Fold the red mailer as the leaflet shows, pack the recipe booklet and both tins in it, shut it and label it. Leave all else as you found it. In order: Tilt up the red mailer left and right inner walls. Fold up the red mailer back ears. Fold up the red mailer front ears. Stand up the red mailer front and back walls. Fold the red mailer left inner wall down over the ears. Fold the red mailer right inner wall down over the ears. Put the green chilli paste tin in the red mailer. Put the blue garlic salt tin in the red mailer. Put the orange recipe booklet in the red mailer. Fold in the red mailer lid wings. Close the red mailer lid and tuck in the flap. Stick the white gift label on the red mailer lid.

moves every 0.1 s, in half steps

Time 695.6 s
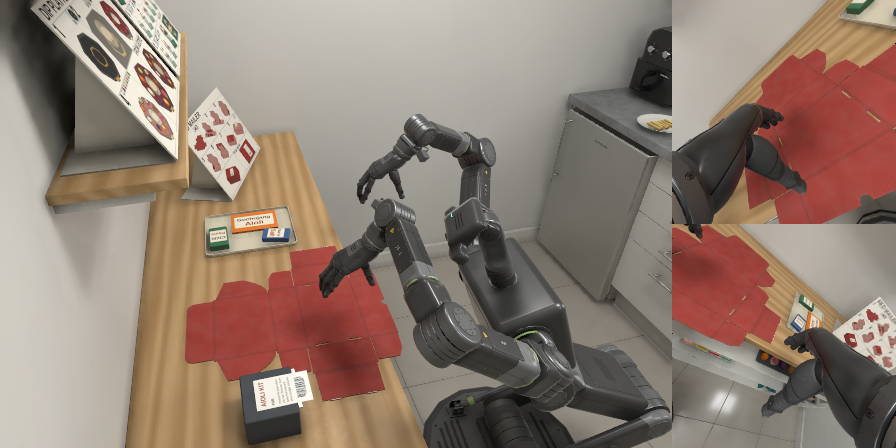C534 R530695571500600500401500486096t515488623i521606624m504606625r487607622l472604602e608685615 L503707488500600500599500514096t515512623i521394624m504394625r487393622l472396602e548676417

R503498498 L502498499
R503492498 L503492498
R506482499e499490505 L506482499e493502504
R509468499501500502500e499476510 L509466499499500503500e491496505
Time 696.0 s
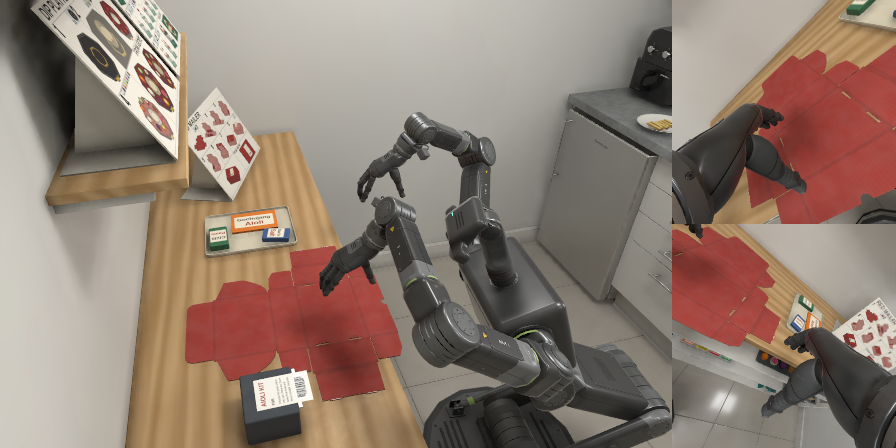C534 R530693571500600500401500486096t515488623i521606624m504606625r487607622l472604602e608685615 L503704488500600500599500514096t515512623i521394624m504394625r487393622l472396602e547676417

R509456499499500503500e503460512 L509454499e495484508
R508448498499500503500e505448509 L506448499e501474509
R503442498e505438504 L503442498501500502500e502472511
R502444499e505438501 L501444497e505470509
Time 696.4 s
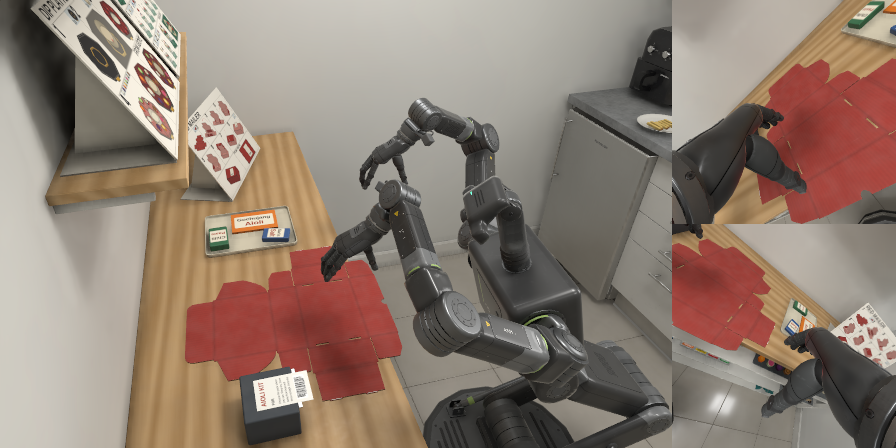C534 R531682571499600500401499486096t515488623i521606624m504606625r487607622l472604602e609674617 L505693488498600500599502514096t515512623i521394624m504394625r487393622l472396602e547671418

R501452497e507442503 L501452497e507468508
R501456497e507446503 L502458499e508468509
R502456499e507446503 L502456499e508468509
R502454499e507446503 L502454499e508468509
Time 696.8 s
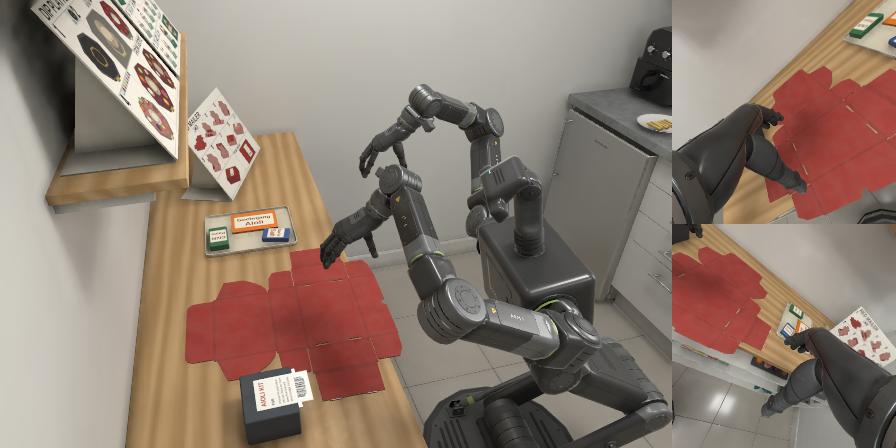C534 R531673571499600500401499486096t515488623i521606624m504606625r487607622l472604602e611662617 L504684488499600500599502514096t515512623i521394624m504394625r487393622l472396602e549664420

R501452497e507444503 L502454496e510466508
R501454497e505444501 L501454497e510466508
R501456497e507448503 L501458497e510466508
R501458497e507448503 L502460499e508468509
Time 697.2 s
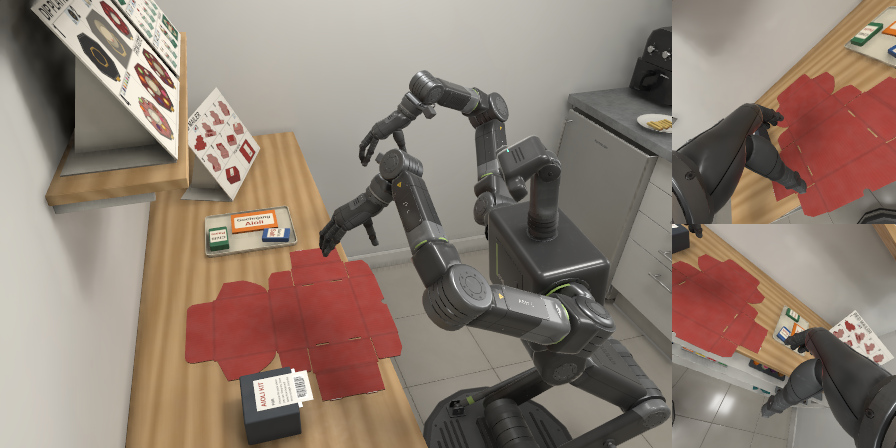C534 R531664571499600500401499486096t515488623i521606624m504606625r487607622l472604602e612650617 L504675488499600500599502514096t515512623i521394624m504394625r487393622l472396602e551657421

R501456497e505448501 L501458497e508468509
R501456497e504448500 L499456498500500500500e506468510
R501456497500500500500e503450501 L499456498e504470511
R499454498e503448501 L499456498e504472511
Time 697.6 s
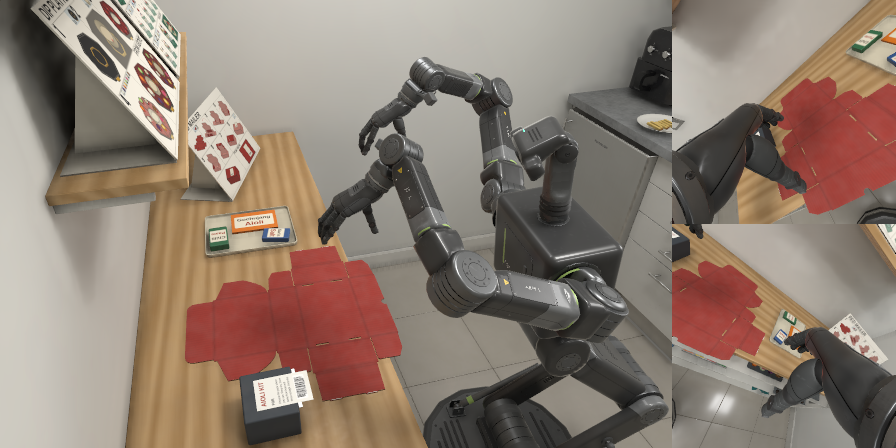C534 R531655571499600500401499486096t515488623i521606624m504606625r487607622l472604602e613639617 L504666488499600500599501514096t515512623i521394624m504394625r487393622l472396602e552651423

R499456498e500450500 L501458497501500497500e504474511
R499462498502500499500e499454503 L501464497e502480511
R498470497e499458505 L498472497e501484509
R498482497e499474505 L498484497e496498509
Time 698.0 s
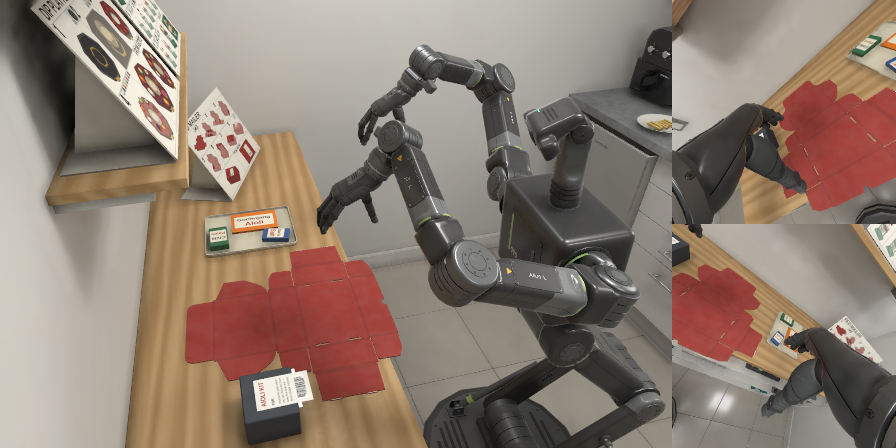C534 R530648571500600500401500486096t515488623i521606624m504606625r487607622l472604602e613629618 L503660488500600500599500514096t515512623i521394624m504394625r487393622l472396602e553647425

Re498492504 L499494498e493510509
R499498498
hold
hold
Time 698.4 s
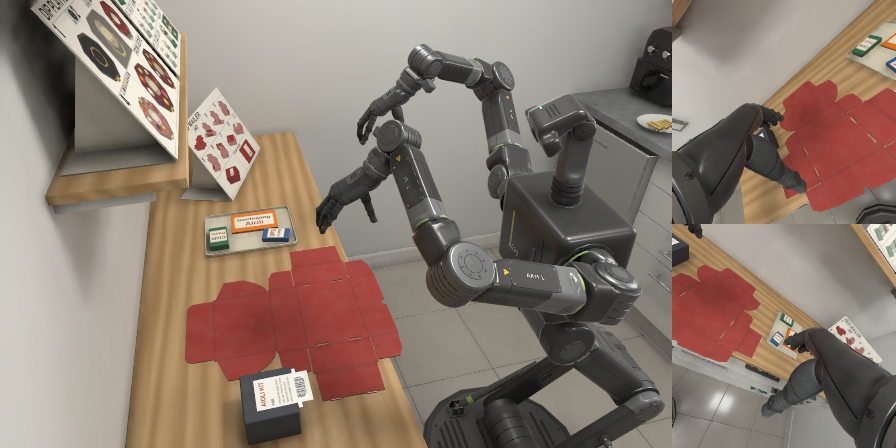C534 R529648571500600500401500486096t515488623i521606624m504606625r487607622l472604602e613628618 L503660488500600500599500514096t515512623i521394624m504394625r487393622l472396602e552648426

R503496498500500500500 L502496496
B501498501
B507490505
B515478511
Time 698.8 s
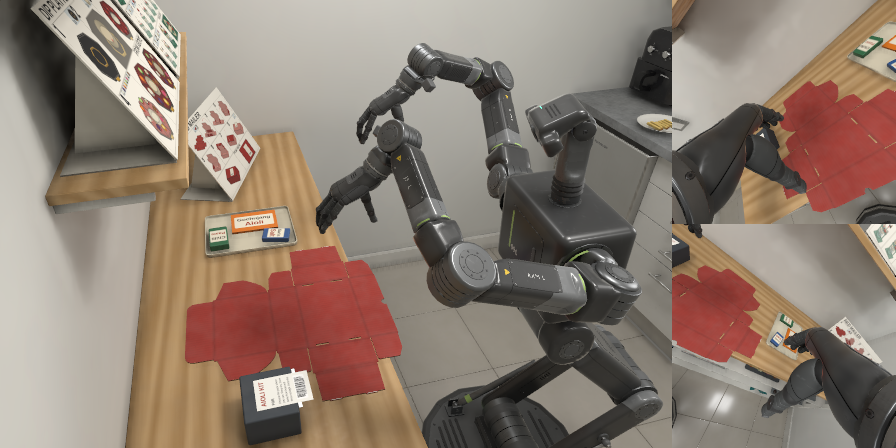C534 R528647571499600501401499485096t515488623i521606624m504606625r487607622l472604602e611628619 L503659488499600500599500515096t515512623i521394624m504394625r487393622l472396602e551648427

B522470515
B522470515
B515479510
hold
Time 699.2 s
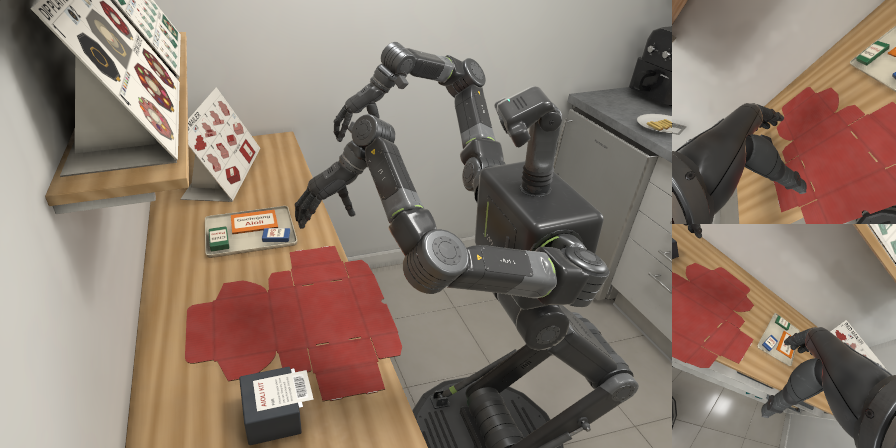C534 R513650580501600499402501482096t515488623i521606624m504606625r487607622l472604602e597628628 L490661496501600499598499518096t515512623i521394624m504394625r487393622l472396602e545648434

hold
hold
hold
hold
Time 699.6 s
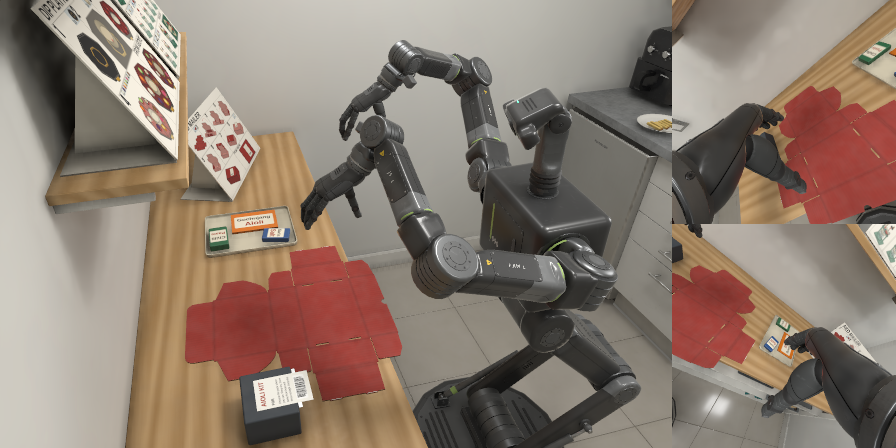C534 R517647576499600501402499482096t515488623i521606624m504606625r487607622l472604602e597627628 L494659492500600500598500518096t515512623i521394624m504394625r487393622l472396602e545648433

hold
R497500502
hold
hold
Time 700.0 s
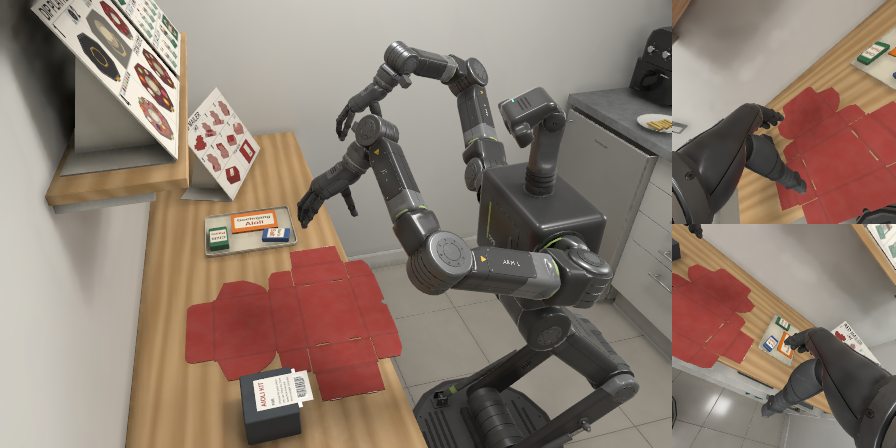C534 R516648578500600500402500482096t515488623i521606624m504606625r487607622l472604602e596628628 L493660494500600500598500518096t515512623i521394624m504394625r487393622l472396602e545648433

hold
hold
Li499500500m500505500r500501500
Li497500500m500529496r500518501l500505503
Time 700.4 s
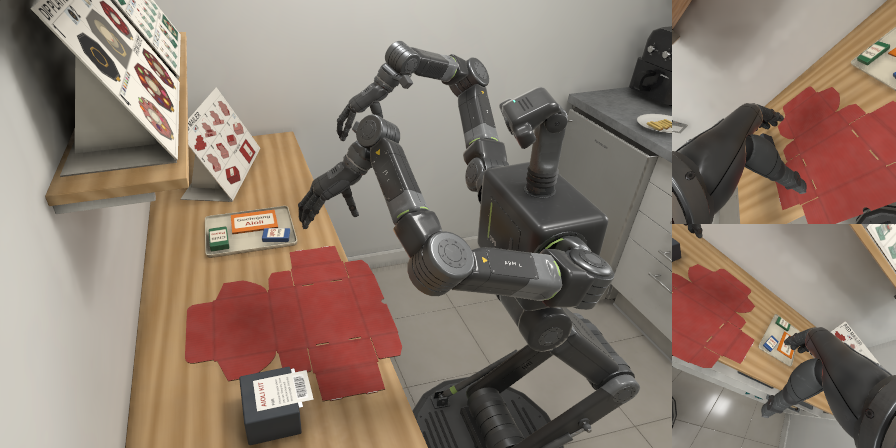C534 R516648578500600500402500482096t515488623i521606624m504606625r487607622l472604602e597628628 L493660494500600500598500518096t515512623i520394624m504398625r487395622l472396602e545648433

Li496500500m501553477r501548490l503533506
Li496500500m502551460r502561461l507560489
Li497500500m502529457r502541450l507555459
Lm501509473r501515460l502527455
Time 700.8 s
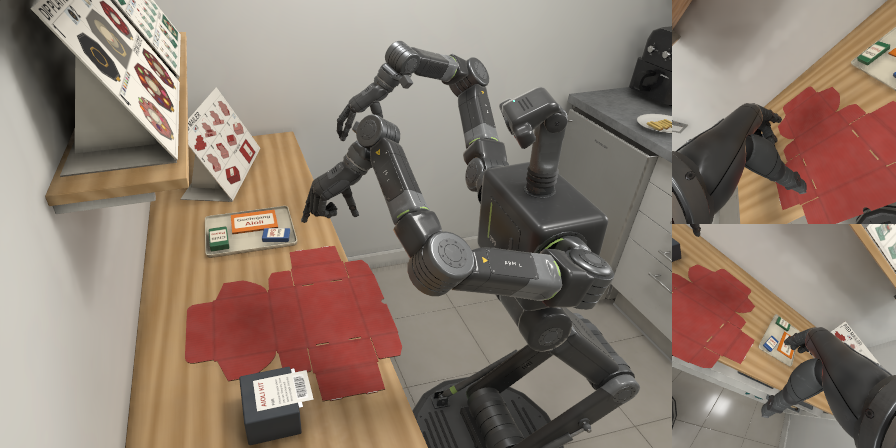C534 R516648577500600500402500482096t515488623i521606624m504606625r487607622l472604602e597628628 L493660494500600500598500518072t515512623i516395624m506456580r489459577l479462578e545648433

Lm500501490l501504474
Lm500500497r500501494l500499490
hold
Ri499500500m500495500r500499500 Lr501500499l500499497
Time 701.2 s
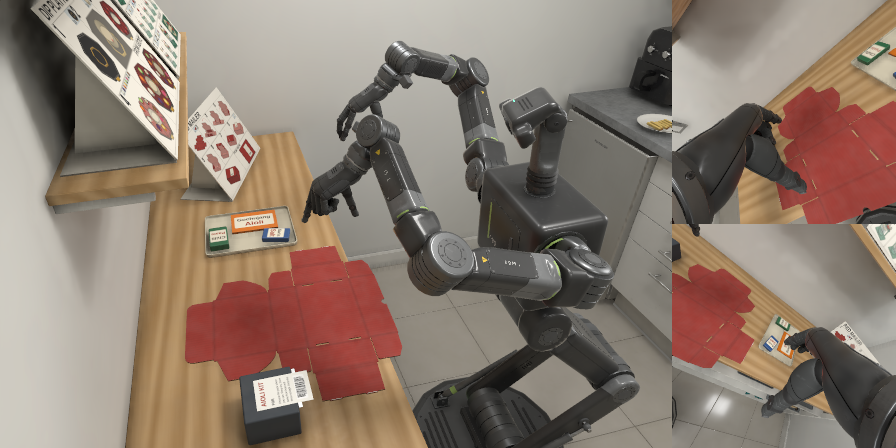C534 R516648577500600500402500482096t515488623i521606624m504606625r487607622l472604602e597628628 L493660494500600500598500518071t515512623i515396624m506456575r490460567l478461560e545648433

Ri497500500m500471496r500482501l500495503
Ri496500500m501447477r501452490l503467506
Ri495500500m502449460r502439461l507440489
Rm502471457r502459450l507445459
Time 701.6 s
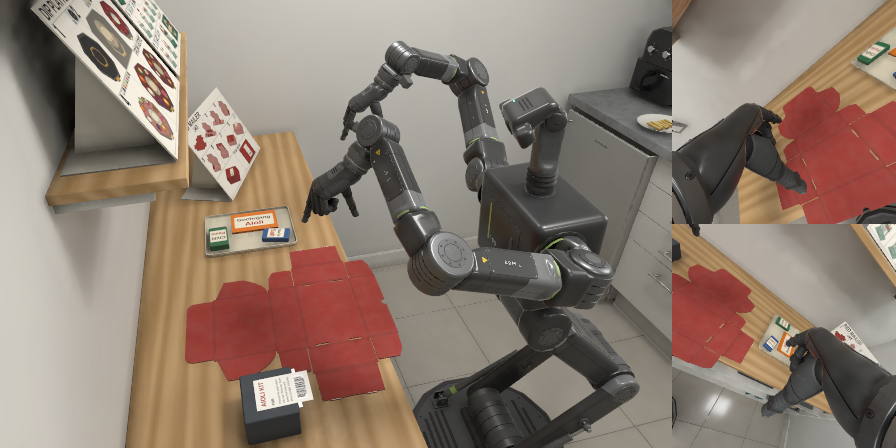C534 R516648577500600500402500482073t515488623i516605624m505548593r489546595l477552600e597628628 L493660494500600500598500518071t515512623i515396624m506456575r491460567l478461559e545648433

Rm501491473r501485464l502473455
Rm500499490r501498482l501496472
Rm500500497l500501491
Rr500500495l500501497
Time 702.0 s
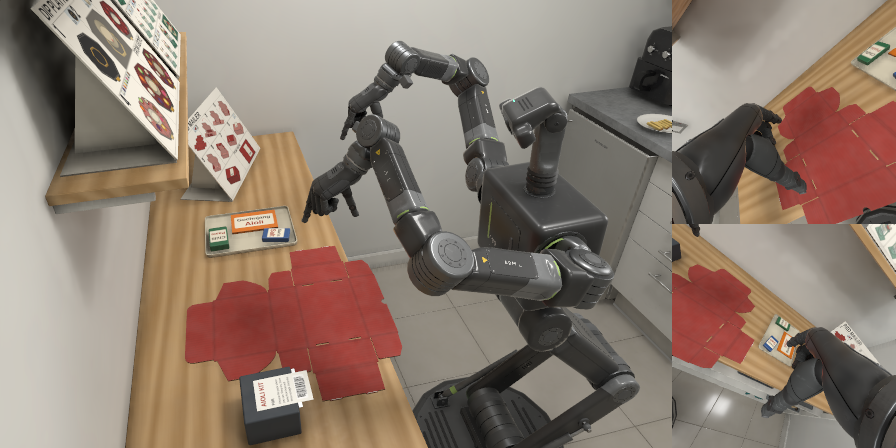C534 R516648577500600500402500482072t515488623i515605624m506544575r490540568l478539561e597628628 L493660494500600500598500518071t515512623i515396624m506456575r491460567l478461559e545648433

Rr500500498l500500498
hold
R499500503
R496502512498498501500l501500500
R494504525497496502500
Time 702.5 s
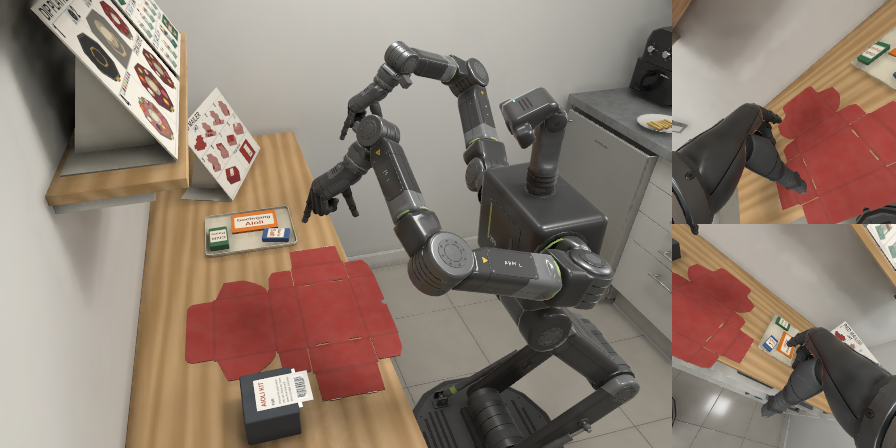C534 R515648579500600500402500481072t515488623i515605624m506544575r490540566l479539560e596629629 L493660494500600500598500518071t515512623i515396624m506456575r491460567l478461559e545648433

R488510535497494502500
R485518544495494503500
R480526552495492503500
R475536555495488503500
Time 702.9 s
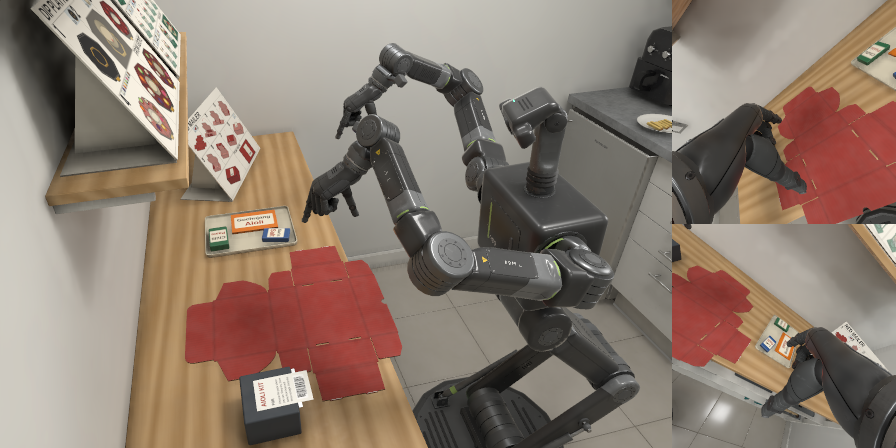C534 R512652587498600496403497477072t515488623i515605624m506544575r490540566l479539560e594639634 L493660494500600500598500518071t515512623i515396624m506456575r491460567l478461559e545648433

R470548555494484501500
R465560551494484501500
R462572542496480500500
R456584529497476502500
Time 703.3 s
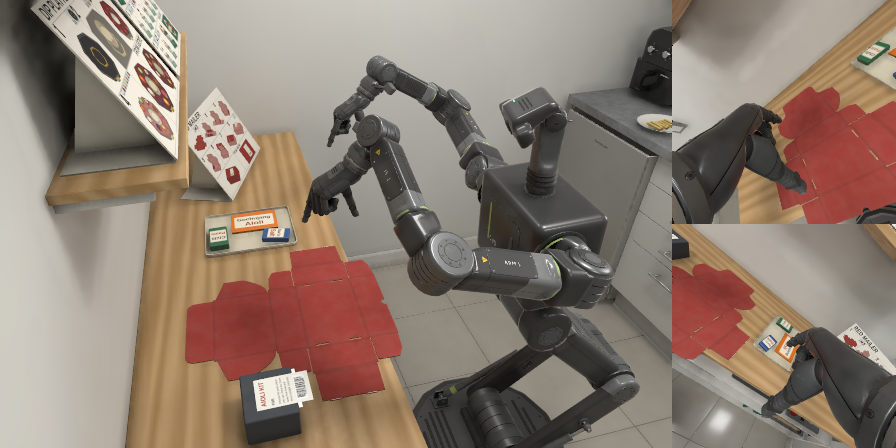C534 R505665598498600491406495465072t515488623i515605624m506544575r490540566l479539560e588658639 L493660494500600500598500518071t515512623i515396624m506456575r491460567l478461559e545648433

R452592513497474502500
R449596496498470501500e439604488
R447598478500468500500e437592477
R445594459501464502500e431588467
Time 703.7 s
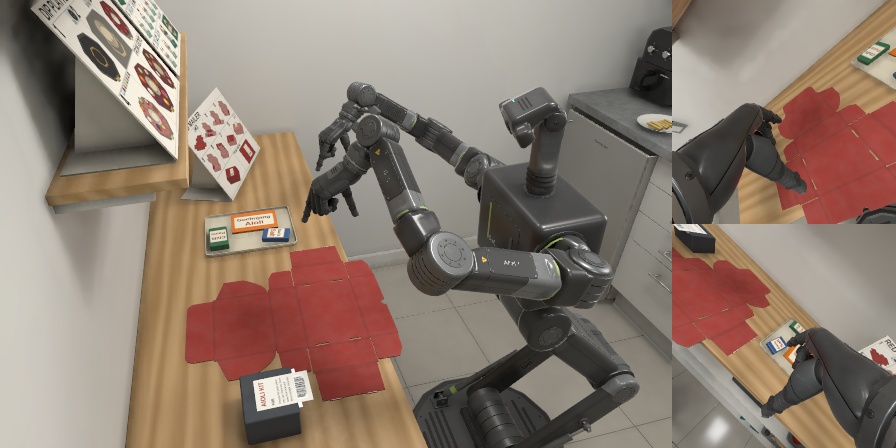C534 R494685598500599488416493447072t515488623i515605624m506544575r490540566l479539560e575680637 L493660494500600500598500518071t515512623i515396624m506456575r491460567l478461559e545648433

R446590441501462502500e427588456
R450582429502462503500e431576451
R457574421503462505500e435566446
R464562417504464507500e438554444
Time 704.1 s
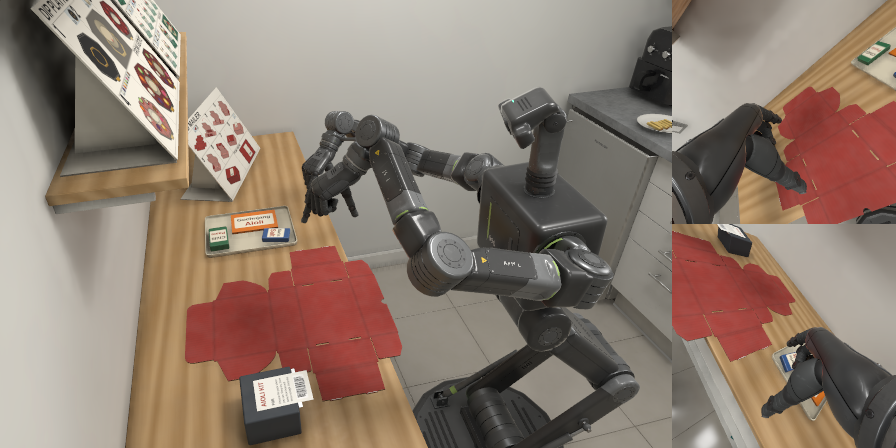C534 R483703585501599489433493426072t515488623i515605624m506544575r490540566l479539560e560696627 L493660494500600500598500518071t515512623i515396624m506456575r491460567l478461559e545648433

R467552415504466507500e443544444
R475540419504468507500e452534447
R480530428504472507500e459526452
R487522440503478505500e466520460
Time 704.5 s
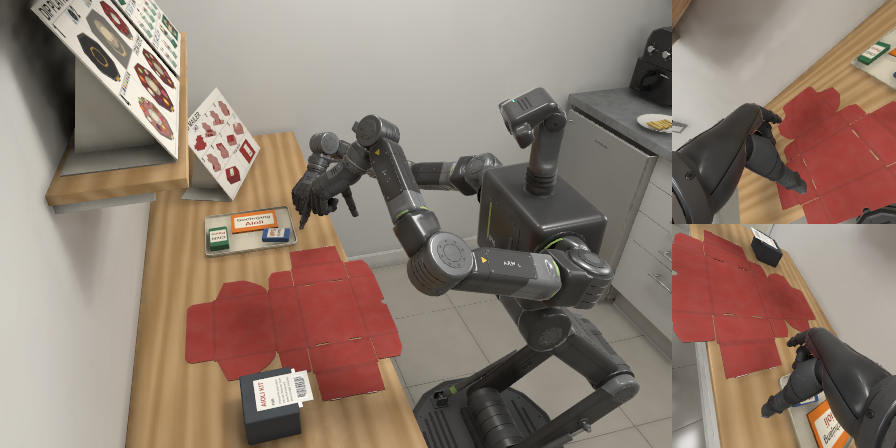C534 R477712569499600492453493412072t515488623i515605624m506544575r490540566l479539560e550704615 L493660494500600500598500518071t515512623i515396624m506456575r491460567l478461559e545648433

R491514454503484505500
R496508470502488503500
R500500484
hold
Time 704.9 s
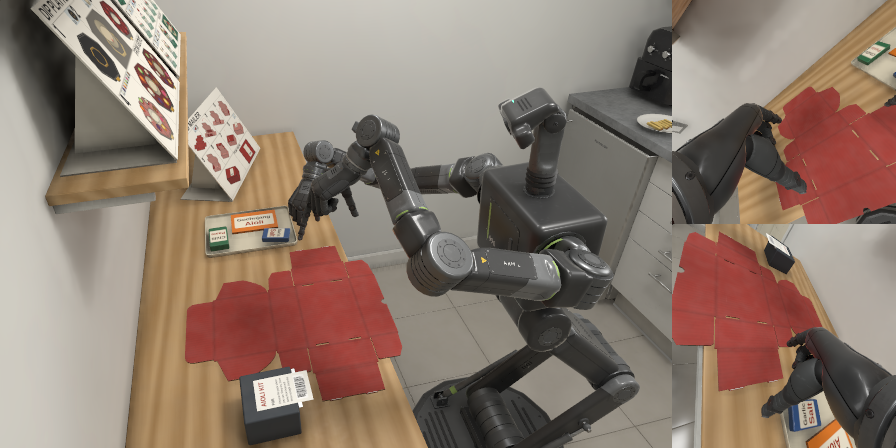C534 R476715562497600494461493408072t515488623i515605624m506544575r490540566l479539560e546706611 L493660494500600500598500518071t515512623i515396624m506456575r491460567l478461559e545648433

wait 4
R503496498
R503494498
hold
hold
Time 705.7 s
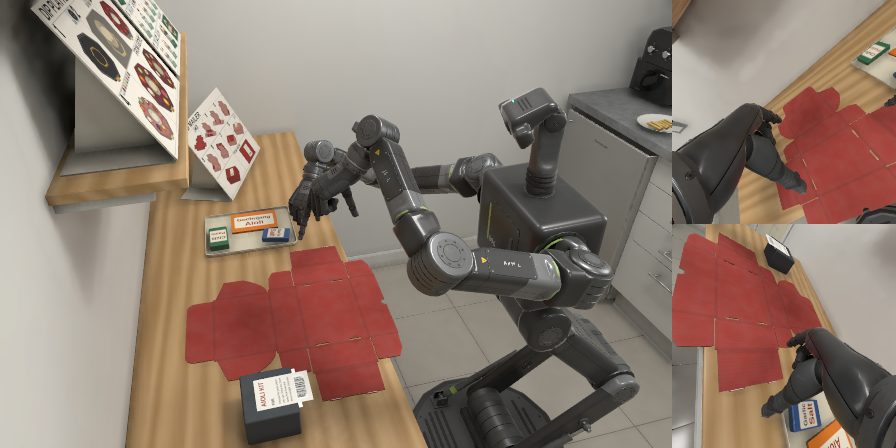C534 R476714562497600493461493408072t515488623i515605624m506544575r490540566l479539560e546706611 L493660494500600500598500518071t515512623i515396624m506456575r491460567l478461559e545648433

hold
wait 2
Rt500505502i500489502 L508524467501514502500t500495501i500505501e510508447
Rt500511502i500483500 L513552436501528502500t500489501i500511501e526514396
Rt500511501i500485496 L516570414501534502500t500488501i500512500e533532377
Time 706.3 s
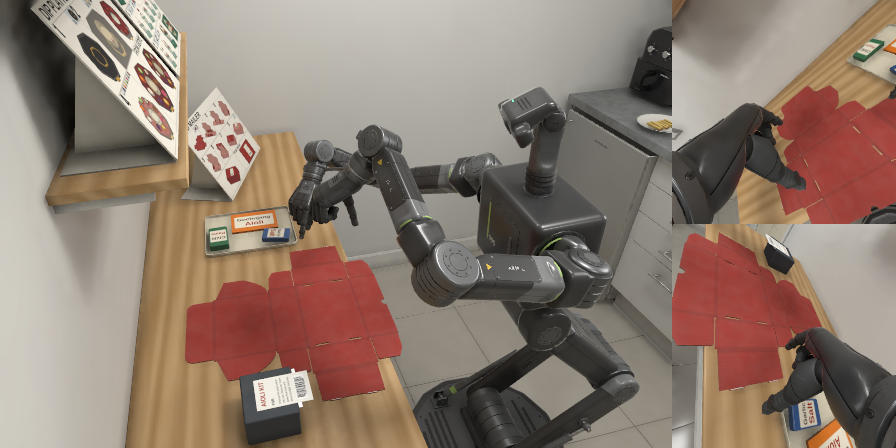C534 R476714562497600493461493408061t515493624i515594625m506544575r490540566l479539560e546706611 L494665488499600500600501509062t515506624i515403626m506456575r491460567l478461559e547649423

Rt500510499i500489488 L517568415501534502500t500489499i500508498
Rt500509495i501489484 L515568421501534502500t500490494i500508490
Rt500510489i501493490 L515566423501534502500t500488486i500511483
Rt501512484i501497495 L514566422501534502500t501489484i501510485e548578417
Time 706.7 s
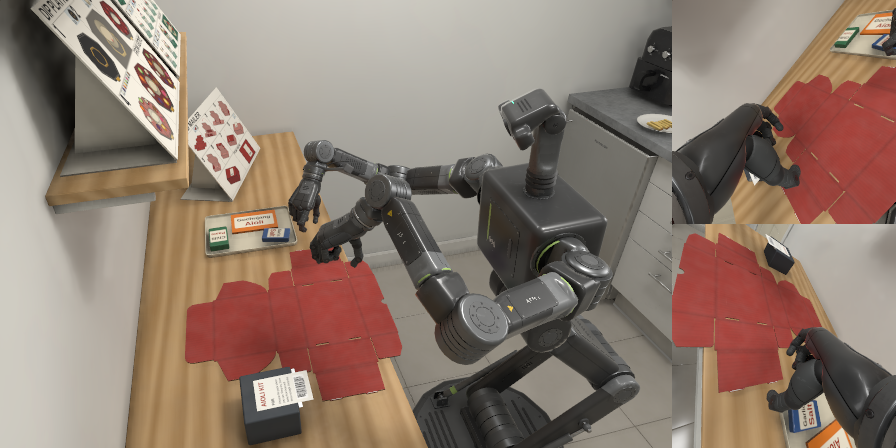C534 R476714562497600493461493408038t516508620i516578609m506544575r490540566l479539560e546706611 L496679472498600501599502485038t516490618i515419616m506456575r491460567l478461559e555661402

Rt500508489i500501500 L514568419502534503500t500496491i500503492e557574421
Rt499505501i501494497m500500499r500501499l500500499 L513568417502534503500t500499497i500499500
Rt499498501i500499499m500499500r500501500l500501500 L514568419501534502500t500495498i501503499m500500499r500500498
Rt500503498i500498499 L515566421501534502500t500498498i500502499m500501500r500500499
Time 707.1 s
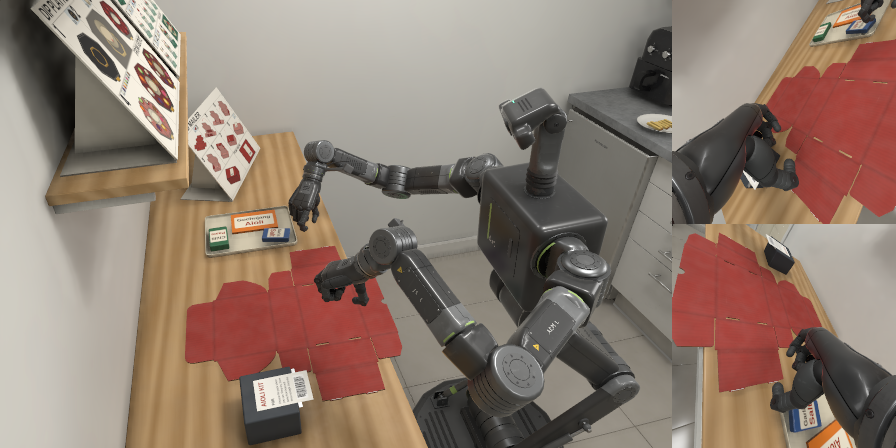C534 R476714562497600493461493408029t515515612i517574607m506544574r490540566l479539559e546706611 L499693456496600502592504462030t516484608i516422608m506456574r491460566l478461559e568675387

Rt501510493i501493498m500500497r500500498l500500498 L515568421501534502500t500498499i500502499m500500499
Rt501502496i500501500m500501500r500499500l500499500 L514566422501534502500t500500499i500499500m500500501
Rm500500501 L514566422501534502500
Rr500500501l500500501 L511556433502528503500
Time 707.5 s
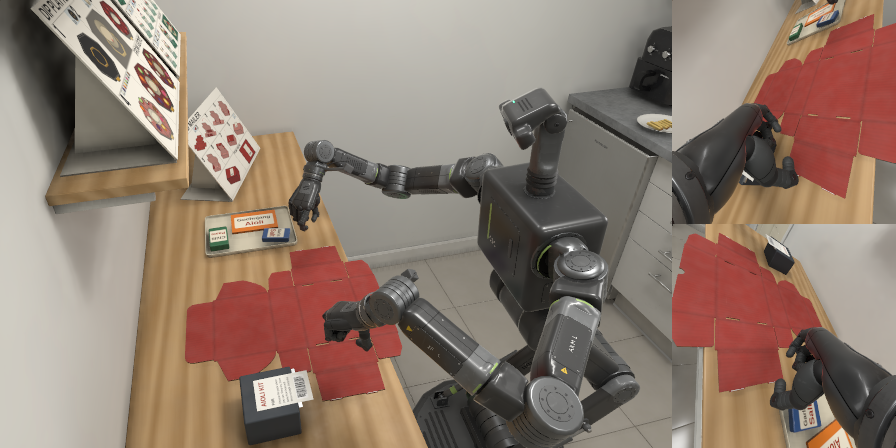C534 R476714562497600493461493408025t516519607i517575607m506544574r490540566l479539559e546706611 L502708440496600504580506441027t516482606i516424607m506456575r491460566l478461559e582683378

L508542448501522502500
L506526468500514500500m500500499
L504512484500508500500
hold
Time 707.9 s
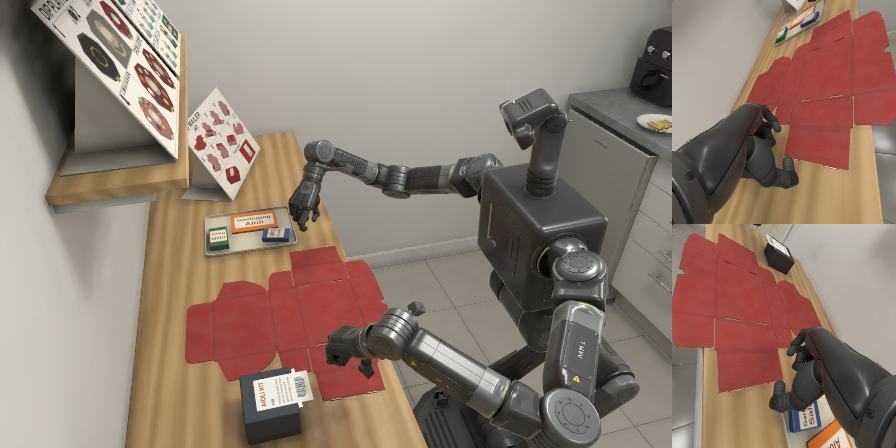C534 R476714562497600493461493408027t516518607i516576607m506543575r490540566l478539559e546706611 L503714432495600505573507432027t516482606i516423607m506456574r491460566l478461559e588686376

hold
L503498501
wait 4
R503500501 L503496501
hold
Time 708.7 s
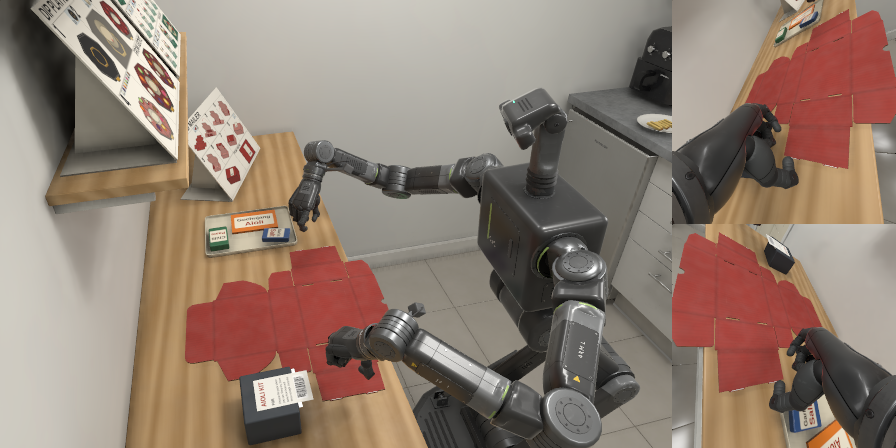C534 R476715562497600493461493408027t516518607i516576607m506543575r490540566l478539559e546706611 L503714432495600505573507432027t516482606i516423607m506456574r491460566l478461559e588686376

hold
hold
R502526499 L503528501
R502554499 L503556501e511514498
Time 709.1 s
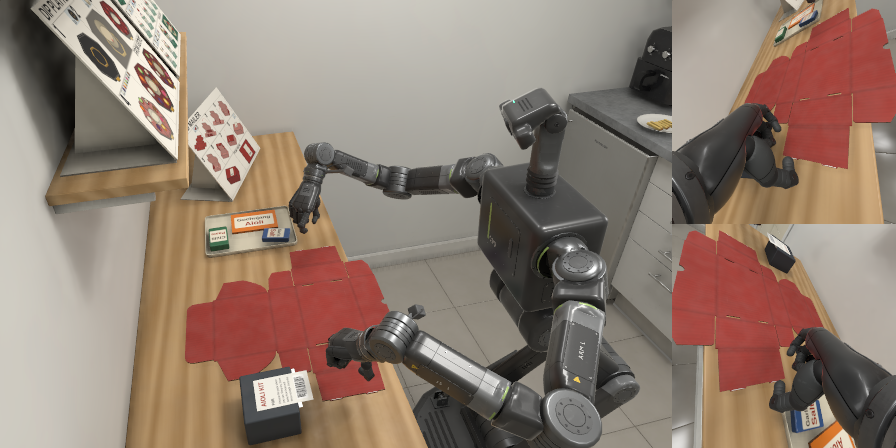C534 R476718562497600493461493408027t516518607i516576607m506543575r490540566l478539559e547707611 L503718432496600505573507432027t516482606i516423607m506456574r491460566l478461559e588687376

R501566497 L504570500
R501558497501500502500 L502560499
R501554497 L503556501
R503548498 L503550501
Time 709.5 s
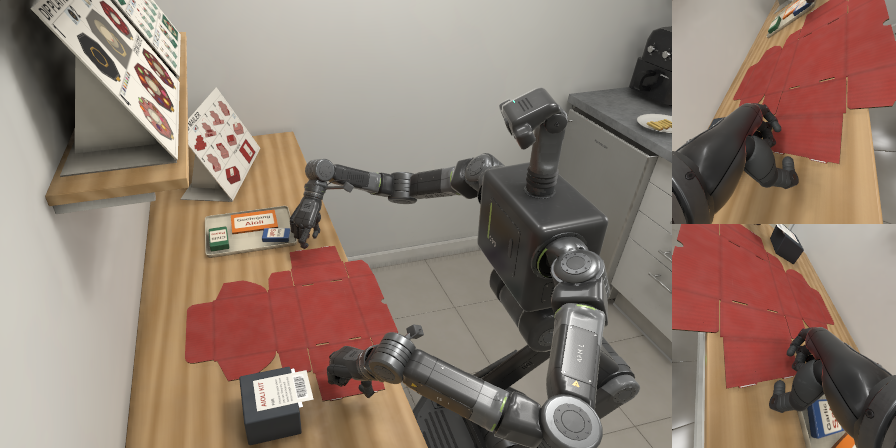C534 R476731561497600494461493408027t516518607i516576607m506543575r490540566l478539559e551712611 L504731432496600505573507432027t516482606i516423607m506456574r491460566l478461559e590691376

R503540501 L502540499
R502532503 L502532499
R501524502 L503524501
R502516499 L501516502
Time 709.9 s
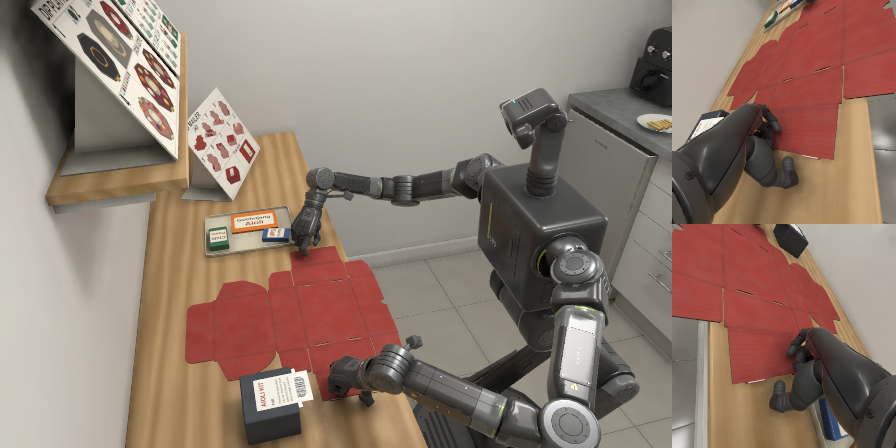C534 R476737561497600494461493408027t516518607i516576607m506543575r490540566l478539559e553714611 L504737432496600505573507432027t516482606i516423607m506456574r491460566l478461559e591694377

R503508493 L501508506
R504500488 L500502512
R504500484 L499500514t500501500
R504500484t500499500 L498500515
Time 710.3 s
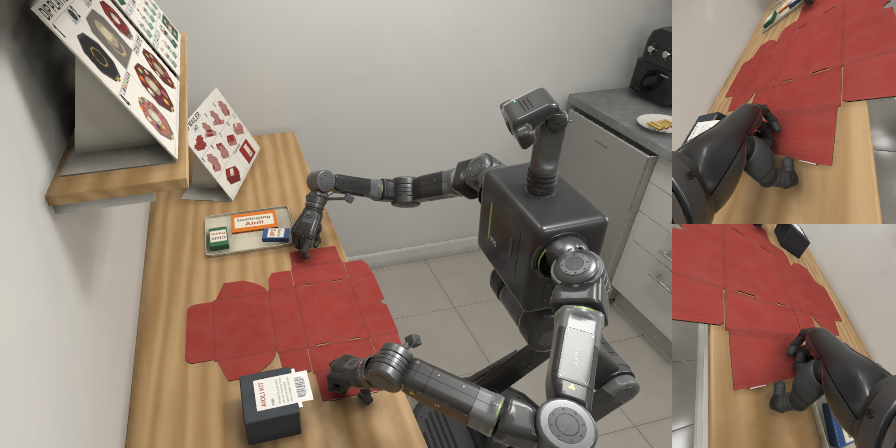C534 R476738559497600494461493408028t516517607i516576607m506543575r490540566l478539559e553715611 L503738434495600505573507432028t516483606i516423607m506456574r491460566l478461559e590694377

R503500489
hold
R503498493t502501499 L501498506t502499500
R503494493t502502499 L500494507
R503488493 L500490507
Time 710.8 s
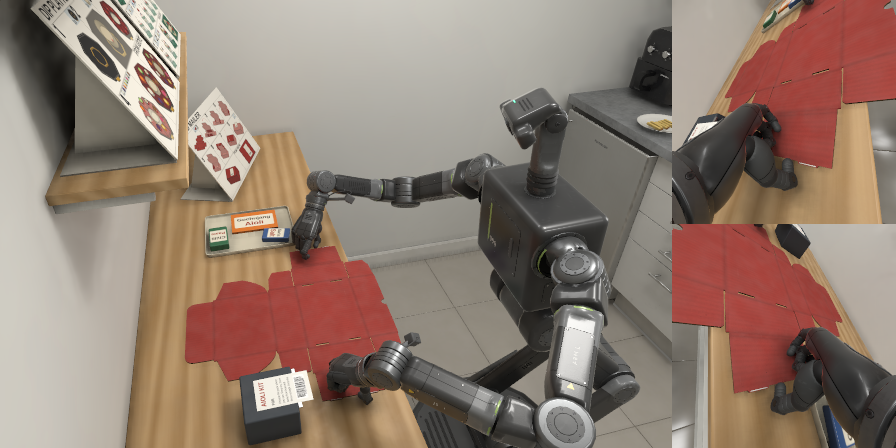C534 R477738559497600494461494408029t514516607i516576607m506543575r490540566l478539559e553715610 L503737435496600505573506432029t514484607i516423607m506456574r491460566l478461559e589694378

R502484492t503502499 L501486509t503498499
R504482491 L502482511
R505482490t504503498 L502480511t504497498
R506478487 L501476513
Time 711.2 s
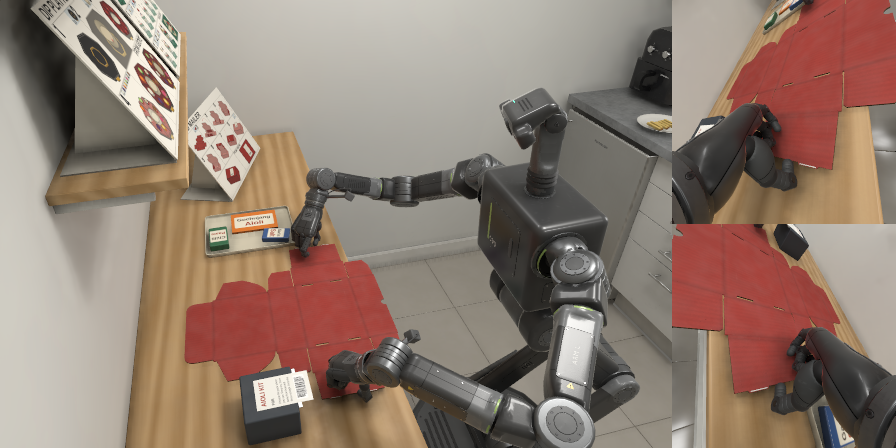C534 R476735559497600494461494408029t514516607i516576607m506543575r490540566l478539559e552714610 L503735435496600505573506432030t514485608i516423607m506456574r491460566l478461559e589694378

R504476484t505503498 L500474516t505496497
R506472480 L499470522
R506472475t506504498 L498470527
R507472470497500499500 L496468533504500502500t506496497
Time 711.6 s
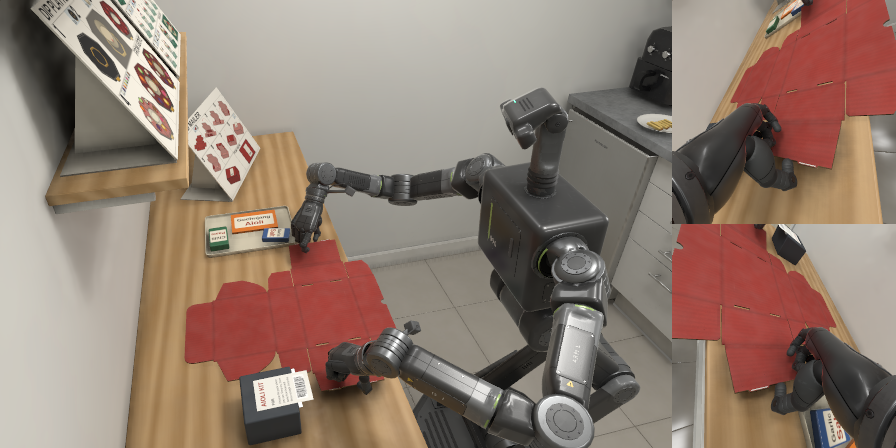C534 R477729557496600495461494408029t514516607i516576607m506543575r490540566l478539559e550713610 L503730436495600504573506432029t514484607i516423607m506456574r491460566l478461559e587692378

R507472465495500499500 L496470535505498501500t506495497
R510474462492500498500t507504498 L496474540507498500500
R509480460491500496500 L493480542507500500500t506496498e482494509
R507488461491500496500 L493486542508500502500t506499499
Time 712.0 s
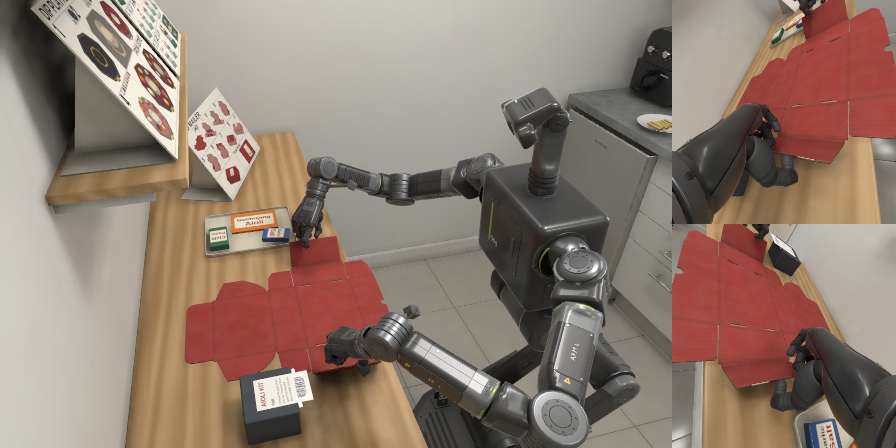C534 R478722551497600491461490408024t516520605i516576607m506543575r490540566l478539559e548711608 L502722442494600508573510432024t517479605i516423607m506456574r491460566l478461559e584690379

R505494466t506500499 L494492536507500500500
R505498481t504498500 L497500530t502502500
R503502498497500499500t502497501 L499504522t501504501
R501504513t501495501 L501506521t500505501
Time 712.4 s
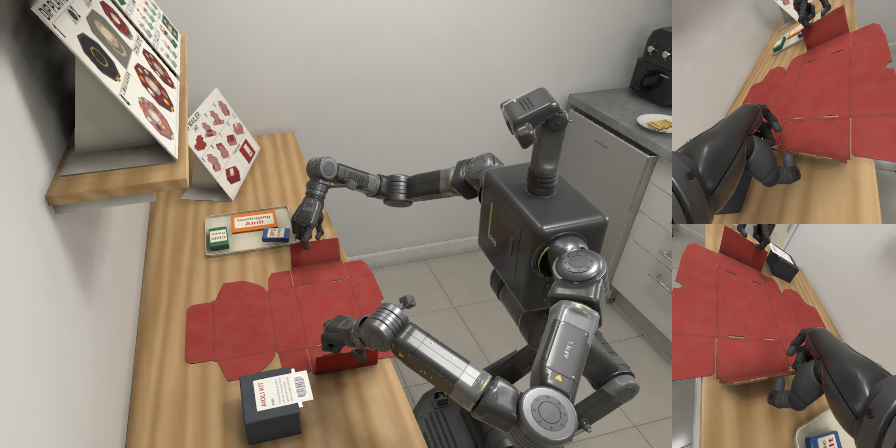C534 R479720548498599488461488409024t520521605i516576607m506543575r490540566l478539559e546712607 L500720447494599511572512432024t520478604i516423607m506456574r491460566l478461559e581690381

R501504521t500495501 L500508523t499505501
R499504517 L500510523t499505501
R493498511t498497500 L495510515t499505501
R464490503503502501500t497499500 L469504500498496501500t499506501
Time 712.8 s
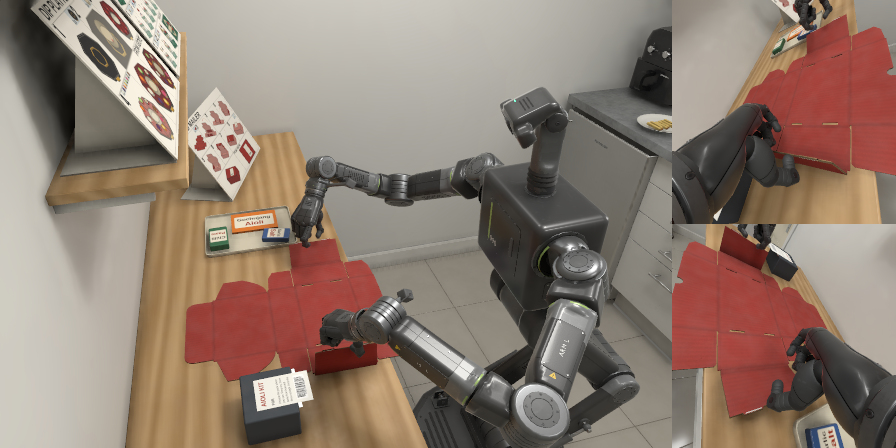C534 R478721551499599487461488409028t519517606i516576607m506543575r490540566l478539559e547711608 L499719451494599511572512432026t518481606i516423607m506456574r491460566l478461559e578690382

R437484492505504501500t497500500 L439500488496494500500
R420494476505508501500 L417504490496494500500t498503500
R421512466505508501500 L414512501496494500500
R431530462507508503500 L422528510496492500500
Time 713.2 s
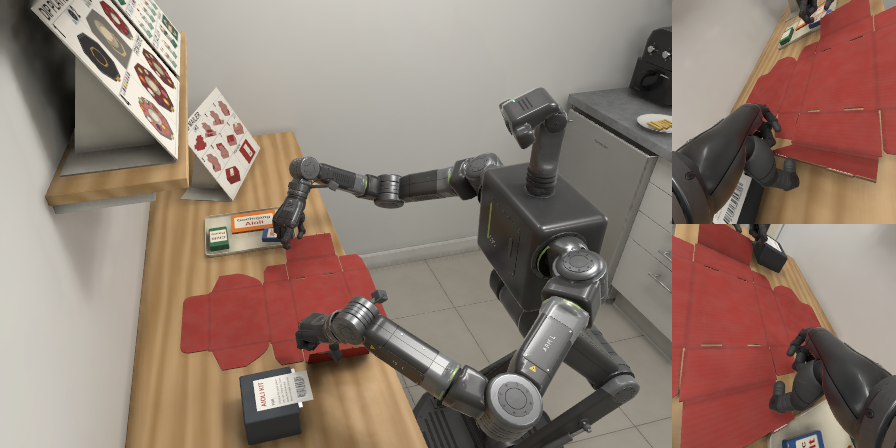C534 R463721547498600491457491410028t516517607i516576607m506543575r490540566l478539559e537707598 L484721450495600508575509435031t516485607i516423607m506456574r491460566l478461559e569691389

R441538461507508503500 L431536514496492500500t499500499
R455542469504506502500 L448542510496494500500t499499499
R470540478501504502500 L464540510496496500500e476508531
R486528488501504502500 L481528504498496501500t500498499e486504515
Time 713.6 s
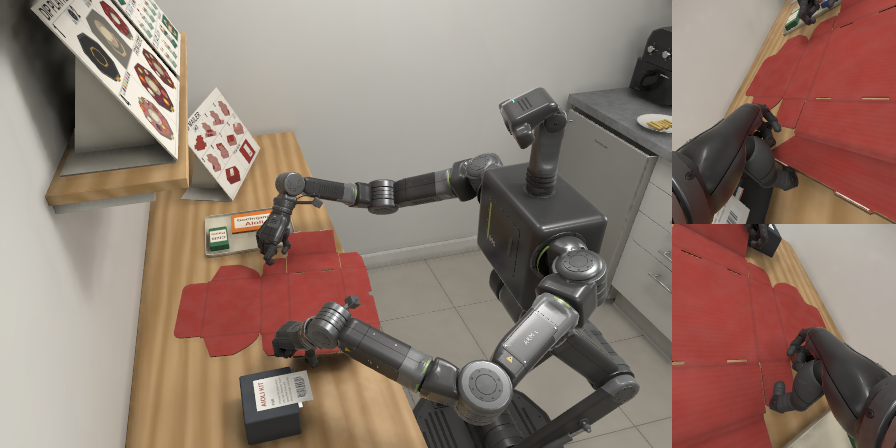C534 R453730541497600494454493411028t516517607i516576607m506543575r490540566l478539559e532707589 L472730452495600505578507438029t515484607i516423607m506456574r491460566l478461559e561693398

R496514493 L492512502
Lt501499500
R502498499
hold
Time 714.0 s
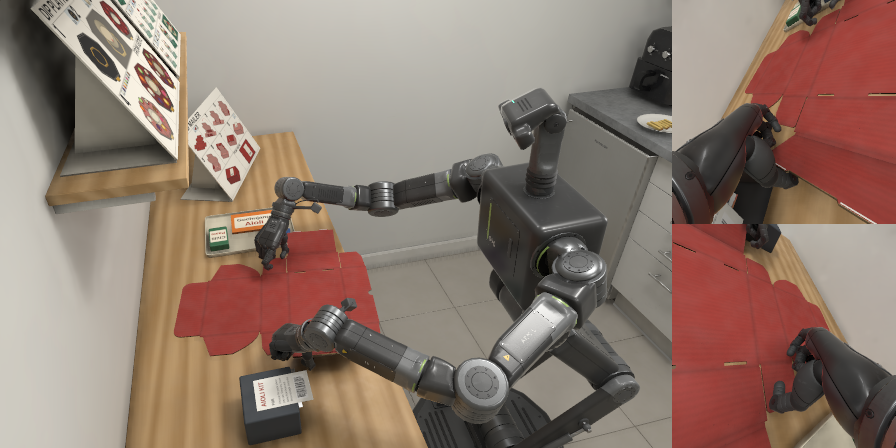C534 R452732540497600494453493412028t516517607i516576607m506543575r490540566l478539559e532708588 L471732452495600505579507439028t516483607i516423607m506456574r491460566l478461559e560693399

hold
R493508523501506502500 L474510523498506501500
R486518546501512502500 L447520544498512501500
R484524559500514500500 L436524557498516501500
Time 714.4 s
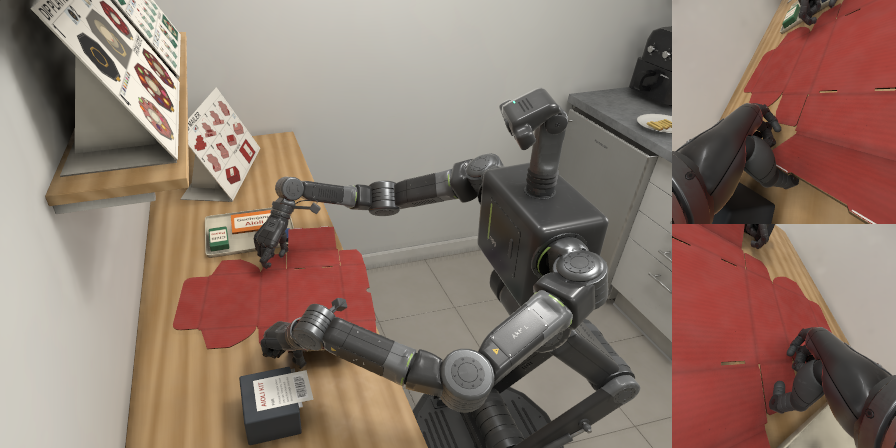C534 R450734546496600495448494415028t516517607i516576607m506543575r490540566l478539559e533708590 L464735457495600505575507434028t516483607i516423607m506456574r491460566l478461559e555693405

R486522550498512501500 L445520547498514501500
R493518530500508500500 L468516529
R501514509 L490514511
R503508493 L500510504
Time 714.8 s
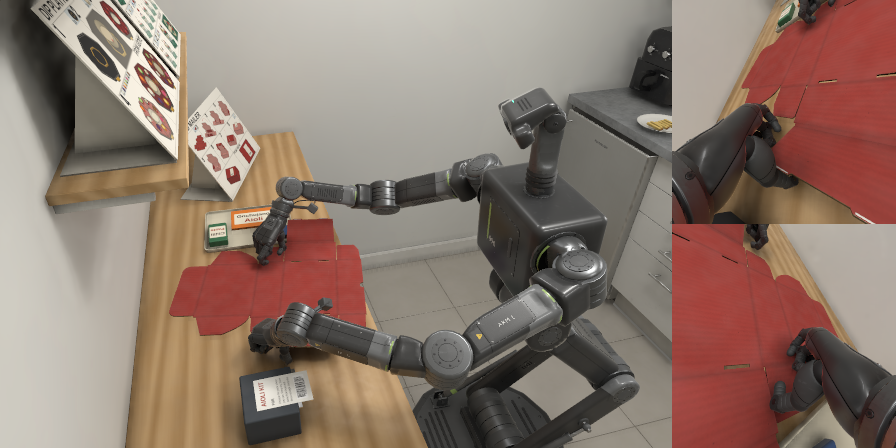C534 R448737551496600495444493417028t515517606i516576607m506543575r490540566l478539559e534708591 L458738462495600504572507431028t516483607i516423607m506456574r491460566l478461559e549693417

R503508486 L501506509
R502508485 L500504516
R502508485 L500504519
Rt502500500 L501504518t502501499
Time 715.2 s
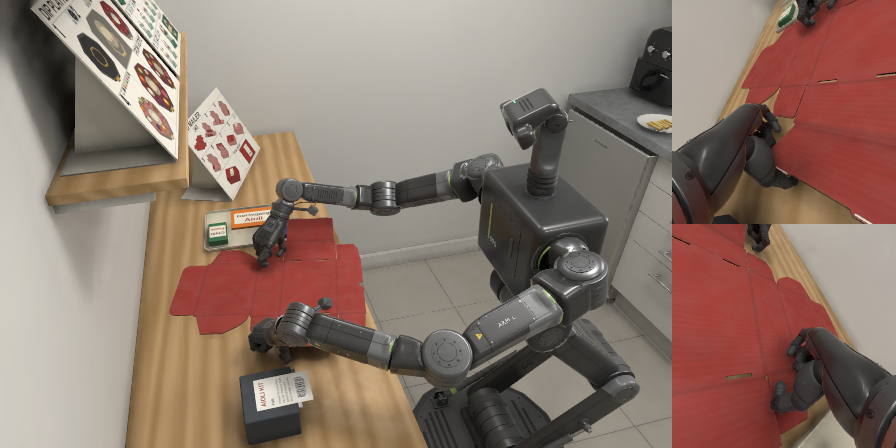C534 R448737549496600495444494417027t515517606i516576607m506543575r490540566l478539559e534708590 L457738463495600505572507431028t515482606i516423607m506456574r491460566l478461559e549694418

hold
R504504495 L502500511
R504500495 L502498511
R504496495t503499500 L502492511
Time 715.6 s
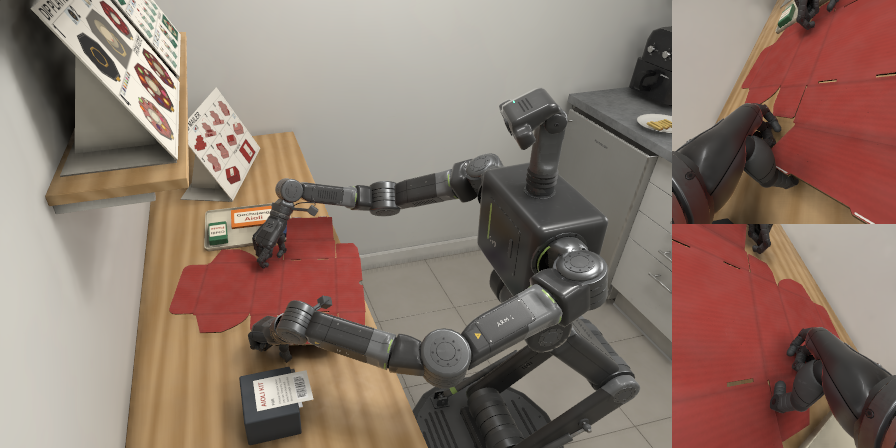C534 R448737548496600495444494417027t516518606i516576607m506543575r490540566l478539559e534709590 L457738464495600505572507431028t516482606i516423607m506456574r491460566l478461559e548694418

R502490496 L502488508t501501500
R504486495 L503484505
R503482493t499500500 L503484505
R505480492 L503482505
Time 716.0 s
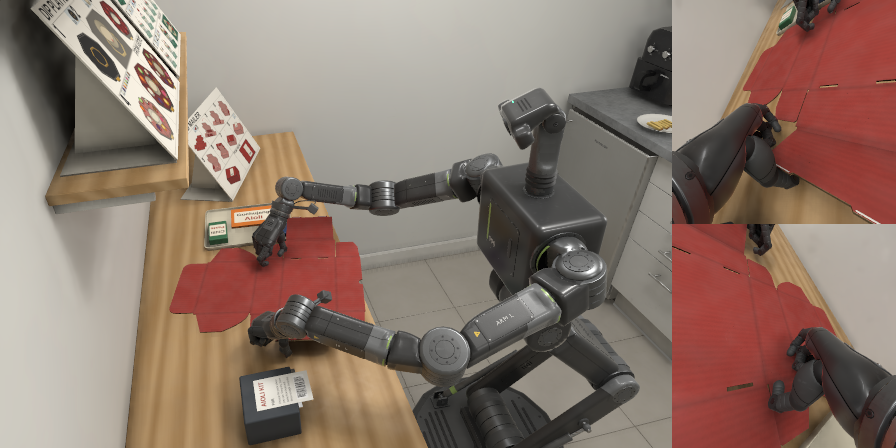C534 R448735548496600495444493417028t517517606i516576607m506543575r490540566l478539559e534708590 L457735466495600504572507431028t517483607i516423607m506456574r491460566l478461559e548693418

R504478491 L502480508
R504474488t499500500 L501474509t499500500
R504470484 L501470513
R504466479498502501500 L500464516503498501500
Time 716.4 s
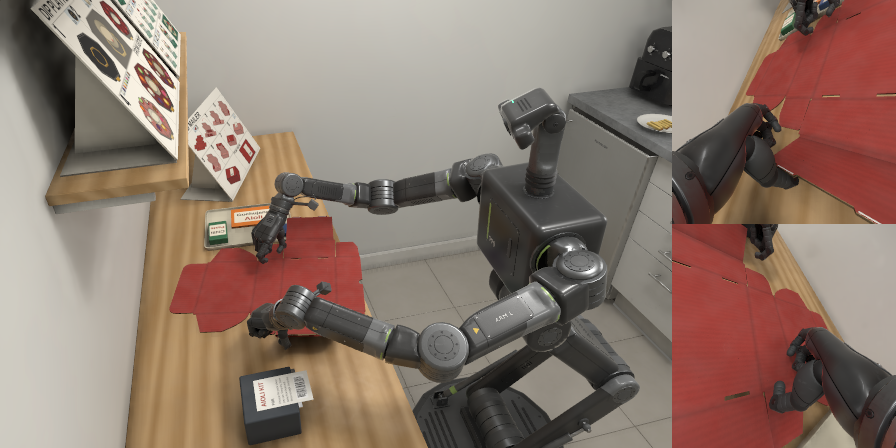C534 R449730545496600495444493417028t516517606i516576607m506543575r490540566l478539559e533707590 L457730468495600504572507431028t516483607i516423607m506456574r491460566l478461559e547690419

R503464475497506499500 L501464521503494501500
R502462468495512499500 L499464529505488501500
R502464461490518499500 L497464537510482501500e492482510
R502470457490522499500 L495470543512478500500
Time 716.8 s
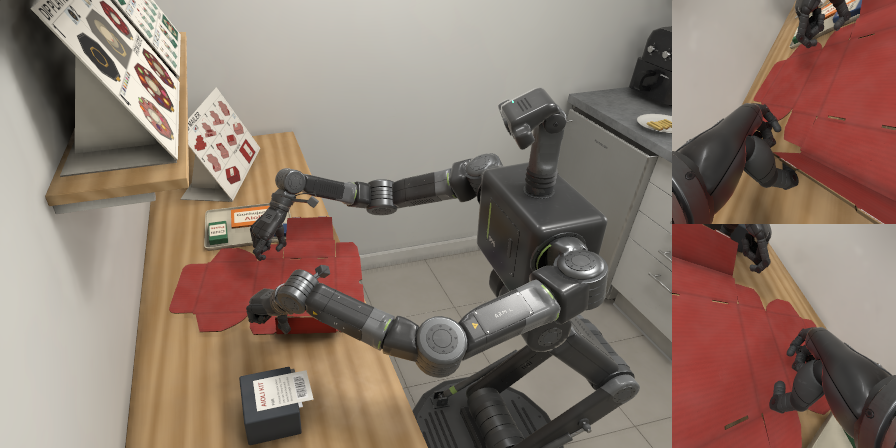C534 R449723538496599490436490423028t516517606i516576607m506543575r490540566l478539559e532706588 L456723474494599509578510439028t516483607i516423607m506456574r491460566l478461559e546688420

R503480454490522499500 L495478545512478500500
R502490450489522497500 L495490550511478498500
R503502451489522497500 L493500546511478498500t501499500
R503512454491522496500 L495512545511478498500
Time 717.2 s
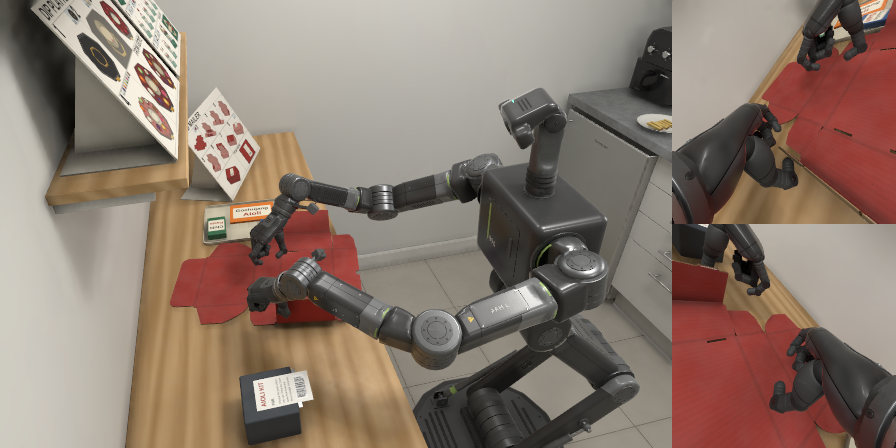C534 R449722528496599484425486435028t516517606i516576607m506543575r490540566l478539559e532708585 L454722484493599515587514453028t516483607i516423607m506456574r491460566l478461559e545687424

R505522457491522496500 L496522540511478498500
R503528463489522497500 L498530536511478498500t501499499
R504534467491520496500 L497534530511478498500
R503536470493514497500 L499536529507484500500
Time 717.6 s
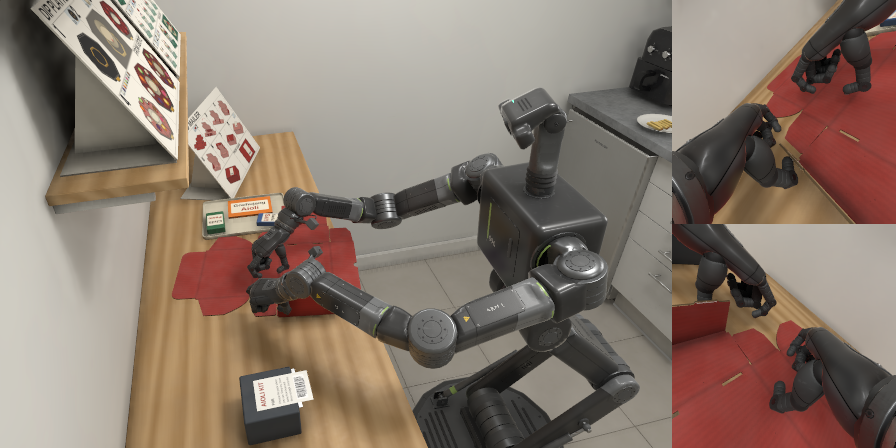C534 R450728521496597478416485448028t516517606i516576607m506543575r490540566l478539559e534714581 L453728492492597522593515468027t516482606i516423607m506456574r491460566l478461559e544690428

R503536475496508498500 L498536524504492500500t501500500
R503532482497504499500 L500534519
R503524489 L501528513500498500500
R503514493 L503516505t502501500
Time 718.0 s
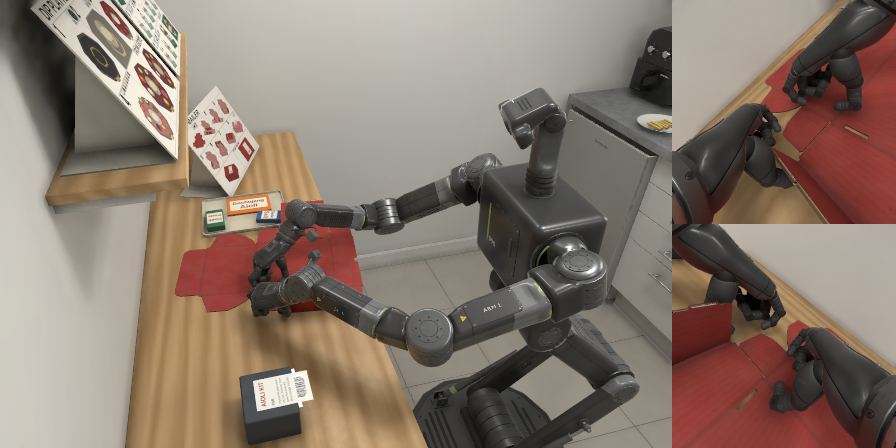C534 R450735517496597476414484451028t516517606i516576607m506543575r490540566l478539559e535718579 L452735495491597523594515470027t516482606i516423607m506456574r491460566l478461559e544694432

R502506496 L504508502
hold
R504492500 L504494500t501501500
R514454503503494501500 L515456498497506502500e497476483
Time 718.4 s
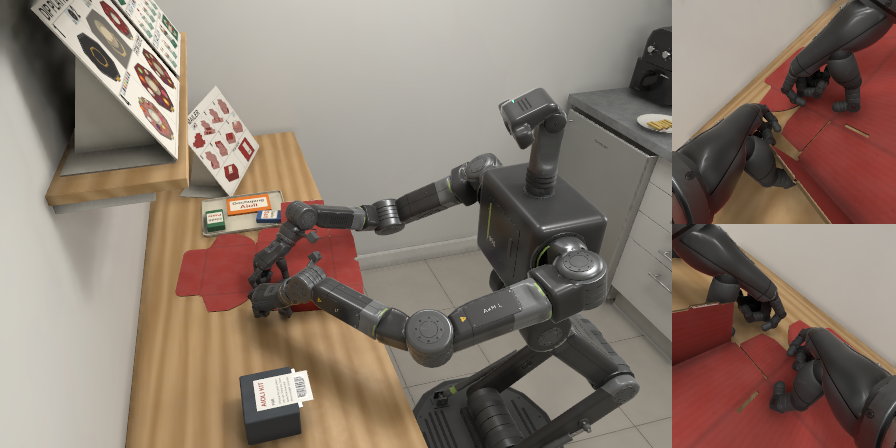C534 R450735517496597476415485450028t516517606i516576607m506543575r490540566l478539559e535718579 L453735495492597522594515470028t517482606i516423607m506456574r491460566l478461559e544694432

R530418510507488503500 L529418494492512502500
R557414522510482505500 L560412487489518502500t500501500
R584440531512478504500 L588442480487522501500
R599470541514476503500 L606470474487524501500
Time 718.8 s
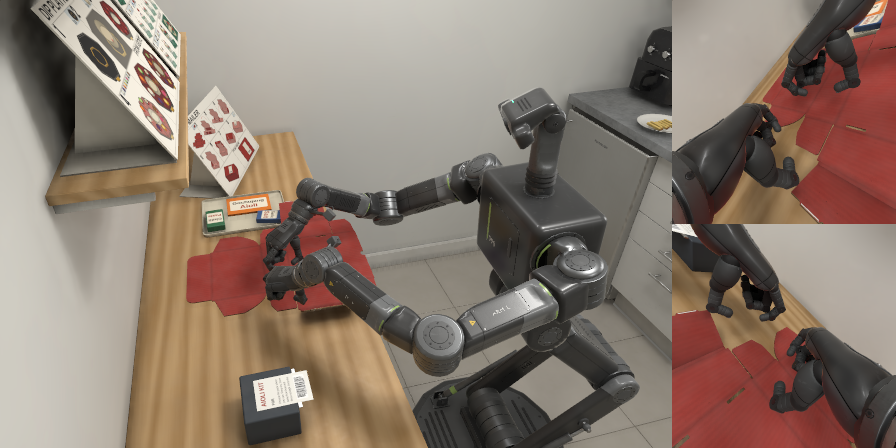C534 R462720523495598483422485439028t516517606i516576607m506543575r490540566l478539559e536714586 L466720493492598515589514456028t517483607i516423607m506456574r491460566l478461559e546688421

R601492544513476502500 L608492470489524502500t499500500e534498421
R598510553510478501500 L607510461491522501500
R592518564508480502500 L602518452491520501500
R587528571505482501500 L599528443493518500500
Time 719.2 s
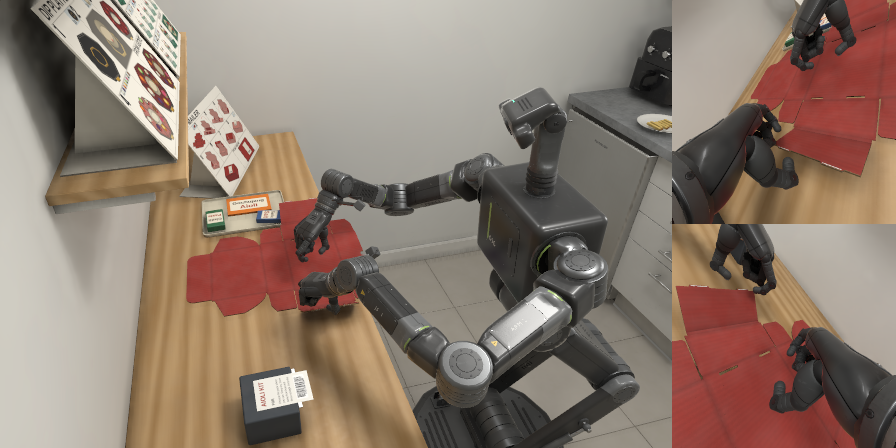C534 R482722535494599489433488427028t516517606i516576607m506543575r490540566l478539559e546717602 L487722485492599510581512443028t516483607i516423607m506456574r491460566l478461559e555689405

R582532574505482501500 L593530437496516500500
R578536579504484502500 L591536434496516500500
R575534578503486501500 L586534434496516500500
R565530566503488501500 L575530443497514499500
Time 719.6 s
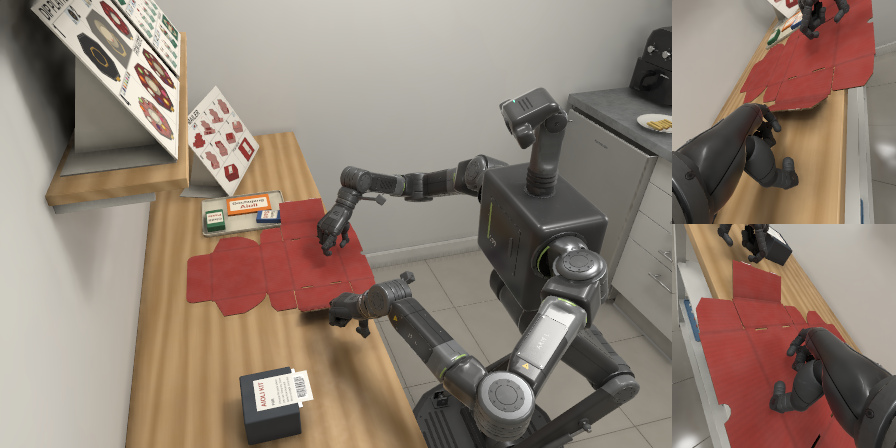C534 R497729551494599491441489420028t516517606i516576607m506543575r490540566l478539559e565716619 L505729472492599507574511434028t516483607i516423607m506456574r491460566l478461559e569692390

R552522551503490501500 L559524455497510499500
R531514533503492501500 L536516471
R515506517e520484518 L518508484
R506502506 L508502493500502500500
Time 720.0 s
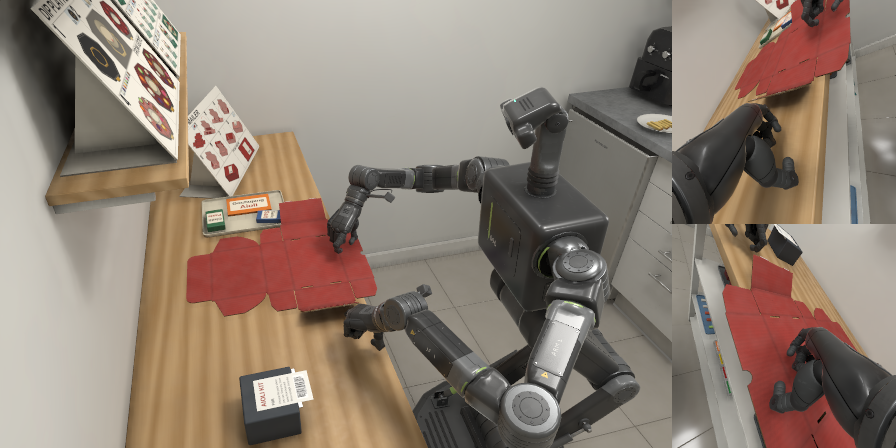C534 R502732557493599491445489417028t516517606i516576607m506543575r490540566l478539559e575712626 L512732467492599507572511431028t516483607i516423607m506456574r491460566l478461559e578693383

hold
hold
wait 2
R469484514 L476486531499496498500e462492525
R437468531502500499500 L453474561499492498500
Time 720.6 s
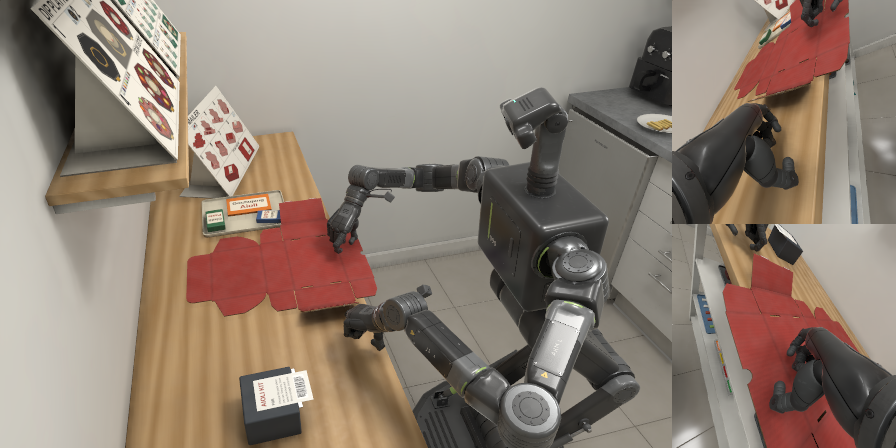C534 R501731558493599492445489417028t516517606i516576607m506543575r490540566l478539559e573711626 L511732469492599507572510432028t516483607i516423607m506456574r491460566l478461559e576692385

R419460540502498499500 L436466580499492498500
R419462540501498497500 L438466579499490498500
R422460538502498499500 L440464578500490500500
R425458538 L443464576500490500500
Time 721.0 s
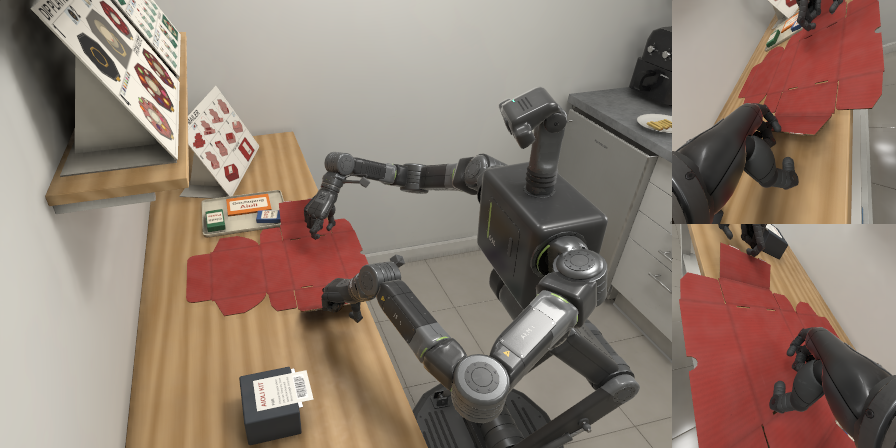C534 R484724566495600492446491417028t516517606i516576607m506543575r490540566l478539559e561709621 L497725485493600506577509436028t516483607i516423607m506456574r491460566l478461559e559690400

R427460537503500501500 L443464576498490501500
R425460538503500501500 L443462576498492501500e445470587
R423466539503498501500 L441464577500492500500e450468591
R422472540 L438466572500492500500e457470591
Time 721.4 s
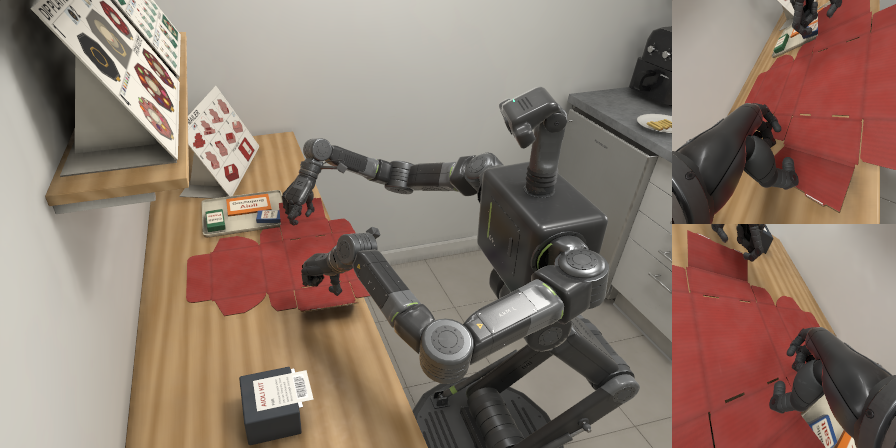C534 R467716574496600493446492416028t516517606i516576607m506543575r490540566l478539559e548703614 L484718501494600504581507441028t516483607i516423607m506456574r491460566l478461559e547685418

R422488540502496499500 L431478553500492500500e467478585
R423502542503494501500 L427488530
R431516537501492502500 L433506494499500503500
R442526532501494502500 L448522464499504503500
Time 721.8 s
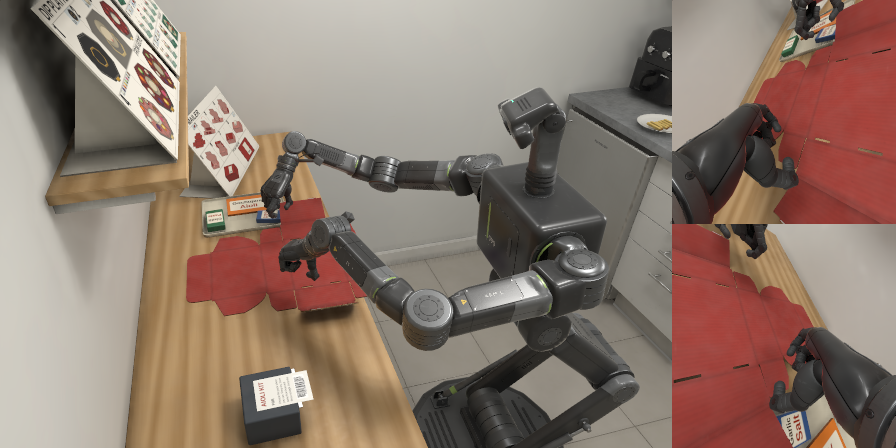C534 R451717583497600493450493414028t516517606i516576607m506543575r490540566l478539559e535694603 L470716509494600503582506444028t516483607i516423607m506456574r491460566l478461559e542682432

R455528527501496502500 L460530449501506502500
R471526518504496502500 L475528462
R481528511 L485528474500504500500
R486524508501500502500 L490528483
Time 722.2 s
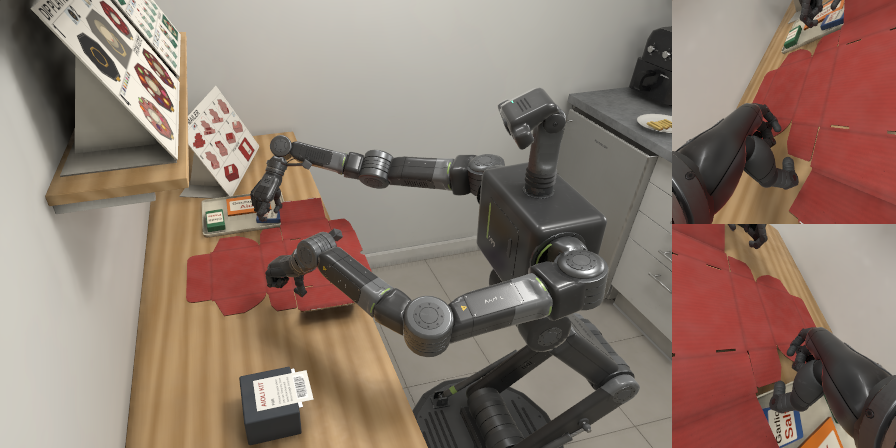C534 R443723587497600494453493412028t516517606i516576607m506543575r490540566l478539559e528684595 L464722501495600504580507441028t516483607i516423607m506456574r491460566l478461559e542685431

R494520506500500500500e471426448 L490528483500502500500
R500508500e478438460 L489528481501502502500
L492520484
R506500499503500501500
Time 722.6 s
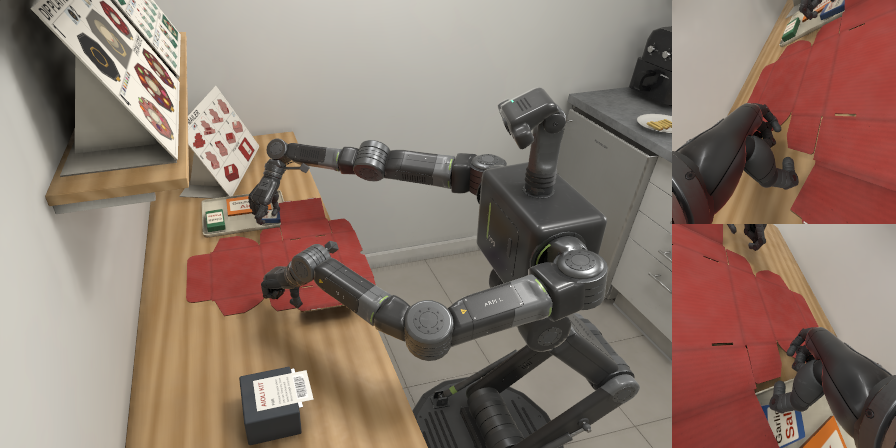C534 R442726587497600494453493412028t516517606i516576607m506543575r490540566l478539559e524674587 L461728497494600504579507440028t516483607i516423607m506456574r491460566l478461559e543688431

hold
hold
hold
hold
L502498496
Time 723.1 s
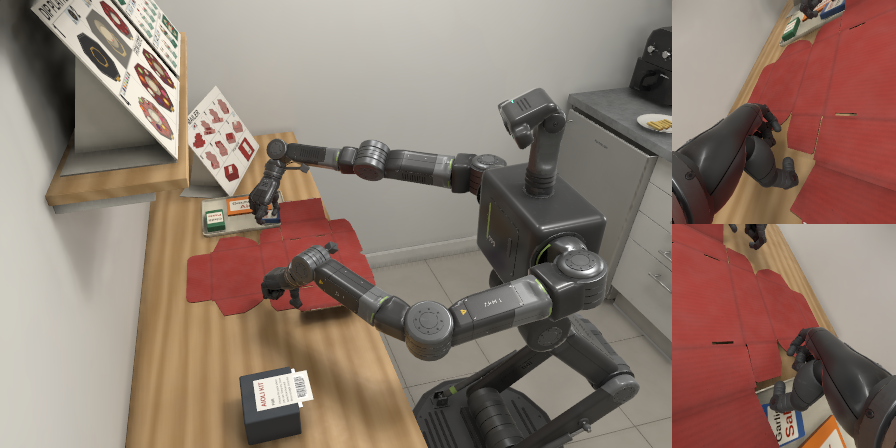C534 R442726588496600494453493412028t516517606i516576607m506543575r490540566l478539559e524673587 L461728498494600504579507440028t516483607i516423607m506456574r491460566l478461559e543688431

R508496493
L502496496
R507496496500500500500
hold
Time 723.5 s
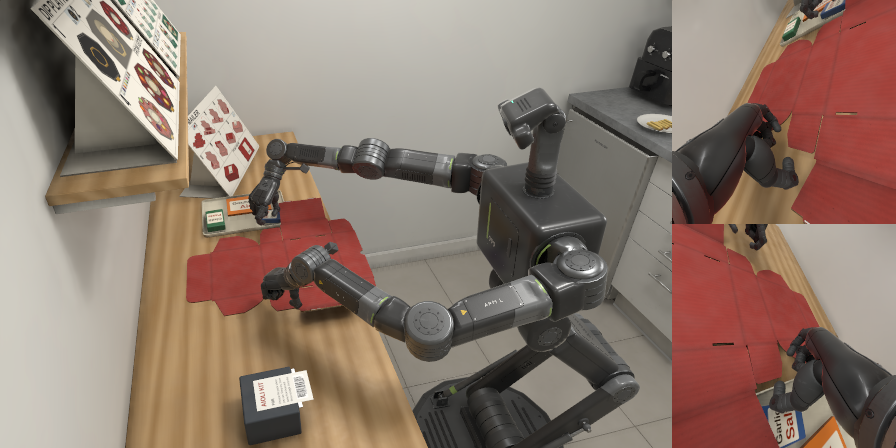C534 R442726587497600494453493412028t516517606i516576607m506543575r490540566l478539559e523672586 L461728497494600504579507440028t516483607i516423607m506456574r491460566l478461559e543688431

hold
R505514497e512554523 L501516497
R505516497e515560526 L501534497500502500500
R509514499 L501540497
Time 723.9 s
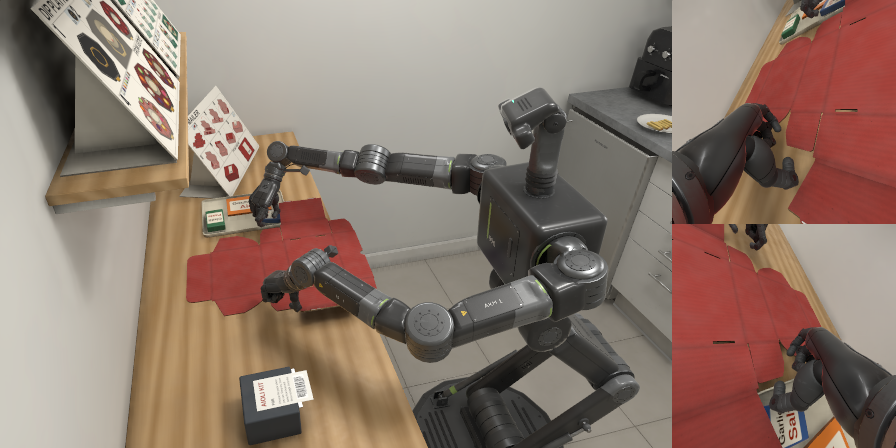C534 R442728588497600495453494412028t516517606i516576607m506543575r490540566l478539559e525679589 L461732497494600504579507439028t516483607i516423607m506456574r491460566l478461559e543690431

L502518499
hold
hold
hold
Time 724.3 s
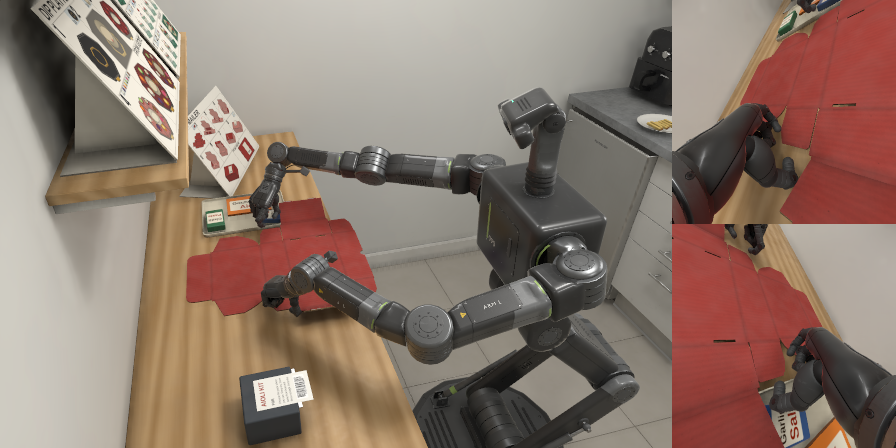C534 R442728588497600494453493412028t516517606i516576607m506543575r490540566l478539559e525679590 L460734497494600504579507439028t516483607i516423607m506456574r491460566l478461559e543691431

R511480491 L499480498
R514462485500498500500 L498462497
R525450476 L505446490505508504500
R531446463 L517442482509518511500
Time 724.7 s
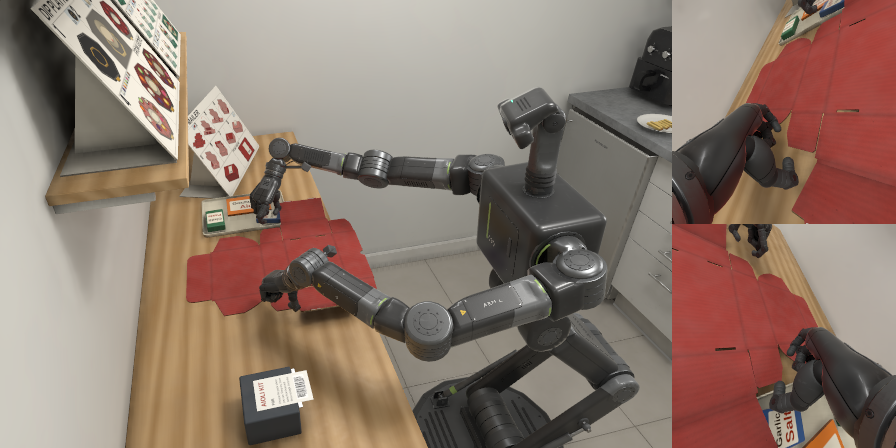C534 R444722585496600494454493411028t516517606i516576607m506543575r490540566l478539559e528686595 L460728497493600505578508438028t516483607i516423607m506456574r491460566l478461559e543689430

R536448451 L528444474513522513500e514496445
R533448435 L536452474514526512500
R532456425 L542462472516528511500
R529466417 L547478474518530510500
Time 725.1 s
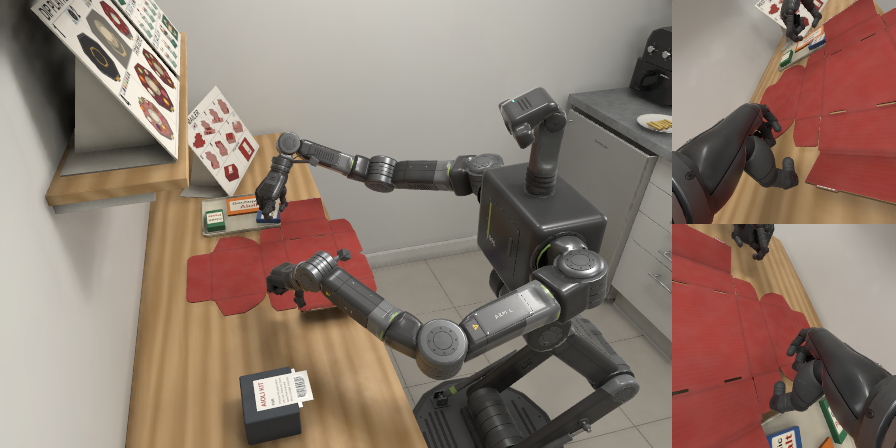C534 R451713573496600495454494412028t516517606i516576607m506543575r490540566l478539559e533693600 L466718492486598516564521426028t516483607i516423607m506456574r491460566l478461559e548690418

R523476418 L552488473518530510500
R519484430 L553496475515532510500
R512490451 L551504476515530510500
R509494472 L546520479515526510500
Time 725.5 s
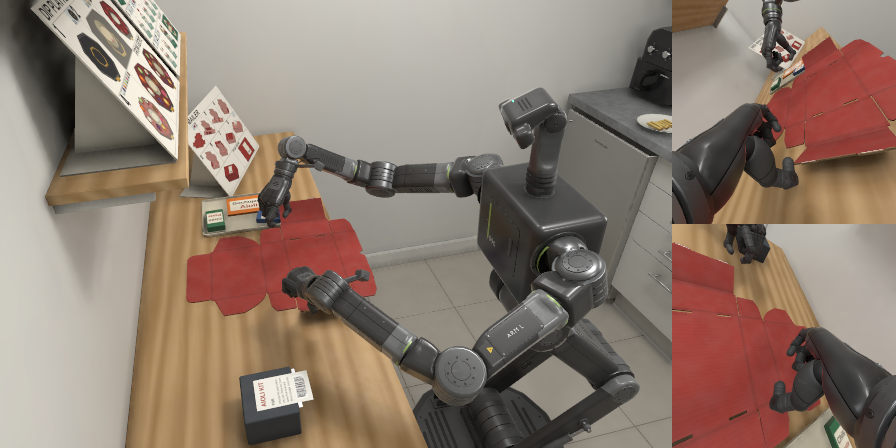C534 R454710559496600494454493411028t516517606i516576607m506543575r490540566l478539559e532696598 L477717488484594530545534417028t516483607i516423607m506456574r491460566l478461559e555698409

R505496485 L536536483513520506500
L524548490507514503500
L512550497503508501500
L505540504
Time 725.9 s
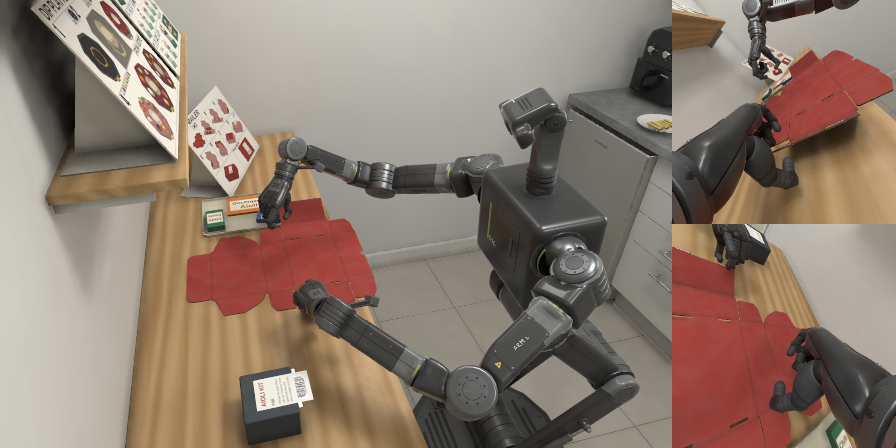C534 R455709558497600494454493411028t516517606i516576607m506543575r490540566l478539559e532696597 L482726486484592537535540415028t516483607i516423607m506456574r491460566l478461559e560706407

L501524509
L501512509
L500504507
hold
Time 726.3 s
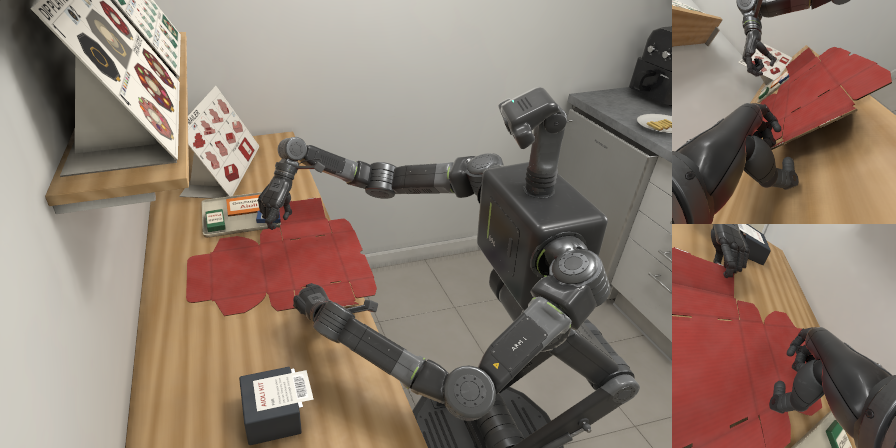C534 R455709558497600494454493411028t516517606i516576607m506543575r490540566l478539559e532696598 L481730488484591537535540415028t516483607i516423607m506456574r491460566l478461559e560708409

hold
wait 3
R500498500
hold
hold
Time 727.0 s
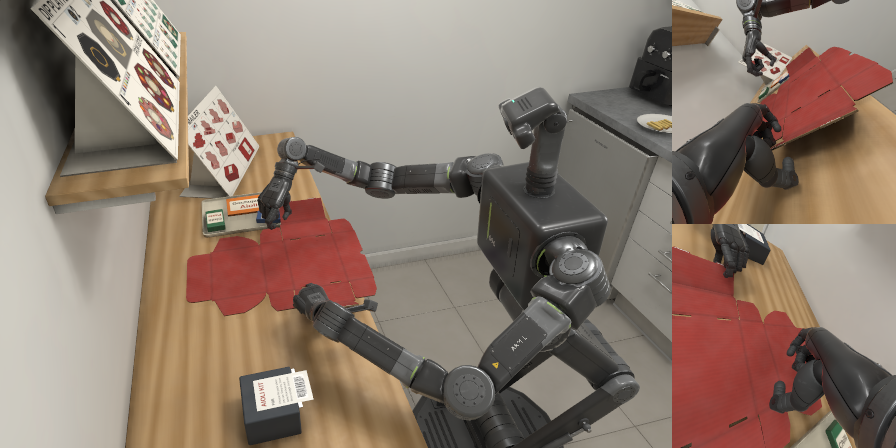C534 R454710558497600494454493411028t516517606i516576607m506543575r490540566l478539559e532696597 L481730488484592537535540415028t516483607i516423607m506456574r491460566l478461559e560708409

R502496499
hold
Lt500498500i500502500
Lt501495500i500505500
Lt501495500
Li501505500
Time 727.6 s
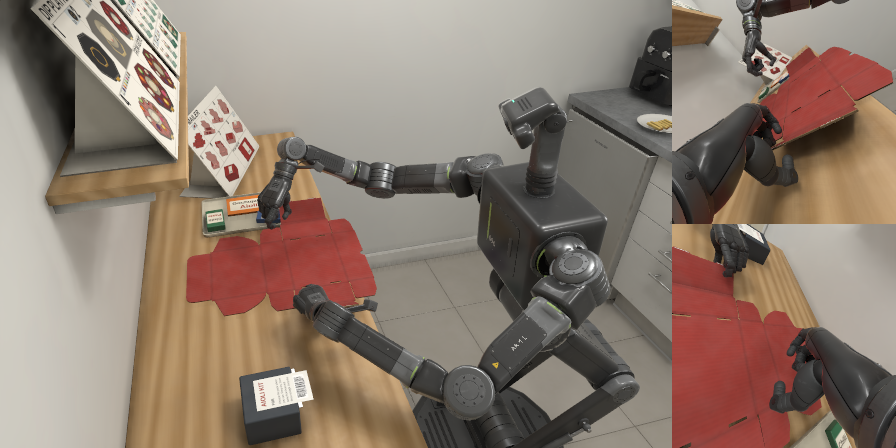C534 R454709558497600494454493411028t516517606i516576607m506543575r490540566l478539559e532696597 L481730488484592537535540415022t517479607i517428607m506456574r491460566l478461559e560708409

Lt500498500i500505500
Li500505500
Lt500499500i500505500
Lt501497500i501505500
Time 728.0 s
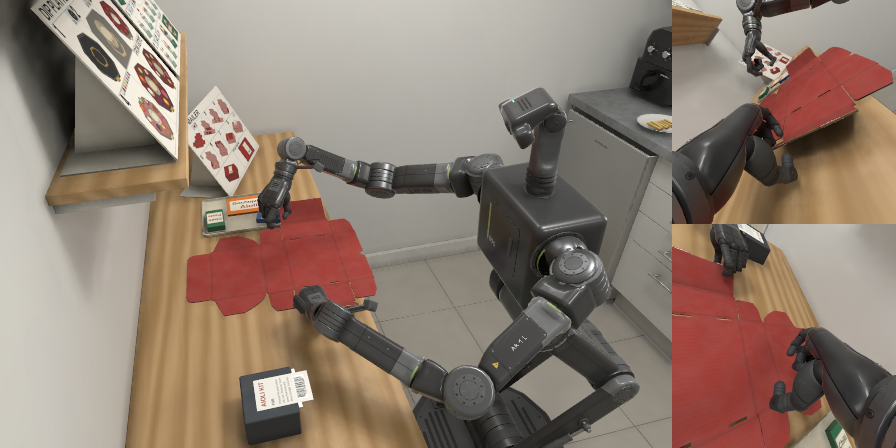C534 R454709558497600494454493411028t516517606i516576607m506543575r490540566l478539559e532696597 L481730488484592537535540415017t517477607i517433608m506456574r491460566l478461559e560708409

Lt501496500i501505500
Lt501496500i501505500
Lt500496500i500505500
Lt500496500i500505500
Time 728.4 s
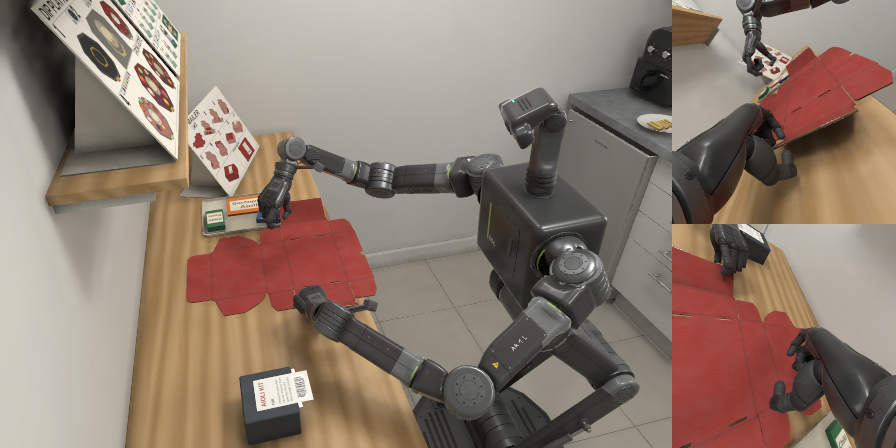C534 R454709558497600494454493411028t516517606i516576607m506543575r490540566l478539559e532696597 L481730488484592537535540415009t518472607i518440608m506456574r491460566l478461559e560708409

Lt500496500i500505500
Lt500496500i501505500
Lt500496500i501505500
Lt500496500i501505500
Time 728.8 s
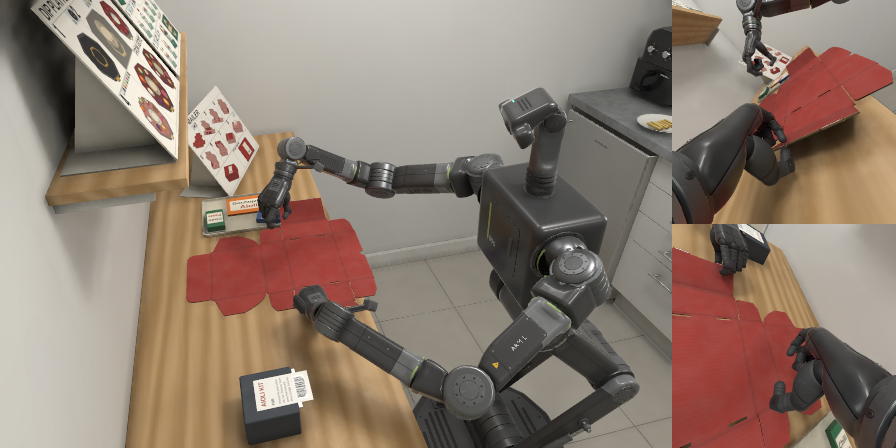C534 R454709558497600494454493411028t516517606i516576607m506543575r490540566l478539559e532696597 L481730488484592537535540415001t517467607i519445608m506456574r491460566l478461559e560708409

Lt500500499i500501499
Lt500496497i500504497m500500499l501500499
Lt501492495i501508495m500500497r500500497l501500497
Lt501488494i502510494
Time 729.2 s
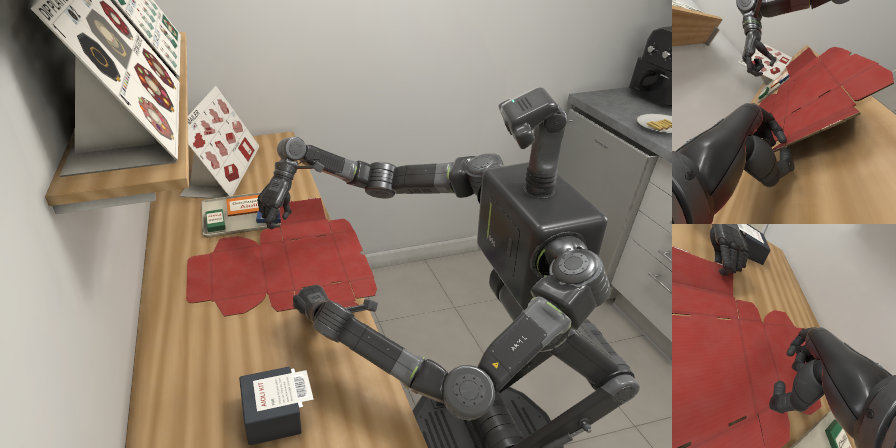C534 R454709558497600494454493411028t516517606i516576607m506543575r490540566l478539559e532696597 L481730488484591537535540415000t517466606i519446608m506456572r491460565l479461558e560708409

Lm500500497r500500497l500500497
Lt501488494i502511494m500500497r500500497l500500498
Lm500500497l500499498
Lm500500497r499500497l501499498
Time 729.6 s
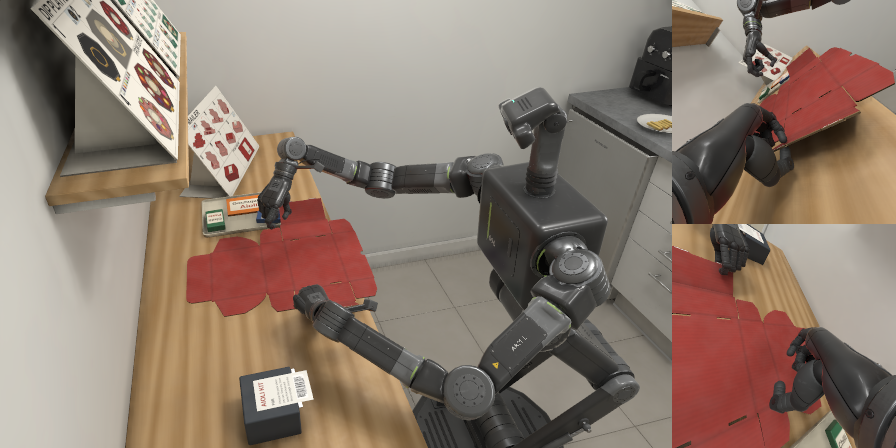C534 R454709558497600494454493411028t516517606i516576607m506543575r490540566l478539559e532696597 L481730488484591537535541415000t518465606i520447607m506456569r491460561l479460555e560708409

hold
Lm500500497r500499497l500499498
hold
Lm500500497r500499498l500499498
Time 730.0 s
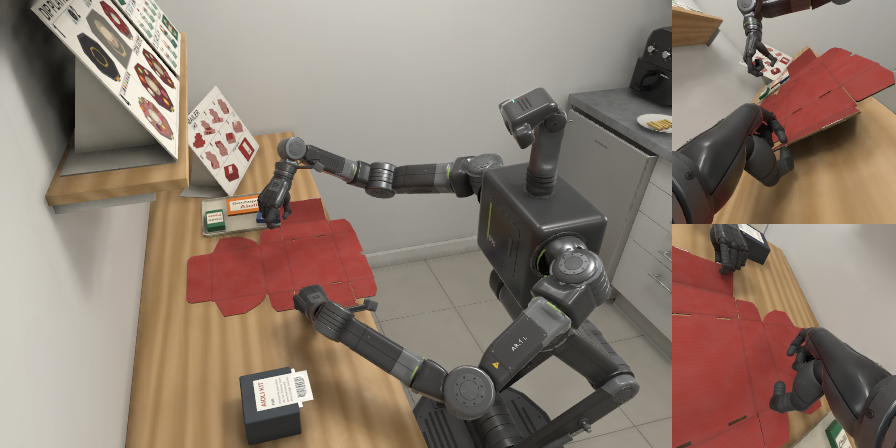C534 R454709558497600494454493411028t516517606i516576607m506543575r490540566l478539559e532696597 L481730488484591538535541416000t518465606i520447608m506456564r490459557l479459552e560708409

hold
hold
Lm500499499r499498499
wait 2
L504500495
L507498489
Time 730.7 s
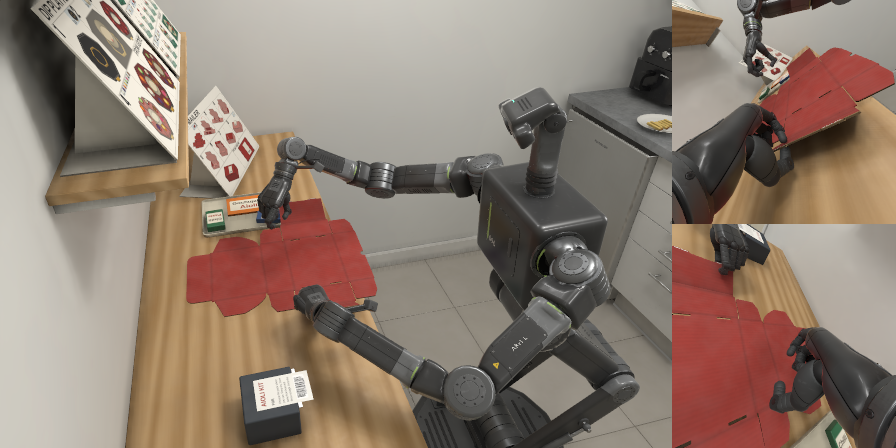C534 R454710558497600494454493411028t516517606i516576607m506543575r490540566l478539559e532696597 L481730488484591537535541415000t518465606i520447608m506455563r490457556l478458551e560708409

L509498476
L509498464e513496478
L512500451e519496470
L517500439e525498464
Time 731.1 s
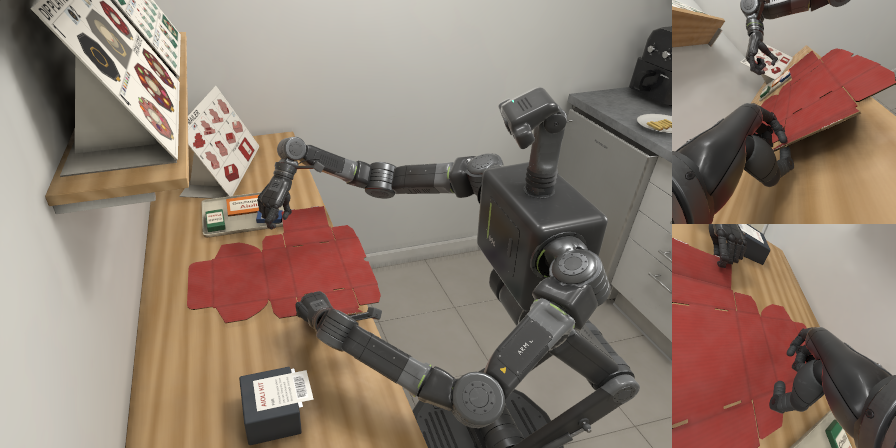C534 R454710558497600494454493411028t516517606i516576607m506543575r490540566l478539559e532696597 L483730480484591537535541415000t517465606i520447608m506455563r490457556l478458551e563707404

L519500428e533500462
L521500419e535498460
L522498417e537496461
L522500417e536496462
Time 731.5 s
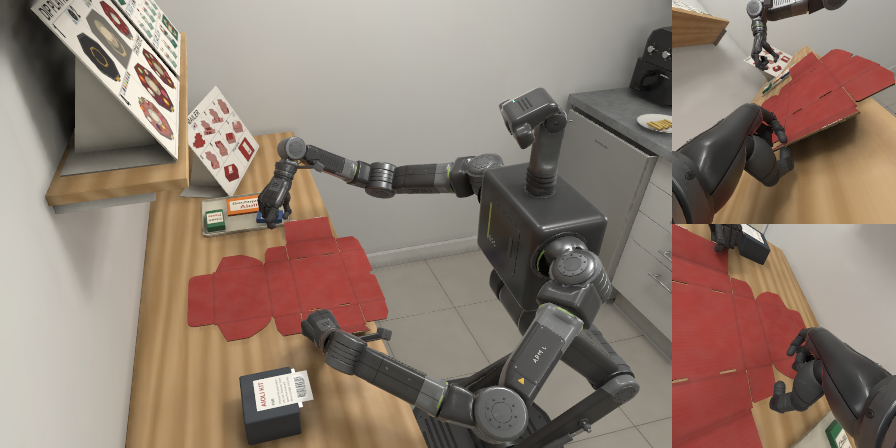C534 R454709558497600494454493411028t516517606i516576607m506543575r490540566l478539559e532696597 L488730464484591537535541416000t517465606i520447608m506455563r490457556l478458551e570707396

L520500420
L518500426
L516500437t502489494
L515500447
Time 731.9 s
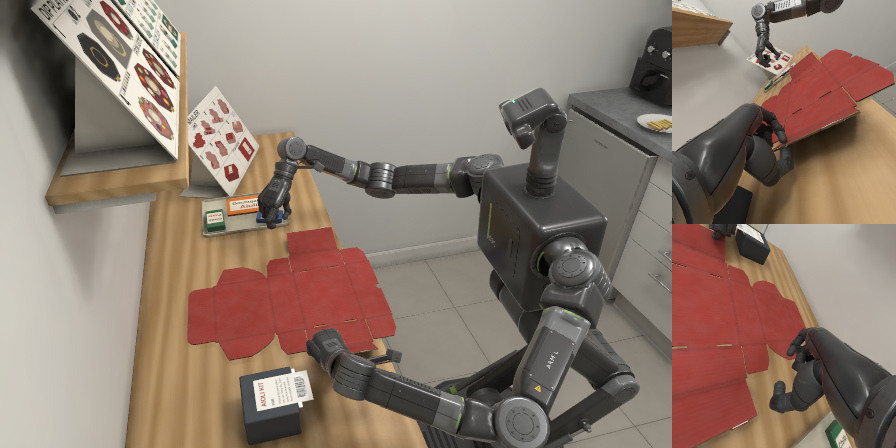C534 R454709558497600494454493411028t516517606i516576607m506543575r490540566l478539559e532696597 L491730450484591538534541416000t518465606i520447608m506455563r490457556l478458551e577707390

L511500461
L507500477
L504500488
hold
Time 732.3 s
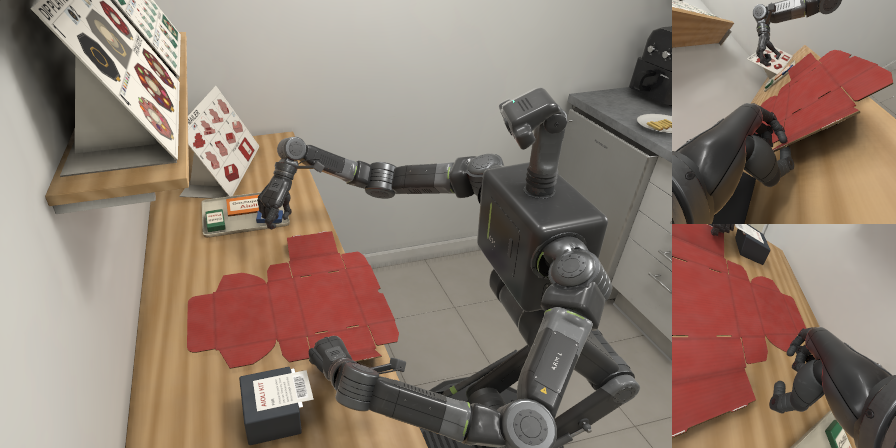C534 R454709558497600494454493411028t516517606i516576607m506543575r490540566l478539559e532696597 L492730446484591538535541415000t518465606i520447607m506455563r490457556l478458551e579706388

hold
hold
R501504495 Lt501493497i500506497
R500508488 Lt500499500i500501500
R499512487 Lt500501500i500499500
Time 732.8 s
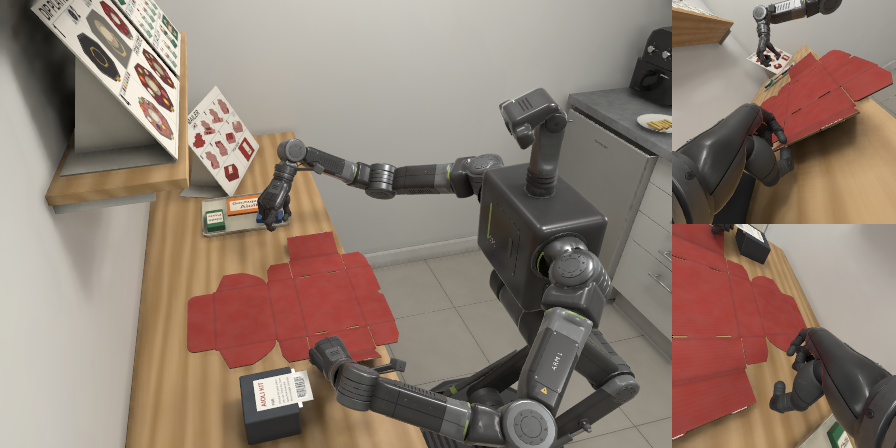C534 R454711557497600494454493411028t516517606i516576607m506543575r490540566l478539559e532697597 L492730445484591537535541415000t517466607i520447608m506455563r490457556l478458551e579706388

R499512487 Lt500501500i500498500
R499512487 L501494495t500502500i500497500
R499510487 L504486488t500503500i500497500
R499510487 L506480480t500507500i499490500m500501504r500502502l500501501
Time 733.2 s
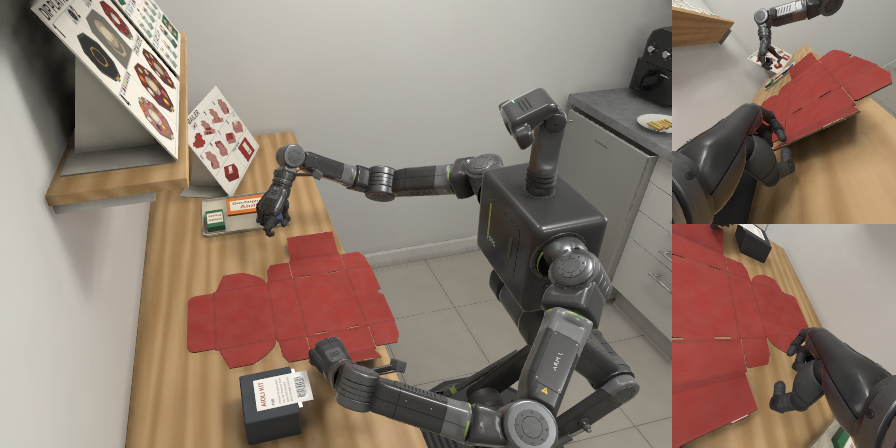C534 R453714554497600494454493411028t516517606i516576607m506543575r490540566l478539559e532698595 L493729444484591537535540415005t518469607i520443607m506455563r490458556l478458551e580706387

R500510488 L509476476t499511500i498486500m500502507r500502506l500501503
R500512488 L508470474t497513501i497483500m500502507r500500505l500501503
R500512488 L506460475500498500500t498510501i498488500m500500506r500500503l501502505
R499512487 L499442494496494498500t499504499m500499505r500500502e494468490
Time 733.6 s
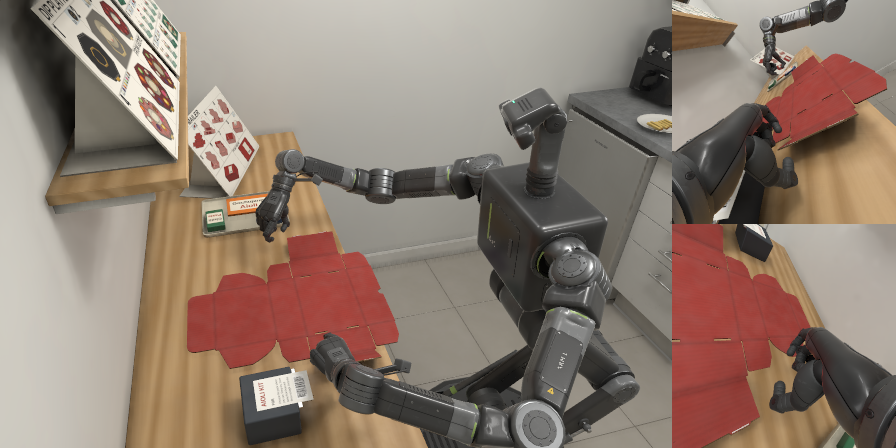C534 R453717551497600494454493411028t516517606i516576607m506543575r490540566l478539559e532699594 L494722439484592537536540416028t515483608i517424608m506457572r490459562l479461556e581703385

R497512488 L489428516492486495500r500500502l500500503e482458494
R497512488498498501500 L476442531489480493500t501499499r500500502l500500502e472460503
R498512489 L469474533487476489500r500500502
R500512488 L464494529484472489500r500500502l501500501
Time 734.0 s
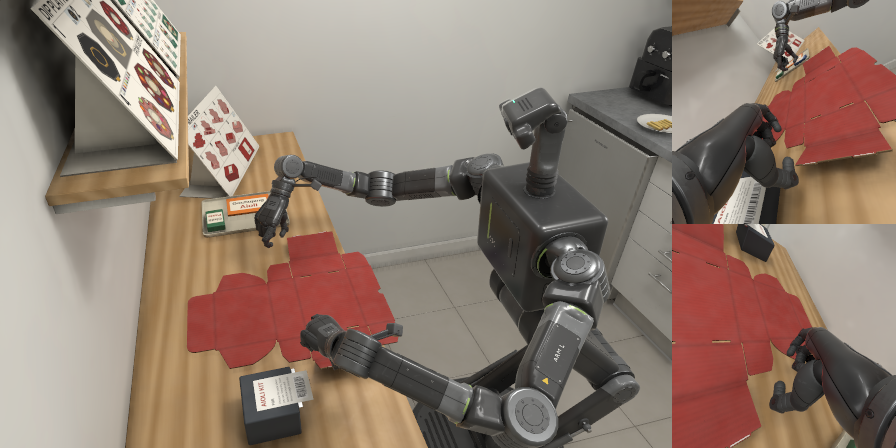C534 R452719549497600493455493411028t516517606i516576607m506543575r490540566l478539559e531701593 L488713444486595527550531419028t516483607i517423608m506456574r490459564l478461559e576696385

R500510488 L461500528482472490500l501500501
R499510487 L461506528482472490500r500501501
R499510487 L462510530484472489500r500501501
R499512487 L460520534485470490500
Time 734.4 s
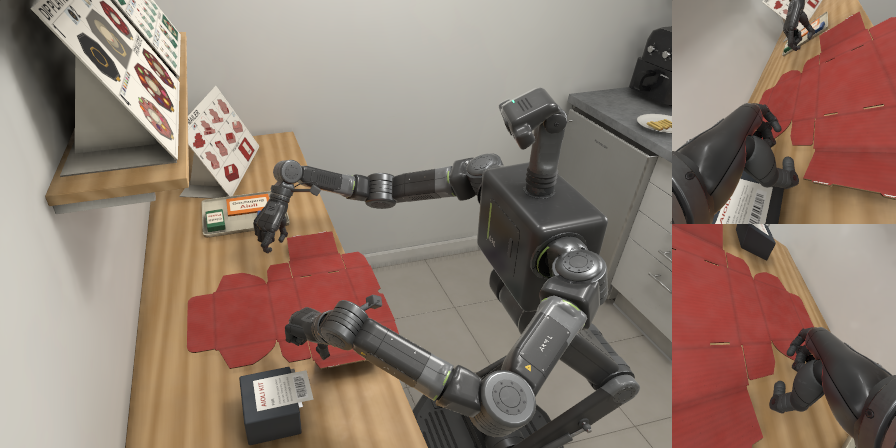C534 R452722546496600493455493411028t516517606i516576607m506543575r490540566l478539559e531702591 L480716449490599513568516428028t516483607i517423608m506456574r490460566l479461559e568691390

R500512488 L456530536485470490500
R501510490 L462538534489476493500
R500506493 L471536529492482495500
R501502495 L484528519496490498500
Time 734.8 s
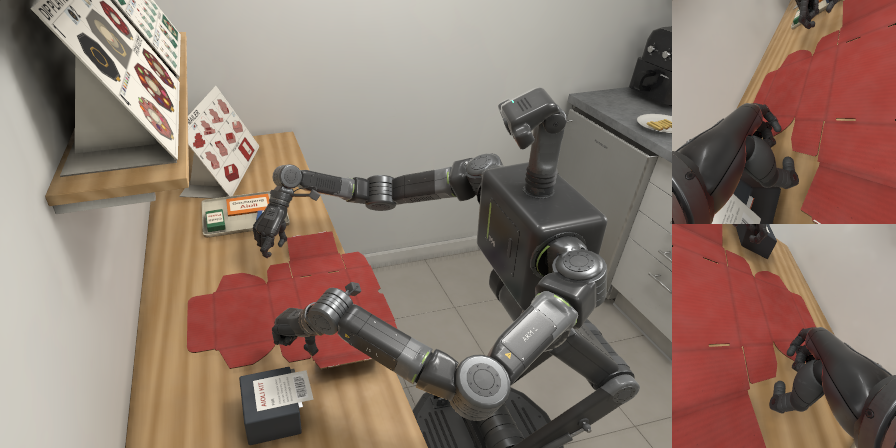C534 R451725544497600493455492411028t516517606i516576607m506543575r490540566l478539559e531703590 L472723455494600504579507439028t516483607i517423608m506456574r490460566l479461559e560690398

L492514510497494499500
L498504501
R502496499
hold
hold
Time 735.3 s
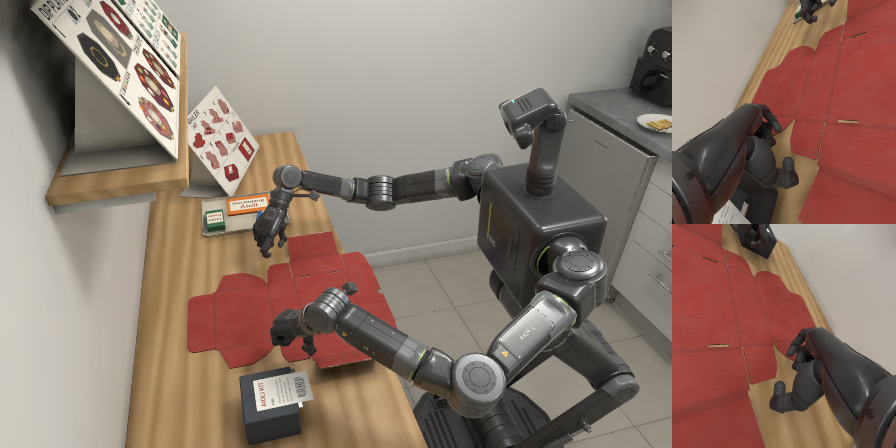C534 R451725544496600493455492411028t516517606i516576607m506543575r490540566l478539559e531703590 L471725456494600503580507440028t516483607i517423608m506456574r490460566l479461559e559691400

hold
hold
L503498501
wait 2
R501524497 L500524500
R499548494 L497550499
R499560494 L496562500
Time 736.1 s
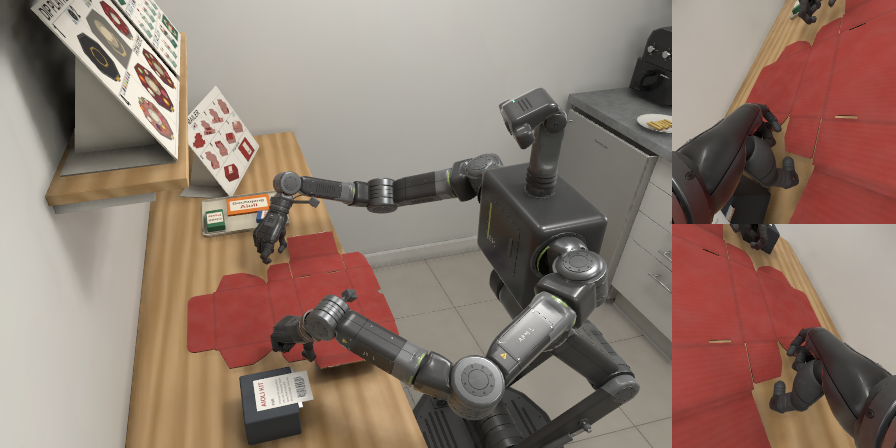C534 R451731544497600493455493411028t516517606i516576607m506543575r490540566l478539559e532705589 L471731456494600504580507440028t516483607i517423608m506456574r490460566l479461559e559693401

R497550495 L495550499e501518506
R499536498 L499534498
R503522498 L502520499
R504506495 L502508503
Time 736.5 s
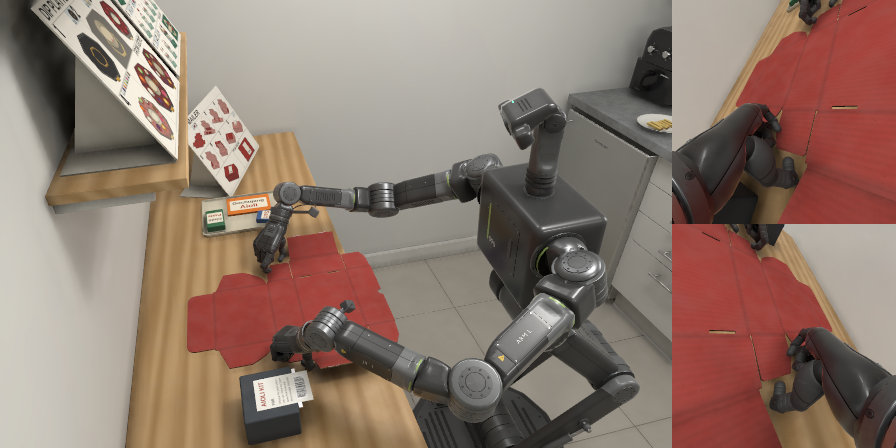C534 R450738543496600493455492411027t516517606i516576607m506543575r490540566l478539559e533708588 L470738456494600503580507440028t516483607i517423608m506456574r490460566l479461559e559696401

R504502491 L501504509
R503502486 L500504512
R505502485 L498504513i499500500
Rt501500500
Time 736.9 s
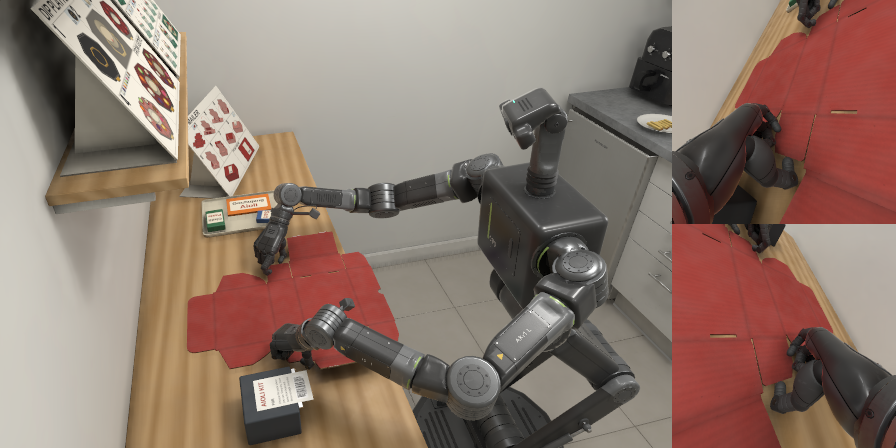C534 R451738541496600494455493411028t514517607i516576607m506543575r490540566l478539559e533709587 L470738458494600503580507440028t515483607i516424607m506456574r490460566l479461559e558696403

R503502493t502500500 L501502506t501500500
R503500493 L501500506
R503496493t503500500 L501496506
R503492493 L501492506
R504486491t504501500 L502488508t502499499
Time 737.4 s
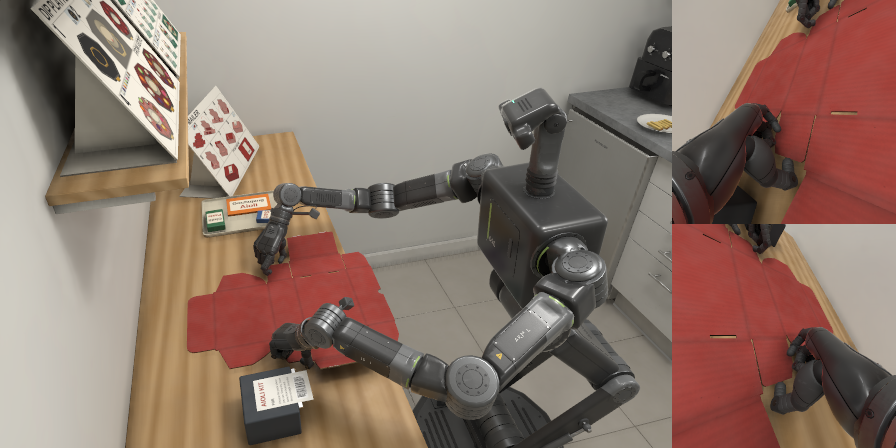C534 R450738541496600494455493411029t515516607i516576607m506543575r490540566l478539559e533708587 L469738458494600503580506440029t515484607i516423607m506456574r490460566l479461559e558696403

R505482490500500500500 L502482511
R505480490t504502499 L502478511t503498499
R506478487 L501478513t504498499
R507476484t504503498 L500476516
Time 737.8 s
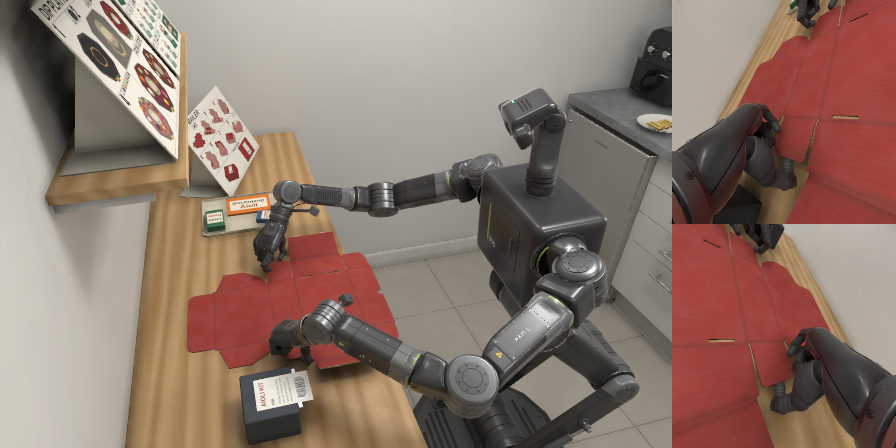C534 R451735541496600494455493411029t515516608i516576607m506543575r490540566l478539559e532707587 L469735458494600503580506440029t514484607i516423607m506456574r490460566l479461559e558695403

R506474480 L501472521t505498498
R506474475t505503497 L500470523t505497498
R505480478 L500480523t506497498
R505492481t506504498 L500492519t506497498
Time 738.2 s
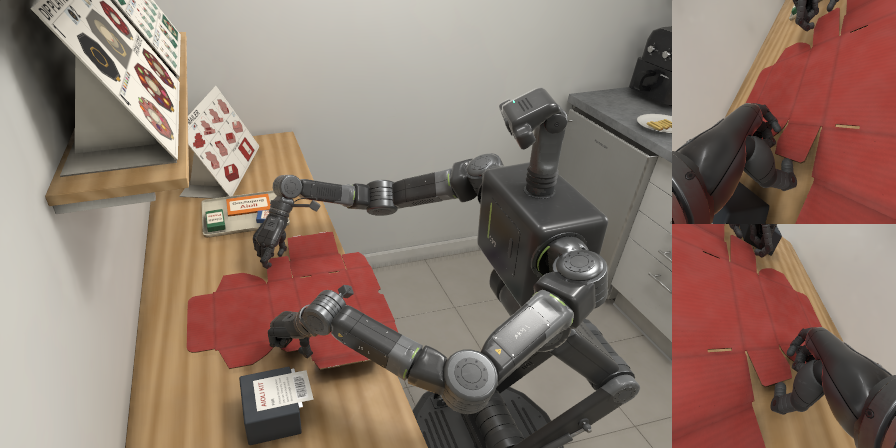C534 R451729539496600494455493411028t514517607i516576607m506543575r490540566l478539559e531706587 L469730460494600503580506440029t514484607i516423607m506456574r490460566l479461559e556693404

Rt506503498 Lt507497498
Lt507497498
R504504484t506502498 L500500516t507497498
R506492475497502499500 L499488526503498501500t507497498
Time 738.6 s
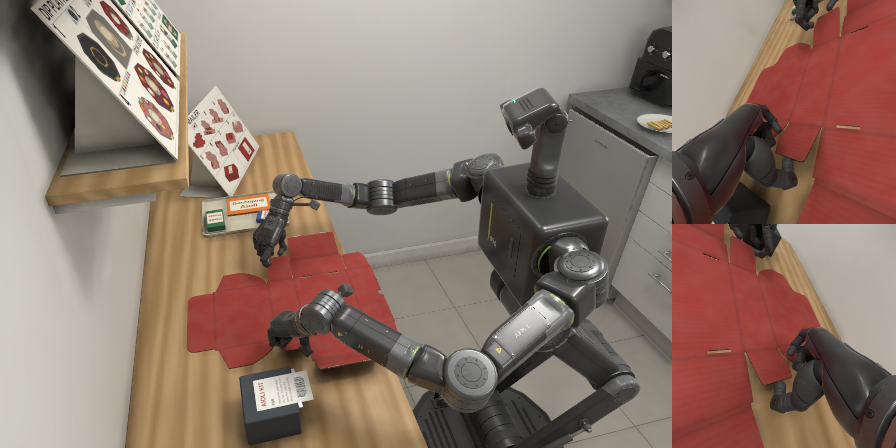C534 R451729539496600494455493411027t515518606i516576607m506543575r490540566l478539559e531705587 L469729460494600503580506440028t515483607i516423607m506456574r490460566l479461559e556693404

R507480465496506498500 L497474537505494501500t507497498
R509472453492512498500t506502498 L494468548508488502500
R510476447489518497500t506501499 L492474552510482501500
R510486447489522497500 L488486554512478500500
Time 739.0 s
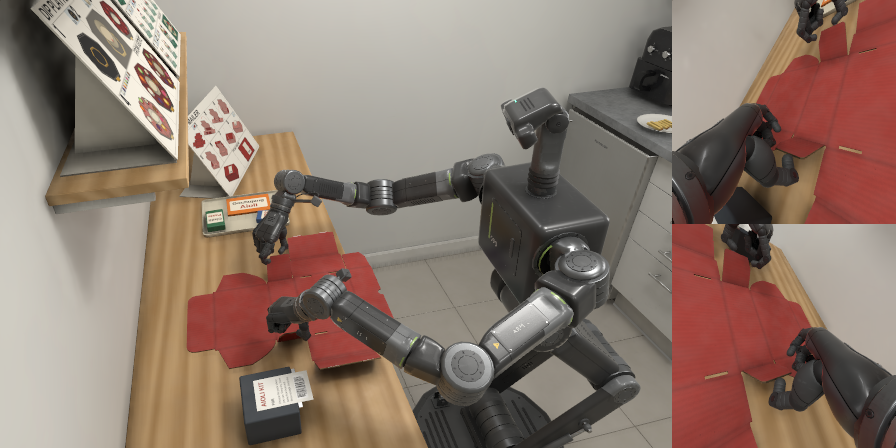C534 R453722533497599490449490415024t518521605i516576607m506543575r490540566l478539559e530705585 L468722466493600507584510446024t518479605i516423607m506456574r490460566l479461559e554690407

R510496450491524496500t503498500 L488494554512476500500t504502500e486498523
R511502449490524495500t502497501 L490502553510476501500t502503501
R511510449490524495500t500496501 L492510549510476501500t501505501
R512520453490524495500t499495501 L493520546510476501500t500505501
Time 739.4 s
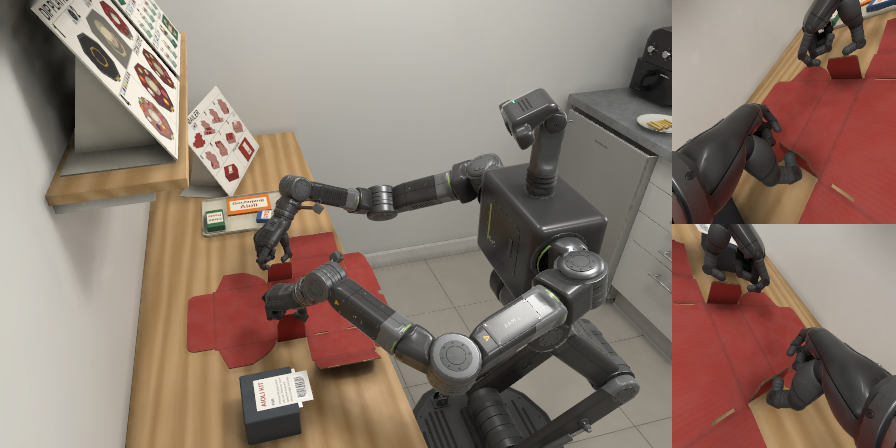C534 R454721522498599484435487425025t521520605i516576607m506543575r490540566l478539559e531709583 L465722477492599513591513461025t522480605i516423607m506456574r490460566l479461559e551690412

R512526458491522496500t498496501 L493524542513478502500t499504501
R512528462491522496500t497497500 L497526537513478502500t498503500
R510534466491522496500t497498500 L497532530512478500500t497503500
R509536472492516495500 L498536527507484500500t496502500
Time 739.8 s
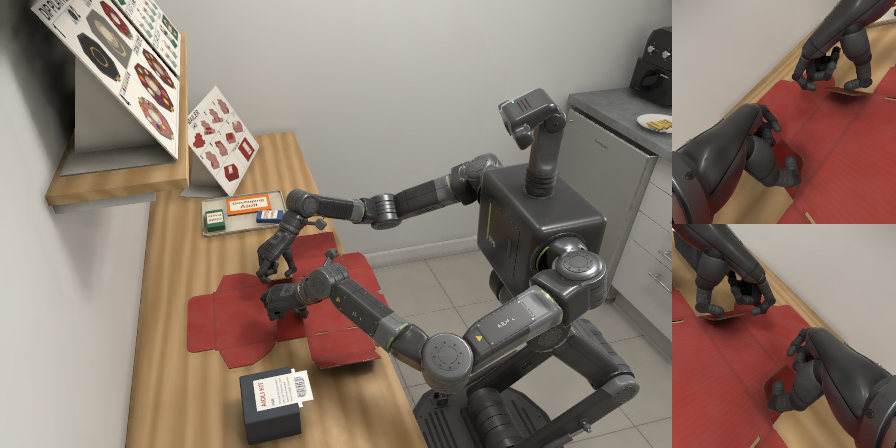C534 R456727515499597478423485437028t518516607i516576607m506543575r490540566l478539559e534715580 L463727485489597520596515477029t520484607i516423607m506456574r490460566l479461559e550695417

R508536474495508499500t498499500 L496536524504492500500
R505532481 L497532518t497500499
R504526488500502500500 L499526510500498500500
R503516493 L500518504
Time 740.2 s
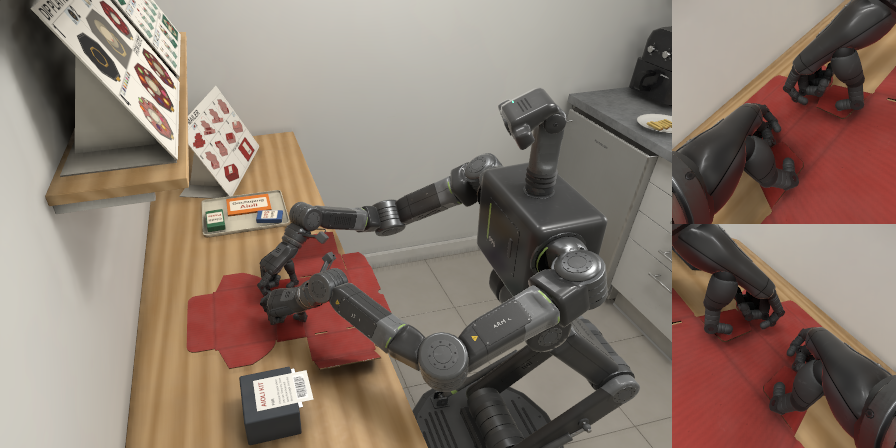C534 R457734511499597475421484441029t516516607i516576607m506543575r490540566l478539559e536719579 L462734489489597521597515481029t516484607i516423607m506456574r490460566l479461559e549699421

R504508495t500500499
Rt501500499
R502502496500498500500 L503502501
R513464502503494501500 L513466499497506502500
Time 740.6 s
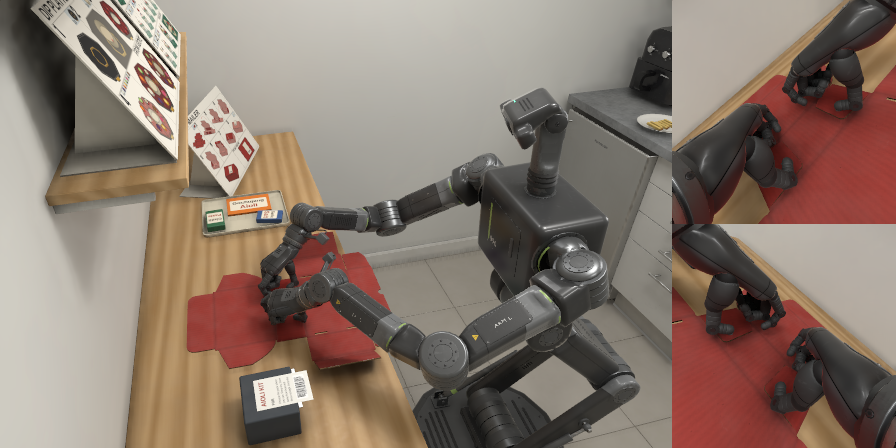C534 R457734511499597476421485441028t515517606i516576607m506543575r490540566l478539559e536719578 L462734489489597521597515481028t514483606i516423607m506456574r490460566l479461559e549699421

R527426510505488504500 L529426499494512501500t502501500e497460476
R553412526509482507500 L560412494489518502500e505454457
R580438543511478507500t501500500 L591438492487522501500t501500500e516468449
R595468553513476506500 L609470488487524501500e527488440
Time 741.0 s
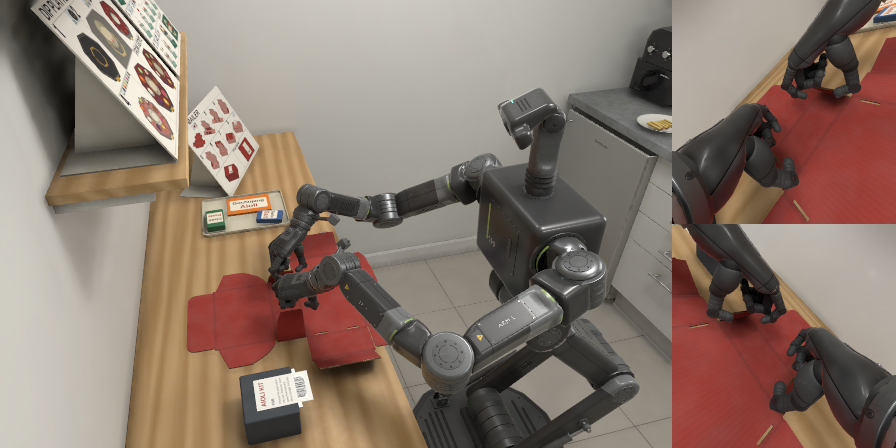C534 R466721516498598481429485432028t516517607i516576607m506543575r490540566l478539559e536715586 L472721488490598515594514470028t516483607i516423607m506456574r490460566l479461559e550692413

R596490559512476504500 L612490484488524500500e534496440
R590510565508478502500 L608508474490522499500
R584516573507478503500 L606514467492522498500
R576524580505480501500 L604524456493520500500
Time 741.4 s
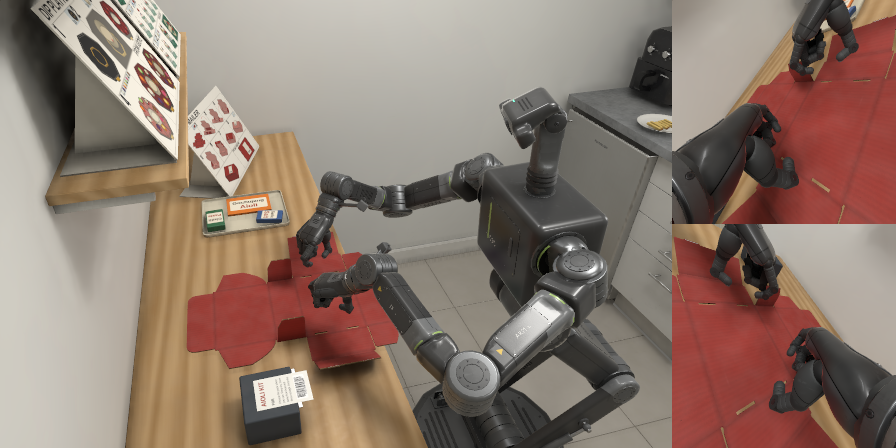C534 R484722529496599487441487420028t517517607i516576607m506543575r490540566l478539559e546717602 L495722484491599510588512454028t516483607i516423607m506456574r490460566l479461559e559693401

R572526585505482501500 L603526450494518501500
R569528587504484502500 L598530446496514500500
R565528585504486502500 L594528446497514499500
R554526575503488501500 L582526453497512499500
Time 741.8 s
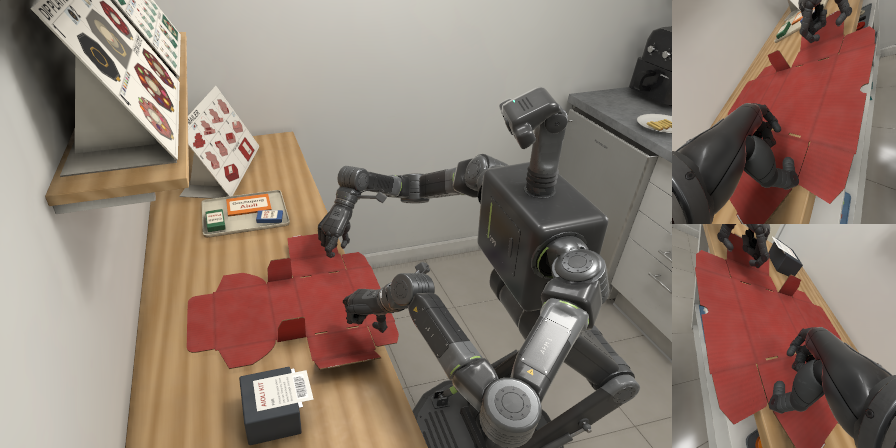C534 R498727547495599490450488414028t517517607i516576607m506543575r490540566l478539559e564715619 L515727474491599507582512445028t516483607i516423607m506456574r490460566l479461559e574695387

R544520558503490501500 L564520464497510499500e556490457
R527512537 L539512476497508499500e536490474
R514506520502496499500 L521506485
hold
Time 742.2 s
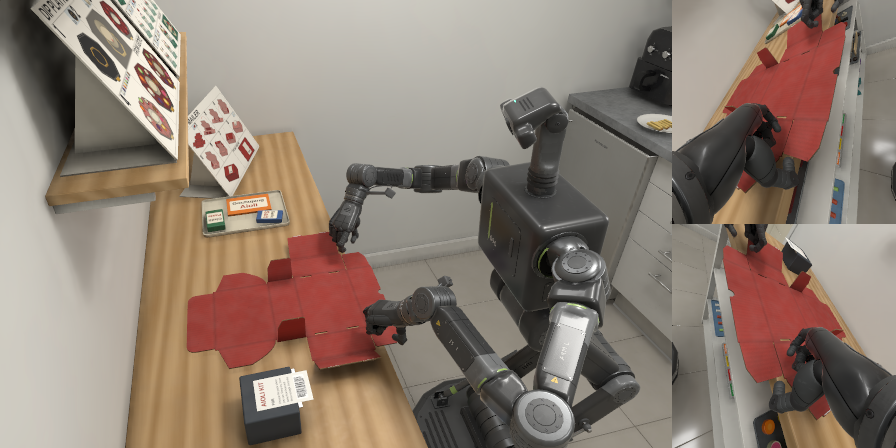C534 R504730556495599490455489412028t517517607i516576607m506543575r490540566l478539559e573712626 L524730469491599506579511440028t516483607i516423607m506456574r490460566l479461559e583694381

R501500502
hold
hold
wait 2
R499500498
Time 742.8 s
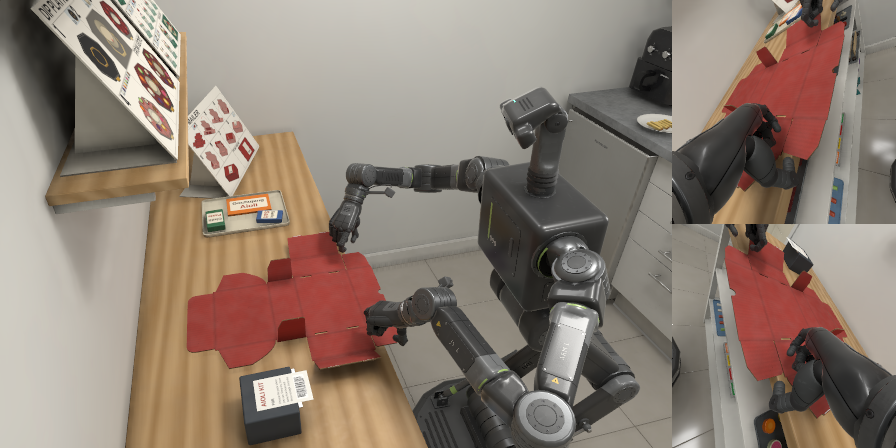C534 R504730556495599491455489411028t517517607i516576607m506543575r490540566l478539559e573712626 L524730468491599506579511440028t516483607i516423607m506456574r490460566l479461559e583694381

L499500498
hold
hold
hold
R501512497502500499500 L499512498499500498500
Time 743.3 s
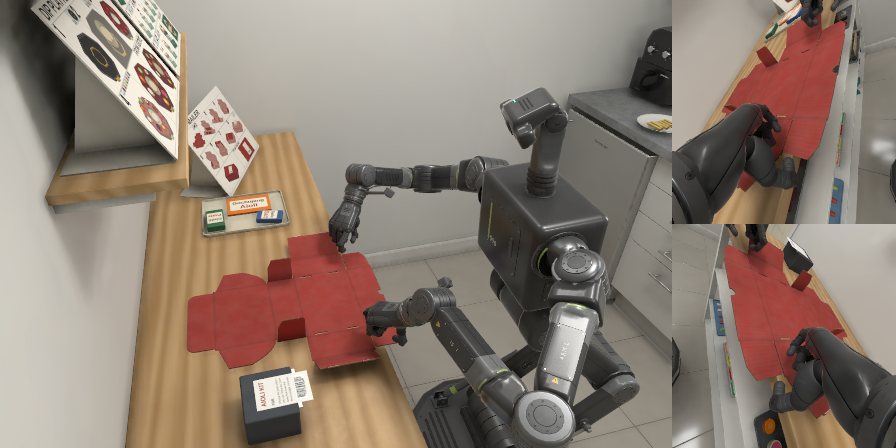C534 R504731556495599491455489411028t517517607i516576607m506543575r490540566l478539559e573712626 L524731468491599506579511440028t516483607i516423607m506456574r490460566l479461559e583694381

R498524497503500498500 L496526498498500497500
R497530495503502498500 L495530496497500495500
R497526495504502500500 L496526498
R500522496 L497522499
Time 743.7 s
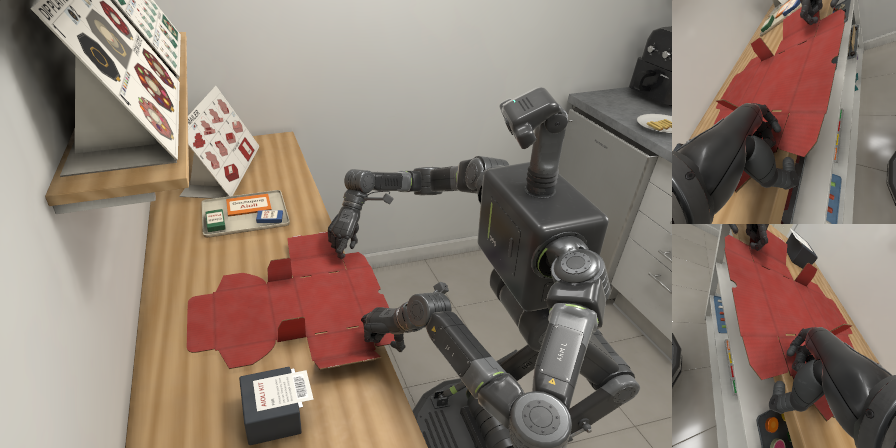C534 R503736555497600493454492411028t517517607i516576607m506543575r490540566l478539559e573714625 L523736468494600504580507440028t516483607i516423607m506456574r490460566l479461559e582696382

R500516496 L499518503
R503508493 L500508504
R504502491 L500502507499500498500
R504502488 L499502510i500499501
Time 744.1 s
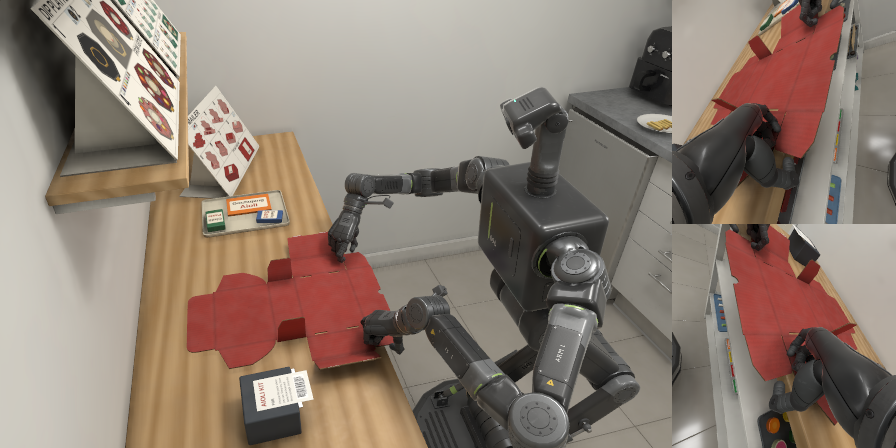C534 R504738554496600493454492411027t517517607i516576607m506543575r490540566l478539559e573715624 L523738469494600504580508440028t516483607i516424607m506456574r490460566l479461559e582697382

R503502486 L498502513
Ri499502502
Rt499500500
R502498496 L499498503t501499500i500498502
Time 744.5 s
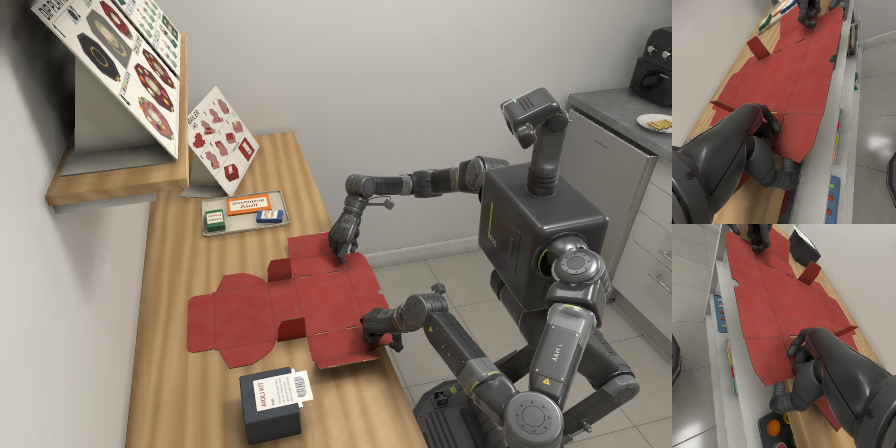C534 R504738553496600493454492411028t516517607i516575607m506543575r490540566l478539559e572715623 L522738470494600504580507440028t515484607i516425607m506456574r490460566l479461559e580698383

R502496496t500501500i499503502 L500496504i499497502
R501490495 L500490504
R501486495 L500486504t502498499
R503484493t502501499 L499484505
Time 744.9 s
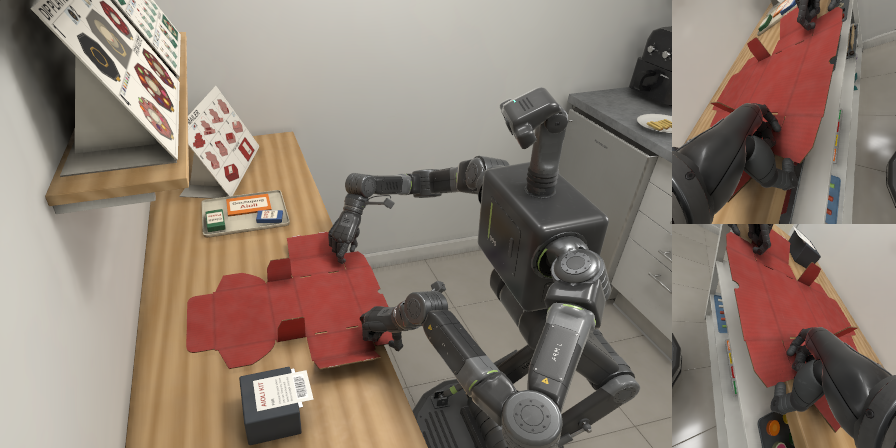C534 R504737553496600494454493411029t514517607i516578609m506543575r490540566l478539559e572715623 L522737470494600504579507440029t515484607i516422609m506456574r490460566l479461559e580697384

R504482491i500499499 L500484507i500501499
R504480491t503502499 L501480509
R504478488t504502499 L500478512t503498498
R504476484 L499474514t504498499i500501500
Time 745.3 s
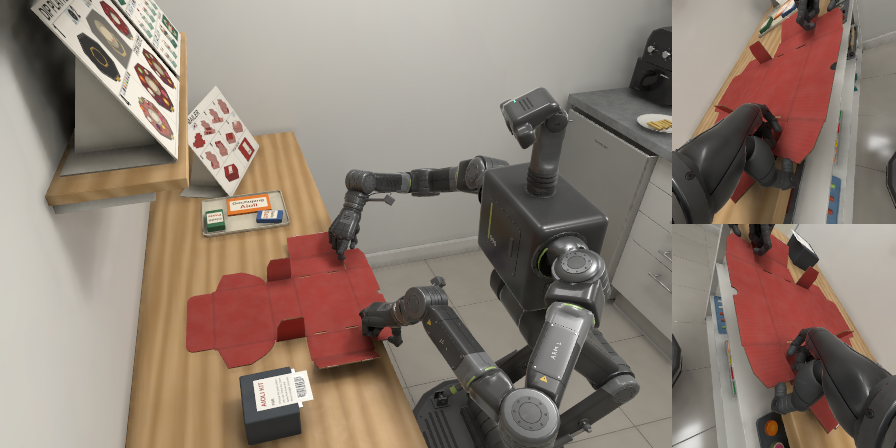C534 R504733552496600494454493411029t514516607i516577608m506543575r490540566l478539559e570714623 L522734471494600503579506440029t514483607i516423608m506456574r490460566l479461559e578696384

R505474481t505502499 L499472517t505498498
R506482482t505503498 L498480515
Rt505503498
Rt506502499 Lt505498499
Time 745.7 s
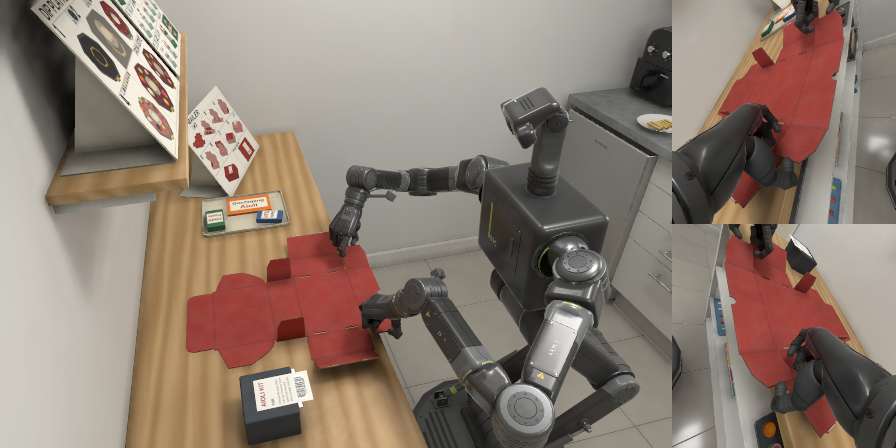C534 R505730550496600494454493411028t514517606i516577608m506543575r490540566l478539559e568713623 L522730473494600503579507439028t515483606i516424608m506456574r490460566l479461559e576695385

R502502492t506502499
hold
hold
hold
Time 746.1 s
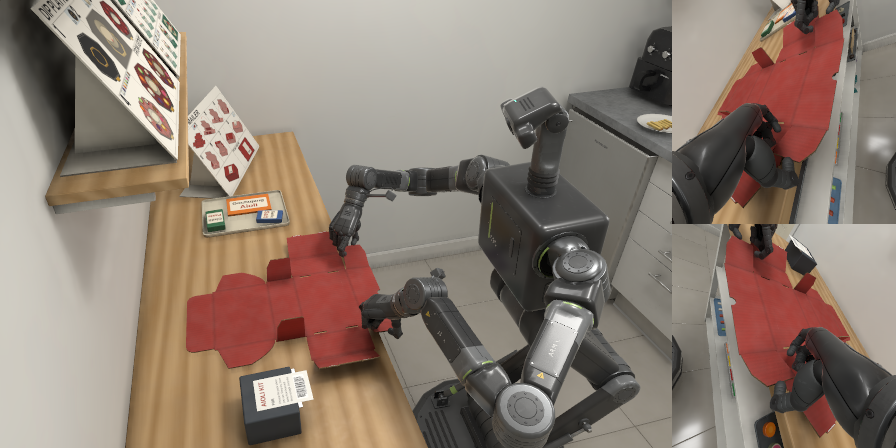C534 R505729551496600494455493411027t516518606i516577608m506543575r490540566l478539559e568713623 L522730473495600503579506439028t516483607i516424608m506456574r490460566l479461559e576695385

R501490478497502499500t505501499 L493488516503498501500
R499478468497506499500 L488476526504494502500
R498474454493512497500 L481472537507488503500
R495480449491520496500t505502499 L474476542510480501500e460500534
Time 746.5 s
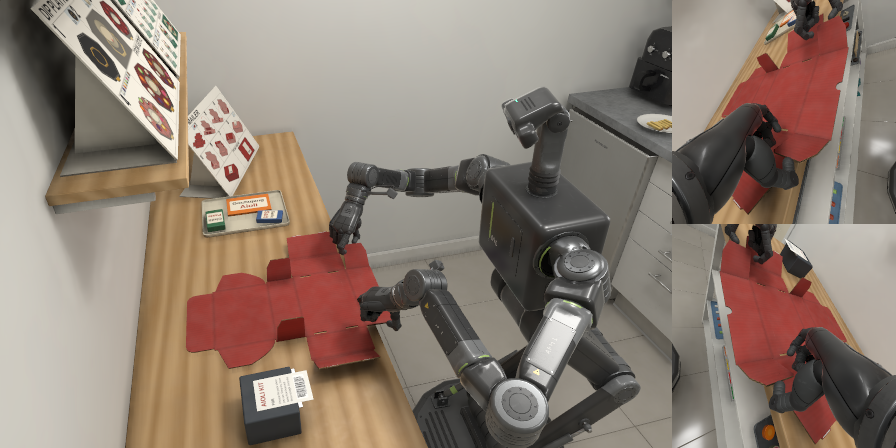C534 R505725546497600493451492413027t518518606i516577608m506543575r490540566l478539559e564713621 L521725476493600505581509442028t517483606i516424608m506456574r490460566l479461559e572694388

R492486449489522497500 L473484544512476500500t504498499
R495480454489524497500 L479482543513476502500t502499499
R504488453489524497500t500500499 L484488543511478503500t500500499
R507496454489522497500 L487496540510478501500t499501500
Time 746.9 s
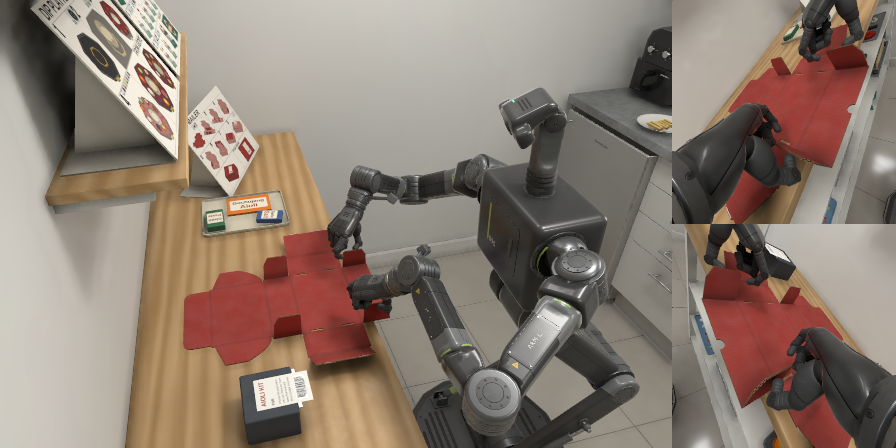C534 R504722536498599486438487423026t520519606i516577608m506543575r490540566l478539559e560717615 L515722486492599512589513457025t520480605i516424608m506456574r490460566l479461559e565696395

R507510454489522497500t498499500 L490510541512478500500t498502500
R505518457490522495500t498498500 L490520538512478500500t498502500
R507526461490522495500t497498500 L490528534511478498500t498502500
R507530465491522493500 L493530530511478498500
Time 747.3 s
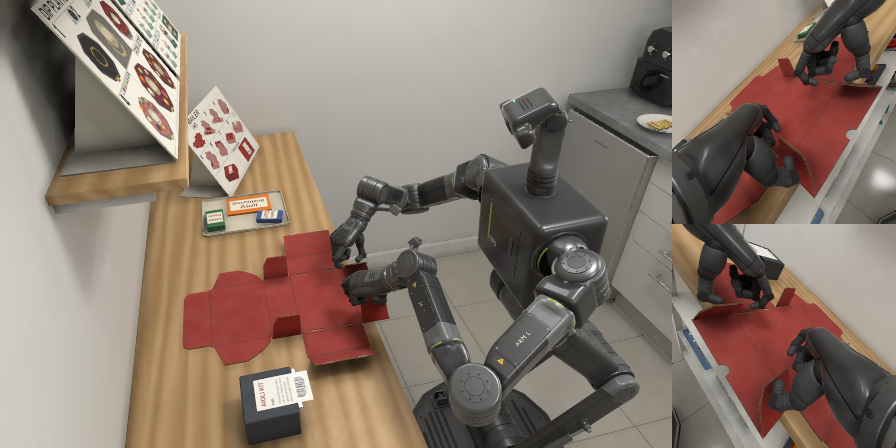C534 R505726527499598479426485435027t518518606i516577608m506543575r490540566l478539559e560723610 L512726494490598518595515473027t517482606i516424608m506456574r490460566l479461559e560702404

R507534470493516497500t498499500 L496534528507484500500t499502500
R506534475496508498500 L497536523505492501500
R505532481 L499534517503496501500e499516514
R504526488 L499526510t499501500e499510510
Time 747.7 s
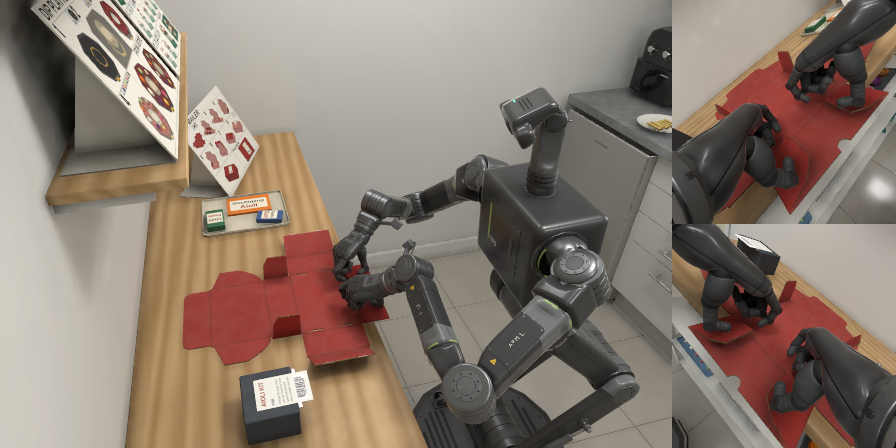C534 R506733522499597475421485441028t516517606i516577608m506543575r490540566l478539559e562728606 L511733499489597522597515481028t516483606i516424608m506456574r490460566l479461559e560708408

R503516493 L500514504
R502512496t500499500 L500508500
hold
R500504496t501498500 L501500497
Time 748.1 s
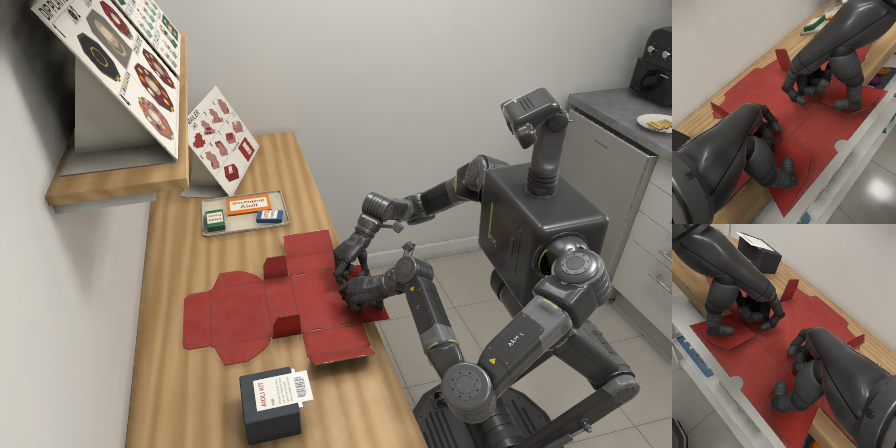C534 R506734522499597476421484441027t515518606i516577608m506543575r490540566l478539559e563729606 L511735500488597522597516481028t515483606i516424608m506456574r490460566l479461559e560709409

R490474495503496501500 L506474499497498502500t501501500
R480442491505490504500t502498500 L513446499496494505500
R467428485506480506500 L524430504493490509500
R462446476508474505500t500501500 L534438510491488512500
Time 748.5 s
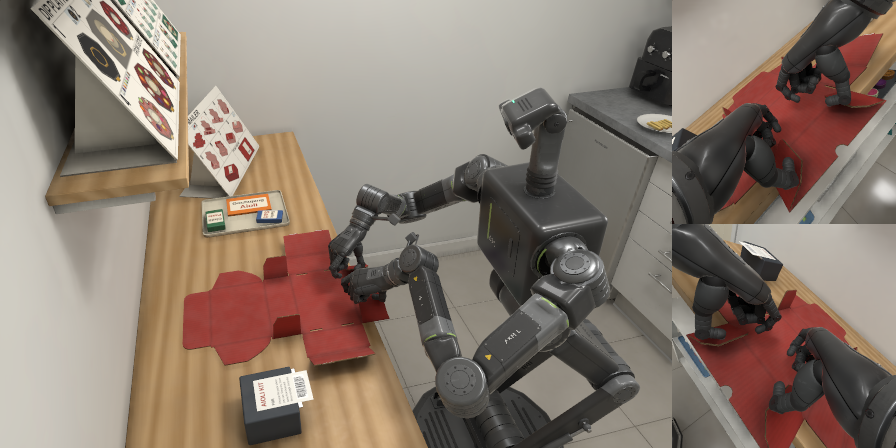C534 R502726520499598479426485435029t517516607i516577608m506543575r490540566l478539559e554724603 L513727500485597518597518485028t516483607i516424608m506456574r490460566l479461559e557706411

R457476467508470502500 L540464516487488517500t500499500
R456504461508468502500 L542488519486486520500e474492550
R455530457510468501500 L542512524486486520500e479504555
R459544455512470500500 L542526524488488519500e485514556
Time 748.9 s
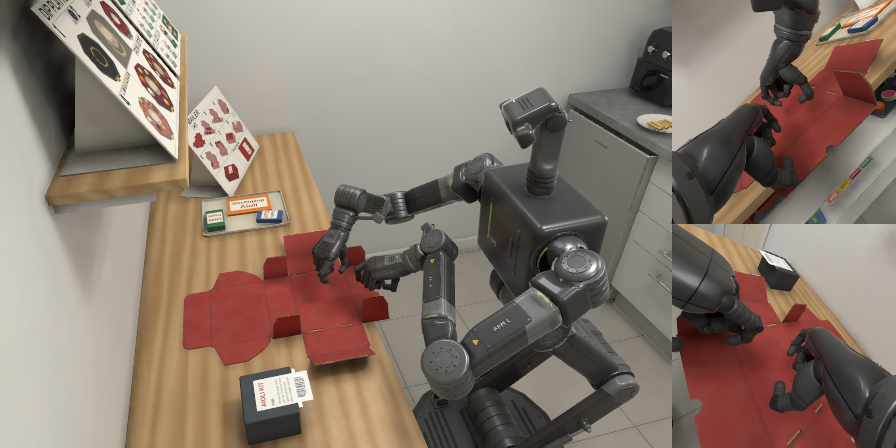C534 R493725513502599485442489419028t516517607i516577608m506543575r490540566l478539559e544720594 L520723504471595508595529491027t516482607i516424608m506456574r490460566l479461559e551704421

R468550459511476498500 L534538517491490512500e495524543
R476542468509482499500 L521538508495494508500e501520525
R486526480505490501500 L514528503498498504500
R494514490503496501500 L507516500
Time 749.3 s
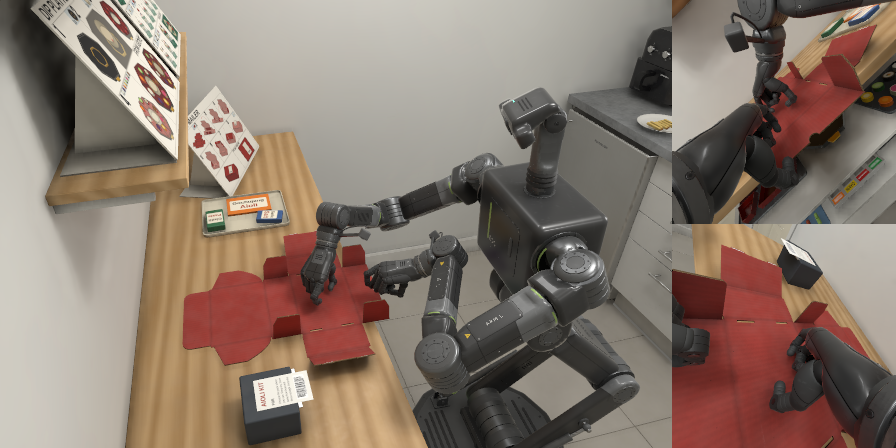C534 R488735506505600492454495411028t516517607i516577608m506543575r490540566l478539559e539720586 L525730506465594502593535494027t516482607i516424608m506456574r490460566l479461559e551708427

R500518496
R501530497
R502532499
R502530499
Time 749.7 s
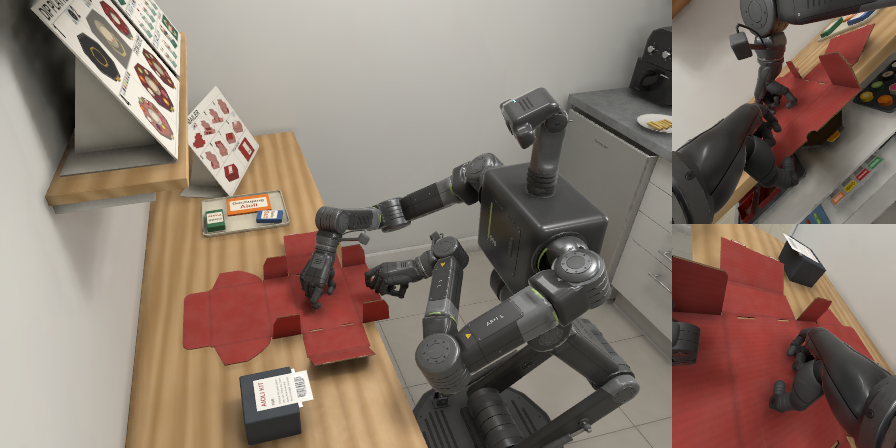C534 R487737506505600492454495411027t517518606i516577608m506543575r490540566l478539559e540721586 L525731506464593502593536494027t516482607i516424608m506456574r490460566l479461559e551708427

R503532498
Rt500498501
hold
hold
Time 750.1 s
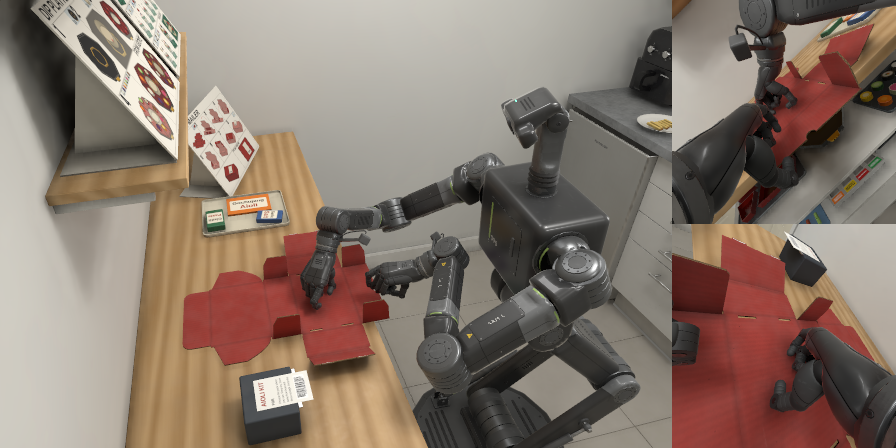C534 R487737506504600493454496411027t516519606i516577608m506543575r490540566l478539559e540721585 L526731506464593502593536494027t516482607i516424608m506456574r490460566l479461559e551708427

Rt500497501
hold
L496500498
L493500497
Rt501497501
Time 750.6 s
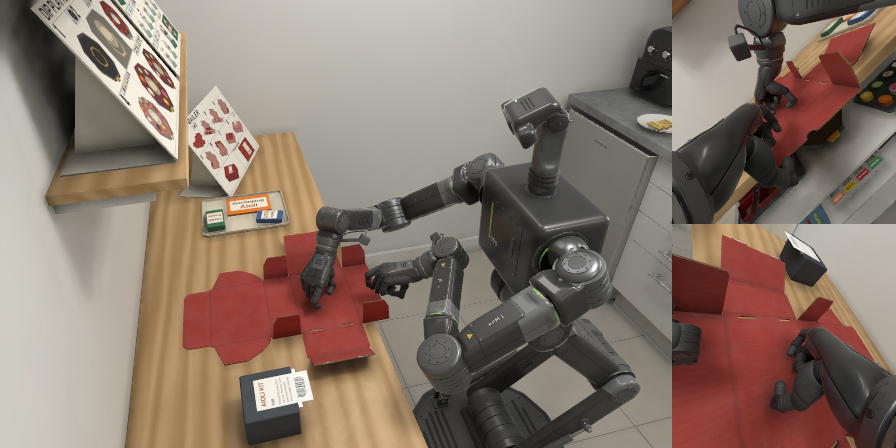C534 R487737506504600494454496411027t516518606i516577608m506543575r490540566l478539559e540721585 L525731506464593502593536494027t516482607i516424608m506456574r490460566l479461559e551708427

hold
hold
R502514499t501496502 L488510507
R498498501 L480522514
R485492514 L484530512
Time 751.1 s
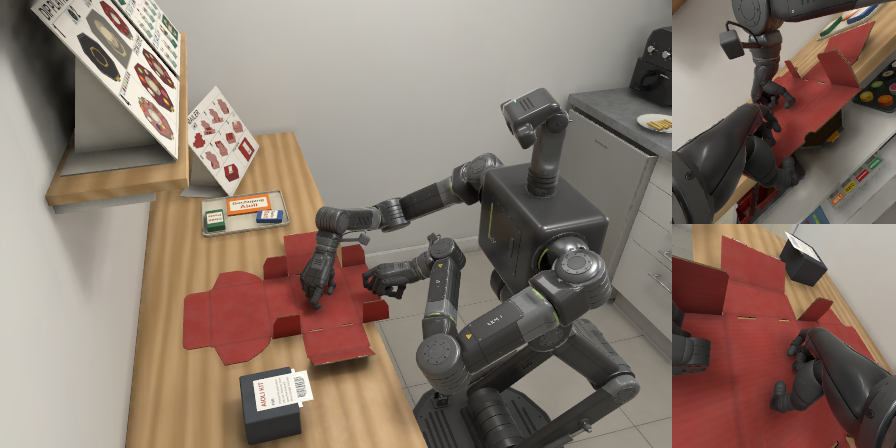C534 R487737506505600494454497411028t516517607i516577608m506543575r490540566l478539559e539721585 L523733507465594502593535494027t516482607i516424608m506456574r490460566l479461559e551709428

R475494524 L493530504
R480502521t500499500 L497526499
R492512507t500501499 L495522496
R498518501 L485512495
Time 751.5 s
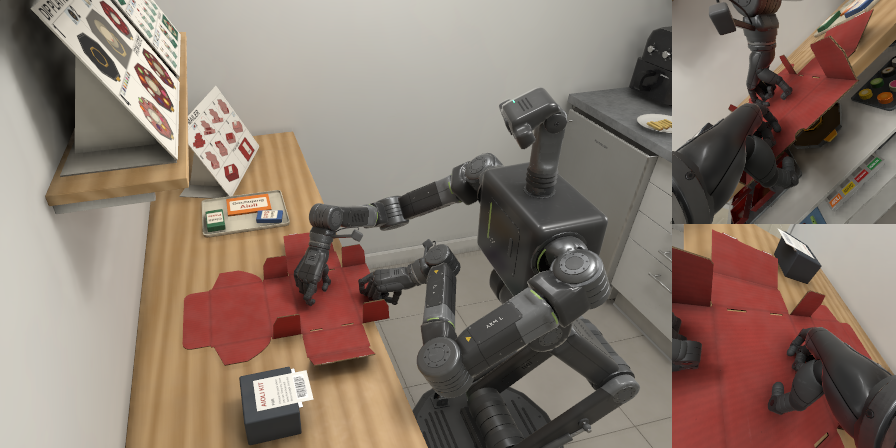C534 R483737509505600492454495411030t518515607i516577608m506543575r490540566l478539559e539720586 L521739508465594502593535494027t516482607i516424608m506456574r490460566l479461559e553712427

R500522500 L475506494e498490489
Rt497501500 L470500493
L472496491
Rt497500500 L482490494501500497500
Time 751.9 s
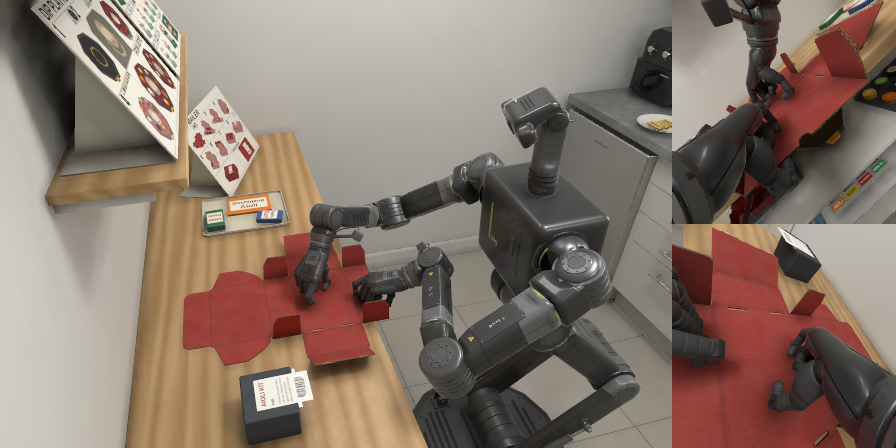C534 R483737510505600493454496411028t518517606i516577608m506543575r490540566l478539559e539719586 L516739507465594502593535494027t516482607i516424608m506456574r490460566l479461559e552710425

Rt496500500 L491484496500500496500
L495480499499500491500
Rt496500500 L495476499500500488500
R499520498 L492474498499502487500t500500499
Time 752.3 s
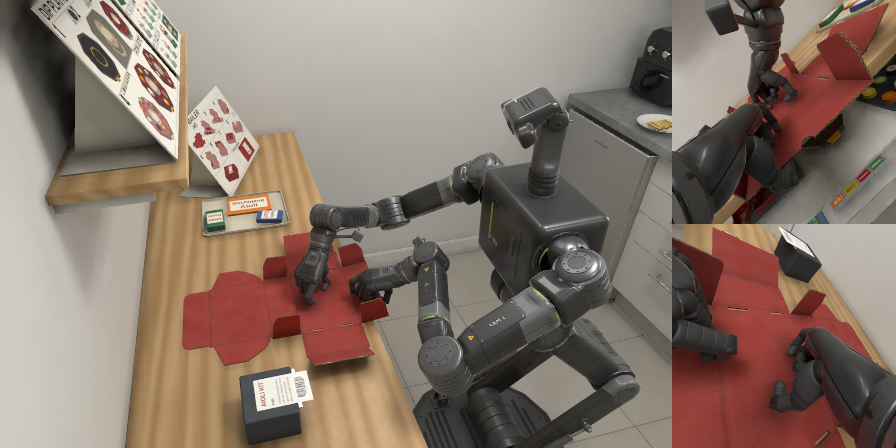C534 R483737509505600493454496411028t516518606i516577608m506543575r490540566l478539559e539719586 L515736507470595501595530494028t516483607i516424608m506456574r490460566l479461559e551708426

L489470497501502486500
L485466498501504483500
L482464497503504482500
Rt498499501 L477464497503506482500e489470493
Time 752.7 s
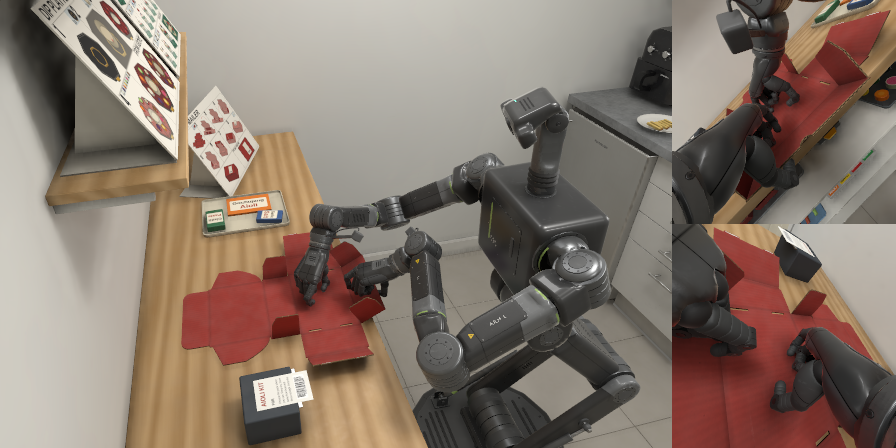C534 R483737509505600493454496411027t515518606i516577608m506543575r490540566l478539559e539719586 L513731506480598503598520492029t517484607i516424608m506456574r490460566l479461559e550704425

L474466495504506484500t499499498
Rt498498501 L468470494504504488500
L464474491504504495500
L466478490504504500500t499499498
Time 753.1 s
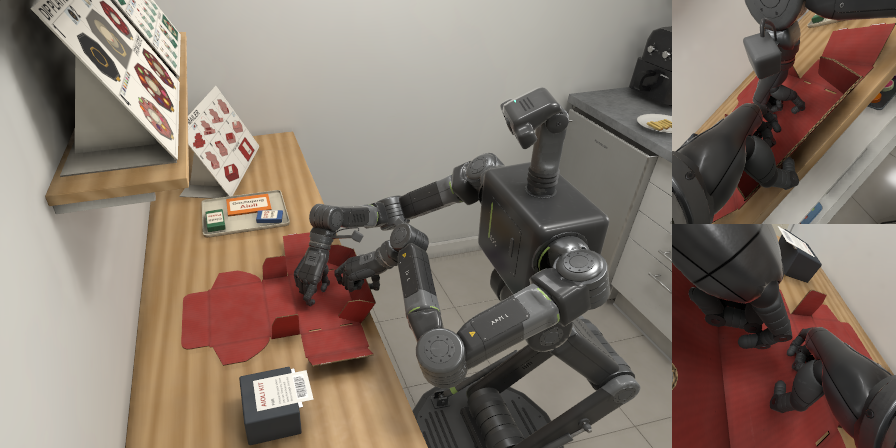C534 R483737509505600493454496411027t516518606i516577608m506543575r490540566l478539559e539720586 L508725506488599506599512489028t516483607i516424608m506456574r490460566l479461559e549700423

L468480489
Rt499498501 L469486488t499499498
L470492490
L477498493
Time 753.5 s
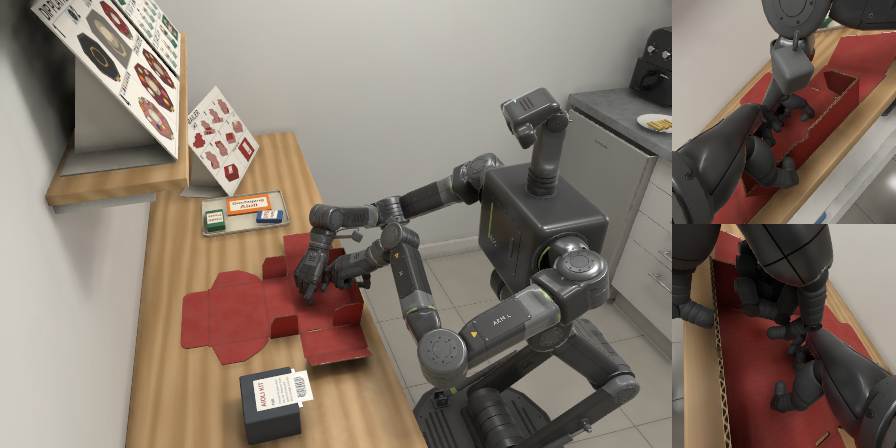C534 R483737509505600493454496411027t515518606i516577608m506543575r490540566l478539559e539719586 L502722504488599508598513488027t516482606i516424608m506456574r490460566l479461559e548698422

Rt500497501 L489496493499504498500
L516482488493514497500
L541464480489526493500
L542454472489534493500
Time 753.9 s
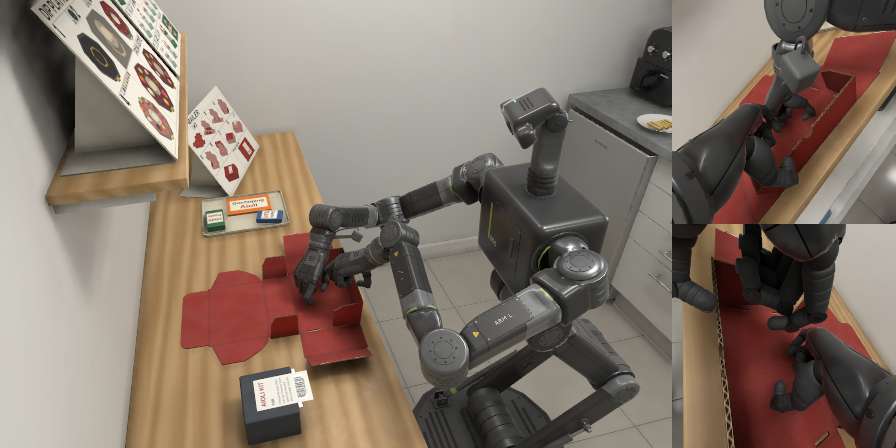C534 R483737509505600493454496411027t516518606i516577608m506543575r490540566l478539559e539719586 L505718502490599505597510479027t516482606i516424608m506456574r490460566l479461559e549696419

L529452466491538496500t499501500e511462452
Rt500497501 L511454463495540499500e516466449
L496456463496540498500t500502501e518470452
L477464462497540499500
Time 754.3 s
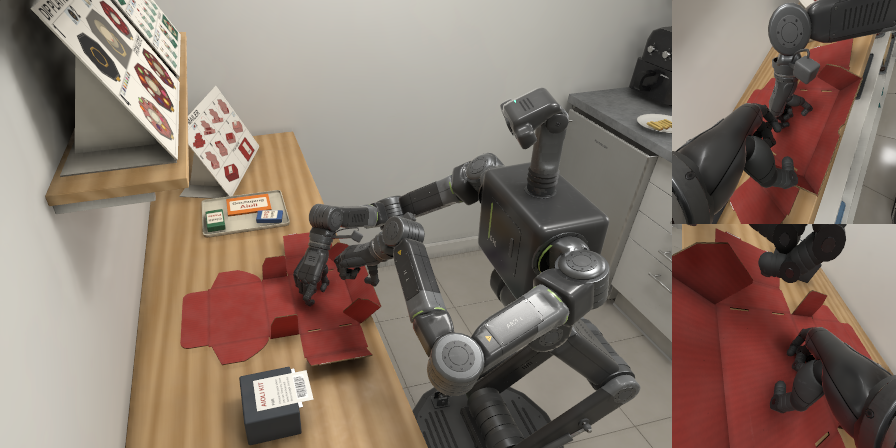C534 R483737509505600493454496411028t515518606i516577608m506543575r490540566l478539559e539719586 L508709495493600502588507452027t515482606i516424608m506456574r490460566l479461559e552689410

L461472463497538502500t501500500
Rt501497501 L442486465495538503500
L424496467494538506500
L411504469491538508500
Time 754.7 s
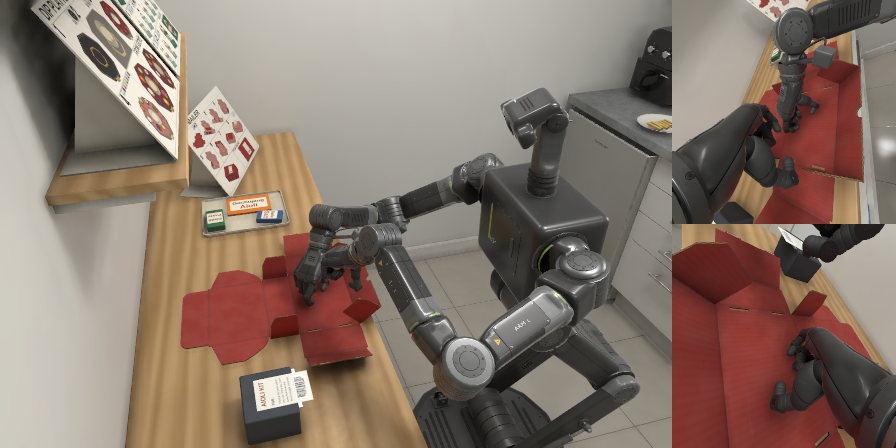C534 R483737509505600493454496411028t516517606i516577608m506543575r490540566l478539559e539719586 L497705487491600501571507430028t516483606i516424608m506456574r490460566l479461559e553686406

L409504469491538508500
L407504470492536510500
L406506468490536511500
L406512468490538511500
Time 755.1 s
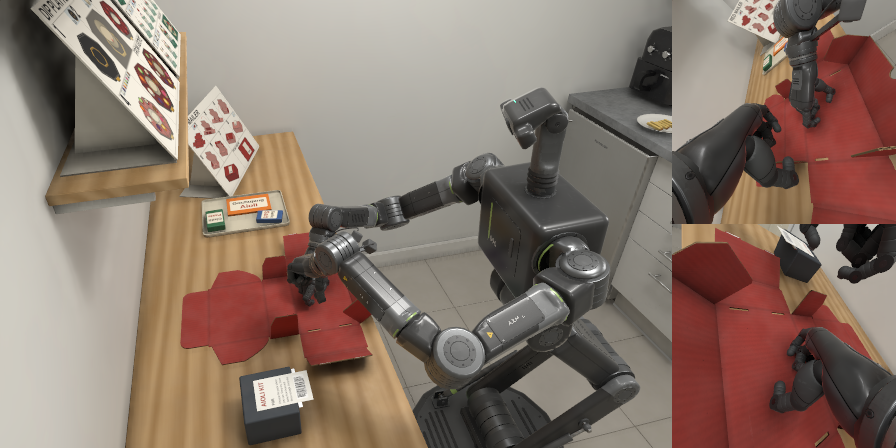C534 R483737509505600493454496411028t516517606i516577608m506543575r490540566l478539559e539719586 L477707480486599497550505414027t516482606i516424608m506456574r490460566l479461559e549685412

L410518468490536511500
L430532472493528509500
L454540481494518506500
L475534489495510503500
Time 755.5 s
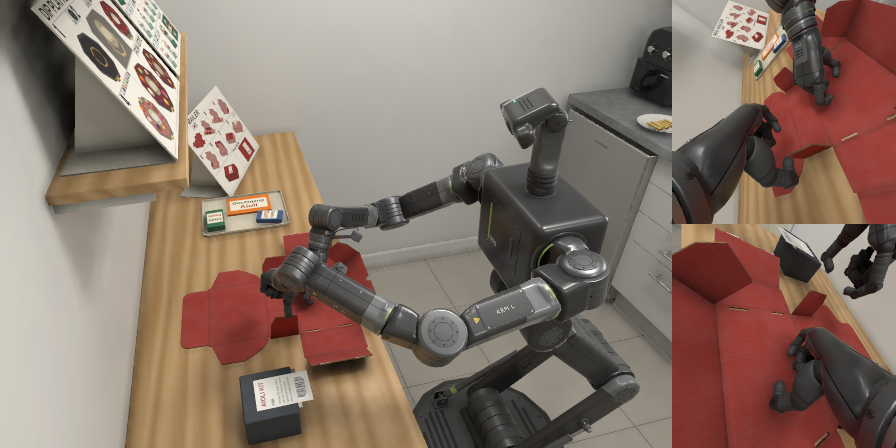C534 R482737509505600493454496411028t516517606i516577608m506543575r490540566l478539559e539719586 L463713475481598496531503405027t516482606i516424608m506456574r490460566l479461559e545684422

L489518497
hold
L502502499
hold
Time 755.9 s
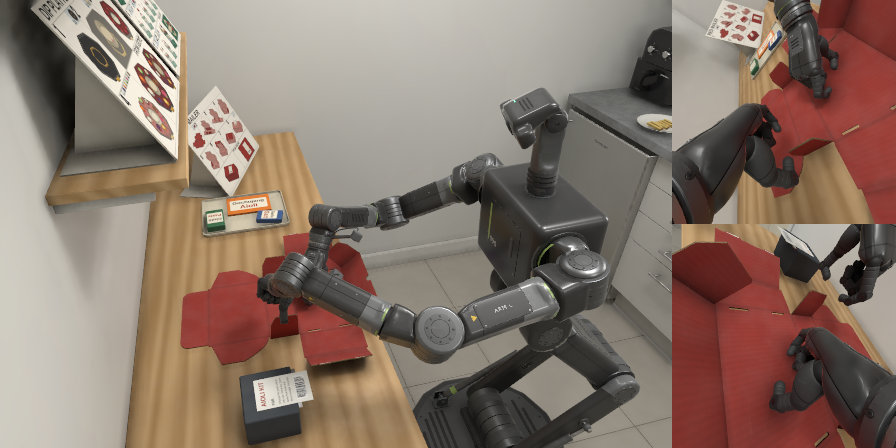C534 R482737509505600493454496411028t516517606i516577608m506543575r490540566l478539559e539719586 L461715474480598495530502405027t516482606i516424608m506456574r490460566l479461559e544684424

hold
L500498500
hold
Rt500496501 L498508501t500495500i500505500
L497526499500502500500
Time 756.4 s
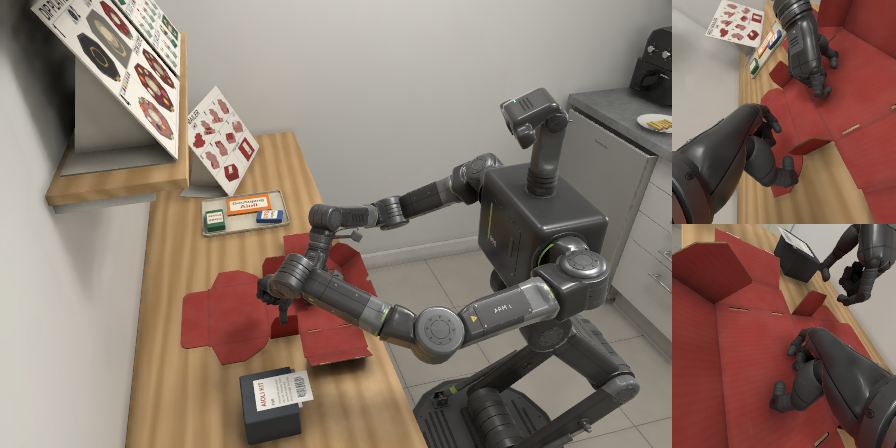C534 R482737509505600493454496411028t516517606i516577608m506543575r490540566l478539559e539719586 L461716474480598495530502405024t516480606i516426608m506456574r490460566l479461559e544684424

L497540499i501505500
L497540499i501505500
L498534501t501499500i501505500
L500528500i500505500
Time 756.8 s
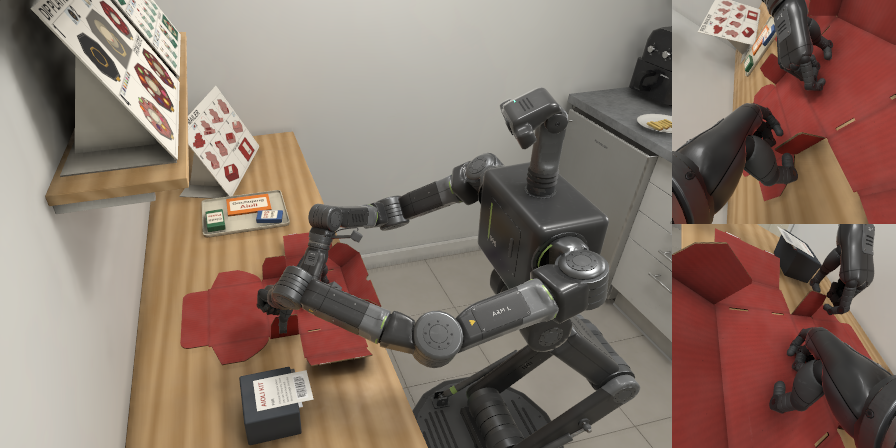C534 R482737509505600493454496411028t516517607i516577608m506543575r490540566l478539559e539719586 L460724474480598495529501404018t517477606i518433608m506456574r490460566l479461559e545688425

L502520499t500497500i500505500
Rt500497500 Lt500496500i500505500
Lt500496500i500505500
Lt501496500i501505500
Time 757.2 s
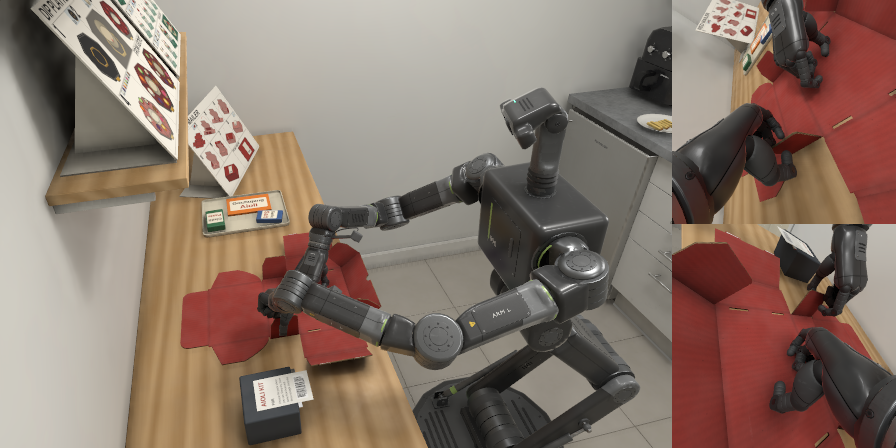C534 R483737509505600493454496411028t516517606i516577608m506543575r490540566l478539559e539719586 L460726474480598495529501404010t517473607i518439608m506456574r490460566l479461559e545690425

Lt501496500i501505500
Lt500496500i500505500
Lt500496500i501505500
Lt500496500i501505500
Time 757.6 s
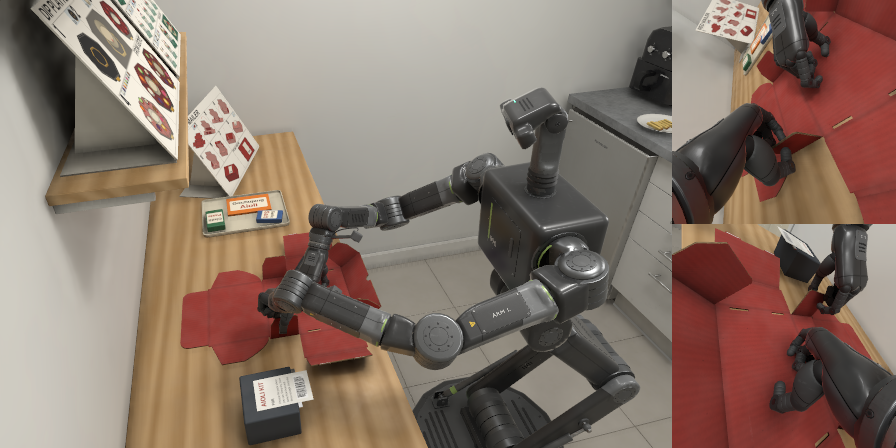C534 R483737509505600493454496411028t516517606i516577608m506543575r490540566l478539559e539719586 L460726474480598495529501404002t518468607i519445608m506456574r490460566l479461559e545690425

Lt500496500i501505500
Lt500500499i500501499
Lt500496497i500503497m500500499r500500499l500500499
Rt501497501 Lt501490494i501509493m500500497r500500497l500500498
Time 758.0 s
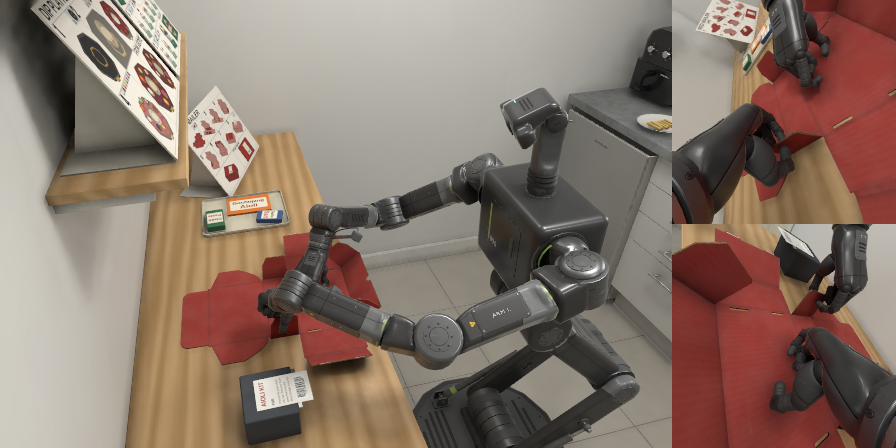C534 R483737509505600493454496411028t516517606i516577608m506543575r490540566l478539559e539719586 L460726474480598495529501404000t517466606i520449606m506456574r490460565l479461559e545690425

L504496502t502483490i503514490l500500497
L512490504t502483490i502513491m500500497r500500497e505496485
L521484504t502481489i502514490m500500497r500500497l501499497
L528482504i503515490m500500497r500500497
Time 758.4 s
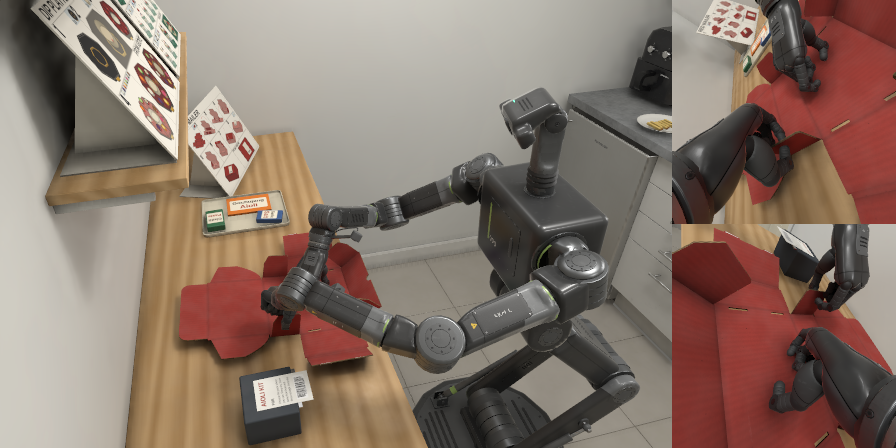C534 R482737509505600493454496411028t517517606i516577608m506543575r490540566l478539559e539719586 L463725475479598495529501404000t517465606i520451606m506455571r490460561l479460555e546689423

L536482506m500500497r500500497l501499498
Rt499497501 L541482510t503481488i503515488m500500497r500499497l500500498
L544486511501500502500
Rt497498501 L545490513500500507500t504480487m500500497r500499498l500500498
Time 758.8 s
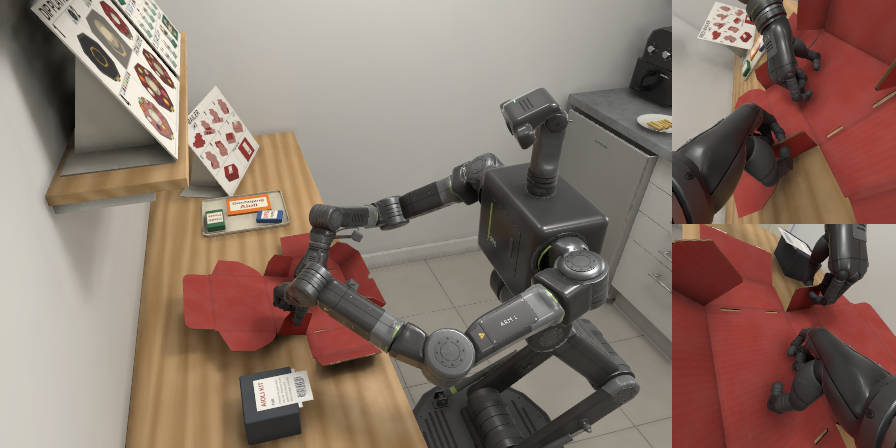C534 R483737509505600493454496411030t519515607i516577608m506543575r490540566l478539559e539719586 L470723476478597495529502404000t516465607i520452607m506453568r490459558l479460553e549691416

Rt496499500 L548496513498500513500
Rt495500500 L549504515499500517500
Rt494501500 L549514515497502518500t504480486m500501498r500499499l500499499
Rt494501500 L543524514496502516500
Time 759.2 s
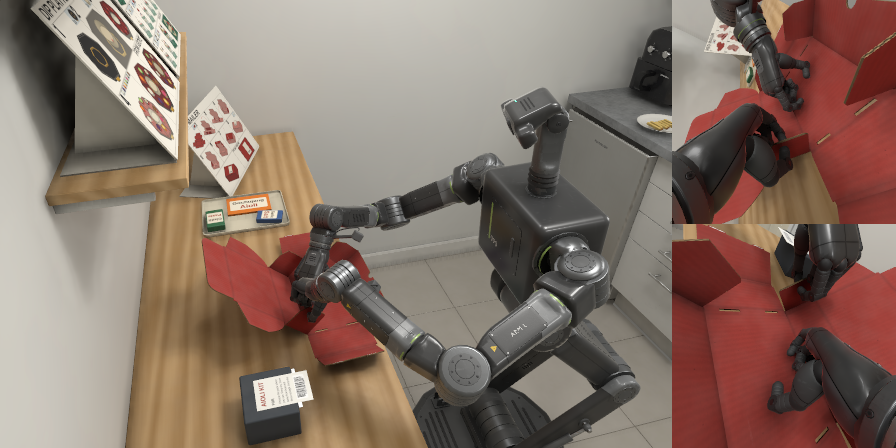C534 R483737509505600493454496411029t518516607i516577608m506543575r490540566l478539559e539719586 L479722478465593492529503404000t516465607i520451607m506453566r490458557l478459551e554694408

Rt494501500 L537530511497500514500e525518471
Rt494501500 L527534507497500511500m500501499r499499499l500499500
L521536504498500508500
Rt494500500 L515538502499500505500
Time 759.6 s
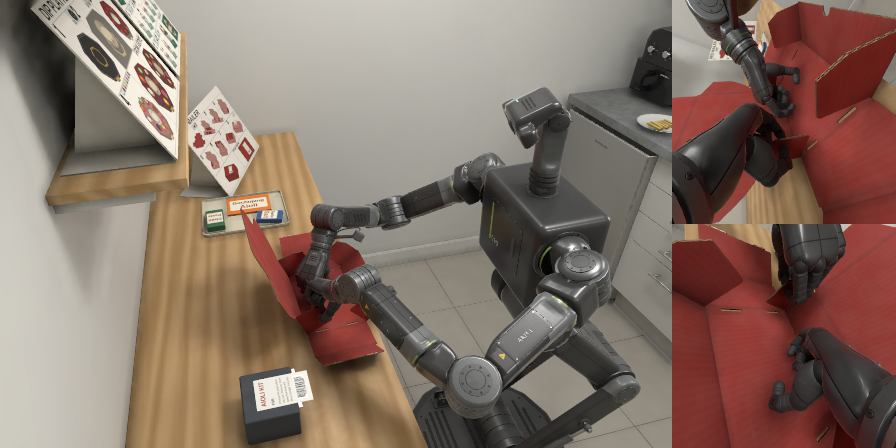C534 R484737509505600493454496411028t517517607i516577608m506543575r490540566l478539559e539720586 L484724480456590491529504404000t516464606i520450607m506454564r490458556l478458551e558697403

L509536499t504482489m500501499
Rt494500500 L502534499
R496500505 L496530498
R498462513 L493526497
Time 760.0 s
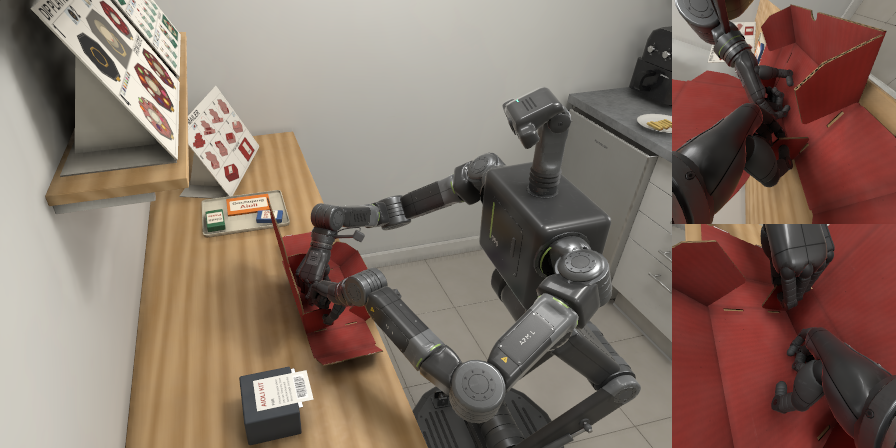C534 R484737510505600493454497411028t512518606i516577608m506543575r490540566l478539559e539720586 L486727480455589491529505404000t516464605i520450607m506454562r489458556l478458551e560699403

R503424524497498502500
R512402535494494506500t503500500
R517408548491490508500t505500500
R518418561488486512500
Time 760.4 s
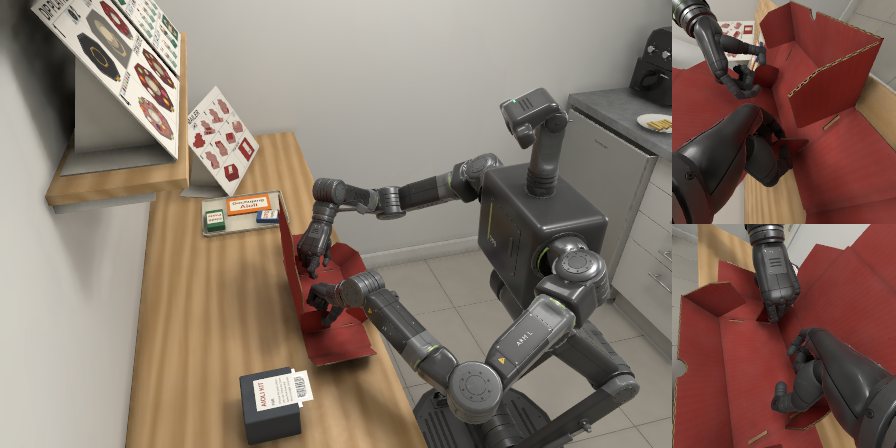C534 R485719518501599488458490410028t515517607i516577608m506543575r490540566l478539559e538714592 L485728480456589491529504404000t516464605i520450607m506454562r489458556l478458551e560699402

R516430570487484513500
R515440568488484512500 L501512497
R513448560487484510500
R511456554489486509500
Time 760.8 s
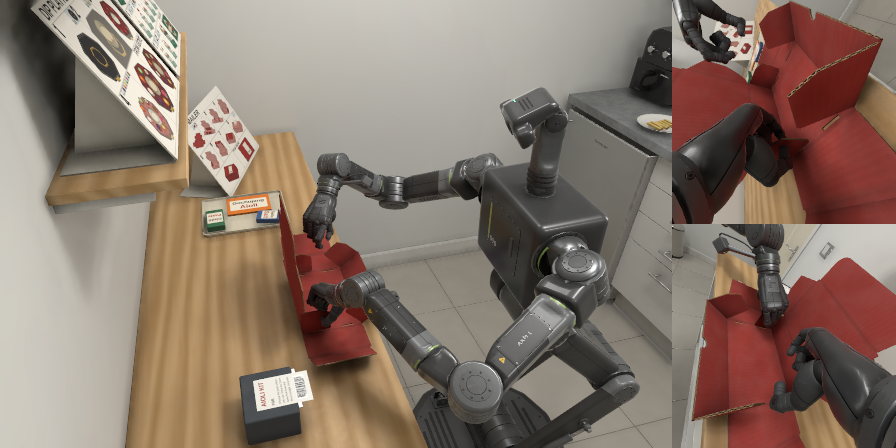C534 R488707531494598479470478407028t516517607i516577608m506543575r490540566l478539559e542711602 L485728480456589491529504404000t516464606i520450607m506454562r489458556l478458551e560699402

R508470537492490507500
R504484519
hold
hold
hold
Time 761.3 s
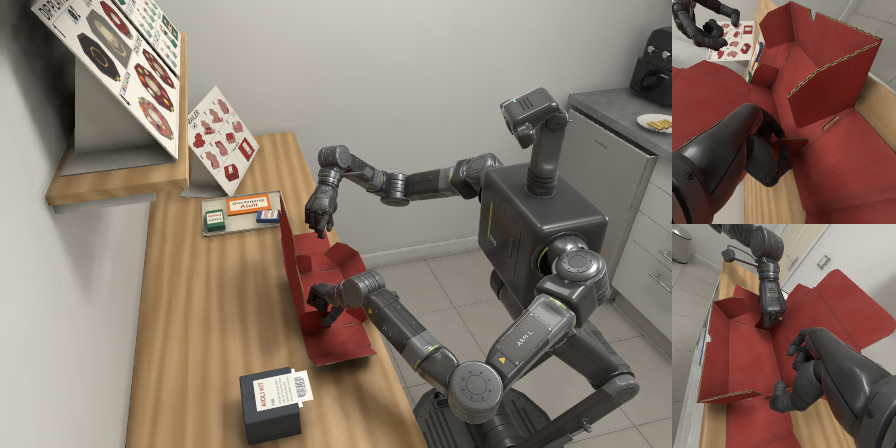C534 R488704535493597477474475407028t516517607i516577608m506543575r490540566l478539559e544710606 L485728480456589491529504404000t516464606i520450607m506454562r489458556l478458551e560699402

hold
hold
Rt514507503i500506502m500500505r500500501
Rt538525502i501529507m499511531r499500517l501498505
Rt549545490i503552498m497554550r496527548l497507528
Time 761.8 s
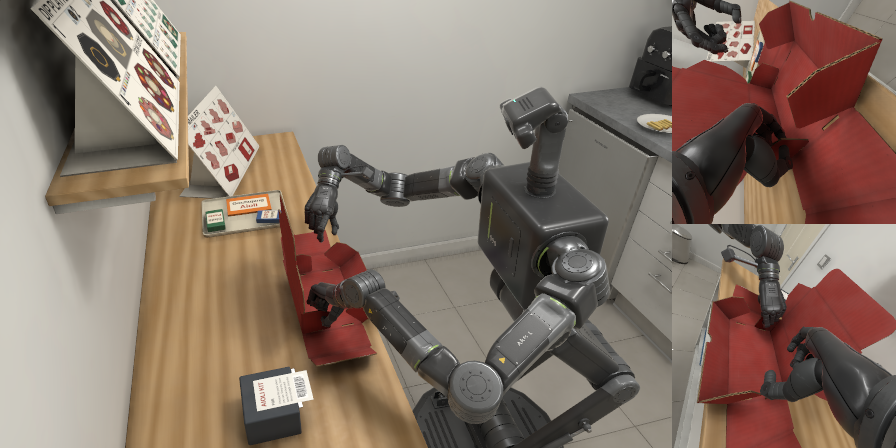C534 R488704535493597477473476407025t544532611i516598615m505548598r490539578l480538564e544710605 L485728480456589491529504404000t516464606i520450607m506454562r489458556l478458551e560699402

Rt537559475i507553487m498597527r491579545l486542544
Rt507559467i508528489m500594491r494597513l476574523
Rt488542475i507511492r497572482l484570497
Rt489521486i505506494m501515488r500530481l496541482
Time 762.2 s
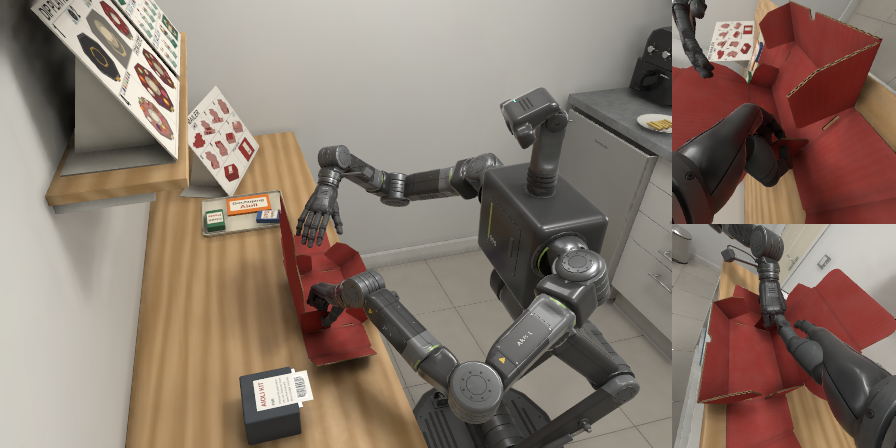C534 R488704535493597477473476407031t563599576i525639601m504650605r483639603l458613594e544710605 L485728480456589491529504404000t516464606i520450607m506454562r489458556l478458551e560699402

Rt492508495m500504496r500510490l502513490
R503500501498498501500t494503499i501503497m500503498l502506495
R509510515491488505500t495502501m500502498l501503497
R515522533482480509500
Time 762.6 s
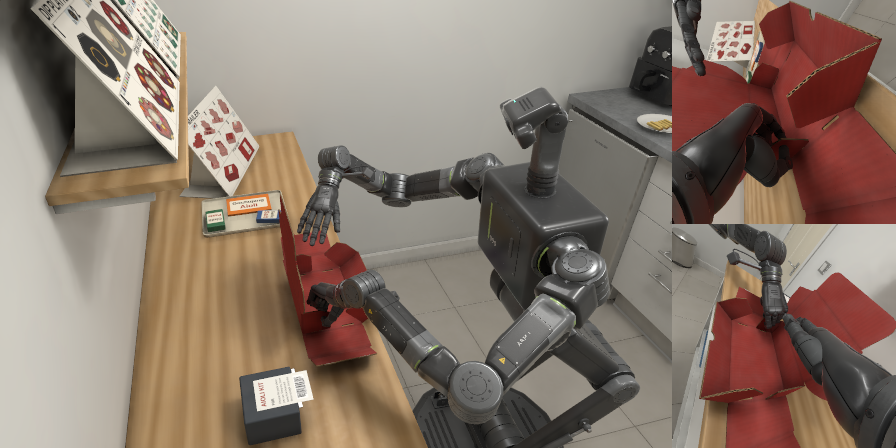C534 R489705536492596472479471407030t556604574i527643597m505653602r483645597l460622586e546711606 L485728480456589491529504404000t516464606i520450607m506454561r489458556l478458551e560699402

R517530544477474512500
R517532544475472513500
R518530541476472514500
R518532541475472513500
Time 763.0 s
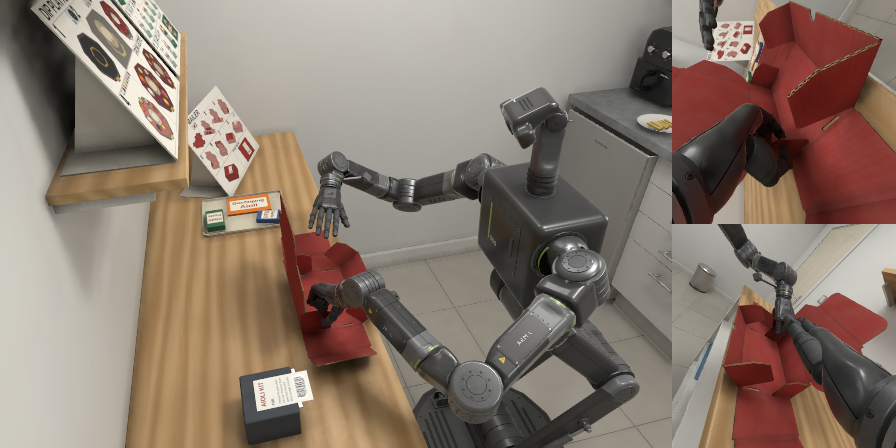C534 R493711545490588454500453411029t556604574i527643597m505653602r483645597l460622585e555718610 L485728480456589491529504404000t516464606i520450607m506454562r489458556l478458551e560699402

R518538541475472513500
R517546539477474512500
R512556528485480509500
R508558516491486505500
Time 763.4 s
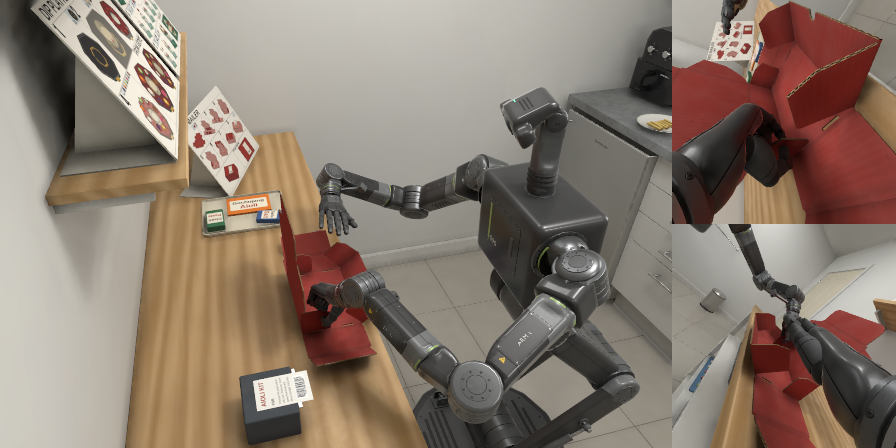C534 R496721552493579440518442421029t556604574i527643597m505653602r483645597l460622585e561724609 L485728480456589491529504404000t516464606i520450607m506454561r489458556l478458551e560699402

R504542507497494502500
R501522502498498501500
R502506499
R501502497
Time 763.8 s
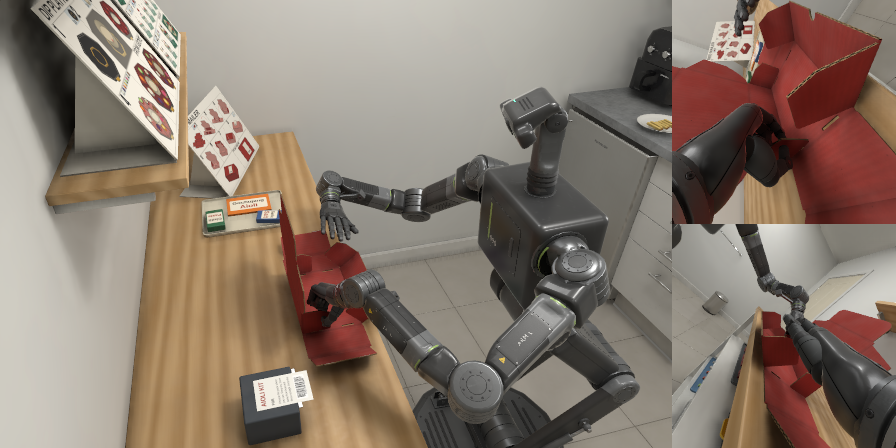C534 R496726553493578438520440422029t556604574i527643597m505653602r483645597l460622585e562726608 L485728480456589491529504404000t516464606i520450607m506454561r489458556l478458551e560699402

hold
hold
R499516498502496499500
R497532499502492499500
R497534499
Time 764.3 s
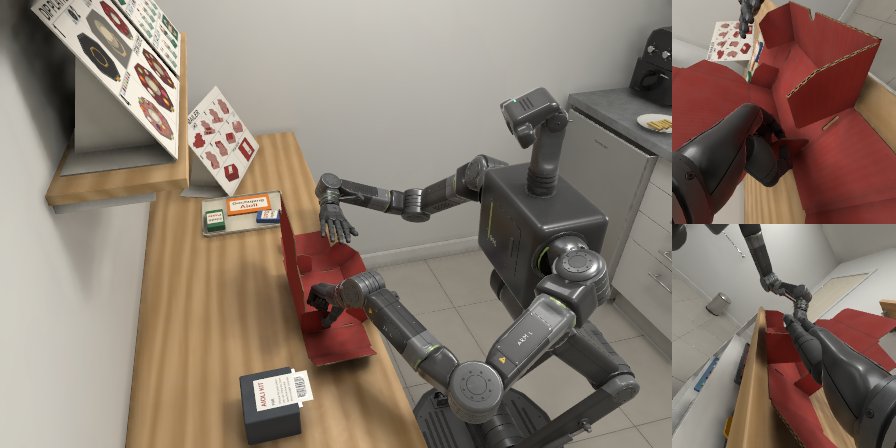C534 R496729553495579438522441422029t556604574i527643597m505653602r483645597l460622585e561726607 L485728480456589491529504404000t516464606i520450607m506454561r489458556l478458551e560699402

R496524498
R489514497501500497500
R480504494501500495500
R472500491502500492500
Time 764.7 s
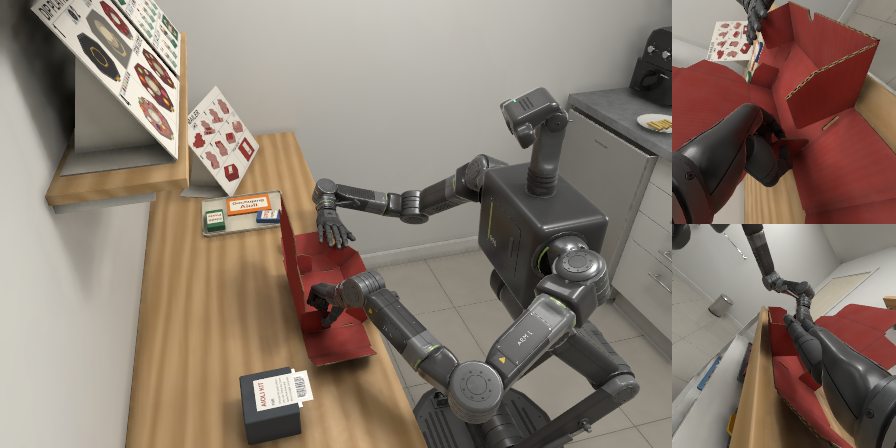C534 R493733553497579439522440423029t556604574i527643597m505653602r483645597l460622585e559726605 L485728480456589491529504404000t516464606i520450607m506454561r489458556l478458551e560699402

R470502490503500489500
R469506491503500486500
R469508491505500485500
R472512491505500485500
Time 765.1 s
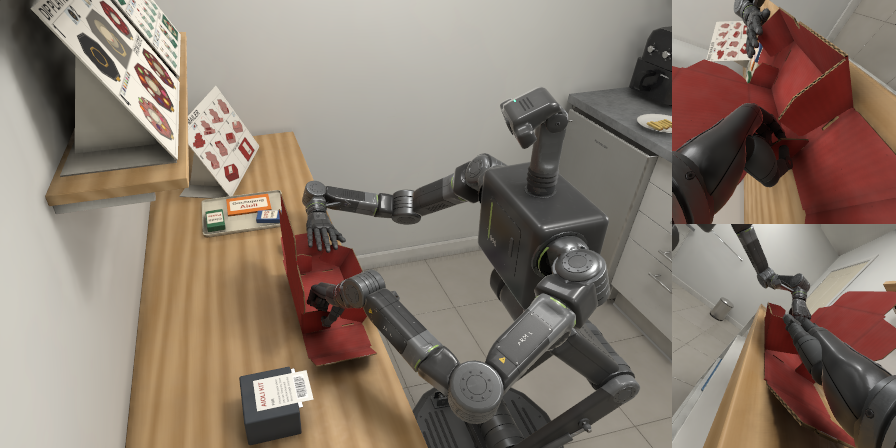C534 R487734551505580440517440422030t556604574i528645595m505653602r483645597l460622585e552723601 L485728480456589491529504404000t516464606i520450607m506454561r489458556l478458551e560699402

R474516492505502485500i499498502
R477518493505502485500i498498503
R480520494506500487500i498497504
R485518495504500491500
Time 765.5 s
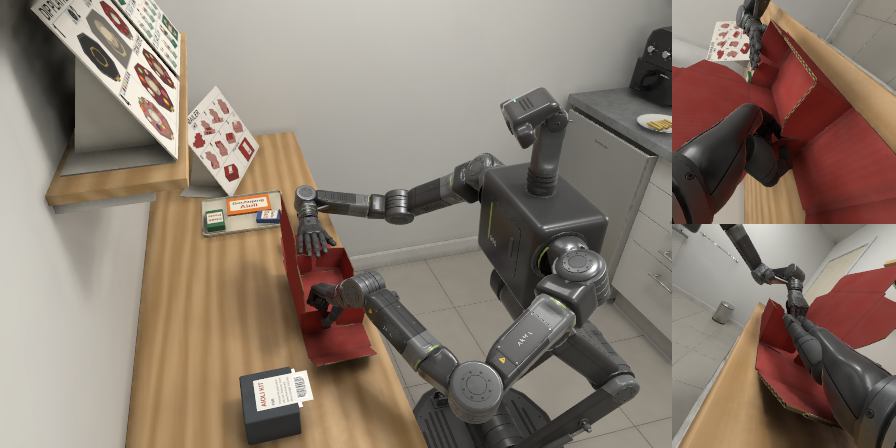C534 R483737550513580442510441420031t556604574i526646593m505653602r483645597l460622585e546720596 L485728480456589491529504404000t516464606i520450607m506454561r489458556l478458551e560699402

R491516496
Ri500495506
hold
Ri501494507r498500501
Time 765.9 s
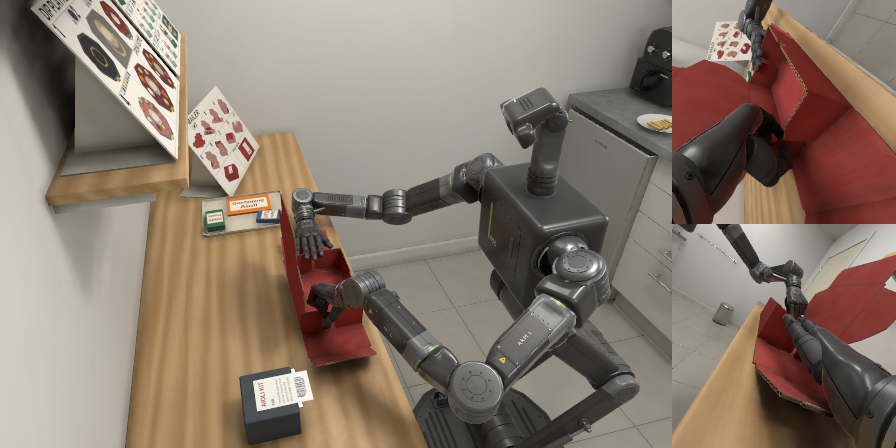C534 R482739550514580442509440420031t556604574i525646594m505653602r484646596l460622585e544720595 L485728480456589491529504404000t516464606i520450607m506454561r489458556l478458551e560699402

Ri501494507
Ri502493508r498498502 Lt503486492i503512491m500501501
R502510499504500500500r498498502 L502508496501496497500t501495498i501505497m500500501
R502512499i502493508r498498503 L507506496501494497500t500501500i500499500
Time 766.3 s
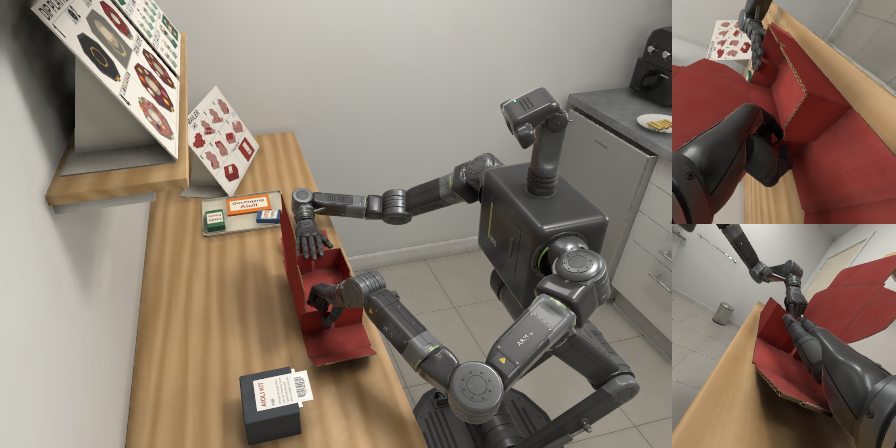C534 R481739550514580442509441420030t556604574i525645595m505653602r484646595l460622585e544720595 L486728480456589490530504405000t516464606i520450607m506454561r489458556l478458551e560699402

Rr498498503 L504502495
R503510498i503492508r496497504 L500496496499498498500t500502500i499498501
Ri503492509r495495505 L496492498t500503500i499497501
L497488499t500506500i499492500m500500502r500501502l500501501
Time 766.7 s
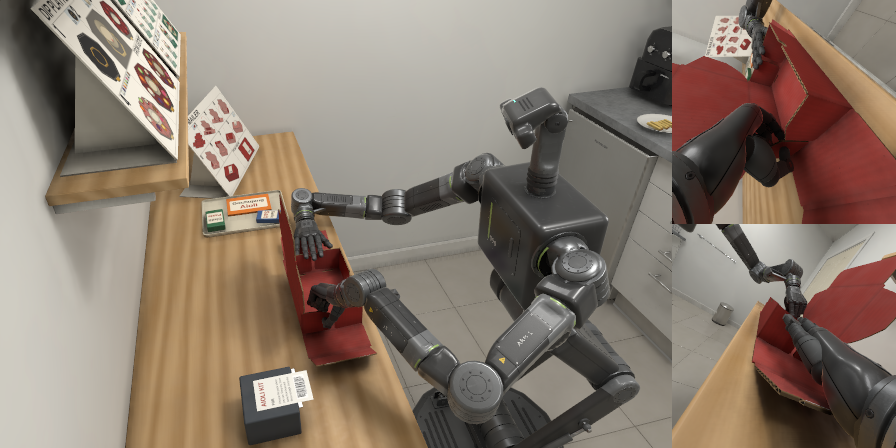C534 R481739550514580441509440420030t556604574i525644596m505653602r483647595l460622585e544720595 L486728479457590489531504405002t516468606i519447608m506454562r489458556l478458551e560699402

Ri504493508 L499472498t500510501i498486500m500503505r500501504l501502503
R505512497i504492508r497495505 L499452498t500512501i498483499m500502508l501502506
L502432499t499515504i498483500m500500506r500501506l500500504
L503424498502498499500t499509501m500500506l500500502
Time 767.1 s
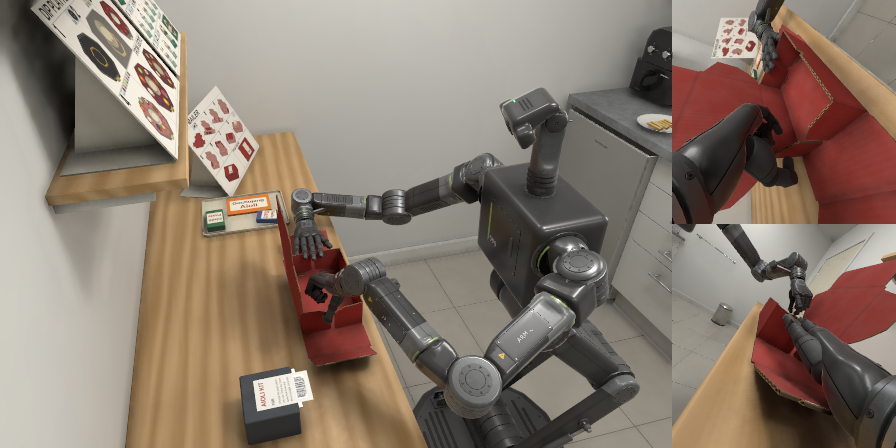C534 R481739549514580441509440421029t556604574i526643597m505653602r482646595l460622585e544720595 L485718479457590489532504405028t515484609i517427608m506455570r490459562l478460556e558695402

Ri504493508 L505440490509492492500t500503499r500501505l500500502
Ri504492508r497495506 L509466480515484486500t501498498m500501503r500500502
Ri504492508 L512484474519480481500r500500502
L514484473520478479500l501500501
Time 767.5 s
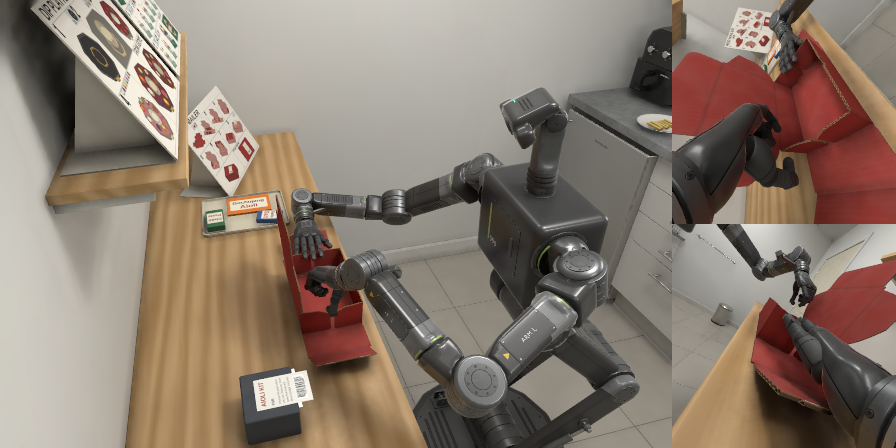C534 R481739549514580441508440421029t556604574i527643597m505653602r482647595l460622585e544720595 L488711475467594495543510410028t516483607i516424608m506457574r490460566l478460558e559692400

Rr497494507 L513484471520478479500
L513484471521478480500
Rr497493508 L515486470521480480500l500501501
L519486465521482480500
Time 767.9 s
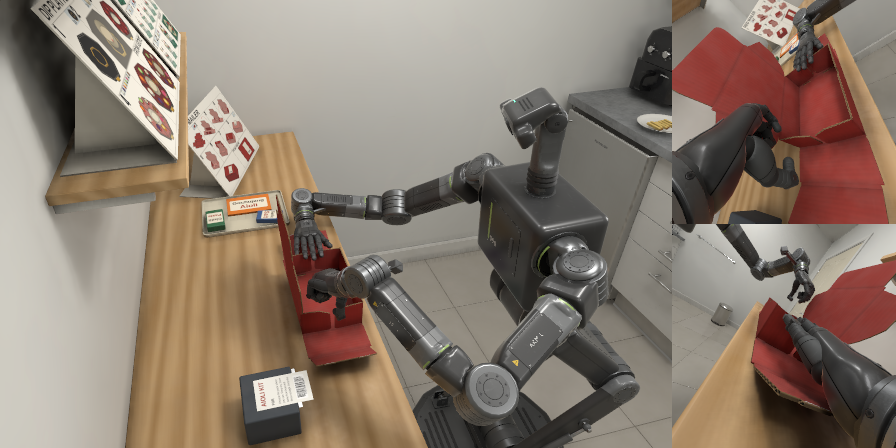C534 R481738549514579441509440421029t556604574i527643597m505653602r482646596l460622585e544720595 L491708470481598506557516420028t516483607i516424608m506457574r490460566l478461559e562693396

Rr497492508 L527490444520486486500
Rr497492508 L536494424518492491500e564504440
Rr497493508 L543502413515502498500
Rr497493508 L545506412513508502500
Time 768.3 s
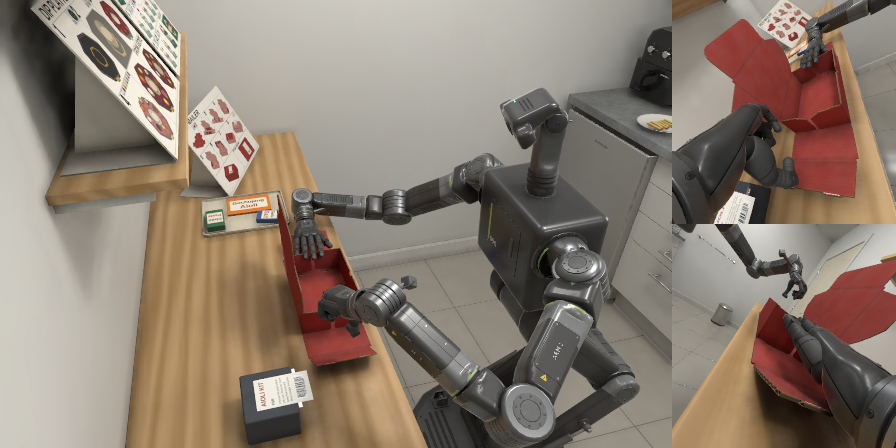C534 R481738549514579441509440421029t556604574i527643597m505653602r482646597l460622585e544720595 L499708455485597517561523424028t516483607i516424608m506457574r490460566l478461560e574694386

L539506425509508504500
Rr497493507 L529504443505508504500
L519504465504506502500
Ri503494507 L510502482
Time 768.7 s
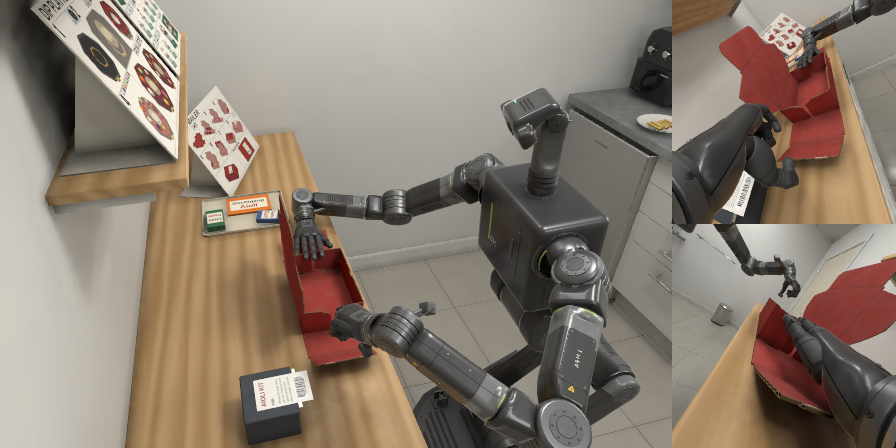C534 R481738549514579441509440421029t556604574i527643597m505653602r482644598l460622585e544720595 L505709445483596522557528422028t516483607i516424608m506457574r490460566l478461560e587695379

Rr497494506 L503500493
hold
Ri502493508
Rr497495506
Ri502494507
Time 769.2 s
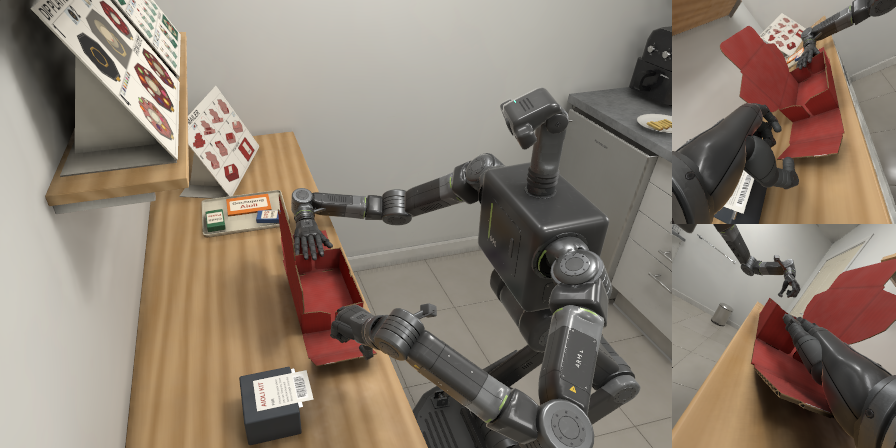C534 R481738549514579441509440421030t556604574i527645595m505653602r482646597l460622585e544720595 L505709444484596522557528422028t516483607i516424608m506457574r490460566l478461560e588695379

Rr497494506
Rr497493508 L501500502
Ri503493508r497493507 L502500503
Rr497495505
Ri503492508r496493507
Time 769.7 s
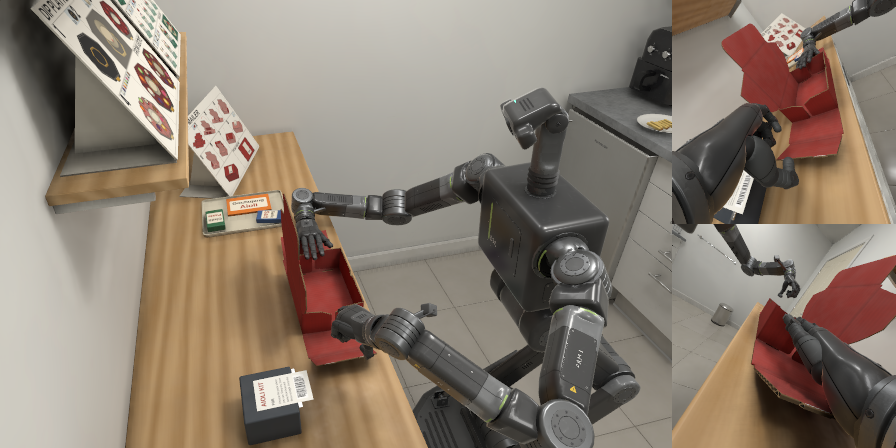C534 R481738549514579441509439421030t556604574i527645595m505653602r484645598l460622585e544720595 L505709445483596522557528422028t516483607i516424608m506457574r490460566l478461560e588695379

Rr495495505
hold
Ri502493507r494495504
Rr494495504 Li500499501
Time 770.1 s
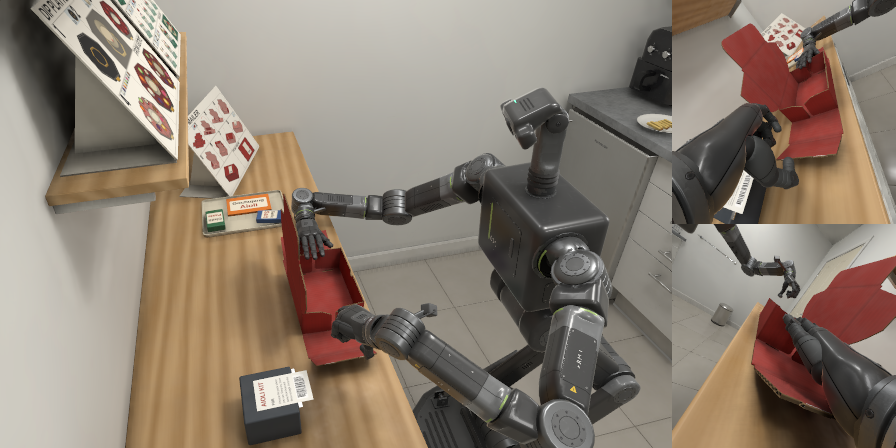C534 R481738549513579441510439421029t556604574i527643597m505653602r484644599l460622585e544720595 L505709445484596522557528422028t516483607i516424608m506457574r490460566l478461560e588695379

Rr494495503 Lt501504507i500494509m499499510r500500503l501500501
Rr494495503 Lt503513515i501483516m498492530r500500521l502504510
Rr495496502 Lt500522515i502479514m498464546r498477548l500493535
Rr496494504 L501498502t497523508i505481505m498442537r496446550l495462546
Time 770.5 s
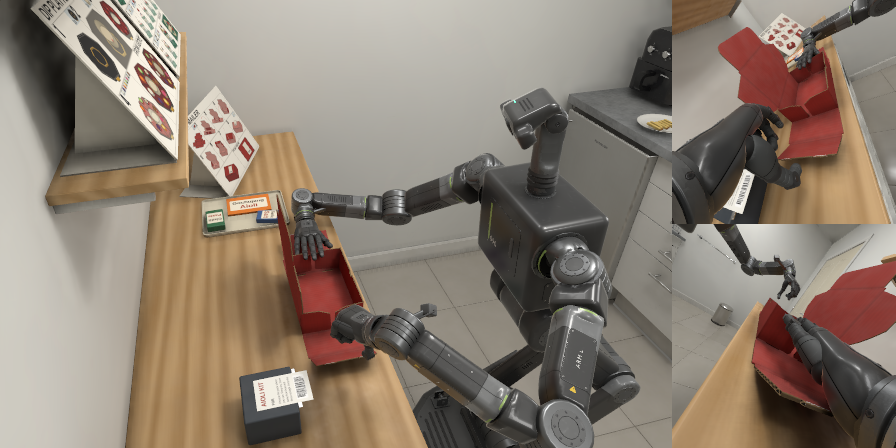C534 R481738549514579441509440421029t556604574i527643597m505653602r481644597l460622585e544720595 L505709445484596522557528422056t518496622i517405624m504446608r489458594l480465576e588695379

Rr497495503 Lt497516501i504490500m500449517r498437529l491434528
Rr498495505 Lt499507499i503495499r500462506l494450508
Li501498500m500490500r501482498l498472494
Lt500501500m500497500l500491496
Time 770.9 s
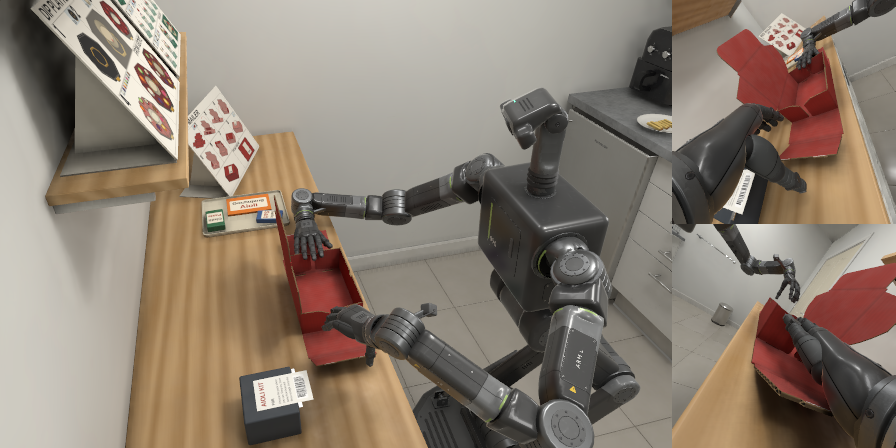C534 R481739549514580441509440421029t556604574i527643597m505653602r480644596l460622585e544720595 L505709445484596522557528422096t515512623i521394624m504395625r487397623l472400605e588695379

Rr499495506 Ll500495497
Lt500495502i500501501m500501500r500500499l500501501
Rr500495506 L499516498505504504500t500489501i500506501m500506500r500506500l500507504
Rr500495507 L498538497511510507500t500488501i500511501m500512500r500511500l500510505
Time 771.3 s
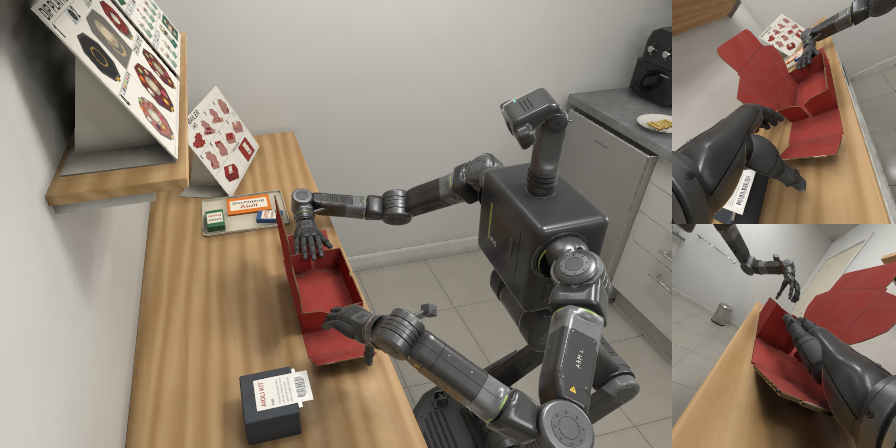C534 R481739549514580441509440421029t556604574i527643597m505653602r481645596l460622585e544720595 L505710445483596523556529422096t515508624i521397625m504396625r488396622l472400605e588696379

Rr500494507 L496556498512510509500t500489500i500514500m500512500r500512500
Rr499494507 L496558500510508508500i500512500m500512500r500511500l501509503
Rr498494507 L499556505i500512500m500512500r500511500l501511501
L498548508503502501500t499497498i500513500m500512500r500512500l500512501
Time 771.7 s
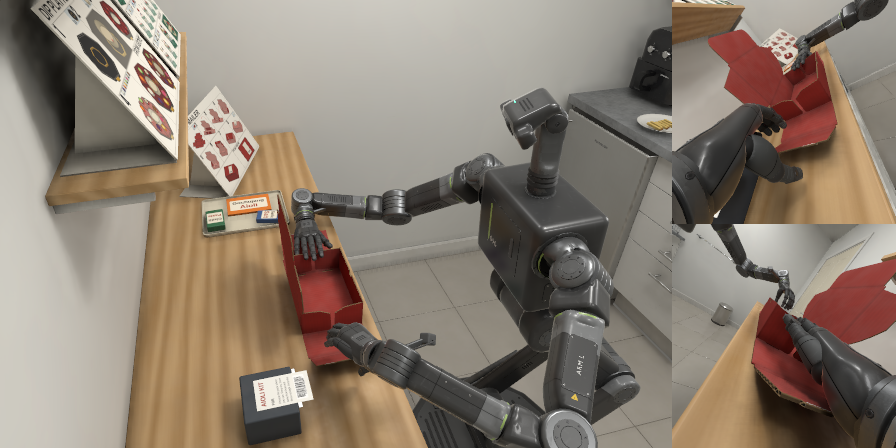C534 R481738549514580441509440421029t556604574i527643597m505653602r483645597l460622585e544720595 L504721445480593531549537421068t515496625i521414625m504413625r488412622l473414610e592703380

Rr498494507 L493534527t500491500i500505500m500511500r500511500l500503500
L488518554t500488500i500505500m500505500r500505500l500503500
L485482565t500498500i500502500m500501500r500504500e462498518
L489448551t500490499i500509499m500503499
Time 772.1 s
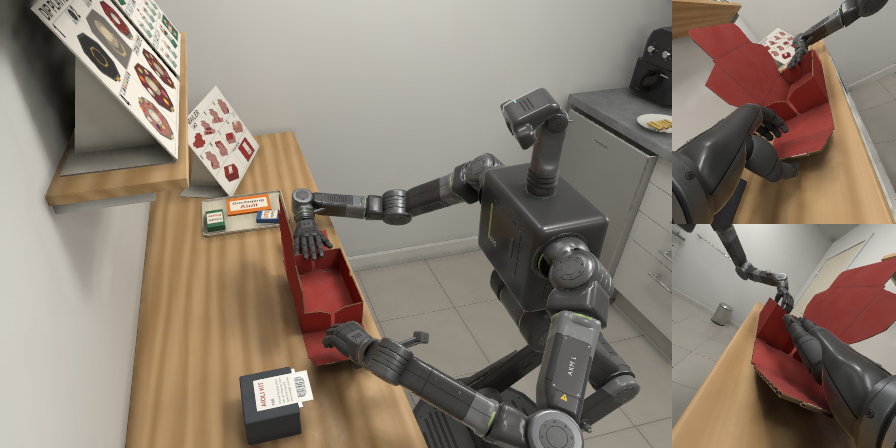C534 R481738549514580441509440421029t556604574i527643597m505653602r483645597l460622585e544720595 L502725454480593532549537421050t515487624i521423625m504422625r488421622l473421609e587706383

Rr497493507 L490432541t500498500i500501500m500502500
L491436540i500501500m500501500r500501500l500501500
L490444546t500499500i500497500r500502500
Rr496494506 L490450550r500500499l500499500
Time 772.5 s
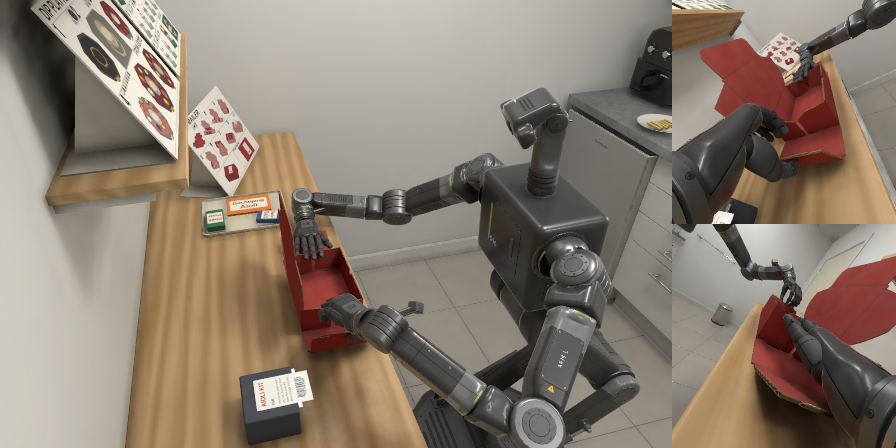C534 R481738549514580441509440421029t556604574i526643597m505653602r483644598l460622585e544720595 L500713462480593531549537421046t515485624i521425625m504423625r488424622l473422609e579702386

Rr496495506 L489456556t500496500r500499500l500499500
L487464557
Ri503494508r496494506 L487474559
Rr495495505 L486480562t501496500
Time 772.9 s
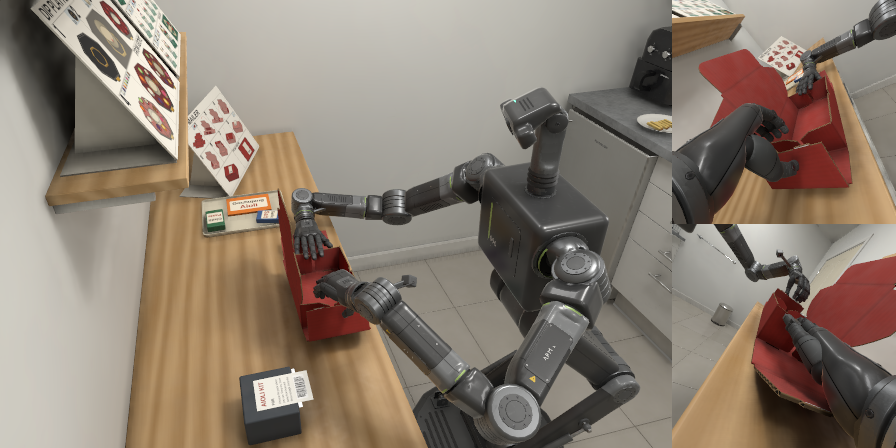C534 R481738549514579441509440421030t556604574i527644596m505653602r483645597l460622585e544720595 L497705473480593531549537421046t515485624i521424625m504423625r488423622l473421609e570699392

Ri503493508r495495505 L485488565
Ri503494507r496494506 L487496564501500502500t501496500
Ri503493507 L486506562
Ri503493508 L486510558t500501500e471500534
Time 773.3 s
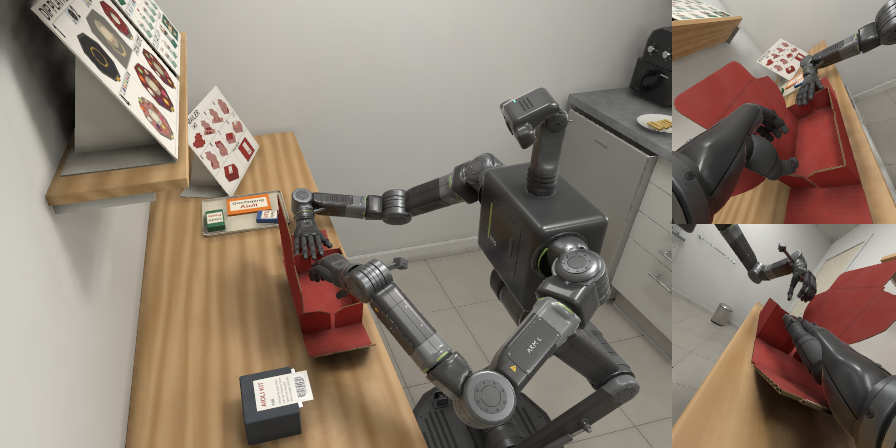C534 R481738549514579441509440421030t556604574i527645595m505653602r482645597l460622585e544720595 L494704486480593532549537421042t515481625i521424625m504423625r488423622l473421609e562699399

L488518554
L489522551
Rr497493507 L491528547t500501500
Ri503492509 L493534542
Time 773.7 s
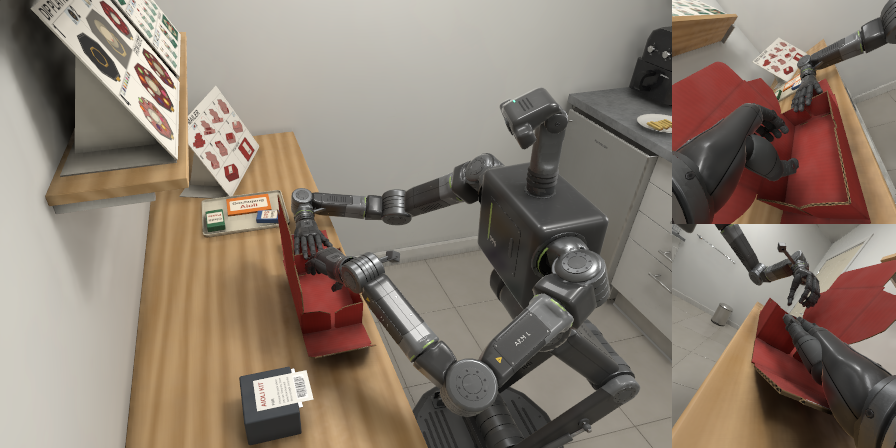C534 R481738549514579441509439421030t556604574i527645595m505653602r482645597l460622585e544720595 L491709497480593531549537421044t515482624i521424625m504423625r488423622l473421609e557701407

L495532526
Rr497494507 L497524511
L504488488503500501500
Ri504492508 L512442465507500503500
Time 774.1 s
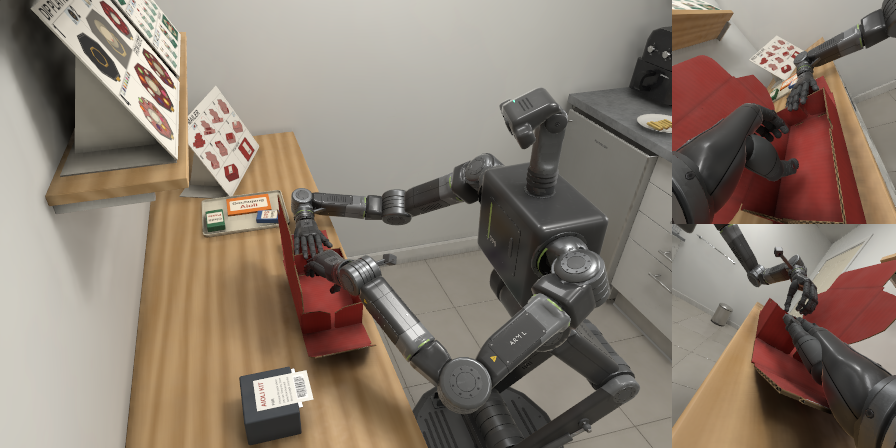C534 R481738550514579441509439421030t556604574i527645596m505653602r482646597l460622585e544720595 L490713500480593532549538421044t515482624i521424625m504423625r488423622l473421609e557703409

Rr497494507 L520416444509500507500
Rr497493507 L528420430509502507500
Ri503492508r497492508 L532436418510504505500
Rr497492508 L534450409510504505500
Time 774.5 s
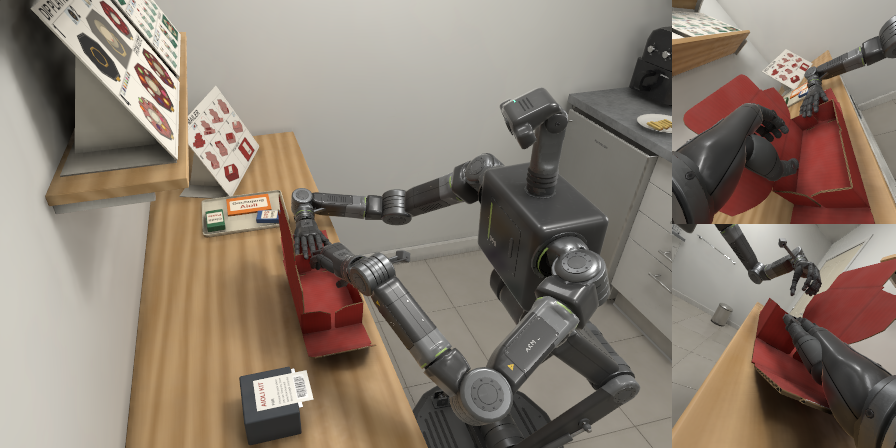C534 R481738549514579441509439421029t556604574i527643597m505653602r482645598l460622585e544720595 L495697487476589538546545424044t515482624i521424625m504423625r488423622l473421609e563699398

L534470409510504505500
Ri503492507r497494506 L533484412510504505500
L528494422509504504500e563508453
L524500432509504504500e556506461
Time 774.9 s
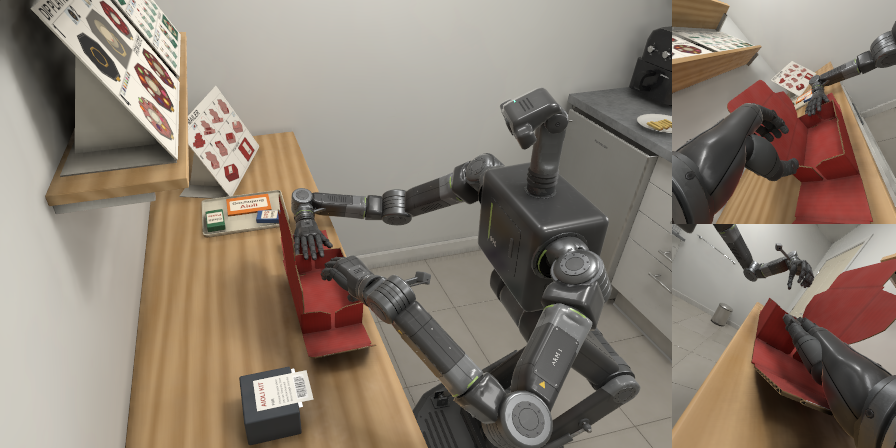C534 R481738549514579441509439421028t556604574i527642598m505653602r483644598l460622585e544720595 L502693470473585545542552426044t515482624i521424625m504423625r488423622l473421609e577700387

Ri502492508 L515500456505504501500
L508502481
hold
hold
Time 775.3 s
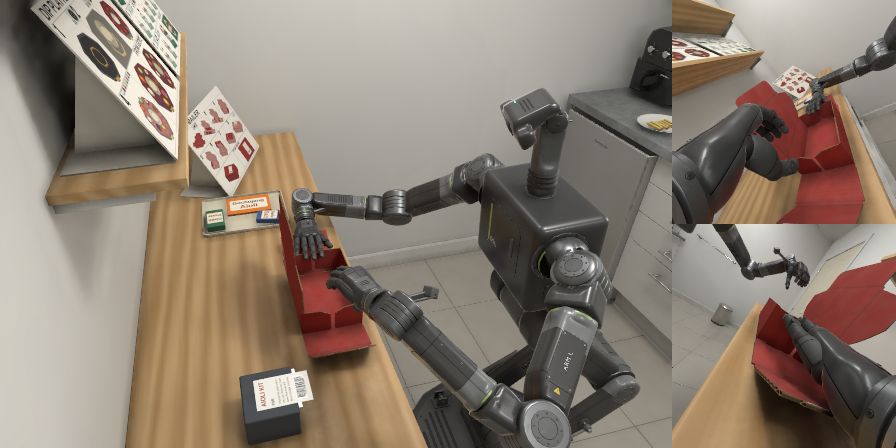C534 R481738549514579441509440421028t556604574i527642598m505653602r483644598l460622585e544720595 L504693464473584547541554427044t515482624i521424625m504423625r488423622l473421609e581701384

Rr497495505 L499498503500500500500
Ri503493508 L500500500
L496522500493506497500
Ri503493507 L490554499484516493500
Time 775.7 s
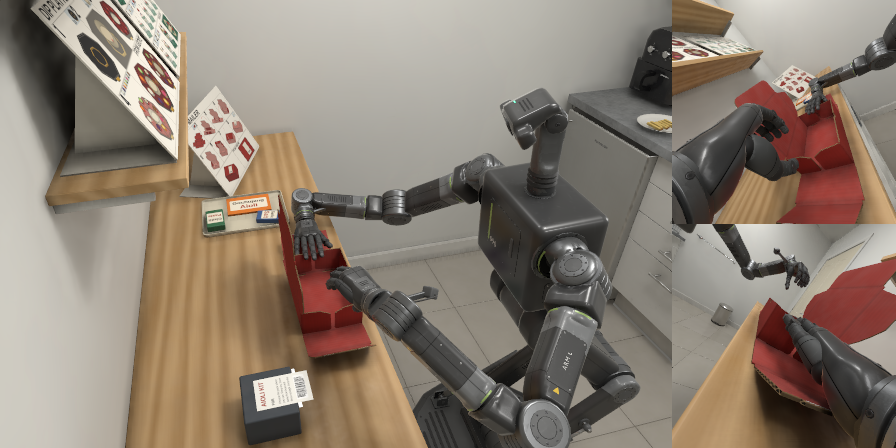C534 R481738549514579441509440421029t556604574i527643597m505653602r482644598l460622585e544720595 L504695464474585546540553425044t515482624i521424625m504423625r488423622l473421609e581701384

Ri503494507 L484580500478522490500
L484590500475522489500
L488590503479516492500
Rr496495506 L492584502485512495500
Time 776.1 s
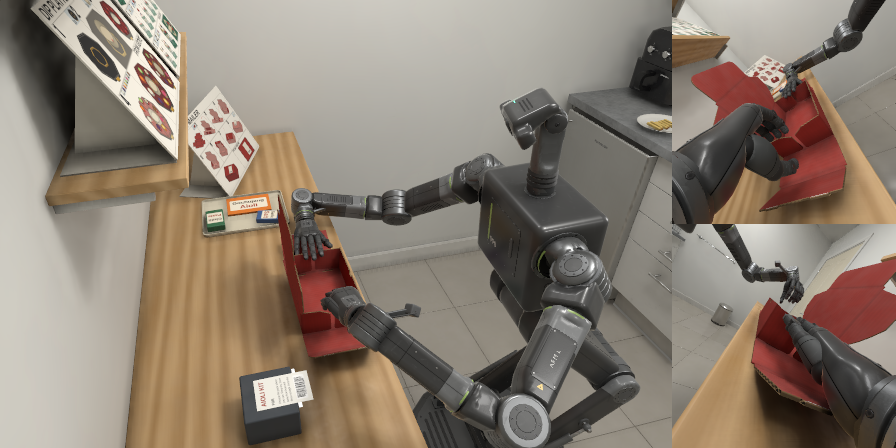C534 R481738549514579441509440421030t556604574i527645595m505653602r483645597l460622585e544720595 L501713464487592536531538413044t515482624i521424625m504423625r488423622l473421609e575704389

L497574502492506498500
Ri502491509 L498564501
L497544514e501512509
Ri503492507 L494524529500502500500
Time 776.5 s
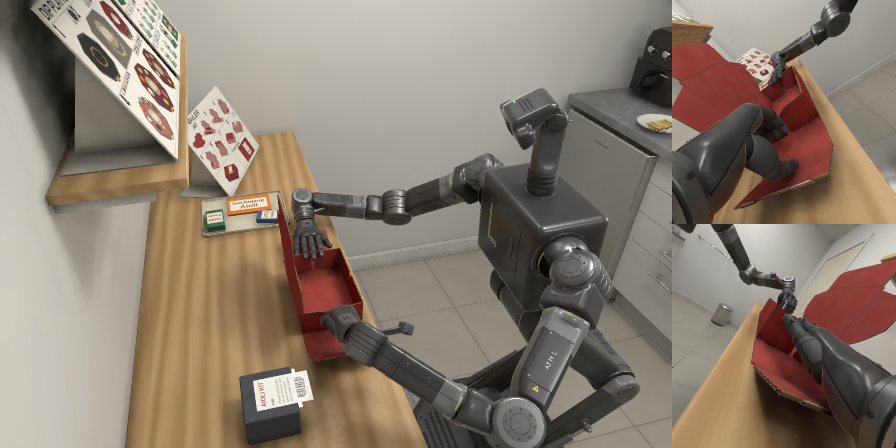C534 R481738549514579441509440421029t556604574i526643597m505653602r482646596l460622585e544720595 L501726465489594533529535411044t515482624i521424625m504423625r488423622l473421609e576708392

Ri503494506r497493507 L492506537
Ri503494506 L492502537
Ri503495506 L493498535
Ri503493507 L494498532
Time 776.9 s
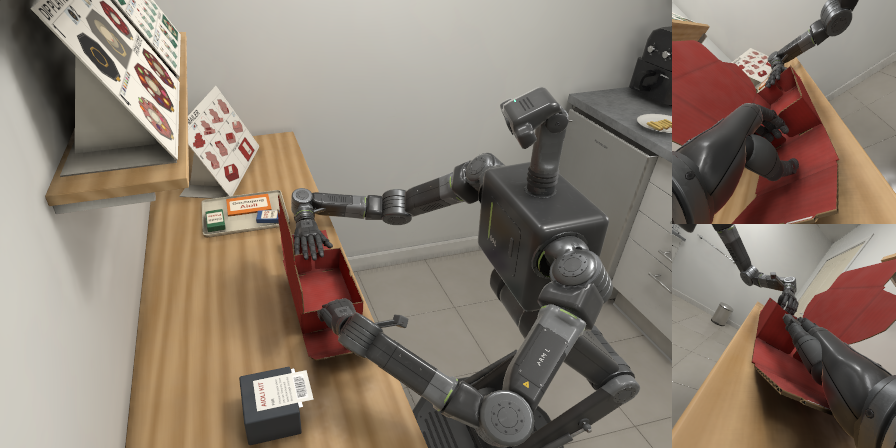C534 R481738549514580441509440421029t556604574i527643597m505653602r482645597l460622585e544720595 L499727472489594533529534411044t515482624i521424625m504423625r488423622l473421609e572709396

Ri503494507 L494496525
Ri503493507 L496496516
L501498497
L507500477
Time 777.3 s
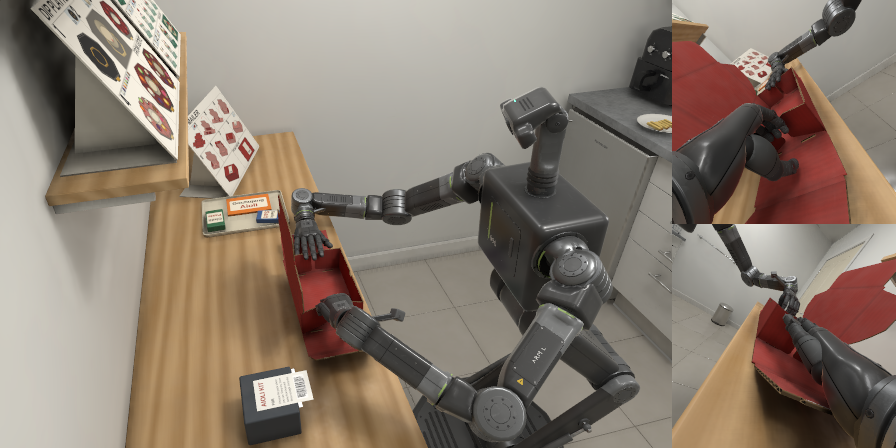C534 R481738549514579441509440421029t556604574i527643597m505653602r482645597l460622585e544720595 L498727475489594533529535411044t515482624i521424625m504423625r488423622l473421609e570709397

Ri503493507 L511494456
Ri503493508 L514486445
Ri503494507r497494507 L516466437
L516446434
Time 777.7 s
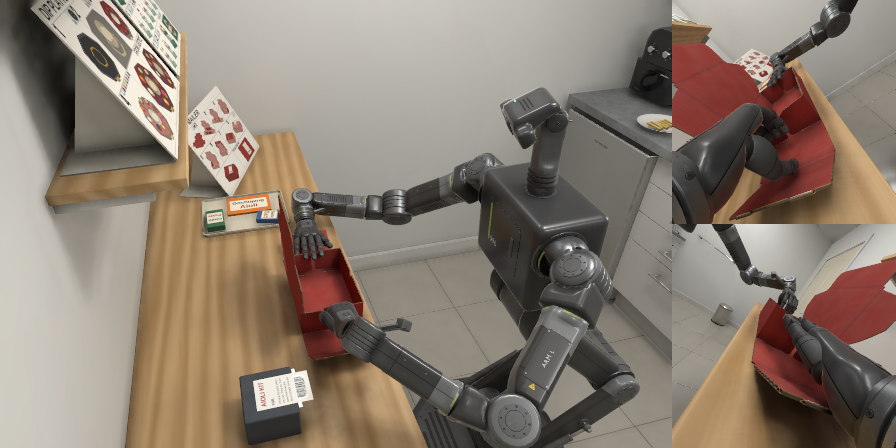C534 R481738549514579441509440421030t556604574i527644596m505653602r482645597l460622585e544720595 L500724465489594533529535411044t515482624i521424625m504423625r488423622l473421609e575708392

L512450451
Rr497494506 L507474477
L502494496499500498500
Ri504493508r497494506
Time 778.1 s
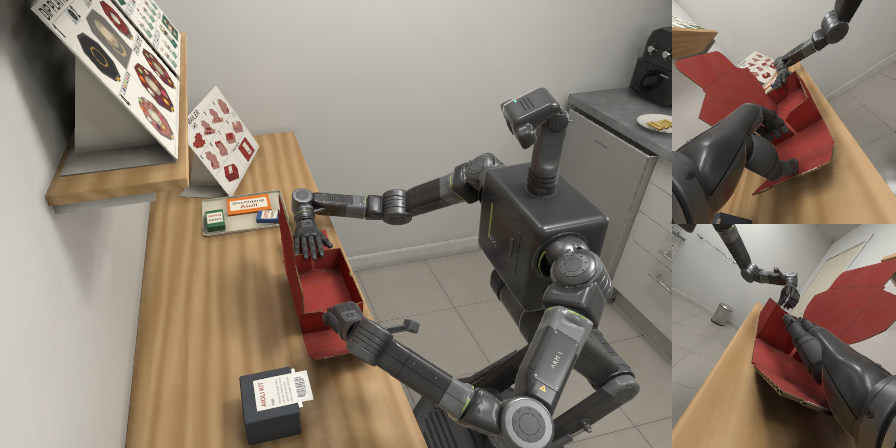C534 R481738549514579441509440421030t556604574i527644596m505653602r482645597l460622585e544720595 L502718458489594533529535411044t515482624i521424625m504423625r488423622l473421609e577705389

Rr497493507
Ri504493508 L500500500
L504486479501490502500
Ri503492509 L508470451504474502500e543480460
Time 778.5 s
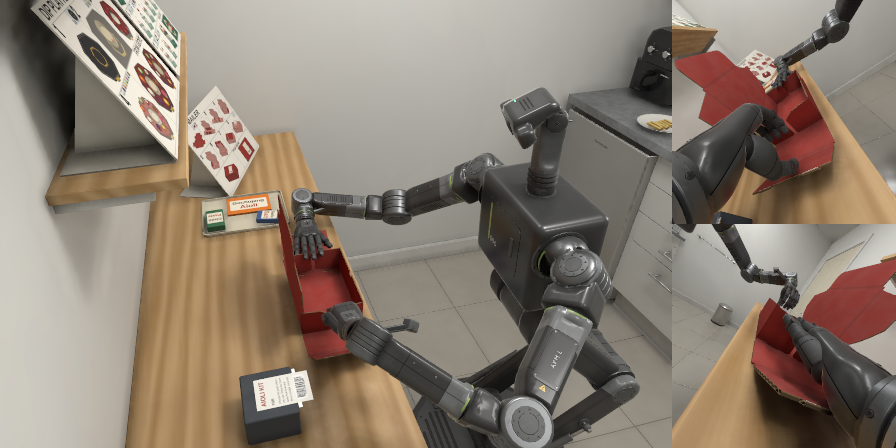C534 R481738549514579441509439421030t556604574i527645595m505653602r482644598l460622585e544720595 L502717457488594532531534411044t515482624i521424625m504423625r488423622l473421609e578704388

Ri503491509r497494506 L509478438504466502500
L509504445505470501500
L505534469503480501500
Ri504492507 L499552491500488500500
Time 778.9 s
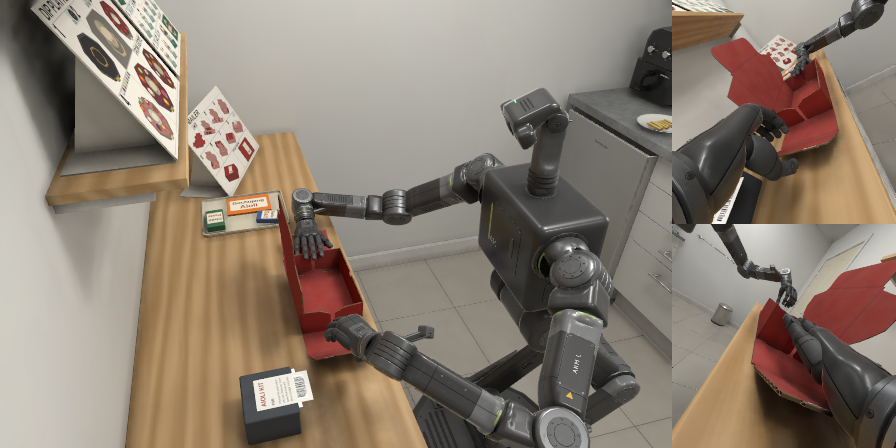C534 R481738549514579441509440421029t556604574i527643597m505653602r482644598l460622585e544720595 L504717447480593532548538420044t515482624i521424625m504423625r488423622l473421609e589703380

L493546523500496500500
L489526551
Ri503494506 L486486562
L487448557
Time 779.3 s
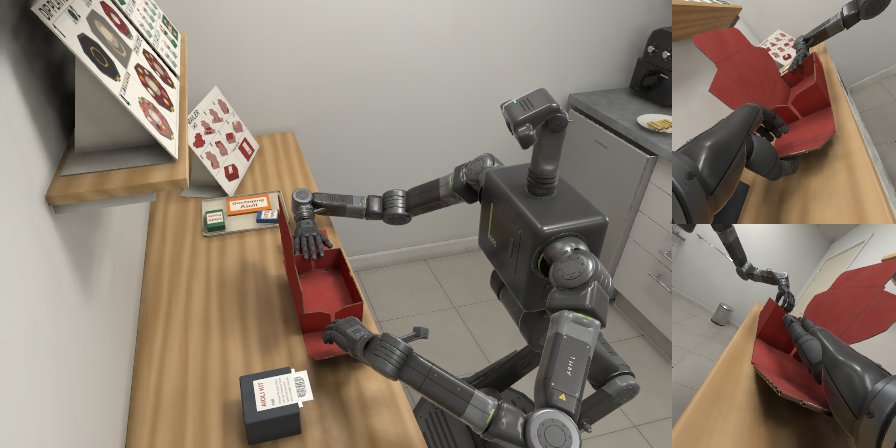C534 R481738549514580441509440421029t556604574i527642598m505653602r483644598l460622585e544720595 L502723454480593532549537421044t515483624i521424625m504423625r488423622l473421609e586706384

L488430549
Ri503494507 L490436550
L489446556
L487454559
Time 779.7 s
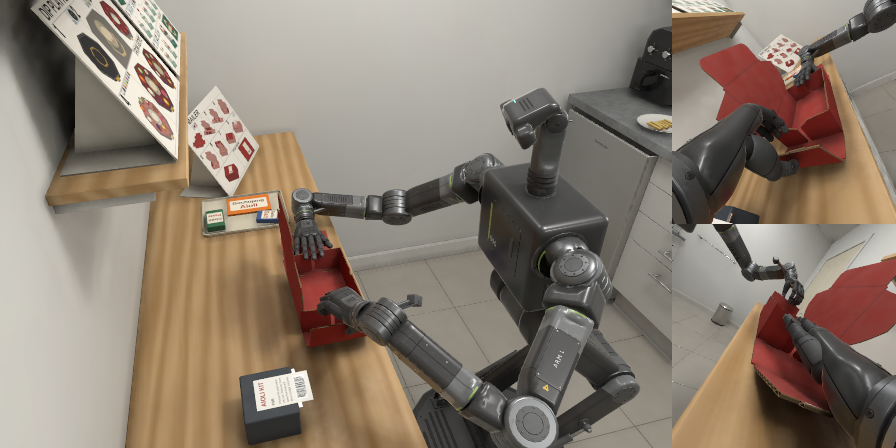C534 R481738549514580441509440421029t556604574i527644596m505653602r482644598l460622585e544720595 L499710465480593531549537421045t515484625i521424625m504423625r488423622l473421609e577702388

L486464562
Ri502492508r497494507 L485472565e454484532
L485480568
Rr497494507 L486488569t501497499
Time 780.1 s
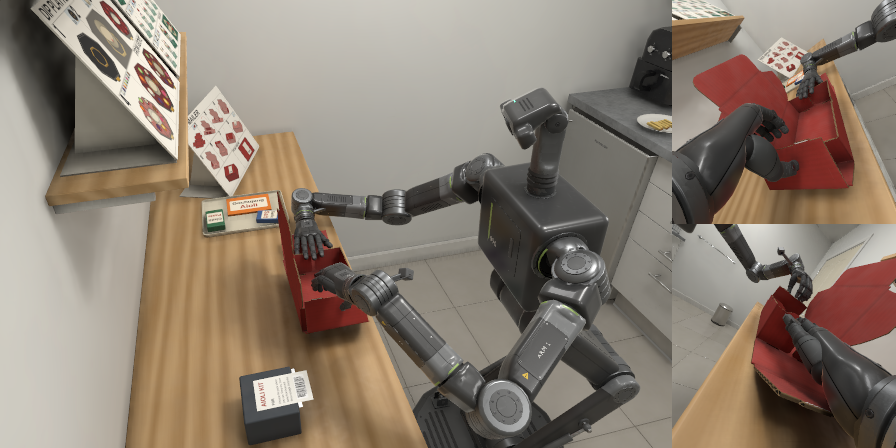C534 R481738549514579441509440421029t556604574i527643597m505653602r482645597l460622585e544720595 L496704478480593531549537421046t515485625i521424625m504423625r488423622l473421609e567699394

Rr497494506 L485500568
Rr497495506 L485510565
L488518561t501497500
Rr497493507 L488526558
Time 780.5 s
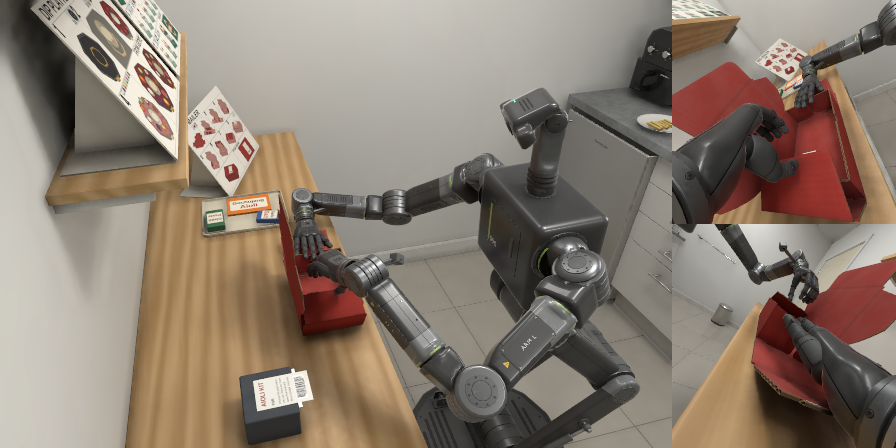C534 R481738549514579441509440421029t556604574i527643597m505653602r483647596l460622585e544720595 L492706491480593531549537421044t515483624i521424625m504423625r488423622l473421609e560700403

Rr497491510 L488532554
Rr497492508 L489538548
Rr496493507 L494534532
Rr496492508 L497526511t500501501
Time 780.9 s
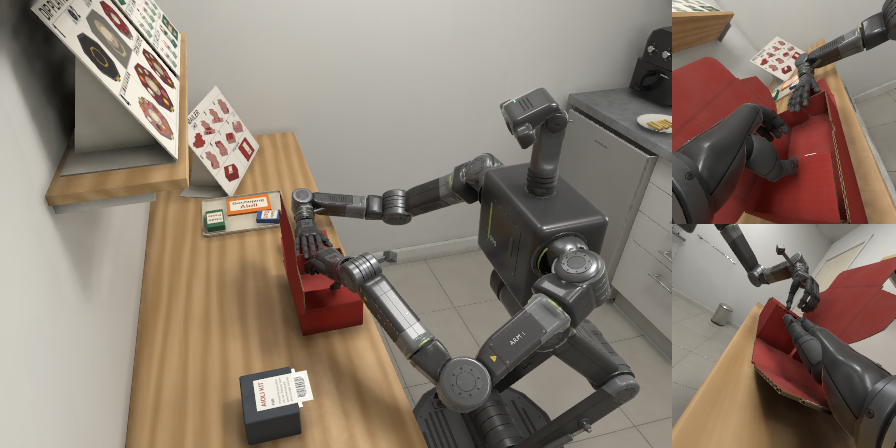C534 R481738550514579441509439421029t556604574i527643597m505653602r483645598l460622585e544720595 L490713501480593531549537421042t516480624i521424625m504423625r488423622l473421609e556703410

Rr496494505 L505488485504500502500
L511444463507500503500t499502501
Ri503494507 L519418442508500505500t499503500
Rr496494506 L526422431509502507500
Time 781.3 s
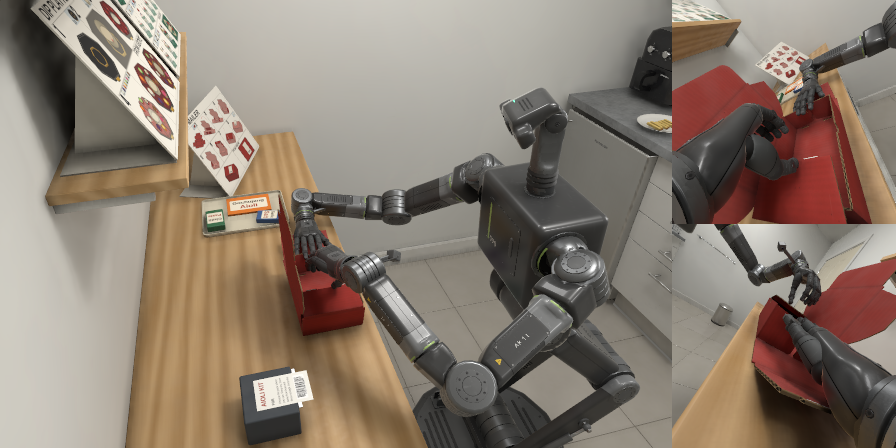C534 R481738550514579441509439421029t556604574i527643597m505653602r483644598l460622585e544720595 L492705495478591534548541422043t515482625i521424625m504423625r488423622l473421609e559701405

Rr496493507 L533436419510502505500t500502500e544482434
L535450411510504505500
Ri503493508 L536466408510504505500
L533484412510506505500t500499500
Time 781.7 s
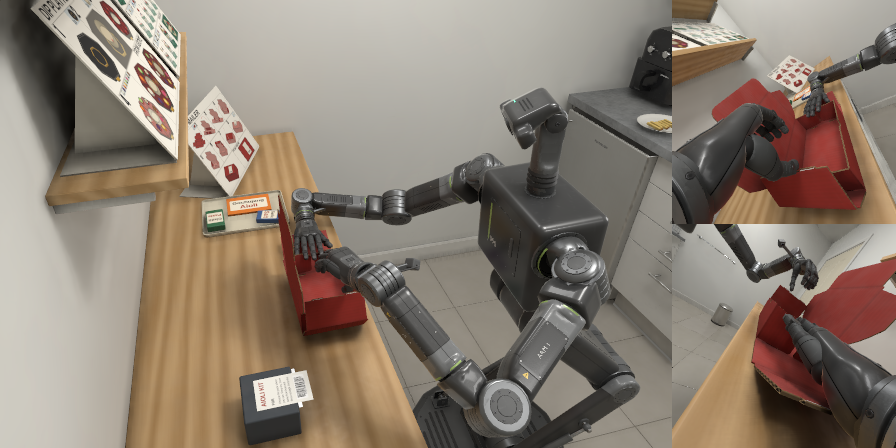C534 R481738549514579441509439421030t556604574i527644596m505653602r482644598l460622585e544720595 L499694478475588541545548425045t515484625i521424625m504423625r488423622l473421609e569699392

L528496422510506505500
Ri502491509 L523500433509504504500
L515500456505502501500
Rr497494507
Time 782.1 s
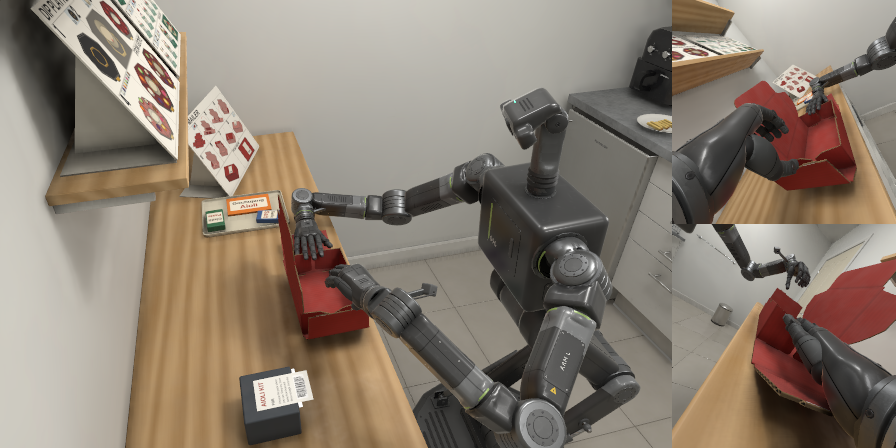C534 R481738549514579441509440421029t556604574i526643597m505653602r482643598l460622585e544720595 L504693465473584547541554427045t515483625i521424625m504423625r488423622l473421609e581702385

hold
Ri503494506r497495506 L499500503500500500500
Rr496495506
Rr496495506
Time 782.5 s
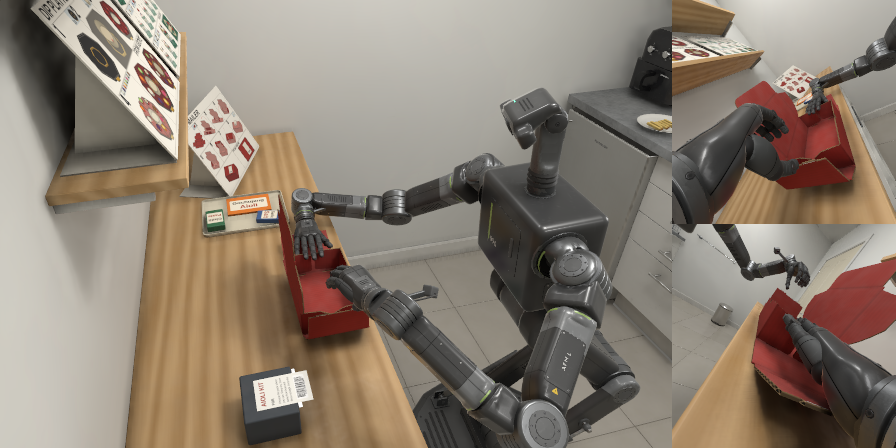C534 R481738549514579441509440421029t556604574i526643597m505653602r482646596l460622585e544720595 L504693465473584547541554427045t515483625i521424625m504423625r488423622l473421609e581702385

Ri504494506r496495505
Rr497493507
hold
Ri503494507
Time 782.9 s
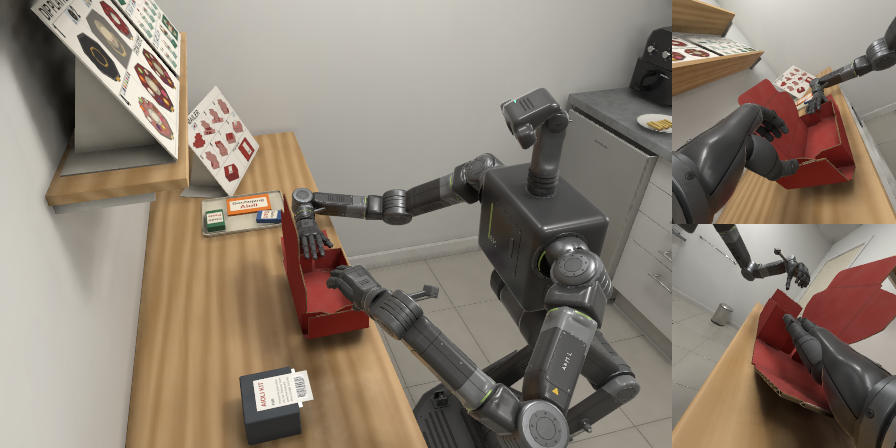C534 R481738549514579441510439421029t556604574i527643597m505653602r484645598l460622585e544720595 L504693465473584547541554427045t515483625i521424625m504423625r488423622l473421609e581702385

Rr495495505
Ri502494507 L501508490
Ri502494507r494495504 L503520475503500501500
L506532464504500502500
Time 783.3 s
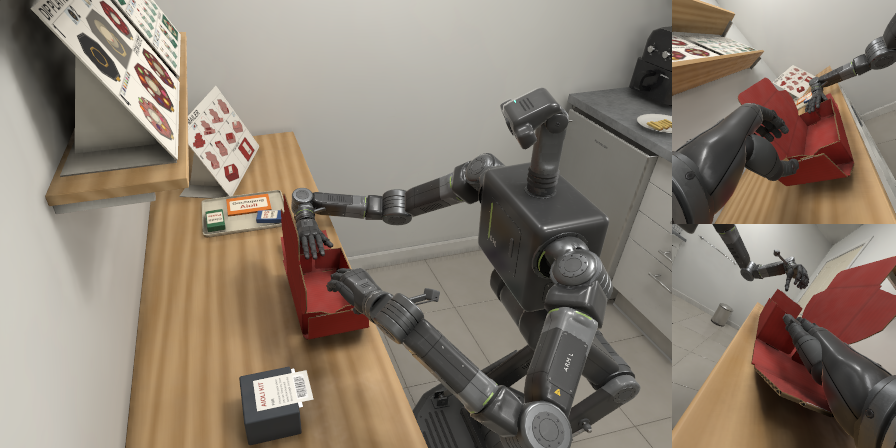C534 R481738549513579440510439421030t556604574i527645596m505653602r484644599l460622585e544720595 L505695462473584548541555427044t515483625i521424625m504423625r488423622l473421609e583703384

Ri502495506r494496503 L508538463507500503500
Rr494496503 L505542466
Ri502493508r494496503 L502546473505500501500
Rr494496502 L501550478507500503500
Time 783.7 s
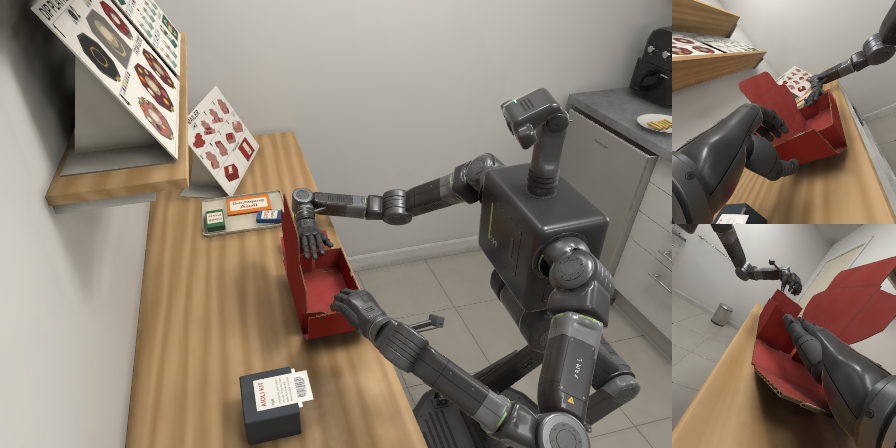C534 R481738549513579440510439421030t556604574i527645595m505653602r483644599l460622585e544720595 L506703455471581551540559429044t515483625i521424625m504423625r488423622l473421609e591708382

Ri502492508r493497501 L501554486507500503500
Rr493498500 L497558495504500502500e520524506
Ri502494506r493499499 L493566509e512526512
Ri502493507r493499498 L491552520e501522513
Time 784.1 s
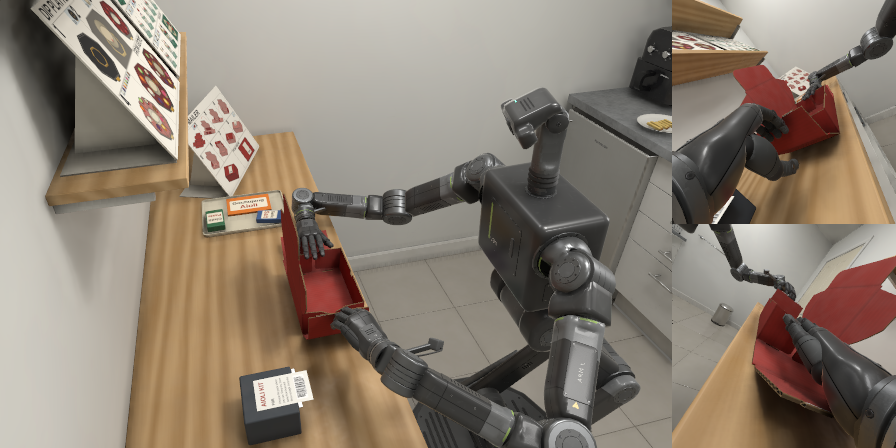C534 R482738549513579441510439421029t556604574i527643597m505653602r482645597l460622585e544720595 L506715454469579554538562431044t515483625i521424625m504423625r488423622l473421609e596714384

L491524528
Rr495500497 L489492537500502500500
Rr498497501 L489476544500506500500
Ri503492508r498496504 L487472548500510500500
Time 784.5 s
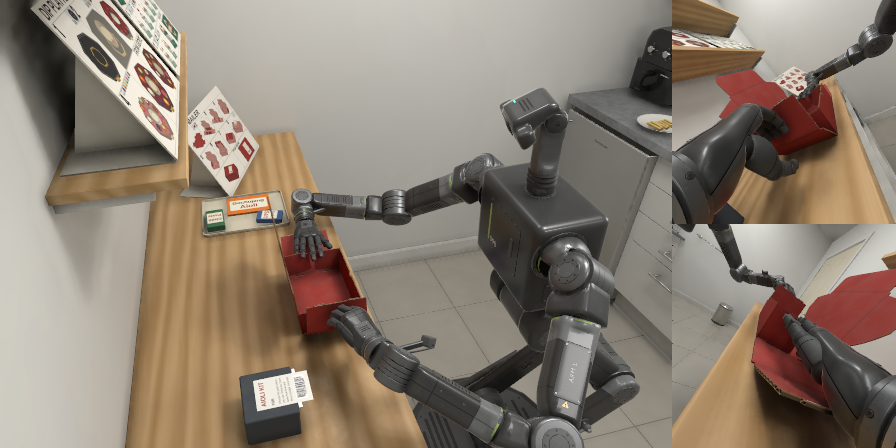C534 R481739549514580441508440420029t556604574i526643596m505653602r476648590l460622585e544720595 L503717461471579554537562431044t515483625i521424625m504423625r488423622l473421609e591715387

Rr499495506 L487478548500510500500i500499501
Ri503492508r500496506 L487484548500510500500i500499501
Ri503493507r500495507 L487490545500510500500
Rr501495508 L486498546500510500500
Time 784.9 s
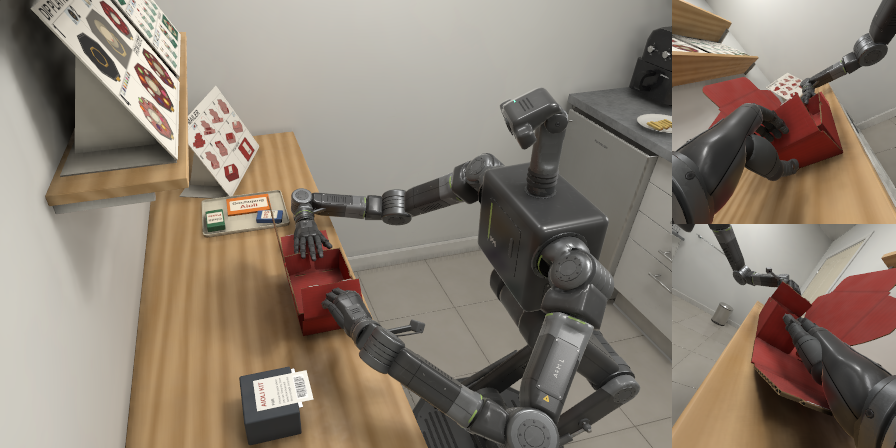C534 R481739549514580441508440420029t556604574i526642597m505653602r477648591l460622585e544720595 L500713470475579556532561428044t515483625i521424626m504423625r488423622l473421609e582716392

Ri503494507r502494508 L487504548500510500500
Rr502494508 L487510548498510501500
Rr503492509 L488514542495512499500i500499500
Rr502492509 L489518537486512497500
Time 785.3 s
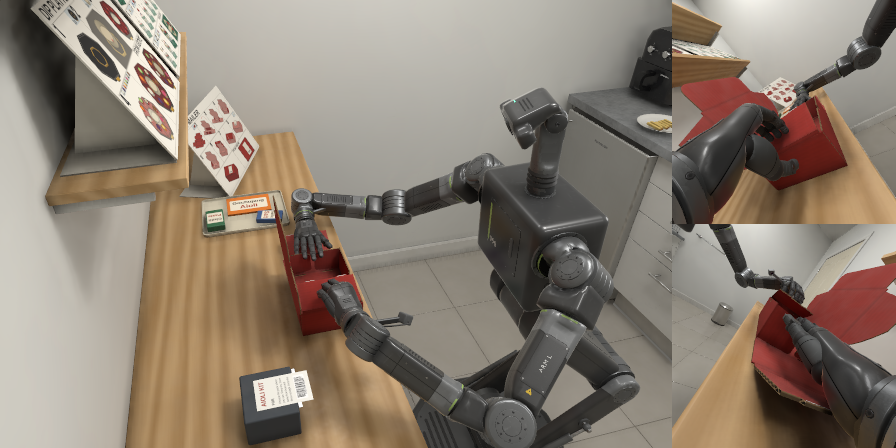C534 R481739549514580441508440420030t556604574i526644596m505653602r482646594l460622585e544720595 L497715480480580557527560425044t515483625i521424626m504423625r488423622l473421609e575717399

Rr501492509 L491516528478512495500i500499500
L494516520472508491500e460460510
Ri504492508r498495506 L495518515466504490500
Rr498495506 L497520511464500491500i500501500
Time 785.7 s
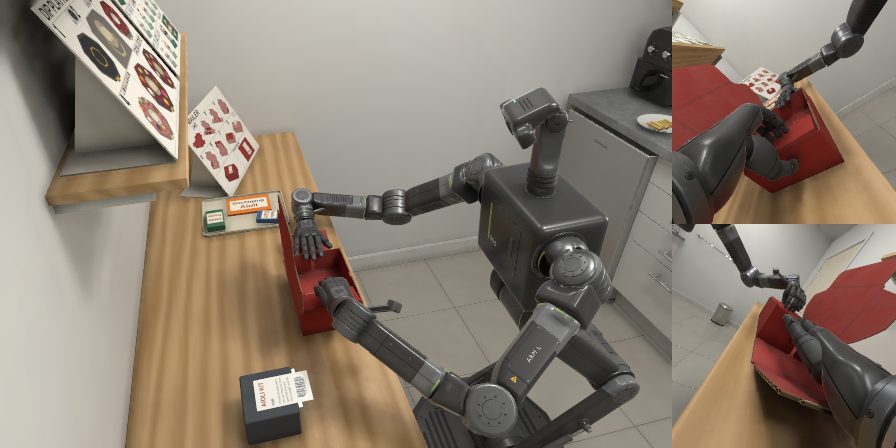C534 R481739549514580441508440421029t556604574i526643597m505653602r484645597l460622585e544720595 L496719484488590542524544414045t515483625i521423626m504423625r488423622l473421609e566710402

Rr497495506 L499520510464500491500
L500520507467500492500m500501501
Rr497495506 L500522507473500493500
Ri504494507r496495506 L500522504478500495500
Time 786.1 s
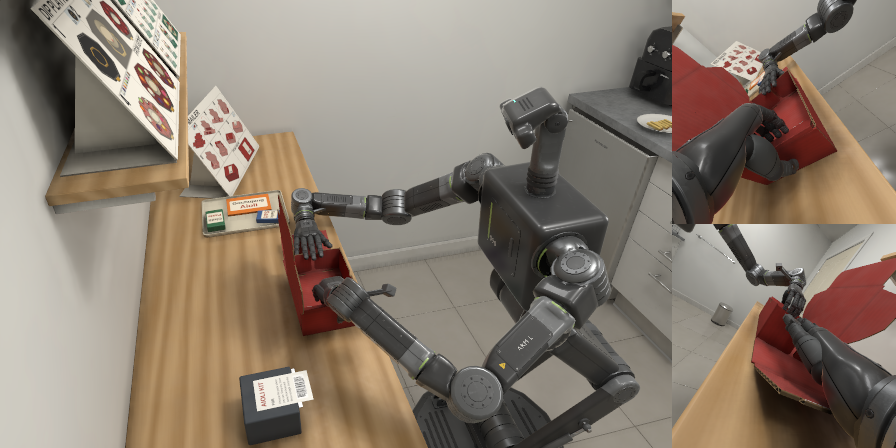C534 R481739549514580441508440421029t556604574i526643597m505653602r484646596l460622585e544720595 L496724485494598521527522406045t515483625i521423626m504423626r488423622l473421609e560703405

L499520503481500495500
Rr496494507 L500512500486500497500
Li500500499
Rr496495506 L502500499m500501499
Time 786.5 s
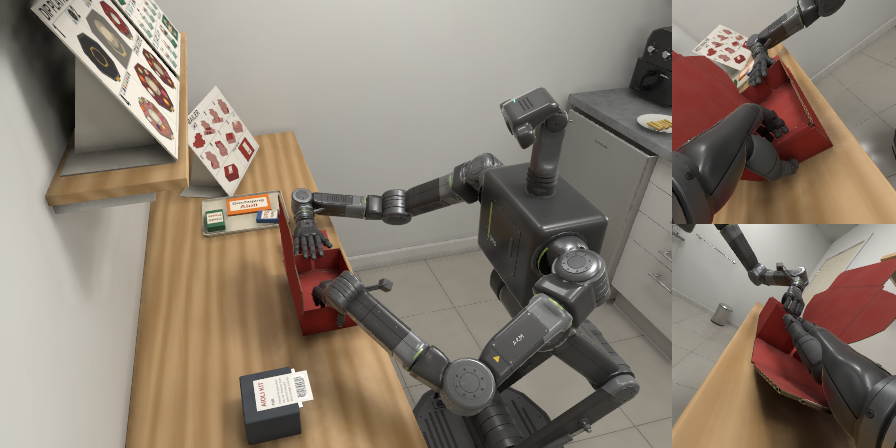C534 R481738550514579441509440421030t556604574i527645596m505653602r483647596l460622585e544720595 L496727485497599511527512404045t515483625i521424625m504423626r488423622l473421609e558701407

Ri504492508r495495506
hold
Rr495493508 L499504498498500501500t500494500i500504501r500505500l500504500
L494514494495500499500m500500501
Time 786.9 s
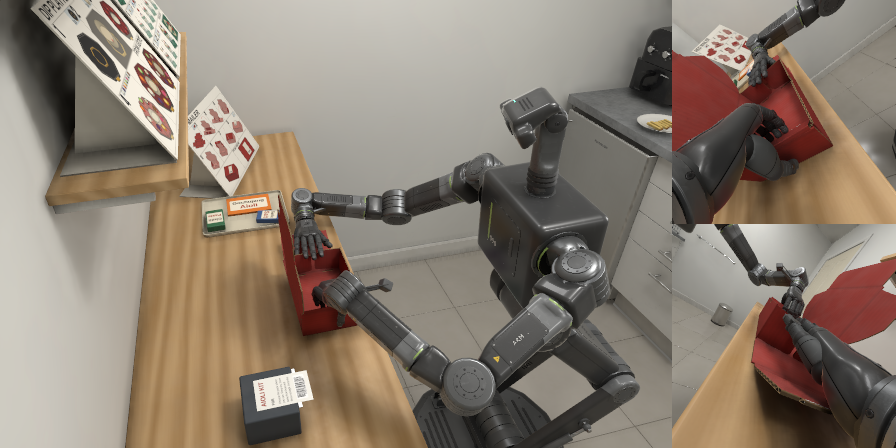C534 R481738549514579441509439421029t556604574i527643597m505653602r483647595l460622585e544720595 L496728485496599511527512404043t515482625i521424625m504423625r488424622l473422609e558701407

Rr496492508 L494520490493500497500t500499499i500499500l500504500
Rr496492508 L496518489495500499500t501486497i500506499m500504499r500502499
L500514488495500499500t503472491i499513497m500508497r500504499
Rr496493506 L503510489495500499500t504462485i499521495m500512497r500505499l500503500
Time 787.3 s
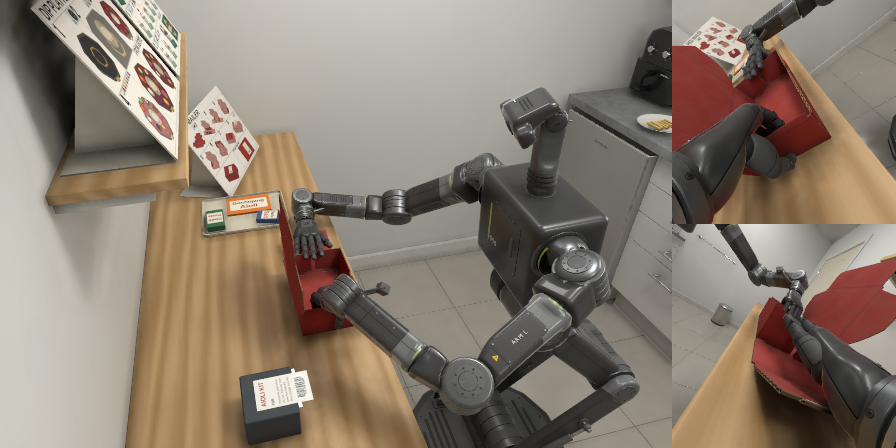C534 R481738550514579441509439421029t556604574i527643597m505653602r483645598l460622585e544720595 L495731483498600507527507404029t515472623i521428625m504427624r488428621l473426609e557701407

Ri503493507r496493506 L502508492t503468487i499519495r500506499
L501502495t503472488i500520494m500511497r500507499l500505500
L502500499i500520494m500511497r500507499l500505500
L500498500503500501500t503477490i500520493m501511497r500507498l500505500
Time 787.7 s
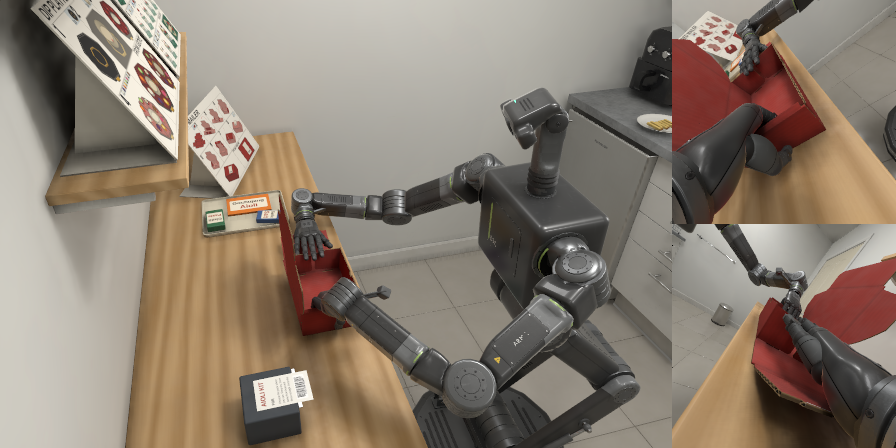C534 R481738549514580441509440421029t556604574i527643597m505653602r483643598l460622585e544720595 L495733480498600505527505404011t516460620i521435624m504434624r488433621l472431609e558701406

L500496500505500501500i499519493m501510497r501507498l500504500
L502496499509498504500t503477490i499519493m501510497l500503500
Rr495495506 L502496499511498503500
L501498497511500503500r500506498l501503499
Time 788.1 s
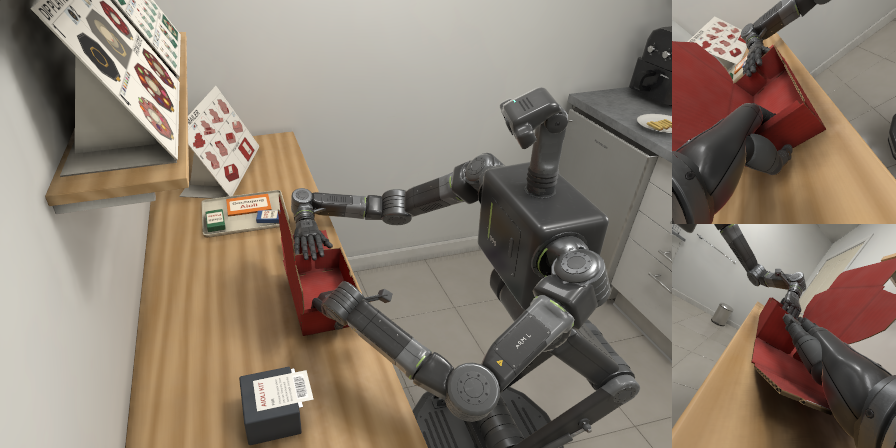C534 R481738549514579441509440421029t556604574i527643597m505653602r483644598l460622585e544720595 L495732480497600510527510404008t516459620i522437624m505436625r488435621l472434610e560703405

L502498499509500504500l501504499
L502498499509500504500
L502498499509500504500
Ri503494507 L501498497509498504500
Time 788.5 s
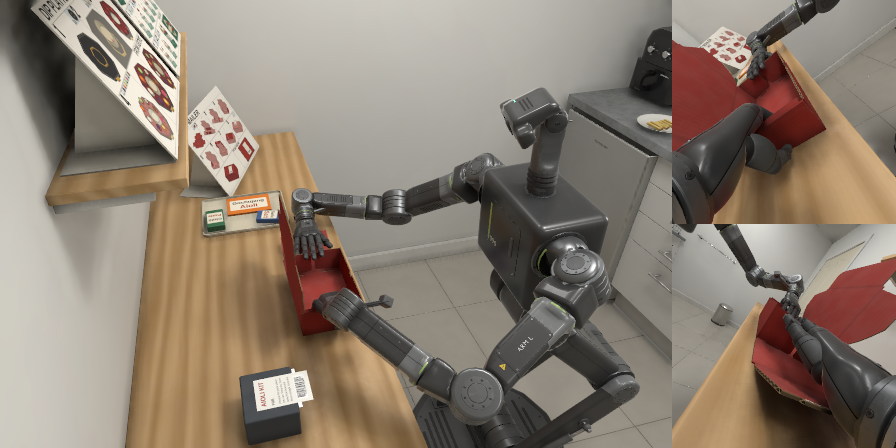C534 R481738549514579441509440421029t556604574i527643597m505653602r482645597l460622585e544720595 L495733480495599515526516405007t516459620i522437624m505436625r488436621l472435609e561705404

Lt502479491r500506498
Rr496493507 L501498497503498501500
L501498497497498499500
L501498497492498498500
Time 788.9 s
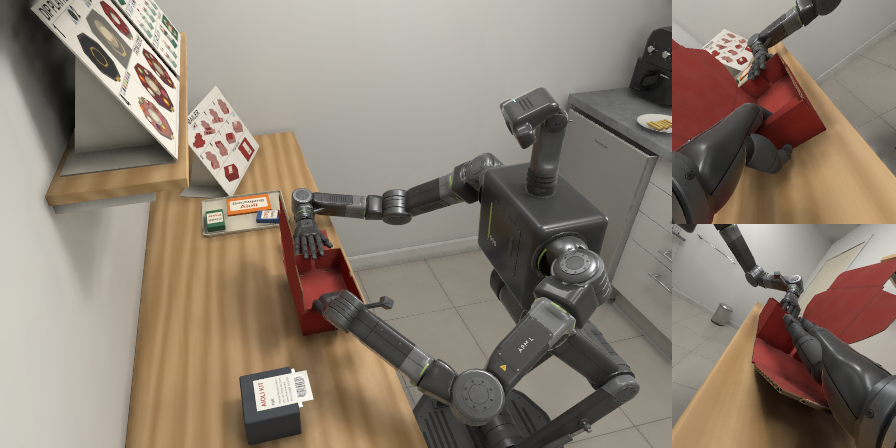C534 R481738550514579441509439421030t556604574i527644596m505653602r482645598l460622585e544720595 L495732480496599515526516405007t516459620i522438624m505437625r487436620l472435609e561705404

L500498500489498497500
L500498500487498498500
L501498502490498499500t502478491i498520492m500511496r501506498
Ri502493508
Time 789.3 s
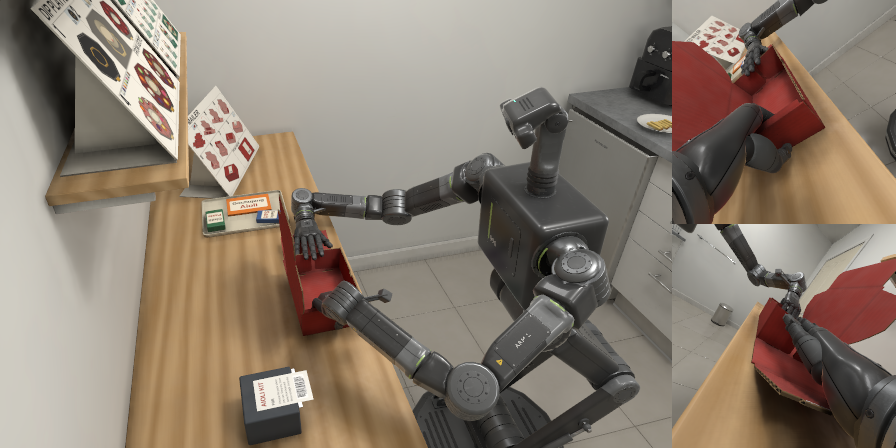C534 R481738549514579441509439421030t556604574i527644596m505653602r482644598l460622585e544720595 L496732479498600507527507404004t516457620i521439624m505438624r488437620l473436609e559702405

Rr496494506 L500498500
Ri502492508
hold
Ri503492508 L501496502501498509500t501485494i500514494m500508496r500505499
Rr496495505 L502494503501498521500t500491497i500512496m500507497r500504499l501502500e515502479
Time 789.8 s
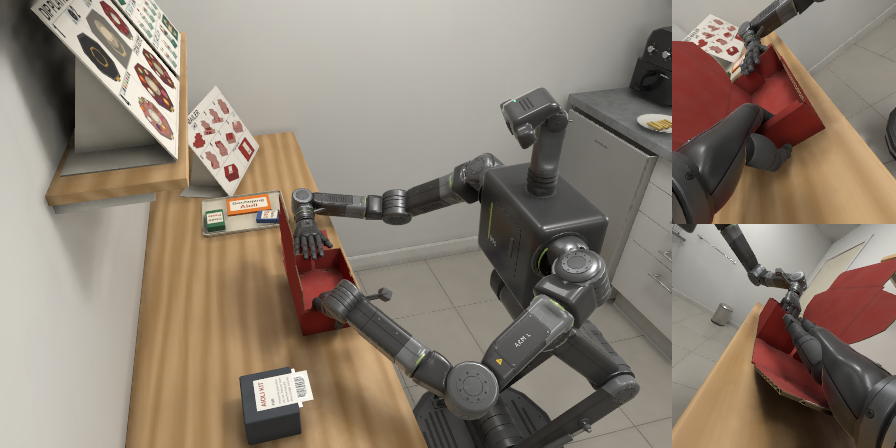C534 R481738549514579441509439421029t556604574i526643597m505653602r482644598l460622585e544720595 L496732480496600506527507404004t516458621i521440624m505438625r488438620l473436609e559702405

L505492504502500531500t500494498i499510496m500506497
L505492501503500536500t499495499i499508497m500504498
L506494499504502537500t500494498i499506497m500503498r500502500
L506496499503502536500t500494498i500505498m500501499
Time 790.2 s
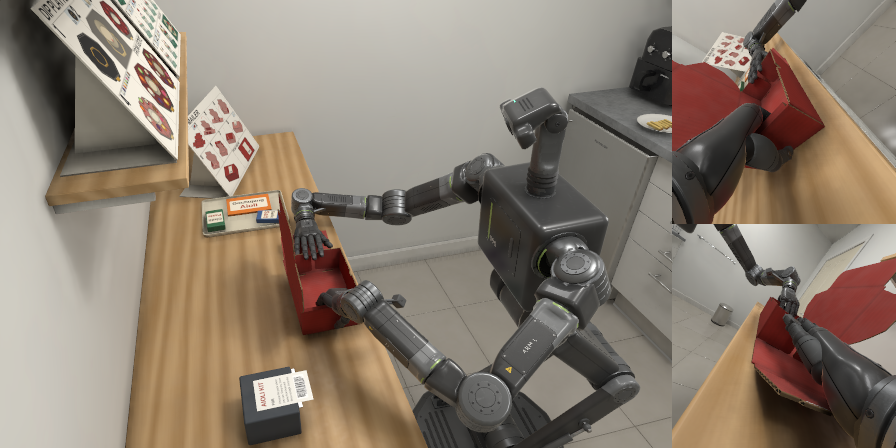C534 R481738550514579441509439421029t556604574i526643597m505653602r482645598l460622585e544720595 L496731480473596507524514404006t515461623i521441624m505440624r488439620l473437609e565704400

L506496499502502534500t500493498m500503499
L506496499503502536500t500494498i500505499r501503499
L505496497503504536500m500502499
L505498497503506536500m500502499l500501499
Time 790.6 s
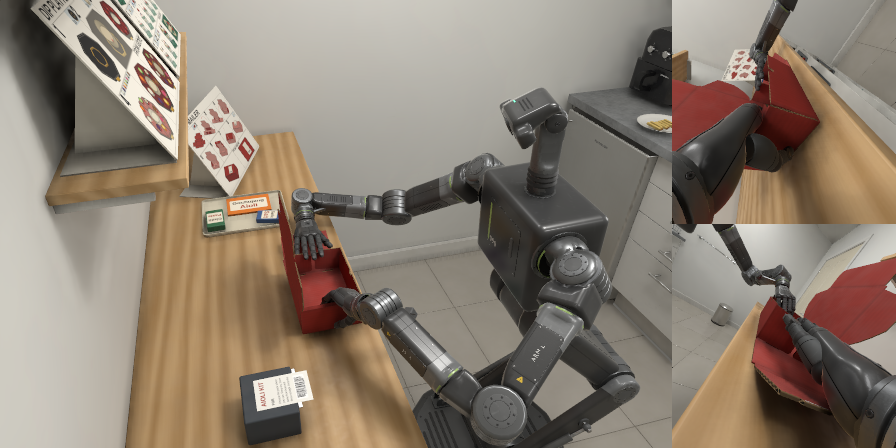C534 R481738550514579441509439421029t556604574i526643597m505653602r482645597l460622585e544720595 L496730480451587509517520404007t516462623i521441624m504440624r488439621l473436609e571708395

Ri504493507 L505502497500504528500i500504499
L503512498500502516500t498493498m500501500r500502500
L502518499l499499500
L502526499
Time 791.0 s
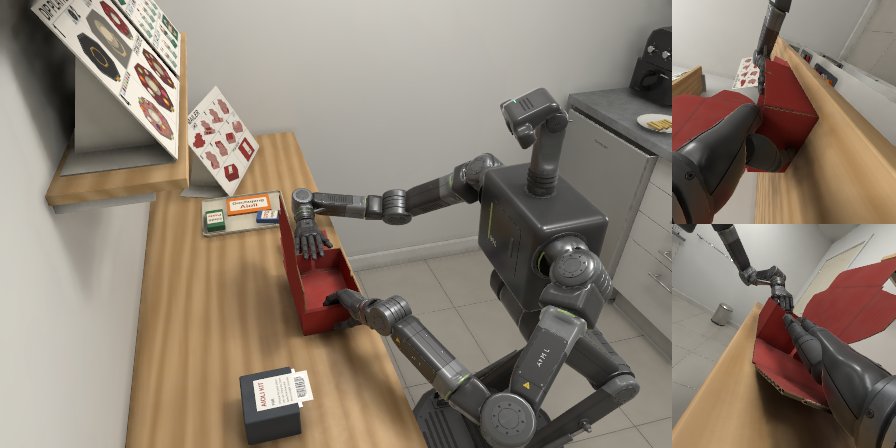C534 R481738549514579441509440421029t556604574i527643597m505653602r482645597l460622585e544720595 L496731480441580510513522403008t517463624i521441624m504440624r488440621l473437609e575711394

L502534499
Rr497495505 L501540497t500490497m500501500r499500500
L501544497
Ri503493508r497496505 L501546497
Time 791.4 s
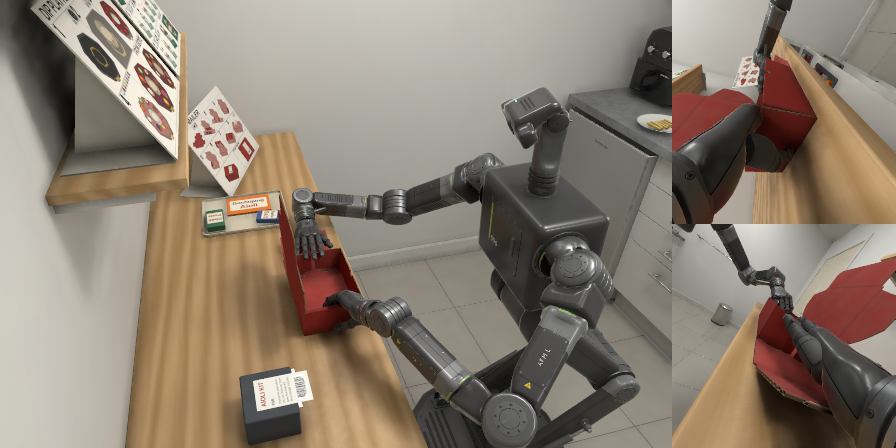C534 R482738549514580441509440421029t556604574i527643597m505653602r482644598l460622585e544720595 L496732480442580510514523404006t515463623i521442624m504441624r487440621l472436609e575711394

L501544497
hold
Rr498494506
Ri504492508
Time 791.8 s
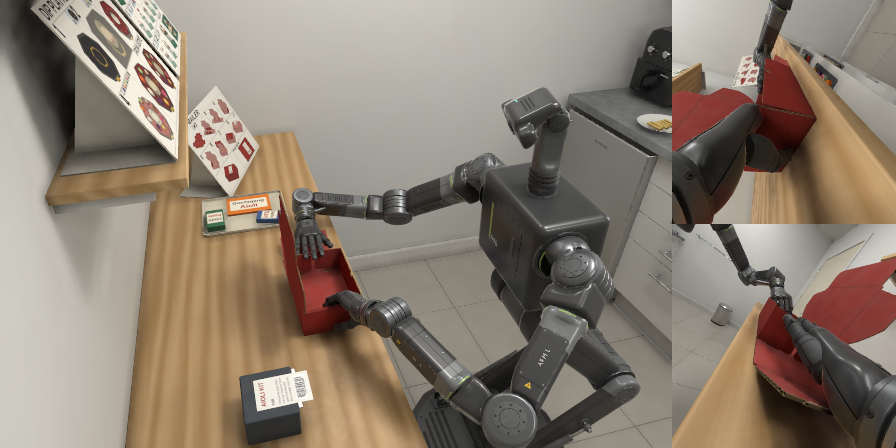C534 R482738549514579441508440421030t556604574i526644596m505653602r481645597l460622585e544720595 L496732480442581511515523404006t514463623i521442624m504441624r487439621l472436609e575711394

hold
Ri504492508
Rr498496505 L499538498t501495499i500501500
Rr499496505 L499530498496504509500t501500500i500500501
L497526499t500501500i500499500m500499500r500499500l500499500
Rr498496504 L498526501t500501500i500498500m500498500r500498500l500498500
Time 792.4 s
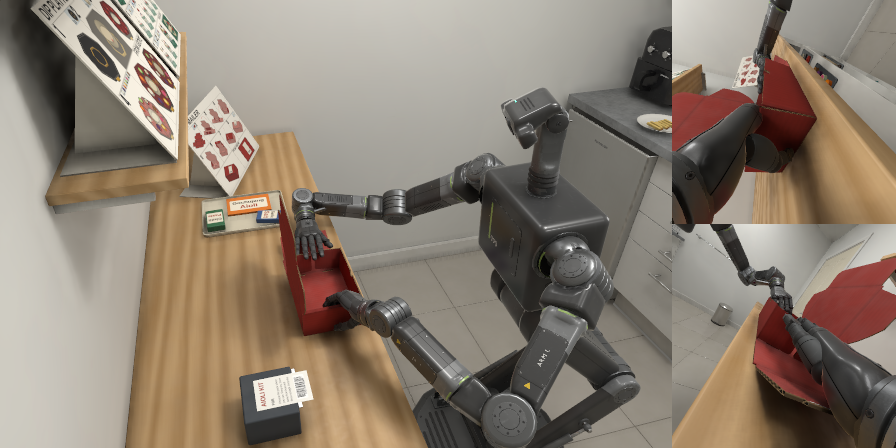C534 R481738549514579441508440421029t556604574i526643597m505653602r483646596l460622585e544720595 L496732481441580511514523404009t514465624i521442625m504441624r487439621l472436609e575711394

L498530501t499501499i500497499m500497500r500497500l500497500
Rr497496505 L498536501t500502500i500497500m500496500r500496500l500497500
Rr497495506 L500542500t500506500i500493500m500495500r500495500l500497500
Rr497495505 L500546500t501507501i500492501m500496501
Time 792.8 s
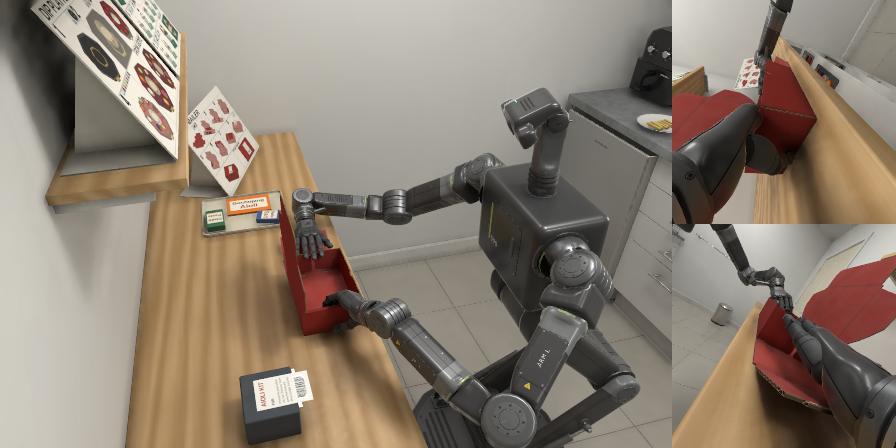C534 R482738549514580441508440421029t556604574i526643597m505653602r483647596l460622585e544720595 L496732481441580512513524404018t514469624i521437624m504436624r487435621l472432609e575712395

Ri505493507 L501548497493500504500t501506501i500492501m500497501l500498500
Rr497496504 L501550497t501502500i500494501
Ri505494507r497495505 L500546496i500498501
L500536496
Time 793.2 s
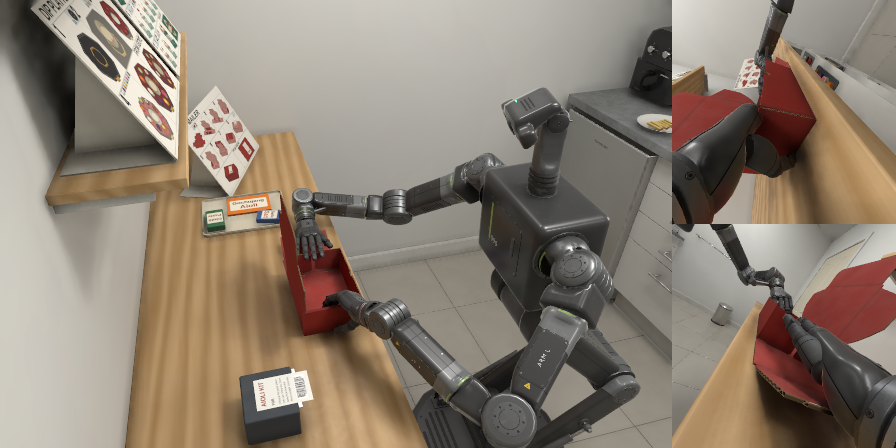C534 R482738549514580441508440420030t556604574i526644596m505653602r483645597l460622585e544720595 L496732481442580513513525404028t515474624i521428625m504433625r487433621l473430609e575712395

L498528497i500502500
Ri505494507 L498520497i500503499
Rr496495505 L499516498
Ri505493508 Li500501500
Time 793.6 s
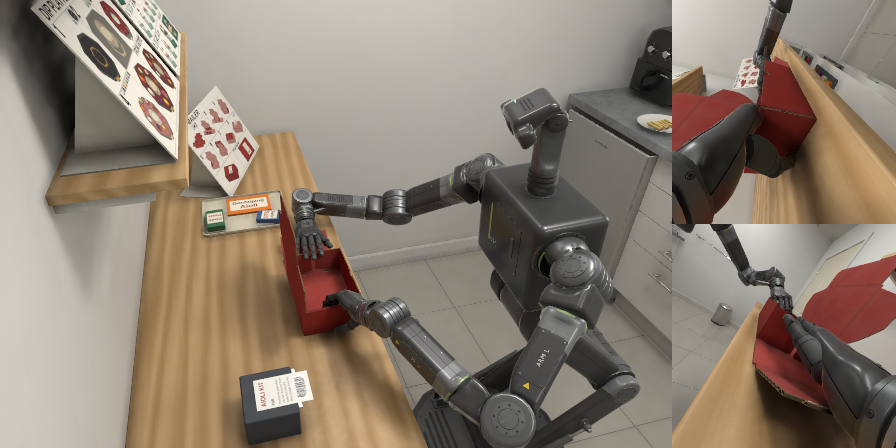C534 R481738549514580441508440421031t556604574i527646594m505653602r483644598l460622585e544720595 L496732481441580511513523404026t515473624i521431625m504433625r487433621l473430609e575711395

Ri505492509
Ri505491509r496495505 Li500501500
Ri505491509
R504514495i505492508 Li500501500
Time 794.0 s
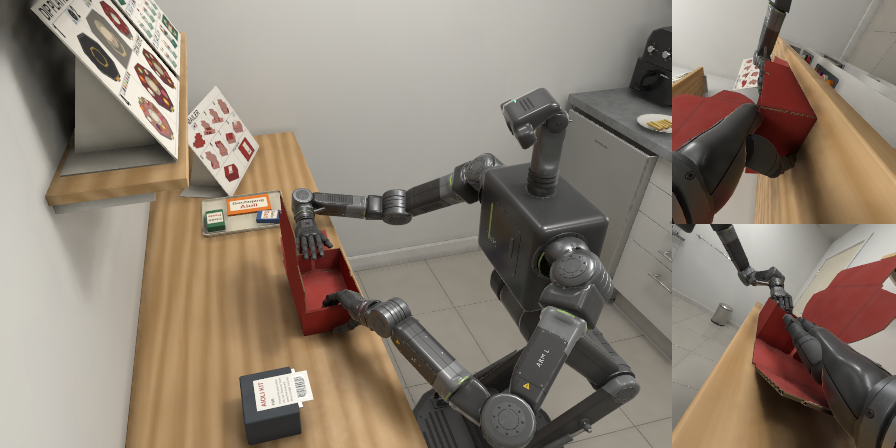C534 R481738549514580441508440421029t556604574i527643597m505653602r483644598l460622585e544720595 L496732481440579511513523404026t515473624i521432625m504433625r487433621l473430609e575712395

R504510488i505492508
R506508482
R505506481r495496505
R505500485r495497504
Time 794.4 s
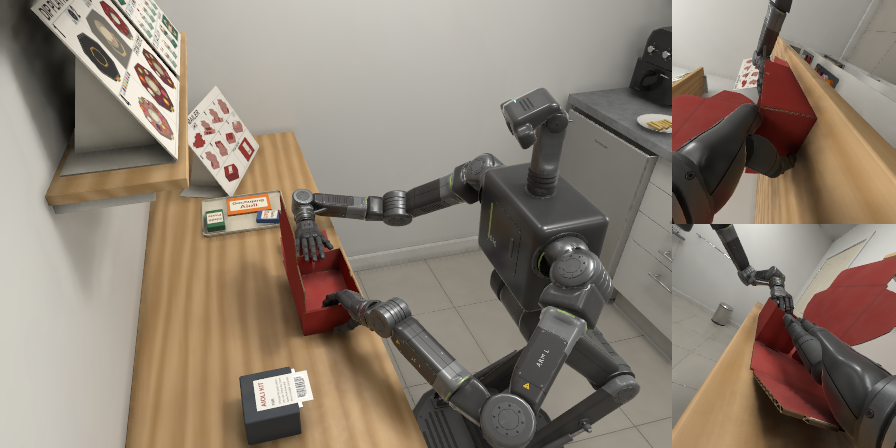C534 R482738547514580442509440420028t556604574i528642599m505653602r483644599l460622585e544721594 L495732481440579511513523404026t515473624i521432625m504433625r487433621l473430609e575712395

R505488492i503494505
R503472498i502496504r496497503l501500500
R502454503i502497503r497499500
R496444524503500501500i499504497r500501499l500501499
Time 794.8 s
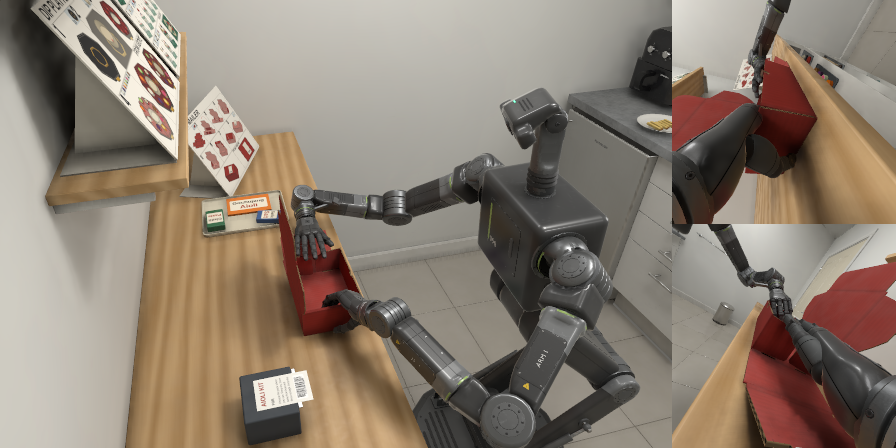C534 R482733546515581443509442419026t556604574i531636604m505653602r479641601l460622586e544720595 L495732481440579511513523404026t515473624i521432625m504433625r487433621l473430609e575712394

R488448554505504501500i497506494r503503497
R481452572511510503500i497506494r504502497
R480450571516514504500i498503496r503502498
R482446560524518504500
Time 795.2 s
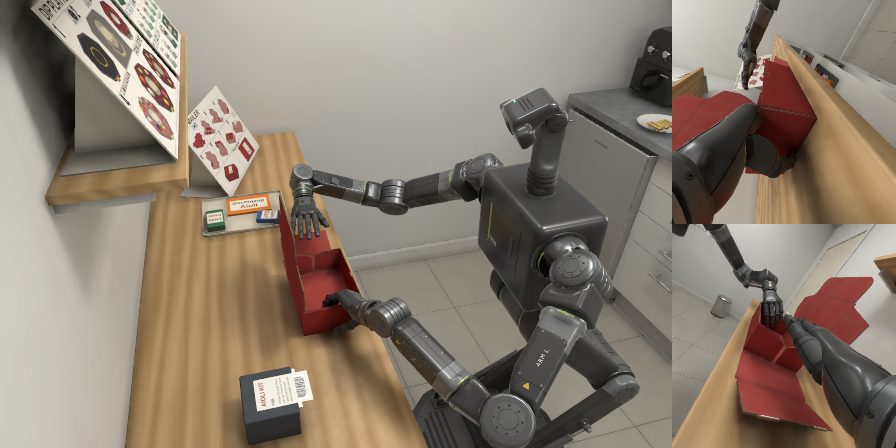C534 R478722559510585448505448415029t556604574i527643597m505653602r482645598l460623585e542712601 L495732481440579511513523404026t515473624i521432625m504433625r487433621l473430609e575712394

R485444549526520505500
R487448540526522505500r500500499
R487454536524520504500r500501498
R488460531519516505500r500500499
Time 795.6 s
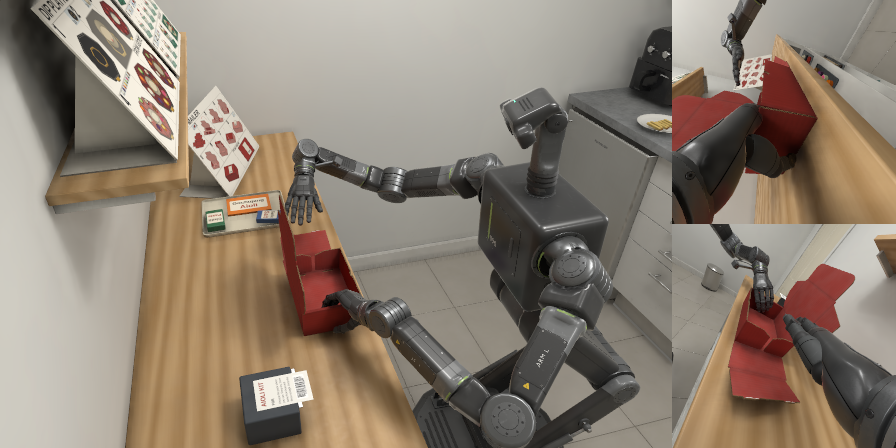C534 R475712569500593464493464407029t556604574i527643597m505653602r483645597l460623585e543705607 L495732481440579511513523404026t515473624i521432625m504433625r487433621l473430609e575712394

R489466525516514504500r500500501
R492474519514512503500
Rr500499501
Rr500501499
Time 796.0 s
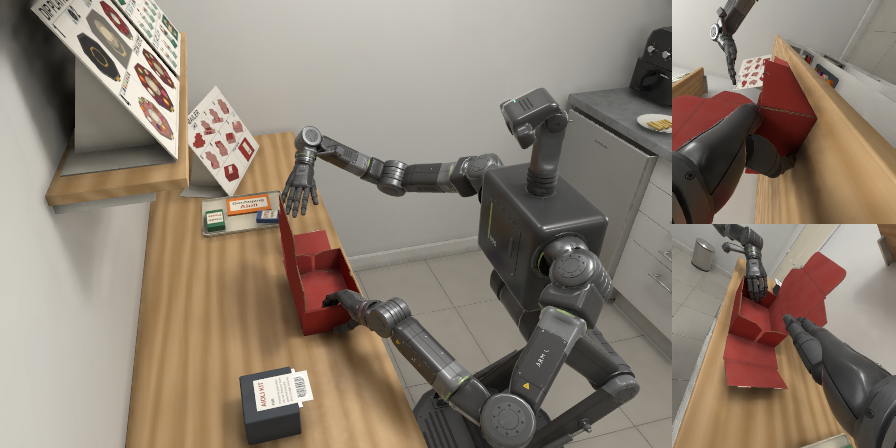C534 R473707573495596473486472405029t556604574i527643597m505653602r483645598l460623585e543702610 L495732481440579511513523404026t515473624i521432625m504433625r487433621l473430609e575712394

hold
Rr500502498
Rt503498501i499499502
Rt519481511i498491510m500494506r500498503l500500501
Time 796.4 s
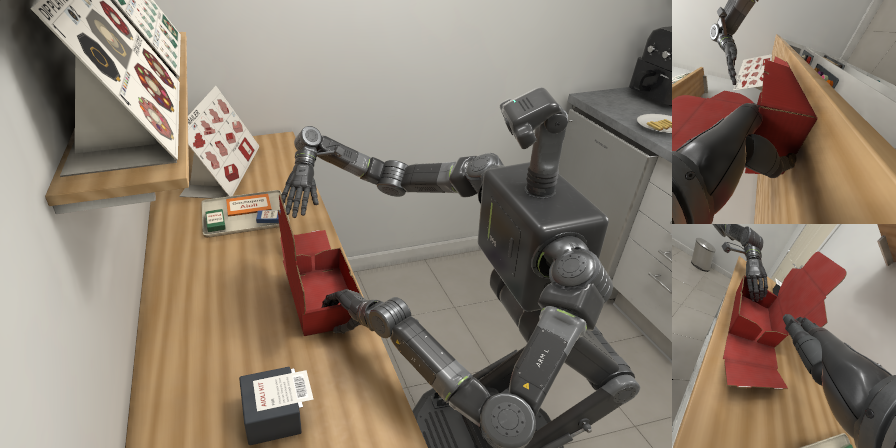C534 R473707573496596472487472405030t556604575i527643597m505653602r483646597l460623585e543702610 L495732481440579511513523404026t515473624i521432625m504433625r487433621l473430609e575712394

Rt521452530i496479519m499479517r501490510l502497504
Rt499425543i496473521m499471518r503475519l505494507
Rt455412538i496475516m500463515r504471518l509489512
Rt442432519i498482509r503477511l509487512
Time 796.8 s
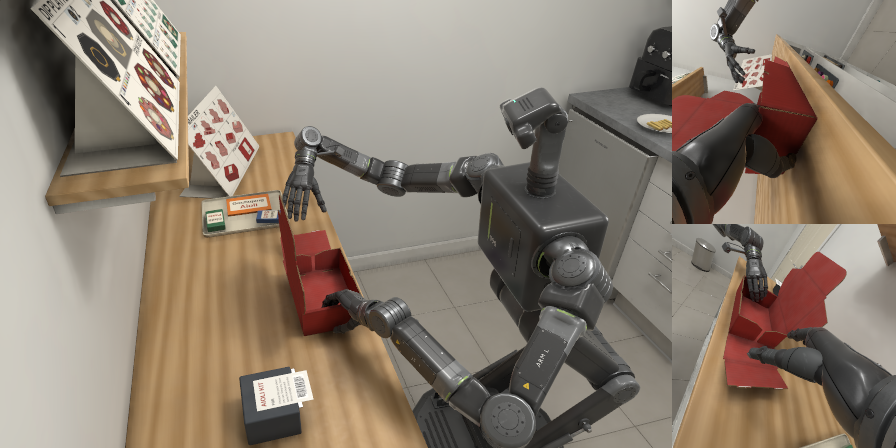C534 R473708573496596472487472405075t560528621i522615620m504621622r486621617l465616593e543702610 L495732481440579511513523404026t515473624i521432625m504433625r487433621l473430609e575712394

Rt461464504m500486503r502488505l506491508
Rt484483497r501493502
Rt492493498l502496503
hold
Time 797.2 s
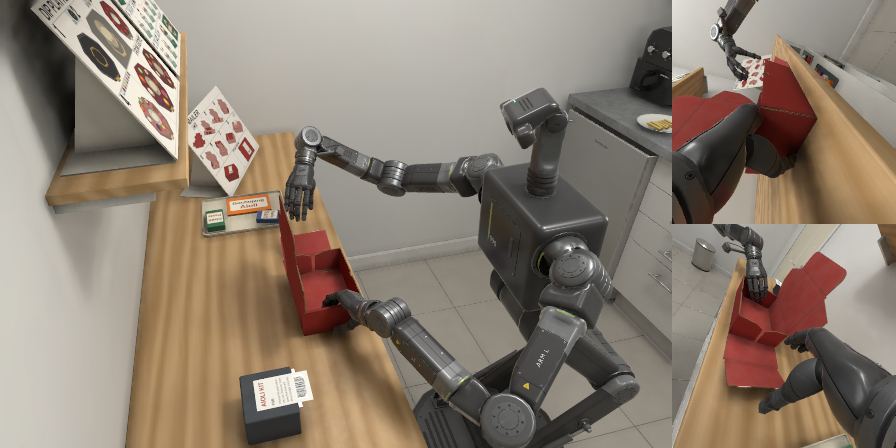C534 R473708573496596472487472405096t519489624i521606624m504607625r488607622l471607601e543702610 L495732481440579511513523404026t515473624i521432625m504433625r487433621l473430609e575712394

R498516501496496500500t496507501i500490501m500494500r500494500l501494504
R494546506488490500500t499512501i500484501m500488500r500489500l500491505
R493570509484488500500t500511501i500486501m500488500r500488500l500492504
R495574503488492503500t500511500i500488500m500488500r500488500l500492504
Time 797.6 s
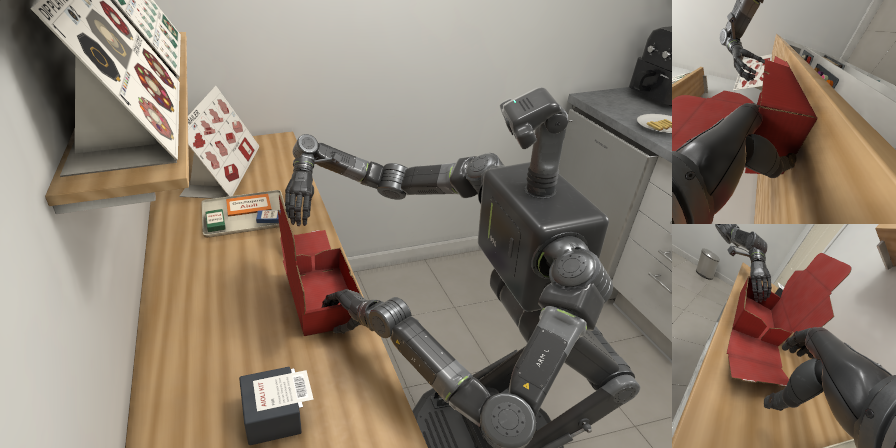C534 R472715574497594466492466406079t515500625i521591625m504596625r488596622l472597606e543704608 L495732481440579511513523404026t515473624i521432625m504433625r487433621l473430609e575712394

R498566497494494501500t500511500i500488500m500488500r500488500l501491503
R500556493t500510500i500489500m500488500r500488500l501490502
R506540475t500510500i500495500m500488500r500489500l500489501
R515524447498500501500t500508500i500497500m500495500r500495500l499493499e518528499
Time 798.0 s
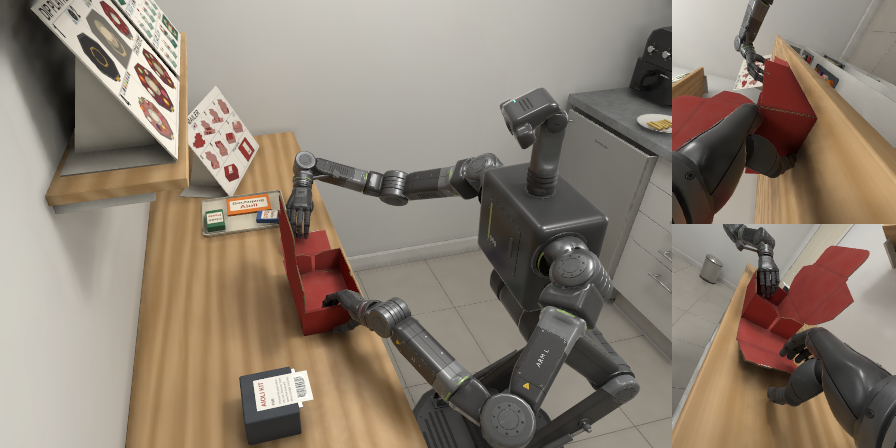C534 R472728572498593463494463407052t515512625i521578625m504581625r488581622l473583611e544710606 L495732481440579511513523404026t515473624i521432625m504433625r487433621l473430609e575712394

R516490434t500502500m500496500r500496500
R515450447500500500500t500502500l500501499
R509426460t500504500i500496500m500498500r500493500l500496500
R508426463t501512498i500493499m500497499l500495500
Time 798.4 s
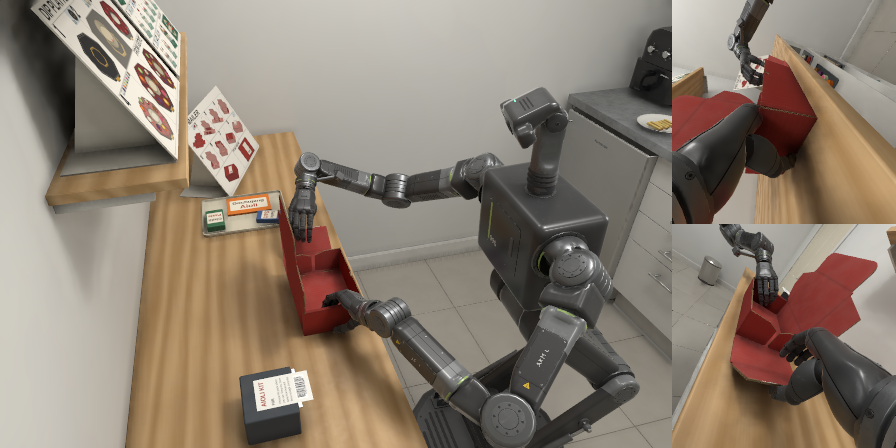C534 R475720561497593463495463407045t515516625i521576625m504577625r488576622l473578609e545711606 L495732481440579511513523404026t515473624i521432625m504433625r487433621l473430609e575711394

R512436458t500501500i500501500m500499500r500501500l500501500
R513442452i500503500m500501500
R514450445
R513458441t500499499m500501500
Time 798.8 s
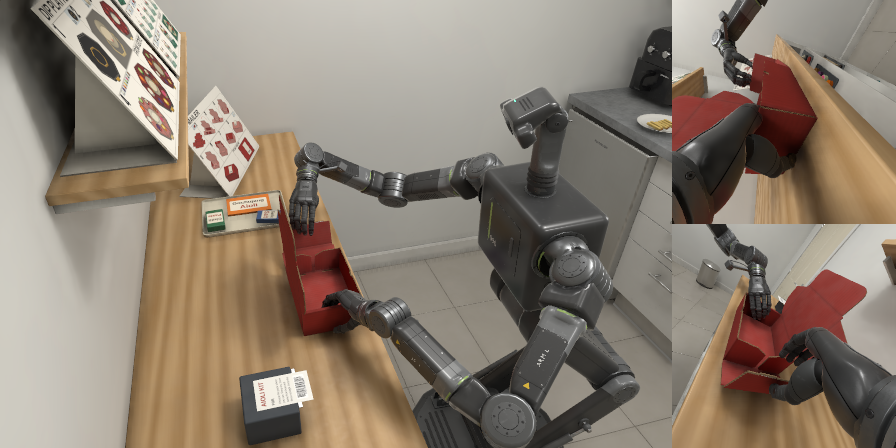C534 R477709552497593463495463407046t515516625i521576625m504577625r488576622l472579609e542709604 L495732481440579512512523404026t515473624i521432625m504433625r487433621l473430609e575711394

R516468437
R515476435t501502499
R516484434t501503500
R516492434
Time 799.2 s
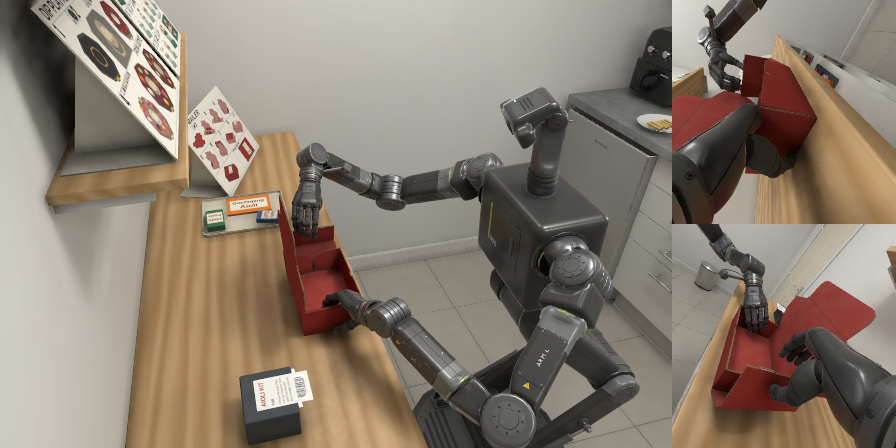C534 R481703539497593463494463407047t514515624i521576625m504577625r488577622l472579609e540710600 L495732481440579511513523404026t515473624i521432625m504433625r487433621l473430609e575711394

R516502434t501504500
R517510436
R515518440t501503500
R514526442
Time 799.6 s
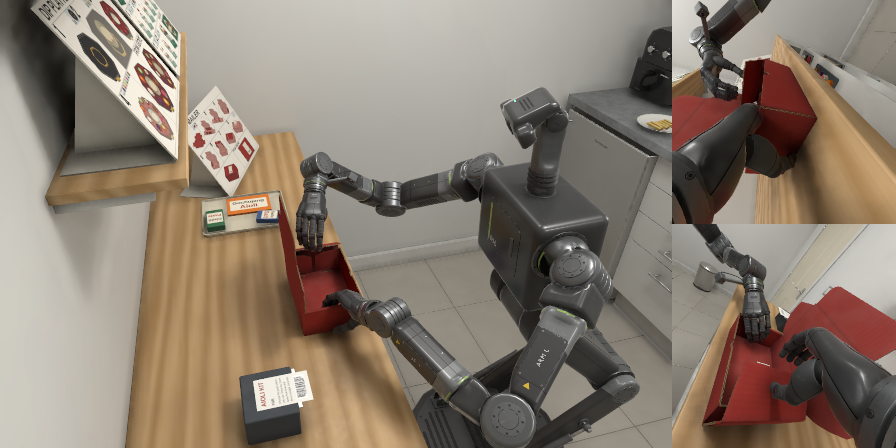C534 R484705526498593463495463407043t515519624i521576625m504577625r488577622l472579609e539713595 L495732481440579511513523404026t515473624i521432625m504433625r487433621l473430609e575711395

R511532449t501500501
R512540453t500499501
R508536467
R506530482t500499500
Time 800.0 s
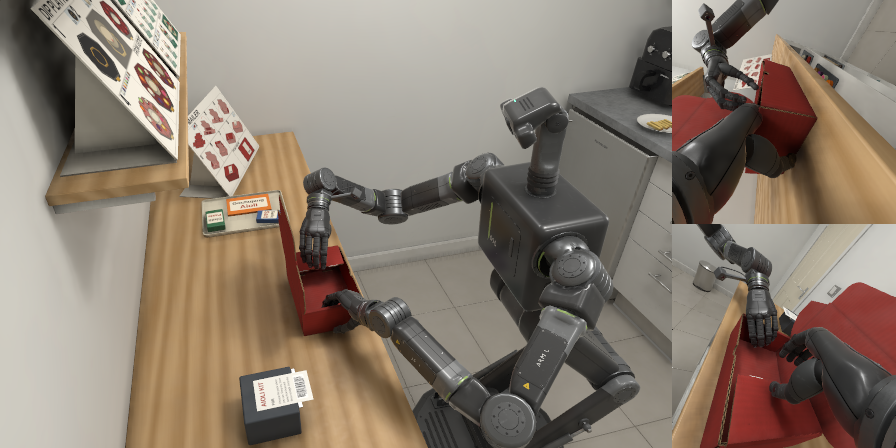C534 R486712517498593463494463407042t515519625i521576625m504577625r488577622l472579609e540717591 L495732481440579511513523404026t515473624i521432625m504433625r487433621l473430609e575711395

R500498507498500501500t500498500
R495452531494500501500
R491422555491500501500t500497500
R491418571488498500500
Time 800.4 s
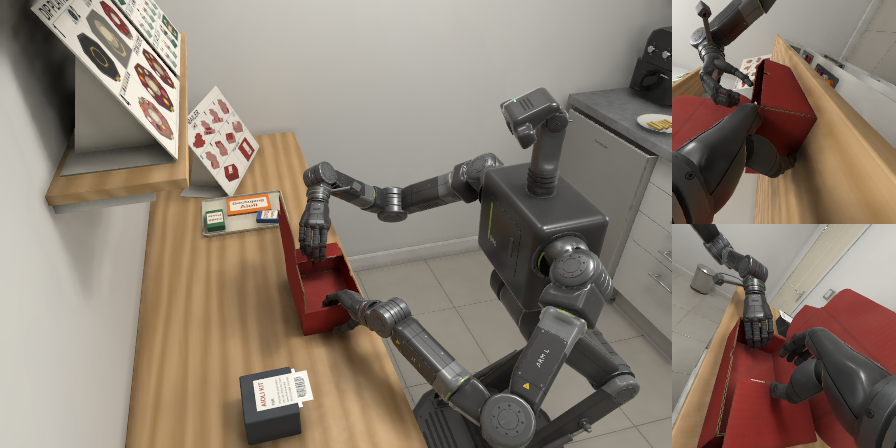C534 R486705522497591460495460409043t515518624i521576625m504577625r488577622l472579609e540715594 L495732481440579511513523404026t515473624i521432625m504433625r487433621l473430609e575711395

R491432582488498500500t500498500
R493448593488498500500
R492466596487496501500
R490480592487494501500
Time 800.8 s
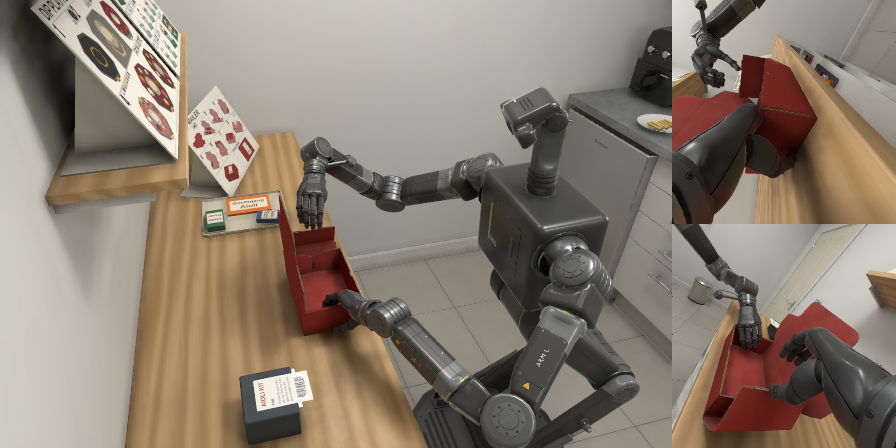C534 R484694539498587452497452413045t515516624i521576625m504577625r488577622l473579609e540710600 L495732481440579511513523404026t515473624i521432625m504433625r487433621l473430609e575711395

R490492583488494500500t500501500
R492498572491496501500
R496500551495498499500
R497500523
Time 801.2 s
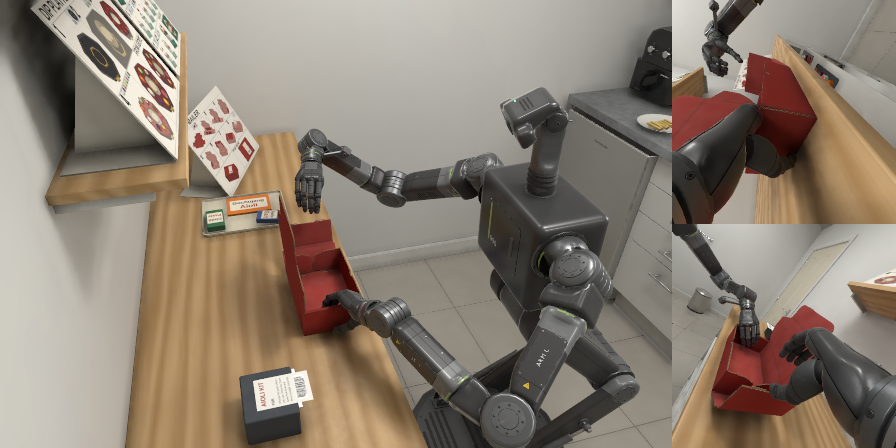C534 R482693554499584445499445416045t515517624i521576625m504577625r488577622l473579609e542708604 L495732481440579511513523404026t515473624i521432625m504433625r487433621l473430609e575711394

hold
hold
R502498499
R498506508
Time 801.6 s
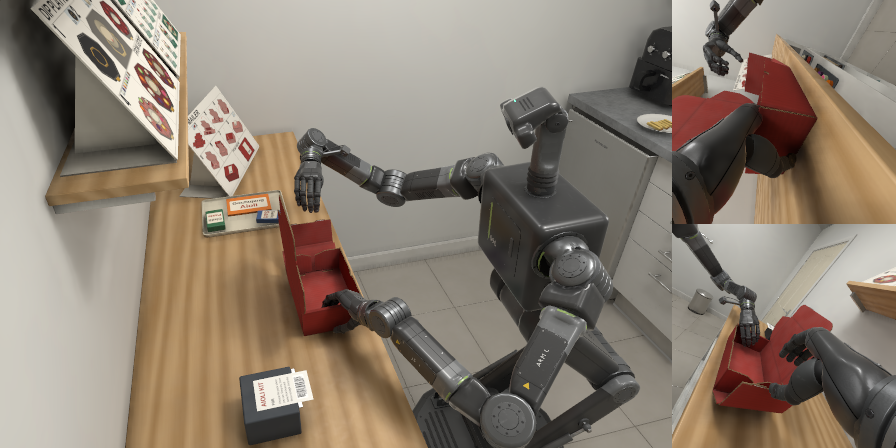C534 R482693555500584445499445416044t515517624i521576625m504577625r488577622l473579609e542708604 L495732481440579511513523404026t515473624i521432625m504433625r487433621l473430609e575711395

R494520525498500501500
R491532536496500500500
R490536538494500501500
R492540533494500501500
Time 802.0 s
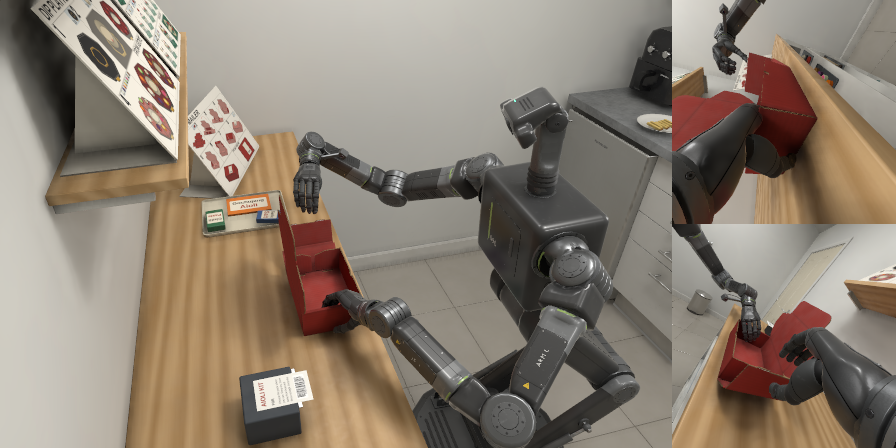C534 R480699561499582443499443418044t515517624i521576625m504577625r488577622l473579609e544709606 L495732481440579511513523404026t515473624i521432625m504433625r487433621l473430609e575711395

R492546526496500500500
R492550519495500499500
R492552514493500500500
R496556505
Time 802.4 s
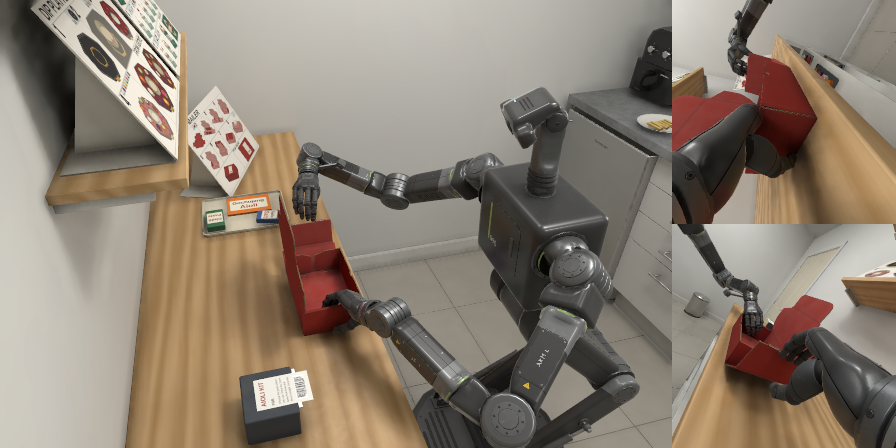C534 R478709566499579439499439421044t515517624i521576625m504577625r488577622l473579609e545712605 L495732481440579511513523404026t515473624i521432625m504433625r487433621l473430609e575711394

R499564491498500501500e515522498
R503552477
R508524467
R509494457500498500500
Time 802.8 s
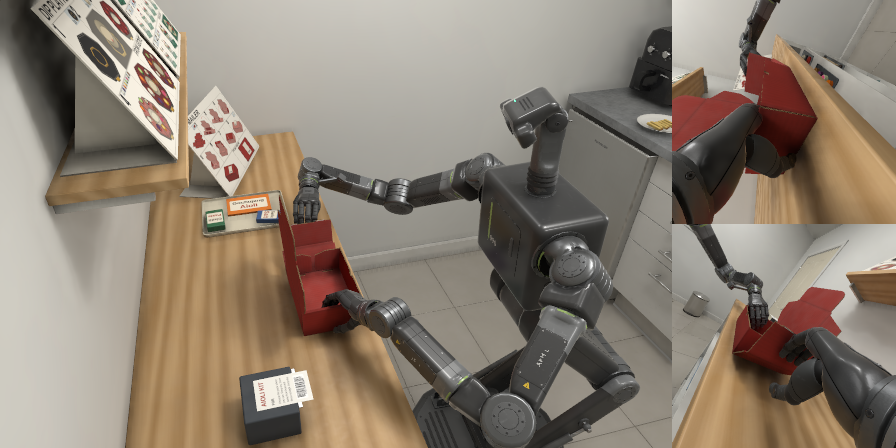C534 R478719562499579438499438421044t515517624i521576625m504577625r488577622l473579609e548716604 L495732481440579511513523404026t515473624i521432625m504433625r487433621l473430609e575711394

R510476450500494500500
R508472448500492500500
R510476450500490500500
R508484451500490500500
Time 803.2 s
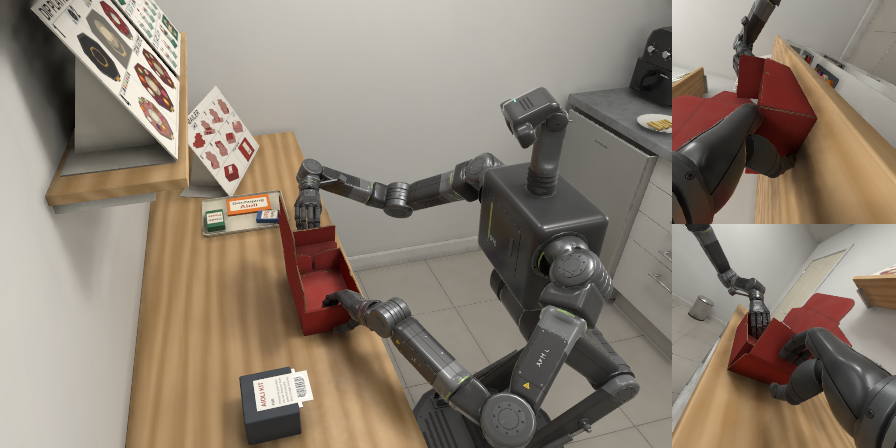C534 R481714552502579438504438421044t515517624i521575625m504577625r488577622l473579609e546717601 L495732481440579511513523404026t515473624i521432625m504433625r487433621l473430609e575711395

R507490454500490500500i500501500
R508498451500490500500
R508504448500490500500i500502501
R508510451502490499500
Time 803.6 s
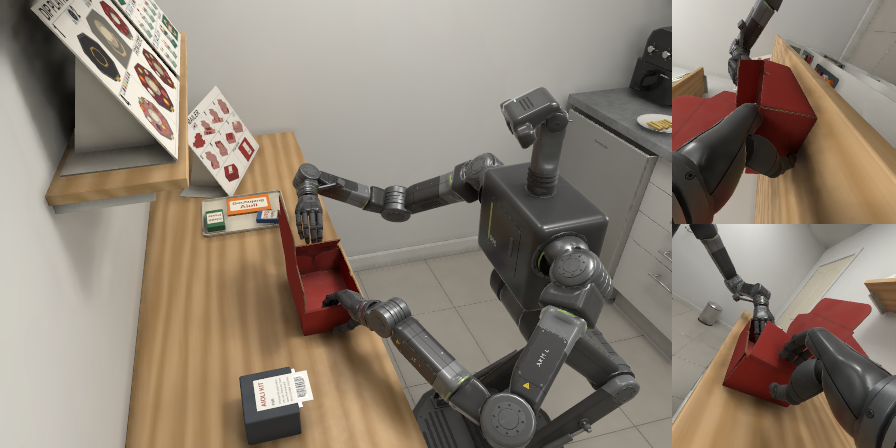C534 R482714543507579439509438422044t515517624i521576625m504577625r488577622l473579609e544718596 L495732481440579511513523404026t515473624i521432625m504433625r487433621l473430609e575711395

R508514455504488500500
R505518462513486502500
R503518470521488504500
R501516478529492506500
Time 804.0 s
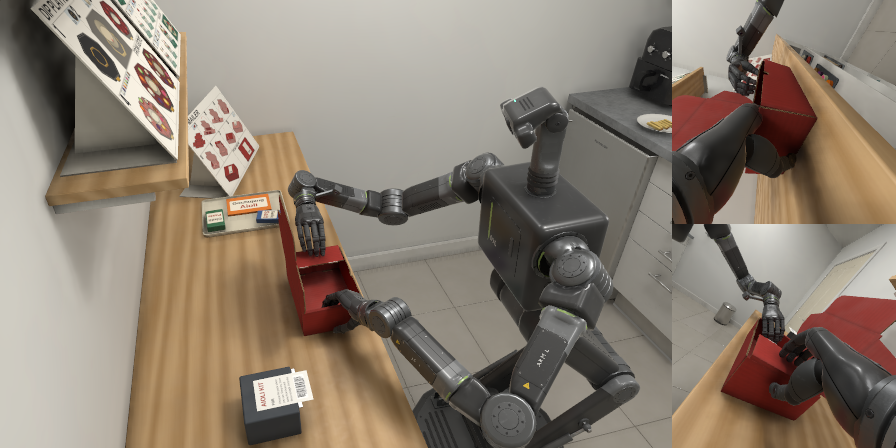C534 R484717535511584446517445418045t515517624i521577626m504577625r488577622l473579609e541717592 L495732481440579511513523404026t515473624i521432625m504433625r487433621l473430609e575711395

R502518485535496507500i500499500
R502520487537500508500i500499499
R503520489536500509500m500499501
R503522489532500506500
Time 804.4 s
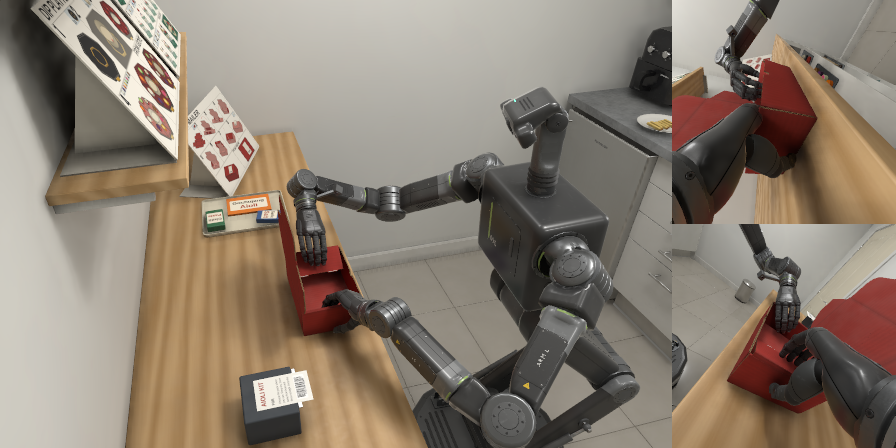C534 R484722533507595469521468408045t515517624i521576625m504577625r488577622l473579609e538714592 L495732481440579511513523404026t515473624i521432625m504433625r487433621l473430609e575711395

R502522492526500505500
R501522495524500504500
R502520496519500505500
R501514497511500503500t500502500
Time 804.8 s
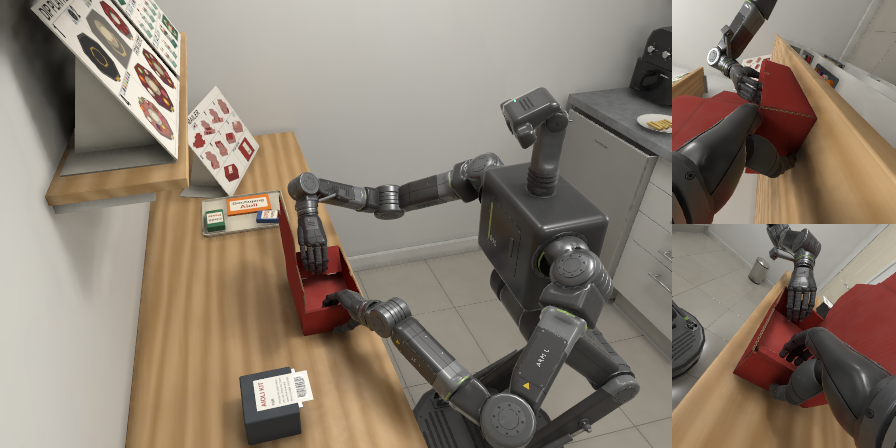C534 R484726533503599486522485404045t515516625i521576625m504577626r488577622l473579609e537713591 L495732481440579511513523404026t515473624i521432625m504433625r487433621l473430609e575711395

R501506497505500501500
hold
R500500500
hold
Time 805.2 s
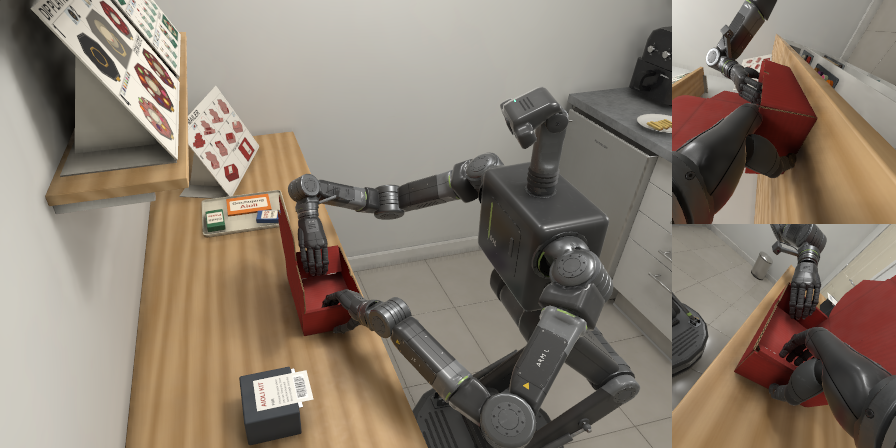C534 R484727532502599488522488403045t515516625i521576625m504576626r488577622l473579609e537712591 L495732481440579511513523404026t515473624i521432625m504433625r487433621l473430609e575711395

R498506501t500501500i500496501r500495500l500496500
R492514502505500501500
R489520504508500502500t500507499i500498500m500497499r500495500l500494500
R490518506508500502500t501514498i500495499m500496499
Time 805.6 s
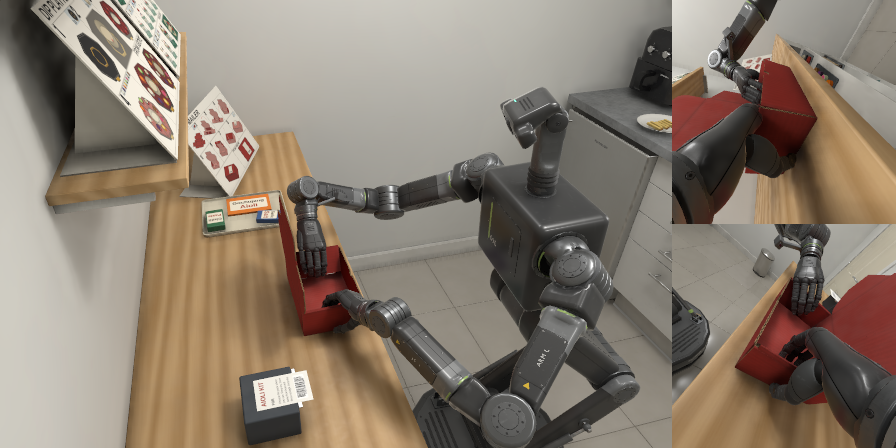C534 R483730533502600491522491403041t515518624i521574626m504575626r488572622l472575609e536712591 L495732481440579511513523404026t515473624i521432625m504433625r487433621l473430609e575711395

R495514508505502501500t500507499i500499499m500498499l500498500
R498510508504502500500t500506499i500496499m500497500r500498499l500497500
R499508510504500500500t500505499i500495499m500496499r500497499l500497500
R499506510t500505499i500494499
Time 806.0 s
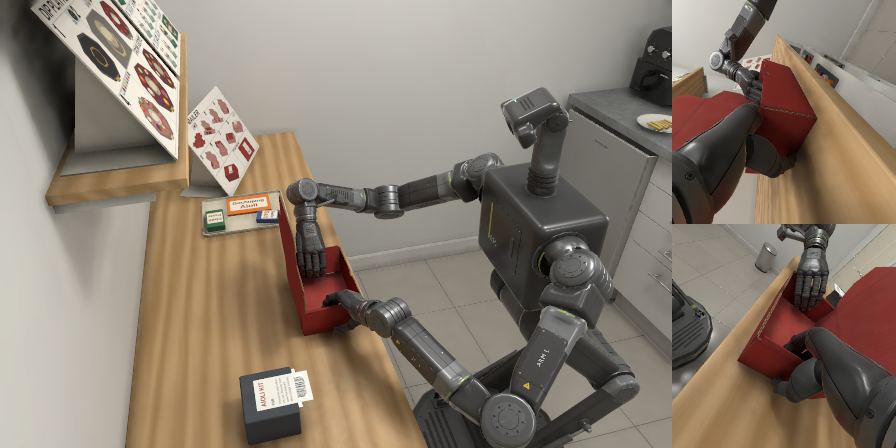C534 R482731535501600494522494403030t515527623i521571625m504572625r488571621l472571609e536712591 L495732481440579511513523404026t515473624i521432625m504433625r487433621l473430609e575711395

R499504510500500500500t500505499i499494499m500496499l500498500
R497504511497502499500t500506499i499493499m500495499
R497502511495502499500t500506499i500493499r500497500
R499502510493500497500t500506499i500492499m500494499l500499500
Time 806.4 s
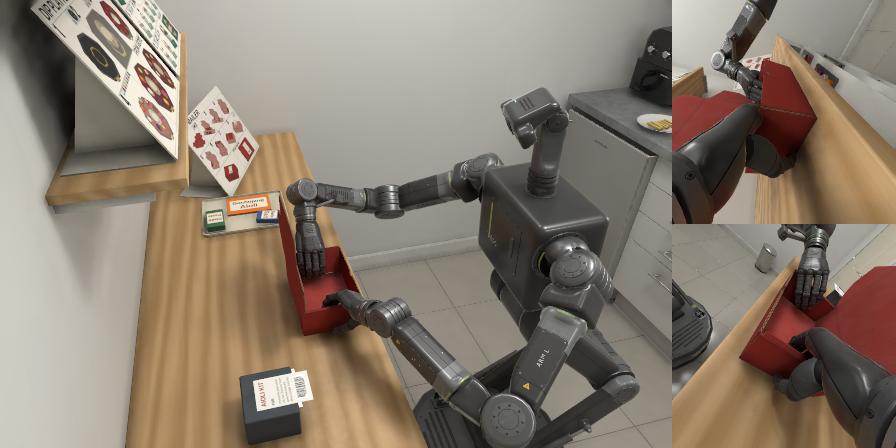C534 R482732535501600492522492403025t515531622i521570625m504571625r488570621l472569609e537712591 L496732481440579511513523404026t515473624i521432625m504433625r487433621l473430609e575711395

R498500508492500498500t501507499i500491498m500494499r500496499l500498500
R498500508490502499500t501507499i499490498m500493499r500495499
R498500508490502499500t501509498i499489497m500492498l500498500
R498500508490500499500t501510497i499488497m500492498r500495499
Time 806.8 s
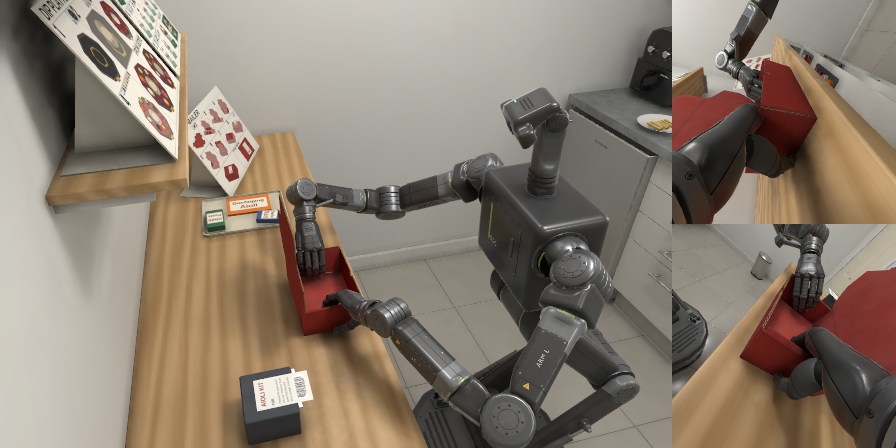C534 R482732536503599486522486403020t515533623i521568625m504569625r487569621l472568609e538713592 L495732481440579511513523404026t515473624i521432625m504433625r487433621l473430609e575711395

R498498508492500498500t501511497i500488497m500491497r501495499l501498500
R498498508492502498500t501511497i500488497r501495499l501497499
Rt501512497i500488497r500495499
R499496505500502500500t501513496i499487496m501491497r500495499
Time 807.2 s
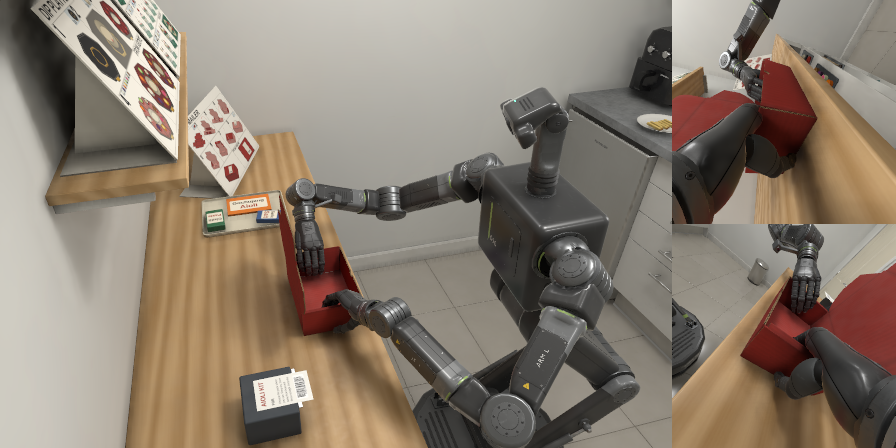C534 R482732537504598482522481404015t516535622i521565625m504566625r488567621l473567609e538714592 L495732481440579511513523404026t515473624i521432625m504433625r487433621l473430609e575711395

R498496504505500501500t501514496i499487496r500495499l500498500
R499496503509500504500t501515495i499486496m501491497r500494498
R498496501512502504500
R500496500514502503500t501516494i500485495m500490497r501494498l500498500
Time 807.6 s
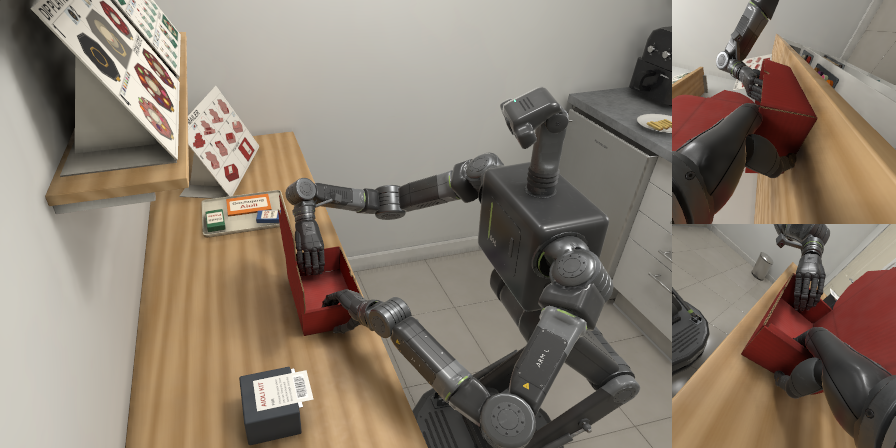C534 R482733537502599488522488403012t516537622i520563625m505564625r487565621l473565609e538713592 L495732481440579511513523404026t515473624i521432625m504433625r487433621l473430609e575711395

R500496500511502503500t501518494i500485495l500498500
Rt501518493i500485495m500490497
Rt501520492i499485495m500490496r500496499l500499500
Rt501522491i499484494m500489496r500496499l500498500
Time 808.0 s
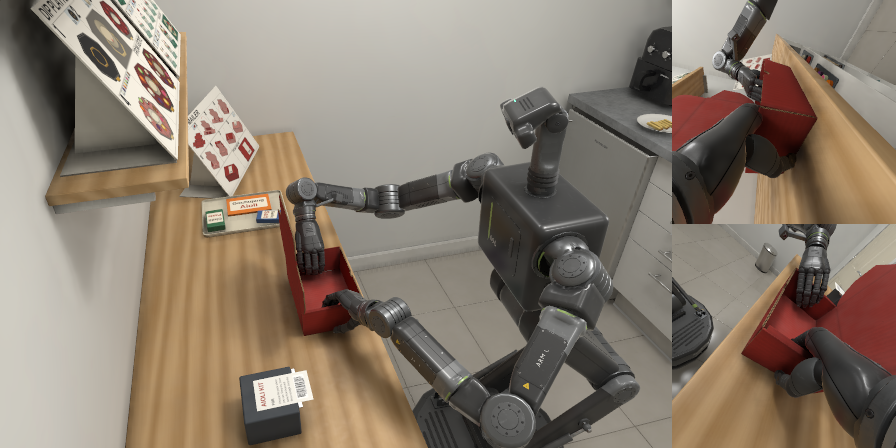C534 R481732537501600493522493403008t516538622i521561625m504562625r488563620l473564609e537712592 L495732481440579511513523404026t515473624i521432625m504433625r487433621l473430609e575711395

hold
Rt502524489i499483493m501489495r500495499
hold
Rt502525488i499482493m501488495r500495499l500498500
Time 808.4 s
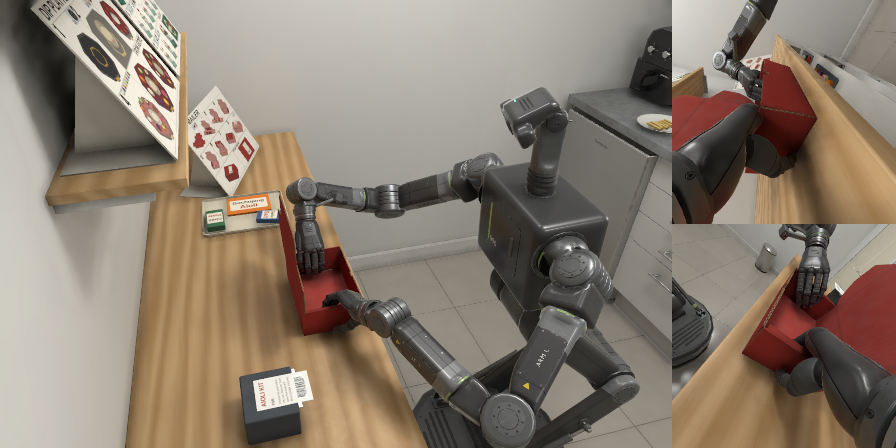C534 R481732537501600493522493403004t516540622i521559624m504560625r488561621l473562609e537712592 L495732481440579511513523404026t515473624i521432625m504433625r487433621l473430609e575711395

hold
Rt502526487i498482492m500488494r501495498l501497499
Rt502528486i498482492r501494498
R502496499497500507500t501522491i499486494m501490495r500495499
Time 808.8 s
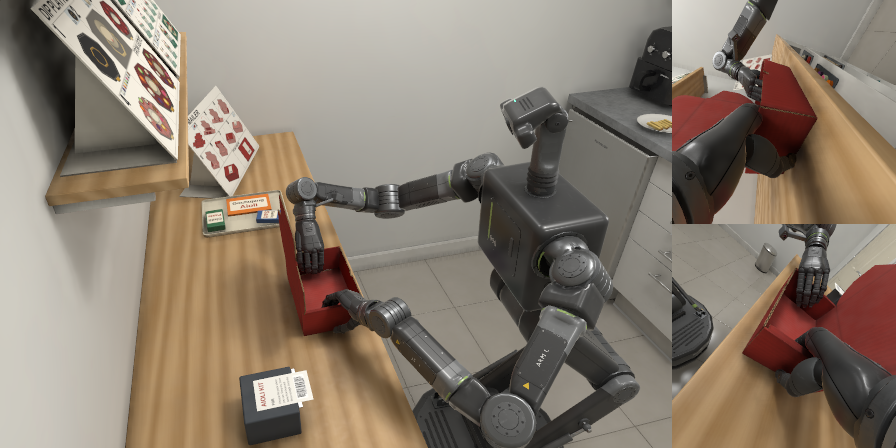C534 R481732537501600493522493403003t515540622i520558624m503559625r488560621l473561609e537712592 L495732481440579511513523404026t515473624i521432625m504433625r487433621l473430609e575711395

R504492500490500518500t501516494i500489496m501492496r500497499l500499500
R505490501483500526500t500513496i499491497m501493497r500496499
R507490503481500530500t500511496i500492497m500494497
R507494503482500532500t500509497i500494498m500495498r500497499l501499500
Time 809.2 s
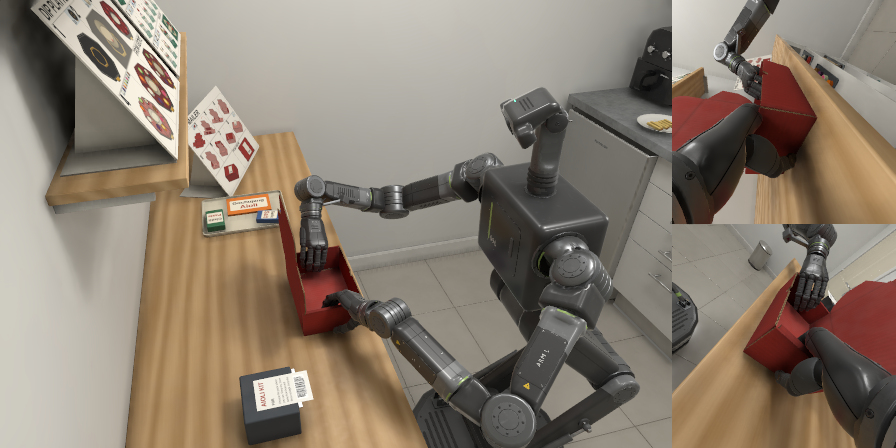C534 R482731537486598484524487404005t515538623i520557625m504558625r488559621l472561609e542716597 L495732481440579512512524404026t515473624i521432625m504433625r487433621l473430609e575711394

R507494503482498532500t500508498i500495498
R505496504482498532500t500508498i500496498m500496498e541522529
R505496504483496529500t500508498
R505496504483496529500t500508497i500497499m500497498
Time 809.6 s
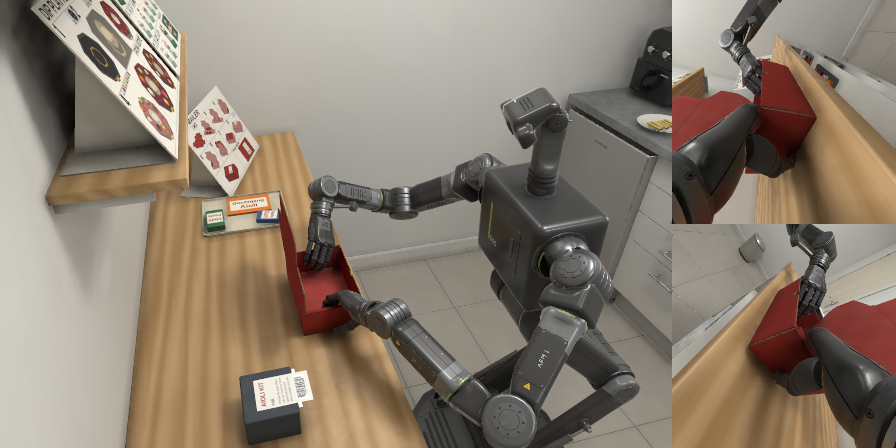C534 R482730537466590472529482406006t515537624i521557624m504558625r487559621l473562609e551721602 L496732481440579512512524404026t515473624i521432625m504433625r487433621l473430609e575711394

R504496502482496532500t500507497
R502502503485498525500t499508497i500498499
R501514502492498514500t498510497i500497499r500499500
R498520501l499499500
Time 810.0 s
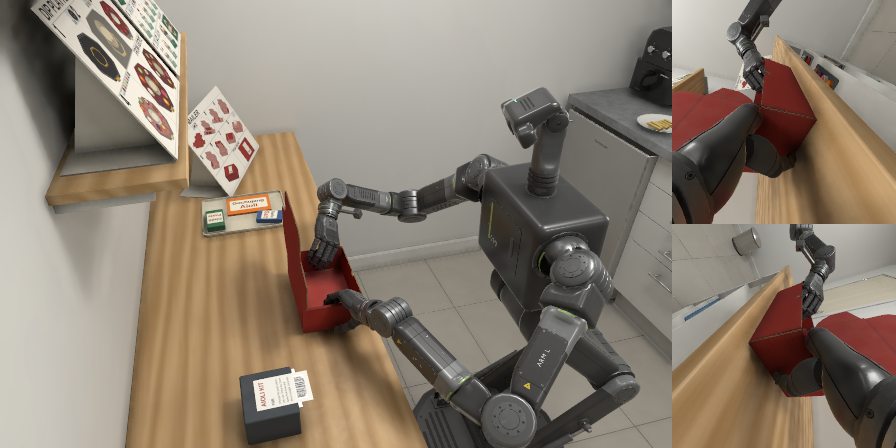C534 R482730537453580463534478409006t516536624i521557624m504557624r487559621l473561609e557725604 L496731482440579511512523404026t515473624i521432625m504433625r487433621l473430609e575712395

R499526498t497509497 L497520495
R499532498r500498499
R500538500t500511496i500496499m500498500r500499500l500498500
R500542500
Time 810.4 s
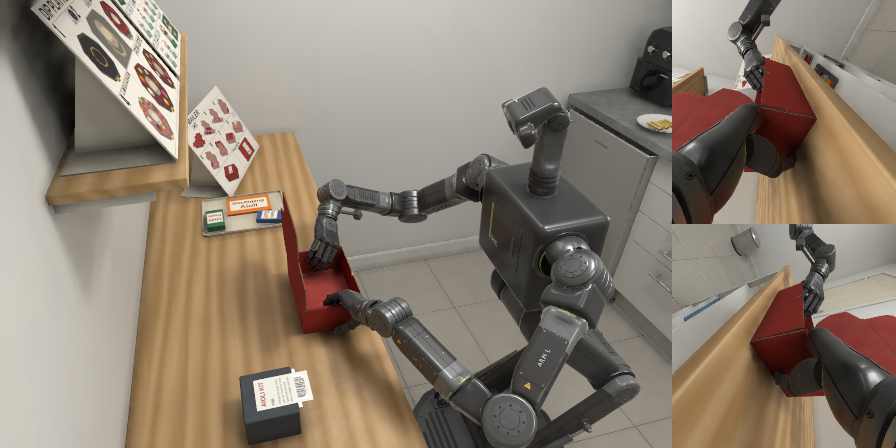C534 R482731537454581464533478408006t516536623i521557624m504558624r487559621l472561610e557725604 L496731481440579511513523404026t515473624i521432625m504433625r487433621l473430609e575711395

R500544500
R500544500
hold
R497500502500500500500 L497500502500500500500
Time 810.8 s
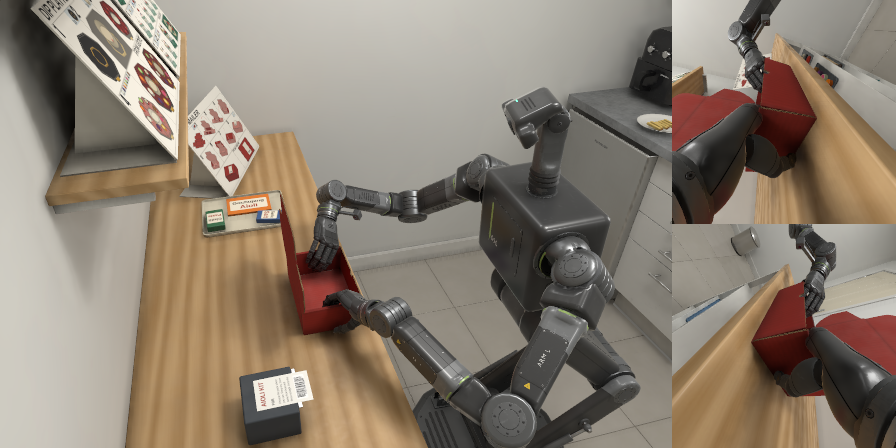C534 R482732537455582464532478408005t515537623i521557624m504558625r487559622l472561610e557725604 L496732481440579511513523404026t515473624i521432625m504433625r487433621l473430609e575711395

hold
hold
L502502499
R503502498
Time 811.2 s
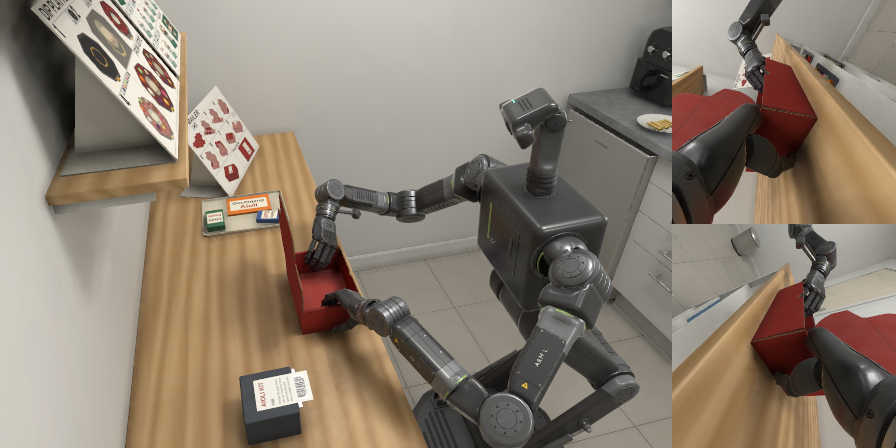C534 R481732538456582465532478408006t515537623i521557625m504558625r487559622l472562610e556725604 L495731481440580511513523404026t515473624i521432625m504433625r487433621l473430609e575711395

R504510495497498507500t501505499i500498500m500499500l500498500
R506522494494496513500t500501500i500501500m500501500r500501500l500501500
R508528493495496515500t500499500
R508530493t499499500i500502500m500502500r500502500l500502500
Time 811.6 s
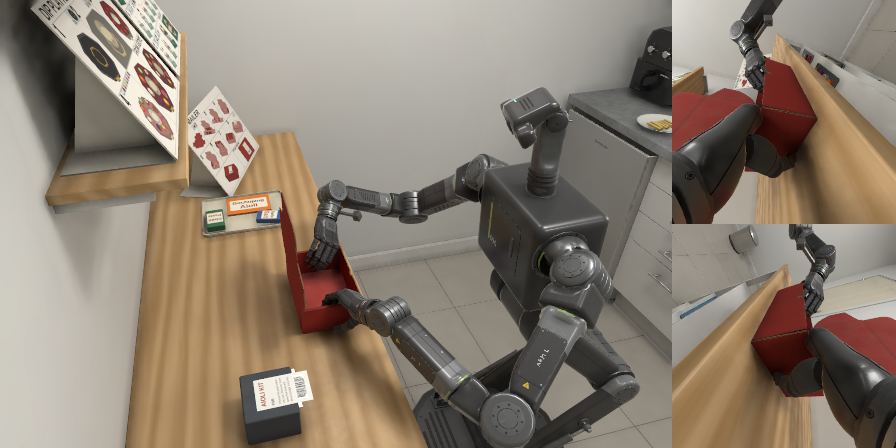C534 R481731537451579462534477409009t515534624i521558625m504558625r487560622l473562610e558726604 L495731481440579511513523404026t515473624i521432625m504433625r487433621l473430609e575711395

R505534492t500499499i500503500m500503500r500503500l500503500
R503540493t500499499i500503500m500503500r500503500l500503500
R505544492t500495500i500508500m500507500r500507500l500507499
R506548494t500493501i500509501
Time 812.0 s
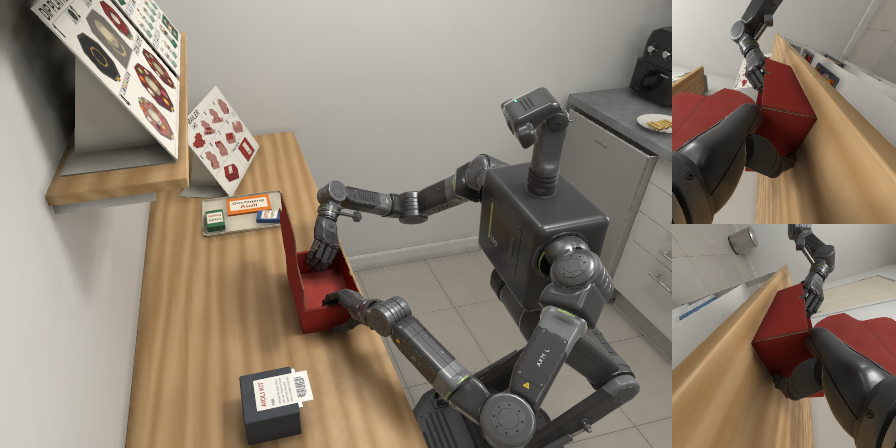C534 R482732537453579462534476409017t515531623i521562625m504563625r487564622l473567610e558726604 L495731481440579511513523404026t515473624i521432625m504433625r487433621l473430609e575711395

R498500501500500500500t500496501i500505501m500501500r500501500l500501500 L498500501
Rt500501500i500499500l500498500
Rt500503500i500496500 L497500499
R502502496
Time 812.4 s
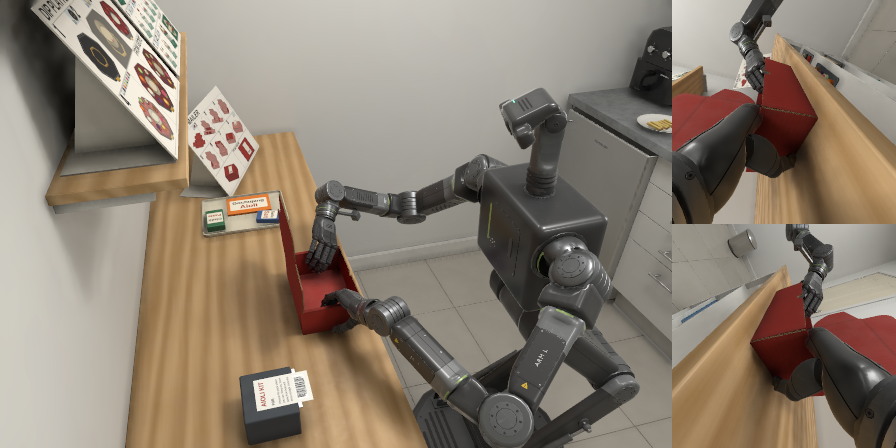C534 R481732537455580462533475409021t515529624i521565625m504564625r487566622l473568609e557726604 L495731481440579511513523404026t515473624i521432625m504433625r487433621l473430609e574711395

hold
hold
R505502497501500506500
R509502495505498509500 L502500499
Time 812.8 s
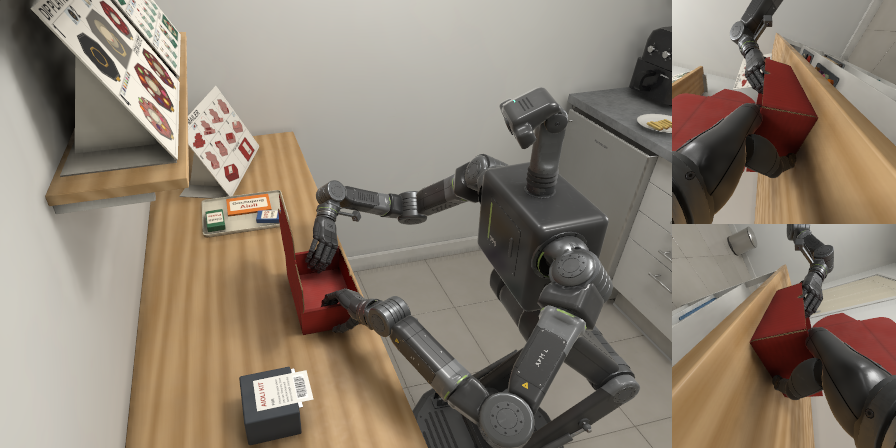C534 R481731537453579461534476409020t515529624i521564625m504564625r487565622l473568609e558726604 L495731481440579511513523404026t515473624i521432625m504433625r487433621l473430609e575711395

R509510495
R507520496503498505500
R505524497
hold
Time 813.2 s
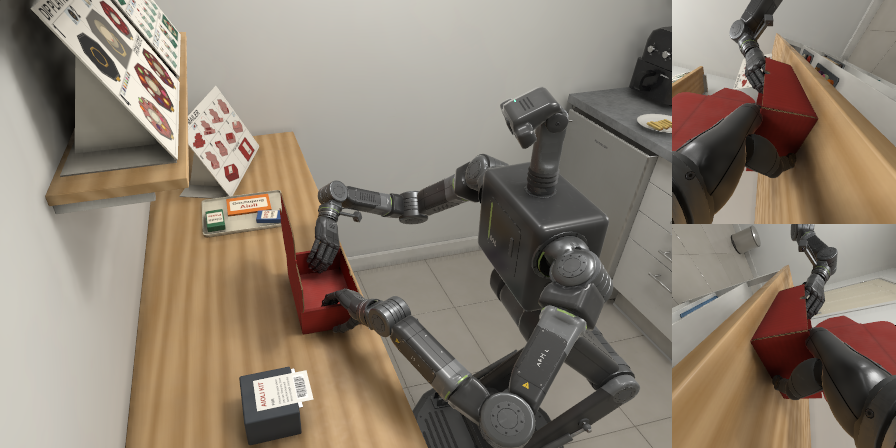C534 R482731537451579462535478409020t515529624i521564625m504564625r487565622l473568609e558726604 L495731481440579511513523404026t515473624i521432625m504433625r487433621l473430609e575711395

hold
R502522496
hold
R502508496 L503496498
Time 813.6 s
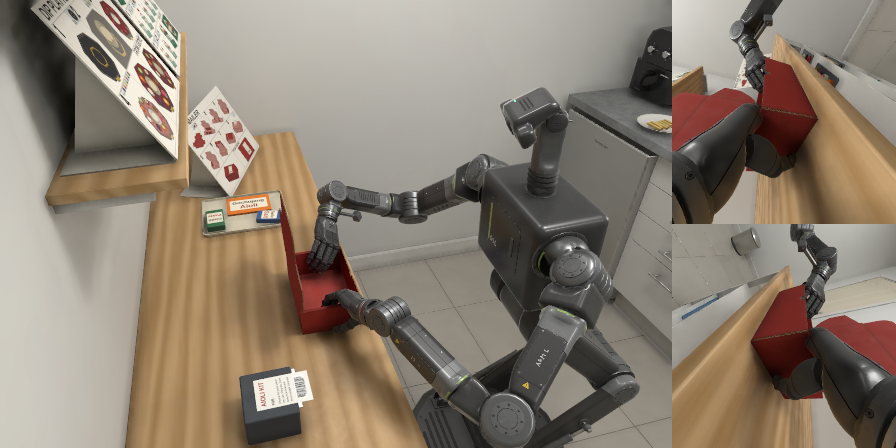C534 R482732537452579462535477409020t515529624i521564625m504564625r487565622l473568609e558726604 L495731481440579511513523404026t515473624i521432625m504433625r487433621l473430609e575711395

R502492496501500506500 L509490495497498502500
R502476496503500501500 L507478496498498497500
R501464497504500491500 L503468498502500487500
R499460498506500482500 L499462498505500478500
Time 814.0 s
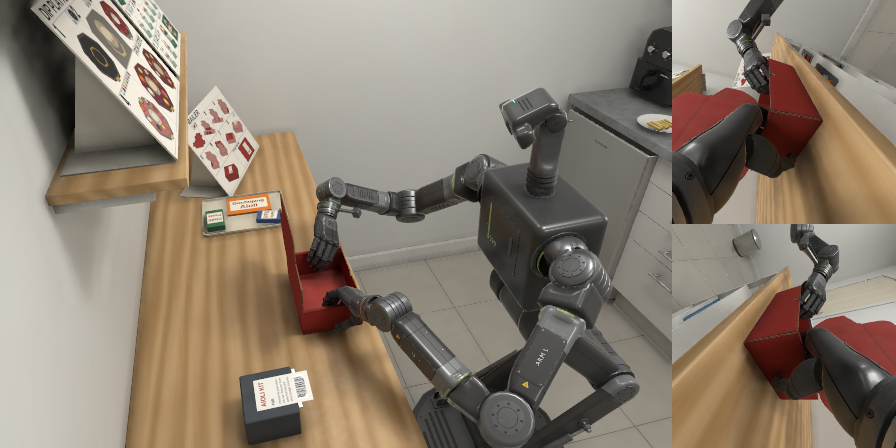C534 R482728536455581464534478409020t515529624i521564625m504564625r487565622l473568609e555724604 L496728481443582510515522404026t515473624i521433625m504433625r487433621l473430609e573709394

R499462498505500478500 L499462498506500475500
R502454499509502472500 L499456498506500471500
R503444501511502468500 L504446500505500466500
R505436504513502464500 L510436497507500461500
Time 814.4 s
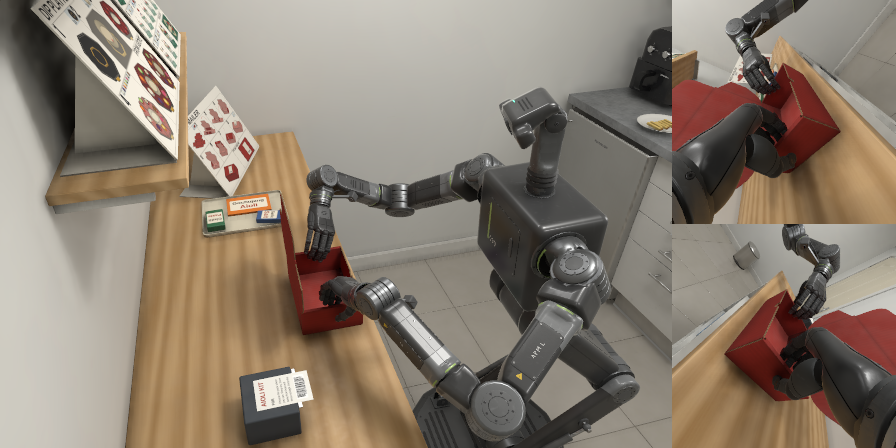C534 R482719537471591469529478407020t515529624i521564625m504564625r487565622l473568609e546716602 L496719481461591514519523405026t515473624i521433625m504433625r487433621l473430609e567703396

R508436509514500461500 L514436492506498459500
R514434524513500460500 L524436481506498459500
R520436537511500461500e469442502 L535436472507500461500
R518450541509512472500e492450526 L538450470506492471500
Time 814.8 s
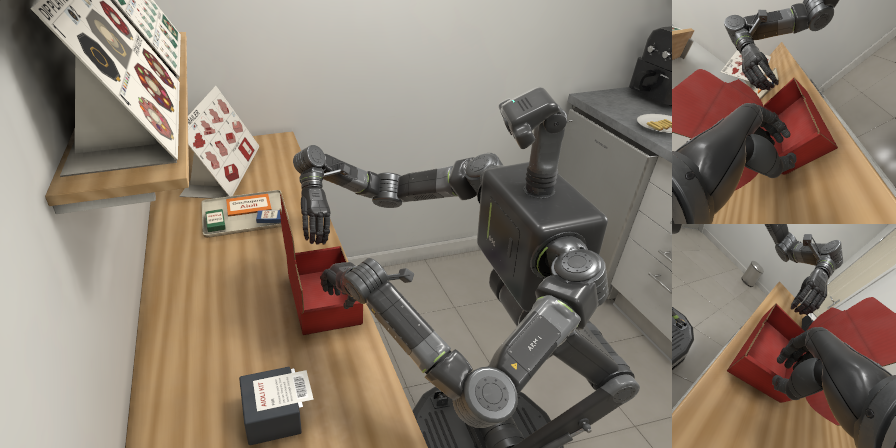C534 R485707542498597478523479405020t515529624i521564625m504564625r487565622l473568609e537705600 L502707478488598518527521406026t515473624i521433625m504433625r487433621l473430609e563695397

R510472529509528488500e514472538 L535468477503482486500
R507490519508536498500e525492538 L532480483501476497500
R504496514506540499500 L528484485500474500500
R500492516504540500500 L527484486499472498500
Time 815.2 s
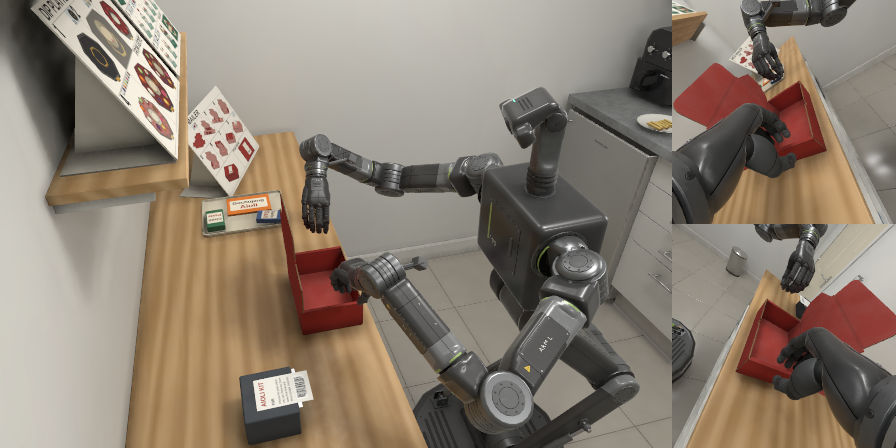C534 R487703547499599483500483401020t515529624i521564625m504564625r487565622l473568609e541701607 L508701474491598518541521411026t515473624i521433625m504433625r487433621l473430609e568692391

R500494516507540500500 L526484485499472498500
R502492515507538500500 L528484485500474500500
R504494514507538500500 L528484485500474500500
R502492515505540501500 L528484485499474498500
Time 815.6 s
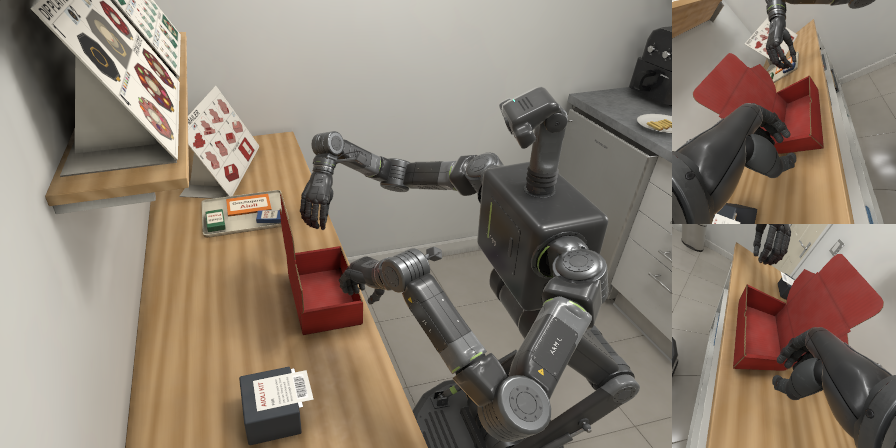C534 R486702551496599489473488405020t515529624i521564625m504564625r487565622l473568609e546700613 L514699471488598516558520421026t515473624i521433625m504433625r487433621l473430609e573690386

R503492517505540501500 L528482485499474498500
R502494515507538500500 L527482486500474500500
R502494515507538500500 L526484485498474501500
R502492515507540500500 L527484483497474499500
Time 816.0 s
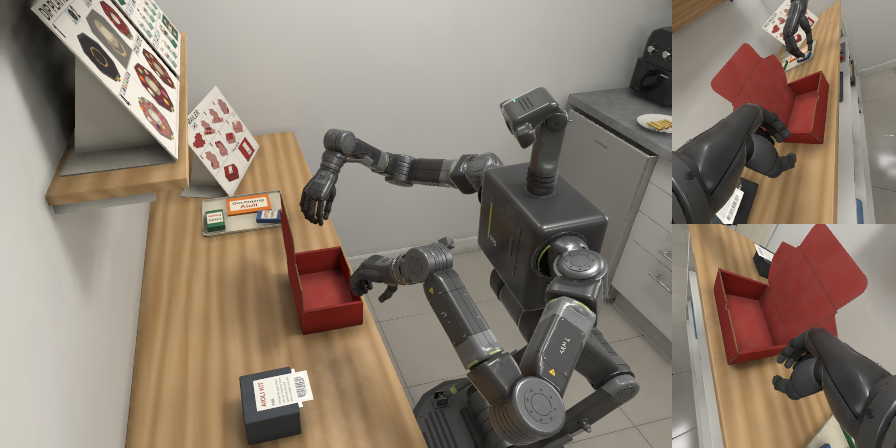C534 R486702554493600495447492416020t515529624i521564625m504564625r487565622l473568609e550698618 L519695468486598513572519433026t515473624i521433625m504433625r487433621l473430609e576687383

R502492515506540499500 L528484485499474498500
R502492515506538499500 L527484486499474498500
R500492516507538500500 L527484486499474498500e507476491
R500492516507538500500 L528482485499474498500
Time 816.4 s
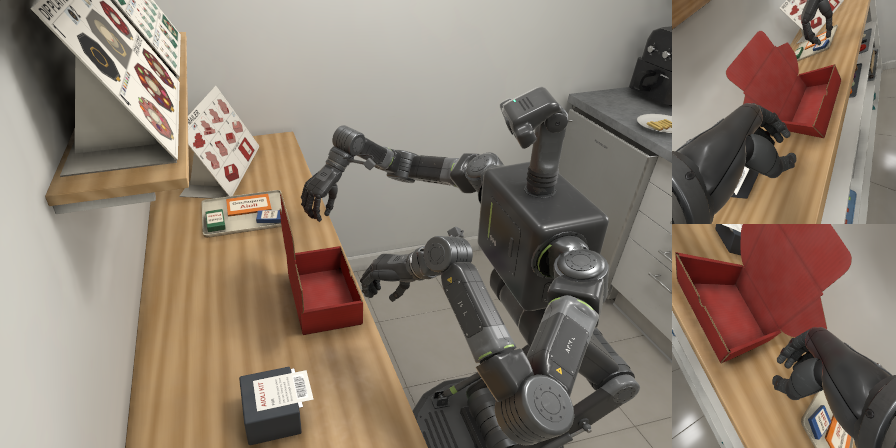C534 R486700558493600502426496433020t515529624i521564625m504564625r487565622l473568609e551696620 L524692465485598510583518448026t515473624i521433625m504433625r487433621l473430609e578683381

R502494515507540500500 L528484485500474500500
R503494512507536500500 L525486487500476500500
R502494511505528501500 L520488490499480498500
R501494506503518501500 L515490493499488498500
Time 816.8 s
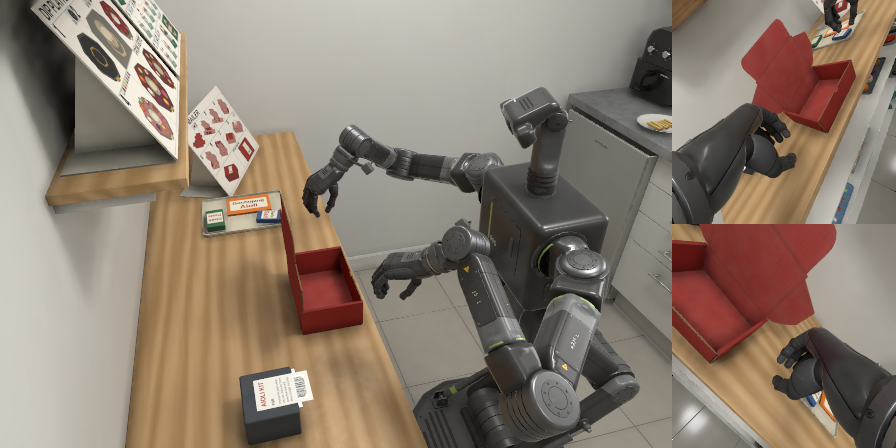C534 R486699561494600507411498454020t515529624i521564625m504564625r487565622l473568609e550695620 L529690463484598507591518463026t515473624i521433625m504433625r487433621l473430609e578679380

R500498504502510499500 L510494497497494499500
R501498502
L502498499500500500500
hold
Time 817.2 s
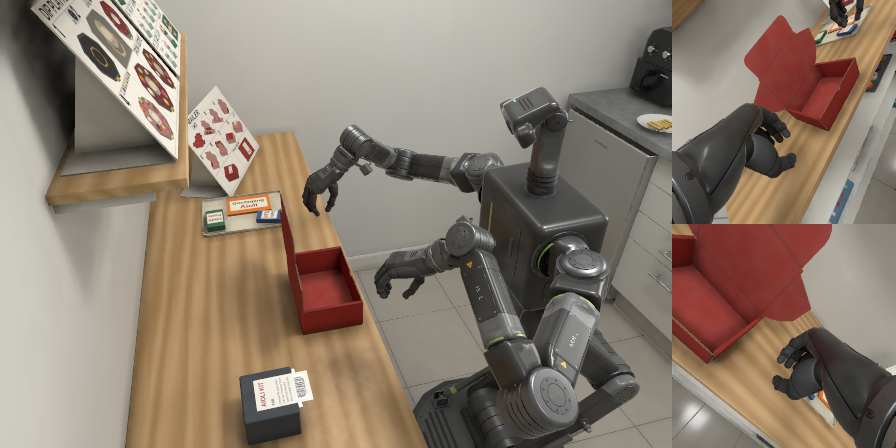C534 R486699562495599508409499458020t515529624i521564625m504564625r487565622l473568609e550694620 L530689462484598506592517465026t515473624i521433625m504433625r487433621l473430609e578678381

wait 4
L503498498
hold
L503498498
hold
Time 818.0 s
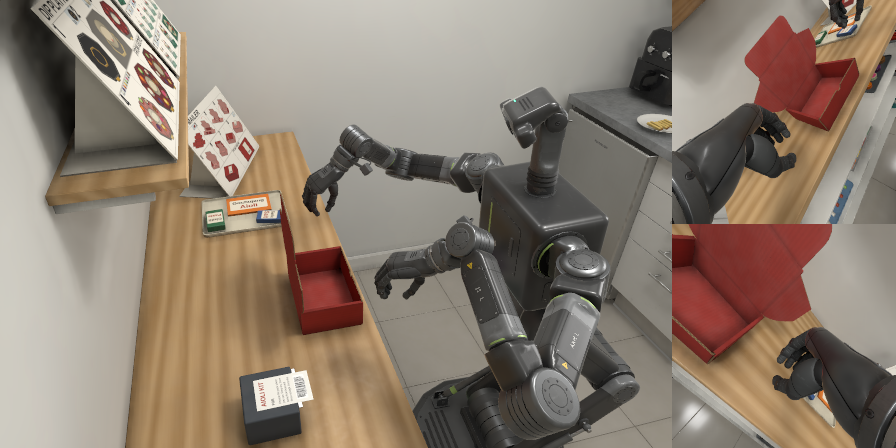C534 R486699562495599508409499458020t515529624i521564625m504564625r487565622l473568609e550694620 L530689462484598506592517465026t515473624i521433625m504433625r487433621l473430609e578678380

hold
B500499500
B500493502
B501483506
B501471510
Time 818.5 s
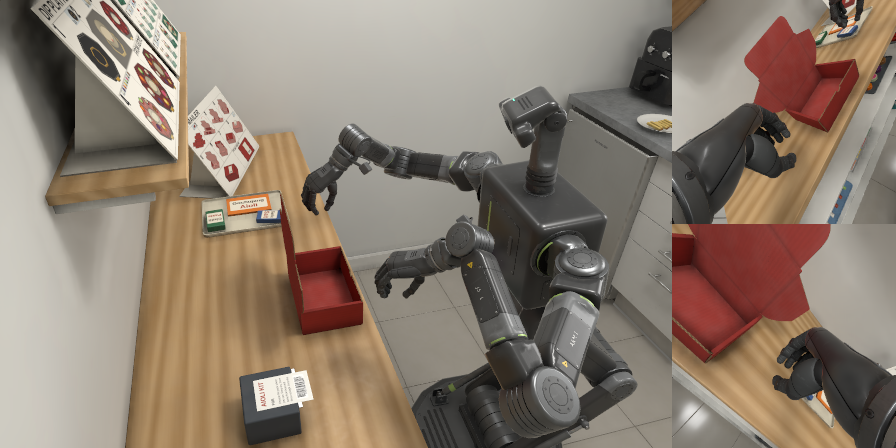C534 R485699563494599509410499457020t515529624i521564625m504564625r487565622l473568609e549694622 L530689464484598506593518466026t515473624i521433625m504433625r487433621l473430609e578678383

B502461512
B502451515
B503444518
B503440520
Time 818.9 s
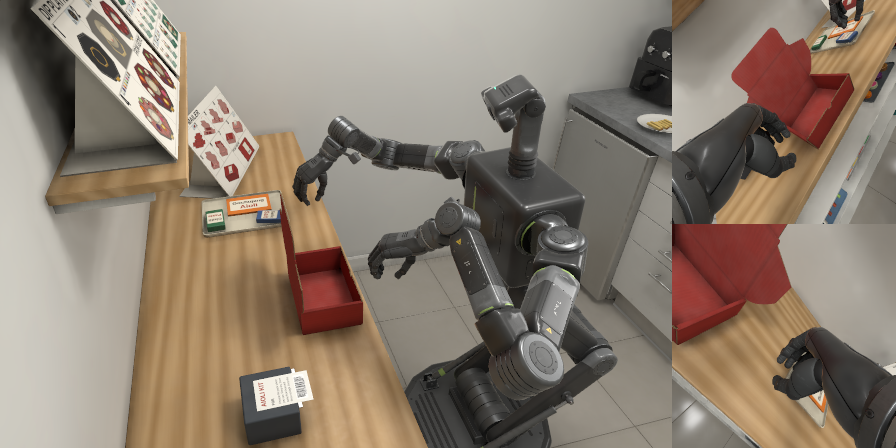C534 R477699579494599508412499453020t515529624i521564625m504564625r487565622l473568609e540694638 L526689481483598505594517470026t515473624i521433625m504433625r487433621l473430609e579678400

B503437520
L502500499 B503436520
B503437520
B503440519
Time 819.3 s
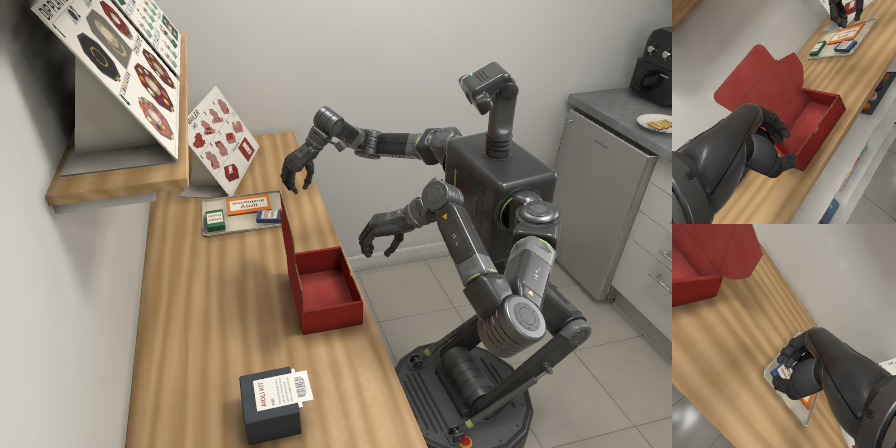C534 R467699596494599508415499448020t515529624i521564625m504564625r487565622l473568609e526694658 L522689502483598504596517476026t515473624i521433625m504433625r487433621l473430609e579678423

B503445518
B503453515
B502462512
B501472509
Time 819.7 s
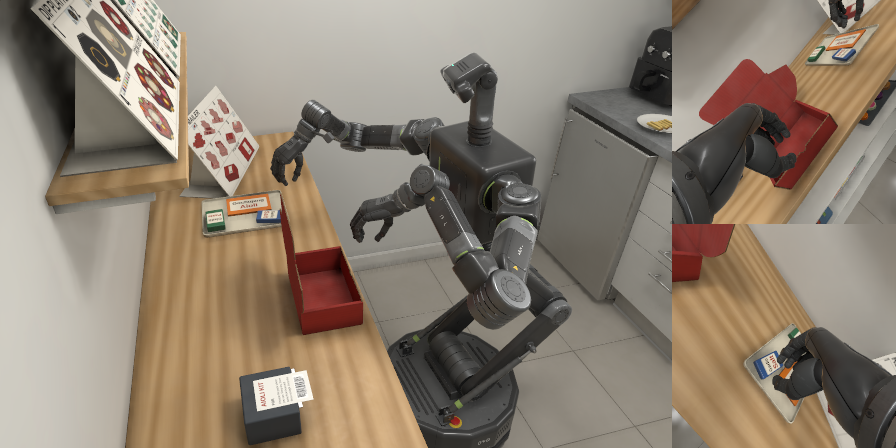C534 R458700608493600507417499444020t515529624i521564625m504564625r487565622l473568609e514694673 L517689516483599503596517480026t515473624i521433625m504433625r487433621l473430609e579678441

B501483506
hold
hold
hold
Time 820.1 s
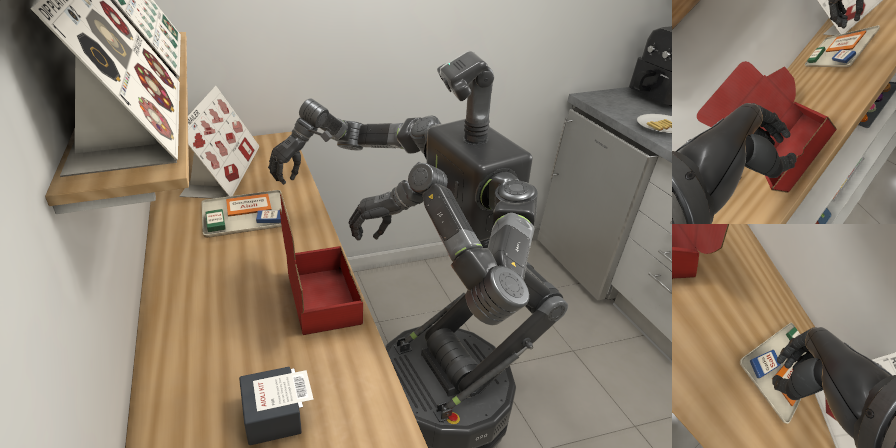C534 R457699609493599508417499444020t515529624i521564625m504564625r487565622l473568609e511694676 L517689517483598503597517481026t515473624i521433625m504433625r487433621l473430609e579678445

hold
hold
hold
hold
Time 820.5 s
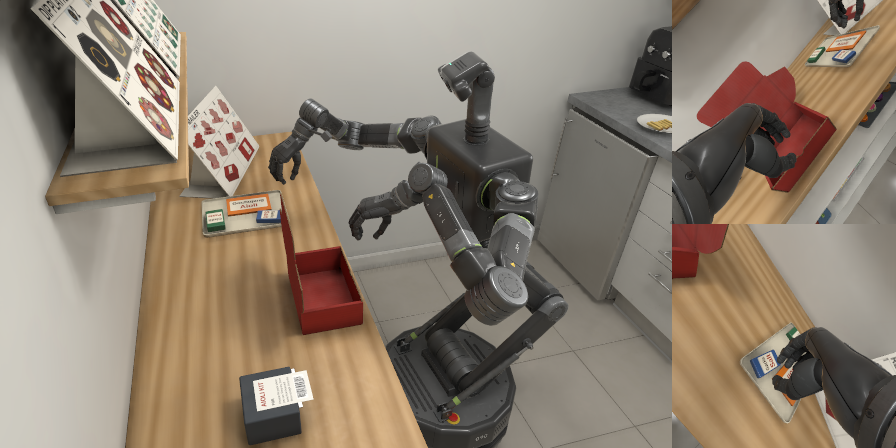C534 R457699609493600507417499444020t515529624i521564625m504564625r487565622l473568609e511694677 L517689518483599503597517481026t515473624i521433625m504433625r487433621l473430609e578678445

hold
R461514486500490500500 L523486465
R421530473500480500500 L544474434501498502500
R400540467500476500500 L554466416
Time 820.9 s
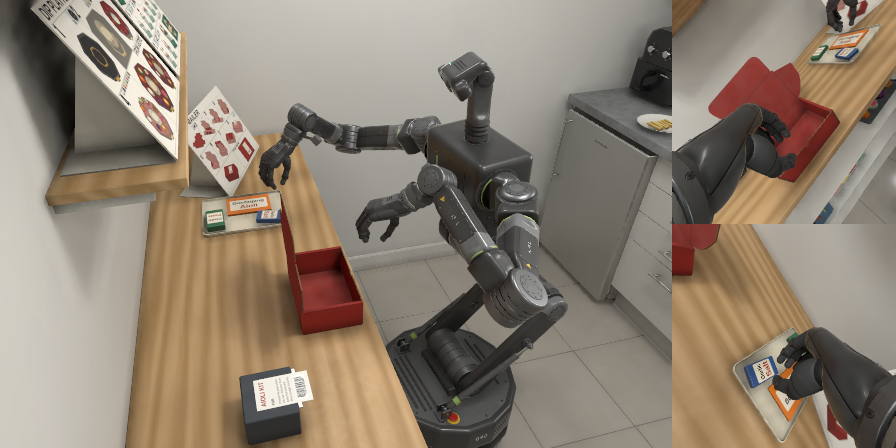C534 R447704606493600507423499437020t515529624i521564625m504564625r487565622l473568609e509696673 L522686509482598503597518481026t515473624i521433625m504433625r487433621l473430609e587677442

R400540467501476502500 L556466415501496502500
R405548471499476503500 L555468418
R414556473499476503500 L555468420499498503500
R432560480500478504500 L554466419499498503500
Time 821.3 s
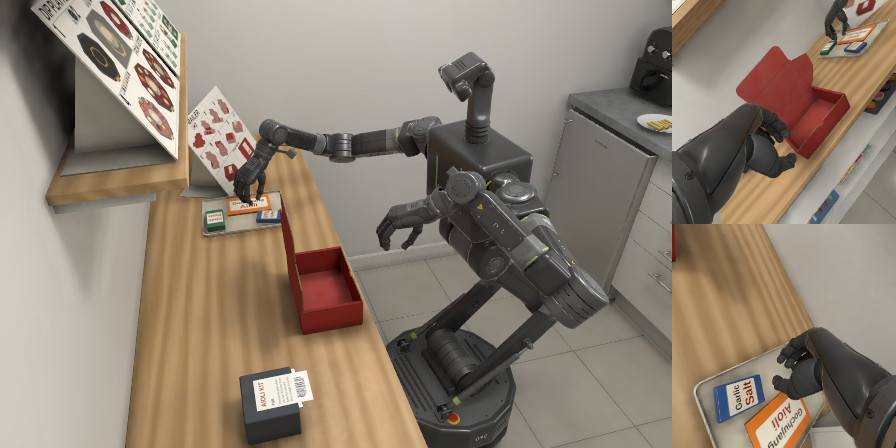C534 R428714599492600506434499424020t515529624i521564625m504564625r487565622l473568609e502699660 L533679492480598503597520483026t515473624i521433625m504433625r487433621l473430609e614674438

R455554487500482504500 L553466421501498502500
R476538496499490503500 L546472433501498502500
R490520499498494501500 L536478448501498502500
R497506502 L522486470
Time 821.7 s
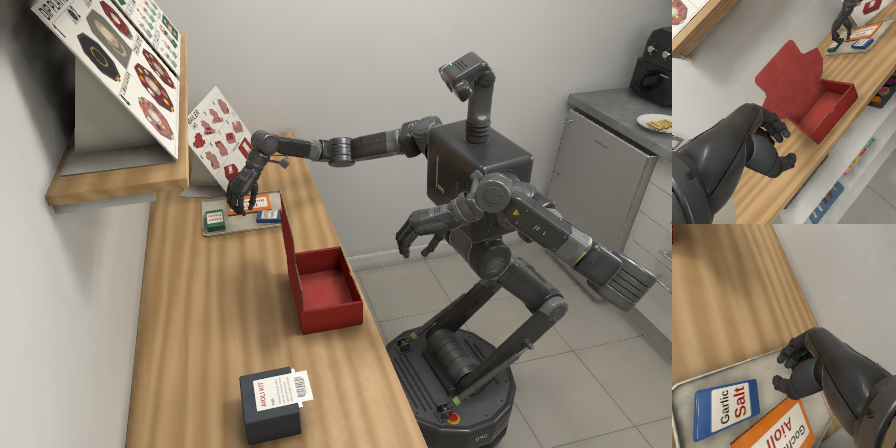C534 R423721598491599505440498420020t515529624i521564625m504564625r487565622l473568609e501701656 L542674480479598504597521485026t515473624i521433625m504433625r487433621l473430609e637668443

L511492484
hold
hold
hold
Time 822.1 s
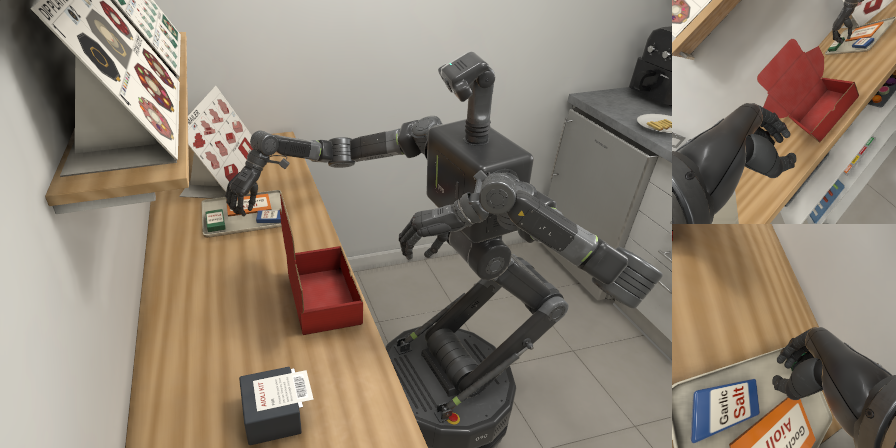C534 R423721598491599504440498420020t515529624i521564625m504564625r487565622l473568609e501701656 L543674478479598504597521485026t515473624i521433625m504433625r487433621l473430609e640667445

hold
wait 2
L499498503
R501498502
hold
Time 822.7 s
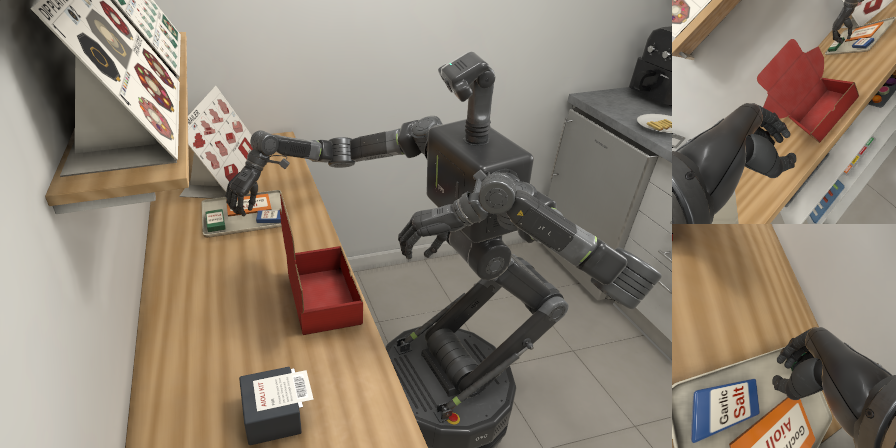C534 R423721598491599505440498420020t515529624i521564625m504564625r487565622l473568609e501701656 L543674479479598504597521485026t515473624i521433625m504433625r487433621l473430609e639667444

hold
R497524499
R495548496
R497554495
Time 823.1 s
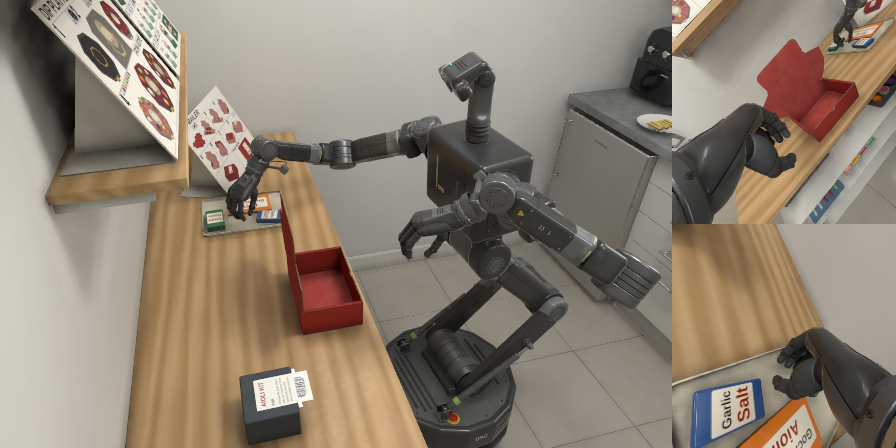C534 R422728598491599505440498420020t515529624i521564625m504564625r487565622l473568609e501703655 L543674479479598504597521485026t515473624i521433625m504433625r487433621l473430609e640667444

R499538494
R501520495
R504510491
R504502488
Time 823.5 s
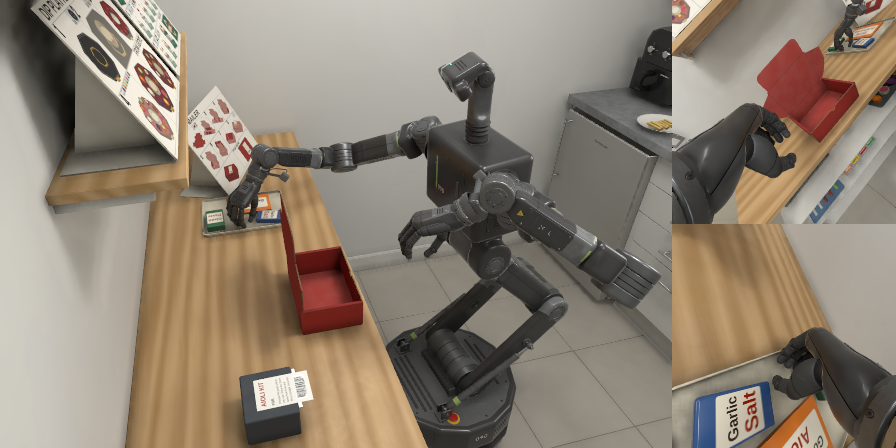C534 R423732596491599504440498420020t515529624i521564625m504564625r487565622l473568609e502705655 L543674479479598504597521485026t515473624i521433625m504433625r487433621l473430609e640667444

R505500485
R506498480
R509498472i500501500
R511498461i500502500
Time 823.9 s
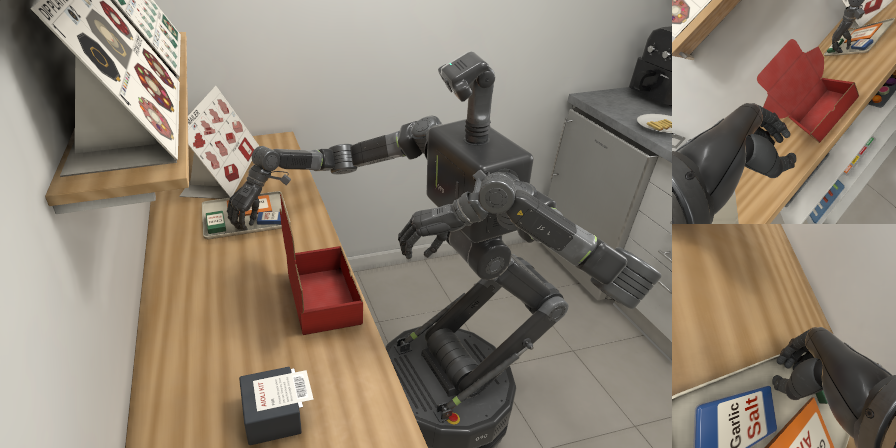C534 R424732591491599504440498420019t515529624i521562625m504564625r487565622l473568609e502706653 L543674479479598504597521485026t515473624i521433625m504433625r487433621l473430609e639667444

R514498454i500503500
R517498447
R519498442i500503501
R517498443i500503501
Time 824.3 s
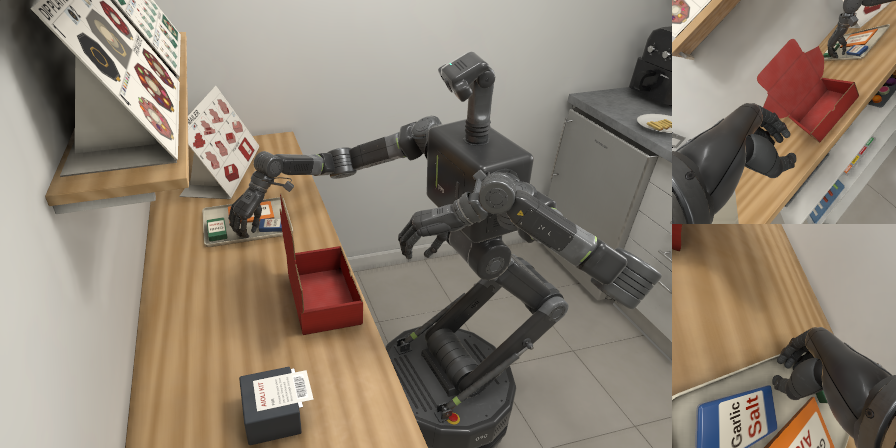C534 R427732580491599505440498420019t515530624i521564625m504564625r487565622l473568609e501707648 L543674479479598504597521485026t515473624i521433625m504433625r487433621l473430609e639667444

R517498443
R515500451
R514500457i501503501 L501498502
R512498465
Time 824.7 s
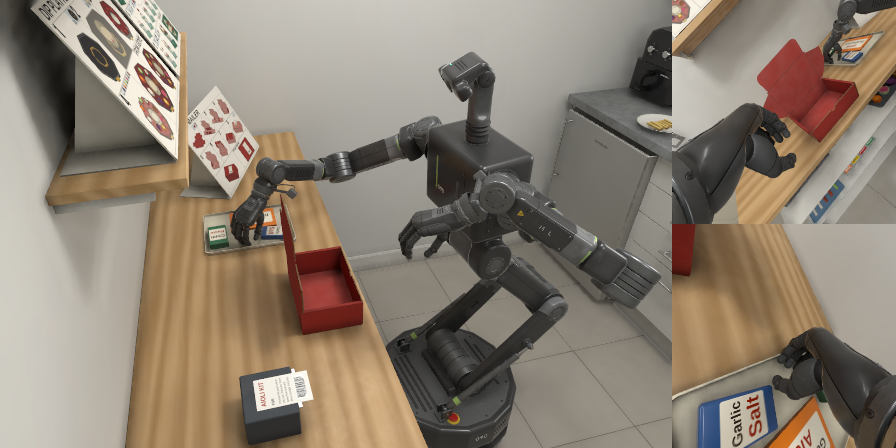C534 R430732571491599504440498420020t515530624i521565625m504564625r487565622l473568609e499708642 L543674479479598504597521485026t515473624i521433625m504433625r487433621l473430609e639667444

R508498474
R504492491
R500482504
R497456518i500501500
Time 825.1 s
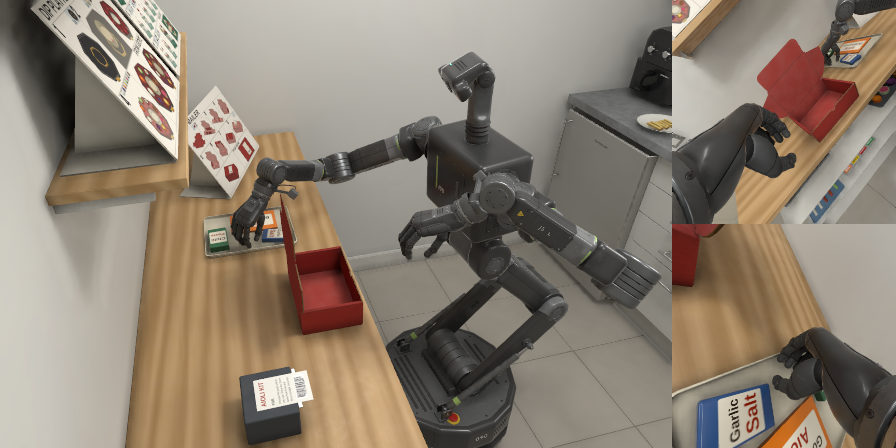C534 R431730569491599505440498420021t515530624i521567626m504564625r487565622l473568609e499708640 L543674478479598504597521485026t515473624i521433625m504433625r487433621l473430609e640667444

R496434524i500499499
R495428526i500498499
R496436524
R496448524
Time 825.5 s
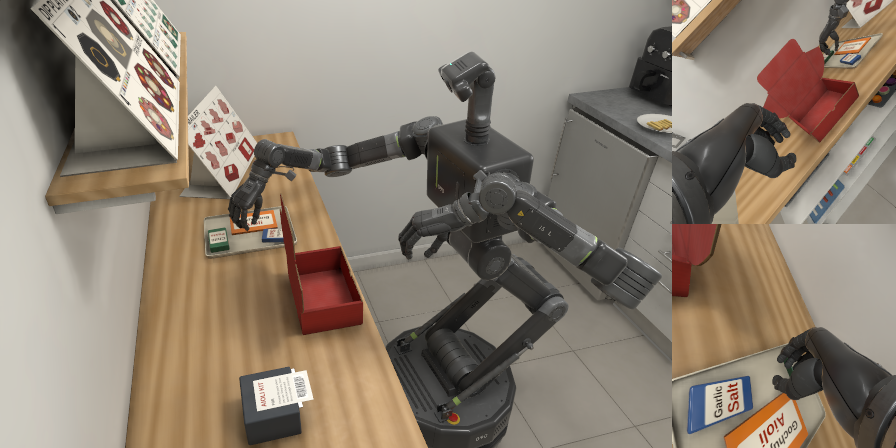C534 R430716573491599504440498420020t515530624i521565625m504564625r487565622l473568609e497702642 L543674478479598504597521485026t515473624i521433625m504433625r487433621l473430609e640667444

R497462518
R499478510
R500490504
hold
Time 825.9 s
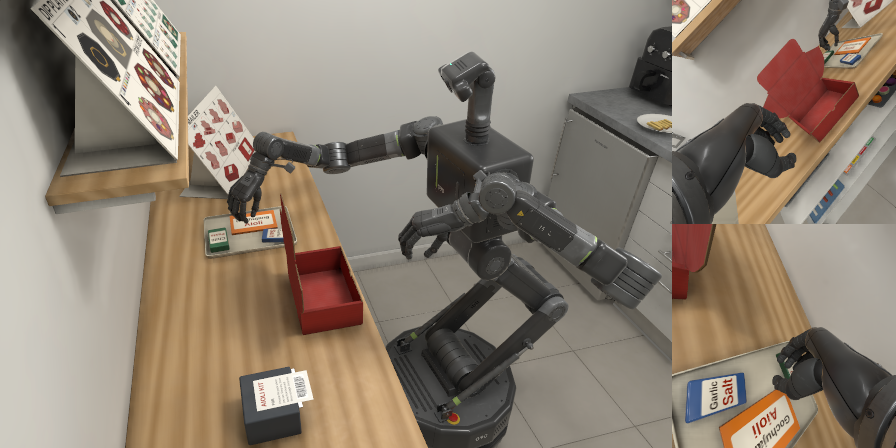C534 R430713575491599505440498420020t515530624i521565625m504564625r487565622l473568609e496699642 L543674478479598504597521485026t515473624i521433625m504433625r487433621l473430609e640667444

hold
Rt500497501i500503501m500501501
Rt500483503i500520501m500512502r500504501
Rt500460498i500544494m500534498r500517501l498511500
Rt500446487i500550487m500553489r500545494l496532495
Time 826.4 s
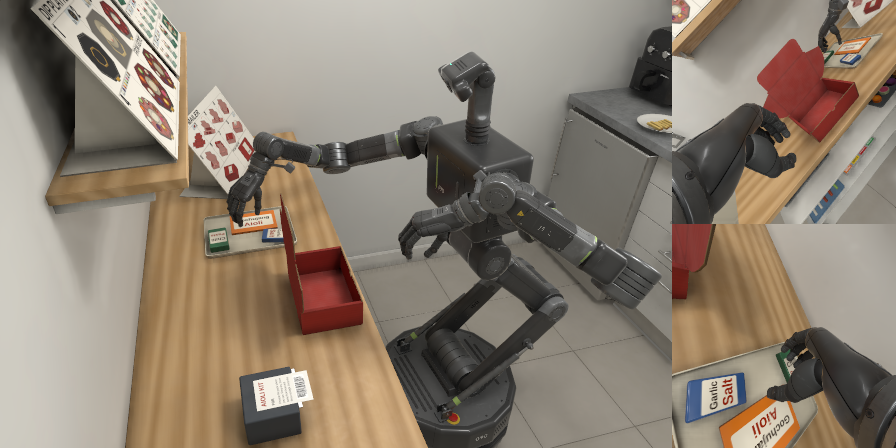C534 R430713575491599505440498420077t515501625i522598623m504589626r487578623l472575610e496699642 L543674478479598504597521485026t515473624i521433625m504433625r487433621l473430609e640667444

Rt500456482i499539484m500546485r500553486l496546483
Rt497474484i499522488m500531485r500543483l499537481
Rt500490491i500511492l500524481
Rt501496496r500509494l501512488
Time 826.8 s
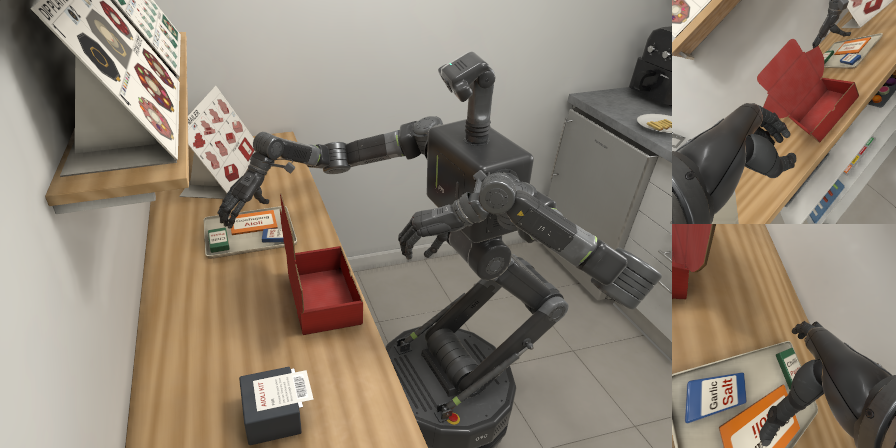C534 R430713575491599505440498420096t514465607i521629608m504629609r487629606l469622588e496699642 L543674478479598504597521485026t515473624i521433625m504433625r487433621l473430609e640667444

hold
R487498501501508502500t501504504i500492506m500494505r500493506l503492508
R465498500503522501500t500511509i500487510m500488510r500487510l502489511
R448496499503534501500t500511509i500488510m500488510r500486510l501489510
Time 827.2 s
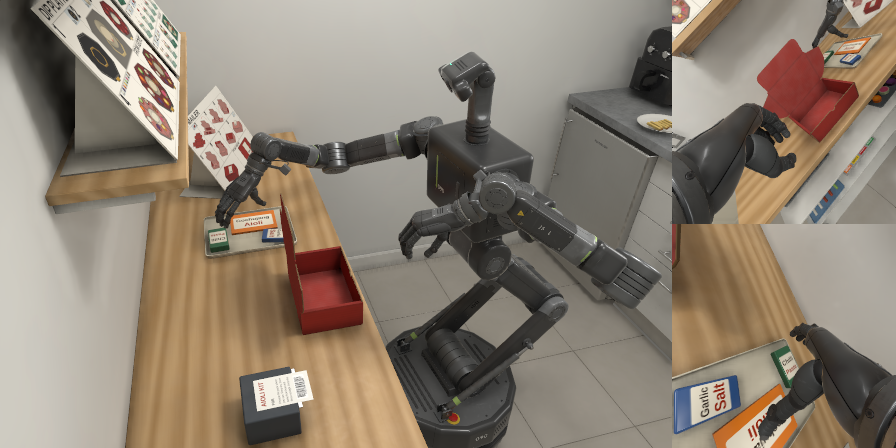C534 R425713575491599507433499426096t515471613i521620615m504621616r487621613l472613596e495698640 L543674479479598504597521485026t515473624i521433625m504433625r487433621l473430609e640667444

R442496497501538502500t500509506i500489508m500488508r500487509l500490508
R440496497501538502500t500506504i500488508m500487508r500488507l500490506
R441498498501540502500t500504502i500487506m500487505r500487505l500489506
R445502498502540503500t500504502i500486504m500487503r500487502
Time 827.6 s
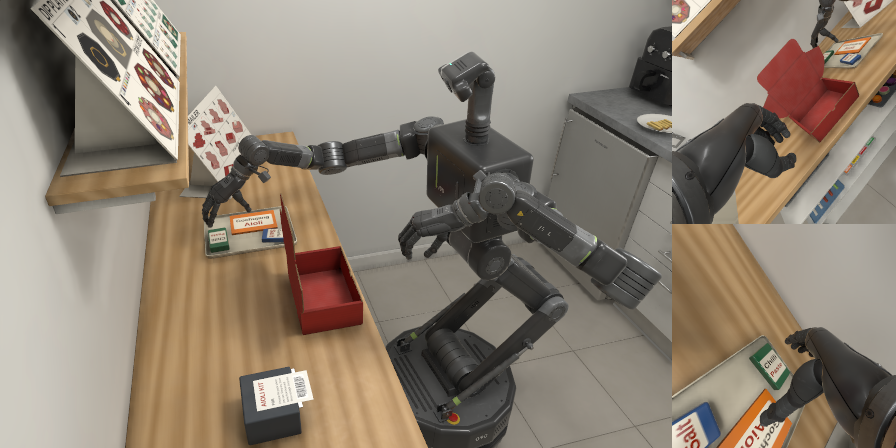C534 R413713574493599510415499448096t515480619i521605624m504605625r487604622l472599605e492693631 L543674478479598504597521485026t515473624i521433625m504433625r487433621l473430609e640667444

R451508499502538503500t500506503i500489502m500488501r500489500l500497502
R460514499502534503500t500508504i500492501m500489500r500490500
R472518500502528503500t500510504i500493500m500495500r500495500
R484518500501520502500t500511503i500495500m500496500r500497500l500497501
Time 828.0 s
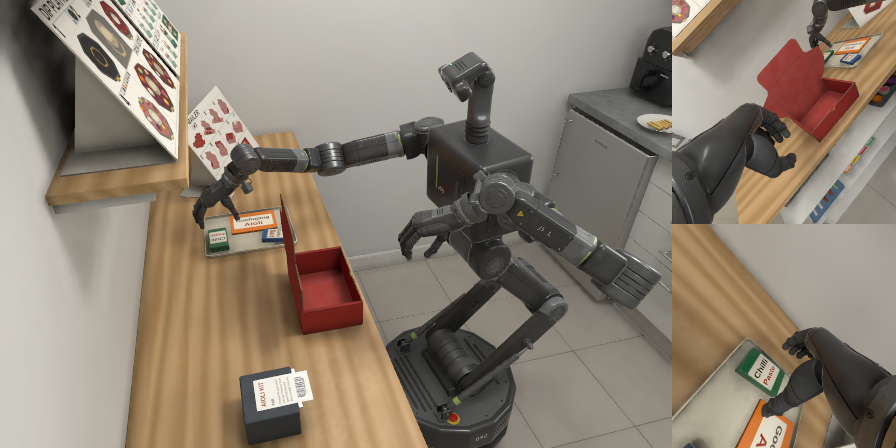C534 R405716573494599513405499468088t515490623i521593625m504594625r487593622l472597606e491689622 L543674478479598504597521485026t515473624i521433625m504433625r487433621l473430609e640667444

R492510502501512502500t500509502l500496502
Rt500507501l500498501
R501500502500502500500t500505500l500499501
Rt500504500
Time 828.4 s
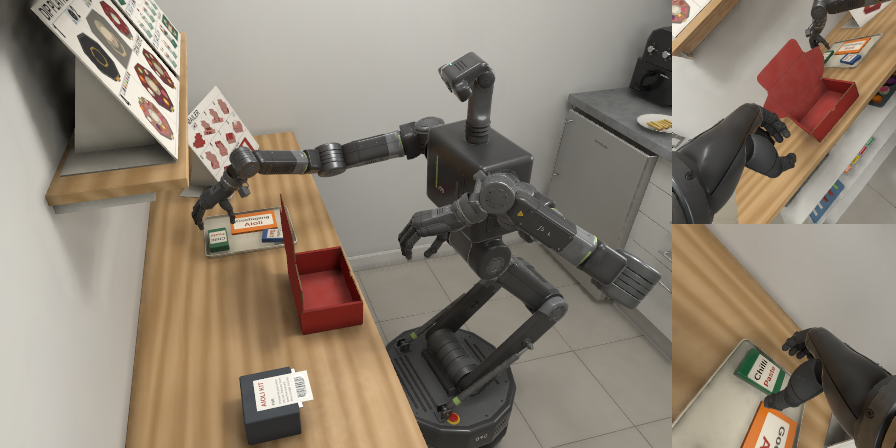C534 R404717573495599513404499472077t515499625i521592625m504592625r487593621l473594607e491689620 L543674478479598504597521485026t515473624i521433625m504433625r487433621l473430609e640667444

Rt500503500
Rt500503501i500498501m500499500
R505510504t499500500i500499500m501500500
R513534506500504500500t500504500i500497500m500499500e505522520
R516550507t500509500i500495500m500497500
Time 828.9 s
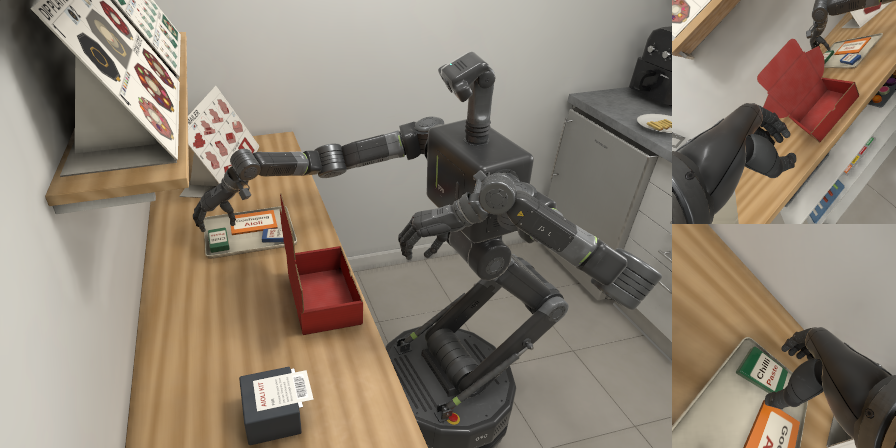C534 R405720573495599513404499472073t515502625i521590625m504591625r487593621l473594607e492691621 L543674478479598504597521485026t515473624i521433625m504433625r487433621l473430609e640667444

R510548505t501514500i500493500m500496499
R503534505498500501500t500496499i500504500m500502500
R501524502
R504516502
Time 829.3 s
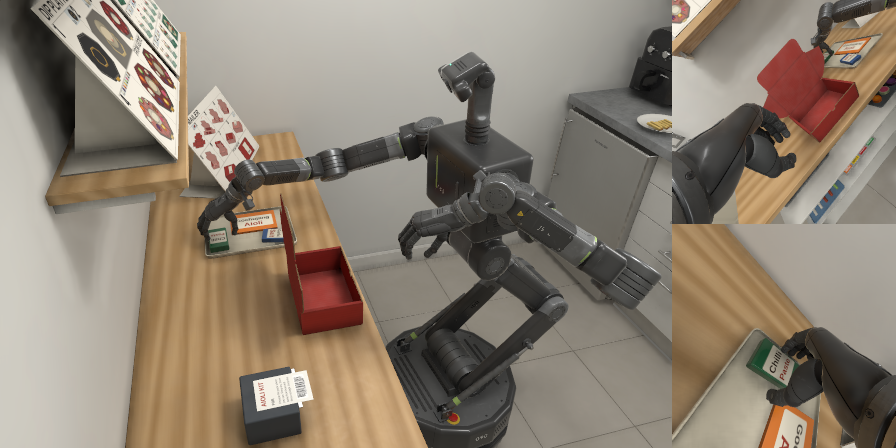C534 R407728574494599513404498473069t515505624i521588626m504591625r487593621l473594607e493696623 L543674478479598504597521485026t515473624i521433625m504433625r487433621l473430609e639667444

R507516503t500497500i500505500
R509516507i501505500
R509516507
R507518508i502502500m500499500
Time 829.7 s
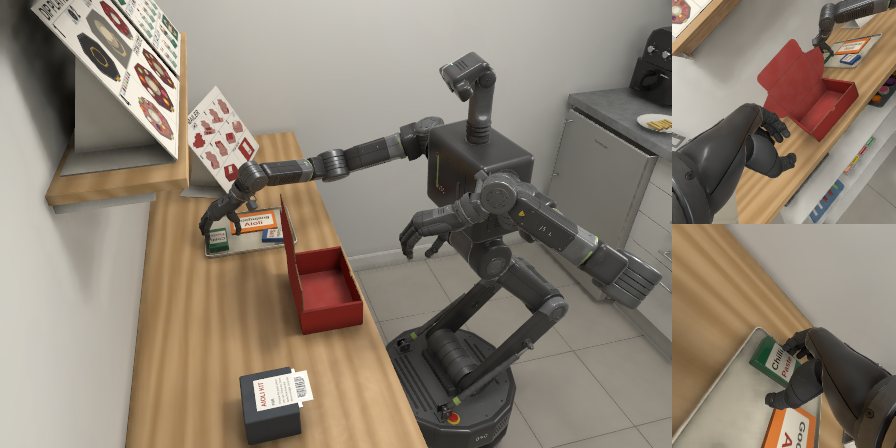C534 R408728574493599512404496473076t515502624i520593625m504593625r487593621l473594607e493698625 L543674478479598504597521485026t515473624i521433625m504433625r487433621l473430609e639667444

hold
R503518505i502500500m500497500
Ri502499500m500496500
hold
Ri503498500m500495500
hold
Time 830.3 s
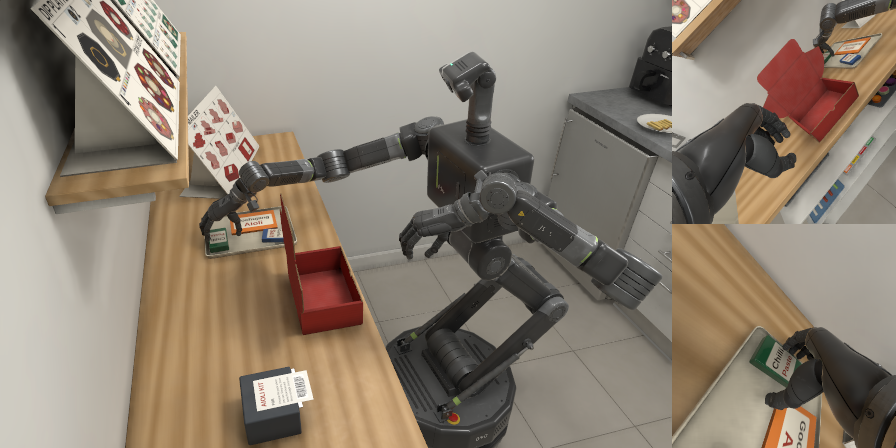C534 R408728574492599512404495473077t515502624i521594625m504594625r487593621l473594607e493698626 L543674478479598504597521485026t515473624i521433625m504433625r487433621l473430609e639667444

Rt500505500i501493501m500499501r500495500l500491502
Ri500492501
Rr500495500l500492501
Rt500504500r500495500l500495500
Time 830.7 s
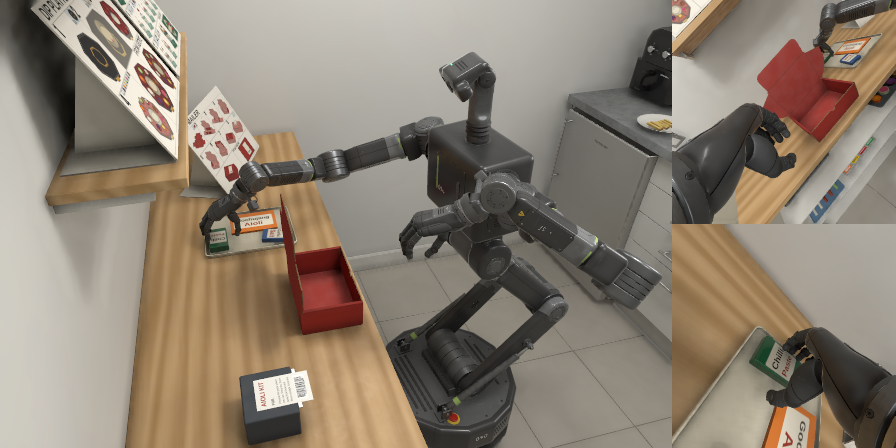C534 R408728574492599512404495473072t515507624i520593625m504594625r487587621l473584609e493698626 L543674478479598504597521485026t515473624i521433625m504433625r487433621l473430609e639667444

Rt500504500r500495500l500496500
Rt500504500r500495500l500496500
Rt500504500r500495500l500496500
Rt500504500i501498500r500495500l500496500
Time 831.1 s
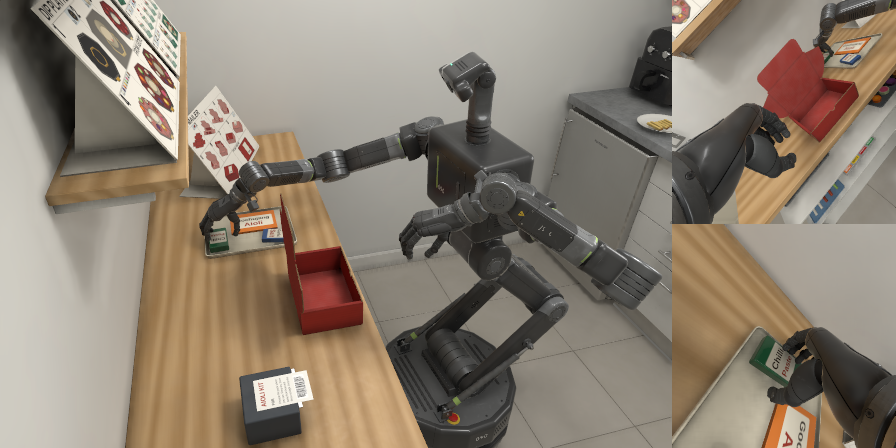C534 R408728574492599512404495473067t515512624i520592625m504594625r487580621l473578609e493698626 L543674478479598504597521485026t515473624i521433625m504433625r487433621l473430609e639667444

Rt500504500r500495500l500496500
Rt500504500r500495500l500496500
Rt500503500i501497501r500495500l500496500
Rt500503500r500495500l500496500
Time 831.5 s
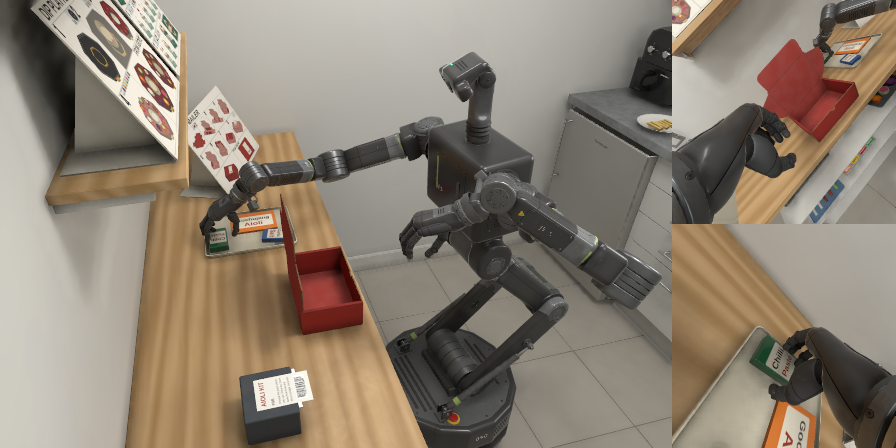C534 R408728574492599512404495473063t515516624i520594625m504594625r487574621l473573609e493698626 L543674478479598504597521485026t515473624i521433625m504433625r487433621l473430609e639667444

Rt500503500r500495500l500495500
Rt500503500i501497501r500495500l500495500
Rt500503500i501498501m500499500r500495500l500495500
Rt500503500r500495500l500495500
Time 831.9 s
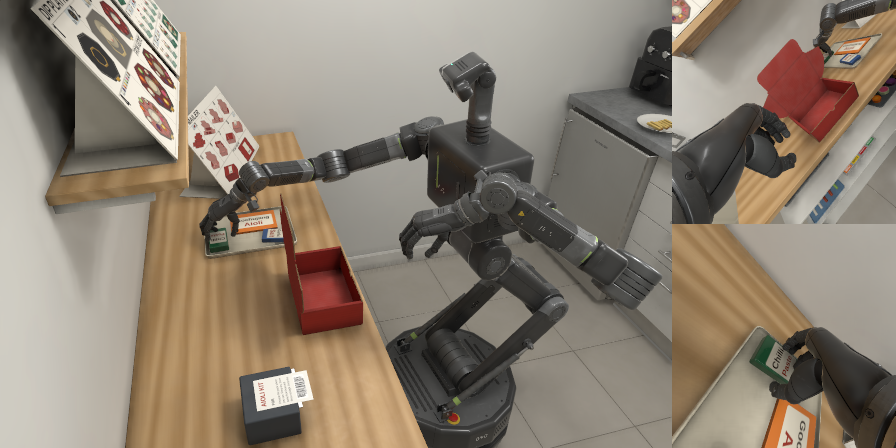C534 R408728574492599512404495473060t515519625i520594625m504595625r487567621l473567609e493698626 L543674478479598504597521485026t515473624i521433625m504433625r487433621l473430609e639667444

Rt500503500i501499500r500495500l500495500
Rt499503500m500499500r500495500l500495500
Rt499503500r500495500l500495500
Rt500504500r500495500l500495500
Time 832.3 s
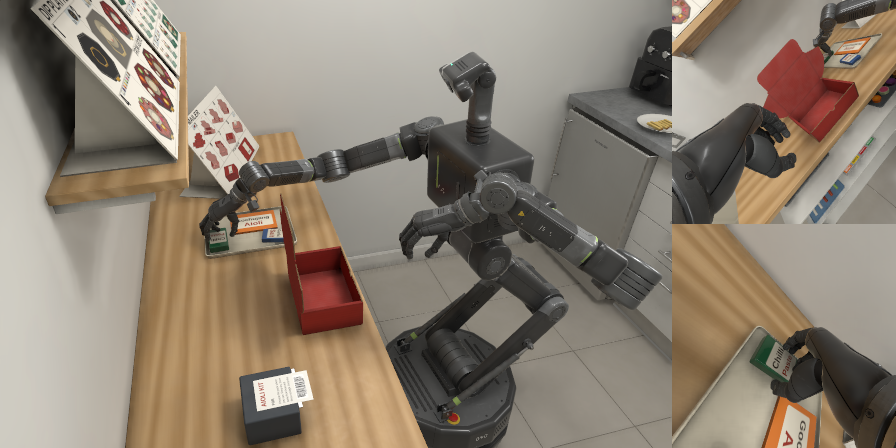C534 R408728574492599512404495473057t515523625i520594625m504595625r487561622l473560609e493698626 L543674478479598504597521485026t515473624i521433625m504433625r487433621l473430609e639667444

Rt500504500r500495500l500495500
Rt500504500r500495500l500495500
Rt500504500r500495500l500495500
Rt500504500r500495500
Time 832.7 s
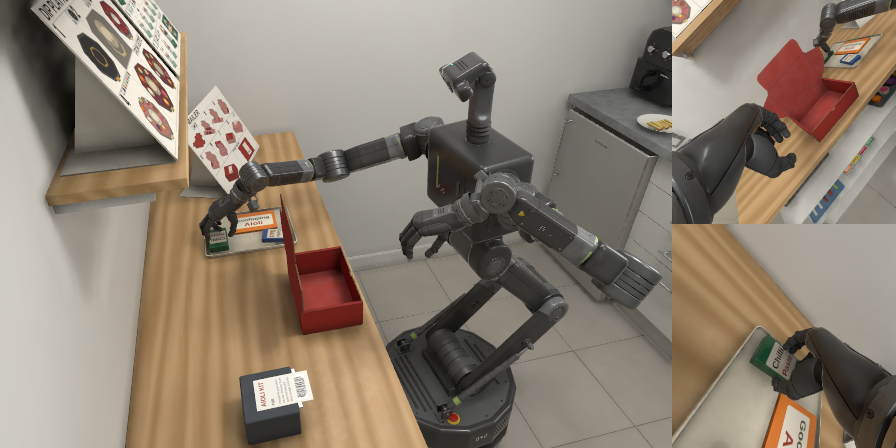C534 R408728574492599512404495473052t515528625i520594625m504595625r487555622l473554609e493698626 L543674478479598504597521485026t515473624i521433625m504433625r487433621l473430609e639667444

Rt500504500r500496500
Rt500504500
Rt500504500
Rt500500499i501497501r500505501l498505501
Rt500507498i501492501m500496501r500536500l499534500
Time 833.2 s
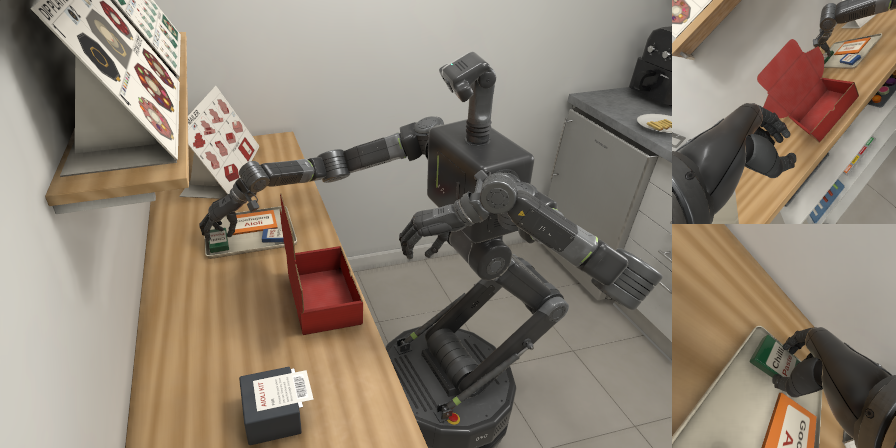C534 R408728574492599512404495473049t515531625i520595625m504595625r487553622l472554610e493698626 L543674478479598504597521485026t515473624i521433625m504433625r487433621l473430609e639667444

Rt501514495i500488501m500494500l500535499
Rt502519494i500486501m500493501
Rt501513496i501489501m500494500
R502516503t501506498i501493501m500495500
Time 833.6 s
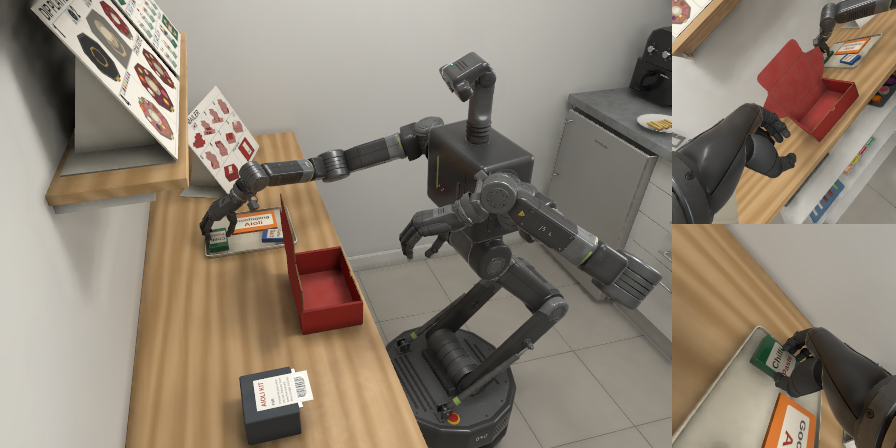C534 R408728574492599512404495473043t515535623i520592625m504595625r487587622l472589609e493698626 L543674478479598504597521485026t515473624i521433625m504433625r487433621l473430609e639667444

R499514503t501502499i501495501m500497500
R499508503t501503499i501494501
R502500503
R502482503
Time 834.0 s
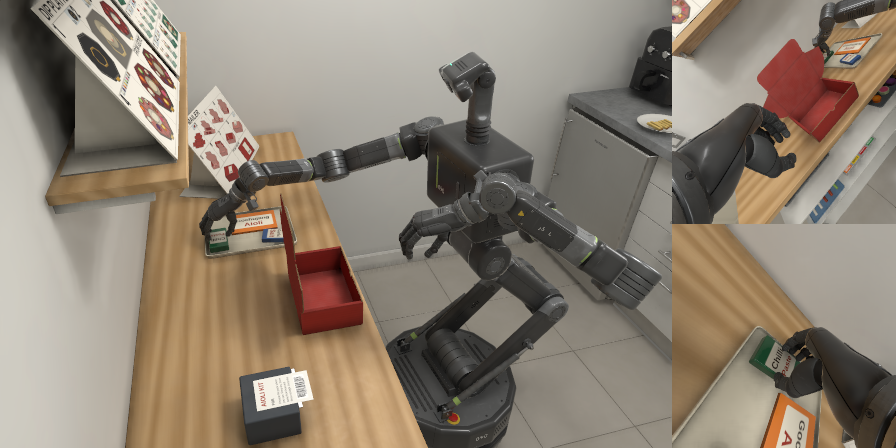C534 R408728574493599512404497473043t515535623i521592625m504594625r487587622l472589609e493698625 L543674478479598504597521485026t515473624i521433625m504433625r487433621l473430609e639667444

R502456503m500497500
R514428503t500503499i500496500
R536410509t500503499i500498500m500499500
R564420517t499492502i500501499m500498500r500498500l500496500
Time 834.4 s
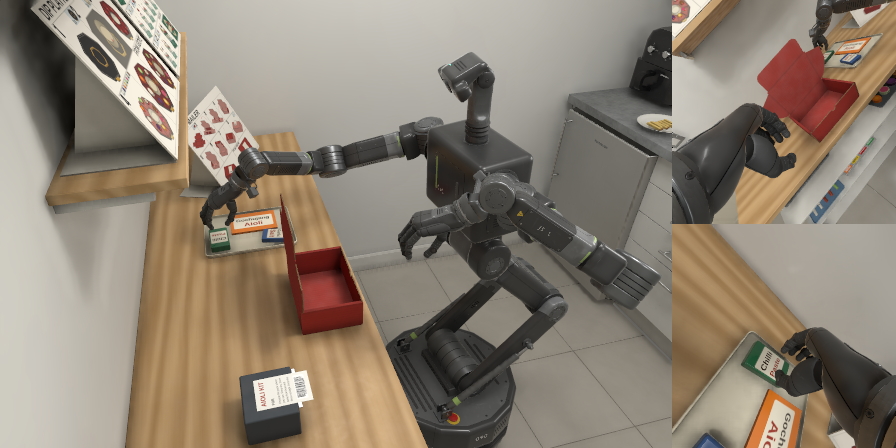C534 R411716575494599513404498473035t516539622i521586626m504591625r487587622l472589609e492693627 L543674478479598504597521485026t515473624i521433625m504433625r487433621l473430609e639667444

R591444522500502500500t499493503i500497500m500495500r500495500l500493500
R607470527i500496500m500495500l500494500e514522566
R591484522t500499501i500495500m500495500r500495500l500494500
R546494514t501502500i500495500m500495500r500495500l500493500
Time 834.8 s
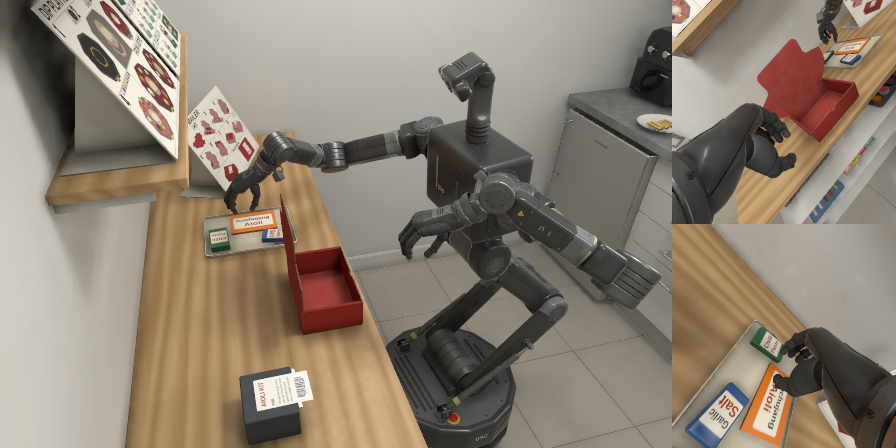C534 R430707579493599513403497474037t514532625i521582626m504586625r487582622l473581609e494697639 L543674478479598504597521485026t515473624i521433625m504433625r487433621l473430609e639667444

Rt501503500i500495500m500495500r500495500l500494500
Rt500503500i500495500m500495500r500495500l500494500
Rt500503500i500495500m500495500r500495500l500494500
Rt500503500i500495500m500495500r500495500l500494500
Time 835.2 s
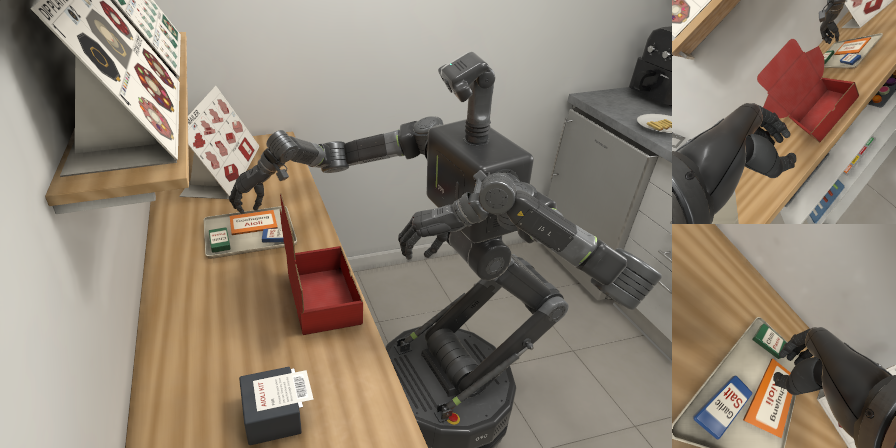C534 R431708580494599513403498474027t515535625i521576626m504579625r487576622l473572609e494697639 L543674478479598504597521485026t515473624i521433625m504433625r487433621l473430609e639667444

Rt500504500i500494500m500495500r500495500l500495500
Rt500504500i500494500m500495500r500495500l500495500
Rt500504500i500494500m500495500r500495500l500495500
Rt500504500i500494500m500495500r500495500l500496500
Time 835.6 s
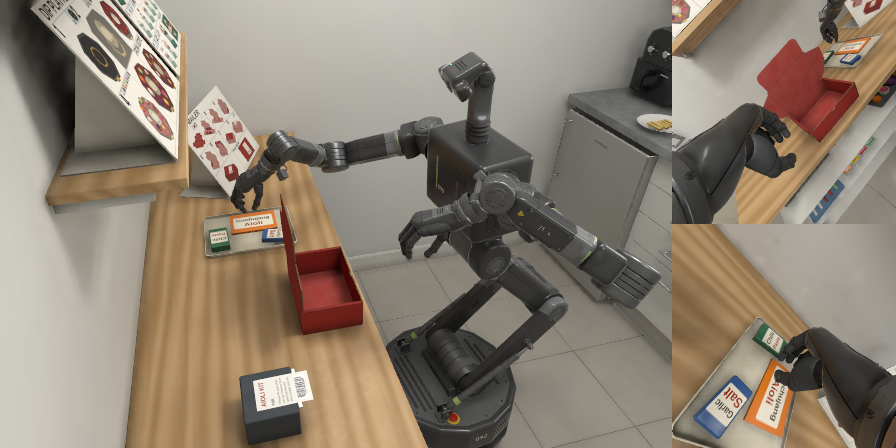C534 R431708580494599513403498474016t515540625i521568626m504573625r487569622l473566609e494697639 L543674478479598504597521485026t515473624i521433625m504433625r487433621l473430609e639667444

Rt500503500i500494500m500495500r500495500l500496500
Ri500494500m500495500r500495500l500496500
Ri500494500m500495500r500495500l500496500
Ri500494500m500495500r500495500l500496500
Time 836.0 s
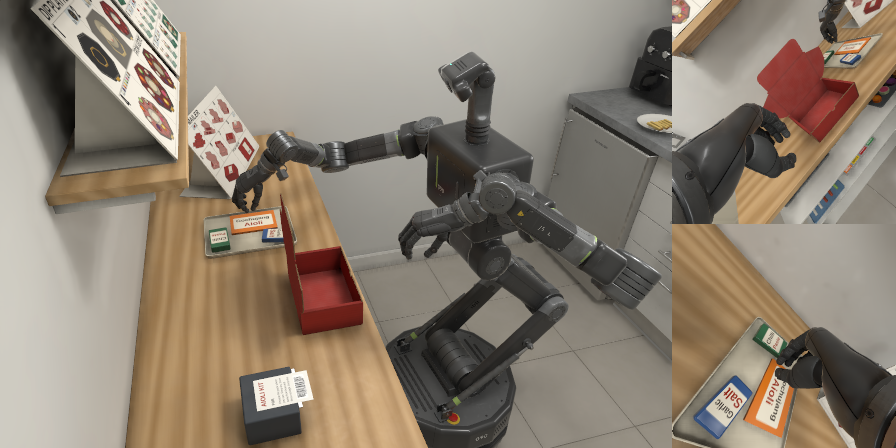C534 R431708580494599513403498474006t515543625i521561626m504566625r487563622l473561609e494697639 L543674478479598504597521485026t515473624i521433625m504433625r487433621l473430609e639667444

Ri500494500m500495500r500495500l500496500
R498500501t500492500i500501500m500495500r500499500l500503500
R483504499t500486500i500508500m500502500r500507500l500508500
R465510496497500499500t500482500i500514500m500509500r500513500l499513501
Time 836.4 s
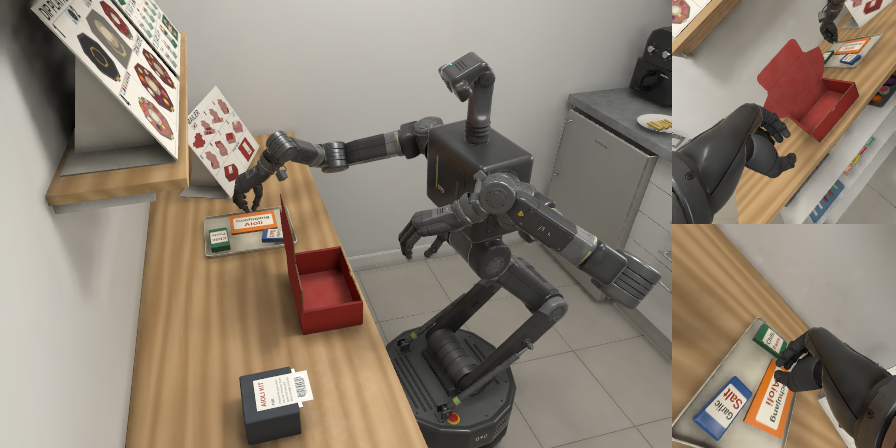C534 R430708580495599513403498474010t515536625i521560626m504562625r487561622l473562609e494697639 L543674478479598504597521485026t515473624i521433625m504433625r487433621l473430609e639667444

R455514492496500500500t500481500i500517500m500515500r500516500l500513501
R454514493496500500500t500481500i500518500m500516500r501512500l500516500
R454514493496500500500t500482500i500517500m500517500r500516500l500519499
R454514493t500485500i500514500m500515500r500515500l500515499
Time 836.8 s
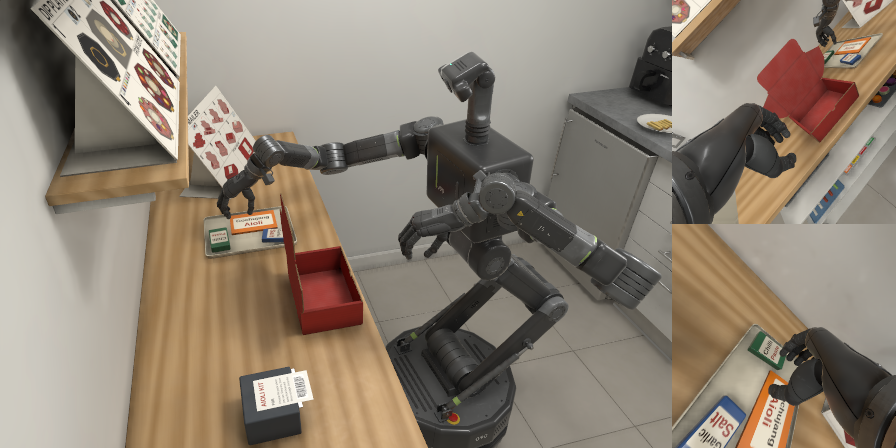C534 R421711577495599510403498474055t515512625i521582626m504582625r488580622l472584610e493695634 L543674478479598504597521485026t515473624i521433625m504433625r487433621l473430609e639667444

R454514493497500499500r500511500
R454512493496498500500i500504499l500503499
R454514493496498500500
R456512494496500500500
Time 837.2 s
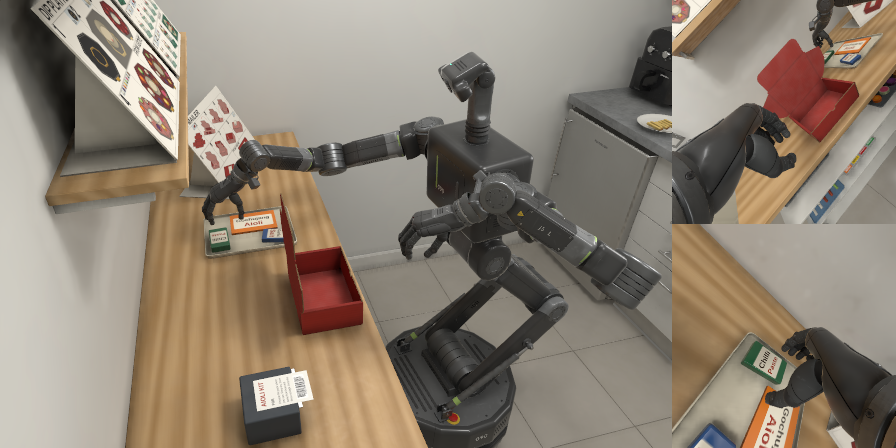C534 R411715575496600508404499473073t515503625i521590625m504591625r488591622l472592608e492693627 L543674478479598504597521485026t515473624i521433625m504433625r487433621l473430609e639667444

R464510494t500500499
R470508497498500501500
R481504500498500501500
R491500501
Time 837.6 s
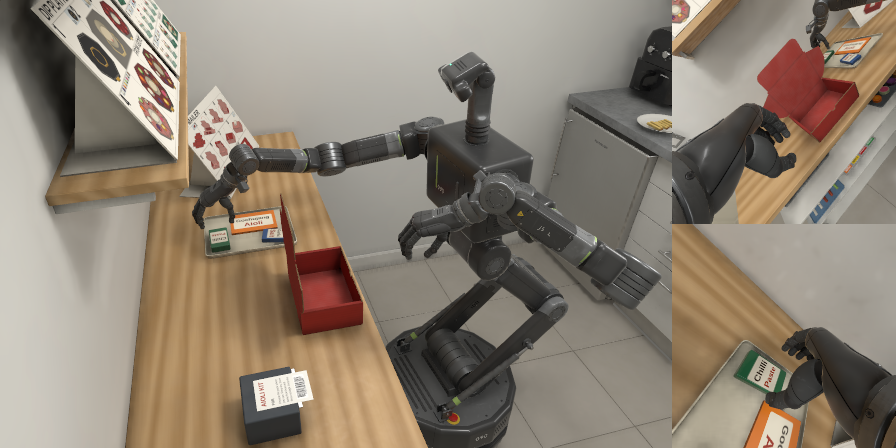C534 R404717574497600507404499473073t515503624i521591625m504591625r488591622l472592608e491689621 L543674478479598504597521485026t515473624i521433625m504433625r487433621l473430609e639667444

hold
hold
hold
hold
hold
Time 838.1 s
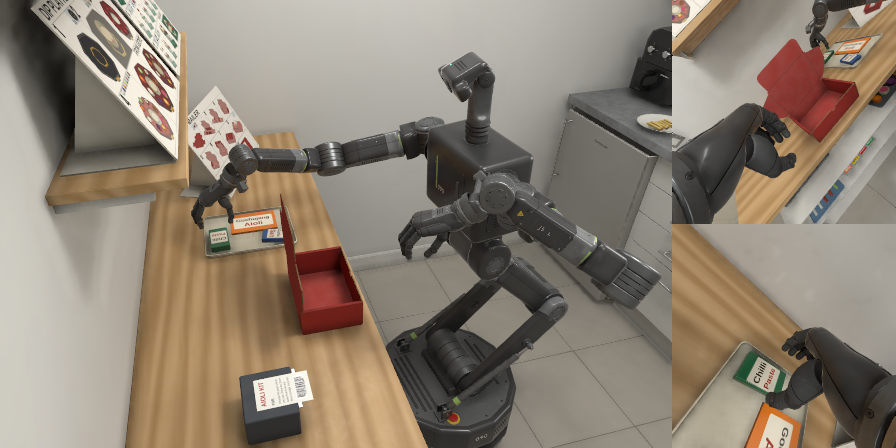C534 R404717574496600506404498473073t515503624i521591625m504591625r488591622l472592608e491689621 L543674478479598504597521485026t515473624i521433625m504433625r487433621l473430609e639667444

R503522501500498500500
R504546500
R505554501500498500500
R504544502
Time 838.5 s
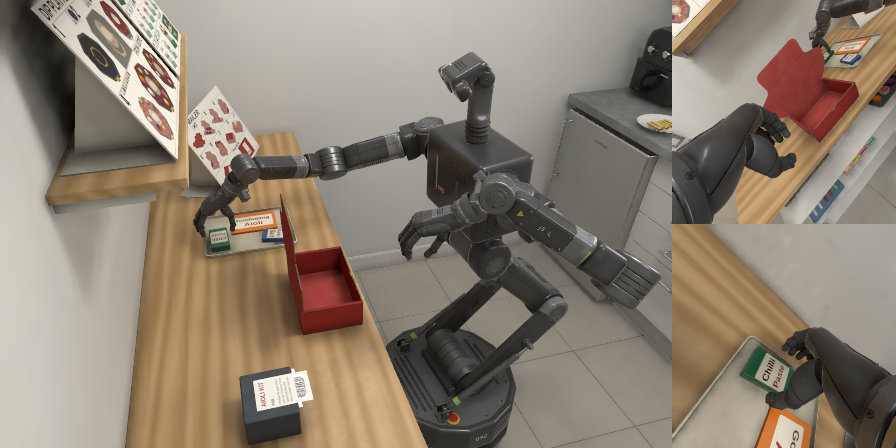C534 R404725573496600506404498472073t515503624i521591625m504591625r488591622l472592608e492693622 L543674478479598504597521485026t515473624i521433625m504433625r487433621l473430609e640667444

R502532503
R501524502
R501516502
R503510501
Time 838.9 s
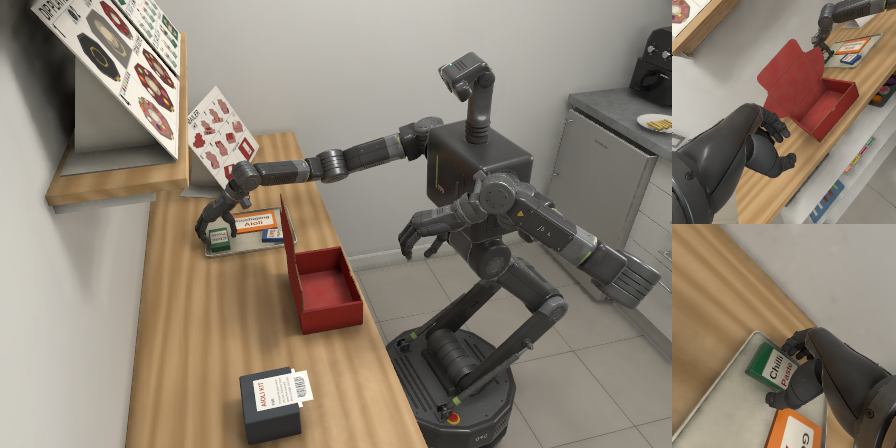C534 R405730573496600506404498472073t515503624i521591625m504591625r488591622l472592608e493696622 L543674478479598504597521485026t515473624i521433625m504433625r487433621l473430609e639667444

hold
hold
hold
Rt500507500i500494500m500495500r500496500l500495501
hold
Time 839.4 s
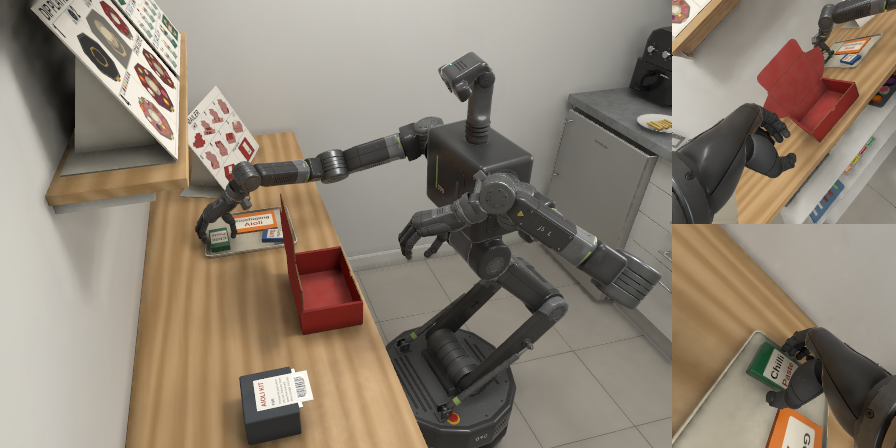C534 R405730573496600506404498472067t515507624i521588625m504589625r488589622l473588610e493696622 L543674478479598504597521485026t515473624i521433625m504433625r487433621l473430609e639667444

Rt500506500i500493500m500495500r500496500l500495500
Rt500505500i500494500m500495500r500496500l500500499
Rt500505500i500494500m500495500r500496500l499502499
Rt500504500i500499500m500495500r500495500l499503498
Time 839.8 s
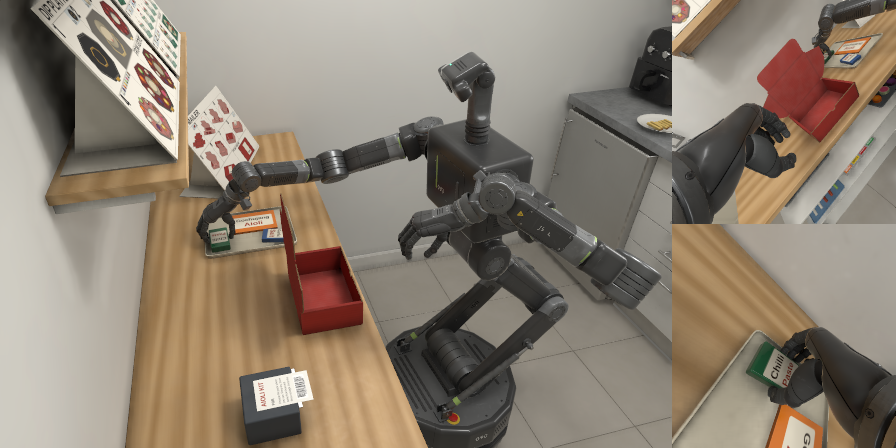C534 R405730573496600506404498472056t515512624i521582625m504583625r488584622l474583611e493696622 L543674478479598504597521485026t515473624i521433625m504433625r487433621l473430609e640667444

Rt500499500m500495500r500495500l499503498
Rt500504500i500497500m500499500r500494500l499499498
Rt500513499i500493500m500498499r500499499l499497498
Rt501522497i500490499m500497499r500498499
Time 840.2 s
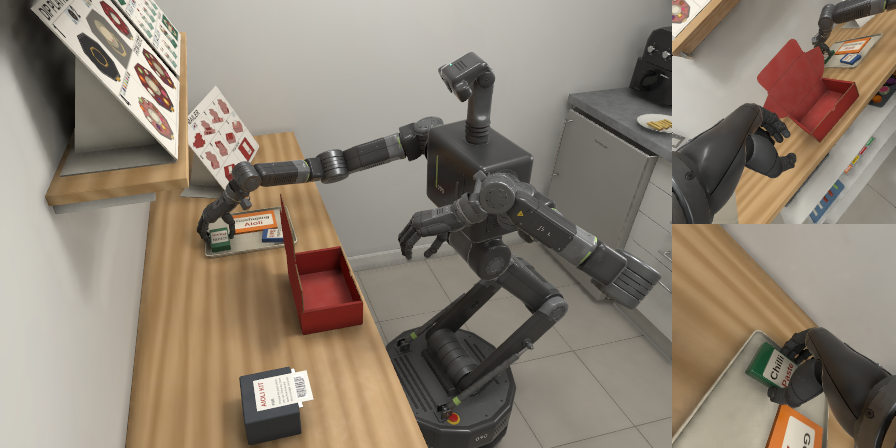C534 R405730573496600506404498472054t515512624i521581625m504581625r488581622l473580609e493696622 L543674478479598504597521485026t515473624i521433625m504433625r487433621l473430609e639667444

Rt501522497m500496499
R499494503t501522497i499488499m500494499l500498500
R499488503
R501480502
R504464502
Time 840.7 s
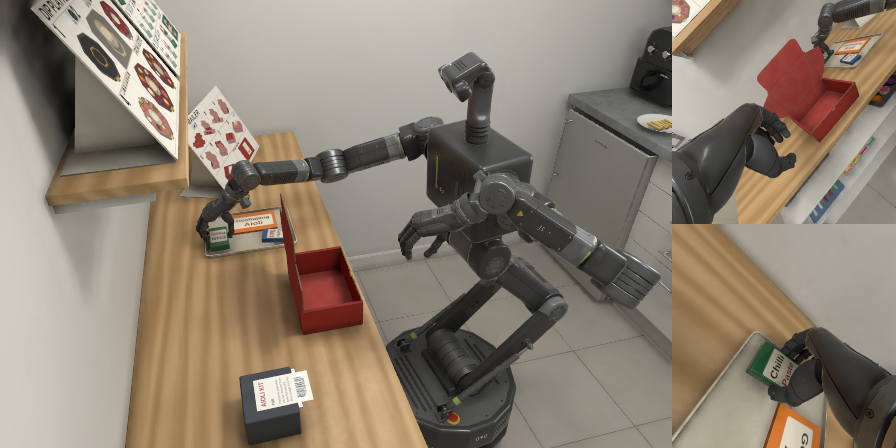C534 R404729573496600506404498472053t516514624i521581625m504582625r488581621l473578609e493696622 L543674478479598504597521485026t515473624i521433625m504433625r487433621l473430609e639667444

R502446503
R512426504
R533414508e493476527
R560422515e499494549
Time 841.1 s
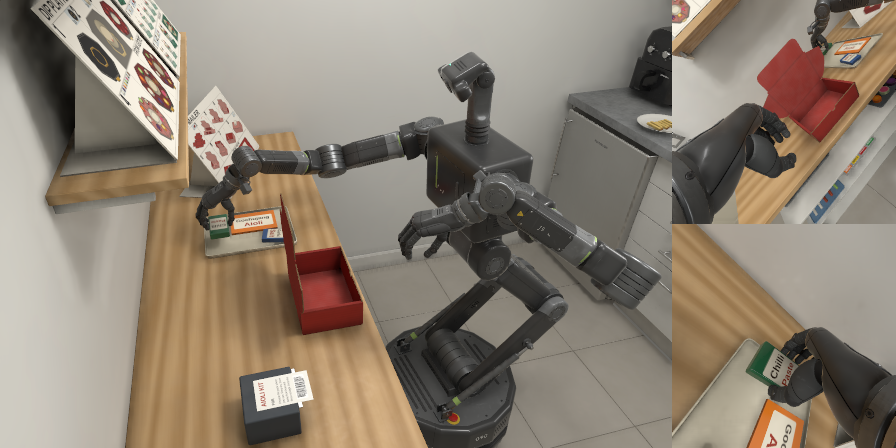C534 R407716574496600506404498472053t516514624i521581625m504582625r487581621l473578609e492691624 L543674478479598504597521485026t515473624i521433625m504433625r487433621l473430609e640667444

R586446523e507516566
R602470525499502498500t499521497
R610484527
R609486526
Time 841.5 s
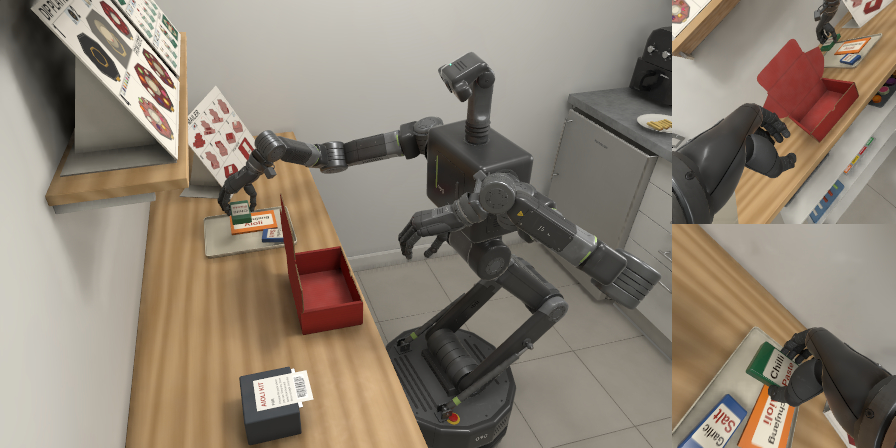C534 R426708578495600506404497473053t515514624i521581625m504582625r487581621l473578609e494697638 L543674478479598504597521485026t515473624i521433625m504433625r487433621l473430609e639667444

R612488526
R610490524
R610492524501502497500
R611492517e516500542
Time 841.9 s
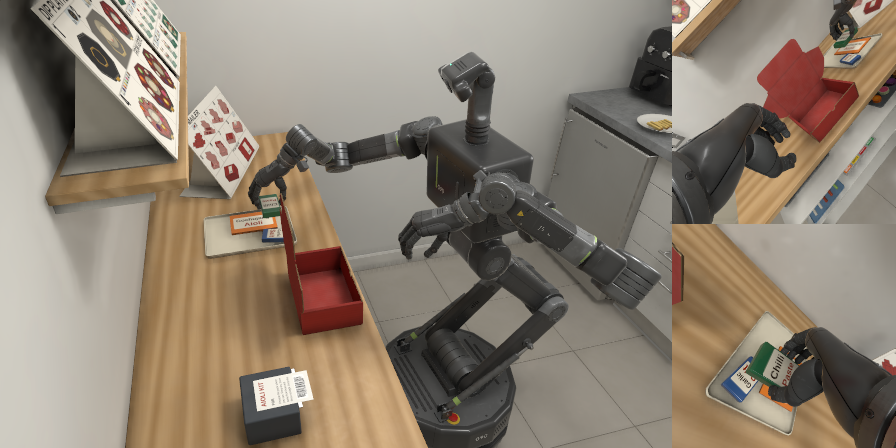C534 R448706584495600506404497474053t515513625i521581625m504582625r487581621l473578609e498702648 L543674478479598504597521485026t515473624i521433625m504433625r487433621l473430609e639667444

R610494504e508476544
R600494480e493456523
R582498446501502497500e476450484
R564498417e465444449
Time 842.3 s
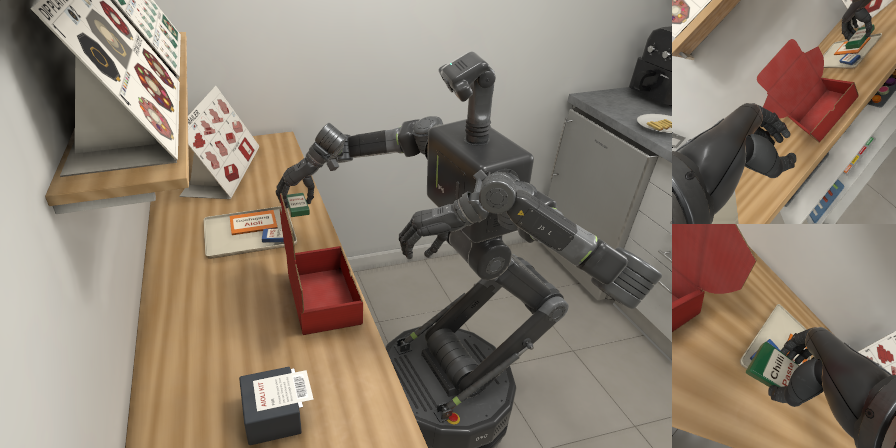C534 R468705580496600506403497475053t515513625i521581625m504582625r487581621l473578609e497695653 L543674479479598504597521485026t515473624i521433625m504433625r487433621l473430609e640667444

R555498401e462440429
R549498398e466438420
R546498398e472432414
R540498399e479428410
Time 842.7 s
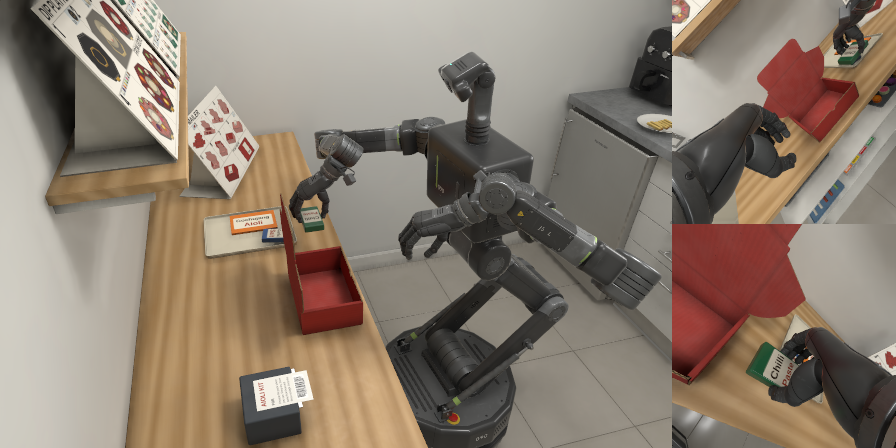C534 R479705559496600507403498475053t515513625i521581625m504582625r487581621l473578609e491682637 L543674478479598504597521485026t515473624i521433625m504433625r487433621l473430609e639667444

R534498398499502498500e487424405
R526500396e497426402
R518498394e506438401
R511500395e515448400
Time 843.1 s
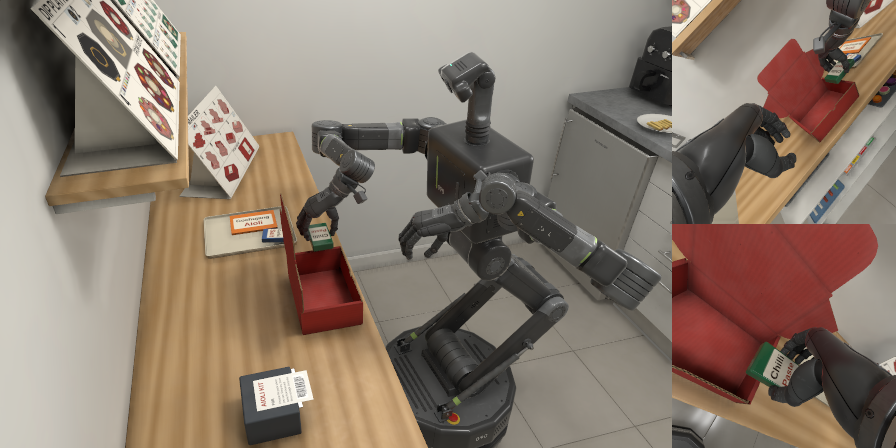C534 R485705538497600507403499476053t515513625i521581625m504582625r487581621l473578609e490668617 L543674478479598504597521485026t515473624i521433625m504433625r487433621l473430609e639667444

R510500393498502501500e521462399
R510500393e528478395
R509500392e533496396
R508498402e537498406
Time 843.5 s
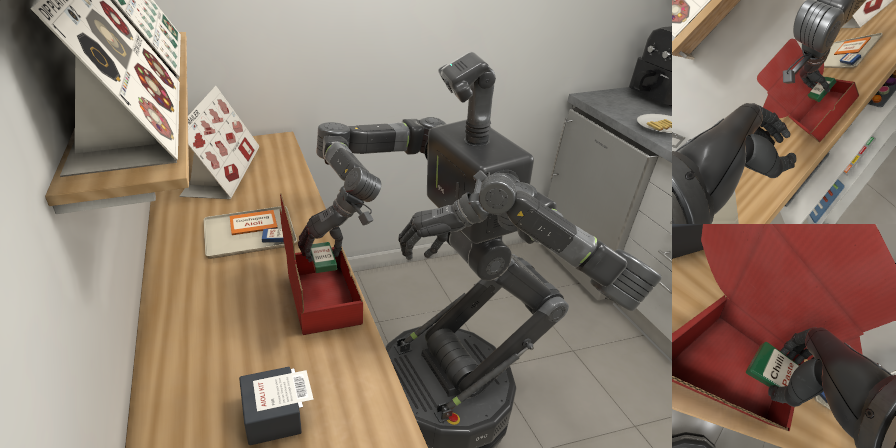C534 R487706515497600507403499477053t515513625i521581625m504582625r487581621l473578609e495662596 L543674478479598504597521485026t515473624i521433625m504433625r487433621l473430609e639667444

R508500420
R505498446498500501500
R503498470
hold
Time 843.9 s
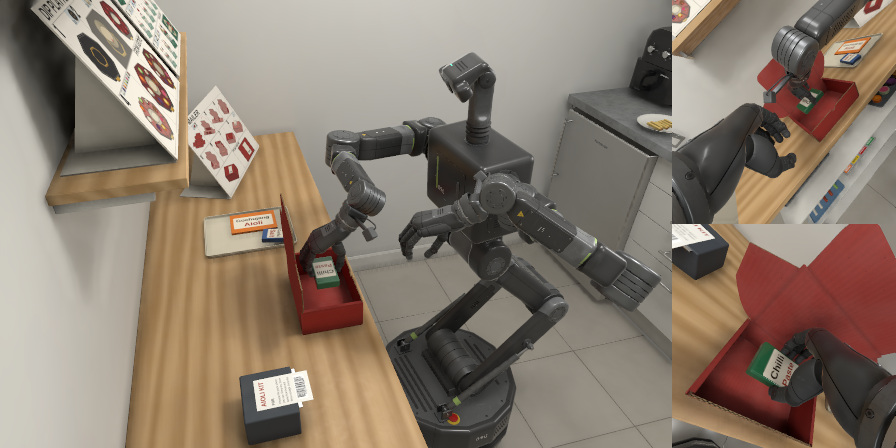C534 R488706502497600507403499477053t515513625i521581625m504582625r487581621l473578609e501663584 L543674478479598504597521485026t515473624i521433625m504433625r487433621l473430609e639667444

R502498499
hold
hold
hold
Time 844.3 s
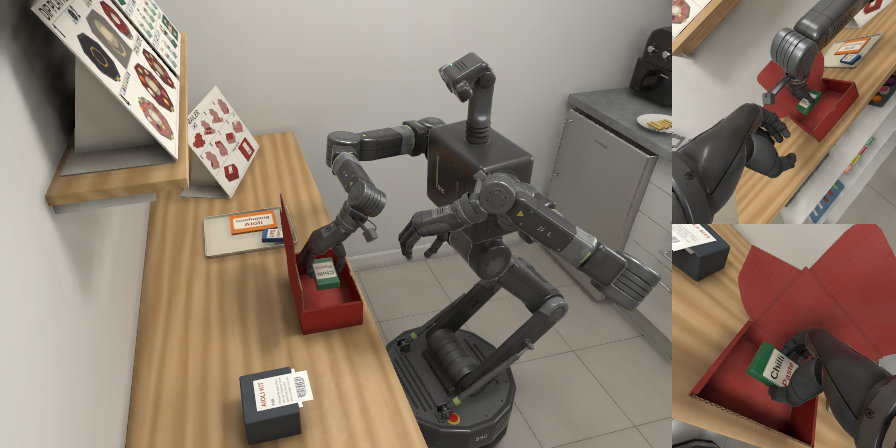C534 R489706501497600506403498477053t515513625i521581625m504582625r487581621l473578609e501663583 L543674478479598504597521485026t515473624i521433625m504433625r487433621l473430609e639667444

R501530502
R500562500
R498576501
R498568501e501532495
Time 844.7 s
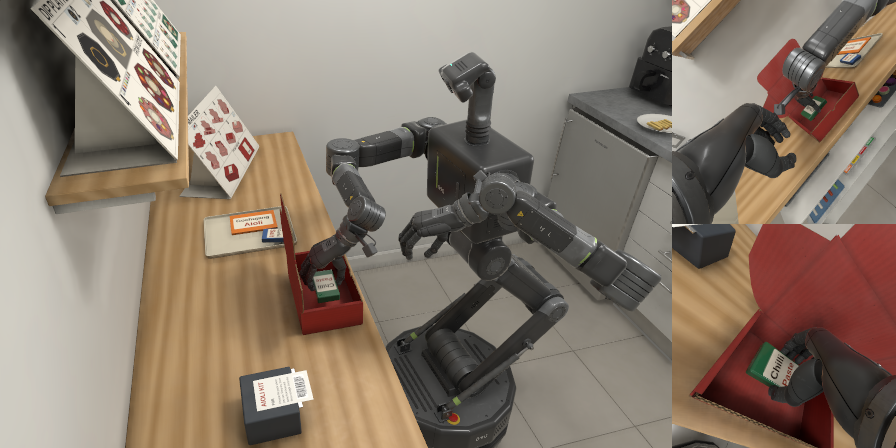C534 R488718501497600506403498477053t515513625i521581625m504582625r487581621l473578609e501669583 L543674478479598504597521485026t515473624i521433625m504433625r487433621l473430609e639667444

R501560502
R502552503
R502538503
R500524504
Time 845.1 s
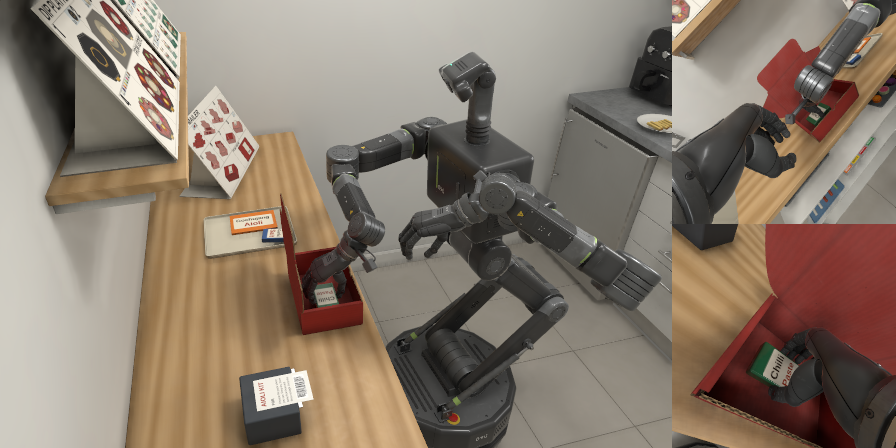C534 R489729501497600506403498477053t515513625i521581625m504582625r487581621l473578609e501674583 L543674478479598504597521485026t515473624i521433625m504433625r487433621l473430609e639667444

R499512503
R501506502
Re502512496
R501498502
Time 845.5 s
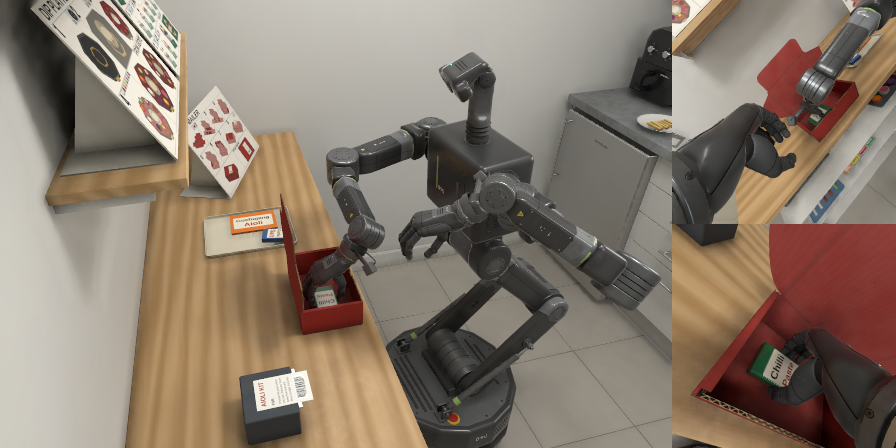C534 R489730501497600506403498477053t515513625i521581625m504582625r487581621l473578609e501676583 L543674478479598504597521485026t515473624i521433625m504433625r487433621l473430609e639667444

hold
hold
hold
R499500503t501516498i500491499m500496500r500498500
R501504502t500505500i500497500m500498500r500499500
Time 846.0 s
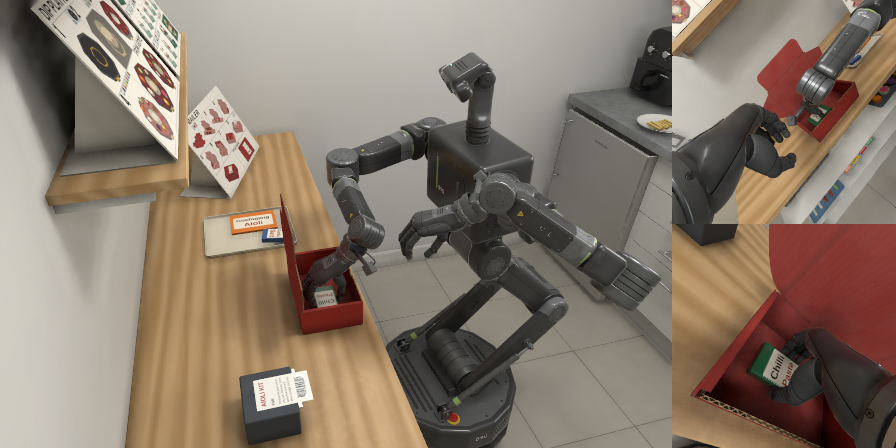C534 R488730501497600506403498477053t515513625i521581625m504582625r487581622l473578609e501677583 L543674478479598504597521485026t515473624i521433625m504433625r487433621l473430609e639667444

R501502502t500499500i500501500m500501500r500501500l500501500
R502498503t500499500i500501500r500501500l500502500
R502496503t500499500i500502500m500502500r500502500l500503500
R501492502t500498500i500502500m500502500r500503500l500503500
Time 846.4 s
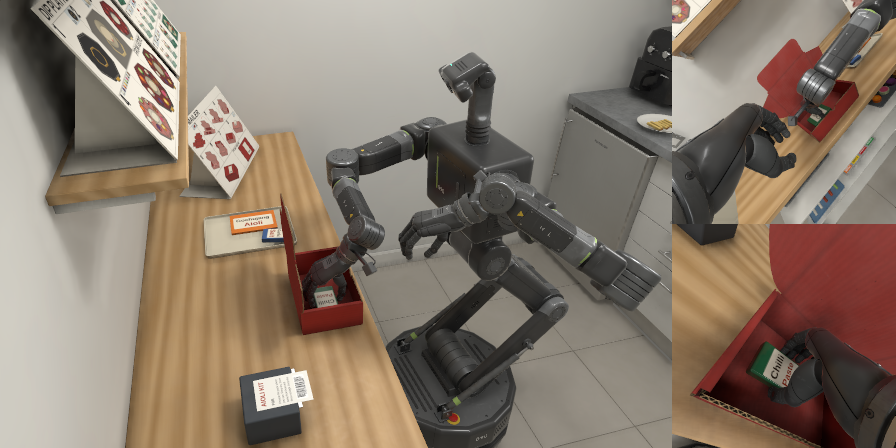C534 R488730501497600506403498477058t515511625i521584625m504584625r487583622l473580609e501677583 L543674478479598504597521485026t515473624i521433625m504433625r487433621l473430609e639667444

R501486502t500494500i500505500m500505500r500506500l500507500
R501474502t500491500i500508500m500508500r500508500l500511499
R499452503t500493500i500505500m500505500r500505500l500509499
R499430503
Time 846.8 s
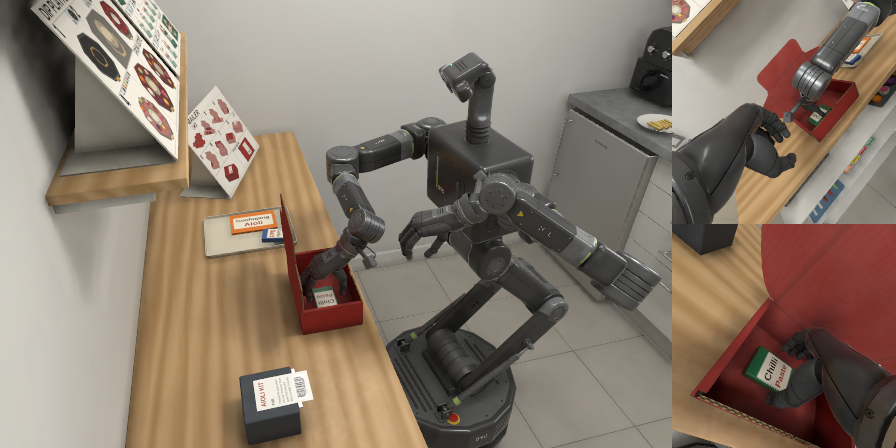C534 R488724501497600506403498477073t515503625i521591625m504591626r487591622l473592608e501675583 L543674478479598504597521485026t515473624i521433625m504433625r487433621l473430609e639667444

R501414502t500499500l500502500
R501416502e504452495
R501444502e504464495
R499476503
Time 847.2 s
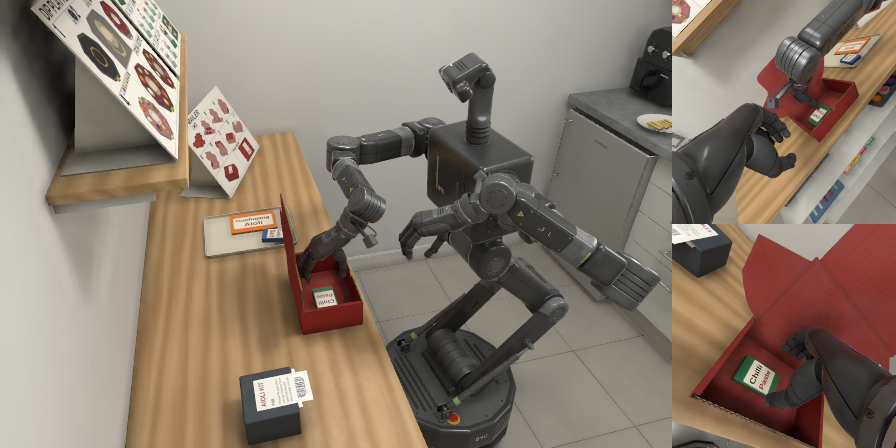C534 R489710501497600506403498477073t515502625i521590625m504591626r487591622l473591608e501666583 L543674478479598504597521485026t515473624i521433625m504433625r487433621l473430609e639668444

hold
R499498503
R501498509500502500500t500497500i500504500m500504500r500504500l499505498
R497494546t500491500i500510500m500510500r500510500l499509496e483486534
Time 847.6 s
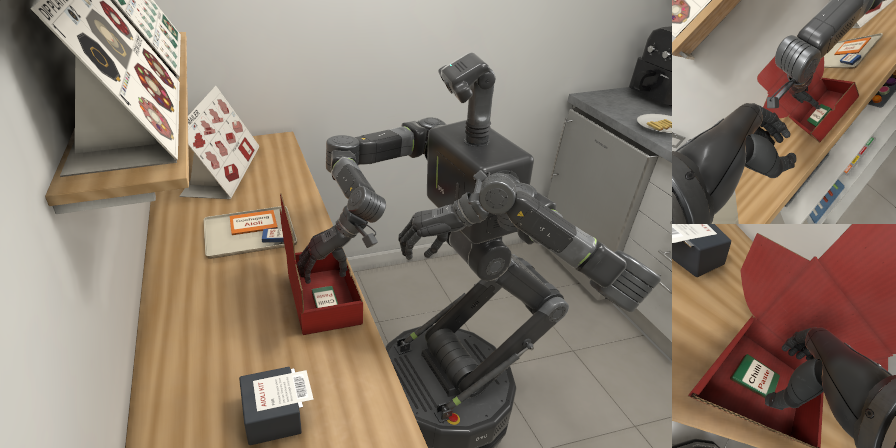C534 R489710502497600506402498478078t515500625i521593626m504593626r487594622l473593608e501666583 L543674478479598504597521485026t515473624i521433625m504433625r487433621l473430609e639668444

R493490586500504500500t500487499i500511500m500514500r500514500l500509496e468470571
R489486609503506501500l500507497e466468586
R491488613503508501500i500504499l499506497
R493486609502506499500l499504498
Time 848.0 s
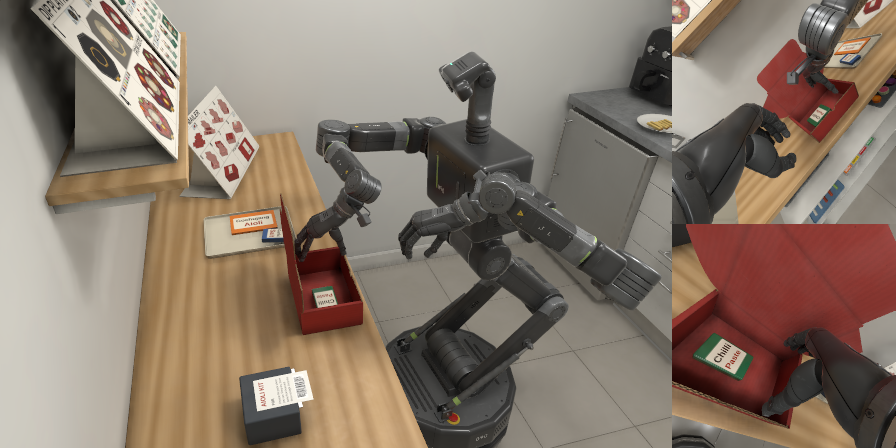C534 R486708523496600507402497482096t515489623i521604625m504605626r487606622l472602604e494661600 L543674479479598504597521485026t515473624i521433625m504433625r487433621l473430609e639667444

R493488609503506498500
R489488609503506498500e486488593
R486488609504506500500e493470597
R480490610503506501500e500470600
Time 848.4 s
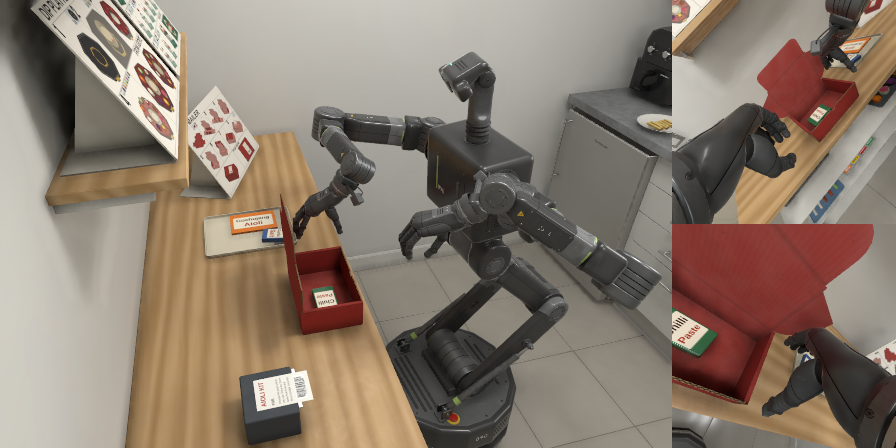C534 R483706545496600509401498486096t515489623i521605625m504605626r487606622l472603603e491659619 L543674478479598504597521485026t515473624i521433625m504433625r487433621l473430609e639667444

R473494607502506499500e505482602
R462496604503508498500
R458496600
R453500601503506501500
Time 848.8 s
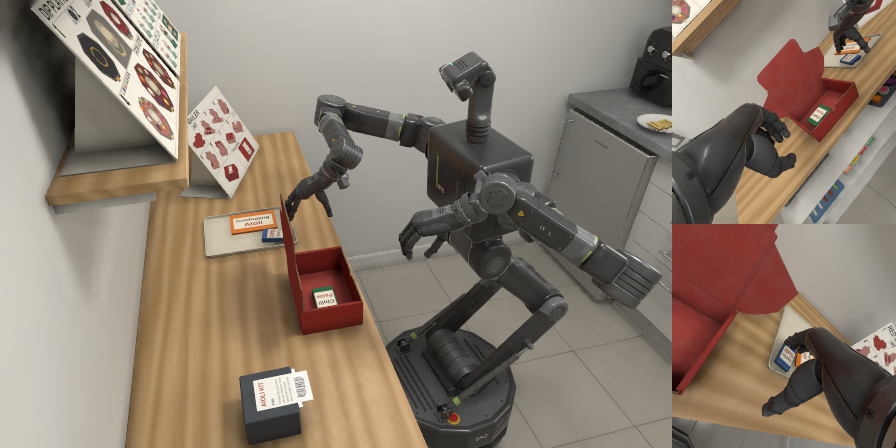C534 R476705566498599510401499490096t515489623i521605625m504605626r487606622l472603603e492657640 L543674478479598504597521485026t515473624i521433625m504433625r487433621l473430609e640667444

R447500595503506501500
R434502580503508501500
R420508560503508501500e515506545
R411524530503508501500e502514511
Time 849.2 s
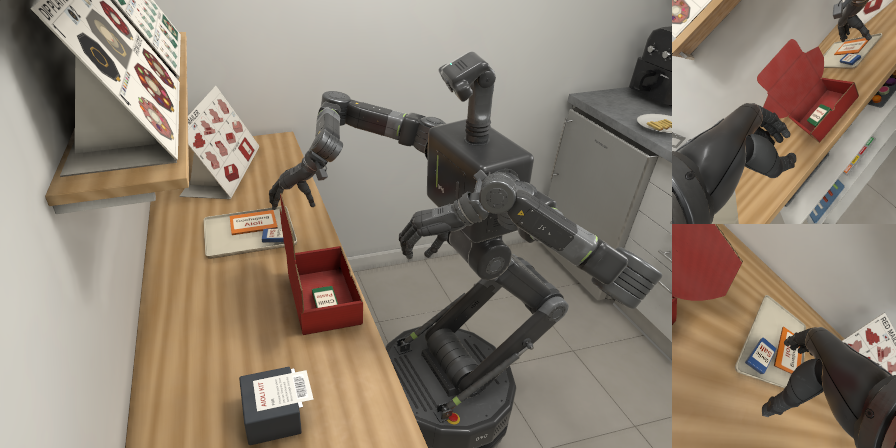C534 R461706581498599512400498495096t515489623i521605625m504605626r487606622l472603603e496660655 L543674479479598504597521485026t515473624i521433625m504433625r487433621l473430609e640667444

R412540504503508501500e489530481
R432552492503506501500
R457552491
R478538495501502502500
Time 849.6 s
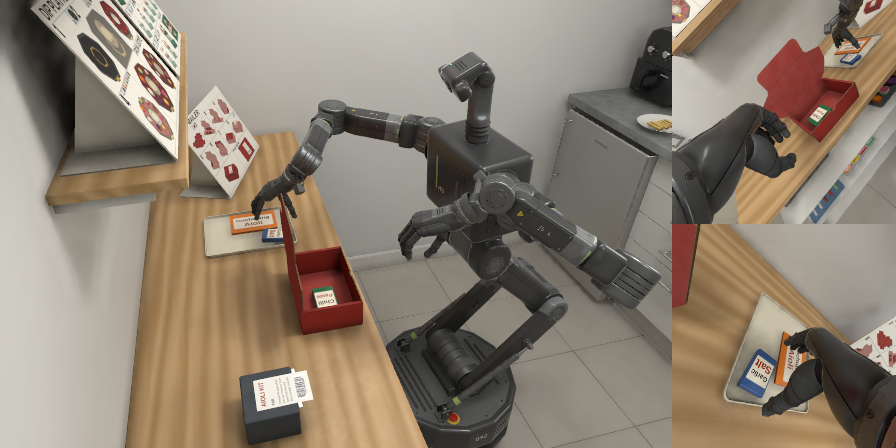C534 R448717580499599514400499499096t515489623i521605625m504605626r487606622l472603603e494666651 L543674478479598504597521485026t515473624i521433625m504433625r487433621l473430609e640667444

R492518498
R499506498
hold
hold
hold
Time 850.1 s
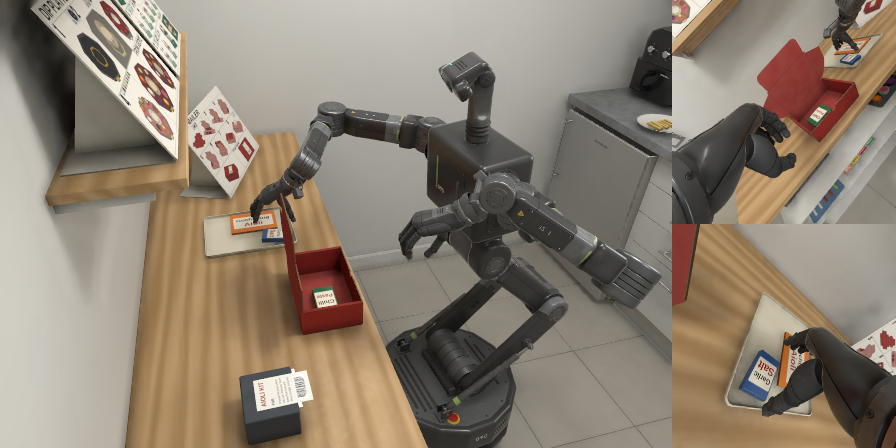C534 R448718579498599514400498499096t515489623i521605625m504605626r487606622l472603603e493667650 L543674478479598504597521485026t515473624i521433625m504433625r487433621l473430609e640667444

R496520500497500499500
R490542499496500500500
R492550498
R496542500
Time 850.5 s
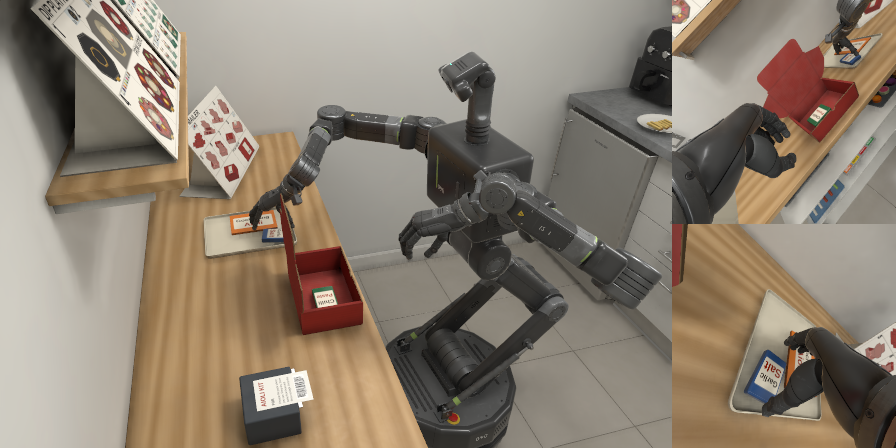C534 R446725579498599512400498499096t515489623i521605625m504605626r487606622l472603603e493671650 L543674478479598504597521485026t515473624i521433625m504433625r487433621l473430609e640667444

R500534500
R501526502e499506498
R501516502
R501508502
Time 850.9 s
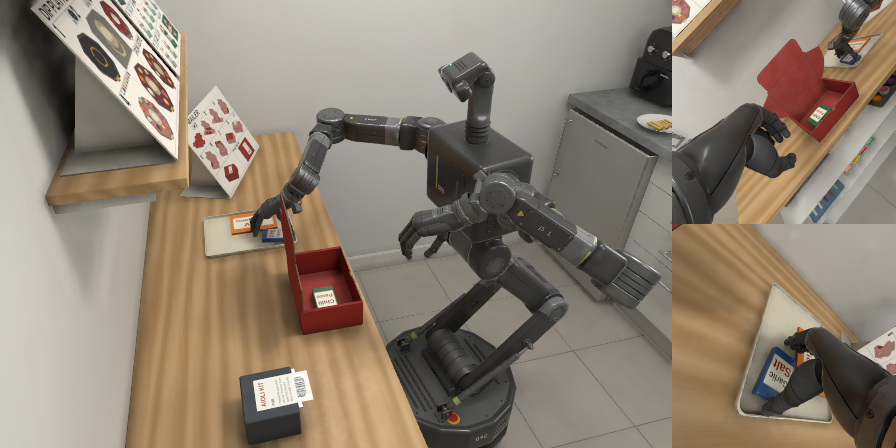C534 R446731578498599512400498499096t515489623i521605625m504605626r487606622l472603603e493673649 L543674478479598504597521485026t515473624i521433625m504433625r487433621l473430609e639667444

hold
hold
Rt501499500
hold
Rt501506501m500498500r500498500l500498501
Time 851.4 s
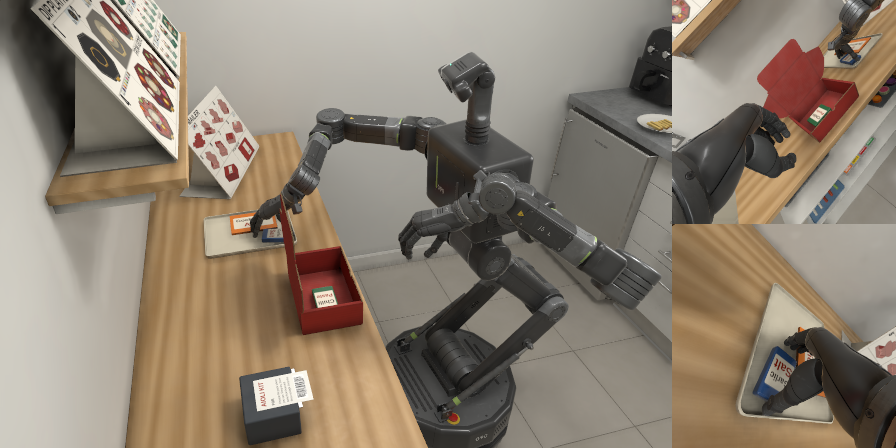C534 R446731578498599512400498499096t515490624i521605625m504605626r487606622l472603603e493673649 L543674478479598504597521485026t515473624i521433625m504433625r487433621l473430609e639667444

R501500502t500502501i500497501m500496500r500495500l500496502
Rm500496500l500499501
Ri500496501m500496500r500496500
Ri500495500m500496500r500495500
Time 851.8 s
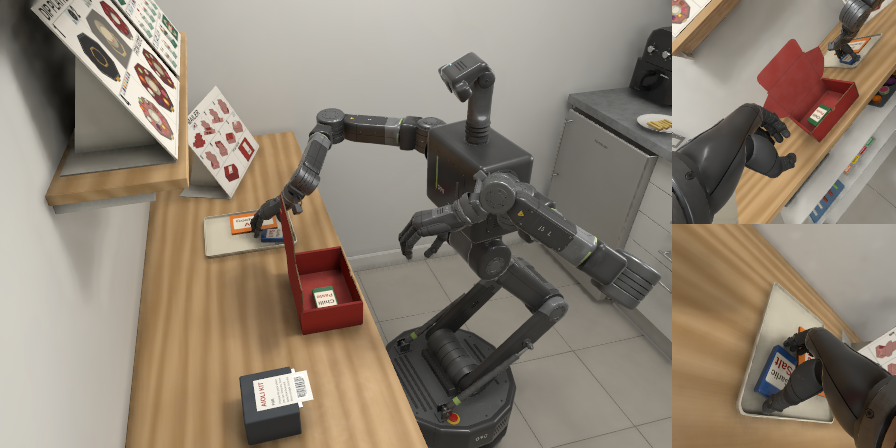C534 R446731578498599512400498499094t515492624i521601626m504601626r487601622l472601604e493673649 L543674478479598504597521485026t515473624i521433625m504433625r487433621l473430609e639667444

Ri500496500m500496500l500496502
Ri500497500m500495500r500495500l500496502
Ri500496500m500495500r500495500l500495502
Rm500495500r500495500l500496502
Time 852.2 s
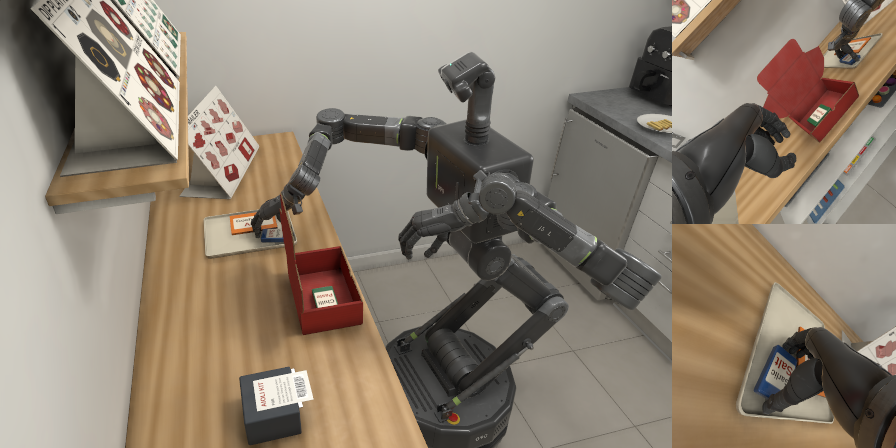C534 R446731578498599512400498499088t515492624i521595626m504595625r487594622l473595607e493673649 L543674478479598504597521485026t515473624i521433625m504433625r487433621l473430609e639667444

Ri500497500m500495500r500495500l500495502
Ri500496500m500495500r500495500l500495501
Rm500495500r500495500
Ri500497500m500501500r500499500l500495500
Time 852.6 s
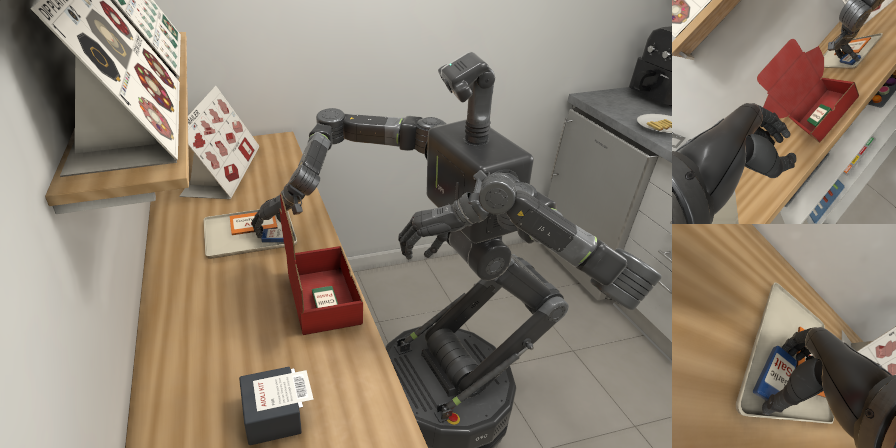C534 R446731578498599512400498499084t515491624i521590626m504590626r487588622l473588609e493673649 L543674478479598504597521485026t515473624i521433625m504433625r487433621l473430609e639667444

Ri500496500r500501500l499495500
Rl499495500
Rt500507502i500499500m500498500r500499500l500503500
Rt500515503i500496500m500495499
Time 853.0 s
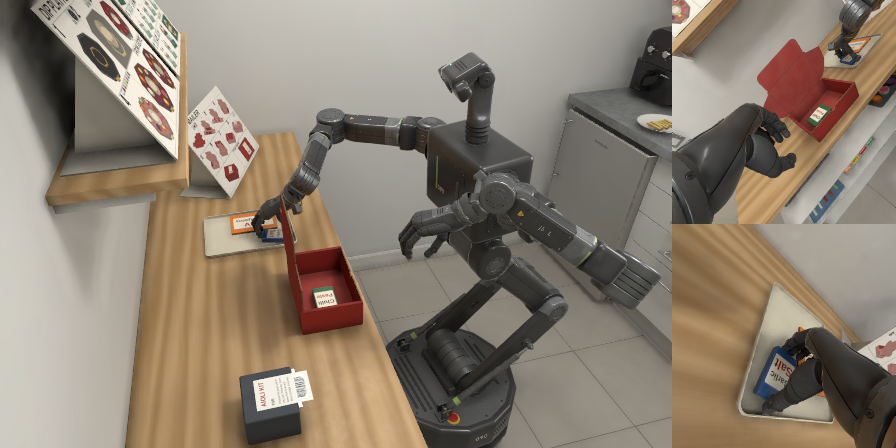C534 R446731578498599512400498499083t515492624i521590626m504590625r487589622l472586609e493673649 L543674478479598504597521485026t515473624i521433625m504433625r487433621l473430609e639667444

Rt500523503i500491500m500494499r500498500
Rt501522503i500489500m500494499r500497500
R499498503i500488500
R501494502t500519502m500493499r501496500
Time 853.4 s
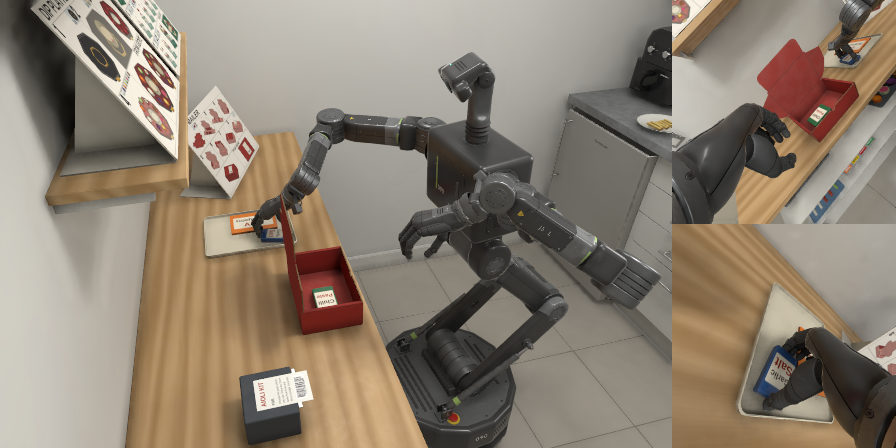C534 R446731578498599512400498499081t516494625i521590625m504590625r487589622l473587609e493673649 L543674478479598504597521485026t515473624i521433625m504433625r487433621l473430609e639667444

R501486502
R501474502t499520502m500493500
R501456502
R503436501
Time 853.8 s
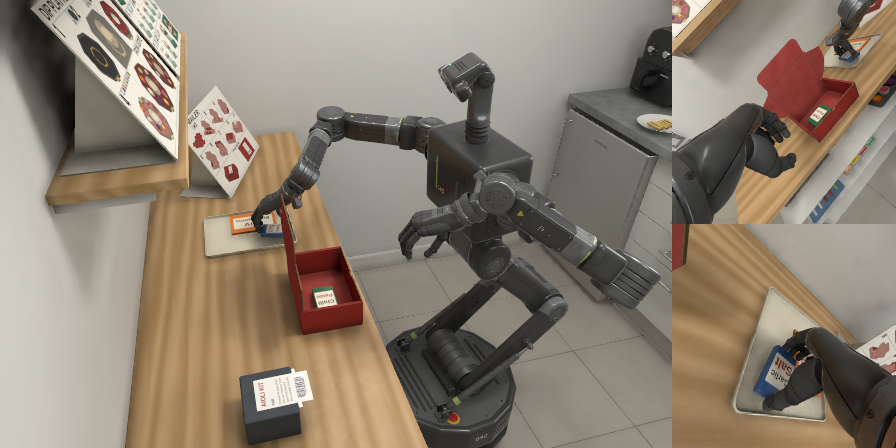C534 R447725578498599512400498499080t516495625i521590625m504590625r488588622l473587609e493671650 L543674478479598504597521485026t515473624i521433625m504433625r487433621l473430609e639667444

R515414505500498500500
R535404507500494500500e511454522
R565416510500492500500e514456527
R589440507499490498500e515466528
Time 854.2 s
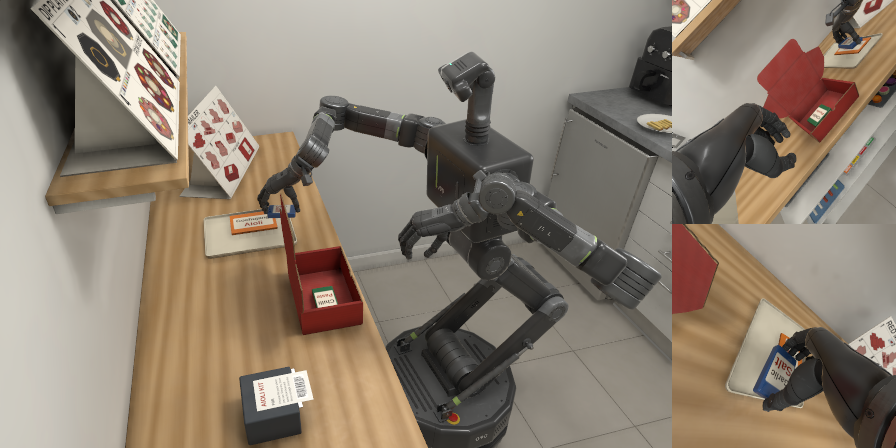C534 R456708580497599512400498495080t515495625i521590625m504590625r488588622l473587609e495663653 L543674478479598504597521485026t515473624i521433625m504433625r487433621l473430609e639667444

R599468487499492498500
R594484458500492500500
R578496427502492499500
R563498406501492497500
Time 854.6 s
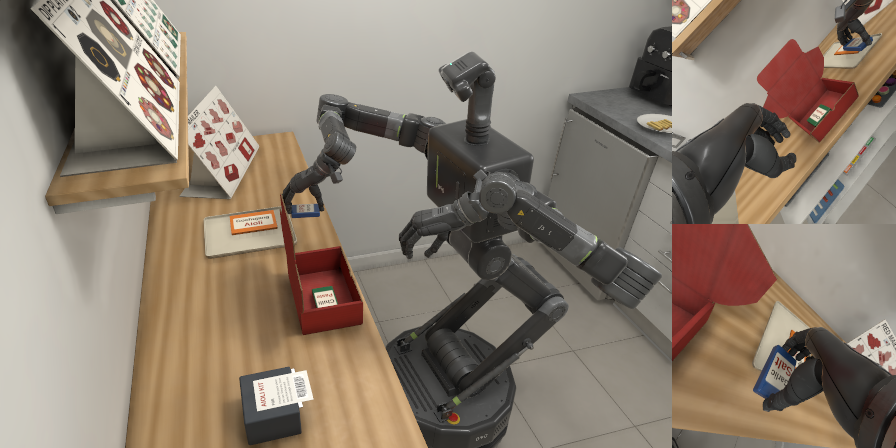C534 R473705570496599512401497489080t515495625i521590625m504590625r488588622l473587609e494660649 L543674479479598504597521485026t515473624i521433625m504433625r487433621l473430609e639667444

R554500395501492497500e478486394
R545500393499492498500t499519502m501493499r499497500e485488390
R535500395500492500500e492494393
R528502392500492500500e498500392
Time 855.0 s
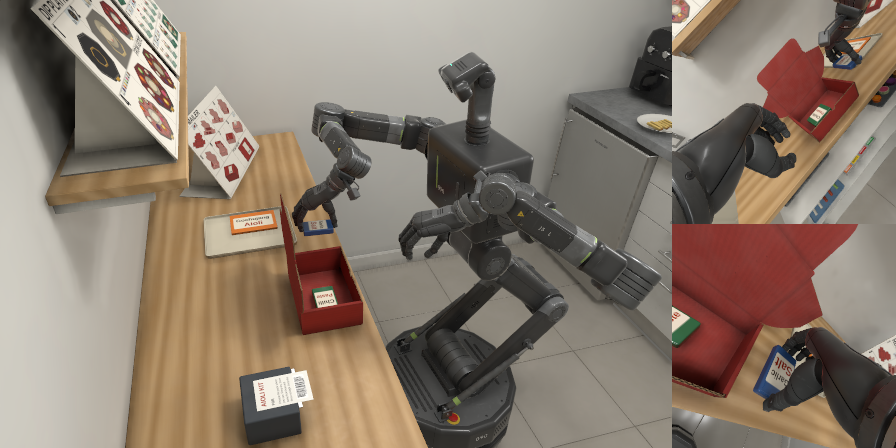C534 R482705548496599512401498484080t515494625i521590625m504590625r487588622l473587609e490658626 L543674478479598504597521485026t515473624i521433625m504433625r487433621l473430609e639667444

R516500390500492500500e506498394
R508504390499492498500e512500399
R502502406498494501500
R501502427498494501500
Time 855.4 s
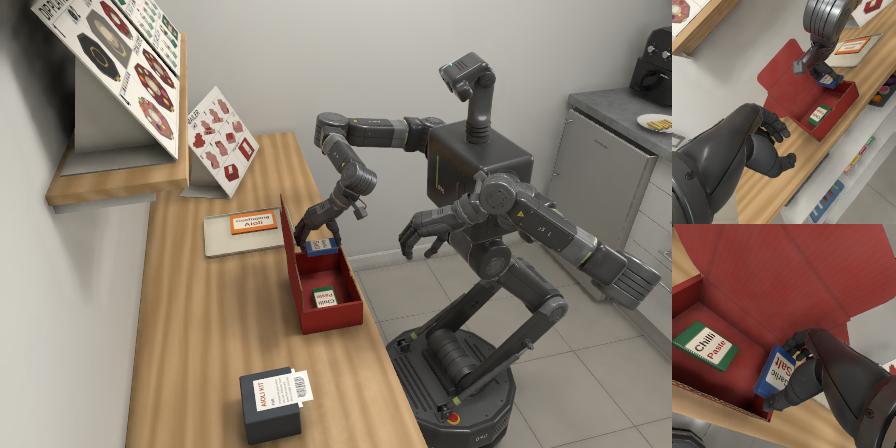C534 R484706527496599512402499479080t515494625i521590625m505590625r487587622l473587609e493658606 L543674478479598504597521485026t515473624i521433625m504433625r487433621l473430609e639667444

R500500458
R499498479
hold
hold
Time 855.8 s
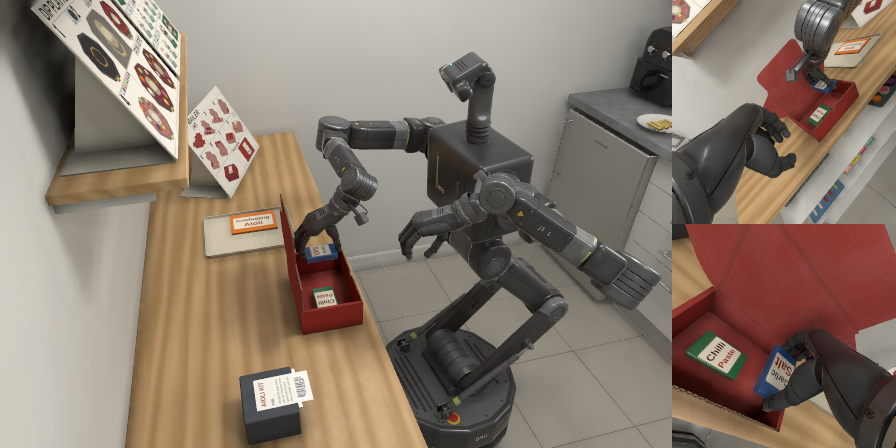C534 R484706522496599512403499478080t515494625i521590625m505590625r487587622l473587609e494659600 L543674478479598504597521485026t515473624i521433625m504433625r487433621l473430609e639667444

hold
Rr501497500
R501504502
R501532502
R501564502
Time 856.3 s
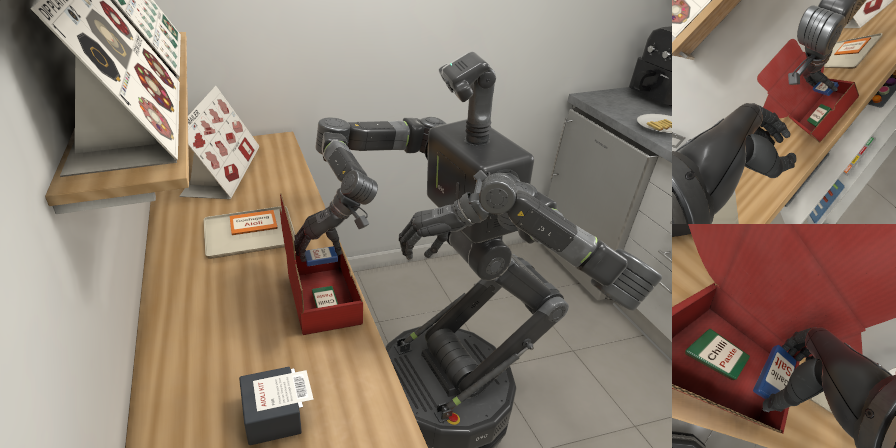C534 R484711522496599512403499478080t515494625i521590625m505590625r488587621l473587609e494660600 L543674478479598504597521485026t515473624i521433625m504433625r487433621l473430609e639667444

R502576503e496536498
R499574503
R499562503
R501556502
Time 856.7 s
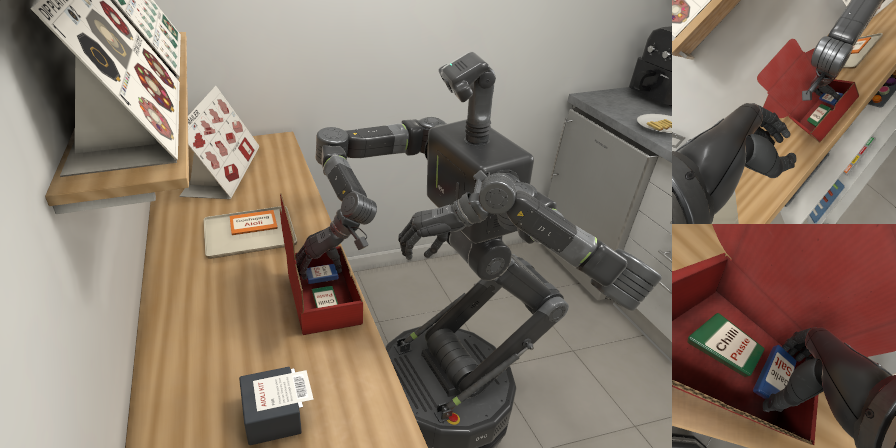C534 R484725522496599512403499478080t515494625i521590625m505590625r488587621l473587609e493668600 L543674478479598504597521485026t515473624i521433625m504433625r487433621l473430609e639667444

R501540502
R501526502
R500514504
R499506503
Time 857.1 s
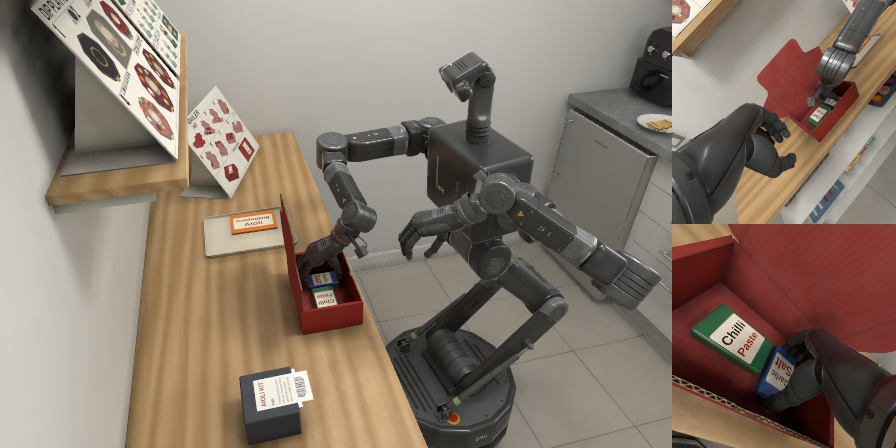C534 R484731522496599512403499478080t515494625i521590625m505590625r488587621l473587609e493672599 L543674478479598504597521485026t515473624i521433625m504433625r487433621l473430609e639667444

hold
hold
hold
R501502502t500509502i500494501m500497500r500498500
R501504502t500499500i500499500m500499500r500499500
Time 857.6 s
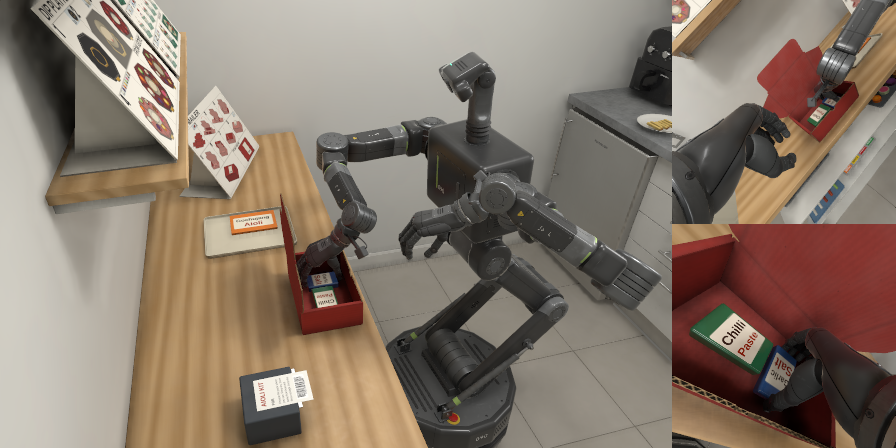C534 R484731522495599512403498478082t515493624i521590626m505590625r488587621l473587609e493672599 L543674478479598504597521485026t515473624i521433625m504433625r487433621l473430609e639667444

Ri500501500m500501500r500501500l500501500
R502500503t500499500i500502500m500502500r500502500l500502500
R502498503i500503500m500503500r500503500l500502500
R499494503t500499500i500503500m500503500r500503500
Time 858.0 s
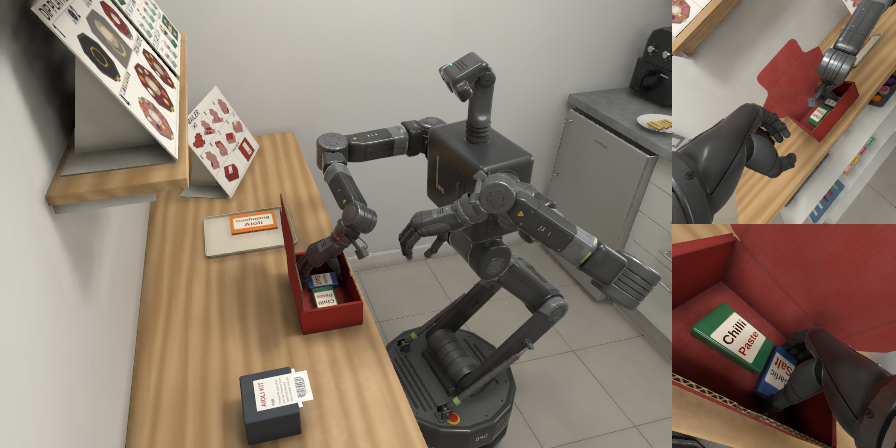C534 R484731522496599512403498478087t515491624i521593626m505593625r487590621l473590609e493672599 L543674478479598504597521485026t515473624i521433625m504433625r487433621l473430609e639667444

R499486503t500494497i500511499m500512500r500511500l500509496
R499474503t500495498r500513500l500512495
R501450502t500498500r500509500e501466502
R501428502t500502501i500502500r500505500l499507497
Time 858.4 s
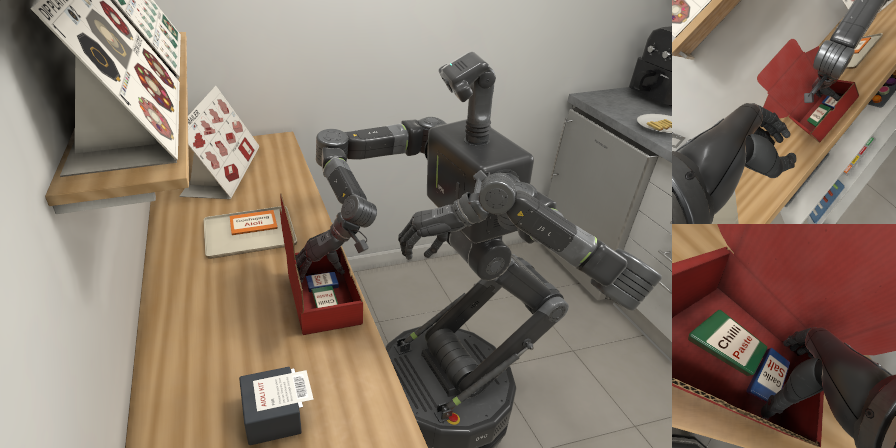C534 R484724522496599511403498478096t515487623i521603625m505604625r487603621l473600605e493669600 L543674478479598504597521485026t515473624i521433625m504433625r487433621l473430609e639667444

R501410502t500503501l499504498
R501410502
R499438503
R499474503
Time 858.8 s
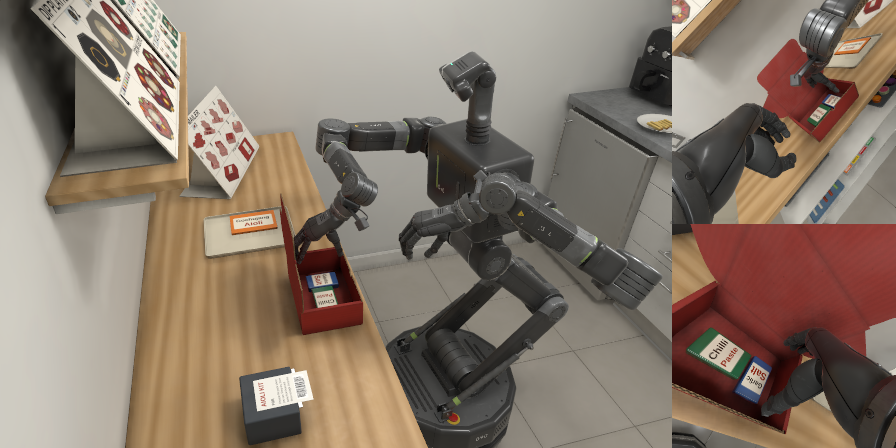C534 R484710522496599512403498478096t515489623i521604625m505604625r487605621l472603603e494661600 L543674478479598504597521485026t515473624i521433625m504433625r487433621l473430609e639667444

hold
hold
hold
R501490544500516500500i500501500m499501500r500501500
R501482586500532500500t500494497i500506497m499507498r500506498l500504497e492468549
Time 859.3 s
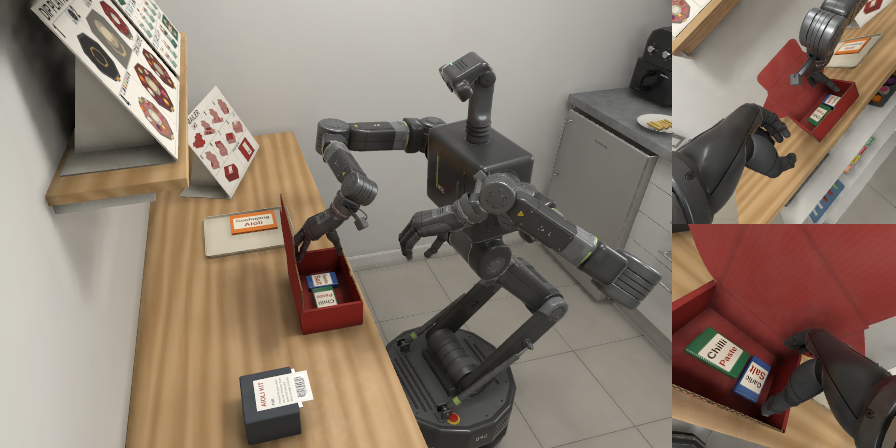C534 R484710524496599512402499481096t515489623i521604625m504604625r487605621l472603603e494661602 L543674478479598504597521485026t515473624i521433625m504433625r487433621l473430609e639667444

R497478611500540500500t500492496i500508496m500509496r500508497e495448561
R495480613502542499500i500507496l500504497e503436563
R489484609503542498500i500506496r500503498l500504497e508432560 Le504498502
R481486607503542498500i500505497e517424560
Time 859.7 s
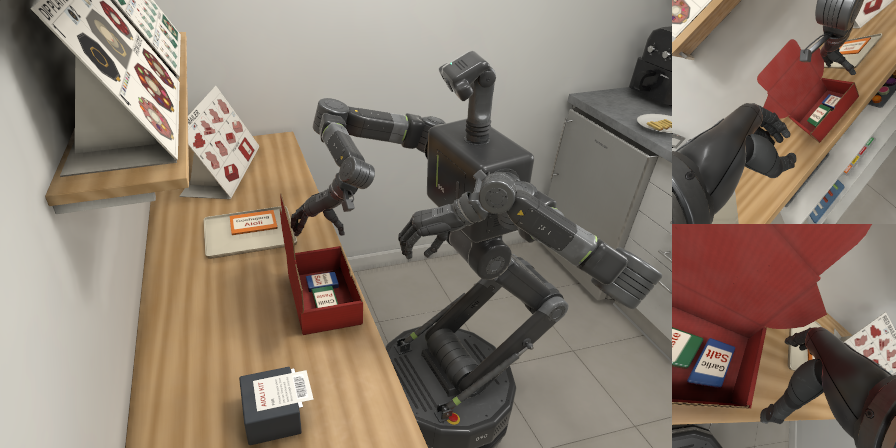C534 R483706546500599513400499509096t515482620i521608623m504613622r487613618l473604602e493649615 L543674479479598504597521485026t515473624i521433625m504433625r487433621l473430609e640667444

R470492605503542498500e521430562
R461492603502542499500i500504497e516456561
R457498603502542499500i500504497e508484560
R455500604502542499500i500504497e512482558
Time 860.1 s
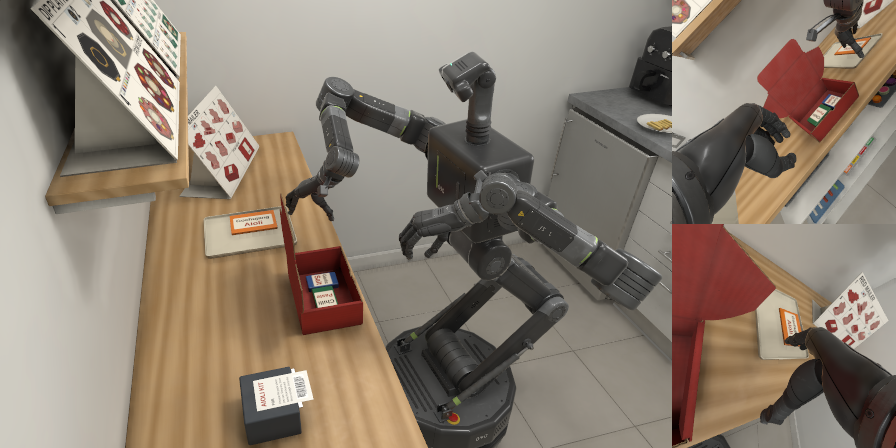C534 R476705567505599513408499538096t515481619i521608623m504613622r487613618l474605602e496640629 L543674478479598504597521485026t515473624i521433625m504433625r487433621l473430609e639667444

R452500599502542499500i500504497e512486551
R448498592502542499500i500504497l499504498e507498547
R437500578503540498500e500512531
R425500562502540499500l499504497e495516510
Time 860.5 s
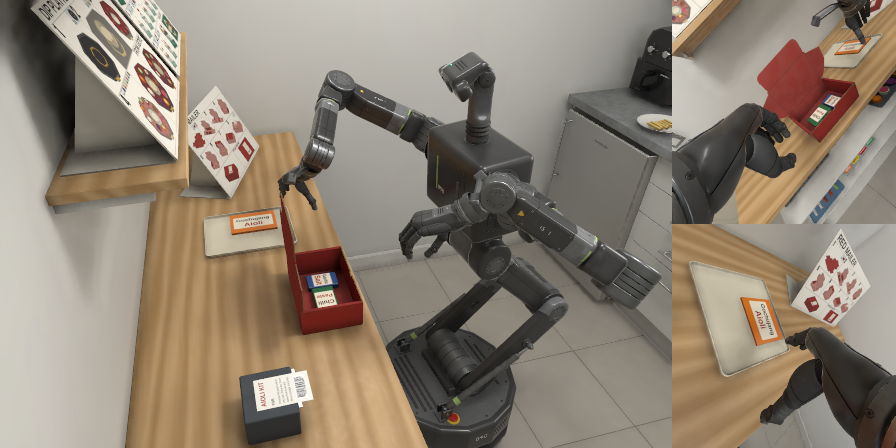C534 R465705585509599512423500564096t515481619i521608623m504613621r487613618l473608600e497639638 L543674478479598504597521485026t515473624i521433625m504433625r487433621l473430609e639667444

R410504545502540499500l499503498e488520484
R401506534503540501500
R400512528503540501500
R406520531503540501500
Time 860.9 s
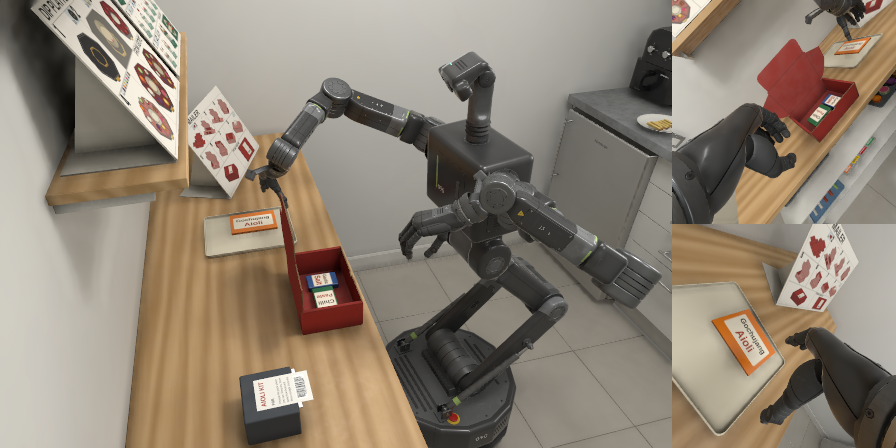C534 R446706593513599510444499583096t515481619i521608623m504613621r487613618l472611598e495644633 L543674478479598504597521485026t515473624i521433625m504433625r487433621l473430609e640667444

R416534539503542501500
R429548541501540502500
R449552531501534502500
R466548518501526502500
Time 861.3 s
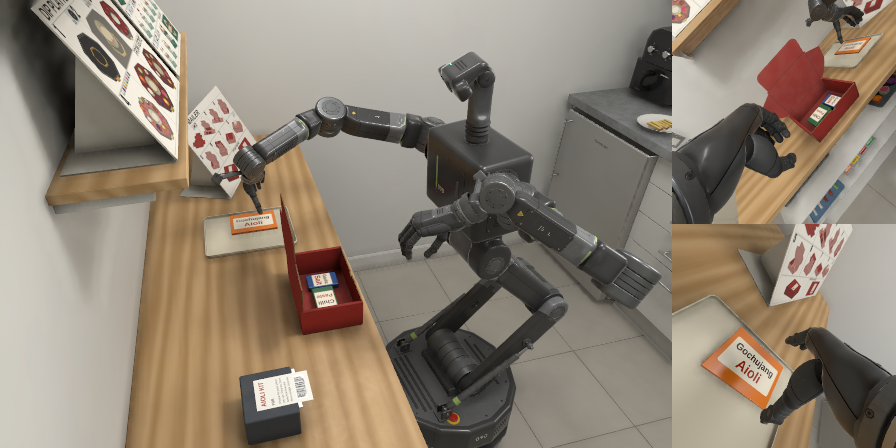C534 R431715600516598507470499595096t515481619i521608623m504613621r487613618l472611598e491656622 L543674478479598504597521485026t515473624i521433625m504433625r487433621l473430609e640667444

R481534507501516502500
R492518502
R498506501498502501500
hold
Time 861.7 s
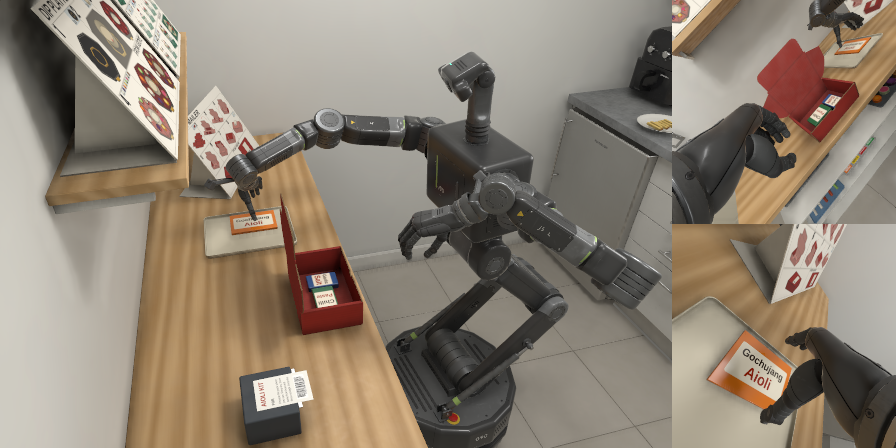C534 R428720600517598506477498597096t515481619i521608623m504613621r487613618l472611598e490661617 L543674478479598504597521485026t515473624i521433625m504433625r487433621l473430609e640667444

hold
hold
R499522498
R496544498501502502500
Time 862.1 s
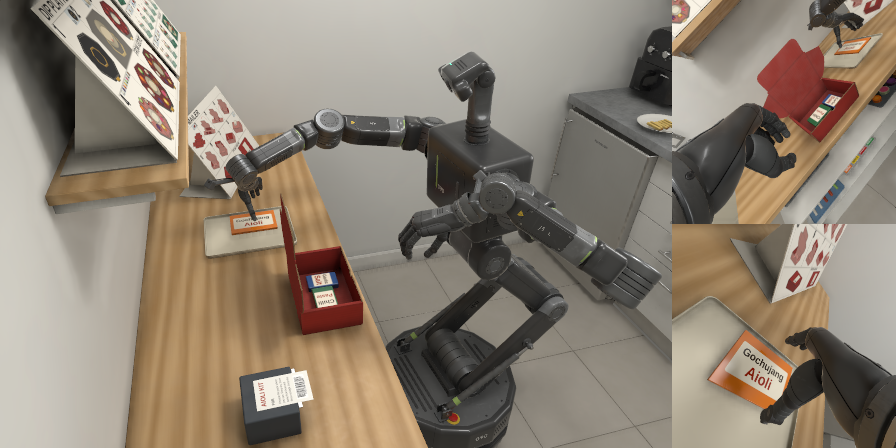C534 R428721600516599505477499597096t515481619i521608623m504613621r487613618l472611598e490662617 L543674478479598504597521485026t515473624i521433625m504433625r487433621l473430609e640667444

R498552497
R499540498500500500500
R501526502
R502516503
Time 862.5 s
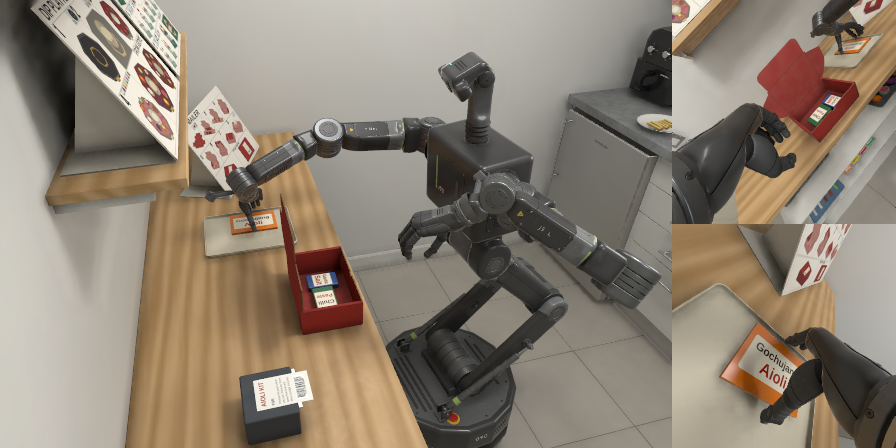C534 R427731599517598506478498597096t515481619i521608623m504613621r487613618l472611598e490668614 L543674478479598504597521485026t515473624i521433625m504433625r487433621l473430609e640667444

R501508502
R502506496
R503506493i501505496
R503506493i501506496
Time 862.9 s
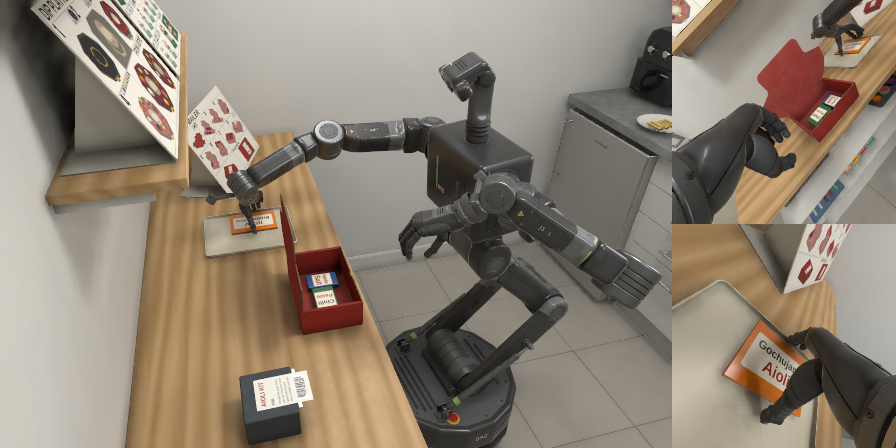C534 R427732598516599506478498597096t515481619i520611622m504614621r487613618l472611598e490669613 L543674478479598504597521485026t515473624i521433625m504433625r487433621l473430609e640667444

R503506493i501504496
R503506493i501502498m500497501
R502508496i500499501
R502510499i500498502m500494502
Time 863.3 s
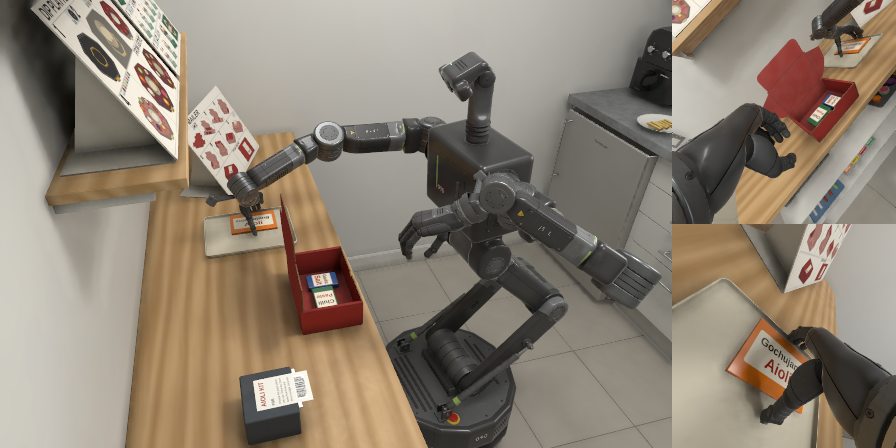C534 R428732597516598507478497597096t515481619i521615619m504618620r487613618l472611598e490669612 L543674478479598504597521485026t515473624i521433625m504433625r487433621l473430609e639667444

Rm500493503
Ri500497501m501492503
Ri500497501m501491503
Ri500496502m501490503
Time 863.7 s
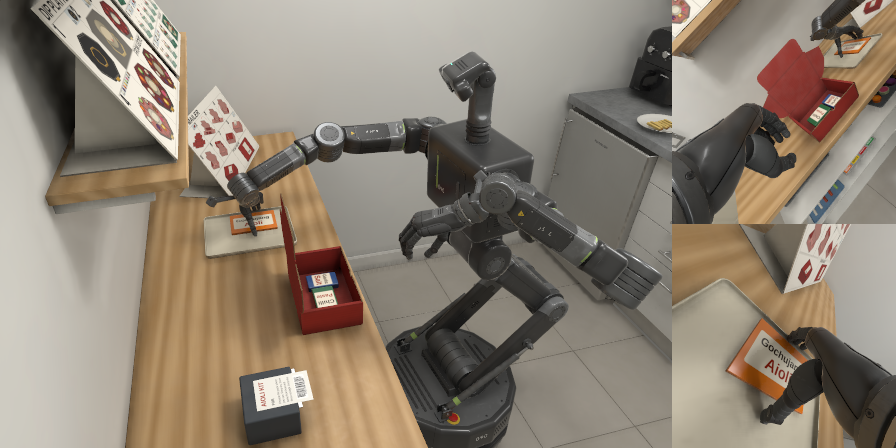C534 R428732597516598508478496597096t515481619i521614619m504617620r487613618l472611598e490670611 L543674478479598504597521485026t515473624i521433625m504433625r487433621l473430609e639667444

Rm501489503
R502504499
R501492502m500497501
R502494496m500499501
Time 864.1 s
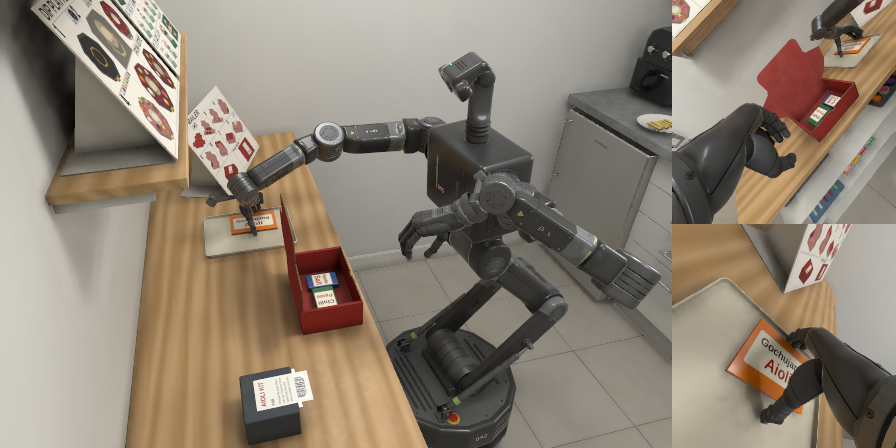C534 R428732597516598506477497597096t515481619i521612621m504609623r487613618l472611598e490670612 L543674478479598504597521485026t515473624i521433625m504433625r487433621l473430609e639667444

R504496491
R505500485m500503499
R506500482m500503499
R506500482i500499500m500503499
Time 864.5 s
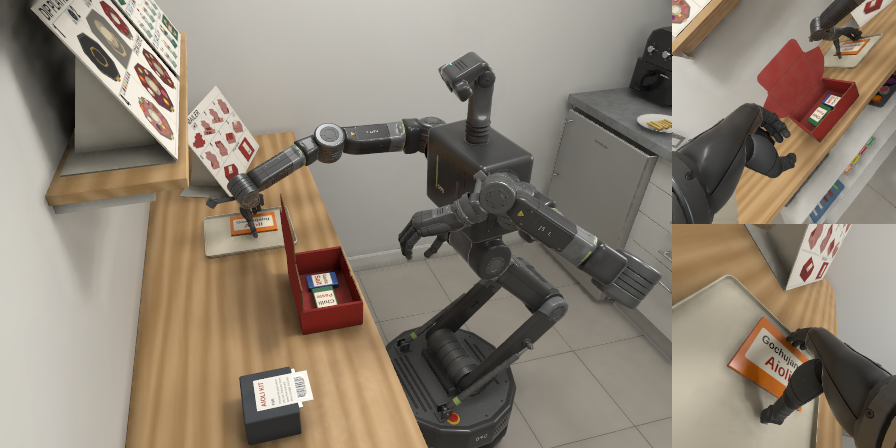C534 R429732594516598506478498597096t515481619i521612621m504612622r487613618l472611598e491670610 L543674478479598504597521485026t515473624i521433625m504433625r487433621l473430609e640667444

R504500484
R503500489
hold
R502492503m500499500
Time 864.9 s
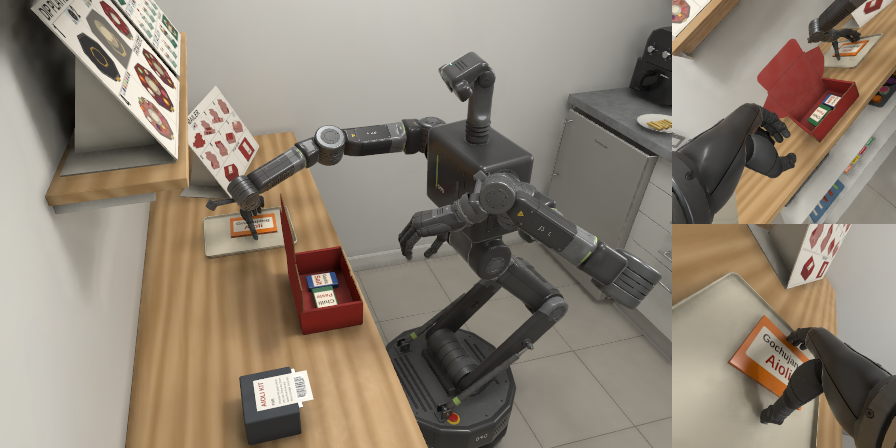C534 R429732591516598506478498597096t515481619i521612620m504614622r487613618l472611598e491670608 L543674478479598504597521485026t515473624i521433625m504433625r487433621l473430609e640667444

R501482509
R497468518
R497460523i500501500
R499470517
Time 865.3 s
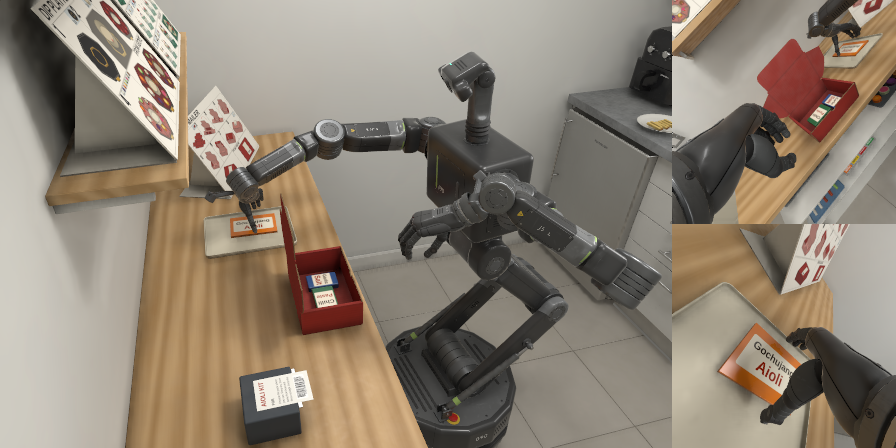C534 R428726594516599505478498597096t515481619i521612621m504613622r487613618l472611598e491667611 L543674478479598504597521485026t515473624i521433625m504433625r487433621l473430609e640667444

hold
hold
hold
R499510510500504500500
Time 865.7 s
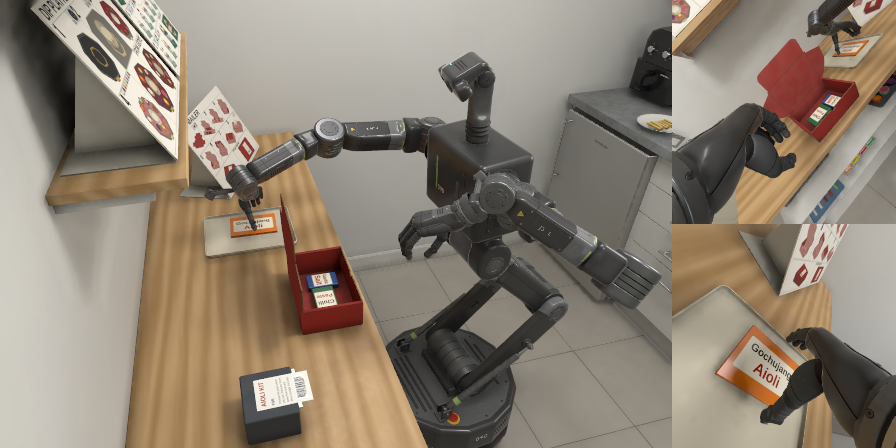C534 R428726595516598506478498597096t515481619i521612621m504613622r487613618l472611598e491666611 L543674478479598504597521485026t515473624i521433625m504433625r487433621l473430609e640667444

R499520517500506500500
R499526514
R501524509
R502522503e499506494
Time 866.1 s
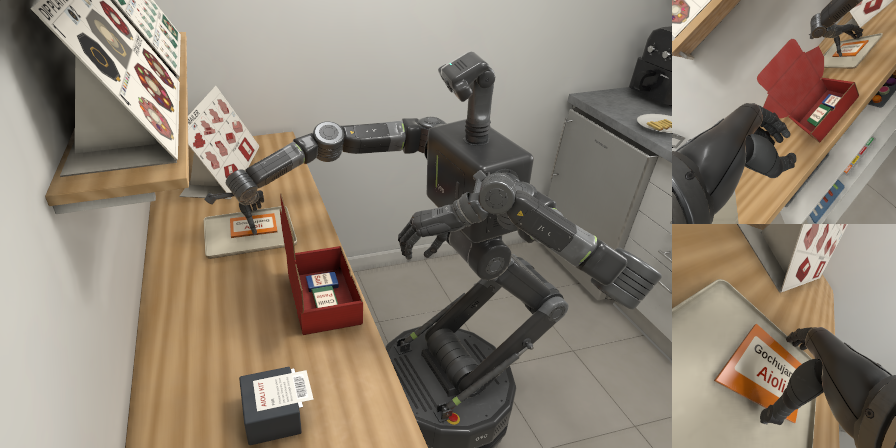C534 R428731597517598505480498598096t515481619i521612621m504613622r487613618l472611598e490669612 L543674478479598504597521485026t515473624i521433625m504433625r487433621l473430609e640667444

R501518502
R501512502
R501508502
hold
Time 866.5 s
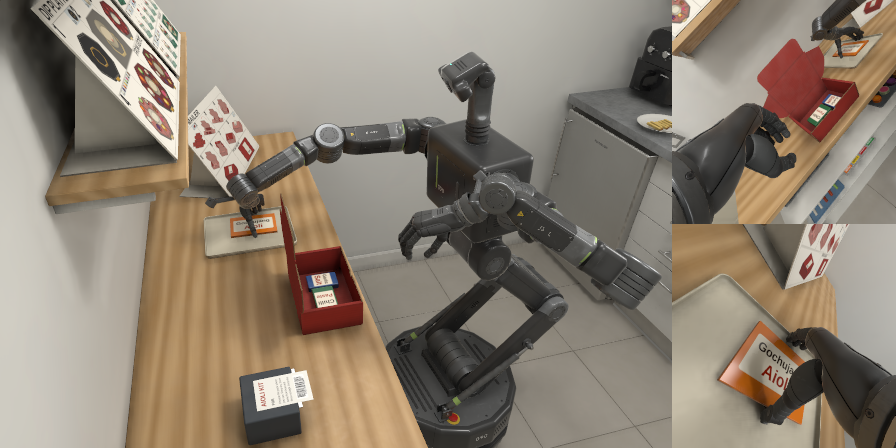C534 R428734597517598505480498598096t515481619i521612621m504613622r487613618l472611598e491670611 L543674478479598504597521485026t515473624i521433625m504433625r487433621l473430609e640667444

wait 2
Rt499499500i500497502
Ri501493503
Rt501508503
Ri500497501
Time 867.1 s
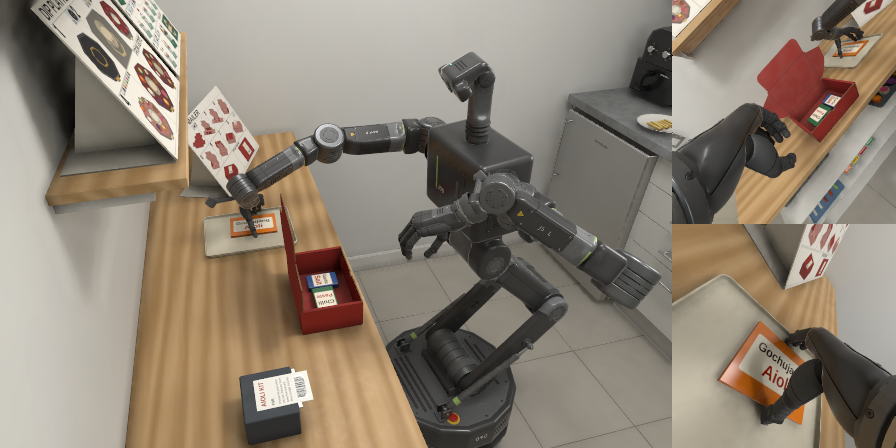C534 R428734597517598505480498598096t515482620i522608623m504613622r487613618l472611598e491670611 L543674478479598504597521485026t515473624i521433625m504433625r487433621l473430609e639667444

Ri500497501
Rt502505502i500493502
hold
Rt501503501i500496501
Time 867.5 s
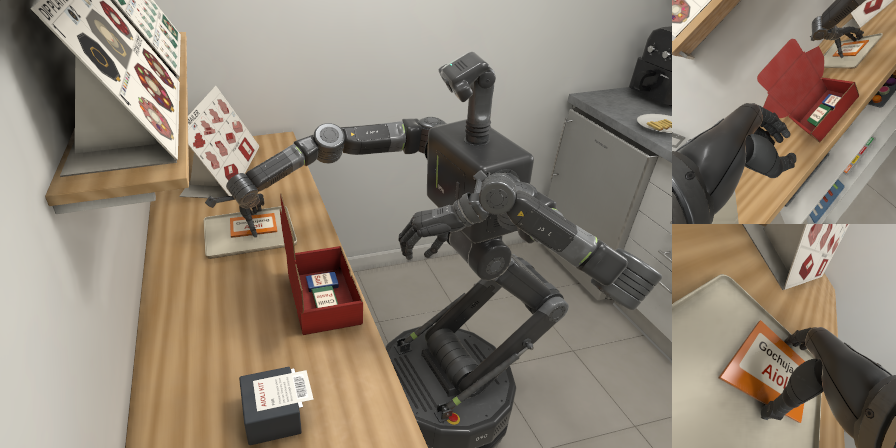C534 R428733597516598505480498598096t515486622i521605624m504613622r487613618l472611598e491670611 L543674478479598504597521485026t515473624i521433625m504433625r487433621l473430609e639667444

Rt501502501i500498501
hold
Rt501501501
Ri501499500
hold
R501500502
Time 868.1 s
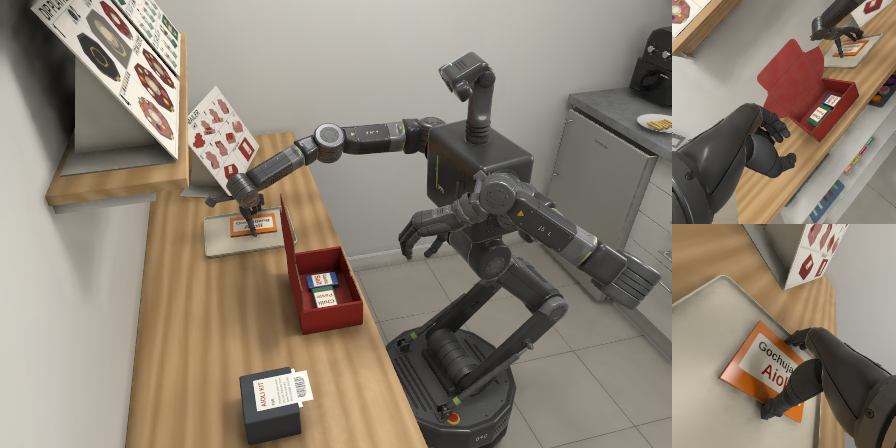C534 R428733597516598505480498598096t516486622i522605624m504613622r487613618l472611598e491670611 L543674478479598504597521485026t515473624i521433625m504433625r487433621l473430609e639667444

R501496502
hold
Rt501502501
Ri500498501
Rt501503501i500496501
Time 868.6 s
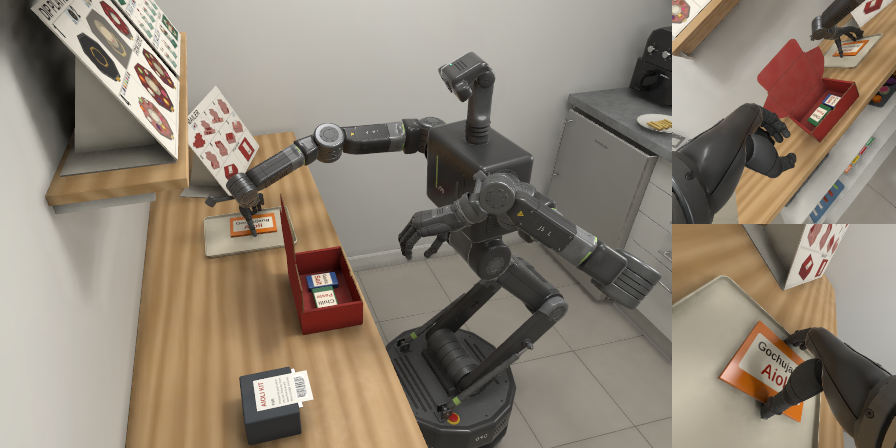C534 R428733597517598505480498598096t516486622i522605624m504613622r487613618l472611598e491670611 L543674478479598504597521485026t515473624i521433625m504433625r487433621l473430609e640667444

Rt501505502i499494501
Rt501503501i499493502
Rt502500500
hold
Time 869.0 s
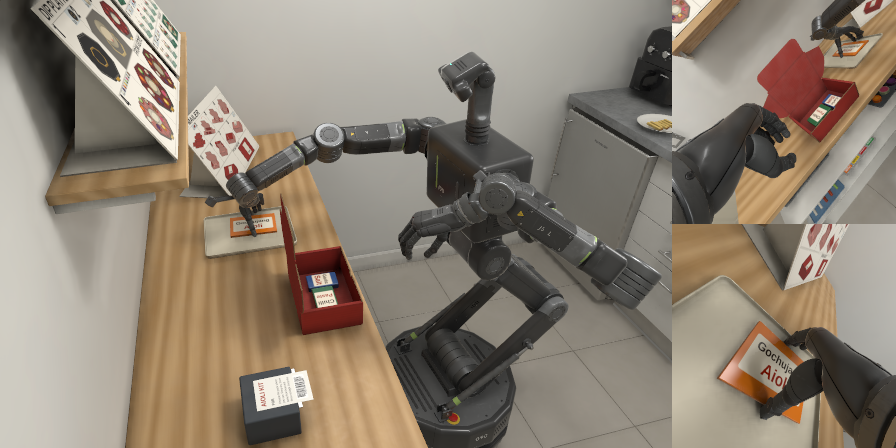C534 R428733597517598505480498598096t517485622i522602625m504613622r487613618l472611598e491670611 L543674478479598504597521485026t515473624i521433625m504433625r487433621l473430609e640667444

Ri500495501
Rt500503501i500496501
Rt499504501i500497501
hold
hold
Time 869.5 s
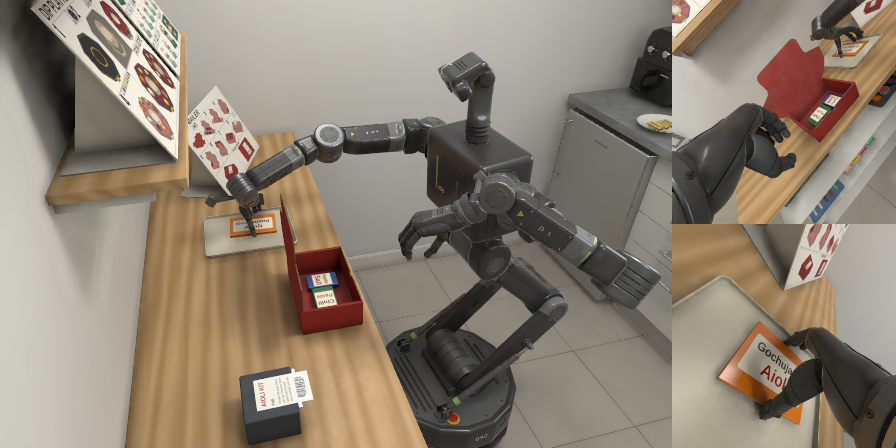C534 R428733596517598505480498598096t517485622i522602625m504613622r487613618l472611598e491670611 L543674478479598504597521485026t515473624i521433625m504433625r487433621l473430609e640667444

hold
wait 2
R502500503
hold
R500500504
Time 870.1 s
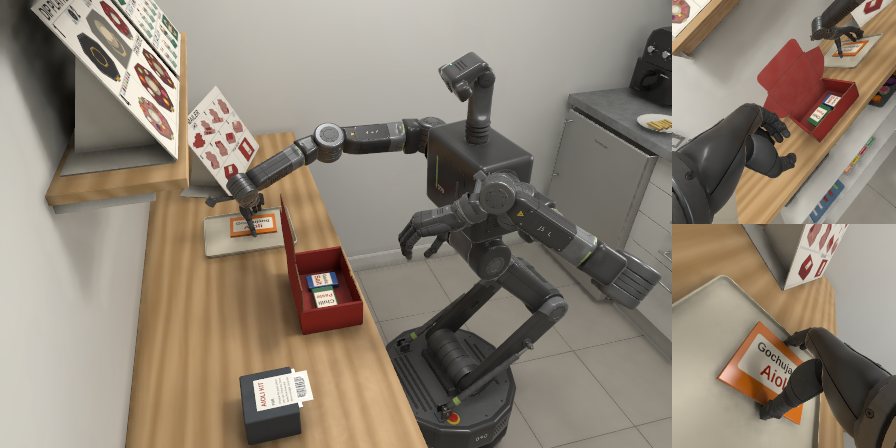C534 R428733597517598505480498598096t517485622i522602625m504613622r487613618l472611598e491670611 L543674478479598504597521485026t515473624i521433625m504433625r487433621l473430609e639667444

hold
hold
R502496503
R502492503
R501484502
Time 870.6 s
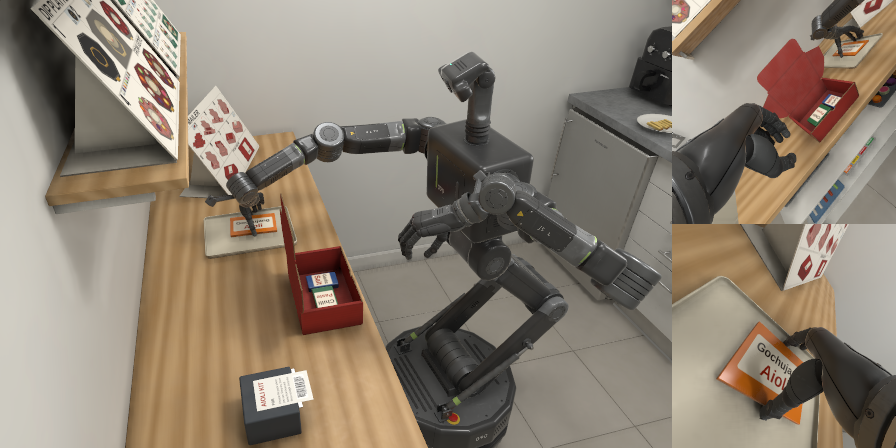C534 R428732597517598505480498598096t517485622i522602625m504613622r487613618l472611598e491670611 L543674478479598504597521485026t515473624i521433625m504433625r487433621l473430609e639667444

R501474502
R501458502
R502444503
R502438503
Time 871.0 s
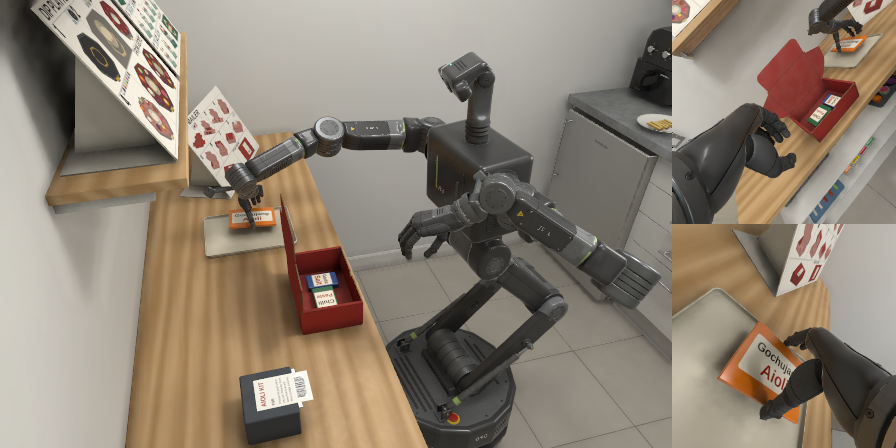C534 R428724597517598505480498598096t517485622i522602625m504613622r487613618l472611598e491666612 L543674478479598504597521485026t515473624i521433625m504433625r487433621l473430609e639667444

R502442503
R501462502
hold
hold
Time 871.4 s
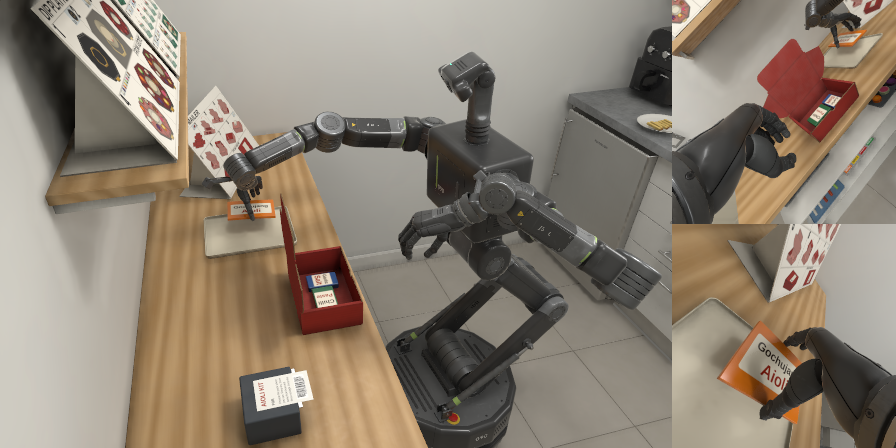C534 R428718597517598505480498598096t517485622i522602625m504613622r487613618l472611598e491662613 L543674478479598504597521485026t515473624i521433625m504433625r487433621l473430609e640667444

hold
R525476492500488500500
R549454480500476500500e506436557
R570442477498468501500
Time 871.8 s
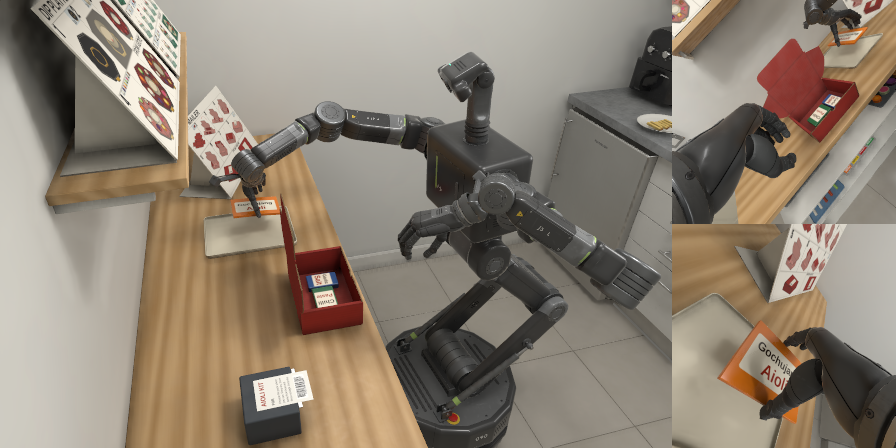C534 R434712594516599507469498595096t517485622i522602625m504613622r487613618l472611598e491656618 L542674478480598504597521485026t515473624i521433625m504433625r487433621l473430609e640667444

R583452478500464500500
R591464480500462500500e518444561
R596476482499462498500e523442549
R596486482499462498500e523450542
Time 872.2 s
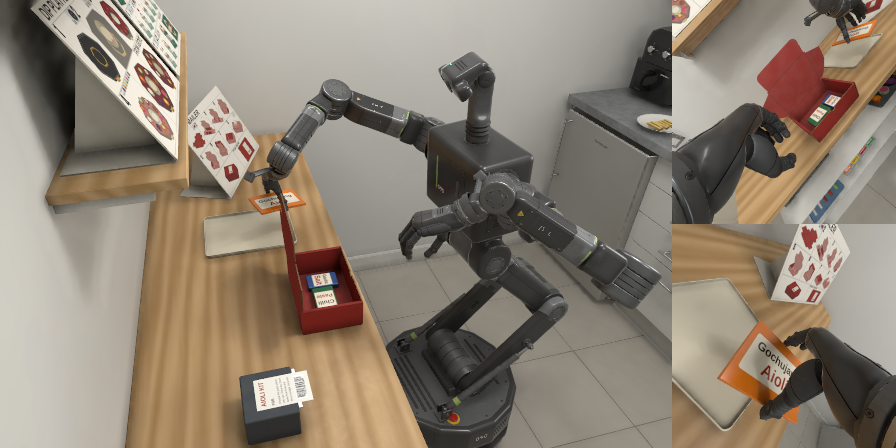C534 R453706590513599511445498584096t517485622i522602625m504613622r487613618l472611598e495643631 L543674478479598504597521485026t515473624i521433625m504433625r487433621l473430609e640667444

R595492475501462497500e518466529
R586494460501462497500e510478505
R572496441499462498500e506482480
R557496421499462498500e502486457
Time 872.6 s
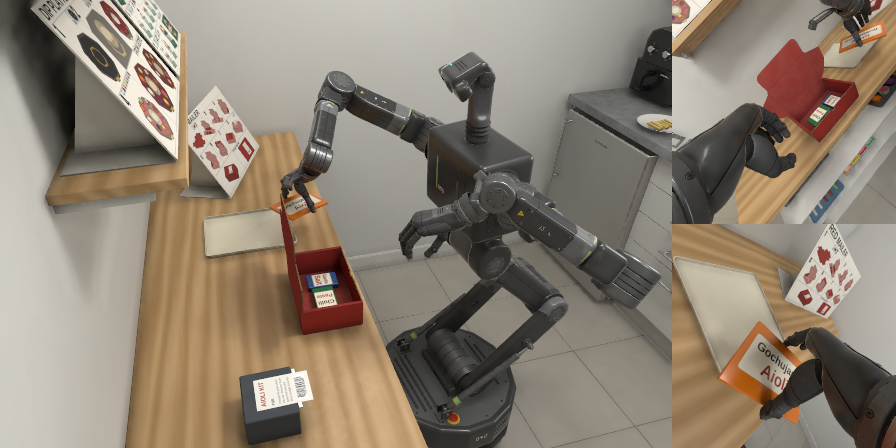C534 R469705581509599514425498566096t517485622i522602625m504613622r487613618l472611598e497637633 L543674479479598504597521485026t515473624i521433625m504433625r487433621l473430609e639667444

R551498411499462498500e500492442
R545498405499462498500e503490435
R544500406499462498500
R540498404500460500500
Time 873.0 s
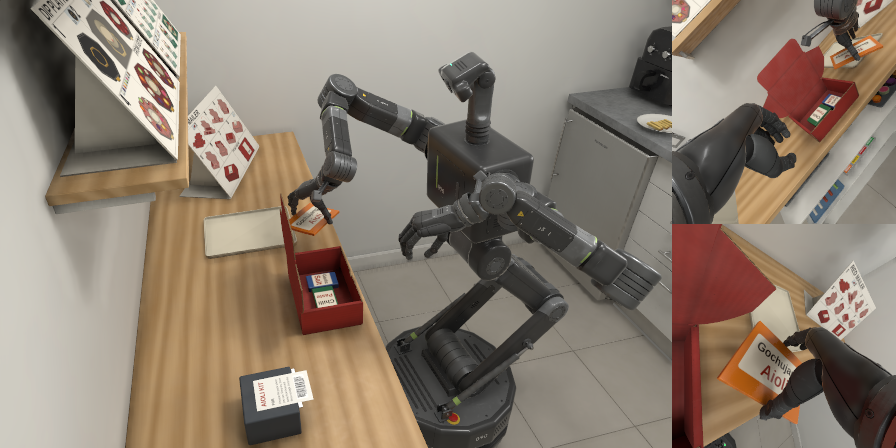C534 R479705561506598517410498543096t517485622i522602625m504613622r487613618l472611598e498636620 L543674478479598504597521485026t515473624i521433625m504433625r487433621l473430609e639667444

R538500407500462500500
R531500404500462500500
R525500401497462499500e513504432
R517500401497462499500e510514435
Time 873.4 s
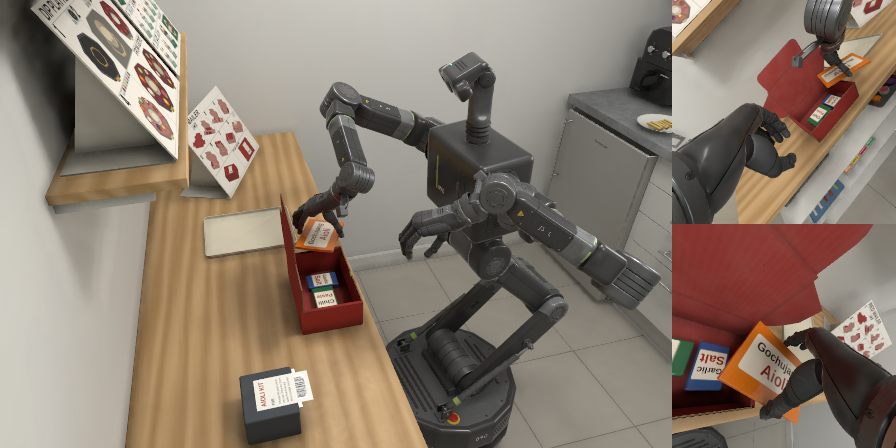C534 R485705540501598518401498517096t517485622i522602625m504613622r487613618l472611598e500637606 L543674478479598504597521485026t515473624i521433625m504433625r487433621l473430609e639667444

R514500398497462499500
R511502398500462500500
R510502396498462501500e506548436
R508502409498466501500e499562447
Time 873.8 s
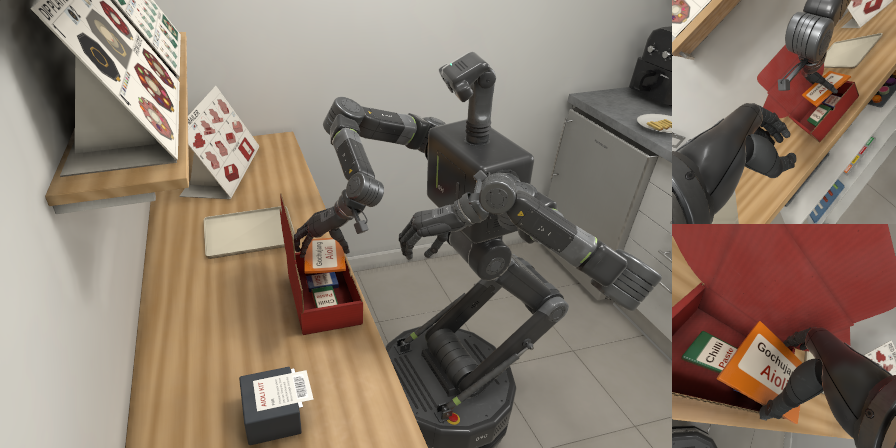C534 R487706519497598518401499490096t517485622i522602625m504613622r487613618l472611598e502643592 L543674478479598504597521485026t515473624i521433625m504433625r487433621l473430609e639667444

R506502429498472501500e495566461
R503498451498480501500e499546471
R501500474e500534484
R499496491498496501500
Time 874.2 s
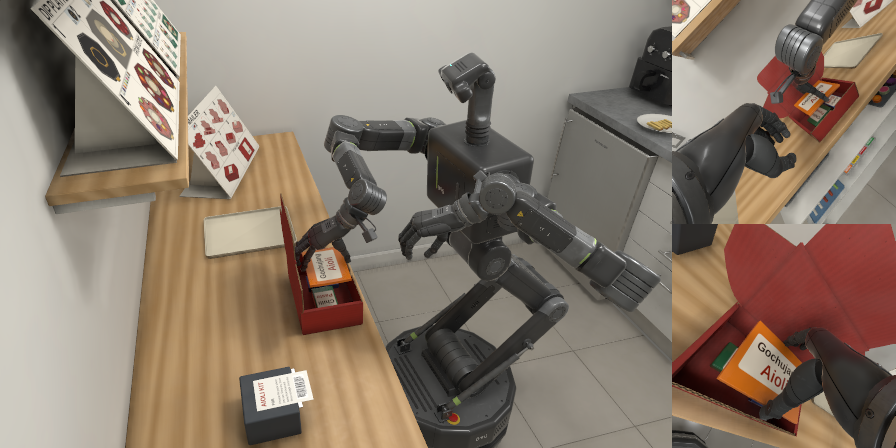C534 R488706509495598517402498478096t517485622i522602625m504613622r487613618l472611598e502653586 L543674478479598504597521485026t515473624i521433625m504433625r487433621l473430609e639668444

hold
hold
hold
R499502503
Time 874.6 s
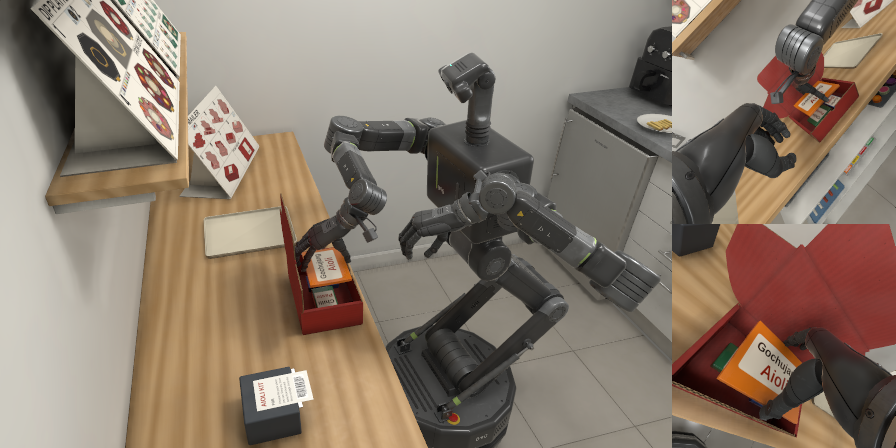C534 R488706509494598517403498478096t517485622i522602625m504613622r487613618l472611598e502653586 L543674478479598504597521485026t515473624i521433625m504433625r487433621l473430609e639668444

R497526502e493536497
R495550503e491552496
R496562505e492552498
R498558504e495548496
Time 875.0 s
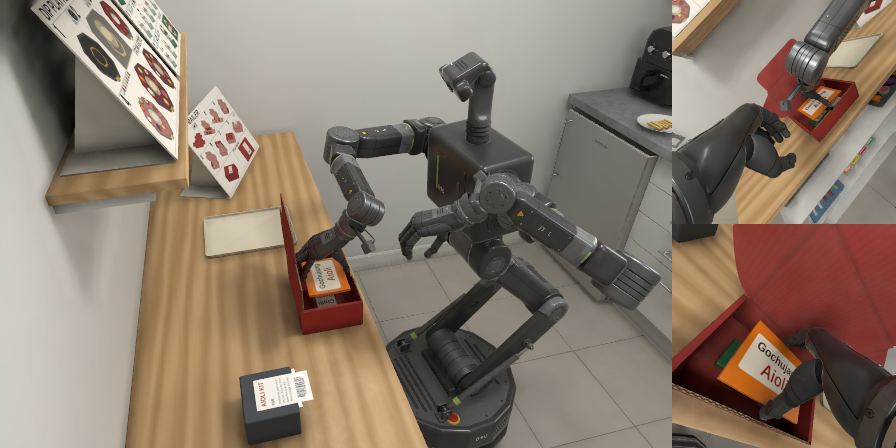C534 R487716510494598517403498478096t517485622i522602625m504613622r487613618l472611598e500661586 L543674478479598504597521485026t515473624i521433625m504433625r487433621l473430609e639667444

R499552503e495556499
R499546503
R499536503
R498524501t500502501e502526496
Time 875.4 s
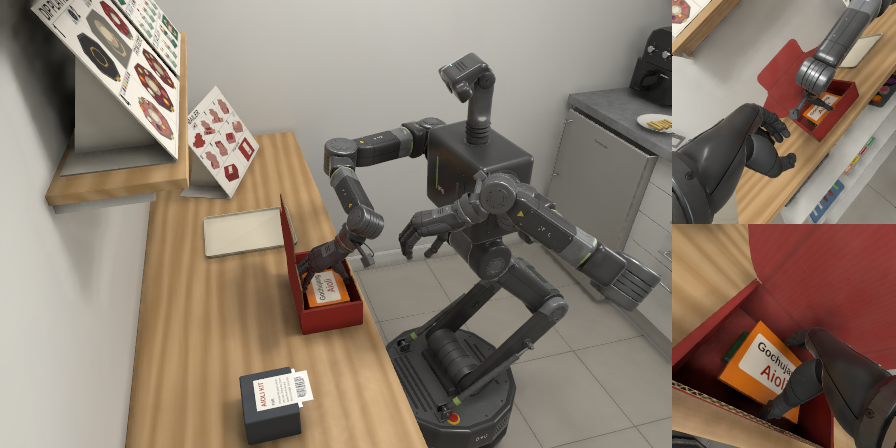C534 R487725510494598517403498478096t517485622i522602625m504612622r487613618l472611598e499670586 L543674478479598504597521485026t515473624i521433625m504433625r487433621l473430609e639668444

R499514503t501501500e502526499
R499508503e502522499
Rt501503501
Rt500504501
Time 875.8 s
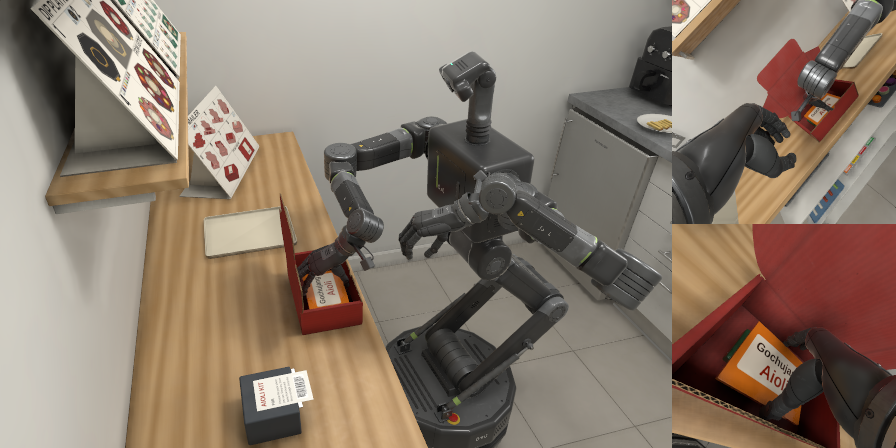C534 R487727510494598517403498478096t518484621i522601625m504612622r487613618l472611598e499674586 L543674478479598504597521485026t515473624i521433625m504433625r487433621l473430609e639667444

Rt500505501
hold
hold
Ri500496501
R501496502
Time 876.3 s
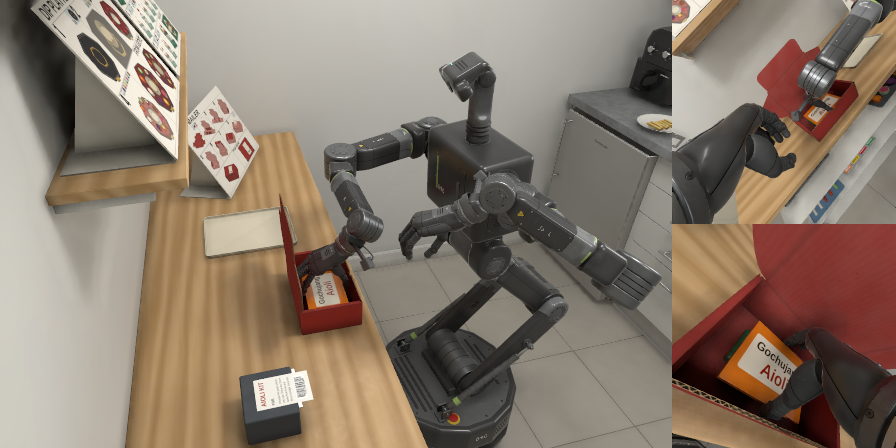C534 R487727510494598517403498478096t518486622i522602625m504612622r487613618l472611598e499674586 L543674478479598504597521485026t515473624i521433625m504433625r487433621l473430609e639667444

hold
Rt500502500
R501496502
hold
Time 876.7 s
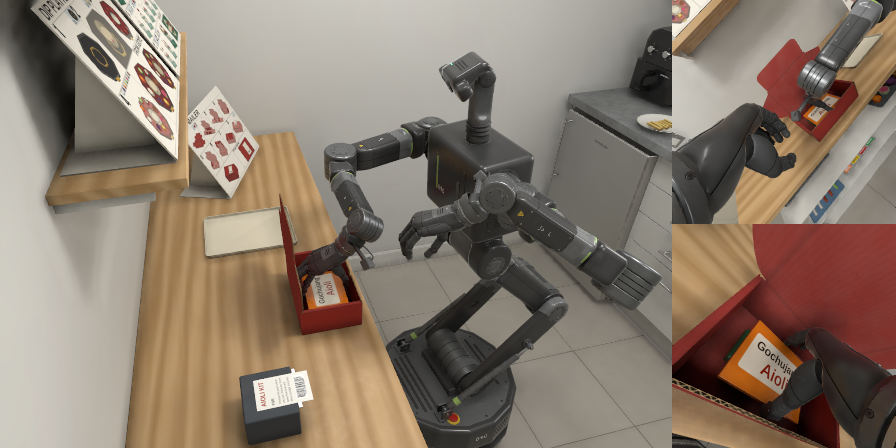C534 R487727510494598517403498478096t518486621i522602625m504613622r487613618l472611598e499674586 L543674478479598504597521485026t515473624i521433625m504433625r487433621l473430609e639667444

hold
R501502502t500501500i500498501
R501504502t500500501i499500500
Rt500499499i500501500m500501499r500501499l500501499
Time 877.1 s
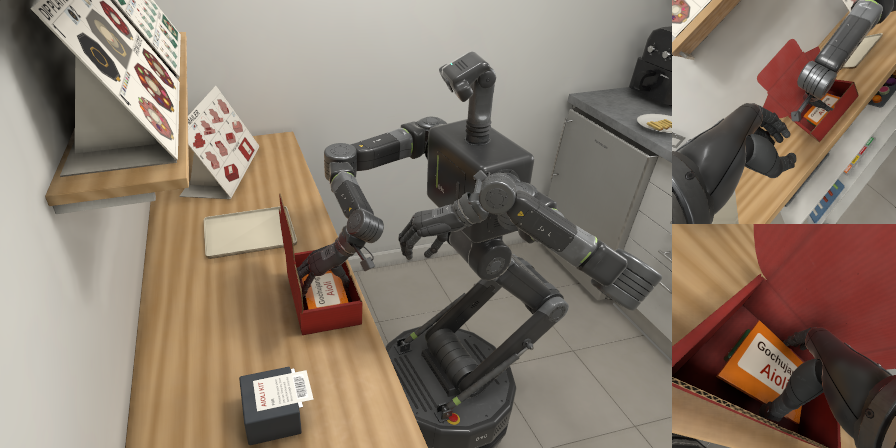C534 R487728509494598517403498478096t518485621i522603625m504613622r487613618l472611598e500674586 L543674478479598504597521485026t515473624i521433625m504433625r487433621l473430609e639667444

R499496503t500499499i500501500m500502499r500502499l500502498
R499494503t500498499i500501500m500502499
R499492503t500498499m500502499r500499500
R499484503t500501500r500498501l499504497
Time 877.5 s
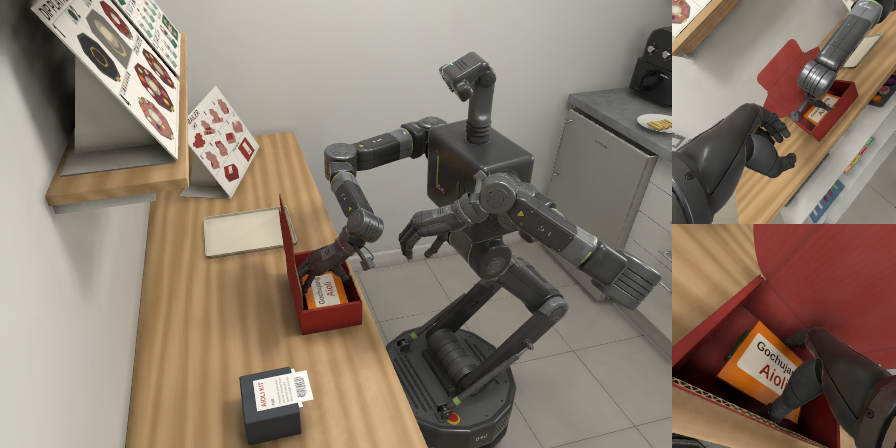C534 R487727509494598517403498478096t518484620i522605625m504613621r487614617l473610598e500674586 L543674478479598504597521485026t515473624i521433625m504433625r487433621l473430609e639667444

R499474503m500503499r500497502
R501450502l499502498
R501432502t500501501
R501426502m500503498
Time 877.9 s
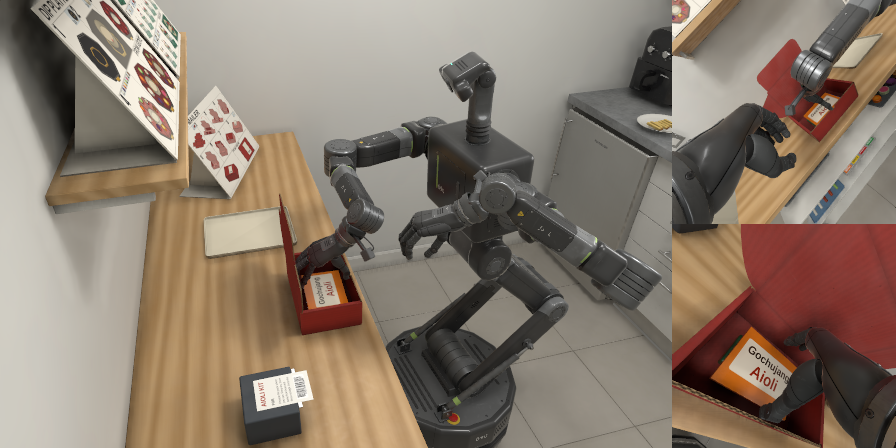C534 R487718509494598517403498478096t518485621i522605625m504614621r487612619l472613596e499670586 L543674478479598504597521485026t515473624i521433625m504433625r487433621l473430609e639667444

R499438503m500503498
R499462503
hold
hold
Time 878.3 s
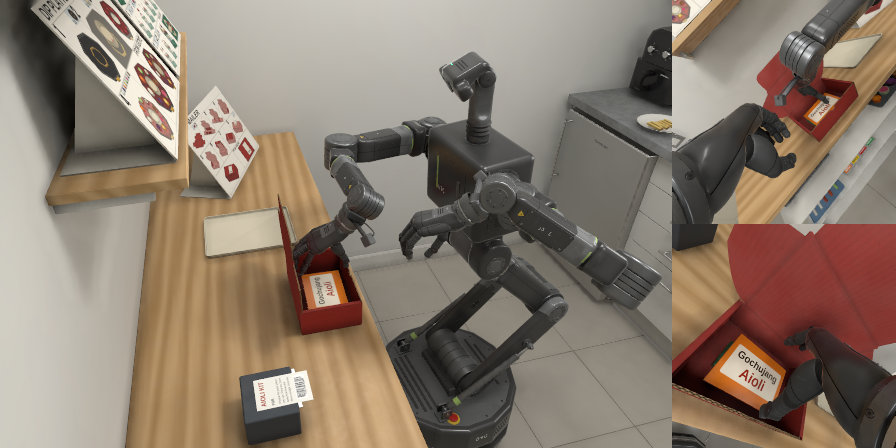C534 R487710510494598517403498478096t518486621i522605625m504616619r487611619l472613596e500666586 L543674478479598504597521485026t515473624i521433625m504433625r487433621l473430609e639667444

Rm500501500
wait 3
Rm500500501
hold
R499500503
Rm500499500
hold
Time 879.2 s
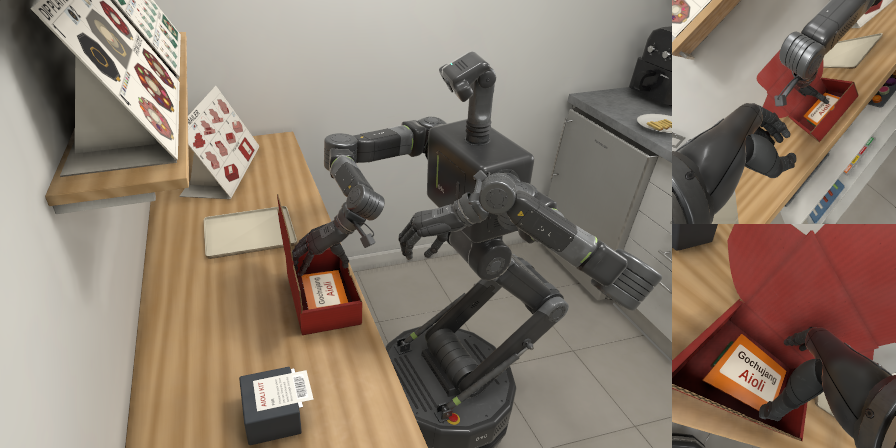C534 R487710510494598517403498478096t518486621i522605625m504615620r487611619l472613596e500666586 L543674478479598504597521485026t515473624i521433625m504433625r487433621l473430609e639667444

R513486518495500499500t497502502i499495501m500493504r500495503l500494505e492478519
R540464546486498499500t497507503i499489501m500488505r500490503l500489508e480458552
R558452570479494503500t497510502i500487500m500487504r500488502l501490507e472456578
R564458578474488511500t499510501i500490499m500488501r500489500l501491505e478450583
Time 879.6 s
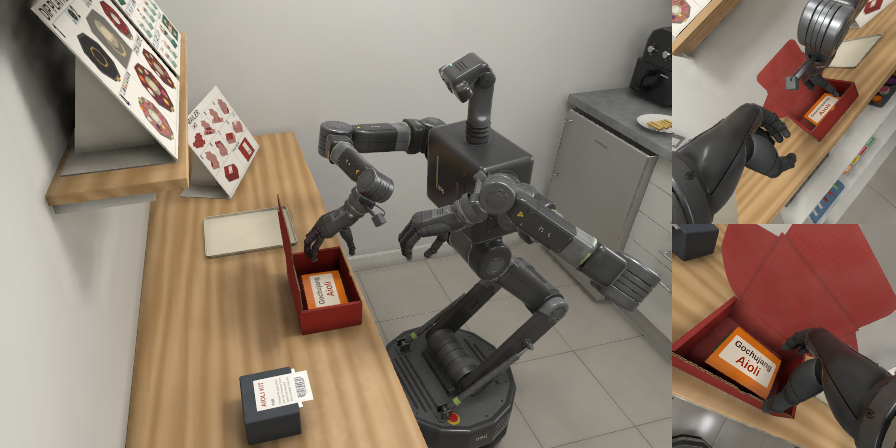C534 R494704519492600506403494475088t515494624i521591625m504602625r487600622l472602603e496660595 L543674478479598504597521485026t515473624i521433625m504433625r487433621l473430609e639667444

R561472573473484517500t500505500i500489499m500489500r500488500l500493504e483458580
R554480563475482520500t500500501i500488500m500488500r500488500l500492504
R550488556476482522500t500501500i500494500m500487500r500488500l500495502
R546490554476482522500t500507500i500495500m500488500r500488500l500493503
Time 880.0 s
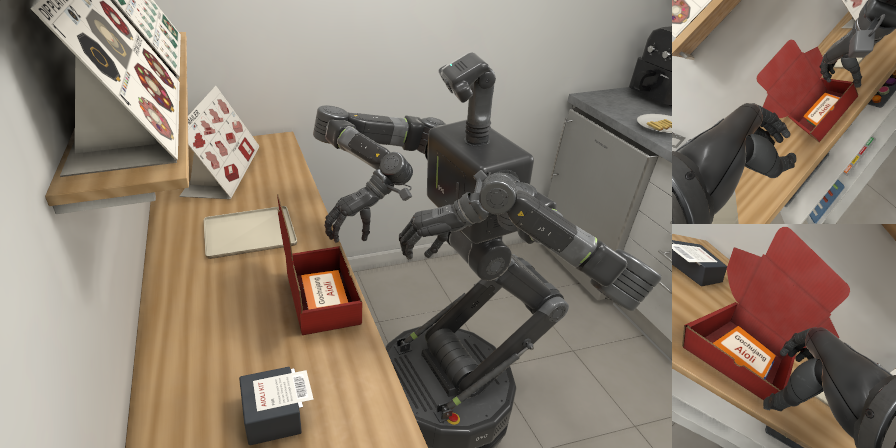C534 R505700530478596485410474466071t515498625i521580625m504586625r487584621l473592608e493654610 L543674478479598504597521485026t515473624i521433625m504433625r487433621l473430609e639667444

R540492551476482519500t500510499m500489500r500495500l500490502
R533494543482486516500t500511499m500495500r500496500l500489501
R523496530488490512500t500512500m500497500l500497500
R515498517494494506500t500503500i500498500l500497499
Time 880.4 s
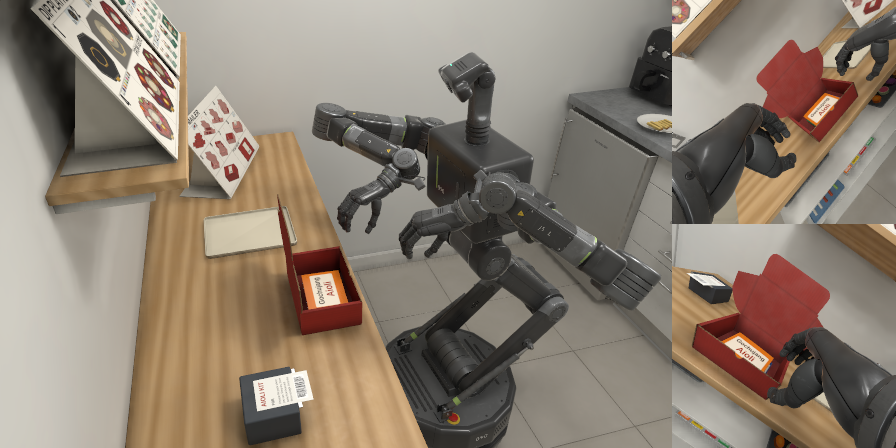C534 R511699538470591471416460462051t515512624i521578625m504579625r487579622l473583610e491655617 L543674479479598504597521485026t515473624i521433625m504433625r487433621l473430609e639667444

R504500507497498502500t500506500i500496500m500496500
R499498503i500500501m500499500
R499498503t500506500i500499500m500499500
Rt500501500i500502500m500501500
hold
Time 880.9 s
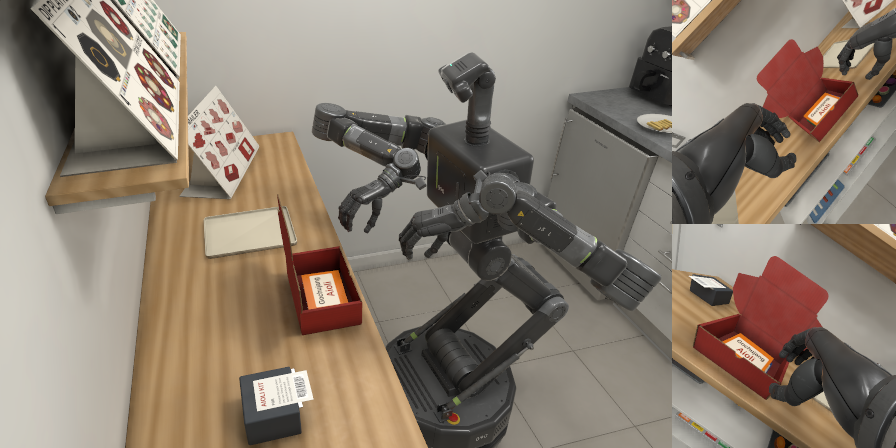C534 R511699538470590470417460462045t515516624i521576625m504577625r487579622l473580609e491656618 L543674478479598504597521485026t515473624i521433625m504433625r487433621l473430609e639667444

L499496503
Re501496497 Le495508499
R499496503e499502498 L499496503e487520494
Re496510498 Le476532491
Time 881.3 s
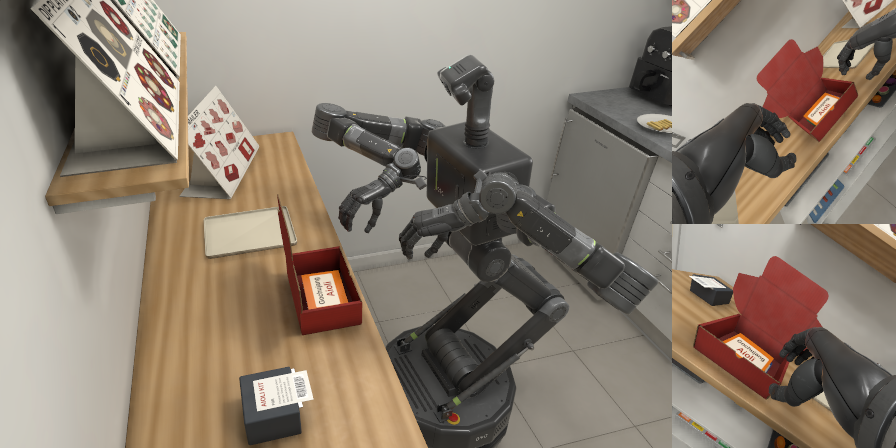C534 R511699538470590470417460462047t515516624i521577625m504577625r487579622l473580609e491656618 L543674478479598504597521485026t515473624i521433625m504433625r487433621l473430609e638669444

Re495516496 Le467542487
Re494518494 Le457548486
Re494520494 Le450550483
R500498500e493520492 Le446548484
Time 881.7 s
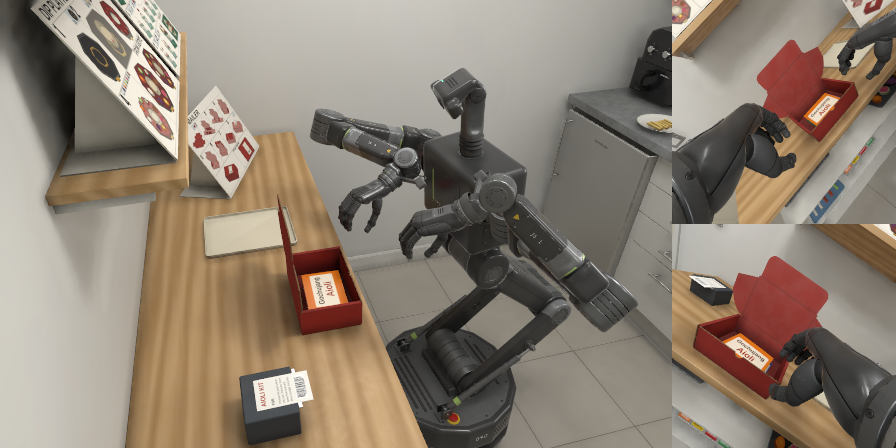C534 R511699538470590470417460462047t515516624i521577625m504577625r487579622l473580609e490660617 L543674478479598504597521485026t515473624i521433625m504433625r487433621l473430609e630678441

Re493518492 Le447544485
R499500503e496514493 L501498502e456534489
Re495512496 L499500503e468524494
Le482512494
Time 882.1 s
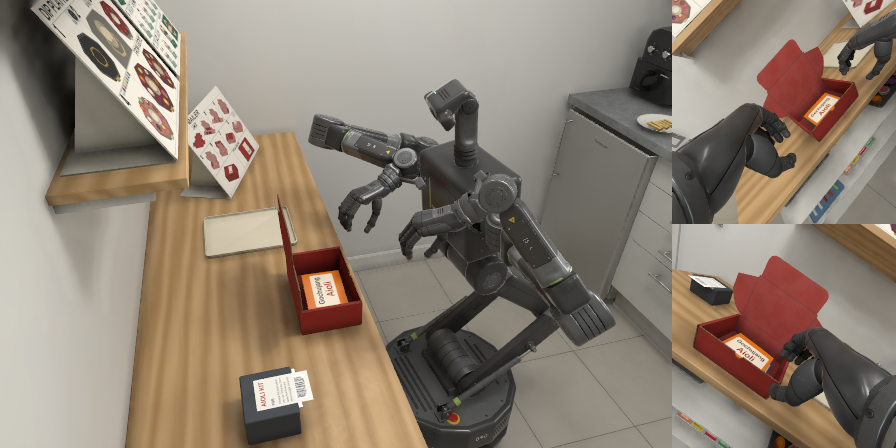C534 R511699538470590470417460462047t515516624i521577625m504577625r487579622l473580609e489663616 L543674478479598504597521485026t515473624i521433625m504433625r487433621l473430609e620686438

R501498502
hold
hold
hold
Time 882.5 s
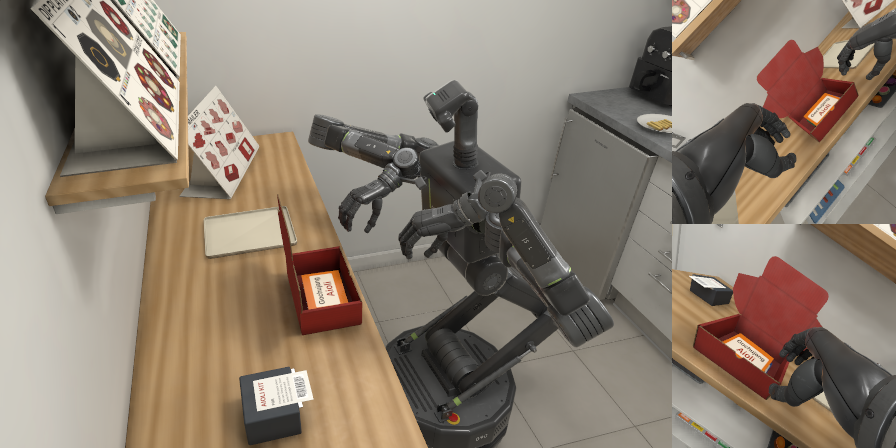C534 R511699538470590470417460462047t515516624i521577625m504577625r487579622l473580609e489663616 L543674478479598504597521485026t515473624i521433625m504433625r487433621l473430609e619686438

B499501500
B495508501
B488521503
B481535506
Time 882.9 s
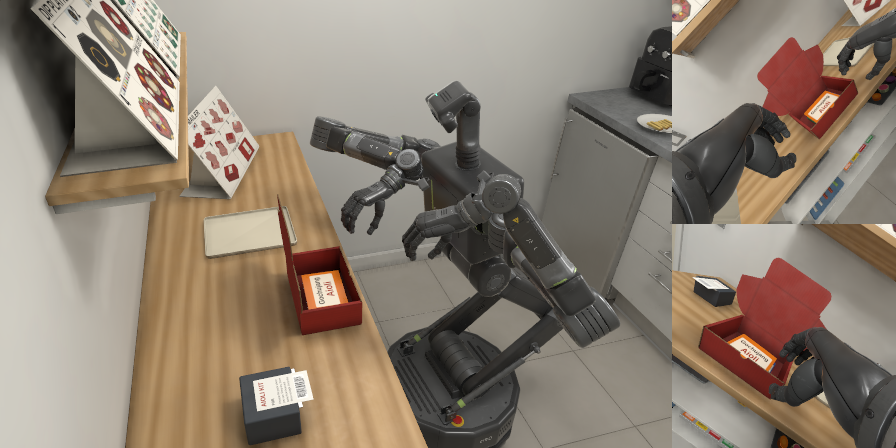C534 R514699535471591469417460462047t515516624i521577625m504577625r487579622l473580609e492663613 L546674476480598503597520485026t515473624i521433625m504433625r487433621l473430609e623686436

B475545508
B471551508
B470552508
B472548507
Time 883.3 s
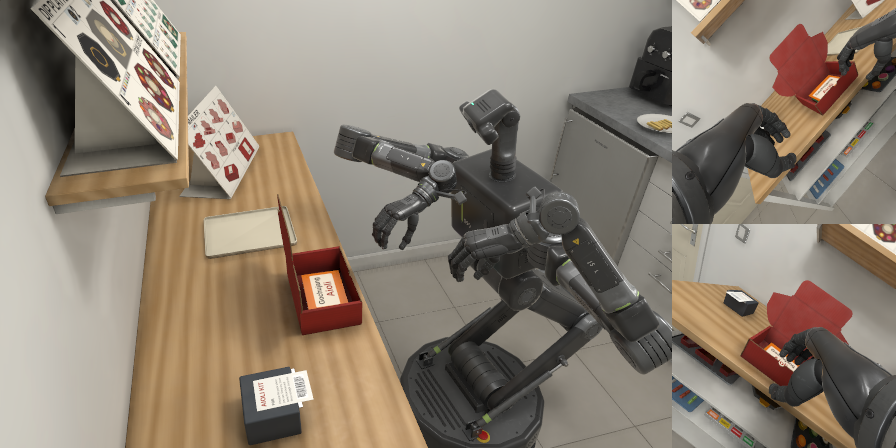C534 R535699516471590469418460460047t515516624i521577625m504577625r487579622l473580609e508663596 L569674457479598503597521488026t515473624i521433625m504433625r487433621l473430609e644686421

B477540507
B484527504
B492514502
hold
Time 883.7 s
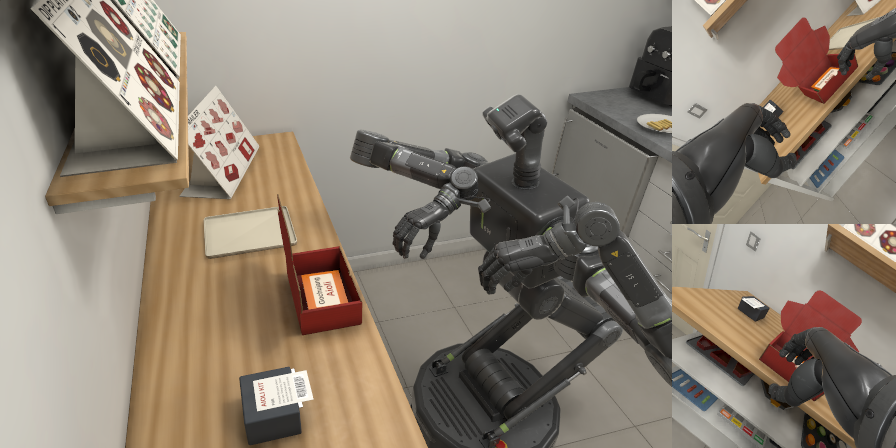C534 R545699508471590469418459459047t515516624i521577625m504577625r487579622l473580609e519664587 L579674450479598503597521489026t515473624i521433625m504433625r487433621l473430609e655686412

hold
hold
L504498495
hold
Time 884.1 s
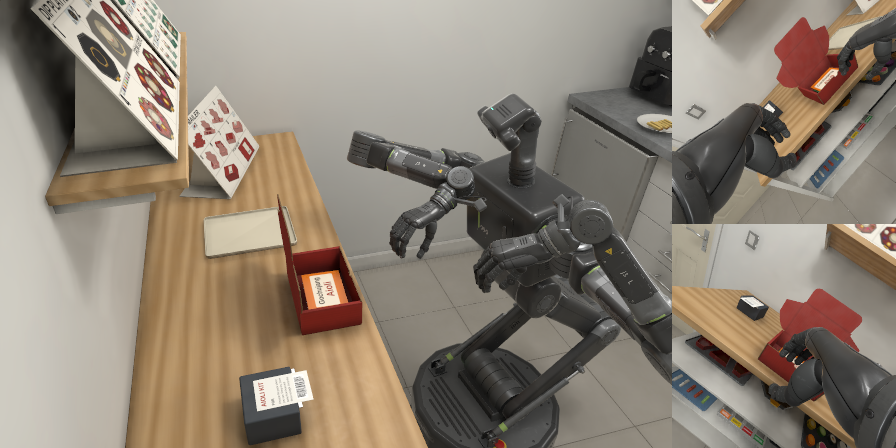C534 R544699508471591469418460459047t515516624i521577625m504577625r487579622l473580609e519663586 L578674450479598503597521488026t515473624i521433625m504433625r487433621l473430609e656686413

hold
hold
hold
hold
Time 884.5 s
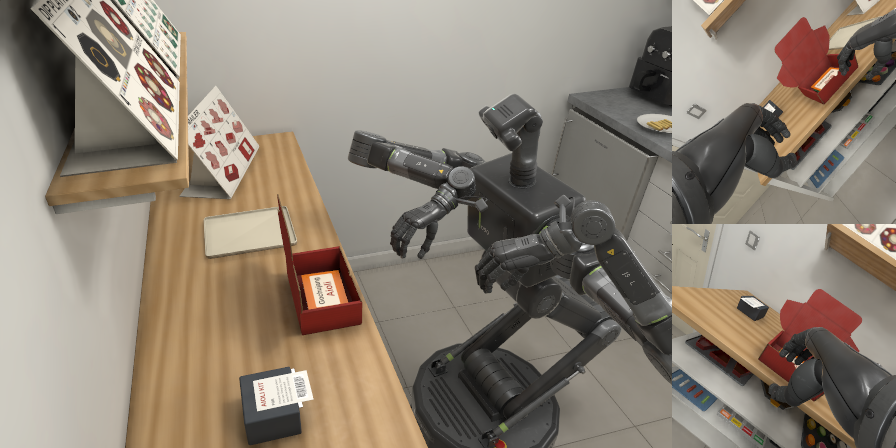C534 R544699508471590469418460459047t515516624i521577625m504577625r487579622l473580609e519663586 L578674450479598503597521488026t515473624i521433625m504433625r487433621l473430609e656686413

hold
R476496522489508497500e500490542 L472504503511490503500t500506500i500495500m500494500r500494500l500495500
R450492542480516494500e496496579 L443508506523480507500t500511500i500490500m500489500r500489500l500491500
R433490555473520490500e494512599 L426512509528476509500
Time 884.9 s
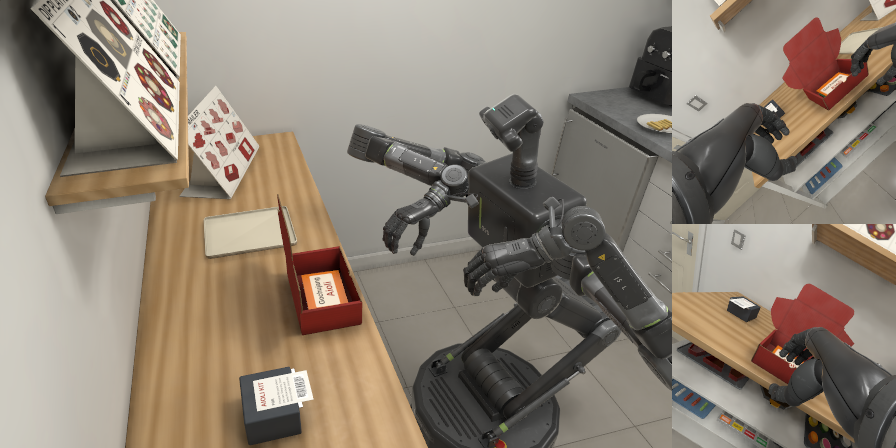C534 R537698513471588463414459469047t515516624i521577625m504577625r487579622l473580609e518663594 L571675451476596511597525499041t515481624i521425625m504425625r487424621l473423609e653687412

R434490554473520490500 L426512509528476509500l500495500
R435492551474520492500 L428514508528476509500
R438490549474520492500 L431512506528476509500
R439492551474522492500 L431512506528476509500
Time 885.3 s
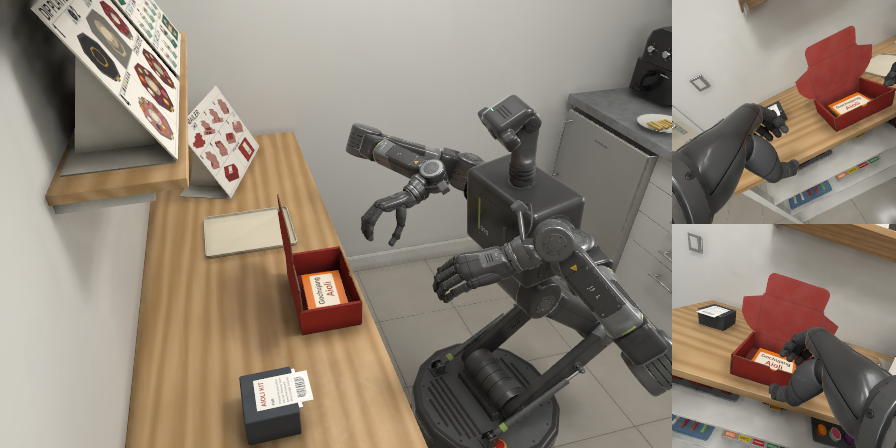C534 R524696522471582451409461489047t515516624i521577625m504577625r487579622l473580609e518670613 L555678452467591525594528521047t515484624i521423625m504422625r487422621l473420609e646690411

R438490552474522492500e517532583 L430512507528476509500
R438490552473520493500e525528581 L429512510528476509500
R438492552472520491500e526542573 L431512509528474509500
R439494551473520490500 L431514509527474510500
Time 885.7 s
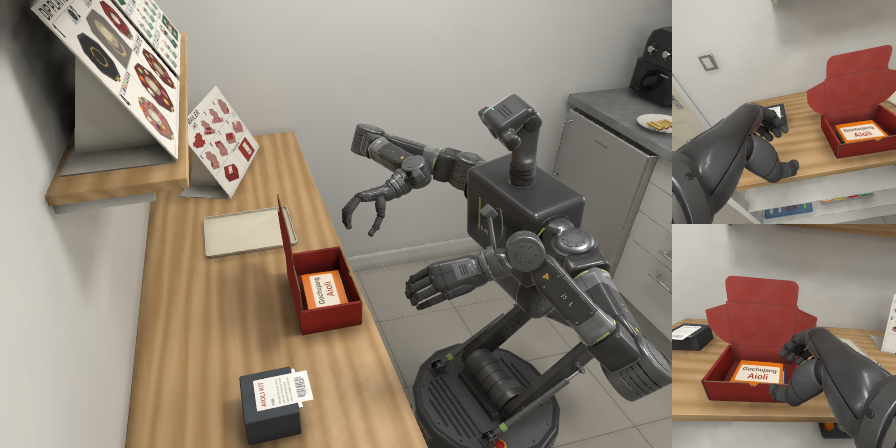C534 R511694532468574441406467510047t515516624i521577625m504577625r487579622l473580609e522677630 L540681454457582537587526543047t515484624i521423625m504422625r487422621l473420609e637694411

R437492550474520492500 L431514509527476510500
R437490550474522492500 L431514509528476509500
R439490551474522492500 L432514508530476510500
R441490550474520492500 L432514508528474509500
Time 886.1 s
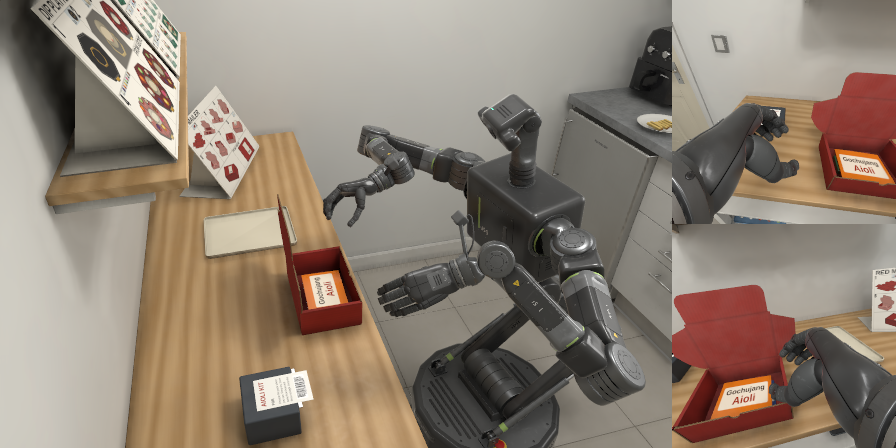C534 R497693542463565433407476529047t515516624i521577625m504577625r487579622l473580609e528684641 L525684455445571544576521561047t515484624i521423625m504422625r487422621l473420609e626699412

R440490548473520493500 L432514508528474509500
R438490549473520493500e529508536 L431512509528476509500e443524518
R438492549474522492500 L431516509528476509500
R440492548474520492500 L432514508528476509500
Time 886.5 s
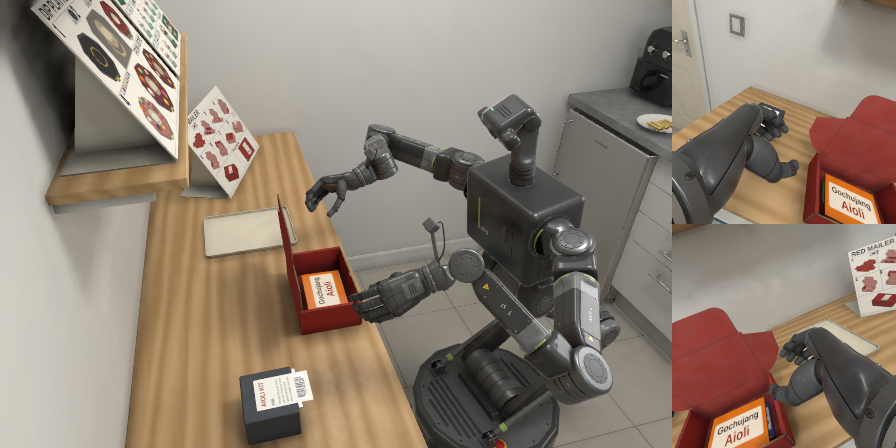C534 R483691551456554428412489546047t515516624i521577625m504577625r487579622l473580609e534686649 L510686457433558547563511577047t515484624i521423625m504422625r487422621l473420609e614704416

R439494546473520493500 L432516508528476509500
R434498542470518497500 L429516503529478513500
R432502534471514501500 L429518498528480516500
R430510523470510509500 L427522488528486523500
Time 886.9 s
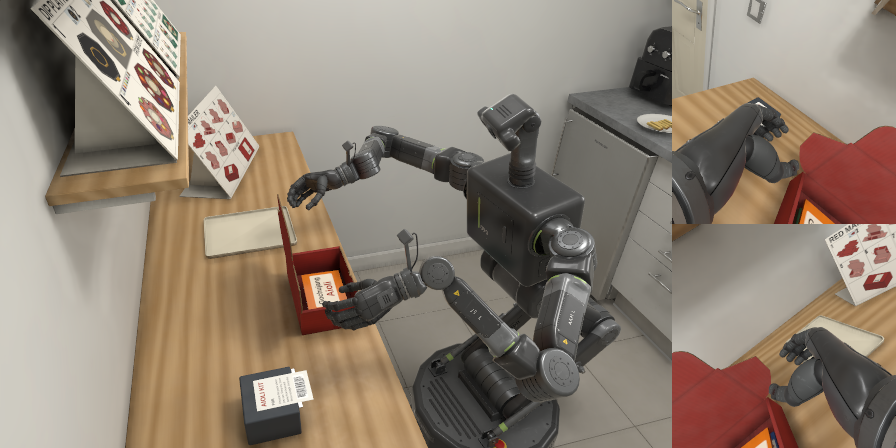C534 R469691558449539424417501556047t515516624i521577625m504577625r487579622l473580609e537690653 L494690457422542546551499586047t515484624i521423625m504422625r487422621l473420609e603712422

R434514514472506515500 L431522479524492528500e483548529
R445518505476504514500 L442522474518494526500e493542523
R461514500482502513500 L459514478513496522500
R478508499489500509500 L477510486507498515500
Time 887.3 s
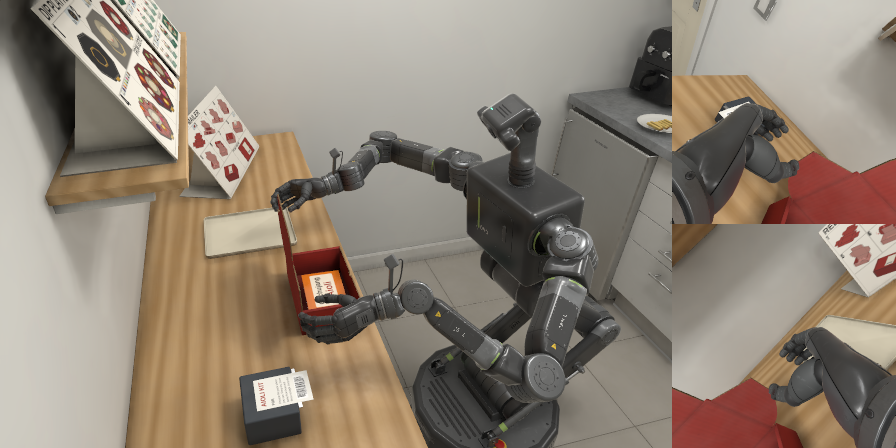C534 R458694559444522420418502557047t515516624i521577625m504577625r487579622l473580609e537694653 L482693452415522548548497587047t515484624i521423625m504422625r487422621l473420609e600721427

R491502501494500506500 L490504492502500508500
R498498501 L498498497502500503500
R502498499 L502498499501500502500
hold
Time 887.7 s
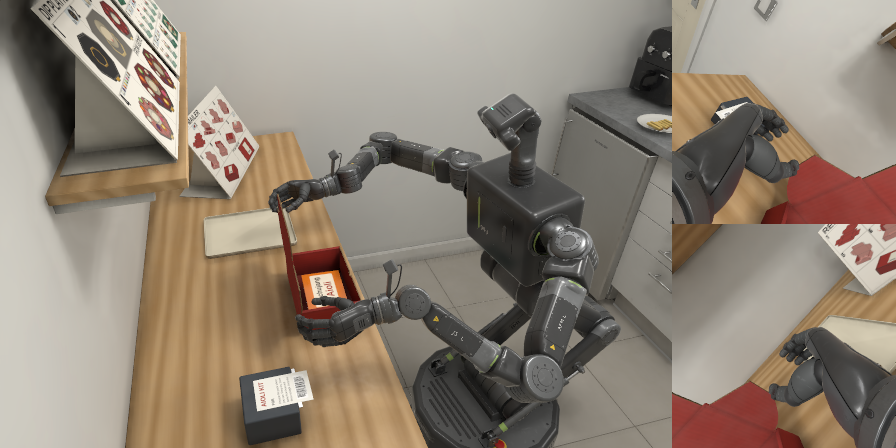C534 R457694559444520420418502557047t515516624i521577625m504577625r487579622l473580609e537695653 L482694452415520548549498587047t515484624i521423625m504422625r487422621l473420609e600722428

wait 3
R503496498 L503496498
R505496497
R505496497 L503496498
L503498498
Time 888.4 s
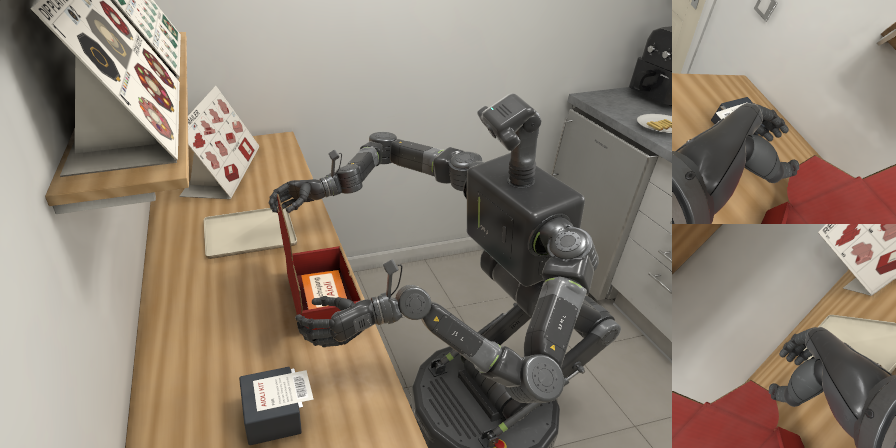C534 R457694559444520420418502557047t515516624i521577625m504577625r487579622l473580609e537695653 L482694451414520548548498587047t515484624i521423625m504422625r487422621l473420609e600722428

hold
hold
R477502488494500501500 L474502499504500502500
R453506477490500503500 L448508499506500506500
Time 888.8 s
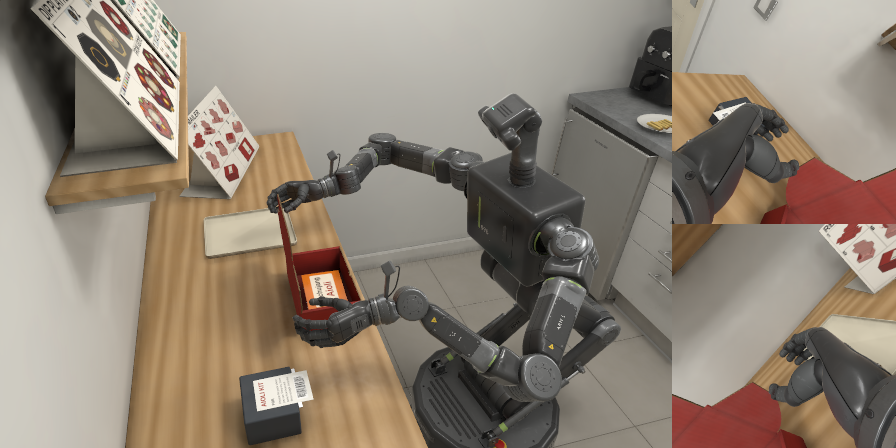C534 R454694557444518419418503557047t515516624i521577625m504577625r487579622l473580609e536696652 L479694451414518548549497587047t515484624i521423625m504422625r487422621l473420609e599723429

R447510474490500503500 L442512500507500508500
R459508478491500505500e478534467 L454508502505498509500
R482500478e482534471 L477500512504498507500
R503498475499502503500e486534473 L496496524502498503500
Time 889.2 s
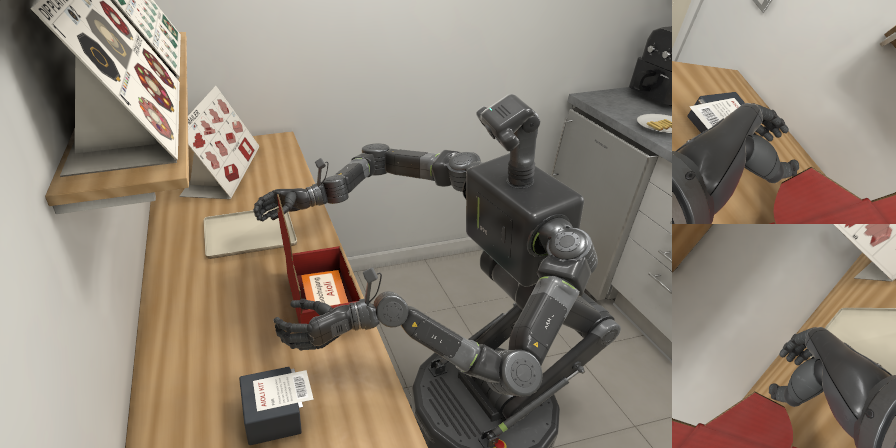C534 R447695552444513418418504557047t515516624i521577625m504577625r487579622l473580609e531702645 L470696453413513548548497588047t515484624i521423625m504422625r487422621l473420609e592725435

R522494482501508502500e490532476 L512496523500492500500
R531496493500516500500e494534478 L525496518500484500500t500500501
R535496495500526500500e487538466 L530498515498474501500t501503501
R533496497501534502500t500494501e480542451 L529496513498466501500t500507501e485524533
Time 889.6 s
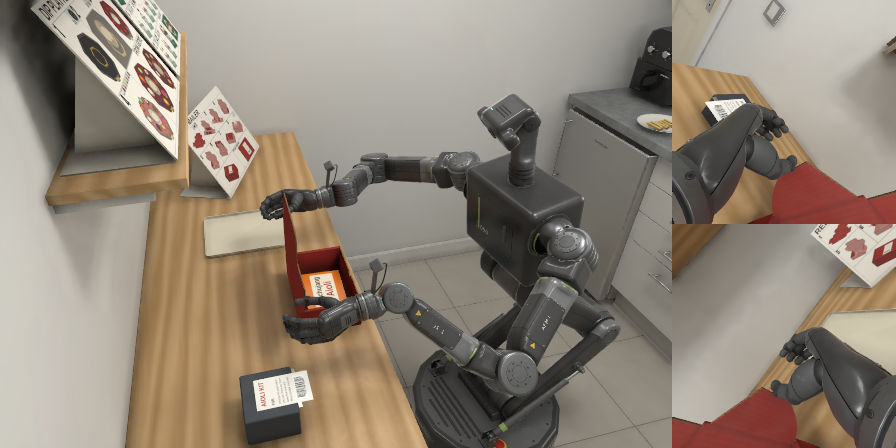C534 R451695553433513427427503568040t515522624i521577625m504577625r487579622l473580609e530708641 L474695455408513536536498593040t515477624i521423625m504422625r487422621l473420609e591729438

R532498495503536501500t501492501e478544441 L526496512499464498500t501509501
R533496492503534501500t501490501e479544433 L525494518500466500500t500511501
R535494484500524500500t501488501e483540440 L526494528498476501500t501513501
R539494476500512500500t501487501e487528452 L526494540498488501500t501514501
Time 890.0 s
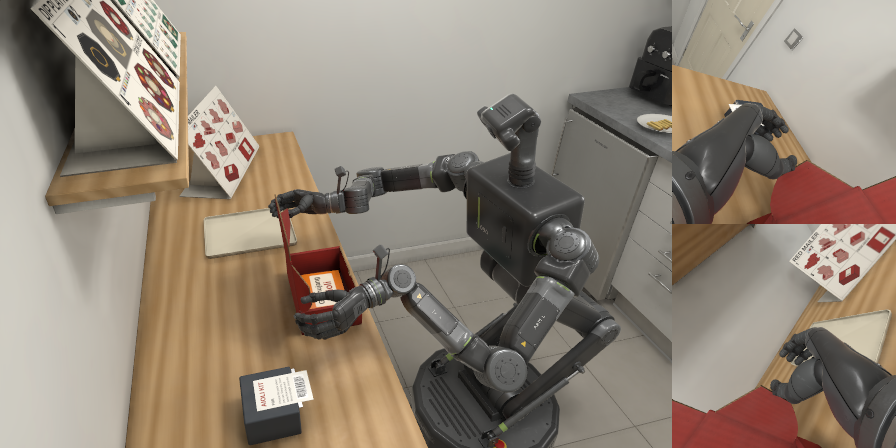C534 R457695553420513442441502581042t516520624i521577625m504577625r487579622l473580609e527717631 L479695457402513517517499599042t515479624i521423625m504422625r487422621l473420609e588732444

R543494467500506500500t500486501e487516459 L524492548500496500500t501515500
R540492462500502500500t499489500 L520494549t500512500
R530490461502498499500 L513492546501504497500
R521490464503492498500t500496499 L507490538500508496500
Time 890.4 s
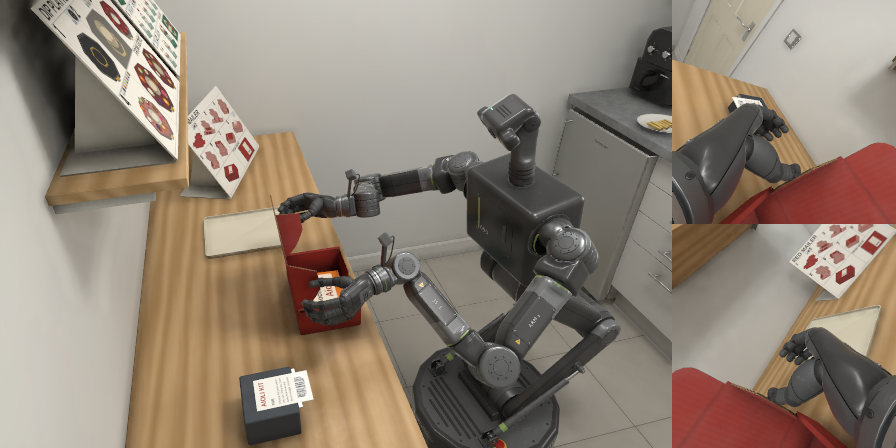C534 R463694546420515442441502581053t514510625i521577625m504577625r487579622l473580609e525719624 L482694466403515517517498598053t515490625i521423625m504422625r487422621l473420609e586734448

R514488468502480496500t500499499 L499488533500520496500t501502499
R509488472501470497500t501500500 L494488529501530497500t501500499
R501488471501464497500t501500500e507484531 L489488525501536497500t501500500
R498490469502462496500t501500500e507480531 L487490524500538496500t501500500
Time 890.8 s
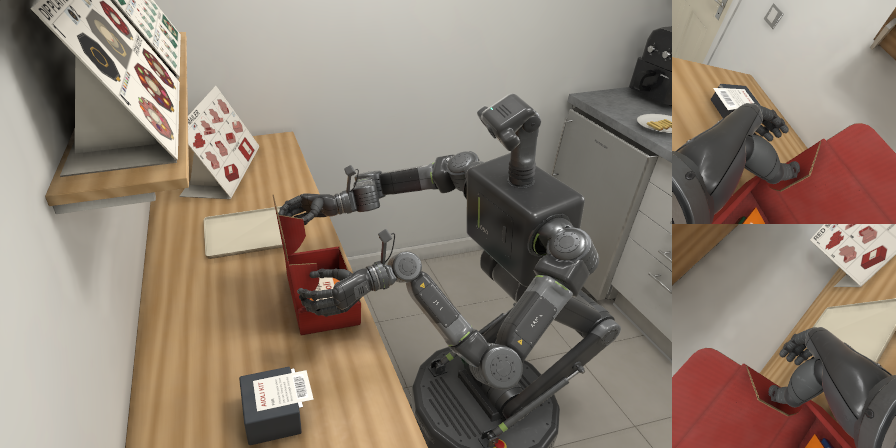C534 R465692539434517427426503567049t514514624i521577625m504577625r487579622l473580609e525717626 L480692472409517537537497593050t515487624i521423625m504422625r487422621l473420609e586732446

R495488468504462495500t501499500e504476530 L483490522499538494500
R493488469504460495500 L481490523499540494500t501501500
R492490472504460495500t501499501 L480490521499540494500t501501501e500462469
R491490473504460495500 L482490520497540495500e499458471
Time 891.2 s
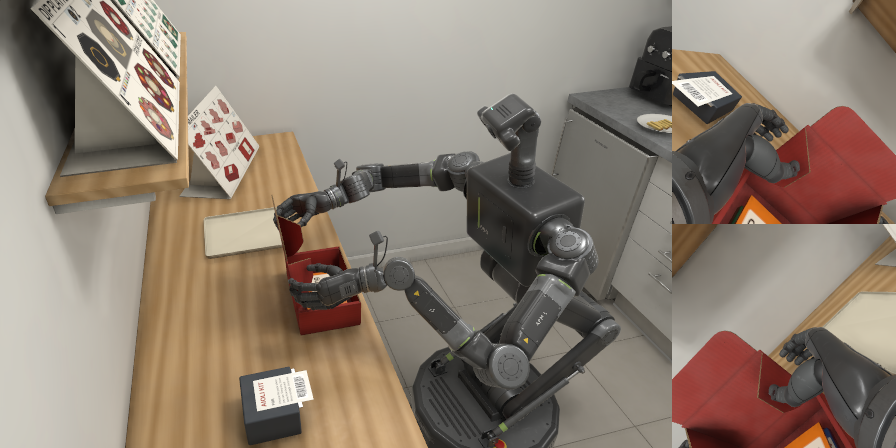C534 R464691533458522412410504544048t515515624i521577625m504577625r487579622l473580609e526713632 L476691478424522561561496579049t515486624i521423625m504422625r487422621l473420609e587725440

R492490475505462497500 L483490518497536495500t500501501e495456477
R493492476505464497500 L484492516497534495500t500500501
R492492479506468499500t501500500 L485490514497532495500t500499500
R494492483504472500500 L489494513496530498500
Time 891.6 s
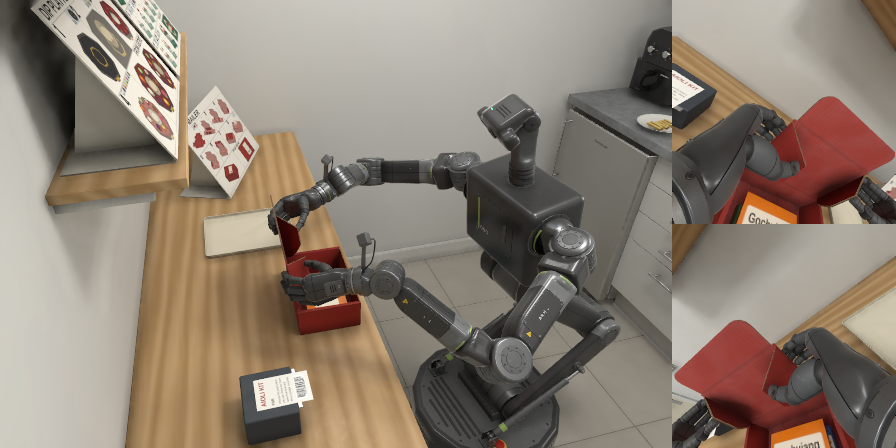C534 R463690528481526405402505520048t515514625i521578625m504578625r487579622l473580609e526708634 L473689482441526577579495562048t515485625i521422625m504422625r487422621l473420609e585717436

R497492490502484499500t501501500 L494494506497518499500
R502496496500494500500
R504498500 L503496501
Rt501501500 Lt500499499
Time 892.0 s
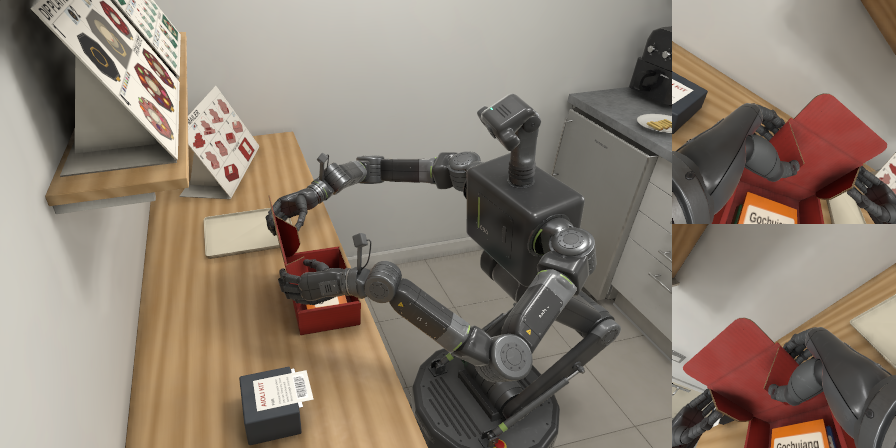C534 R463689527486526404401505515048t515515625i521578625m504578625r487579622l473580609e526706634 L473689482445526580582496557048t515485625i521422625m504422625r487421621l473420609e585714436

hold
Rt500504500i500497500m500498500r500497500l500496500 Li500503500m500503500l500504500
R501496495500498500500t500506500i500495500m500495500r500495500l500494500 L501496502502502499500i500505500m500505500l500506500
R500496493500496500500i500495500r500495500l500494500 L499496505502504499500l500506500
R501496490500496500500t500505500i500495500m500495500r500501500l500494500 L498496508501506502500t501488499i500504499m500501499r500501500l500502500
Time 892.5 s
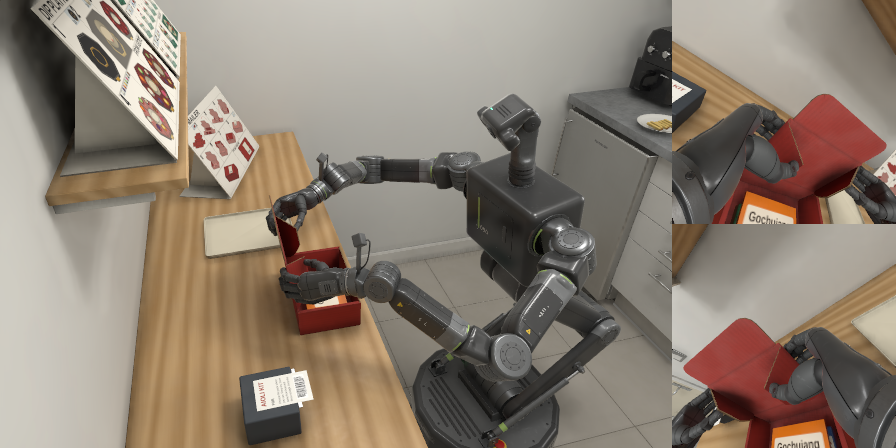C534 R462689526488526404401505514041t515518625i521574625m504574625r487575622l473574609e525706634 L472689483447526580582495556045t514485624i521425625m504425625r487421621l473426609e584714436

R502496492500496500500t500506499i500495500m500495500l500495500 L498498508501506502500t503476496i500508499m500503499r500503500
R502496492500494500500t500506499i500501500m500501500l500495500 L499498505500506500500t503469492i499514497m500506498r501504500
R502496492500494500500t501506500i500501500m500501500l500500501 L499498505500506500500r501504500
R501498490500494500500t501506499i500496499m500498499r500499500l500500501 L498498508t501485495i499517495m500509498r500504500l500504500
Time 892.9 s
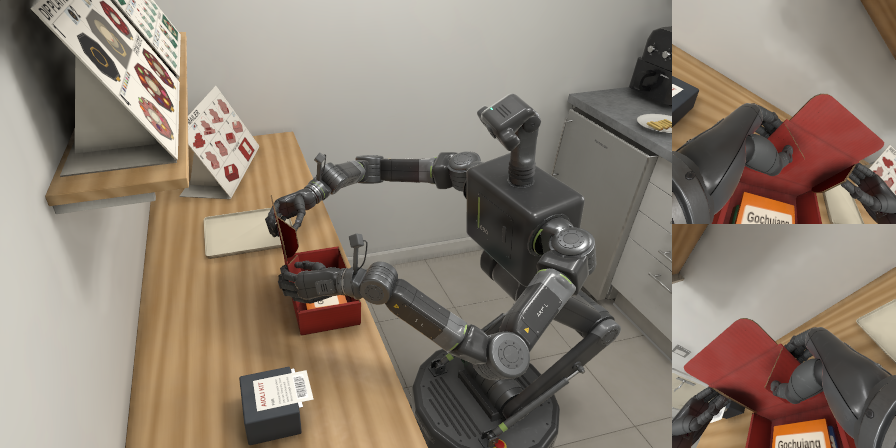C534 R462689525491526404401505510036t514522624i521572625m504573625r487577622l472571609e525705633 L472689484450526583585495553012t516459619i520433624m504430623r488425621l473426609e583713437

R501498490500494500500t502507498l500499500 L498498508500504500500t500493499i500516496m500508499r500504500l500502500
R501498490497494499500t501506499i500495500m500496500l500500499 L500496507500506500500i500515496m500507500l500502500
R503498489497494499500r500499500l500499500 L501496509500508500500t501493499i500513497m500506500r500503499l500502500
R503498489500494500500i500498500 L498498513t501491497i500513496m500506499r500503499
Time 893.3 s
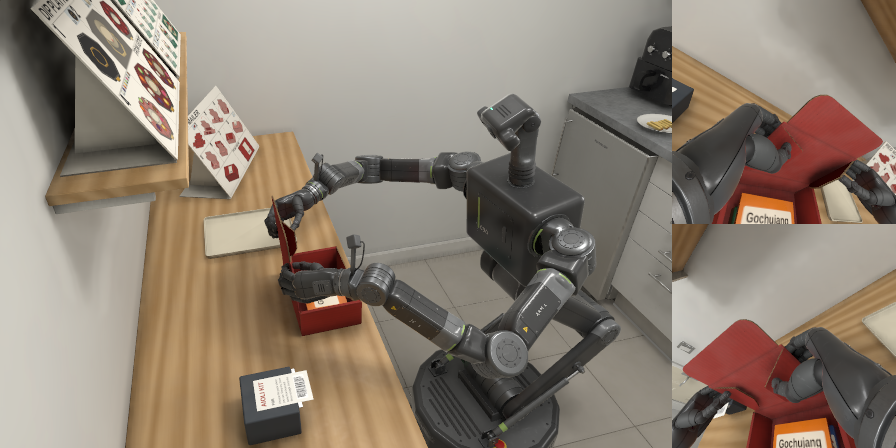C534 R462689524495526403400505506027t514526624i521567625m504569625r487576622l472573609e524705633 L471689485453526584587495550003t516456619i520440623m504438624r488429621l473429609e583713437

R503498489500494500500t501505499i500497499m500498499r500499500l501499500 L499498514500506500500t501489496i500514495m500506498r500503500
R502498492498494501500t501504499i500497499m500497499l501499500 L498498508500506500500t501487495i499514495m500506498l500501500
R503498493m500498500r500499500 L500498507501506502500i499514495m500507498r500502500l500501500
Rt501502500i500499500 L501498506499504503500i499515495r500502500
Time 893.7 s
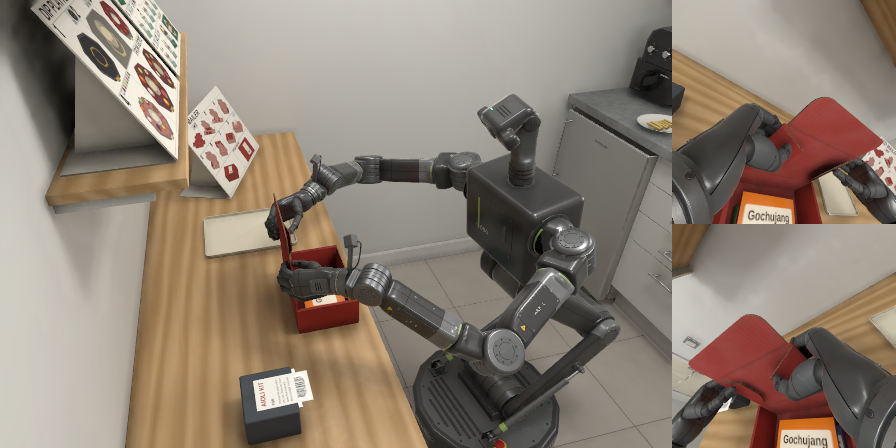C534 R462689522499525403400505502020t515530623i521564624m504566624r487575622l473571609e524705632 L470689486456525586589495546002t515456620i520441624m504439624r488433621l473431609e581713438

R506498499499498503500i500499500r500499500 L506498506499502503500m500508497r500502500l500501500
R509498499499498505500i500499500m500499500 L509498504499500505500
R513498502499500510500t501502500r500499500 L512500504499500510500t502485494i500516494m500508497r500502500l500501500
R518498503498500515500i500499500m500499500 L518500506498500515500
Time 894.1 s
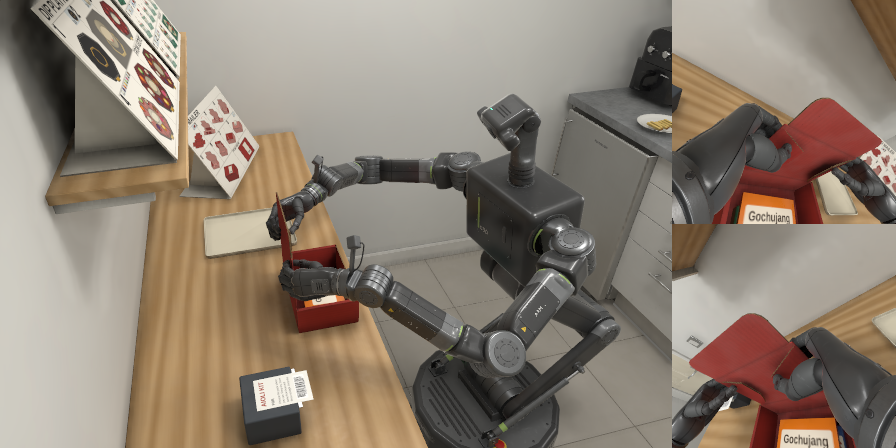C534 R463689522499525403400501501018t515531623i521564624m504565625r487574622l473571610e525706633 L471689487456524586589499546002t515457621i520441624m504440624r488435621l473432609e582714438

R523500503495500519500t500502500i500498500m500499500r500499500 L523500507495500519500
R528500504494500525500t500503500i500497500m500498500r500499500 L528502509494500525500t501484494m501509496r500502500l500501500
R531502505493500527500t501504499i500496499r500499500 L533504508493500527500e529530490
R532504506493500530500t501506499i500495499m500497500r500498500 L535506507493500530500i500517493m501510495r500502500
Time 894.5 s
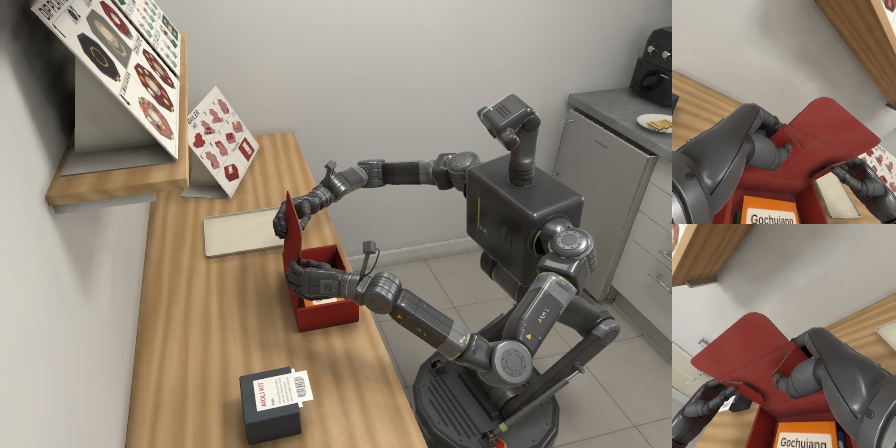C534 R468690523495520402401485502015t515533623i521563625m504564625r488573622l473571610e528711636 L476689488452520586588515545002t515457621i520441625m504440625r488437621l473432609e587720436

R531506505493500530500t501507498i500494499m500497499 L532506506493500530500
R528506504494500525500t501507498i500494499m500497499r500498500 L526508505495500526500r500502500l500501500
R522506501495500519500t500507498i500492498m500496499r500498500e514532501 L521506504498500520500
R516504500497500514500t500507498i499492497e510522501 L515504502498500513500r500502499
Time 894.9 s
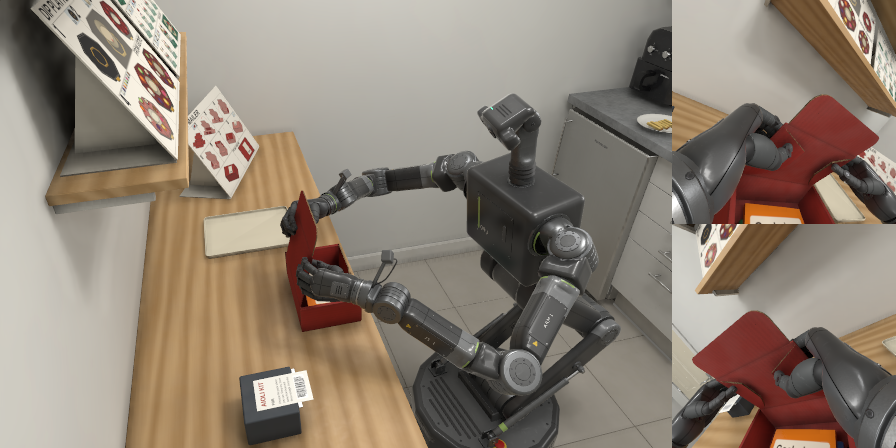C534 R473691524492515401406467503009t516537622i521561625m504561624r488571622l473571610e532720637 L481691489449515585583533544001t516457622i521441625m504441624r488439621l473433609e593726435

R512502500498500508500t500507498i499491497m500496499r500498500e506516499 L510502501498500508500
Rt500508497r500498499
Rt501509497i500490497m500496499r500498499
Rt501510497r500498500
Rt501511496i500489496m500495498l500499500
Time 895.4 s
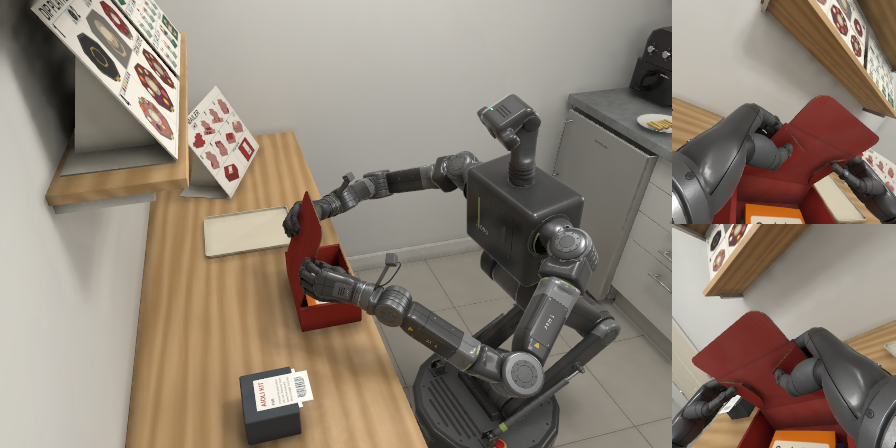C534 R474691525491514401407464504006t516539622i521560625m504560625r488567621l473570610e533722637 L482691490449514585582536544001t516457622i521441625m504441624r488439620l473433609e593727435

Rt501509497i500491497m500496499 Lt499484493m500510495r500501500l500501500
R504500500500500500500t500503499i500497499m500499499r500501500l500500499
R503500501500502500500t500499500i499500500m500501500l500501500
R502500503499502498500t500498500i499501500m500501500r500502499l500503500
R500502507498504497500t500498500i500501500m500502500r500503500l500503501
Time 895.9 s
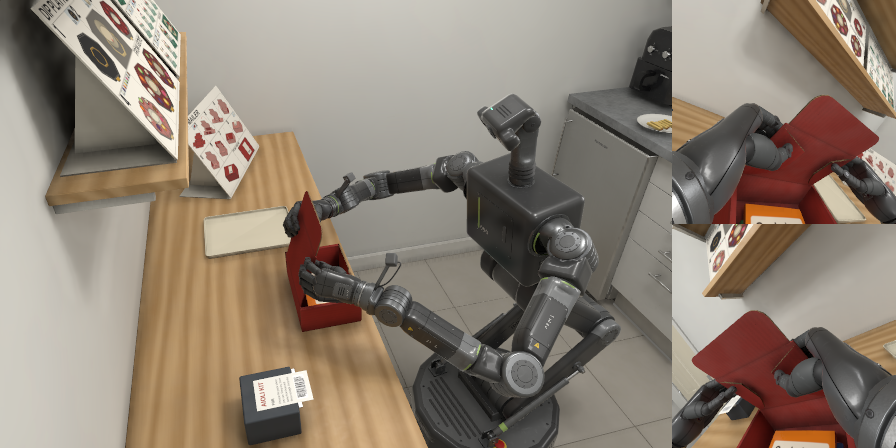C534 R474691525490513401407464504010t516537622i521562625m504562625r488568621l473571609e533723637 L482691490449514585582536544001t516457622i521441625m504441624r488439621l473434609e593727435

R497502511500504496500t500498500i500502500m500502500r500504500l500503500
R496500512500504496500t499494500i500505499m500506499r500506500l500505500 Lt498485493m501510494l500501500
R495498515500504496500t499484501i500512500m500511500r500511500l500510500
R495498515499506494500t499478501i500514500m500514500r500513501l500512500
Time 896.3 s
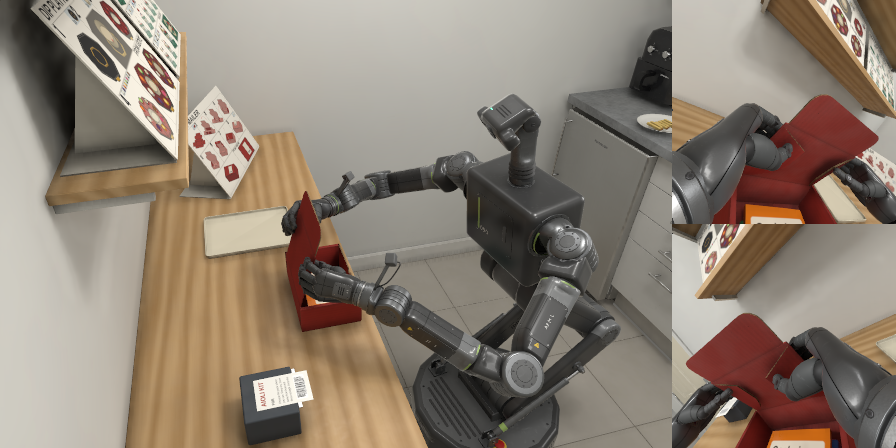C534 R473692528488513402406467507026t515528623i521568625m504569625r488576621l473579610e534723638 L482691490449514585582536544001t516457622i521441625m504441624r488439621l473435609e593727435

R495498515500506493500t499479501r500508501l500507500
R497498514500504493500t500484500r500502500l500501499
R497498523505508492500r500497500 Lt497486494m500511494l500501500
R500498531509514492500r500496500l499498500
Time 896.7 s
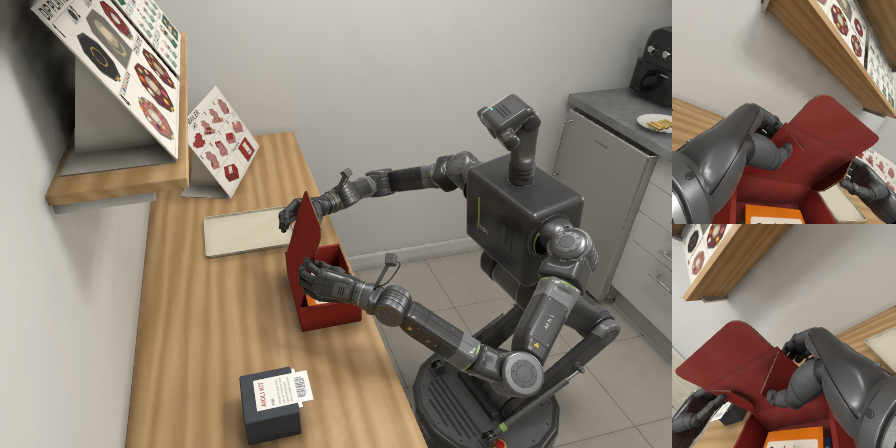C534 R471692531484515402405472511058t515505624i521578625m504579625r488583622l473584609e535722640 L482691490449514585582536544001t516457622i521441625m504441624r488439621l473435609e593727435

R501498544513518494500t500501500l500497500
R501498553514518496500t500504500r500498500
R497494565516520495500t500506500
R494486564517518497500t500507501
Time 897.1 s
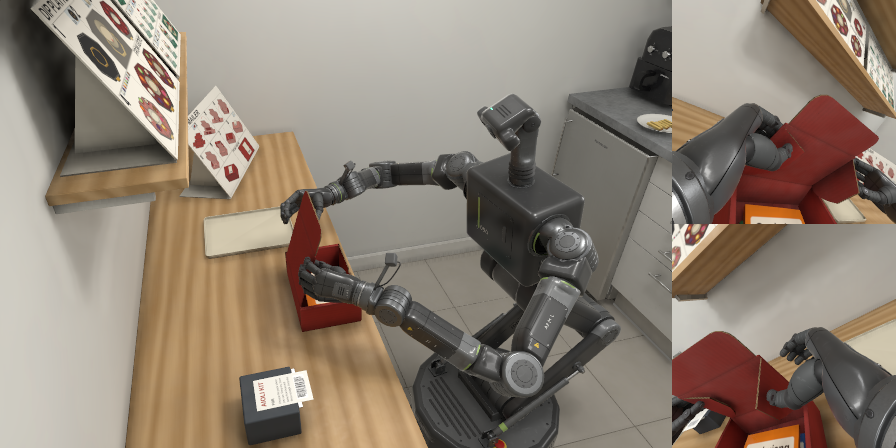C534 R470692542472525407406474521056t515508624i521578625m504579625r488579622l473581609e538717647 L482691490449514585582536544001t516458622i521441625m504441624r488439621l473436609e593727435

R493476546517506509500t500507501
R495466522516494523500 Lm501512493l500501500
R492460510514486531500e505468516
R492460507512486532500
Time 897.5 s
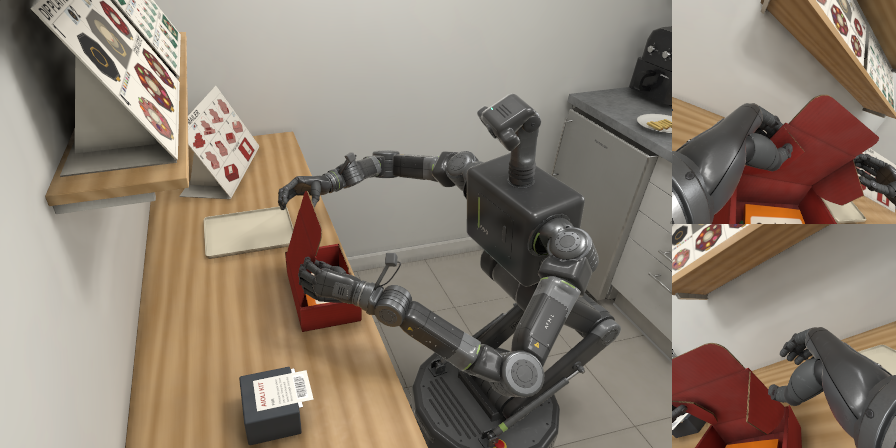C534 R468687549470531410410461517049t515514625i521578625m504579625r488579622l473581609e540710653 L482691490449514585582536544001t516458622i521441625m504441624r488439621l473437609e593727435

R492458507512486532500
R494460506514484531500
R492460507514484531500
R492458507516486530500
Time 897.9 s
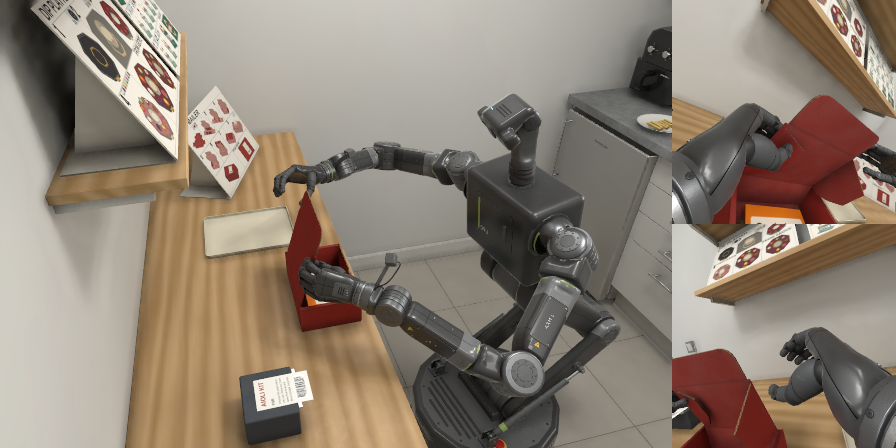C534 R466679551472533410420440503049t515515625i521578625m504579625r488579622l473581609e541703655 L482691490449514585582536544001t516458622i521441625m504441624r488439621l473437609e593727435

R493456500519488524500
R493450492522492517500
R493448485524498504500e484428489
R494454475527504491500e477442477
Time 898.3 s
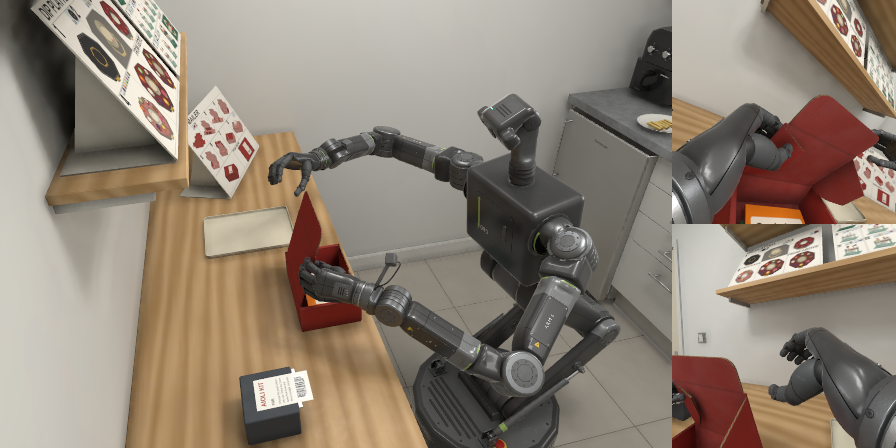C534 R464671550473542413428432489049t515515625i521578625m504579625r488579622l473581609e538689655 L482691490449514585582536544001t516458622i521441625m504441624r488439621l473437609e594727435

R497458467531508481500
R499460463532510479500
R499462468528510481500
R498466473523510484500
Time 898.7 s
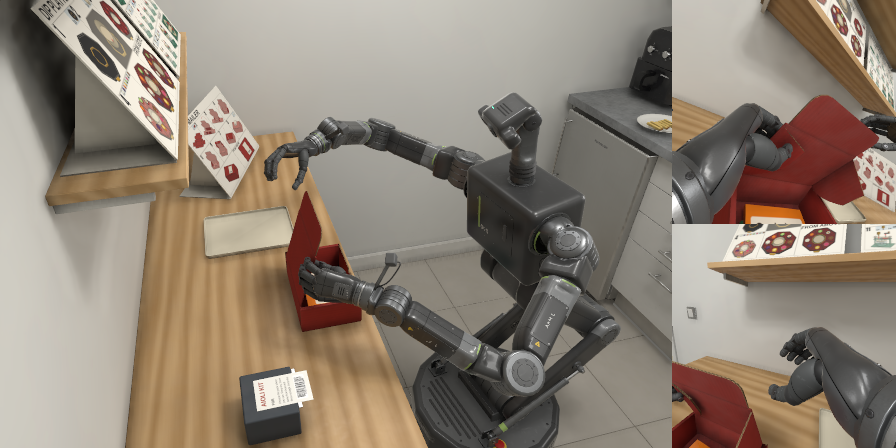C534 R463664544476563426418445481049t515515625i521578625m504579625r488579622l473581609e532679646 L482691490449514585582536544001t516458622i521441625m504441624r488439621l473437609e594726435

R498472478520508486500
R500478481517506490500
R502484487510504494500
hold
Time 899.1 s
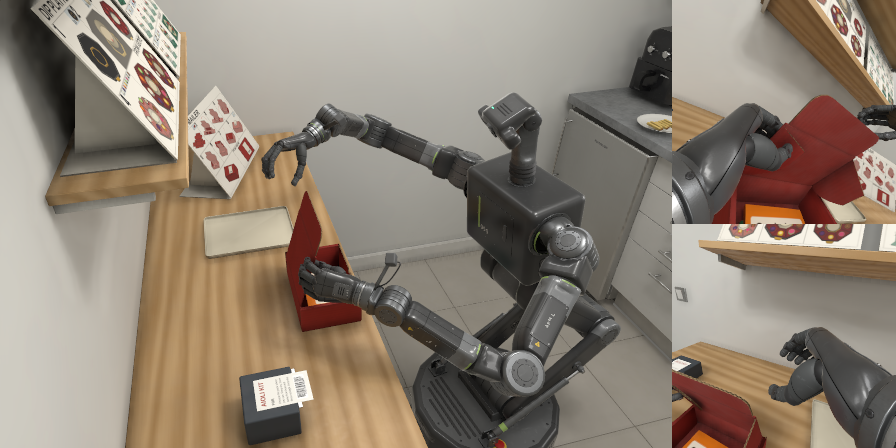C534 R462660540478573435414454478049t515515625i521578625m504579625r488579622l473581609e528673639 L482691490449514585582536544001t516458622i521441625m504441624r488439621l473437609e594726435

hold
hold
R512500465512506500500
R519504430523510500500
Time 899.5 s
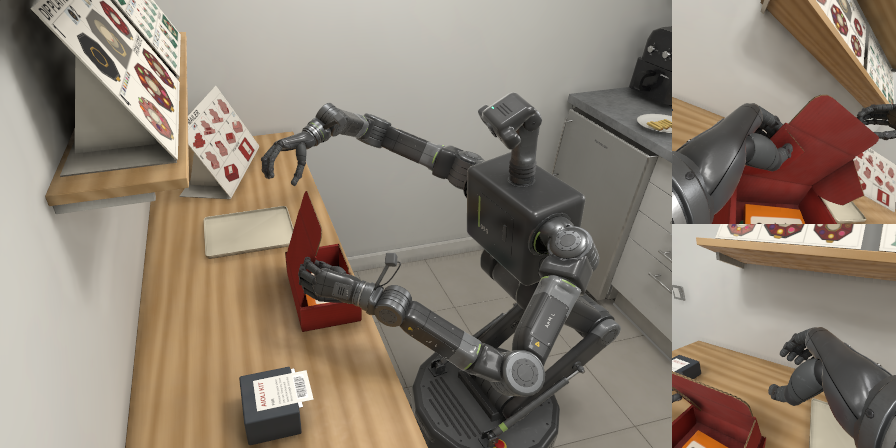C534 R463660539477574437413455479049t515515625i521578625m504579625r488579622l473581609e527672637 L482691490449514585582536544001t516458622i521441625m504441624r488439621l473437609e594726435

R526504407529512501500e473450420
R524506411529514501500
R523504418527514502500
R521504427524512502500
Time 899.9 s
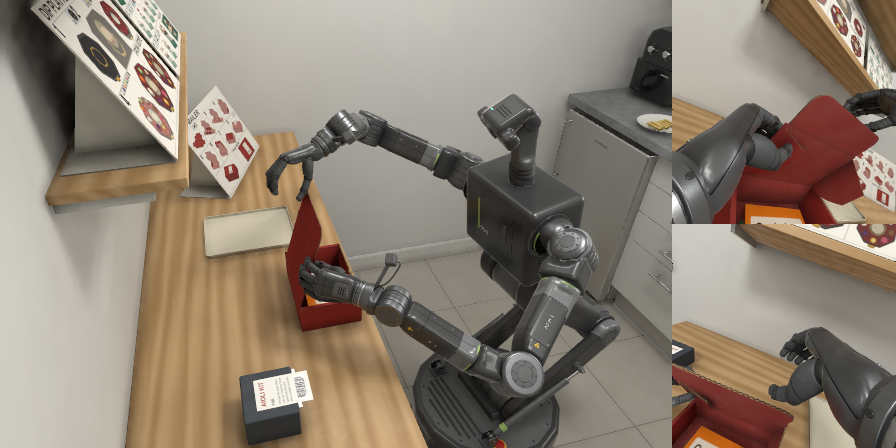C534 R467662522471585456411459478049t515515625i521578625m504579625r488579622l473581609e522662620 L482691490449514585582536544001t516458622i521442625m504441624r488439621l473437609e593727435

R521506434523510503500
R522504443519508500500
R533506462513506499500e504474456
R548508483505502497500
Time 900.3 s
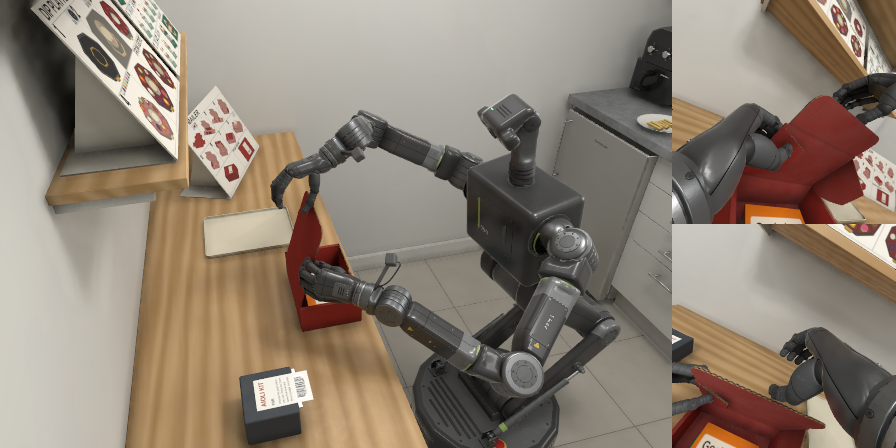C534 R471664511469590469410462478048t515515625i521578625m504579625r488579622l473581609e522656606 L482691490449514585582536544001t516458622i521442625m504441624r488439621l473437609e593727435

R554512500502500496500
R549518508501498495500
R540526509502496492500t501496500 Li499514494r500502500l500501500
R535530507504496488500
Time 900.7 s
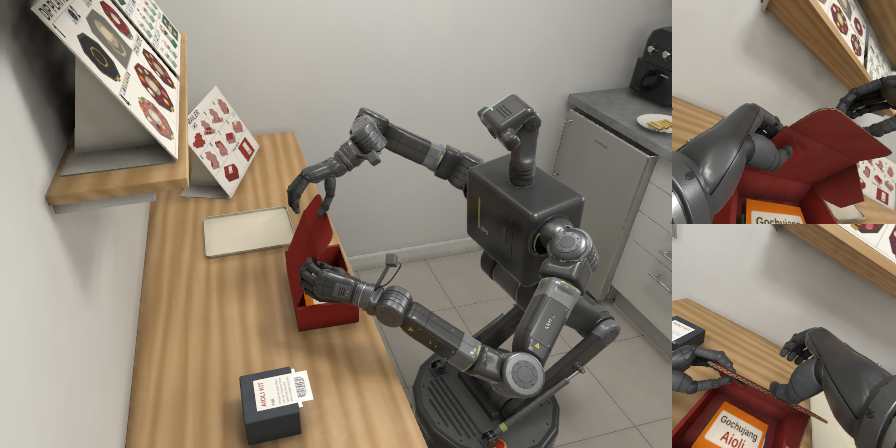C534 R481668511473591470409465477045t516519624i521578625m504579625r488579622l473581609e522656608 L482692490449514585583536543002t514460622i521444624m504442623r488439621l473436609e594727435

R526536505506496482500t500493500 Li499511495
R517542501508496479500t499491500 Lt501481492i499509496m500509494r500503499
R504546500508494474500t498490500 Lt502479492i499507497
R495548496510494473500t497490500
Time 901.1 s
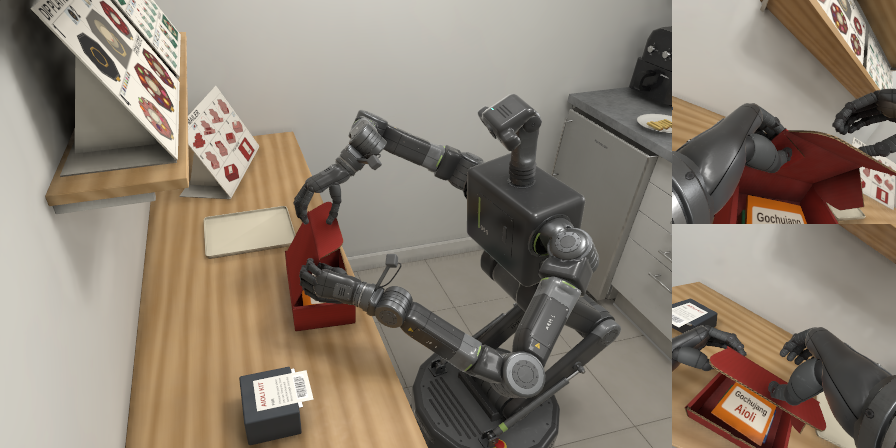C534 R485675512486596474406479473046t517517624i521578625m504579625r488579622l473581609e521658607 L483692490449514585583536543003t512462623i520446623m504443623r487439621l472435610e594727435

R488546496510494473500e492514484 Lt503479492
R484544496510494473500t497493500e492514479
R479538496510492473500t497495500e491516473
R478534495508494474500t496497500e492516472
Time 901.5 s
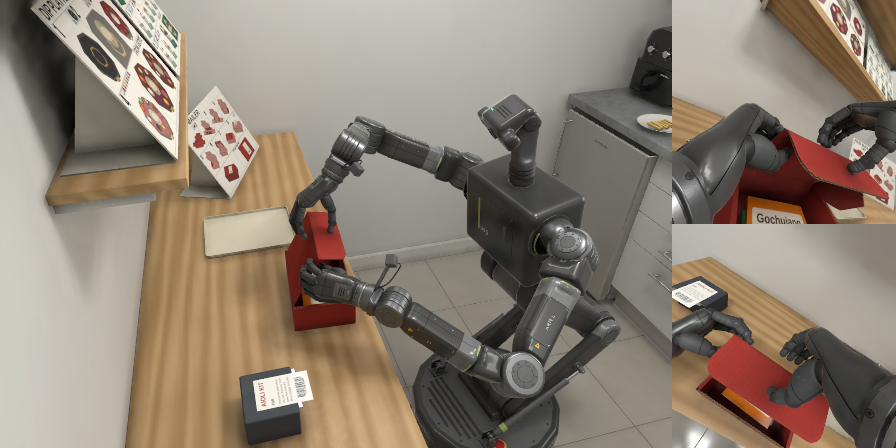C534 R483683511507598480405500468054t517510624i521578625m504579625r488579622l473581609e519661603 L482692490449514585583536543003t512462623i520446624m504443623r487439621l472435610e594727435

R486522497505496485500t496500500 Lt504479492
Rt496503500
R499502503500500500500t496505501
Rt496505501
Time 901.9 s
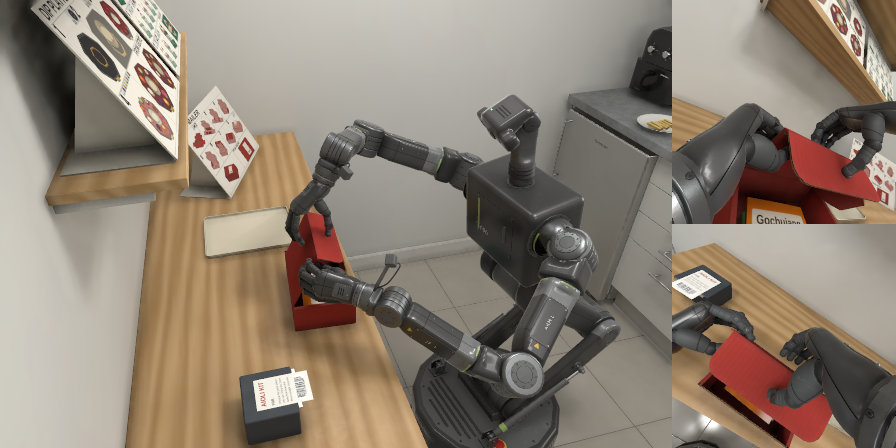C534 R482686510515597483406508466054t515509624i521578625m504579625r488579622l473581609e519662600 L482692490449514585582536543002t513461623i520445624m504443623r487439621l472435609e593727435

Rt496506500
hold
Rt497505500
Rt498505500 Lt504481492i500510496m501510494r500504499
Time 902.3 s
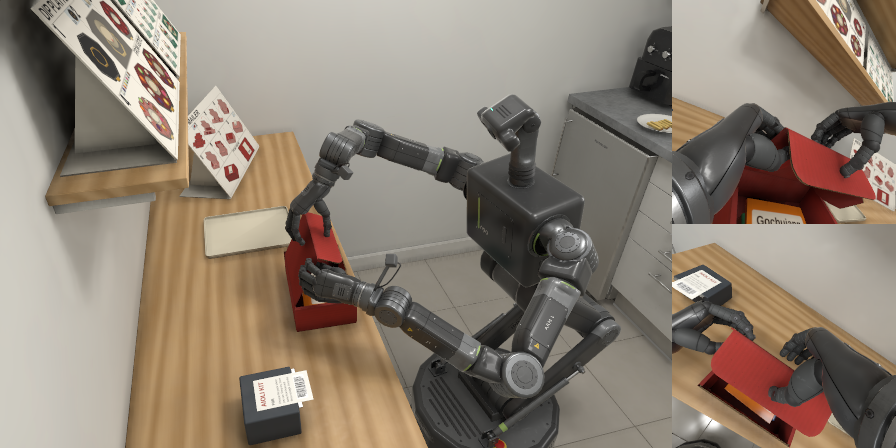C534 R482686510515597483406508466051t514513625i521578625m504579625r488579622l473581609e519662600 L482691490449514585582536544002t513461623i520445624m504442623r487439621l472435609e593727435

hold
Rt498505499
hold
hold
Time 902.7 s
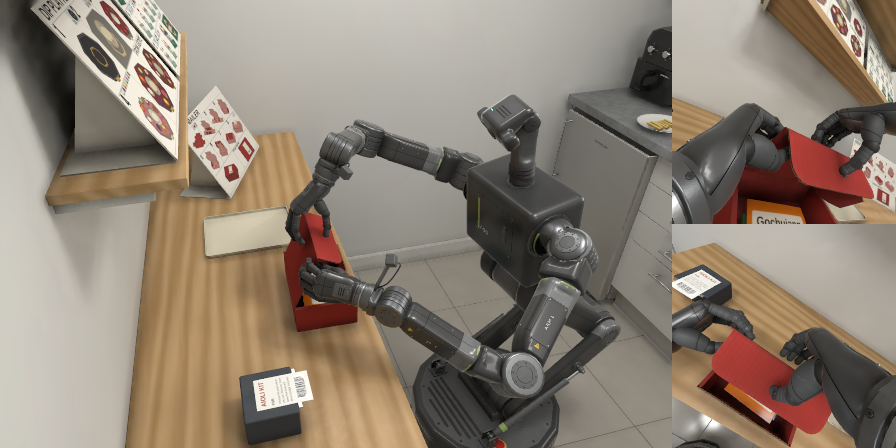C534 R482686510515597483406508466049t514514624i521578625m504579625r488579622l473581609e519662600 L482691490449514585582536544002t514461623i521445624m504443623r487440621l472436609e593727435

Rt499504499
L503498501t502489496i500505498m500506497r500502499l500501500
L503500498500498500500t500499500i500501500m500501500r500501500l500501500
Rt499505500 L503500498501496502500t500501500i500499500m500499500r500499500l500499500
R498500501 L503502498t500501500i500499500m500499500r500498500l500498500
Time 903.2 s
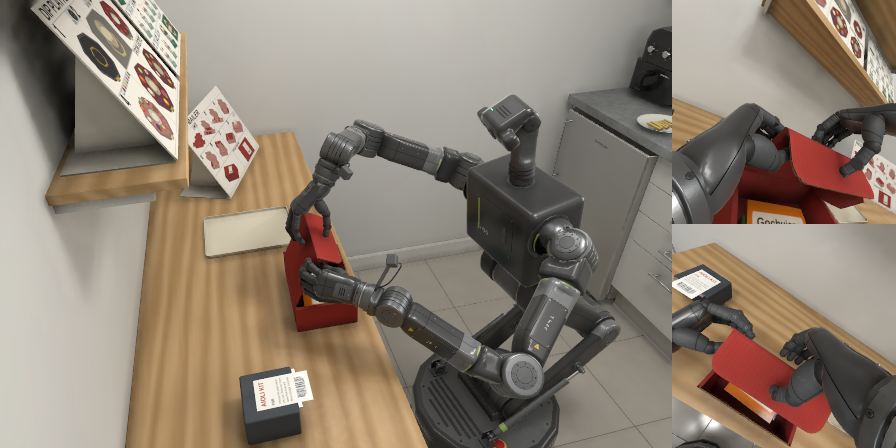C534 R482686511515597483406508466049t514515624i521578625m504579625r488579622l473581609e519662600 L482691489448513584581537545006t513463623i521443625m504441624r487439622l472435609e594728435

Rt500504500 L502504496503496501500t500502499i500498499m500498499r500498500l500497500
L500504496t500502500i500498500m500498500r500497500l500497500
Rt500504500 L499506498502498503500t500510500i500491500m500491500r500493500l500493500
L497506499500498504500t501518501i500484501m500483502r501490500l500488500
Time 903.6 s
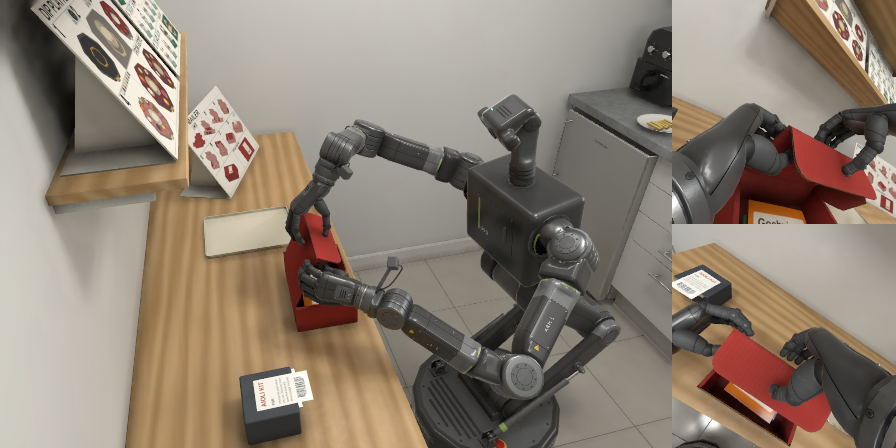C534 R482686511515597483406508466048t514516624i521578625m504579625r488579622l473581609e519662600 L482692488446511584580538547021t514470623i521436625m504434624r487433622l472429610e594730437

Rt500503500 L498506501500498504500t501524500i500483500m500483501r501486500l500487500
L498502501502498503500t502520500i500489501m500491501l501493500
L502502499502496503500t502514499i500495500
Rt501502500 L508502493498490501500
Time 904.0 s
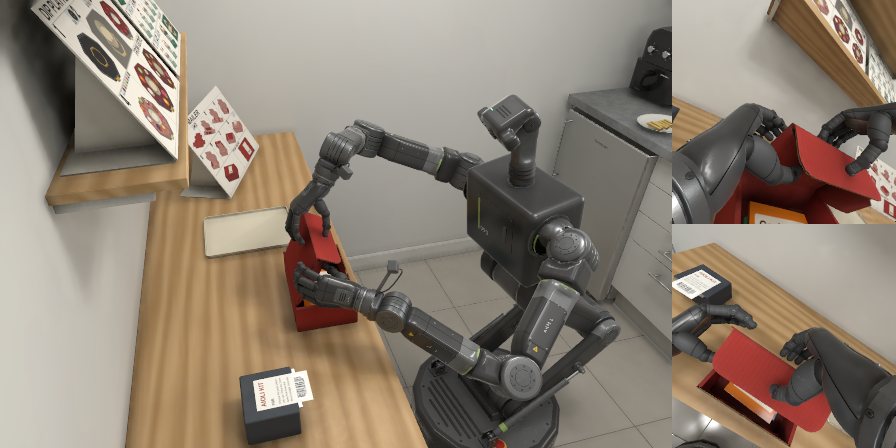C534 R482686511515597483406508466048t514516624i521578625m504579625r488579622l473581609e519662600 L482693488444509582578539549058t516494623i521421625m504421625r488421622l473419610e594732438

L513504478493484497500t500502500
L517502459491480493500t500498500
L521498445490480492500t499493501
L524494434489478490500t499492501
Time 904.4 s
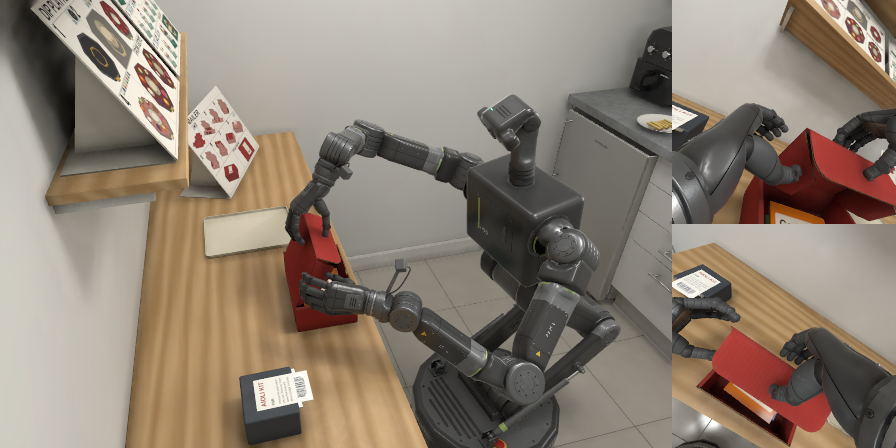C534 R482686511515597483406508466048t515516624i521578625m504579625r488579622l473581609e519662600 L485694479434517573573539557055t515491624i521421625m504421625r488421622l473419610e598739441

L520492444491482489500t499493501
Rt501501500 L512494469496490493500
hold
hold
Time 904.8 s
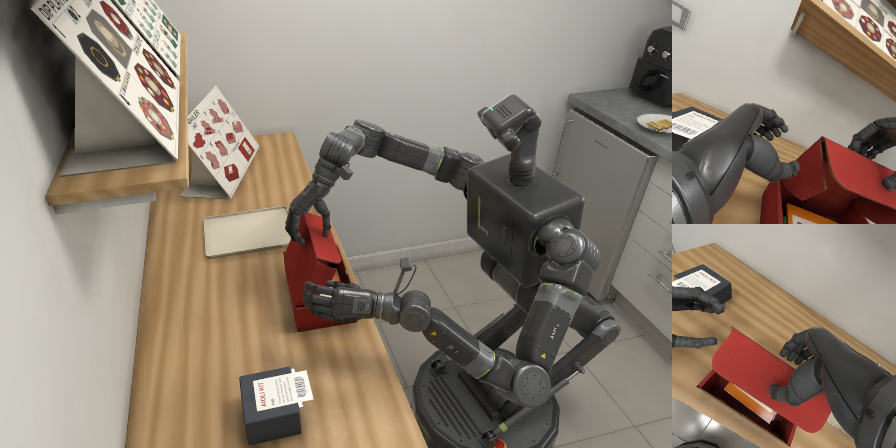C534 R482686511515597483406508466049t515515624i521578625m504579625r488579622l473581609e519662600 L487694473430522568570537560050t515486624i521421625m504421625r488421622l473419610e600738439

Rt501501501
hold
hold
L501498502
Rt500503499 L499498503
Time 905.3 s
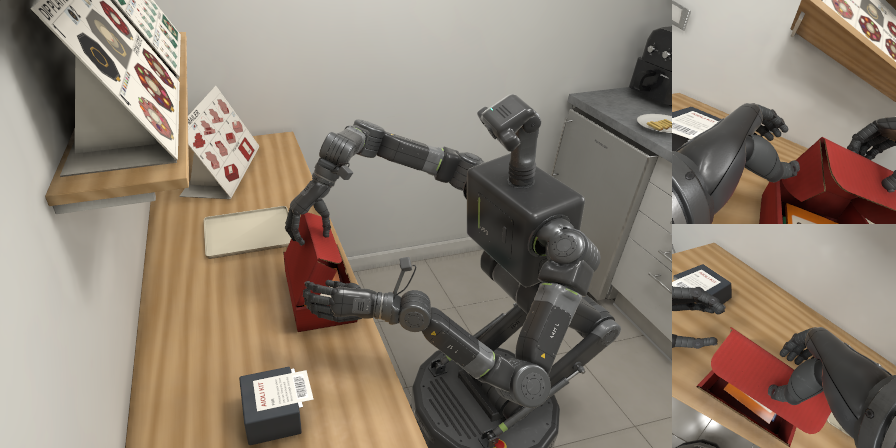C534 R482686511515597483406508466050t515514625i521578625m504579625r488579622l473581609e519662600 L487694473430522568570537560050t515486624i521421625m504421625r488421622l473419610e600738439

hold
hold
hold
R507506503497508514500t500501500r500497500l500497500 L523494488486498508500
R510512505492514526500t500506499i500498500m500499500r500494500l500495500 L544490476474498515500
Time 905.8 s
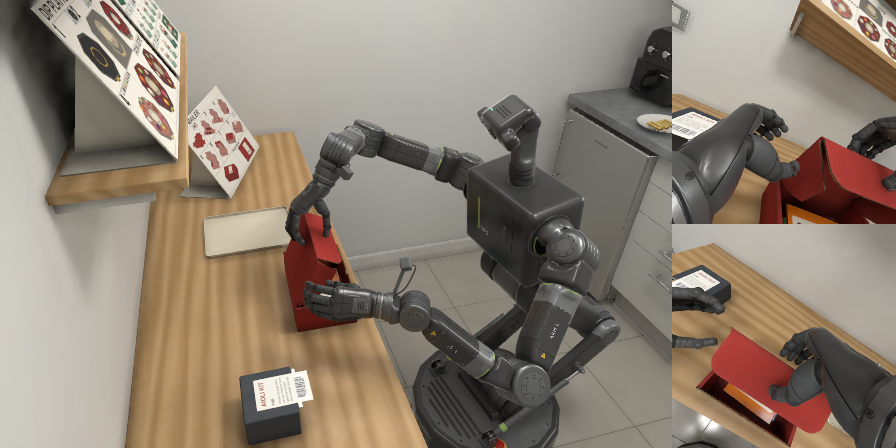C534 R482686511512598482405505468050t515514624i521578625m504579625r488579622l473580609e519662601 L488694472429523567570540559050t515486624i521421625m504421625r488421622l473419610e601738438

R508516505495512522500t501509499i500497500r500495500 L558488468468498521500
R500516500497506511500i500497500 L557486470468498521500
R499520498498504508500l500499500 L554490470469498519500
R507522500495504515500t501504500 L551490469469498519500
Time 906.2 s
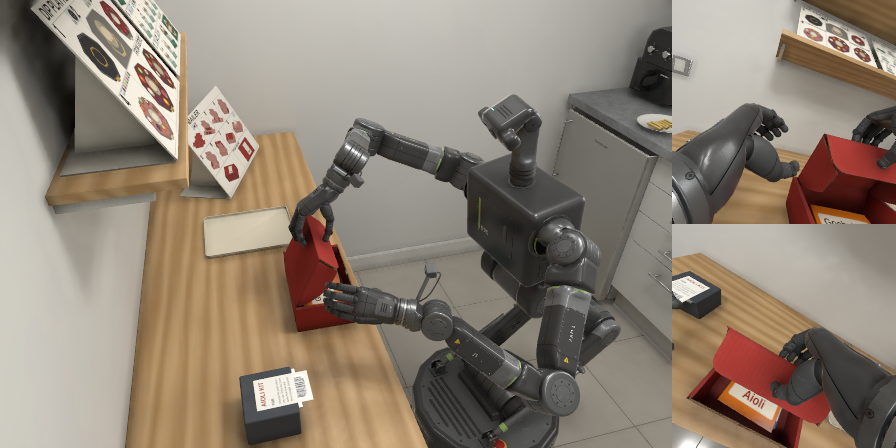C534 R483689511500598479404494474042t515520623i521575625m504578625r488574622l473576609e519663604 L499692466425527560561562549050t515486624i521421625m504421625r488421622l473419610e614736430

R519524505494506525500t501497501i500501500m500498500r500503500l500502500 L554490470470500520500
R527528507493506530500 L553488472470500520500
R531534509490508534500t500497501l500502500 L548490476471498518500
R531536509489508537500 L540492478476498514500
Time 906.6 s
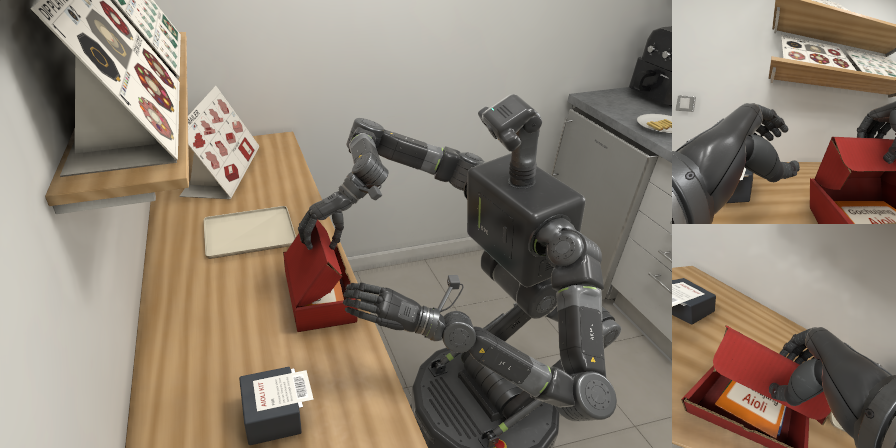C534 R487694512480594474406474479045t515516624i521576625m504576625r488577622l473578609e519665609 L509690459420529553551579534050t515486624i521421625m504421625r488421622l473419610e627729422

R530538510489508537500e498514508 L534492482481500511500e529482487
R528540509491508536500t500502500r500498500l500499500 L527494486485500509500e536472483
R524540509491508536500t500507499i500498500r500495500l500495500 L515496493e523476488
R523538507490508534500t500509499i500497500m500498500r500499500 L507496500495500503500e510484494
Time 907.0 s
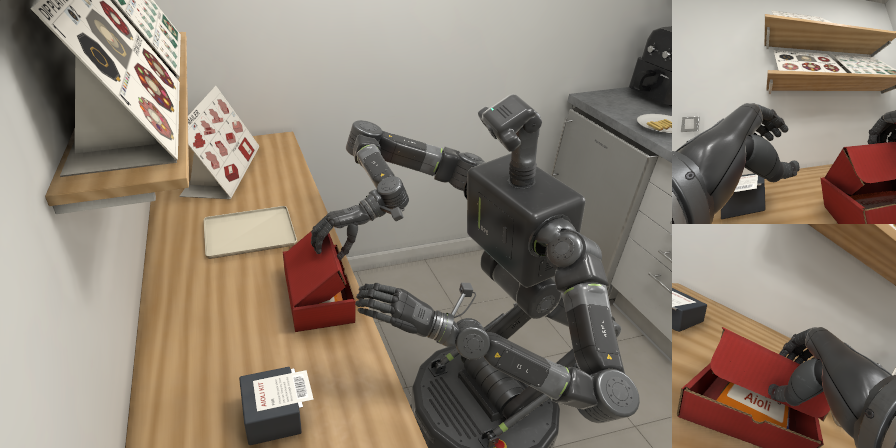C534 R492701513456584469414450486046t515515625i521576625m504577625r487577622l472576609e518668609 L515689456418529549546585525050t515486624i521421625m504421625r488421622l473419610e635724419

R519538508491506531500r500498499 Le500498500
R515536505491506528500m500497500
R511530507492506526500t501508499
R509526507494506520500t501508499i500498500r500498500
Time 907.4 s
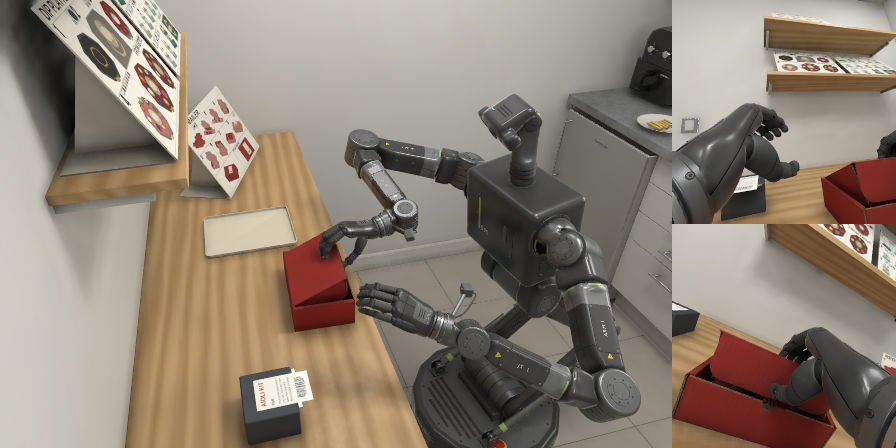C534 R495707514439572467426433493044t515517624i521574625m504576625r488577622l473574609e516674605 L515689456418530549546585525050t515486624i521421625m504421625r488421622l473419610e635724419

R506520506495504515500t501507499r500499500
R505514504496502512500t501505500i500499500
R502506503497502507500t501504500i500501500m500498500r500499500
Rt501503500
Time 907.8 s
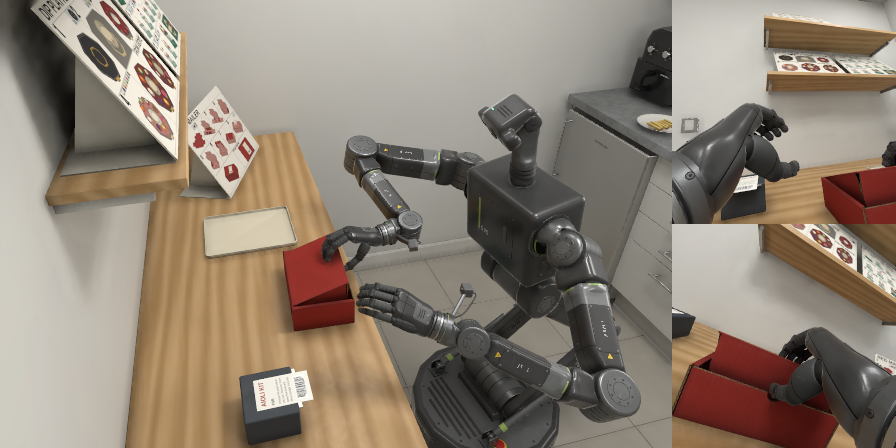C534 R496710514433565466432427496043t515517624i521574625m504576626r488578622l473574609e515677602 L515689456418530549546585525050t515486624i521421625m504421625r488421622l473419610e635724419

Rl499500500
Rt501503500m500499499
hold
Rt501502500
Rm500499500l500499500
Rt501503500 L499498503
Rt501504500
Rm500498500
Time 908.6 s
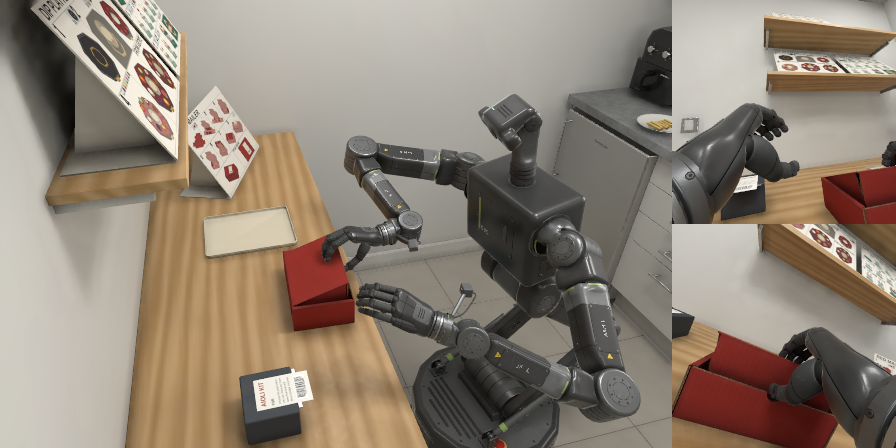C534 R496710514433565466431427496045t515516625i521575625m504577625r488578622l472575609e515677602 L515689456418529549546585525050t515486624i521421625m504421625r488421622l473419610e635724419

hold
Rr500499500
R501500506501500495500t500502500m500499500
R504502511504502484500t499500500m500501500r500499500l500501500
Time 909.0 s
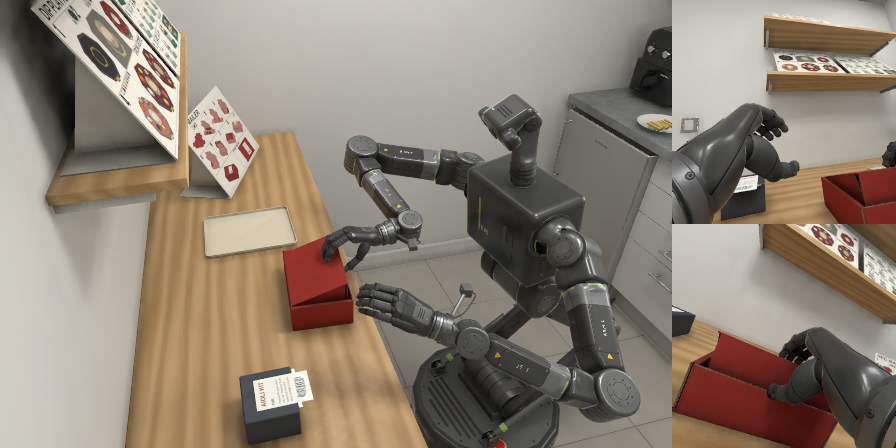C534 R496711514434568466430429495046t516515625i521575625m504577626r488578622l472575609e515677602 L515689456418529549546585525050t515486624i521421625m504421625r488421622l473419610e635724419

R507500515506500475500t500499500i500501500r500501500
R507500512507498470500t500499500i500502500m500501500r500502500l500502500
R508500509506494468500t500499500i500503500m500502500r500502500l500503500e507484526
R509504507508494467500t500497500i500503500m500502500r500502500l500503500e506484525
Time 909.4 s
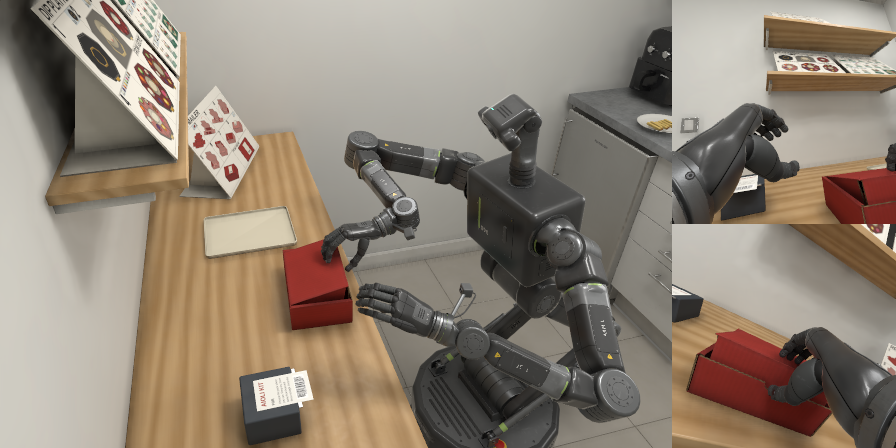C534 R497712516451581469417446490051t515513625i521578625m504581626r488581622l472578609e516675607 L515689456418530549546585525050t515486624i521421625m504421625r488421622l473419610e635724419

R510506505506494468500t500496499i500505500m500504499r500505500l501506500e505490520
R508508505506494471500r500504499e504496519
R508512505504494476500t500499500i500503500r500502499l500505500e503498517
R505514504505494481500l499503500
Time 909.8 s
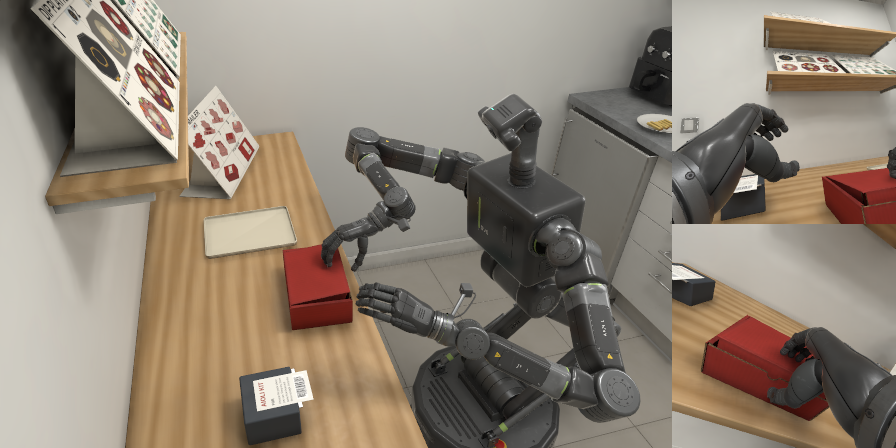C534 R500714517468591472408463484059t515510624i521582625m504587625r488585621l473584609e517673611 L515689456418530549546585525050t515486624i521421625m504421625r488421622l473419610e635724419

R502514503504496484500m500497500r500498500
R502512503504498484500
R502508503502498487500m499496500
R501504502m499496500
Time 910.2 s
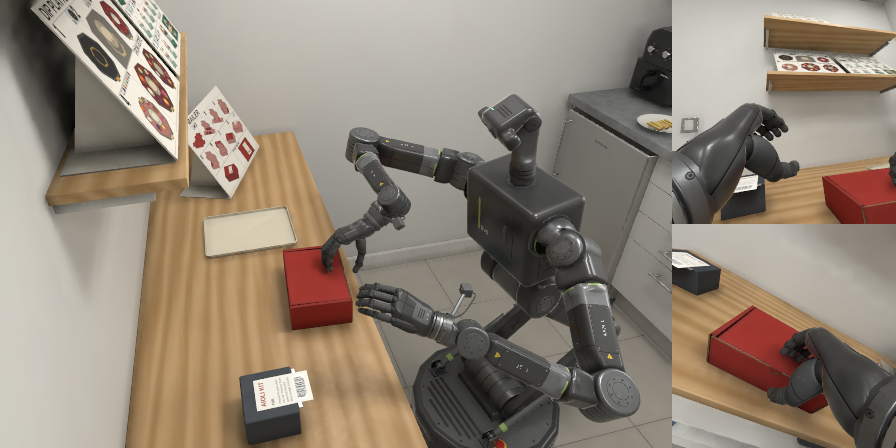C534 R500717517478594473406473481058t515510625i521582625m504585625r488583621l472585609e517674612 L515689456418530549546585525050t515486624i521421625m504421625r488421622l473419610e635724419

R501502502 L502496503
Rm500496500
hold
R502502503502500499500
Rm500496500
hold
R501492502m500495500 L494502494496494498500t500495500i500505500m500505500r500505500l500503500
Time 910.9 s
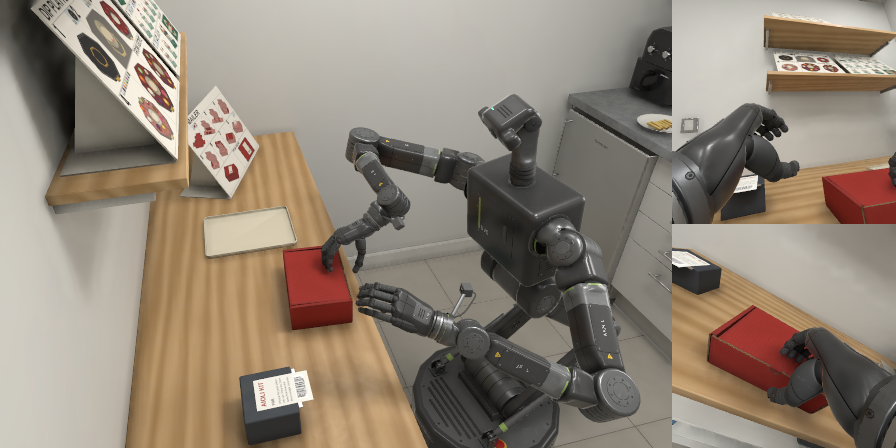C534 R500717517478594474406473481058t515510625i521582625m504584625r488583621l472585609e517674612 L515689456418530549546585525050t515486624i521421625m504421625r488421622l473419610e635724419

R501472502 L485510479488484491500
R494458513499494503500m500497500 L476516468480478486500i500505500m500505500r500505500l500503500
R484460535501482506500m500502500 L475516462477474486500i500501500m499500500l500504500
R475466552503474510500 L473516463476474487500t501492499i500503500m500502500
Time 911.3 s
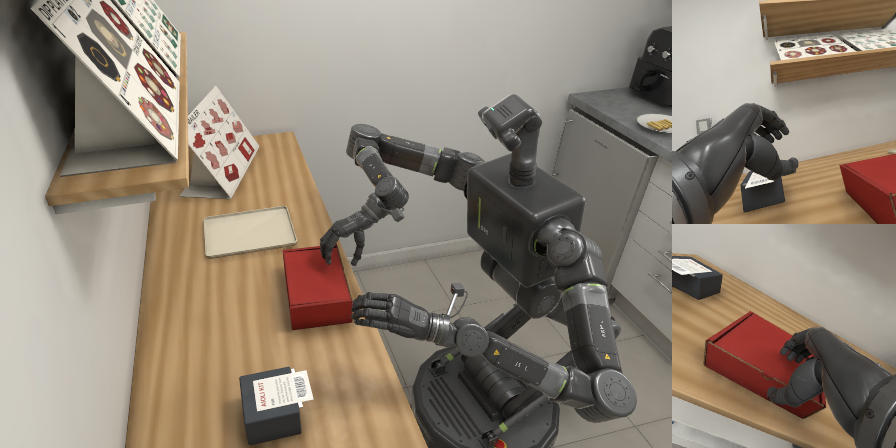C534 R498711520478594473407471476056t515510625i521582625m504580625r488583621l472585609e519672618 L510693449415541534549584522040t515481624i521427625m504426625r488426622l473423610e632724419

R472470559503470510500e535498589 L472518465476474487500t500499500i500500501m500501500
R471470557503470510500m500501500e538500582 L472516465476474484500t500493499i500504500m500503500
R470470555504470511500 L473520463476472484500t500502500i500501500m500501500
R470470555504470511500 L472520461477472486500i500500499
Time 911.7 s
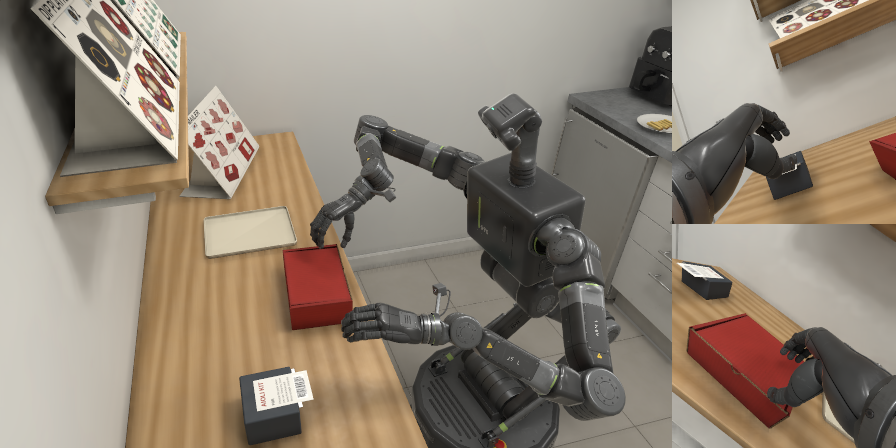C534 R492705531477593472417466456057t515510625i521582625m504582625r488583621l472585609e526673635 L504698440416554510555582518032t515476624i521429625m504429625r488427622l473425610e627724420

R472470554503472510500 L470522462477474486500i500498500m500499500
R474470550505474509500 L464532463477476486500i500499500
R479476543504478507500 L455546464479478489500
R487484529503484505500 L454558470485482490500
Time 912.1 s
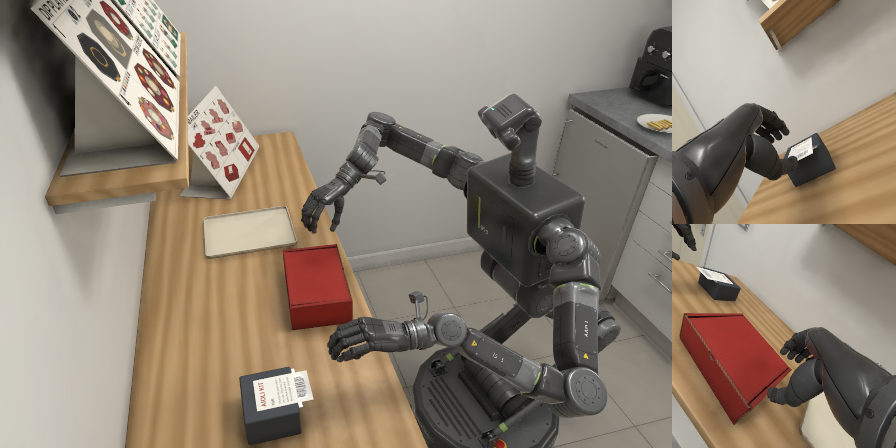C534 R486700541477593470429463440057t515510625i521582625m504582625r488583621l472585609e533675646 L497705431422562487560579515036t515479624i521428625m504428625r488427622l473425610e619726422

R491490517502490503500 L460558480
L473542490496496498500
R502496503 L487524494
L496510498
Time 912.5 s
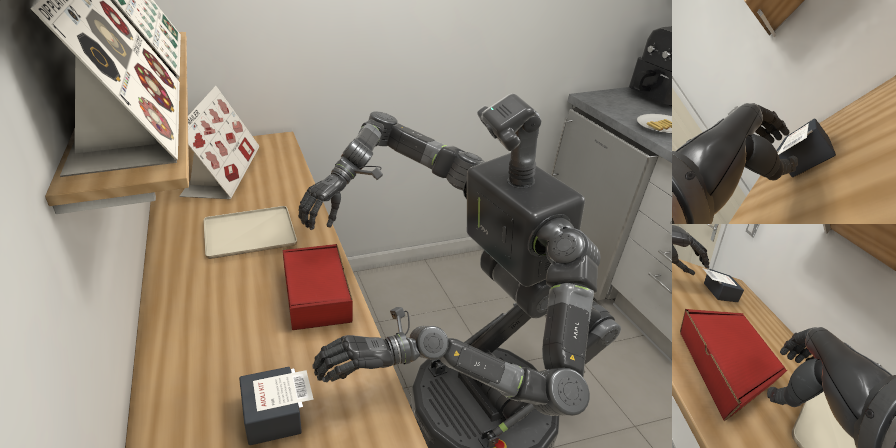C534 R485699543477592470432462437057t515510625i521582625m504582625r488583621l472585609e534676648 L490714428425563481562577515036t515479624i521428625m504428625r488427622l473425610e614731426

hold
hold
hold
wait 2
R500500500 L502496499
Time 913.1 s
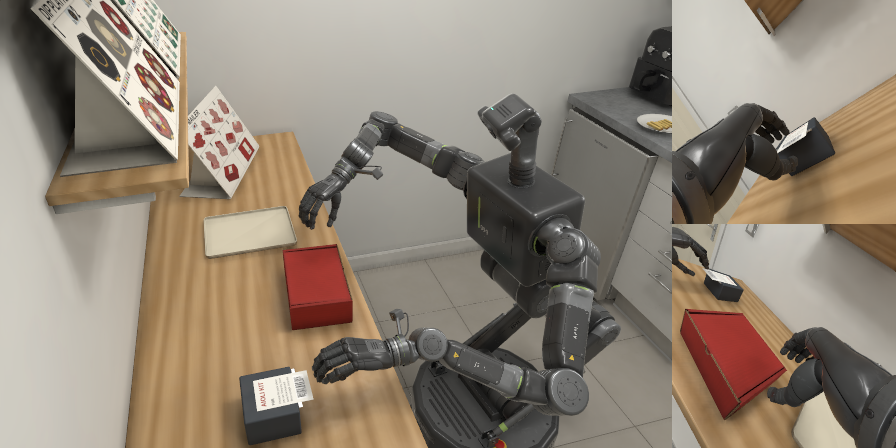C534 R485699543477592470432462437057t515510625i521582625m504582625r488583621l472585609e534676649 L490715428425563481561577515036t515479624i521428625m504428625r488427622l473425610e614731426

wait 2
R503498501
hold
Ri500501500
Rt516507501i501511499m500505501r500501500
Rt543530493i502529495m500520502r499512501l499504499
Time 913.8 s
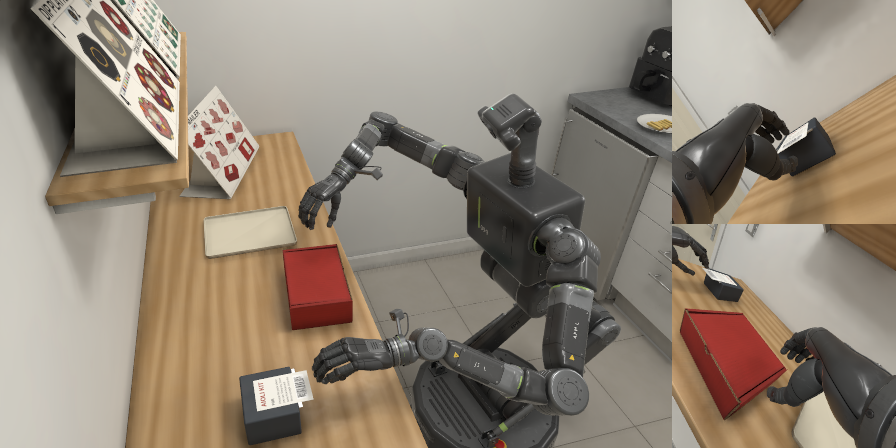C534 R485699543477592470432462437058t519512625i521586625m504584625r488583621l472585609e534676648 L490715428425563481561578515036t515479624i521428625m504428625r488427622l473425610e614731426

Rt552553477i504548481m500544495r497533496l495514495
Rt534568460i504545475m501557481r497542489l492523489
Rt499565456i503524484m501545476r496544478l491527483
Rt483542470i502509492l493522482
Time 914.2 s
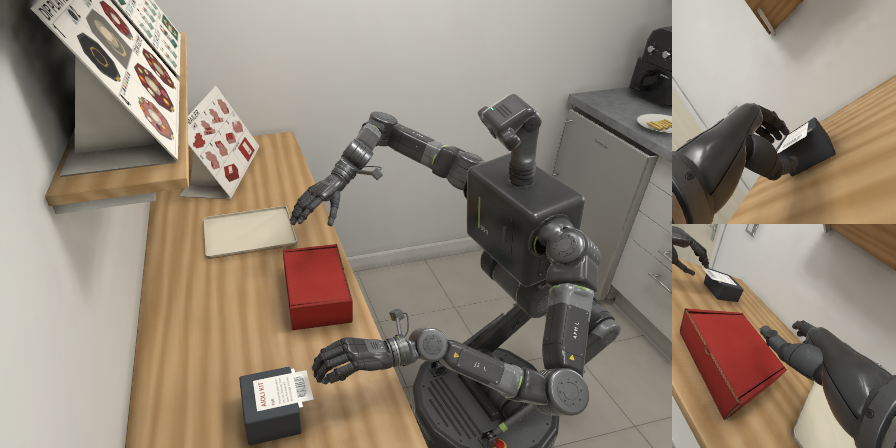C534 R485699543477593470432462437041t574585586i526638603m504644610r484631610l464609598e534676648 L490715428425563481561577515036t515479624i521428625m504428625r488427622l473425610e614731426

Rt483518489i501505494m500509492r499513488l496513488
Rt492504499r499505494l498506493
Rt497501500m500501499r500500499 L499498498t500498500i500502500m500503500r500503500l499501500
Rr500499500 L476504487t500496500i500505500m500505500r500505500l499503500
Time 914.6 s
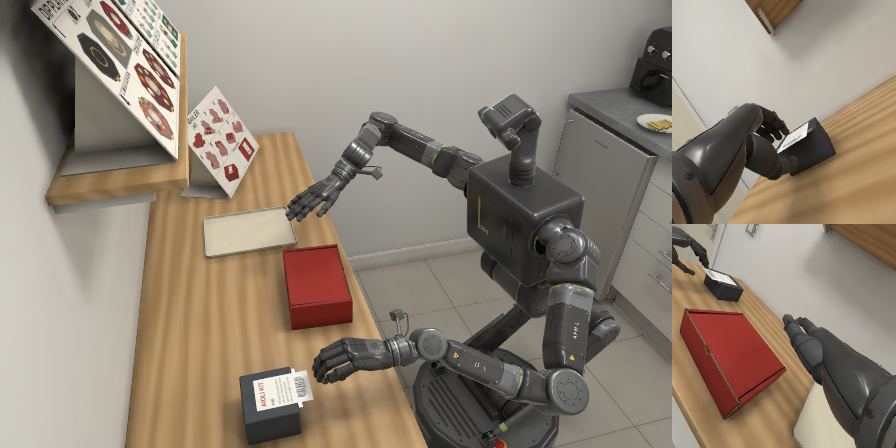C534 R485699543477592470432462437030t556603574i527643597m505653602r483642601l460622585e534676648 L490715428425563481561578515035t515478624i521428625m504428625r488428622l473425610e614731426

L450510474r500505500l500504500
Rr500504494 L446508476t500497500i500505500m500505500r500505500l500504500e457486510
L458500485t500497500i500505500m500505500r500505500l500505500e465486507
L475496494t500497500i500505500m500505500r500505500l500505500e478492506
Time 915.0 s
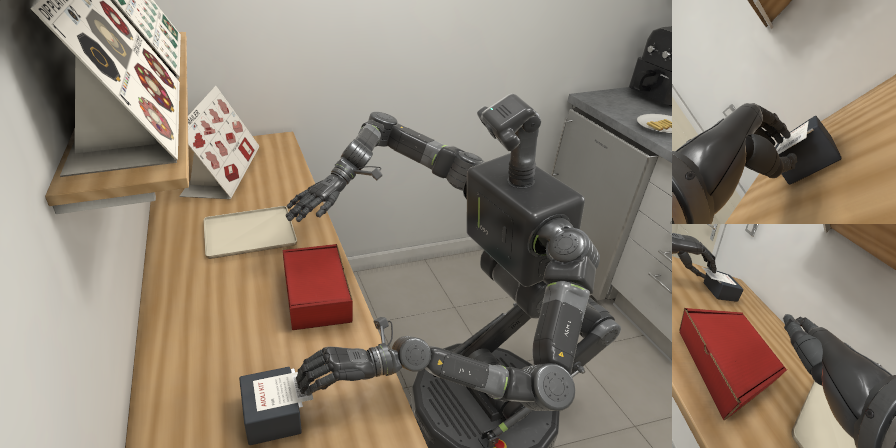C534 R485699543477593470432463437030t555604574i527643597m505653602r483641602l460623585e534676648 L480717423425563481562577515024t516474624i521435625m504435625r488434622l472431610e606728428

L489496497t499497500i500505500m500505500r500505500l500506500e487496506
L497496499t499497500i500505500m500505500r500505500l500506500e495498503
Lt500496500i500505500m500505500r500505500l500506500
Lt500496500i500505500m500505500r500505500l500506500
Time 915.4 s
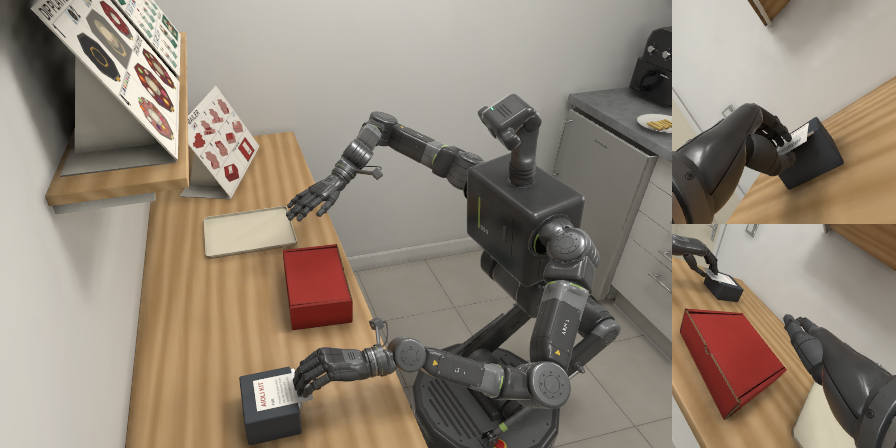C534 R485699543477592470432462437030t555604574i527643597m505653602r483642601l460623585e534676649 L478717423425563481561577515014t515470624i521441625m504441625r488441622l472438610e605728429

Lt500496500i500505500m500505500r500505500l500506500
Lt500496500i500505500m500505500r500505500l500506499
Lt500496500i500506500m500505500r500505500l500505499
Lt500495500m500501500
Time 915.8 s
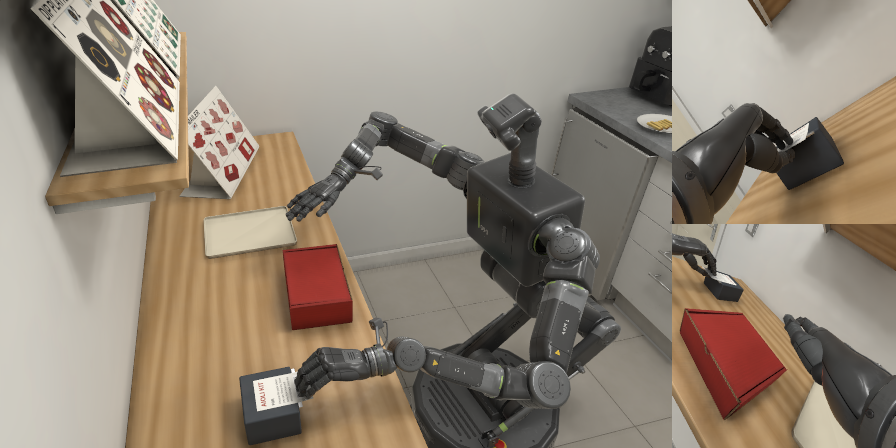C534 R485699543477592470432462437030t555604574i527643597m505653602r483642601l460623585e534676649 L478716423425563481561578515005t515466624i521446626m504446626r488447622l472446609e605728429

Lt500496499i500503499m500502499r500505500l500504500
Lt501488496i499507496m501504497
R500500500500498500500 Lt502481492i499510494m501506496r500503498
R487512510499484503500 Lt502481493i499511494m501506497r501505498
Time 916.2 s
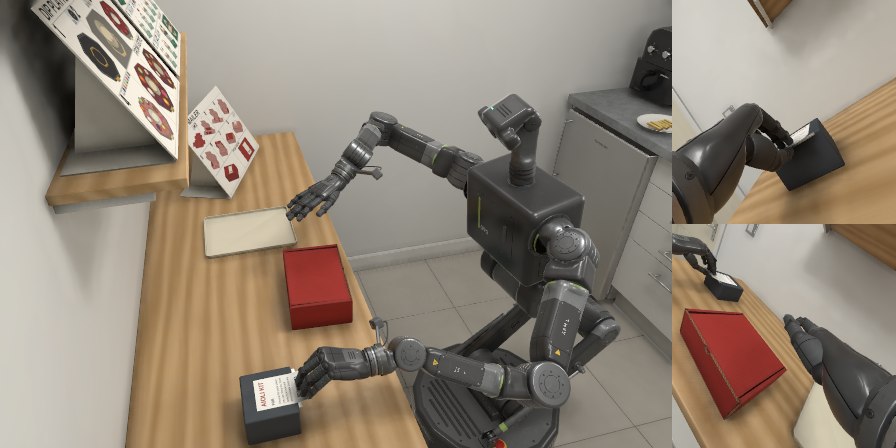C534 R485699543477592470432462437030t555604574i527643597m505653602r483642601l460623585e534676648 L478716423424563481561578515000t515461623i521448625m504447625r487450622l472450609e605728429

R472524519500470504500 L502502499i499512495m500507497r501505497l500501500
R463530524499462505500r499503496 L503490501t502485494
R461528524499460505500 L500474500
R461528524499460505500 L500458500t502484494i499512495
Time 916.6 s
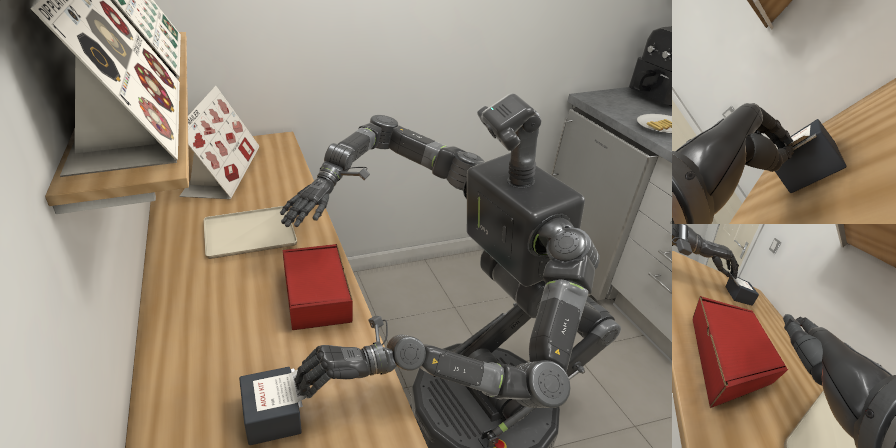C534 R478705547482592465450461423030t555604574i527643597m505653602r483642601l460623585e536680651 L478714423425563481561578515000t515460623i521449625m504449625r488451621l472451609e604726428

R464528522497462507500 L500448500
R472524519497468507500 L497442499r500499500
R478518513499474505500 L494436501
R486508508500482504500 L501424518501500502500
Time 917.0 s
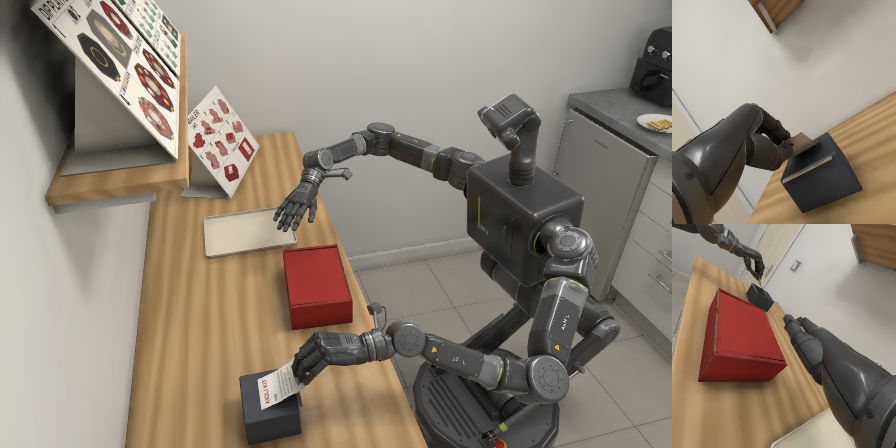C534 R471710551487591460471458414030t555604574i527643597m505653602r482642601l460623585e533686649 L477703422425563481561578515000t515459623i522449625m504449625r488453620l472451609e601720426

R493504504501490502500 L514416543
L519434575502500503500e479488508
L515464598502500503500e475508520
L512488612503500505500
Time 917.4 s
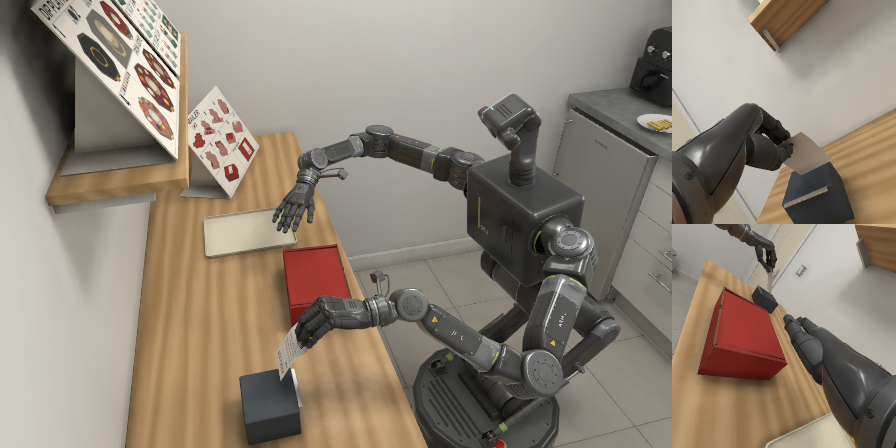C534 R470711551489591459475458413030t555604574i527643597m505653602r482642601l460623585e533687648 L479691436424562482560579516000t515459623i522449625m504449625r488452620l472451609e597718428

L508496614
L508498614503502505500
L511498615
L512498612502500503500e458522551
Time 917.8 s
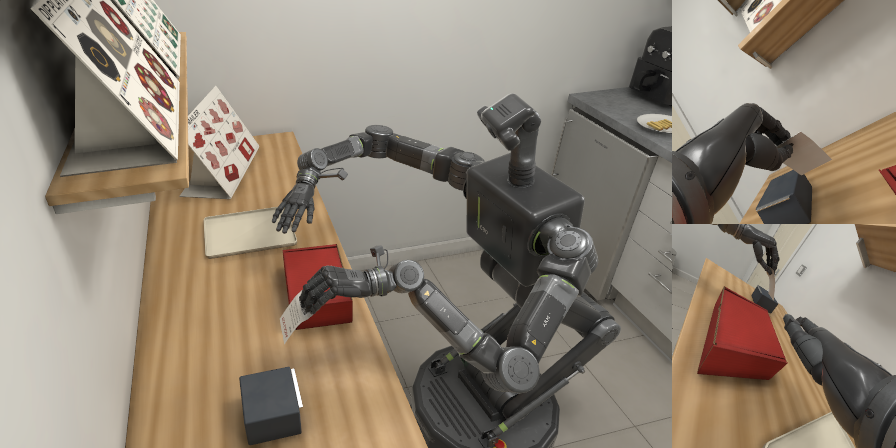C534 R470711551489591460475458413030t555604574i527643597m505653602r482642601l460623585e533687648 L480690460422560484558580517000t515459623i522449625m504449625r488452620l472451609e589724437

Re500494500 L511498615503500505500e457518556
L510498613503500505500e457516561
L510498613502502503500e458516565
L510498613502502503500e458514570
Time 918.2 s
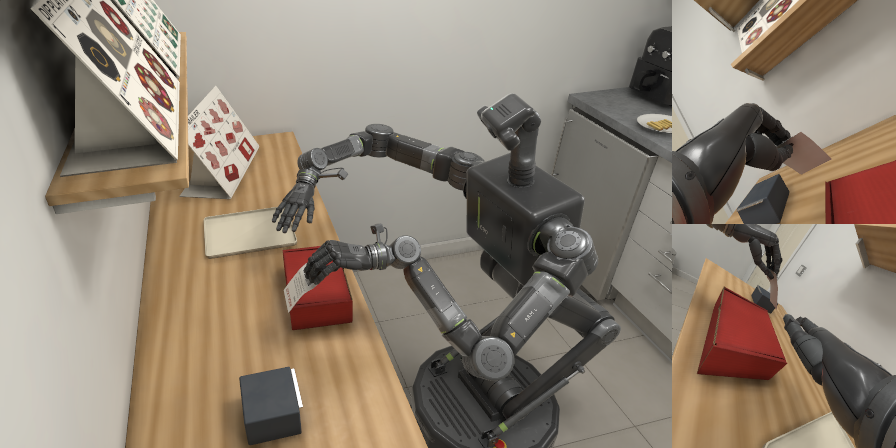C534 R470711552489591460475458413030t555604574i527643597m505653602r482642601l460623585e533686648 L481690483420558485555581518000t515459623i522449625m504449625r488452620l472451609e580728449

L510498613503500505500e461510575
L510498613503500505500e463506578
L512498609e467504576
L509500593502502503500e473502568
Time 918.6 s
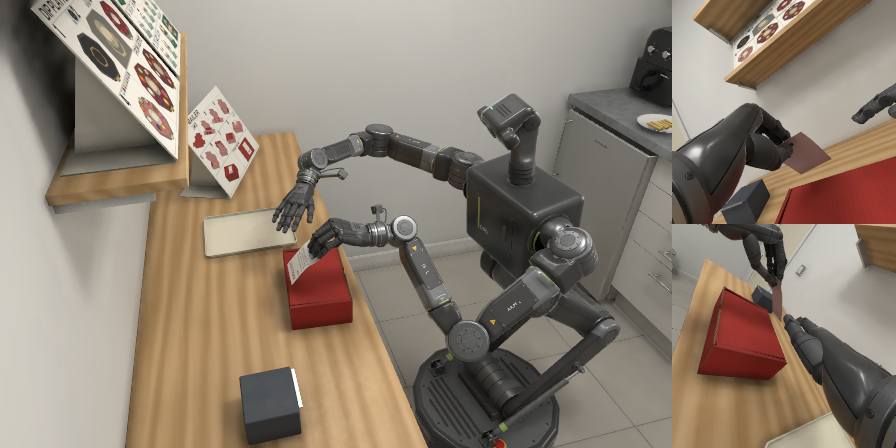C534 R470711552489591460475458413030t555604574i527643597m505653602r482642601l460623585e533686648 L483690507418556486553583519000t515459623i522449625m504449625r488452620l472451609e572729465

L508496572t502486495i498512495m501507497e480498552
L505498544e487494529
L506496522501500502500e490488511
L504498507e495490499
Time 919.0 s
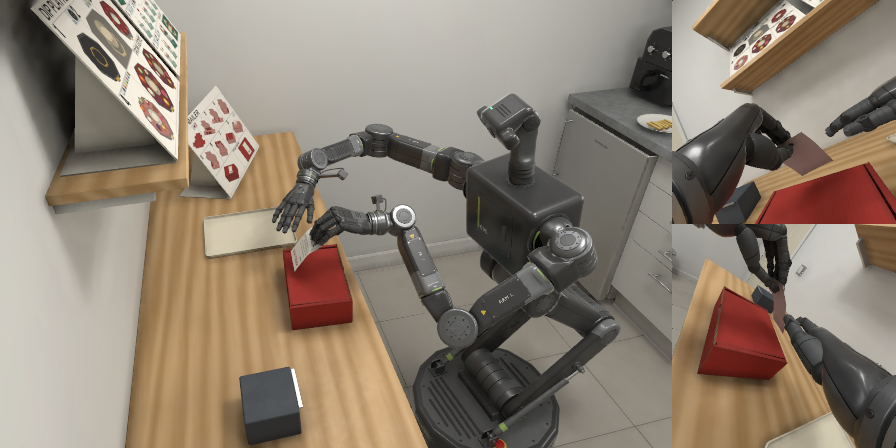C534 R470711552489591460475458413030t555604574i527643597m505653602r482642601l460623585e533686648 L483690518417554487552583520000t516460623i522450625m505449625r488452620l472451609e569728471

Rr500499500
Rr500503496
hold
hold
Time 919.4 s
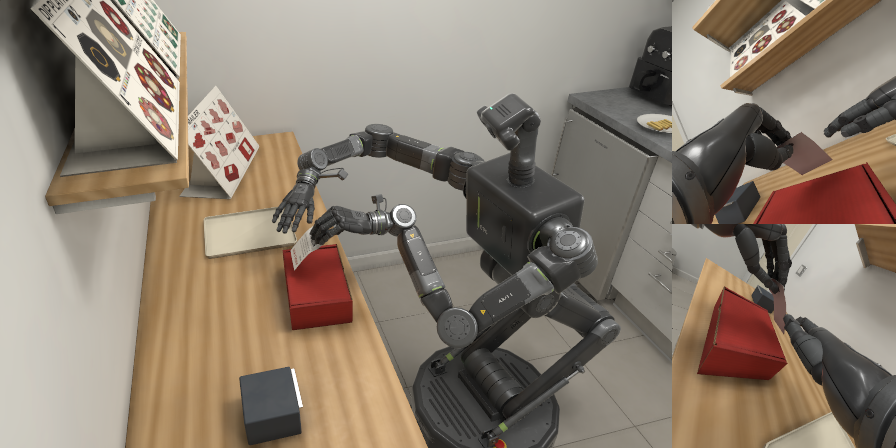C534 R470711551489591460475458413030t555604574i527643597m505653602r483641602l460623585e533686648 L483690518417554487551583520000t516460623i522450625m505449625r488452620l472451609e569728471

hold
L502498496
hold
R503496498
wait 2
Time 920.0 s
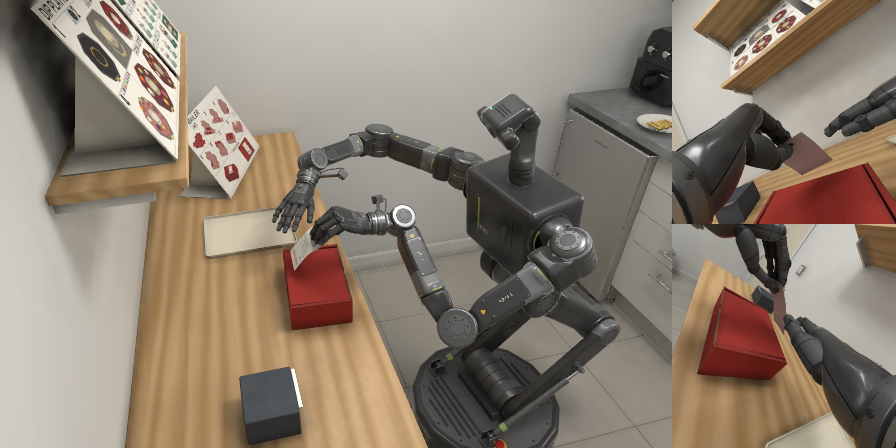C534 R470711551489591460475458413030t555604574i527643597m505653602r483642601l460623585e533686648 L483690518417554487551583520000t516460623i522450625m505449625r488452620l472451609e569728471

hold
L502512499487500498500
R501498495 L499526498475500497500
R501502474 L501534497479500496500
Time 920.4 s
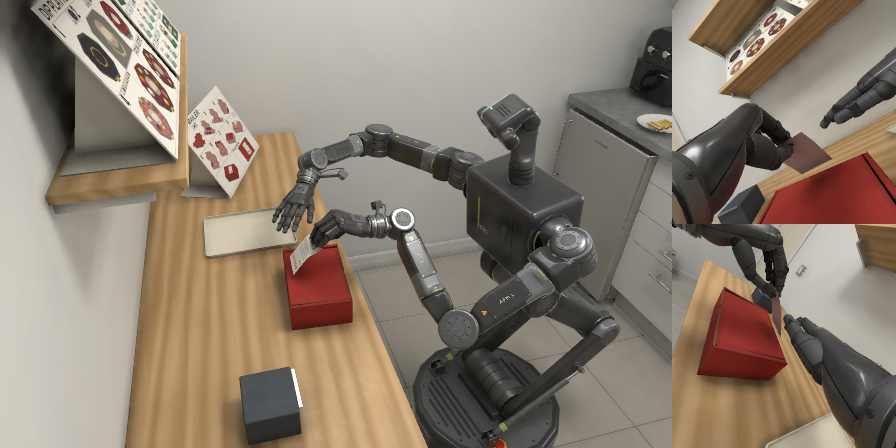C534 R470711551489591459475458413030t555604574i527643597m505653602r483642601l460623585e532686648 L483694518418554481553584511000t516460623i522450625m505449625r488452620l472451609e570728469

R501508451 L503532498
R504518432 L512530500
R507526430 L519528500
R512536442 L525532503
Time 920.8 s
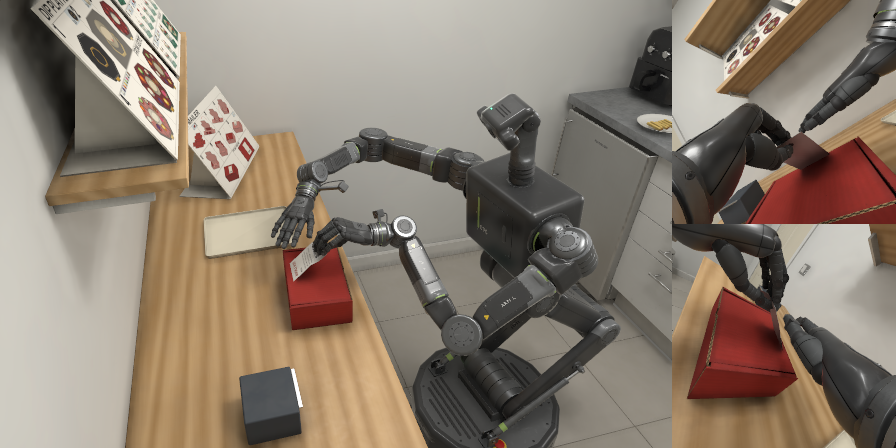C534 R471716538489591460475458413030t555604574i527643597m505653602r483642601l460623585e527687641 L485701518418554480553584510000t516460623i522450625m505449625r488452620l472451609e572732468

R516542457e488508479 L528538504e517522494
R517546474r500499500e494510490 L528538504e519522493
R517546482r500503496e498514497 L525536503e519522493
R518546491e500518500 L516526500
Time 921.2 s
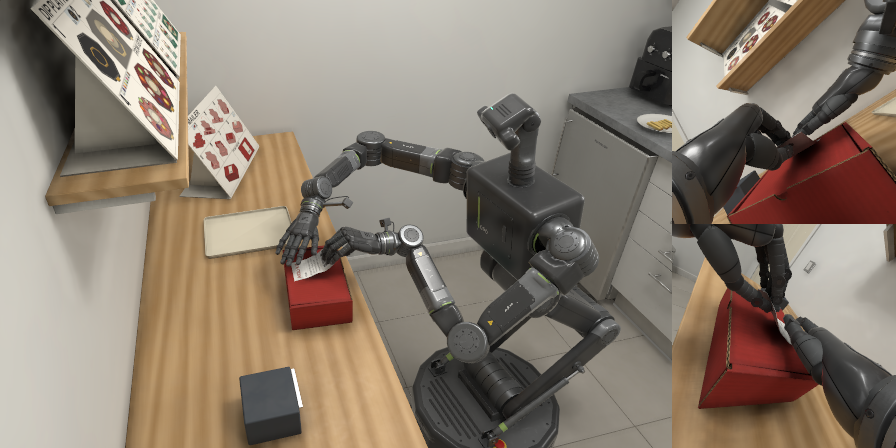C534 R474726533489591460475458413030t555604574i527643597m505653602r483641603l460623585e526689638 L490709519418554480553584510000t516460623i522450625m505449625r488452620l472451609e576737467

R516540495e502516503 L507512500
R511532498e501514502 L500502500
R504526500e500514500 L499502498
R503526501e498514497 L499498498
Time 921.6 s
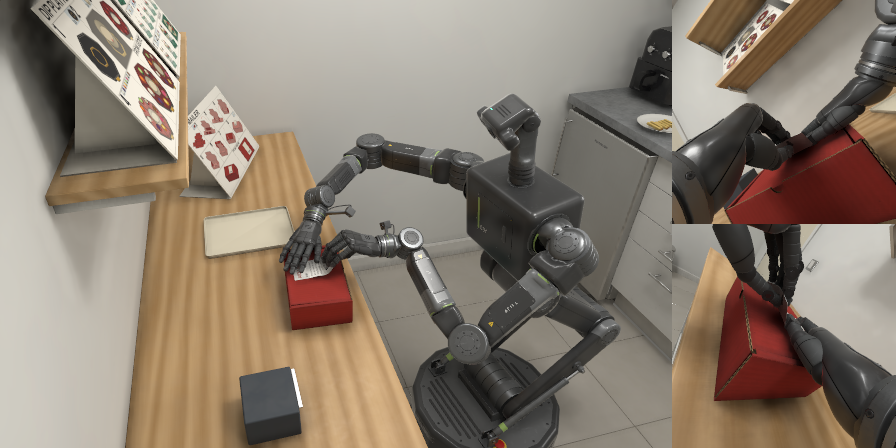C534 R475731532488590459475457413029t555604573i527644596m505653602r483644599l460623585e526691639 L490710519418554480554584510000t516460623i522450625m505449625r488452620l472451609e577738467

R503530501i500499501r499502497e498512497
R503526501i500499502r500498502
Rt501499503i500499502r499500498
hold
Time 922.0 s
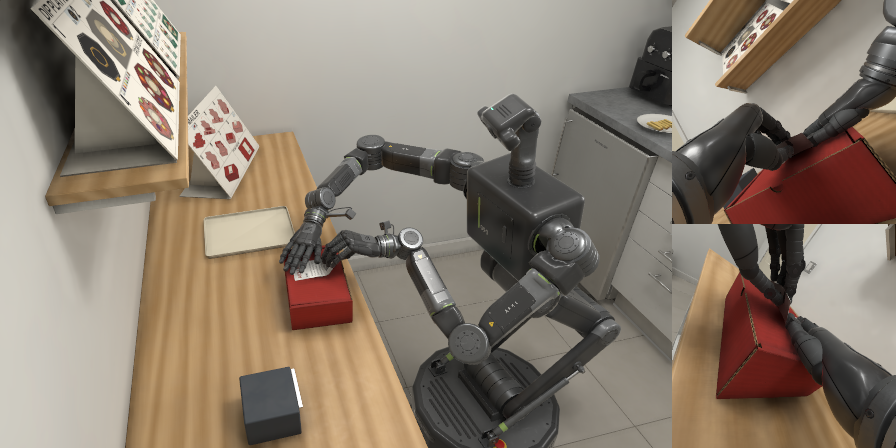C534 R475732532487589457475455414030t556605572i527645594m505654601r483645597l460623585e526693639 L489711519419555480554584510000t516461623i522451625m505450625r488452620l472451609e577738467

Rt500498504i500497503m500498502r499500498
Rr499497502 Lt502488496i498509496m500505497
Rt501497504i499497504m500498503r499500498 Lt501496499i499503499m500502499
Rt500497505r499500498 Lt500501500i500499500m500499500l500499500
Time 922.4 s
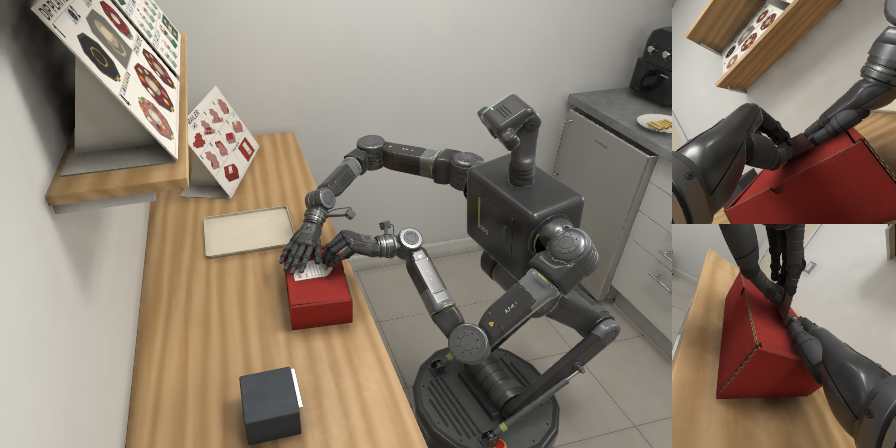C534 R475732532487589457475455414030t556604573i527645595m504654601r483646597l460623585e526693639 L489710519418554480554584510000t516463624i521451625m505450625r488452620l472451609e577738467

Ri499496505r499500497 Li501498500m500498500r500498500l500498500
R503520501t499498504m500497503r499501496 Lt500499499i501497500m500497500r500497500l500497500
Rr499501496 Lt500499499i501497500m500497500r500497500l500497500
Rr500500499 Lt500503499i500492500m500493500r500492501l500494500
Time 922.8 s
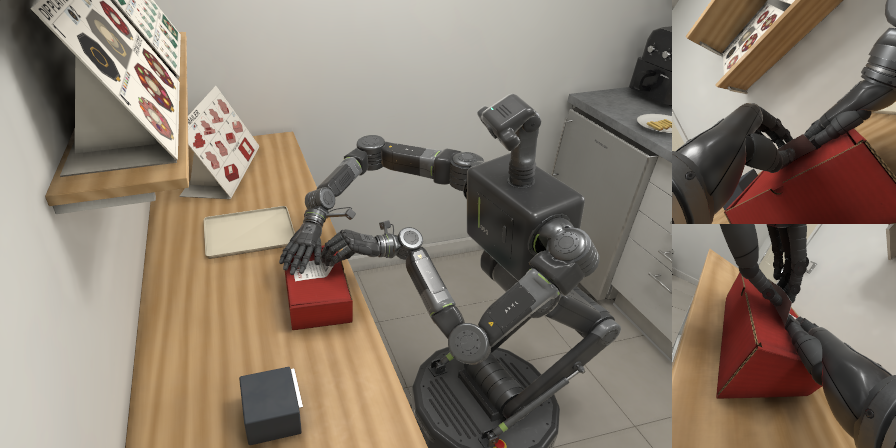C534 R475733532488589457475455414031t556604574i527645595m504654601r481647593l460623585e526693639 L489710519418554480553584510005t516467624i522447625m505446625r488449620l472447609e577738467

Rr500501501 Lt500505499i499490500m500491500r500491501l500491500
Rm500497504 Lt499506499r500490501l500490500
Rr501498504 Lt499505500i499496501l500492500
Rm500496504 Lt499503500m499499500
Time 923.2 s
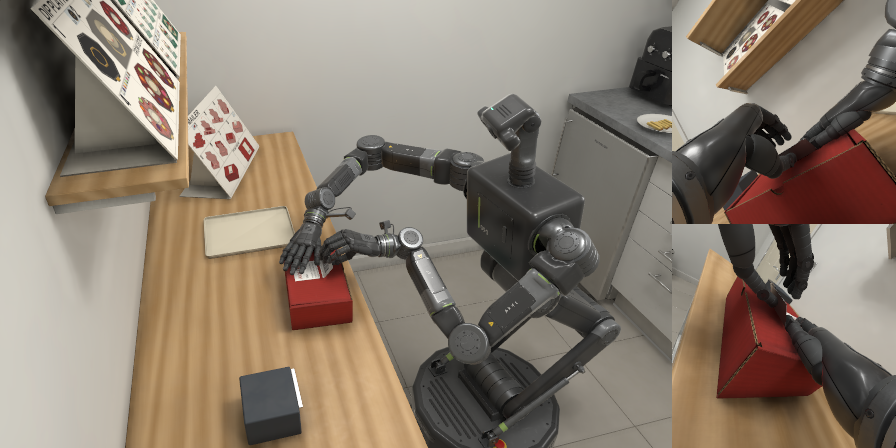C534 R475733532488589457475455414031t555603576i527644596m504655600r482646596l460623585e526693639 L489710519418554480553584510021t515474624i521438625m505438625r488438621l472436609e577738467

Rt499499502m500495505
Ri499496504 L503498498t500499500
Rt499500501 L509494499t500498501
Ri499495505m500495505 L513490499
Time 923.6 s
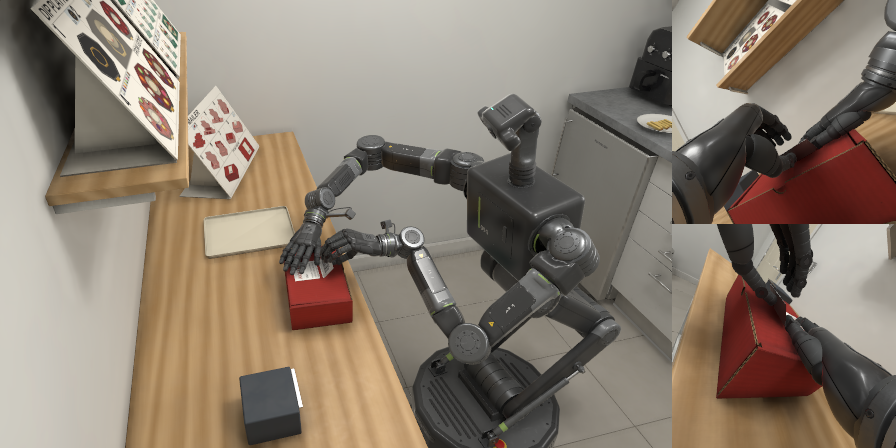C534 R475733532488589457475455414031t555603576i527644596m504654600r482646596l460623585e526693639 L491709519418554480553584510020t515473624i521438626m504438625r488438621l472435609e577738467

Rm500495506 L519484500t500498500
Rt500500501m500495506 L522482501t500498500
Rr501498502 L525478503t500497500
Ri499495506m500494506 L528478504
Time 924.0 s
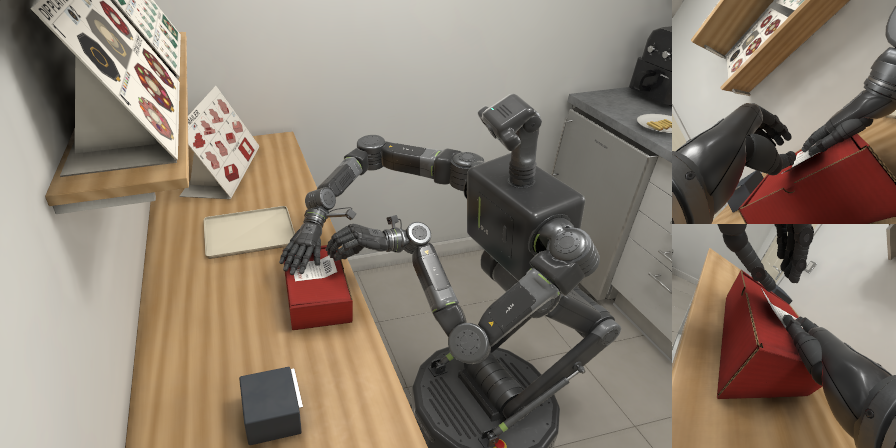C534 R475733532487589457475455414031t555604575i527644596m504654601r482646596l460623585e526693639 L495706520418554480553584510017t515470625i521438626m504438625r488438621l472435609e577738467

Rt501499500m500494507r501498502 L535478504
Rt500499500r501497503 L537480503e498494501
Rt500500499 L527486502
Rt499501500
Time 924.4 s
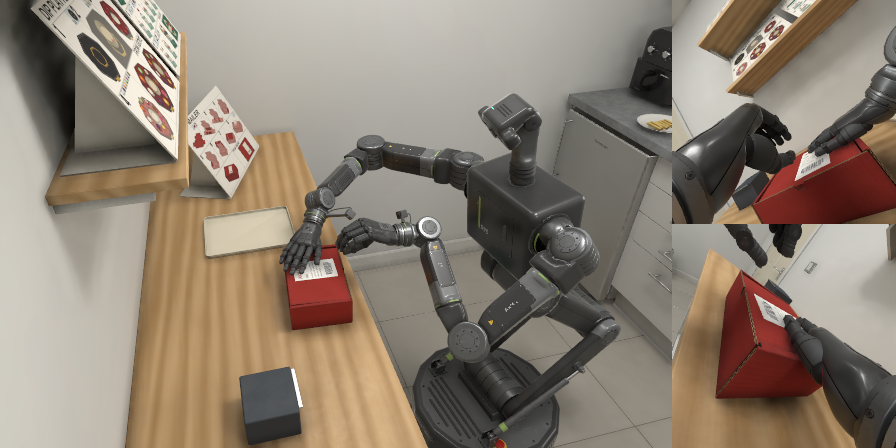C534 R475733532487589457476455414030t555604575i527644596m504654601r482645597l460623585e526693639 L501702521418554480553584510016t515469625i521438626m504438625r488438621l472435609e576737467

Rt501500500r501497503
Rt499500500r501497504
Rt500499500i499494506
Rt501500500
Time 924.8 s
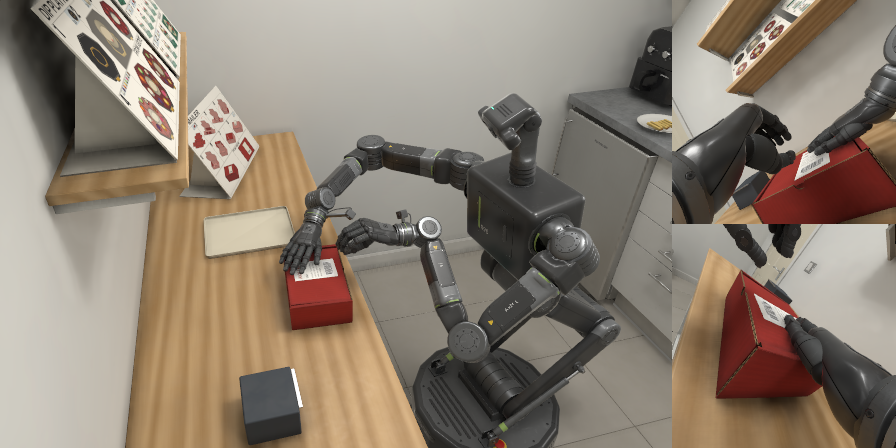C534 R475733532487589457476455414030t554604575i527644597m504654601r482645597l460623585e526693639 L501702521418554480553584510016t515469625i521438626m504438625r488438621l472435609e576737468

Rt501500500 L499498498
Rt499501500
Rt499500500r502497503 L499500498
Rm500494506
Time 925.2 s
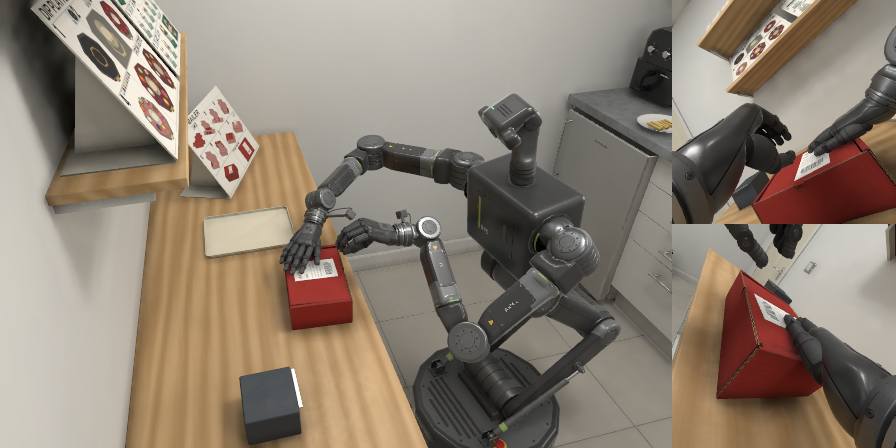C534 R475733532487589457475455414029t554604574i527643597m504654601r482645597l460623585e526693639 L501702521418554480553584510016t515469625i521438626m504438625r488438621l472435609e576737468

Rt501499500
Rt501500500
R503512501t499501500r501497504 L508492479499502498500t500505500i500495500m500494501r499494500l500495500
R502496499t499500500m500494507 L522484443501508495500t500510500i500489500m500489501r499489500l500489500
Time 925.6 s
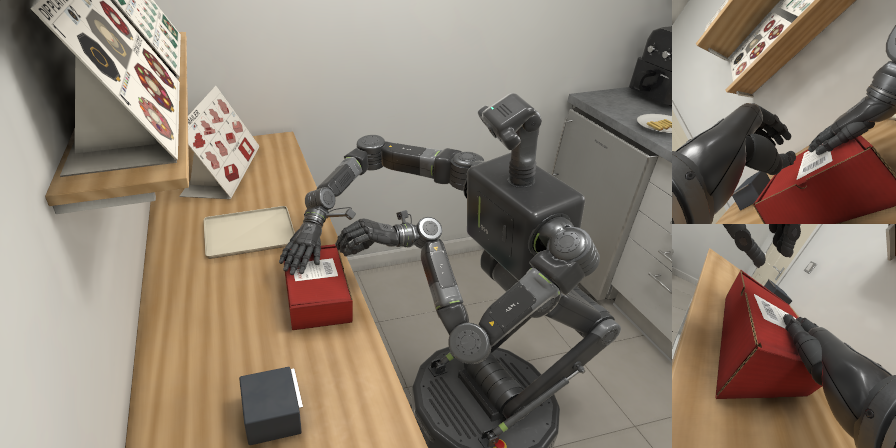C534 R475732532487589457475455414029t555604574i527643597m505654602r482645597l460623585e526693639 L502702518419555481554583509022t515472625i521435626m504435626r488434621l472432609e577737466

R504484495t499500500 L531476411504512491500t500515500i500484500m500485500r500486500l500487500e536488413
R511476491t501500500 L535474399504514488500t500517500i500483500m500484500r500484500l500484500e545480400
R528476492i499497504m499496504r501499500 L536474401503514489500t500518500i500483500m500483500r500482500l501486500e552474401
R546480498502498499500t501500500i500502499m500499501r499502498 L535476404503516489500t500516500i500484500m500484500r500483500l500487498
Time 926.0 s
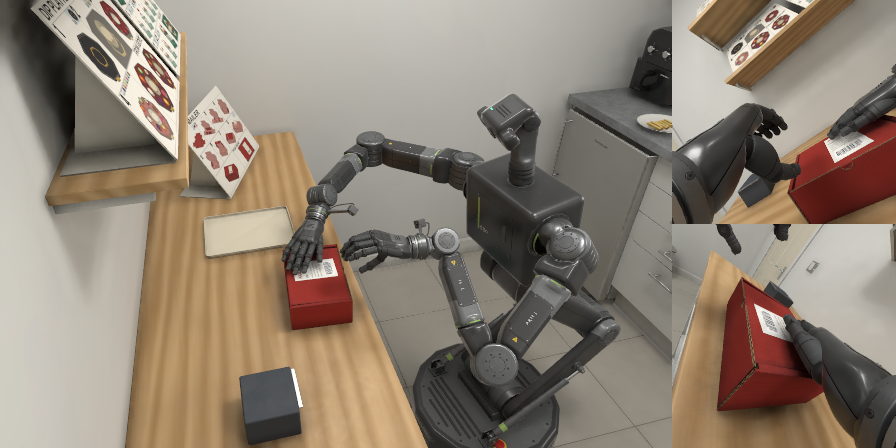C534 R478729531489591459475458413024t555604574i526639602m504648608r484642601l460623585e526689639 L508698499422562491562579505065t515493625i521413626m504413626r487413622l473411609e586734448

R550492505i501504495m500504496r499503497 L534474405502514487500
R539510507m500505494 L531476404503512486500l500495498
R524524504i501503496m500504495 L527478402503510486500
R512530500t501499500i500502498r500500499 L522482398501508486500
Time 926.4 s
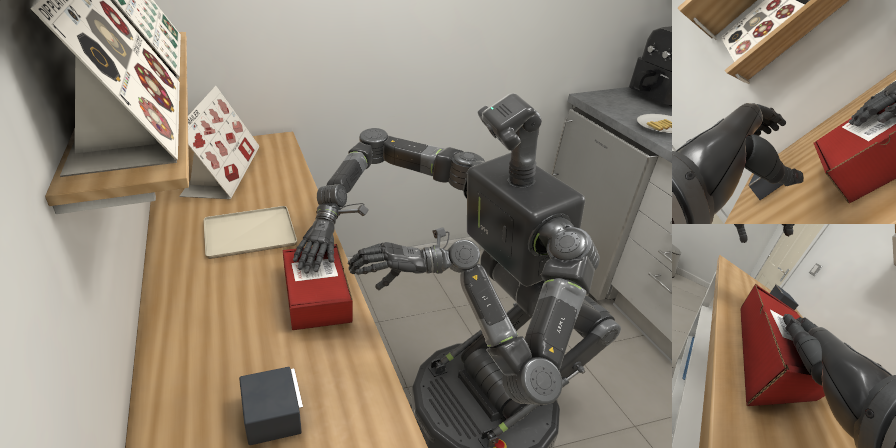C534 R485731532489590459476457413029t556604574i527643597m504653602r483645598l460623585e528688643 L515693479428569498569572501080t515500625i521406626m504406626r487405621l473405607e601727430

R503528498t501500500 L519484407502506487500e574454437
R502520499t499500500r500500499 L513488425500504488500
R505502501t499500500r500499502l500501500 L508492448500504493500
R511476503m501498503r500499502e502476503 L503494470500502496500
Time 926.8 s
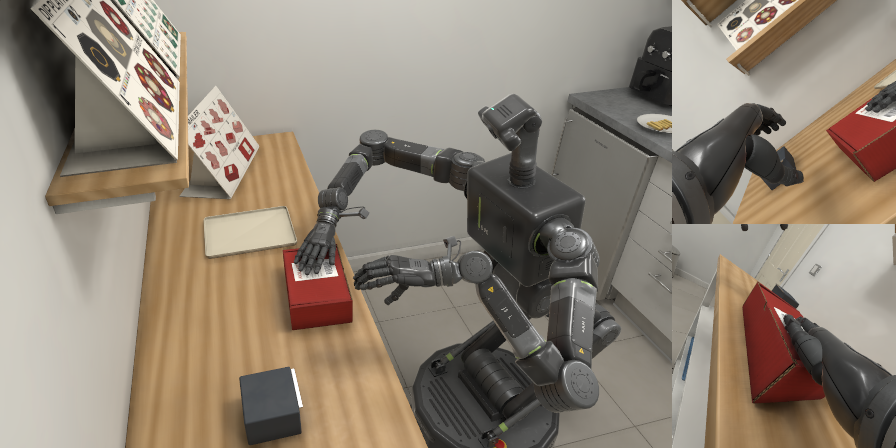C534 R485732532489590458476457413031t555604574i526644596m504655600r482647596l460624584e529690643 L517691465432574501574568499080t515500625i521406626m504406626r487405621l473404607e613719420

R528464504t499501500i500498502r500498503l500499502e508468509 L503498486501500497500
R551466507t501500500i500499501
R559490509l500499501 L504498500
R546512507
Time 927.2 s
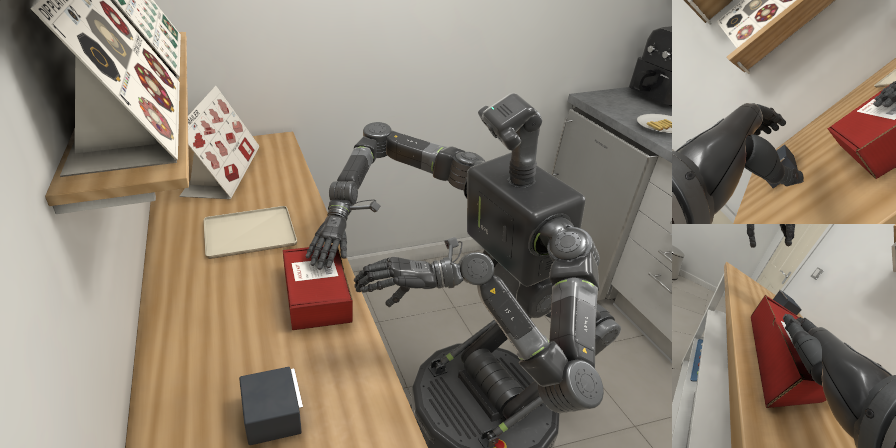C534 R495728534489590459476457413029t556604574i526643597m505653603r482645598l460622586e531685646 L518691464433574501574567499080t515500625i521406626m504406626r487405621l473404607e615718420

R523524503m499500499r500500499
R509530499l500499500
R504526500l500499500
R503518501m500500501l500502497
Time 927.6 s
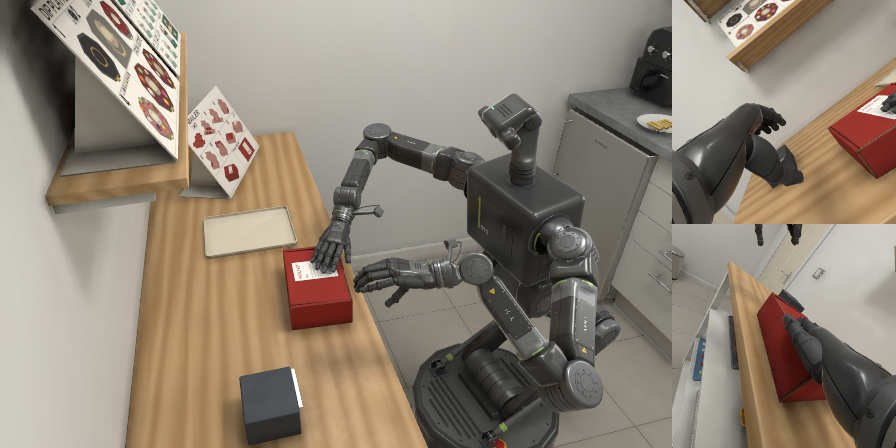C534 R496733534488590458476456413030t556604574i526643597m504654601r482645596l460622587e532686647 L518691464433574501574567499080t515500625i521406626m504406626r487405621l473404607e615718420

R503494505m500499502r500499502
R503452512503502498500r500499502l500501498
R501420529503504498500m501500500l499501498
R503410552502508499500m500500499l500500499e539478542
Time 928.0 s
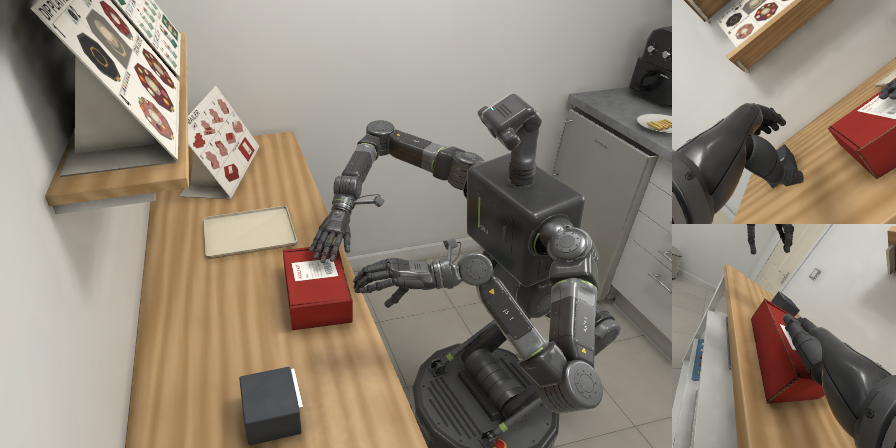C534 R496723538488591460474458413030t556604574i526643597m504654602r482645598l460621587e534685650 L517692464433574501574567499080t515500625i521406626m504406626r487405621l473404607e615718420

R504424572500510500500e553488552
R502440585500512500500r500500499l500500499e562498556
R499448592500512500500l499503496
R501452595500512500500
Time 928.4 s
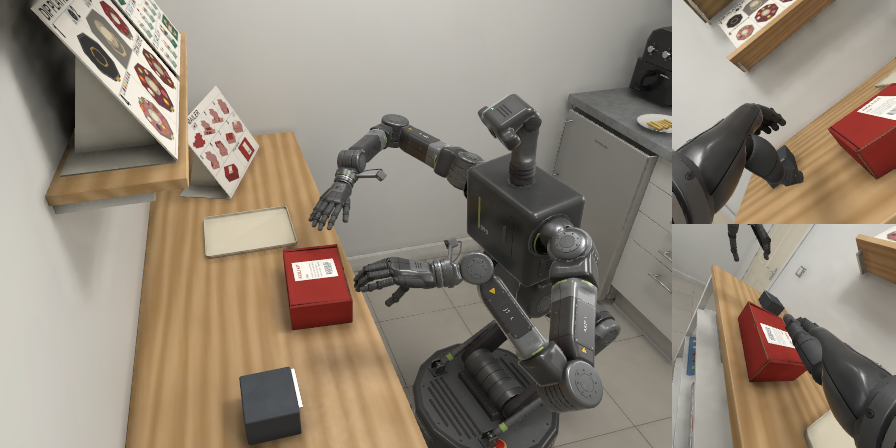C534 R496710556484590460466457416029t556604574i526643597m504653602r482644597l461620589e546684661 L518691464433574501574567499080t515500625i521406626m504406626r487405621l473404607e615718420

R502458588502512499500
R503464571502510499500
R501474548500506500500
R500484528500504500500
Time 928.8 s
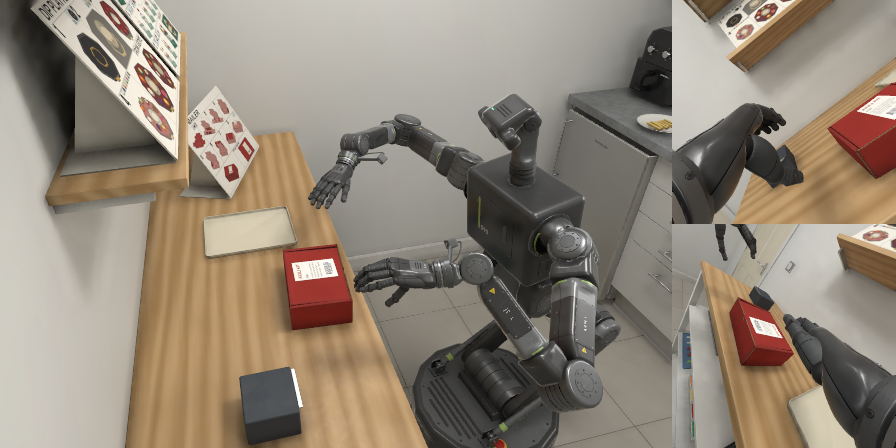C534 R495704569482590461461457418029t556604574i526643597m504653602r482645597l461621588e557686668 L518691464433574501574567499080t515500625i521406626m504406626r487405621l473404607e615718420

R500492512
hold
R502498499
hold
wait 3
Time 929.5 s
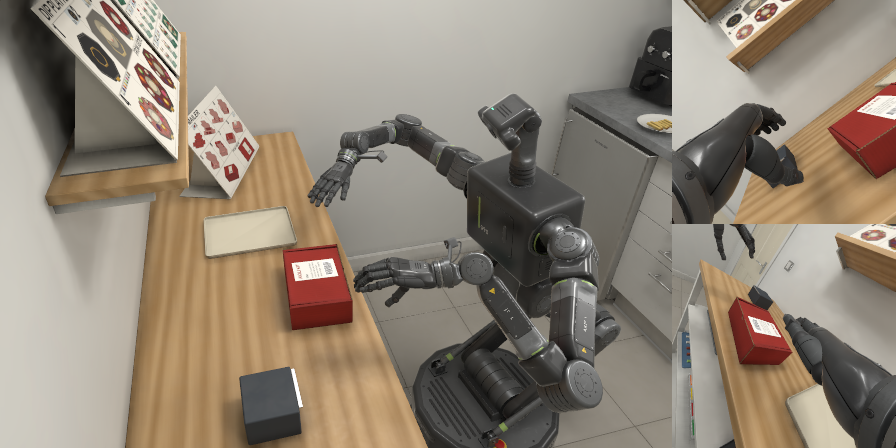C534 R495704570482591462461458418029t556604574i526643597m504653602r482645597l461621588e558687669 L517691464433574501574567499080t515500625i521406626m504406626r487405621l473404607e615718420

L504498500
hold
hold
hold
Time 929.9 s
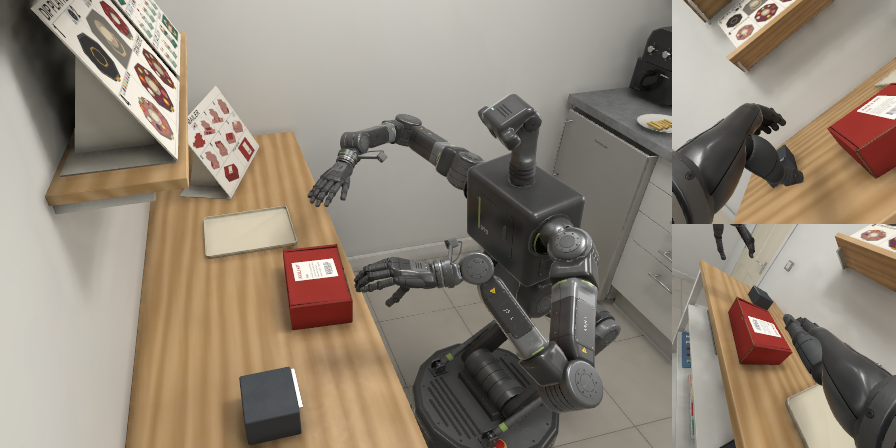C534 R495704570482591462461458418029t556604574i526643597m504653602r482645597l461621588e558687669 L518691464433574501574567499080t515500625i521406626m504406626r487405621l473404607e615718420

hold
hold
hold
hold
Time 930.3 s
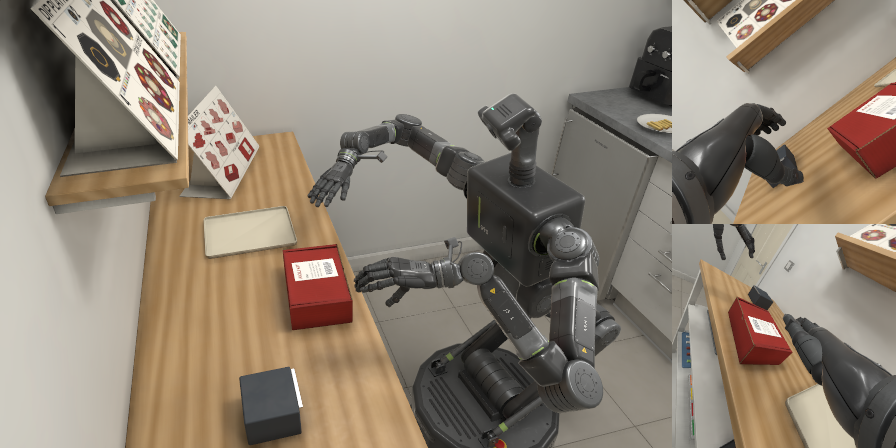C534 R495704570482591462461458418029t556604574i526643597m504653602r482645597l461621588e558687669 L518691464433574501574567499080t515500625i521406626m504406626r487405621l473404607e615718420

hold
hold
hold
hold
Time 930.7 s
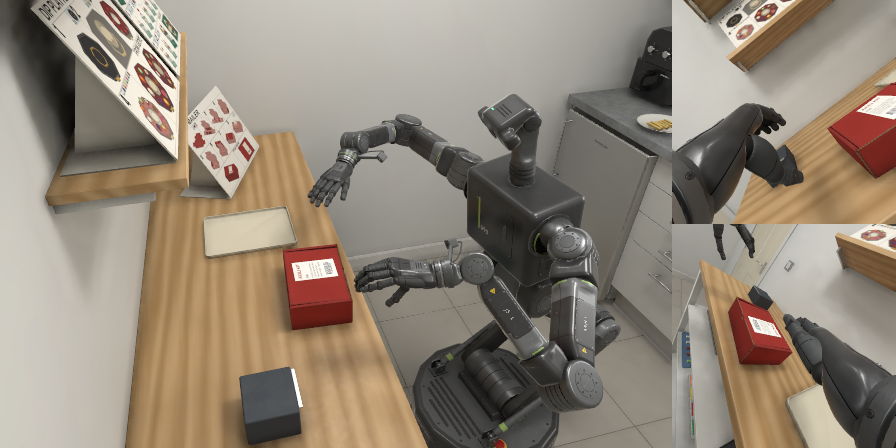C534 R495704570482591462461458418029t556604574i526643597m504653602r482645597l461621588e558687669 L518691464433574501574567499080t515500625i521406626m504406626r487405621l473404607e615718420

done
